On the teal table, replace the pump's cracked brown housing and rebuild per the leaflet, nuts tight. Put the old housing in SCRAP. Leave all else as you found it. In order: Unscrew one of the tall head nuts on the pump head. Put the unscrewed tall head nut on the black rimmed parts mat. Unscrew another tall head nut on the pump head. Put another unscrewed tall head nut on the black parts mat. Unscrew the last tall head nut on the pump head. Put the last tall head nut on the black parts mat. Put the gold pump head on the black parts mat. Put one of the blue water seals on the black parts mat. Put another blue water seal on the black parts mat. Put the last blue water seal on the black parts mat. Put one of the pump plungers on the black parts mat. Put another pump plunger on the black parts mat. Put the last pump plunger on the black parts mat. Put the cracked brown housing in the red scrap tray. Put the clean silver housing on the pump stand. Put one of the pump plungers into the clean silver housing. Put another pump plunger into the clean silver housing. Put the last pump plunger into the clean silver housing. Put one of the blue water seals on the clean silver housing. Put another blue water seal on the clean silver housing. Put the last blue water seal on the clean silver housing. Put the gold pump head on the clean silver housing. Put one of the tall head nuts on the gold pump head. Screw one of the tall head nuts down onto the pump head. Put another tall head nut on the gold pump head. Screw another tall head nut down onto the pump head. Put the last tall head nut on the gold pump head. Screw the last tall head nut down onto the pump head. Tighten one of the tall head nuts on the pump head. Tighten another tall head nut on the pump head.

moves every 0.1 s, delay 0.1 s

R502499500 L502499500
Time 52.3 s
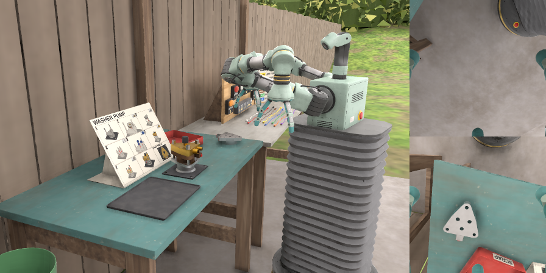C516 R562596724500600500435500424142t500418647i571541647m429541647e617545766 L569584578500600500565500576142t500582647i571459647m429459647e532541634

B501502503
B503507510
B507514520
B510521530
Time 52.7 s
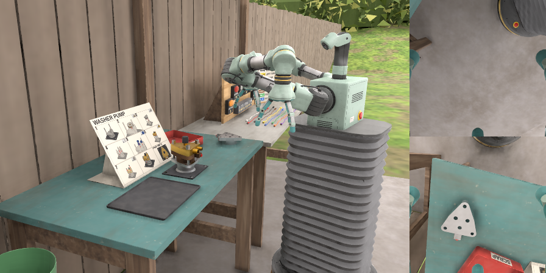C516 R560596722500600500436500423142t500418647i571541647m429541647e615545765 L570584576500600500563500577142t500582647i571459647m429459647e531541632

B513528541
L498500498 B516535550
B519541559
B520546566
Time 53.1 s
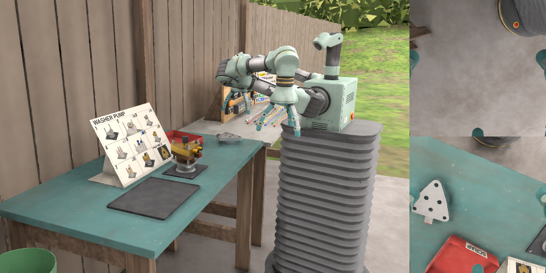C516 R541597703500600500446500416142t500418647i571541647m429541647e594545755 L569584560500600500554500584142t500582647i571459647m429459647e525541613

B521550573
B523554578
B524558582
B525560585
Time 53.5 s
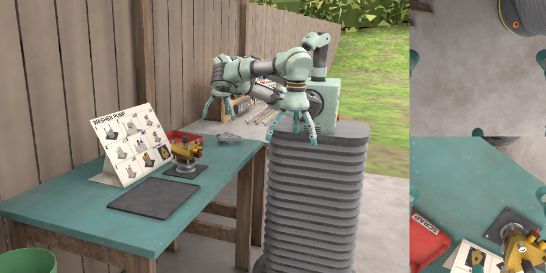C516 R517596667500600500465500406142t500418647i571541647m429541647e559545730 L573584533500600500535500594142t500582647i571459647m429459647e519541577

B525561587
B526561587
B525560586
B524558583
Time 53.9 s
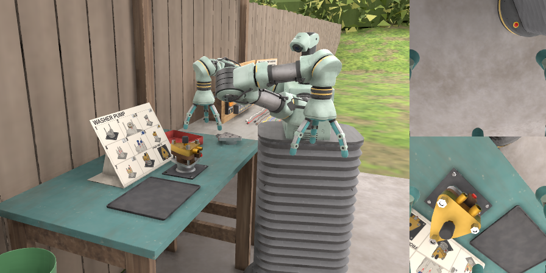C516 R497597619500600500489500401142t500418647i571541647m429541647e524544691 L585584502500600500511500599142t500582647i571459647m429459647e522541533

B523556579
B522552574
B521547569
B519542561
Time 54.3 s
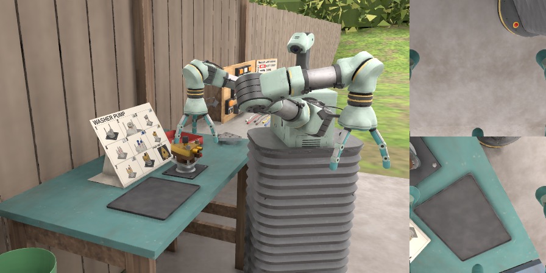C516 R491597573500600500511500401142t500418647i571541647m429541647e500544648 L602584478500600501489499599142t500582647i571459647m429459647e534540493

B517537553
B514530543
B511523534
R501498503 B507516523
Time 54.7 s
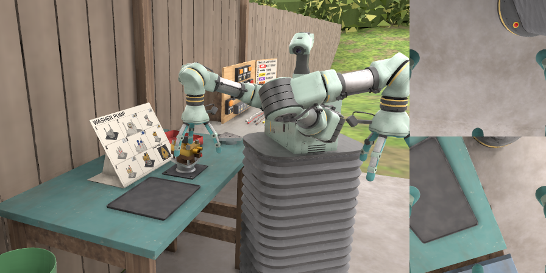C516 R492597543500600500525500403142t500418647i571541647m429541647e490544616 L615584465500600501475499597142t500582647i571459647m429459647e547540468

B504509513
hold
hold
hold
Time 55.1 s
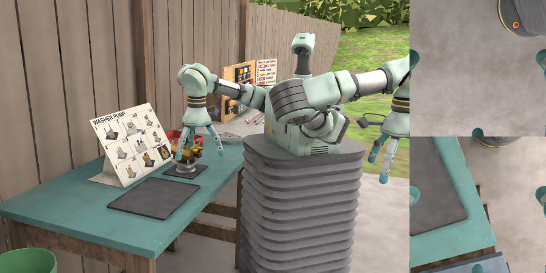C516 R493596536500600500528500404142t500418647i571541647m429541647e488544607 L619584462500600500472500596142t500582647i571459647m429459647e552540462

hold
hold
hold
hold
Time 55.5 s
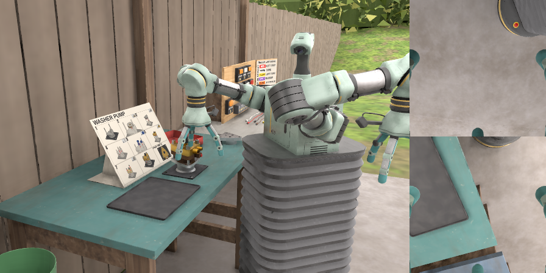C516 R493596536500600500528500404142t500418647i571541647m429541647e488545606 L618584462500600500472500596142t500582647i571459647m429459647e552541462

hold
hold
hold
hold
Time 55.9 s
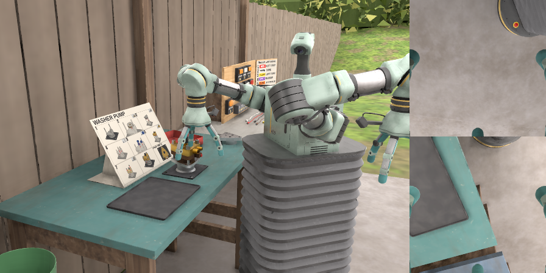C516 R493596536500600500528500404142t500418647i571541647m429541647e488545606 L618584463500600500472500596142t500582647i571459647m429459647e552541462

hold
hold
hold
hold
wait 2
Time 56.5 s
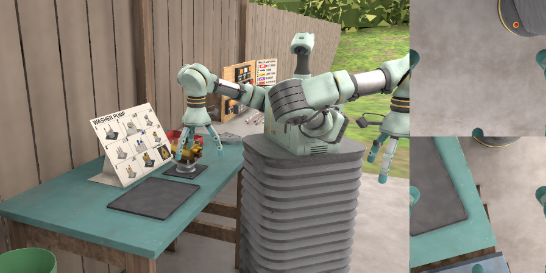C516 R493596536500600500528500404142t500418647i571541647m429541647e488545606 L618584462500600500472500596142t500582647i571459647m429459647e552541462

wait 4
R498491504t500508500i493496500m507496500
R495483507t500512500i490494500m510494500
R492477509t500511500i490494500m510494500
R493477509t500508499i491495499m509495499
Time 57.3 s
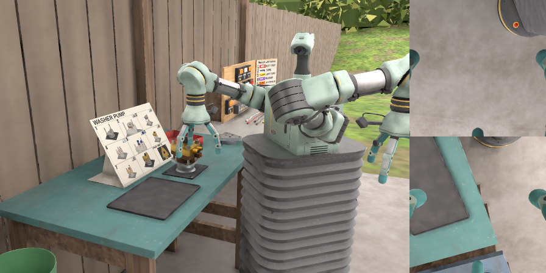C516 R492594537500600500528500404128t500428647i562536647m438536647e488543607 L618584462500600500472500596142t500582647i571459647m429459647e552541462

R495483507t500506500i491495500m509495500
Rt500505500i491495500m509495500
R499495502t500506500i490494500m510494500
Rt500507500i490494500m510494500
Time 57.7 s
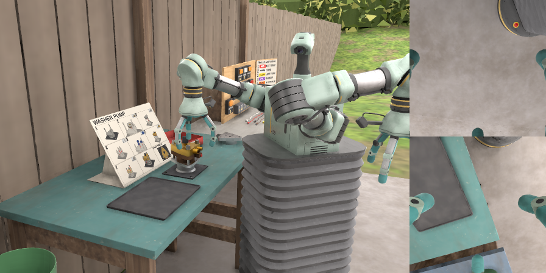C516 R490589539500600500528500404107t500436647i552530647m448530647e489540609 L619584462500600500472500596142t500582647i571459647m429459647e552541462

Rt500508500i490494500m510494500
Rt500508500i490494500m510494500
Rt500508500i490494500m510494500
Rt500508500i490494500m510494500
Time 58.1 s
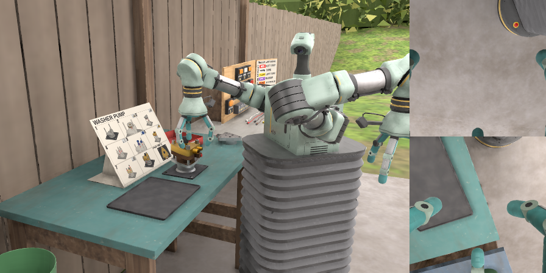C516 R490589539500600500528500404081t500445647i540523647m460523647e489540608 L618584462500600500472500596142t500582647i571459647m429459647e552541462

R502498503t500508500i489494500m511494500
Rt500511500i489494500m511494500
Rt500512500i489494500m511494500
Rt500512500i489494500m511494500
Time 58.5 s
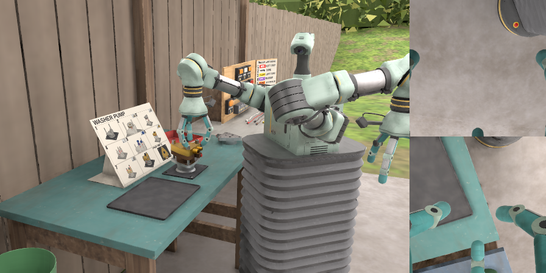C516 R490589539500600500528500404055t500457647i527516647m473516647e489539609 L618584462500600500472500596142t500582647i571459647m429459647e552541462

R501498502t500512500i495497500m505497500
Rt500513500i495497500m505497500
Rt500513500
Rt500504498i491495497m509495497
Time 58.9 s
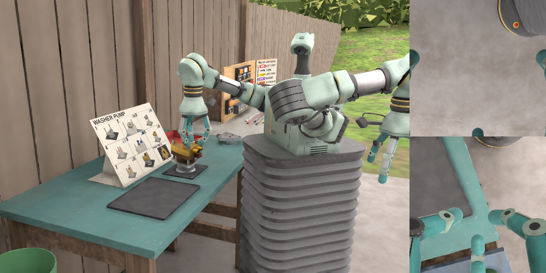C516 R490589539500600500528500404032t500473647i519511647m481511647e489539609 L618584462500600500472500596142t500582647i571459647m429459647e552541462

Rt500502500i499499500m501499500
Rt500502500i501500500m499500500
R500498500498502501500
R498497498496504501500
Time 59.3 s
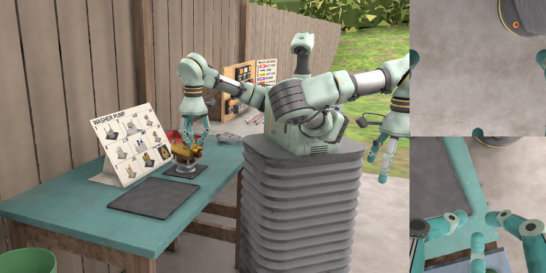C516 R490589539500600500528500404024t500478647i517509646m483509646e489539609 L618584462500600500472500596142t500582647i571459647m429459647e552541462

R496496496494506502500t500501500
R494495493491509502500e498501506
R492493490488511503500e497500508
R489490487485513503500e497499511
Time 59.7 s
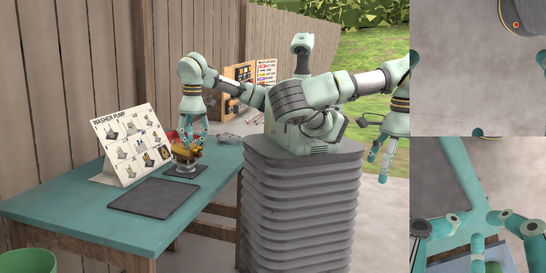C516 R489588537498600493521494402025t500479646i518510647m482510647e489540610 L618584462500600500472500596142t500582647i571459647m429459647e552541462

R486487484482514504500e497498513
R484483482479515504500e496499516
R482479480475516504500e495501518
R480473478472516504500e495500520
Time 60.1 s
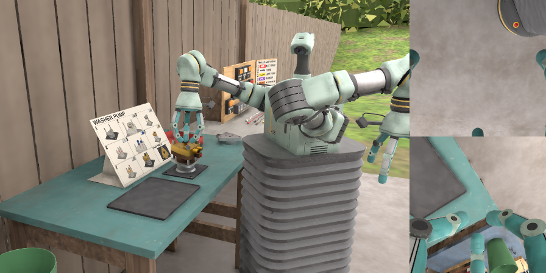C516 R484584531492597476507476403025t500479646i518510647m482510647e488538614 L618584462500600500472500596142t500582647i571459647m429459647e551541462

R479466476469515504500e496499522
R479459476466514504500e496499523
R480451476464512504500e496500525
R482443479462510504500e496500527
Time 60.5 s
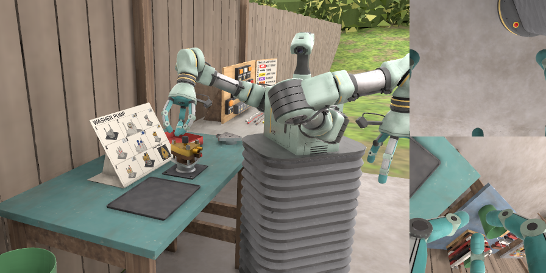C516 R477574522481583448493446416025t500479646i518510647m482510647e487538621 L618584462500600500472500596142t500582647i571459647m429459647e552541462

R486436482460506504500e497500528
R491430486459503505500e497501529
R491428492459501505500e497504528
R490430498461501505500e496507526
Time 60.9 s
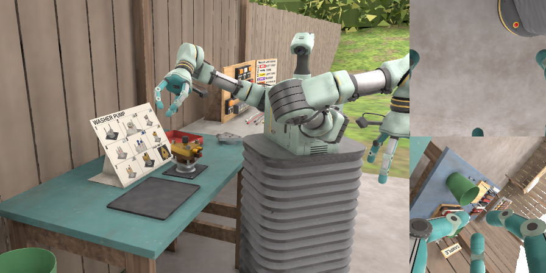C516 R472554515473554420491416446025t500479646i518510647m482510647e486537630 L618584462500600500472500596142t500582647i571459647m429459647e552541461

R488433505463500505500e496509525
R491438510465497506500e495512524
R496443515468495506500e496512524
R503449518472492507500e497511524
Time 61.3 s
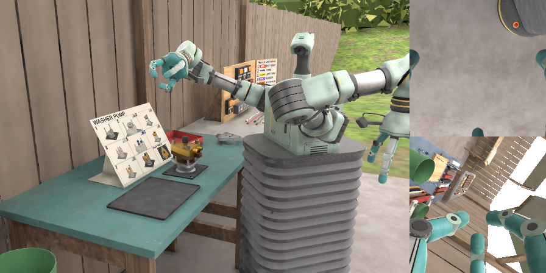C516 R468532515471518406496402483025t500479646i518510647m482510647e485538638 L618584462500600500472500596142t500582647i571459647m429459647e552541462

R509456521476490507500e499508524
R514464522480488508500e499508522
R518471523483487508500e500507521
R520479523487486508500e500507520
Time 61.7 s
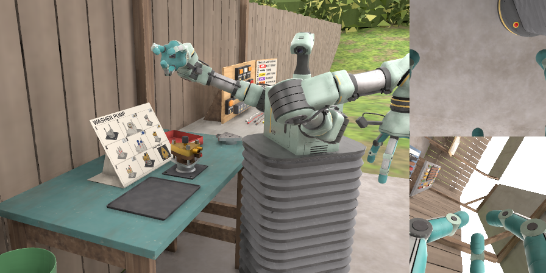C516 R471517521481491402504400509025t500479646i518510647m482510647e485540646 L619584462500600500472500596142t500582647i571459647m429459647e552541461

R522485522490486508500e501506519
R522491521493487508500
R522495519495487507500
R520499518498488506500
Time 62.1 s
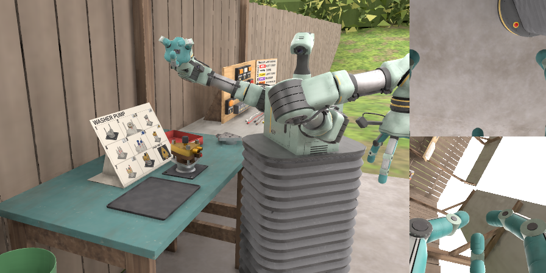C516 R477513528497479402511403520025t500479646i518510647m482510647e485542652 L618584462500600500472500596142t500582647i571459647m429459647e552541461

R518501516499490505500
R516502514500492504500e501503509
R513502511500493504500
R509502508
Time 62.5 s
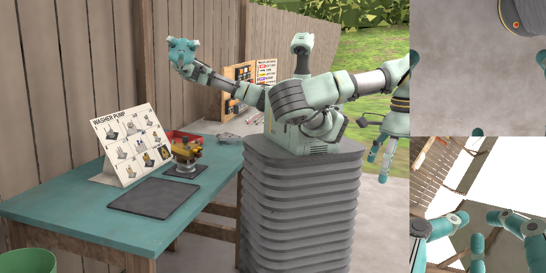C516 R483513532508478403513404523025t500479646i518510647m482510647e486543657 L619584462500600500472500596142t500582647i571459647m429459647e552541461

R506501506
R504500504500498501500
hold
hold
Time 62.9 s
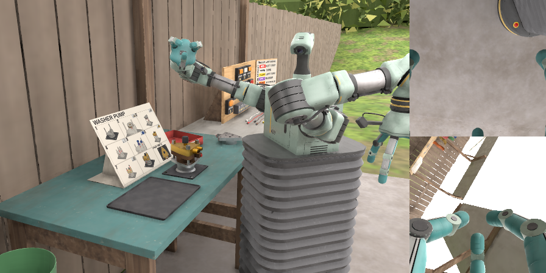C516 R485514533512479403514404523025t500479646i518510647m482510647e486544658 L618584462500600500472500596142t500582647i571459647m429459647e552541461

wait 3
R503499503500499500500
R507500505500497501500
R511501508501495502500
R516503511502493504500e501502506
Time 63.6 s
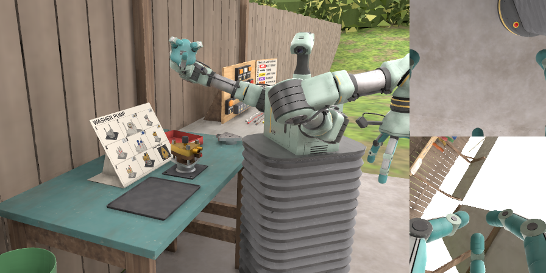C516 R486514534514479403514404523025t500479646i518510647m482510647e486544659 L618584462500600500472500596142t500582647i571459647m429459647e552541461

R520505515502491505500
R525509519504489506500
R528514522505487507500e502506513
R531519525508485508500e503505514
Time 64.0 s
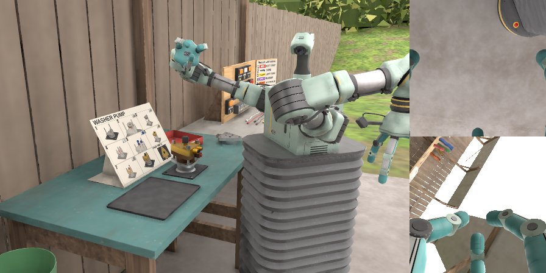C516 R491516537523482404517404522025t500479646i518510647m482510647e487544661 L619584462500600500472500596142t500582647i571459647m429459647e552541461

R532526529511484509500e503507516
R532534533514483510500e504507518
R530541537518484511500e505507520
R527549541522485511500e506507520
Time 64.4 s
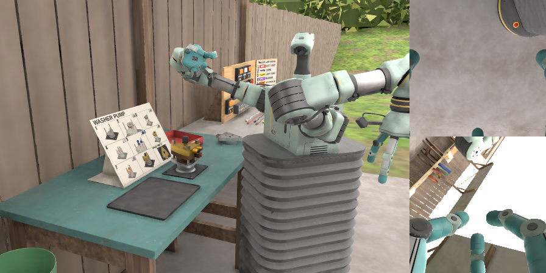C516 R501524545539494408522404516025t500479646i518510647m482510647e488546667 L618584462500600500472500596142t500582647i571459647m429459647e552541461

R522555544526487512500e507507522
R516560548530490512500e508506522
R509564552533493512500e509506522
R501566556536498511500e510507523
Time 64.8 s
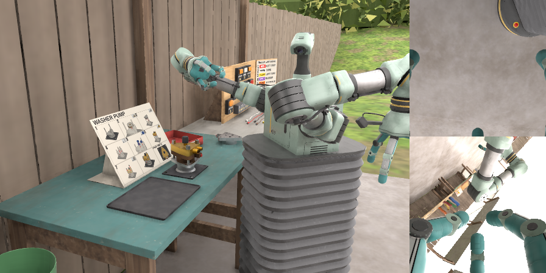C516 R509541558551522417533406496025t500479646i518510647m482510647e491548674 L618584463500600500472500596142t500582647i571459647m429459647e552541461

R493567560538502511500e510508522
R487564563539506511500e511507522
R481560565540511510500e511507522
R477555567540515510500e512506522
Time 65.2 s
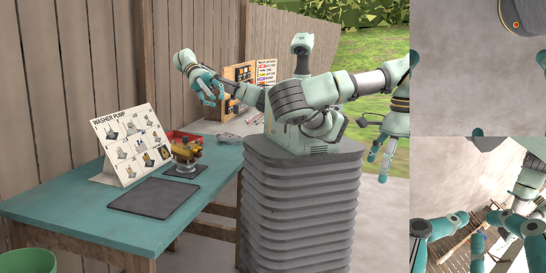C516 R508563577547557433543418461025t500479646i518510647m482510647e494551682 L618584463500600500472500596142t500582647i571459647m429459647e552541462

R475548568539520509500e512505520
R474541568537523509500e512506519
R475534566534526509500e512506518
R477527563531528508500e512505517
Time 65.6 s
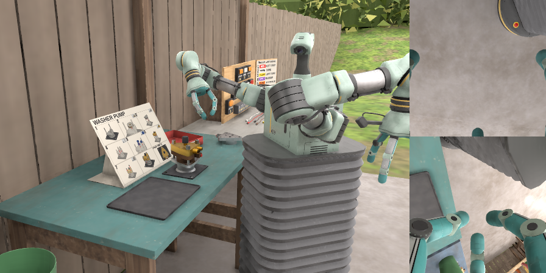C516 R500580598530584455538446425025t500479646i518510647m482510647e498553689 L618584463500600500472500596142t500582647i571459647m429459647e551541461

R480521560528529508500e511507516
R483516555525529507500e510506514
R487512550522528506500e509505512
R490509544518526506500e509504511
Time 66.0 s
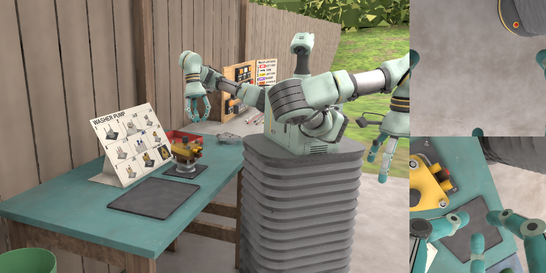C516 R493589618513597478514476404025t500479646i518510647m482510647e503555695 L618584463500600500472500596142t500582647i571459647m429459647e551541461

R493505538515524505500e508502509
R495504532512521505500e507503508
R497502526510518504500e505503506
R498501520507514503500
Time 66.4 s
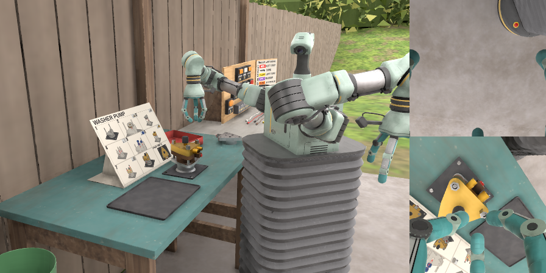C516 R489592631503600493488493401025t500479646i518510647m482510647e506557699 L618584463500600500472500596142t500582647i571459647m429459647e551541461

R499500514505510502500
hold
hold
hold
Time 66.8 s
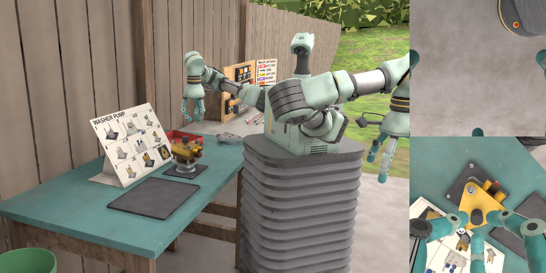C516 R489592637500600499475499403025t500479646i518510647m482510647e507557701 L618584463500600500472500596142t500582647i571459647m429459647e551541462

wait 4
R502499499
hold
hold
hold
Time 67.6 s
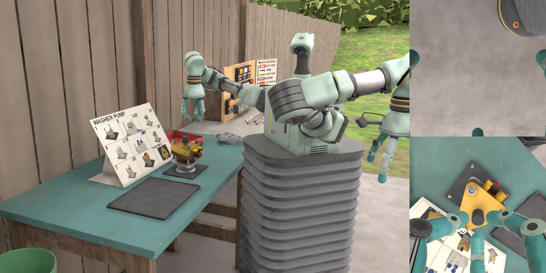C516 R489592637500600500475500403025t500479646i518510647m482510647e507557700 L618584463500600500472500596142t500582647i571459647m429459647e551541462

hold
R502503502500492500500
R503508503500481501500
R505516506500465502500
R507522508499452503500
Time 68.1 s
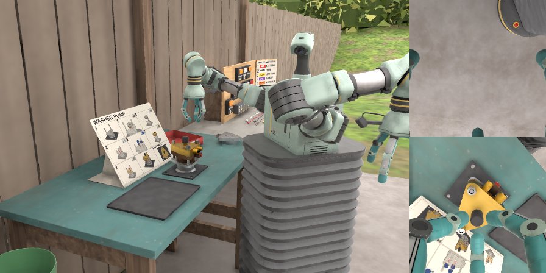C516 R489593637500600500481500402025t500479646i518510647m482510647e507557701 L618584463500600500472500596142t500582647i571459647m429459647e551541462

R508526509499444504500
R508527509500443504500
R507528507500455503500
R505526505500469502500
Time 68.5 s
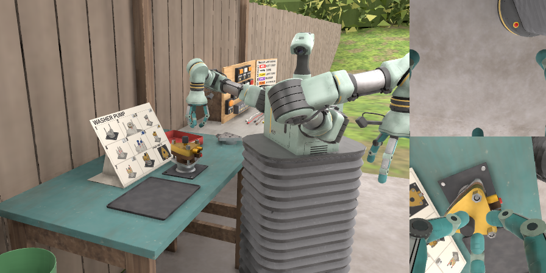C516 R491601639497600498535500406025t500479646i518510647m482510647e511561705 L618584463500600500472500596142t500582647i571459647m429459647e551541462

R503518503500484501500
R502510502
hold
hold
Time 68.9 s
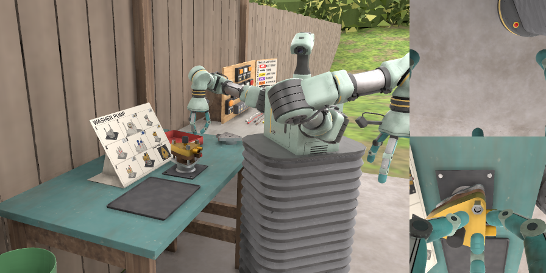C516 R492608640496600497559501419025t500479646i518510647m482510647e514564708 L618584463500600500472500596142t500582647i571459647m429459647e551541462

R501499500
hold
R501502500
R500509501
R500516502
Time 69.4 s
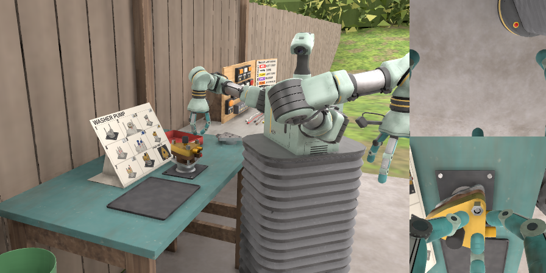C516 R492608640496600498559501419025t500479646i518510647m482510647e514564708 L618584463500600500472500596142t500582647i571459647m429459647e551541462

R500522502
R500523502
R501521501
R501515501
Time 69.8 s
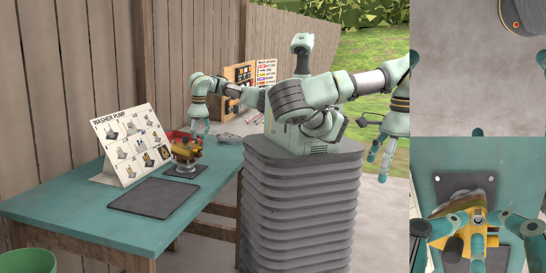C516 R491615641496600498559501419025t500479646i518510647m482510647e514567708 L618584463500600500472500596142t500582647i571459647m429459647e551541462

hold
R501503500
hold
hold
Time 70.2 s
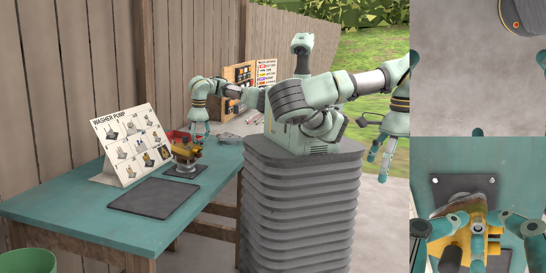C516 R491618641496600498559501419025t500479646i518510647m482510647e515569709 L618584463500600500472500596142t500582647i571459647m429459647e551541462

hold
Rt500504500i496498500m504498500
Rt500505500i495498500m505498500
Rt500505500i495498500m505498500
Rt500505500i495497500m505497500
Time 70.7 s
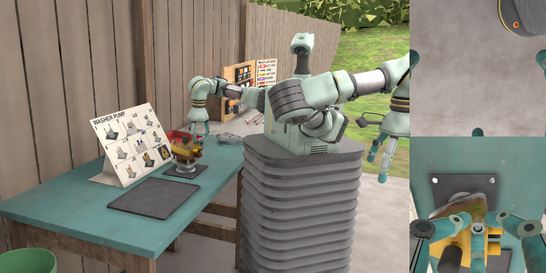C516 R491618641496600498559501419018t500483646i515508647m485508647e515569709 L618584463500600500472500596142t500582647i571459647m429459647e551541462

R501499500500499500500t500505500i495497500m505497500
R501500500500498500500t500501500i498499499m502499499
R501500500500496500500t500507496i489494493m511494493
R501500500500495500500t500515491i480489486m520489486
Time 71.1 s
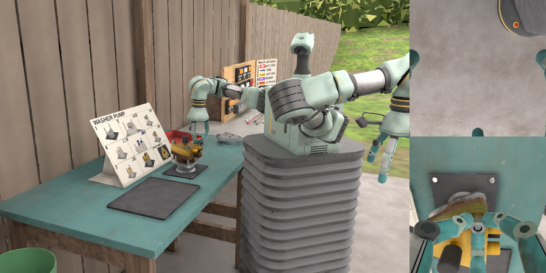C516 R491618641496600498560501420014t500485647i513508647m487508647e515569709 L618584463500600500472500596142t500582647i571459647m429459647e551541462

R501499501500493500500t500519488i476486482m525486482
R501499501501492501500i477486483m524487483
R501498500501491501500t500518490
R501498500501490501500
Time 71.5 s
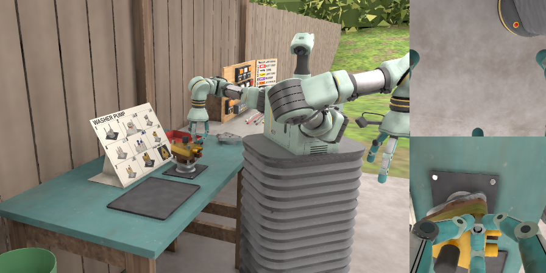C516 R491619641496600498565501424011t500487645i511508646m488506646e515569709 L618584463500600500472500596142t500582647i571459647m429459647e551541462

R501498500500490500500i478485484
R501498500500490500500
R501498500500490500500
R501498500500490501500
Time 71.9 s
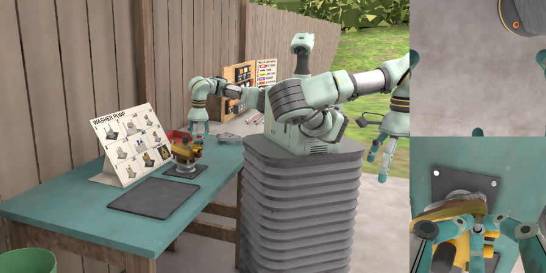C516 R491619641496600498573501432011t500487646i510508646m487505646e515568709 L618584463500600500472500596142t500582647i571459647m429459647e551541462

R501498500500490501500i480484485m526490484
R500498500501490501500
R500498500501490500500
R500498500501490500500i481482485m527491483
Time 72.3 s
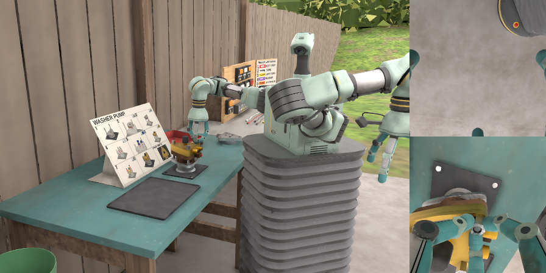C516 R491619641495600498580502439011t500487646i509509646m486505646e515568709 L618584463500600500472500596142t500582647i571459647m429459647e551541462

R501498500500490500500
R501498499500490501500i482481485m528493483
R501498499500489501500
R500498499501488501500i484480485
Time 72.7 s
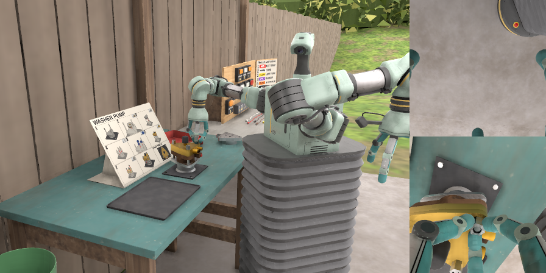C516 R491619641496600498585502448011t500487646i509509646m486504646e515568709 L618584463500600500472500596142t500582647i571459647m429459647e551541462

R500498499501485501500t499518490i484479485m529494483
R501498499501482501500
R501498499501479501500
R501498500501478500500m529494482
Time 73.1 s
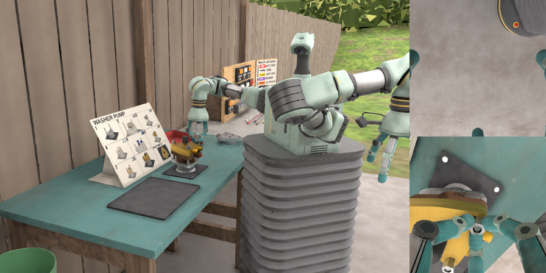C516 R491619641495600498592504462011t500487646i510508646m487506646e515568709 L618584463500600500472500596142t500582647i571459647m429459647e551541462

R501499500501483500500
Rt499518490i477486484m522489485
Rt499518490i475488484m519486486
Rt499518490i474490484m516485487
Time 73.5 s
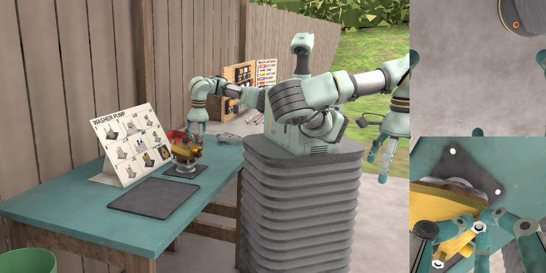C516 R491619640495600498598504479011t500487646i516502646m494511645e514568709 L618584462500600500472500596142t500582647i571459647m429459647e551541462

hold
R501499503500500500500i473491483m516484486
hold
hold
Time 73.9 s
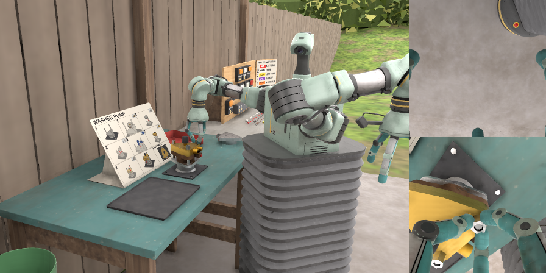C516 R491619640495600498598504480011t500487646i515503646m493510645e515568709 L618584462500600500472500596142t500582647i571459647m429459647e551541462

Ri473491483m517483486
R501498502500489501500t500515492i477493487m514485489e501497500
R502497502501467503500t500512494i480494490m511487492
R502497502502446505500t500511494i483495491m510488493
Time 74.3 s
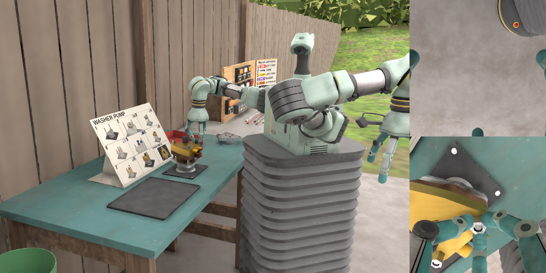C516 R491619641495600497599505484011t500487646i513505646m490508646e515568709 L618584463500600500472500596142t500582647i571459647m429459647e551541462

R502497502503433507500t500510495i485495493m510490494 L501499501
R502497501503428507500t500509495i488494493m511492493
R502497501504427508500i490494495m511493494
R501497500505426508500t500509496i491494495m511494494e507495504
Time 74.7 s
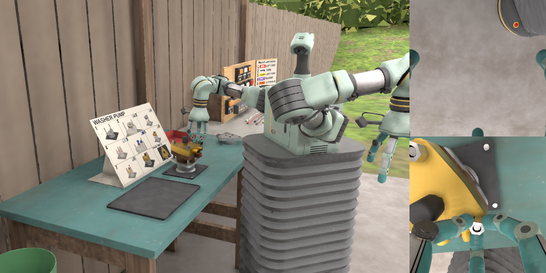C516 R491618641491599495585510551012t500486646i511507646m487506646e517567710 L618584463500600500472500596142t500582647i571459647m429459647e551541462

R501497500507426507500t500509496m511495495
R501498500508426506500i492494495m510495495
R501498500508426505500m510495495
R501498500508426505500
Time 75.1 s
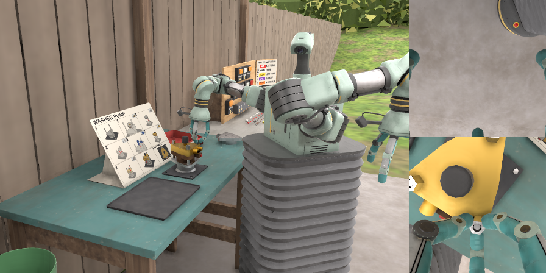C516 R491618641488599494523509597012t500485647i512507646m487506646e519565711 L618584463500600500472500596142t500582647i571459647m429459647e551541462

R501498501508426505500
R501498501509426505500t500508496
R501498501509426505500m509495496e500494499
R501498500509426505500m509496496
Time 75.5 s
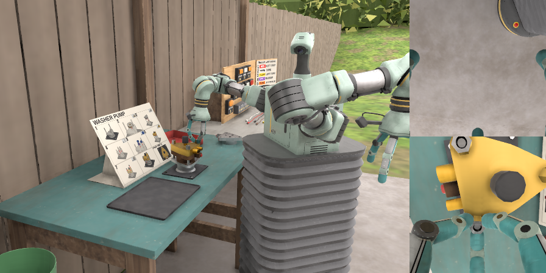C516 R491618641488599494446499584012t500485647i512507647m487506646e519565712 L618584463500600500472500596142t500582647i571459647m429459647e551541462

R501498500509426505500
R501498501508425505500
R501498501508425504500
R501498501507437504500
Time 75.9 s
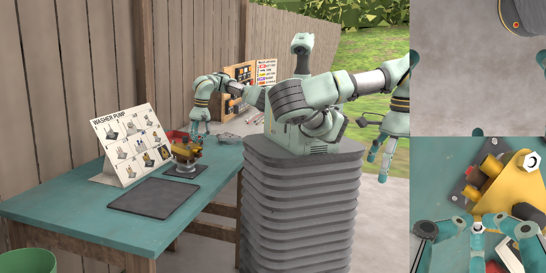C516 R491618641488599494402490519012t500486646i512507647m487507647e519563711 L618584463500600500472500596142t500582647i571459647m429459647e551541462

R501498501505459503500
hold
hold
hold
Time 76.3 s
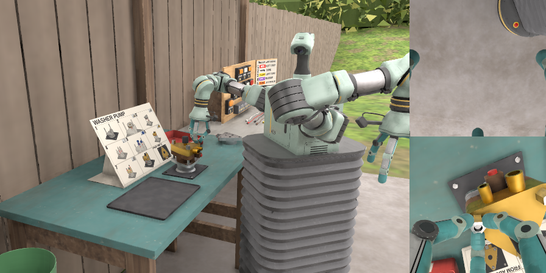C516 R492618641489599494404487474012t500486646i512507647m488507647e519563712 L618584463500600500472500596142t500582647i571459647m429459647e551541462

hold
R501498501500501500500t500505497i493495496m507496496
R501497501500502500500t500502499i498498499m502499499
R501496501500503500500t500499500i501500500m499500500
R501494501499507500500t500498500i502501500m498501500
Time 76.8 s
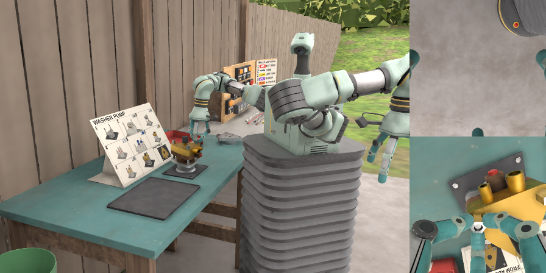C516 R491618641489599494404488474014t500485646i513508647m487508647e519563711 L618584463500600500472500596142t500582647i571459647m429459647e551541462

R501494500497524498500t500497500i502502500m497502500
R501494500495545497500e499497500
R501497500493564496500i502501500m497502500
R501498500492574496500t500499500
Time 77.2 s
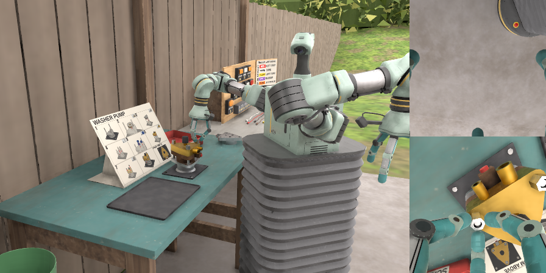C516 R491616641489599494401489502020t500482646i515509647m485509647e519563711 L618584463500600500472500596142t500582647i571459647m429459647e551541462

R501499500491578495500m499500500
R501499500490579495500
R501499501490580495500
R501499501491580495500
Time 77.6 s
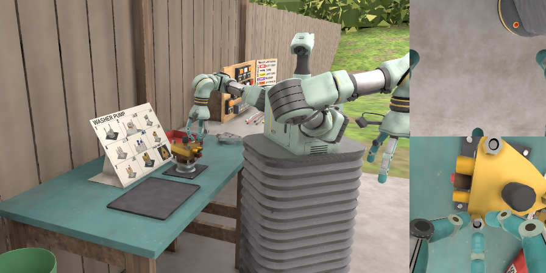C516 R491616641489599494435497576022t500482646i517510647m483510647e519563711 L618584463500600500472500596142t500582647i571459647m429459647e551541462

R501499501491580495500e499500499
R501499500491580495500
R501498500491581495500
R501499500491581495500
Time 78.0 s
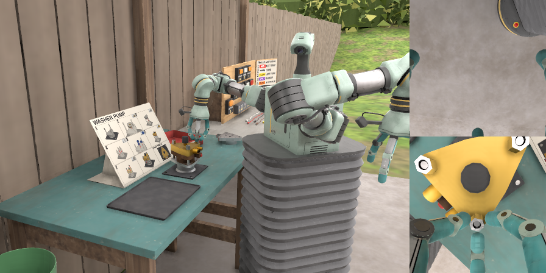C516 R491616641489599494515508599022t500482646i517510647m483510647e519564711 L618584463500600500472500596142t500582647i571459647m429459647e551541462

R501499500491581495500
R501499500491580495500
R501499500491580495500
R501499500491580495500
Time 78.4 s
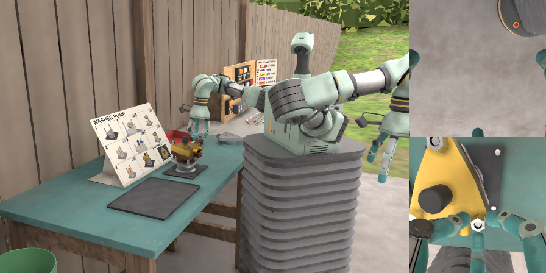C516 R491616641489599494585513551022t500482646i517510647m483510647e519566711 L618584463500600500472500596142t500582647i571459647m429459647e551541462

R501499501491580495500
R501498500491580495500e498503499
R501499500491581495500
R502499500491581495500
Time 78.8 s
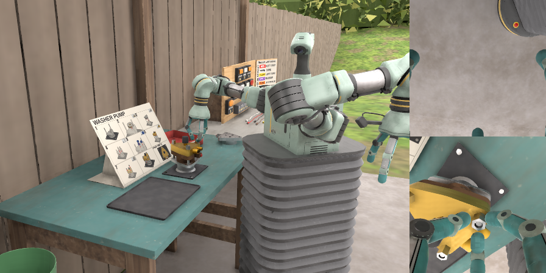C516 R491616641489599494594509467022t500482646i517510647m483510647e518568711 L618584463500600500472500596142t500582647i571459647m429459647e551541462

R501500500491581495500
R501501500491580495500e498504499
R501503500491580495500
R501504501491576495500
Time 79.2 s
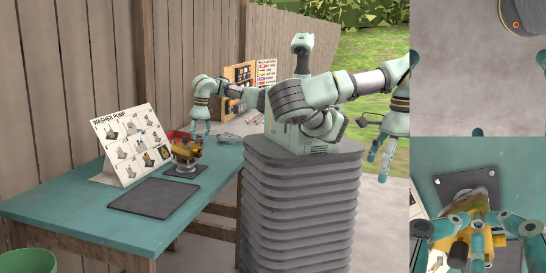C516 R491617641489599494536498407022t500482646i517510647m483510647e518569711 L618584463500600500472500596142t500582647i571459647m429459647e551541462

R501504501494556497500
R501502501496533498500
hold
hold
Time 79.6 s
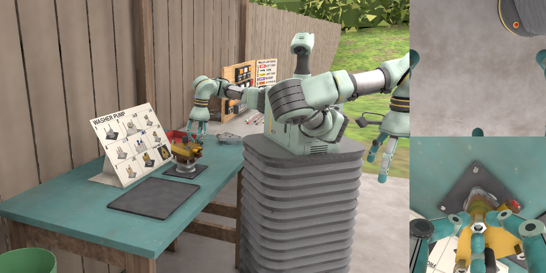C516 R491618641489599494478492403022t500482646i517510647m483510647e518570711 L618584463500600500472500596142t500582647i571459647m429459647e551541462

hold
hold
R501499500500499500500t500504501i495497500m505497500
R501499500500498500500
R501499500501497500500t500505500i495497499m505497499
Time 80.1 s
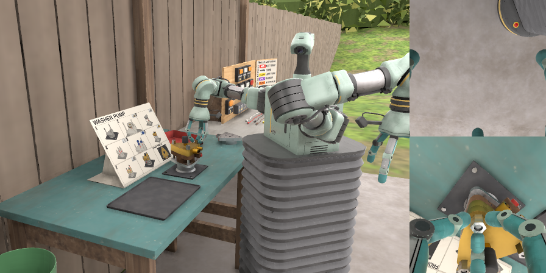C516 R491618641489599494476491403020t500482646i516509647m484509647e518570711 L618584463500600500472500596142t500582647i571459647m429459647e551541462

R501499500501493501500t500506499i499499499m505497499
R501499500503476502500t500504498i495497497m504498498
R501499500505455503500t500506496i490495495m508496495
R501498500507436504500t500506497i491495496m508496496e500494499
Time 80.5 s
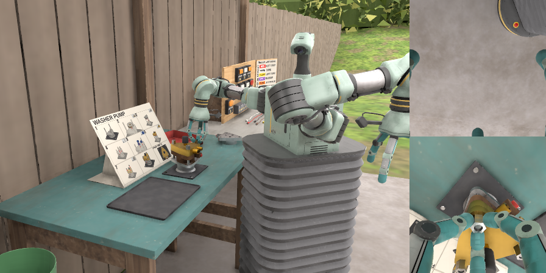C516 R491618641489599494484492402014t500486647i514508647m487507647e518570711 L618584463500600500472500596142t500582647i571459647m429459647e551541462

R501498500508426504500
R501498500509422505500t500506497i492494496m509496496
R501498501509420505500t500507496i491493495m510496495
R501498501509420505500t500508496i490493494m511495494
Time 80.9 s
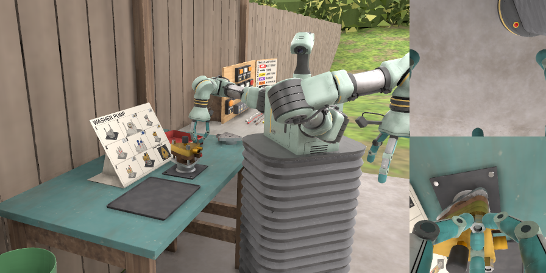C516 R491618641489599494553501415013t500486647i512508647m487507647e518569711 L618584463500600500472500596142t500582647i571459647m429459647e551541462

R501498501509420505500i490493495
R501498501509420505500e500494499
R501498501509419505500i491493495m511496495
R501498501509419505500
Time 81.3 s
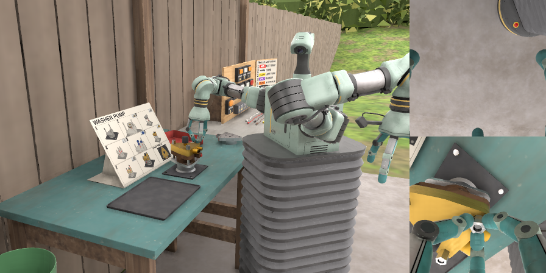C516 R491618641489599494598510485012t500486646i512507647m487506646e518568711 L618584463500600500472500596142t500582647i571459647m429459647e551541461

R501498501509419505500
R501498501508420505500
R501499501508420505500e501493499
R501499501508420505500
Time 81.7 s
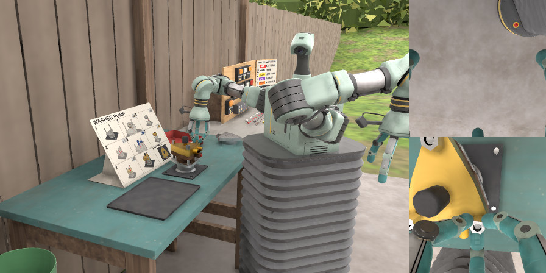C516 R491618641489599494574512567012t500486647i512507647m488506646e518566711 L618584463500600500472500596142t500582647i571459647m429459647e551541462

R501498501509419505500
R501498500509419505500
R500499500509419505500
R500499500508420505500
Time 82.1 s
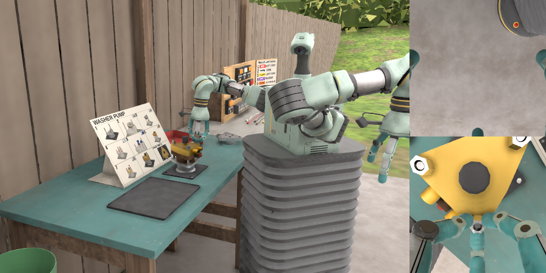C516 R492618641490599495496505600012t500486647i513507647m488506646e519564711 L618584463500600500472500596142t500582647i571459647m429459647e551541462

R500499501508420505500
R500498501508420504500
R500498500509419504500e499492499
R501498500509419505500
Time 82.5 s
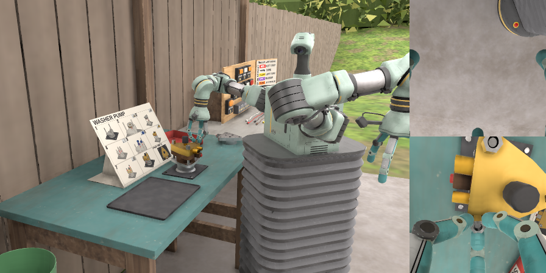C516 R492618641490599494422495562012t500486646i513507647m488507646e519564711 L619584463500600500472500596142t500582647i571459647m429459647e551541462

R501499500508423505500
R501499500505443504500
R501499501503467502500
hold
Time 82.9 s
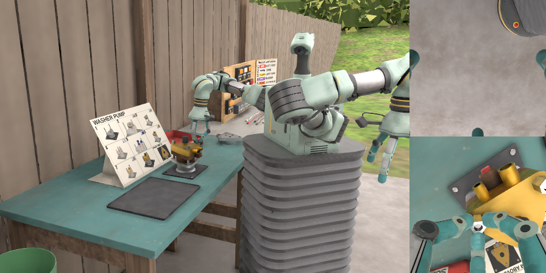C516 R491618641490599495402489485012t500486646i513507647m488507646e519562711 L618584463500600500472500596142t500582647i571459647m429459647e551541462

Rt500505498i492495496m507497497
hold
hold
R501498500500501500500t500503499i496497498m503498498
R501498500500502500500t500501500i499500500m501500500
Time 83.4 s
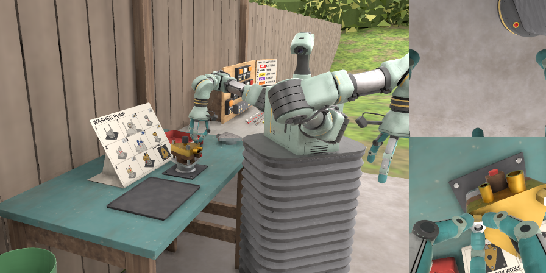C516 R491618641490599494404489473013t500486646i513507647m488507647e519562711 L618584463500600500472500596142t500582647i571459647m429459647e551541462

R501496500500503500500t500499500i501501500m499501500
R501495500499507500500t500497500i502501500m498501500
R501494500497524499500t500496499i503502499m497502499
R501495500495545497500
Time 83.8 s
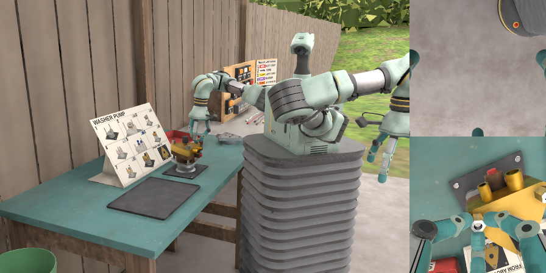C516 R491617641490599494403489478017t500483647i515508648m486508647e519562711 L618584463500600500472500596142t500582647i571459647m429459647e551541462

R501496501493564496500t500499500m498501500
R501498501493574496500
R501499501492578496500t500500501e498503498
R501499500492580496500
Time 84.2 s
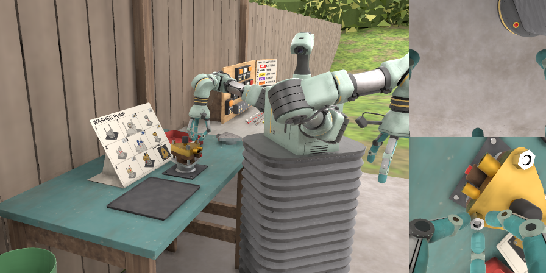C516 R491616641490599494409493542022t500482646i517510647m484510647e519563711 L618584463500600500472500596142t500582647i571459647m429459647e551541462

R501499500492580496500
R501498500491580496500
R501499500491580495500
R501499500491581496500e499503500
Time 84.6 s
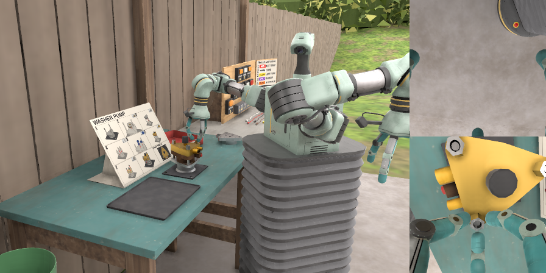C516 R491616641490599494472502596022t500481647i517510647m484510647e518564711 L618584463500600500472500596142t500582647i571459647m429459647e551541462

R501499500492581495500i499500500
R501499500492581495500
R501499500492580495500
R501499501492580496500
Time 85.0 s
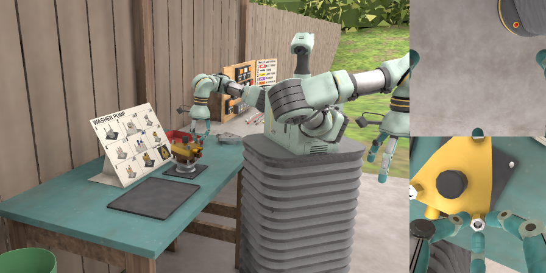C516 R491616641490599494556510582022t500481647i516510647m484510647e518565711 L618584463500600500472500596142t500582647i571459647m429459647e551541462

R501499501492580496500e498502498
R501499501492581496500
R501499500492581496500
R501499500492581495500
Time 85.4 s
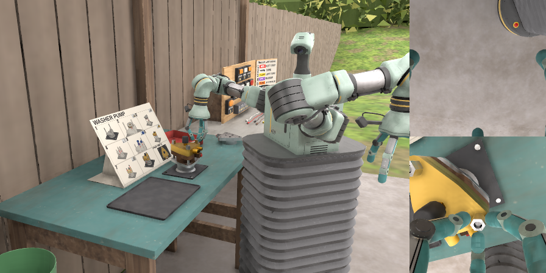C516 R491616641490599495599511510021t500481647i516510647m484510647e518566711 L618584463500600500472500596142t500582647i571459647m429459647e551541462

R501498500492580496500
R501499500491580495500
R501500500491580496500e499504499
R501501500491581496500
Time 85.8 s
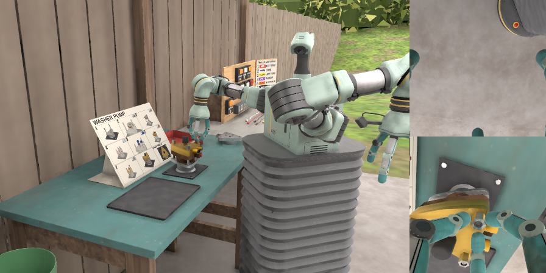C516 R491616641490599495572504430021t500481647i516510647m484510647e517568711 L618584463500600500472500596142t500582647i571459647m429459647e551541462

R501503501492581496500
R501504501492577495500
R501504500494556496500
R501502500496533498500
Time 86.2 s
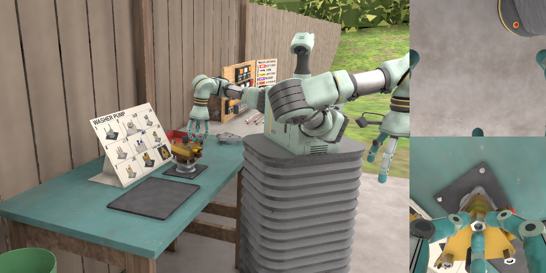C516 R491617641490599495495494400021t500481647i516510647m484510647e517569711 L618584463500600500472500596142t500582647i571459647m429459647e551541462

hold
R501499500500504500500
hold
hold
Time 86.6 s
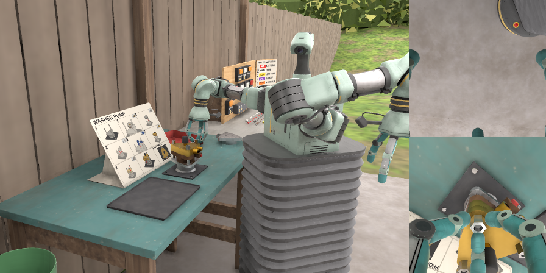C516 R491618641490599495475492403021t500481647i516510647m484510647e517570711 L618584463500600500472500596142t500582647i571459647m429459647e551541462

hold
R501499501500499500500t500506500i495497500m504497500
R501499501500498500500
R501499501500497500500t500506500i495497500m505497500
R501499500500493501500t500501499i499499499m505497499
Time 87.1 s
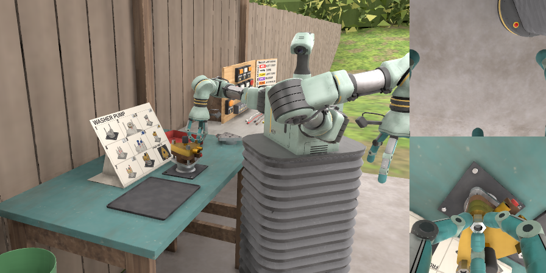C516 R491618641490599495476493403015t500485647i514508647m486508647e517570711 L618584463500600500472500596142t500582647i571459647m429459647e551541462

R501499500502476502500t500504498i495497497m504498498
R501499500505455503500t500508496i491494495m508496495e500495500
R501499500507436503500t500508497m507497496
R501499500508426504500t500507497i492494496
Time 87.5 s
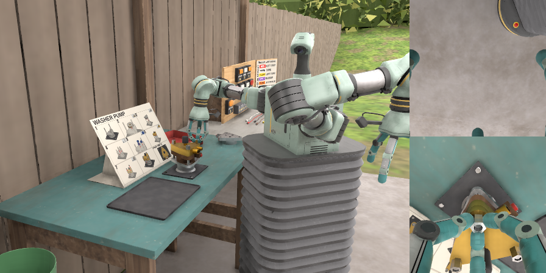C516 R491618641490599494496494400013t500486647i513508647m487507647e517570711 L618584463500600500472500596142t500582647i571459647m429459647e551541462

R501498500508422504500t500507497m508496496
R501498500508420505500t500508496i491493495m509495495
R501498500508419505500t500509496i490493495m510495495
R501499500508419505500e501492500
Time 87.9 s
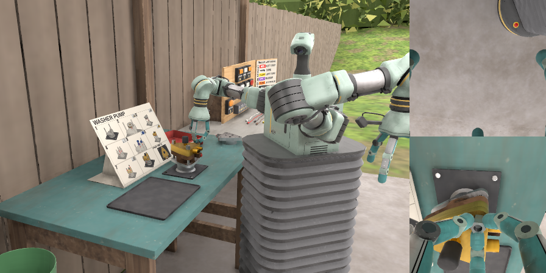C516 R491618641490599495570503428012t500486647i512508647m487507647e517568711 L618584463500600500472500596142t500582647i571459647m429459647e551541462

R501498501508419504500m510496495
R501498501508420504500i491492495
R501498501508420504500
R501499501508420505500
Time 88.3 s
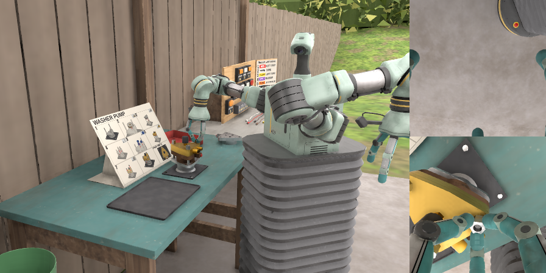C516 R491618641491599495599510508012t500486647i512508647m487506646e518566711 L618584463500600500472500596142t500582647i571459647m429459647e551541462

R501499501508419505500
R501498501508419505500
R501498501508419504500
R501498501508419504500
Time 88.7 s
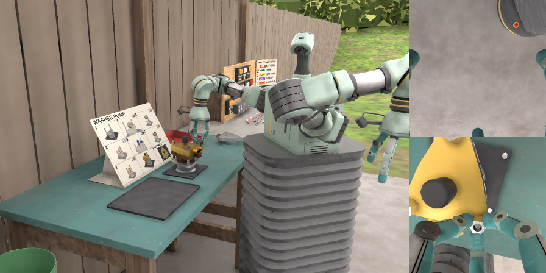C516 R491618641490599495558510581012t500486647i512507647m488506646e518566711 L618584463500600500472500596142t500582647i571459647m429459647e551541462

R500499501507420504500e501494500
R500499500507420504500
R500499500507420504500
R500499500507419504500
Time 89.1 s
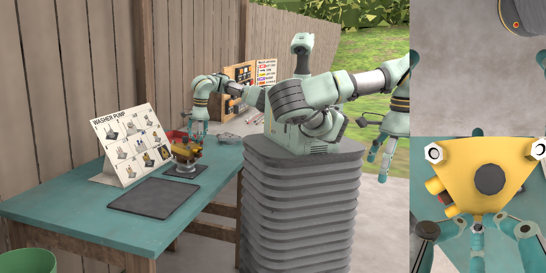C516 R492617641491599495475503597012t500486647i513507647m488506646e518564711 L618584463500600500472500596142t500582647i571459647m429459647e551541462

R500498501507419504500
R500498501507419505500
R501499500507419505500e501492499
R501499500507423504500i490492494m508497496
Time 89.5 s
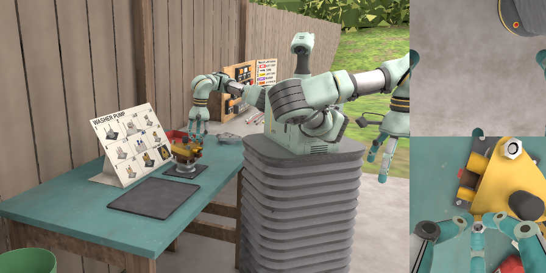C516 R491617641491599495410495543012t500486647i513507647m488507646e518563711 L618584463500600500472500596142t500582647i571459647m429459647e551541462

R501499500505443503500
R500499500503467502500
hold
Ri491493495m508496497
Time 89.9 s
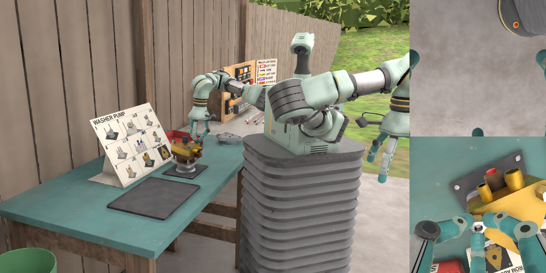C516 R492617641491600495403490476012t500486647i513507647m488507646e518561711 L618584463500600500472500596142t500582647i571459647m429459647e551541462

Ri490492494m509496496
hold
R501498500t500505498i495496497m504498498
R501498500500502500500t500501500i499500500m500500499
R501497500500503500500t500498500i501501500m499501500
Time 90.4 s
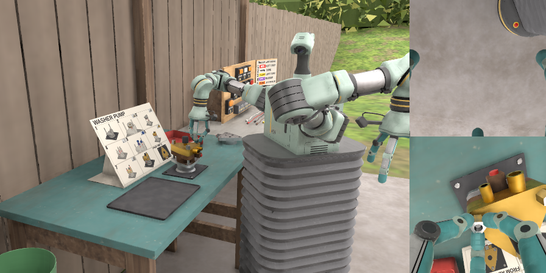C516 R491617641491599495404490473012t500486647i513507647m488507646e518561711 L618584463500600500472500596142t500582647i571459647m429459647e551541462

R500495500500503500500t500497500i502501500m498501500
R501494500499515500500t500496500i503502500m497502500
R501494500497535499500i503502500m497502500
R502495501495556497500i503501500m499501500
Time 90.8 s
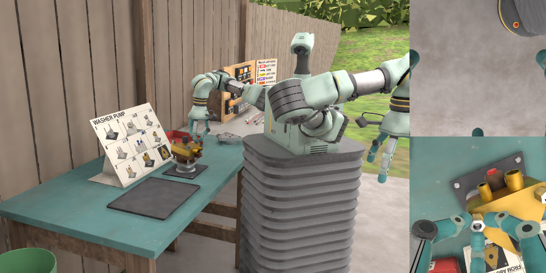C516 R491616641491599495403490477018t500483647i515509648m485508646e518561710 L618584463500600500472500596142t500582647i571459647m429459647e551541462

R501497501493570496500t500499499i501500499
R501498501493577496500
R501499501493579496500m499500500
R501499500493580496500
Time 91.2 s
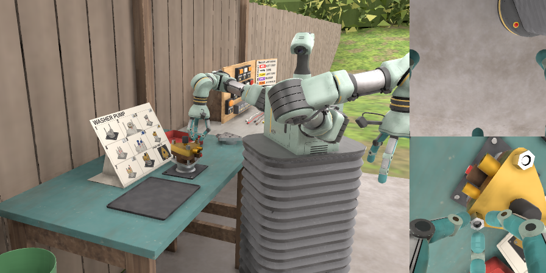C516 R491615641491599495409494541022t500481647i517509647m484510646e518562711 L618584463500600500472500596142t500582647i571459647m429459647e551541462

R501499500493580496500e498502499
R501499500493581497500
R501499500493581497500
R501499500492581497500
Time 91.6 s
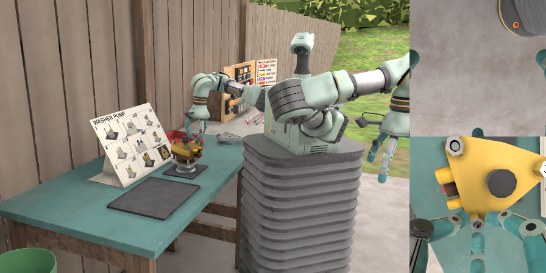C516 R491615641491600495472502596022t500481647i517509647m483510647e518563710 L618584463500600500472500596142t500582647i571459647m429459647e551541462

R501499500492581496500
R501499501492581496500
R501499501493580496500e498502499
R501499500493580496500
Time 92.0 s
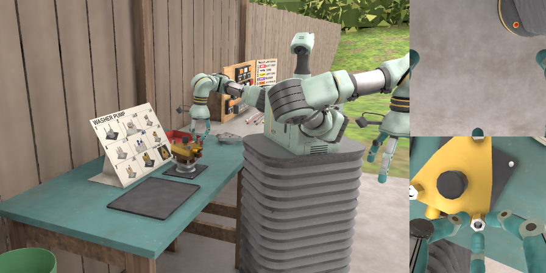C516 R491616641491599495556509582022t500481647i517509647m483510647e517565710 L618584463500600500472500596142t500582647i571459647m429459647e551541462

R501499500493580496500
R501499500493581496500
R501499500493581496500
R501499500493581496500
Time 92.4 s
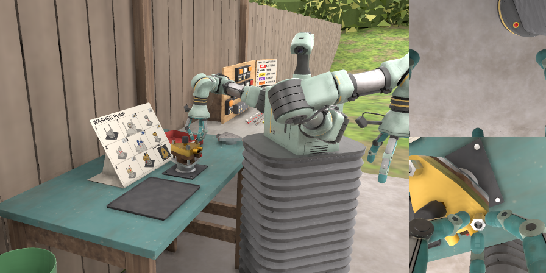C516 R491616641491599495599510510022t500481647i517509647m483510647e517566710 L618584463500600500472500596142t500582647i571459647m429459647e551541462

R501499500492580496500e499503499
R501499501492581496500
R502500501492581496500
R501502501493581496500
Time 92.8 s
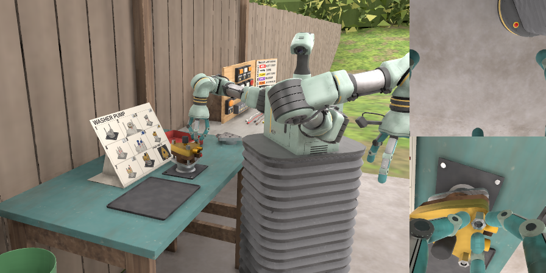C516 R491616641491599495572503430022t500481647i517509647m483510647e517567710 L618584463500600500472500596142t500582647i571459647m429459647e551541462

R501504500493580496500
R501505500494567497500
R501503500496544498500
R501501500498522499500
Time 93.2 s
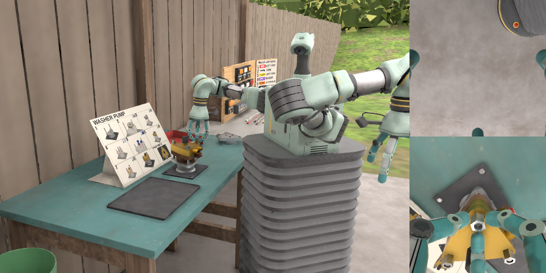C516 R491617641491599495495495400022t500481647i517509647m483510647e516569710 L618584463500600500472500596142t500582647i571459647m429459647e551541462

hold
hold
hold
R501499501500499500500t500504500i496498500m504498500
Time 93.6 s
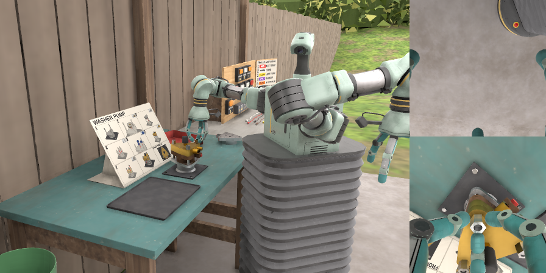C516 R491617641491599495476493403022t500481647i517509647m483510647e516570710 L618584463500600500472500596142t500582647i571459647m429459647e551541462

R501499501500498500500t500505500
R501499501500497500500t500505500i495498500m504498500
R501499500501494500500t500505500i495497500m504497500
R501499500502476501500t500500499i500500499m505497500
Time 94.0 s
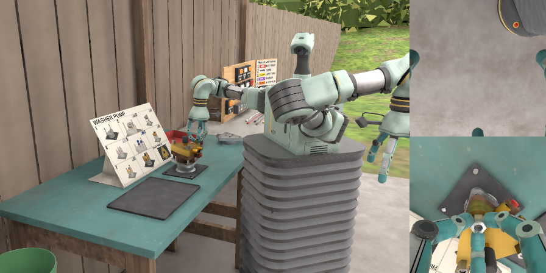C516 R491617641491599495478493403015t500485647i514508647m486508647e516570710 L618584463500600500472500596142t500582647i571459647m429459647e551541462

R501499500504455502500t500503498i496497497m504498498e499494498
R501499500506436503500t500506497i492495495m508496495
R501498500507426504500m507497495
R501498500507421504500t500506497i492494496m508497495
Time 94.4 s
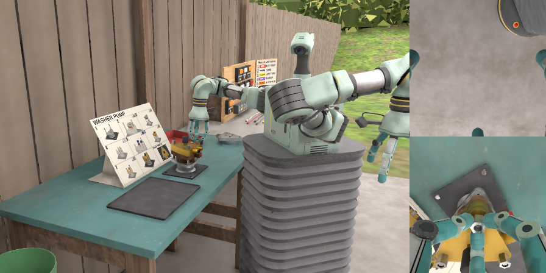C516 R491617641492600495524498403013t500486646i513508646m487507647e516569710 L618584463500600500472500596142t500582647i571459647m429459647e551541462

R501498500507420504500t500507497i492494496m509496496
R501498501507419504500t500508496i491493495m510496495
R501498501507419504500
R501498501507419504500e501494500
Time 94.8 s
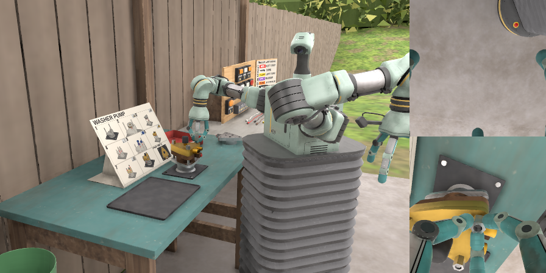C516 R491617641492600496589506455013t500486646i512508646m487507646e516568710 L618584463500600500472500596142t500582647i571459647m429459647e551541461

R501498501507420504500
R501498501507420504500
R501498501507420504500
R501498501507419504500
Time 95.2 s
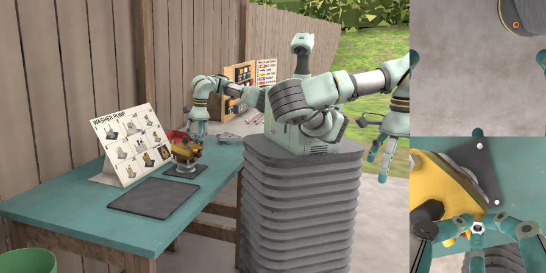C516 R491617641492600496592509539012t500486646i512508646m487506646e517566710 L618584463500600500472500596142t500582647i571459647m429459647e551541462

R501498501507419504500e501493500
R501498501507419504500
R501498501507419504500
R500498501507419504500
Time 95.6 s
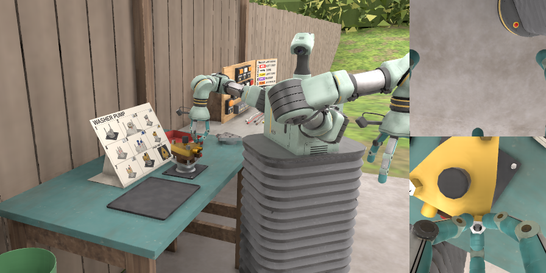C516 R492617641491600496529507596012t500486646i512507646m488506646e517565710 L618584463500600500472500596142t500582647i571459647m429459647e551541462

R500498500506419503500
R500498500506419503500
R500498500506419503500
R501498500507419504500e500493500
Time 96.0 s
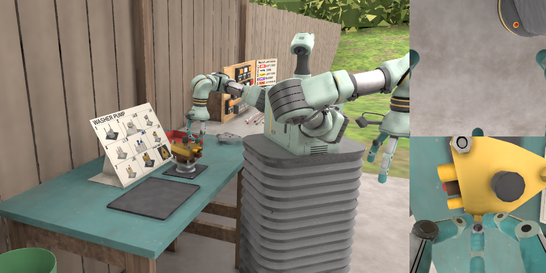C516 R491617641492600495445500584012t500486646i513507646m488506646e518564710 L618584463500600500472500596142t500582647i571459647m429459647e551541462

R501498500507419504500
R501498500507419504500
R501498500506424504500
R501498500504444503500
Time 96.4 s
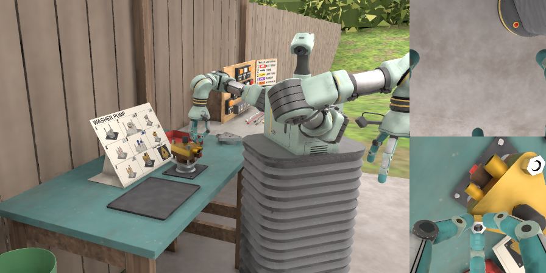C516 R491617641492600496401493512012t500486646i513507647m488507646e518562710 L618584463500600500472500596142t500582647i571459647m429459647e551541462

R501498500502467502500
Ri492492495
Rt500505498i495494497m507498497
hold
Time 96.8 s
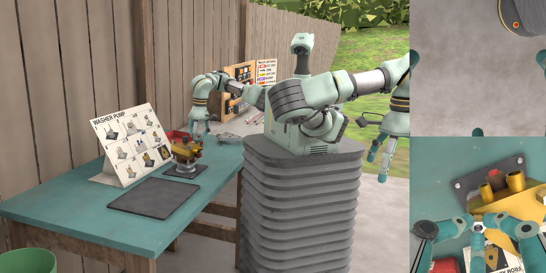C516 R491617641492600495404491473012t500486646i513507647m488507646e518561710 L618584463500600500472500596142t500582647i571459647m429459647e551541462

Ri494495497
R501498500500501500500t500503499i497497498m503499498
R501498500500502500500t500501500i499500500m500499500
R501497500t500499500i501501500m499500500
R501495500500503500500t500497500i502501500m498501500
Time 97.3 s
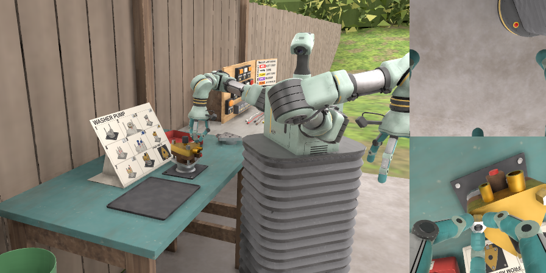C516 R491617641492600495404491474014t500485647i514507647m487508646e518561710 L618584463500600500472500596142t500582647i571459647m429459647e551541462

R501494500499514499500i502501499m498501499
R501494500497535498500
R501496501495556497500t500499500i502501500m498501500e499499498
R501497501494570497500t500499500i501501500
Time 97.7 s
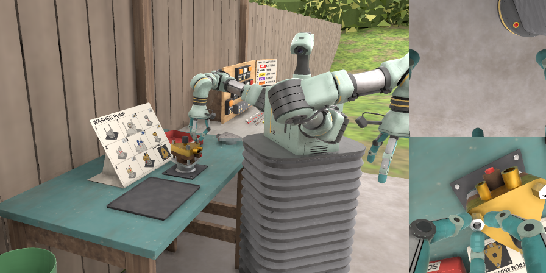C516 R491616641492600496401492486018t500483647i515508646m485508646e518561710 L618584463500600500472500596142t500582647i571459647m429459647e551541462

R501498501494577497500t500499500
R501499500494579497500
R501499500494580497500
R501499500494581497500
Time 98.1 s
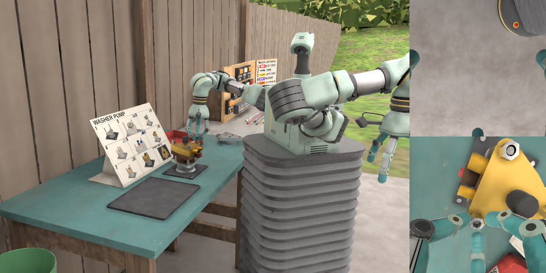C516 R491615641492600496420496560021t500482647i516509646m484509646e518562710 L618584463500600500472500596142t500582647i571459647m429459647e551541462

R501499500493581496500
R501499500493581496500e499503500
R501499501493581497500
R502499501494581497500
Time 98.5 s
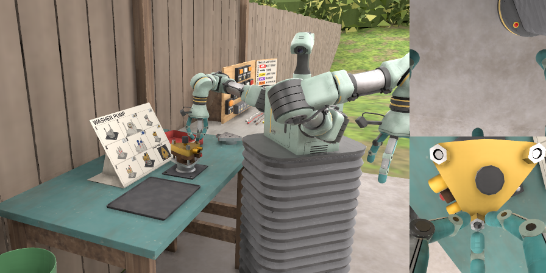C516 R491615641492600496494504600021t500481647i516509646m484509646e517563710 L618584463500600500472500596142t500582647i571459647m429459647e551541462

R502499501494581497500
R501499500494580496500
R501499500493580497500
R501499500493581496500e499502500
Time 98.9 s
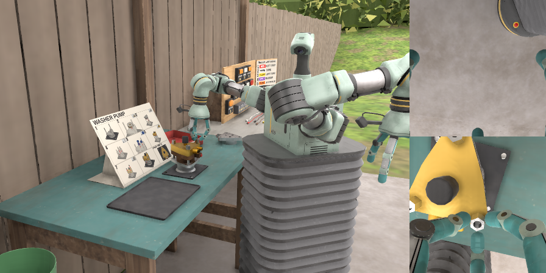C516 R491615641492600496573509568021t500481647i516509646m484509646e517565710 L618584463500600500472500596142t500582647i571459647m429459647e551541462

R501499500493581497500
R501498500494581497500
R501498500494581496500
R501499500494580496500
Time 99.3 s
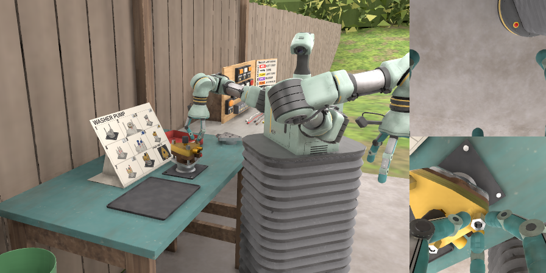C516 R491615641492600496599508488021t500481647i516509646m484509646e517566710 L618584463500600500472500596142t500582647i571459647m429459647e551541462

R501500500493580496500
R501501501493580497500
R501502501494581497500
R501504501494581497500e498506499
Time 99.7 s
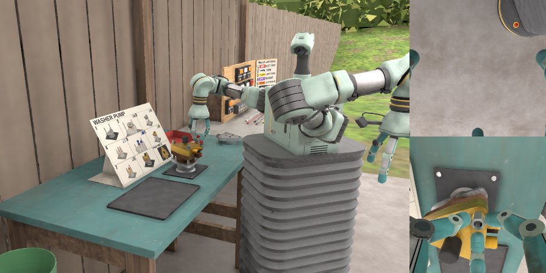C516 R491615641492600496555501417021t500481647i516509646m484509646e516568710 L618584463500600500472500596142t500582647i571459647m429459647e551541462

R501504500495568497500e498503499
R501503500496545498500
R501501500
hold
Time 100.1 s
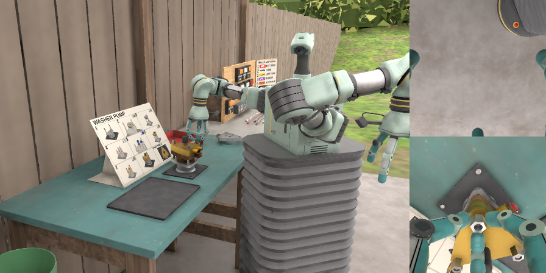C516 R491617641492600496482495402021t500481647i516509646m484509646e516569710 L618584463500600500472500596142t500582647i571459647m429459647e551541462

hold
hold
R501499500500499500500t500504500i497498500m503499500
R501499500500498500500t500505500i496498500m504498500
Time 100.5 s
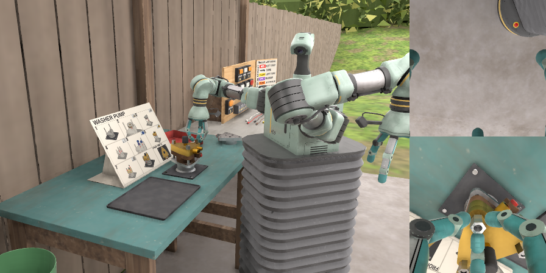C516 R491617641492600496475494403021t500482647i516509646m484509646e516569710 L618584463500600500472500596142t500582647i571459647m429459647e551541462

R501499500500497500500t500505500i496498500
R501499500501493501500t500501500i496498500m504498500
R501498500502475501500t500502499i498499499m501499499
R501499500504455502500t500505497i494497497m505497497
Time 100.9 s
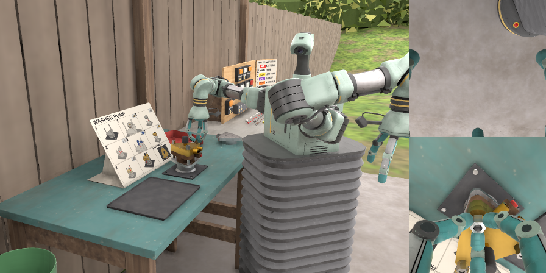C516 R491617641492600496480494402015t500485647i513508647m487508647e516569710 L618584463500600500472500596142t500582647i571459647m429459647e551541462

R501499500505436503500t500509496i491494495m510495495
R501499501506426503500i491494495m510495495
R501498500506421504500
R501498500506420503500i492494495
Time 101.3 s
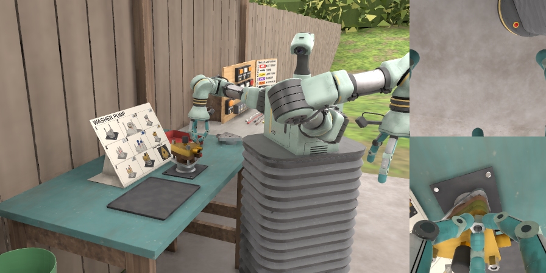C516 R491617641492600496544500410012t500486646i512508646m487507646e516569710 L618584463500600500472500596142t500582647i571459647m429459647e551541462

R501498500506419503500e500494500
R501498500506419503500
R501498500506419504500
R501498500506419504500
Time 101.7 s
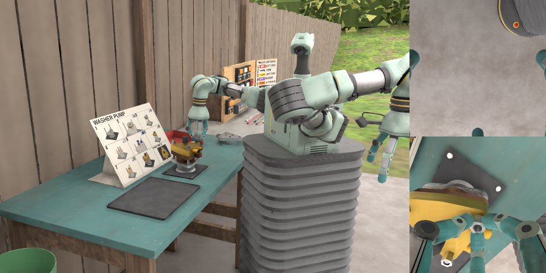C516 R491617641493600496597506475012t500486647i512507646m487507646e516567710 L618584463500600500472500596142t500582647i571459647m429459647e551541462

R501498501506420504500
R501498501506420504500e501492499
R501498501506419504500
R501498500506419504500
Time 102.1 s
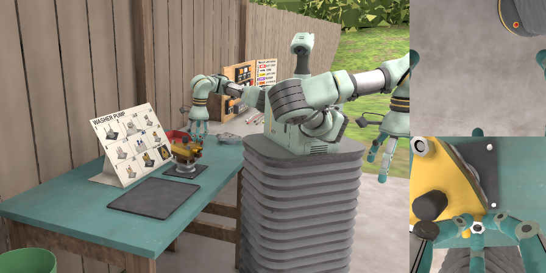C516 R491617641493600496581508558012t500486647i512507646m487507646e517566710 L618584463500600500472500596142t500582647i571459647m429459647e551541462

R501498501506419503500
R501498501506419503500
R501498500506419503500i492494495m508497496
R501498500506419504500
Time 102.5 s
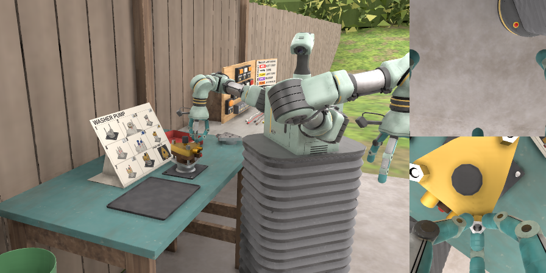C516 R491617641493600496507504600012t500486647i512507646m488506646e517564710 L618584463500600500472500596142t500582647i571459647m429459647e551541462

R501498500506419504500e500493499
R501498500506419503500
R501498500506419503500
R501499500506419503500
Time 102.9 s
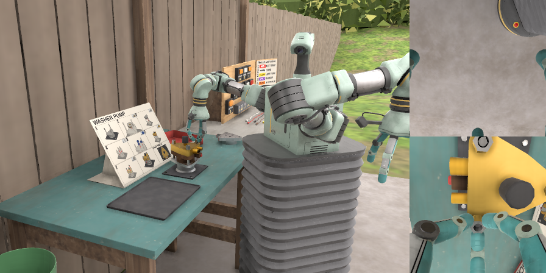C516 R491617641493600496428497570012t500486647i513507646m488507646e517562710 L618584463500600500472500596142t500582647i571459647m429459647e551541462

R500498501505419503500
R501498501505423503500
R501498501504444502500
R501499500502467501500
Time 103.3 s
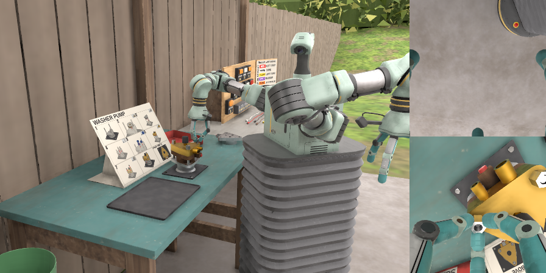C516 R491617641493600496401493492012t500486647i513507646m488507646e517561710 L618584463500600500472500596142t500582647i571459647m429459647e551541462

hold
hold
hold
hold
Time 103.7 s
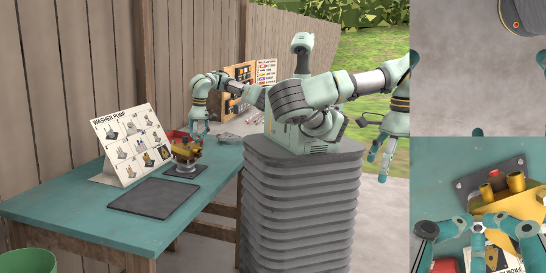C516 R491617641494600496404493473012t500486647i513507646m488507646e517561710 L618584463500600500472500596142t500582647i571459647m429459647e551541462

R501498500500501500500t500504498i496497498m504498498
R501497500500502500500t500499500i499500500m501500500
R501496500500503500500t500498500i501501500m499501500
R501494500500506500500t500497500i502501500m498501500
R501494500499520500500i502501500m497501500e499497499
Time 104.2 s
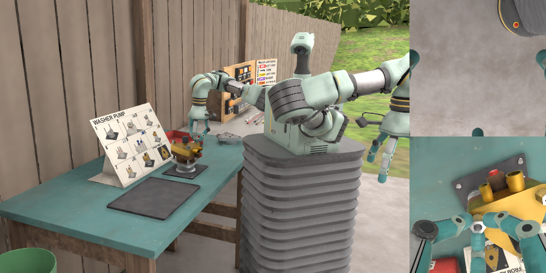C516 R491616641494600496404493474015t500484647i514507647m487508646e517561710 L618584463500600500472500596142t500582647i571459647m429459647e551541462

R501495501498536499500i502501500m498501500e500497500
R501497501497551498500t500498500i501501500
R501500501496559498500
R501502500495563498500m499500501
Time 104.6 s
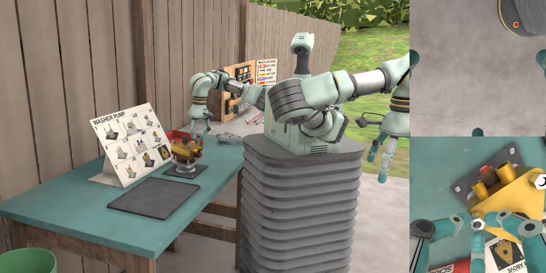C516 R491615641493600496400494504020t500482647i516509646m485509646e517560710 L618584463500600500472500596142t500582647i571459647m429459647e551541462

R501505500496561498500
R501504500497545499500
R501502501498526499500
hold
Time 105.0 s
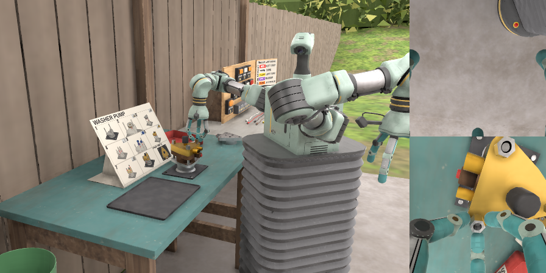C516 R491616641493600496422497563021t500481647i516509646m484509647e517562710 L618584463500600500472500596142t500582647i571459647m429459647e551541462

hold
R501499500i501501500
hold
hold
R501499500500499500500t500506500i496498500m505497500
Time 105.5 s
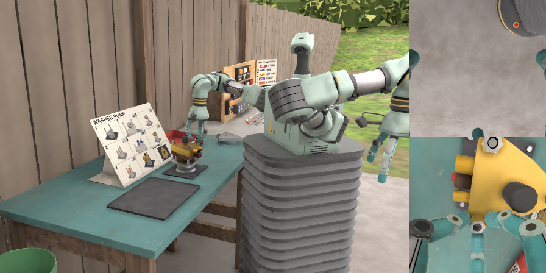C516 R491617641493600496429498570022t500481647i517510646m484509647e517562710 L618584463500600500472500596142t500582647i571459647m429459647e551541462

R501499500500498500500
R501499501500497500500t500506500m505497500
R501499501501494501500t500501499i496497500m501499499
R501498501502477501500t500503498i497498498m505497497
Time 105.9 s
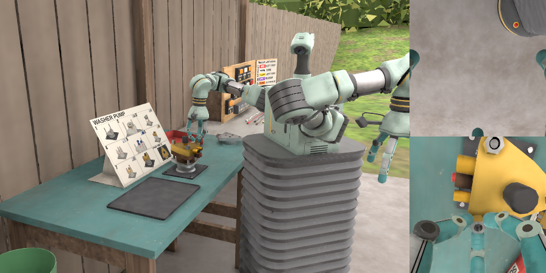C516 R491617641493600496427498568014t500485647i514508647m487507648e517562710 L618584463500600500472500596142t500582647i571459647m429459647e551541462

R501498500503458501500t500507497i493496496m509495495
R501497500504441500500t500507497e497491495
R500496500505435499500t500507497
R500496500504450499500t500507497i492496496m509494495
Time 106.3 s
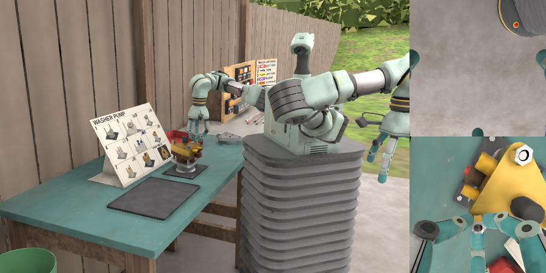C516 R491616641495600497405496532013t500486647i513507646m488507647e517562710 L618584463500600500472500596142t500582647i571459647m429459647e551541462

R500497500503470499500t500508497i491495496m510494495
Rt500508496i491495495
Rt500506497i494497497m507495496
hold
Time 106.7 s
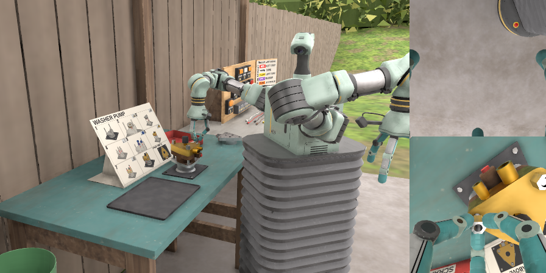C516 R491616641497600498400497497012t500486647i513507646m488507647e516559708 L618584463500600500472500596142t500582647i571459647m429459647e551541462

hold
R501489500
R500480498499503500500
R493470488499515500500
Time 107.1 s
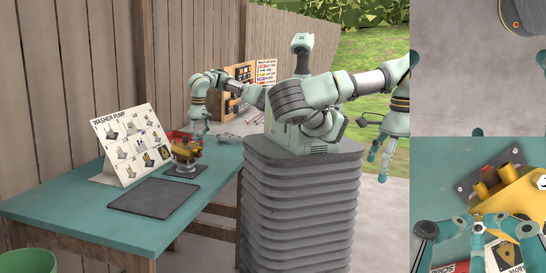C516 R491615641497600498400496497013t500486647i513508646m488507647e516559708 L618584463500600500472500596142t500582647i571459647m429459647e551541462

R484468476499530499500
R473474462499546499500
R466485452499558498500
R462500446498566498500i493495496m508495496
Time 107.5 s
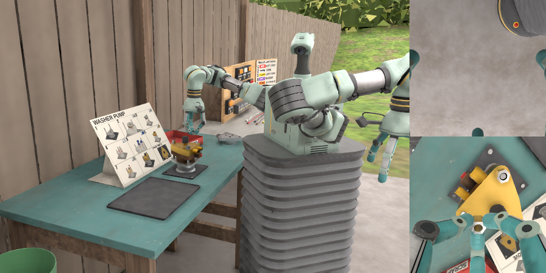C516 R486606633497600498404497528013t500486647i513508646m488507647e511554703 L619584463500600500472500596142t500582647i571459647m429459647e551541462

R461511443498569498500t500507497i492495496m509494495
R461520443498570499500t500508496i491494495m510494494
R461526444499570499500
R462532445499569499500i491495495m510494495
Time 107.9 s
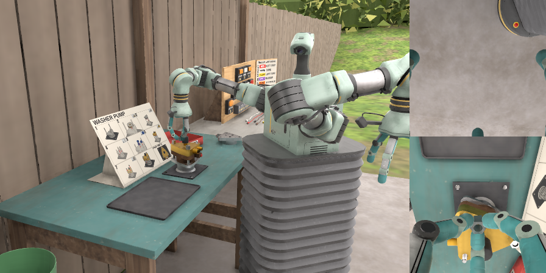C516 R473609616498600499448500585012t500486646i513507646m488507646e496553686 L618584463500600500472500596142t500582647i571459647m429459647e551541462

R463537446499567499500
R463540447499566500500
R463542448499565500500
R464542449499565500500
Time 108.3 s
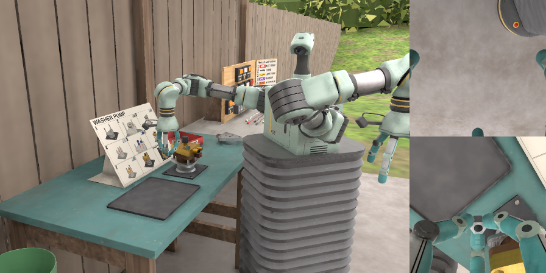C516 R461621599500600500518500598012t500486646i512507646m488507647e485561668 L618584463500600500472500596142t500582647i571459647m429459647e552541462

R464542450500564500500
R464542450500563500500
R466541453500560500500
R474539464500547501500
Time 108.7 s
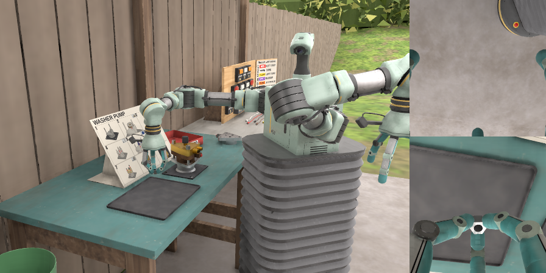C516 R449634582501600500576499565012t500486646i512507646m488507647e479572649 L618584463500600500472500596142t500582647i571459647m429459647e552541461

R483536477500532501500
R491529490500517501500
R496521497t500507497i493495496m508494495
R499511500t500505498i494496497m507495496
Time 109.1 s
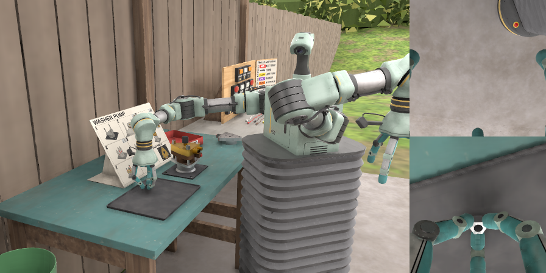C516 R443645574501600500594499534012t500486646i512507646m488507647e479581636 L618584462500600500472500596142t500582647i571459647m429459647e552541461

hold
hold
hold
Rt500505498i496497498m505496498
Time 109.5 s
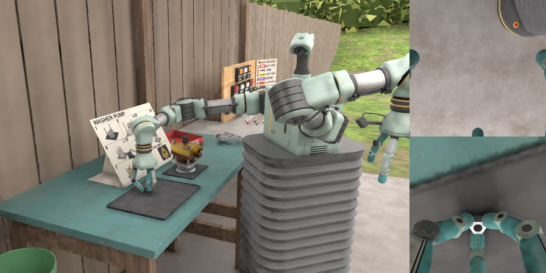C516 R443647574500600500595500533012t500486647i513507646m488507647e479583635 L619584463500600500472500596142t500582647i571459647m429459647e552541461

Rt500502499i498499499m502499499
Rt500499500i501500500m499500500
Rt500498500i502501500m498501500
Rt500497500i503502500m497502500
Rt500496500i504502500m497502500
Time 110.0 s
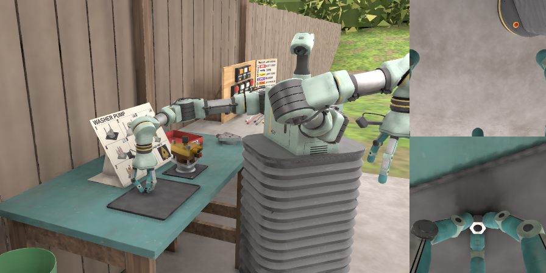C516 R443647574500600500594500533016t500484647i514508646m486508647e479583635 L619584462500600500472500596142t500582647i571459647m429459647e552541461

Rt500496500m497502500
hold
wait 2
R501497501
R501491501
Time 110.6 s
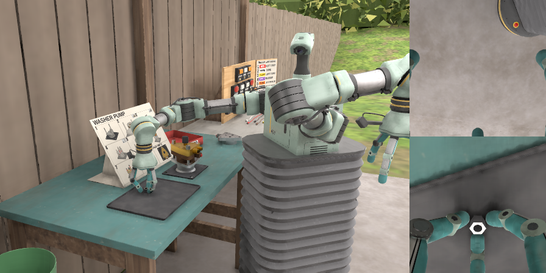C516 R443647574500600500594500533024t500480647i518510646m482510647e479583635 L618584462500600500472500596142t500582647i571459647m429459647e552541461

R501481502500501500500
R505469506500504500500
R510459512500509500500
R522455526501519500500
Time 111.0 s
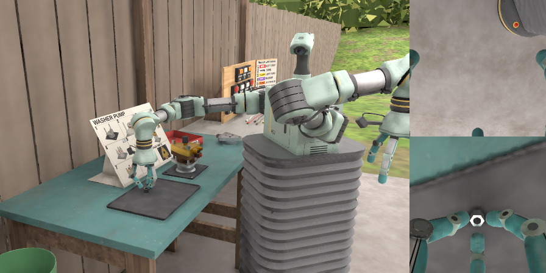C516 R444642575500600500595500531024t500480647i518510646m482510647e479580636 L618584462500600500472500596142t500582647i571459647m429459647e552541461

R532455538501529501500
R540457549501537501500
R545459553501541501500
R546459554501543500500
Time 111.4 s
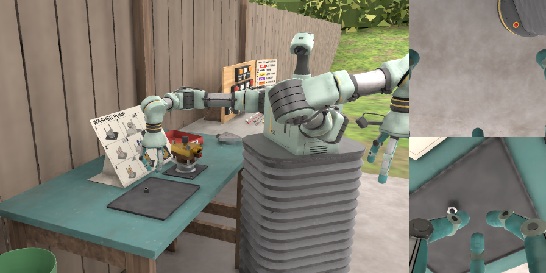C516 R453628586499600501600501502025t500480647i518510646m482510647e479573648 L619584463500600500472500596142t500582647i571459647m429459647e552541461

R546459554502543500500
R546460554502544500500
R547461555502544501500
R547465555502543501500
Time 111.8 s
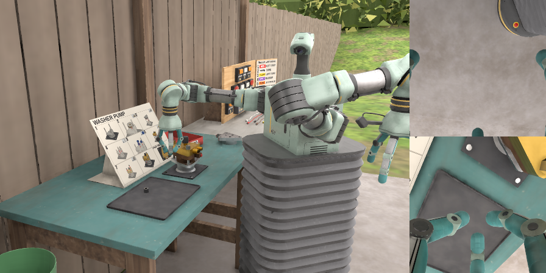C516 R467616602498600503590503457025t500480647i518510646m482510647e484569666 L618584463500600500472500596142t500582647i571459647m429459647e552541461

R545471553502541501500
R536487542501533500500
R525504529501523500500
R514518515e506519513
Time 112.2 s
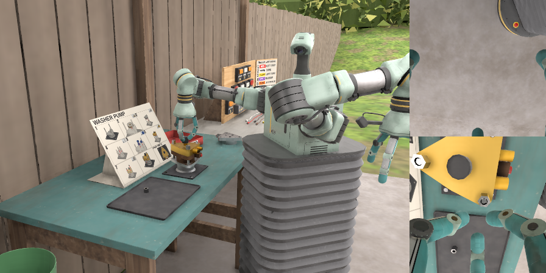C516 R480608617498600504565505424025t500480647i518510646m482510647e490566681 L619584463500600500472500596142t500582647i571459647m429459647e552541461

R506524507e502522506
R502525502e500521502
R501523501
R501516501
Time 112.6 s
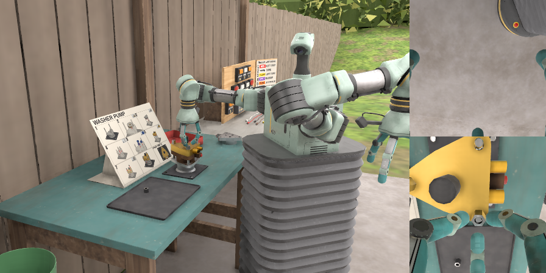C516 R482615620499600505559505419025t500480647i518510646m482510647e492572684 L618584463500600500472500596142t500582647i571459647m429459647e551541462

R502509501
hold
hold
hold
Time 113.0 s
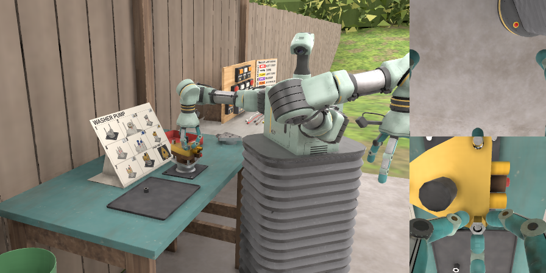C516 R482619620499600505559505419025t500480647i518510646m482510647e492575684 L619584463500600500472500596142t500582647i571459647m429459647e551541462

hold
Rt500506499i496498500m506497499
hold
Rt500505500
Rt500504500i496498500m504498500
R500499501500499500500t500499500i496498500m499500500
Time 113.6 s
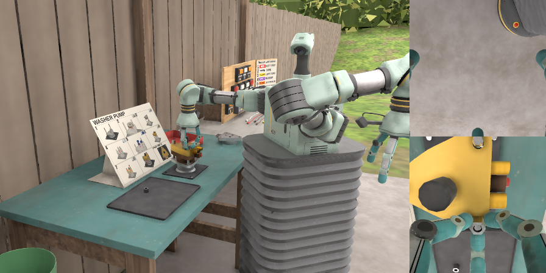C516 R482619620499600505559505419016t500484646i515508646m487508647e492575684 L618584463500600500472500596142t500582647i571459647m429459647e551541462

R500499501500498500500i496498500
R500499500500496500500t500508497i492495496m510494495
R500499500500495500500t500514494i485491490m518490490
R500499500500493500500m517491491
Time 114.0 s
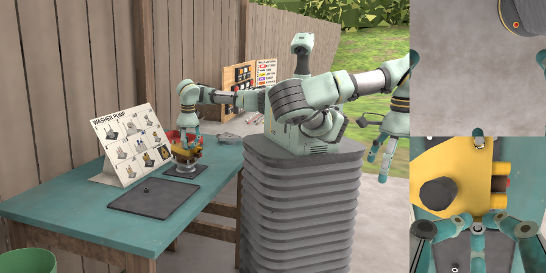C516 R482619620499600506560505421014t500485646i513507647m487507647e492575684 L619584463500600500472500596142t500582647i571459647m429459647e551541462

R501499501500492500500t500514493i483490489m517490490
R501498501500491500500
R501498501500490500500t500515492i481489488m520489488
R501499500500490500500t500517490i480487485m523488485
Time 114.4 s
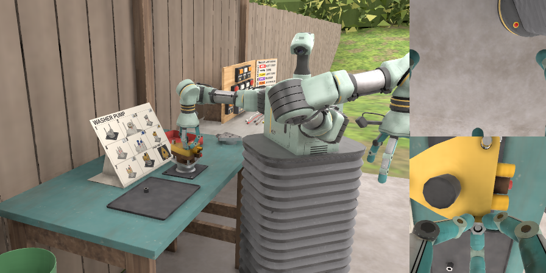C516 R482619620499600506566505425011t500487646i512508646m488506646e492574685 L618584463500600500472500596142t500582647i571459647m429459647e551541462

R501499500500490500500t500519489i478485483m525488483
R501499500500490499500
R500498500500490499500i479485484
R500498500500490499500m526489483
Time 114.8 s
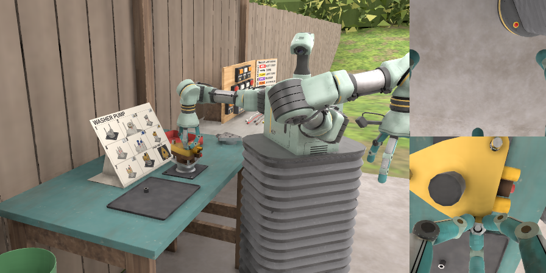C516 R482619620498600505574505433011t500487646i511508646m487505646e492573685 L618584463500600500472500596142t500582647i571459647m429459647e551541462

R500498500500490500500i480483485
R501498500500490500500
R501498500500490500500i481482485m527491483
R500498500500490500500
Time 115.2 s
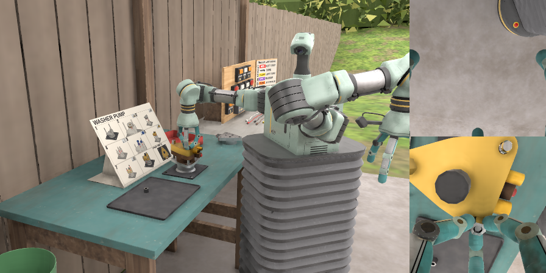C516 R482619620499600505581504441011t500487646i510509646m487505646e493573685 L618584463500600500472500596142t500582647i571459647m429459647e551541462

R500498500500490500500i482481485m528492483
R500498499500489499500
R501498499500487499500i483480484m529493482
R500498499500485499500
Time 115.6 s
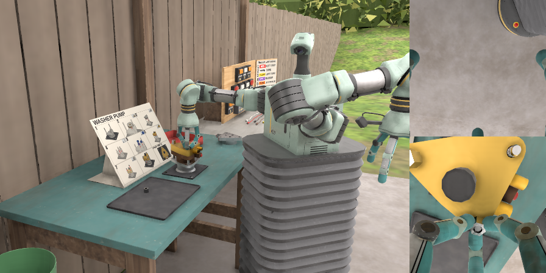C516 R482619620499600505586504449011t500487646i510509646m486504646e493572685 L618584463500600500472500596142t500582647i571459647m429459647e551541462

R501498500500482499500
R501498500500479499500
R501498500500478499500
R501498501500483499500
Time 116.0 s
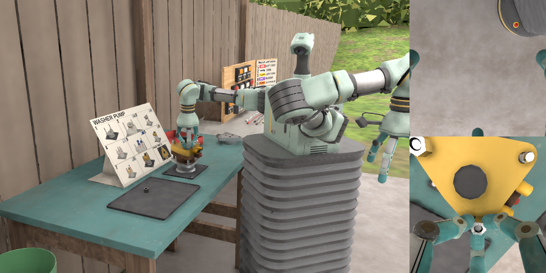C516 R482619620499600505594503465011t500487646i513506646m489508646e493571685 L618584463500600500472500596142t500582647i571459647m429459647e551541462

R501498502500490500500i476486484m522488485
hold
Ri474489484m519485485
Ri473489483
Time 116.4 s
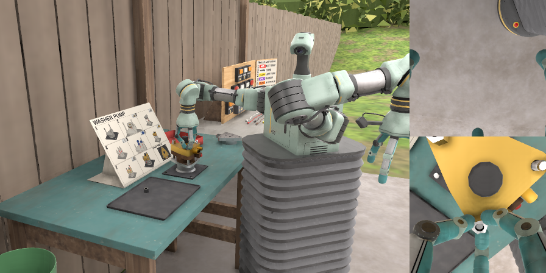C516 R482619619499600505598502480011t500488646i516504646m493511645e493570685 L618584462500600500472500596142t500582647i571459647m429459647e552541461

hold
R502498502501488499500t500514492i478492488m516486488
R502497502503467498500t501512494i481494490m513488491
R502497502505446497500t501510495i483496492m511489492
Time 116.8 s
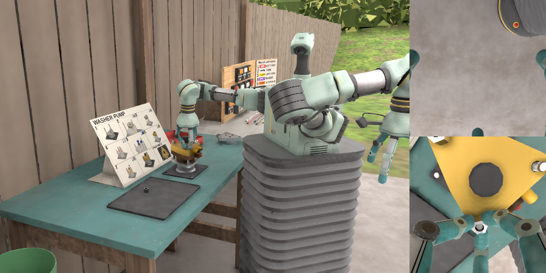C516 R482619619498600505598502482011t500488646i515505646m492510646e493570685 L618584462500600500472500596142t500582647i571459647m429459647e552541461

R502497502506434496500t501510495i485496493m510490493
R502497501507428495500t501509496i488495494m511492493
R502497501507427494500t501508496m512493493
R501497501506426493500t501508496i490493494m512494493
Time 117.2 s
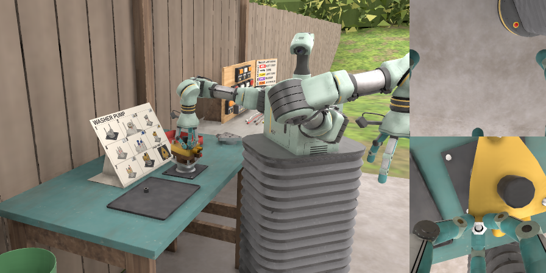C516 R482618620498600509591498542012t500487646i512508646m488507647e492565684 L618584463500600500472500596142t500582647i571459647m429459647e552541462

R501498501505426492500t501508496m512495494
R501498501503426491500t501508496m511495494
R501498501503426491500t501507496
R501498502502427491500t501507497i491494495
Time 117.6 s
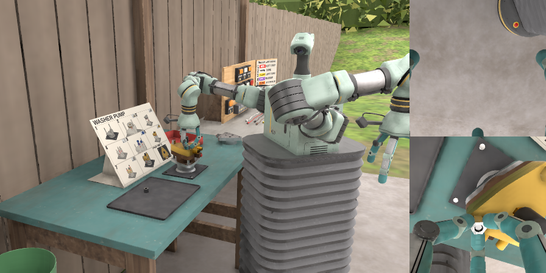C516 R482618619497599513533489594012t500487646i513508646m488508647e492559682 L618584463500600500472500596142t500582647i571459647m429459647e552541462

R501498502502427491500
R500498501502427491500t501507497
R500498501503426490500t501507497
R500498501503426491500t501507497m511496495
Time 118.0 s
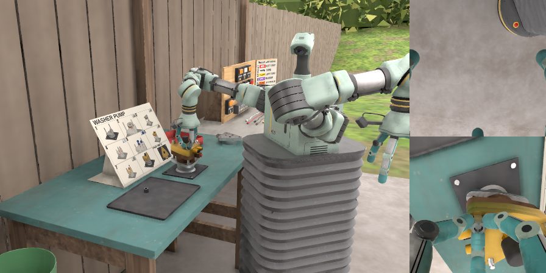C516 R482618620497599512455487589012t500486646i513508646m488507647e493555682 L618584463500600500472500596142t500582647i571459647m429459647e551541462

R500498501502426491500t501507496
R500498501502426491500
R500498501502426490500
R500498501502438492500
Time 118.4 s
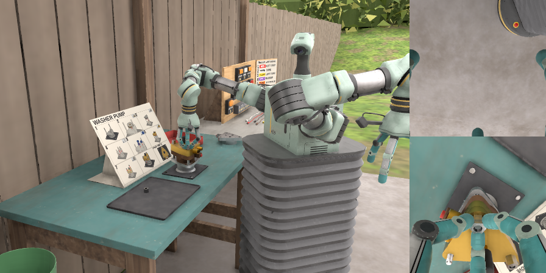C516 R482618620497599512405493529012t500486646i512508646m488507647e494551682 L618584463500600500472500596142t500582647i571459647m429459647e551541462

R501498500501459495500t501508497i492495496m511496494
Rt501508497i493496497
Rt501507497m510497495
Rt501508496i492495496m511496494
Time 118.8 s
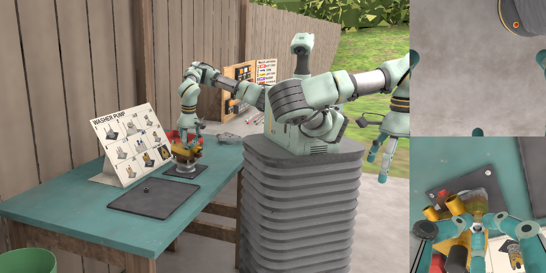C516 R482618620497599512403500476012t500486646i512507646m488507647e495548681 L618584463500600500472500596142t500582647i571459647m429459647e551541462

Rt501508496
Rt501506497i494496497m508497496
R501498500501501500500t500502499i498499499m503499499
R501497500501502500500t500499500i501500500m499500500
R501495501500503500500t500498500i502501500m498501500
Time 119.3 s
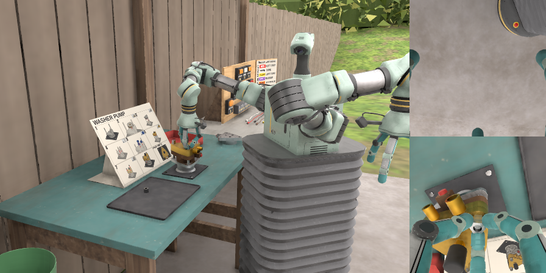C516 R482618620497599512403500474014t500485647i513508646m487508647e495548681 L618584463500600500472500596142t500582647i571459647m429459647e551541462

R501494501500507501500t500497500i503502500m497502500
R501494501499525503500t500497500
R501495501499545506500t500498500m498502500
R501497501498564508500m499501499
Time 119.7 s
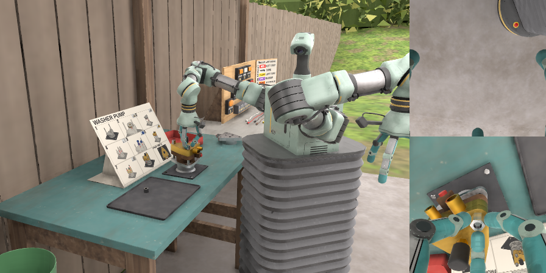C516 R482617620497599512401499488020t500482647i515509646m484509647e495547681 L618584463500600500472500596142t500582647i571459647m429459647e551541462

R501498501498574509500
R501499501497578510500
R501499501497579510500
R501499501497580511500i501500500
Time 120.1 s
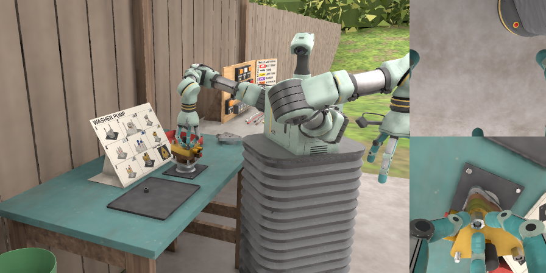C516 R482616620497599513421490561021t500481647i516510646m484510646e494551681 L618584463500600500472500596142t500582647i571459647m429459647e551541462

R501499501497580510500
R501499500497580510500
R501499501497580510500
R501499501498581510500
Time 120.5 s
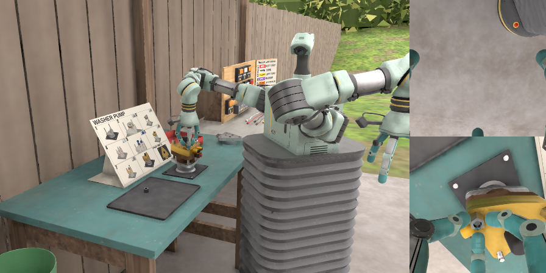C516 R482616620497599512496488599022t500481647i517510646m484510646e493555682 L618584463500600500472500596142t500582647i571459647m429459647e551541462

R501499501498581510500
R501499501498581510500
R501499500497580510500
R501499500497580510500
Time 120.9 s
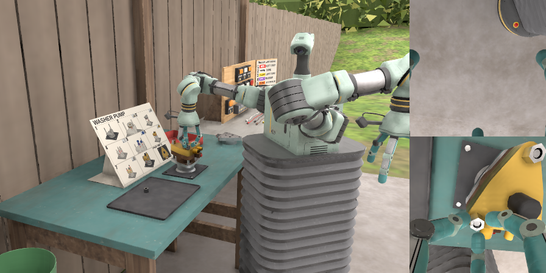C516 R482616620497599513574494567022t500481647i517510646m484510646e492560682 L618584463500600500472500596142t500582647i571459647m429459647e551541462

R501499501497580510500
R501499501498580510500
R501499501498580510500
R501499500498580510500
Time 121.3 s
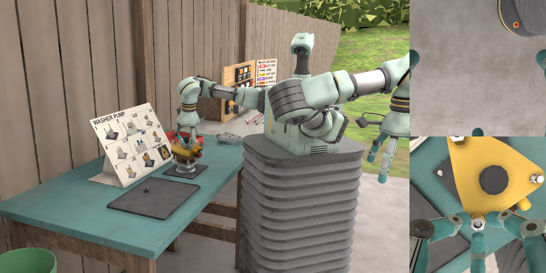C516 R482616620497599512599505487022t500481647i517510646m484510646e491565682 L618584463500600500472500596142t500582647i571459647m429459647e551541462

R501499500497580510500
R501500501497580510500
R501501501497581510500
R501504501498581510500
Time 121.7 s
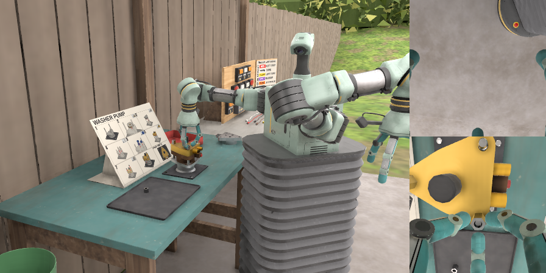C516 R482616620497599512554512416022t500481647i517510646m484510646e490570681 L618584463500600500472500596142t500582647i571459647m429459647e551541462

R501505501498577509500
R501504500498556507500
hold
R501500501499513502500
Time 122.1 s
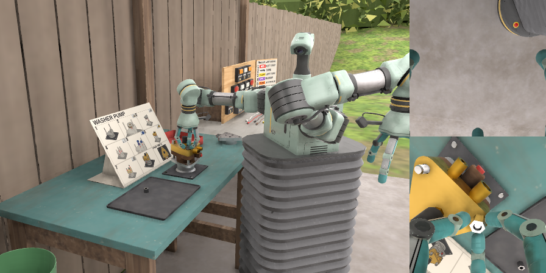C516 R482618620497599513480512403022t500481647i517510646m484510646e490577680 L618584463500600500472500596142t500582647i571459647m429459647e551541462

hold
hold
hold
R500499501500499500500t500505500i496498500m503497500
R500499501500498500500
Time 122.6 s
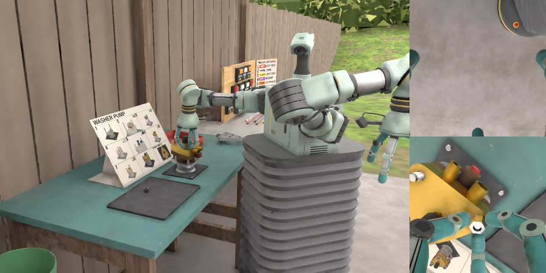C516 R482618620497599512474511404022t500481647i517510646m484510646e490578680 L618584463500600500472500596142t500582647i571459647m429459647e552541462

R501499501500497500500t500505500i496498500m504497500
R501499500500493499500t500500499i496498500m504498500e500494501
R501499500501475497500t500500499i501500500m504498500e500481503
R501499500502455494500t500504498i497498498m503499498e502473503
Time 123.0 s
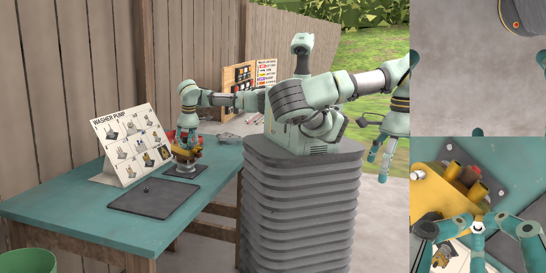C516 R482618620497599512477511403015t500485647i513508647m487507647e490577680 L618584463500600500472500596142t500582647i571459647m429459647e551541462

R501499501502437492500t500509497i493495496m507497496
R501499501502427491500t500508497m506497496
R501498501502422490500m507497496
R501498500502420490500t500508497i492494496m508496496
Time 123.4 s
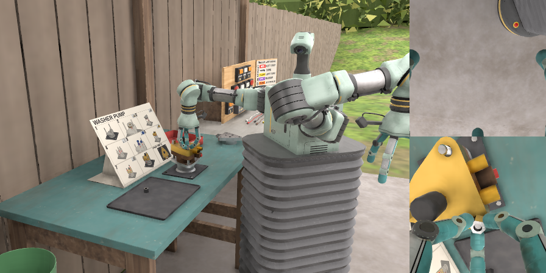C516 R482618620497599513532513406013t500486646i513508646m488507646e490570681 L618584463500600500472500596142t500582647i571459647m429459647e551541461

R501498500502420490500i491493495m508495496
R501498501502420490500
R502498501502421491500
R502498501502422491500
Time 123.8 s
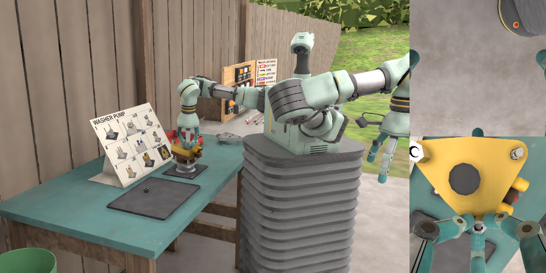C516 R482618620497599512593507464013t500486647i513508647m488507646e491564682 L618584463500600500472500596142t500582647i571459647m429459647e551541461

R501499501502422491500
R501499501502421490500
R501499501503420490500
R501498501503420491500
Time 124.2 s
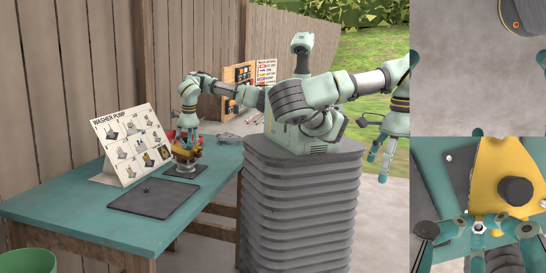C516 R482618620497599512589497546013t500486647i513508647m487507646e492559682 L618584463500600500472500596142t500582647i571459647m429459647e551541461

R501499501502420491500
R501499501502420491500
R501499501502419490500m510495495
R501499501502419490500
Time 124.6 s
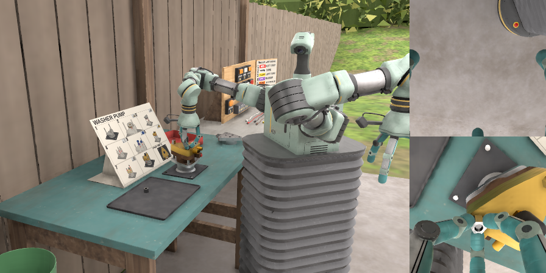C516 R482618619497599512522489597012t500487646i513508647m487507646e493554682 L618584463500600500472500596142t500582647i571459647m429459647e551541461

R500499501503419490500
R500499501502420491500
R500499501502420491500
R500498501502420491500
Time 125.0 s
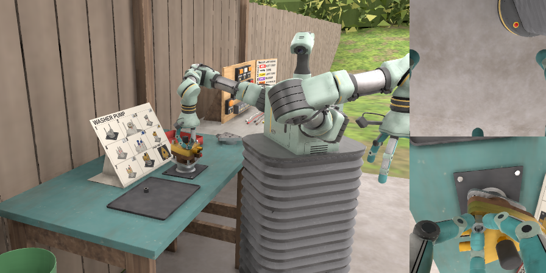C516 R482618620497599512439489579012t500487646i512508646m487507647e494550682 L619584463500600500472500596142t500582647i571459647m429459647e551541461

R500498501502419491500
R500499501502422491500
R500499501502441494500
R500499501501465496500
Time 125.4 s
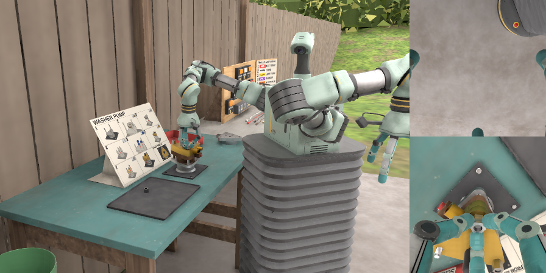C516 R482618620498599511400497505012t500486647i512508646m487507647e495547681 L618584463500600500472500596142t500582647i571459647m429459647e551541461

hold
hold
hold
hold
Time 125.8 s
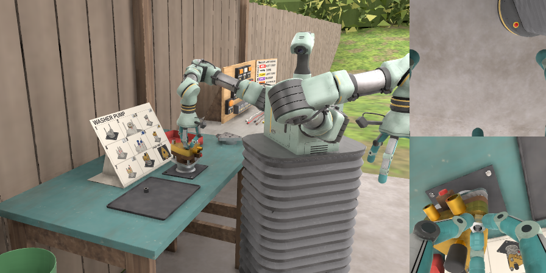C516 R482618620498599511403501475012t500486647i512507646m487506647e495545681 L619584463500600500472500596142t500582647i571459647m429459647e551541461

R501498500500501501500t500504498i496496498m506498497
R501498500500502501500t500501500i499500500m501500500
R501496500500503501500t500499500i501501500m499501500
R501495501500506501500t500498500i502502500m498501500
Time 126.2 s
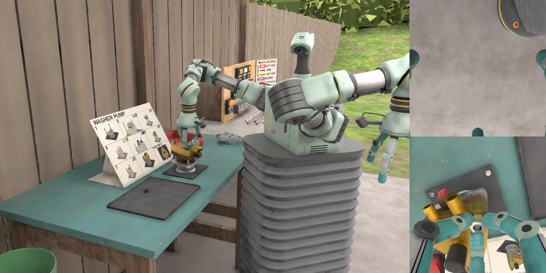C516 R482617620497599511403500476014t500485647i513508646m486507647e495545681 L618584463500600500472500596142t500582647i571459647m429459647e551541461

R501494501499524503500t500497499i503502499m497502499
R501494501499545505500i503501500
R501496501498564507500t500497500i501500500m498501500
R501498501498574508500t500499500
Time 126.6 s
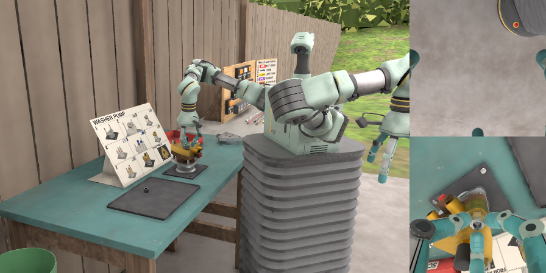C516 R482616620497599511400497503020t500482647i515509646m484508646e495545681 L618584463500600500472500596142t500582647i571459647m429459647e551541461

R501499501497578509500i500500501
R501499501497580509500i501500501m500501500
R501499501498580509500
R501499501498581509500
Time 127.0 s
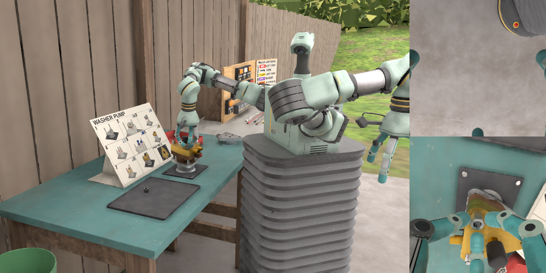C516 R482616620497599511436490576022t500481647i516509647m483509647e495549682 L618584463500600500472500596142t500582647i571459647m429459647e551541461

R501499501498580509500
R501499501498581510500
R501499501498580509500
R501499501497580509500
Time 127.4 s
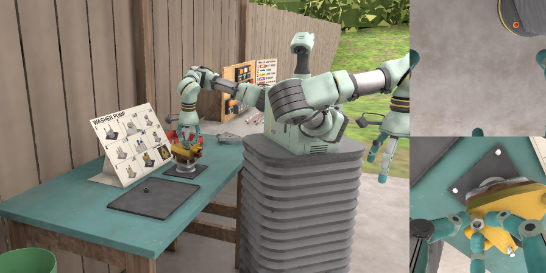C516 R482616620497599511518489598022t500481647i516509647m483510646e494553683 L618584463500600500472500596142t500582647i571459647m429459647e551541461

R501499501497580509500
R501499501498581509500
R501499501498581509500
R501499500498581509500
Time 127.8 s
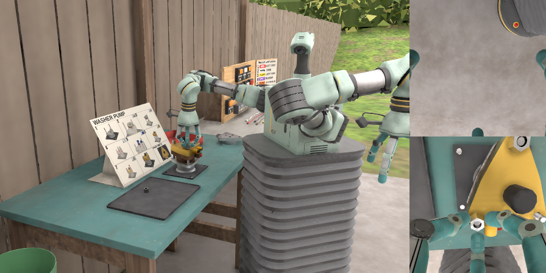C516 R482616620497599511587497550022t500481647i516509647m483510646e493558683 L618584463500600500472500596142t500582647i571459647m429459647e551541461

R501499500498580510500
R501499500498580509500
R501499501498580509500
R501499501497581509500
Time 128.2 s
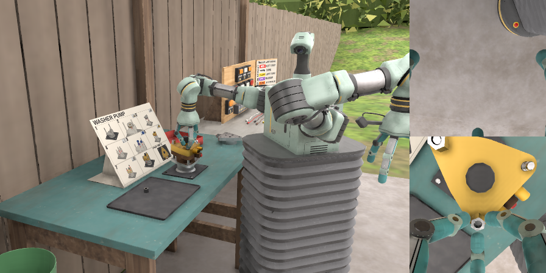C516 R482616620497599511594507466022t500481647i516509647m483510646e492563682 L618584463500600500472500596142t500582647i571459647m429459647e551541461

R501500501498581509500
R501502501498580509500
R501504500498580509500
R501505500498576509500
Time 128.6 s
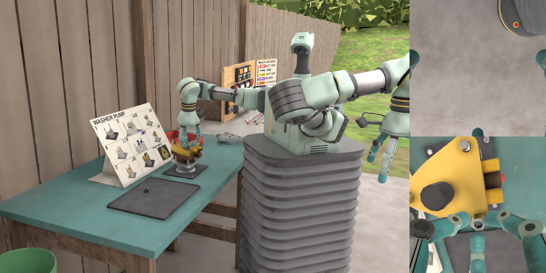C516 R482616620498599512534512407022t500481647i516509647m483510646e491568682 L618584463500600500472500596142t500582647i571459647m429459647e551541461

R501504500498557507500
R501502501
hold
hold
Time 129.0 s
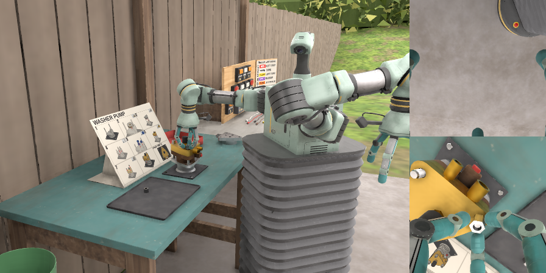C516 R482618620497599511475510404022t500481647i516509647m483510646e490574681 L618584463500600500472500596142t500582647i571459647m429459647e551541461

R501499501500501500500
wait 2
R501499501500499500500t500505500i495497500m504498500
R501499501500498500500
R501499501500497500500t500505500i495497500m504498500
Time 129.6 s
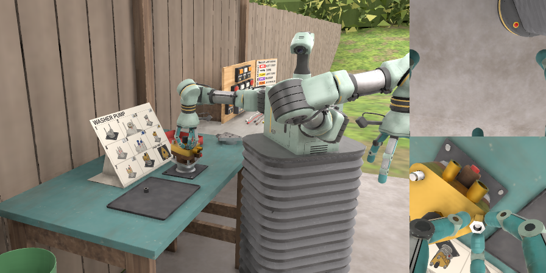C516 R482618620497599511474510404020t500482647i516509647m484509647e490574681 L618584463500600500472500596142t500582647i571459647m429459647e551541461

R501499501500493499500t500500499i499500499m504497500
R501499500501475497500t500500499m502499500
R500499500501455495500t500505498i494496497m504498498
R501499501502436493500t500508497i491494496m507497496
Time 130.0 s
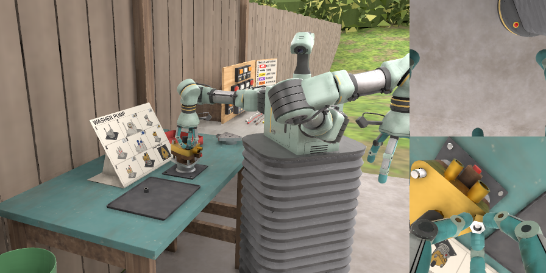C516 R482618620497599511482511402015t500484647i514508647m487507647e490574681 L619584463500600500472500596142t500582647i571459647m429459647e551541461

R501498501502426492500
R501498501502422491500t500508497i491493495m507497496
R501498501502420491500i490493495m508496496
R501498501502420491500t500509496i489492494m509495495
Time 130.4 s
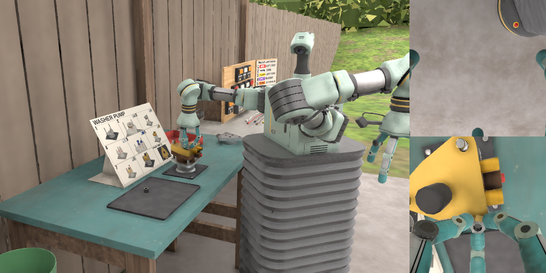C516 R482618620497599511552511415013t500485647i513508647m488507646e491568682 L618584463500600500472500596142t500582647i571459647m429459647e551541461

R501498501502420491500
R501498501502420491500
R501498501502420491500
R501498501502420491500
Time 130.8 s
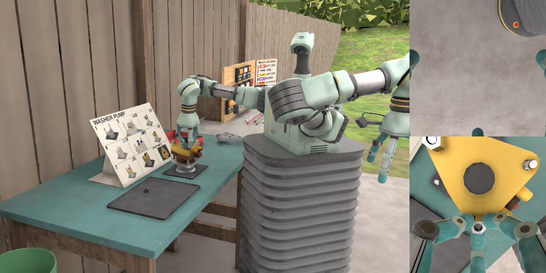C516 R482618620497599511599504485012t500486646i512508647m488507646e492563683 L618584463500600500472500596142t500582647i571459647m429459647e551541461

R501498501502419491500
R501498501502419492500
R501498501502419492500
R501499501502420492500
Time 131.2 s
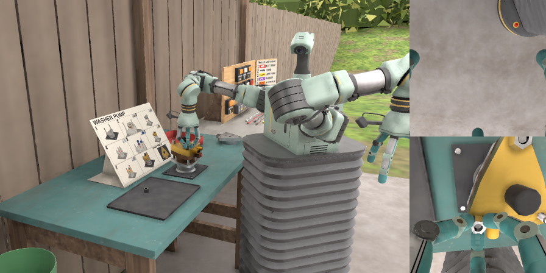C516 R482617620497599511575495565012t500486646i512508647m487507646e493558683 L618584463500600500472500596142t500582647i571459647m429459647e551541461

R501499501502420491500
R501499501502420491500t500507497i490491493m510496494
R501499501502419491500
R500498501502419492500
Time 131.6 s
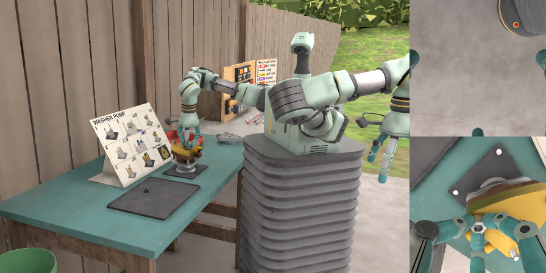C516 R482617620497599510499490599012t500487646i512508647m487507646e494554683 L619584463500600500472500596142t500582647i571459647m429459647e551541461

R500498501502419492500
R500498501502419492500
R500498501502420492500
R500499501502420492500
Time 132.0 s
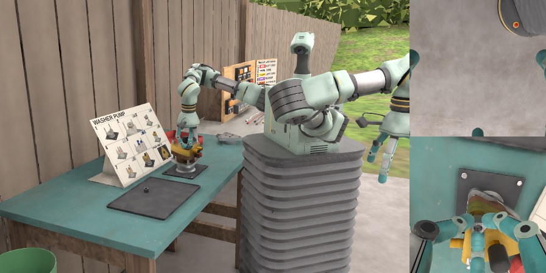C516 R482617620497599510422492562012t500486646i512507647m487507646e495550683 L619584463500600500472500596142t500582647i571459647m429459647e551541461

R500499501502424492500
R501499501502443494500
hold
R501499500500486499500
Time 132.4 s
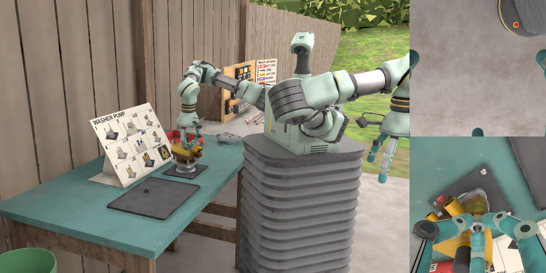C516 R482617620498599510401499486012t500486647i512507647m488507646e496547682 L618584463500600500472500596142t500582647i571459647m429459647e551541461

Rt500506498i492495497m507498498
hold
Rm507497497
R501499501t500503499i496497498m504498498
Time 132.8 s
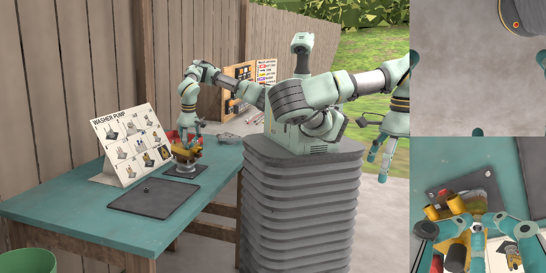C516 R482617620498600510403500474013t500486647i512507647m487507647e496546682 L618584463500600500472500596142t500582647i571459647m429459647e551541461

R500498501500502500500t500500499i500500499m500500499
R501497501t500499499i501501499m499501499
R501495501500503500500t500497499i502501499m498502499
R501494501500515502500t500497500i503501500m497502500
R501494501499535504500
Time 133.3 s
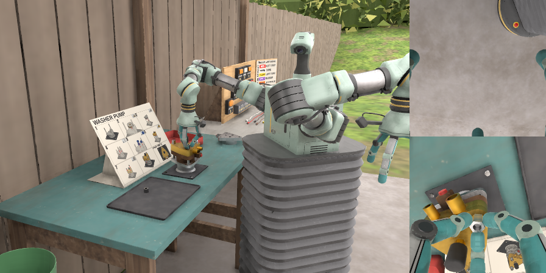C516 R482617620498600510403500476016t500483647i514508647m486508646e496546682 L618584463500600500472500596142t500582647i571459647m429459647e551541461

R501496501499556506500i502501500m499500500
R501497501498570507500i501501500e498507500
R501499501498577507500m500500501
R501499500498579508500
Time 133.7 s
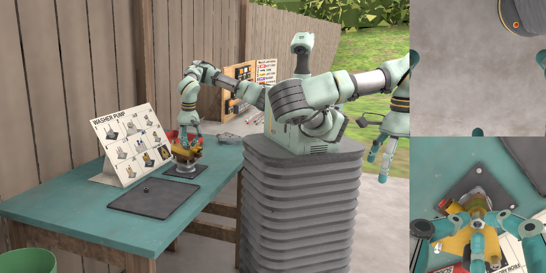C516 R482616620497599510403495523021t500481647i516509647m484509646e496547683 L619584463500600500472500596142t500582647i571459647m429459647e551541461

R501499500498580508500
R501499501498580508500
R501499501498581509500
R501499501498581508500
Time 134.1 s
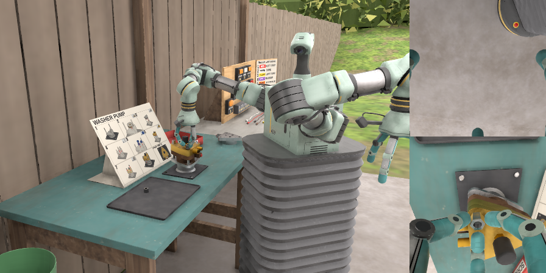C516 R482615620498599510454490588021t500481647i516509647m484509647e495550683 L618584463500600500472500596142t500582647i571459647m429459647e551541461

R501499501498581508500
R501499501498580508500
R501499501498580509500
R501499501498580509500
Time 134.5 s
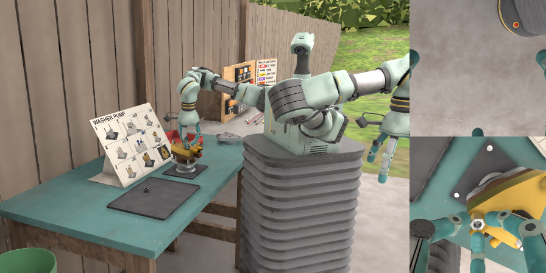C516 R482616620498599510539492592021t500481647i516509647m484509647e494555683 L618584463500600500472500596142t500582647i571459647m429459647e551541461

R501499501498581508500
R501499500498581508500
R501499500498581508500
R501499500498580508500
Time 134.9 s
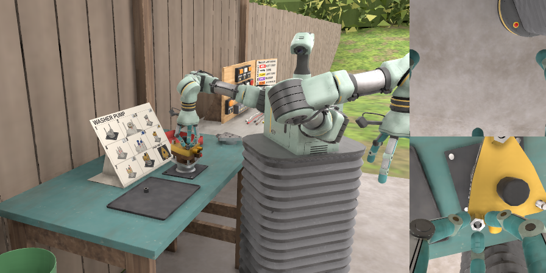C516 R482615620498599510595499530021t500481647i516509647m484509647e493559683 L618584463500600500472500596142t500582647i571459647m429459647e551541461

R501499501498580508500
R501499501498580508500e497513497
R501500501498581508500
R501501501498581508500
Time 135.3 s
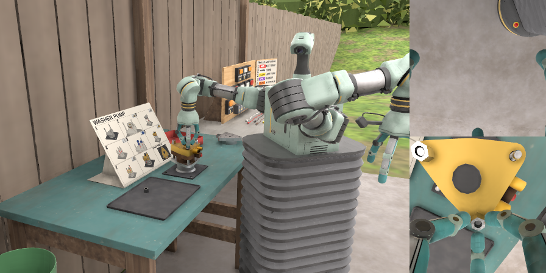C516 R482615620498599510584507447021t500481647i516509647m484509647e492564683 L618584463500600500472500596142t500582647i571459647m429459647e551541461

R501502501498581508500
R501504500498580508500
R501504500498567507500
R501503500499544505500
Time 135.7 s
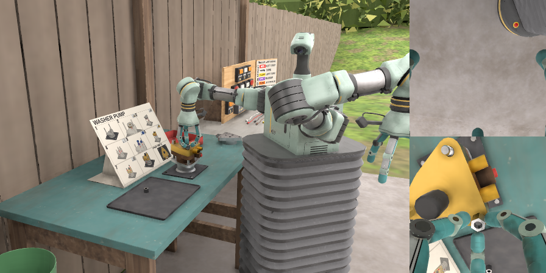C516 R482616620498599510513510401021t500481647i516509647m484509647e491569683 L618584463500600500472500596142t500582647i571459647m429459647e551541462

R501501501
R501500501500508501500
R501499501
hold
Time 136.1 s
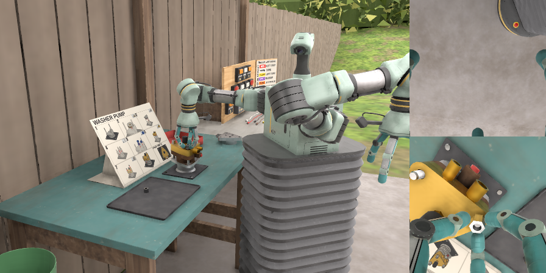C516 R482617620498599510474509404021t500481647i516509647m484509647e491572682 L618584463500600500472500596142t500582647i571459647m429459647e551541462

Rt500505500i496498500m504498500
R501499501500499500500t500506500i495498500m505497500
R501499501500498500500t500506500i495498500m505497500
R501499501500497500500t500501500i495497500m505497500
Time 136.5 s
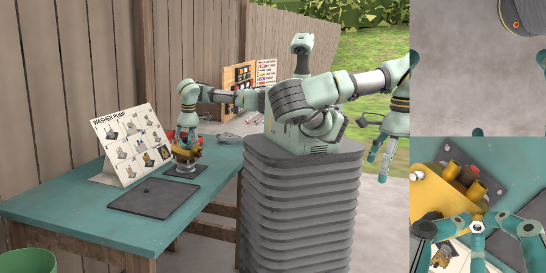C516 R482617620498599510474509404016t500484647i514508647m486508647e491572682 L618584463500600500472500596142t500582647i571459647m429459647e551541462

R501499501500493499500t500504498i496498498m504498498
R501499501500476498500t500507496i492495495m508495495
R501499501501455495500t500510495i490494493m511494493
R501499501501436494500
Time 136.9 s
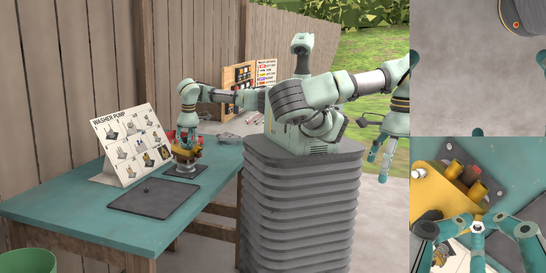C516 R482617620498599510482510402013t500485647i512508647m487507647e491572682 L618584463500600500472500596142t500582647i571459647m429459647e551541462

R501499500502426493500
R501498500502422492500i491493495
R501498500502420492500
R501498501502419492500
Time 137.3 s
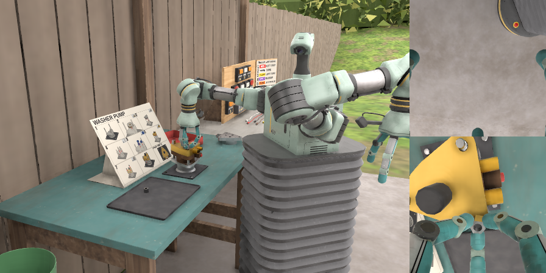C516 R482617620497599510551510415012t500486647i512507646m488507647e492567683 L618584463500600500472500596142t500582647i571459647m429459647e551541462

R501498501501419492500
R501498501501419492500
R501498501502420492500
R501499501502420493500
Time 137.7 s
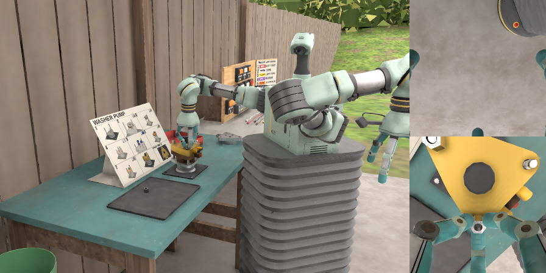C516 R482617620498600510599504485012t500486647i513507647m488507647e493562684 L618584463500600500472500596142t500582647i571459647m429459647e551541462

R501498501502420493500
R501499501502419493500
R501499501502419492500
R500498501502419492500
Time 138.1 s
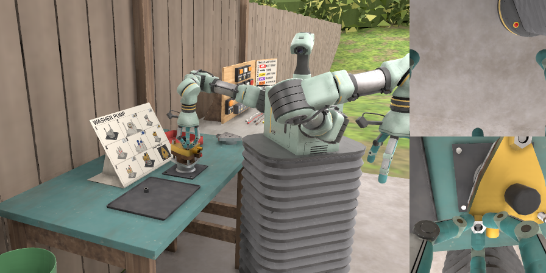C516 R482617620497600510576496565012t500486646i513508647m488507647e493557684 L619584463500600500472500596142t500582647i571459647m429459647e552541461

R500498501502419492500t500507497i489493494
R500498501502420492500
R500498501501420493500
R501499501501420493500
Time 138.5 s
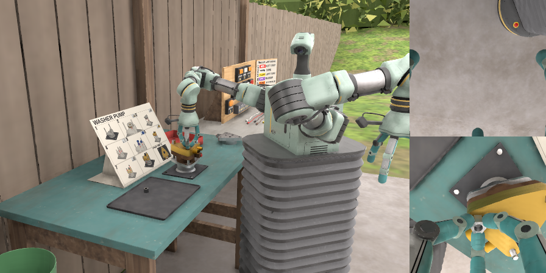C516 R482617620498600509498491600012t500487646i512508647m488507647e494553683 L618584463500600500472500596142t500582647i571459647m429459647e551541462

R500499501501419493500
R500499501502419493500
R500498501502419493500
R500499501502419493500
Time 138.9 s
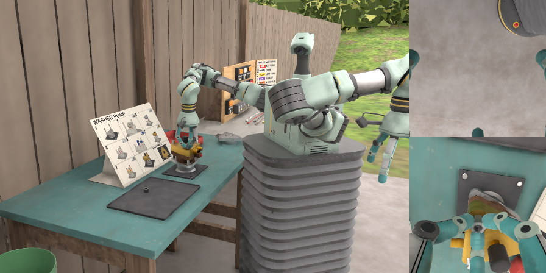C516 R482617620498600509422493563012t500486646i512508647m487507647e495550683 L619584463500600500472500596142t500582647i571459647m429459647e551541462

R501499501502423493500
R500499501501443495500
R501499501501467497500i492493495m512495494
hold
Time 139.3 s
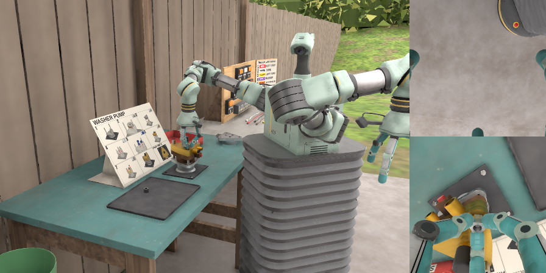C516 R482617620498600509401499486012t500486647i512507646m487507647e496547683 L619584463500600500472500596142t500582647i571459647m429459647e551541462

hold
hold
hold
R501498501500501500500t500504498i495497497m506497497
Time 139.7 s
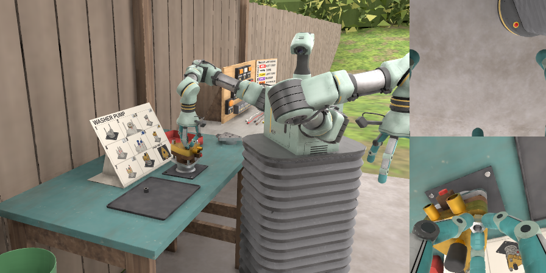C516 R482617620498600509403500474012t500486647i512507646m488507647e496546683 L618584463500600500472500596142t500582647i571459647m429459647e551541462

R501497501500502500500t500499500i499500500m500499500
R501496501500503501500t500498500i501501500m499501500
R501494500500507501500t500497500i502501500m498501500
R501494500499524503500t500497500i503502500m497502500
R501494500499545504500e499501500
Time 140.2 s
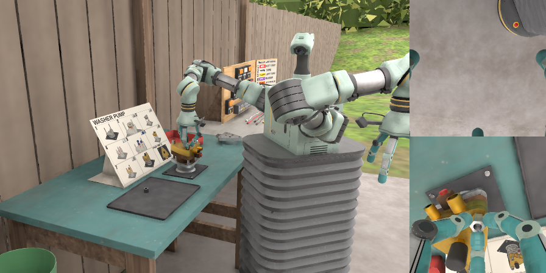C516 R482616620498600509403500477016t500483647i514508647m486508647e496546683 L618584463500600500472500596142t500582647i571459647m429459647e551541461

R501497501498564506500i502501500e499504501
R501498501498574506500
R501499501498578507500m499501500
R501499501498580507500m500500499
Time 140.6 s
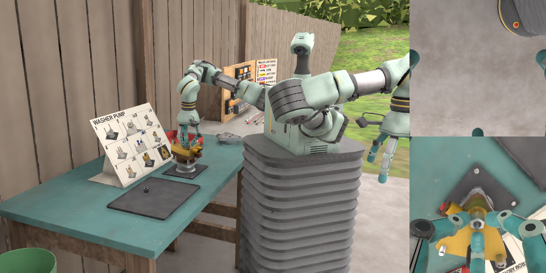C516 R482615620498600509406495533021t500481647i516509647m484509647e496547683 L618584463500600500472500596142t500582647i571459647m429459647e551541461

R501499501498581507500m500500499
R501499501498581507500
R501499501498581507500
R501499501498581507500
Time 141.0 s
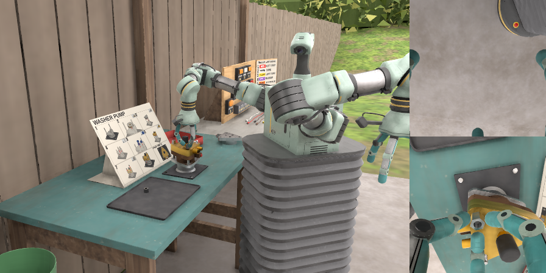C516 R482615620498600509464491593022t500481647i516509647m484509647e495550684 L618584463500600500472500596142t500582647i571459647m429459647e551541461

R501499501498581507500
R501499501498580507500
R501499501499580507500
R501499500499580507500
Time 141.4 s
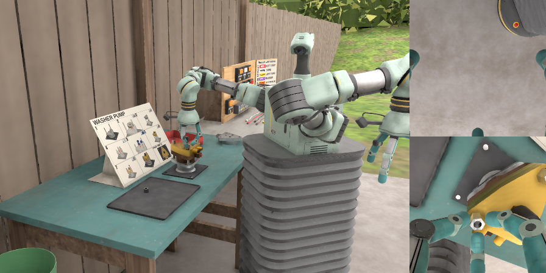C516 R482615620498600508549494587022t500481647i516510647m484509646e494555684 L618584463500600500472500596142t500582647i571459647m429459647e551541461

R501499500499581507500
R501499500498581508500
R501499501498581507500
R501499501498581507500
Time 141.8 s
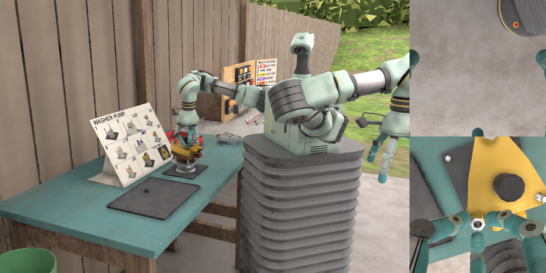C516 R482615620498600509598500519022t500481647i516510647m484509646e493559684 L618584463500600500472500596142t500582647i571459647m429459647e551541461

R501499501498581507500
R501499501498581507500
R501500501498580507500
R501502501498580507500
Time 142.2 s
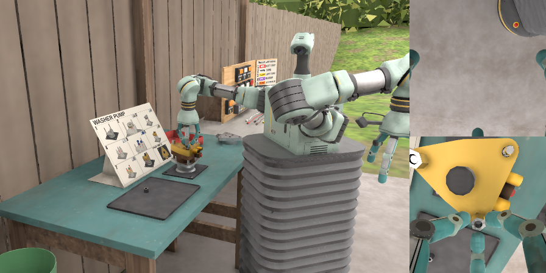C516 R482615620498600509578507437022t500481647i516510647m484509646e492564684 L618584463500600500472500596142t500582647i571459647m429459647e551541461

R501504500498580507500
R501505500499577507500
R501504500499557505500
hold
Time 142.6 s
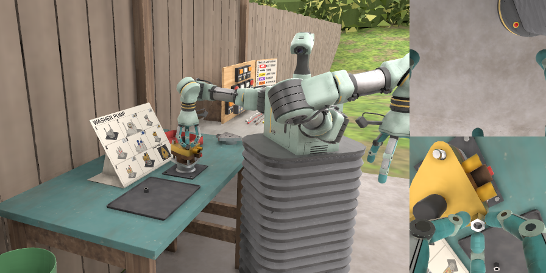C516 R482616620498600509503509400022t500481647i516510647m484509646e491570683 L618584463500600500472500596142t500582647i571459647m429459647e551541461

hold
hold
R501499501500501500500
hold
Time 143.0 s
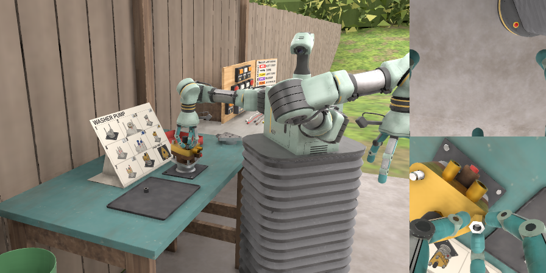C516 R482617620498600509474508404022t500481647i516510647m484509646e491572683 L618584463500600500472500596142t500582647i571459647m429459647e551541461

hold
R500499501500499500500t500506500i496497500m504498500
R500499501500498500500
R501498501500497500500t500506500i495497500m504498500
R501498501500493500500t500501499i497499500m504497500
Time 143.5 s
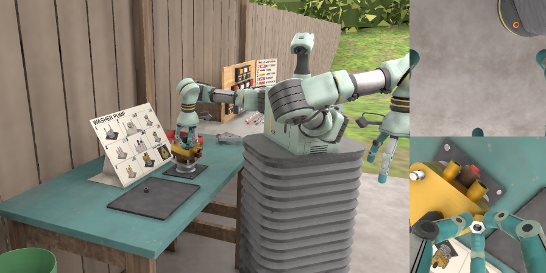C516 R482617620498600509475508404015t500485648i514508647m486508647e491572683 L618584463500600500472500596142t500582647i571459647m429459647e551541461

R501499500500476498500t500503499i498499499m501499500
R501499500501455496500t500506497i494496497m505497497
R501499501501436494500t500510496i490494495m509496495
R501499501501426494500t500509496i493495496m507497496
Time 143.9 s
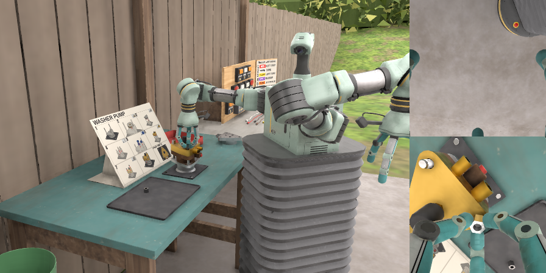C516 R482617620498600509503509400013t500485647i513508647m487507647e491571683 L618584463500600500472500596142t500582647i571459647m429459647e551541461

R501499501501421493500i492494495m508496496
R501498500502420493500t500509496i491493494m509495495
R501498500502419493500i490492494
R501498500502419493500
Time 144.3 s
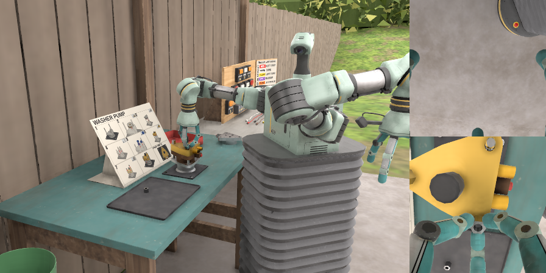C516 R482617620498600509576507436012t500486647i513508647m488507646e492566684 L618584463500600500472500596142t500582647i571459647m429459647e551541461

R501498501501419493500
R501498501501420493500
R501498501501420493500
R501498501501420494500
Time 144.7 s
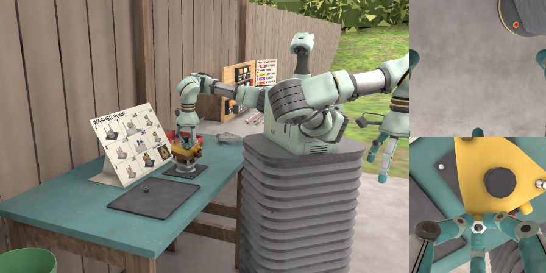C516 R482617620498600508599500517012t500487647i513508647m488507646e493561684 L618584463500600500472500596142t500582647i571459647m429459647e551541461

R501499501501419494500
R501499501502419494500
R501498501502419494500e503483498
R501498501502419494500
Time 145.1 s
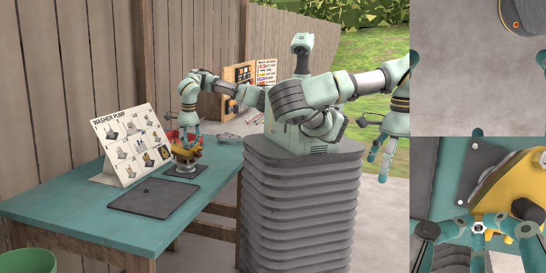C516 R482617620498600508550494586012t500487647i513508647m488507646e494557684 L619584463500600500472500596142t500582647i571459647m429459647e552541461

R501498501502419493500
R500499501502419493500
R500499501502419493500
R500499501501420494500
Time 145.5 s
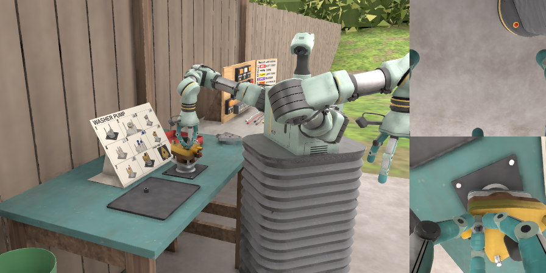C516 R482617620498600508466492594012t500487647i512508647m487507646e495552684 L618584463500600500472500596142t500582647i571459647m429459647e551541462

R500499501501420494500
R500499501501419494500m511495494
R500498501502419494500
R500499501502423494500
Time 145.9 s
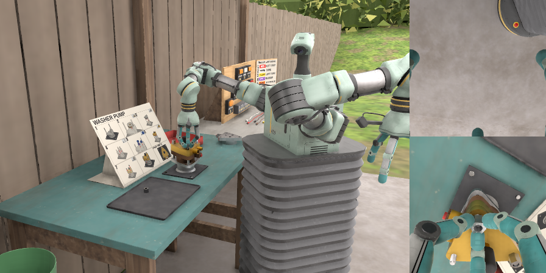C516 R482617620498600507406496535012t500487647i512508647m487507647e496549684 L619584463500600500472500596142t500582647i571459647m429459647e551541462

R500499501501443496500
hold
hold
hold
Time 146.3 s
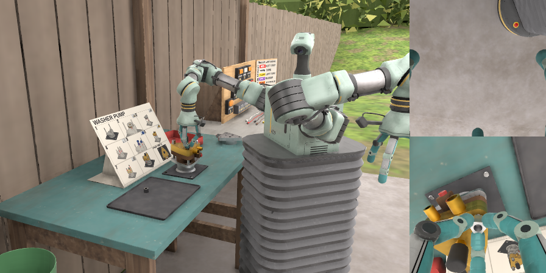C516 R482617620498600507403500476012t500486647i513507647m488507646e497546684 L618584463500600500472500596142t500582647i571459647m429459647e551541462

R500499501500499500500
hold
hold
hold
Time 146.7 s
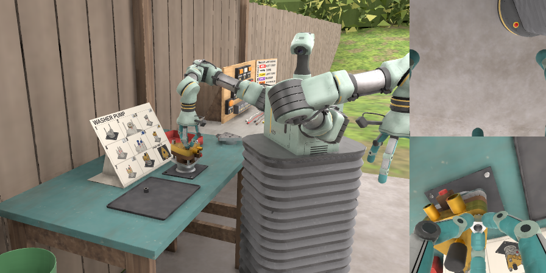C516 R482617620498600507403500474012t500486647i513507647m488507646e497546684 L619584463500600500472500596142t500582647i571459647m429459647e551541462

R501498500500501500500t500504498i495497497m505497498
R501498500500502500500t500501500i499500500m500499500
R501496500500503500500t500499500i501501500m499501500
R501495501500506501500t500497500i502501500m498502500
R501494501500520502500t500496499i503502499m497502499
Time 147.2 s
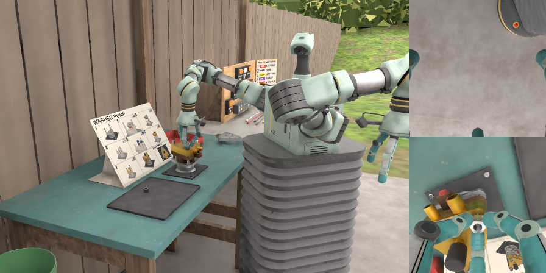C516 R482616620498600507403500476015t500485648i514507647m487508647e497546683 L618584463500600500472500596142t500582647i571459647m429459647e551541462

R501495501499536503500
R501497501499551504500t500497500i502501500
R501500501499559504500t500499500m499500501
R501503501499563505500e497507500
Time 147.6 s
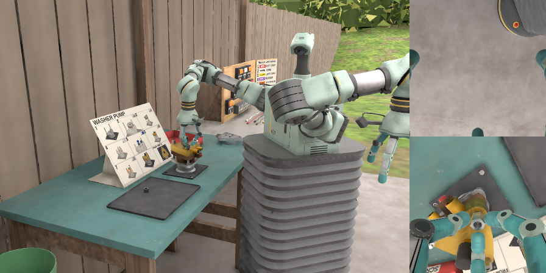C516 R482615620498600507400498505021t500481647i517509646m484510646e497547684 L618584463500600500472500596142t500582647i571459647m429459647e551541462

R501504501499561505500
R501504501499545504500
R501502501499526502500
hold
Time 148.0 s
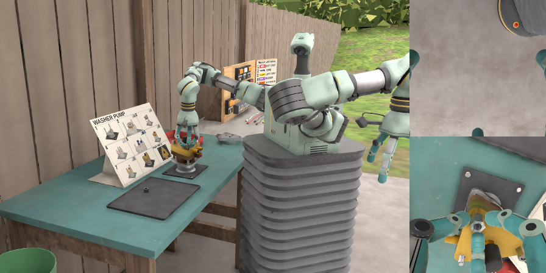C516 R482616620498600508423493564022t500481647i517509647m484509647e496549684 L618584463500600500472500596142t500582647i571459647m429459647e551541462

hold
hold
hold
R501499500500499500500t500506500i495498500m505497500
R501499500500498500500
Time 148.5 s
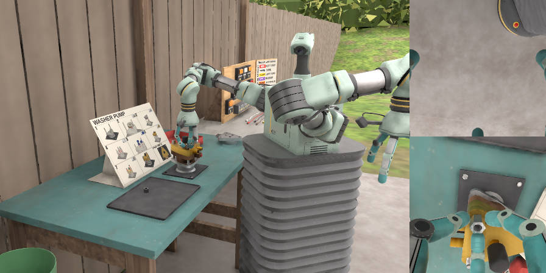C516 R482617620498600507430493571022t500481647i517509647m484509647e496549684 L618584463500600500472500596142t500582647i571459647m429459647e551541462

R501499500500497500500t500506500i495498500m505497500
R501498501500493500500t500501500i495497500m501499500
R501498501500477498500t500504498i497498498m505497497
R501498501500457497500t500507497i493496496m509495495
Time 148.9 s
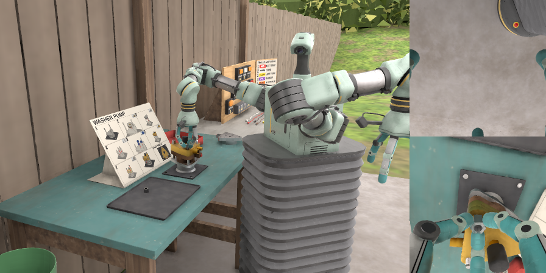C516 R482617620498600507428493569014t500485648i513508648m487508648e496549684 L619584463500600500472500596142t500582647i571459647m429459647e551541462

R501497501499439496500t500507496
R500496501498433496500i492496496
R500496501498448496500t500507496i492495495m509494495
Rt500508497i491495495m510493495
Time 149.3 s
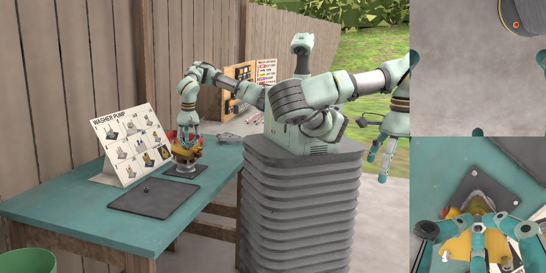C516 R482616620498600506403497522013t500486647i513507647m488508647e497548685 L618584463500600500472500596142t500582647i571459647m429459647e551541462

Ri490495495
R501499501t500507497i492496496m509494495
Rt500506497i494497497m507495496
hold
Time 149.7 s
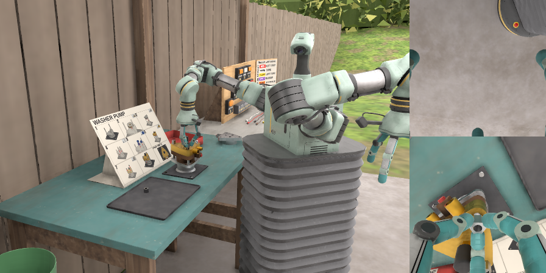C516 R482616620499600504400500496012t500486647i512507646m488507647e497547685 L618584463500600500472500596142t500582647i571459647m429459647e551541462

R501493501
R501484500499501500500
R496479496499511501500
R489481488499529501500
R481489479499547502500
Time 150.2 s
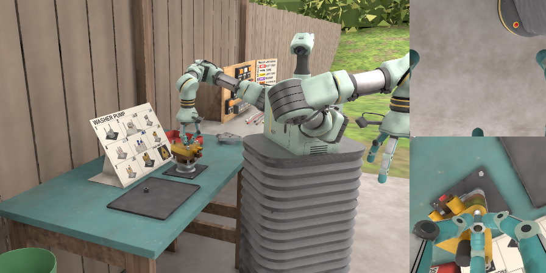C516 R482613620499600504400499498013t500486647i513507646m488507647e498546685 L618584463500600500472500596142t500582647i571459647m429459647e551541462

R474498473499561502500
R471508470498568502500t500507497i492496496m508495496
R470517469498571502500i491495496m509494495
R470524469498572502500t500508496i490495495m510494494
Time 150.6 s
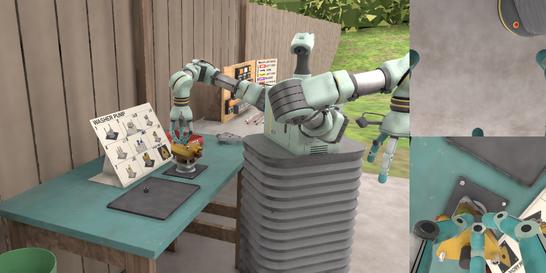C516 R474611612500600503415498552013t500486647i513507646m488507647e493546678 L618584463500600500472500596142t500582647i571459647m429459647e551541462

R470530469498573502500
R470534469499573502500
R470536469499573502500
R470536469499573502500
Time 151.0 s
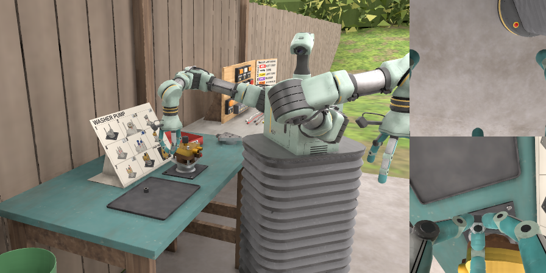C516 R465619602500600502476498597012t500486646i512507646m488507647e486554668 L618584463500600500472500596142t500582647i571459647m429459647e552541461

R470536469498573502500
R470536469498572501500
R471535470498571501500
R475536474499561501500
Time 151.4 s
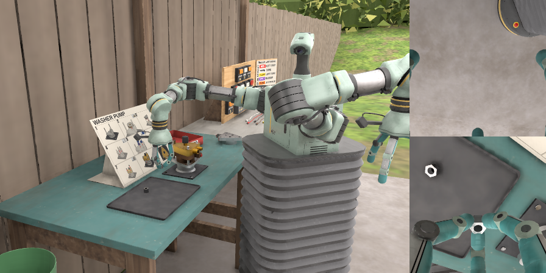C516 R455631592500600501552499586012t500486646i512507646m488507646e481564657 L618584462500600500472500596142t500582647i571459647m429459647e552541461

R483537482499545501500
R490534490500527501500
R496526496
R499516499t500505498i493496497m507495497
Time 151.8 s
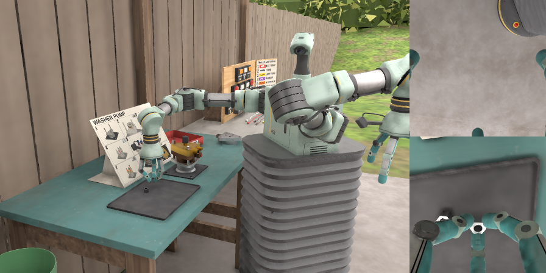C516 R448643585500600500589499545012t500486646i512507647m488507646e479575648 L618584462500600500472500596142t500582647i571459647m429459647e552541461

hold
R502503501
Ri493496496
hold
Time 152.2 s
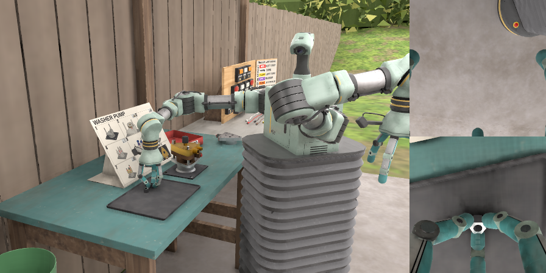C516 R447647585500600501591500541013t500486647i513507647m488507647e479577647 L619584463500600500472500596142t500582647i571459647m429459647e552541461

hold
hold
hold
R500499502
hold
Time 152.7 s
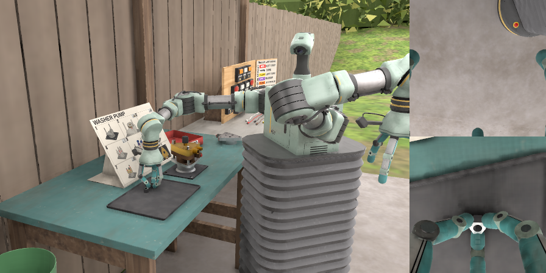C516 R448647584500600501591500541012t500486647i513507646m488507647e479577647 L618584462500600500472500596142t500582647i571459647m429459647e552541461

hold
R501499502
hold
R501499502
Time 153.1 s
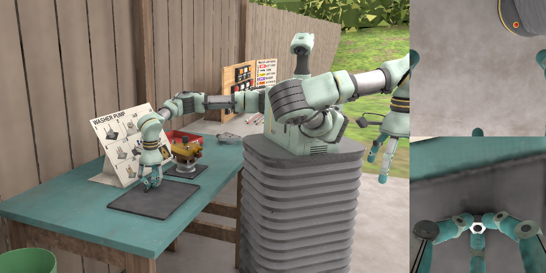C516 R448647585500600501591500541013t500486647i512507646m488507647e479577647 L619584462500600500472500596142t500582647i571459647m429459647e552541461

hold
Rt500505498i495497497m505496497
Rt500502499i498499499m502499499
Rt500499500i501500500m499500500
Rt500498500i502501500m498501500
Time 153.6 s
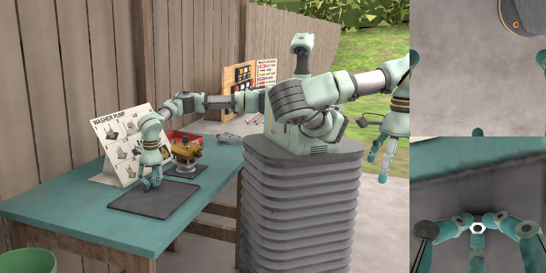C516 R448647585500600501591500541014t500485647i513507646m487507647e479577647 L618584462500600500472500596142t500582647i571459647m429459647e552541461

Rt500497500i503502500m497502500
Rt500496500i504502500m496502500
Rt500496500i503502500m496502500
hold
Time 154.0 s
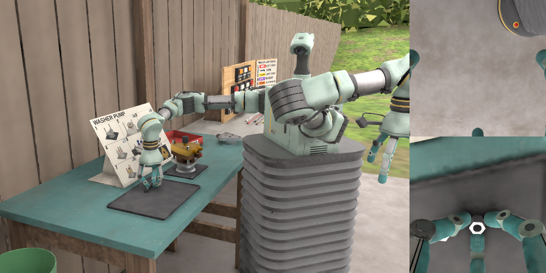C516 R447647585500600501591500541021t500481647i516509646m484509647e479577647 L618584463500600500472500596142t500582647i571459647m429459647e552541461

hold
Rm500501499
R501498501
R501491501
R501482502
R502468506499504500500
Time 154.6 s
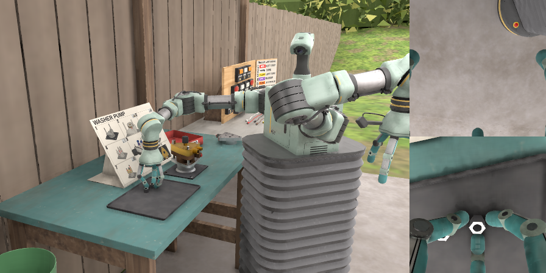C516 R448647585500600501591500541025t500479647i517510646m482510646e479577647 L618584462500600500472500596142t500582647i571459647m429459647e552541461

R504458513499509500500
R509451528499519499500
R514450543500529499500
R518450555500537498500
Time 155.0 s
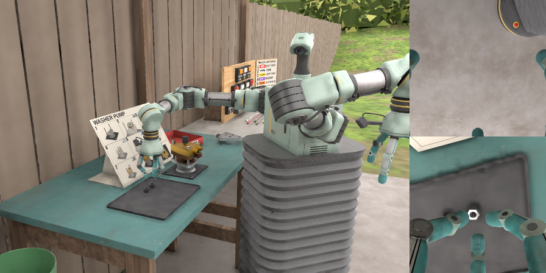C516 R448636588500600500594500534025t500479647i517510646m482511646e480571651 L618584462500600500472500596142t500582647i571459647m429459647e552541461

R519450561500541498500
R520450562500543498500
R520451563500544497500
R521459565501546497500
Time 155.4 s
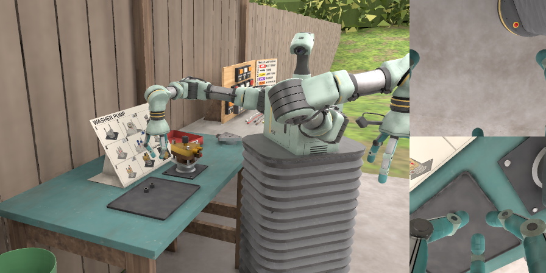C516 R454621605501600499600499493025t500479647i517510646m482511646e485564669 L619584463500600500472500596142t500582647i571459647m429459647e552541461

R522467569501549497500
R523475570501549497500
R522481568501547497500
R517495553501537497500
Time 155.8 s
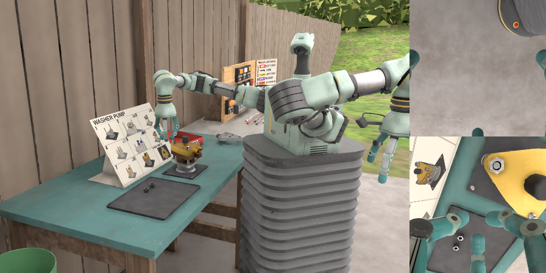C516 R460609626503600498583497445025t500479647i517510646m482511646e495560686 L618584463500600500472500596142t500582647i571459647m429459647e552541461

R512509535501525498500
R507521518
R503525507
R501525502
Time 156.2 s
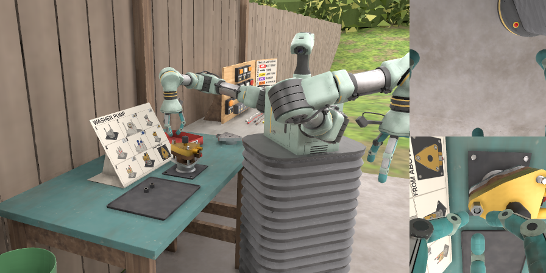C516 R465610640505600498560495420025t500479647i517510646m482511646e503563697 L619584463500600500472500596142t500582647i571459647m429459647e551541462

R501523500
R501516501
hold
hold
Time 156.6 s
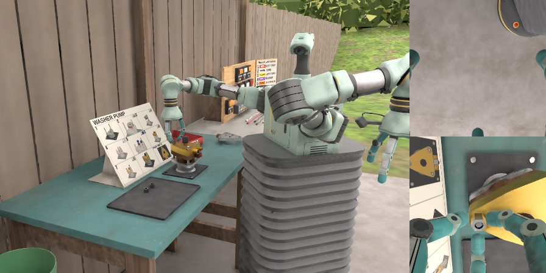C516 R465618640505600498559495420025t500479647i517510646m482511646e503567698 L618584463500600500472500596142t500582647i571459647m429459647e551541462

hold
R501499500
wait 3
R502499499
hold
hold
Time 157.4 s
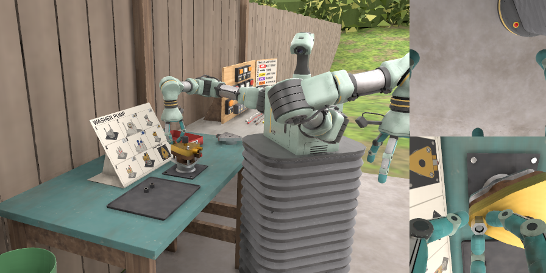C516 R465619640505600498559496420025t500479647i517510646m482511646e503567698 L618584463500600500472500596142t500582647i571459647m429459647e551541462

R501498500
R501498500500501500500
hold
hold
Rt500506499i496498500m503498500
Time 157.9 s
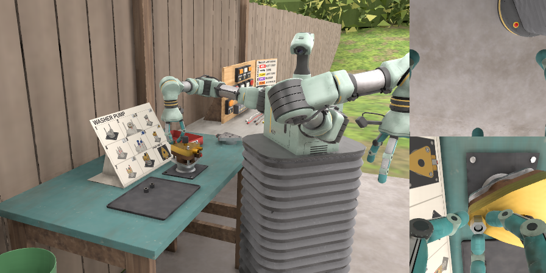C516 R465619640505600498559496419025t500479647i517510646m482511646e503567698 L618584463500600500472500596142t500582647i571459647m429459647e551541462

hold
R501499501500501500500t500506499i496498500m503498500
Rt500505500i496498500m503498500
R501499500500500500500t500499500i499500500m503498500
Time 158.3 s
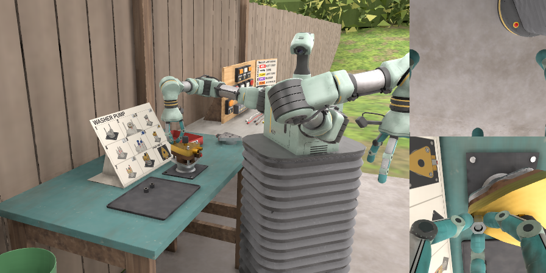C516 R465618640505600498558496419016t500485646i514508647m485509646e503567698 L618584463500600500472500596142t500582647i571459647m429459647e551541462

R501499500500498500500m503498501
R501499500500496500500m501499500
R501499500500494500500t500509497i490494495m508495496
R501499500500493500500t500515494i482490490m515491490
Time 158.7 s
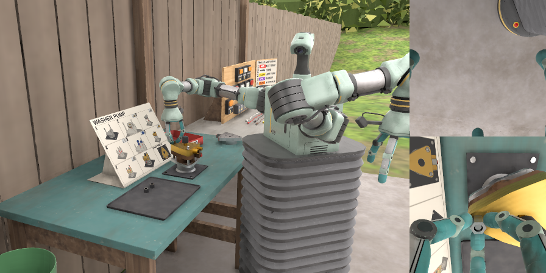C516 R465619640505600498560495420016t500484646i514508647m487507647e503567698 L618584463500600500472500596142t500582647i571459647m429459647e551541462

R501498501499492501500t500515493i481489489m517491489
R501498500499491501500
R501498500499491501500i483489489
R501498500499490500500
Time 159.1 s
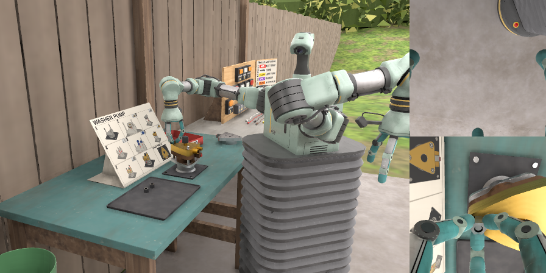C516 R465619640505600498567495426011t500487646i512508646m488506646e503567698 L618584463500600500472500596142t500582647i571459647m429459647e551541462

R501498500500490500500i484488489
R501498500500490500500t500515492i482486487m519491488
R501498500500490500500t500517491i480485486m522491486
R501498500499490500500t500519490i478483484m524490484
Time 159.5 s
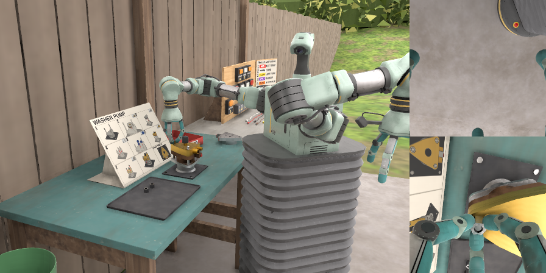C516 R465619640505600498574495433011t500487646i511509646m487505646e503566698 L618584463500600500472500596142t500582647i571459647m429459647e551541462

R501498500499490500500
R501498500499490501500i480482484m525491484
R501498499499490501500t500518489
R501498499499490501500
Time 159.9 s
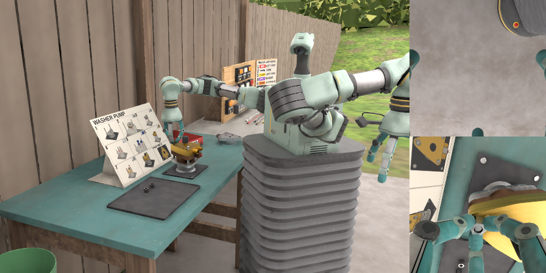C516 R465619640505600498581495441011t500487646i510510646m486505646e503566698 L618584463500600500472500596142t500582647i571459647m429459647e551541462

R501498499499490500500i481480484m526493484
R501498499500489500500
R501498499500488500500
R501498499500485500500i482479484m526495484
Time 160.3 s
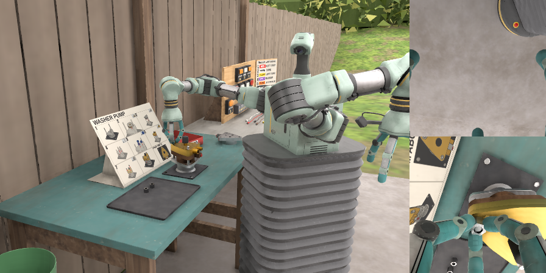C516 R465619640505600498586495450011t500487646i509510646m486504646e503566698 L618584463500600500472500596142t500582647i571459647m429459647e551541462

R501498499499482501500
R501498499499479501500
R501498499499478501500t499518490i483478484m528495484
R501498499499483500500
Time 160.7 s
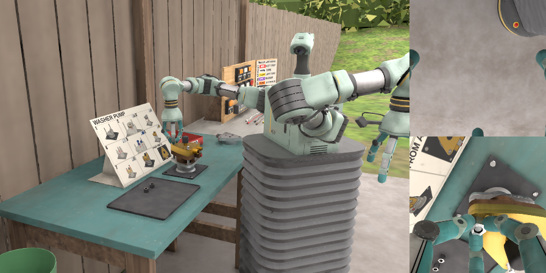C516 R465619640505600498594495467011t500487646i510509646m487505646e503565698 L618584463500600500472500596142t500582647i571459647m429459647e551541462

R501498500499489500500
Rt499517491i480485486m520492487
Rt499518489i475486483m519488486
Rt499518490i474488483m517486487
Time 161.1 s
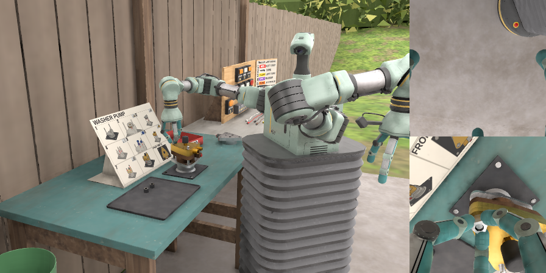C516 R465619639505600498598495479011t500487646i515504646m493511645e503565698 L618584462500600500472500596142t500582647i571459647m429459647e552541461

Ri473488483
R501498502499489500500t499515492i477491487m513488490e499495498
R501497502497467499500t499513493i480492489m510490492
R501497502495446498500t500511494i482493491m508491494
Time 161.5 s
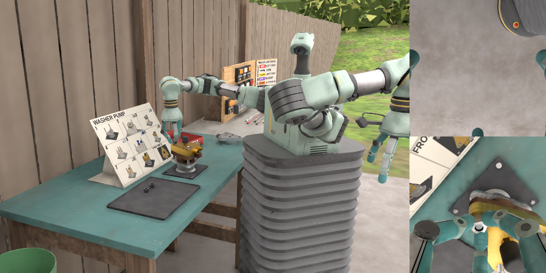C516 R465619639505600498599495484011t500487646i514505646m491510645e503565698 L618584463500600500472500596142t500582647i571459647m429459647e552541461

R500497502493432498500t500510495i484493492m508492494
R500497501492427498500i487492493m509494495
R500497501491425499500t500509496i489492494
R501497501491425500500i490492494m510496495
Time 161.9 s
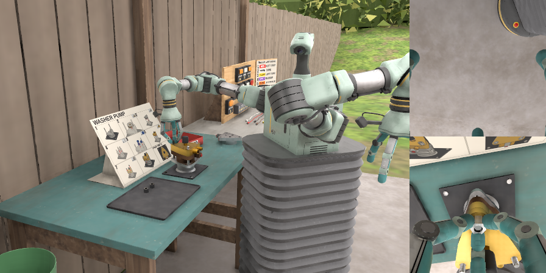C516 R465618640510599496585494552012t500487646i512508646m487508646e503562698 L618584463500600500472500596142t500582647i571459647m429459647e551541462

R501497501490424502500
R501497501490424503500t500509496i491493495
R501497501490424504500
R501497501491425504500
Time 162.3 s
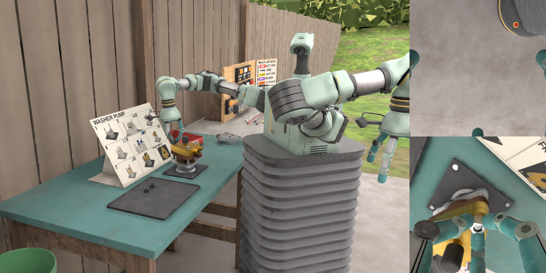C516 R465618640512599495521503598012t500486647i512508646m487508646e503561697 L618584463500600500472500596142t500582647i571459647m429459647e552541461

R501498500491425504500
R501498500491425504500i492494495m509496495
R501498500491424504500e499492497
R501498501491424504500t499509495m508496496
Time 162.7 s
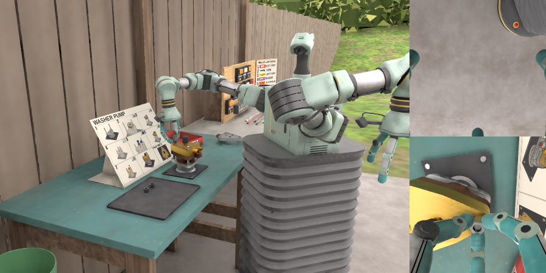C516 R465618640512599495444511582012t500486647i512507646m487507646e503559697 L618584463500600500472500596142t500582647i571459647m429459647e552541461

R500497501491424504500t499509495
R500497501492437503500
R500498500494459502500
R501498500497480501500
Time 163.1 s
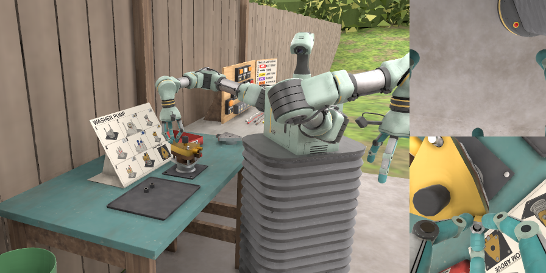C516 R465618640512599495403513519012t500485647i512507646m488507646e503557697 L618584463500600500472500596142t500582647i571459647m429459647e551541461

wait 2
Rt499507497i494497498m504499499
Rt500505498i496498498m503499499
R500497501t500502499i498499499m501500499
R500497501500502500500t500499500i501500500m500500499
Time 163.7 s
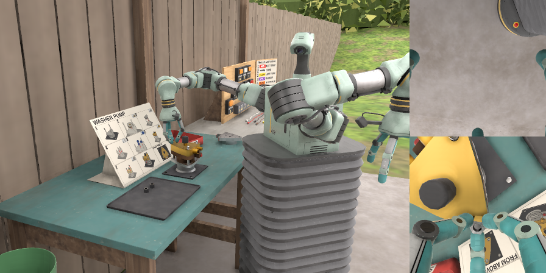C516 R465618640512599495401512508013t500485647i512508647m487507646e504557697 L618584463500600500472500596142t500582647i571459647m429459647e551541461

R500495501t500498500i502501500m499501500
R501494500501507500500t500497499i503501499m498501500
R501494500503524499500m498501500
R502495500505545498500m499500500
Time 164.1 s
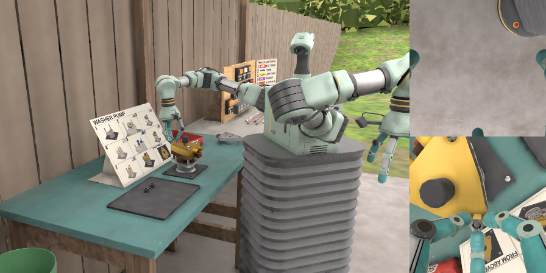C516 R465617640512599495401512512018t500482647i514508646m486508646e504556697 L618584463500600500472500596142t500582647i571459647m429459647e551541461

R502497500508564496500i501501500m499500500
R501498501509574496500i501501501m499501501
R501498501509578496500e498502498
R501499501509580496500
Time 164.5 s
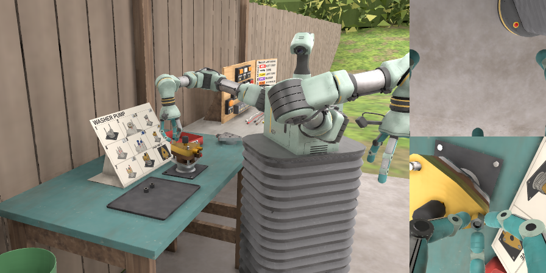C516 R465616640512599495430512570021t500481646i516509646m484509646e503557697 L618584463500600500472500596142t500582647i571459647m429459647e551541461

R501499500509580496500
R502499500510580496500
R501499500510580496500
R501499501510580496500
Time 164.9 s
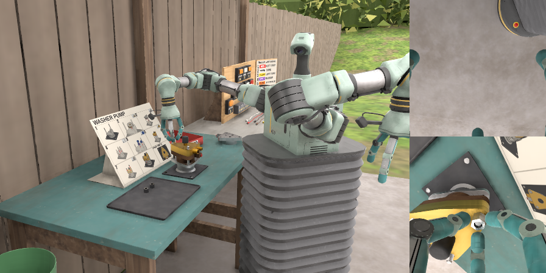C516 R465616640512599495508504600021t500481646i517510647m484509647e503558697 L618584463500600500472500596142t500582647i571459647m429459647e551541462

R501499501509581496500
R501498501509581496500
R502499500510581496500
R501498500510580496500
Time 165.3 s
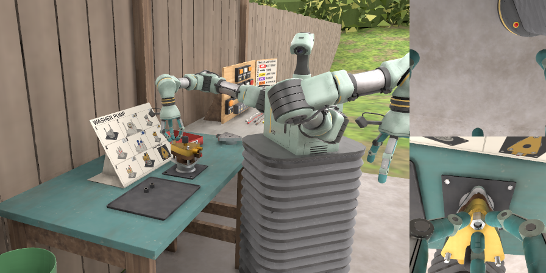C516 R465616640512599495581494558021t500481646i517510647m484509647e503561697 L618584463500600500472500596142t500582647i571459647m429459647e551541462

R501499500510580496500
R501499500509580496500
R501499500509580496500
R501499500509580496500e497504497
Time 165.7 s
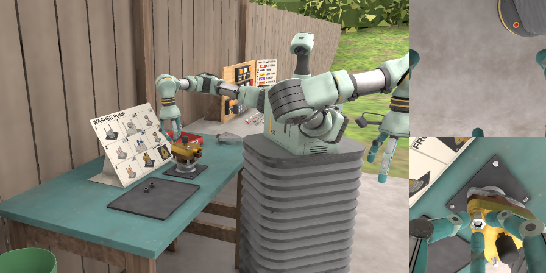C516 R465616640512599495596488475021t500481646i517510647m484509647e503563697 L618584463500600500472500596142t500582647i571459647m429459647e551541462

R501499500510580495500
R501499500510581495500
R501499500510581496500
R501501500510581496500
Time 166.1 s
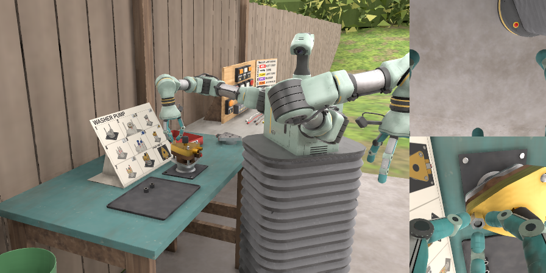C516 R465616640512599495543490410021t500481646i517510647m484509647e502565697 L618584463500600500472500596142t500582647i571459647m429459647e551541462

R501503501509580496500
R501505501509576496500
R501504501506556497500
R501502500504533498500
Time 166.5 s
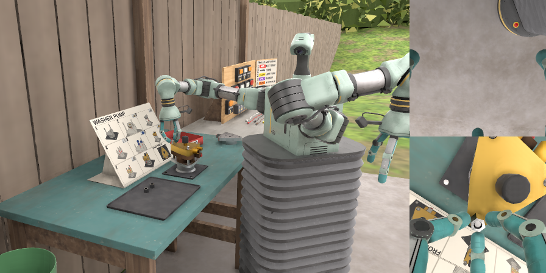C516 R465617640512599495460500408021t500481646i517510647m484509647e502569697 L618584463500600500472500596142t500582647i571459647m429459647e551541462

hold
hold
hold
hold
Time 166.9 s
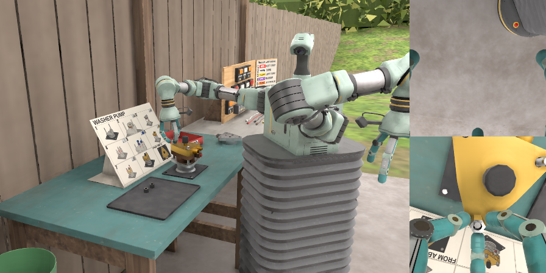C516 R465618640512599495443503418021t500481646i517510647m484509647e502570697 L618584463500600500472500596142t500582647i571459647m429459647e551541462

R501499500500499501500t500504501i495497500m504497500
R501499500500498501500
R501499501500497501500t500505500i495497500m505497500
R501498501499493500500t500500499i499499500m505498500
R501499501497475501500t500503499i497498499m502499499
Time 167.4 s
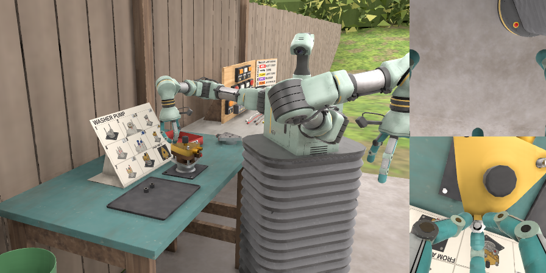C516 R465618640512599495445502417014t500484647i513508648m487507647e502570697 L618584463500600500472500596142t500582647i571459647m429459647e551541462

R501499500494455502500t500506497i492495495m506497496
R502499500492436504500t500508497i491494495m507496495
R501498500491426504500t500507497
R501498500491422505500m507496496
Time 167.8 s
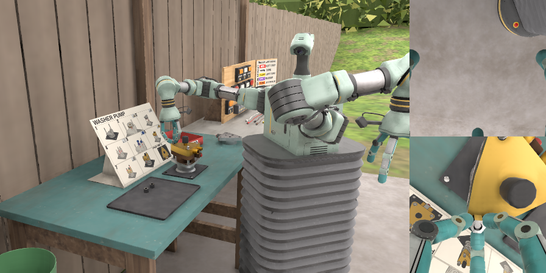C516 R465618640512599495489496401013t500485647i512508647m488506646e502569697 L618584463500600500472500596142t500582647i571459647m429459647e551541462

R501498500491420504500i491493495m509496496
R501498500491420505500t500507497i490492494m510495495
R501498501491420504500t500508497
R501498501490420504500i490491494
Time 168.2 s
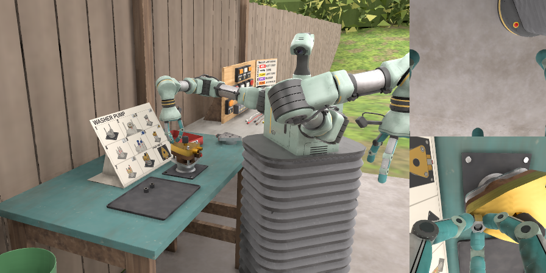C516 R465618640512599495567489427012t500486646i512508647m488507647e502566697 L618584463500600500472500596142t500582647i571459647m429459647e551541462

R501498501490420504500t500507497
R501499501490419504500m511495494e500488498
R501498501491419505500
R501498501491419505500
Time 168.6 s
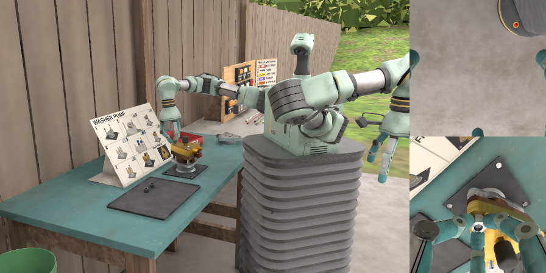C516 R465618640512599495599488505012t500486646i512508647m488507647e503564697 L618584463500600500472500596142t500582647i571459647m429459647e551541462

R501498501491420505500
R500499501491420504500
R500499500491420504500
R500498500491419504500
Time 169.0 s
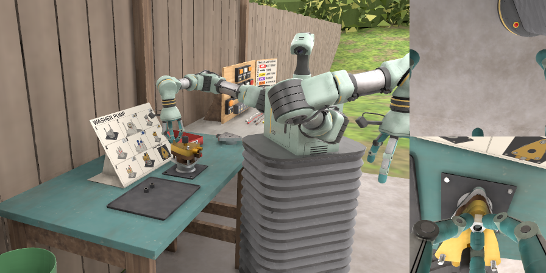C516 R465618640511599496560497580012t500486647i511508646m487507647e503561697 L618584463500600500472500596142t500582647i571459647m429459647e551541462

R500498500491419504500
R500498500491419504500
R500498500491420504500
R501498500491420504500
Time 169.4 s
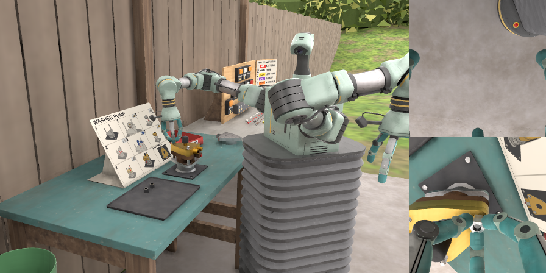C516 R465618640511599496478507597012t500485647i511507646m487506647e503559697 L618584463500600500472500596142t500582647i571459647m429459647e551541462

R501498500491420504500
R501498500491419504500i492492495m512496494
R501499500492423503500
R501498500494443502500
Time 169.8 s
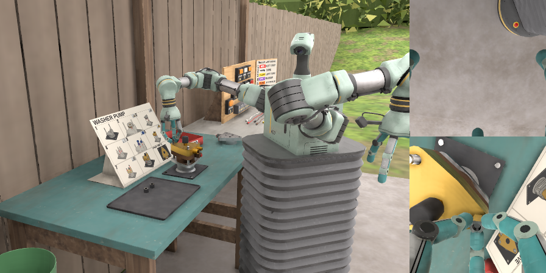C516 R465618640510599495412511545012t500485647i512507646m488506646e504557697 L618584463500600500472500596142t500582647i571459647m429459647e551541462

R501498500496467501500
hold
Rt500506498i494495497m508498497
hold
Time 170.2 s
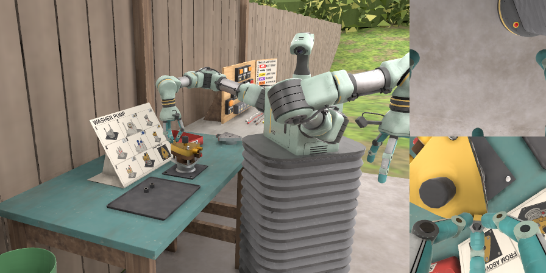C516 R465618640511599495401511508012t500485647i512506647m488506646e504556697 L618584463500600500472500596142t500582647i571459647m429459647e551541462

Rt500507497
Rt500503498i497497498m504499498
R501498500500502500500t500500499i499500500m500499500
R501497500t500498500i501501500m499501500
R501495500501503500500t500497500i502501500m498501500
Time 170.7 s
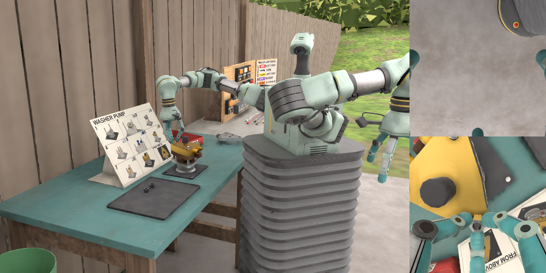C516 R465617640511599495401511508014t500483647i513507647m487507647e504556697 L618584463500600500472500596142t500582647i571459647m429459647e551541462

R501494500502514499500t500496500i503502499m497502499
R501494500504535498500t500497500e498496497
R501495500506556498500t500499500i502501500m498501500
R501497500508570497500
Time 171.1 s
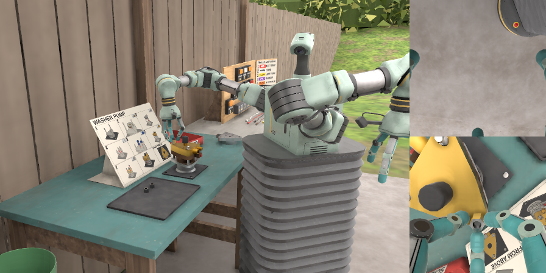C516 R465616640511599495405512528021t500479647i516509646m485508646e504556697 L618584463500600500472500596142t500582647i571459647m429459647e551541462

R502498500508576497500t500501499
R502499501508579496500m499501500
R501499501508580496500i500501500
R501499501509581496500
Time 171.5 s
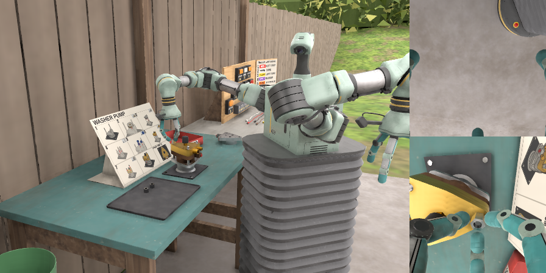C516 R465616640511599495455509589022t500480647i516509647m484509646e504557697 L618584463500600500472500596142t500582647i571459647m429459647e551541461

R501499500509581496500
R501499500509581496500
R501499500509580497500
R501499500509580497500
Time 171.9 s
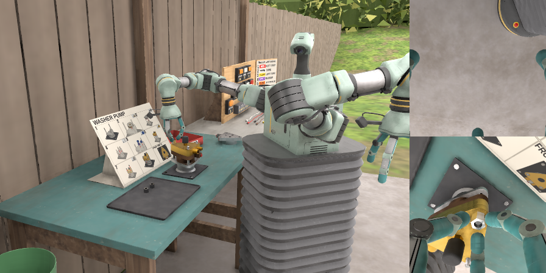C516 R465616640511599495540500592022t500480646i516510647m483509646e503559697 L618584463500600500472500596142t500582647i571459647m429459647e551541461

R502499500509580496500
R501499501509581496500
R501499501509581496500e498506499
R501499500509581497500
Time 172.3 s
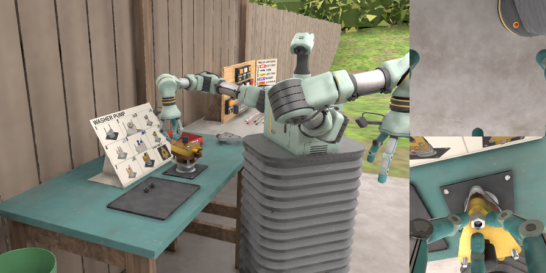C516 R465616640511599495595491529022t500480646i516510647m483509646e503562697 L618584463500600500472500596142t500582647i571459647m429459647e551541461

R501499500509580497500
R501498500508580496500
R501499500508580496500
R501499501508581496500
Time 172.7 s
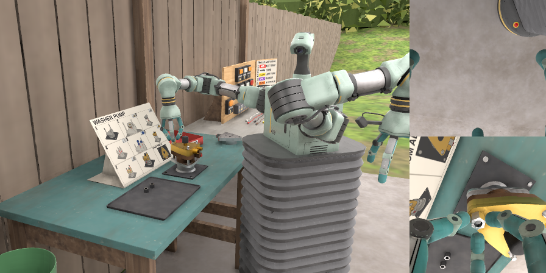C516 R465616640511599495583489446022t500480646i516510647m483509646e503564697 L618584463500600500472500596142t500582647i571459647m429459647e551541461

R501499500509580496500
R501500500509580496500e497506497
R501502500509580496500
R501504500509581496500
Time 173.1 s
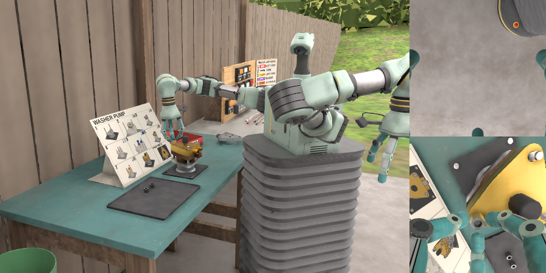C516 R465616640511599495512494401022t500480646i516510647m483509646e502567697 L618584463500600500472500596142t500582647i571459647m429459647e551541462

R501504500507568497500
R501503500505545498500
hold
hold
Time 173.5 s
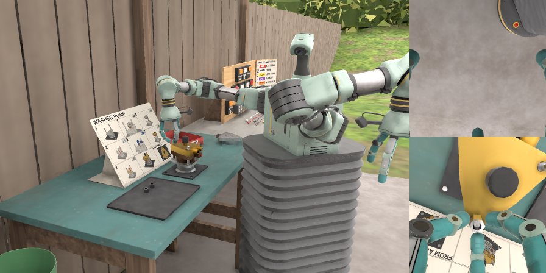C516 R465618640511599495446502416022t500480646i516510647m483509646e502569697 L618584463500600500472500596142t500582647i571459647m429459647e551541462

hold
hold
R501498501500499500500t500504500i496497500m503499500
R501499501499498500500m504498500
R501499501499497500500t500505500i495497500
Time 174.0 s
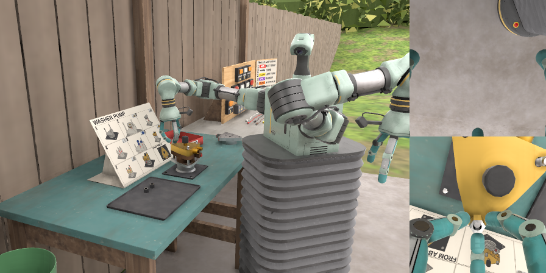C516 R465618640511599496443503418021t500481646i516509647m484509646e502570697 L618584463500600500472500596142t500582647i571459647m429459647e551541462

R501499500499493501500t500505500m504498500
R501499500497476502500t500499500i499500499m504498500
R501499500495455503500m502499500
R501499500493436503500t500505498i494496497m503498498
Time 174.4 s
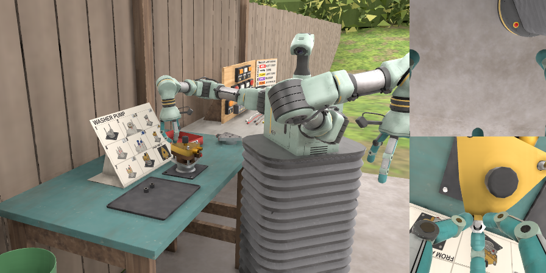C516 R465617640511599495450501413014t500484647i513508648m487507647e502570697 L619584463500600500472500596142t500582647i571459647m429459647e551541462

R501499500493426504500t500509497i491493496m506497496
R502498500492422504500t500509497m507497496
R501498500492420504500i490492495m508496496
R501498500492419504500t500509496i489491494m509496495
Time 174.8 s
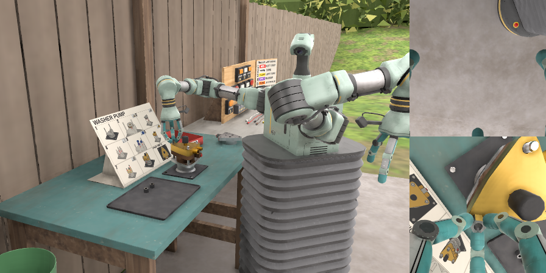C516 R465618640511599496520493402013t500485647i512509647m488507646e502567697 L618584463500600500472500596142t500582647i571459647m429459647e551541462

R501499500492419504500t500508496i490491494
R501498501491419504500
R501498501491420504500
R501498501491420504500
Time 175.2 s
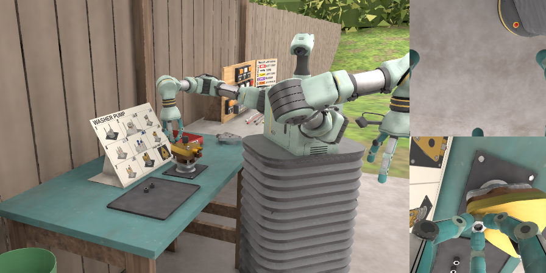C516 R465617640510599496587489453012t500486646i512508647m488507646e502565697 L618584463500600500472500596142t500582647i571459647m429459647e551541462

R501499501492420504500e500488498
R501499501492419504500
R500499500492419504500
R500498500491419504500
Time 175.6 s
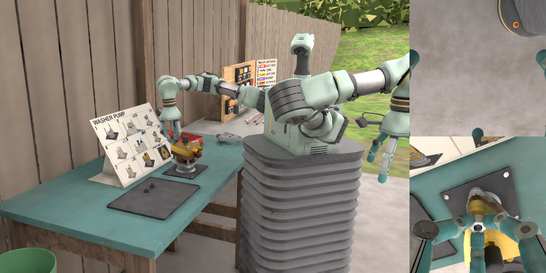C516 R465617640510599496593492537012t500486646i511508647m487507646e503562697 L618584463500600500472500596142t500582647i571459647m429459647e551541462

R500498500492419504500i492490495m510496495
R500498500492420504500
R501499500492420504500
R501499500492420503500
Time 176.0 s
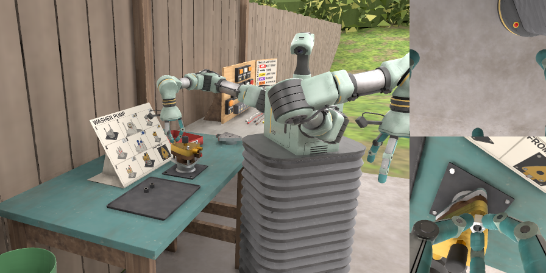C516 R465617640510599496531501595012t500486646i511508647m487507646e503559697 L618584463500600500472500596142t500582647i571459647m429459647e551541462

R501499500492419503500
R501498500492419503500
R501498500492419503500
R501499500492419503500
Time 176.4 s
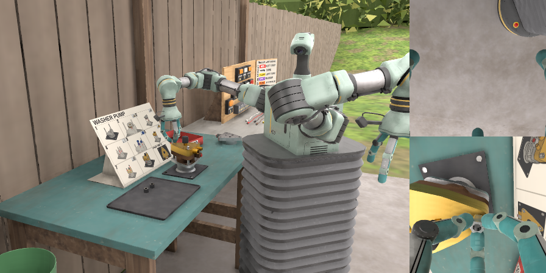C516 R465617640510599496448508585012t500485647i512507647m487507646e504558697 L618584463500600500472500596142t500582647i571459647m429459647e551541462

R501499500492423503500
R501499500494443502500
Ri492493495
hold
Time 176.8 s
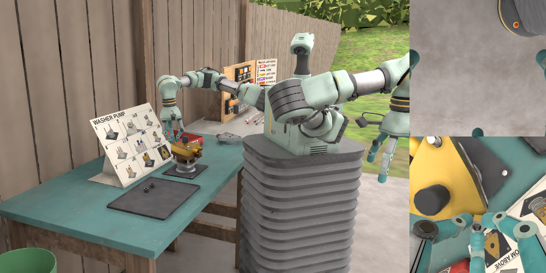C516 R465617640510599496402510519012t500485647i512506647m488507646e504556697 L618584463500600500472500596142t500582647i571459647m429459647e551541462

Rt500506497i494495497m506498497
hold
Rt500507497
R501498500t500504499i497497499m503499499
R501498500500501500500t500501500i499500500m501500500
R501497500500502500500t500499500i501501500m499501500
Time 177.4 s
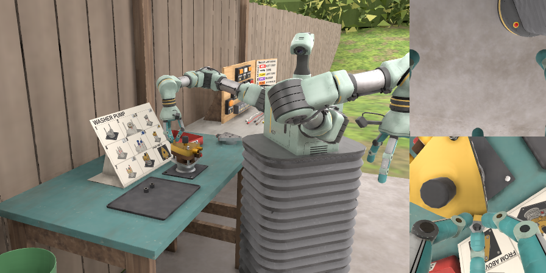C516 R465617640510599496401510508013t500484647i513507647m488507646e504556697 L618584463500600500472500596142t500582647i571459647m429459647e551541462

R501495500500503500500t500497500i502501500m498501500
R501494500501515500500t500497499i503501499m498501499
R501494500503535499500
R501495501506556498500m499501500e499499499
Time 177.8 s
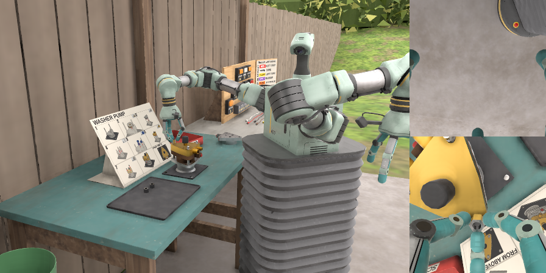C516 R465616640510599495402510516018t500481647i515508647m486508645e504556697 L618584463500600500472500596142t500582647i571459647m429459647e551541462

R502497501507570497500i502501500
R501498501508577497500i501501500m499501501
R501499500508579497500
R501499500507580497500i500501500
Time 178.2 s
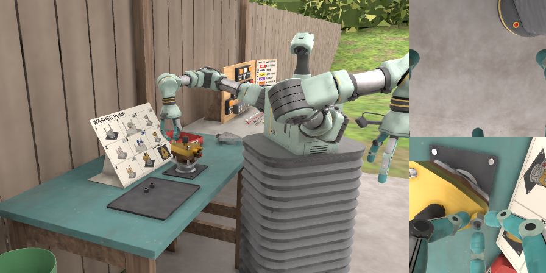C516 R465615640510599496437509577021t500481646i516509646m485509646e504556697 L618584463500600500472500596142t500582647i571459647m429459647e551541461

R501499500507580497500
R501499500507581497500m499500500
R502499501508581496500
R501499501508581496500
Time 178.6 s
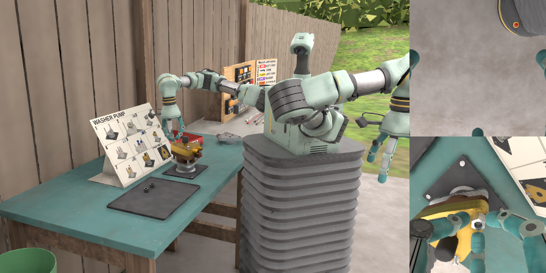C516 R465615640509599496519503598022t500481646i516509646m484509646e504559697 L618584463500600500472500596142t500582647i571459647m429459647e551541461

R501498500508580497500
R501499500508580497500e498505499
R501499500508580497500
R502499500508581497500
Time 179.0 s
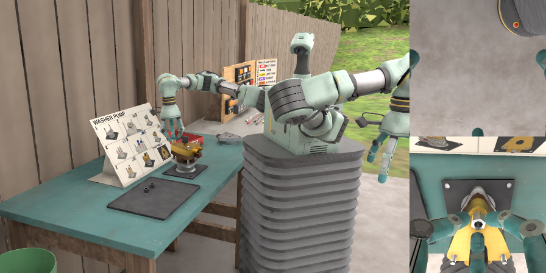C516 R465615640509599496587494549022t500481646i516509646m484509646e503561697 L618584463500600500472500596142t500582647i571459647m429459647e551541461

R501499500508581497500
R501498500508581497500
R501499501507581497500
R501499501507580497500
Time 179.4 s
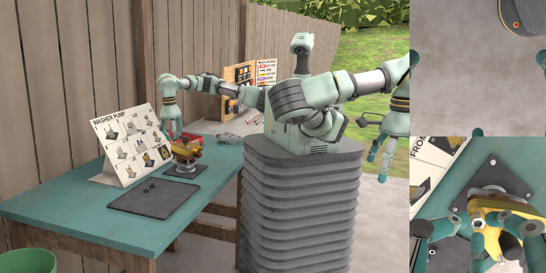C516 R465615640509599496593490465022t500481646i516509646m484509646e503563697 L618584463500600500472500596142t500582647i571459647m429459647e551541461

R501499501507580496500
R501499500508580496500
R501500500508581496500
R501502500508581497500e497507497
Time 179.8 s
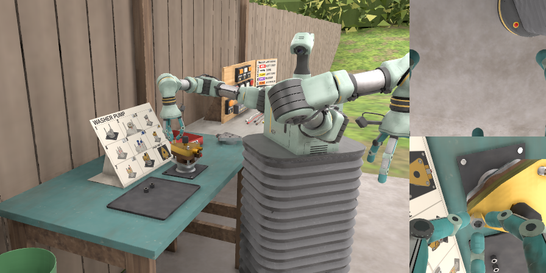C516 R465615640510599496533493406022t500481646i516509646m484509646e502566697 L618584463500600500472500596142t500582647i571459647m429459647e551541461

R501504500508581497500
R501504500506568498500
R501502500504544498500
R501501500502522499500
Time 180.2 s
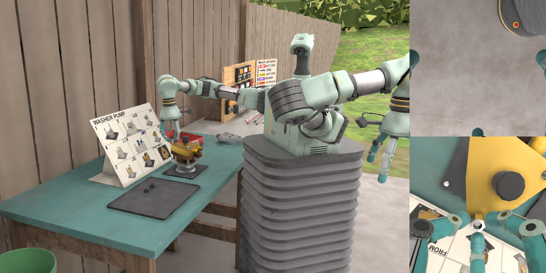C516 R465617640509599496454501411022t500481646i516509646m484509646e502569697 L618584463500600500472500596142t500582647i571459647m429459647e551541462

hold
hold
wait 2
R501499501500499500500t500504500i497498500m503499500
R501499501500498500500t500505500i496498500m504498500
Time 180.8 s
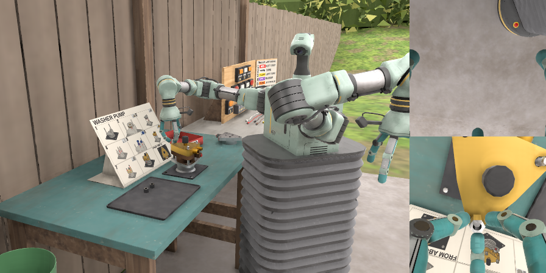C516 R465617640510599496443502418022t500481646i516509646m484509646e502570697 L618584463500600500472500596142t500582647i571459647m429459647e551541462

R501498501499497500500t500505500i496498500
R501498500499493501500t500499500i496497500m504498500
R501498500497475501500t500499500i500499500m504498501
R501499500496455502500i500500499m504498500
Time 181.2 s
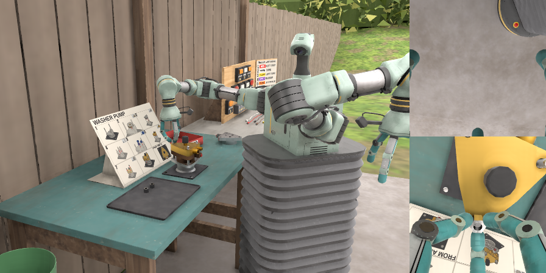C516 R465617640510599496446502416015t500484647i514508647m487507646e502569697 L618584463500600500472500596142t500582647i571459647m429459647e551541462

R501499500494436503500t500505498i495497497m503498498
R502499500493426504500t500508497i491495495m506497495
R502499501492422504500t500508497i490494495m507497495
R502498501493420504500i490493495m508496495
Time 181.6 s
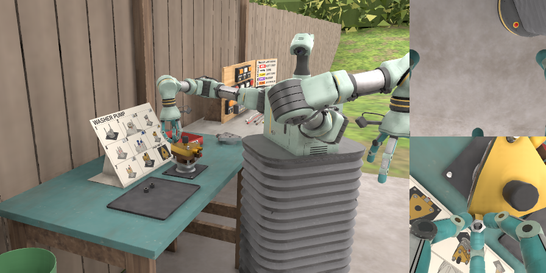C516 R465617640510599496499496400014t500484647i513508647m488506647e502568697 L618584463500600500472500596142t500582647i571459647m429459647e551541462

R501498501493420503500t500508497i490492495m510496495
R501498500493419503500t500507497
R501498500493419503500
R501499500492419504500
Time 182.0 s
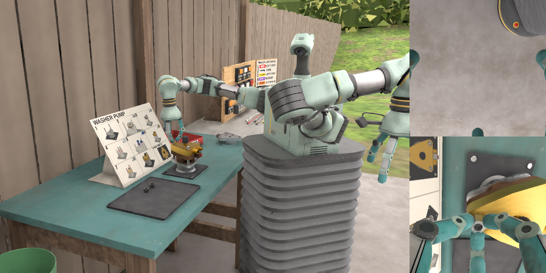C516 R465617640510599496575490435013t500486646i512509647m488507646e503565697 L618584463500600500472500596142t500582647i571459647m429459647e552541462

R501499501492419504500
R501499501492420504500
R500498501493420503500e500488498
R500499501493420503500
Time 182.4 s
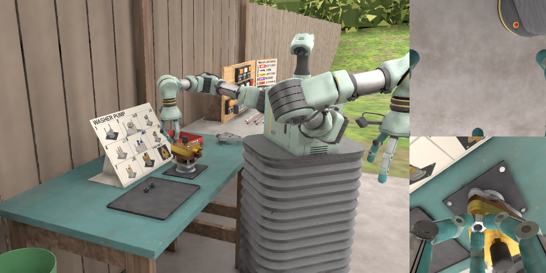C516 R465617640509600496598492516013t500485646i512508647m488507646e503563697 L619584463500600500472500596142t500582647i571459647m429459647e551541462

R500498500493419503500
R500499500492419504500
R500499500492419504500i492492495m511497495
R501499500492419503500
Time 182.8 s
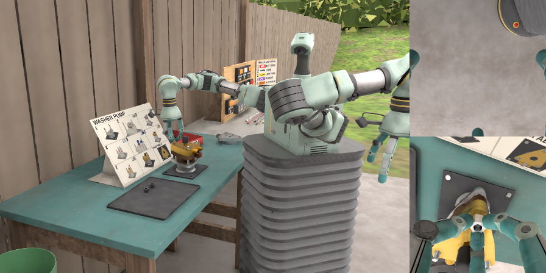C516 R465617640509600497551498586012t500486646i511508646m487507647e503560697 L618584463500600500472500596142t500582647i571459647m429459647e551541462

R501499500493419503500
R501499500493419503500i492493496m512496494
R501499500493419503500
R501498500493419503500
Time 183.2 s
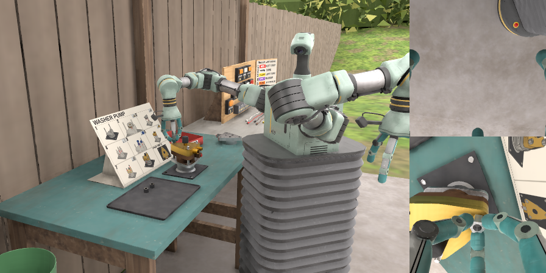C516 R465617640509600496467506594012t500485646i511507646m487507647e504558697 L618584463500600500472500596142t500582647i571459647m429459647e551541462

R501499500493419503500i492494496m511497495
R501499500493424503500
R501499500495444502500
R501499500497467501500
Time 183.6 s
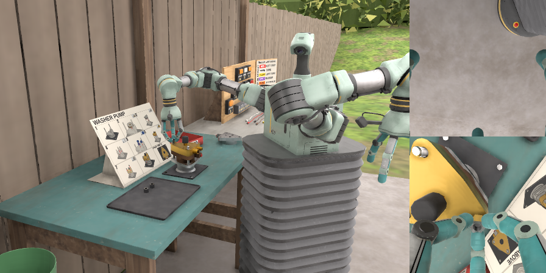C516 R465617640508600496407509536012t500485647i512507646m488507646e504556697 L618584463500600500472500596142t500582647i571459647m429459647e551541462

hold
Ri492496496m509497496
Rt500508496i490496495m510496495
hold
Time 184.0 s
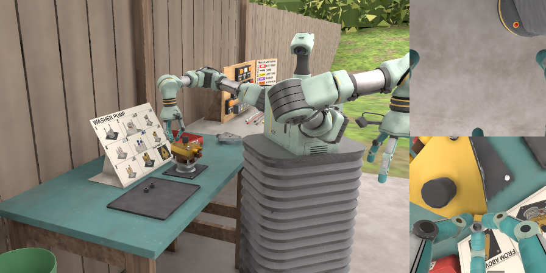C516 R465617640509600496401509508012t500485647i512507646m488507646e504556697 L618584463500600500472500596142t500582647i571459647m429459647e551541462

Rt500504498i495498498m505498498
R501498500500502500500t500499500i500499500m501500500
R501497500500503500500t500498500i502500500m499501500
R501495500500503500500t500497500i503501500m498502500
R501494500501514500500t500497500i503502500m498502500
R501494500503535499500t500498500e499497498
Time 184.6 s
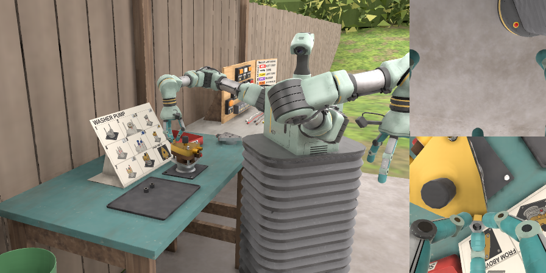C516 R465617640509600496401509510017t500483647i514508647m486508647e504556697 L618584463500600500472500596142t500582647i571459647m429459647e551541462

R501495501505556498500
R501497501506570497500m499500500
R501498501506577497500m499500500
R501499500506579497500
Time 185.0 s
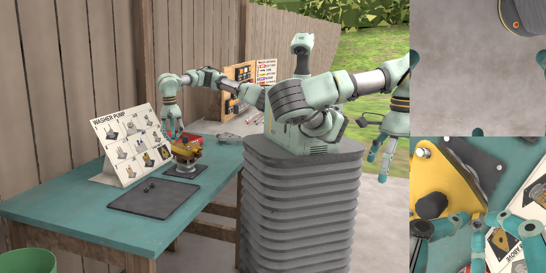C516 R465615640508600496416509554021t500481647i516509647m485510647e504555697 L618584463500600500472500596142t500582647i571459647m429459647e551541462

R501499500507580497500m499500500
R501499500507581497500
R501498501507581497500
R501499501507581497500
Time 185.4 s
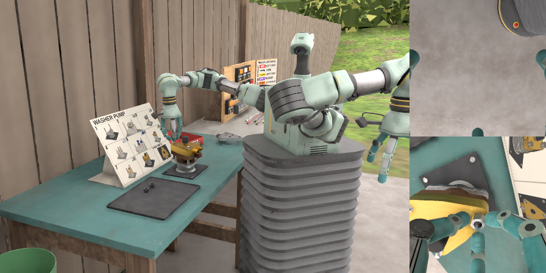C516 R465615640509600496486505599021t500481647i516509647m484509647e504558697 L618584463500600500472500596142t500582647i571459647m429459647e551541462

R501499501507581497500
R501499500507581497500
R501499500507581497500e498504499
R501499500507580497500
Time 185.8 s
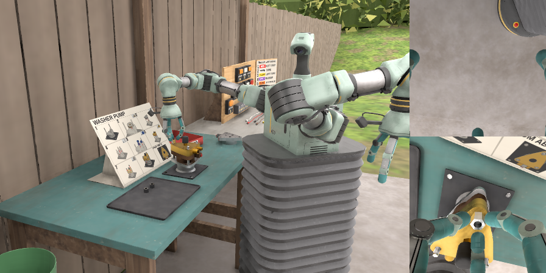C516 R465615640509600496567497574021t500481647i516509647m484509647e503560697 L618584463500600500472500596142t500582647i571459647m429459647e551541462

R501498500507580497500
R502499500507580497500
R501499500507581497500
R501499500507581497500
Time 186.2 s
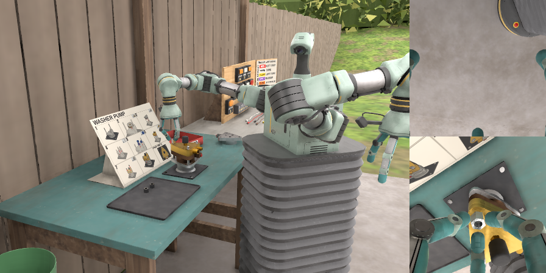C516 R465615640509600496600491497021t500481647i516509647m484509647e503562697 L618584463500600500472500596142t500582647i571459647m429459647e551541461

R501499500507581497500
R501499500507581497500
R501499501507580497500
R501500501507580497500
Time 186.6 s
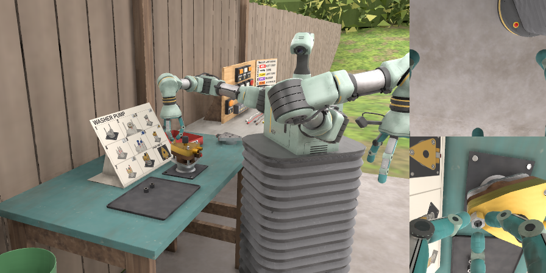C516 R465615640508600496561492421021t500481647i516509647m484509647e503565697 L618584463500600500472500596142t500582647i571459647m429459647e551541461

R501502501507580497500
R501504500507581497500
R501505500506568498500
R501503500504545498500
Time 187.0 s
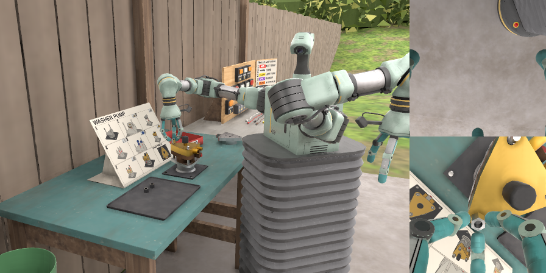C516 R465616640509600496479498402021t500481647i516509647m484509647e502568697 L618584463500600500472500596142t500582647i571459647m429459647e551541461

hold
hold
R502499500500502500500
hold
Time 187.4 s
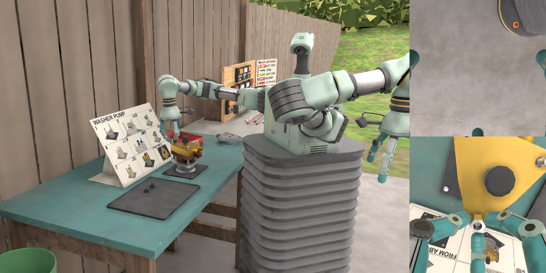C516 R465617640509600497444502417021t500481647i516509647m484509647e502570697 L618584463500600500472500596142t500582647i571459647m429459647e551541461

hold
hold
R501499501500499500500t500505500i496497500m504498500
R501499501500498500500i495497500m504497500
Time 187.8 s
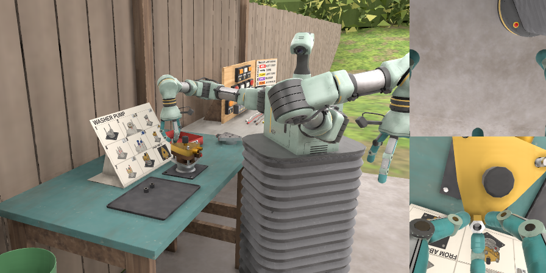C516 R465617640509600496443502418021t500481647i516509647m484509647e502570697 L618584463500600500472500596142t500582647i571459647m429459647e551541461

R501499501500497501500t500505500i495497500m504497500
R501499500499493501500t500501500i499499500m505497500
R501499500498476501500t500503499i496498498m503498499
R501499500496455502500t500506497i492495495m507496496
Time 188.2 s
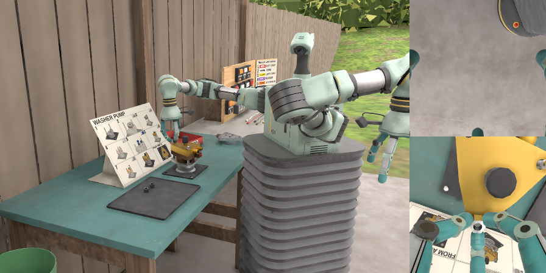C516 R465617640508600496447501415014t500484647i513508648m487507648e502570697 L618584463500600500472500596142t500582647i571459647m429459647e551541461

R501499500495436502500t500507496e500488499
R501498500494426503500t500506497m507497496
R500498501493421503500t500507497i492495496m508497496
R500498500493420503500t500507497i491494495m509496495
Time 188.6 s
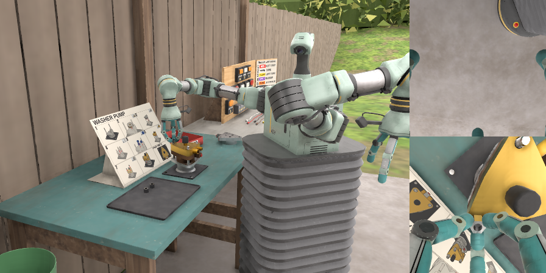C516 R465617640509600497509496401013t500485646i512507647m487507647e502568697 L618584463500600500472500596142t500582647i571459647m429459647e551541461

R500498500493419503500t500508496i490493494m510495494
R501498500493419503500
R501498500493419503500t500507497
R501498500493419503500
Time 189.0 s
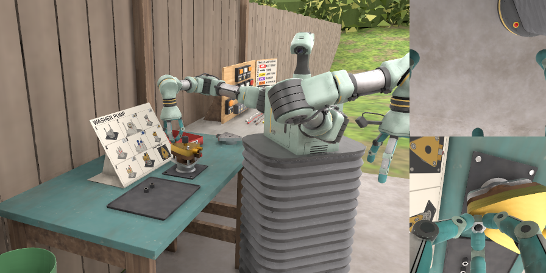C516 R465617640509600497582491443012t500486646i512508647m488507647e503565697 L618584463500600500472500596142t500582647i571459647m429459647e551541462

R501498500493420504500
R501498500493420504500
R501498500494419504500
R501498500494419503500
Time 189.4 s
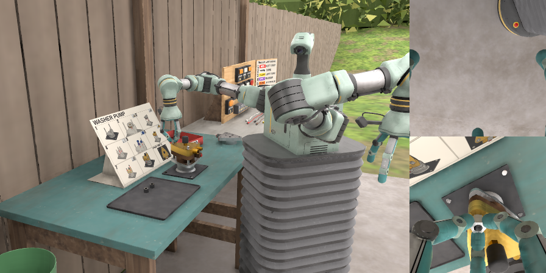C516 R465617640508600496596493526012t500486646i512508646m488507647e503563698 L618584463500600500472500596142t500582647i571459647m429459647e551541462

R501498500494419503500
R501498500494419503500
R501498500494419503500e501490499
R501498500494419503500
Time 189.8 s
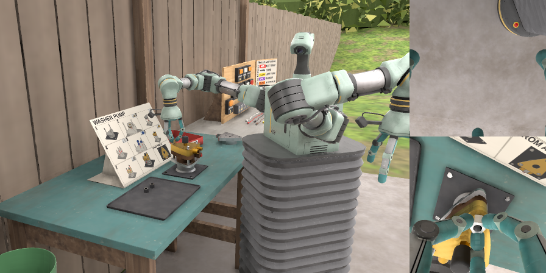C516 R465617640507600497542500591012t500486646i512507646m487507647e503560698 L618584463500600500472500596142t500582647i571459647m429459647e551541462

R501498500494419502500
R501498500494419502500i492493496m511495494
R501498500494420502500
R501498500494420503500
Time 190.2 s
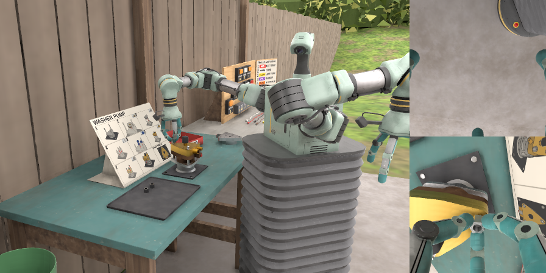C516 R465617640507600497457506590012t500486647i512507646m487507646e504557697 L618584463500600500472500596142t500582647i571459647m429459647e551541461

R501498500494419503500
R501498500494423502500
R501498500496443501500
R501498500497467501500
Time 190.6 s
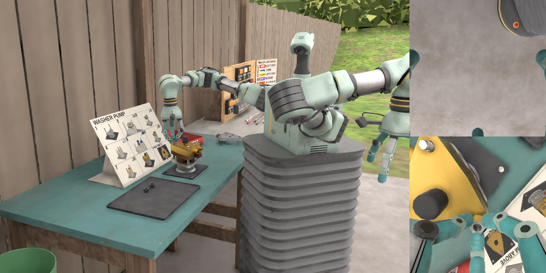C516 R465617640507600497404508527012t500485647i512507646m488507646e504556697 L618584463500600500472500596142t500582647i571459647m429459647e551541461

hold
Rt500506497i495495497m508498496
R501498500500499500500m508498497
hold
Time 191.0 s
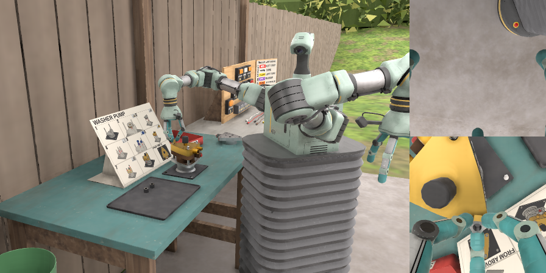C516 R465617640507600496401507508013t500485647i512507647m488507646e504555697 L618584463500600500472500596142t500582647i571459647m429459647e551541461

hold
R501498500500501500500t500503499i497498499m504499499
R501497500500502500500t500501500i499500500m500500499
R501496500500503500500t500499500i501501500m499501500
R501494500501506500500t500497500i502501500m498501500
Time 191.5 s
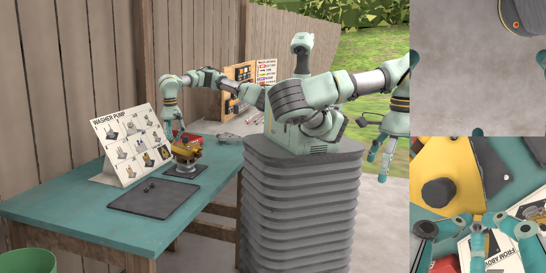C516 R465616640507600497401507508014t500484647i513507647m487507647e504555697 L618584463500600500472500596142t500582647i571459647m429459647e551541461

R501494500502520499500t500497499i503501499m497501499
R501494500503536499500m498501500
R501497501503551498500i502501500e499501499
R501500501504559498500i501501500
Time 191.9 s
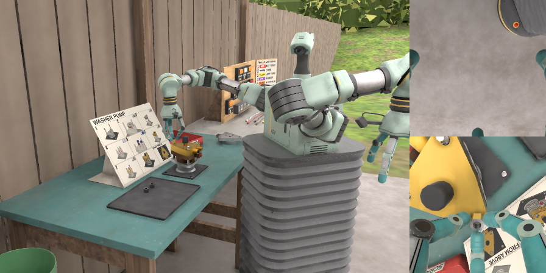C516 R465615640507600497403508525020t500481647i515508646m485509646e504555697 L618584463500600500472500596142t500582647i571459647m429459647e551541461

R501503501504562498500i501501500
R501505501504560498500
R501504500503545499500
hold
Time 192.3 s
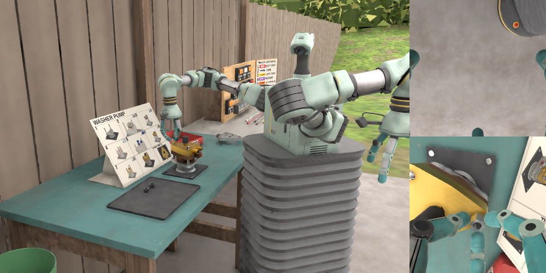C516 R465616640507600497438507578021t500481646i516509646m484509647e504556697 L618584463500600500472500596142t500582647i571459647m429459647e551541461

R501500500501511500500
hold
hold
hold
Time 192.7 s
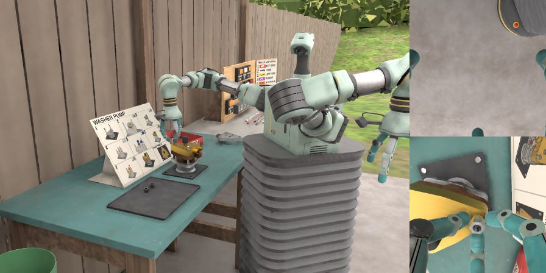C516 R465617640507600497457506590022t500481646i517509646m484509647e504557697 L618584463500600500472500596142t500582647i571459647m429459647e551541462

R501499500500499500500t500505500i496498500m505498500
R501498500500498500500
R501498500500497500500t500505500i496498500m505497500
R501498501499494500500t500499500i496498500m500500499
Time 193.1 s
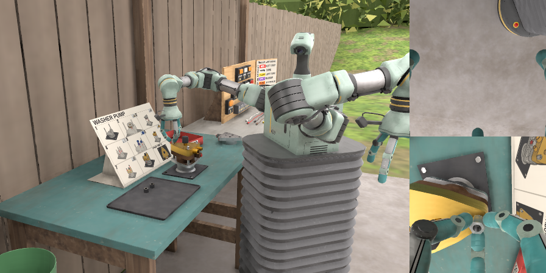C516 R465617640507600497456506590015t500485647i514508646m486508647e504557697 L618584463500600500472500596142t500582647i571459647m429459647e551541462

R501499501498478501500t500499500i496498500
R501499501497460502500t500503499i498499499m505497498
R502499500496444503500t500507497i494497496m509495496
R502498500496435503500t500508497i494496496m510495496
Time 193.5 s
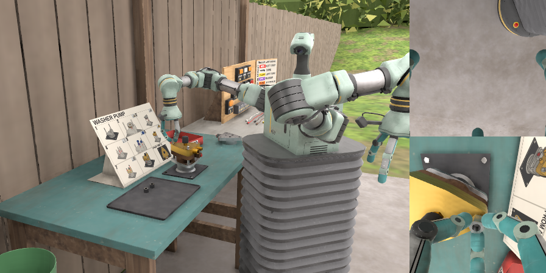C516 R465617640507600497435507576014t500484647i512507647m486508647e504557697 L618584463500600500472500596142t500582647i571459647m429459647e551541462

R502497500497431504500i493496496
R501496500498432505500t500507497i492496496m510494495
R501496500499450504500t500508497i491495495m510493495
Rm510492495
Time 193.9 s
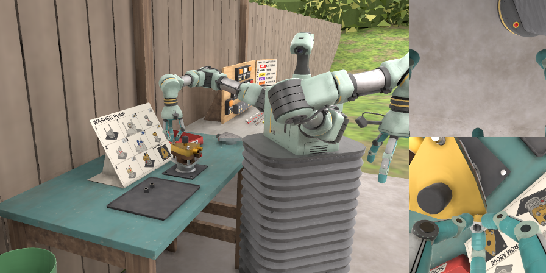C516 R465616640505600498401505514013t500485647i512507646m488508647e505555697 L618584463500600500472500596142t500582647i571459647m429459647e551541462

R501498500500488501500i490495495
Rt500506497i493497497m507494496
hold
hold
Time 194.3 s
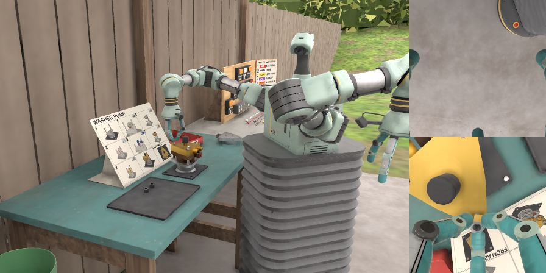C516 R465616640504600498400504497013t500485647i512506646m488508647e505554697 L618584463500600500472500596142t500582647i571459647m429459647e551541462

hold
R501489500500501500500
R501480498500504500500
R498477489501519500500
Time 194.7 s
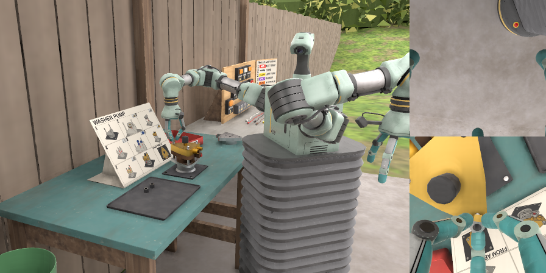C516 R465615640504600498400504497013t500485647i512507646m488508647e505554697 L618584463500600500472500596142t500582647i571459647m429459647e551541462

R495481479501536500500e487488481
R492490469502553500500
R490497463502563500500
R490502460502568500500t500507497i492497496m509493495
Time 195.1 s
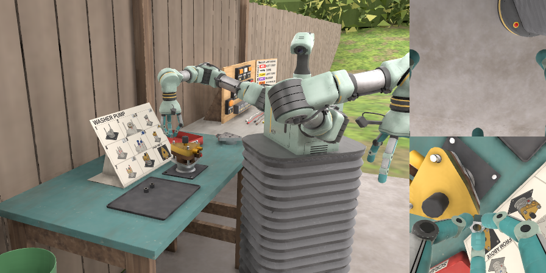C516 R463609633503600498406503534013t500485647i512507646m488508647e502551693 L618584463500600500472500596142t500582647i571459647m429459647e551541462

R490505459502570500500t500508496i491496495m510493494
R490509459502571500500m511493494
R490514459502571501500
R490524459502571501500
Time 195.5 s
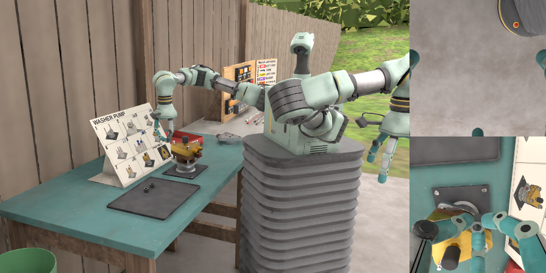C516 R459611620503600499455502589012t500485646i512507646m488508647e495552683 L618584463500600500472500596142t500582647i571459647m429459647e551541461

R489534459501571501500m510492494
R489544459501572501500
R489551459501572501500
R490555460501570501500
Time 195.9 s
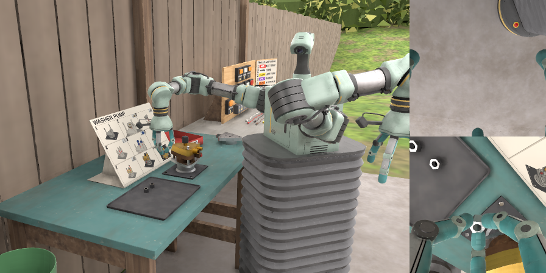C516 R455622607501600500529500596012t500485646i512507646m488508647e487559672 L618584463500600500472500596142t500582647i571459647m429459647e552541461

R491555462500565501500
R494551472500550502500
R497544483500532502500
R499533493500516501500
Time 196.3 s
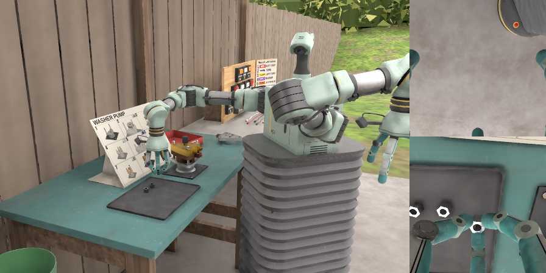C516 R452639596501600500582499558012t500485646i512507646m488508647e482572661 L618584462500600500472500596142t500582647i571459647m429459647e552541461

R501522498t501506498i494498498m508494496
R500512500t501506498
Rt501506498
R501501501t501506497m508493495
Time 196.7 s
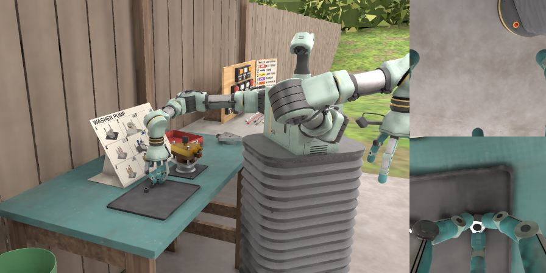C516 R452647595500600500587500550013t500485647i513507647m488508647e481578658 L619584463500600500472500596142t500582647i571459647m429459647e552541461

hold
Rt501507497i492497496m509492494
Rt501506498i493497497m508493496
Rt500503499i496499499m504496498
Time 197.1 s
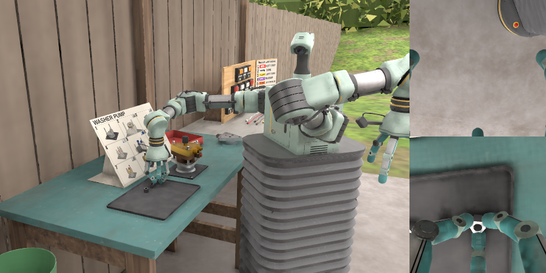C516 R452647595500600500587500550012t500486647i513507647m488508647e481579658 L618584463500600500472500596142t500582647i571459647m429459647e552541461

Rt500500499i500500501m500500501
Rt500498500i501501500m499501500
Rt500497500i502501500m498501500
Rt500496500i503502499m497502499
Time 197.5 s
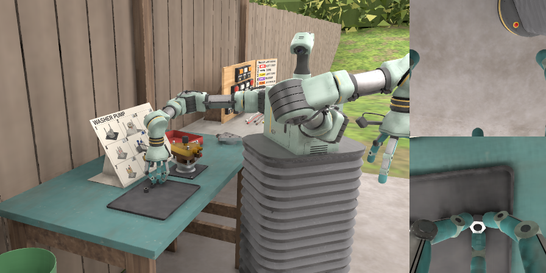C516 R452647595500600500587500550016t500484647i514508648m487509648e481579658 L618584463500600500472500596142t500582647i571459647m429459647e552541461

Rt500495500i505503499m495503499
Rt500497500m496502500
Ri502501500m497501500
hold
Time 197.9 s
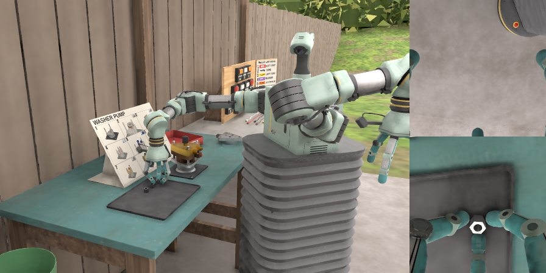C516 R452647595500600500587500550025t500479647i518510646m483511647e481579658 L618584463500600500472500596142t500582647i571459647m429459647e552541461

hold
R500495501m500499500
R501487501
R501480501
R501476501
R501479501
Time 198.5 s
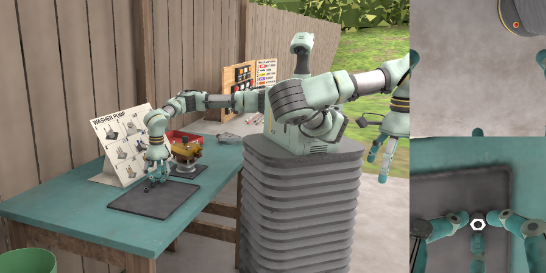C516 R452645595500600500587500550025t500479647i518510647m482510647e481577658 L618584463500600500472500596142t500582647i571459647m429459647e552541461

hold
R501493501
hold
hold
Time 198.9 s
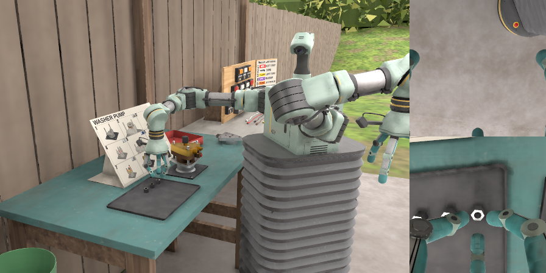C516 R452640595500600500587500550025t500479647i518510647m482510647e481574659 L619584463500600500472500596142t500582647i571459647m429459647e552541461

hold
R501489502t500496500i503502500m496502500
R502476503t500488500i511506500m489506500
R505457507t500480500i517510500m482510500
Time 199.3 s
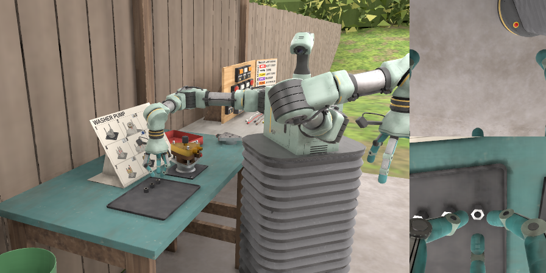C516 R452639595500600500587500550029t500477647i519511647m480511647e481574659 L618584463500600500472500596142t500582647i571459647m429459647e552541461

R508443511500499500500t500475500i522513500m478513500
R513433518500498500500t500474500i524514500m476514500
R519431526500498500500t500480500i519511500m482511500
R528441539500497500500
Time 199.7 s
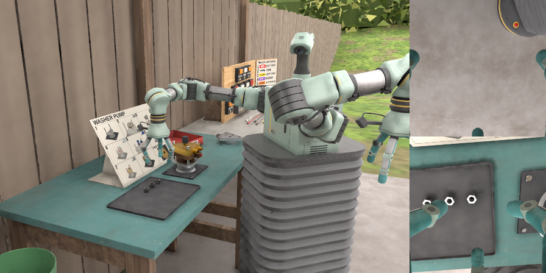C516 R454622598500600500586500551088t500447647i544526647m455526647e482565662 L618584463500600500472500596142t500582647i571459647m429459647e552541461

R536453550500496500500
R542466560500495500500
R545473564500495499500
R545479563500495499500
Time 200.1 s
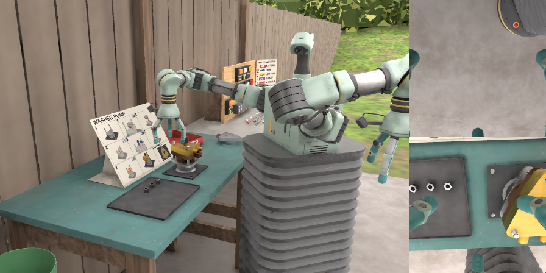C516 R465607613499600500584501554104t500440647i552530647m449530647e490555676 L619584463500600500472500596142t500582647i571459647m429459647e552541461

R543485559500495499500
R534496546
R524505532
R513508517501499499500
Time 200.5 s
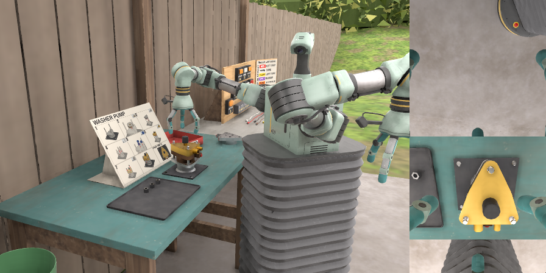C516 R478603630499600499581501558104t500440647i552530647m449530647e502554694 L619584463500600500472500596142t500582647i571459647m429459647e551541461

hold
hold
hold
hold
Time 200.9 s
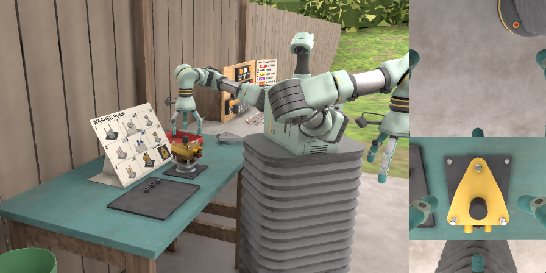C516 R479605633500600500581500559104t500440647i552530647m449530647e505556698 L618584463500600500472500596142t500582647i571459647m429459647e551541462

hold
R501507501
R501517501
R501527501
R501533501
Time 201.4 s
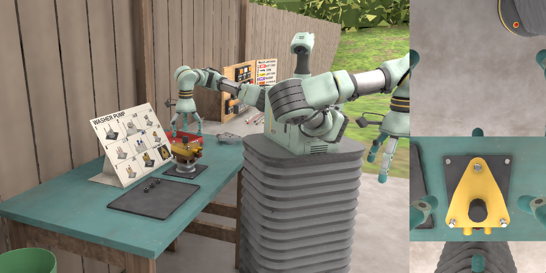C516 R480608633500600500581500559104t500440647i552530647m449530647e505557698 L618584463500600500472500596142t500582647i571459647m429459647e551541461

R501535501
R502535501
R502530500
R501523500
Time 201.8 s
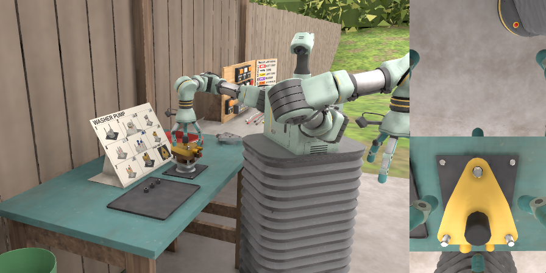C516 R480619633500600500581499559104t500440647i552530647m449530647e504562699 L618584463500600500472500596142t500582647i571459647m429459647e551541461

R501514500
hold
hold
hold
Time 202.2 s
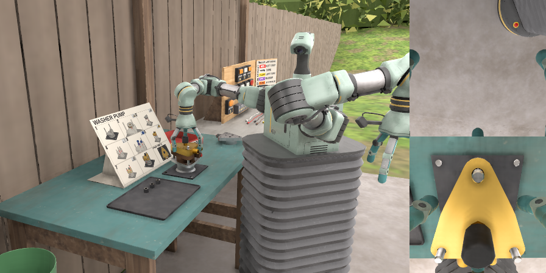C516 R480624633500600500581500559104t500440647i552530647m449530647e504565699 L618584463500600500472500596142t500582647i571459647m429459647e551541461

hold
Rt500505500i497498500m502498500
Rt500506500m503498500
Ri497498500
Ri496498500m504498500
hold
Ri496498500m504498500
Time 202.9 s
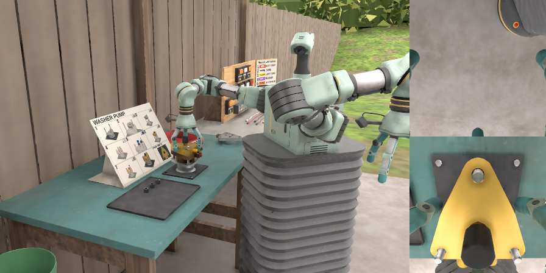C516 R480624633500600500581500559094t500445647i548528647m452528647e504566699 L618584463500600500472500596142t500582647i571459647m429459647e551541461

Rt500502500i496498500m504498500
Ri496498500m504498500
Rt500503500i500500499m504498500
Rt500503500i501500500m499500500
Rt500503500
Rt500504499i493496500m506496499
Rt500509499i486492499m514492498
Rt500514498i481489497m519489497
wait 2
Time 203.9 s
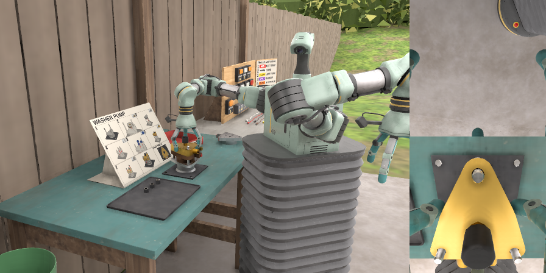C516 R480624633500600500581500559085t500449647i544525647m457525647e504566699 L618584463500600500472500596142t500582647i571459647m429459647e551541461

hold
R501491501
R501483501
R501475500
R501470500
R502465499
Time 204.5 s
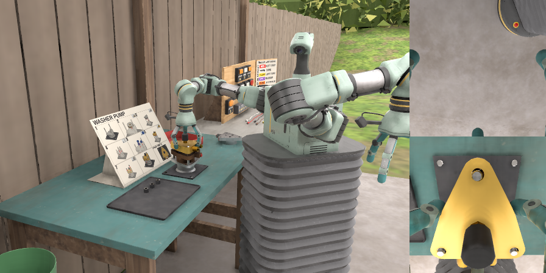C516 R480620634500600500581500559085t500449647i544525647m457525647e504564699 L618584463500600500472500596142t500582647i571459647m429459647e551541461

R500464496
R494467482
R488473466
R481484447
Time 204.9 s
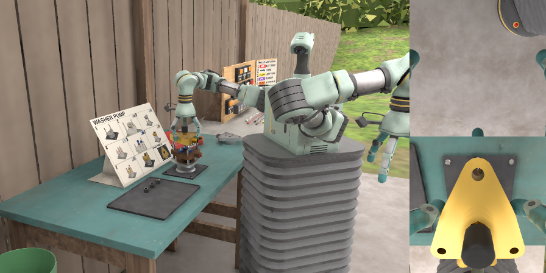C516 R479611631500600500581500559085t500449647i544525647m457525647e504560698 L619584463500600500472500596142t500582647i571459647m429459647e552541461

R476492435
R474499427
R474504425
R475510426
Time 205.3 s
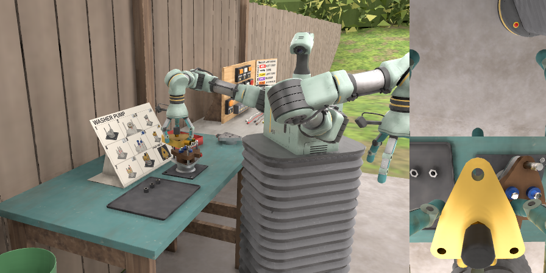C516 R471609612501600501581499559084t500449647i544525647m457525647e492556681 L618584463500600500472500596142t500582647i571459647m429459647e551541461

R475517428
R475525431
R476531433
R476535435
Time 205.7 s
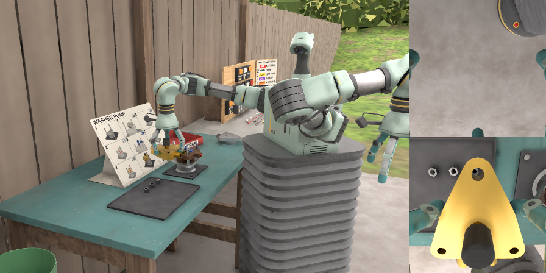C516 R462615589501600501581499559084t500449647i544525647m457525647e483558659 L618584463500600500472500596142t500582647i571459647m429459647e552541461

R476536436
R477537436
R477537436
R477536437
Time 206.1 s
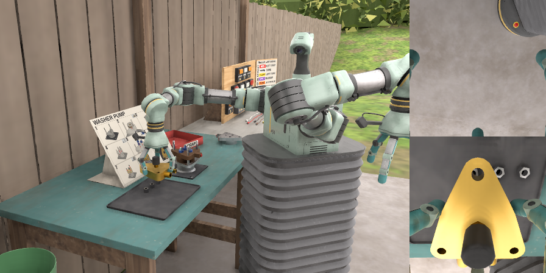C516 R455627568501600501581499559084t500449647i544525647m457525647e479565637 L618584462500600500472500596142t500582647i571459647m429459647e552541461

R478535441i483489497m517489497
R483534455
R489532471
R494526487
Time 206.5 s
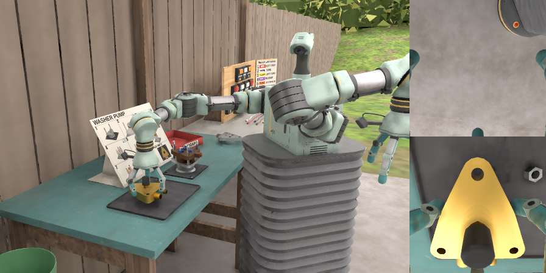C516 R448639550501600501581499559084t500449647i544525647m457524647e481573613 L618584462500600500472500596142t500582647i571459647m429459647e552541461

R498518497
R500508501
R501502502
R501498501
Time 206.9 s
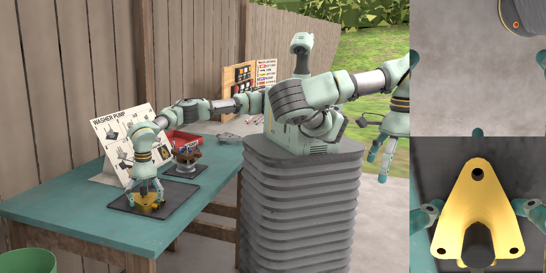C516 R447646548500600500581499559084t500449647i544525647m457524647e483578608 L618584463500600500472500596142t500582647i571459647m429459647e552540461

hold
hold
hold
R501497502
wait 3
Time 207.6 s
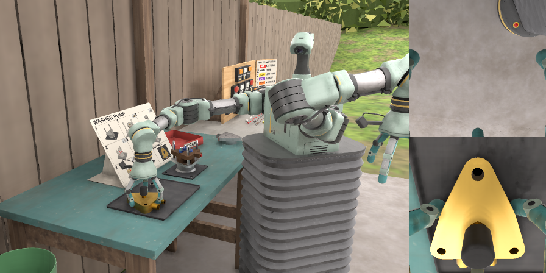C516 R447646548500600500581500559084t500449647i544525647m457524647e483578608 L618584462500600500472500596142t500582647i571459647m429459647e552541461

R501499501t500508500i490493499m510493499
Rt500501500i498499500m502499500
Rt500499500i501501500m499501500
Rt500498500i502501500m498501500
Rt500496500i503501500m497501500
Rt500495500i504502500m496502500
Rt500497500i503502500
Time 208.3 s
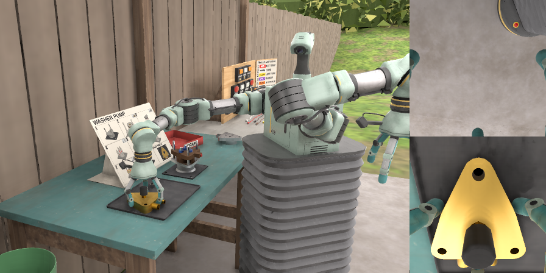C516 R447646547500600500581500559090t500447647i547526647m454526647e483578608 L619584462500600500472500596142t500582647i571459647m429459647e552541461

Ri501501500
R502495502m499501500
R501487502
R501478502
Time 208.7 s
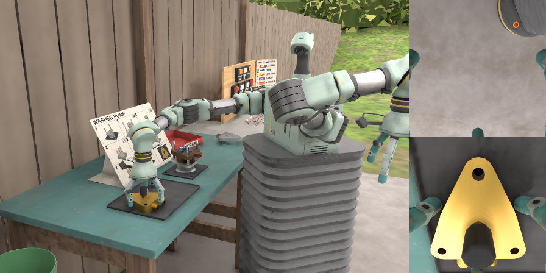C516 R447646547500600500581500559096t500444647i549528647m451528647e483578608 L618584462500600500472500596142t500582647i571459647m429459647e552541461

R501472501
R501473501
R501481501
hold
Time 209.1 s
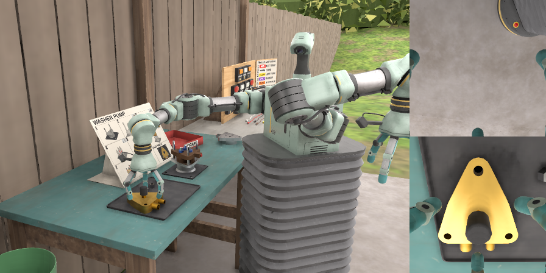C516 R447638547500600500581500559096t500444647i549528647m451528647e483574608 L618584462500600500472500596142t500582647i571459647m429459647e552541461

R501496502
hold
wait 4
R502498503
hold
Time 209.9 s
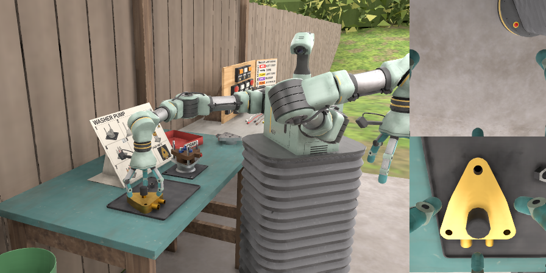C516 R447637548500600500581500559096t500444647i549528647m451528647e483572608 L618584462500600500472500596142t500582647i571459647m429459647e552541461

hold
hold
hold
R501489502t500506500i494497500m506497500
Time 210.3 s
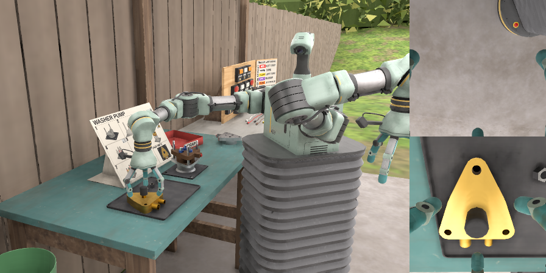C516 R447637548500600500581500559096t500444647i549528647m451528647e482572609 L618584463500600500472500596142t500582647i571459647m429459647e552541461

R502479505t500512500i490495500m510494500
R507468517i490495500m510494500
R514463531t500510500i490494500m510494500
R521465548t500511500i490494500m511494500
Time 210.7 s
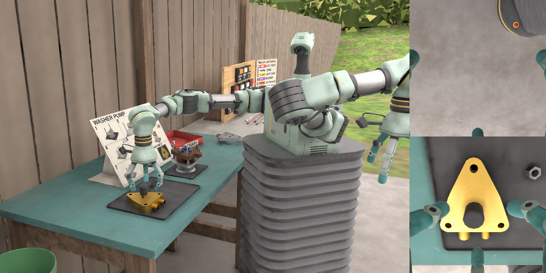C516 R447631550500600500581500559075t500455647i540523647m460522647e482569610 L618584462500600500472500596142t500582647i571459647m429459647e552541461

R527470560t500512500i489494500m511494500
R529474567t500512500i489494500m511494500
R531476570t500513500i489494500m511494500
R531477570t500503499i498498499m502499499
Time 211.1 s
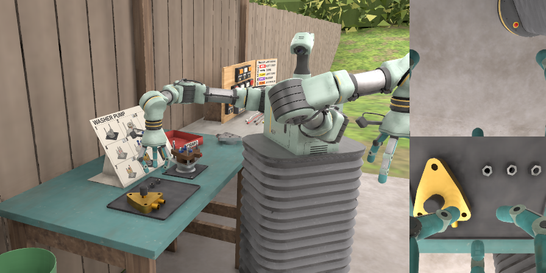C516 R455621567499600500581501559047t500469647i528516647m473516647e479562631 L618584463500600500472500596142t500582647i571459647m429459647e552541461

R532478570t500506498i493496497m507496497
R531479570t500504500i496498500m504498500
R531479571t500503501i497498501m503498501
R531483571t500502501i498499501m502499501
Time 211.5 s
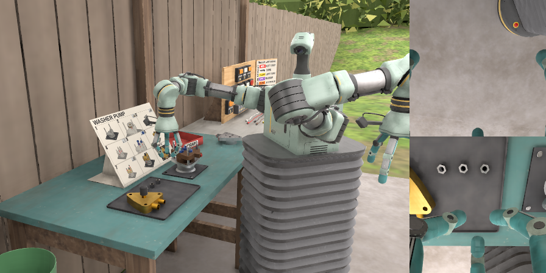C516 R465615589499600500581501559032t500476646i521512646m479512646e481558654 L619584462500600500472500596142t500582647i571459647m429459647e552541461

R532487572t500504499i496497499m504497499
R532491572t500509496i489494495m511494495
R532493572t500499500i499500500m500500501
R531495569t500497501m497502501
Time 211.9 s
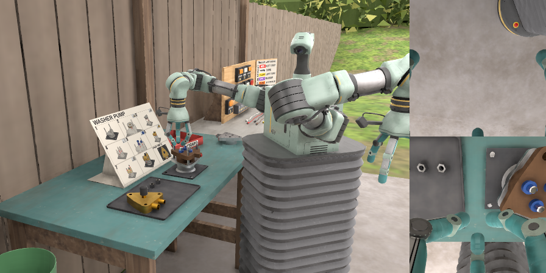C516 R474611611499600500581501559018t500482644i515509644m486508644e490556677 L618584463500600500472500596142t500582647i571459647m429459647e552541461

R528497563
R522505548
R515511531
R508511516
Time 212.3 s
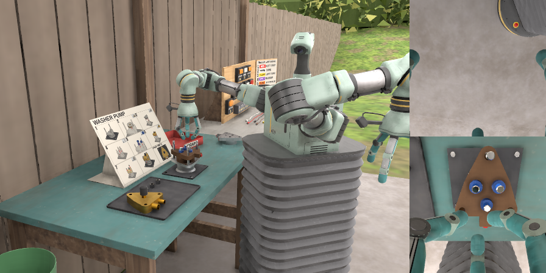C516 R482611630500600500581500559028t500478646i519511646m481511646e502558695 L619584463500600500472500596142t500582647i571459647m429459647e551541461

R503507506
hold
hold
hold
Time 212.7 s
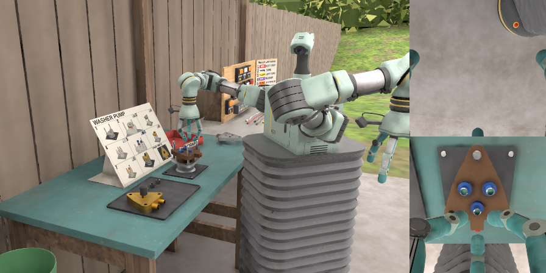C516 R483613632500600500581500559028t500478646i519511646m481511646e505560699 L618584463500600500472500596142t500582647i571459647m429459647e551541462

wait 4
R501499500
hold
R501499500
hold
hold
R501507500
R501516500
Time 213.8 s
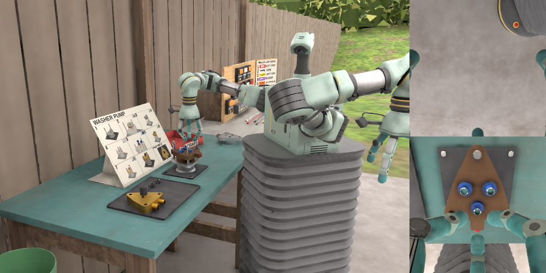C516 R483613632500600500581500559028t500478646i519511646m481511646e504560699 L618584463500600500472500596142t500582647i571459647m429459647e551541461

R501525500
R501530500
R501528501
R501523501
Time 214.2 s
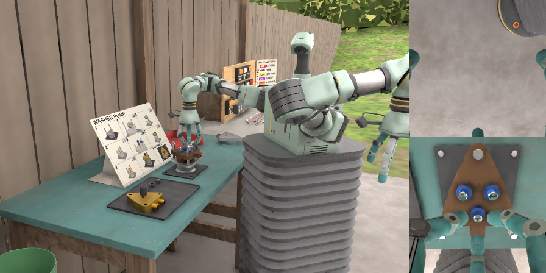C516 R483620632500600500581499559028t500478646i519511646m481511646e504563699 L618584463500600500472500596142t500582647i571459647m429459647e551541461

hold
R502506500
hold
hold
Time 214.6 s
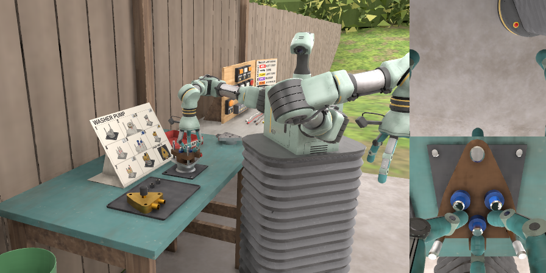C516 R483626632500600500581499559028t500478646i519511646m481511646e504566699 L618584463500600500472500596142t500582647i571459647m429459647e551541461

hold
Rt500503500i497498500m503498500
Rt500504500
Rt500504500i496498500m504498500
Rt500504500i496498500m504498500
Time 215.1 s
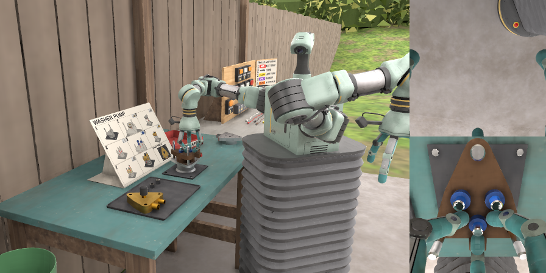C516 R484626632500600500581500559024t500480646i517510646m482510646e504566699 L618584463500600500472500596142t500582647i571459647m429459647e551541461

Rt500504500i496498500m504498500
Rt500504500i499499500m504498500
Rt500502499i497498498m503498498
Rt500505497i492495496m507496496
Ri491495495m508495495
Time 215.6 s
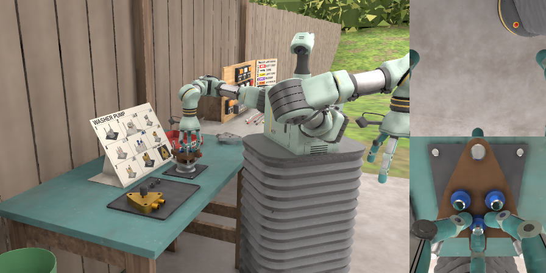C516 R484626632500600500581500559018t500483647i515509647m485509647e504566699 L618584463500600500472500596142t500582647i571459647m429459647e551541461

Rt500504498i493496497m506497497
R501498501
R501492501i494497497
R500484501
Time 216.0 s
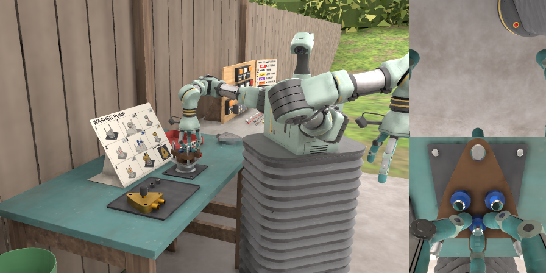C516 R484626632500600500581500559017t500483646i514508646m486508646e504566699 L618584463500600500472500596142t500582647i571459647m429459647e551541461

R500475500
R500470498
R496466487
R489467474
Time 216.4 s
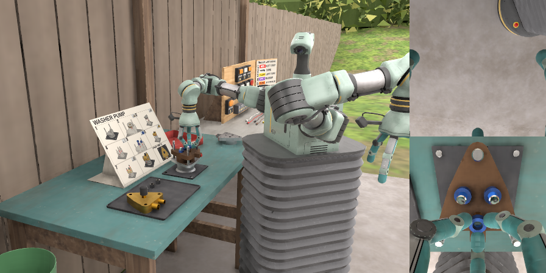C516 R483620632500600500581500559017t500483646i514508646m486508646e504563699 L618584463500600500472500596142t500582647i571459647m429459647e551541461

R480474456
R474486442
R471498434
R470508431
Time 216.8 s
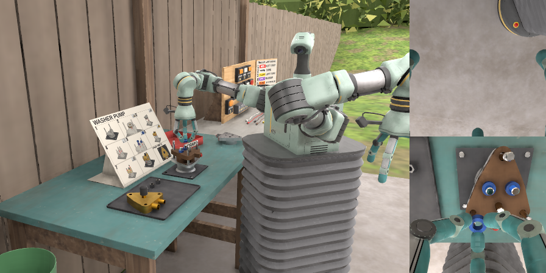C516 R478612621500600500581500559017t500483646i514508646m486508646e496558688 L619584463500600500472500596142t500582647i571459647m429459647e551541461

R471519433
R472528435t500505498i493496497m506496497
R473535438
R473538438
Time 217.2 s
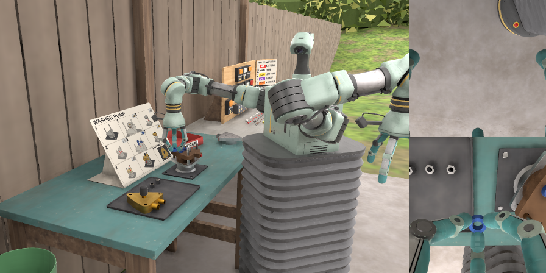C516 R468616600501600501581499559017t500483646i514508646m486508646e485559667 L618584462500600500472500596142t500582647i571459647m429459647e551541461

R473539439
R473540441
R477542449
R482543460
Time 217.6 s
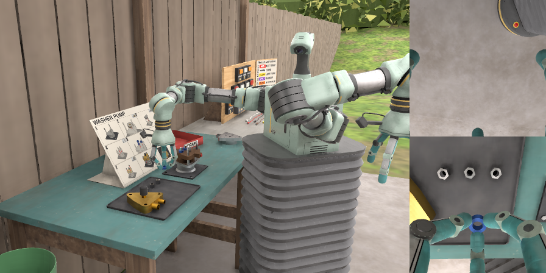C516 R460628580501600501581499559017t500483646i514508646m486508646e479566647 L618584463500600500472500596142t500582647i571459647m429459647e552541461

R489542476
R495538489
R499530498
R501522501
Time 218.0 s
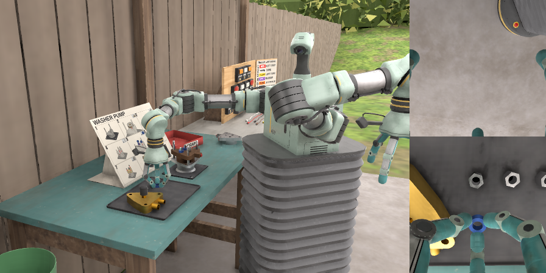C516 R455642569501600501581499559017t500483646i514508646m486508646e478575635 L618584462500600500472500596142t500582647i571459647m429459647e552541461

hold
R501505501
R500501501
hold
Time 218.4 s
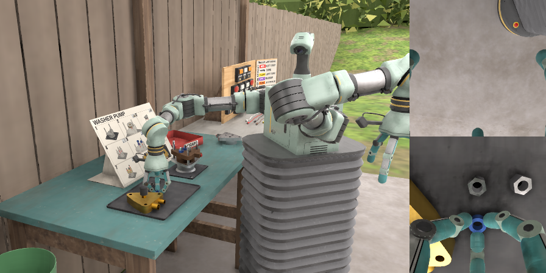C516 R455648569500600501581499559017t500483646i514508646m486508646e478579635 L618584463500600500472500596142t500582647i571459647m429459647e552541461

hold
hold
hold
Rt500506497i494495496m507497497
R501498502
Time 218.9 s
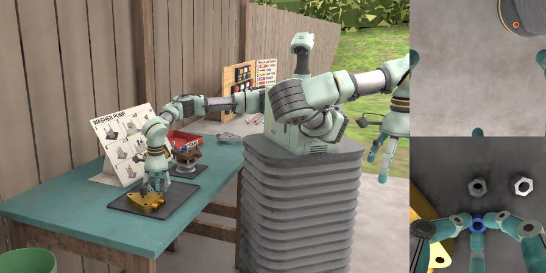C516 R454648569500600500581500559017t500483646i514508646m486508646e478579635 L618584463500600500472500596142t500582647i571459647m429459647e552541461

hold
hold
hold
Rt500504498i495497498m505497498
Rt500501499i498499499m502499499
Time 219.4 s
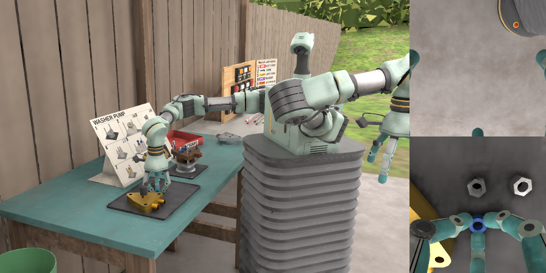C516 R455648569500600500581500559017t500484646i514508646m486508646e478579635 L618584462500600500472500596142t500582647i571459647m429459647e552541461

Rt500499500i501500500m499500500
Rt500498500i502501500m498501500
Rt500497500i503502500m497502500
hold
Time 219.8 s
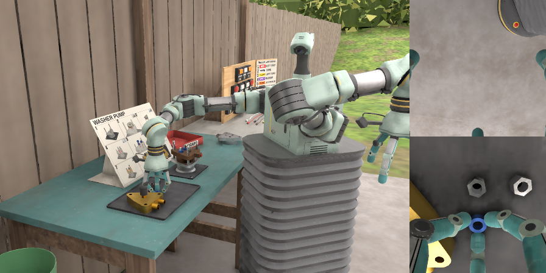C516 R454648569500600500581500559020t500482646i516509646m484509646e478579635 L618584462500600500472500596142t500582647i571459647m429459647e552541461

Rt500498500m498501500
Rt500498500i501501500m498501500
R501498501i501501500
R501490501
R502481503t500499501
R503467509
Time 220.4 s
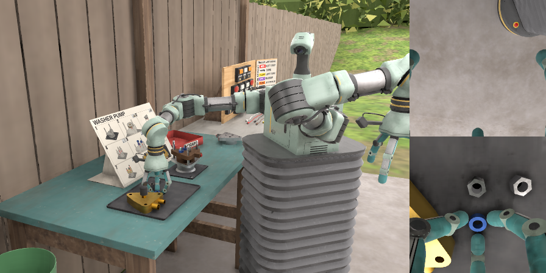C516 R455647569500600500581500559027t500478646i519511646m481511646e478578635 L618584462500600500472500596142t500582647i571459647m429459647e552541461

R506456519
R512452535
R517452548
R520455559
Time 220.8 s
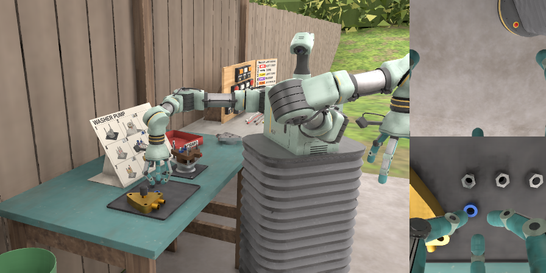C516 R456636574500600500581500559028t500478647i519511646m481511646e478571640 L618584462500600500472500596142t500582647i571459647m429459647e552541461

R521456563
R521457564
R522458564
R522463566
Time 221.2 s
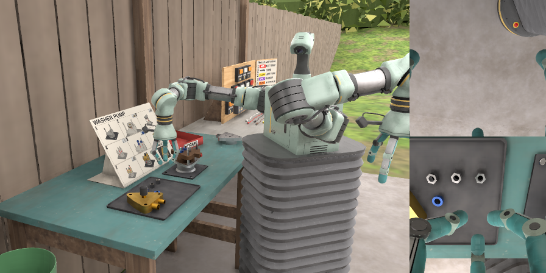C516 R462622592500600500581500559028t500478647i519511646m481511646e482562660 L618584463500600500472500596142t500582647i571459647m429459647e552541461

R523469568
R524478571
R525486573
R525491574
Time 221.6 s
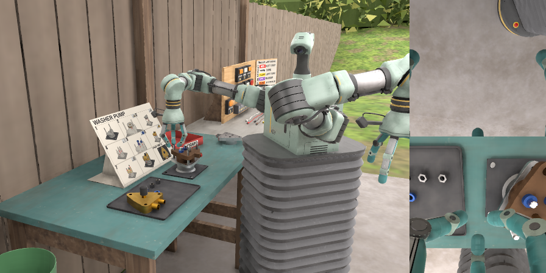C516 R469612613500600500581500559028t500478647i519511646m481511646e491557680 L619584463500600500472500596142t500582647i571459647m429459647e552541461

R524496571
R520508556
R514522538
R508533520
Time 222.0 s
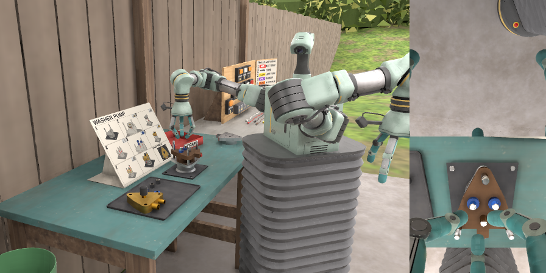C516 R476611635500600500581500559028t500478647i519511646m481511646e505558699 L619584463500600500472500596142t500582647i571459647m429459647e551541461

R503537509
R501534503
R501527501
R502517500
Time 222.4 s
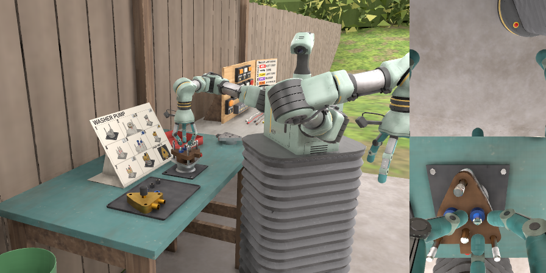C516 R478621640500600500581500559028t500478647i519511646m481511646e508564703 L618584463500600500472500596142t500582647i571459647m429459647e551541462

hold
hold
R501500500
hold
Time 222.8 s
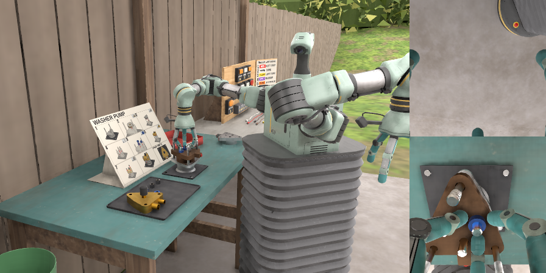C516 R478626640500600500581500559028t500478647i519511646m481511646e508566703 L618584463500600500472500596142t500582647i571459647m429459647e551541461

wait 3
R501500500t500499500
hold
hold
Rt500504500i497498500m503498500
hold
Rt500505500i497498500m503498500
Rt500505500i496498500m503498500
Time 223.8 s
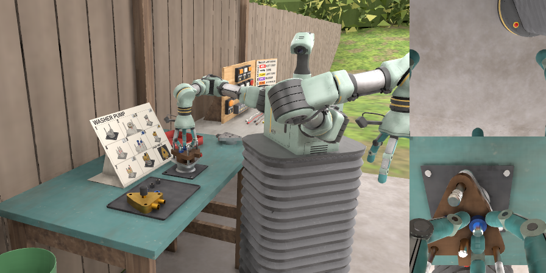C516 R478626639500600500581500559022t500481646i517510646m483510646e508566703 L618584463500600500472500596142t500582647i571459647m429459647e551541461

Rm503498500
Rt500500501i499499500m501499500
Rt500503498i497498498m504498498
Rt500506497i492495496m508496496
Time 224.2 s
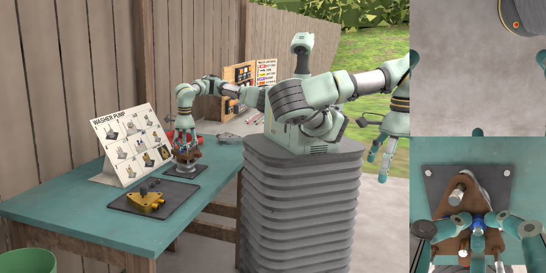C516 R478626639500600500581500559019t500483647i515509647m485509647e508566703 L618584463500600500472500596142t500582647i571459647m429459647e551541461

hold
hold
R501495500
R501488500
R501478500
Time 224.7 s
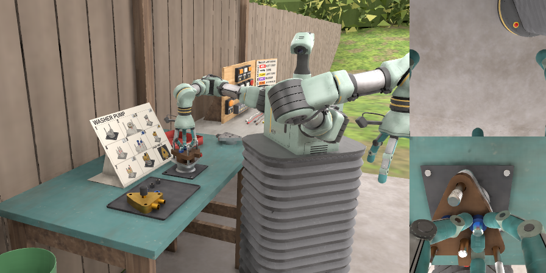C516 R478626639500600500581500559017t500484646i514508646m486509646e508566703 L618584463500600500472500596142t500582647i571459647m429459647e551541461

R501470500
R499466492
R494465477
R488472457
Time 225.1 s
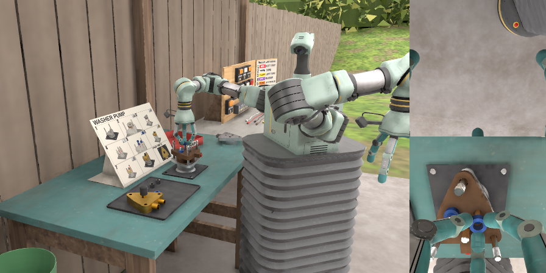C516 R478619639500600500581500559017t500484646i514508646m486509646e508563702 L618584463500600500472500596142t500582647i571459647m429459647e551541461

R482482440
R479492429
R478500424
R479512426
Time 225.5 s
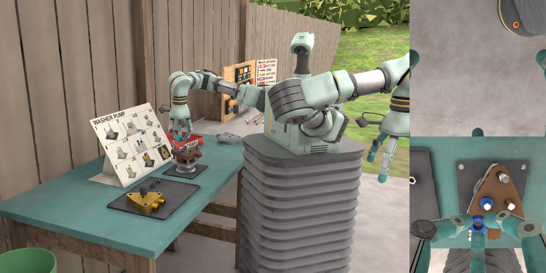C516 R473612624500600501581499559017t500484646i514508646m486509646e497558689 L618584463500600500472500596142t500582647i571459647m429459647e551541462

R481527431
R482542438
R483551442
R483554444
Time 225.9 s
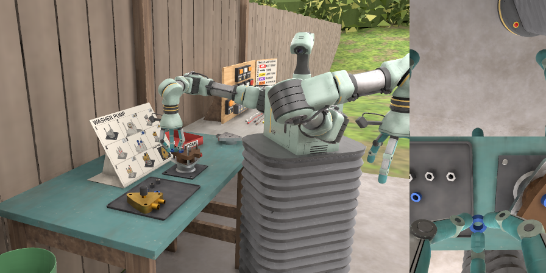C516 R466618601501600501581499559017t500484646i514508646m486509646e485561668 L618584462500600500472500596142t500582647i571459647m429459647e552541461

R484555446
R487553455
R492549469
R496541484
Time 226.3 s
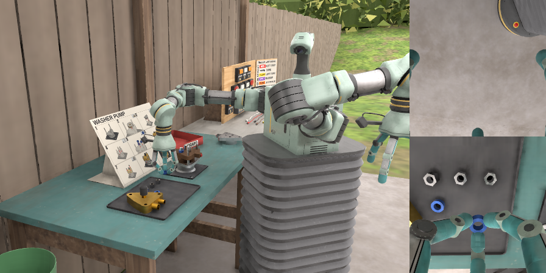C516 R460636584501600501581499559017t500484646i514508646m486509646e480571651 L618584462500600500472500596142t500582647i571459647m429459647e552541461

R499530495
R500519500m506495497
hold
hold
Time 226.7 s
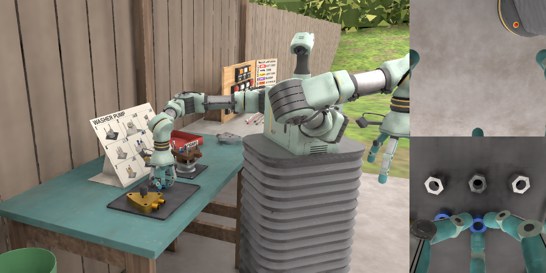C516 R459647580501600501581499559017t500484646i514508646m486508646e479578646 L619584463500600500472500596142t500582647i571459647m429459647e552541461

R501500501
hold
hold
hold
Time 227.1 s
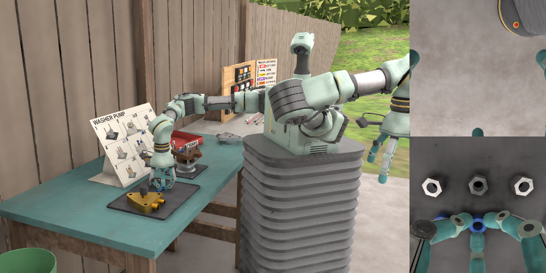C516 R459648579500600500581500559017t500484646i514508646m485508646e479579646 L619584462500600500472500596142t500582647i571459647m429459647e552541461

hold
hold
R500498502
hold
Rm507497497
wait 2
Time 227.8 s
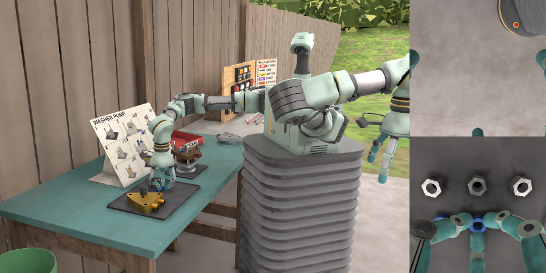C516 R459648580500600500581500559017t500484646i514508646m485508646e479579646 L618584462500600500472500596142t500582647i571459647m429459647e552541461

Rt500503499i497498498m503498498
Rt500499500i499500500m500499500
Rt500498500i501501500m498500500
Rt500497500i502501500m497501500
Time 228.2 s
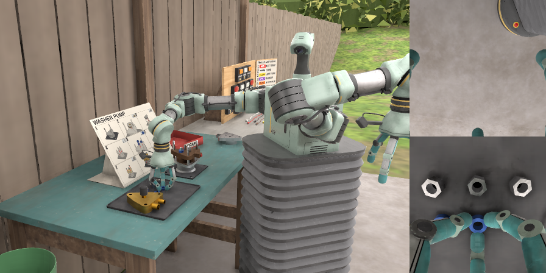C516 R459648580500600500581500559019t500483647i515509646m485508646e479579646 L618584462500600500472500596142t500582647i571459647m429459647e552541461

Rt500497500i503502500m497502500
Rt500497500i503502500
Rt500497500
Ri502501500m499501500
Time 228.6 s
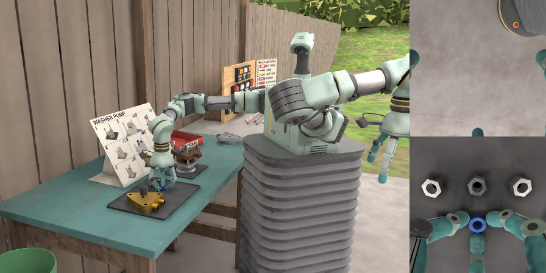C516 R459648580500600500581500559026t500479647i518511646m482510646e479579646 L618584462500600500472500596142t500582647i571459647m429459647e552541461

R501494502m499501500
R501485502
R503471507
R505458516
R509448530
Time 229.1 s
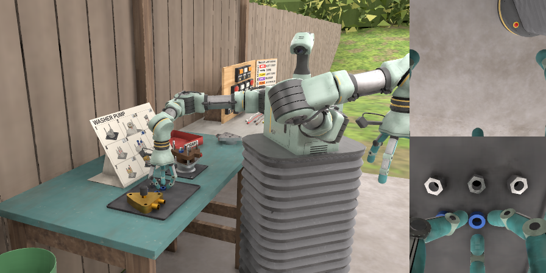C516 R459645580500600500581500559028t500478647i519511646m481511646e479577647 L618584462500600500472500596142t500582647i571459647m429459647e552541461

R513444543
R516443553
R518443558
R518447561
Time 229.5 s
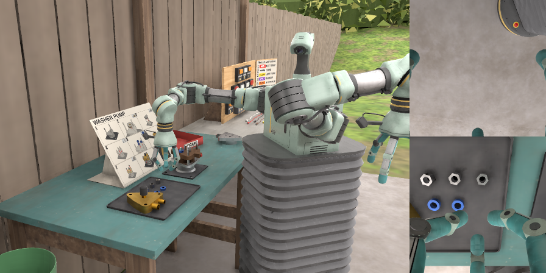C516 R462628591500600500581500559028t500478647i519511646m481511646e481566659 L619584462500600500472500596142t500582647i571459647m429459647e552541461

R519453564
R520464569
R522476573
R521492569
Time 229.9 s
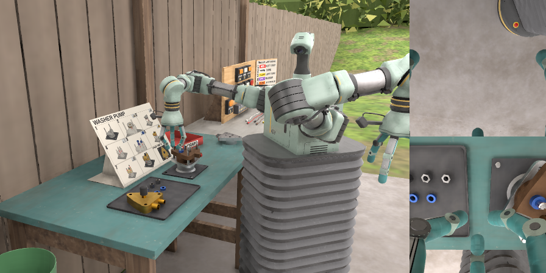C516 R468613610500600500581500559028t500478647i519511646m481511646e490558677 L619584463500600500472500596142t500582647i571459647m429459647e552541461

R518509556
R512524537
R506534519
R503537508
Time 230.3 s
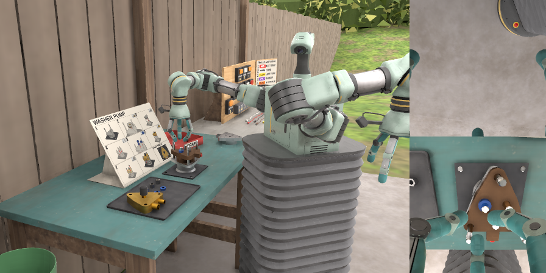C516 R474614629500600500581500559028t500478647i519511646m481511646e500559694 L619584463500600500472500596142t500582647i571459647m429459647e551541461

R501533502
R501524501
hold
R502505501
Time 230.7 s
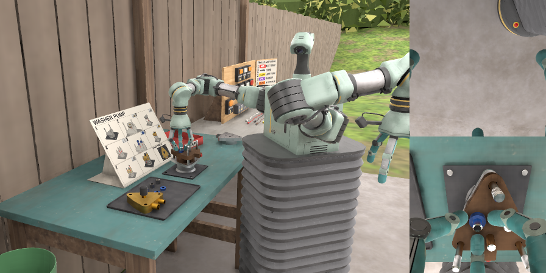C516 R474624631500600500581499559028t500478647i519511646m481511646e501565696 L618584463500600500472500596142t500582647i571459647m429459647e551541461

hold
R501500500
hold
Rt500504500i497498500m503499500
Rt500505500i496498500m504498500
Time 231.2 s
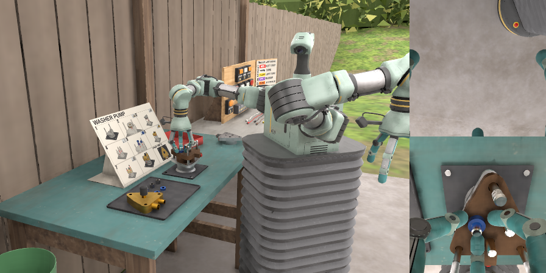C516 R474626631500600500581500559028t500478647i519511646m481511646e501566696 L618584463500600500472500596142t500582647i571459647m429459647e551541461

Rt500505500
Rt500501500i496498500m504498500
Rt500499500i496498500m504498500
Rt500499500i496498500m504498500
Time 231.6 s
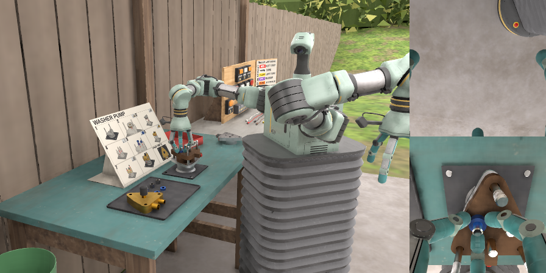C516 R474626631500600500581500559020t500481647i516509646m484509646e501566696 L618584463500600500472500596142t500582647i571459647m429459647e551541461

Rt500503499i499499499m502499499
Rt500507498i495497497m506497497
Rt500508497i492496496m508496496
Rm508496496
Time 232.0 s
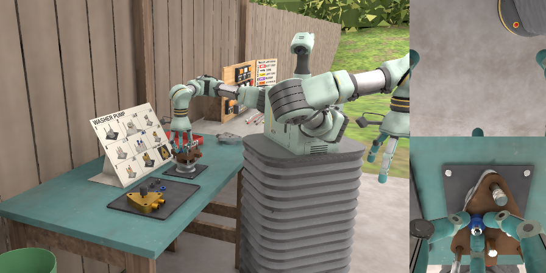C516 R474626631500600500581500559018t500481647i514508646m486508646e501566696 L619584463500600500472500596142t500582647i571459647m429459647e551541461

R501498501
R501492501i494496497
R501485501
R501477501
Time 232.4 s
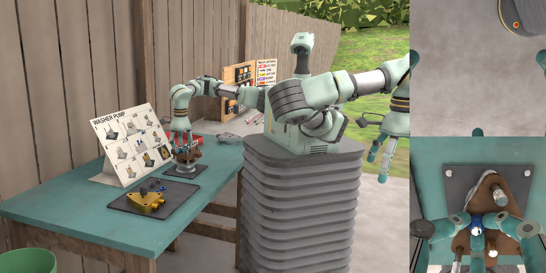C516 R474626631500600500581500559017t500482647i513508646m486508646e501565696 L618584463500600500472500596142t500582647i571459647m429459647e551541461

R501472499
R499467490
R496465478
R491472460
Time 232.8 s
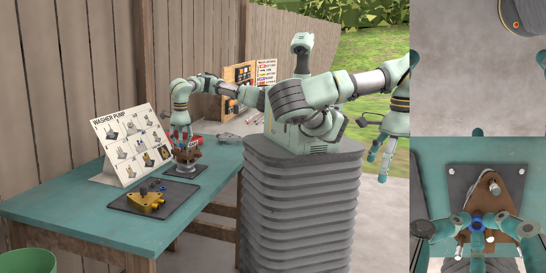C516 R474618631500600500581500559016t500482647i513508646m486508646e501562695 L618584463500600500472500596142t500582647i571459647m429459647e551541461

R487484445
R485500436
R484514434
R486530440
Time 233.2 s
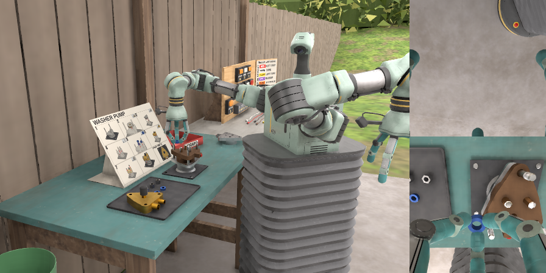C516 R470612616500600501581499559016t500482647i513508646m486508646e492558682 L618584463500600500472500596142t500582647i571459647m429459647e551541461

R488543447
R490552454
R491555460
R494552472
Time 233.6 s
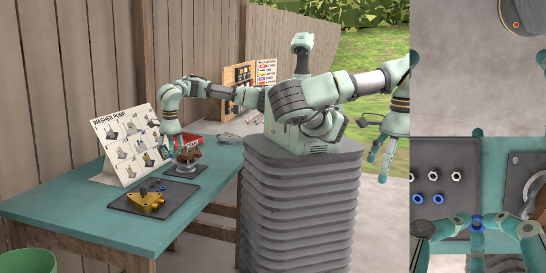C516 R465623598501600501581499559016t500482646i513508646m486508646e484564666 L618584462500600500472500596142t500582647i571459647m429459647e552541461

R497548483
R499542493
R500537499
R501528501
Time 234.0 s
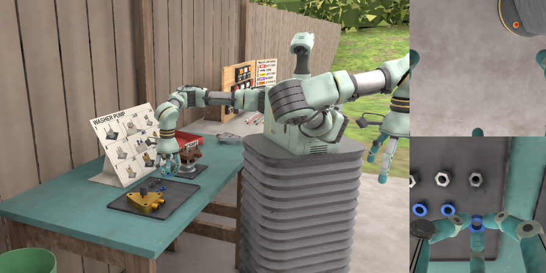C516 R464639590501600501581499559016t500482646i513508646m486508646e481573658 L618584462500600500472500596142t500582647i571459647m429459647e552541461

R501520502
R501511501
hold
hold
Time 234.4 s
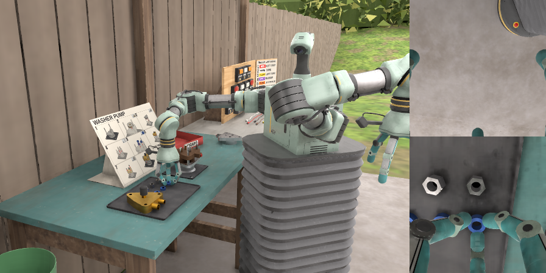C516 R464647590500600501581499559016t500482646i513508646m486508646e481578658 L619584463500600500472500596142t500582647i571459647m429459647e552541461

Rt500507497i494497497
hold
hold
Rt500503498i497498498m504498498
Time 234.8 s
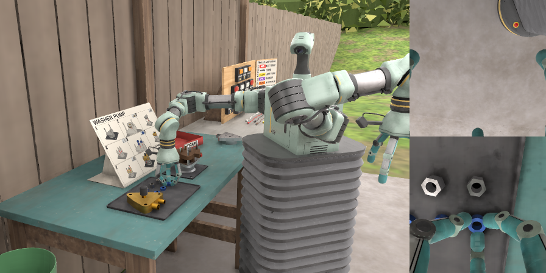C516 R464648590500600500581500559016t500483646i513508646m486508646e481579658 L619584463500600500472500596142t500582647i571459647m429459647e552541461

Rt500499500i500499500m500499500
Rt500498500i501500500m499500500
Rt500498500i501501500m498501500
R501495501
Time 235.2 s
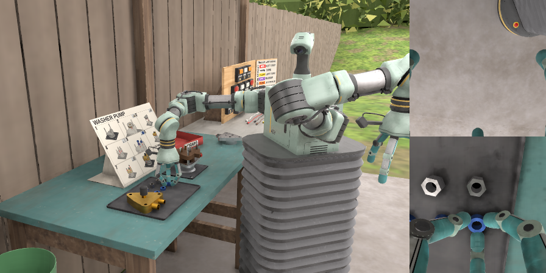C516 R464648590500600500581500559019t500481646i514508646m485508646e481579658 L618584463500600500472500596142t500582647i571459647m429459647e552541461

R501487501
R501475502i501501500
R502462503i502501500m499501500
R505451510
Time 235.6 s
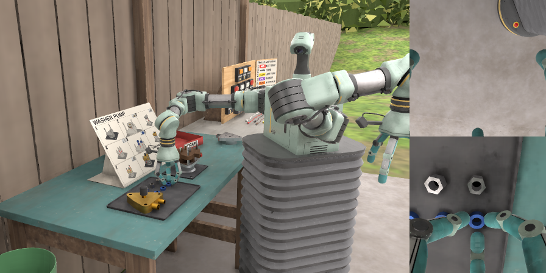C516 R464645590500600500581500559021t500480646i515509646m484509646e481577658 L618584463500600500472500596142t500582647i571459647m429459647e552541461

R510443520
R514440530
R518439537
R521444543
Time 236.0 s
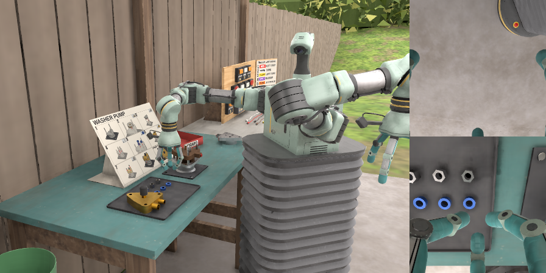C516 R466629595500600500581500559023t500480646i517510646m483510646e483567663 L618584462500600500472500596142t500582647i571459647m429459647e552541461

R523452548
R526464554
R529477560
R530487562
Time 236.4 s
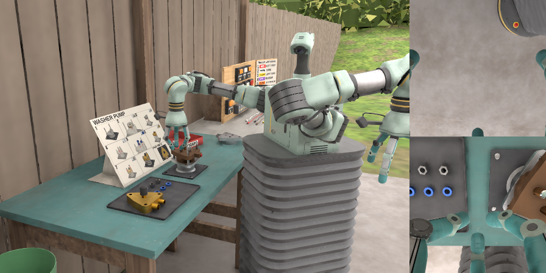C516 R472613608500600500581500559023t500480646i517510646m483510646e489558677 L619584463500600500472500596142t500582647i571459647m429459647e552541461

R529493561
R525500551
R518508535
R510512520
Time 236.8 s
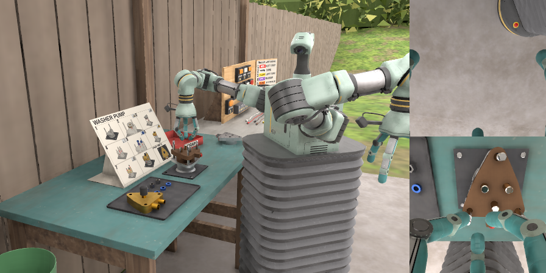C516 R481610627500600500581500559023t500480646i517510646m483510646e501558694 L619584463500600500472500596142t500582647i571459647m429459647e551541461

hold
R502504503
hold
hold
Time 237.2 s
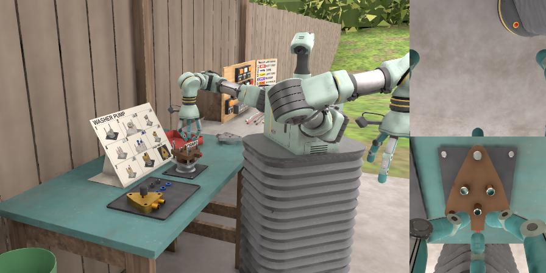C516 R483613632500600500581500559023t500480646i517510646m483510646e504560699 L618584463500600500472500596142t500582647i571459647m429459647e551541462

hold
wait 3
R500499499
hold
hold
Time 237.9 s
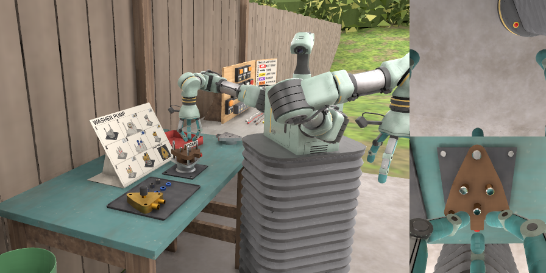C516 R483613632500600500581500559023t500480646i517510646m483510646e504560699 L618584463500600500472500596142t500582647i571459647m429459647e551541461

hold
hold
R502506500
R502513501
R502521501
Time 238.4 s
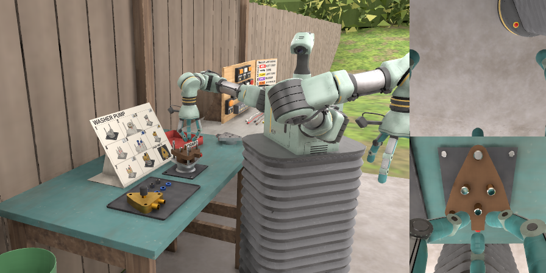C516 R483614632500600500581500559023t500480646i517510646m483510646e504561698 L618584463500600500472500596142t500582647i571459647m429459647e551541461

R501524501
R501523500
R501518500
R501511500
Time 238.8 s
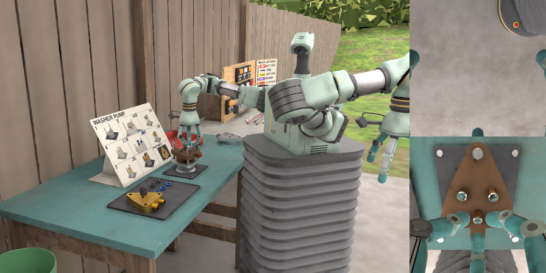C516 R483621632500600500581500559023t500480646i517510646m483510646e504564699 L618584463500600500472500596142t500582647i571459647m429459647e551541461

R501505501
hold
hold
hold
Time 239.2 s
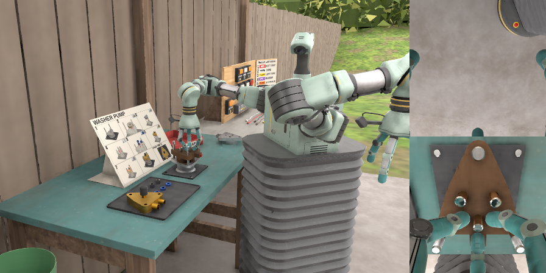C516 R483624632500600500581500559023t500480646i517510646m483510646e504566699 L618584463500600500472500596142t500582647i571459647m429459647e551541461

Rt500503500i497498500m503498500
Rt500504500m504498500
Rt500504500i497498500
Rt500504500i496498500m504498500
Rt500504500i496498500m504498500
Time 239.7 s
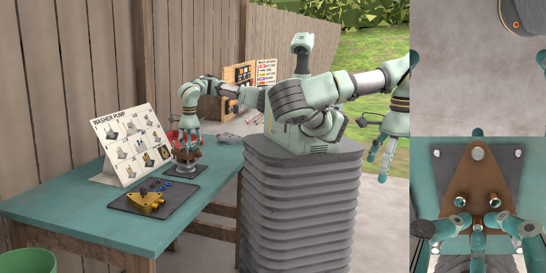C516 R483624632500600500581500559017t500484646i514508646m486508646e504566699 L618584463500600500472500596142t500582647i571459647m429459647e551541461

Rt500504500i496498500m504498500
Rt500504500i496497500m504497500
Rt500501500i499499500m501499500
Rt500503498i495497497m505497497
Rt500506496i492495494m509495494
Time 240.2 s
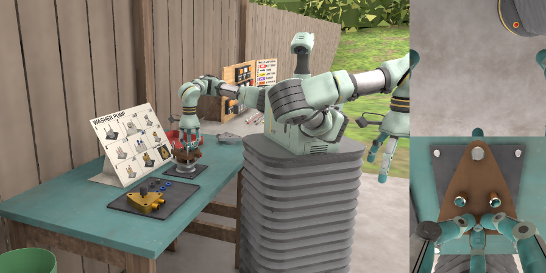C516 R483624632500600500581500559009t500488647i511507647m489506647e504566699 L618584463500600500472500596142t500582647i571459647m429459647e551541461

Ri492495495
Ri493496496m507496496
R501498500
R501491500
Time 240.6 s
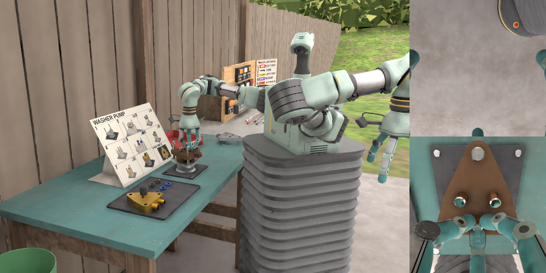C516 R483624632500600500581500559007t500488646i510506646m490506646e504566699 L618584463500600500472500596142t500582647i571459647m429459647e551541461

R501483500t500505498
R501476500
R502470500
R501460500
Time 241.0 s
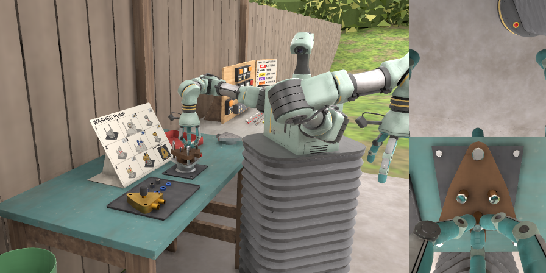C516 R483621632500600500581500559008t500488646i510506646m490506646e504564699 L618584463500600500472500596142t500582647i571459647m429459647e551541461

R500452496
R495455478
R490467457
R486486438
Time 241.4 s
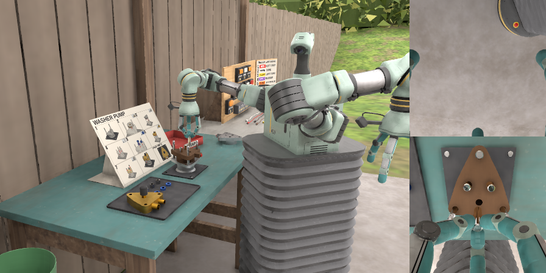C516 R483608630500600500581500559008t500488646i510506646m490506646e503558697 L618584463500600500472500596142t500582647i571459647m429459647e551541461

R483503429
R483518428
R484529430
R485536433
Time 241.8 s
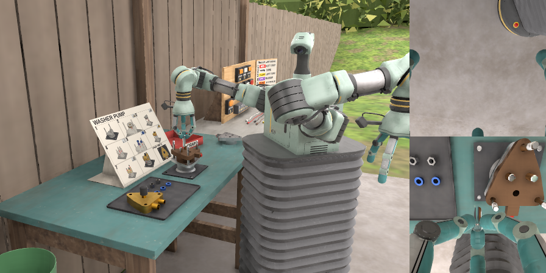C516 R478606610501600501581499559007t500488646i510506646m490506646e491555678 L618584462500600500472500596142t500582647i571459647m429459647e551541462

R485539434
R485540434
R484540434
R484539435
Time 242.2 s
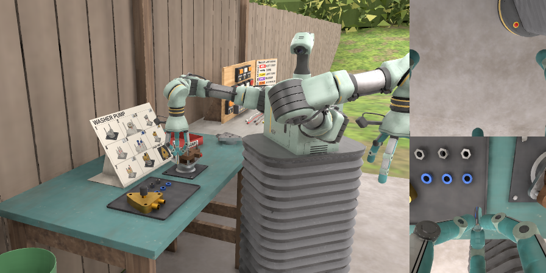C516 R472618589501600501581499559007t500488646i510506646m490506646e482561658 L618584463500600500472500596142t500582647i571459647m429459647e552541461

R485539438
R488538451
R492536466
R496529483
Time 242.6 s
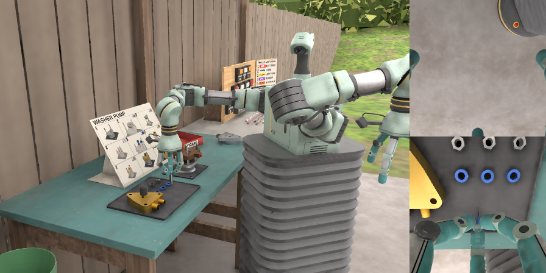C516 R467630569501600501581499559007t500488646i510506646m490506646e478569638 L618584462500600500472500596142t500582647i571459647m429459647e552541461

R499521494
R500512499
R501505501
hold
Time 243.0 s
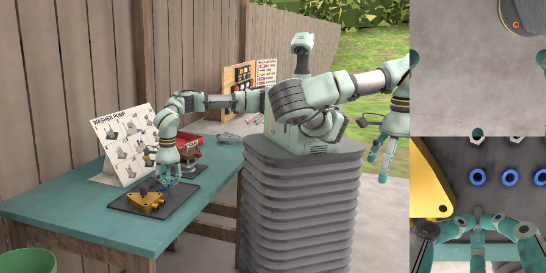C516 R466639564500600501581499559007t500488646i510506646m490506646e478574633 L618584463500600500472500596142t500582647i571459647m429459647e552541461

hold
hold
hold
hold
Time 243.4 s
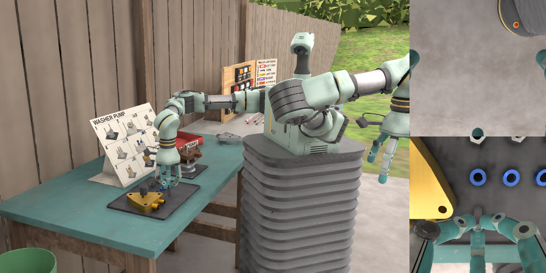C516 R466639564500600500581500559007t500488646i510506646m490506646e478574633 L619584462500600500472500596142t500582647i571459647m429459647e552541461

R501499502
hold
R501499502
hold
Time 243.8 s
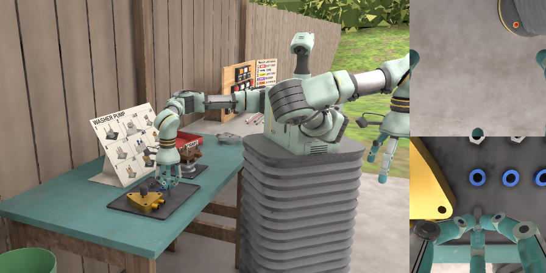C516 R466639564500600500581500559007t500488646i510506646m490506646e478574633 L618584462500600500472500596142t500582647i571459647m429459647e552541461

hold
Rt500503498i497498498m503498498
Rt500499500i499500500m501500500
Rt500498500i501501500m499501500
Rt500497500i502501500m498501500
Rt500496500i503502500m497502500
Rt500495500i505503500m495503500
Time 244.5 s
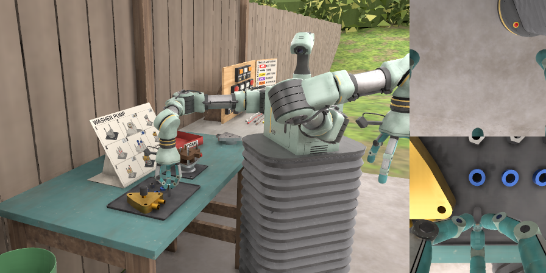C516 R466639564500600500581500559011t500486646i512507646m489507646e478574634 L619584462500600500472500596142t500582647i571459647m429459647e552541461

Rm495503500
hold
hold
Ri501501500
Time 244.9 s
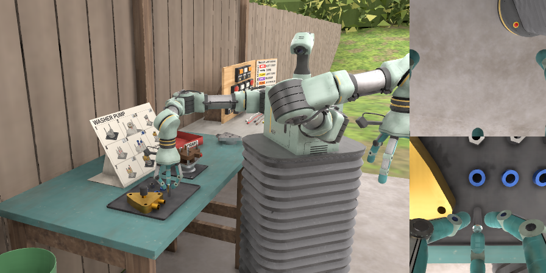C516 R466639564500600500581500559022t500481646i516509646m484509646e478575634 L618584462500600500472500596142t500582647i571459647m429459647e552541461

R500495501
R500487501
R501477504
R502467508
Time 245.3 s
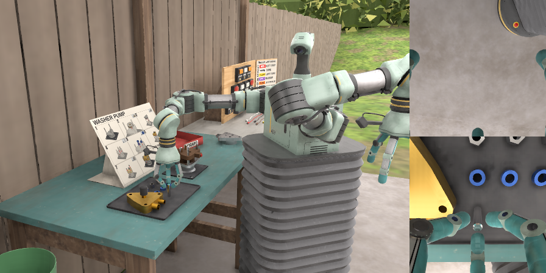C516 R466638564500600500581500559023t500481646i517510646m483510646e478574634 L618584462500600500472500596142t500582647i571459647m429459647e552541461

R504462521
R506462538
R509466555
R511469566
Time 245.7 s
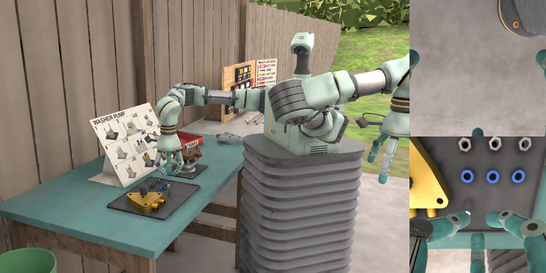C516 R467627571500600500581500559023t500481646i517510646m483510646e479567639 L619584462500600500472500596142t500582647i571459647m429459647e552541461

R512470571
R512471572
R512473572
R512475572
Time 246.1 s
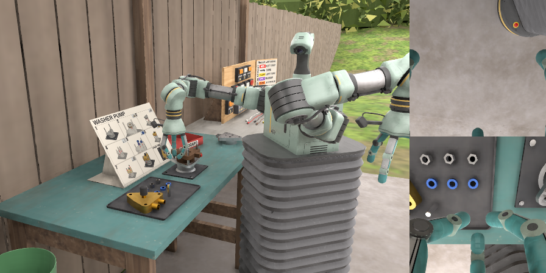C516 R470618593500600500581500559023t500481646i517510646m483510646e482561659 L618584463500600500472500596142t500582647i571459647m429459647e552541461

R512479573
R512484574
R512489575
R513492576
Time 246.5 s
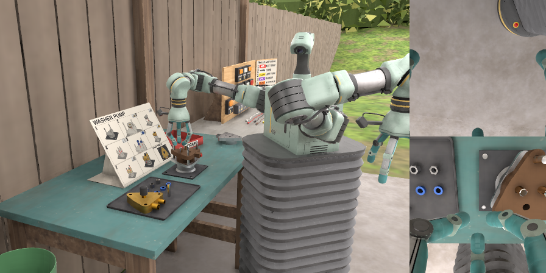C516 R474611615500600500581500559023t500481646i517510646m483510646e491558680 L619584463500600500472500596142t500582647i571459647m429459647e552541461

R512499569
R510509557
R507520539
R504530522
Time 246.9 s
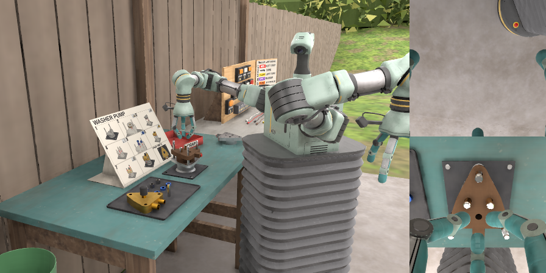C516 R477612636500600500581500559023t500481646i517510646m483510646e505559699 L619584463500600500472500596142t500582647i571459647m429459647e551541461

R502533509
R501530503
R501521501
R502512501
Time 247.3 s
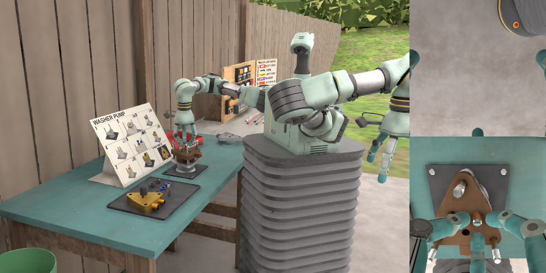C516 R478622640500600500581499559023t500481646i517510646m483510646e508564703 L618584463500600500472500596142t500582647i571459647m429459647e551541462

hold
hold
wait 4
R501498499
R501498498
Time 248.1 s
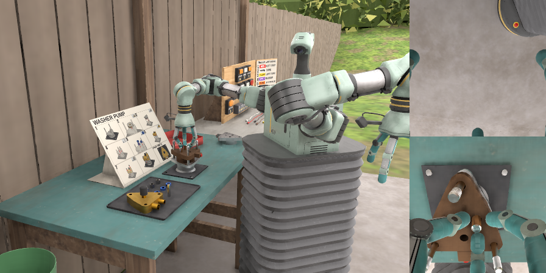C516 R478624640500600500581500559023t500481646i517510646m483510646e508566703 L618584463500600500472500596142t500582647i571459647m429459647e551541461

hold
hold
hold
hold
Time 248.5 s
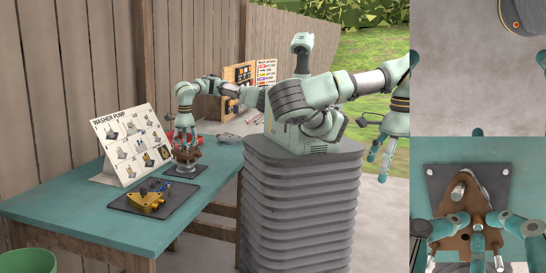C516 R478624639500600500581500559023t500481646i517510646m483510646e508566703 L618584463500600500472500596142t500582647i571459647m429459647e551541461

Rt500504500i497498500m504498500
hold
Ri497498500m504498500
Rt500504500i497498500m504498500
Ri497498500m504498500
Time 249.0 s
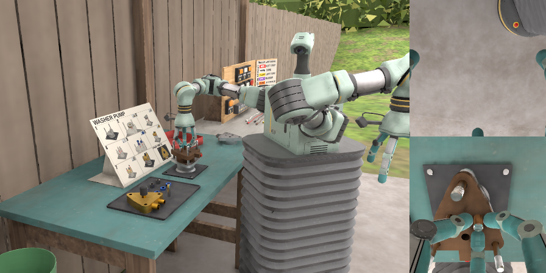C516 R478624639500600500581500559015t500485646i514508646m487508646e508566703 L618584463500600500472500596142t500582647i571459647m429459647e551541461

Rt500504500i497498500m504498500
Rt500504500i496498500m504497500
Rt500499500i498499500m500499500
Rt500502499i496498498m504497498
Rt500505497i493495496m509495495
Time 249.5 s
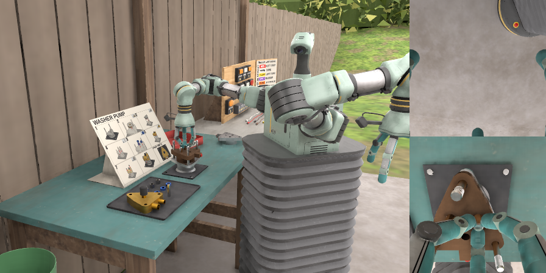C516 R478624639500600500581500559009t500488647i512507647m489506647e508566703 L618584463500600500472500596142t500582647i571459647m429459647e551541461

Rt500507497i493496496
Rt500506497i493496496
R501495501
R501488501
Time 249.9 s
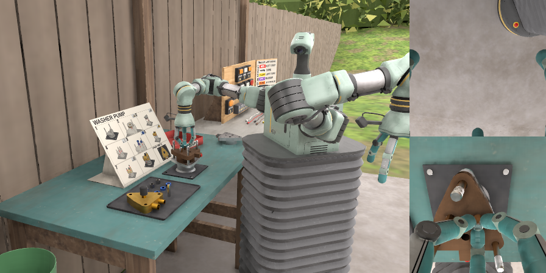C516 R478624639500600500581500559007t500488646i511506646m490505647e508566703 L618584463500600500472500596142t500582647i571459647m429459647e551541461

R501480501
R501474500
R501465500
R501455499
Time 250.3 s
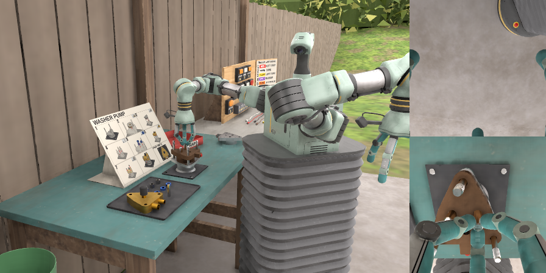C516 R478620639500600500581500559007t500488646i511506646m490505647e508564703 L618584463500600500472500596142t500582647i571459647m429459647e551541461

R500452487
R497459467
R495473446
R494488431e458483443
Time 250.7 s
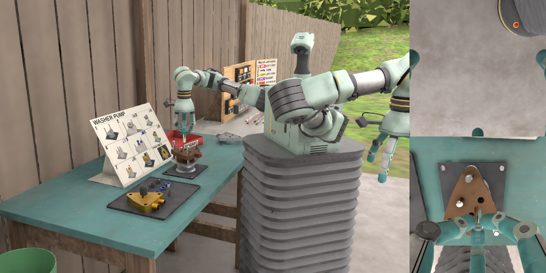C516 R478606636500600500581500559007t500488646i511506646m490505647e506558700 L619584463500600500472500596142t500582647i571459647m429459647e551541461

R493502426
R494516426
R494527429
R495536432
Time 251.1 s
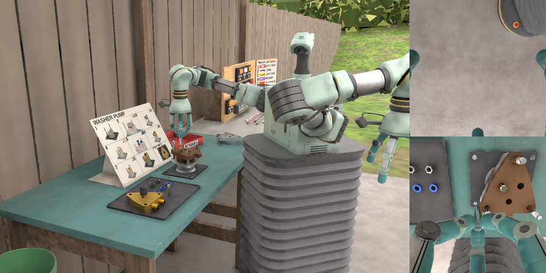C516 R475605615500600501581499559007t500488646i511506646m490505647e493554682 L618584463500600500472500596142t500582647i571459647m429459647e551541461

R495541435
R495544436
R494545438
R495545439
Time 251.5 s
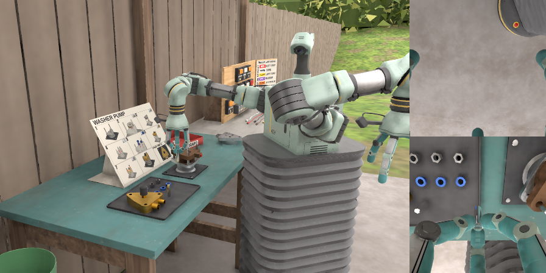C516 R473617593500600501581499559007t500488646i511506646m490505647e483560662 L618584463500600500472500596142t500582647i571459647m429459647e552541461

R496544450
R498542467
R499536484
R500527495
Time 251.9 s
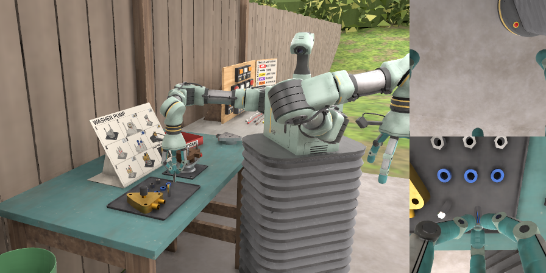C516 R471631576501600501581499559007t500488646i511506646m490505647e479569646 L618584462500600500472500596142t500582647i571459647m429459647e552541461

R501517500
R501508501
R501503501
hold
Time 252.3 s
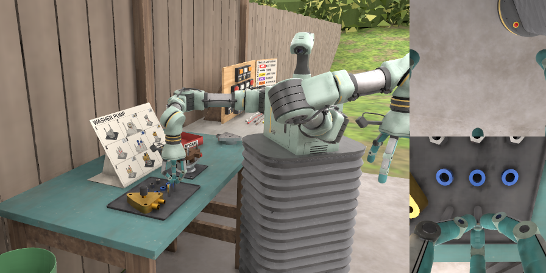C516 R471639575500600501581499559007t500488646i511506646m490505647e479574644 L618584463500600500472500596142t500582647i571459647m429459647e552541461

hold
hold
Rt500504498i495497497m506497496
Rt500501499i498499499m502499499
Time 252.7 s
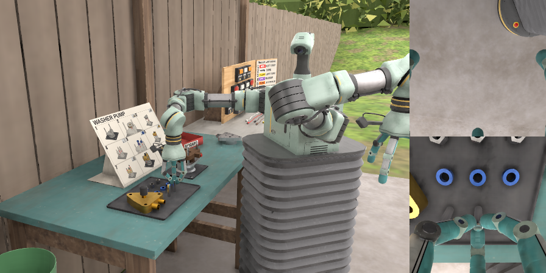C516 R471639574500600500581500559007t500488646i511506646m491505647e479574644 L619584462500600500472500596142t500582647i571459647m429459647e552541461

Rt500499500i501500500m499500500
Rt500498500i502501500m498501500
Rt500497500i503502500m497502500
Rt500496500i503502500m496502500
Rt500495500i504503500m494503500
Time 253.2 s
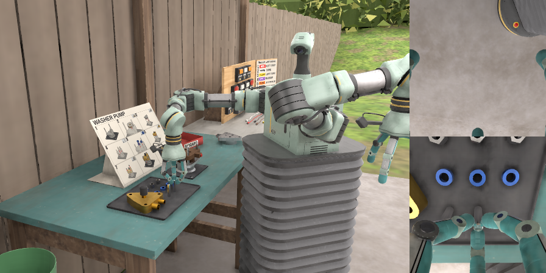C516 R471639575500600500581500559012t500486646i513507646m489507646e479574644 L618584462500600500472500596142t500582647i571459647m429459647e552541461

Rm495503500
Rt500497500
hold
R500497501
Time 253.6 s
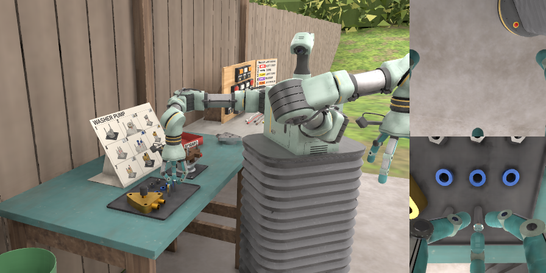C516 R471639575500600500581500559022t500481646i517510646m483510646e479574644 L618584462500600500472500596142t500582647i571459647m429459647e552541461

R500491501
R501482502
R501470506
R502461515
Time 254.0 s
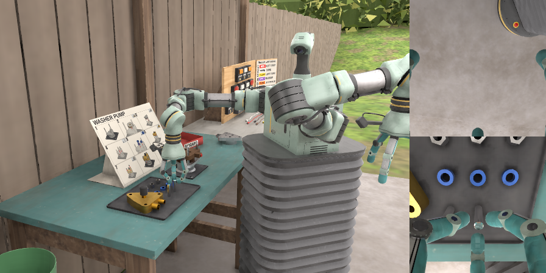C516 R470637574500600500581500559024t500480646i517510646m483510646e479573644 L618584462500600500472500596142t500582647i571459647m429459647e552541461

R503457532
R504457550
R504459564
R505461570
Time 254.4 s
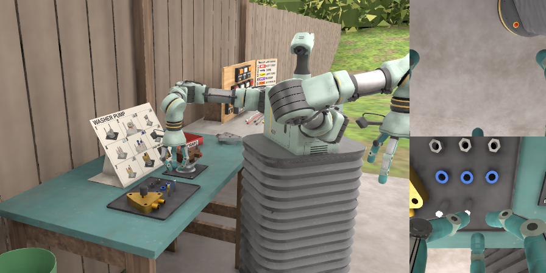C516 R471625582500600500581500559024t500480646i517510646m482510646e480565652 L618584462500600500472500596142t500582647i571459647m429459647e552541461

R505464572
R506469574
R506476576
R506485576
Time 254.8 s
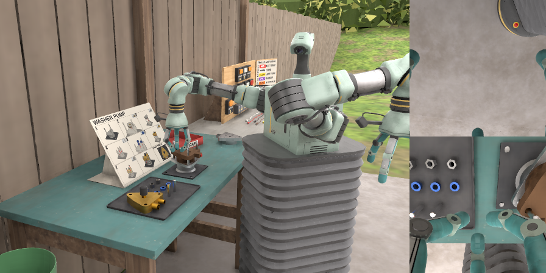C516 R472614604500600500581500559024t500480646i517510646m483510646e487558672 L618584463500600500472500596142t500582647i571459647m429459647e552541461

R505498569
R504510557
R503523538
R502531520
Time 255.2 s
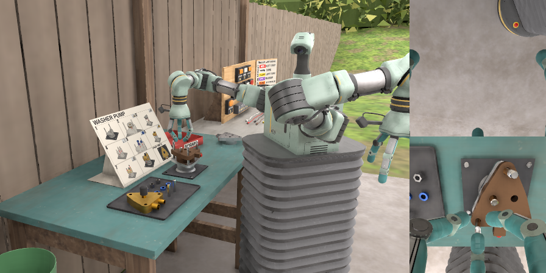C516 R474612626500600500581500559024t500480646i517510646m483510646e499558691 L619584463500600500472500596142t500582647i571459647m429459647e552541461

R501533507
R501528501
R501518500
hold
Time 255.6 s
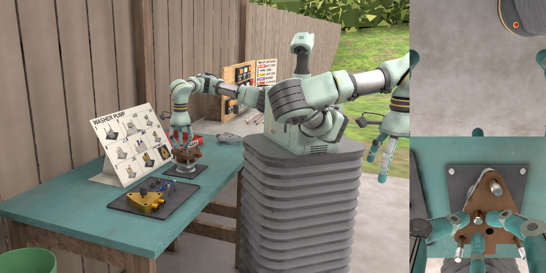C516 R474622631500600500581500559024t500480646i517510646m483510646e501563695 L618584463500600500472500596142t500582647i571459647m429459647e551541461

hold
hold
hold
Rt500503500i497498500m503498500
Rm504498500
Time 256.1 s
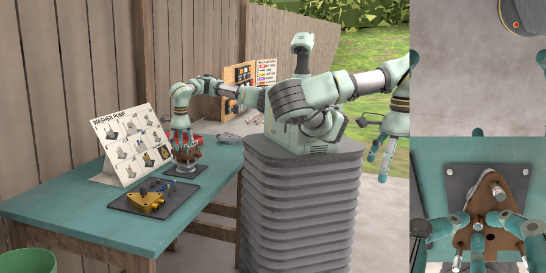C516 R474624631500600500581500559024t500480646i517510646m483510646e501565695 L618584463500600500472500596142t500582647i571459647m429459647e551541461

Rt500504500i496498500m504498500
Rt500504500i496498500m504498500
Ri496498500m504497500
Rt500504500i496498500m504497500
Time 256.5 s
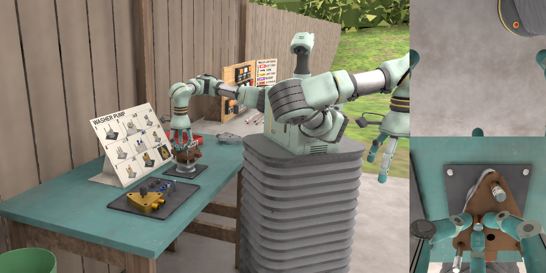C516 R474624631500600500581500559015t500484646i513508646m487508647e501565695 L618584463500600500472500596142t500582647i571459647m429459647e551541461

Rt500504501i496498500m504497500
Ri498499500m501500500
Rt500501499i496498498m504498498
Rt500504496i492495495m509495494
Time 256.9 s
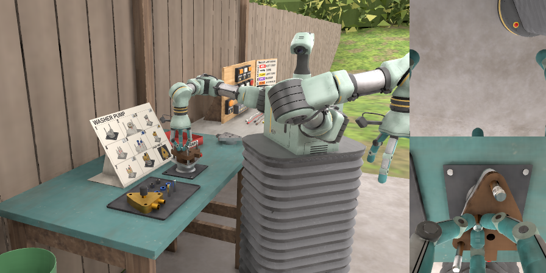C516 R474624631500600500581500559009t500488647i511507647m489506647e501565695 L618584463500600500472500596142t500582647i571459647m429459647e551541461

Rt500505496
hold
R501497501m507496496
R501491500
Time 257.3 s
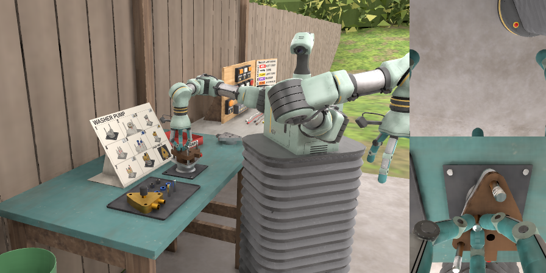C516 R474624631500600500581500559007t500487646i510506646m490505646e501565695 L618584463500600500472500596142t500582647i571459647m429459647e551541461

R501484500
R501477500
R501472500
R501463500
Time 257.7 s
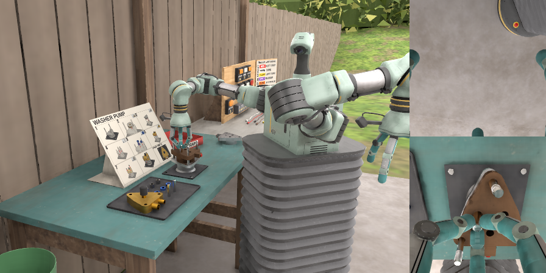C516 R474621631500600500581500559007t500487646i510506646m490505646e501563695 L618584463500600500472500596142t500582647i571459647m429459647e551541461

R501456497
R502456482
R503464464
R503483446
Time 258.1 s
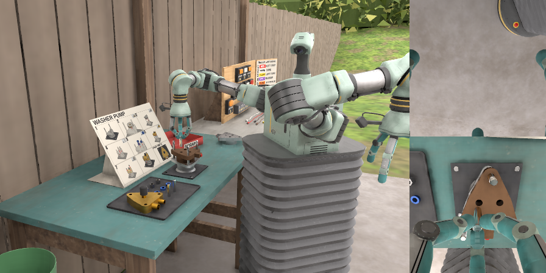C516 R474609629500600500581500559007t500487646i510506646m490505646e501557694 L618584463500600500472500596142t500582647i571459647m429459647e551541461

R503502435
R503523434
R503537438
R503546443
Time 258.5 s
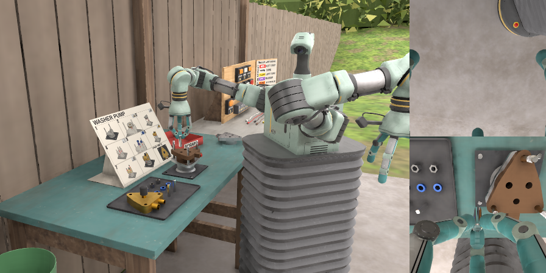C516 R474607611500600501581499559007t500487646i510505646m490505646e491555679 L618584463500600500472500596142t500582647i571459647m429459647e551541461

R503551446
R503552450
R503551454
R502547468
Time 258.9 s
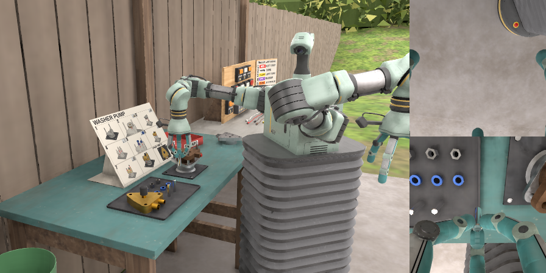C516 R475622594500600501581499559007t500487646i510505646m490505646e483563663 L618584463500600500472500596142t500582647i571459647m429459647e552541461

R502541481
R501531493
R501521499
R501512501
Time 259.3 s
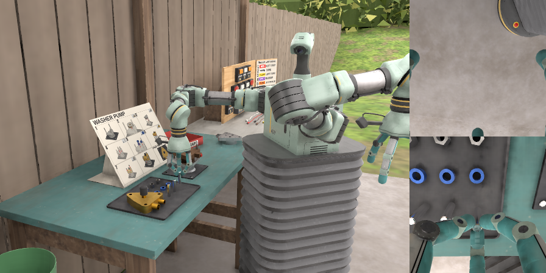C516 R475636585500600501581499559007t500487646i510505646m490505646e480572655 L618584462500600500472500596142t500582647i571459647m429459647e552541461

hold
R501501501
hold
hold
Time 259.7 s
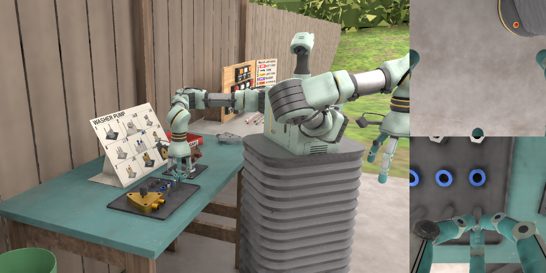C516 R475639585500600500581500559007t500487646i510505646m490505646e480575654 L619584463500600500472500596142t500582647i571459647m429459647e552541461

hold
hold
hold
R501499502
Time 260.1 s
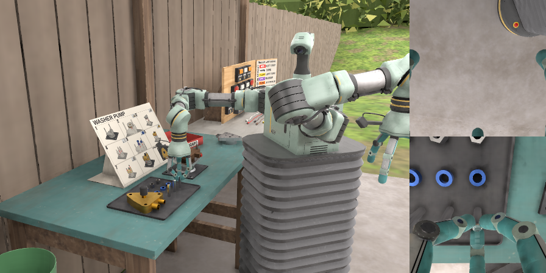C516 R475639585500600500581500559007t500487646i510505646m490505646e480575655 L618584463500600500472500596142t500582647i571459647m429459647e552541461

hold
Rt500506497m506496497
R501499502
hold
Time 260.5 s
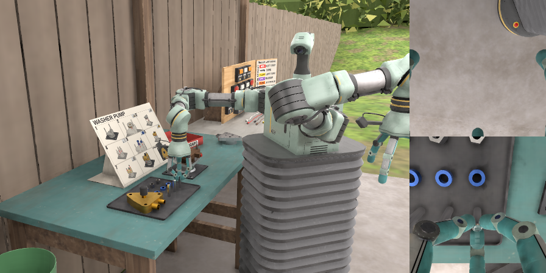C516 R475639585500600500581500559007t500487646i510506646m490505646e480575655 L618584462500600500472500596142t500582647i571459647m429459647e552541461

hold
Rt500503499i496498498m503498499
Rt500499500i500499500m501500500
Rt500498500i501501500m499501500
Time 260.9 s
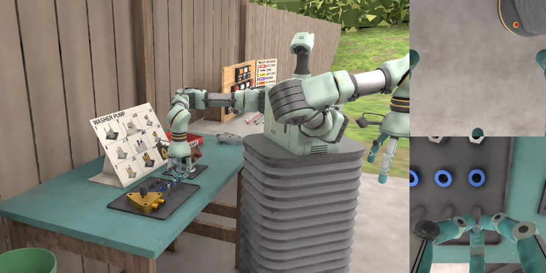C516 R475639585500600500581500559008t500487646i510506646m489505647e480575655 L619584462500600500472500596142t500582647i571459647m429459647e552541461

Rt500497500i503501500m498501500
Rt500497500i503502500m496502500
Rt500495500i505503500m494503500
Rt500497500m495503500
Rt500498500i503502500
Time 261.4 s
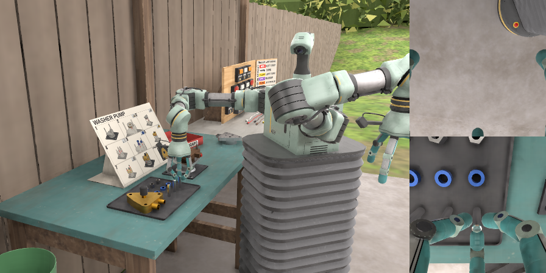C516 R475639585500600500581500559016t500483646i514508646m486507647e480575655 L618584463500600500472500596142t500582647i571459647m429459647e552541461

hold
Ri501501500m500501500
R500495501m500501500
R500487501
R500480501t500499500
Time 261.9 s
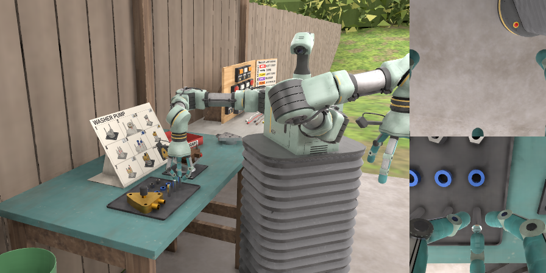C516 R475639585500600500581500559023t500481646i517510646m483510647e480574655 L618584462500600500472500596142t500582647i571459647m429459647e552541461

R501476501
R501479501
R501485501
hold
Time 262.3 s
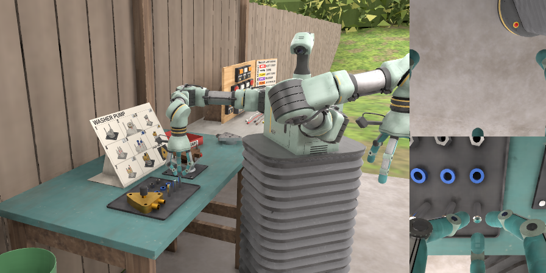C516 R475633585500600500581500559024t500480646i517510646m483510647e480571655 L619584462500600500472500596142t500582647i571459647m429459647e552541461

hold
hold
hold
R501491504500499500500t500491500i508505500m492505500
R501480508t500483500i515509500m485509500
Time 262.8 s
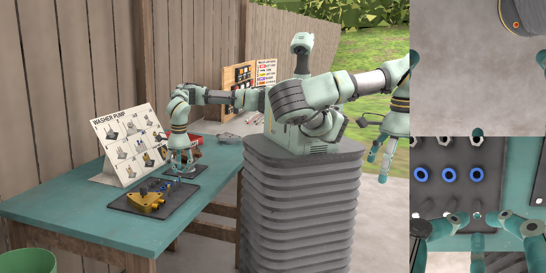C516 R475631585500600500581500559024t500480646i517510646m483510647e480569655 L618584463500600500472500596142t500582647i571459647m429459647e552541461

R502464514500497500500t500476500i521512500m479512500
R503453520500496500500t500474500i524514500m476513500
R504450532500494500500t500474500i525514500m476514500
R505455545500491500500t500479500i520512500m480512499
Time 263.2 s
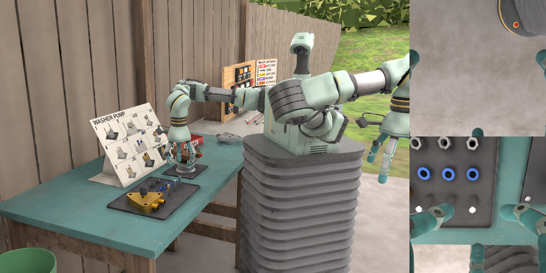C516 R475623588500600500579500561070t500455646i537521647m463521647e482564658 L618584462500600500472500596142t500582647i571459647m429459647e552541461

R506468559500488500500t500487500
R508480568500486500500
R508490573500485500500
R508494574500485500500i501500500
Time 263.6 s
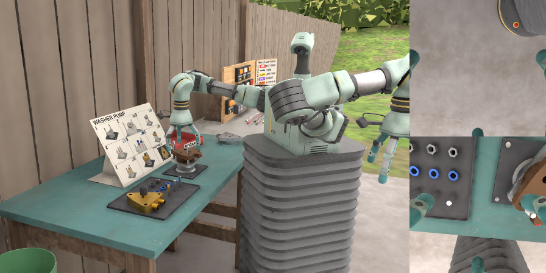C516 R477612604500600500572500569114t500435647i556533647m444533646e488556673 L619584462500600500472500596142t500582647i571459647m429459647e552541461

R508496572500486500500
R507498565500487500500
R506505549500490500500
R504511532
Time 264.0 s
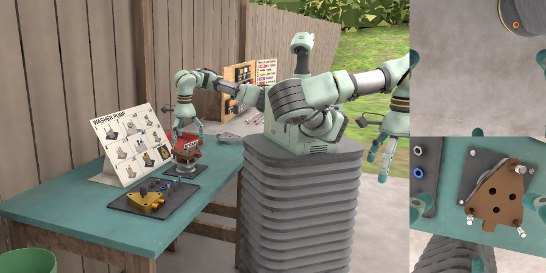C516 R479610626499600500560501580115t500434647i557533647m443533646e500557693 L618584463500600500472500596142t500582647i571459647m429459647e552541461

R503511516
R501507506501499500500
hold
hold
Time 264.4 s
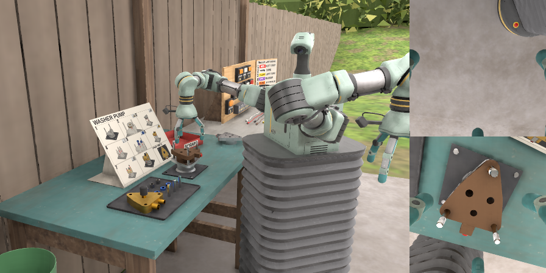C516 R480613634500600500556501583115t500434647i557533647m443533646e506559700 L618584463500600500472500596142t500582647i571459647m429459647e551541462

hold
hold
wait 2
R501499500
hold
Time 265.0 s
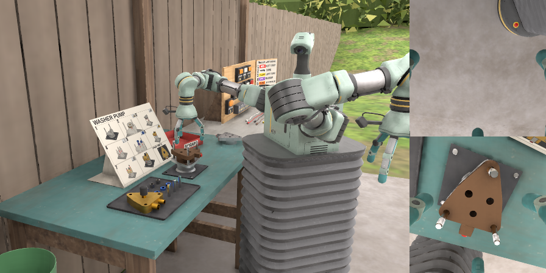C516 R480614634500600500556500583115t500434647i557533647m443533646e505559699 L618584463500600500472500596142t500582647i571459647m429459647e551541461

hold
R502506500
R502514500
R501523500
R501529500
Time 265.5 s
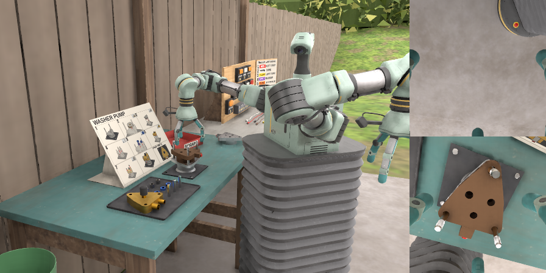C516 R480616634499600500556500583115t500434647i557533647m443533646e505560699 L618584463500600500472500596142t500582647i571459647m429459647e551541461

R501531500
R502530500
R502526500
R501520500
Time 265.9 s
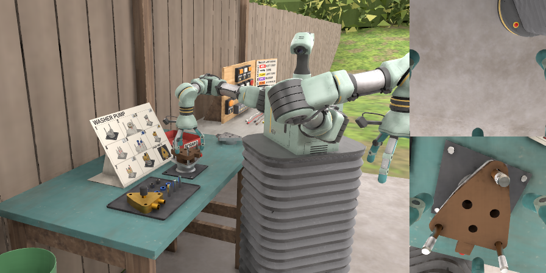C516 R480626634500600500556500583115t500434647i557533647m443533646e505565699 L618584463500600500472500596142t500582647i571459647m429459647e551541461

R501512501
R501506501
hold
hold
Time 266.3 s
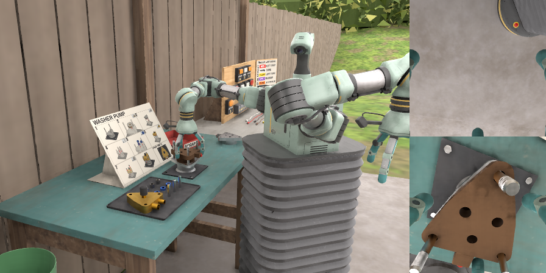C516 R480630634500600500556500583115t500434647i557533647m443533646e504567700 L618584463500600500472500596142t500582647i571459647m429459647e551541461

hold
Rt500505500i497498500m505497501
Rt500506500i496498500
Rm505497500
Ri496498500m504498500
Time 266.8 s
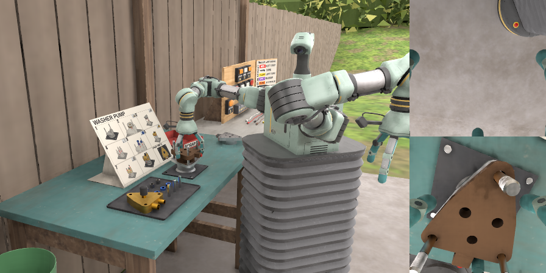C516 R480630634500600500556500583107t500439647i554531647m447531647e504567700 L618584463500600500472500596142t500582647i571459647m429459647e551541461

Ri496498500m504498500
Rt500501500i496498500m504497500
Rt500503500i496498500m504497500
Rt500504500i496498500m504497500
Rt500504500i496497500m504497500
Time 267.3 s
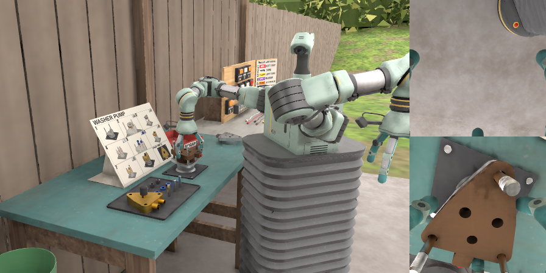C516 R480630634500600500556500583098t500441647i549529647m452528647e504567700 L618584463500600500472500596142t500582647i571459647m429459647e551541461

Rt500503500i496497500m504497500
Rt500503500i500499500m499500500
Rt500503500
Ri494497500m506497500
Rt500508500i487493499m514492499
Rt500512500i482489498m519489498
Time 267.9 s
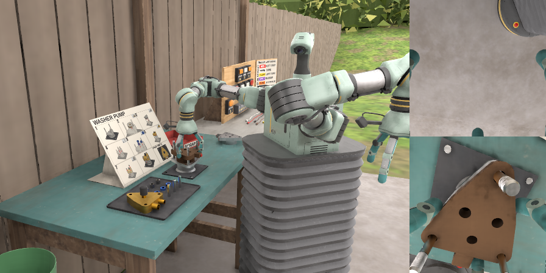C516 R480630634500600500556500583092t500445647i547527647m454527647e504567700 L618584463500600500472500596142t500582647i571459647m429459647e551541461

Ri483490498
Rt500511499
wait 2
R501491500
R501483500
R501475500
R501469500
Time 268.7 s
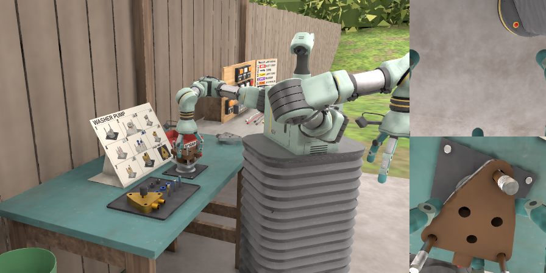C516 R480629634500600500556500583089t500446647i545526647m455526647e504567700 L618584463500600500472500596142t500582647i571459647m429459647e551541461

R501466500
R501466500
R501467500
R501467501
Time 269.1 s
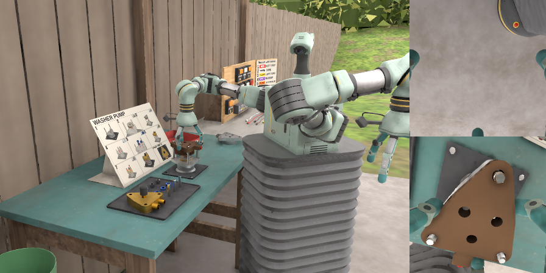C516 R480620634499600500556500583089t500446647i545526647m455526647e505563700 L618584463500600500472500596142t500582647i571459647m429459647e551541461

R501464505
R502461513
R505468533500502500500
R507480554500504500500
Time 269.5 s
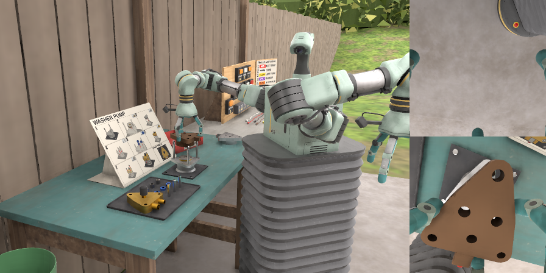C516 R480610635500600500556500583089t500446647i545526647m455526647e506558700 L618584463500600500472500596142t500582647i571459647m429459647e551541461

R509492572500506500500
R509498580500506500500
R508501582500506500500
R506502581500506500500
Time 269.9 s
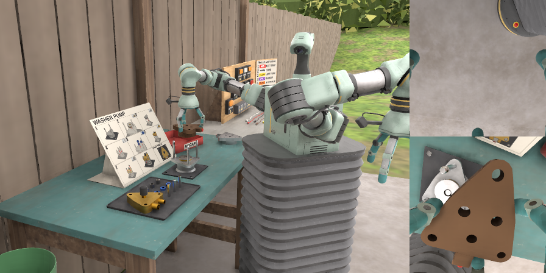C516 R482606654499600500560500580089t500446647i545526647m456526647e520561712 L618584463500600500472500596142t500582647i571459647m429459647e552541461

R502504581501506500500
R498505580501506499500
R491508580501506500500t500512499m515490497
R485510579501506500500
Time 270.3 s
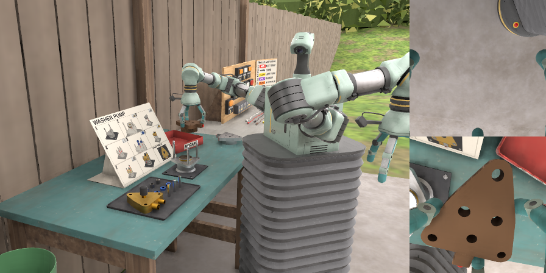C516 R483608679500600499565501576089t500446647i545526647m456526647e536570721 L618584463500600500472500596142t500582647i571459647m429459647e551541462

R477513576501506500500
R470515573501505500500
R462518568501505500500
R456520564501505500500
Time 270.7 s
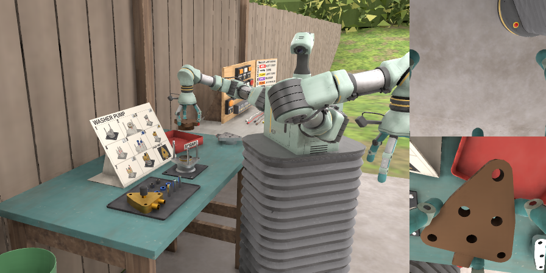C516 R477612703500600499570501572089t500446647i545526647m456526647e541573723 L618584463500600500472500596142t500582647i571459647m429459647e551541462

R453522560502505501500
R453524556502505501500e458484481 Le498501501
R463530543
R475536529
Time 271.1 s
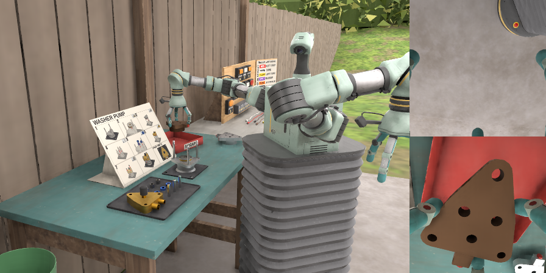C516 R463620723501600499574500568089t500446647i545526647m456526647e532570719 L618584463500600500472500596142t500582647i571459647m429459647e551541462

R487539515
R495540506
R498534501
R500526499
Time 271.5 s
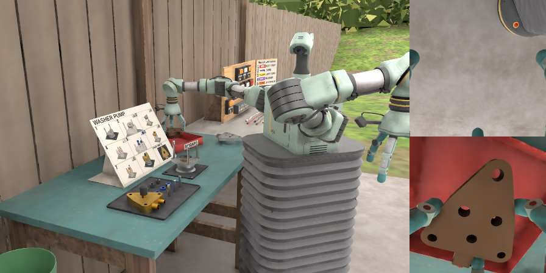C516 R457633731501600500575500567089t500446647i545526647m456526647e525570716 L618584463500600500472500596142t500582647i571459647m429459647e551541461

R500515498500501501500
hold
hold
hold
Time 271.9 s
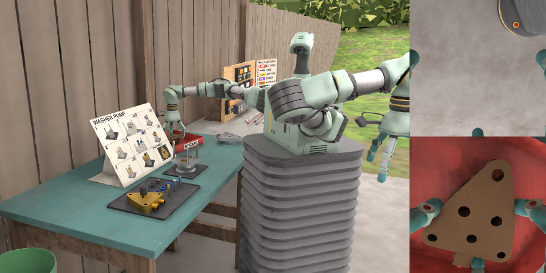C516 R456641731500600500575500566089t500446647i545526647m456526647e525572715 L618584463500600500472500596142t500582647i571459647m429459647e551541461

Rm514489498
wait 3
R502495498i485490498m515490498
hold
hold
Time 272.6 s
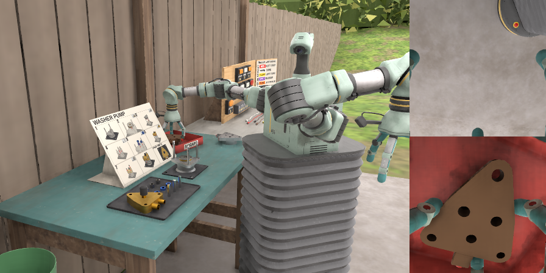C516 R456641731500600500575500566089t500445646i545526647m455525647e525572716 L618584463500600500472500596142t500582647i571459647m429459647e551541461

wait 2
R502497499
R502500499
R502502499
R501503499
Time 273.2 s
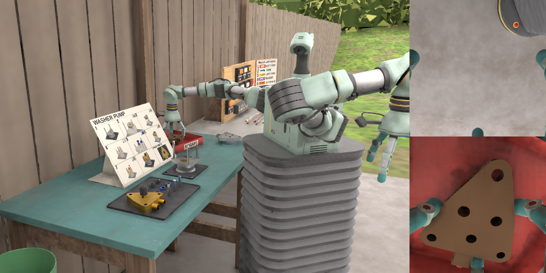C516 R456641731500600500575500566089t500445646i545526647m455525647e525572716 L618584463500600500472500596142t500582647i571459647m429459647e551541461

R501502499
R501496499
hold
hold
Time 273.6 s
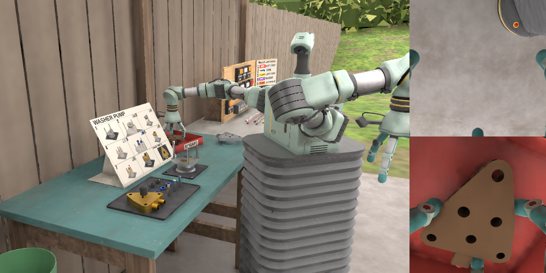C516 R456642730500600500575500566089t500445646i545526647m455525647e525572716 L619584463500600500472500596142t500582647i571459647m429459647e551541462

hold
hold
Ri486490498
R502498499t500511499i488491498m514491498
Rt500505500i494496500m506496500
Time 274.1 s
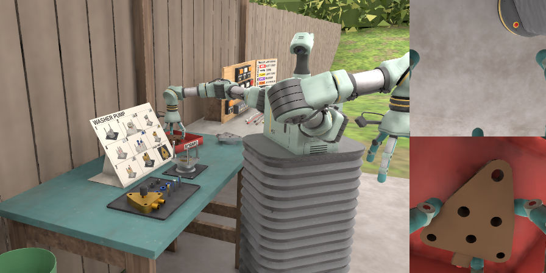C516 R456642730500600500575500566089t500445646i545526647m455525647e525572716 L618584463500600500472500596142t500582647i571459647m429459647e551541462

Rt500499500i500501500m499500500
Rt500498500i501501500m498501500
Rt500497500i502501500m497501500
Rt500497500i503502500m497502500
Rt500492500i509505500m490506500
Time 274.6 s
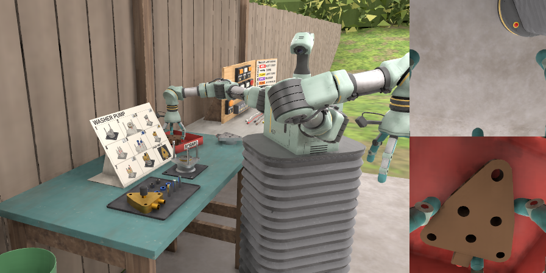C516 R456642730500600500575500566094t500442646i547527647m453526647e525572716 L618584463500600500472500596142t500582647i571459647m429459647e551541462

Rt500492500i510506500m490506500
hold
Rt500498500
hold
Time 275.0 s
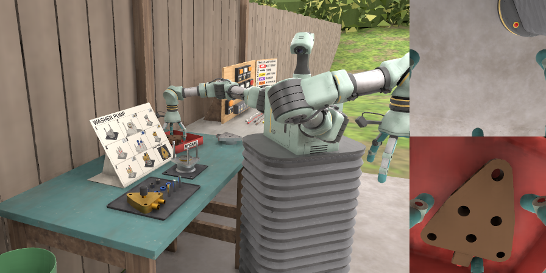C516 R457642730500600500575500566114t500434647i556532647m443532647e525572716 L618584463500600500472500596142t500582647i571459647m429459647e551541462

hold
Rm500501500
R501493500
R501485500
R501477500
R502471499
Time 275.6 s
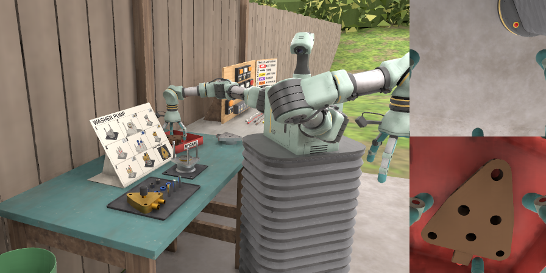C516 R456640730500600500575500566116t500434647i557533647m443533647e525572716 L618584463500600500472500596142t500582647i571459647m429459647e551541462

R509468500500496500500
R520465502500491500500
R538470505500482500500
R555478507500474500500
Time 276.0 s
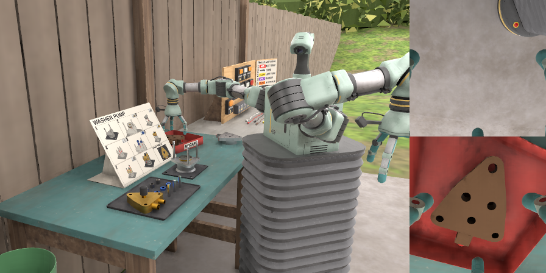C516 R458631731500600500573500568116t500434647i557533647m443533647e528571717 L618584463500600500472500596142t500582647i571459647m429459647e551541462

R568487509500468500500
R575491510500465500500
R576493510500464500500
R577493510500464499500
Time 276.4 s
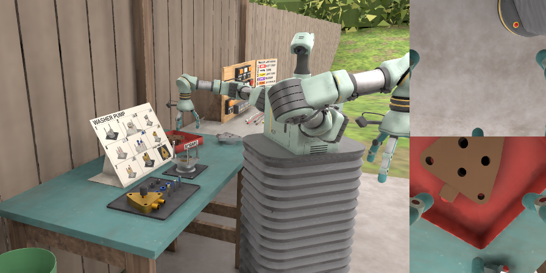C516 R476626733499600500549501587116t500434647i557533647m443533647e546576724 L619584463500600500472500596142t500582647i571459647m429459647e551541462

R577493510501464499500
R578492511501463499500
R578492511500463499500
R577492511500463499500e574481495
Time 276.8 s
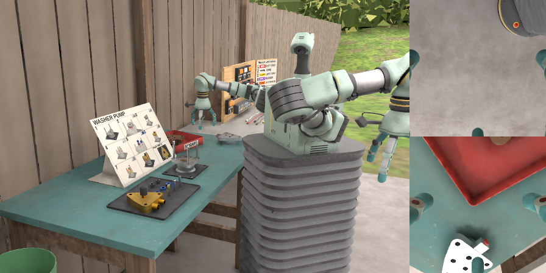C516 R500624736499600500512500599116t500434647i557533647m443533647e569580727 L618584463500600500472500596142t500582647i571459647m429459647e551541462

R574492510500465499500e571476491
R570493509500467500500e567470486
R556499507500473500500e554476486
R540507505500481500500e537486489
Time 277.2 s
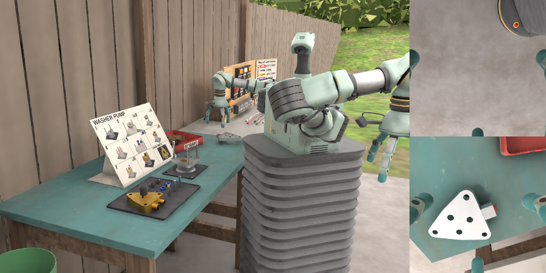C516 R523623740500600500474500596116t500434647i557533647m443533647e591574725 L618584463500600500472500596142t500582647i571459647m429459647e551541462

R522510502e518496494
Re509500497
R504504500
hold
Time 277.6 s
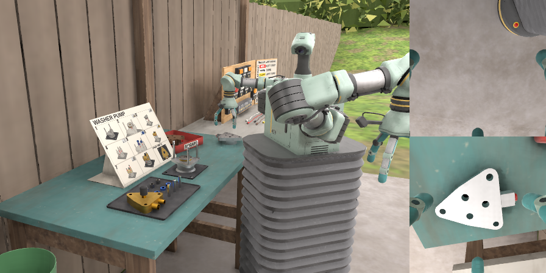C516 R533625741500600500458500591116t500434647i557533647m443533647e601571722 L618584463500600500472500596142t500582647i571459647m429459647e551541462

R502499500500500500500
hold
R501501500
R501508500
R502516500
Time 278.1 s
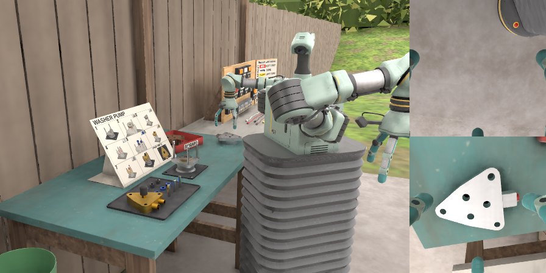C516 R534625741500600500458500591116t500434647i557533647m443533647e601571722 L618584463500600500472500596142t500582647i571459647m429459647e551541462

R502524499e500516499
R502529499e502518499
R502532499e499518500
R502531499e499511500
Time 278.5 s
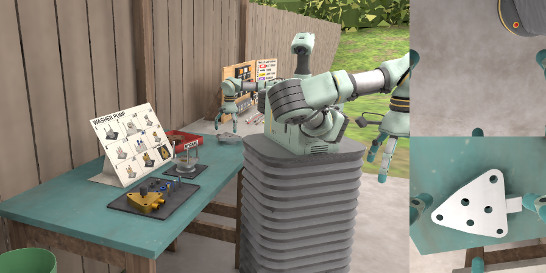C516 R534632741500600500458500591116t500434647i557533647m443533647e601575722 L618584463500600500472500596142t500582647i571459647m429459647e551541462

R501527500
R501520500
hold
R501505499
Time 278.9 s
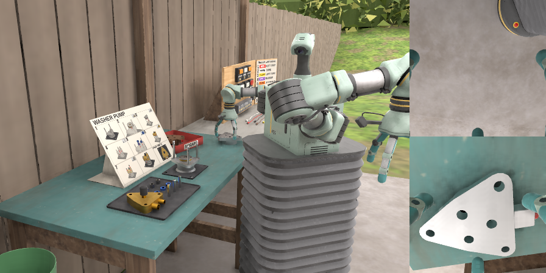C516 R534641741500600500458500591116t500434647i557533647m443533647e601578722 L618584463500600500472500596142t500582647i571459647m429459647e551541462

hold
hold
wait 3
R501499501
hold
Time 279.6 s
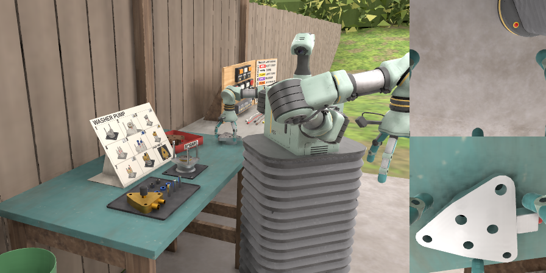C516 R534643740500600500458500591116t500434647i557533647m443533647e601578722 L618584463500600500472500596142t500582647i571459647m429459647e551541462

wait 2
Rt500502500i499499500
Rt500505500i496498500m503498500
hold
Ri496498500m503498500
Rt500502500i496498500m503498500
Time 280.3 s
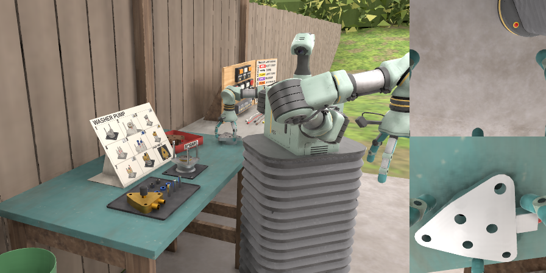C516 R534643741500600500458500591109t500438647i554531647m445532647e601578722 L618584463500600500472500596142t500582647i571459647m429459647e551541462

Ri496497500m503498500
Rt500502500i496497500m504498500
Rt500503500i496497500m504498500
Rt500503500i496498500m504498500
Rt500503500i496498500m504498500
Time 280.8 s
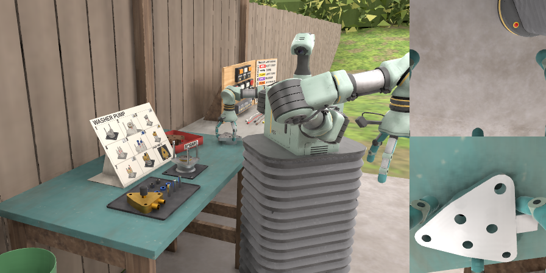C516 R534643741500600500458500591100t500441647i549528647m449529647e601578722 L618584463500600500472500596142t500582647i571459647m429459647e551541462

Rt500503500i496498500m504498500
Rt500503500i496498500m504498500
R502499500t500503500i500501500m504498500
Rt500503500m499500500
Rt500501500i495498500m503498500
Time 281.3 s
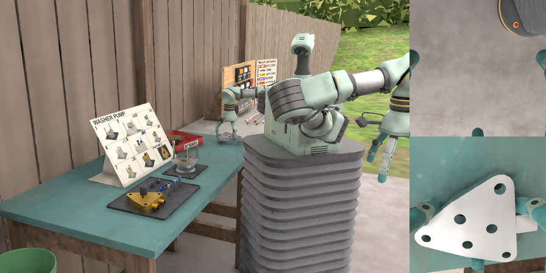C516 R534643741500600500458500591093t500445647i548527647m453527647e601578722 L618584463500600500472500596142t500582647i571459647m429459647e551541462

Rt500506500i488493499m510494499
Rt500511499i482490498m517491498
Rt500512499i481490498m517491498
Ri482491498
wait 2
R501489499
R500478496500502500500
R493467483500513500500
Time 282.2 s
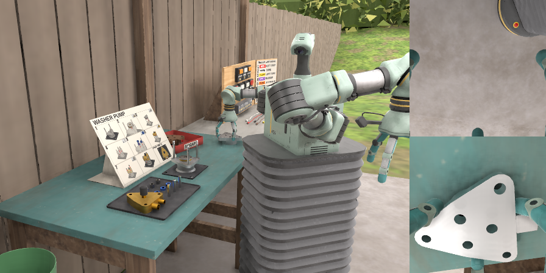C516 R534643741500600500458500591090t500447646i546526646m454526647e601578722 L618584463500600500472500596142t500582647i571459647m429459647e551541462

R484461467500527500500
R476459449500541500500e481499506
R471462439500550500500e473508508
R469465433500555500500e465513510
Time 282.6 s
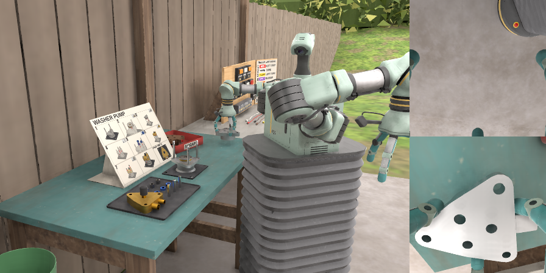C516 R530633733500600500479500598089t500447646i546525647m454526647e599575723 L618584463500600500472500596142t500582647i571459647m429459647e551541462

R468468432500557500500e453513510
R468469431500558500500
R468469431500558500500
R468469431500558500500e428505506
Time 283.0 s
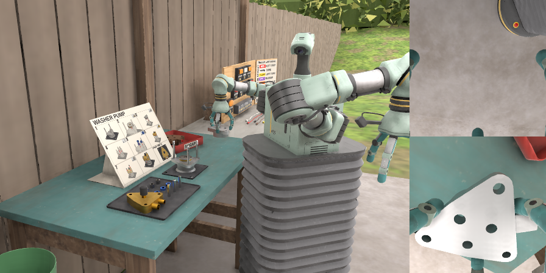C516 R519623713500600500537500593089t500447646i546525647m454526647e587579726 L618584463500600500472500596142t500582647i571459647m429459647e551541462

R468470431499558500500
R468469432499558501500
R469469433500557501500
R470471435500555500500
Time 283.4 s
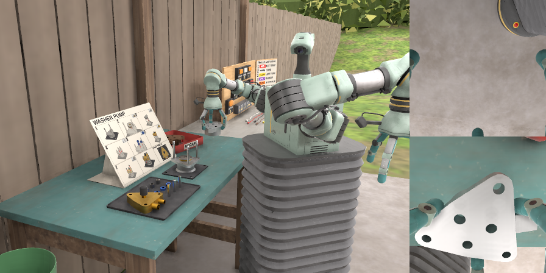C516 R509615691500600500584500554089t500447646i546525647m454526647e564580727 L618584463500600500472500596142t500582647i571459647m429459647e551541462

R471473437500553500500i482493498m517493498
R472478438500552500500
R472483439500552500500
R472488438499553500500
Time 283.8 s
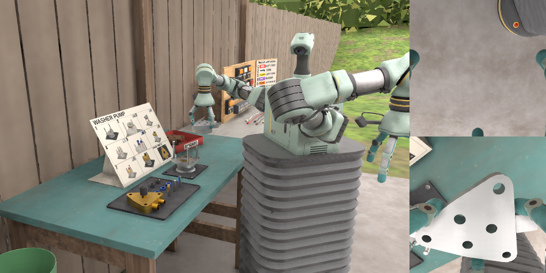C516 R499607671500600501600500499089t500447646i546526647m454526647e540572722 L618584463500600500472500596142t500582647i571459647m429459647e551541462

R470491435499555501500
R469493433499556501500
R468494432499557501500e436483450
R471497437499553500500e444489452
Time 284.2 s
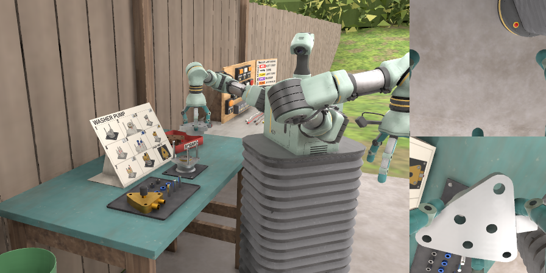C516 R489604652500600501583500444089t500447646i546526647m454527647e519563712 L618584463500600500472500596142t500582647i571459647m429459647e551541462

R479506453499540500500
R488516471499525500500
R496522487
R500521497
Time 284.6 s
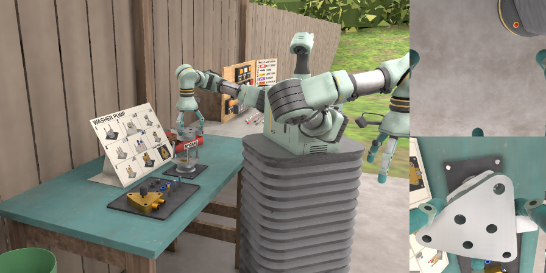C516 R481606635501600501548500412089t500447646i546526647m454527647e505561699 L618584462500600500472500596142t500582647i571459647m429459647e551541461

R501514500
hold
hold
hold
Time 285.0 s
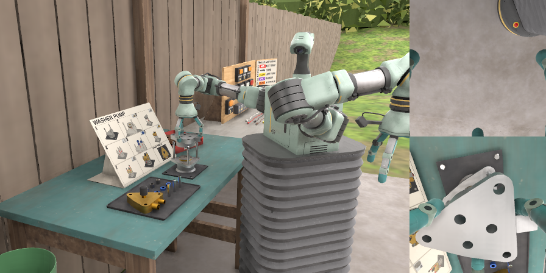C516 R480613634501600500544500410089t500447646i546526647m454527647e504565699 L618584463500600500472500596142t500582647i571459647m429459647e552541461

hold
hold
R502499501500501501500
R501501501500502501500
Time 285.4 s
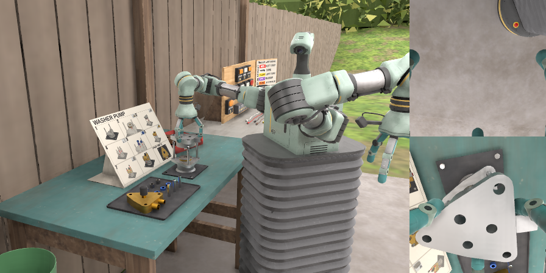C516 R480613634501600500544500410089t500447646i546526647m454527647e504565699 L618584463500600500472500596142t500582647i571459647m429459647e551541461

R501503501501503501500
R501504500
R501505500
R502505500
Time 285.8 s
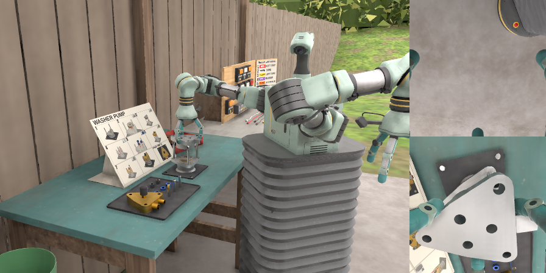C516 R480614634500600501542501409089t500447646i546526647m454527647e504565699 L618584463500600500472500596142t500582647i571459647m429459647e551541461

R502504500
R502504500
R501504500
R501505500
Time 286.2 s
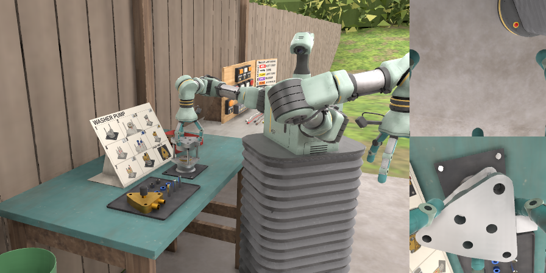C516 R480617634500600501542501409089t500447646i546526647m454527647e504567699 L618584463500600500472500596142t500582647i571459647m429459647e551541461

R501505500i481494498m518492498
R501504500
R501504500
R501504500
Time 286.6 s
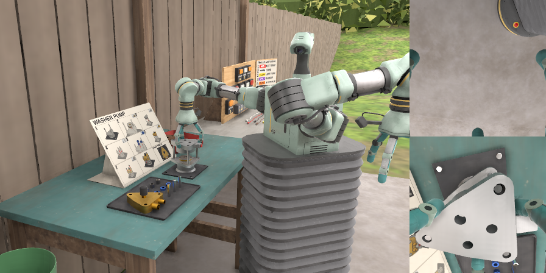C516 R480619634500600501542501409089t500448646i545526647m454527647e504568699 L618584463500600500472500596142t500582647i571459647m429459647e551541461

R502505500
R502505500
R501505500
R501504500
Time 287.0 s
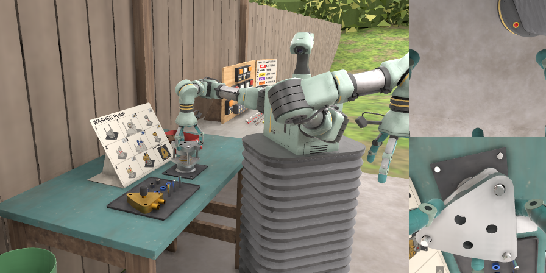C516 R480622634500600501542501409089t500448646i545526647m454527647e504569699 L618584463500600500472500596142t500582647i571459647m429459647e551541461

R501504500
R501504500
R502505501
R502505501i482493498m518493498
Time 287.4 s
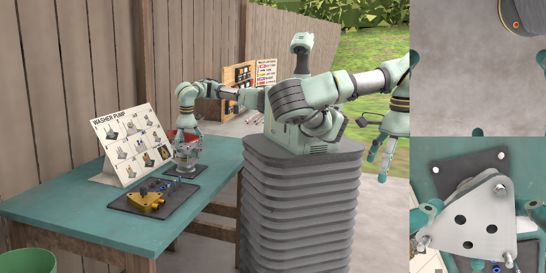C516 R480624634500600501542501409089t500448646i545526647m454527647e504570699 L618584463500600500472500596142t500582647i571459647m429459647e551541461

R501504501
R501504500
R501504500
R501505500
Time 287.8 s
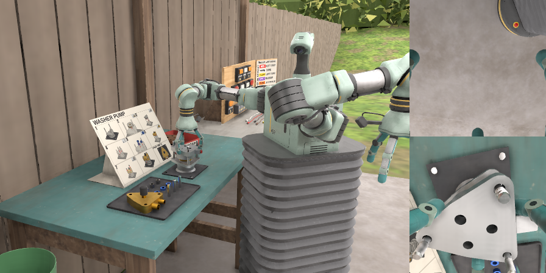C516 R480626634500600501542501409089t500448646i545526647m454527647e504571699 L618584463500600500472500596142t500582647i571459647m429459647e551541461

R501505500
R501505500
R501504500
R502504500
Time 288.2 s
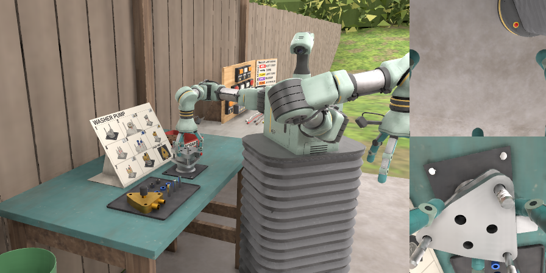C516 R480629634500600501542501409089t500448646i545526647m454527647e504572699 L618584463500600500472500596142t500582647i571459647m429459647e551541461

R502503500
hold
R501499500
hold
hold
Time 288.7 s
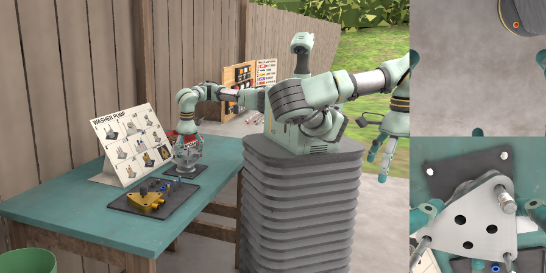C516 R480630634500600501542501409089t500448646i545526647m454527647e504573700 L618584463500600500472500596142t500582647i571459647m429459647e551541461

R501497500m519493498
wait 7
R501499500t500507500i486495499m514495499
Rt500502500i495498500m505498500
Rt500499500i501500500m499500500
Rt500498500i502501500m498501500
Rt500497500i503502500m497502500
Rt500496500i503503500m497502500
Rt500493500i506505500m495503500
Ri505504500m496502500
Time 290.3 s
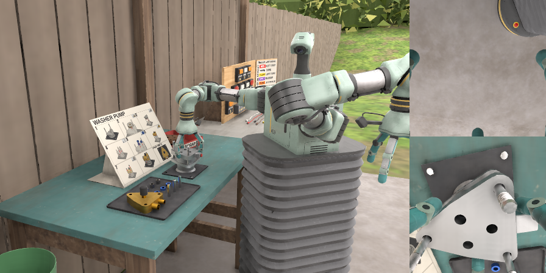C516 R480630634500600501542501409097t500444647i549528647m451529647e504573699 L618584463500600500472500596142t500582647i571459647m429459647e551541461

Ri503502500
Rt500499500
R501497501
R501491501
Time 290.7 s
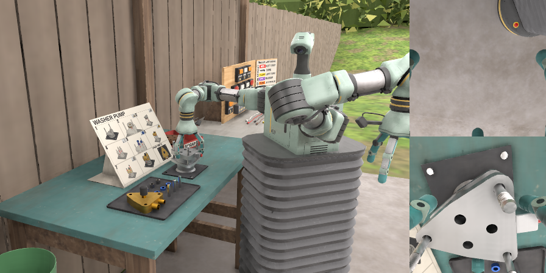C516 R480630634500600501542501409107t500438647i553531647m447531647e504573699 L618584463500600500472500596142t500582647i571459647m429459647e551541461

R501483501
R501477500
R501475500
R501480500
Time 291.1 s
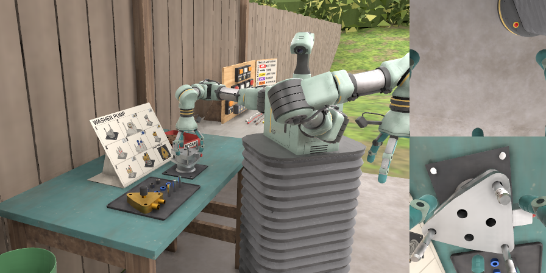C516 R480626634500600501542501409107t500439647i553531647m447531647e504572699 L618584463500600500472500596142t500582647i571459647m429459647e551541461

hold
hold
hold
hold
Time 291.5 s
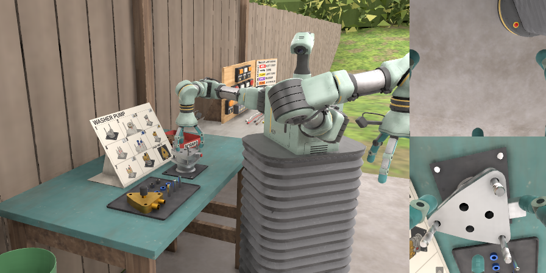C516 R480622634500600501542501409107t500439647i553531647m447531647e504570699 L618584463500600500472500596142t500582647i571459647m429459647e551541461

R501488500t500505500i497498500m503498500
R501478497500496500500t500513500i490494500m509494500
R499470484500482500500m509494500
R498469467500465500500i490494500m510494500
R496477449500448500500t500503500i490494500m510494500
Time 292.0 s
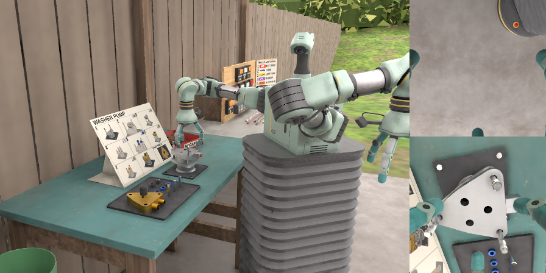C516 R480617633500600501546501411089t500449647i546527647m454527647e503567698 L618584463500600500472500596142t500582647i571459647m429459647e551541461

R495487437500436499500t500503500i490494500m510494500
R495494431500429500500t500506500i490494500m511494500
R495499430500426500500t500511500i489494500m511494500
R495506431499426500500t500512500i489494500m511494500
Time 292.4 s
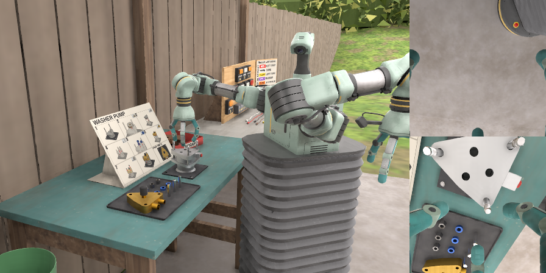C516 R478612615500600501589500454068t500454647i535520647m465520647e492561683 L618584463500600500472500596142t500582647i571459647m429459647e551541461

R495515433499429500500t500512500i489494500m511494500
R496530441499437500500t500512500i489493500m511494500
R497542451499448500500t500512500i495497500m505497500
R498545467499464500500t500511500i495497500m505497500
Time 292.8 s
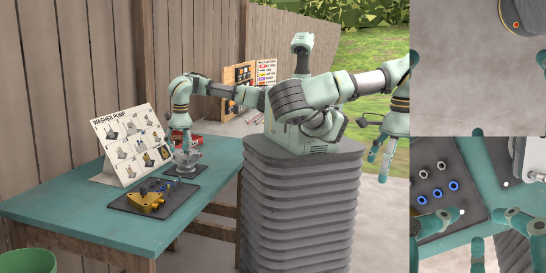C516 R476616594500600501596500529039t500469647i522513647m478513647e484559663 L619584463500600500472500596142t500582647i571459647m429459647e552541461

R499539482499478500500t500504499i494496498m506496498
R500525493t500503500i498499500m502499500
Rt500502500
Rm499501500
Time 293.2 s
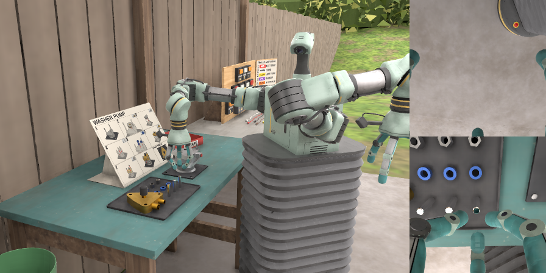C516 R475629585501600500581499558023t500478646i516509646m484509646e481565655 L618584462500600500472500596142t500582647i571459647m429459647e552541461

hold
hold
hold
hold
R500499502
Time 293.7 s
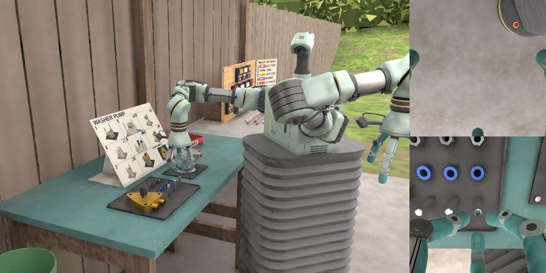C516 R475630585500600500581500559024t500480647i517510647m483510646e481566655 L618584462500600500472500596142t500582647i571459647m429459647e552541461

R500499503
hold
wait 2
R501505501
R501511500
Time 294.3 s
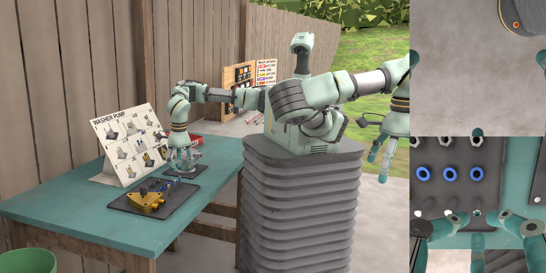C516 R475630585500600500581500559024t500480647i517510647m483510646e481566655 L618584463500600500472500596142t500582647i571459647m429459647e552541461

R501518500
R501521500
R501520501
R501517501
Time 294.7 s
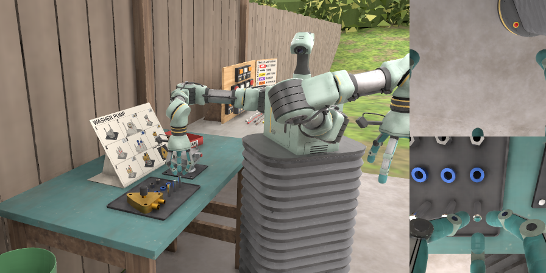C516 R475634585500600500581500559024t500480647i517510647m483510646e480569655 L618584462500600500472500596142t500582647i571459647m429459647e552541461

R501510501
R501505501
hold
hold
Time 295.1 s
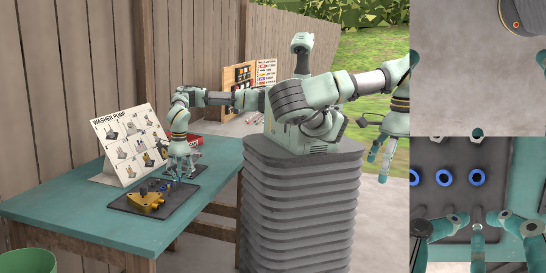C516 R475639585500600500581500559024t500480647i517510647m483510646e480572655 L618584463500600500472500596142t500582647i571459647m429459647e552541461

hold
Rt500504500i496497500m503498500
Rt500505500i495497500m504498500
Rt500505500i495497499m504498500
Rt500505500i494497499m504497500
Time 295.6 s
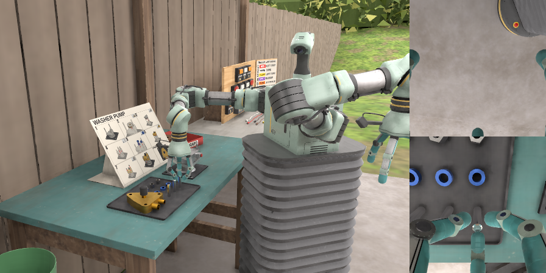C516 R475639585500600500581500559018t500483647i515508647m485509646e480572655 L618584462500600500472500596142t500582647i571459647m429459647e552541461

Rt500505500i495497500m504497500
Rt500505500i496498500m504497500
Rt500501499i499499499m501499499
Rt500504498i495497497m505497497
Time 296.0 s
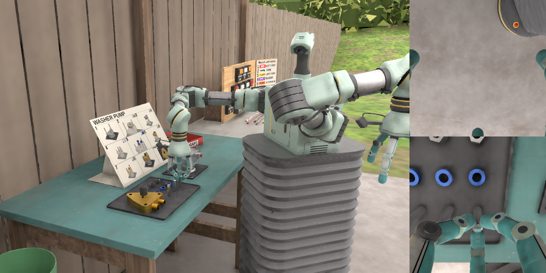C516 R475639585500600500581500559009t500488647i511506647m488507647e480572655 L619584462500600500472500596142t500582647i571459647m429459647e552541461

Rt500507496i491495494m509495495
hold
Rm508496496
Ri493495496
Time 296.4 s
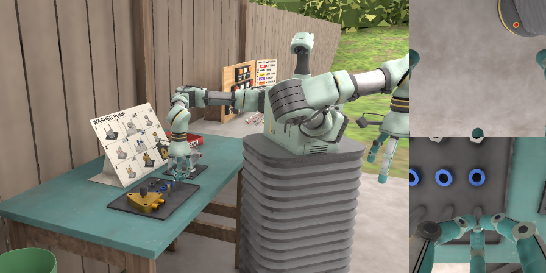C516 R475639585500600500581500559007t500488646i510506646m489506646e480572655 L618584462500600500472500596142t500582647i571459647m429459647e552541461

R501497501
R501489502
R501478504
R501464512
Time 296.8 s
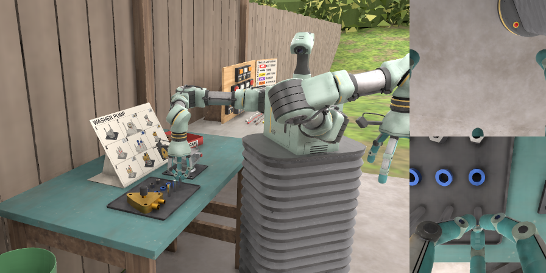C516 R475639585500600500581500559007t500488646i510506646m489506646e480572655 L618584462500600500472500596142t500582647i571459647m429459647e552541461

R501454523
R502447537
R503444546
R504443552
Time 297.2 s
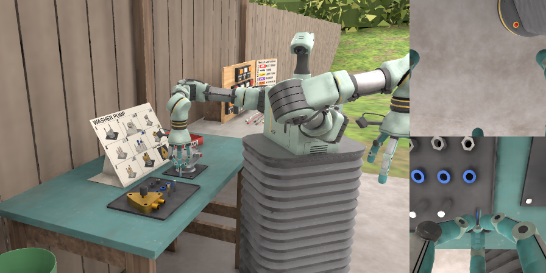C516 R475626590500600500581500559007t500488646i510506646m489506646e482564660 L618584462500600500472500596142t500582647i571459647m429459647e552541461

R504445555
R504451560
R504459564
R504470570501500500500
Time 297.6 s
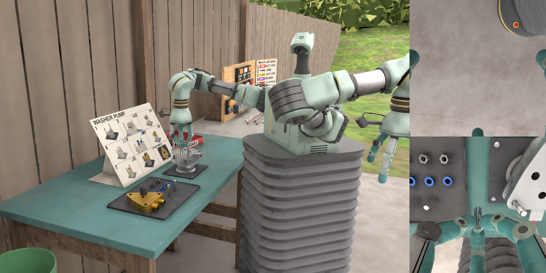C516 R476609607500600499581501559007t500488646i510506646m489506646e490554676 L619584463500600500472500596142t500582647i571459647m429459647e552541461

R504481573
R504493571
R504504564
R503517544
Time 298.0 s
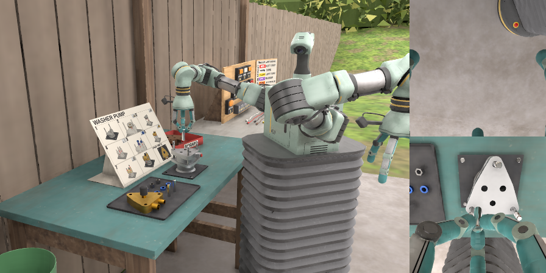C516 R477602629500600500581500559007t500488646i510506646m489506646e502552694 L618584463500600500472500596142t500582647i571459647m429459647e551541461

R503528525
R502532509
R501530502
R501520500
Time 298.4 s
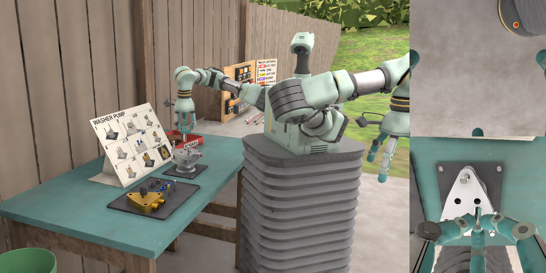C516 R478609640500600500581500559007t500488646i510506646m489506646e509558702 L618584463500600500472500596142t500582647i571459647m429459647e551541461

hold
hold
hold
hold
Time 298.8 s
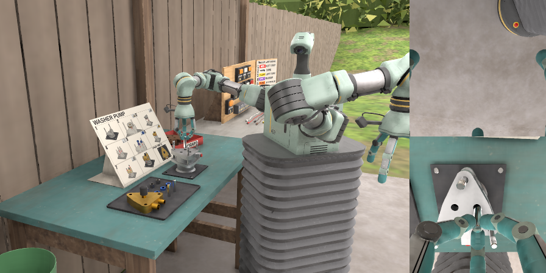C516 R478614640500600500581500559007t500488646i510506646m489506646e509560703 L618584463500600500472500596142t500582647i571459647m429459647e551541461

hold
hold
hold
R501499499
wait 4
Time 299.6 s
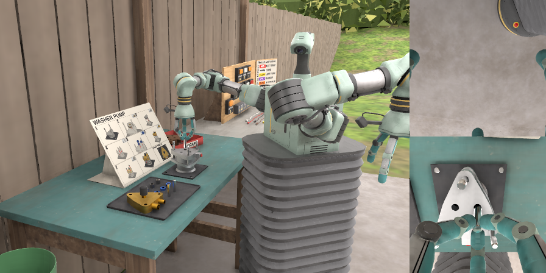C516 R478615639500600500581500559007t500488646i510506646m489506646e509560703 L618584463500600500472500596142t500582647i571459647m429459647e551541461

R502500500
R502502500
R502504499
R502505500
R502506500
R502506500
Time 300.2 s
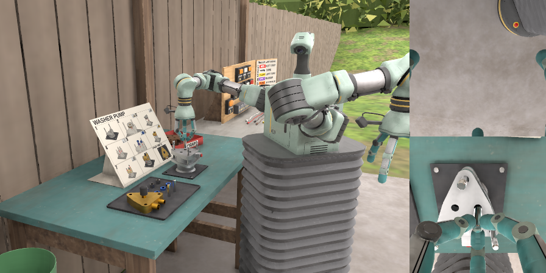C516 R478616639500600500581500559007t500488646i510506646m489506646e508561702 L618584463500600500472500596142t500582647i571459647m429459647e551541461

R501506500
R501506500
R501506500
R501506501
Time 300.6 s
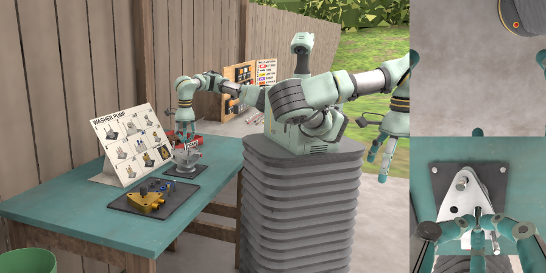C516 R478618639500600500581500559007t500488646i510506646m489506646e508562703 L618584463500600500472500596142t500582647i571459647m429459647e551541461

R501505501
R501505501i493496496m508495495
R501505500
R501506500
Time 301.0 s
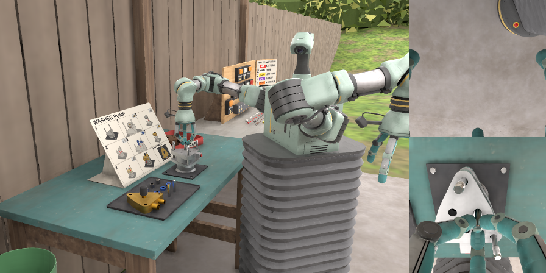C516 R478620639500600500581500559007t500488646i510506646m489506646e508563703 L618584463500600500472500596142t500582647i571459647m429459647e551541461

R501506500
R501506500
R501506500
R501506501
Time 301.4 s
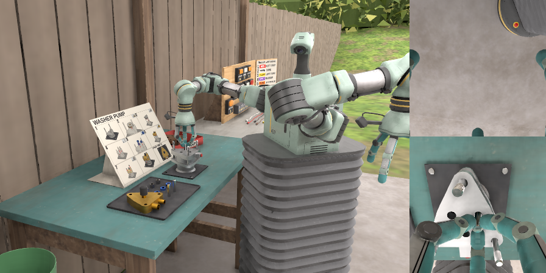C516 R478622639500600500581500559007t500488646i510506646m489506646e508563703 L618584463500600500472500596142t500582647i571459647m429459647e551541461

R501505501
hold
hold
hold
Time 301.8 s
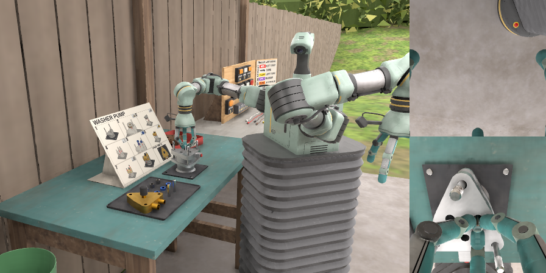C516 R478624639500600500581500559007t500489646i510506646m490506646e508564703 L618584463500600500472500596142t500582647i571459647m429459647e551541461

R501500500t500503498i496498498m504497498
Rt500501500i499500500m501500500
Rt500499500i501501500m499501500
Rt500497500i502501500m498501500
Rt500496500i503502500m497502500
Rt500493500i506503500m494503500
Rt500495500m496502500
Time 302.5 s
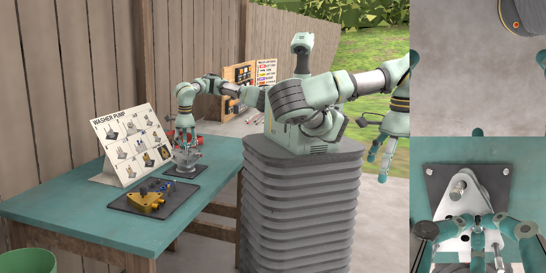C516 R478625639500600500581500559013t500485647i512507646m487507646e508564703 L618584463500600500472500596142t500582647i571459647m429459647e551541461

hold
Rm499501500
hold
R501495500
R501487500e500491499
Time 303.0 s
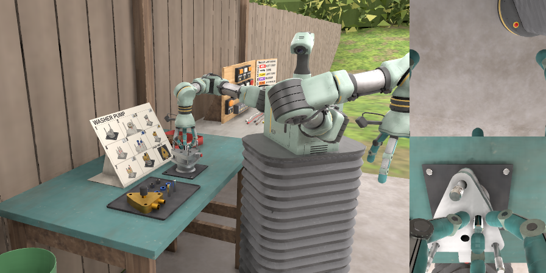C516 R478625639500600500581500559023t500480647i517510646m483510646e508564703 L618584463500600500472500596142t500582647i571459647m429459647e551541461

R501476498
R501463494
R499461481
R496469459
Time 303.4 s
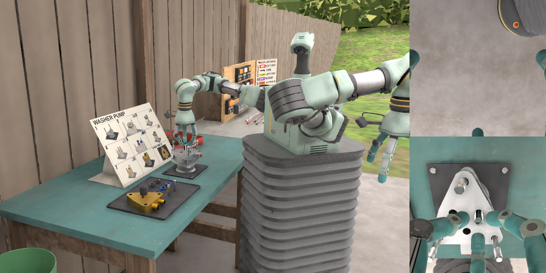C516 R478619639500600500581500559023t500480647i517510646m483510646e508561702 L618584463500600500472500596142t500582647i571459647m429459647e551541461

R494483438
R492493424
R492502419
R493509419
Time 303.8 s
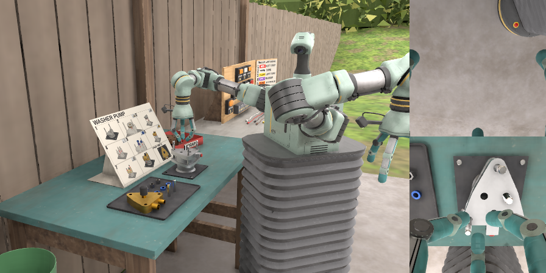C516 R476612623500600501581500559023t500480647i517510646m483510646e498556690 L618584463500600500472500596142t500582647i571459647m429459647e551541462

R494517421
R494523423
R493528425
R493530429
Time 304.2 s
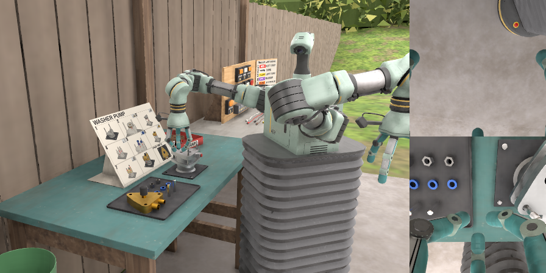C516 R473616598500600501581499559023t500480647i517510646m483510646e485557667 L618584463500600500472500596142t500582647i571459647m429459647e552541461

R494530439
R496529457
R498524475
R500515490
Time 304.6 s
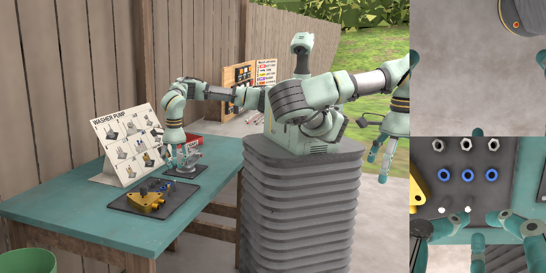C516 R471626577500600501581499559023t500480647i517510646m483510646e480562647 L618584462500600500472500596142t500582647i571459647m429459647e552541461

hold
hold
hold
hold
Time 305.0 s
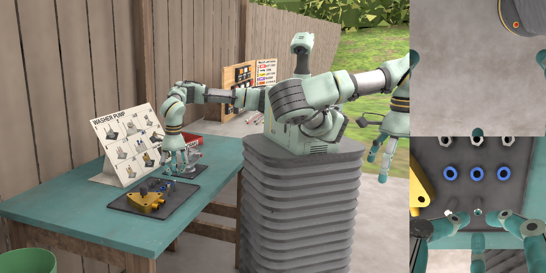C516 R471630575500600501581500559023t500480647i517510646m483510646e479565644 L619584463500600500472500596142t500582647i571459647m429459647e552541461

R500505501
R500511501
R500518502
R501521502
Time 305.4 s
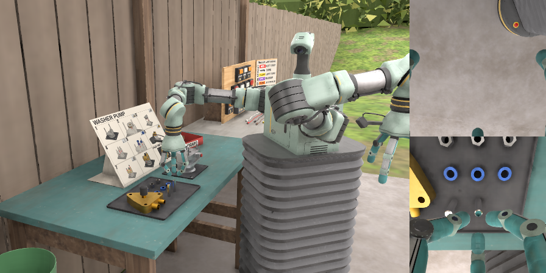C516 R471631574500600501581500559023t500480647i517510646m483510646e479566644 L619584462500600500472500596142t500582647i571459647m429459647e552541461

R501520502
R501517501
hold
R501505501
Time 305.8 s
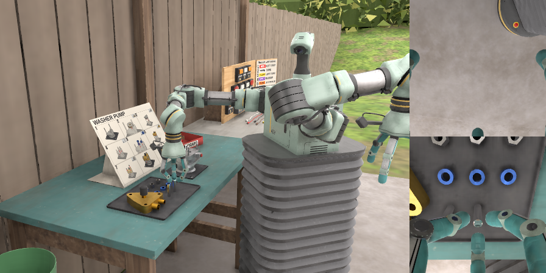C516 R471638575500600501581500559023t500480647i517510646m483510646e479570644 L618584463500600500472500596142t500582647i571459647m429459647e552541461

hold
hold
hold
hold
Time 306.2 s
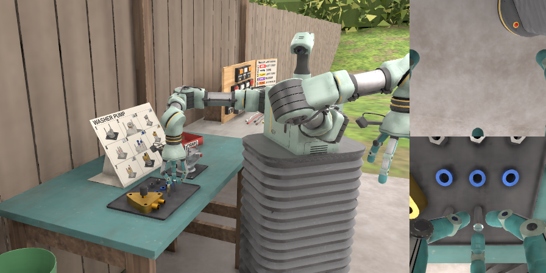C516 R471639575500600500581500559023t500480647i517510646m483510646e479571644 L618584462500600500472500596142t500582647i571459647m429459647e552541461

hold
hold
R500498502
hold
hold
R501499502
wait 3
Rt500505500i496498500m503498500
hold
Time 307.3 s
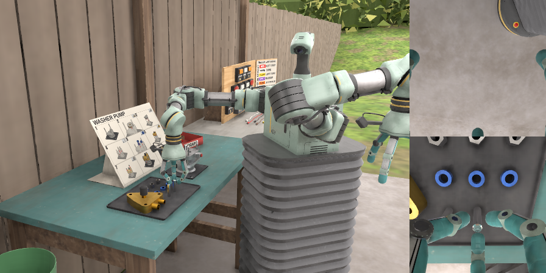C516 R471639575500600500581500559023t500480647i517510646m483510646e479571644 L618584462500600500472500596142t500582647i571459647m429459647e552541461

Rt500505500i496498500m503498500
Rt500505500i496498500m503498500
Rt500505500i496498500m503498500
Rt500505500i496497500m503498500
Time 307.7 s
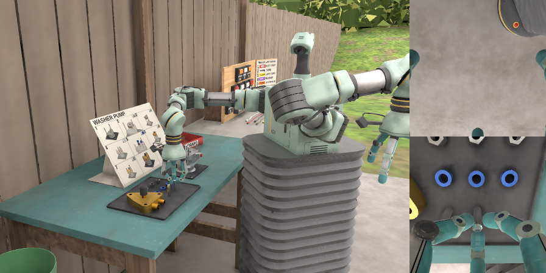C516 R471639575500600500581500559013t500486647i513508647m486508646e479571644 L618584462500600500472500596142t500582647i571459647m429459647e552541461

Rt500505500i495497500m504498500
Rt500502499i497498498m503498499
Rt500505497i493496495m507496496
Rt500506496i491495494m508495495
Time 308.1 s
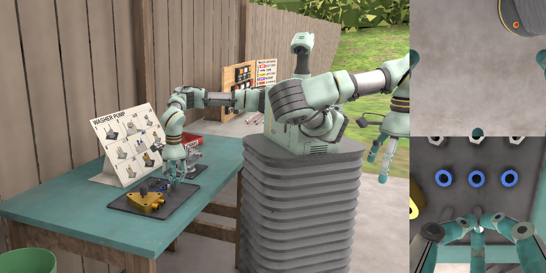C516 R471639575500600500581500559009t500490648i511506648m488507647e479571644 L619584462500600500472500596142t500582647i571459647m429459647e552541461

hold
Ri492496496
R501493501
R501484501
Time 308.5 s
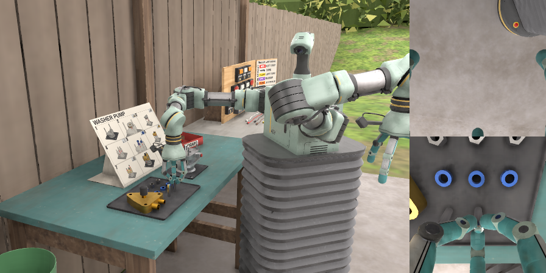C516 R471639575500600500581500559007t500490646i510506646m489507646e479571644 L618584462500600500472500596142t500582647i571459647m429459647e552541461

R501472508
R502461520
R502454535
R504452548
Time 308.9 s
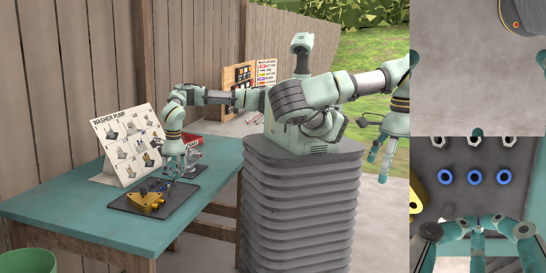C516 R471633577500600500581500559007t500490646i510506646m489507646e479567646 L618584462500600500472500596142t500582647i571459647m429459647e552541461

R504452557
R505453561
R505454562
R505455562
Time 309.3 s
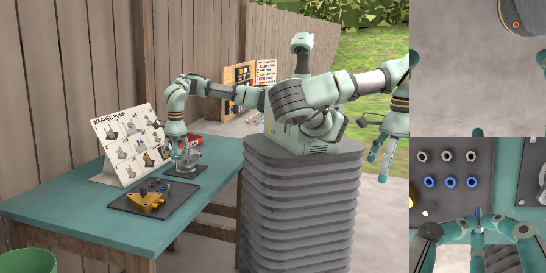C516 R471618592499600500581501559007t500490646i510506646m489507646e483558662 L619584463500600500472500596142t500582647i571459647m429459647e552541461

R505459565
R505466568
R505477569
R505491566
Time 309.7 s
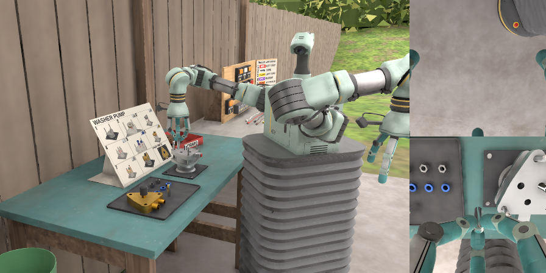C516 R473605612499600500581501559007t500490646i510506646m489507646e493551680 L618584463500600500472500596142t500582647i571459647m429459647e552541461

R504506553
R503521533
R502529515
R501532505
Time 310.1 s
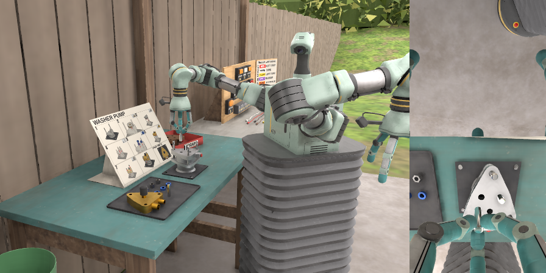C516 R474605630500600500581500559007t500490646i510506646m489507646e502553694 L619584463500600500472500596142t500582647i571459647m429459647e551541461

R501525501
R501515500
hold
hold
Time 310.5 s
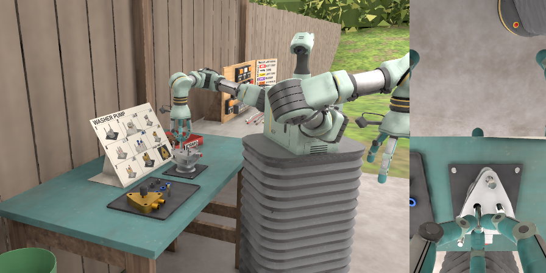C516 R474614631500600500581500559007t500490646i510506646m489507646e502558695 L618584463500600500472500596142t500582647i571459647m429459647e551541461

hold
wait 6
R502500500
R502502500
R502505500m508497495
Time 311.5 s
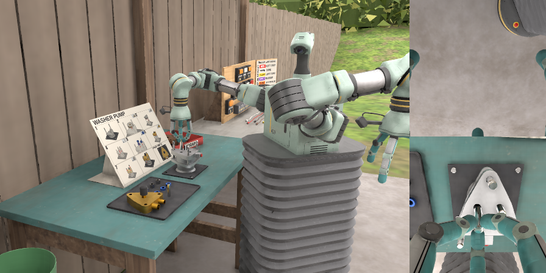C516 R474614631500600500581500559007t500490646i510506646m489507646e502558695 L618584463500600500472500596142t500582647i571459647m429459647e551541461

R502506500
R501506500
R501506500
R501506500
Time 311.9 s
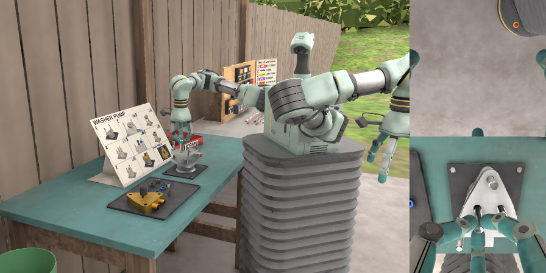C516 R474616631500600500581500559007t500490646i510506646m489507646e502559695 L618584463500600500472500596142t500582647i571459647m429459647e551541461

R501506500
R501499500
R501498501
hold
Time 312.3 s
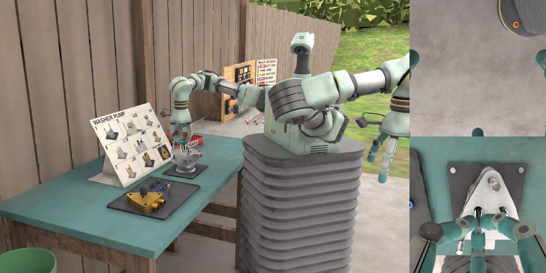C516 R474618630500600500581500559007t500491646i511506646m489507645e502559695 L619584463500600500472500596142t500582647i571459647m429459647e551541461

hold
hold
hold
hold
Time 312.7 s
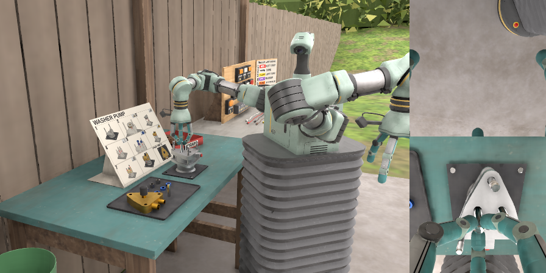C516 R474617631500600500581500559007t500491646i511506646m489507645e502559695 L618584463500600500472500596142t500582647i571459647m429459647e551541461

R501496501
R501493501i491497495m507496497
R501490501
R501489500
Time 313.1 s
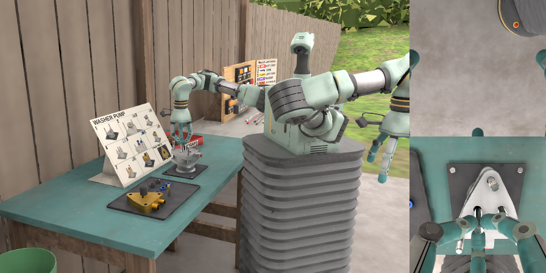C516 R474617631500600500581500559007t500491646i510506646m489507645e502559695 L618584463500600500472500596142t500582647i571459647m429459647e551541461

hold
hold
hold
hold
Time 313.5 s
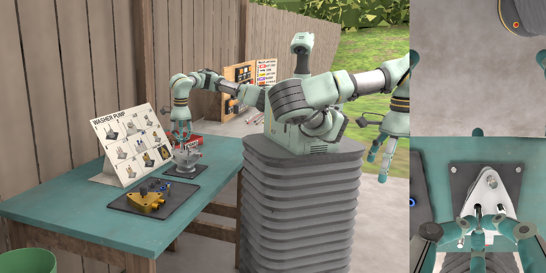C516 R474615631500600500581500559007t500491646i510507646m488507646e502558695 L618584463500600500472500596142t500582647i571459647m429459647e551541461

hold
R501501501
R501503500
R501505500
R501506500
R501506500
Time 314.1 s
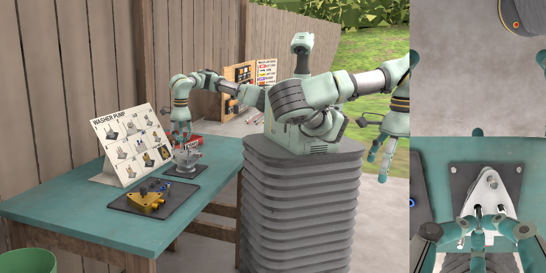C516 R474615631500600500581500559007t500491646i510507646m488507646e502558695 L618584463500600500472500596142t500582647i571459647m429459647e551541461

R501506501
R500506501
R500506501
R501506501
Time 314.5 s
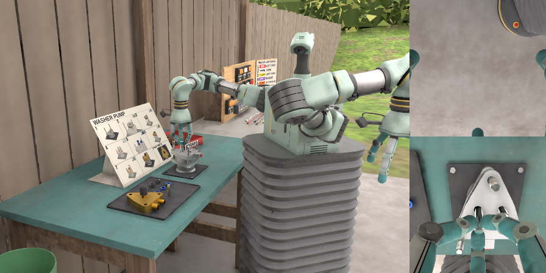C516 R474618631500600500581500559007t500491646i510507646m488507646e502560695 L618584463500600500472500596142t500582647i571459647m429459647e551541461

R501506500
R501506500
R501506500
R501506500
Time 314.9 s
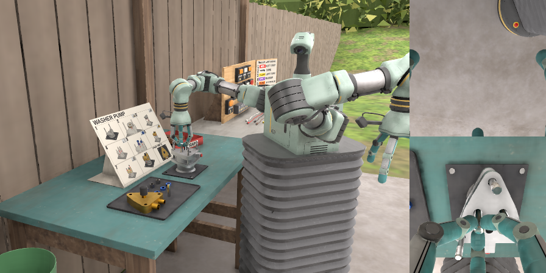C516 R474620631500600500581500559007t500491646i510507646m488507646e501561695 L618584463500600500472500596142t500582647i571459647m429459647e551541461

R501506501
R501506501i492496496m509497496
R501506501
R501506501
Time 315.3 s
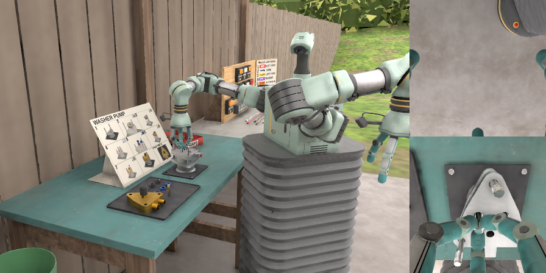C516 R474622631500600500581500559007t500491646i510507646m488507646e501562695 L618584463500600500472500596142t500582647i571459647m429459647e551541461

R501505500
R501504500
hold
hold
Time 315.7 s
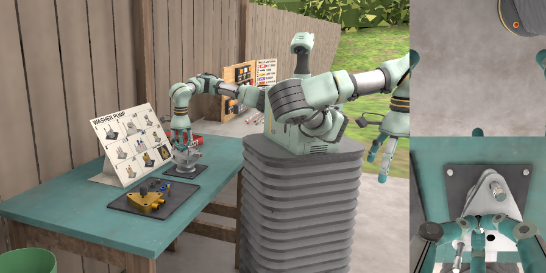C516 R474624631500600500581500559007t500491646i510507646m489507646e501563695 L618584463500600500472500596142t500582647i571459647m429459647e551541461

hold
Rt500502499i495498498m505498498
Rt500501500i499500500m501500500
Rt500499500i501501500m499501500
Rt500497500i502501500m498501500
Rt500496500i503502500m497502500
R501499501t500492500i505503500m494503500
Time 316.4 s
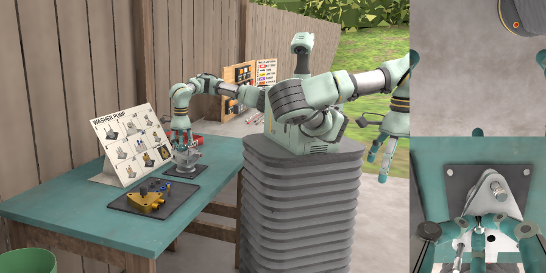C516 R474625630500600500581500559012t500488646i512508647m487508646e501563695 L618584463500600500472500596142t500582647i571459647m429459647e551541461

Rt500493500m495502500
Rm498501500
hold
Rt500499500i501500500m500500501
R501495500
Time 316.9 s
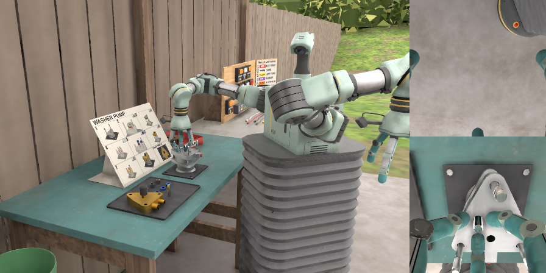C516 R474625631500600500581500559023t500481646i517510647m483510646e501563695 L618584463500600500472500596142t500582647i571459647m429459647e551541461

R501488500
R501478500
R501468499
R500465489
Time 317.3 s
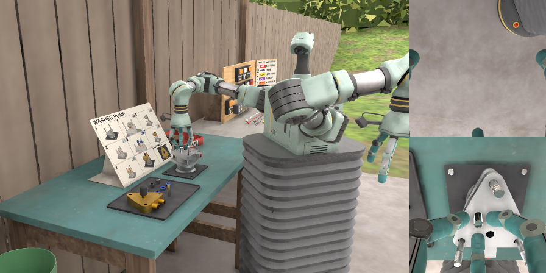C516 R474621631500600500581500559024t500480646i517510647m482511647e501562695 L618584463500600500472500596142t500582647i571459647m429459647e551541461

R498469470
R495479450
R494490436
R493500429
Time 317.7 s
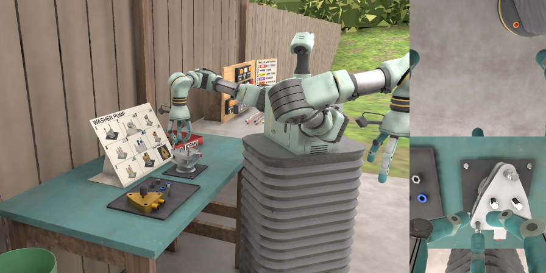C516 R473612621500600500581500559024t500480646i517510647m482510647e498557689 L619584463500600500472500596142t500582647i571459647m429459647e551541461

R493508428
R493514429
R494518430
R494521431
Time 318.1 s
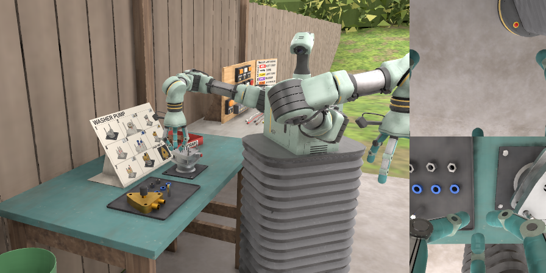C516 R470615599500600501581499559024t500480646i517510647m482510647e486556670 L618584462500600500472500596142t500582647i571459647m429459647e551541461

R494522431
R493522432
R494522436
R495521447
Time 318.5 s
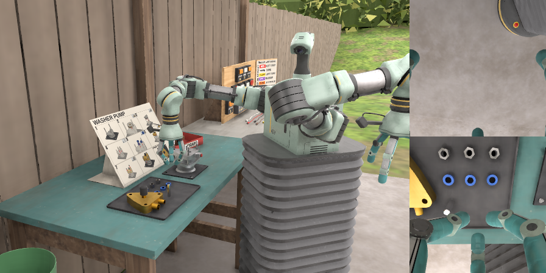C516 R468622577500600501581499559024t500480646i517510647m482510647e480560648 L618584462500600500472500596142t500582647i571459647m429459647e552541461

R497522464
R498519480
R500513492
hold
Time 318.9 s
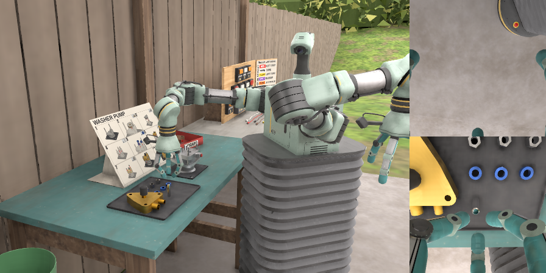C516 R466629565500600501581499559024t500480646i517510647m482510647e479565634 L619584462500600500472500596142t500582647i571459647m429459647e552541461

hold
hold
hold
R501504501
R501510501
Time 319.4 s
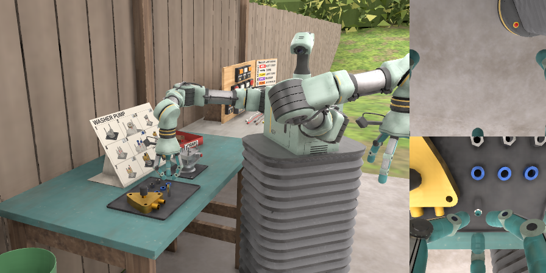C516 R466630564500600500581500559024t500480646i517510647m482510647e479566633 L618584462500600500472500596142t500582647i571459647m429459647e552541461

R501518502
R501521502
R501520501
R501516501
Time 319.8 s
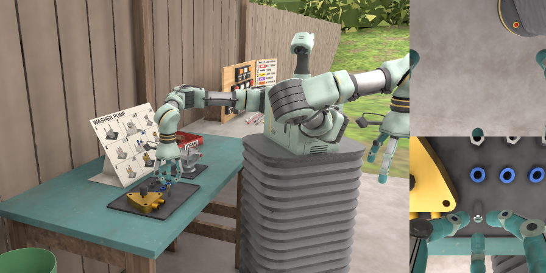C516 R466635564500600501581500559024t500480646i517510647m482510647e478569633 L618584463500600500472500596142t500582647i571459647m429459647e552541461

R501510501
hold
hold
hold
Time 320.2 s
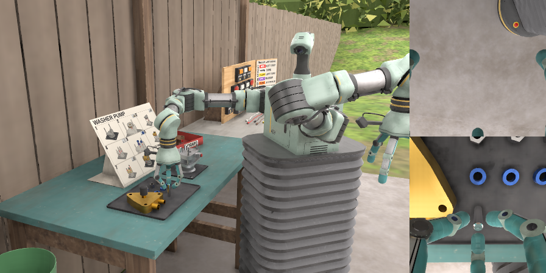C516 R466639564500600501581500559024t500480646i517510647m482510647e478572633 L618584462500600500472500596142t500582647i571459647m429459647e552541461

hold
hold
hold
R500498502
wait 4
Rt500504500i495497500m505497500
hold
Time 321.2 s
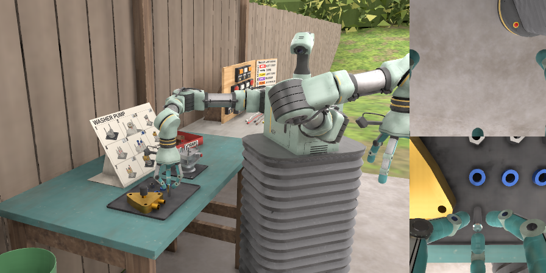C516 R466639564500600500581500559024t500480646i517510647m482510647e478572633 L618584462500600500472500596142t500582647i571459647m429459647e552541461

Rt500504501m505497500
Rt500504500i495497499m505497499
Rt500505500i495497500m505497500
Rt500506500m505497500
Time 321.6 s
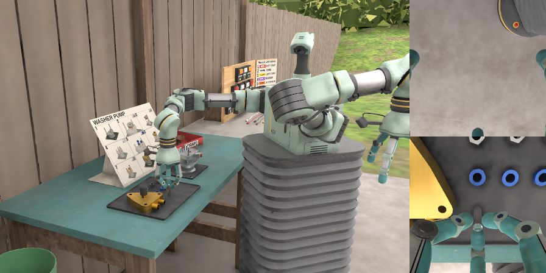C516 R466639564500600500581500559013t500485647i512507647m488507647e478572633 L618584462500600500472500596142t500582647i571459647m429459647e552541461

Rt500501499i499499499m501499499
Rt500504497i495497496m506496496
Rt500506496i491495494m509494494
Ri492495495m508495495
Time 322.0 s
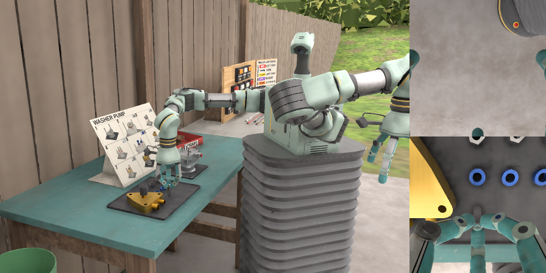C516 R466639564500600500581500559009t500487647i510506647m490506647e478572633 L619584462500600500472500596142t500582647i571459647m429459647e552541461

hold
Ri493496496
R501494502
R501485502
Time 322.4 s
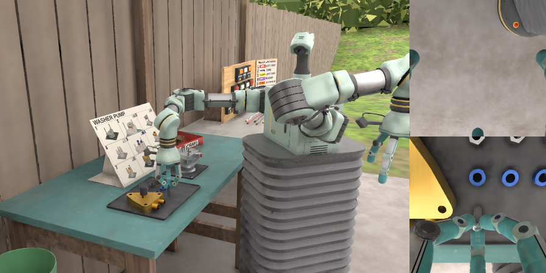C516 R466639564500600500581500559007t500487646i510506646m490506646e478572633 L618584462500600500472500596142t500582647i571459647m429459647e552541461

R503474509
R506463521
R510458537
R514458551
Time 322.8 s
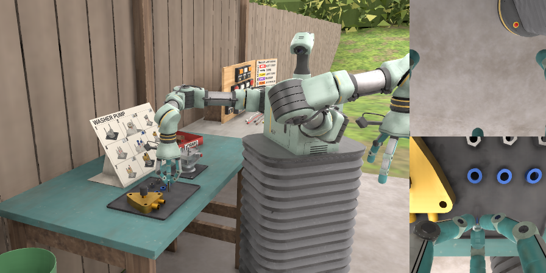C516 R467633566500600500581500559007t500487646i510506646m490506646e478568635 L618584462500600500472500596142t500582647i571459647m429459647e552541461

R516460560
R517461564
R517462565
R517462565
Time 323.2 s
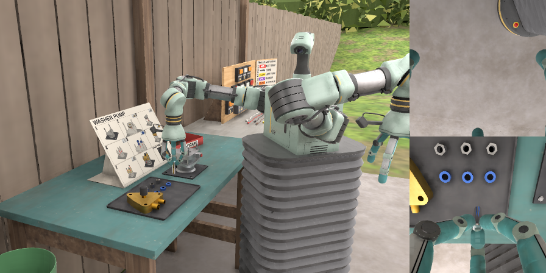C516 R471620583499600500581501559007t500487646i510506646m490506646e481559653 L619584463500600500472500596142t500582647i571459647m429459647e552541461

R517463566
R517463566
R518467568
R519473570
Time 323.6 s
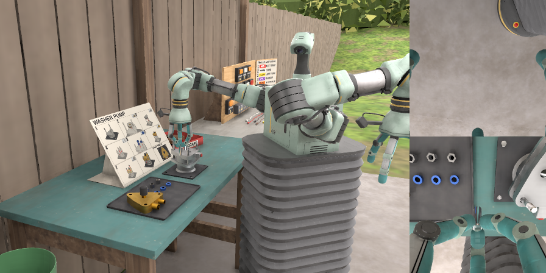C516 R476609603499600500581501559007t500487646i510506646m490506646e488553672 L618584463500600500472500596142t500582647i571459647m429459647e552541461

R519483569
R517494564
R514508551
R509522532
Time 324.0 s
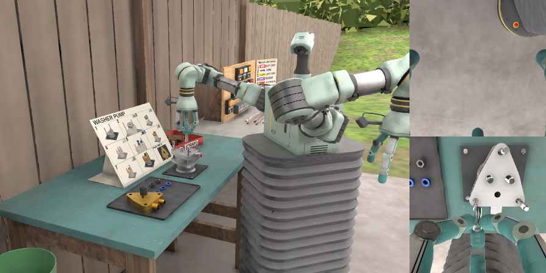C516 R482602624499600500581501559007t500487646i510506646m490506646e501552692 L619584463500600500472500596142t500582647i571459647m429459647e552541461

R505530515
R502532504
R501525501
R501515500
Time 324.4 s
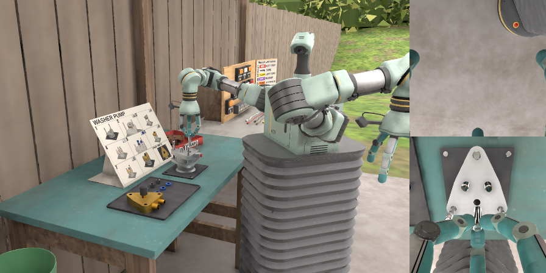C516 R484610632500600500581500559007t500487646i510506646m490506646e505557699 L618584463500600500472500596142t500582647i571459647m429459647e551541462

hold
hold
hold
hold
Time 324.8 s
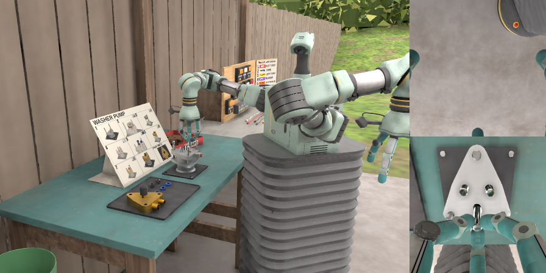C516 R484614632500600500581500559007t500487646i510506646m490506646e505559699 L618584463500600500472500596142t500582647i571459647m429459647e551541461

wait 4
R501499500
hold
hold
R501500499
R502502499
R502504499
R502505499
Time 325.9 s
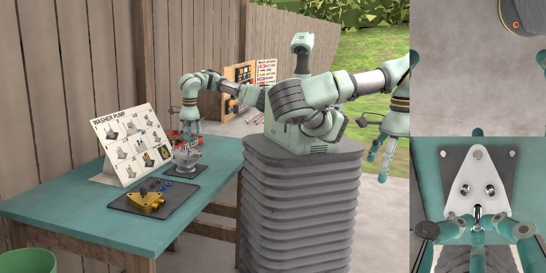C516 R484615632500600500581500559007t500487646i510506646m490506646e505559698 L618584463500600500472500596142t500582647i571459647m429459647e551541461

R502506500
R502506500
R502506501
R501506501
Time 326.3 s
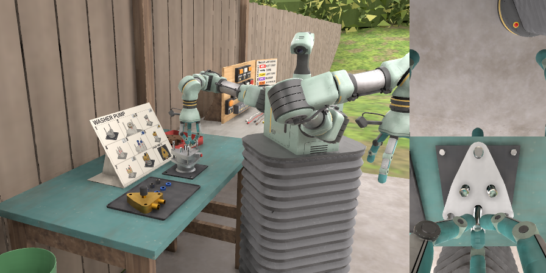C516 R484617631500600500581500559007t500487646i510506646m490506646e504560698 L618584463500600500472500596142t500582647i571459647m429459647e551541461

R501506501
R501506500
R501506500
R501506500
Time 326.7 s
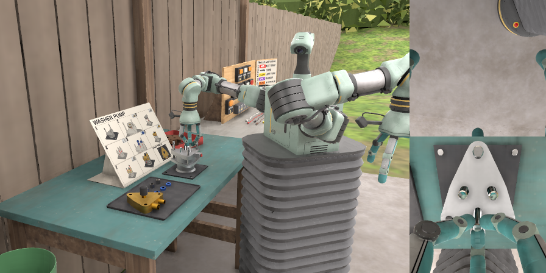C516 R484619631500600500581500559007t500487646i510506646m490506646e504561699 L618584463500600500472500596142t500582647i571459647m429459647e551541461

R501506500
R501505501
R501505501
R501506501
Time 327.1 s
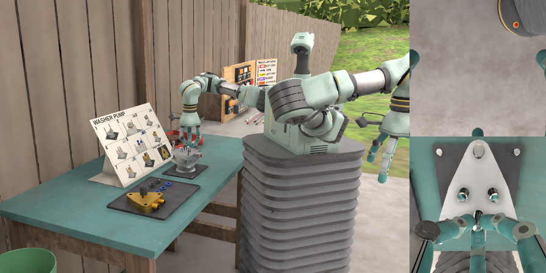C516 R484622631500600500581500559007t500487646i510506646m490506646e504562698 L618584463500600500472500596142t500582647i571459647m429459647e551541461

R501506500
R501506500
R501505500
hold
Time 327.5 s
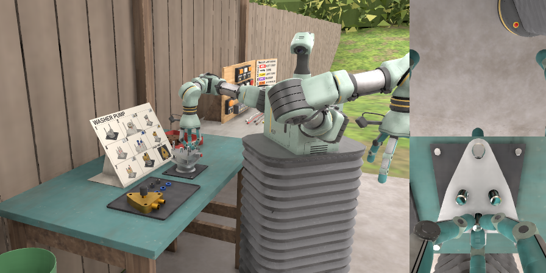C516 R484624631500600500581500559007t500487646i510506646m490506646e504563699 L618584463500600500472500596142t500582647i571459647m429459647e551541461

Ri494496497m508497496
R501499500
hold
hold
R501499501
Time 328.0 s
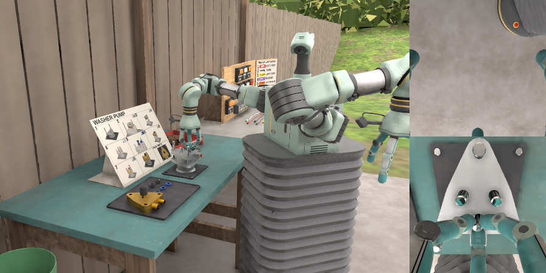C516 R484624631500600500581500559007t500488646i510506646m491506646e504564699 L618584463500600500472500596142t500582647i571459647m429459647e551541461

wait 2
Rt500504498i495497497m506497497
Rt500502499i498499499m502499499
Rt500499500i501500500m499500500
Rt500498500i502501500m498501500
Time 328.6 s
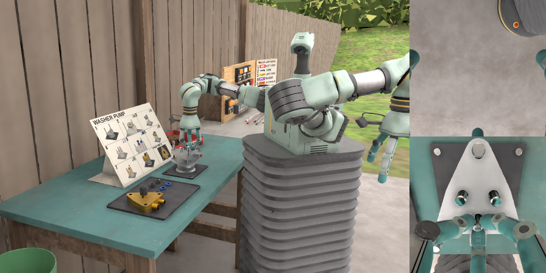C516 R484624631500600500581500559010t500486646i511506646m490507646e504564699 L618584463500600500472500596142t500582647i571459647m429459647e551541461

Rt500497500i503502500m497502500
Rt500496500i504502500m496502500
Rt500493500i507504500m492504500
Rt500494500
hold
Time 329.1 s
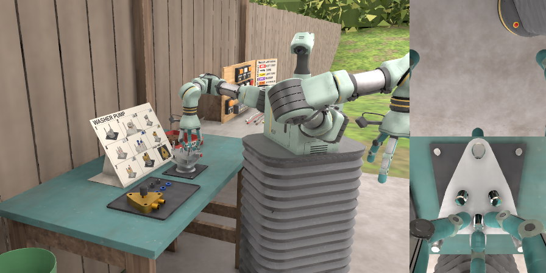C516 R484624631500600500581500559022t500481646i516509646m484510646e504564699 L618584463500600500472500596142t500582647i571459647m429459647e551541461

hold
R501498500t500499500
R501491500
R501483500
R500471499
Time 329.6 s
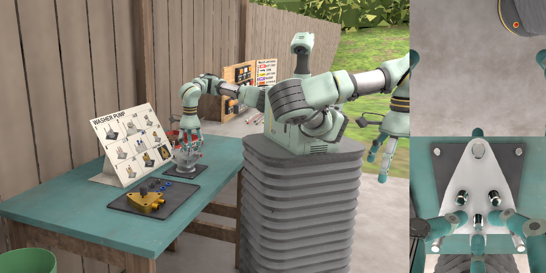C516 R484624631500600500581500559028t500478646i519511646m481511646e504564699 L618584463500600500472500596142t500582647i571459647m429459647e551541461

R497465494
R490468478
R481477459
R474487443
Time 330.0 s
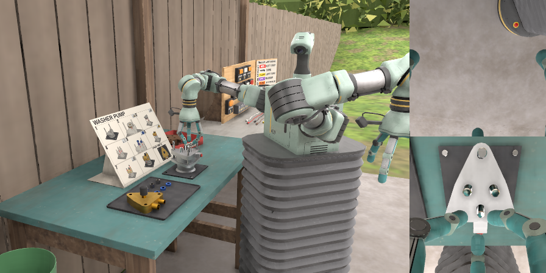C516 R483615630500600500581500559028t500478646i519511646m481511646e503559697 L619584463500600500472500596142t500582647i571459647m429459647e551541461

R470495436
R471508437
R473522441
R477537448
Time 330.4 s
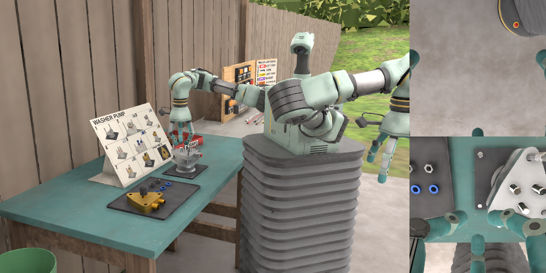C516 R474612611500600501581499559028t500478646i519511646m481511646e491556679 L618584463500600500472500596142t500582647i571459647m429459647e551541462

R479547454
R482553461
R485553468
R490545478
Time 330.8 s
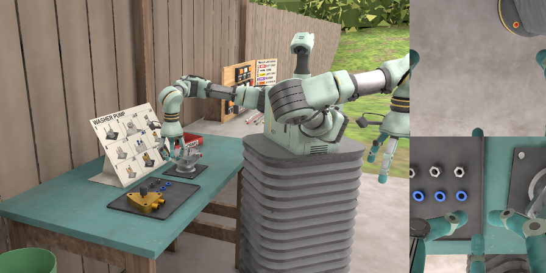C516 R466625596500600501581499559028t500478646i519511646m481511646e483563663 L619584463500600500472500596142t500582647i571459647m429459647e552541461

R495535488
R499521496
hold
R501503501
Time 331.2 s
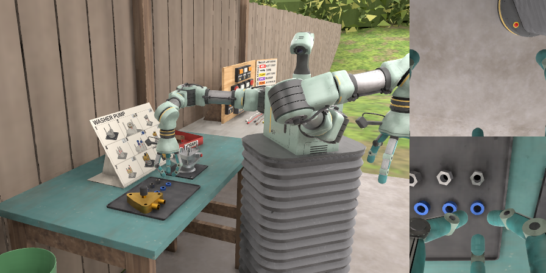C516 R464638590500600501581499559028t500478646i519511646m481511646e481571657 L618584462500600500472500596142t500582647i571459647m429459647e552541461

hold
hold
hold
hold
R501499502
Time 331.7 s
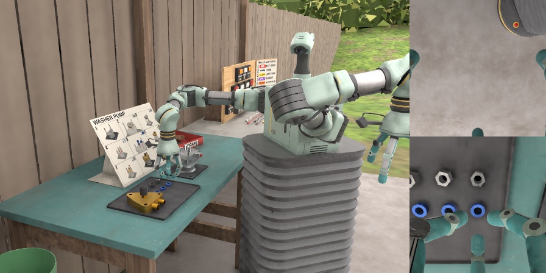C516 R464639590500600500581500559028t500478646i519511646m481511646e481572657 L618584462500600500472500596142t500582647i571459647m429459647e552541461

hold
hold
R501499502
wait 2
R500508501
R499518501
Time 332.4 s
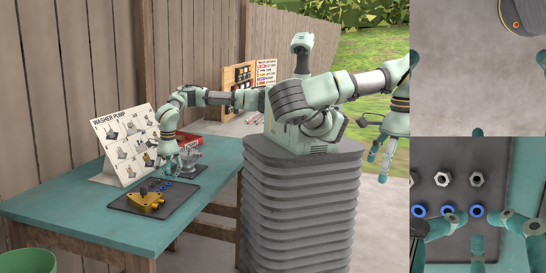C516 R464639590500600500581500559028t500478646i519511646m481511646e481572658 L618584463500600500472500596142t500582647i571459647m429459647e552541461

R499525501
R499525501
R500517501
hold
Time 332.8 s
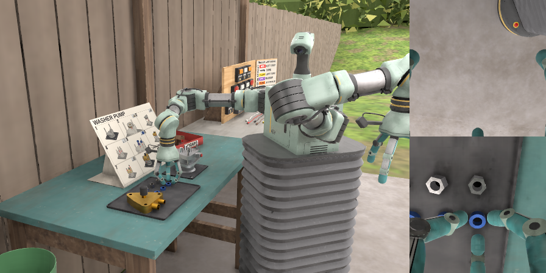C516 R463647590500600501581500559028t500478646i519511646m481511646e481576657 L618584463500600500472500596142t500582647i571459647m429459647e552541461

R501502501
hold
hold
Rt500504500i496498500m504498500
hold
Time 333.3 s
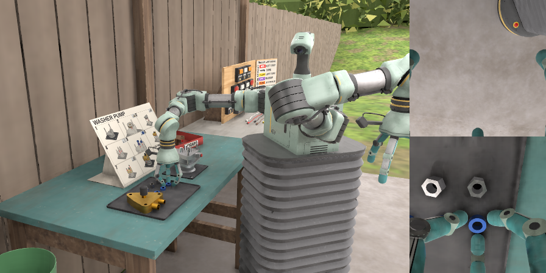C516 R463648590500600500581500559028t500478646i519511646m481511646e481577657 L619584463500600500472500596142t500582647i571459647m429459647e552541461

Rt500504500
Rt500504500i496498500m504497500
Rt500504500i496498500m504498500
Rt500502500m504497500
Rt500502499i497498498m503498498
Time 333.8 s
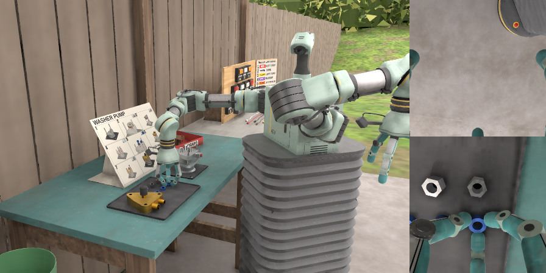C516 R463648590500600500581500559018t500483647i515509647m485509647e481577657 L619584463500600500472500596142t500582647i571459647m429459647e552541461

Rt500505497i493496496m507496496
Rt500507496i492495495m508495495
Rt500506497
hold
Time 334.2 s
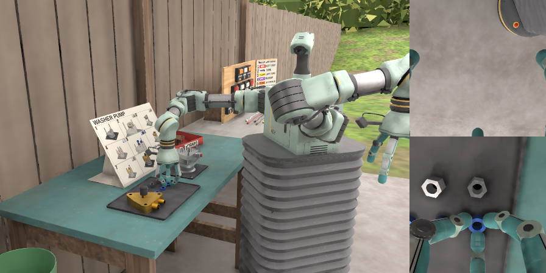C516 R463648590500600500581500559016t500483646i514508646m486508646e481577657 L618584463500600500472500596142t500582647i571459647m429459647e552541461

Ri494496497
R501494501
R501485501
R502471505
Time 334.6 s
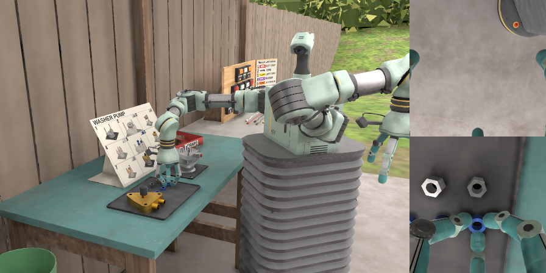C516 R463648590500600501581500559016t500483646i514508646m486508646e481577657 L618584463500600500472500596142t500582647i571459647m429459647e552541461

R504456511
R506444520
R509437528
R511435535
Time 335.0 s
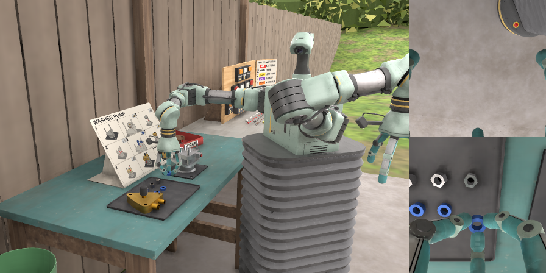C516 R464635593499600500581500559016t500483646i514508646m486508646e482570660 L618584462500600500472500596142t500582647i571459647m429459647e552541461

R512435539
R514444546
R517458555
R520474564
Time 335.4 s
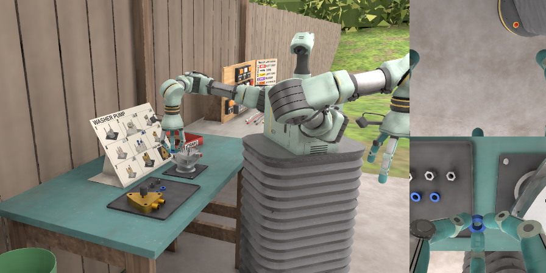C516 R468615605499600500581501559016t500483646i514508646m486508646e487558671 L619584463500600500472500596142t500582647i571459647m429459647e552541461

R522485571i494495497
R521491572
R520495569
R517501557
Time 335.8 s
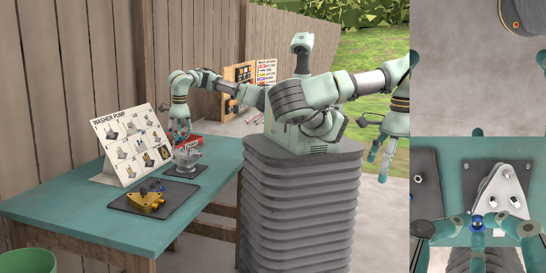C516 R474610627499600500581501559016t500483646i514508646m486508646e498556690 L618584463500600500472500596142t500582647i571459647m429459647e552541461

R513509539
R508512522
R504510509
hold
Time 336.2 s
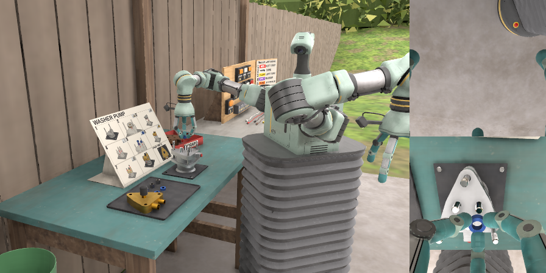C516 R478613639500600500581500559016t500483646i514508646m486508646e508559702 L619584463500600500472500596142t500582647i571459647m429459647e551541461

Rm506496497
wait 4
R501499500
hold
hold
R501500500
R502503500
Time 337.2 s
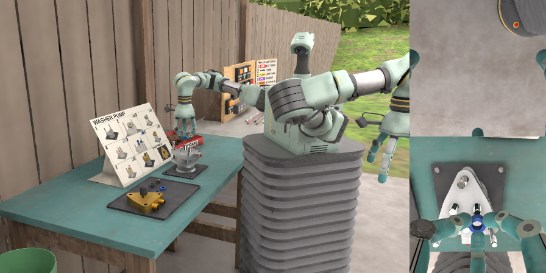C516 R478614640500600500581500559016t500483646i514508646m486508646e509560703 L618584463500600500472500596142t500582647i571459647m429459647e551541461

R502505500
R502506500
R501506500
R501506500
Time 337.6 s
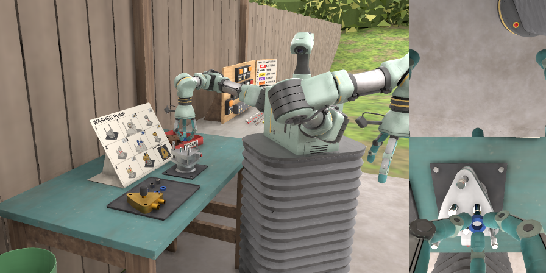C516 R478615639500600500581500559016t500483646i514508646m486508646e509561703 L618584463500600500472500596142t500582647i571459647m429459647e551541461

R501506500
R501507500
R501507501i493495496m505495497
R501507501
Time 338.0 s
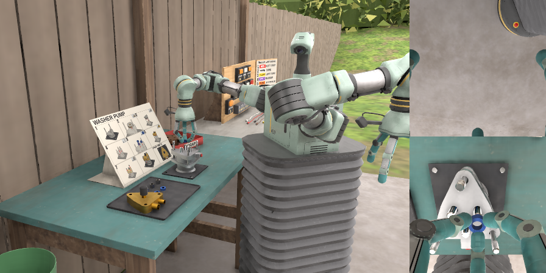C516 R478618639500600500581500559016t500483646i514508646m486508646e508562703 L618584463500600500472500596142t500582647i571459647m429459647e551541461

R501506501
R501506500
R501506500
R501506500
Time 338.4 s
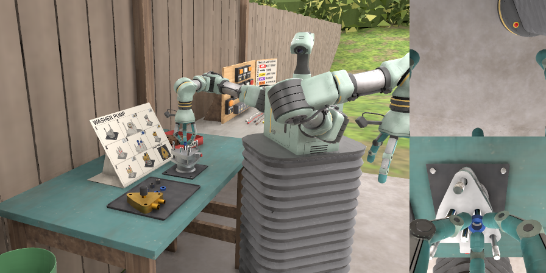C516 R478620639500600500581500559016t500483646i514507646m486507646e508563703 L618584463500600500472500596142t500582647i571459647m429459647e551541461

R501506500
R501506500
R501506501
R501506501
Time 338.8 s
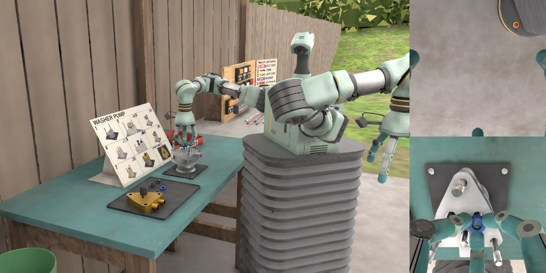C516 R478622639500600500581500559016t500483646i514507646m486507646e508564703 L618584463500600500472500596142t500582647i571459647m429459647e551541461

R501507501t500507497i494495497m506496497
R501507500
R501506500
hold
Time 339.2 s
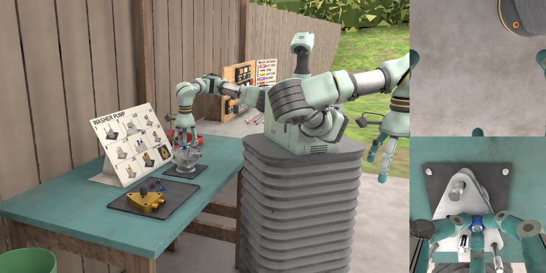C516 R478625639500600500581500559016t500483646i514507646m486508646e508565703 L618584463500600500472500596142t500582647i571459647m429459647e551541461

hold
hold
hold
Rt500504498i496496498m504498498
Rt500501500i499499500m501499500
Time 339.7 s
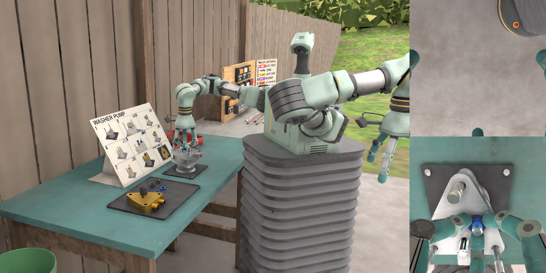C516 R478626639500600500581500559016t500483646i514507646m486508646e508565703 L618584463500600500472500596142t500582647i571459647m429459647e551541461

Rt500499500i501501500m499500500
Rt500498500i502501500m498501500
Rt500497500i503502500m497502500
Rt500497500
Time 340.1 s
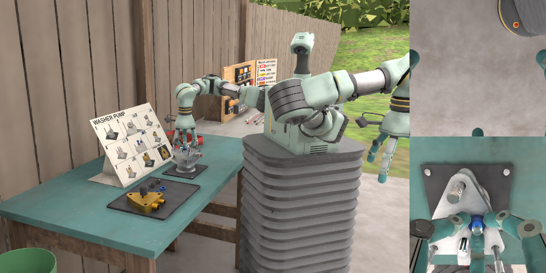C516 R478626639500600500581500559020t500481646i515508646m484508646e508565703 L618584463500600500472500596142t500582647i571459647m429459647e551541461

Ri503502500m498501500
Rm498501500
R501497500t500499500
R501490500i501501500m499501500
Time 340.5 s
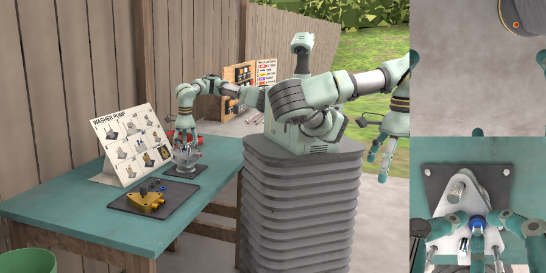C516 R478626639500600500581500559026t500478646i519510646m482510646e508565703 L618584463500600500472500596142t500582647i571459647m429459647e551541461

R501479500
R500464498
R498457490
R492463471e479477474
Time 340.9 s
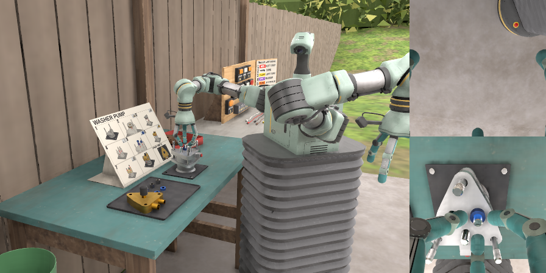C516 R478619639500600500581500559028t500478647i519511646m481511646e508563703 L618584463500600500472500596142t500582647i571459647m429459647e551541461

R486476452e466479458
R481488437
R479497431
R480505429
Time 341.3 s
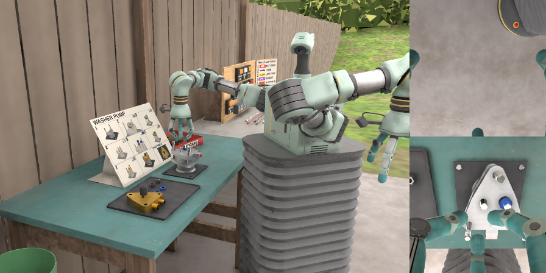C516 R473612625500600501581500559028t500478647i519511646m481511646e500557693 L618584463500600500472500596142t500582647i571459647m429459647e551541462

R480513431
R482524435
R483534440
R483541443
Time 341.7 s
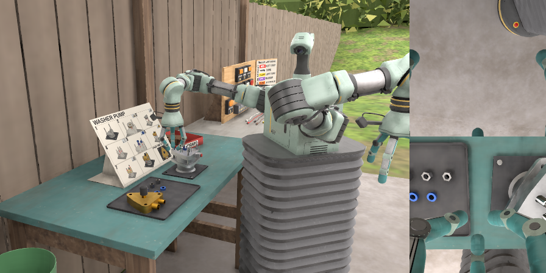C516 R467616603500600501581499559028t500478647i519511646m481511646e488557673 L618584463500600500472500596142t500582647i571459647m429459647e551541461

R484544445
R485543449
R487540456
R491535469
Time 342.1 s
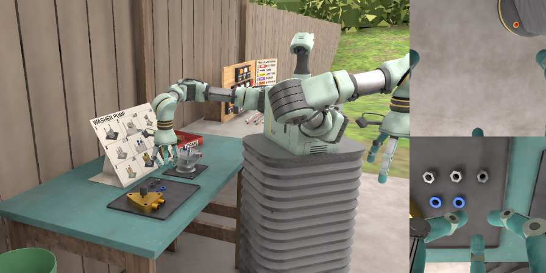C516 R461630586500600501581499559028t500478647i519511646m481511646e481564655 L618584462500600500472500596142t500582647i571459647m429459647e552541461

R495528482
R499517493
hold
hold
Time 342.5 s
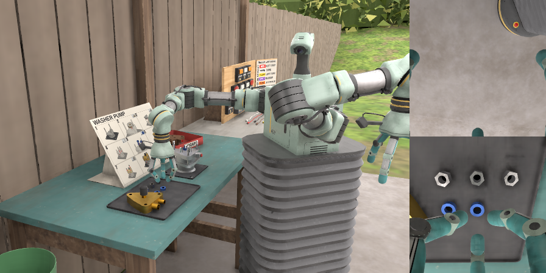C516 R459639580500600501581500559028t500478647i519511646m481511646e479571647 L618584462500600500472500596142t500582647i571459647m429459647e552541461

hold
hold
R500505501
R499511501
R499518501
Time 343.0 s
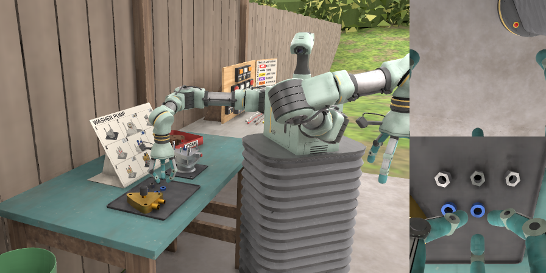C516 R459640579500600500581500559028t500478647i519511646m481511646e479571647 L619584462500600500472500596142t500582647i571459647m429459647e552541461

R500520501
R501519501
R501516501
R501510501
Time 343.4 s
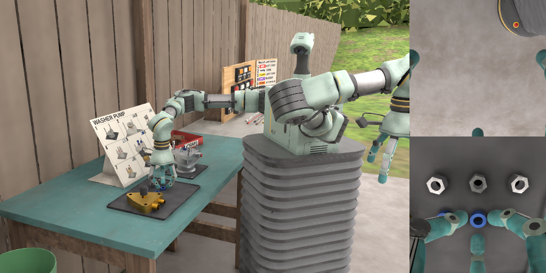C516 R459646579500600501581500559028t500478647i519511646m481511646e479575646 L618584463500600500472500596142t500582647i571459647m429459647e552541461

hold
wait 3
Rm499501500
Rt500505500i496498500m504498500
hold
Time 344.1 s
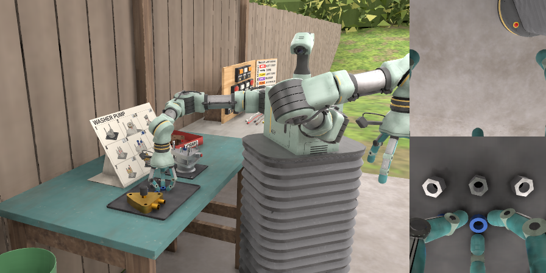C516 R459648579500600500581500559028t500478646i519511646m481511646e479577646 L619584462500600500472500596142t500582647i571459647m429459647e552541461

Rt500505500i496498500
Rt500505500i496498500m504498500
Rt500505500i496498500m504498500
Rt500506499i498499500m504498500
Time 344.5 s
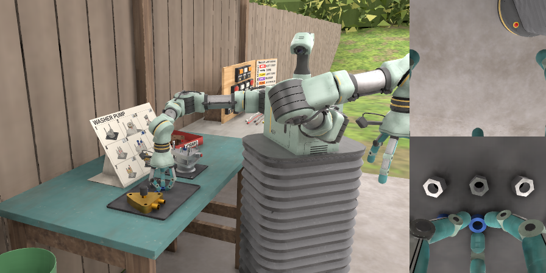C516 R459648579499600500581500559019t500482647i515509647m485509647e479577646 L619584462500600500472500596142t500582647i571459647m429459647e552541461

Rt500504498i497498498m503498498
Rt500506497i492495496m507496496
Rt500507496i491494495m508495495
Ri492495496
R501495502
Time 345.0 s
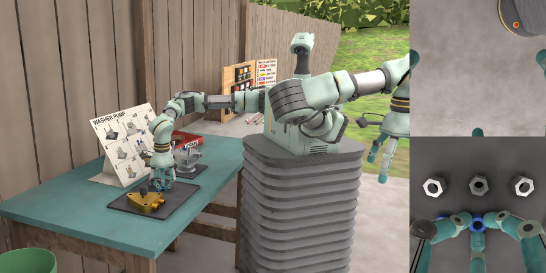C516 R459648579500600500581500559016t500483647i514508646m486508646e479577646 L618584462500600500472500596142t500582647i571459647m429459647e552541461

R501486502
R502473507
R504460515
R508452527
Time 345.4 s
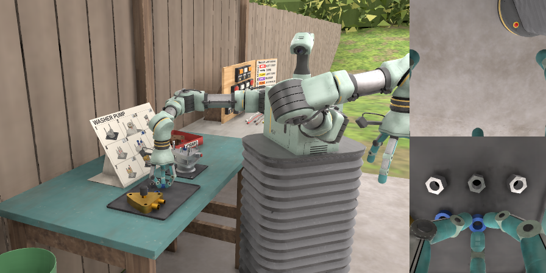C516 R459644580500600501581500559016t500484646i514508646m486508646e479575647 L618584462500600500472500596142t500582647i571459647m429459647e552541461

R512448539
R514447547
R516447551
R516449553
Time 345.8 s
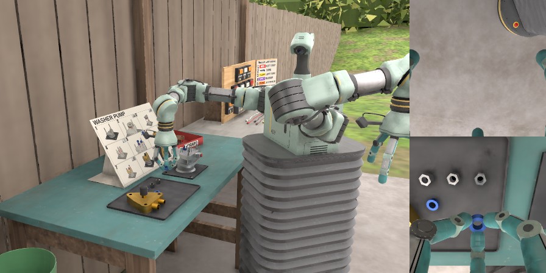C516 R462628591499600500581500559016t500484646i514508646m486508646e481565657 L619584463500600500472500596142t500582647i571459647m429459647e552541461

R517450554
R517458557
R519469562
R520482565
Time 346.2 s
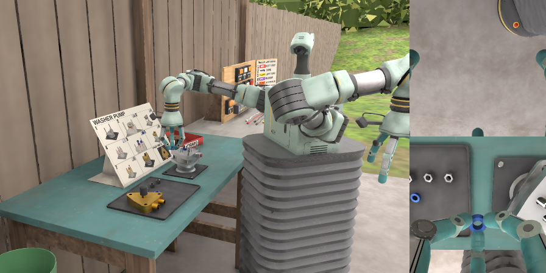C516 R467613608499600500581501559016t500484646i514508646m486508646e488556673 L618584463500600500472500596142t500582647i571459647m429459647e552541461

R520491565
R517499554
R512508538
R507512521
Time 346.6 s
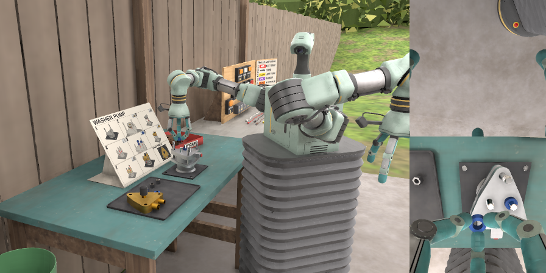C516 R473611627499600500581501559016t500484646i514508646m486508646e499556691 L619584463500600500472500596142t500582647i571459647m429459647e552541461

hold
hold
hold
hold
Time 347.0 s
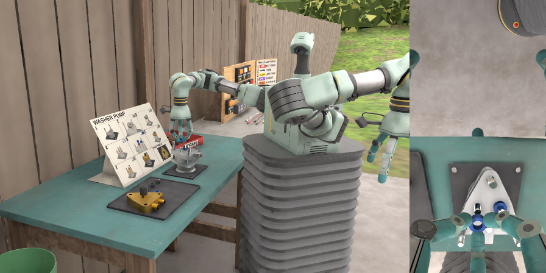C516 R474614631500600500581500559016t500484646i514508646m486508646e502558695 L618584463500600500472500596142t500582647i571459647m429459647e551541462

hold
R501500501
R501503500
R501505500
R501506500
R501506501
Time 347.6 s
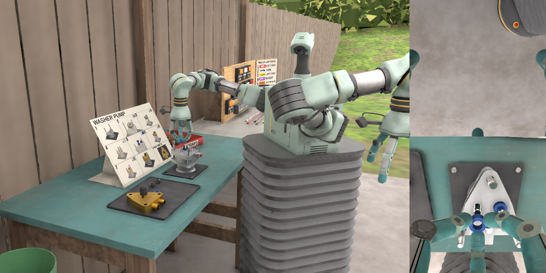C516 R474615631500600500581500559016t500484646i514508646m486508646e502558695 L618584463500600500472500596142t500582647i571459647m429459647e551541461

R501507501t500506497i491495495m507497496
R501507501
R501507500
R501506500
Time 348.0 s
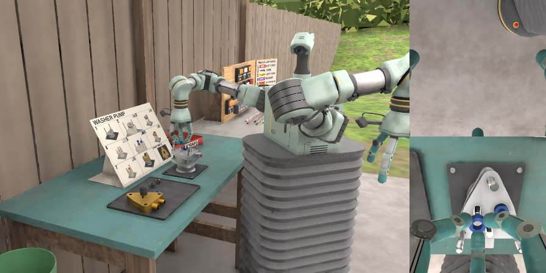C516 R474617631500600500581500559016t500483646i514508646m486508646e502560695 L618584463500600500472500596142t500582647i571459647m429459647e551541461

R501506500
R501506501
R501506501
R501506501
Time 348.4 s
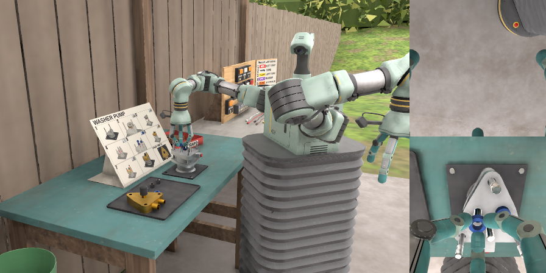C516 R474619631500600500581500559016t500483646i514508646m486508646e501561695 L618584463500600500472500596142t500582647i571459647m429459647e551541461

R501506500
R501507500
R501507500
R501507501
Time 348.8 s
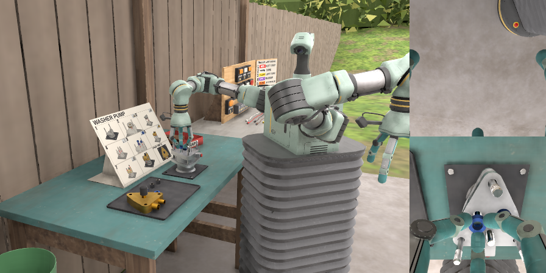C516 R474622631500600500581500559016t500483646i514508646m486508646e501562695 L618584463500600500472500596142t500582647i571459647m429459647e551541461

R501506501
R501506501
R501506500
R501506500
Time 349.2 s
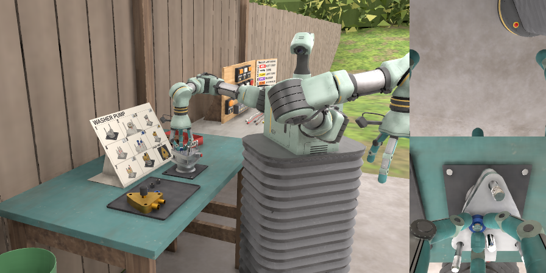C516 R474624631500600500581500559016t500483646i514508646m486508646e501563696 L618584463500600500472500596142t500582647i571459647m429459647e551541461

hold
hold
hold
hold
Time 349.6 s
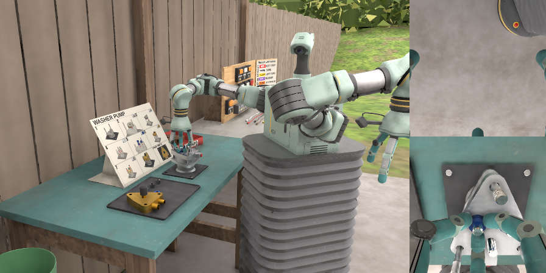C516 R474626631500600500581500559016t500483646i514508646m486508646e501564696 L618584463500600500472500596142t500582647i571459647m429459647e551541461

Rt500504498i495496497m505497498
Rt500501500i499499500m501499500
Rt500499500i501501500m499501500
Rt500498500i502501500m498501500
Rt500496500i503502500m497502500
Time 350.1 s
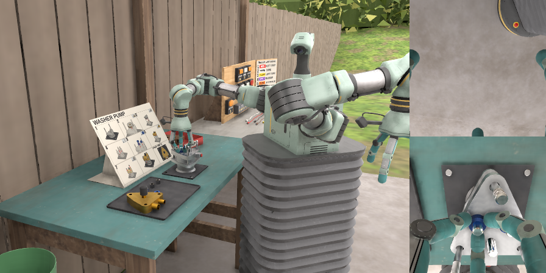C516 R474626631500600500581500559018t500483647i515509647m485509646e501564696 L618584463500600500472500596142t500582647i571459647m429459647e551541461

Rm497502500
Ri503501500m498501500
Rt500499500i502501500m498501500
R501496501t500499500
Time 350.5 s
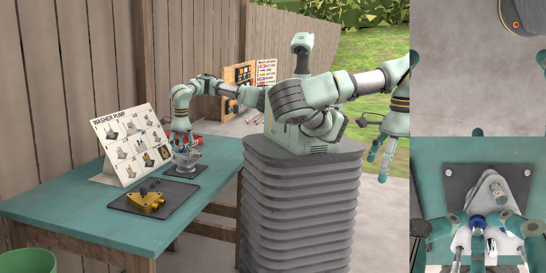C516 R474626631500600500581500559026t500479647i518511646m482511646e501564696 L618584463500600500472500596142t500582647i571459647m429459647e551541461

R501489501
R501479500i501500500
R500465498
R498458489
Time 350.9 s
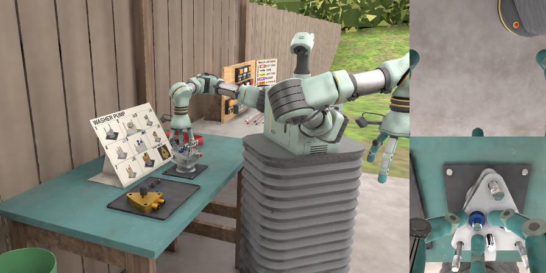C516 R474623631500600500581500559028t500478647i519511647m481511646e501563696 L618584463500600500472500596142t500582647i571459647m429459647e551541461

R492463471
R486476452
R481489437
R480501432
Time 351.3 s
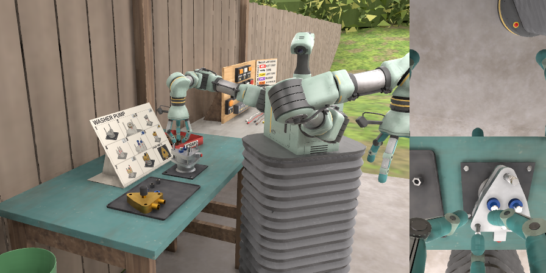C516 R471612622500600500581500559028t500478647i519511647m481511646e497557689 L619584463500600500472500596142t500582647i571459647m429459647e551541461

R480514432
R481525435
R482532438
R482535439
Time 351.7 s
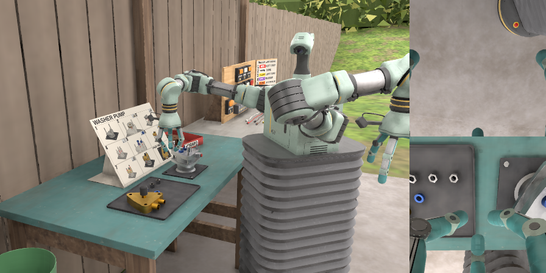C516 R464617600500600501581499559028t500478647i519511647m481511646e486557670 L618584462500600500472500596142t500582647i571459647m429459647e551541461

R482536439
R482537440
R483536443
R486533450
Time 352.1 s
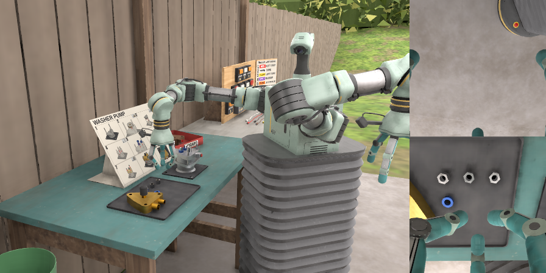C516 R458628581500600501581499559028t500478647i519511647m481511646e480564650 L618584463500600500472500596142t500582647i571459647m429459647e552541461

R490530465
R495524480
R498516492
hold
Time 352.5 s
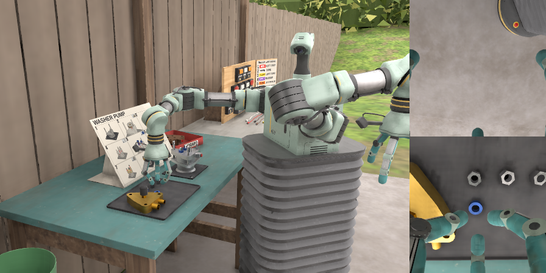C516 R455638570500600501581499559028t500478647i519511647m481511646e478570636 L618584462500600500472500596142t500582647i571459647m429459647e552541461

hold
hold
hold
R500504502
R500510502
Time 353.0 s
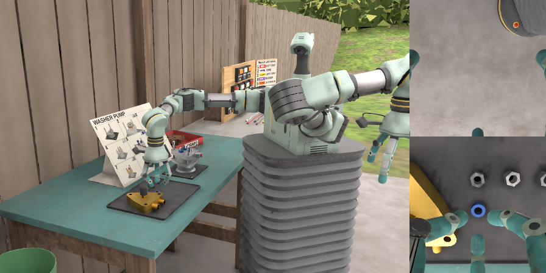C516 R455639569500600501581500559028t500478647i519511647m481511646e478572635 L619584462500600500472500596142t500582647i571459647m429459647e552541461

R499517503
R500521502
R500520502
R501517501
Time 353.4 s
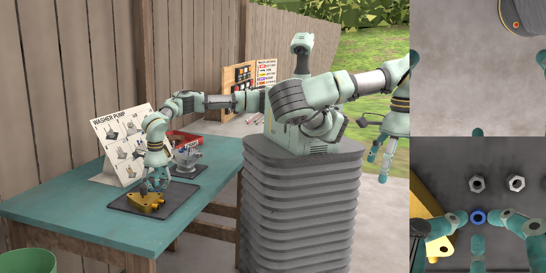C516 R454645569500600500581500559028t500478647i519511647m481511646e478575635 L618584463500600500472500596142t500582647i571459647m429459647e552541461

hold
hold
hold
hold
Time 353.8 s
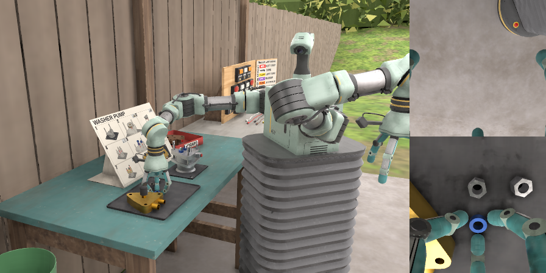C516 R454648569500600501581500559028t500478647i519511647m481511646e478577635 L619584462500600500472500596142t500582647i571459647m429459647e552541461

Rt500505500i496498500m503498500
hold
Rt500505500i496498500m503498500
Rt500505500i495498500m504498500
Rt500505500i496498500
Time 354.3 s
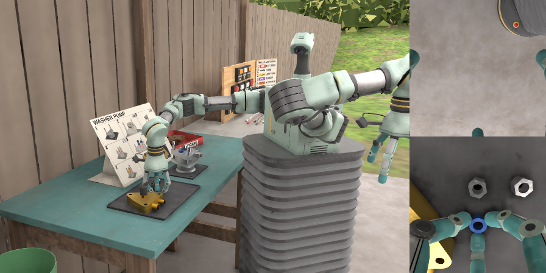C516 R454648569500600500581500559020t500482647i516509647m484509646e478577635 L618584462500600500472500596142t500582647i571459647m429459647e552541461

R501500502t500504500i499500500m501499501
Rt500504498i495497497m504498498
Rt500507496i491494495m508495495
Rm509495495
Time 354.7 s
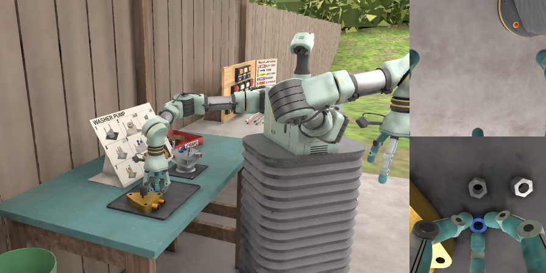C516 R454648569500600500581500559017t500484647i514509647m485509647e478577635 L619584462500600500472500596142t500582647i571459647m429459647e552541461

Rm507496496
R501495501
R501486501i492495496
R503473505
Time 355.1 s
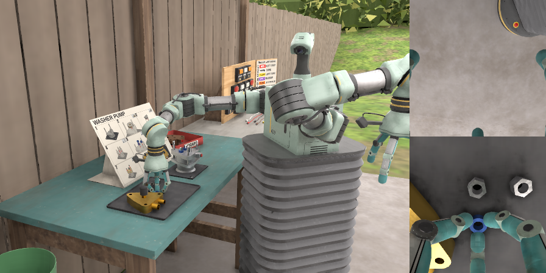C516 R454648570500600501581500559016t500484647i514508647m486508646e478577635 L618584462500600500472500596142t500582647i571459647m429459647e552541461

R506459513
R512452526
R518452540
R524455551
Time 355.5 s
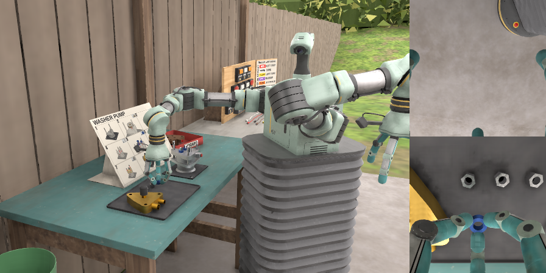C516 R456636574499600500581500559016t500484647i514508647m486508646e478571639 L618584462500600500472500596142t500582647i571459647m429459647e552541461

R527457557
R528458559
R528458559
R529461560
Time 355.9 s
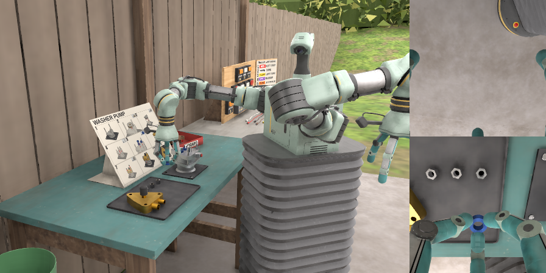C516 R464623591499600500581501559016t500484647i514508647m486508646e481562656 L618584463500600500472500596142t500582647i571459647m429459647e552541461

R529465562
R530472564
R531480566
R532487566
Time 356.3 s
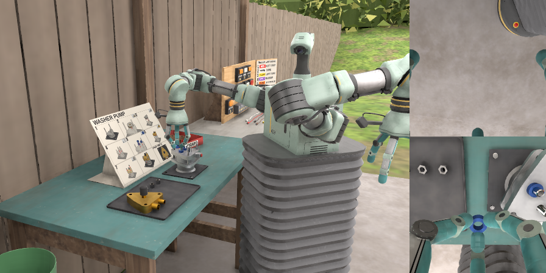C516 R473613610499600500581501559016t500484647i514508647m486508646e489556676 L619584463500600500472500596142t500582647i571459647m429459647e552541461

R531493564
R526500553
R518509536
R510512520
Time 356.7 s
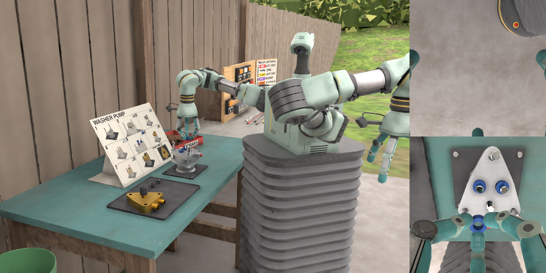C516 R482611629499600500581501559016t500484647i514508647m486508646e501556694 L619584463500600500472500596142t500582647i571459647m429459647e551541461

hold
R502505503
hold
hold
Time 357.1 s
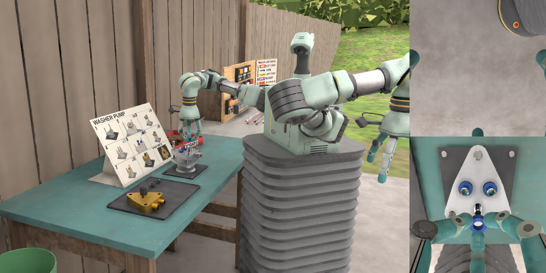C516 R483614632500600500581500559016t500484647i514508647m486508646e505559699 L618584463500600500472500596142t500582647i571459647m429459647e551541462

hold
hold
R501501500
R501503500
R501505500
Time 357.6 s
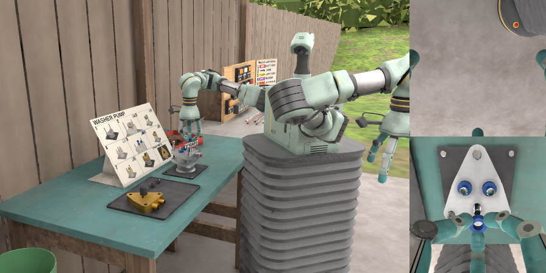C516 R484614632500600500581500559016t500484647i514508647m486508646e505559699 L618584463500600500472500596142t500582647i571459647m429459647e551541461

R501506500
R501507501
R501507501i491495495m507497497
R501507501
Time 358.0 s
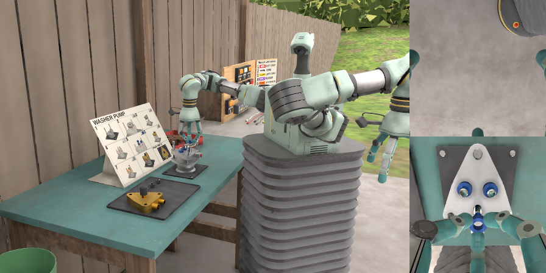C516 R484616632500600500581500559016t500484647i514508647m486508646e504560699 L618584463500600500472500596142t500582647i571459647m429459647e551541461

R501506500
R501506500
R501506500
R501506500
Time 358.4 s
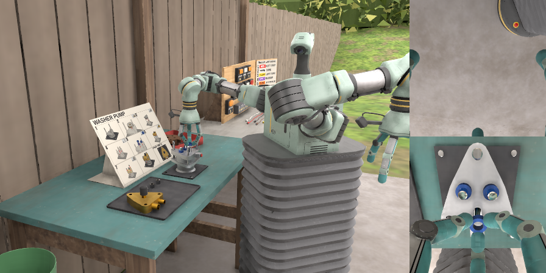C516 R484619632500600500581500559016t500484647i514508646m486509646e504561699 L618584463500600500472500596142t500582647i571459647m429459647e551541461

R501506500
R501506501
R501506501
R501507501
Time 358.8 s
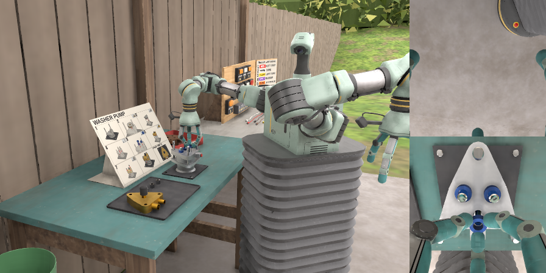C516 R484621632500600500581500559016t500484647i514508646m486509646e504562699 L618584463500600500472500596142t500582647i571459647m429459647e551541461

R501507500
R501507500
R501506500
R501506501
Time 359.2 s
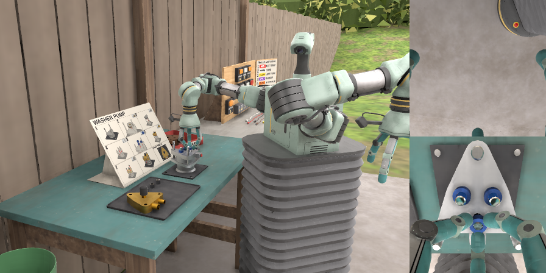C516 R484623632500600500581500559016t500484647i514508646m486509646e504564699 L618584463500600500472500596142t500582647i571459647m429459647e551541461

R501506501
R501505501
hold
hold
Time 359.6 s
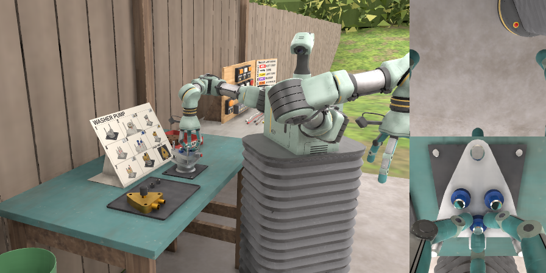C516 R484626632500600500581500559016t500484647i514508646m486509646e504565699 L618584463500600500472500596142t500582647i571459647m429459647e551541461

hold
Rt500506497i493496496m506497497
Rt500503499i497498499m503499499
Rt500499500i501500500m499500500
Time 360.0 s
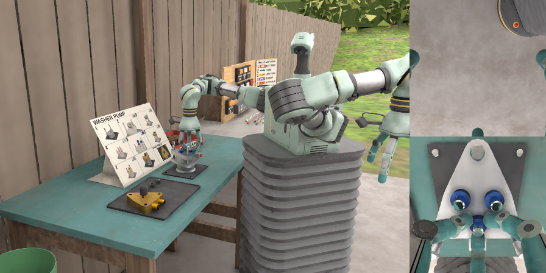C516 R484626632500600500581500559017t500485646i514509646m485509646e504565699 L618584463500600500472500596142t500582647i571459647m429459647e551541461

Rt500498500i501501500m499501500
Rt500497500i502501500m497501500
Rt500496500i503502500m497502500
Rt500496500m497502500
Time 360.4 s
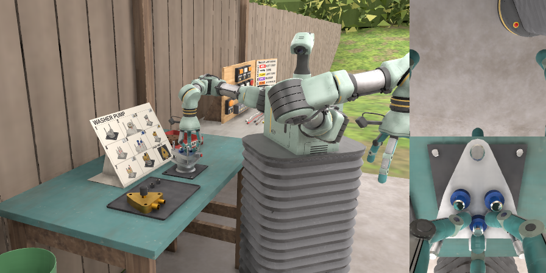C516 R484626632500600500581500559021t500482647i516510647m483510646e504565699 L618584463500600500472500596142t500582647i571459647m429459647e551541461

Rt500496500m499501500
Rt500498500m499500500
R501494500i501500500
R501488500
R501482500i501500500
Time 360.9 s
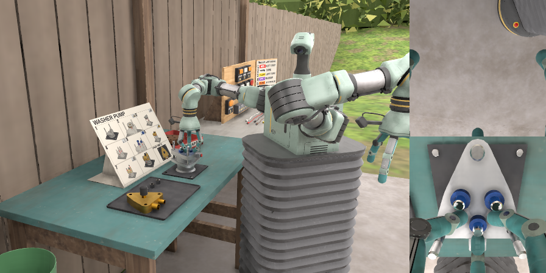C516 R484626632500600500581500559028t500478647i519511647m481511646e504565699 L618584463500600500472500596142t500582647i571459647m429459647e551541461

R502480501
R502484501
hold
hold
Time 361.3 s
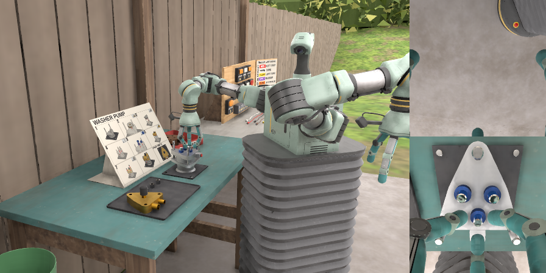C516 R484621632500600500581500559028t500478647i519511647m481511646e504562699 L618584463500600500472500596142t500582647i571459647m429459647e551541461

hold
hold
R500490499t500494500i505503500m495503501
R498481495t500486500i512507500m487507501
R492475481t500479500i519511500m481511500
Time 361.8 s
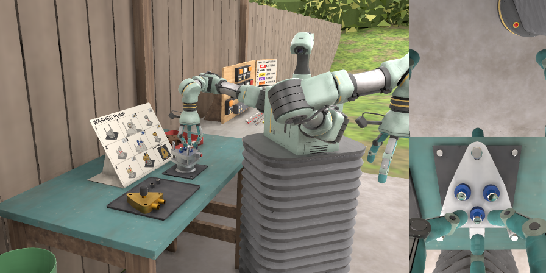C516 R484619632500600500581500559030t500476647i520512647m480511646e504562699 L618584463500600500472500596142t500582647i571459647m429459647e551541461

R486476466t500475500i522513500m477513500
R479483449t500476500i522513500m477513500e466483452
R475490439
R472496433m492505499
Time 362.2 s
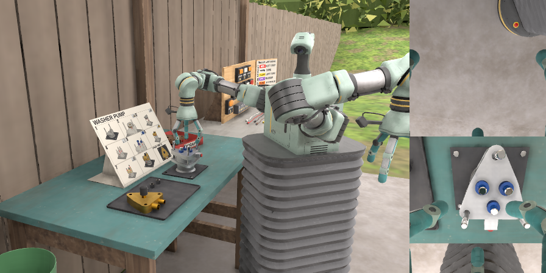C516 R480613624500600500581500559085t500448647i543525647m456525647e498557691 L619584463500600500472500596142t500582647i571459647m429459647e551541462

R472499431m497502499
R472502431
R472504432
R472507432
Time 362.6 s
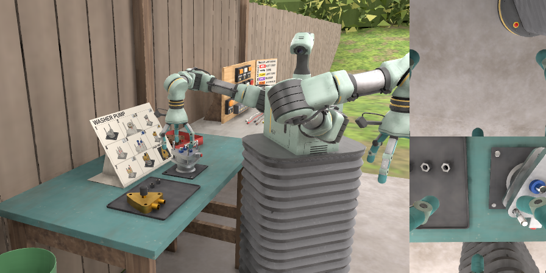C516 R471612602500600501581499559103t500441647i551530647m448530647e487555670 L618584463500600500472500596142t500582647i571459647m429459647e551541461

R471509432
R472512433
R471512433
R472512433
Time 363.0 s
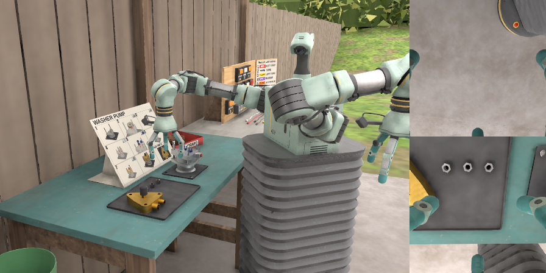C516 R461615581501600501581499559103t500441647i551530647m448530647e481556648 L618584463500600500472500596142t500582647i571459647m429459647e552541461

R472511434
R473511437
R476512443
R482515457
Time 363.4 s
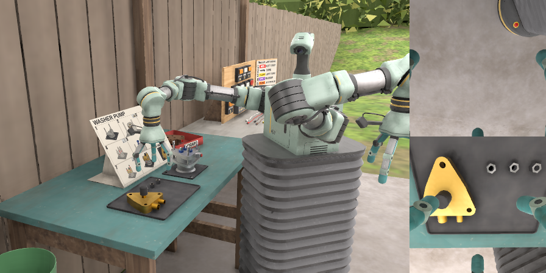C516 R452619560501600501581499559103t500441647i551530647m448530647e480558624 L618584462500600500472500596142t500582647i571459647m429459647e552541461

R489517473
R494514488
hold
hold
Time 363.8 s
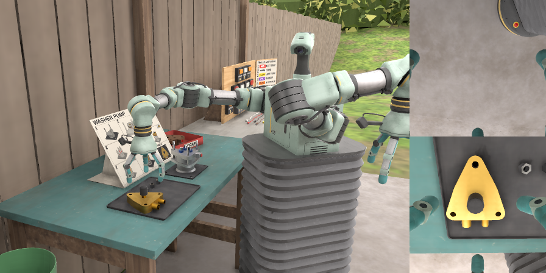C516 R447624548500600501581499559103t500441647i551530647m448530647e483562609 L619584462500600500472500596142t500582647i571459647m429459647e552541461

hold
hold
R502508501
R501518501
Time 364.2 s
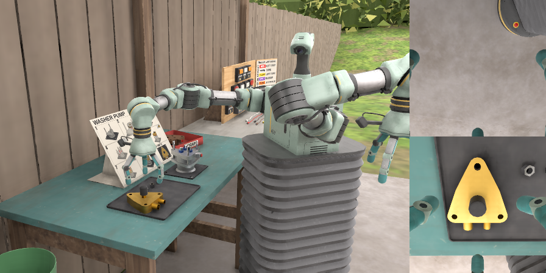C516 R447625548500600500581500559103t500441647i551530647m448530647e483563608 L618584463500600500472500596142t500582647i571459647m429459647e552541461

R501529501
R501535501
R501539501
R501539502
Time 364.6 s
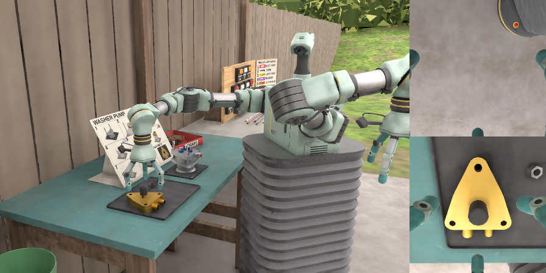C516 R447632547500600501581500559103t500441647i551530647m448530647e483568608 L619584462500600500472500596142t500582647i571459647m429459647e552541461

R501534502
R501527502
R501516501
hold
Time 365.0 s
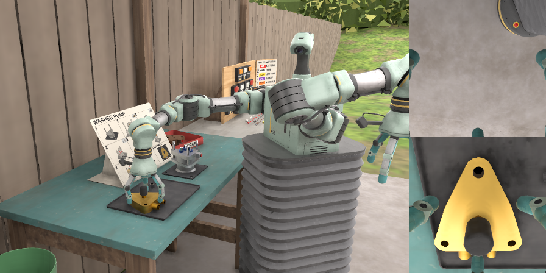C516 R447644547500600501581500559103t500441647i551530647m448530647e483575608 L618584462500600500472500596142t500582647i571459647m429459647e552541461

hold
hold
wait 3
R502499503
hold
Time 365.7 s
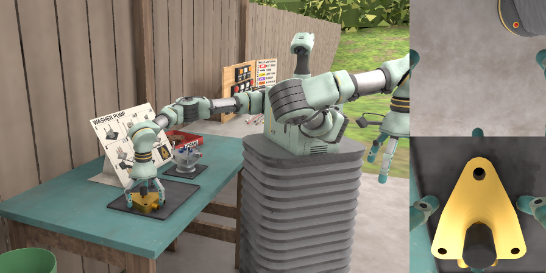C516 R447646547500600501581500559103t500441647i551530647m448530647e483576607 L618584462500600500472500596142t500582647i571459647m429459647e552541461

hold
R501498502
hold
hold
Rt500507500i497498500m505498500
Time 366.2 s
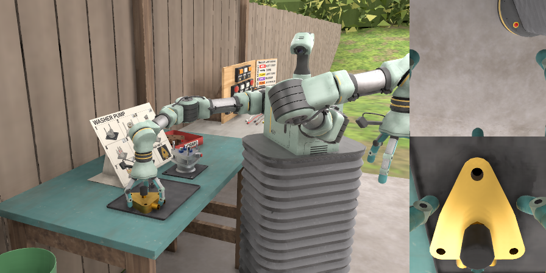C516 R447646548500600500581500559103t500441647i551530647m448530647e483576608 L618584462500600500472500596142t500582647i571459647m429459647e552541461

hold
Ri496498500m505497500
Rt500501500i496498500m504497500
Ri496498500m504497500
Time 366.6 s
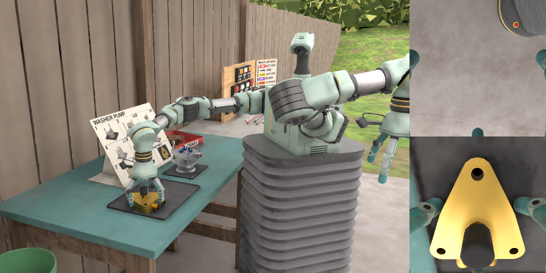C516 R447646548500600500581500559093t500447647i548528647m453527647e483576608 L618584462500600500472500596142t500582647i571459647m429459647e552541461

Ri496498500m504497500
Rt500502500i496498500m505498500
Rt500503500i496498500m501500500
Rt500504500i501500500
Rt500502500i496497500m505497500
Rt500507499i489493499m513493499
Rt500513498i481489497m519489497
Rt500513498
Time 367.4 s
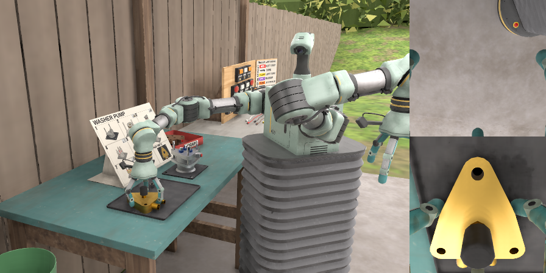C516 R447646548500600500581500559084t500449647i544525647m457525647e483576608 L618584462500600500472500596142t500582647i571459647m429459647e552541461

Rm518490497
hold
Ri482490497
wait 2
R501488502
R502478505
R507464517
R513455532
R520451549
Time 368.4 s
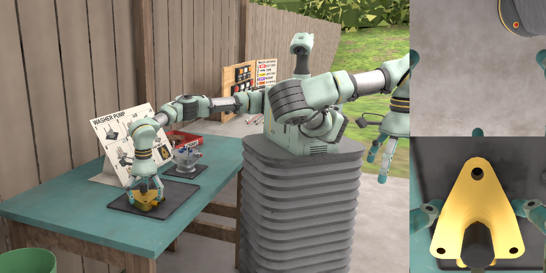C516 R447642549500600501581500559084t500449647i544525647m457524647e482574610 L618584462500600500472500596142t500582647i571459647m429459647e552541461

R524452560
R526455566
R526458568
R527459568e505479569
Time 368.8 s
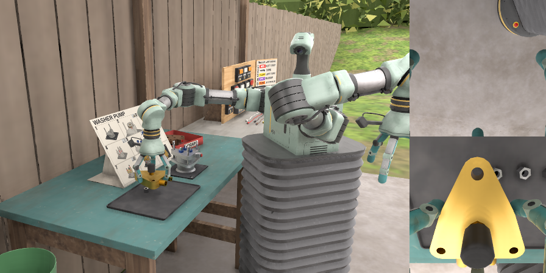C516 R453628565499600500581501559084t500449647i544525647m457524647e479563631 L618584463500600500472500596142t500582647i571459647m429459647e552540461

R527459568e510481569
R528460568e514482567
R527463570e519482568
R528470572e523486567
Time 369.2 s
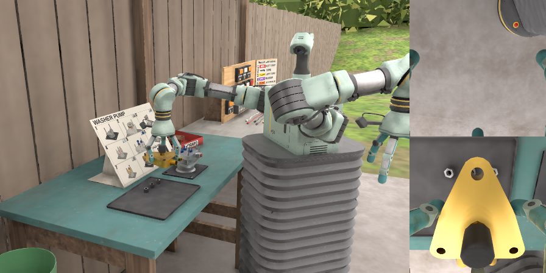C516 R461617585499600500581501559084t500449647i544525647m457524647e481557653 L618584462500600500472500596142t500582647i571459647m429459647e552541461

R529478574e528491569
R530485575e532497569
R530489575e537500569
R529491573e540502565
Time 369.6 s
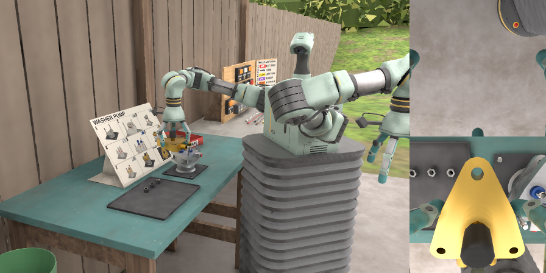C516 R470609608499600500581501559084t500449647i544525647m457524647e490554676 L618584463500600500472500596142t500582647i571459647m429459647e552541461

R527494568e541504558
R521501552
R515508535
R508508517i481491497
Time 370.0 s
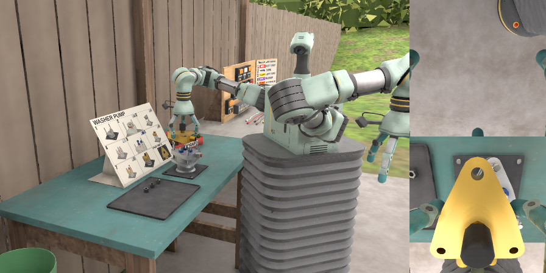C516 R478608629499600500581501559084t500449647i544525647m457524647e503555695 L618584463500600500472500596142t500582647i571459647m429459647e552541461

hold
hold
hold
R502497501
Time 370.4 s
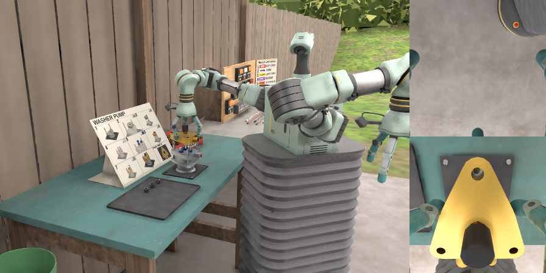C516 R480611634500600500581500559084t500449647i543525647m457524647e506557699 L618584463500600500472500596142t500582647i571459647m429459647e551541461

hold
R502498501
R501500500500500499500
R501503499
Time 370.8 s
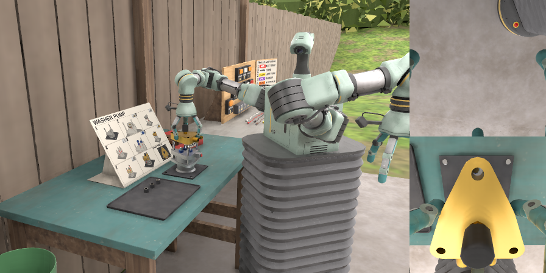C516 R480611634500600500581500559084t500449647i543525647m457524647e506557699 L618584463500600500472500596142t500582647i571459647m429459647e552541461

R501504499
R502504499
R502504500
R502504500
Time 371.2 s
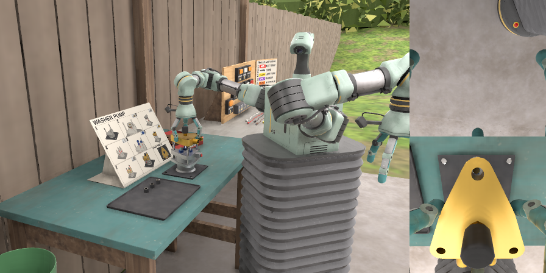C516 R480613634501600500581499559084t500449647i543525647m457524647e505558699 L618584463500600500472500596142t500582647i571459647m429459647e551541461

R502505501
R501505501499500500500
R501505501
R501504500i482491497m519491496
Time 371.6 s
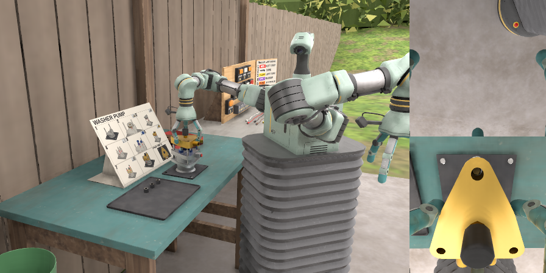C516 R480616634501600500581499559084t500449647i543525647m457524647e505559699 L618584463500600500472500596142t500582647i571459647m429459647e552541461

R502504500500500500500
R502504500
R502505500
R501505500
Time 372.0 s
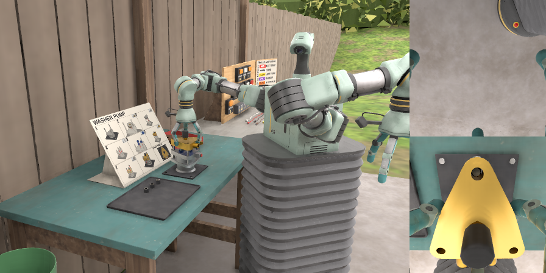C516 R480618634501600500581499559084t500449647i543525647m457524647e505560699 L618584463500600500472500596142t500582647i571459647m429459647e552541461

R501504501
R501504501
R501504501
R502505500
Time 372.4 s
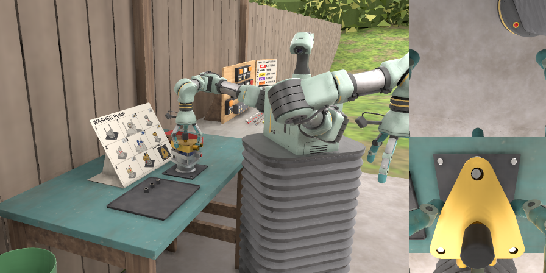C516 R480620634501600500581499559084t500449647i543525647m457524647e505562699 L618584463500600500472500596142t500582647i571459647m429459647e552541461

R502505500
R502504500
R501504501
R501503501
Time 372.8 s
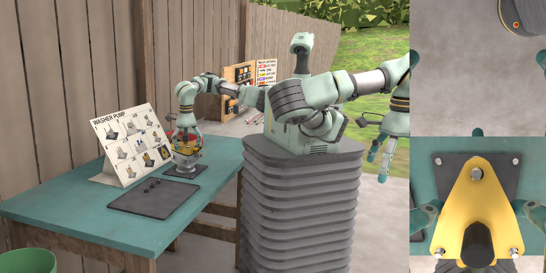C516 R480623634501600500581499559084t500449647i543525647m457524647e505563699 L618584463500600500472500596142t500582647i571459647m429459647e552541461

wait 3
R501501500t500508500i489495499m511495499
Rt500501500i498499500m502499500
Rt500499500i501501500m499501500
Rt500497500i502501500m498501500
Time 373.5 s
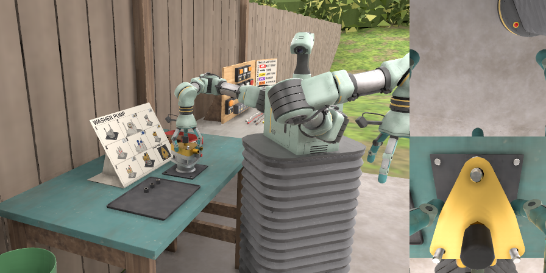C516 R480624634501600500581499559086t500448647i544526647m457525647e505563699 L618584463500600500472500596142t500582647i571459647m429459647e551541461

Rt500497500i503502500m497502500
Rt500496500i503502500m495503500
Rt500498500
hold
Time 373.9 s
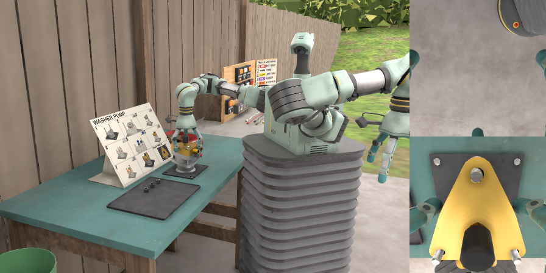C516 R480625634501600500581499559093t500445647i547527647m454527647e505564699 L618584463500600500472500596142t500582647i571459647m429459647e551541461

R501495501
R501486501i501500500
R501477501
R501471500
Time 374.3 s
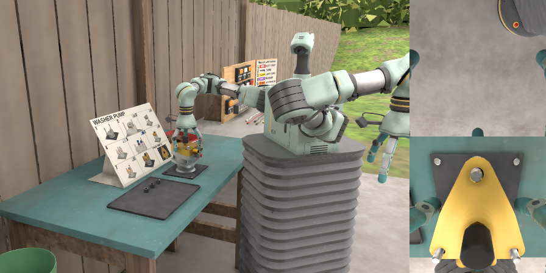C516 R480624634501600500581499559096t500444647i548528647m451528647e505563699 L618584463500600500472500596142t500582647i571459647m429459647e551541461

R502473500
R502481500
hold
hold
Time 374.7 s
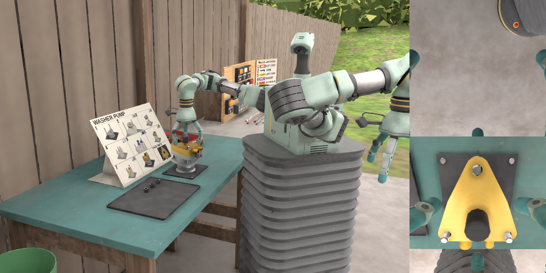C516 R480616634501600500581500559097t500444647i549528647m451528647e505560699 L618584463500600500472500596142t500582647i571459647m429459647e551541461

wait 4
R500499500
hold
hold
hold
R501489499t500502500i498499500m502499500
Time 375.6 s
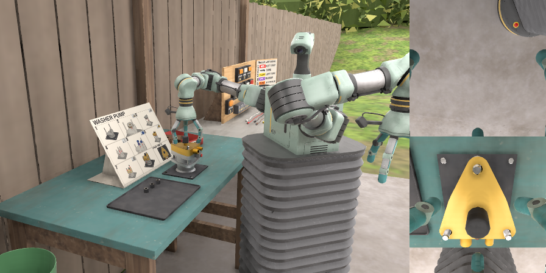C516 R480615634501600500581499559097t500444647i549528647m451528647e505559699 L618584463500600500472500596142t500582647i571459647m429459647e551541461

R498479496t500511500i491495500m509495500
R489471483500501501500t500511500i490494500m510494500
R477472467500503500500t500510500i490494500m510494500
R466480451500504501500t500511500i490494500m510494500
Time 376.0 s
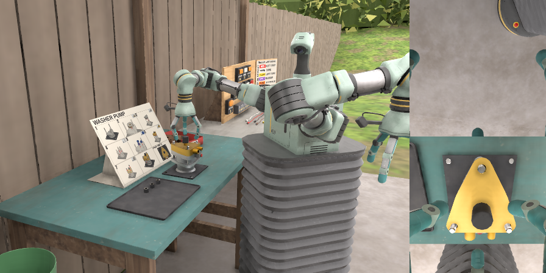C516 R478610631501600500581500559078t500454647i541523647m459524647e504557698 L619584463500600500472500596142t500582647i571459647m429459647e551541461

R459492441500505500500t500511500i489494500m511494500
R456507437500505501500t500512500i489494500m511494500
R457520437500505501500t500512500i489494500m511494500
R461534443500505501500t500512500i489494500m511494500
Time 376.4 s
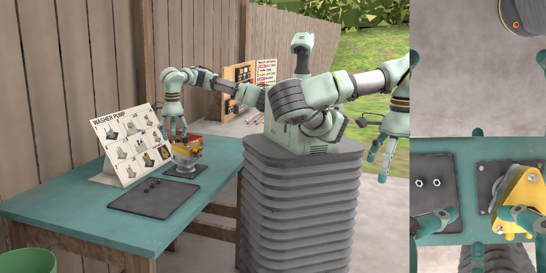C516 R465607613501600500584499555050t500467647i529517647m471517647e493553681 L618584463500600500472500596142t500582647i571459647m429459647e551541462

R467547451500504501500t500502499i497499499m502499499
R474558463t500506498i492495497m508495497
R482563474499502501500t500502500i498499500m502499500
R489557485t500506499i493496498m507496498
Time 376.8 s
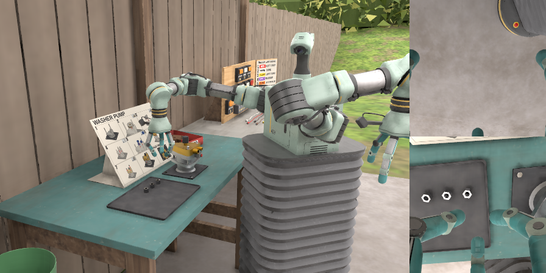C516 R455622598501600501586499551032t500476646i520512645m479512645e484559663 L618584462500600500472500596142t500582647i571459647m429459647e552541461

R494545493t500508497i490494496m510494496
R498527498t500499500i501500500m499500500
R500513500500500501500t500502499i497498499m503498499
Rt500498502i505503503m496502503
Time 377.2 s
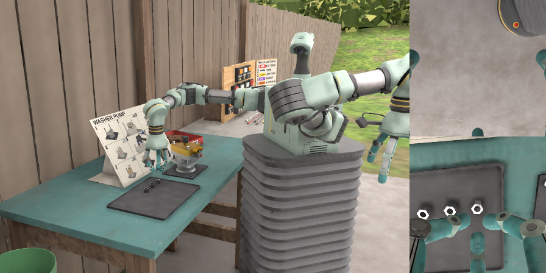C516 R452636595500600500586500550021t500480645i515509644m484509644e481569659 L618584463500600500472500596142t500582647i571459647m429459647e552541461

Rt500501500i498499500m502499500
Rt500505498i492496497m507496497
Rt500498501i502501501m498501501
R501502501500503500500t500501500i498499500m502499500
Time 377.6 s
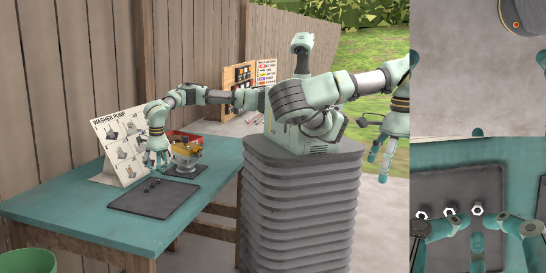C516 R452636595500600500586500550014t500483644i512507644m487507643e481570659 L619584463500600500472500596142t500582647i571459647m429459647e552541461

R500508501500507500500t500497502i506504503m494503503
R500516501500509500500i504502502
R500523501
R500525501t500499501
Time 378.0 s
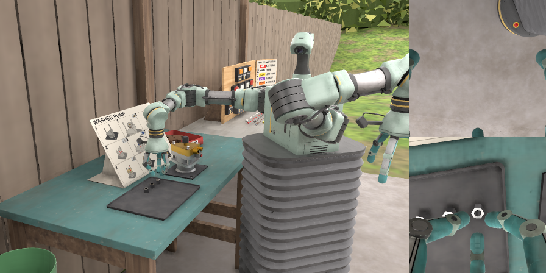C516 R452639595500600500589500545023t500480646i517510646m483509646e481571658 L619584463500600500472500596142t500582647i571459647m429459647e552541461

R501523501
R501516501
hold
hold
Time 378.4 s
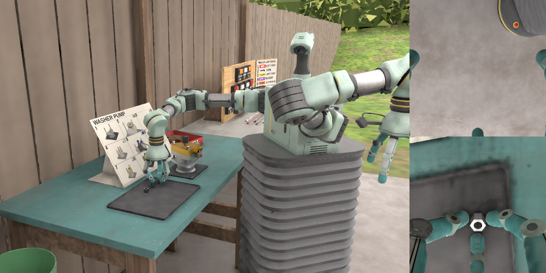C516 R452647595500600501590500543025t500479647i518510647m482510646e481576658 L618584463500600500472500596142t500582647i571459647m429459647e552541461

hold
hold
Rt500505500i496498500m503499500
Ri495497500m504498500
Rt500506500m504498500
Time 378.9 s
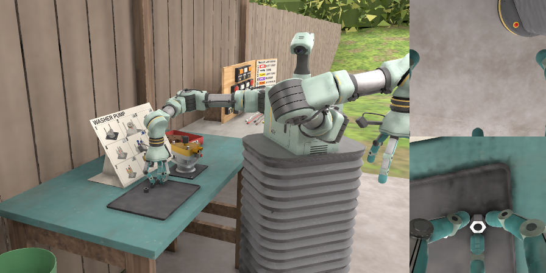C516 R452647595500600500590500543022t500481647i516509647m483510646e481577658 L618584463500600500472500596142t500582647i571459647m429459647e552541461

Rt500506500i495497500m504498500
Rt500506500i495497500m504498500
Rt500500499i499500499m504498500
Rt500504498i495497497m504498498
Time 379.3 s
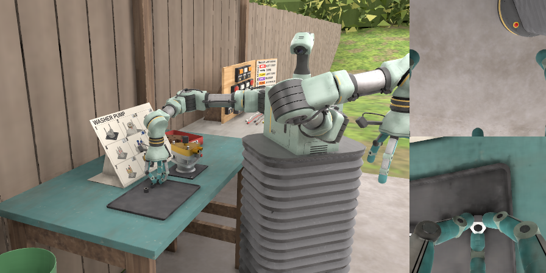C516 R452647595500600500590500543014t500486648i513508648m486508647e481577658 L618584463500600500472500596142t500582647i571459647m429459647e552541461

Rt500508496i491494494m508495495
Rt500507497i492495496m506496496
hold
R501498501
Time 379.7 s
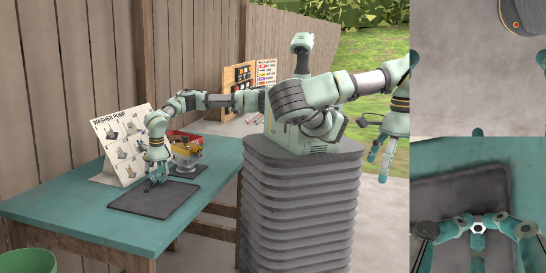C516 R452647595500600500590500543013t500486647i512507647m487508646e481577658 L618584463500600500472500596142t500582647i571459647m429459647e552541461

R501490501
R502479502500498500500
R506463507500488500500
R511450514500475500500
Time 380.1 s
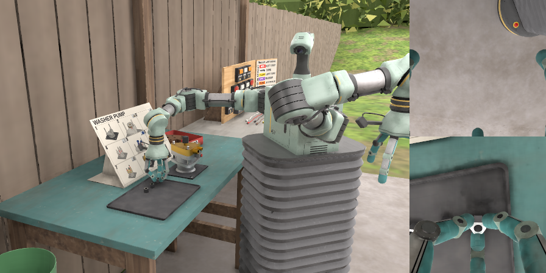C516 R452644595500600500590500544013t500486647i512507647m487508646e481576658 L618584463500600500472500596142t500582647i571459647m429459647e552541461

R518441522500459500500
R523437528500448500500
R527437532500439500500
R529442534500435499500t500507497i491494496m508496496
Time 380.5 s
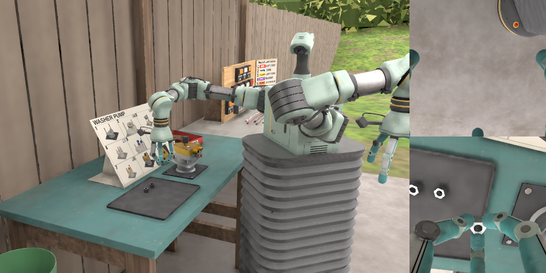C516 R457626601499600500564500577013t500487647i512507647m487507646e484564665 L618584463500600500472500596142t500582647i571459647m429459647e552541461

R530451534500432499500t500508496i490493495m509495495
R530462535500431499500i490493494
R530471535500430499500m509495495
R530478536500429500500
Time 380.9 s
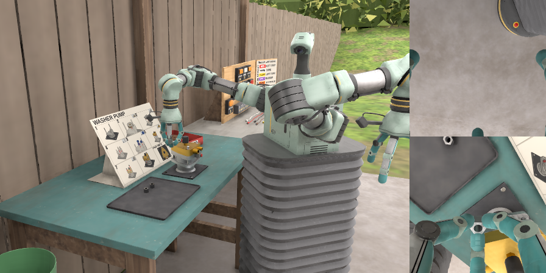C516 R466612611499600500497500600012t500487647i512507647m487507646e491552676 L619584463500600500472500596142t500582647i571459647m429459647e552541461

R530482536500429500500
R530485536500429500500
R530489535501430500500
R530493535501430500500
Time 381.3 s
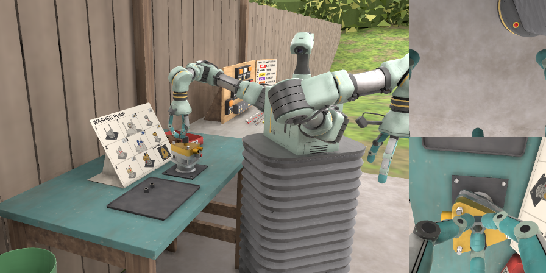C516 R475606622499600499428500570012t500487647i512507647m487507646e499547688 L618584463500600500472500596142t500582647i571459647m429459647e551541461

R531496535501429500500
R530498535501430499500e529501531
R529499534500432499500
R527501531500438499500
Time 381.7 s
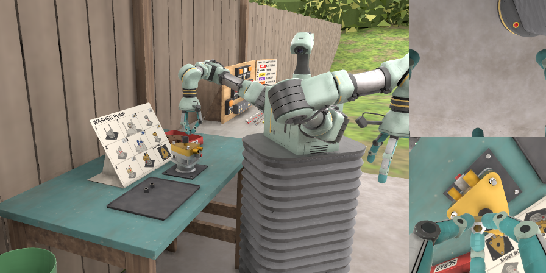C516 R485605633500600500400500502012t500487647i512507647m487507646e508547698 L618584463500600500472500596142t500582647i571459647m429459647e551541461

R521507523500452499500
R515513515501467500500
R508512508
Rt500507497i492494496m507495496
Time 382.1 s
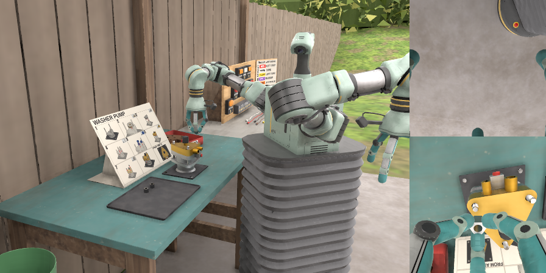C516 R491607640500600500412500452012t500487647i512507647m487507646e516550706 L619584463500600500472500596142t500582647i571459647m429459647e551541461

Rt500506498i493495497m506496497
Ri493495496
Rt500506497
hold
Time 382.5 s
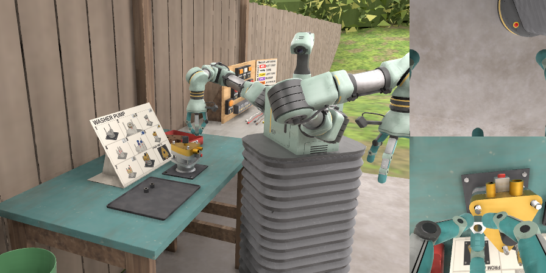C516 R491609641500600500414500449012t500486647i512507647m487507646e516551707 L618584463500600500472500596142t500582647i571459647m429459647e551541462

R501500500
R501503500
R501505500
R501506500
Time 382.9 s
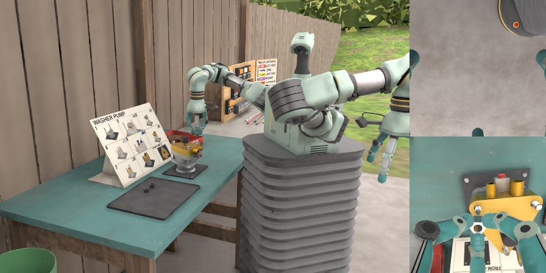C516 R491609641500600500414500449012t500486647i512507647m487507646e516551707 L618584463500600500472500596142t500582647i571459647m429459647e551541462

R501506500
R501506500
R501506500
R501506500
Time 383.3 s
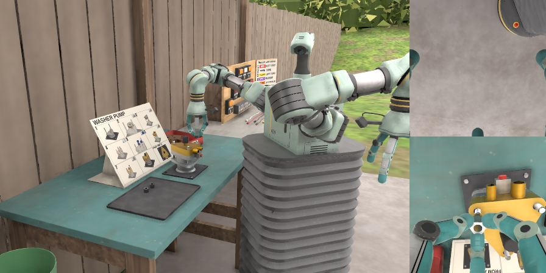C516 R491612641500600500414500449012t500486647i512507647m487507646e516552707 L618584463500600500472500596142t500582647i571459647m429459647e551541461

R501506500
R501506501
R501506501
R501506501
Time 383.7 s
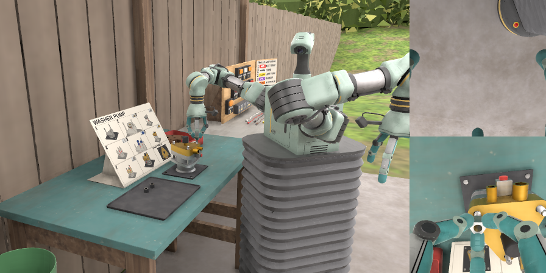C516 R491614641500600500414500449012t500486647i512507647m487507646e515553707 L618584463500600500472500596142t500582647i571459647m429459647e551541462

R502506500
R502507500
R501506500
hold
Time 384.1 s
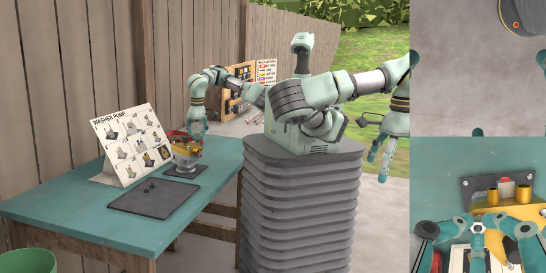C516 R492616641500600500414500449012t500486647i512507647m487507646e515554707 L618584463500600500472500596142t500582647i571459647m429459647e551541462

hold
R501499500t500507497i493494496m507496496
Ri492494496m508496496
hold
R501499501
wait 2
R501499501498524501500
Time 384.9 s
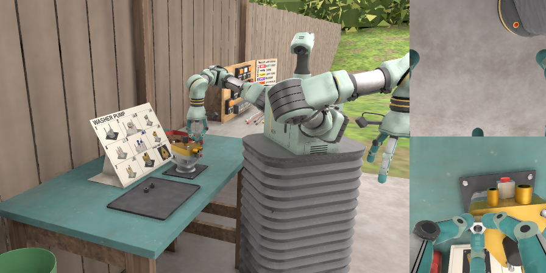C516 R492617641500600500414500449012t500486647i512507647m487507646e515555707 L618584463500600500472500596142t500582647i571459647m429459647e551541462

R501500501497548503500
R501500501496569503500
R501500501495577503500
R501500501494580503500t500508497i490494495m508494496
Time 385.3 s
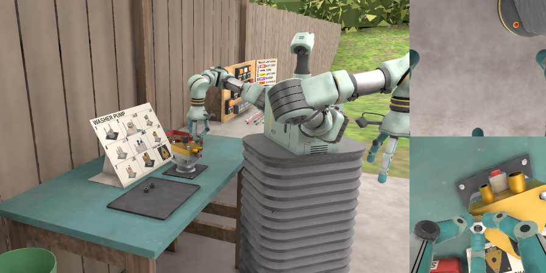C516 R492617641498600499401498484012t500486647i513506647m487508646e516557708 L618584463500600500472500596142t500582647i571459647m429459647e551541462

R501499501493581502500t500508496i489494494e506507506
R501500501493581501500
R501499501493581499500
R501499501493581498500m507494496
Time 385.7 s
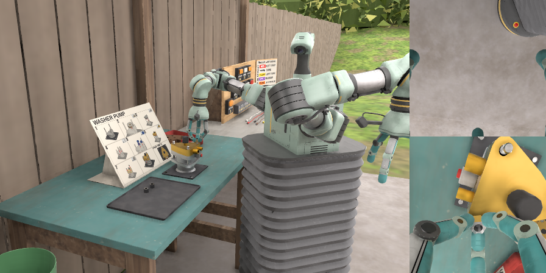C516 R491617641493600496424497565012t500486647i513506647m488508646e518559710 L618584463500600500472500596142t500582647i571459647m429459647e551541462

R501499501493581497500
R501499501493581497500
R501500501493580497500e499502499
R501499501493580497500
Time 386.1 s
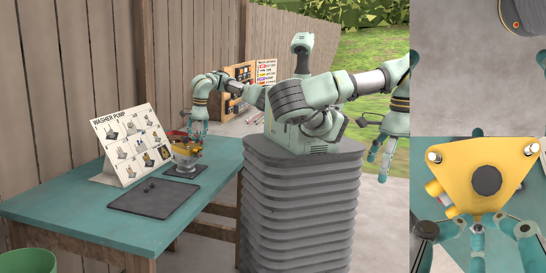C516 R491617641492600496501505600012t500486647i513506647m488507646e518562710 L618584463500600500472500596142t500582647i571459647m429459647e551541462

R501499501493581496500
R501499500493581496500
R501499500493581496500
R501499500493581497500
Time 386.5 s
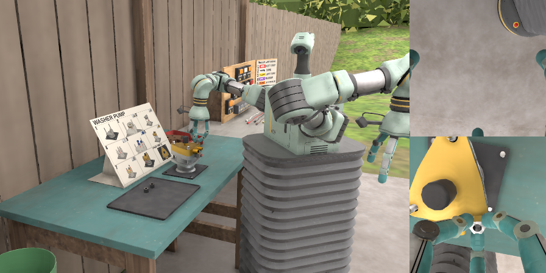C516 R491617641492600495577509564012t500486647i512506646m487507646e518562710 L618584463500600500472500596142t500582647i571459647m429459647e551541462

R501499500493580497500i489496495
R501499500493581497500e498504499
R501499500493580496500
R501499500493581496500
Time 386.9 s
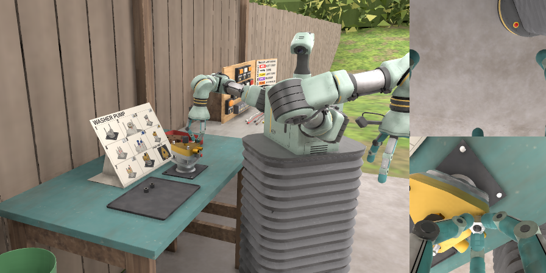C516 R491617641491600496598508482012t500486647i512506646m487507646e517564710 L618584463500600500472500596142t500582647i571459647m429459647e551541462

R501499500493581496500
R501499500493581496500e499502500
R501499500493577497500
R501499500495556498500
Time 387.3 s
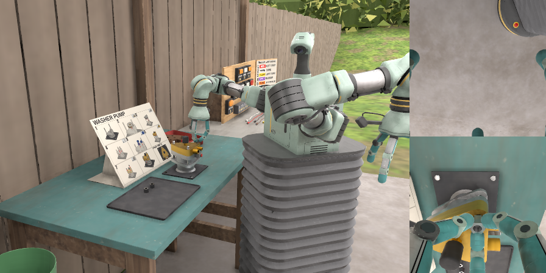C516 R492617641492600496549500413012t500486647i512507646m487507646e517566710 L618584463500600500472500596142t500582647i571459647m429459647e551541462

R501499500497533499500
hold
hold
hold
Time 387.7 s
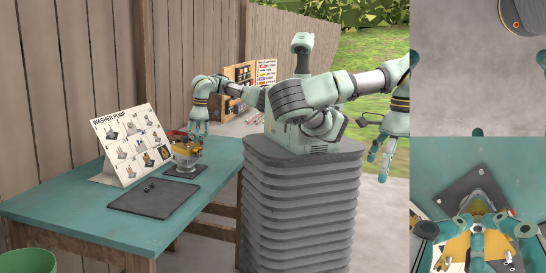C516 R492617641492600496502496400012t500486646i512507646m487507646e517566710 L618584463500600500472500596142t500582647i571459647m429459647e551541461

Ri491494495m509493495
Rt500504499i495497498m504497498
R501498500500498500500t500501500i499500500m500501500
R501496500t500499500i501501500m499501500
R501495500501497500500t500497500i502502500m498501500
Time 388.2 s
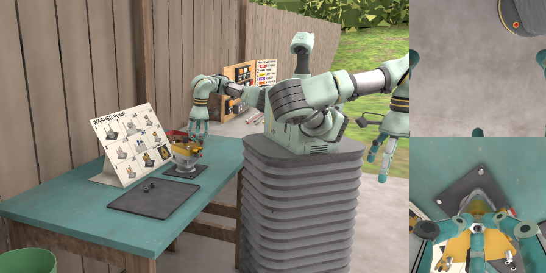C516 R492617641492600495502496400014t500485647i513507647m486508647e517566710 L618584463500600500472500596142t500582647i571459647m429459647e551541461

R501494500502486500500t500497499i503502499m497501499
R501494500503465501500
R501495501505444502500t500498500i502501500m499501500
R501497501505430503500
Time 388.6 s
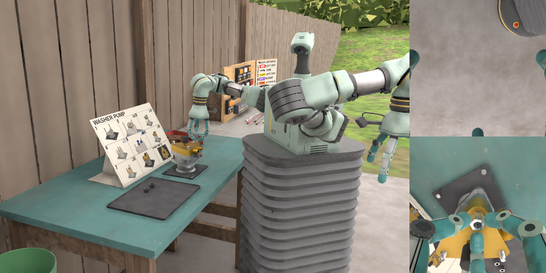C516 R491616641492600496522498402020t500482646i515509646m483509646e516565710 L618584463500600500472500596142t500582647i571459647m429459647e551541461

R501498501506423504500
R501499501506421504500e501495499
R501499500507420504500
R501499500507419504500
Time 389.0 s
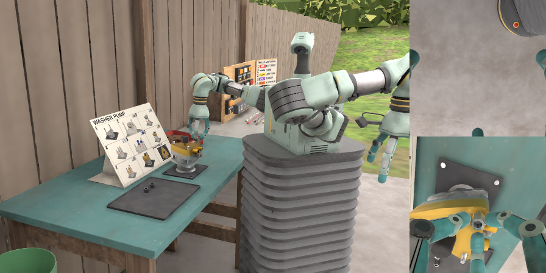C516 R491615641492600496586505449021t500481647i516509647m483509646e517564710 L618584463500600500472500596142t500582647i571459647m429459647e551541461

R501499500507419504500
R501499500507419503500e500493500
R501499501506419503500
R501499500506419503500
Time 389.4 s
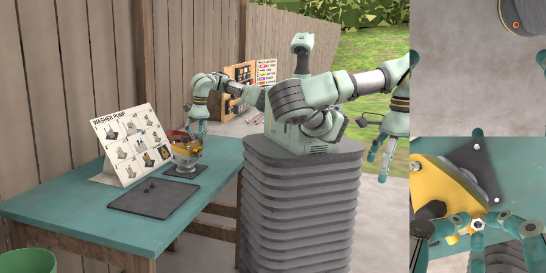C516 R491615641492600496594509533021t500481647i516509647m483509646e517563710 L618584463500600500472500596142t500582647i571459647m429459647e551541462

R501499500506419504500
R502499500506420504500
R501498501506420504500
R501498501507420504500e501493500
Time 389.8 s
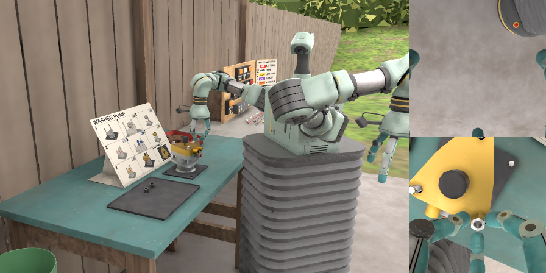C516 R492615641492600496535507593021t500481647i516509647m483509646e518561710 L618584463500600500472500596142t500582647i571459647m429459647e551541461

R501499501507419504500
R501499500507419504500
R501499500507419503500
R501499500506419503500
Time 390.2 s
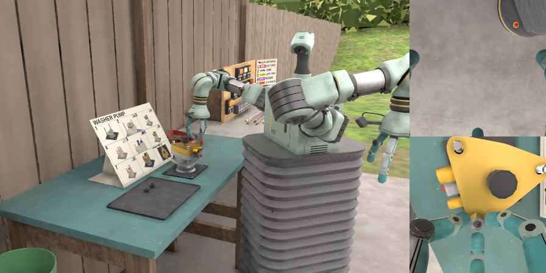C516 R492615641492600496451499587021t500481647i516509647m483509646e518560710 L618584463500600500472500596142t500582647i571459647m429459647e551541461

R501499500506419503500
R501500500506419503500e501493500
R501502501506420504500
R501504501507420504500
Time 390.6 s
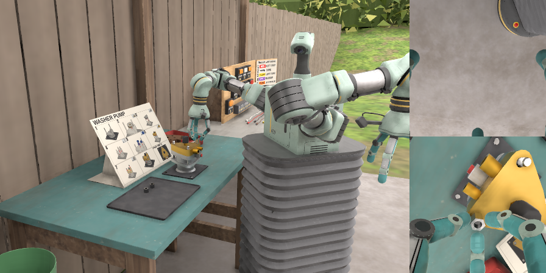C516 R492615641492600495402493518021t500481647i516509647m483509646e518559710 L618584463500600500472500596142t500582647i571459647m429459647e551541461

R501504500506432503500
R501503500504455502500
hold
hold
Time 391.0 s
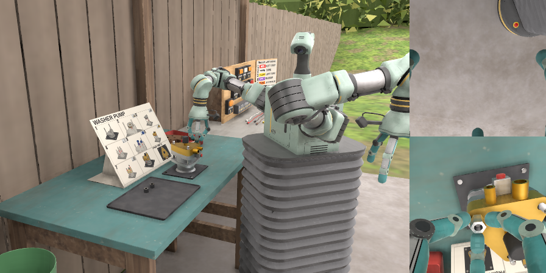C516 R492617641492600496413491452021t500481647i516509647m483509646e518558710 L618584463500600500472500596142t500582647i571459647m429459647e551541461

hold
hold
R501499501500501500500t500505500i497498500m504498500
R501499501500502500500i496497500
R501499501500503500500t500506500i496497500m504498500
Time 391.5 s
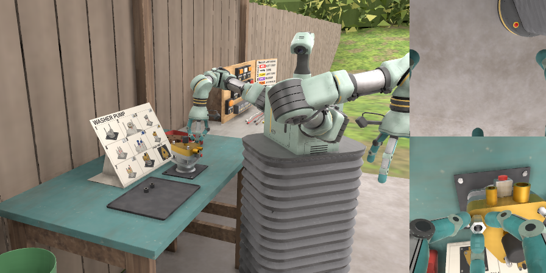C516 R492617641492600496414491449020t500482647i516509647m484509647e518558710 L618584463500600500472500596142t500582647i571459647m429459647e551541462

R501499500499507500500i498499500m504498500
R501499500498524499500t500502499i497499499m502499499
R501499500496545498500t500505497i493496496m506496496
R501499500495564498500t500506497i492495496m507496496
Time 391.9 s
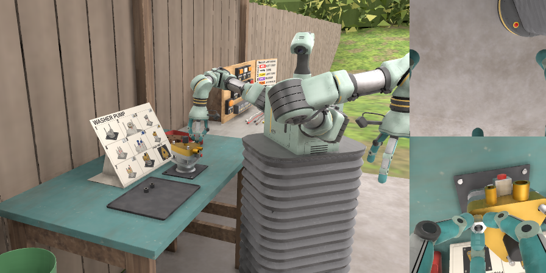C516 R492617641492600496411491456014t500486648i514508647m487508647e519558710 L618584463500600500472500596142t500582647i571459647m429459647e551541461

R501499500494574497500t500506497i492496496e499503500
R501498500493579497500t500507497i491496496m507495497
R501498500493580497500i490496495m507495496
R501499501493581497500t500508496i489495494m508494495
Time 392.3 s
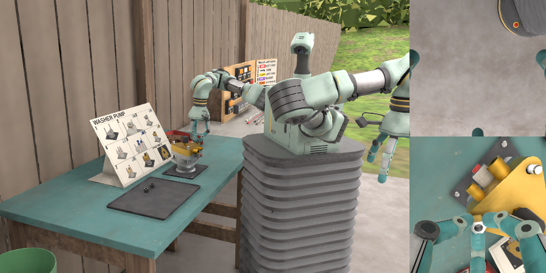C516 R492617641492600496404493527013t500486647i513507647m488508646e518559710 L618584463500600500472500596142t500582647i571459647m429459647e551541462

R501499501493581497500
R501498501493581497500m508495496e499503500
R501498501493581497500i490495495
R501498500493581496500
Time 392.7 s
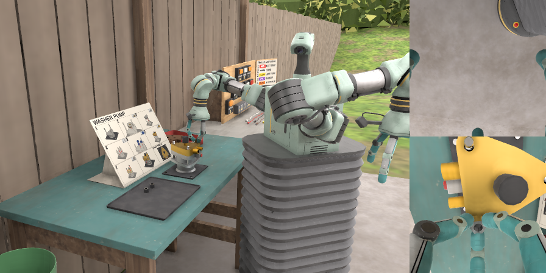C516 R492617641492600495458501591012t500486647i513507646m488507646e518561710 L618584463500600500472500596142t500582647i571459647m429459647e551541462

R501499500493581497500
R501499501493581497500
R501498501493580497500e499501499
R501498501493580496500
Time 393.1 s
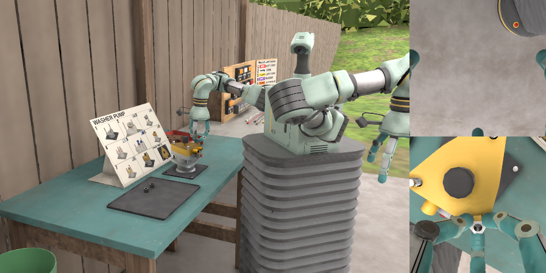C516 R491617641491600496543508590012t500486647i513506646m488507646e518562710 L618584463500600500472500596142t500582647i571459647m429459647e551541461

R501498501492580496500
R501499501492581497500
R501499501493581497500
R502499500493581497500
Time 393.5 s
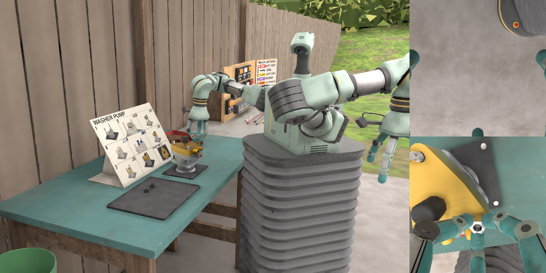C516 R491617641491600495596509525012t500486647i512506646m487507646e518563711 L618584463500600500472500596142t500582647i571459647m429459647e551541461

R501499500493581496500
R501499500492581496500e499504500
R501499500492581496500
R501499500493581496500
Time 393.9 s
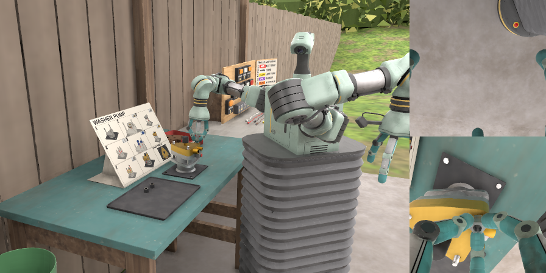C516 R491617641491600495581505442012t500486647i512507646m487507646e517565710 L618584463500600500472500596142t500582647i571459647m429459647e551541461

R501499500493576496500i491496496m509494495
R501499500495556497500
R501498500497533499500
hold
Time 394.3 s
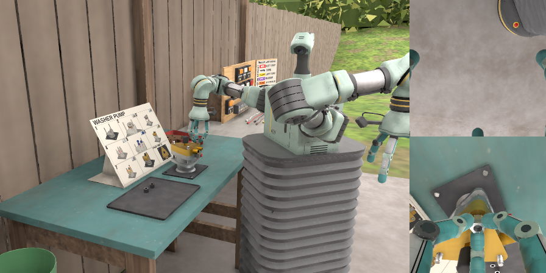C516 R491617641492600495514496401012t500486647i512507646m487507647e517567710 L618584463500600500472500596142t500582647i571459647m429459647e551541462

Rt500506497i494497497m506495496
hold
hold
R501498500500499500500t500503499i497499499m503498499
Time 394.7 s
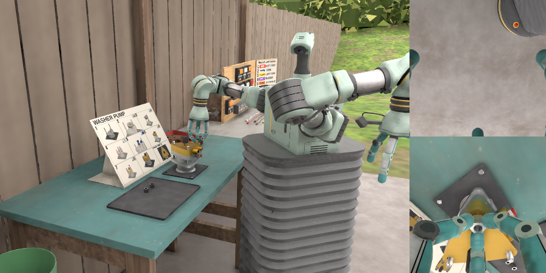C516 R491617641491600495501496400013t500486646i512507646m487507647e517567710 L618584463500600500472500596142t500582647i571459647m429459647e551541462

R501498500500498500500t500501500i499500500m501500500
R501496500500497500500t500499500i501501500m499501500
R501495500500493501500t500497500i502501500m498501500
R501494500502476502500t500497499i503502499m497502499e500494499
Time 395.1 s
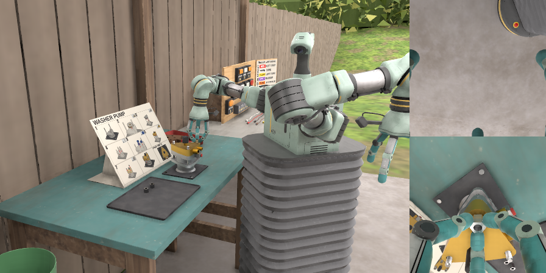C516 R492617641491600495503496400016t500485647i514508647m486508647e517567710 L618584463500600500472500596142t500582647i571459647m429459647e551541462

R501494500504455503500m498501500e501493501
R501496501506436503500t500498500e500493499
R501497501507426504500e500493498
R501499501507421504500i500500501
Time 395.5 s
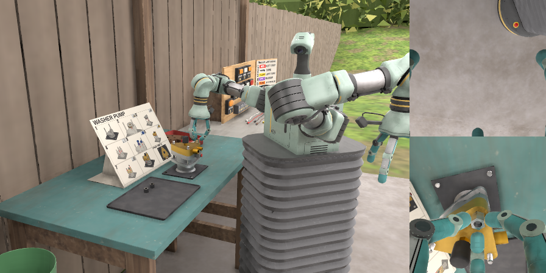C516 R491616641491599495548500412021t500482646i516510646m483509647e517565710 L618584463500600500472500596142t500582647i571459647m429459647e551541462

R501499500507420504500i500500501
R501499500508420504500
R501499500508420504500
R501499500507419504500
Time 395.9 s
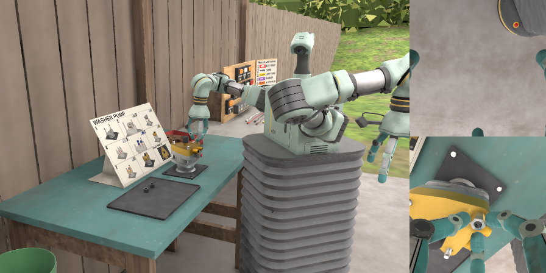C516 R491616641491599495597508479022t500481647i516510647m483509647e518564710 L618584463500600500472500596142t500582647i571459647m429459647e551541462

R501499500507419504500
R501499501507419504500e502494501
R501498501507420505500
R501498501507420504500
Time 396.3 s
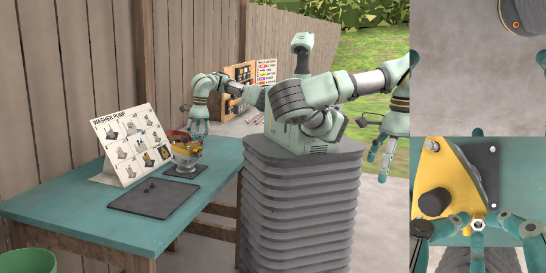C516 R491616641491599495578510562022t500481647i516510647m483509647e518563710 L618584463500600500472500596142t500582647i571459647m429459647e551541462

R502499500507419504500
R501499500507419504500
R501499500507419504500
R501499501507420505500e501493498
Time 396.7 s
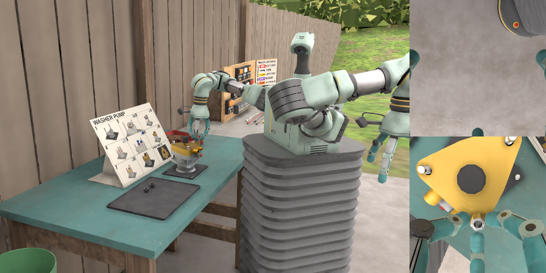C516 R492616641491599495503505600022t500481647i516510647m483509647e518561711 L618584463500600500472500596142t500582647i571459647m429459647e551541462

R501499501507420505500
R501499501507419505500
R501499500508419504500
R501500500508419504500
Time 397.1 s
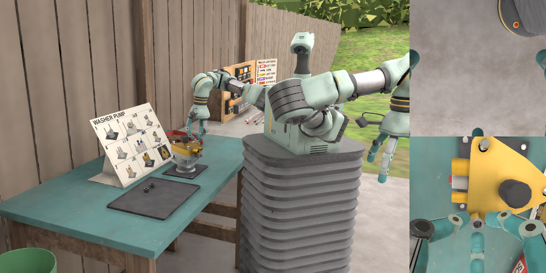C516 R492616641491599495426497567022t500481647i516510647m483509647e519560711 L618584463500600500472500596142t500582647i571459647m429459647e551541462

R501501500508420504500
R501503500507420504500e500496499
R501504500507423504500
R501503500505443503500
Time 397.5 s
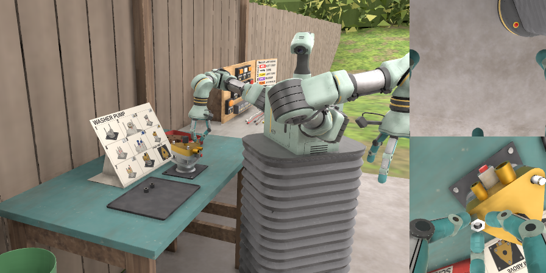C516 R491616641491599495401490486022t500481647i516510647m483509647e519559711 L618584463500600500472500596142t500582647i571459647m429459647e551541461

hold
hold
hold
R501499501500499500500
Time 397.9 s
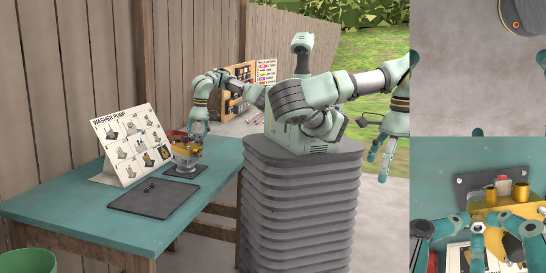C516 R491617641491599495414490450022t500481647i516510647m483509647e519558711 L618584463500600500472500596142t500582647i571459647m429459647e551541462

hold
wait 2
R501499500500501500500t500505500i495497500m505498500
R501499500500502500500
R501499500500503500500t500505500i495497500m505497500
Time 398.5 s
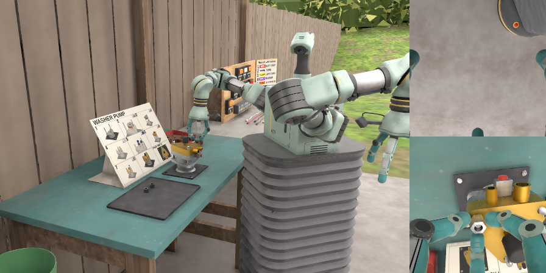C516 R492617641491599495414490449020t500482647i516509647m484509647e519558711 L618584463500600500472500596142t500582647i571459647m429459647e551541462

R501499500500507500500t500501500i499499500
R501499500498524499500t500504498i495497497m505497497
R501499500496545498500t500507496i490495494m509495494
R501499501494564497500t500506497i492496495m507496495
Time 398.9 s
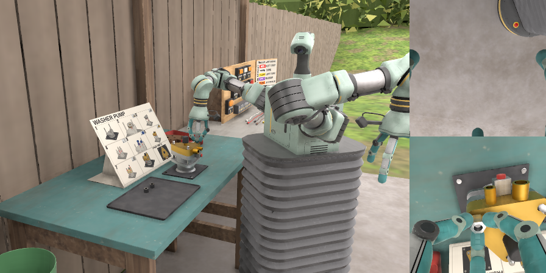C516 R491617641491599495411490456014t500485647i513507647m487508648e519558710 L618584463500600500472500596142t500582647i571459647m429459647e551541462

R501499501493574497500m507496496e500502501
R501498501492578496500t500506497i492496496m507495496
R501498500492580496500t500507497i490495495m508495496
R501498500492581496500i489495494m509494495
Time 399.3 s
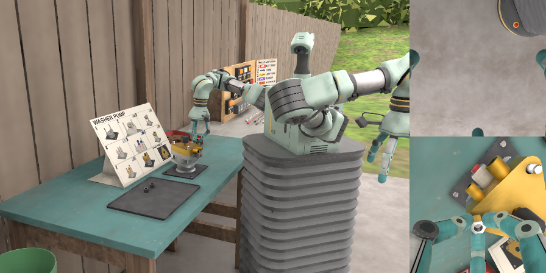C516 R491617641491599495404492527013t500486646i513507647m488507646e519560711 L618584463500600500472500596142t500582647i571459647m429459647e551541462

R501498500492581496500
R501498500492581497500i489495495
R501498500492580497500t500508496m508494496
R501498500492580496500e499502499
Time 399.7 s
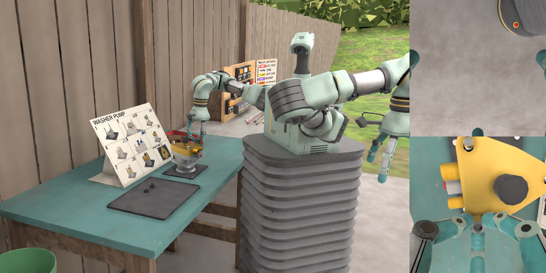C516 R491618641491599495458501591012t500486647i513507646m488507646e519562711 L618584463500600500472500596142t500582647i571459647m429459647e551541461

R501499500492580496500
R501498500492581496500
R501499500492581496500
R501499500492581496500
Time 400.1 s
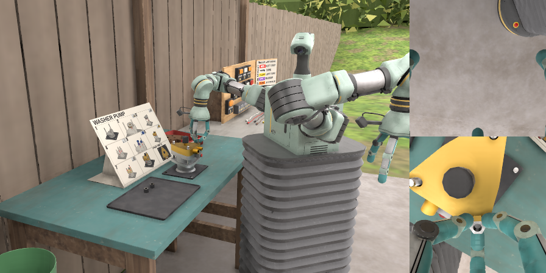C516 R491618641490599495542509590012t500486647i512507647m488507646e518563711 L618584463500600500472500596142t500582647i571459647m429459647e551541462

R501499501492581496500
R501499501492580496500e499501499
R501499500492580496500
R501499500492580496500
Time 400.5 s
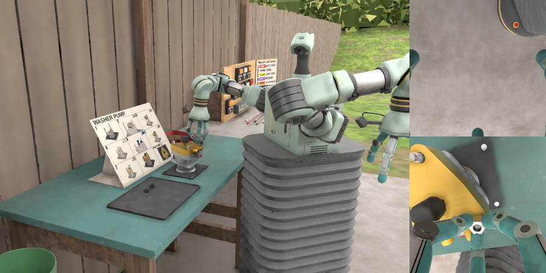C516 R491618641490599495596511525012t500486647i512507646m487507647e518564711 L618584463500600500472500596142t500582647i571459647m429459647e551541462

R501499500492581496500
R501499500492581496500
R501499500491581496500
R501499500491581496500
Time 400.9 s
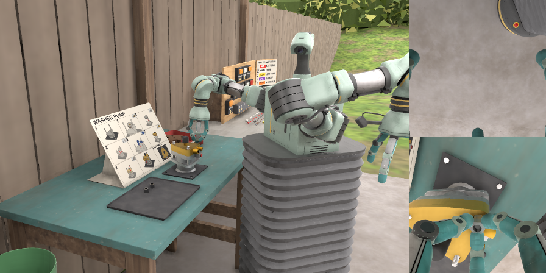C516 R492618641490599495581505442012t500486646i512507646m487507647e518565711 L618584463500600500472500596142t500582647i571459647m429459647e551541462

R501499500492576496500e499504500
R501499500494556497500
R501499500497533498500i491495495m510494494
hold
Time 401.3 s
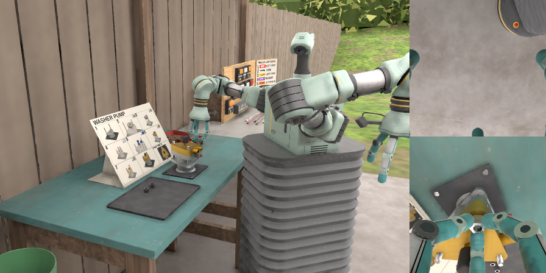C516 R492618641490599495514496401012t500486646i512507646m487507647e518567711 L618584463500600500472500596142t500582647i571459647m429459647e551541462

hold
hold
hold
R501498500500499501500t500504498i495498498m505497497
R501497500500498501500t500499500i499500500m500499500
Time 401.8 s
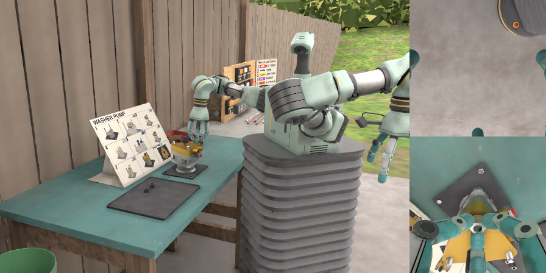C516 R492618641490599495501495400012t500486646i512507646m487507647e517567711 L618584463500600500472500596142t500582647i571459647m429459647e551541462

R501496500500497501500t500498500i501501500m499501500
R501494500500493501500t500497500i502501500m498501500
R501494501502476501500i503501500m497502500
R501494501505455502500t500498500
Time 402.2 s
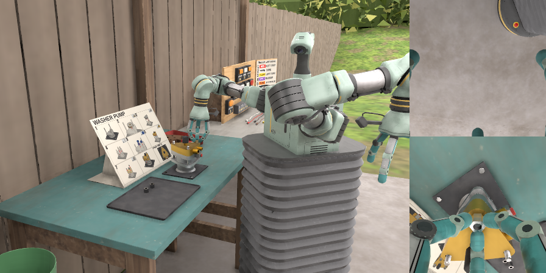C516 R492617641490599495506495400017t500483646i514508647m485508647e518567711 L618584463500600500472500596142t500582647i571459647m429459647e551541462

R501496501507436503500i502501500
R501498500508426504500e499494499
R501499500508422505500m500500499
R501499500508420505500
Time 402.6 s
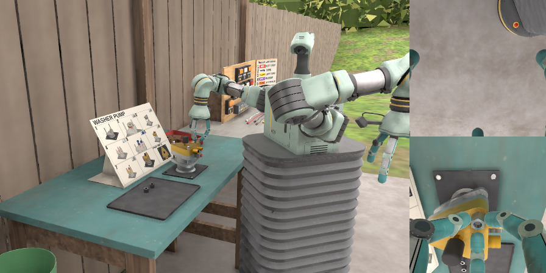C516 R492616641490599495565503424021t500482646i516509647m483509647e518566711 L618584463500600500472500596142t500582647i571459647m429459647e551541462

R501499500508420505500t500499500
R501499500508419504500
R501499500508420504500e500493499
R501498500508419504500
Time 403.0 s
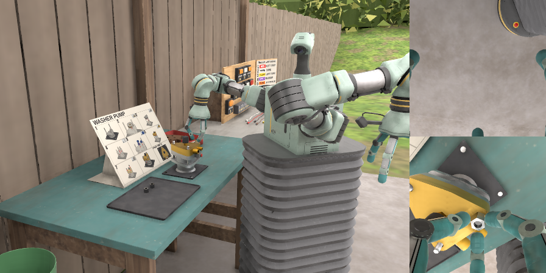C516 R492616641490599495599510501022t500481646i516509647m483509646e518564711 L618584463500600500472500596142t500582647i571459647m429459647e551541462

R501498501508420505500
R501498501508419505500
R501499501508420505500
R501499500508419505500
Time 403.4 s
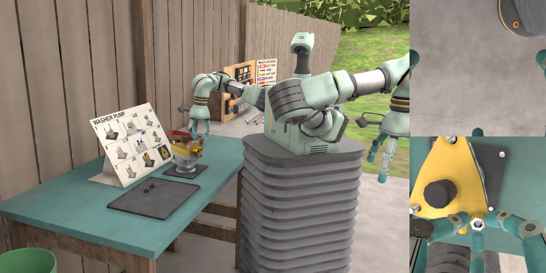C516 R491616641490599495563511577022t500481646i516509647m483509646e518563711 L618584463500600500472500596142t500582647i571459647m429459647e551541461

R501499500508420505500e500494498
R501499500508419505500
R501499500508420505500
R501499501508419505500
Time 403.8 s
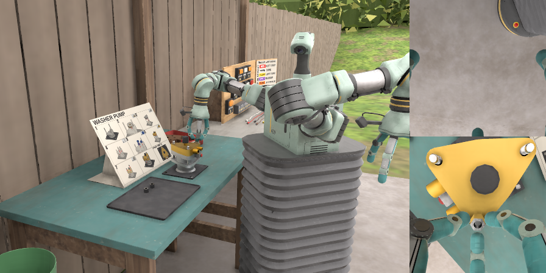C516 R491616641490599494481504598022t500481646i516509647m483509646e519561711 L618584463500600500472500596142t500582647i571459647m429459647e551541461

R501499501509420505500
R501499501509420505500e500494499
R501500500509420504500
R501501500508419504500
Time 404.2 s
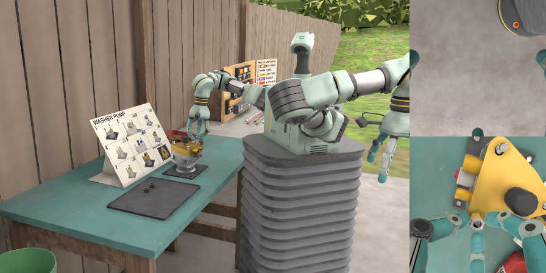C516 R492616641489599494413493549022t500481646i516509647m483509646e519560711 L618584463500600500472500596142t500582647i571459647m429459647e551541462

R501503500508419504500
R501504501508423504500
R501503501506444503500
R501502500503467502500
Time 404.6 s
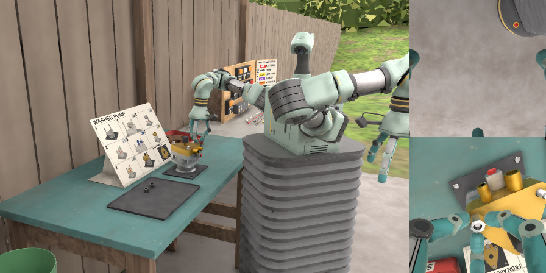C516 R492617641490599494406489467022t500481646i516509647m483509646e519559711 L618584463500600500472500596142t500582647i571459647m429459647e551541461

R501500500
hold
hold
hold
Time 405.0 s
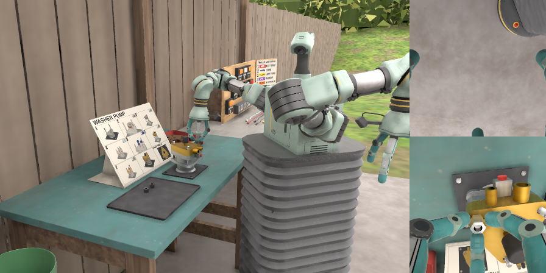C516 R492618641490599494415488449022t500481646i516509647m483509646e519560711 L618584463500600500472500596142t500582647i571459647m429459647e551541461

hold
R501499500500501500500t500505500i495497500m504498500
R501499500500502500500
R501499500500503500500m504498500
R501499501500507500500t500502500i499500499m504498500
R501499501498524499500t500502499i496498498m503499499e499499499
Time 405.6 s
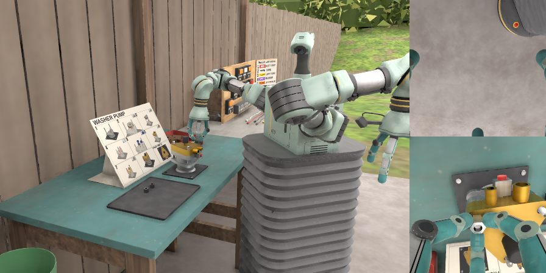C516 R492618641490599494414489450015t500485647i513507647m486508647e519560711 L618584463500600500472500596142t500582647i571459647m429459647e551541461

R501499501495545498500t500505497i491495495m507497496
R501499500493564497500m506496496
R501499500492574496500i491496496
R501499500492578496500t500505498i490496496m506495497e498501499
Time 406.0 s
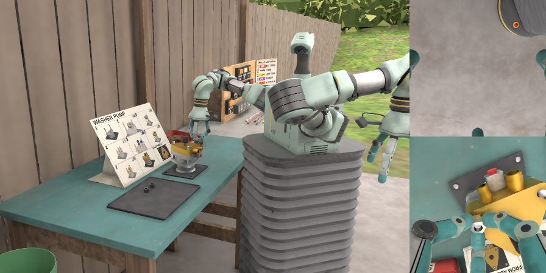C516 R491618641490599494402489485013t500485646i513507647m488508646e519560711 L618584463500600500472500596142t500582647i571459647m429459647e551541462

R501498500491580496500t500506497i490495495m507495496
R501498501491581496500t500507497i489495494
R501499501491581496500
R501499500491581495500
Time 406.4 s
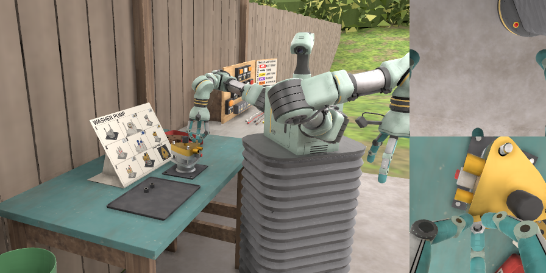C516 R491618641489599494424495565013t500485646i513506647m488507646e519561711 L618584463500600500472500596142t500582647i571459647m429459647e551541462

R501499500491580495500
R501498500491580495500e499501500
R501498500491580496500
R501498500491581496500
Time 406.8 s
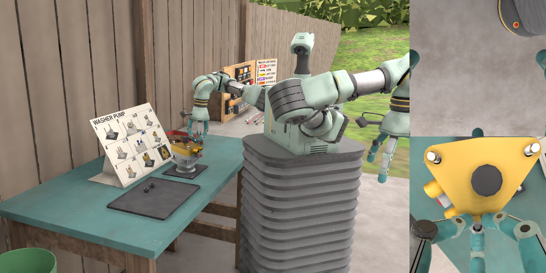C516 R491618641490599494500506600012t500485646i512506646m487507646e519563711 L618584463500600500472500596142t500582647i571459647m429459647e551541462

R501499500491581496500
R501499500491581496500
R501499500491580495500
R501499500491580495500
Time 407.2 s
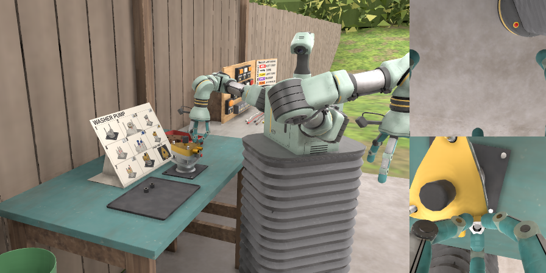C516 R491618641489599494577512563012t500485646i512506646m487507646e519564711 L618584463500600500472500596142t500582647i571459647m429459647e551541462

R501499500491580495500e498501498
R501499500491581495500
R501499500491581496500i491496496m508494496
R501499500491580496500
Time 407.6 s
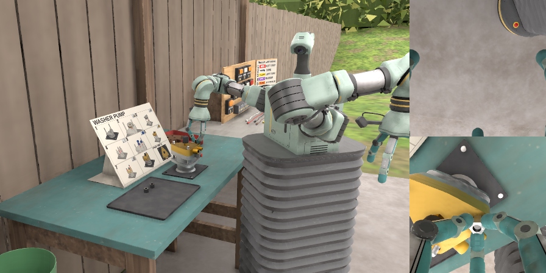C516 R492618641489599494598509482012t500485646i512506646m487507646e519565711 L618584463500600500472500596142t500582647i571459647m429459647e551541462

R501499500491580496500
R501499500491580495500
R500499500491577495500
R500499500493557497500
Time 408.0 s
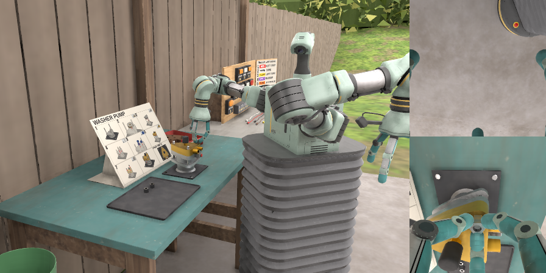C516 R492618641489599494550501413012t500486646i512507646m486507646e518566711 L618584463500600500472500596142t500582647i571459647m429459647e551541462

R500499500496533498500
hold
hold
hold
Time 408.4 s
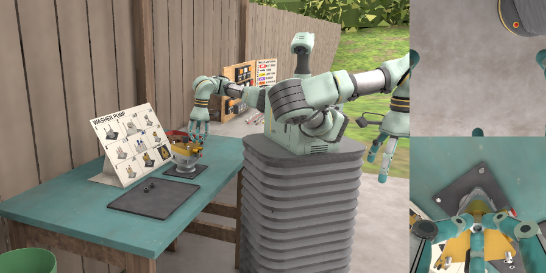C516 R492618641489599494502494400012t500486646i512507646m487507646e518568711 L619584463500600500472500596142t500582647i571459647m429459647e551541462

hold
R501498501500499501500t500503499i495497498m505497498
R501498500500498501500t500501500i499500500m500500501
R501496500500497501500t500498500i501501500m499501500
R501495500501493501500t500497500i502501500m498501500
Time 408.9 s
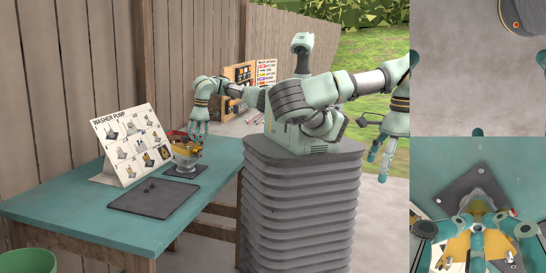C516 R492618641489599494502494400014t500485646i512507647m486507647e518568711 L618584463500600500472500596142t500582647i571459647m429459647e551541462

R501494500503475502500i502501499m498501499e500494500
R501495501505455503500e501491499
R501496501507436504500e502493501
R501497501509427504500i502501500e500493500
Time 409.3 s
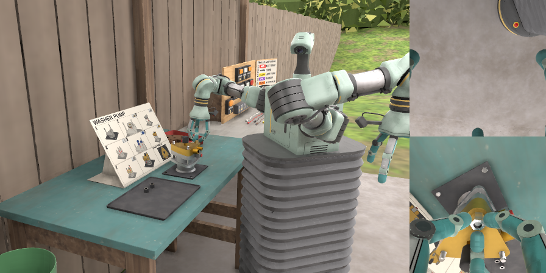C516 R491617641488599494523497403019t500482646i514508646m484508647e518566711 L618584463500600500472500596142t500582647i571459647m429459647e551541462

R501498500509422505500
R501499500509420505500
R501499500509420505500t500499500m500501500
R501499500509420505500
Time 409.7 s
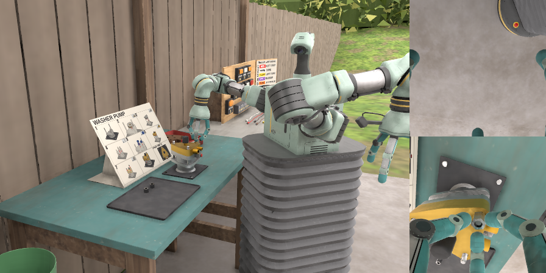C516 R491616641489599494586507449020t500482646i516509646m484509646e519565711 L618584463500600500472500596142t500582647i571459647m429459647e551541462

R501499500509420505500
R501499500509419505500
R501499501509419505500e501494500
R501499501509419506500
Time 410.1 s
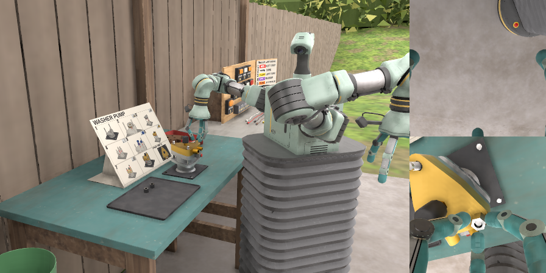C516 R491616641489599494594512533021t500481646i516509646m484509646e519564711 L618584463500600500472500596142t500582647i571459647m429459647e551541462

R501498501509420506500
R502499500509420506500
R501499500509420505500
R501499500509420505500
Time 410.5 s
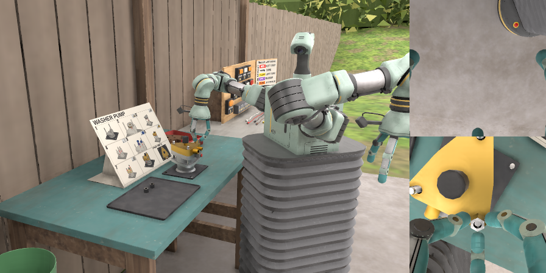C516 R491616641488599494535510593021t500481646i516509646m484509646e519563711 L618584463500600500472500596142t500582647i571459647m429459647e551541462

R501499500509420505500e500494499
R501499500509419505500
R501498501509419505500
R501499501509419505500
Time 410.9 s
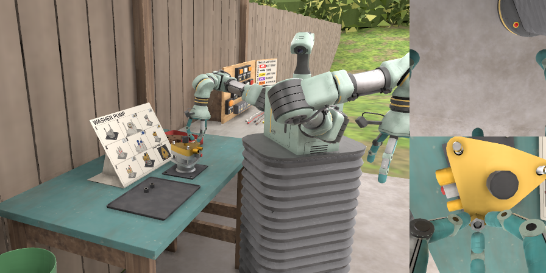C516 R492616641489599494451500587021t500481646i516509646m484509646e520561711 L618584463500600500472500596142t500582647i571459647m429459647e551541462

R501499501509420505500
R501501500509420505500
R501503500509420506500e500496499
R501504500509423505500
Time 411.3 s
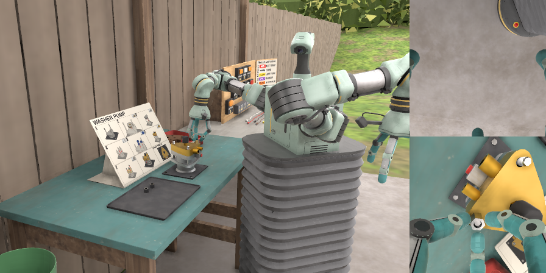C516 R492616641489599494402490519021t500481646i516509646m484509646e520561711 L618584463500600500472500596142t500582647i571459647m429459647e551541461

R501504500507443504500
hold
hold
hold
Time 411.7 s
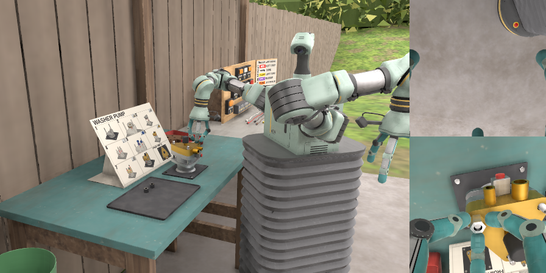C516 R492618641489599494413487452021t500481646i516509646m484509646e520560711 L618584463500600500472500596142t500582647i571459647m429459647e551541462

hold
hold
R501499501499501500500t500504500i497498500m504498500
R501499501499502500500
R501499501499503500500t500504500i496498500m504497500
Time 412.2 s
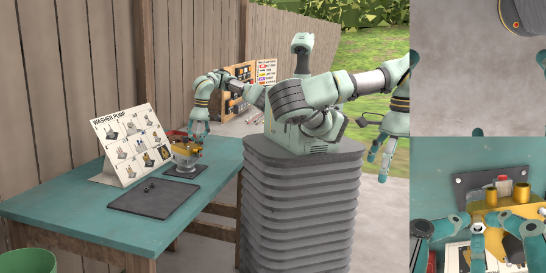C516 R492618641489599494415487449020t500482646i516509646m484509647e520560711 L618584463500600500472500596142t500582647i571459647m429459647e551541462

R501498500499506500500t500504500i496498500m504497500
R501499500498523499500t500501500i499499500m502499499
R501499500495542497500t500504498i495497497m506496496
R501499500493560496500t500507496i491495495m510494494
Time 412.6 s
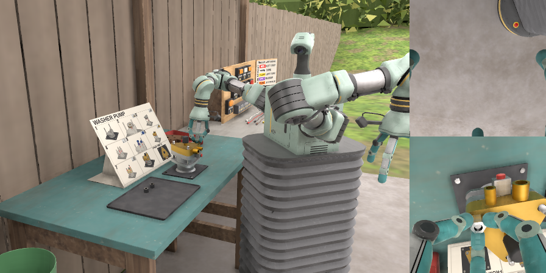C516 R492618641489599494411487456014t500485647i514508647m487508647e520560711 L618584463500600500472500596142t500582647i571459647m429459647e551541462

R501499500492569496500e499501500
R501499500492573496500i491496495
R501498500491575496500m508494495
R501498500491575496500
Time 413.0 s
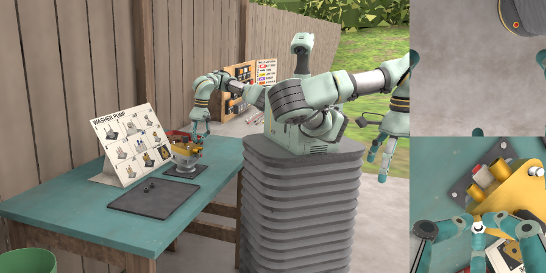C516 R492618641489599494403490522013t500486646i513507646m488508646e520561711 L618584463500600500472500596142t500582647i571459647m429459647e551541462

R501498500491576496500
R501498500491576495500
R501498500491576495500e498502499
R501498500490575496500
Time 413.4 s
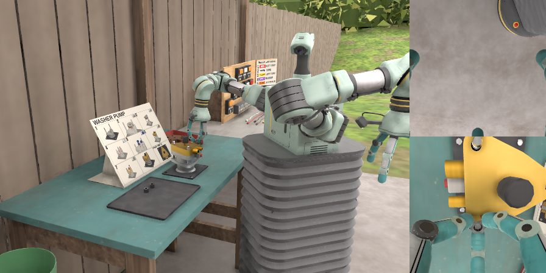C516 R492618641488599494449499586012t500485646i513507646m488507646e519562711 L618584463500600500472500596142t500582647i571459647m429459647e551541462

R501499500491575496500
R501499500491575496500
R501499500491576495500
R501498500491576495500i491497496m507494497e499502501
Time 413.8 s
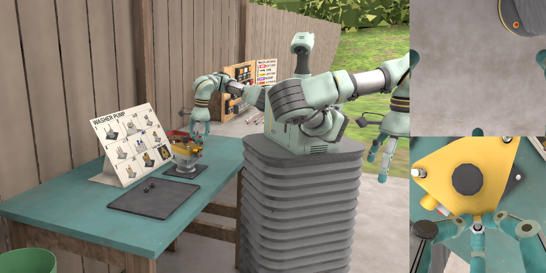C516 R492618641488599494528509596012t500485646i513506646m488507646e519563711 L618584463500600500472500596142t500582647i571459647m429459647e551541462

R501499500491576496500
R501498500491576496500
R501499500491575496500
R501499501490575495500
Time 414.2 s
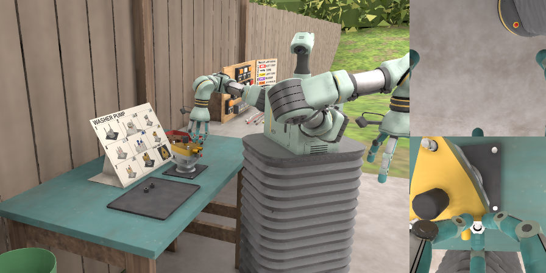C516 R492618641488599494589513544013t500485646i513507646m488507646e519564711 L618584463500600500472500596142t500582647i571459647m429459647e551541461

R501499501490575495500
R501499501490576495500e500502499
R501499500491576495500
R501499500491576495500i493497497m509494495
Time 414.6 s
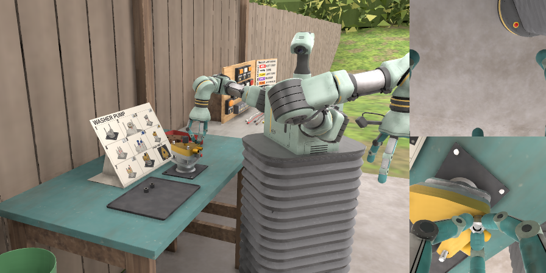C516 R492618641488599493593509465012t500485646i512507645m487507647e519566712 L618584463500600500472500596142t500582647i571459647m429459647e551541461

R501499500491572496500
R501499500494553497500
R501499500496531498500
Rt500506497i494497497m508495495
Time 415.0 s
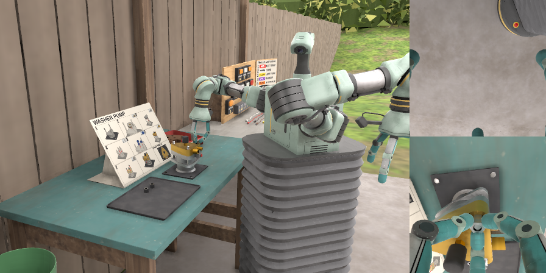C516 R492618641488599494542499409012t500486646i512507646m487507647e519567712 L618584463500600500472500596142t500582647i571459647m429459647e551541461

hold
Rt500505498i496498498m506495496
hold
Rt500502499i497499499m503497498
Rt500501500i499500500m501500500
Rt500499500i501501500m499501500
Rt500497500i502501500m498501500
Rt500496500i503502500m497502500
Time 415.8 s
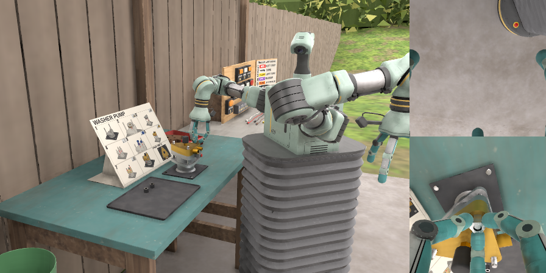C516 R492618641488599493532498405015t500484647i514507646m486508647e519567712 L618584463500600500472500596142t500582647i571459647m429459647e551541461

Ri503502500m497502500
Rt500498500m496502500
Rt500498500
Ri501501501
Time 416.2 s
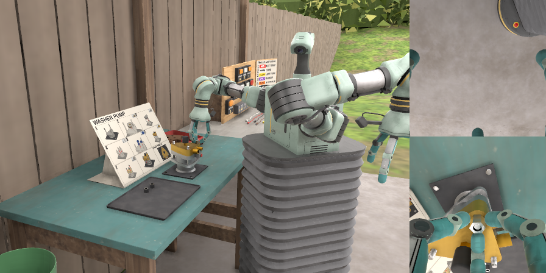C516 R492618641488599493532498405023t500481646i517509646m483510647e519567712 L618584463500600500472500596142t500582647i571459647m429459647e551541461

hold
R501494501
R501487501i501501500
R499476498501497500500
R495467492501493500500
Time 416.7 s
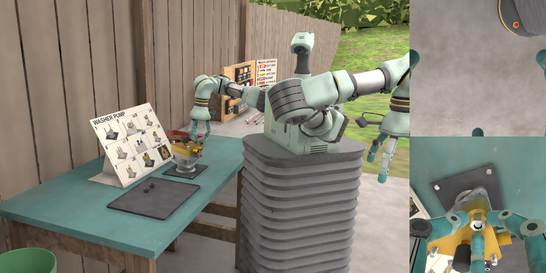C516 R492616641488599493532498405026t500479646i518510647m481511647e519567712 L618584463500600500472500596142t500582647i571459647m429459647e551541461

R485466479503483500500e474477478
R472474462505469500500
R461486449506457500500
R455496440507450499500
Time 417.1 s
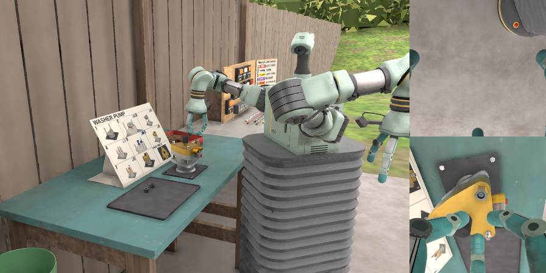C516 R486607634489599494551500414026t500479646i518511647m481511647e513561706 L619584463500600500472500596142t500582647i571459647m429459647e551541462

R453506438506448499500
R454515439506449499500
R456524441505450499500
R458533444504452499500
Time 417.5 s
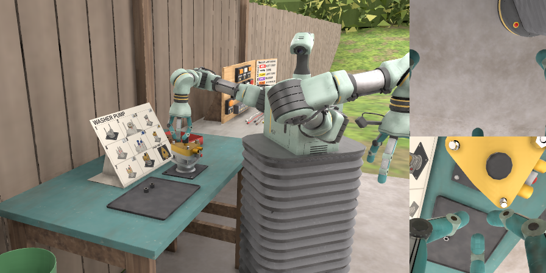C516 R471609615494600497588504453026t500479646i519511647m481511647e496556687 L618584463500600500472500596142t500582647i571459647m429459647e551541462

R459539446503453499500
R460543447503454498500
R461543449502456498500
R463542452502458499500
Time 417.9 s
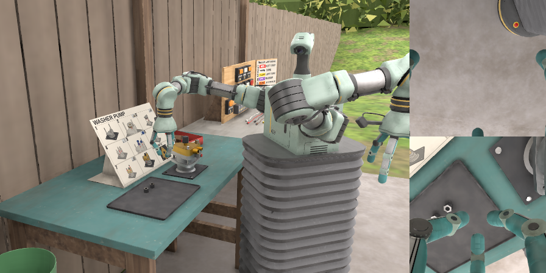C516 R458621598498600499600502503026t500479646i519511647m481511647e485558667 L618584463500600500472500596142t500582647i571459647m429459647e552541461

R469539461501465499500
R479535473500476500500
R489526486500486500500
R496516495
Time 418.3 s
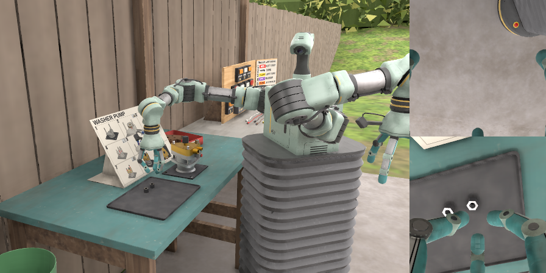C516 R449633585500600501593499538026t500479646i519511647m481511647e480564649 L618584462500600500472500596142t500582647i571459647m429459647e552541461

R499507500
hold
hold
hold
R500505501499504500500
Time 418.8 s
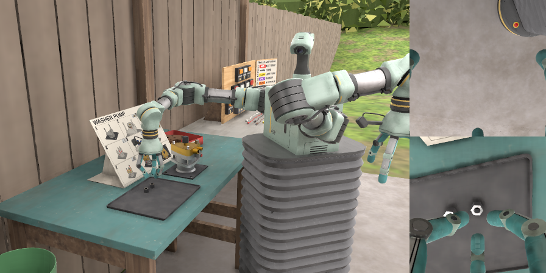C516 R448637585500600501591500541026t500479646i519511647m481511647e479566647 L619584463500600500472500596142t500582647i571459647m429459647e552541461

R500512501499508500500
R500521501
R500525501500505500500
R500524501
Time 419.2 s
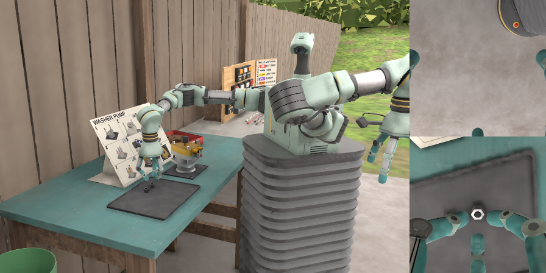C516 R448641585500600500594500535026t500479646i519511647m481511647e479568647 L619584463500600500472500596142t500582647i571459647m429459647e552541461

R501520501
R501512501
hold
hold
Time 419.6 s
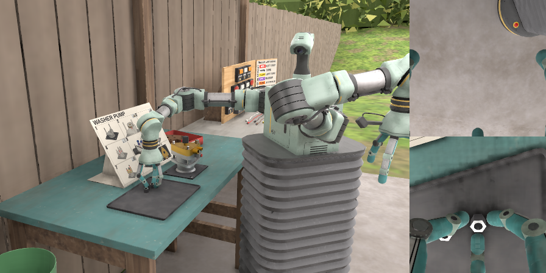C516 R447647585500600500594500534026t500479646i519511647m481511647e479573646 L618584462500600500472500596142t500582647i571459647m429459647e552541461

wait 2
Rt500505500i496497500m505497500
hold
Rt500505500i496497500m505497499
Rt500505500i495498500m506497499
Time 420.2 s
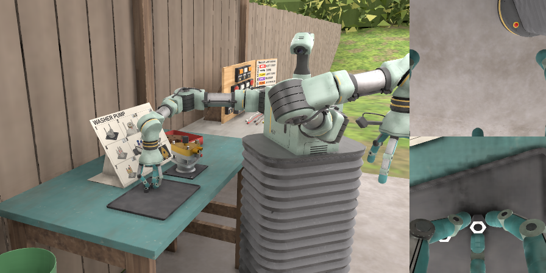C516 R448647585500600500594500534020t500483647i516509647m484509647e479573646 L618584462500600500472500596142t500582647i571459647m429459647e552541461

Rt500505500i495498500m505497500
Rt500501500i499500500m501500500
Rt500503498i495497497m505497497
Rt500507496i491494494m509495494
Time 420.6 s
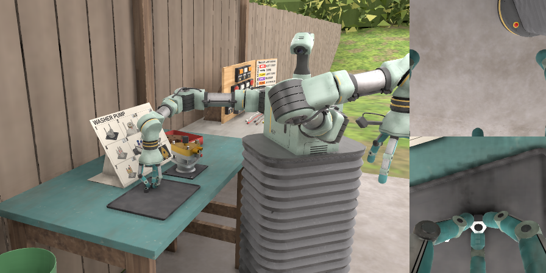C516 R447647584500600500594500534014t500486647i514508648m487507648e479573646 L619584462500600500472500596142t500582647i571459647m429459647e552541461

Rt500508496i490494494m510494494
hold
R501494501
R501485502
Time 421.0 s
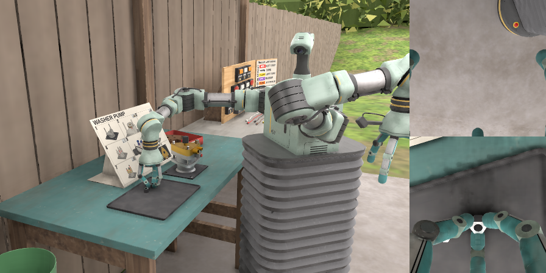C516 R447647585500600500594500534012t500486647i513507646m488507646e479573646 L618584462500600500472500596142t500582647i571459647m429459647e552541461

R504474505500492500500
R510464511500479500500
R517459518500462500500
R523459524500447500500
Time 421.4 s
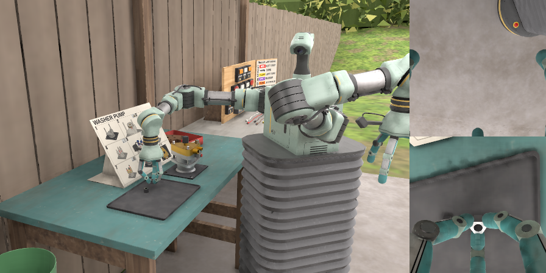C516 R448641585500600500591500541012t500486647i513507646m488507646e479569648 L618584462500600500472500596142t500582647i571459647m429459647e552541461

R527461528500438500500
R528463530500433500500
R529464530500432500500
R529464530500431499500
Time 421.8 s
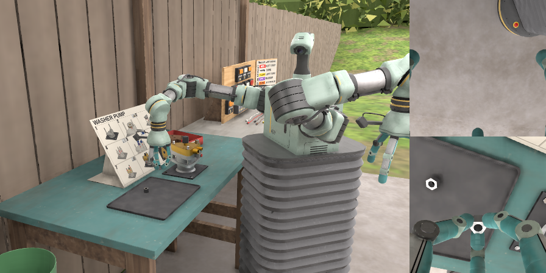C516 R456629593499600500552500585012t500486647i513507646m488507646e482559658 L619584463500600500472500596142t500582647i571459647m429459647e552541461

R530465530500431499500
R529464530500431499500
R530467531500431500500
R530470531500431500500
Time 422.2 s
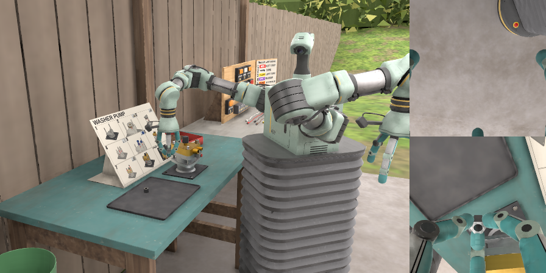C516 R464618602500600500480500598012t500486647i513507646m488507646e488550668 L618584463500600500472500596142t500582647i571459647m429459647e552541461

R530475531500431500500
R529479530501431500500
R528482529501432500500
R527484527501436500500
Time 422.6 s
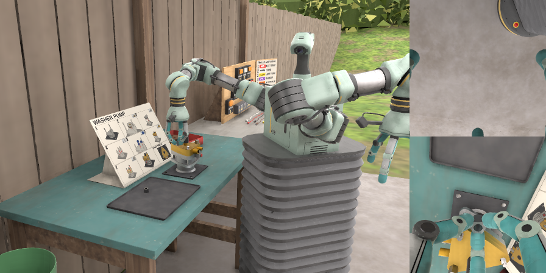C516 R474610611499600499419500559012t500486647i513507646m488507646e495544679 L619584463500600500472500596142t500582647i571459647m429459647e552541461

R523491523501446499500e517492521
R517501517500461499500
R510507511500476499500
R505507505
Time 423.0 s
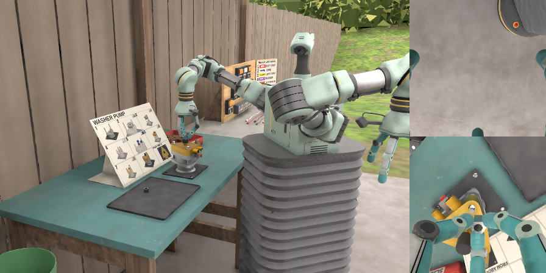C516 R481607619500600500400500501012t500486647i513507646m488507646e501541686 L619584463500600500472500596142t500582647i571459647m429459647e551541461

R503504502
hold
hold
R501499501
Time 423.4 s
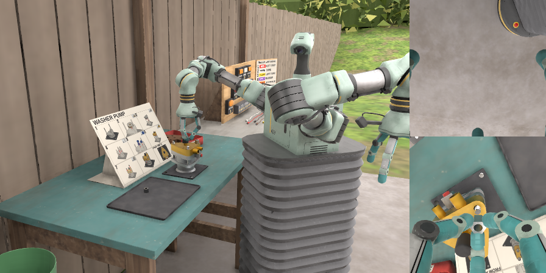C516 R482609620500600500400500491012t500486647i513507646m488507646e501542687 L618584463500600500472500596142t500582647i571459647m429459647e551541462

hold
R500501501
R501504501
R501506501
R501506501
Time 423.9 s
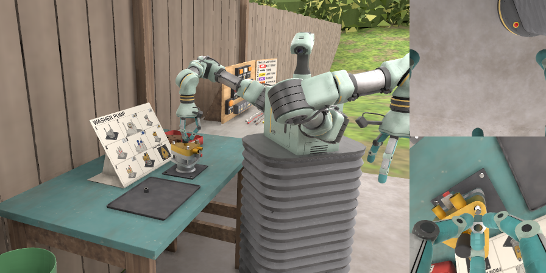C516 R482609620500600500400500491012t500486647i513507646m488507646e501542687 L618584463500600500472500596142t500582647i571459647m429459647e551541461

R501506501i492494495m508495495
R501506501
R501506501
R501506501
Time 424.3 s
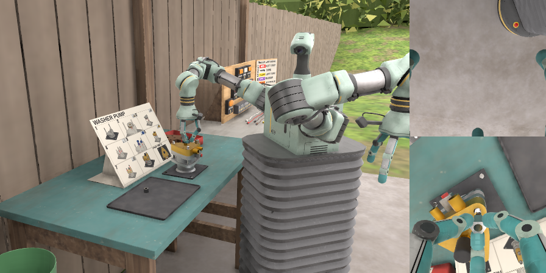C516 R482612620500600500400500491012t500486647i513507646m488507646e500544687 L618584463500600500472500596142t500582647i571459647m429459647e551541461

R501506501
R501507501
R501507501
R501506500
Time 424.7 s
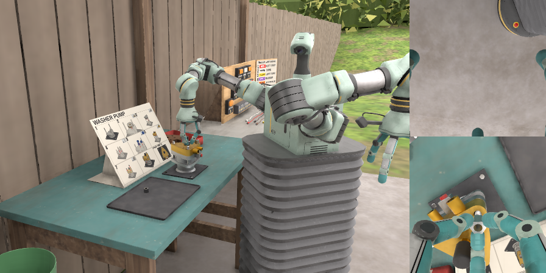C516 R482614620501600500400501491012t500486647i513507646m488507646e500545688 L618584463500600500472500596142t500582647i571459647m429459647e551541461

R501506500
R501506500
hold
R501502501
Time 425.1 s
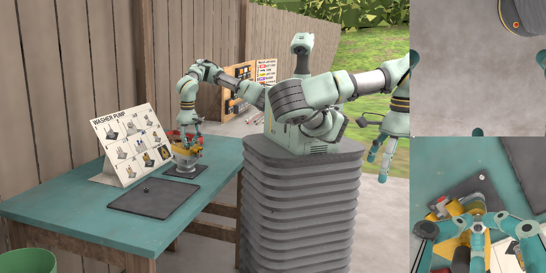C516 R482616620500600500400500491012t500486647i513507646m488507646e499546687 L618584463500600500472500596142t500582647i571459647m429459647e551541461

hold
hold
R501499500502524501500
R501499500503548502500
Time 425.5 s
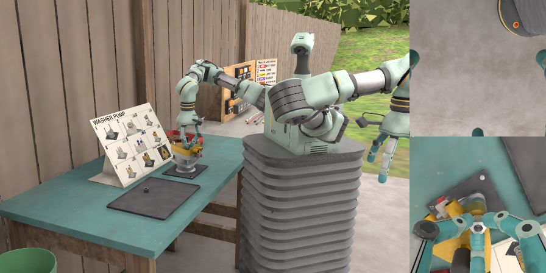C516 R482617620500600500400500491012t500486646i513507646m488507646e499546687 L618584463500600500472500596142t500582647i571459647m429459647e551541461

R501499499504569503500
R501499499504577505500t500508496i491495496m508494496
R501499499504580506500e492501489
R501499500504580507500
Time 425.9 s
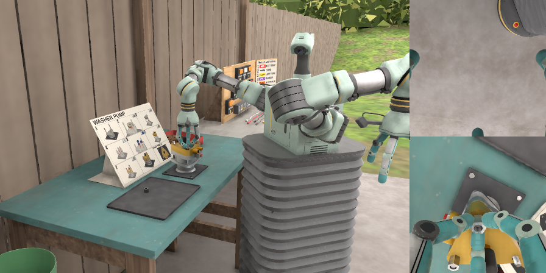C516 R482617620499600505418496556012t500486646i513507646m488507646e498547686 L618584463500600500472500596142t500582647i571459647m429459647e551541462

R500499500503581507500
R500499501501581507500
R500499501499581507500
R500499501498581508500
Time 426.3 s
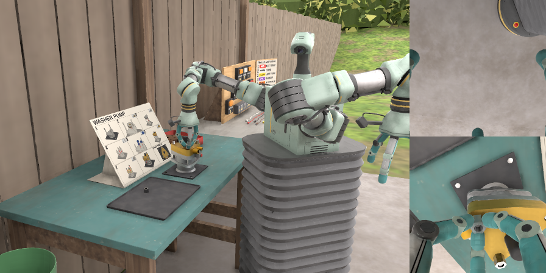C516 R482617620498600509490490599012t500486646i513507647m488507646e495548683 L618584462500600500472500596142t500582647i571459647m429459647e551541461

R501499501498581508500
R501499501498581508500
R501499501498581508500
R501499502498581508500
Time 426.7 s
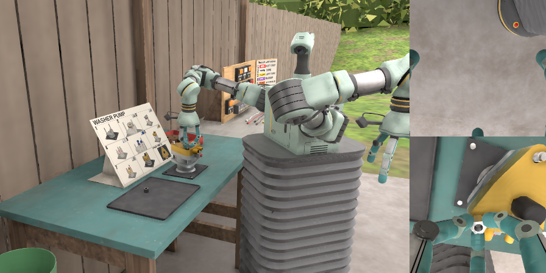C516 R482617620498600509570495571012t500486646i513507647m488507646e495552683 L618584463500600500472500596142t500582647i571459647m429459647e551541461

R501499502498581508500e497510498
R501499502498580507500
R501499501498580507500
R501499501498580507500
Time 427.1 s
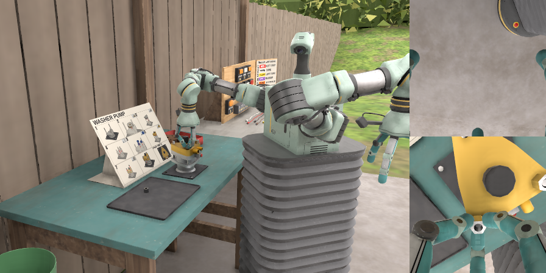C516 R482617620497600509600503493012t500486646i513507647m488507646e494556684 L618584462500600500472500596142t500582647i571459647m429459647e552541461

R501499501499581508500
R501499501499581508500
R501499501498581508500
R501499501498581508500
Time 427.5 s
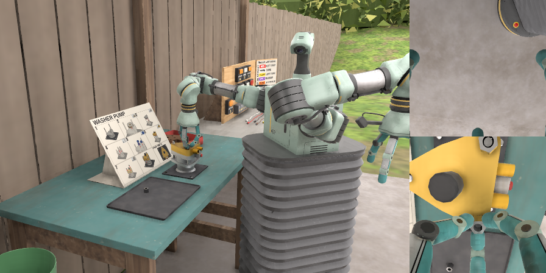C516 R482617620498599510558510419012t500486646i513507647m488507646e493560684 L618584463500600500472500596142t500582647i571459647m429459647e552541461

R501499501498581508500
R501499501498576507500
R501499501499556505500
R501499501499533503500
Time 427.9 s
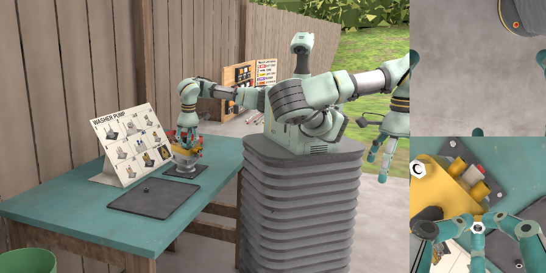C516 R482617620498599510477509403012t500486646i513507646m488507646e492566683 L618584463500600500472500596142t500582647i571459647m429459647e552541461

Ri491496496
R501499501500504501500
hold
hold
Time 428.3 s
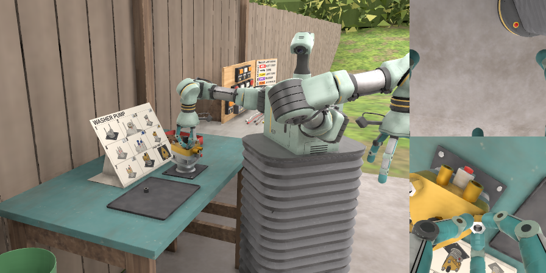C516 R482617620498600510459508409012t500486646i513507646m488507646e492568683 L618584463500600500472500596142t500582647i571459647m429459647e551541461

R501498501500499500500t500504498i496498498m504497498
R501497501499498500500t500499500i500499500m501500500
R501495501499497500500t500498500i501501500m499501500
R501494501499493499500t500497500i502501500m498501500
R501493501500476498500t500497500i502501500m497501500
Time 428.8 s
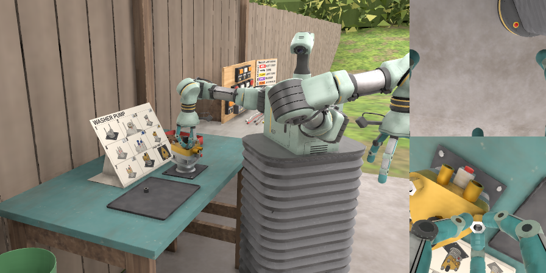C516 R482617620498600509460508409015t500484647i514507647m487508647e492568683 L618584463500600500472500596142t500582647i571459647m429459647e551541461

R501494501501455496500t500498500
R501496500502436494500i501501500m498501500
R501498501502426493500
R501499500502422493500
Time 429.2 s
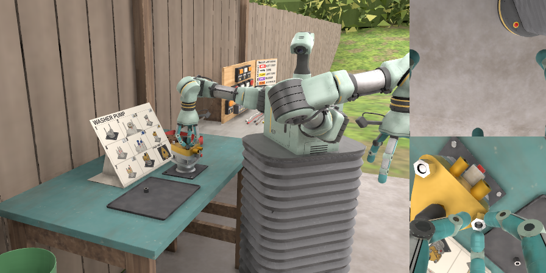C516 R482615620498600509496509400020t500482647i516508647m484509647e492565684 L618584463500600500472500596142t500582647i571459647m429459647e551541461

R501499501501420493500t500499500
R501499501501419493500e503483499
R501499501502419493500
R501498501502419493500
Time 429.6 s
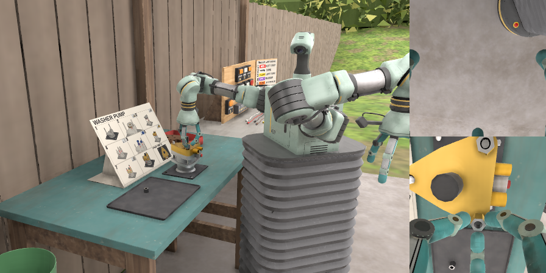C516 R482615620498600509573507432021t500481647i516509647m484509647e493560684 L618584463500600500472500596142t500582647i571459647m429459647e551541461

R501498500502420493500
R501498501502420493500
R501499501501420493500
R501499501501419493500
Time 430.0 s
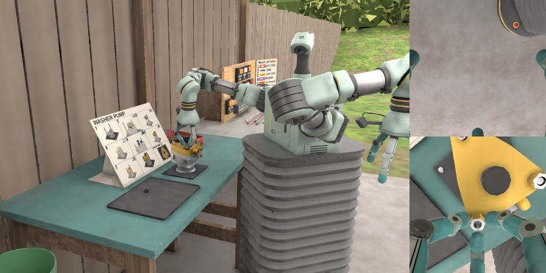C516 R482615620498600509599501512021t500481647i516509647m484509647e494555684 L618584463500600500472500596142t500582647i571459647m429459647e551541461

R501499501501419493500
R501499501502419493500
R501499501502419493500
R501499501502419493500e503486497
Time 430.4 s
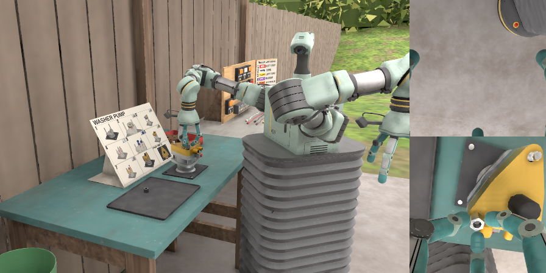C516 R482615620498600509555494583021t500481647i516509647m484509647e495551684 L618584463500600500472500596142t500582647i571459647m429459647e551541461

R501499500502420493500
R501499501502420493500
R501499501502420493500
R501499501501419493500
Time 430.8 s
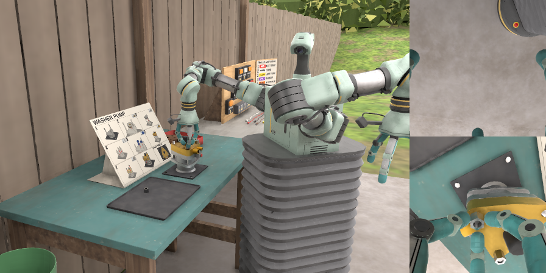C516 R482615620498600509471491595021t500481647i516509647m484509647e496547683 L618584463500600500472500596142t500582647i571459647m429459647e551541461

R501501501501419493500
R501503501502419493500
R501505501502423493500
R501503500502444495500
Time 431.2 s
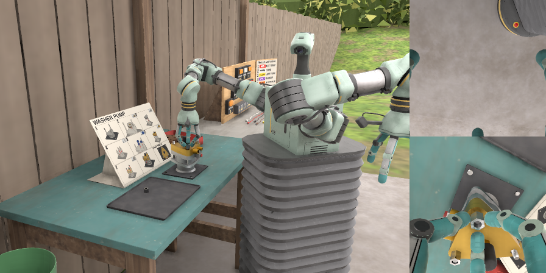C516 R482616620497600508408494539021t500481647i516509647m484509647e497545683 L618584463500600500472500596142t500582647i571459647m429459647e551541462

R501502500501467497500
hold
hold
hold
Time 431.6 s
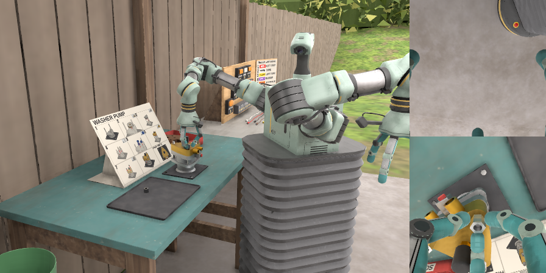C516 R482617620498600509400498491021t500481647i516509647m484509647e497543682 L618584463500600500472500596142t500582647i571459647m429459647e551541462

hold
R501499501500501500500t500505500i495498500m505497500
R501499501500502500500
R501499501500503500500t500505500i495497500m505497500
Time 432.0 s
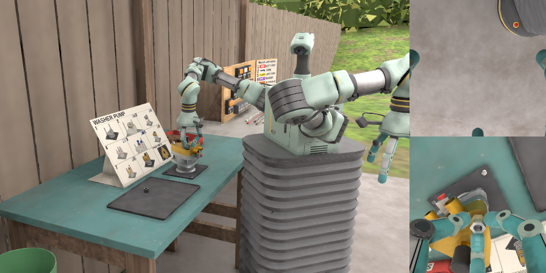C516 R482617620498600509400499490017t500483647i514508647m486508647e497544682 L618584463500600500472500596142t500582647i571459647m429459647e551541462

R501499501499507501500t500505500i499500499m501500499
R501499501499525502500t500503498i495497497m505497497
R500499501499546504500t500506497i491495495m510495495e498503500
R500499501499564506500t500507496i488494494m512493494
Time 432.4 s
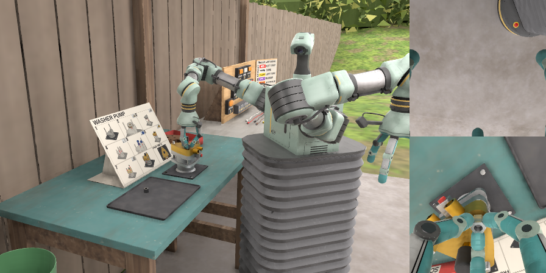C516 R482617620498600509400497504014t500486647i513508647m487508647e497544682 L619584463500600500472500596142t500582647i571459647m429459647e551541462

R500499501498574507500m510493494
R501499501498578508500
R501499501498580508500
R501498501498581508500m510494495
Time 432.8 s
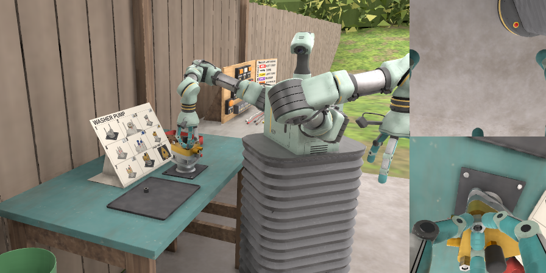C516 R482617620498600509432492573012t500486647i513507647m488507647e496546683 L618584463500600500472500596142t500582647i571459647m429459647e551541461

R501498501498581507500
R500498501498581508500
R501499501498581507500
R501499501499581508500e497508500
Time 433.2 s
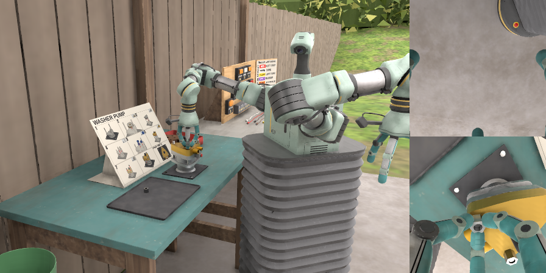C516 R482617620498600509512491599012t500486646i513507647m488507647e495550683 L618584463500600500472500596142t500582647i571459647m429459647e551541461

R501499501498580508500
R501499501499580508500
R501499501498580508500
R501499501498581508500
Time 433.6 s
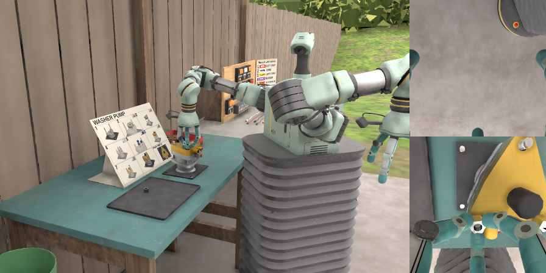C516 R482617620497600510584497555012t500486647i513507647m488507647e494553684 L619584463500600500472500596142t500582647i571459647m429459647e552541461

R500499501498581508500
R501499501498581508500
R500499501498581508500
R501499501498581508500
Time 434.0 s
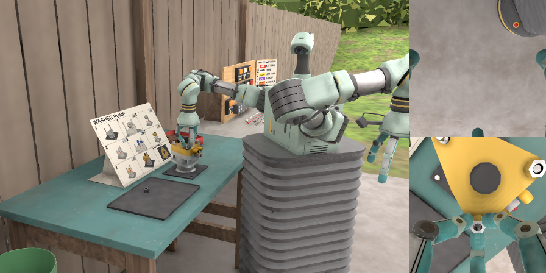C516 R482617620497600510596505471012t500486647i513507647m488507647e493558684 L618584463500600500472500596142t500582647i571459647m429459647e551541461

R501499501498581507500
R501499501498581507500
R501499501498580508500
R501499501499580508500
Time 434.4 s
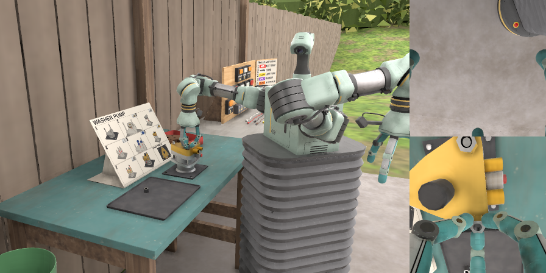C516 R482617620498600509539510408012t500485647i513507647m488507647e492563684 L618584463500600500472500596142t500582647i571459647m429459647e551541461

R501499501499576508500
R501499501499557505500
hold
Rt500508496i490496495m509494495
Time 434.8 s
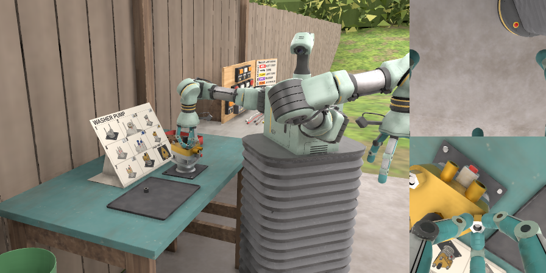C516 R482617620498599510465509407012t500485647i512507646m488507647e491568683 L618584463500600500472500596142t500582647i571459647m429459647e551541461

R501499501500504501500
hold
hold
hold
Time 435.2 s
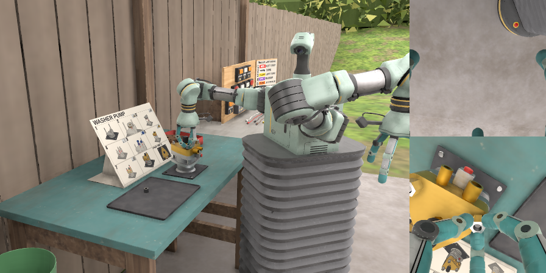C516 R482617620498599510459508409012t500486646i512507646m488507647e491569683 L618584463500600500472500596142t500582647i571459647m429459647e551541461

R501498501500499500500t500504498i495498498m505497498
R501498501500498500500t500500501i500500501m501500500
R501496501500497500500t500498500i501501500m499501500
R501495501500493499500t500497500i502501500m498501500
R501494501501476497500t500497499i503502499m497502499
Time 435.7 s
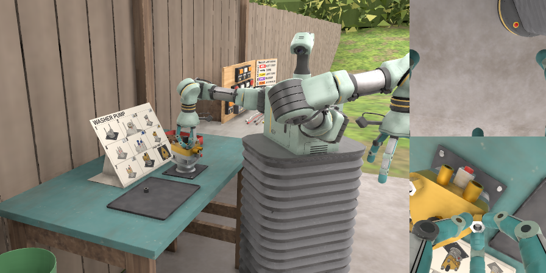C516 R482617620498599510460508409015t500484647i513508647m486507648e491568683 L618584463500600500472500596142t500582647i571459647m429459647e551541461

R501495501501455495500
R501496501502436494500e502482500
R501497501502426493500e503479501
R501498501502422492500
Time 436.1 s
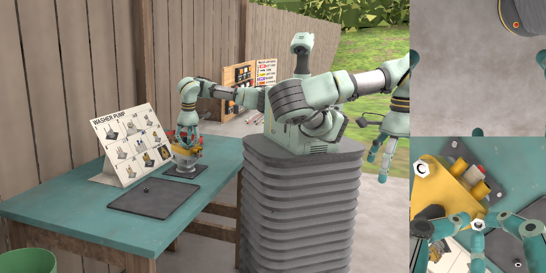C516 R482616620498599510496510401021t500481646i516509646m484509647e492565683 L618584463500600500472500596142t500582647i571459647m429459647e551541461

R501498501502420492500
R501499501502420492500
R501499500502419492500
R501499500502420492500
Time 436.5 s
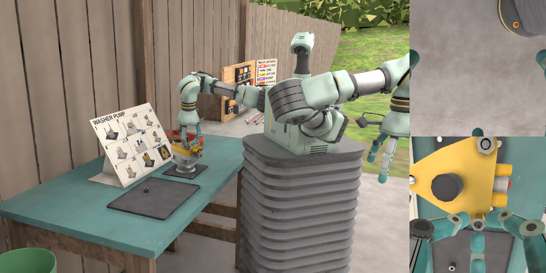C516 R482615620498599510573509432022t500481646i516510646m484509647e493559683 L618584463500600500472500596142t500582647i571459647m429459647e551541461

R501499500502420492500
R501499501502420492500
R501499501502419492500
R501499501502419492500
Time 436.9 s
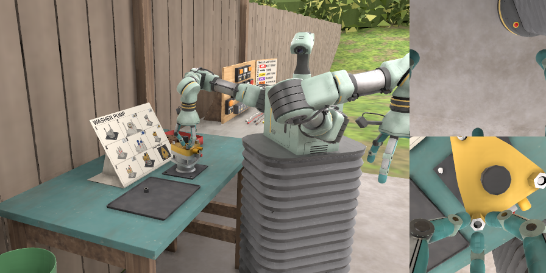C516 R482616620497599510599501512022t500481646i516510646m483509647e494555683 L618584463500600500472500596142t500582647i571459647m429459647e551541461

R501498501502419492500
R501499501502420492500
R501499501502420492500
R501499501502420492500
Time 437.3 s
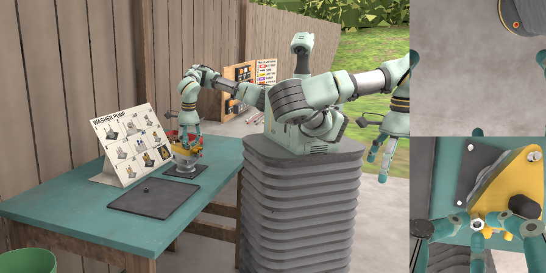C516 R482615620497599510555493583022t500481646i516510646m483509647e495551683 L618584463500600500472500596142t500582647i571459647m429459647e551541461

R501498501502419492500
R501498501502419492500e503486497
R501499501502419492500
R501500501502419492500
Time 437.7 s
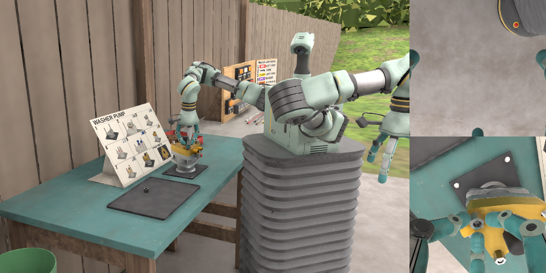C516 R482615620497599510471490595022t500481646i516510646m483509647e496547683 L618584463500600500472500596142t500582647i571459647m429459647e551541461

R501501501502420492500
R501503501502420492500
R500505501502424492500
R500504501502443494500
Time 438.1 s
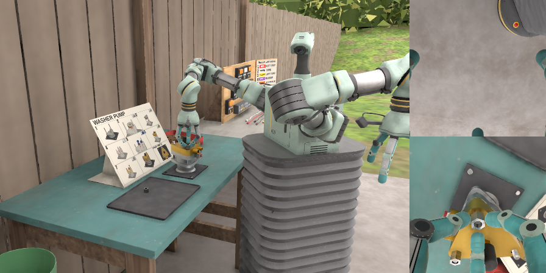C516 R482616620497599510408494539022t500481646i516510646m483509647e496544682 L618584463500600500472500596142t500582647i571459647m429459647e551541461

hold
hold
hold
hold
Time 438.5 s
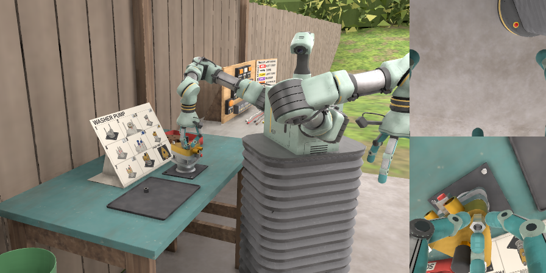C516 R482617620498599510400498491022t500481646i516510646m483509647e496543681 L618584463500600500472500596142t500582647i571459647m429459647e551541461

hold
Rt500505500i496498500m504498500
R501499500500502500500
Rt500505500i496498500m505498500
R501499500499507501500t500499500i499499500m505497500
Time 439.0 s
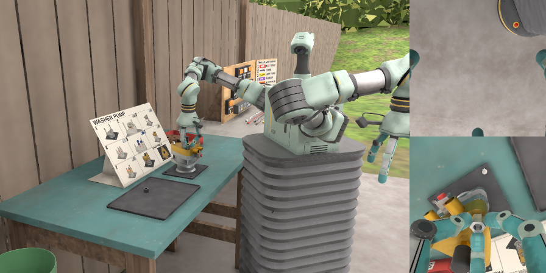C516 R482617620498599510400499491016t500484647i514509646m486508647e496543681 L618584463500600500472500596142t500582647i571459647m429459647e551541461

R501499501499525503500t500501499m501499499
R501499501499546505500t500505498i495497498m505497497
R501499501498564507500t500508497i493496496m507496496
R501499501498574508500e498507501
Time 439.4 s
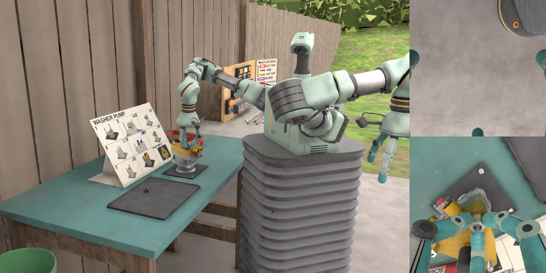C516 R482617620498599510401496511014t500484647i514508647m488508647e496544682 L618584463500600500472500596142t500582647i571459647m429459647e551541461

R501499501498578508500i492496496m507495496
R501499501498580508500t500507497i492496496m508494496
R501499501498580508500t500508496i491495495m508493495
R501499501498581509500
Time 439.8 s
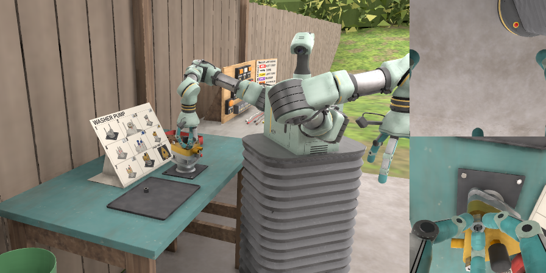C516 R482617620498599510440490579013t500486647i513508646m488508647e496546682 L619584463500600500472500596142t500582647i571459647m429459647e551541461

R500499501498581509500
R501499501498581509500
R500499501498580509500
R501499501498580509500
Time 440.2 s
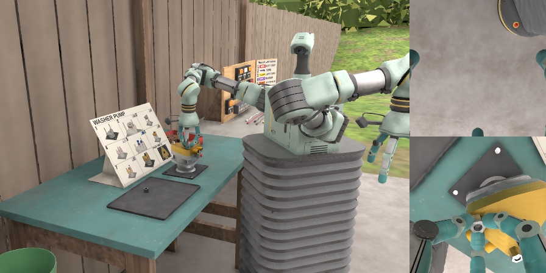C516 R482617620497599510523490597012t500486646i513507646m488507646e495550683 L618584463500600500472500596142t500582647i571459647m429459647e551541461

R500499501498580509500
R501499501498581509500
R500499501498581509500
R501499501498581509500
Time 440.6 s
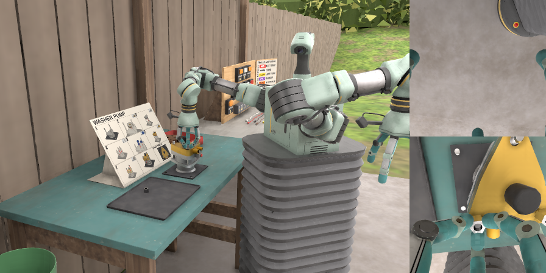C516 R482617620497599511589498546012t500486646i513507646m488507646e494555683 L618584463500600500472500596142t500582647i571459647m429459647e551541461

R500499501498581509500e497510499
R501499501498581509500
R501499501498580509500
R501499501498580509500
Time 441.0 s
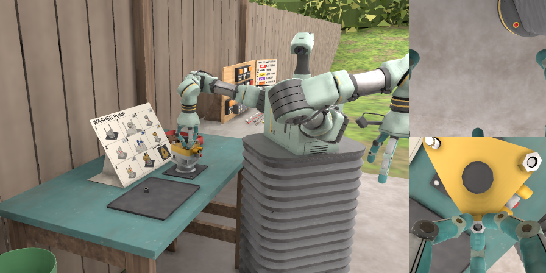C516 R482617620497599511592507461012t500486646i513507646m488507646e493559683 L618584463500600500472500596142t500582647i571459647m429459647e551541461

R501499501498580509500
R501499501498581509500
R501499501498581509500
R501499501498577508500
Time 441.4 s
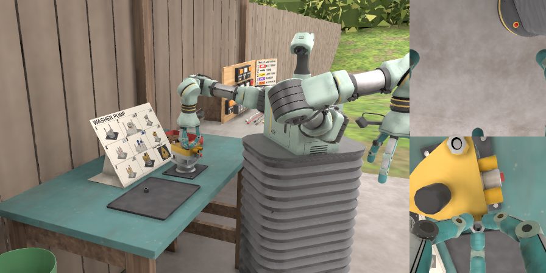C516 R482618620497599511529512405012t500486646i512507646m488507646e492563683 L618584463500600500472500596142t500582647i571459647m429459647e551541461

R501499501498556506500
R501499501499533504500
hold
hold
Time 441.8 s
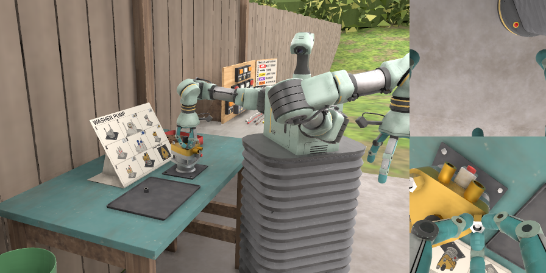C516 R482618620498599511462509408012t500486646i512507645m488507646e491568682 L618584463500600500472500596142t500582647i571459647m429459647e551541461

hold
hold
R501498501500499500500t500504499i496498499m504497498
R501498501500498500500t500499500i499500500m501500500
R501496501500497500500t500499500i501501500m499501500
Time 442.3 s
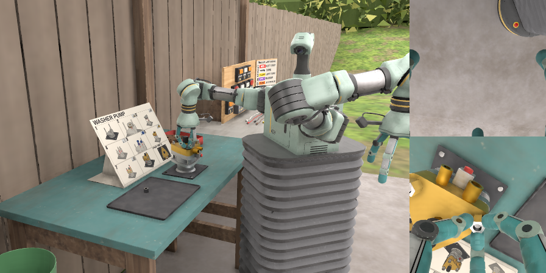C516 R482618620497599511459509409013t500485647i512507646m488507646e491568682 L618584463500600500472500596142t500582647i571459647m429459647e552541461

R501495501500493499500t500497500i502501500m498501500
R501494501501475497500i502501499m498501499
R501494501501455495500
R501496501502436493500i501500500m498501500
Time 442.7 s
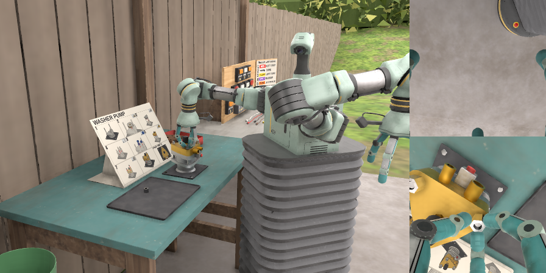C516 R482617620497599511466510406018t500482647i514509646m486508647e491567682 L618584463500600500472500596142t500582647i571459647m429459647e551541461

R501497501502426492500i501500501
R501499501502422491500i501500501
R501499501502420491500t500499500
R501499501502420491500i501501500
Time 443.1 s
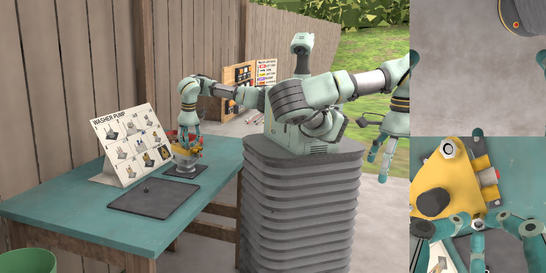C516 R482616620497599511537512408020t500482647i515509646m484509646e492562683 L618584463500600500472500596142t500582647i571459647m429459647e551541461

R501499501503420491500
R501499501503420491500
R501499500502420491500
R501499501502420491500
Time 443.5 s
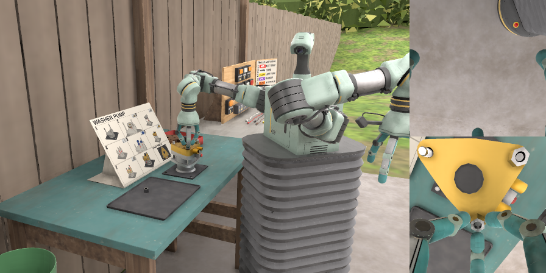C516 R482616620497599512595506469021t500481647i516510646m484509646e493557683 L618584463500600500472500596142t500582647i571459647m429459647e551541461

R501499501502419491500
R501498501502419491500
R501498501502419491500
R501498501502420491500e503484497
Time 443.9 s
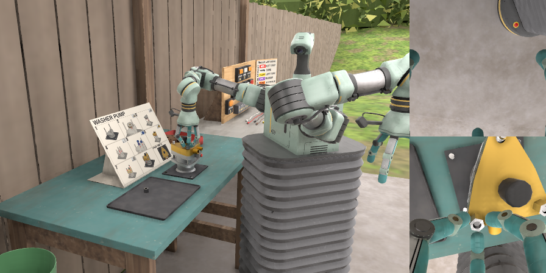C516 R482616620497599512585496553022t500481647i516510646m484509646e494553683 L618584463500600500472500596142t500582647i571459647m429459647e551541461

R501499501502420491500
R501499500502420491500
R501499500502420491500
R501499501502419491500
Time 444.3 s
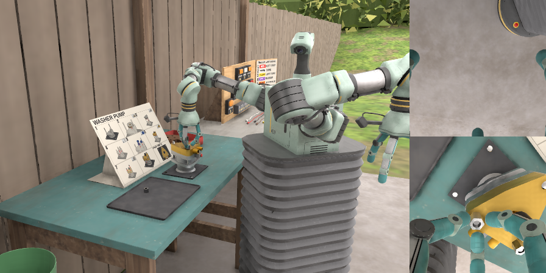C516 R482616620497599511515489598022t500481647i516510646m484509646e495549682 L618584463500600500472500596142t500582647i571459647m429459647e551541461

R501499501502419491500
R501500501502419491500
R501501501502420491500
R501503501502420491500
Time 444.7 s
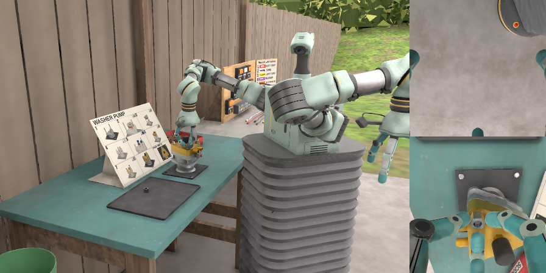C516 R482616620497599511433490574022t500481647i516510646m484509646e496545682 L618584463500600500472500596142t500582647i571459647m429459647e551541461

R501504501502424491500
R500504501502444494500
R500502501501467497500
hold
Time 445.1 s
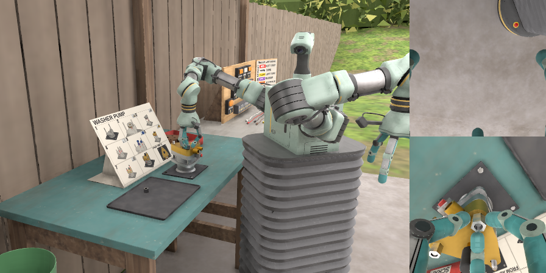C516 R482617620497599511400497502022t500481647i516510646m484509646e496543681 L618584463500600500472500596142t500582647i571459647m429459647e551541461

hold
hold
hold
R501499500500501500500t500506499i497498500m504498500
R501499500500502500500
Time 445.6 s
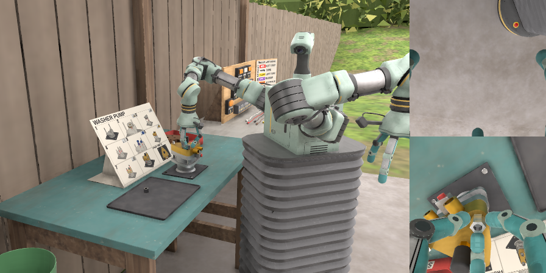C516 R482618620497599511401498490022t500481647i516510646m484509646e496543681 L618584463500600500472500596142t500582647i571459647m429459647e551541461

R501499500500503500500t500505500i497498500m504498500
R501499501500507501500t500499500i497498500m504498500
R501499501499524503500i496498500m501500500
R501499501499545505500t500504498i497498498m504498497e499503500
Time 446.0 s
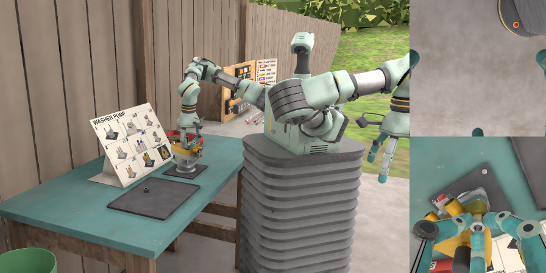C516 R482618620497599511400498493015t500485647i514508647m487508647e496543681 L619584463500600500472500596142t500582647i571459647m429459647e551541461

R501499501498564507500t500508497i493496496m508495495
R501499501498574508500i494497496m507495496
R501499501498578509500i492497496m507495496
R501499501498580510500t500507497i491496495m508494495
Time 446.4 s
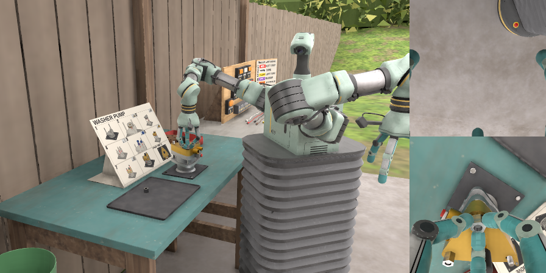C516 R482618620497599511412492547013t500486646i513507646m488508646e496545681 L618584463500600500472500596142t500582647i571459647m429459647e551541461

R501499501498580510500t500508497m509494495
R501499501498581510500i491496495
R501499501498581510500
R500499501498581510500
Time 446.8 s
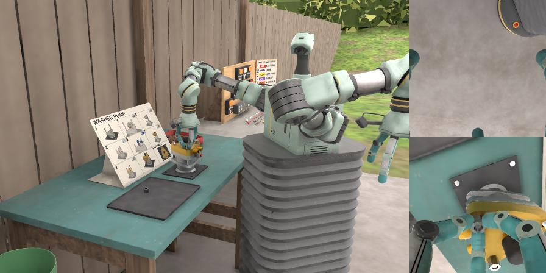C516 R482618620497599512479488597013t500486646i513507646m488508646e495548682 L618584463500600500472500596142t500582647i571459647m429459647e551541462

R501499501498580510500
R501499501498580510500
R501499501498580510500
R501499502498580510500e497511500
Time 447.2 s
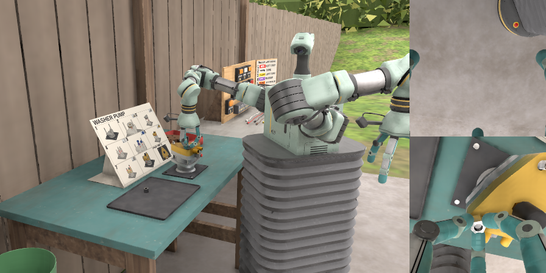C516 R482618620497599512562492578013t500486647i513507646m488508646e494553682 L618584463500600500472500596142t500582647i571459647m429459647e551541462

R501499502498581510500
R501499501498581510500
R501499501498581510500
R501499501498580510500
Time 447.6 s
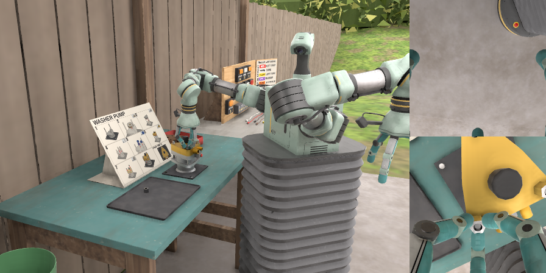C516 R482618620497599512600502504013t500486647i513507646m488507646e493557682 L618584462500600500472500596142t500582647i571459647m429459647e552541461

R501499501498580510500t500509496i491497496m508496497
R501499501498580510500
R501499501497581510500
R501499501497581510500
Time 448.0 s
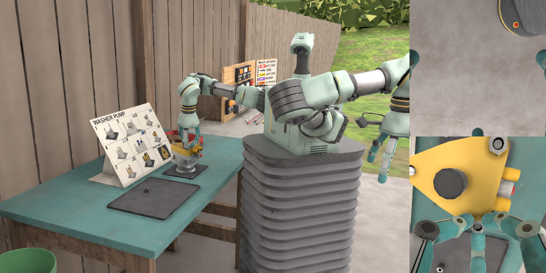C516 R482618620497599513567511426012t500486647i513507646m488508646e492562682 L618584463500600500472500596142t500582647i571459647m429459647e552541461

R501499501498580510500
R501499501498576510500
R501500501499556507500m509494495
R501500501499533504500
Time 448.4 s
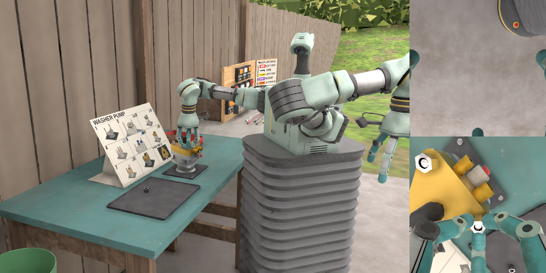C516 R482618620497599512486512402012t500486647i513508646m488508647e491567682 L618584463500600500472500596142t500582647i571459647m429459647e552541461

hold
Rt500506497i495498498m506496497
hold
Rm507497497
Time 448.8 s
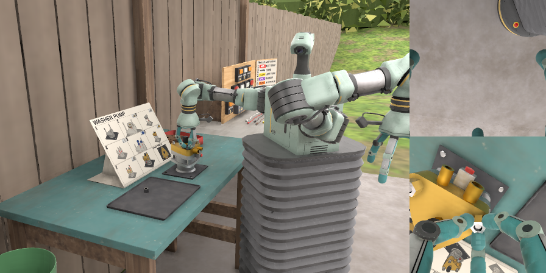C516 R482618620497599512459510409012t500486647i512508646m488508647e491569682 L618584463500600500472500596142t500582647i571459647m429459647e551541461

R501499500t500503498i497499499m503498498
R501499500500499500500t500501500i499500500m500499500
R501497500500498500500t500499500i501501500m499500500
R501495501500497500500t500497500i502501500m498501500
R501494501501485499500t500497500i503502500m497502500
R501494501501465496500
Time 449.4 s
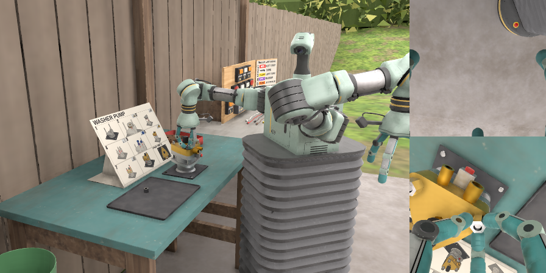C516 R482617620497599512460510409016t500484647i514509646m486508647e491569682 L618584463500600500472500596142t500582647i571459647m429459647e551541461

R501496501502444493500t500498500i501501500
R501497500502430491500m499500500
R501498501503424491500
R501498501502421490500i500500501
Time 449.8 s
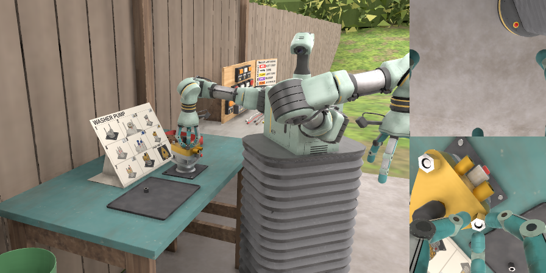C516 R482616620497599513506513401021t500481647i516510646m484510647e491565682 L618584463500600500472500596142t500582647i571459647m429459647e551541461

R501499501503420490500
R501499501503420490500
R501499501503420490500i500499500
R501499501502420490500
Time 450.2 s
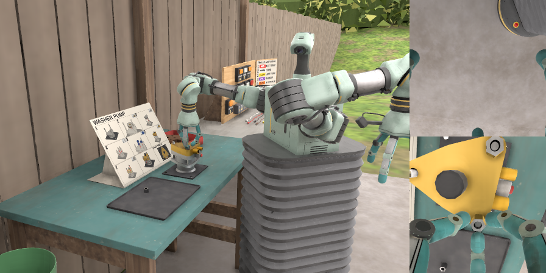C516 R482616620497599513580510441022t500481647i516510647m484510647e492560682 L618584463500600500472500596142t500582647i571459647m429459647e551541461

R501499501502420490500e504481499
R501499500502420490500
R501498501502420490500
R501498500503420490500
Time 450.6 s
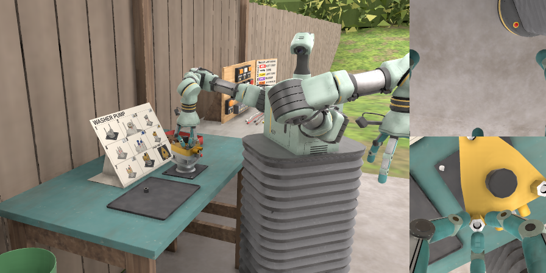C516 R482616620497599513597500522022t500481647i516509647m484509647e493554682 L618584463500600500472500596142t500582647i571459647m429459647e551541461

R501499501503419490500
R501499501503419490500
R501499501502419490500
R501499501502420490500
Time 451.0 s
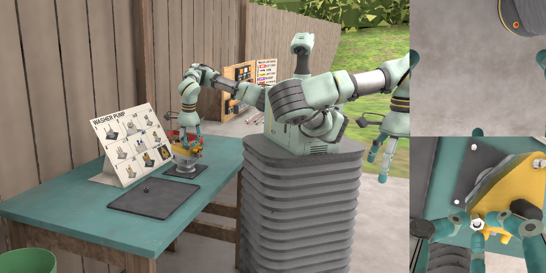C516 R482616620497599513545490589022t500481647i516509647m484509647e494550681 L618584463500600500472500596142t500582647i571459647m429459647e551541461

R501499501502420490500
R501499501502420490500
R501499501503420490500
R501500501503420490500
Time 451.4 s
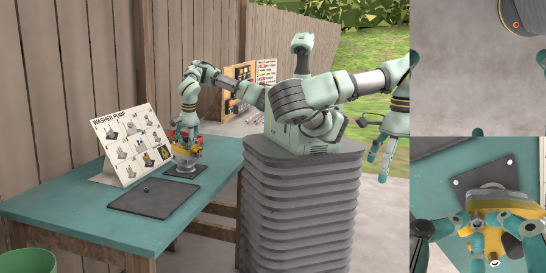C516 R482616620497599512461487591022t500481647i516509647m484509647e495546681 L618584463500600500472500596142t500582647i571459647m429459647e551541461

R501502500503420490500
R501504501503420490500
R501504501502432491500
R500502501501455494500
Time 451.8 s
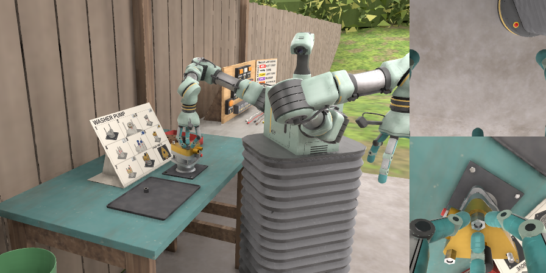C516 R482617620497599513405493529022t500481647i516509647m484509647e496543680 L618584463500600500472500596142t500582647i571459647m429459647e551541461

R501501501
hold
hold
hold
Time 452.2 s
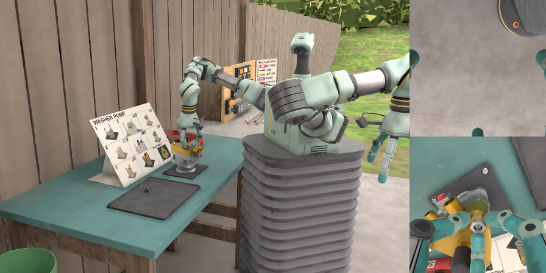C516 R482618620497599512400498490022t500481647i516509647m484509647e496543680 L618584463500600500472500596142t500582647i571459647m429459647e551541461

R501499501500501500500t500505500i496498500m504498500
R501499501500502501500t500506500i495497500m505497500
R501499501500503501500t500506500i495497500
R501499501500507501500t500504499i499500499m505497499
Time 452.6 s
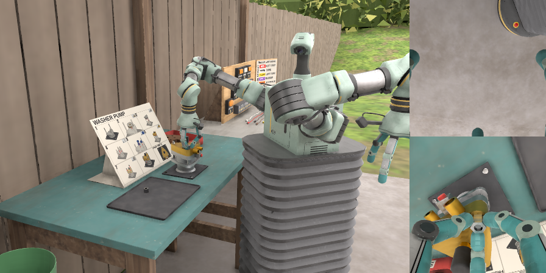C516 R482618620497599512400498491015t500485647i514508647m486508647e496543680 L618584463500600500472500596142t500582647i571459647m429459647e551541461

R501499501499524503500t500504498i495498498m504498498
R500499501498544506500t500507496i491495495m508495495e498504499
R500499501498562508500
R500499501498572509500t500506497m507495496
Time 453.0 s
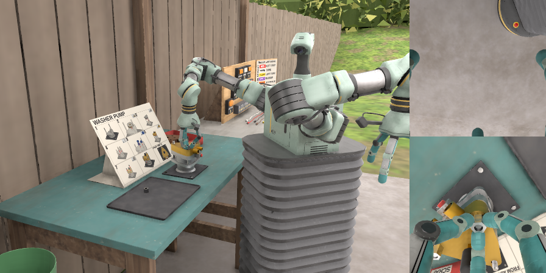C516 R482618620497599512402495519013t500486647i514507647m488508647e496543680 L618584463500600500472500596142t500582647i571459647m429459647e551541461

R500499500498577510500t500507497i490495495m507495496
R501499501497579510500i489495495m508495496
R500499501497579511500t500509496i488495494m509494495
R501499501497579511500
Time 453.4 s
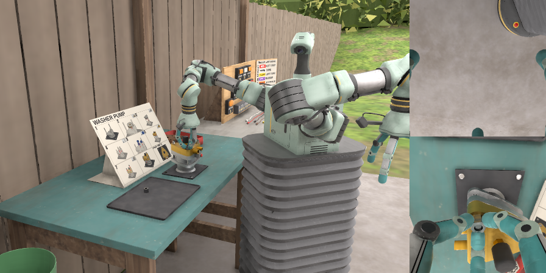C516 R482618620497599513447488584013t500486647i513507647m488507647e495546681 L619584463500600500472500596142t500582647i571459647m429459647e551541461

R501499501498578511500
R501499501498579510500
R501499501498579510500
R501499502498579510500
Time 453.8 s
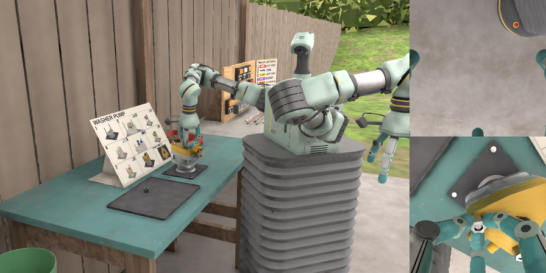C516 R482618620497599513529489595012t500486647i513507647m488507646e494550681 L618584463500600500472500596142t500582647i571459647m429459647e551541461

R501499502498579511500e497511500
R501499502498578511500
R501499501498578511500
R501499501497578511500
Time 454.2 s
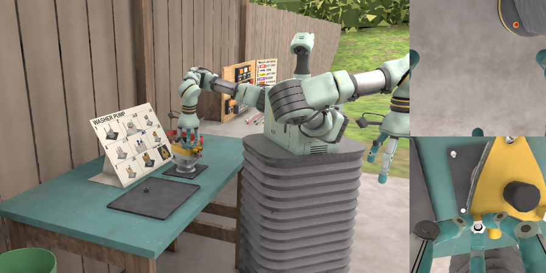C516 R482618620497599513591498541012t500486647i513507647m488506646e493554682 L618584462500600500472500596142t500582647i571459647m429459647e552541461

R501499501497579511500
R501499502497579511500
R501499502498579510500
R501499501498579510500i490494495m509496496
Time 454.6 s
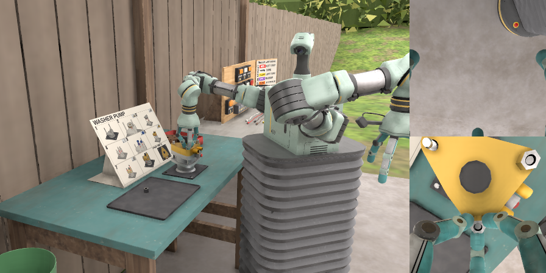C516 R482618620496599513590509458012t500486647i513507647m488507646e492559682 L618584463500600500472500596142t500582647i571459647m429459647e552541461

R501499501498579510500
R501499501497579511500
R501499501497578511500
R501499501497575510500
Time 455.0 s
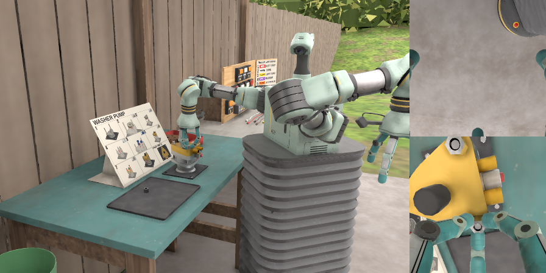C516 R482618620497599513527514405012t500486647i513507647m488507646e491564681 L618584463500600500472500596142t500582647i571459647m429459647e552541461

R501499501498555507500
R501499501499532504500
R501499501500513502500m509494495
hold
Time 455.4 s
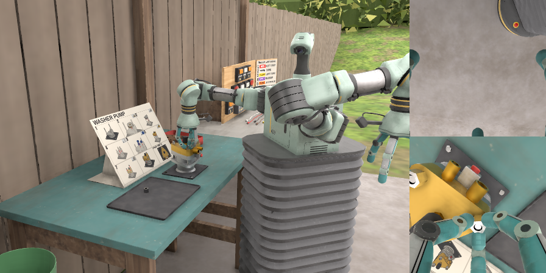C516 R482618620497599513470512405012t500486647i513506647m488508647e491569681 L618584463500600500472500596142t500582647i571459647m429459647e552541461

hold
Ri489496495m508493495
Rt500504498i494498498m504496498
Rt500499500i500499500m501500500
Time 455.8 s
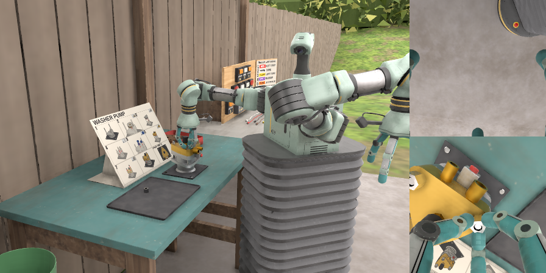C516 R482618620497599513468512406012t500486647i513506647m488508646e490569681 L618584463500600500472500596142t500582647i571459647m429459647e552541461

Rt500498500i501501500m499501500
Rt500498500i502501500m498502500
Rt500497500i503502500m497502500
Rt500495500i505503500m495503500
Ri503503500m496501500
hold
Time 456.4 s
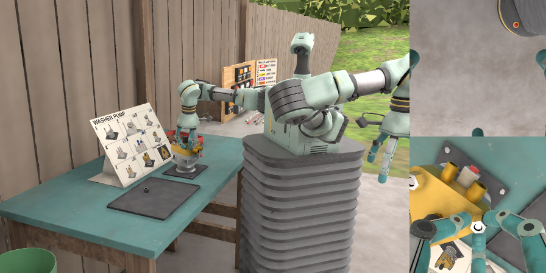C516 R482618620497599513468512406021t500481647i517508647m485510647e490569681 L618584463500600500472500596142t500582647i571459647m429459647e551541461

hold
hold
R501495501
R501487501
R498477497500495499500
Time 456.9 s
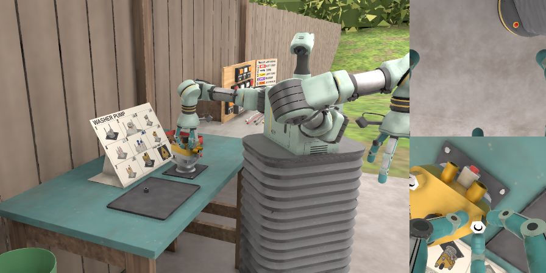C516 R482618620497599513468512406026t500479647i518510647m482511647e490569681 L618584463500600500472500596142t500582647i571459647m429459647e551541461

R493470491500487498500
R483476479499471496500
R472490467499453494500
R463507456498438492500
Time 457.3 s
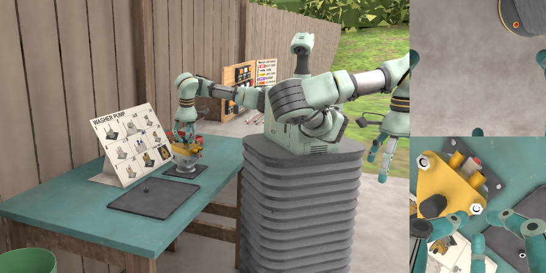C516 R479610616497599513485512402026t500479647i518510647m482511647e490563679 L619584463500600500472500596142t500582647i571459647m429459647e551541461

R458520451498430492500
R456527448497426493500
R455531448496425494500
R456532448496424495500
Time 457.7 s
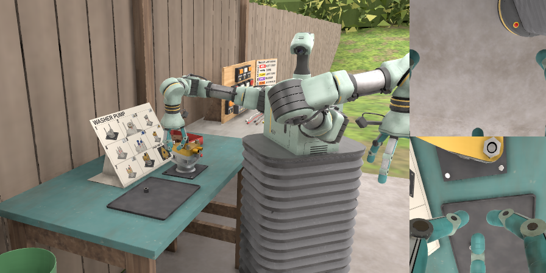C516 R466616601499600509556508417026t500479647i518510647m482511647e484561666 L618584462500600500472500596142t500582647i571459647m429459647e551541462

R456533448496424495500
R456533449496425497500
R457532451495428498500
R464531459495439499500
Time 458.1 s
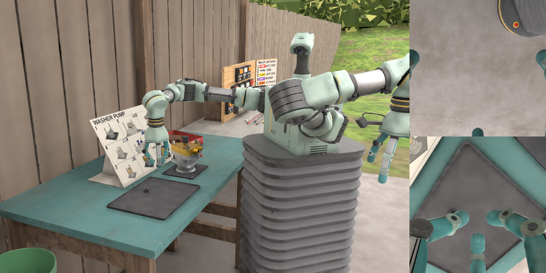C516 R452626584500600504599501484026t500479647i519510647m482511647e480564649 L618584463500600500472500596142t500582647i571459647m429459647e552541461

R475529471496457500500
R487524484498475500500
R495515494499488501500
R499507499
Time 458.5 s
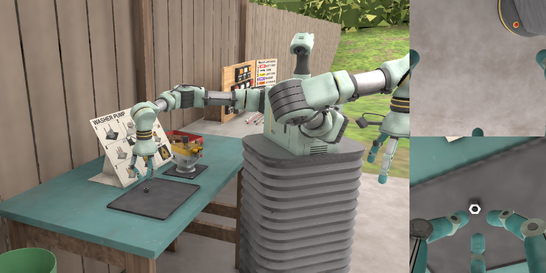C516 R444635575501600501595499530026t500479647i519510647m482511647e478568636 L618584462500600500472500596142t500582647i571459647m429459647e552541461

hold
hold
hold
R500505501500499500500
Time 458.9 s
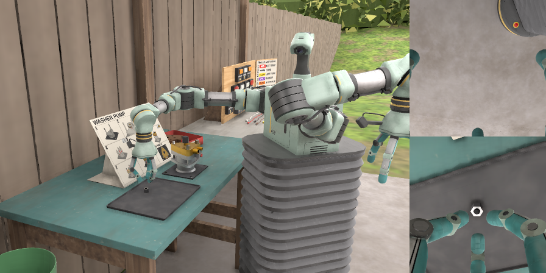C516 R443637574500600500594500533026t500479647i519510647m482511647e478569635 L619584463500600500472500596142t500582647i571459647m429459647e552541461

R500512500
R500521500
R501525500
R501524501
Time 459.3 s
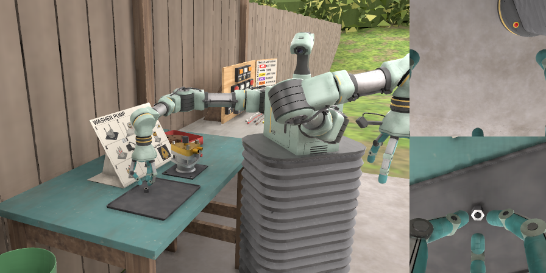C516 R443641574500600501594500534026t500479647i519510647m482511647e478571635 L619584462500600500472500596142t500582647i571459647m429459647e552541461

R501519501
R501511501
hold
hold
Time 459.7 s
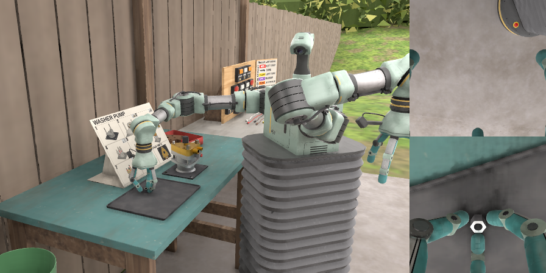C516 R443647574500600501594500534026t500479647i519510647m482511647e478576634 L618584462500600500472500596142t500582647i571459647m429459647e552541461

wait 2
R501499502t500507500i495497500m505497500
hold
Rt500507499i495497499
Rt500507499i494497499m505497499
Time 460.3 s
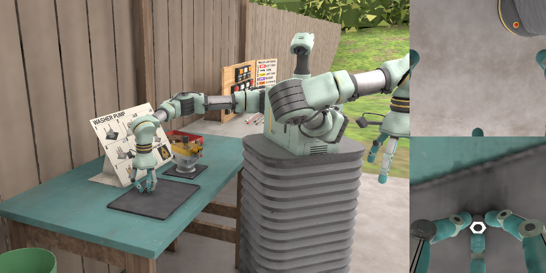C516 R443647574500600501594500534018t500484647i516509647m485509647e478576634 L618584462500600500472500596142t500582647i571459647m429459647e552541461

Rt500502499m501499499
Rt500503498i496498498m505497497
Rt500506496i492495495m509495495
Rt500509496i490494494m511494494
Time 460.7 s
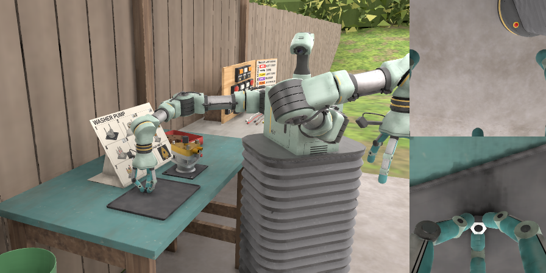C516 R443647574500600501594500534014t500486647i513508647m486508647e478576634 L618584462500600500472500596142t500582647i571459647m429459647e552541461

hold
Rt500508497m510494495
R501493501500499500500
R501484501
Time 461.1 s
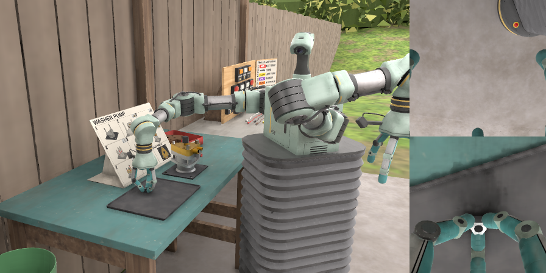C516 R443647574500600501594500534012t500487647i513507646m487508646e478576634 L618584462500600500472500596142t500582647i571459647m429459647e552541461

R503472508499491500500
R508462521499477500500
R512457537500460500500
R517456551500445500500
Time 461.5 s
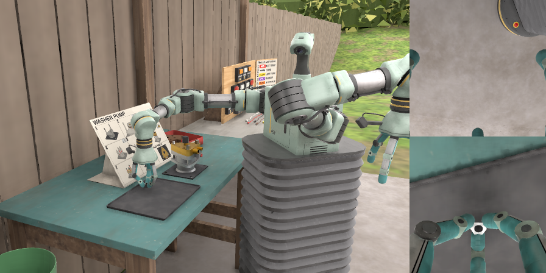C516 R444641576500600500591500541012t500487647i513507646m487508646e478572637 L618584462500600500472500596142t500582647i571459647m429459647e552541461

R520457559500435500500
R521459562500430499500
R522459563500428499500
R522459563501428499500
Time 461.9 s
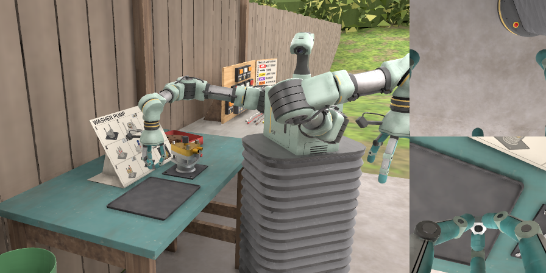C516 R449628592499600500549501587012t500487647i513507646m487508646e481560655 L619584463500600500472500596142t500582647i571459647m429459647e552541461

R522460563501428500500
R522463563500428500500
R522467563500428499500
R522473563500428499500
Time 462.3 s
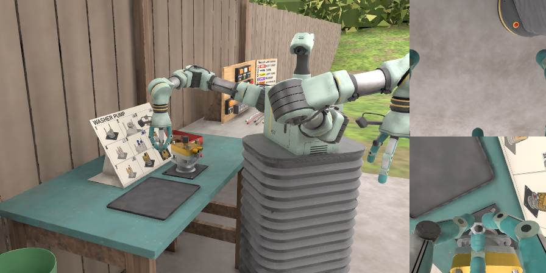C516 R456615611499600500474500597012t500487647i513507646m487508646e490550673 L618584463500600500472500596142t500582647i571459647m429459647e552541461

R521477561501429500500
R520481558501432500500
R517489549501442500500
R513500536501458499500
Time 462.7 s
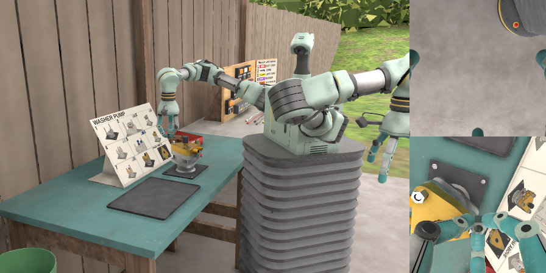C516 R462608631499600500415500552012t500487647i513507646m487508646e501546690 L618584463500600500472500596142t500582647i571459647m429459647e552541461

R508507521500474499500
R504507510
hold
hold
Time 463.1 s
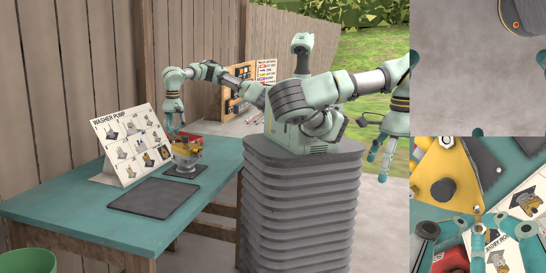C516 R465608640500600499401500517012t500487647i513507646m487508646e507548697 L618584463500600500472500596142t500582647i571459647m429459647e551541462

hold
hold
R502500500
R502502500
R502505499
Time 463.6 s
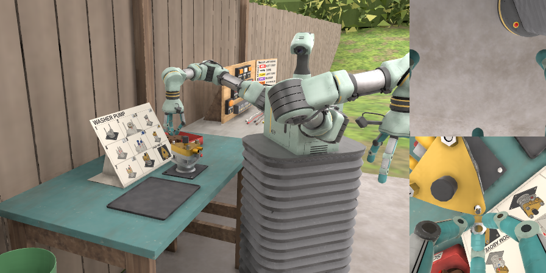C516 R465609640500600500401500516012t500487647i513507646m487508646e507548697 L618584463500600500472500596142t500582647i571459647m429459647e551541461

R502506500
R502506500
R502506500
R501506500
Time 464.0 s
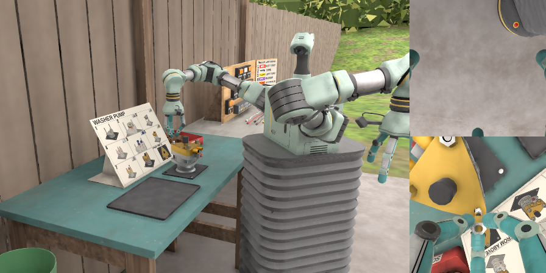C516 R466611640500600500401500516012t500487647i513507646m487508646e507549697 L618584463500600500472500596142t500582647i571459647m429459647e551541461

R501506500
R501506500
R501506501
R501506501
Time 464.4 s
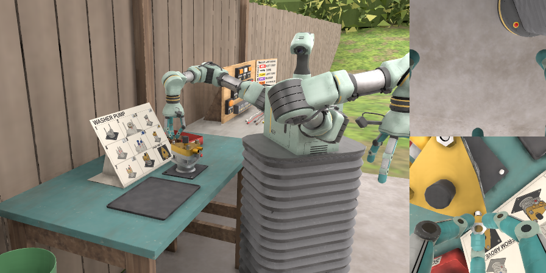C516 R466613640500600500401500516012t500487647i513507646m487508646e506550697 L618584463500600500472500596142t500582647i571459647m429459647e551541461

R501506501
R501506500
R501506500
R501506500
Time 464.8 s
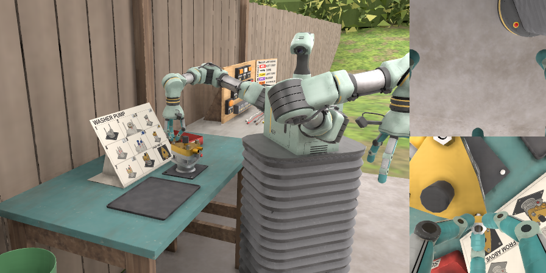C516 R466616640500600500401500516012t500487647i513507646m487508646e506551697 L618584463500600500472500596142t500582647i571459647m429459647e551541461

Rt500508496m509494496
hold
R501499500
hold
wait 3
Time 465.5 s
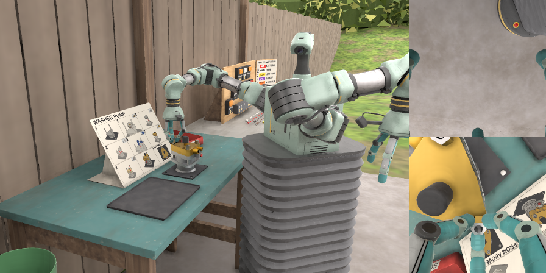C516 R466617640500600500401500516012t500487647i513507646m487508647e506552697 L618584463500600500472500596142t500582647i571459647m429459647e551541462

hold
R500499501500524499500
R500499502500548497500
R499499502500569495500
R499499502500577494500
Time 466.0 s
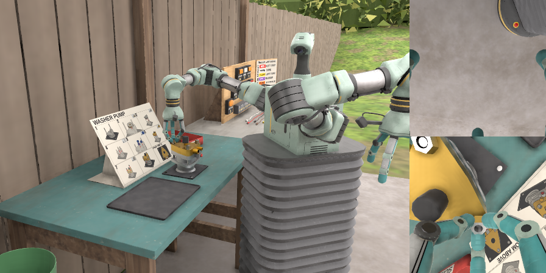C516 R465617640502600499409502542012t500487647i513507646m488508647e505552697 L618584463500600500472500596142t500582647i571459647m429459647e551541462

R500499502501580493500
R500499501503581493500
R500499501504581494500
R500499501505581495500e497504498
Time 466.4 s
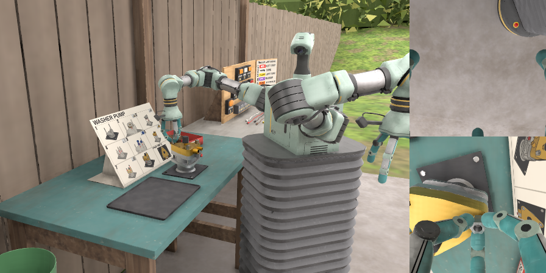C516 R465617640508600497472505596012t500486647i513506646m488507647e505555697 L618584463500600500472500596142t500582647i571459647m429459647e551541461

R501499501506581496500
R501499501507581497500
R501499501507581497500i490497496
R501499501508581497500
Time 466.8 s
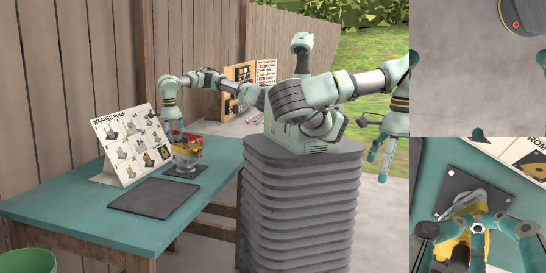C516 R465617640509600496556499583012t500486647i513506646m487507647e504557697 L618584463500600500472500596142t500582647i571459647m429459647e551541461

R502499501507581497500
R502499501507580496500
R502499501507580496500
R502499501507580496500
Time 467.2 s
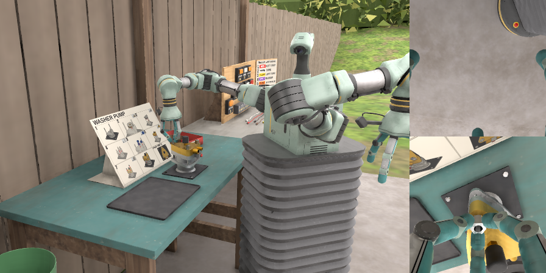C516 R465617640509600496599492511012t500487647i513507647m487507647e504559698 L618584463500600500472500596142t500582647i571459647m429459647e551541461

R502499501507581497500e497506498
R502499500507581497500
R502499500507581497500m509493494
R502499500507581496500
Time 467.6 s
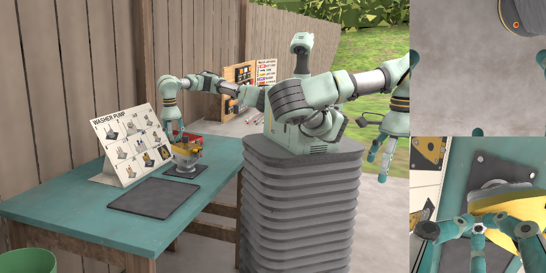C516 R465617640509600496572491431012t500487646i513507647m487508647e504561698 L618584463500600500472500596142t500582647i571459647m429459647e552541461

R501499500507581496500
R501499500507581496500e496506496
R501499500507580496500
R501499500507576497500i490495494
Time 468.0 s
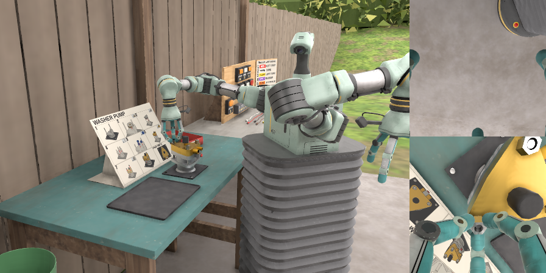C516 R465617640509599496493497400012t500487646i513507647m487507646e503564698 L618584463500600500472500596142t500582647i571459647m429459647e551541461

R501498500505556498500
R501499500503533499500
hold
Rm508494496
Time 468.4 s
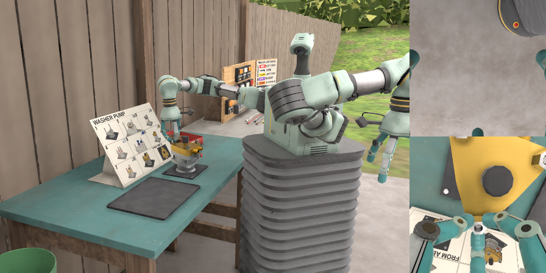C516 R465617640509600496439502421012t500487647i513507647m488507646e503566698 L618584463500600500472500596142t500582647i571459647m429459647e551541462

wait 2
R501497500500499500500t500504498i495498497m504497498
R501496500500498501500t500499500i500500501m501500500
R501495500500497501500t500498500i501501500m499501500
R501494500500494501500t500498500i502501500m498501500
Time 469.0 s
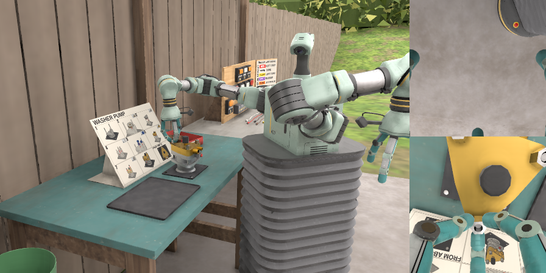C516 R465617640509600496438502422014t500486647i514507647m487508646e503566698 L618584463500600500472500596142t500582647i571459647m429459647e551541462

R501493500498476501500t500497499i503502499m497502499
R501494500496455502500t500498500
R501496500495436502500t500498500i501501500m499501500
R501498501494426503500
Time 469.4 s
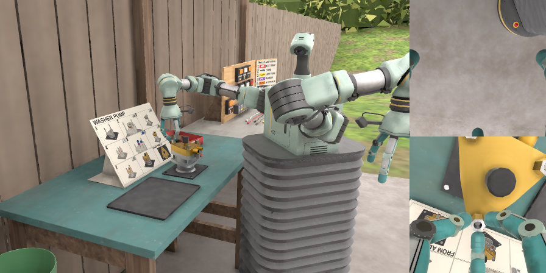C516 R465615640508600496455500411020t500482646i516509646m485509646e503564698 L618584463500600500472500596142t500582647i571459647m429459647e551541462

R501499501494421503500t500499500m500500501
R501499500493420503500e500489498
R501498500493419503500m499500500
R501498500493419503500
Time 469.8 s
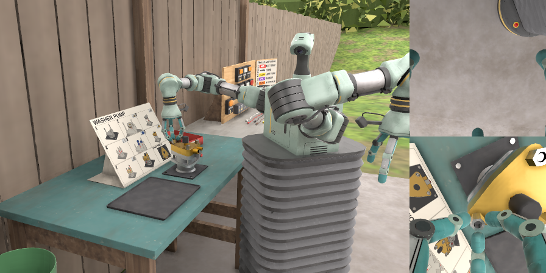C516 R465615640508600496534494406021t500481647i516509647m484510647e503562698 L618584463500600500472500596142t500582647i571459647m429459647e551541462

R501499500493419503500
R501499500493420503500
R501499501493420503500
R501498501493420503500
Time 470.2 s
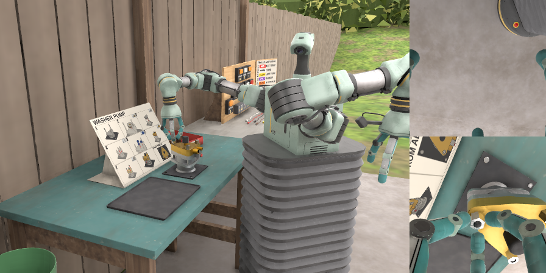C516 R465615640509600496594491466022t500481647i516509647m483510646e504559697 L618584463500600500472500596142t500582647i571459647m429459647e551541462

R501499501493419504500
R502499500493419504500
R502499500493419504500
R502499500493419503500e500490497
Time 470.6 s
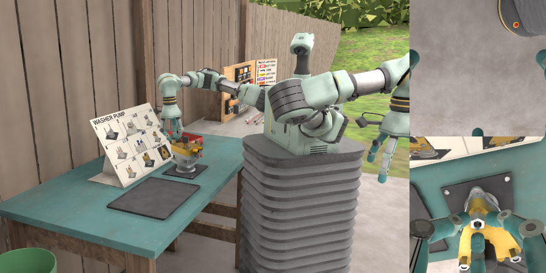C516 R465615640508600496587495550022t500481647i516509647m483510646e504558697 L618584463500600500472500596142t500582647i571459647m429459647e551541462

R501498500494419503500
R501498501494420503500
R501498501493420503500
R501499501493420503500
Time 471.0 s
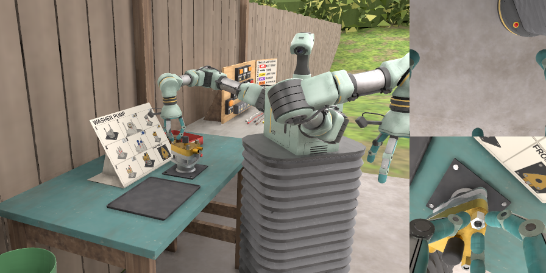C516 R465615640508600497518502598022t500481647i516509647m483510646e504555697 L618584463500600500472500596142t500582647i571459647m429459647e551541462

R501500500493419503500
R501501500493419503500
R501503500493419503500
R501504500493423503500
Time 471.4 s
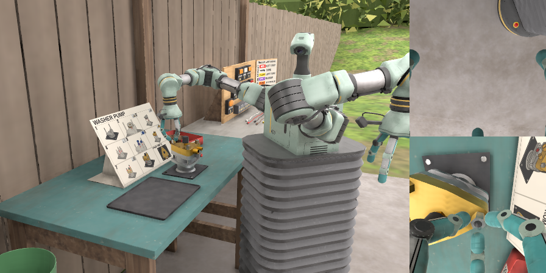C516 R465615640508600496436508577022t500481647i516509647m483510646e505553697 L618584463500600500472500596142t500582647i571459647m429459647e551541462

R501504501495443502500
R501502501
hold
hold
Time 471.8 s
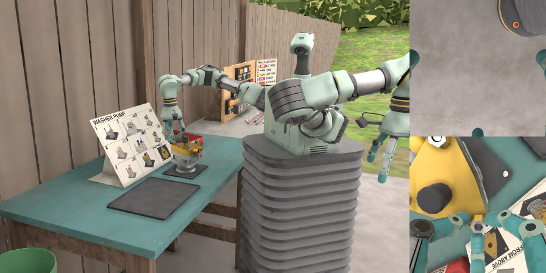C516 R465617640509600496402509519022t500481647i516509647m483510646e505553697 L618584463500600500472500596142t500582647i571459647m429459647e551541462

hold
hold
Rt500505500i496498500m504498500
R501499500500502500500
Rt500505500i495497500m504498500
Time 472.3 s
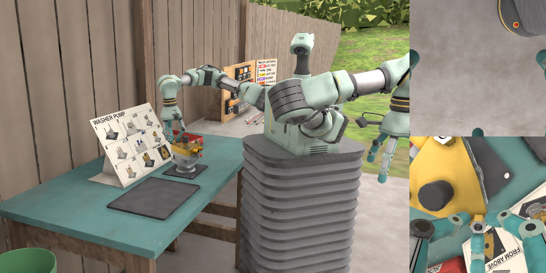C516 R465617640509600496402509516020t500482647i516509647m484509646e505553697 L618584463500600500472500596142t500582647i571459647m429459647e551541462

R501499500501507500500t500501500i497499500m504498500
R501499500502524499500i500500499m502499500
R501499501504546499500t500505498i495497497m504498498e499500499
R501499501505564498500t500508496i491495495m508495495
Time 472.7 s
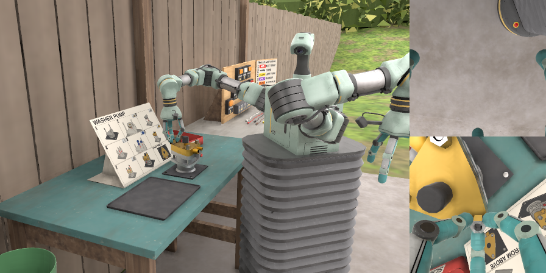C516 R465617640509600496403509523015t500485647i514508647m487508647e505553697 L618584463500600500472500596142t500582647i571459647m429459647e551541462

R501499501506574497500t500507497i492496496m506495496
R501499500507578497500t500507497i491496496m506495496
R501499501507580497500t500508497i490496496m507494496
R501499501507581497500t500509496i490495495m508494495
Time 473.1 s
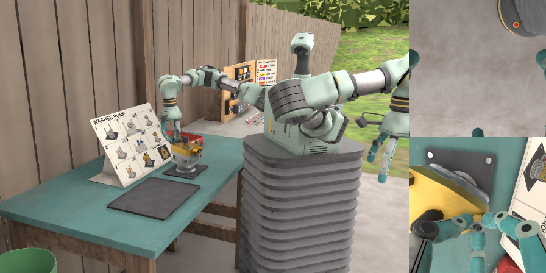C516 R465617640509600496443508582013t500486647i513507646m488508646e505554697 L618584463500600500472500596142t500582647i571459647m429459647e551541462

R501499501507581497500
R501499501507581497500t500508496
R501499501507581497500e498504499
R501499501507581497500
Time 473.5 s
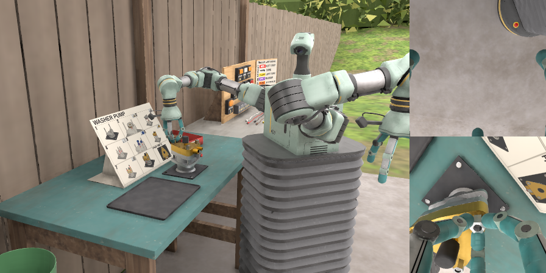C516 R465617640509600496526501597012t500486647i512507646m487508646e504557697 L618584463500600500472500596142t500582647i571459647m429459647e551541462

R502498501507581497500
R502499501507581496500
R502499501507581496500
R501499500507581496500
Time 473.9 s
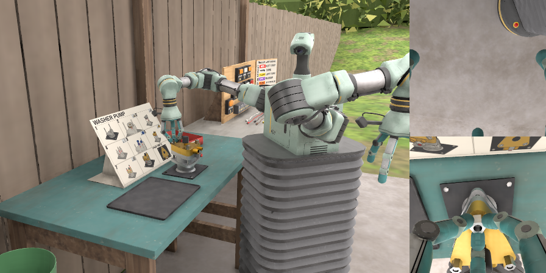C516 R465617640508600496590494542012t500486646i512507646m487508646e504558698 L618584463500600500472500596142t500582647i571459647m429459647e552541461

R501499500507580496500
R502499500507580496500m509493495e497505498
R502499500507580496500
R501498500508581496500
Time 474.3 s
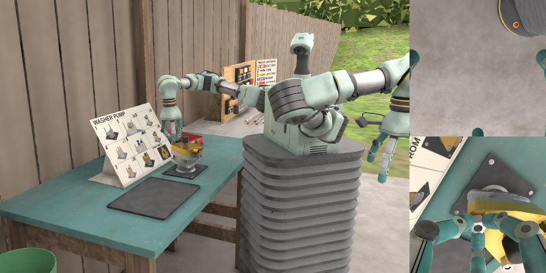C516 R465617640509599496590490458012t500487646i512507646m487508646e504561698 L618584463500600500472500596142t500582647i571459647m429459647e552541461

R501499500508581496500
R501499500508581496500
R501499500508581497500
R501499500507581497500
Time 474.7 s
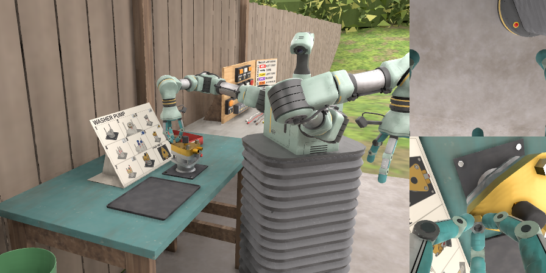C516 R465617640510599496526494404012t500486646i512507647m487507646e503563698 L618584463500600500472500596142t500582647i571459647m429459647e551541461

R501499500507577497500
R501499501505556498500
R501499501503533498500
hold
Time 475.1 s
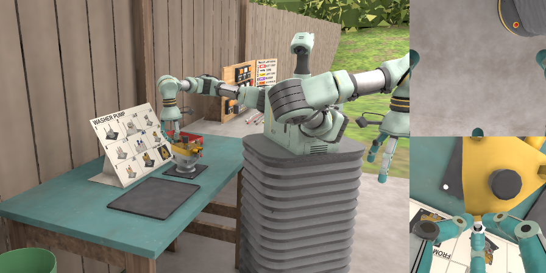C516 R465617640509599496447502415012t500486646i513507647m488507646e503566698 L618584463500600500472500596142t500582647i571459647m429459647e551541461

Rt500505498i493497497m506495497
hold
hold
R501498500500499500500t500503498i496498498m503497498
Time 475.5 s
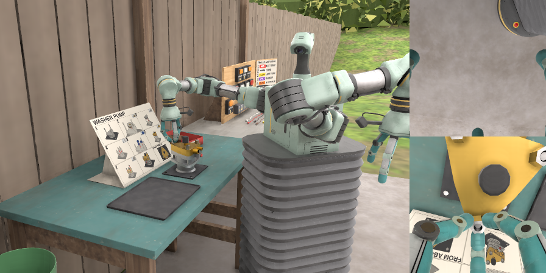C516 R465617640510599496437503422013t500486647i513507647m488507646e503566698 L618584463500600500472500596142t500582647i571459647m429459647e551541461

R501498500500498500500t500501500i499500500m500499500
R501496500500497500500t500499500i501501500m499501500
R501494501499493501500t500497500i502501500m498501500e500494499
R501494500497475501500t500497499i503502499m497502499e501491500
R501494500495454502500m498501500
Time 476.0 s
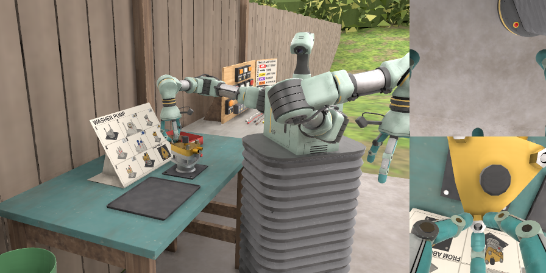C516 R465617640510599496439503420016t500484647i514508647m486508647e503566697 L618584463500600500472500596142t500582647i571459647m429459647e551541461

R501496500494436503500t500498500i502501500
R501497500493426503500
R501498500493422504500
R501499500492420504500
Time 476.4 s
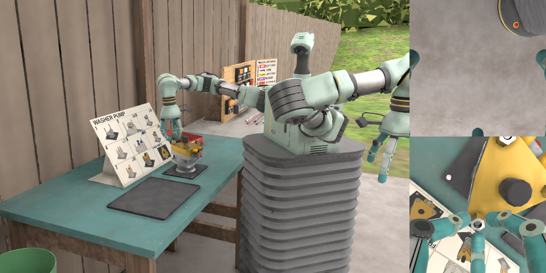C516 R465616640510599496491497400021t500481646i517510647m484509646e503563697 L618584463500600500472500596142t500582647i571459647m429459647e551541461

R501499501492420504500
R501499501492420503500
R502498501493420503500
R501499500493419503500
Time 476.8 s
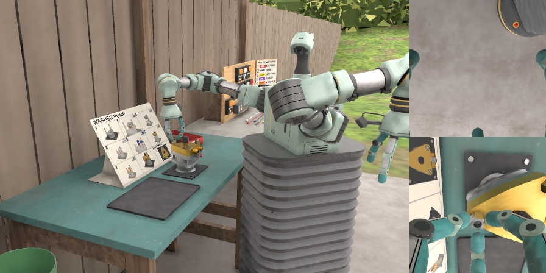C516 R465616640510599496570490429022t500481647i517510647m484509646e503561698 L618584463500600500472500596142t500582647i571459647m429459647e551541461

R501499500492419504500
R501499500492419504500e501492499
R501499501492420504500
R501498501492420504500
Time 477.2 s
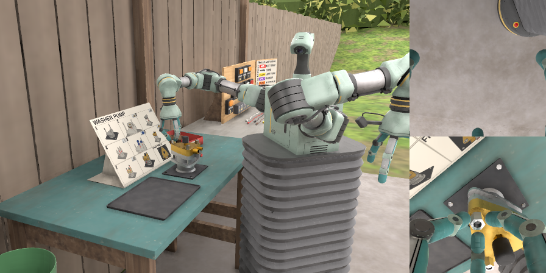C516 R465616640510599496599491509022t500481647i517510647m484509646e504559697 L618584463500600500472500596142t500582647i571459647m429459647e551541461

R501498501492419503500
R501499500492419503500
R501499500492419503500
R501499500492420504500e500493498
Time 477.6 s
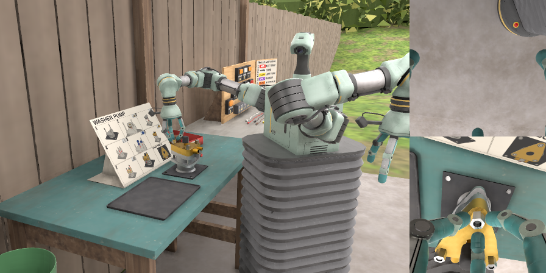C516 R465615640510599496557498582022t500481647i517510647m484509646e504556697 L618584463500600500472500596142t500582647i571459647m429459647e551541462

R501498500492420504500
R501499501492420504500
R501499501492419504500
R501501500492419503500
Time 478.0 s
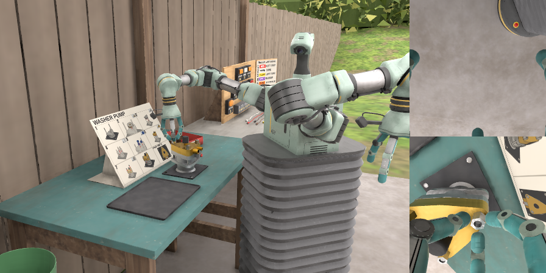C516 R465615640509599496475507597022t500481647i517510647m484509646e504554697 L618584463500600500472500596142t500582647i571459647m429459647e551541461

R501503500493419503500
R501505500493423503500
R501504500495443503500
hold
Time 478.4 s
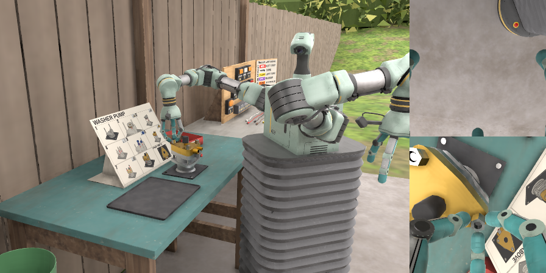C516 R465617640510599496410511543022t500481647i517510647m484509646e504553697 L618584463500600500472500596142t500582647i571459647m429459647e551541461

hold
hold
hold
hold
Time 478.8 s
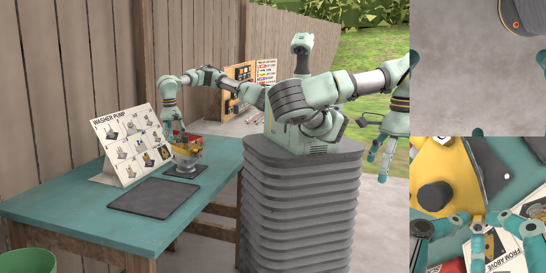C516 R465617640509599496402510515022t500481647i517510647m484509646e504553697 L618584463500600500472500596142t500582647i571459647m429459647e551541461

R501499501500501500500t500505500i495497500m504497500
R501499501500502500500
R501499501500503500500t500505500i495497500m504497500e499497498
R501498500500507500500t500500499i499499500m505497500
R501499500502524499500t500503498i495497497m504498498
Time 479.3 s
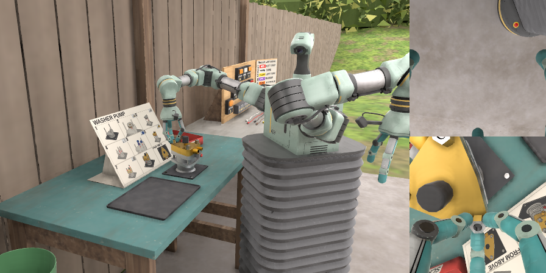C516 R465617640509599496402510517015t500485647i514508647m487507647e504553697 L618584463500600500472500596142t500582647i571459647m429459647e551541461

R501499500504545498500t500507497i491495495m507496496
R501499500506564497500t500507498i492496496
R501498500507574497500t500506498
R501499501507578497500i492496496m507495496
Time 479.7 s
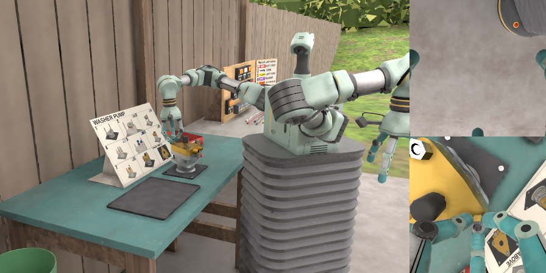C516 R465617640510599496415510552013t500485647i513507647m488507647e504554697 L618584463500600500472500596142t500582647i571459647m429459647e551541461

R501499501508580496500t500507497i491495495m508494495
R501499501508580496500t500508496i490495494m509494494e498504499
R501499501508581496500i490495495
R501499501508581497500
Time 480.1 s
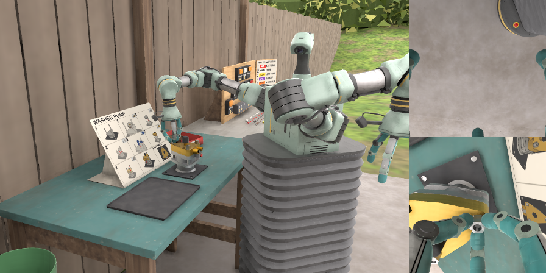C516 R465617640510599496483506598012t500486647i512507646m488507647e504556697 L618584463500600500472500596142t500582647i571459647m429459647e551541461

R501498501508581497500t500507497
R501498501508581497500
R501499501508581496500
R501499501508581496500
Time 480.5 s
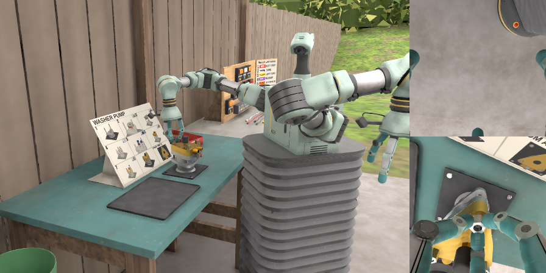C516 R465617640510599496564497577012t500486646i512507646m487507647e504557697 L618584463500600500472500596142t500582647i571459647m429459647e551541461

R501499501508580496500e497505498
R502499501508580496500
R501499500508580496500
R502499500508581496500
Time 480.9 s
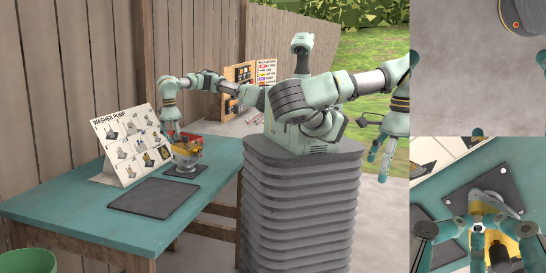C516 R465617640510599496600490500012t500486646i512507647m487507647e504559698 L618584463500600500472500596142t500582647i571459647m429459647e551541461

R501499500508581496500
R501499501508581496500e497504497
R501499501508580496500
R501499500508580496500
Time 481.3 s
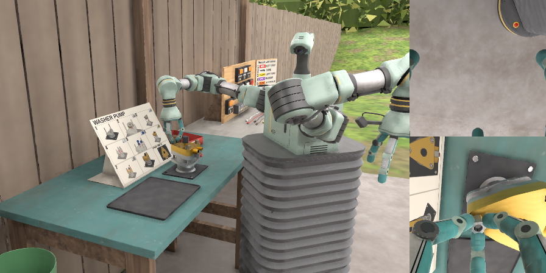C516 R465618640510599496564490424012t500486646i512508647m488507646e503562698 L618584463500600500472500596142t500582647i571459647m429459647e551541461

R501499500508580496500
R501499500508581496500
R501499501508577496500
R501499500506557497500
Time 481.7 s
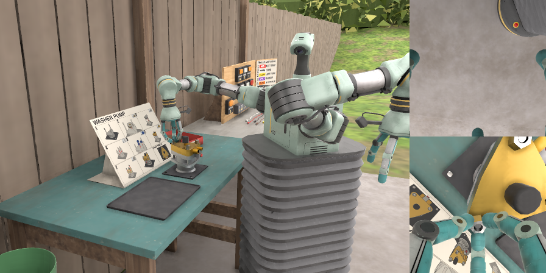C516 R465618640510599495483497402012t500486646i513507647m488507646e503564698 L618584463500600500472500596142t500582647i571459647m429459647e551541462

R501499500503533498500
hold
Rt500504498i492497496m505495497
hold
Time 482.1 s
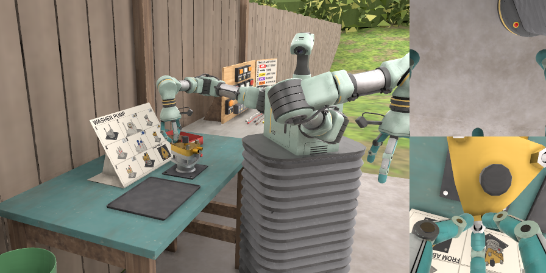C516 R465618640511599495438503422012t500486646i513507647m488507646e503565698 L618584463500600500472500596142t500582647i571459647m429459647e551541462

hold
R501498501500499500500t500503499i496498498m503498499
R501497501500498500500t500501500i501500500m501500500
R501496501500497500500t500499500i502501500m499501500
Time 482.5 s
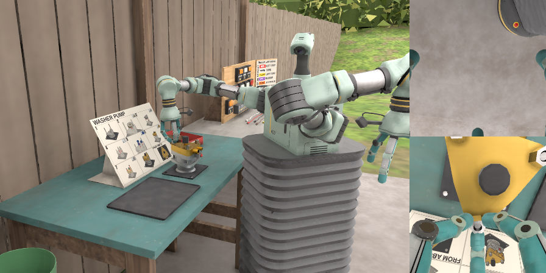C516 R465618640511599495438503422013t500485647i513507647m488507646e503565698 L618584463500600500472500596142t500582647i571459647m429459647e551541462

R501494500499494500500t500497500i502501500m498501500
R501494500497476501500i502501500m497501500
R502494500495455502500
R501496500493436503500t500499500i502501500m499501500
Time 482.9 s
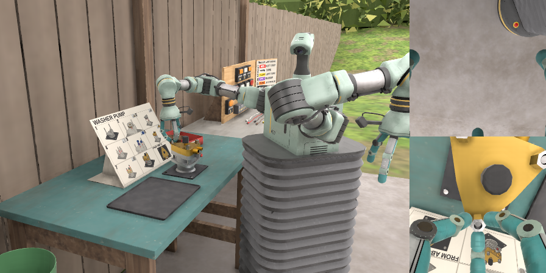C516 R465616640511599495444502417018t500483647i515508647m486508646e503565697 L618584463500600500472500596142t500582647i571459647m429459647e551541462

R501497501492426504500t500499500m499501500
R501499500492422504500i500501499e500489498
R501499501491420504500
R501499500491420504500
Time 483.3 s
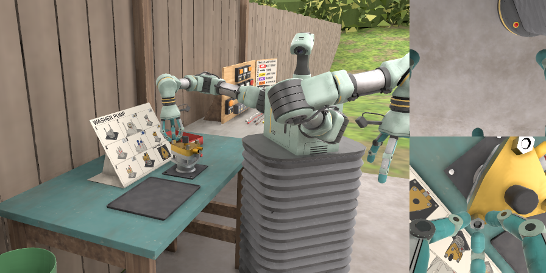C516 R465616640511599495512494401021t500482647i517509647m484509646e503563697 L618584463500600500472500596142t500582647i571459647m429459647e551541462

R501498500491419504500
R501499500491419504500
R501499500491419504500
R501499501492420504500
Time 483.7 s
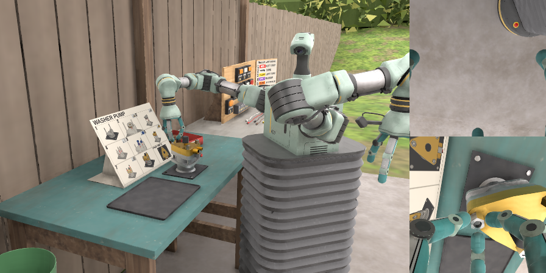C516 R465616640511599495584488446021t500481647i516510646m484509646e503560697 L618584463500600500472500596142t500582647i571459647m429459647e551541462

R501498501491420504500
R501498501491420504500
R502499500491420504500
R501499500491420504500e500491498
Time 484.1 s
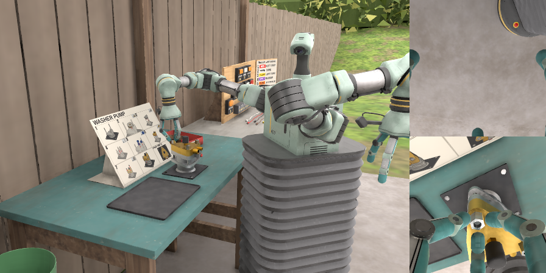C516 R465616640511599496595491530021t500481647i516510646m484509646e504558697 L618584463500600500472500596142t500582647i571459647m429459647e551541462

R501499500491419504500
R501499501491419504500
R501499501491419504500
R501499501491420504500
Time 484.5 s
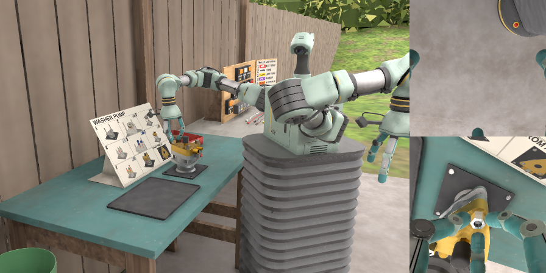C516 R465616640511599495539500592021t500481647i516510646m484509646e504556697 L618584463500600500472500596142t500582647i571459647m429459647e551541461

R501498500491420504500
R501499500491420504500
R501501500491419504500
R501503500491419504500
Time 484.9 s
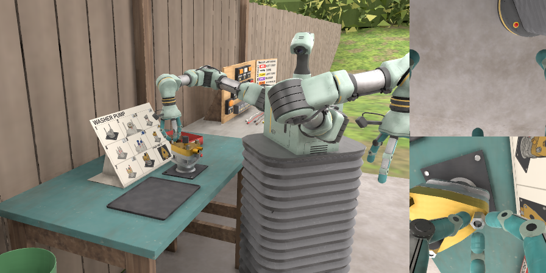C516 R465616640511599495455509589021t500481647i516510646m484509646e504554697 L618584463500600500472500596142t500582647i571459647m429459647e551541461

R501505500492423504500e499495497
R501503500494444503500
R501502501497467502500
hold
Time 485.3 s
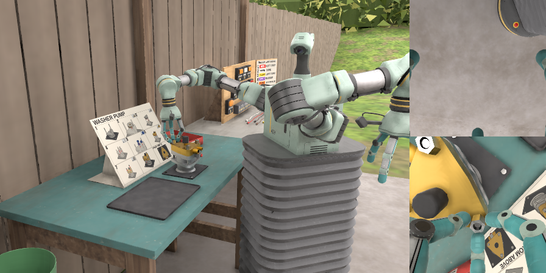C516 R465617640511599495404512527021t500481647i516510646m484509646e504553696 L618584463500600500472500596142t500582647i571459647m429459647e551541461

R501499501
hold
hold
R501499500500501500500t500505500i497498501m504498501
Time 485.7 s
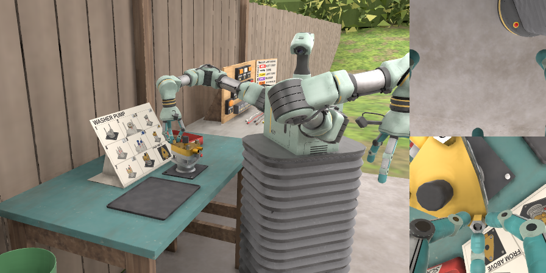C516 R465618640510599496402511515021t500481647i516510646m484509646e504553696 L618584463500600500472500596142t500582647i571459647m429459647e551541462

R501499500500502500500
R501499500500503500500t500506500i496497500m504497500
R501499500500507500500t500500499i495497499m505497499
R501499500502525499500t500502499i498498499m502498499
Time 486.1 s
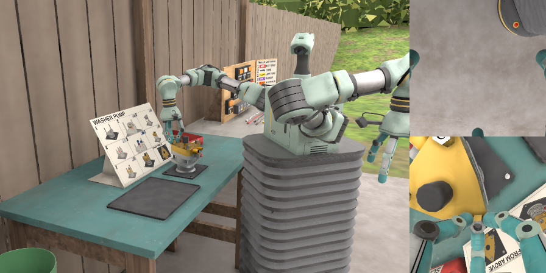C516 R465618640511599495402511517015t500485648i514508647m487508647e504553696 L618584463500600500472500596142t500582647i571459647m429459647e551541462

R501499500505546498500t500506497i494496497m506496497
R501499501507564496500t500510496i490495495m510494495
R501499500508574496500t500510496i489495494m511493494
R501499501508578496500
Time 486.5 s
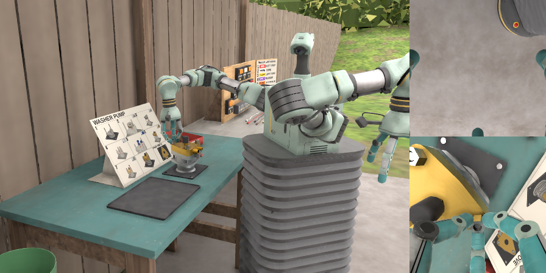C516 R465618640511599495421511560013t500485647i513507647m488507647e504554697 L618584463500600500472500596142t500582647i571459647m429459647e551541462

R501499501509580496500i490495495
R501499501509580496500
R501498501509580496500e498503499
R501499501509580496500
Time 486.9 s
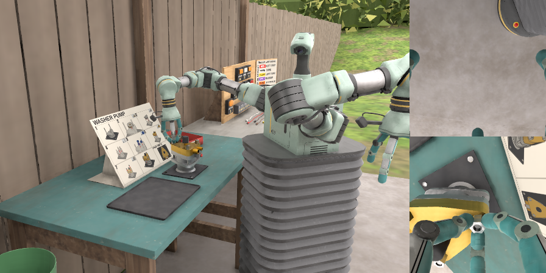C516 R465618640511599495494505600012t500486647i512507647m488507647e504556697 L618584463500600500472500596142t500582647i571459647m429459647e551541462

R501499501509581496500
R501499501509581496500
R501499501509581496500
R501499501509580496500
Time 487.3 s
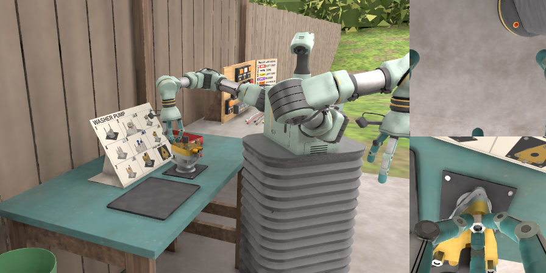C516 R465618640511599495572495569012t500486647i512508647m488507647e504557697 L618584463500600500472500596142t500582647i571459647m429459647e552541461

R501499501509580496500
R501499501509580496500e497503497
R502499501509581495500
R502499501509581495500
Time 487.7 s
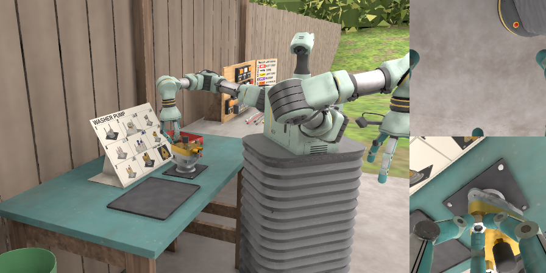C516 R465618640511599495599489490012t500487646i512508647m488508647e503560697 L618584463500600500472500596142t500582647i571459647m429459647e552541461

R502499501509581495500
R501499500509580495500
R501499500509580495500
R501499500509580495500
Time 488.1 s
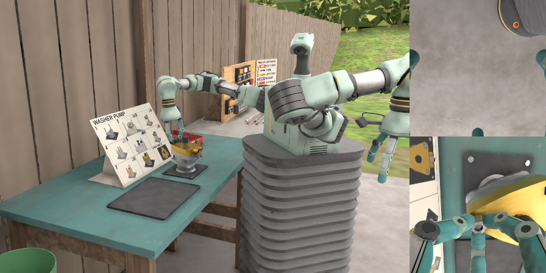C516 R465618640511599495555489417012t500487646i513508647m488508647e503561698 L618584463500600500472500596142t500582647i571459647m429459647e552541462

R501499500510581495500
R502499500510581495500
R501499500509577496500
R501499500507556497500t500507497m510492494e499504500
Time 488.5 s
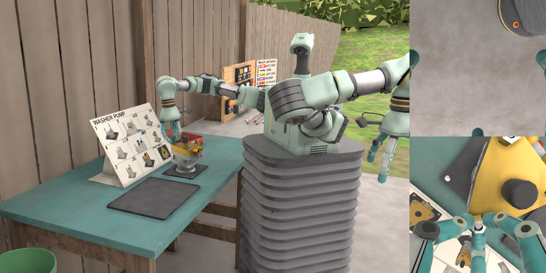C516 R465618640512599495472499404012t500487647i513508647m488508647e503564697 L618584463500600500472500596142t500582647i571459647m429459647e551541462

hold
R501499500501513499500
hold
hold
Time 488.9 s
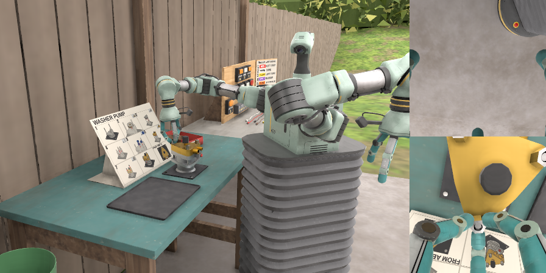C516 R465618640512599495438504422012t500486647i513507647m488507647e502565697 L618584463500600500472500596142t500582647i571459647m429459647e551541461

Rt500506497i492497496m506494496
hold
Rt500503499i496499498m503497498
R501498501500499500500t500501500i500499500m501500500
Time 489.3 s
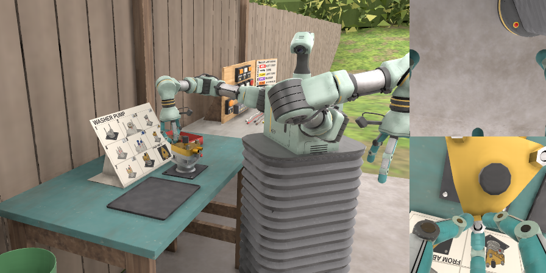C516 R465618640512599494438503422013t500486647i513507647m488507647e503565697 L618584463500600500472500596142t500582647i571459647m429459647e551541461

R501497501500498500500t500499500i501501500m499501500
R501495501500497500500t500497500i502501500m498501500
R501494500498485501500t500496500i503502500m497502500
R501494500496465502500t500496500i503502500
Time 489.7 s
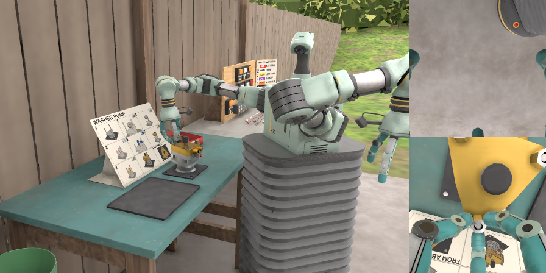C516 R465617640512599495439503421017t500483647i515509647m486509647e503565697 L618584463500600500472500596142t500582647i571459647m429459647e551541461

R502495500493444503500i502501500m498501500
R502497500492430504500
R501498500491424504500t500500499i500500499
R501498500490421504500m499500500
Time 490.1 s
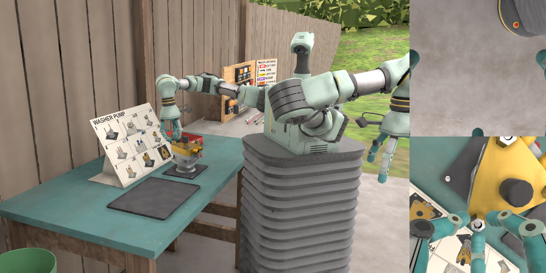C516 R465616640512599495492496400023t500480647i517510647m484510647e503563697 L618584463500600500472500596142t500582647i571459647m429459647e551541461

R501499500490420504500
R501498501490420505500e501491499
R501499501490420505500
R501498501491420505500
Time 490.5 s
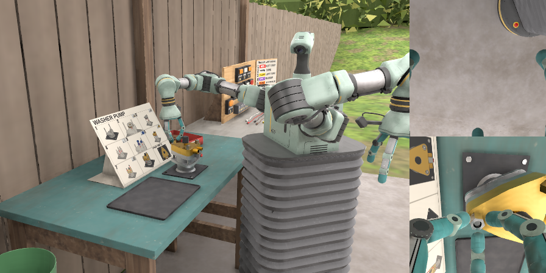C516 R465616640512599495570488429023t500481646i517510646m483510647e503561697 L618584463500600500472500596142t500582647i571459647m429459647e551541461

R501499500491420504500
R501499500491420504500i499500500
R501499500490420504500
R501499500490419504500
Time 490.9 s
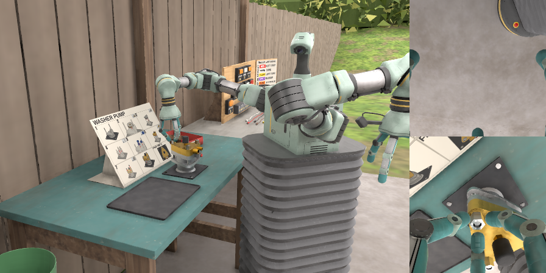C516 R465616640512599495599488508023t500481646i517510646m483510647e503559697 L618584463500600500472500596142t500582647i571459647m429459647e551541461

R502498501490419504500e500493498
R501499501490419505500
R501498501490420505500
R501499500490420504500
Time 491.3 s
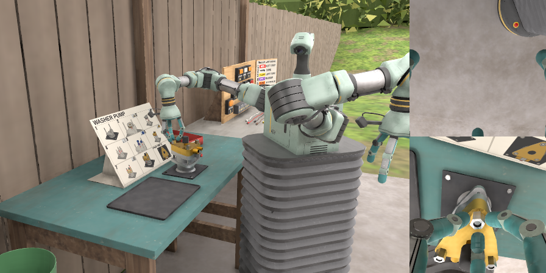C516 R465616640512599495557497582022t500481646i516510646m483510647e504557697 L618584463500600500472500596142t500582647i571459647m429459647e551541461

R501498500490420504500
R501499500491420504500e499491496
R501499500490420504500
R501500501490420505500
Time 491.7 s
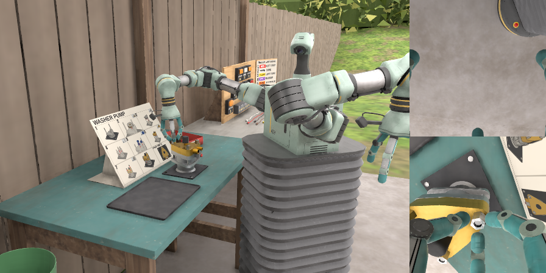C516 R465616640512599495475508597022t500481646i516510646m483510647e504555697 L618584463500600500472500596142t500582647i571459647m429459647e551541461

R501502501490419504500
R501504501490419505500
R501505500492432504500
R501503500495456503500
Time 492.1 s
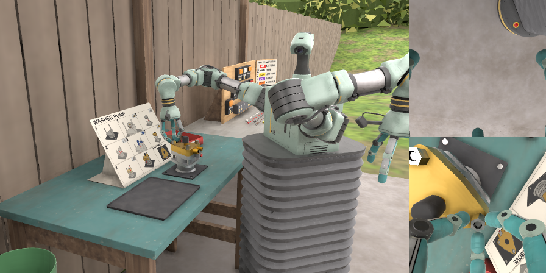C516 R465617640512599495410513542022t500481646i516510646m483510647e504554697 L618584463500600500472500596142t500582647i571459647m429459647e551541461

R501501500498478501500
hold
hold
hold
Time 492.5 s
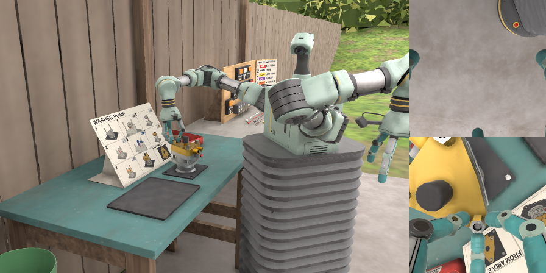C516 R465618640512599495402512515022t500481646i516510646m483510647e504553696 L618584463500600500472500596142t500582647i571459647m429459647e551541461

hold
R501499501500501500500t500504500i497498500m504497500
R501499501500502500500i496497500m505497500
R501498500500503500500t500504500m505497500
R501498500500507500500t500504500i496497500m505497499
R501499500503524499500t500501500i498499499m502499499
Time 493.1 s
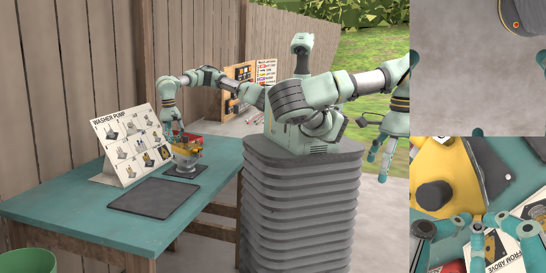C516 R465618640512599495402513516015t500484647i514508647m487507647e504554696 L618584463500600500472500596142t500582647i571459647m429459647e551541461

R501499500505544498500t500504498i494497497m506496496
R501499500508563497500t500507496i490495494m510494494
R501499500508572496500m510494494e498501498
R501498500509577496500
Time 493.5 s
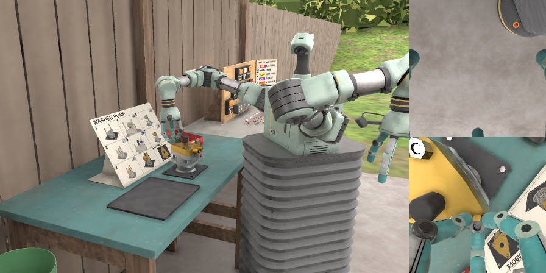C516 R465618640512599495415513551013t500485646i513507646m488507647e504554696 L618584463500600500472500596142t500582647i571459647m429459647e551541461

R501498500509578496500t500507497
R501498500510579496500
R501498500509579496500
R501498500509579496500
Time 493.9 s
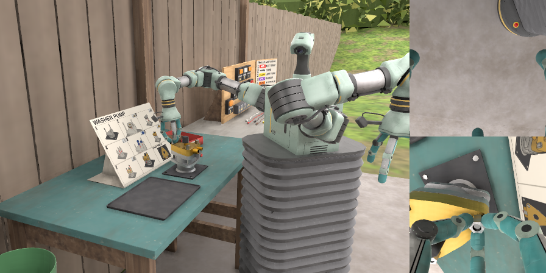C516 R465618640512599495481507598013t500485646i512507646m488507647e504555697 L618584463500600500472500596142t500582647i571459647m429459647e551541462

R501498501509579496500
R501499501510579495500
R501499501510579495500
R501499501510579495500
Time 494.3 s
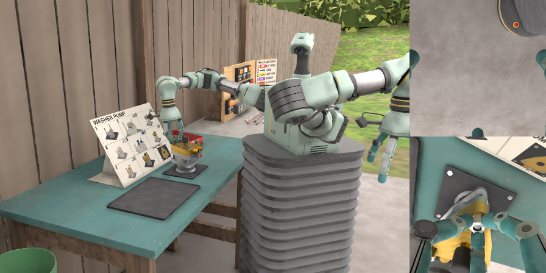C516 R465618640512599494561497579012t500485646i512507646m488507647e504557697 L618584463500600500472500596142t500582647i571459647m429459647e551541462

R501499501510579496500
R501498501510579496500e498505499
R501499501510578495500m510493494
R501499501510578495500
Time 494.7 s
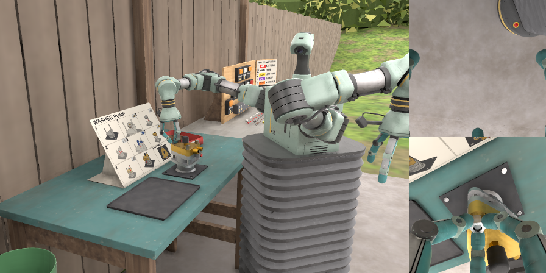C516 R465618640512599495599488506012t500486646i512507646m488507647e503560697 L618584463500600500472500596142t500582647i571459647m429459647e551541462

R501499501510579495500
R501499501510579495500
R501499501510579496500e498505499
R501499501510579495500
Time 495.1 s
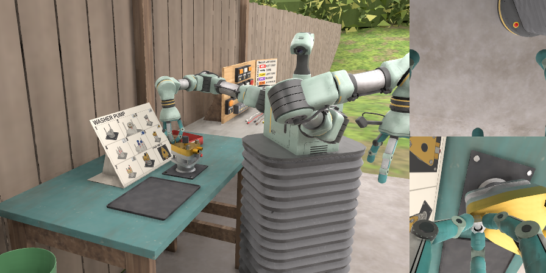C516 R465618640513599495569487429012t500486646i512508646m488507647e503562697 L618584463500600500472500596142t500582647i571459647m429459647e551541461

R501499501510578496500
R501499501510578495500
R501499501509575496500
R501499501507555497500
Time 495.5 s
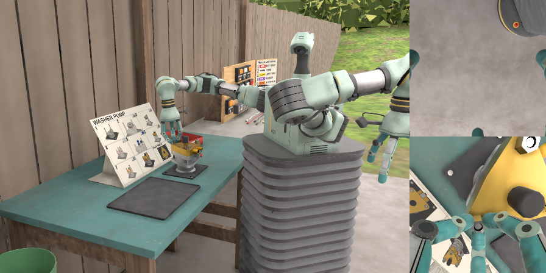C516 R465618640513599495492496400012t500486646i513507646m488508646e503564697 L618584463500600500472500596142t500582647i571459647m429459647e552541461

R502499501504533498500
Ri489496494m508492495
hold
hold
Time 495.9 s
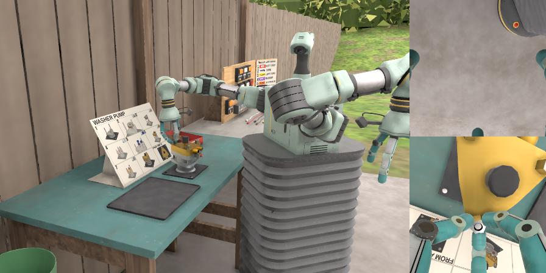C516 R465618640513599494446502416012t500486646i514507646m489508646e503565697 L618584463500600500472500596142t500582647i571459647m429459647e552541461

Ri488497495
R501498500500499500500t500503499i494498498m504495498
R501498500500498500500t500499500i500499500m501500500
R501497500499497500500t500498500i501500500m499501500
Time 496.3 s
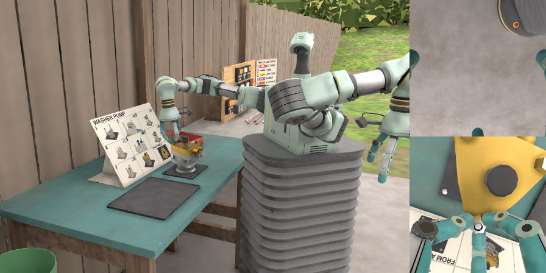C516 R465618640513599494445502416013t500486646i514507647m489508646e503565697 L618584463500600500472500596142t500582647i571459647m429459647e552541461

R501495500499496500500t500497500i502501500m498501500
R501494501498486501500i502501499
R501495501496469502500t500499500
R501497500494450503500
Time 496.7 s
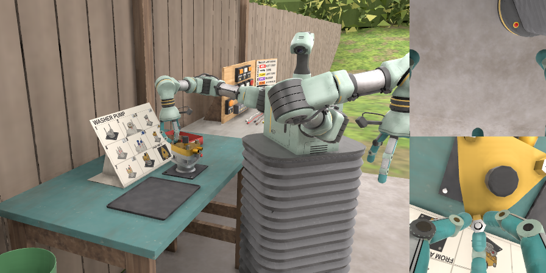C516 R465617640513599494449502414018t500483646i516508647m487509646e503565697 L618584463500600500472500596142t500582647i571459647m429459647e552541461

R501498500492438504500t500499500i500501500m498500500e500490498
R501498500491432504500
R501498500491430504500
R502498500491429504500
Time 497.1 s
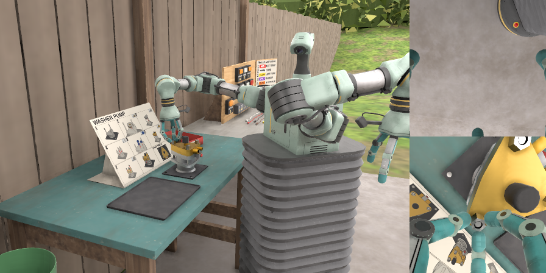C516 R465617640513599494505494400020t500482646i516509646m485509646e503562697 L618584463500600500472500596142t500582647i571459647m429459647e551541461

R501499500491428504500m499500500
R501500500491428504500
R501501500491428504500m499500500
R502502501492428506500i500501500
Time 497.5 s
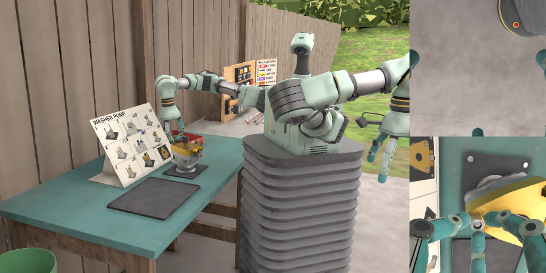C516 R465617640513599495573487433021t500481646i516509646m485509646e503560697 L618584463500600500472500596142t500582647i571459647m429459647e551541462

R503504500495428509500m499500500
R503504500497440510500
R502502500499460508500
hold
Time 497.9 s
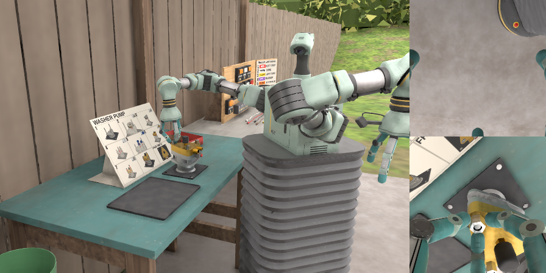C516 R465618640509600497600491503021t500481646i516510646m484509646e504559697 L618584463500600500472500596142t500582647i571459647m429459647e551541462

hold
hold
hold
R501499500500502500500t500503500i497498500m503498500
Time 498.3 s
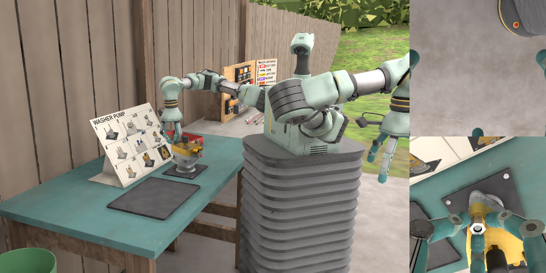C516 R465619640506600498598495520021t500481646i516510646m484509646e504559698 L618584463500600500472500596142t500582647i571459647m429459647e551541462

R501499500500503500500t500504500m504498500
Rt500504500i497498500m504498500
R501499500500502500500t500504500i496498500m504498500
R501499500500502500500t500499500i496498500m501500500
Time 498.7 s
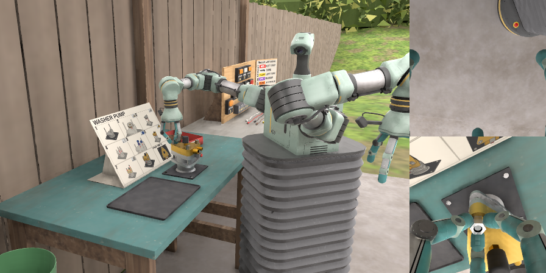C516 R465619640506600498598495518015t500485647i514508646m486508647e504559698 L618584463500600500472500596142t500582647i571459647m429459647e551541462

R501499500500503500500t500504498i494496497m507496496
R501499500500505500500t500513493i484490489m518489489
R501499500501507500500t500517491i480488486m521487486
R501498500501510500500i481489487
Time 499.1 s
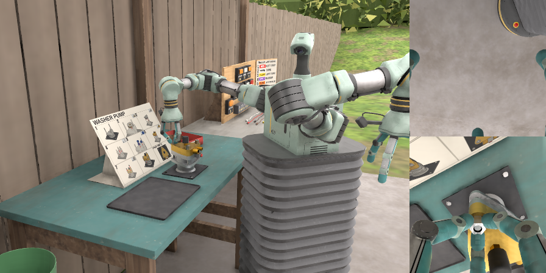C516 R465619640506600497599495514012t500486646i512507646m488507646e504560698 L618584463500600500472500596142t500582647i571459647m429459647e551541462

R501498500501513500500
R501498501501516500500m519488487e499499499
R501498501501518500500i480490487
R501498501501519499500
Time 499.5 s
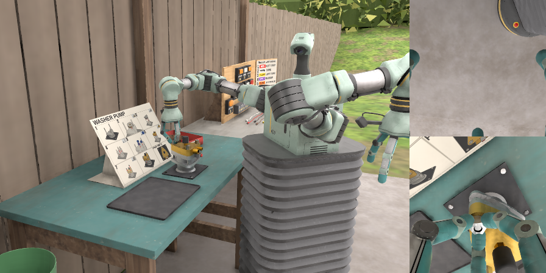C516 R465619640505600498600495500011t500486646i513506646m489508646e504560698 L618584463500600500472500596142t500582647i571459647m429459647e551541462

R501498501501519499500t500516491i478491486m519486486
R501498501501518499500t500518489i475489483m521484483
R501498501501517500500t500520488i473488481m524482481
R501498501501516500500t500521487i472487479m525482479
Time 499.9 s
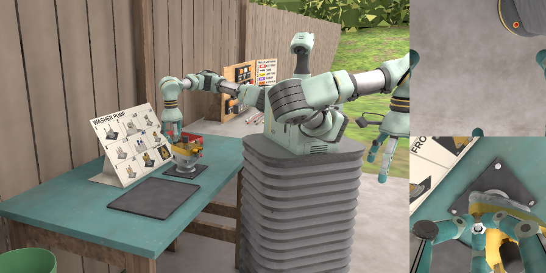C516 R465619640506600498598494480011t500487645i513506646m489508646e504560698 L618584463500600500472500596142t500582647i571459647m429459647e551541461

R501498501501515500500
R501498501501514500500m524481480
R501498501500513500500
R501498501500513500500t500521488i471489479
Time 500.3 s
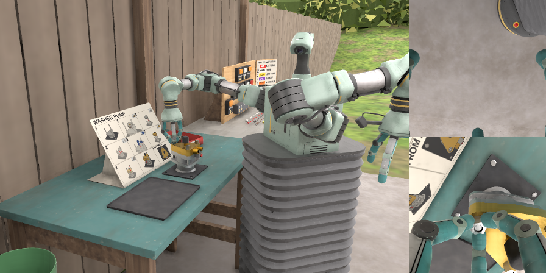C516 R465619640506600498593494465011t500487645i513505646m490508646e504560698 L618584463500600500472500596142t500582647i571459647m429459647e552541461

R501498501500513500500
R501498501501513500500
R501498501501513499500
R501498501501513499500i470489479m523479480
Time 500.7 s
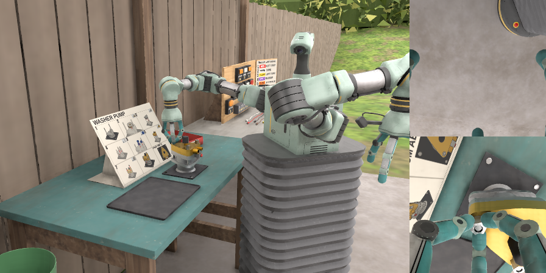C516 R465619640505600498588494452011t500487645i513505646m490508646e504561698 L618584463500600500472500596142t500582647i571459647m429459647e552541461

R501498501501512499500
R501498501501512500500
R501498501501512500500
R501498501501512500500
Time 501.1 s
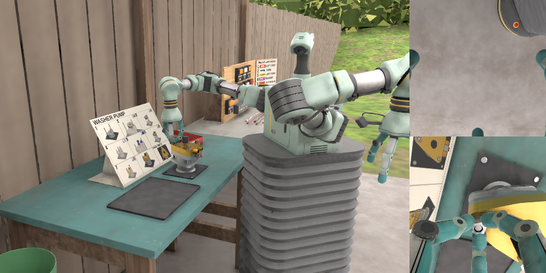C516 R465619640506600498581494442011t500487645i513505646m490508646e504561698 L618584463500600500472500596142t500582647i571459647m429459647e552541461

R501498501500511500500i469490478m522478480
R501498501500509500500
R501498501500507500500
R501498501500506500500
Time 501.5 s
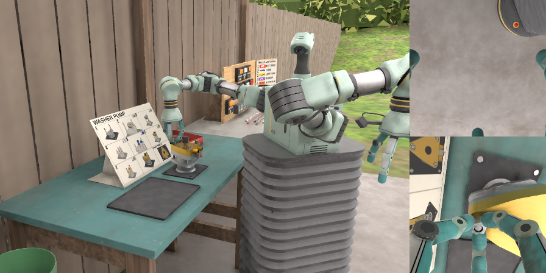C516 R465619640506600498574494433011t500487645i513505646m490508646e504562698 L618584463500600500472500596142t500582647i571459647m429459647e552541461

R501498501500505500500
R501498501500505500500t501520488i468492478m521477480
R501498501500505500500
hold
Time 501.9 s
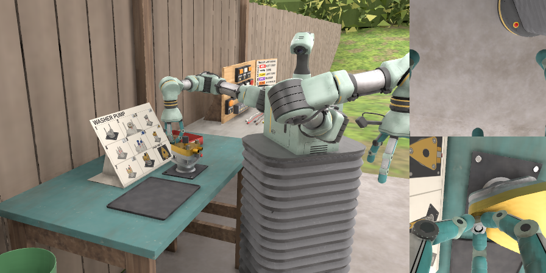C516 R465619640505600497571494430011t500487645i513505646m490509646e504562698 L618584463500600500472500596142t500582647i571459647m429459647e552541461

R501498500501504500500t501520488m521476480
R501498500501504500500
R501498500501505500500
R501498501500505500500
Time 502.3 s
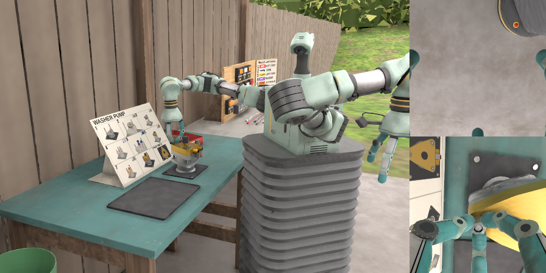C516 R465619640505600498568495427011t500487645i513505646m490508646e504562698 L618584463500600500472500596142t500582647i571459647m429459647e551541461

R501498501500505500500t501521488i467493477m520475480
R501498501500507500500e499497498
R501498500500509499500
R501498500501511499500t501520488m520474480
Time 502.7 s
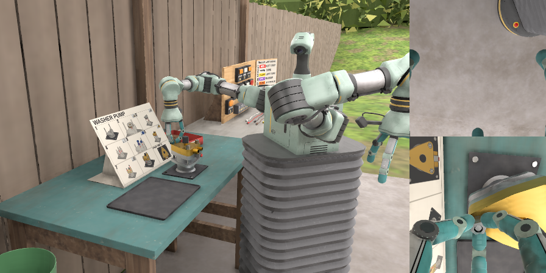C516 R465619640505600498564495423011t500487645i513505646m490508646e504562698 L618584463500600500472500596142t500582647i571459647m429459647e551541461

R501498500501511499500t501520488
R501498501501509500500t501521488i467494477m519474480
R501498501500507500500t501521488
R501498501500506500500t501521488
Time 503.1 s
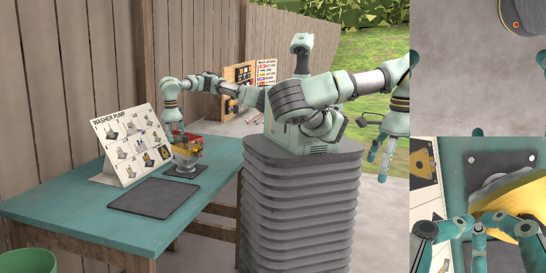C516 R465619640506600498556495417011t500487645i513505646m490508646e503562698 L618584463500600500472500596142t500582647i571459647m429459647e551541462

R501498500500505500500t501520488m519473480
R501498500500505500500t501521488i466495477
R501498500500505500500t501521488
R501498500500505500500t502521488
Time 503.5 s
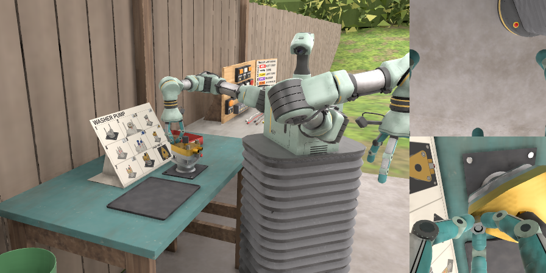C516 R465619640506600498552495415011t500487645i513505646m490508646e504562698 L618584463500600500472500596142t500582647i571459647m429459647e551541462

R501498500500505500500t502521488m518472480
R501498500501505500500t502521488
R501498500501505500500t502521488
R501498500501505500500t502521488
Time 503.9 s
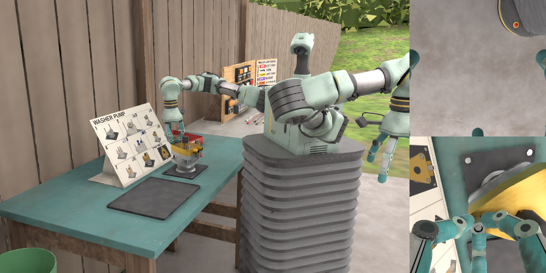C516 R465619640505600498549495413011t500487646i513505646m490508646e504562698 L618584463500600500472500596142t500582647i571459647m429459647e551541462

R501498501500505500500t502521488i465496477
R501499500500500500500t502521488
Rt502521487i465496476m518472479
Rt502521487
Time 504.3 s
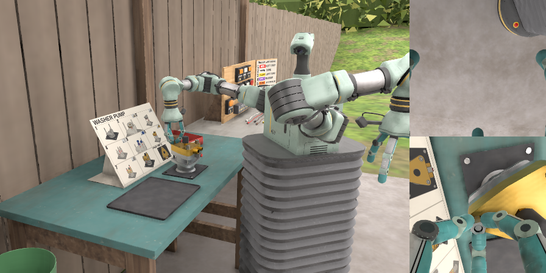C516 R465619640505600498547495412011t500487646i513505646m489508646e504562698 L618584463500600500472500596142t500582647i571459647m429459647e551541462

Rt502521487
Rt502521488m518472480
Rt502517491i470495481m516477484
Rt501507497i489497495m507492495
Rt500499500i500501500m499500500
Rt500498500i501501500m498501500
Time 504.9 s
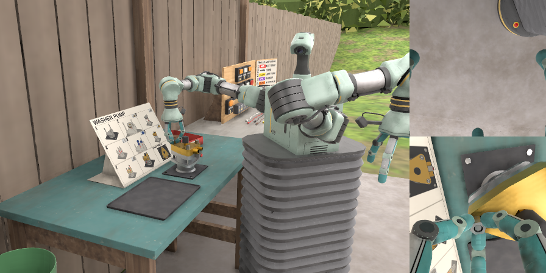C516 R465619640505600498548496412011t500486646i513505646m489508646e503562698 L618584463500600500472500596142t500582647i571459647m429459647e551541462

Rt500497500i502502500m497501500
hold
hold
Ri500501500m498500500
R501498501t500499500i500502500m498500500
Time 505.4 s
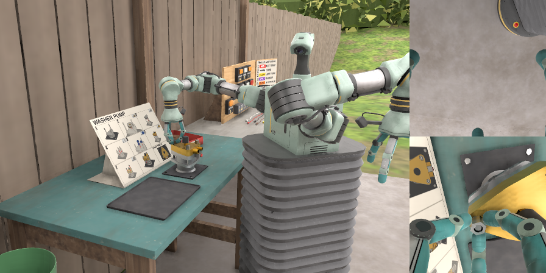C516 R465619640506600498547496412018t500483646i516507646m486510646e503562698 L618584463500600500472500596142t500582647i571459647m429459647e551541462

R501491501m498500500
R502482501500499500500t500498500i501502500
R507470500499493501500m499500500
R515463500499484502500
R532467501499466505500
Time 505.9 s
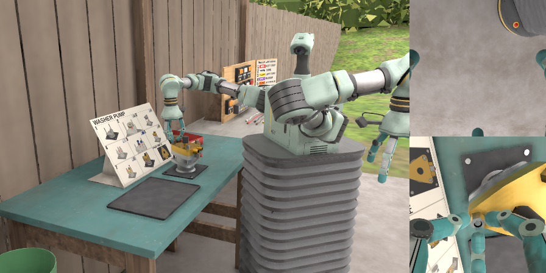C516 R465615640505600498549495413021t500481646i517509646m484509646e504560698 L618584463500600500472500596142t500582647i571459647m429459647e551541462

R548477503499449507500
R560487504499436508500
R562493504500433508500
R552503503501443507500
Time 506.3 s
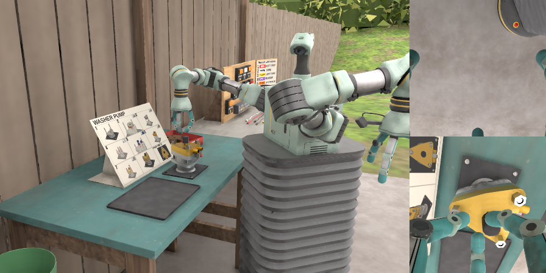C516 R477607640500600498582499443022t500481646i517509646m484509646e510557703 L618584463500600500472500596142t500582647i571459647m429459647e551541461

R538513502501458505500
R522522501501476502500
R511526501
R504526501500496500500
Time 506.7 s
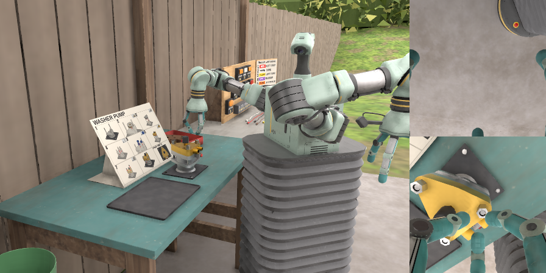C516 R491609641494600497600506492022t500481646i517509646m484509646e516559708 L619584463500600500472500596142t500582647i571459647m429459647e551541462

R502524501
R502517500
hold
R501503500
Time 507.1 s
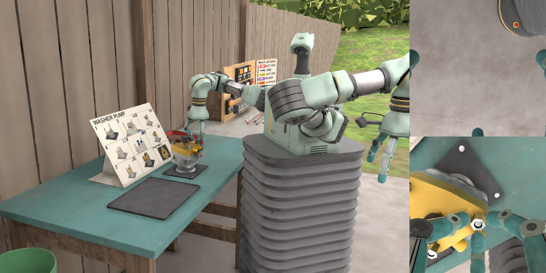C516 R491617641495600497600505496022t500481646i517509646m484509646e516563709 L618584463500600500472500596142t500582647i571459647m429459647e551541462

hold
hold
hold
R501499500500502500500t500504500i496498500m503498500
R501499500500503500500
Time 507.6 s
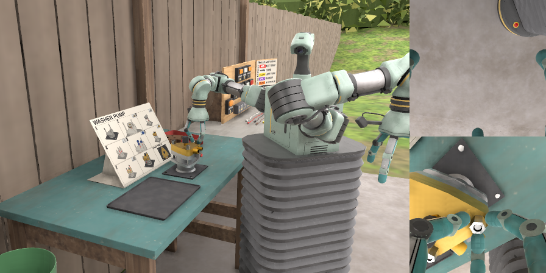C516 R491618641494600497600505496022t500481646i517509646m484509646e516563709 L618584463500600500472500596142t500582647i571459647m429459647e551541462

R501499500500503500500i496498500
Rt500504501i496498500m503498501
R501499500500502500500t500502501i499500500m503498501
R501499500500503500500t500500499i498499499m501500500e499497499
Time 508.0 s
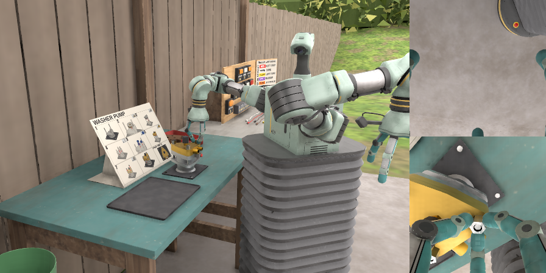C516 R491618641494600497600505493015t500485647i514508647m487508647e516563709 L618584463500600500472500596142t500582647i571459647m429459647e551541462

R501499500499505500500t500509495i487493493m511494493e500497499
R501499501499508500500t500516491i479488486m519489486
R501499501499511500500t500516491i478488486m520488486
R501499500499513500500m519489487
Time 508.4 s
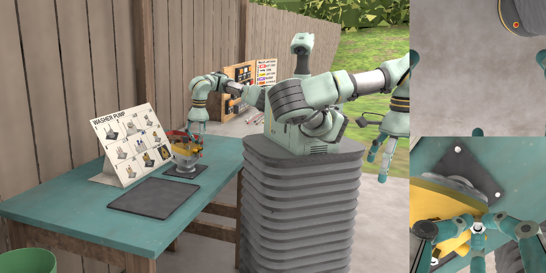C516 R491619641494600497599505487011t500486646i512506646m488507646e516563709 L618584463500600500472500596142t500582647i571459647m429459647e551541462

R501498500499516499500t500515492i480489487
R501498500499517499500i479489487m518488487
R501498501499519499500t500516491i477489485m519487486
R501498501499519500500t500518490i474488483m521485484
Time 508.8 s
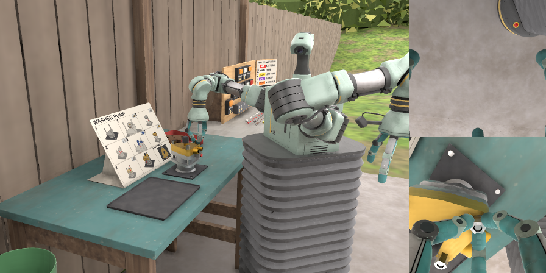C516 R491619641495600497596504471011t500486646i513505646m489508646e516563709 L618584463500600500472500596142t500582647i571459647m429459647e551541462

R501498501499519500500t500520488i472487480m523483481
R501498501499517500500t500521487i471486479m524483480
R501498501499516500500i471487479
R501498501499514500500m524482480
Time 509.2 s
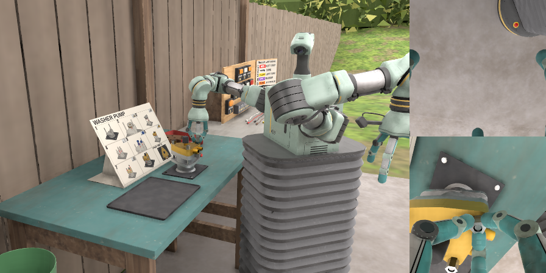C516 R491619641495600497588503453011t500487645i513505646m490508645e516564709 L618584463500600500472500596142t500582647i571459647m429459647e551541462

R501498501499514500500
R501498501499513499500
R501498501499513499500
R501498500499513500500
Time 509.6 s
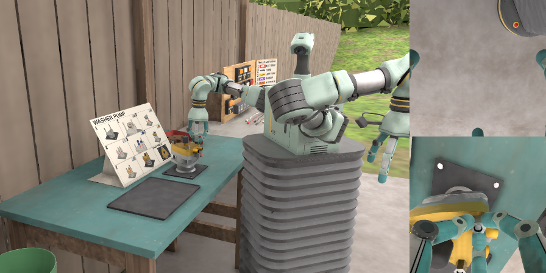C516 R491619641495600497580503440011t500487645i513505646m490508645e516564709 L618584463500600500472500596142t500582647i571459647m429459647e551541462

R501498500499513500500i470488479m523481480
R502498501499513500500
R502498501499513500500
R502498501500512500500i469490479m522479480
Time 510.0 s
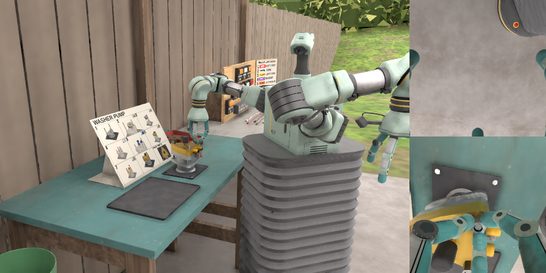C516 R491619641495600497571502430011t500487645i513505646m490509645e516564709 L618584463500600500472500596142t500582647i571459647m429459647e551541462

R502498501500510500500
R502498501500507500500
R502498501499506500500
hold
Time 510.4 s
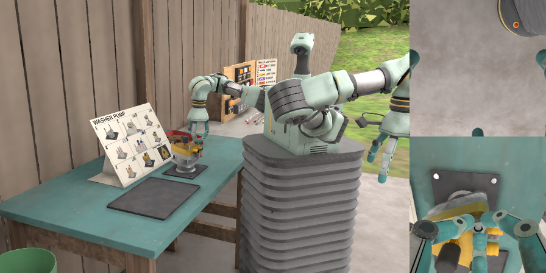C516 R491619641494600497564502423011t500487645i513505646m490509645e516565709 L618584463500600500472500596142t500582647i571459647m429459647e551541462

R502498501499504500500t501520488i468491479m521478480
R502498501500504500500
R501498500500505500500
R501498500500505500500
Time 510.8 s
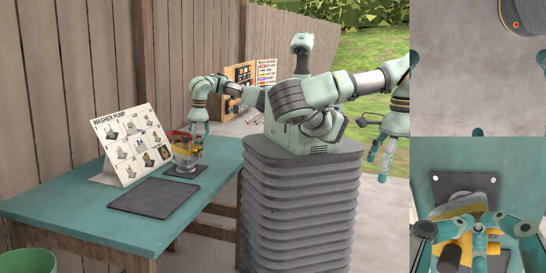C516 R491619641494600497561501421011t500487645i513505646m490508645e516565709 L618584463500600500472500596142t500582647i571459647m429459647e551541462

hold
R502498501499504500500
R502498501499504500500t501520488i467492479m521477480
R502498501499505500500
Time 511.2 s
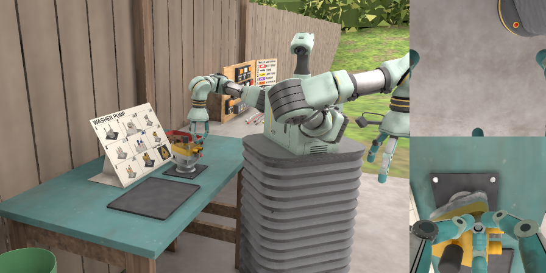C516 R491619641494600497558501418011t500487645i513505646m490508645e516565709 L618584463500600500472500596142t500582647i571459647m429459647e551541462

R502498500500505500500
R501498500500505500500
R501498500500504500500
R501498501500504500500t501520488i467493478m520476479
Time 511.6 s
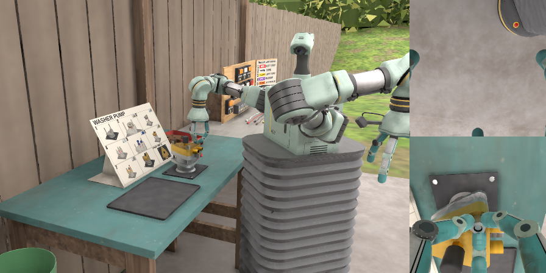C516 R491619641494600497554501416011t500487645i513505646m490508645e516565709 L618584463500600500472500596142t500582647i571459647m429459647e551541462

R501498501499504500500t501520488
R501498500499505500500t501520488
R501498500499507500500t501520488
R501498500499509500500t501520488e499497498
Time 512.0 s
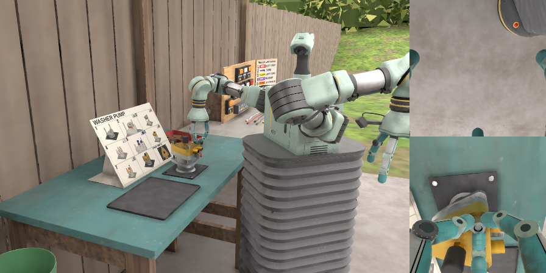C516 R491619641495600497551500414011t500487645i513505646m490508645e516565709 L618584463500600500472500596142t500582647i571459647m429459647e551541462

R501498500499511500500t501520488m520476479
R502498500499512500500t501520488i467494478m520475479
R501498500499512500500t501520488
R501498500499512500500t501520488i466494478
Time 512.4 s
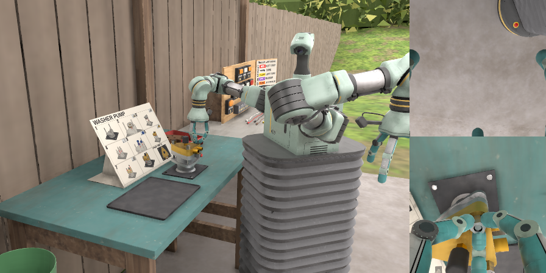C516 R491619641495600497541500409011t500487645i513505646m490508645e516565709 L618584463500600500472500596142t500582647i571459647m429459647e551541462

R501498500500510500500t502520488
R501498500500508500500t502520488
R501498500500506500500t502520488i466495478m520474479
R501498500499505500500t502520488
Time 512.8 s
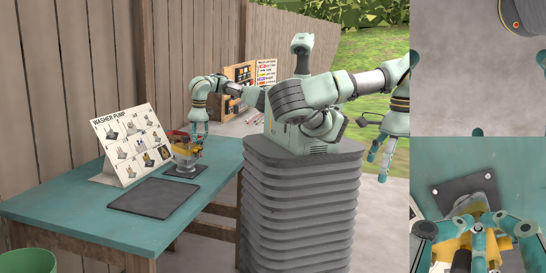C516 R491619641495600498533499405011t500487645i513505646m490508645e516565709 L618584463500600500472500596142t500582647i571459647m429459647e551541462

R501498500499505500500t502520488
R501499500500500500500t502520488m519474479
Rt502520488
Rt502520488i465496478m519473479
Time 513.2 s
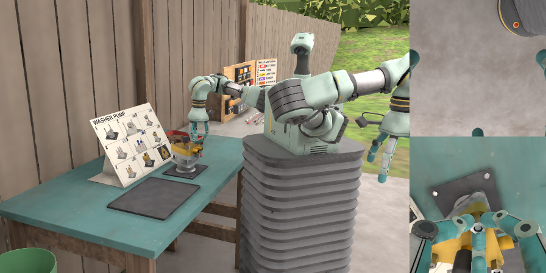C516 R491619641495600497531499405011t500487645i513505646m490508645e516565709 L618584463500600500472500596142t500582647i571459647m429459647e551541462

Rt502520488
Rt502520488
Rt501517491i471495482m518478483
Rt501507497i489497495m507492495
Rt500499500i501500500m499500500
Rt500498500i501501500m498501500
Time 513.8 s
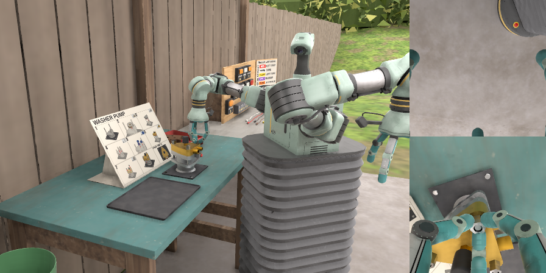C516 R491619641495600498532499405011t500486646i513505646m490508646e515565709 L618584463500600500472500596142t500582647i571459647m429459647e551541462

Rt500497500i501502500m497501500
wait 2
Rt500501500i500501500
R501498500
R501492500
R501484500
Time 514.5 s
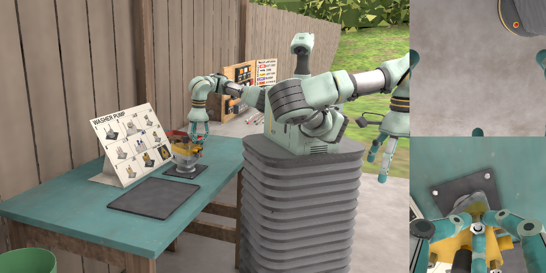C516 R491619641495600498531499405018t500483646i516507646m487510646e515565709 L618584463500600500472500596142t500582647i571459647m429459647e551541462

R500473498500498500500
R498465494501493500500t500500499
R491468478504479499500t500499500i501501500m498500500
R484475459506462498500t500498500i501502500
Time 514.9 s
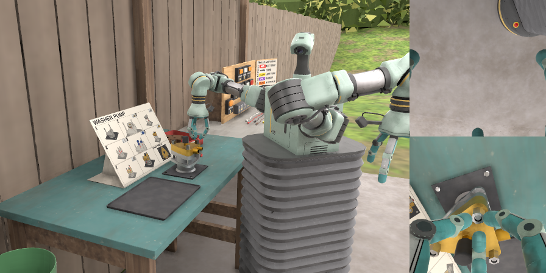C516 R491612640495600498533499406017t500484646i516507646m487510646e515562708 L618584463500600500472500596142t500582647i571459647m429459647e551541462

R478486446508451497500t500498501m497500501
R477494443508448496500t500498501e452473437
R483505456506460497500i500501500e465484451
R490515473503475498500e478496468
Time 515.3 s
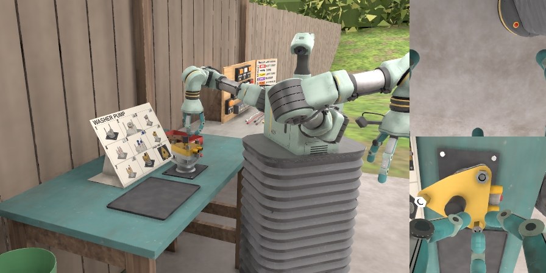C516 R485607627498600503570504429021t500482646i517509646m484510646e501554693 L618584463500600500472500596142t500582647i571459647m429459647e551541462

R497522489
R500525497
R501524501
R501522501
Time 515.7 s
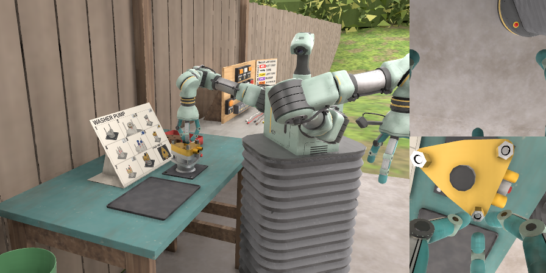C516 R482612620499600506584504446022t500481647i516509646m484510647e495554685 L619584463500600500472500596142t500582647i571459647m429459647e552541461

R500516501
hold
hold
hold
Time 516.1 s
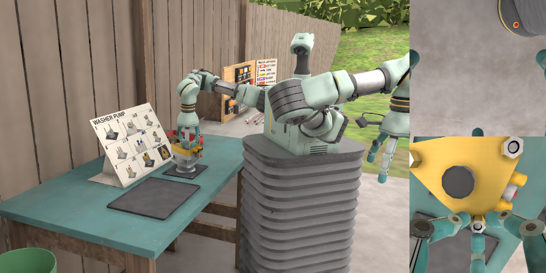C516 R482618620499600506584504446022t500481647i516509646m484510647e495557686 L618584463500600500472500596142t500582647i571459647m429459647e551541462

hold
R501499501500503501500t500505500i496498500m504497500
R501499501500505501500
R502499501500506501500t500505500i496498500m505497500
Rt500503500i496497500m505497500
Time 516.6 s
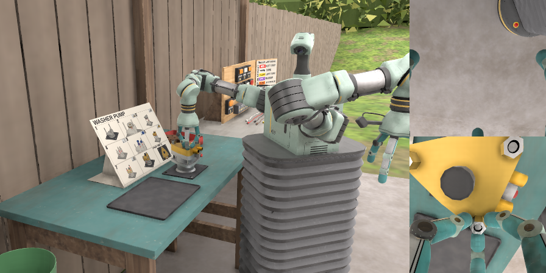C516 R482618620498600506583505444016t500484647i514508647m486508647e495558686 L618584463500600500472500596142t500582647i571459647m429459647e551541462

R502499501500503500500t500505498i494496497m506496497
R501499501500502500500t500514492i483491489m517490488
R501499501500505500500t500522486i474486480m526485479
R501499501500507500500t500523485i473485479m528484478
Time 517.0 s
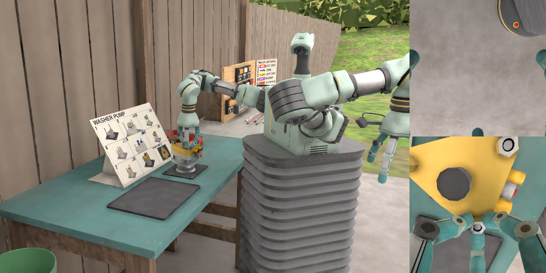C516 R482618620498600506580505441012t500486647i512507646m488507647e495558686 L618584463500600500472500596142t500582647i571459647m429459647e551541461

R501498501500511501500
R501498501500513501500t500522487
R502498501500516501500
R502498501499518501500
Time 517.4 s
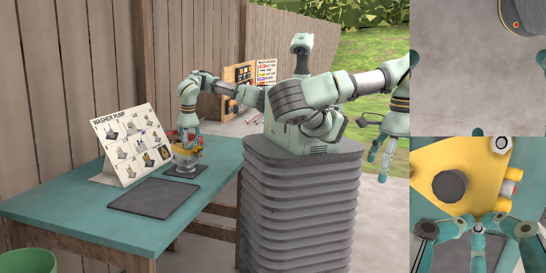C516 R482619620498600506574505433010t500487646i512506646m489507646e495558686 L618584463500600500472500596142t500582647i571459647m429459647e552541461

R502498501499519501500
R502498501499519501500
R502498501500518501500
R502498501500517501500i472487480m525482479
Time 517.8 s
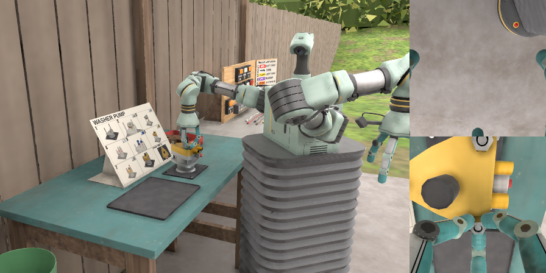C516 R482619620498600505560505420010t500487646i512506646m489508646e495560686 L618584463500600500472500596142t500582647i571459647m429459647e552541461

R502498501500512501500
hold
hold
hold
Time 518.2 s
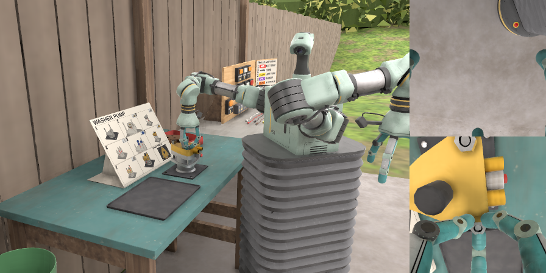C516 R482619620498600506548506412010t500487646i513505646m490508646e494560686 L618584463500600500472500596142t500582647i571459647m429459647e552541461

Ri471488479m524481479
hold
R502497500502500500500t500511494i484494491m513489491
R502496499506499501500t500501500i500499500m501500500
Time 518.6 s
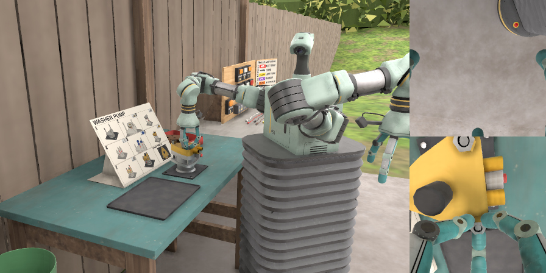C516 R482619620498600506547506412010t500487646i513506646m489508646e494560686 L618584463500600500472500596142t500582647i571459647m429459647e552541461

R502494499508498502500t500499500i501500500m499501500
R502493499507497502500t500498500i502501500m498501500
R501493500504487500500t500498499i502501499m498501499
R501495500503469497500
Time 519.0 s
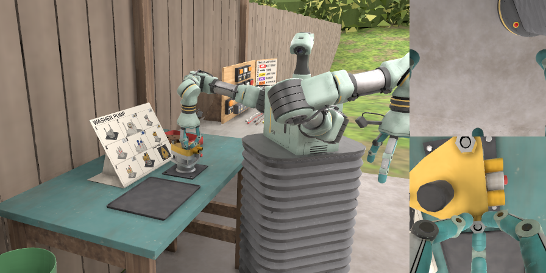C516 R482618620497599512548512413016t500484647i515506646m487509647e493558682 L618584463500600500472500596142t500582647i571459647m429459647e552541461

R500497501502452494500i501501500
R501500501502439492500t500499500i501502500m498500500
R500502501500433491500t500498501i501502501
R501504502496431491500m498500501
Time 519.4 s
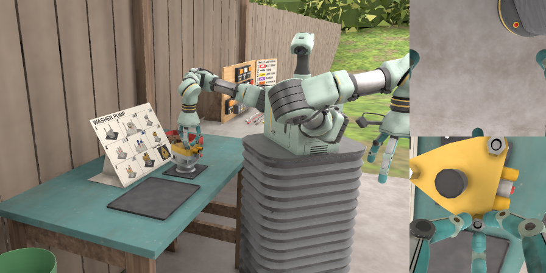C516 R482617620496599513579511440018t500483646i516507646m486510646e493555682 L618584463500600500472500596142t500582647i571459647m429459647e551541462

R501504502494441492500e508499512
R501502502494461495500i500501500e507500511
hold
hold
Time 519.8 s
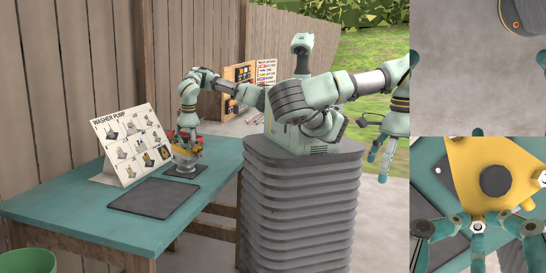C516 R482618620498600507600502501022t500481647i517509646m484510647e495554685 L618584463500600500472500596142t500582647i571459647m429459647e551541462

hold
hold
Rt500505500i497498500m504497500
R500499501i496498500
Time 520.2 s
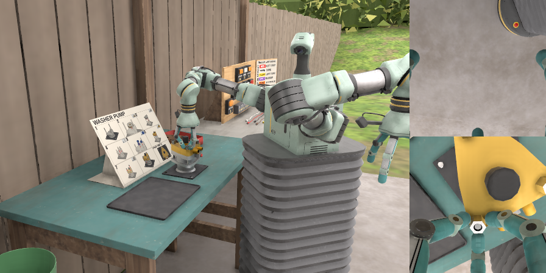C516 R482618620499600505600501507022t500482647i516509646m484510647e495554686 L618584463500600500472500596142t500582647i571459647m429459647e551541461

R500499501500496500500t500506500m505497500
R501499501500491499500t500501499i496498500m505497499
R501499501500491499500t500505498i495497498m506496497
Rt500514492i484490490m517490489
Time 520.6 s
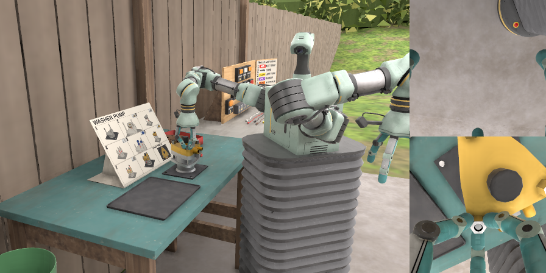C516 R482618620499600505599501512014t500485647i513508647m487507647e495554686 L618584463500600500472500596142t500582647i571459647m429459647e551541461

R501499501500499500500t500522487i475485481m526486480
R501499501500503501500t500524486i473483479m528484478
R501499501500505501500
R501498501500506501500m528485479
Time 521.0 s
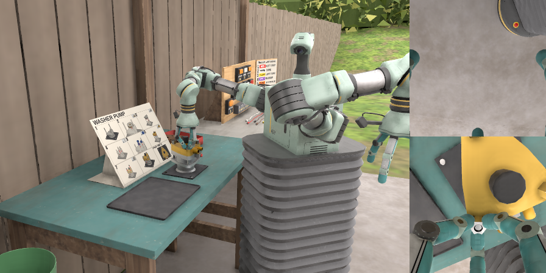C516 R482619620499600505599501513010t500487646i512507646m489506646e495554686 L618584463500600500472500596142t500582647i571459647m429459647e551541461

R501498501500507500500
R501498501500509500500
R501498501500510501500
R501498501500510501500
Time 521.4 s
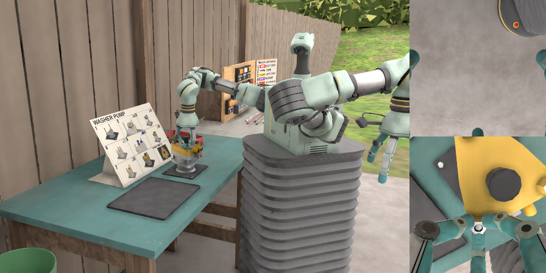C516 R482619620499600505600501505010t500487646i512507646m489507646e495554686 L618584463500600500472500596142t500582647i571459647m429459647e552541461

R501498501500510501500
R501498501500510501500
R501498501500510501500i472486479m525483479
R501498501500509501500
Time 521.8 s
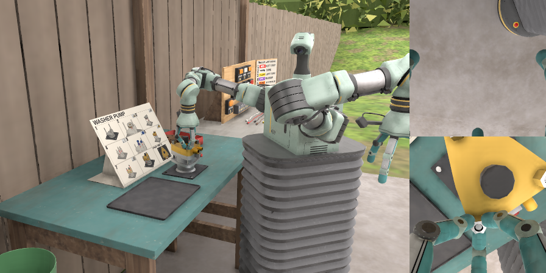C516 R482619619498600506600502495010t500487646i513506646m490508646e495555685 L618584463500600500472500596142t500582647i571459647m429459647e552541461

R501498502500509500500
R501498502500510500500i471487479m524481480
R501498502500510500500
R501498502500510501500
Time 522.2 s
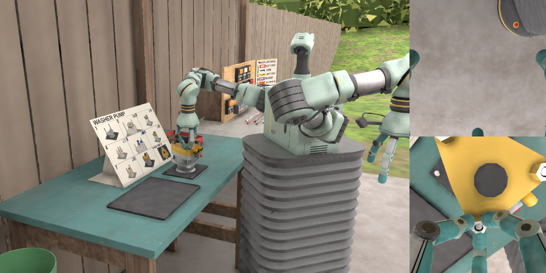C516 R482619619499600506599502485010t500487646i514505646m491508646e495555685 L618584463500600500472500596142t500582647i571459647m429459647e552541461

R501498502500510501500
R502498502499510501500i470488479m523480480
R501498502499510500500
R501498502499510500500
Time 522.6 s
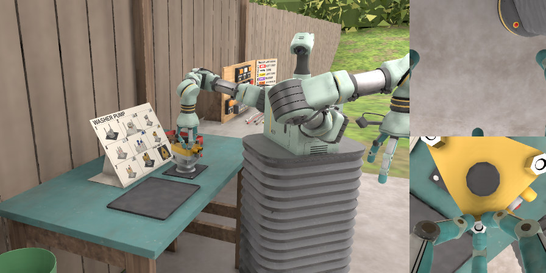C516 R482619619498600506597503475011t500487646i514505646m491508646e495556685 L618584462500600500472500596142t500582647i571459647m429459647e552541461

R501498502500510500500
R502498501500511501500i469490479m522479480
R502498501500511501500
R502498502500510501500
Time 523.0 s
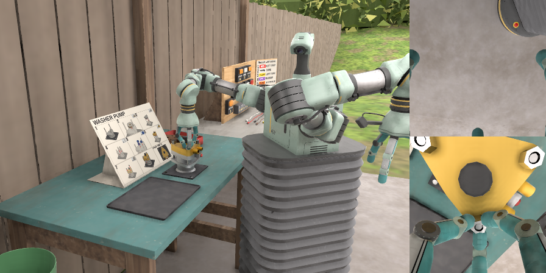C516 R482619619498600506594503465011t500487646i514505646m491509646e495556686 L618584463500600500472500596142t500582647i571459647m429459647e552541461

R502498502500508500500
R502498502500506500500
R502498501500505500500t501522486i468491478m521478480
R502498501500505500500
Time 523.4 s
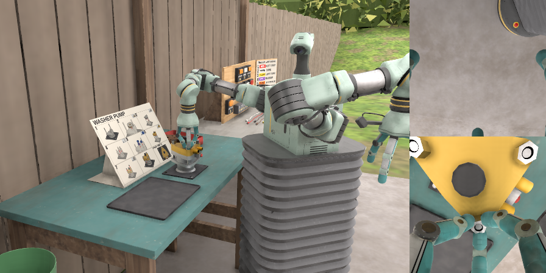C516 R482619620499600506591504458011t500487646i514505646m491509646e495557686 L618584463500600500472500596142t500582647i571459647m429459647e552541461

hold
R502498502500504500500
R502498501500504500500t501522486i468492478m521476480
R502498501500504501500
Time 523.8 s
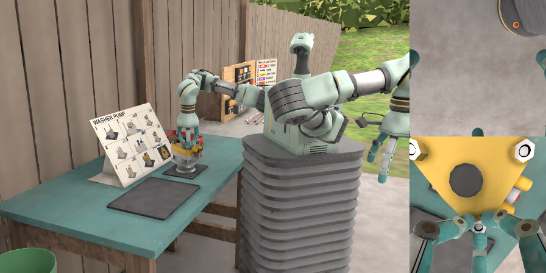C516 R482619620499600506589504455011t500487646i514505646m491509646e495557686 L618584463500600500472500596142t500582647i571459647m429459647e552541461

R502498501500504501500t501522486m520476480
R502498501500504500500t501522486i467493478
R501498501500504500500t501522486m520476480
R501498501500505500500t501522486
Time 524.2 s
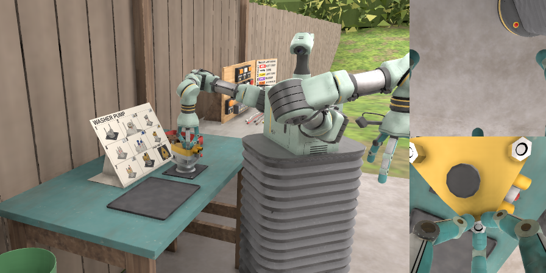C516 R482619620498600506587504451011t500487646i514505646m490508646e495557686 L618584463500600500472500596142t500582647i571459647m429459647e552541461

R502498501500506500500t501522487m520475480
R502498501500508501500t501522487
R502498501500508501500t501522487i467494478
Rt502523487
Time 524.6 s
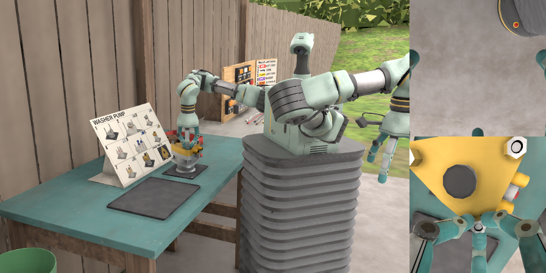C516 R482619620498600506584505446011t500487646i514505646m490508646e495557685 L618584463500600500472500596142t500582647i571459647m429459647e552541461

R502498501500505500500t502523487i466494478
R501498501499504500500t502523487m519474480
R501498501499505500500t502523486
Rt502523486i466495478
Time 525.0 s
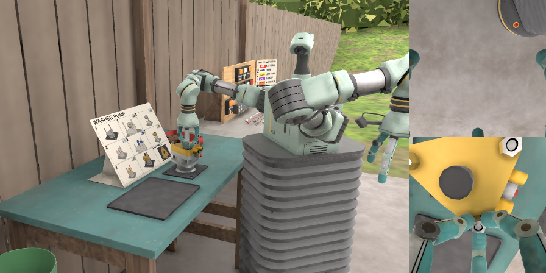C516 R482619620498600506582505443011t500487646i514505646m490508646e495558685 L618584463500600500472500596142t500582647i571459647m429459647e552541461

R501498501500504500500t502523486
R501498501500504500500t502523486i466495477m519473480
R502498501500505500500t502523486
R502498501500505501500t502523486
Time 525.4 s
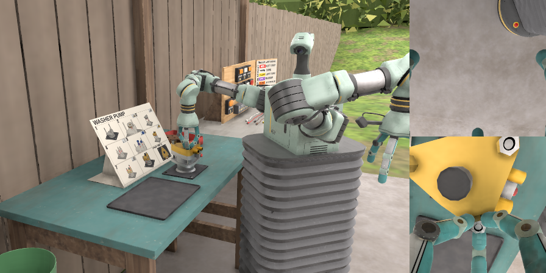C516 R482619620499600506580504440011t500487646i513505646m490508646e495558686 L618584463500600500472500596142t500582647i571459647m429459647e552541461

R502498501500505501500t502523486
Rt502523486i466496477m519473479
R501498501500504500500t502523486m519472479
R501498501500504500500t502523486
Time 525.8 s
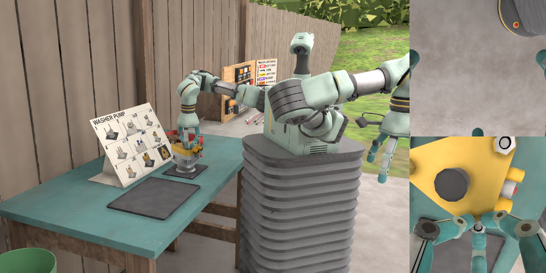C516 R482619620498600506578505437011t500487646i513505646m490508646e495558686 L618584463500600500472500596142t500582647i571459647m429459647e552541461

R501498501500505500500t502523486
R501498501500505500500t502523486i465496477
R501498501500505500500t502523486m518472479
R501498501500505500500t502523486i465497477
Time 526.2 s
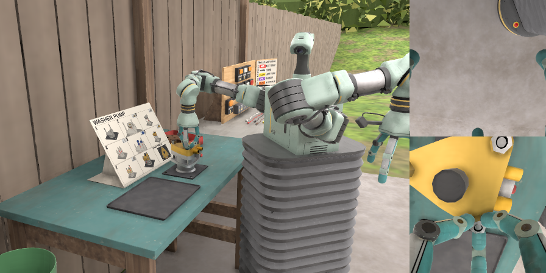C516 R482619620499600506575505434011t500487646i513505646m490508646e495558686 L618584463500600500472500596142t500582647i571459647m429459647e552541461

R501499501500500500500t502523486m518471479
Rt502523486
Rt502523486
Rt502523486
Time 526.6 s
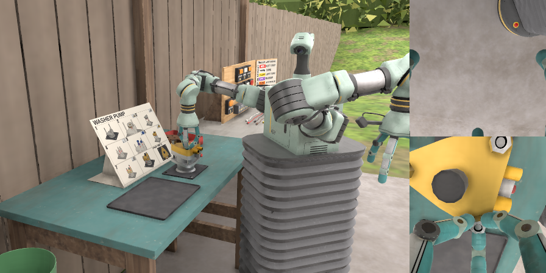C516 R482619620499600506575505435011t500487646i513506646m489508646e495558686 L618584463500600500472500596142t500582647i571459647m429459647e552541461

Rt502523486
Rt502519489i470496482m517476483
Rt501507496i489497495m507492495
Rt500499500i501500500m499500500
Rt500498500i501501500m498501500
Rt500497500i502503500m497500500
Rt500497500i502503500m496501500
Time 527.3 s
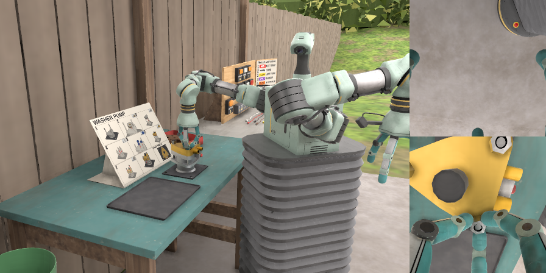C516 R482618620499600506575505434015t500485647i515506646m488510646e495558686 L618584463500600500472500596142t500582647i571459647m429459647e551541461

Rt500488500i510508500m489505500
Rt500482500i516511501m482509500
Rt500482500i515510501m483508500
hold
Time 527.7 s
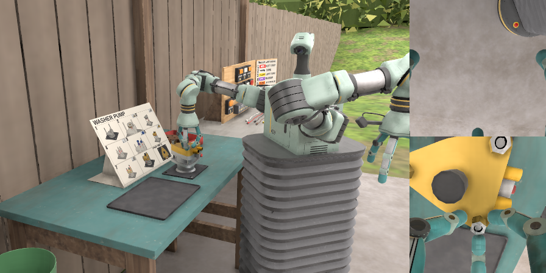C516 R482619620499600506575505434036t500473647i523513646m478514646e495558686 L618584463500600500472500596142t500582647i571459647m429459647e551541461

hold
hold
R501498500
R501491500
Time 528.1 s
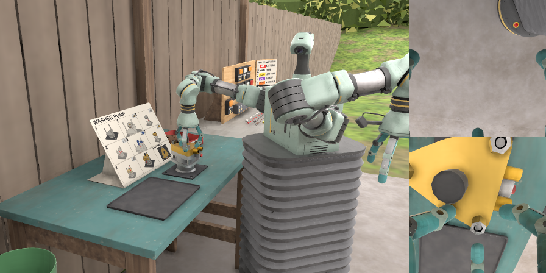C516 R482619620499600506575505434059t500462647i533519647m467519646e495558686 L618584463500600500472500596142t500582647i571459647m429459647e551541461

R501482500
R501468501499500500500
R501457501497500500500
R501449502496500499500
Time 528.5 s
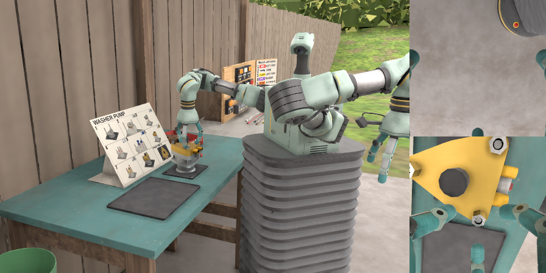C516 R482613620499600505575504434060t500462647i533519647m467519646e495556686 L618584463500600500472500596142t500582647i571459647m429459647e551541461

R501445501495500499500
R501445501
R501447501
R501455501
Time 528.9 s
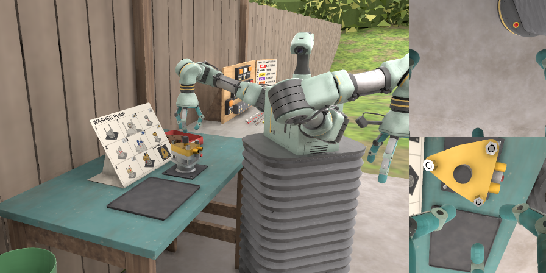C516 R482596620499600501575501434060t500462647i533519647m467519646e498549687 L619584463500600500472500596142t500582647i571459647m429459647e551541461

R502464501
R501476501
hold
R501495500499500500500
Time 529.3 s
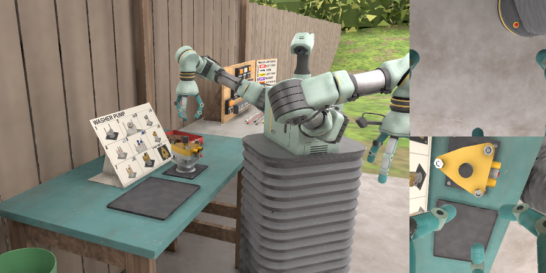C516 R482586620499600500575501434060t500462647i533519647m467519646e500542686 L618584463500600500472500596142t500582647i571459647m429459647e551541461

hold
hold
R501499501
hold
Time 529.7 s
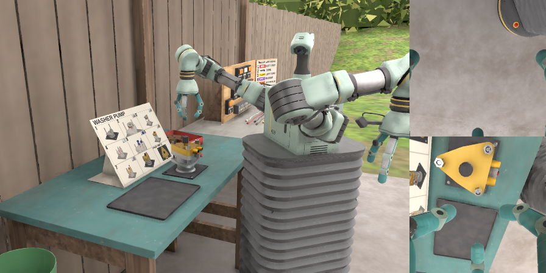C516 R482585620500600500575500434060t500462647i533519647m467519646e500542686 L618584463500600500472500596142t500582647i571459647m429459647e551541461

hold
hold
hold
hold
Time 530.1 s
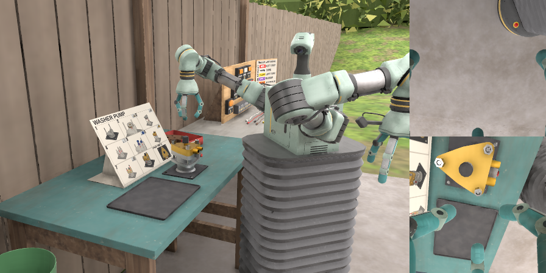C516 R482585620500600500575500434060t500462647i533519647m467519646e500542686 L618584463500600500472500596142t500582647i571459647m429459647e551541461

hold
hold
hold
hold
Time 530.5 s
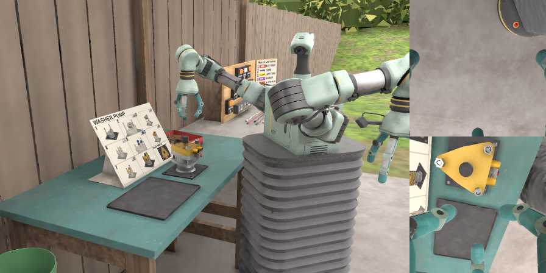C516 R482585620500600500575500434060t500462647i533519647m467519646e500542686 L618584463500600500472500596142t500582647i571459647m429459647e551541461

done
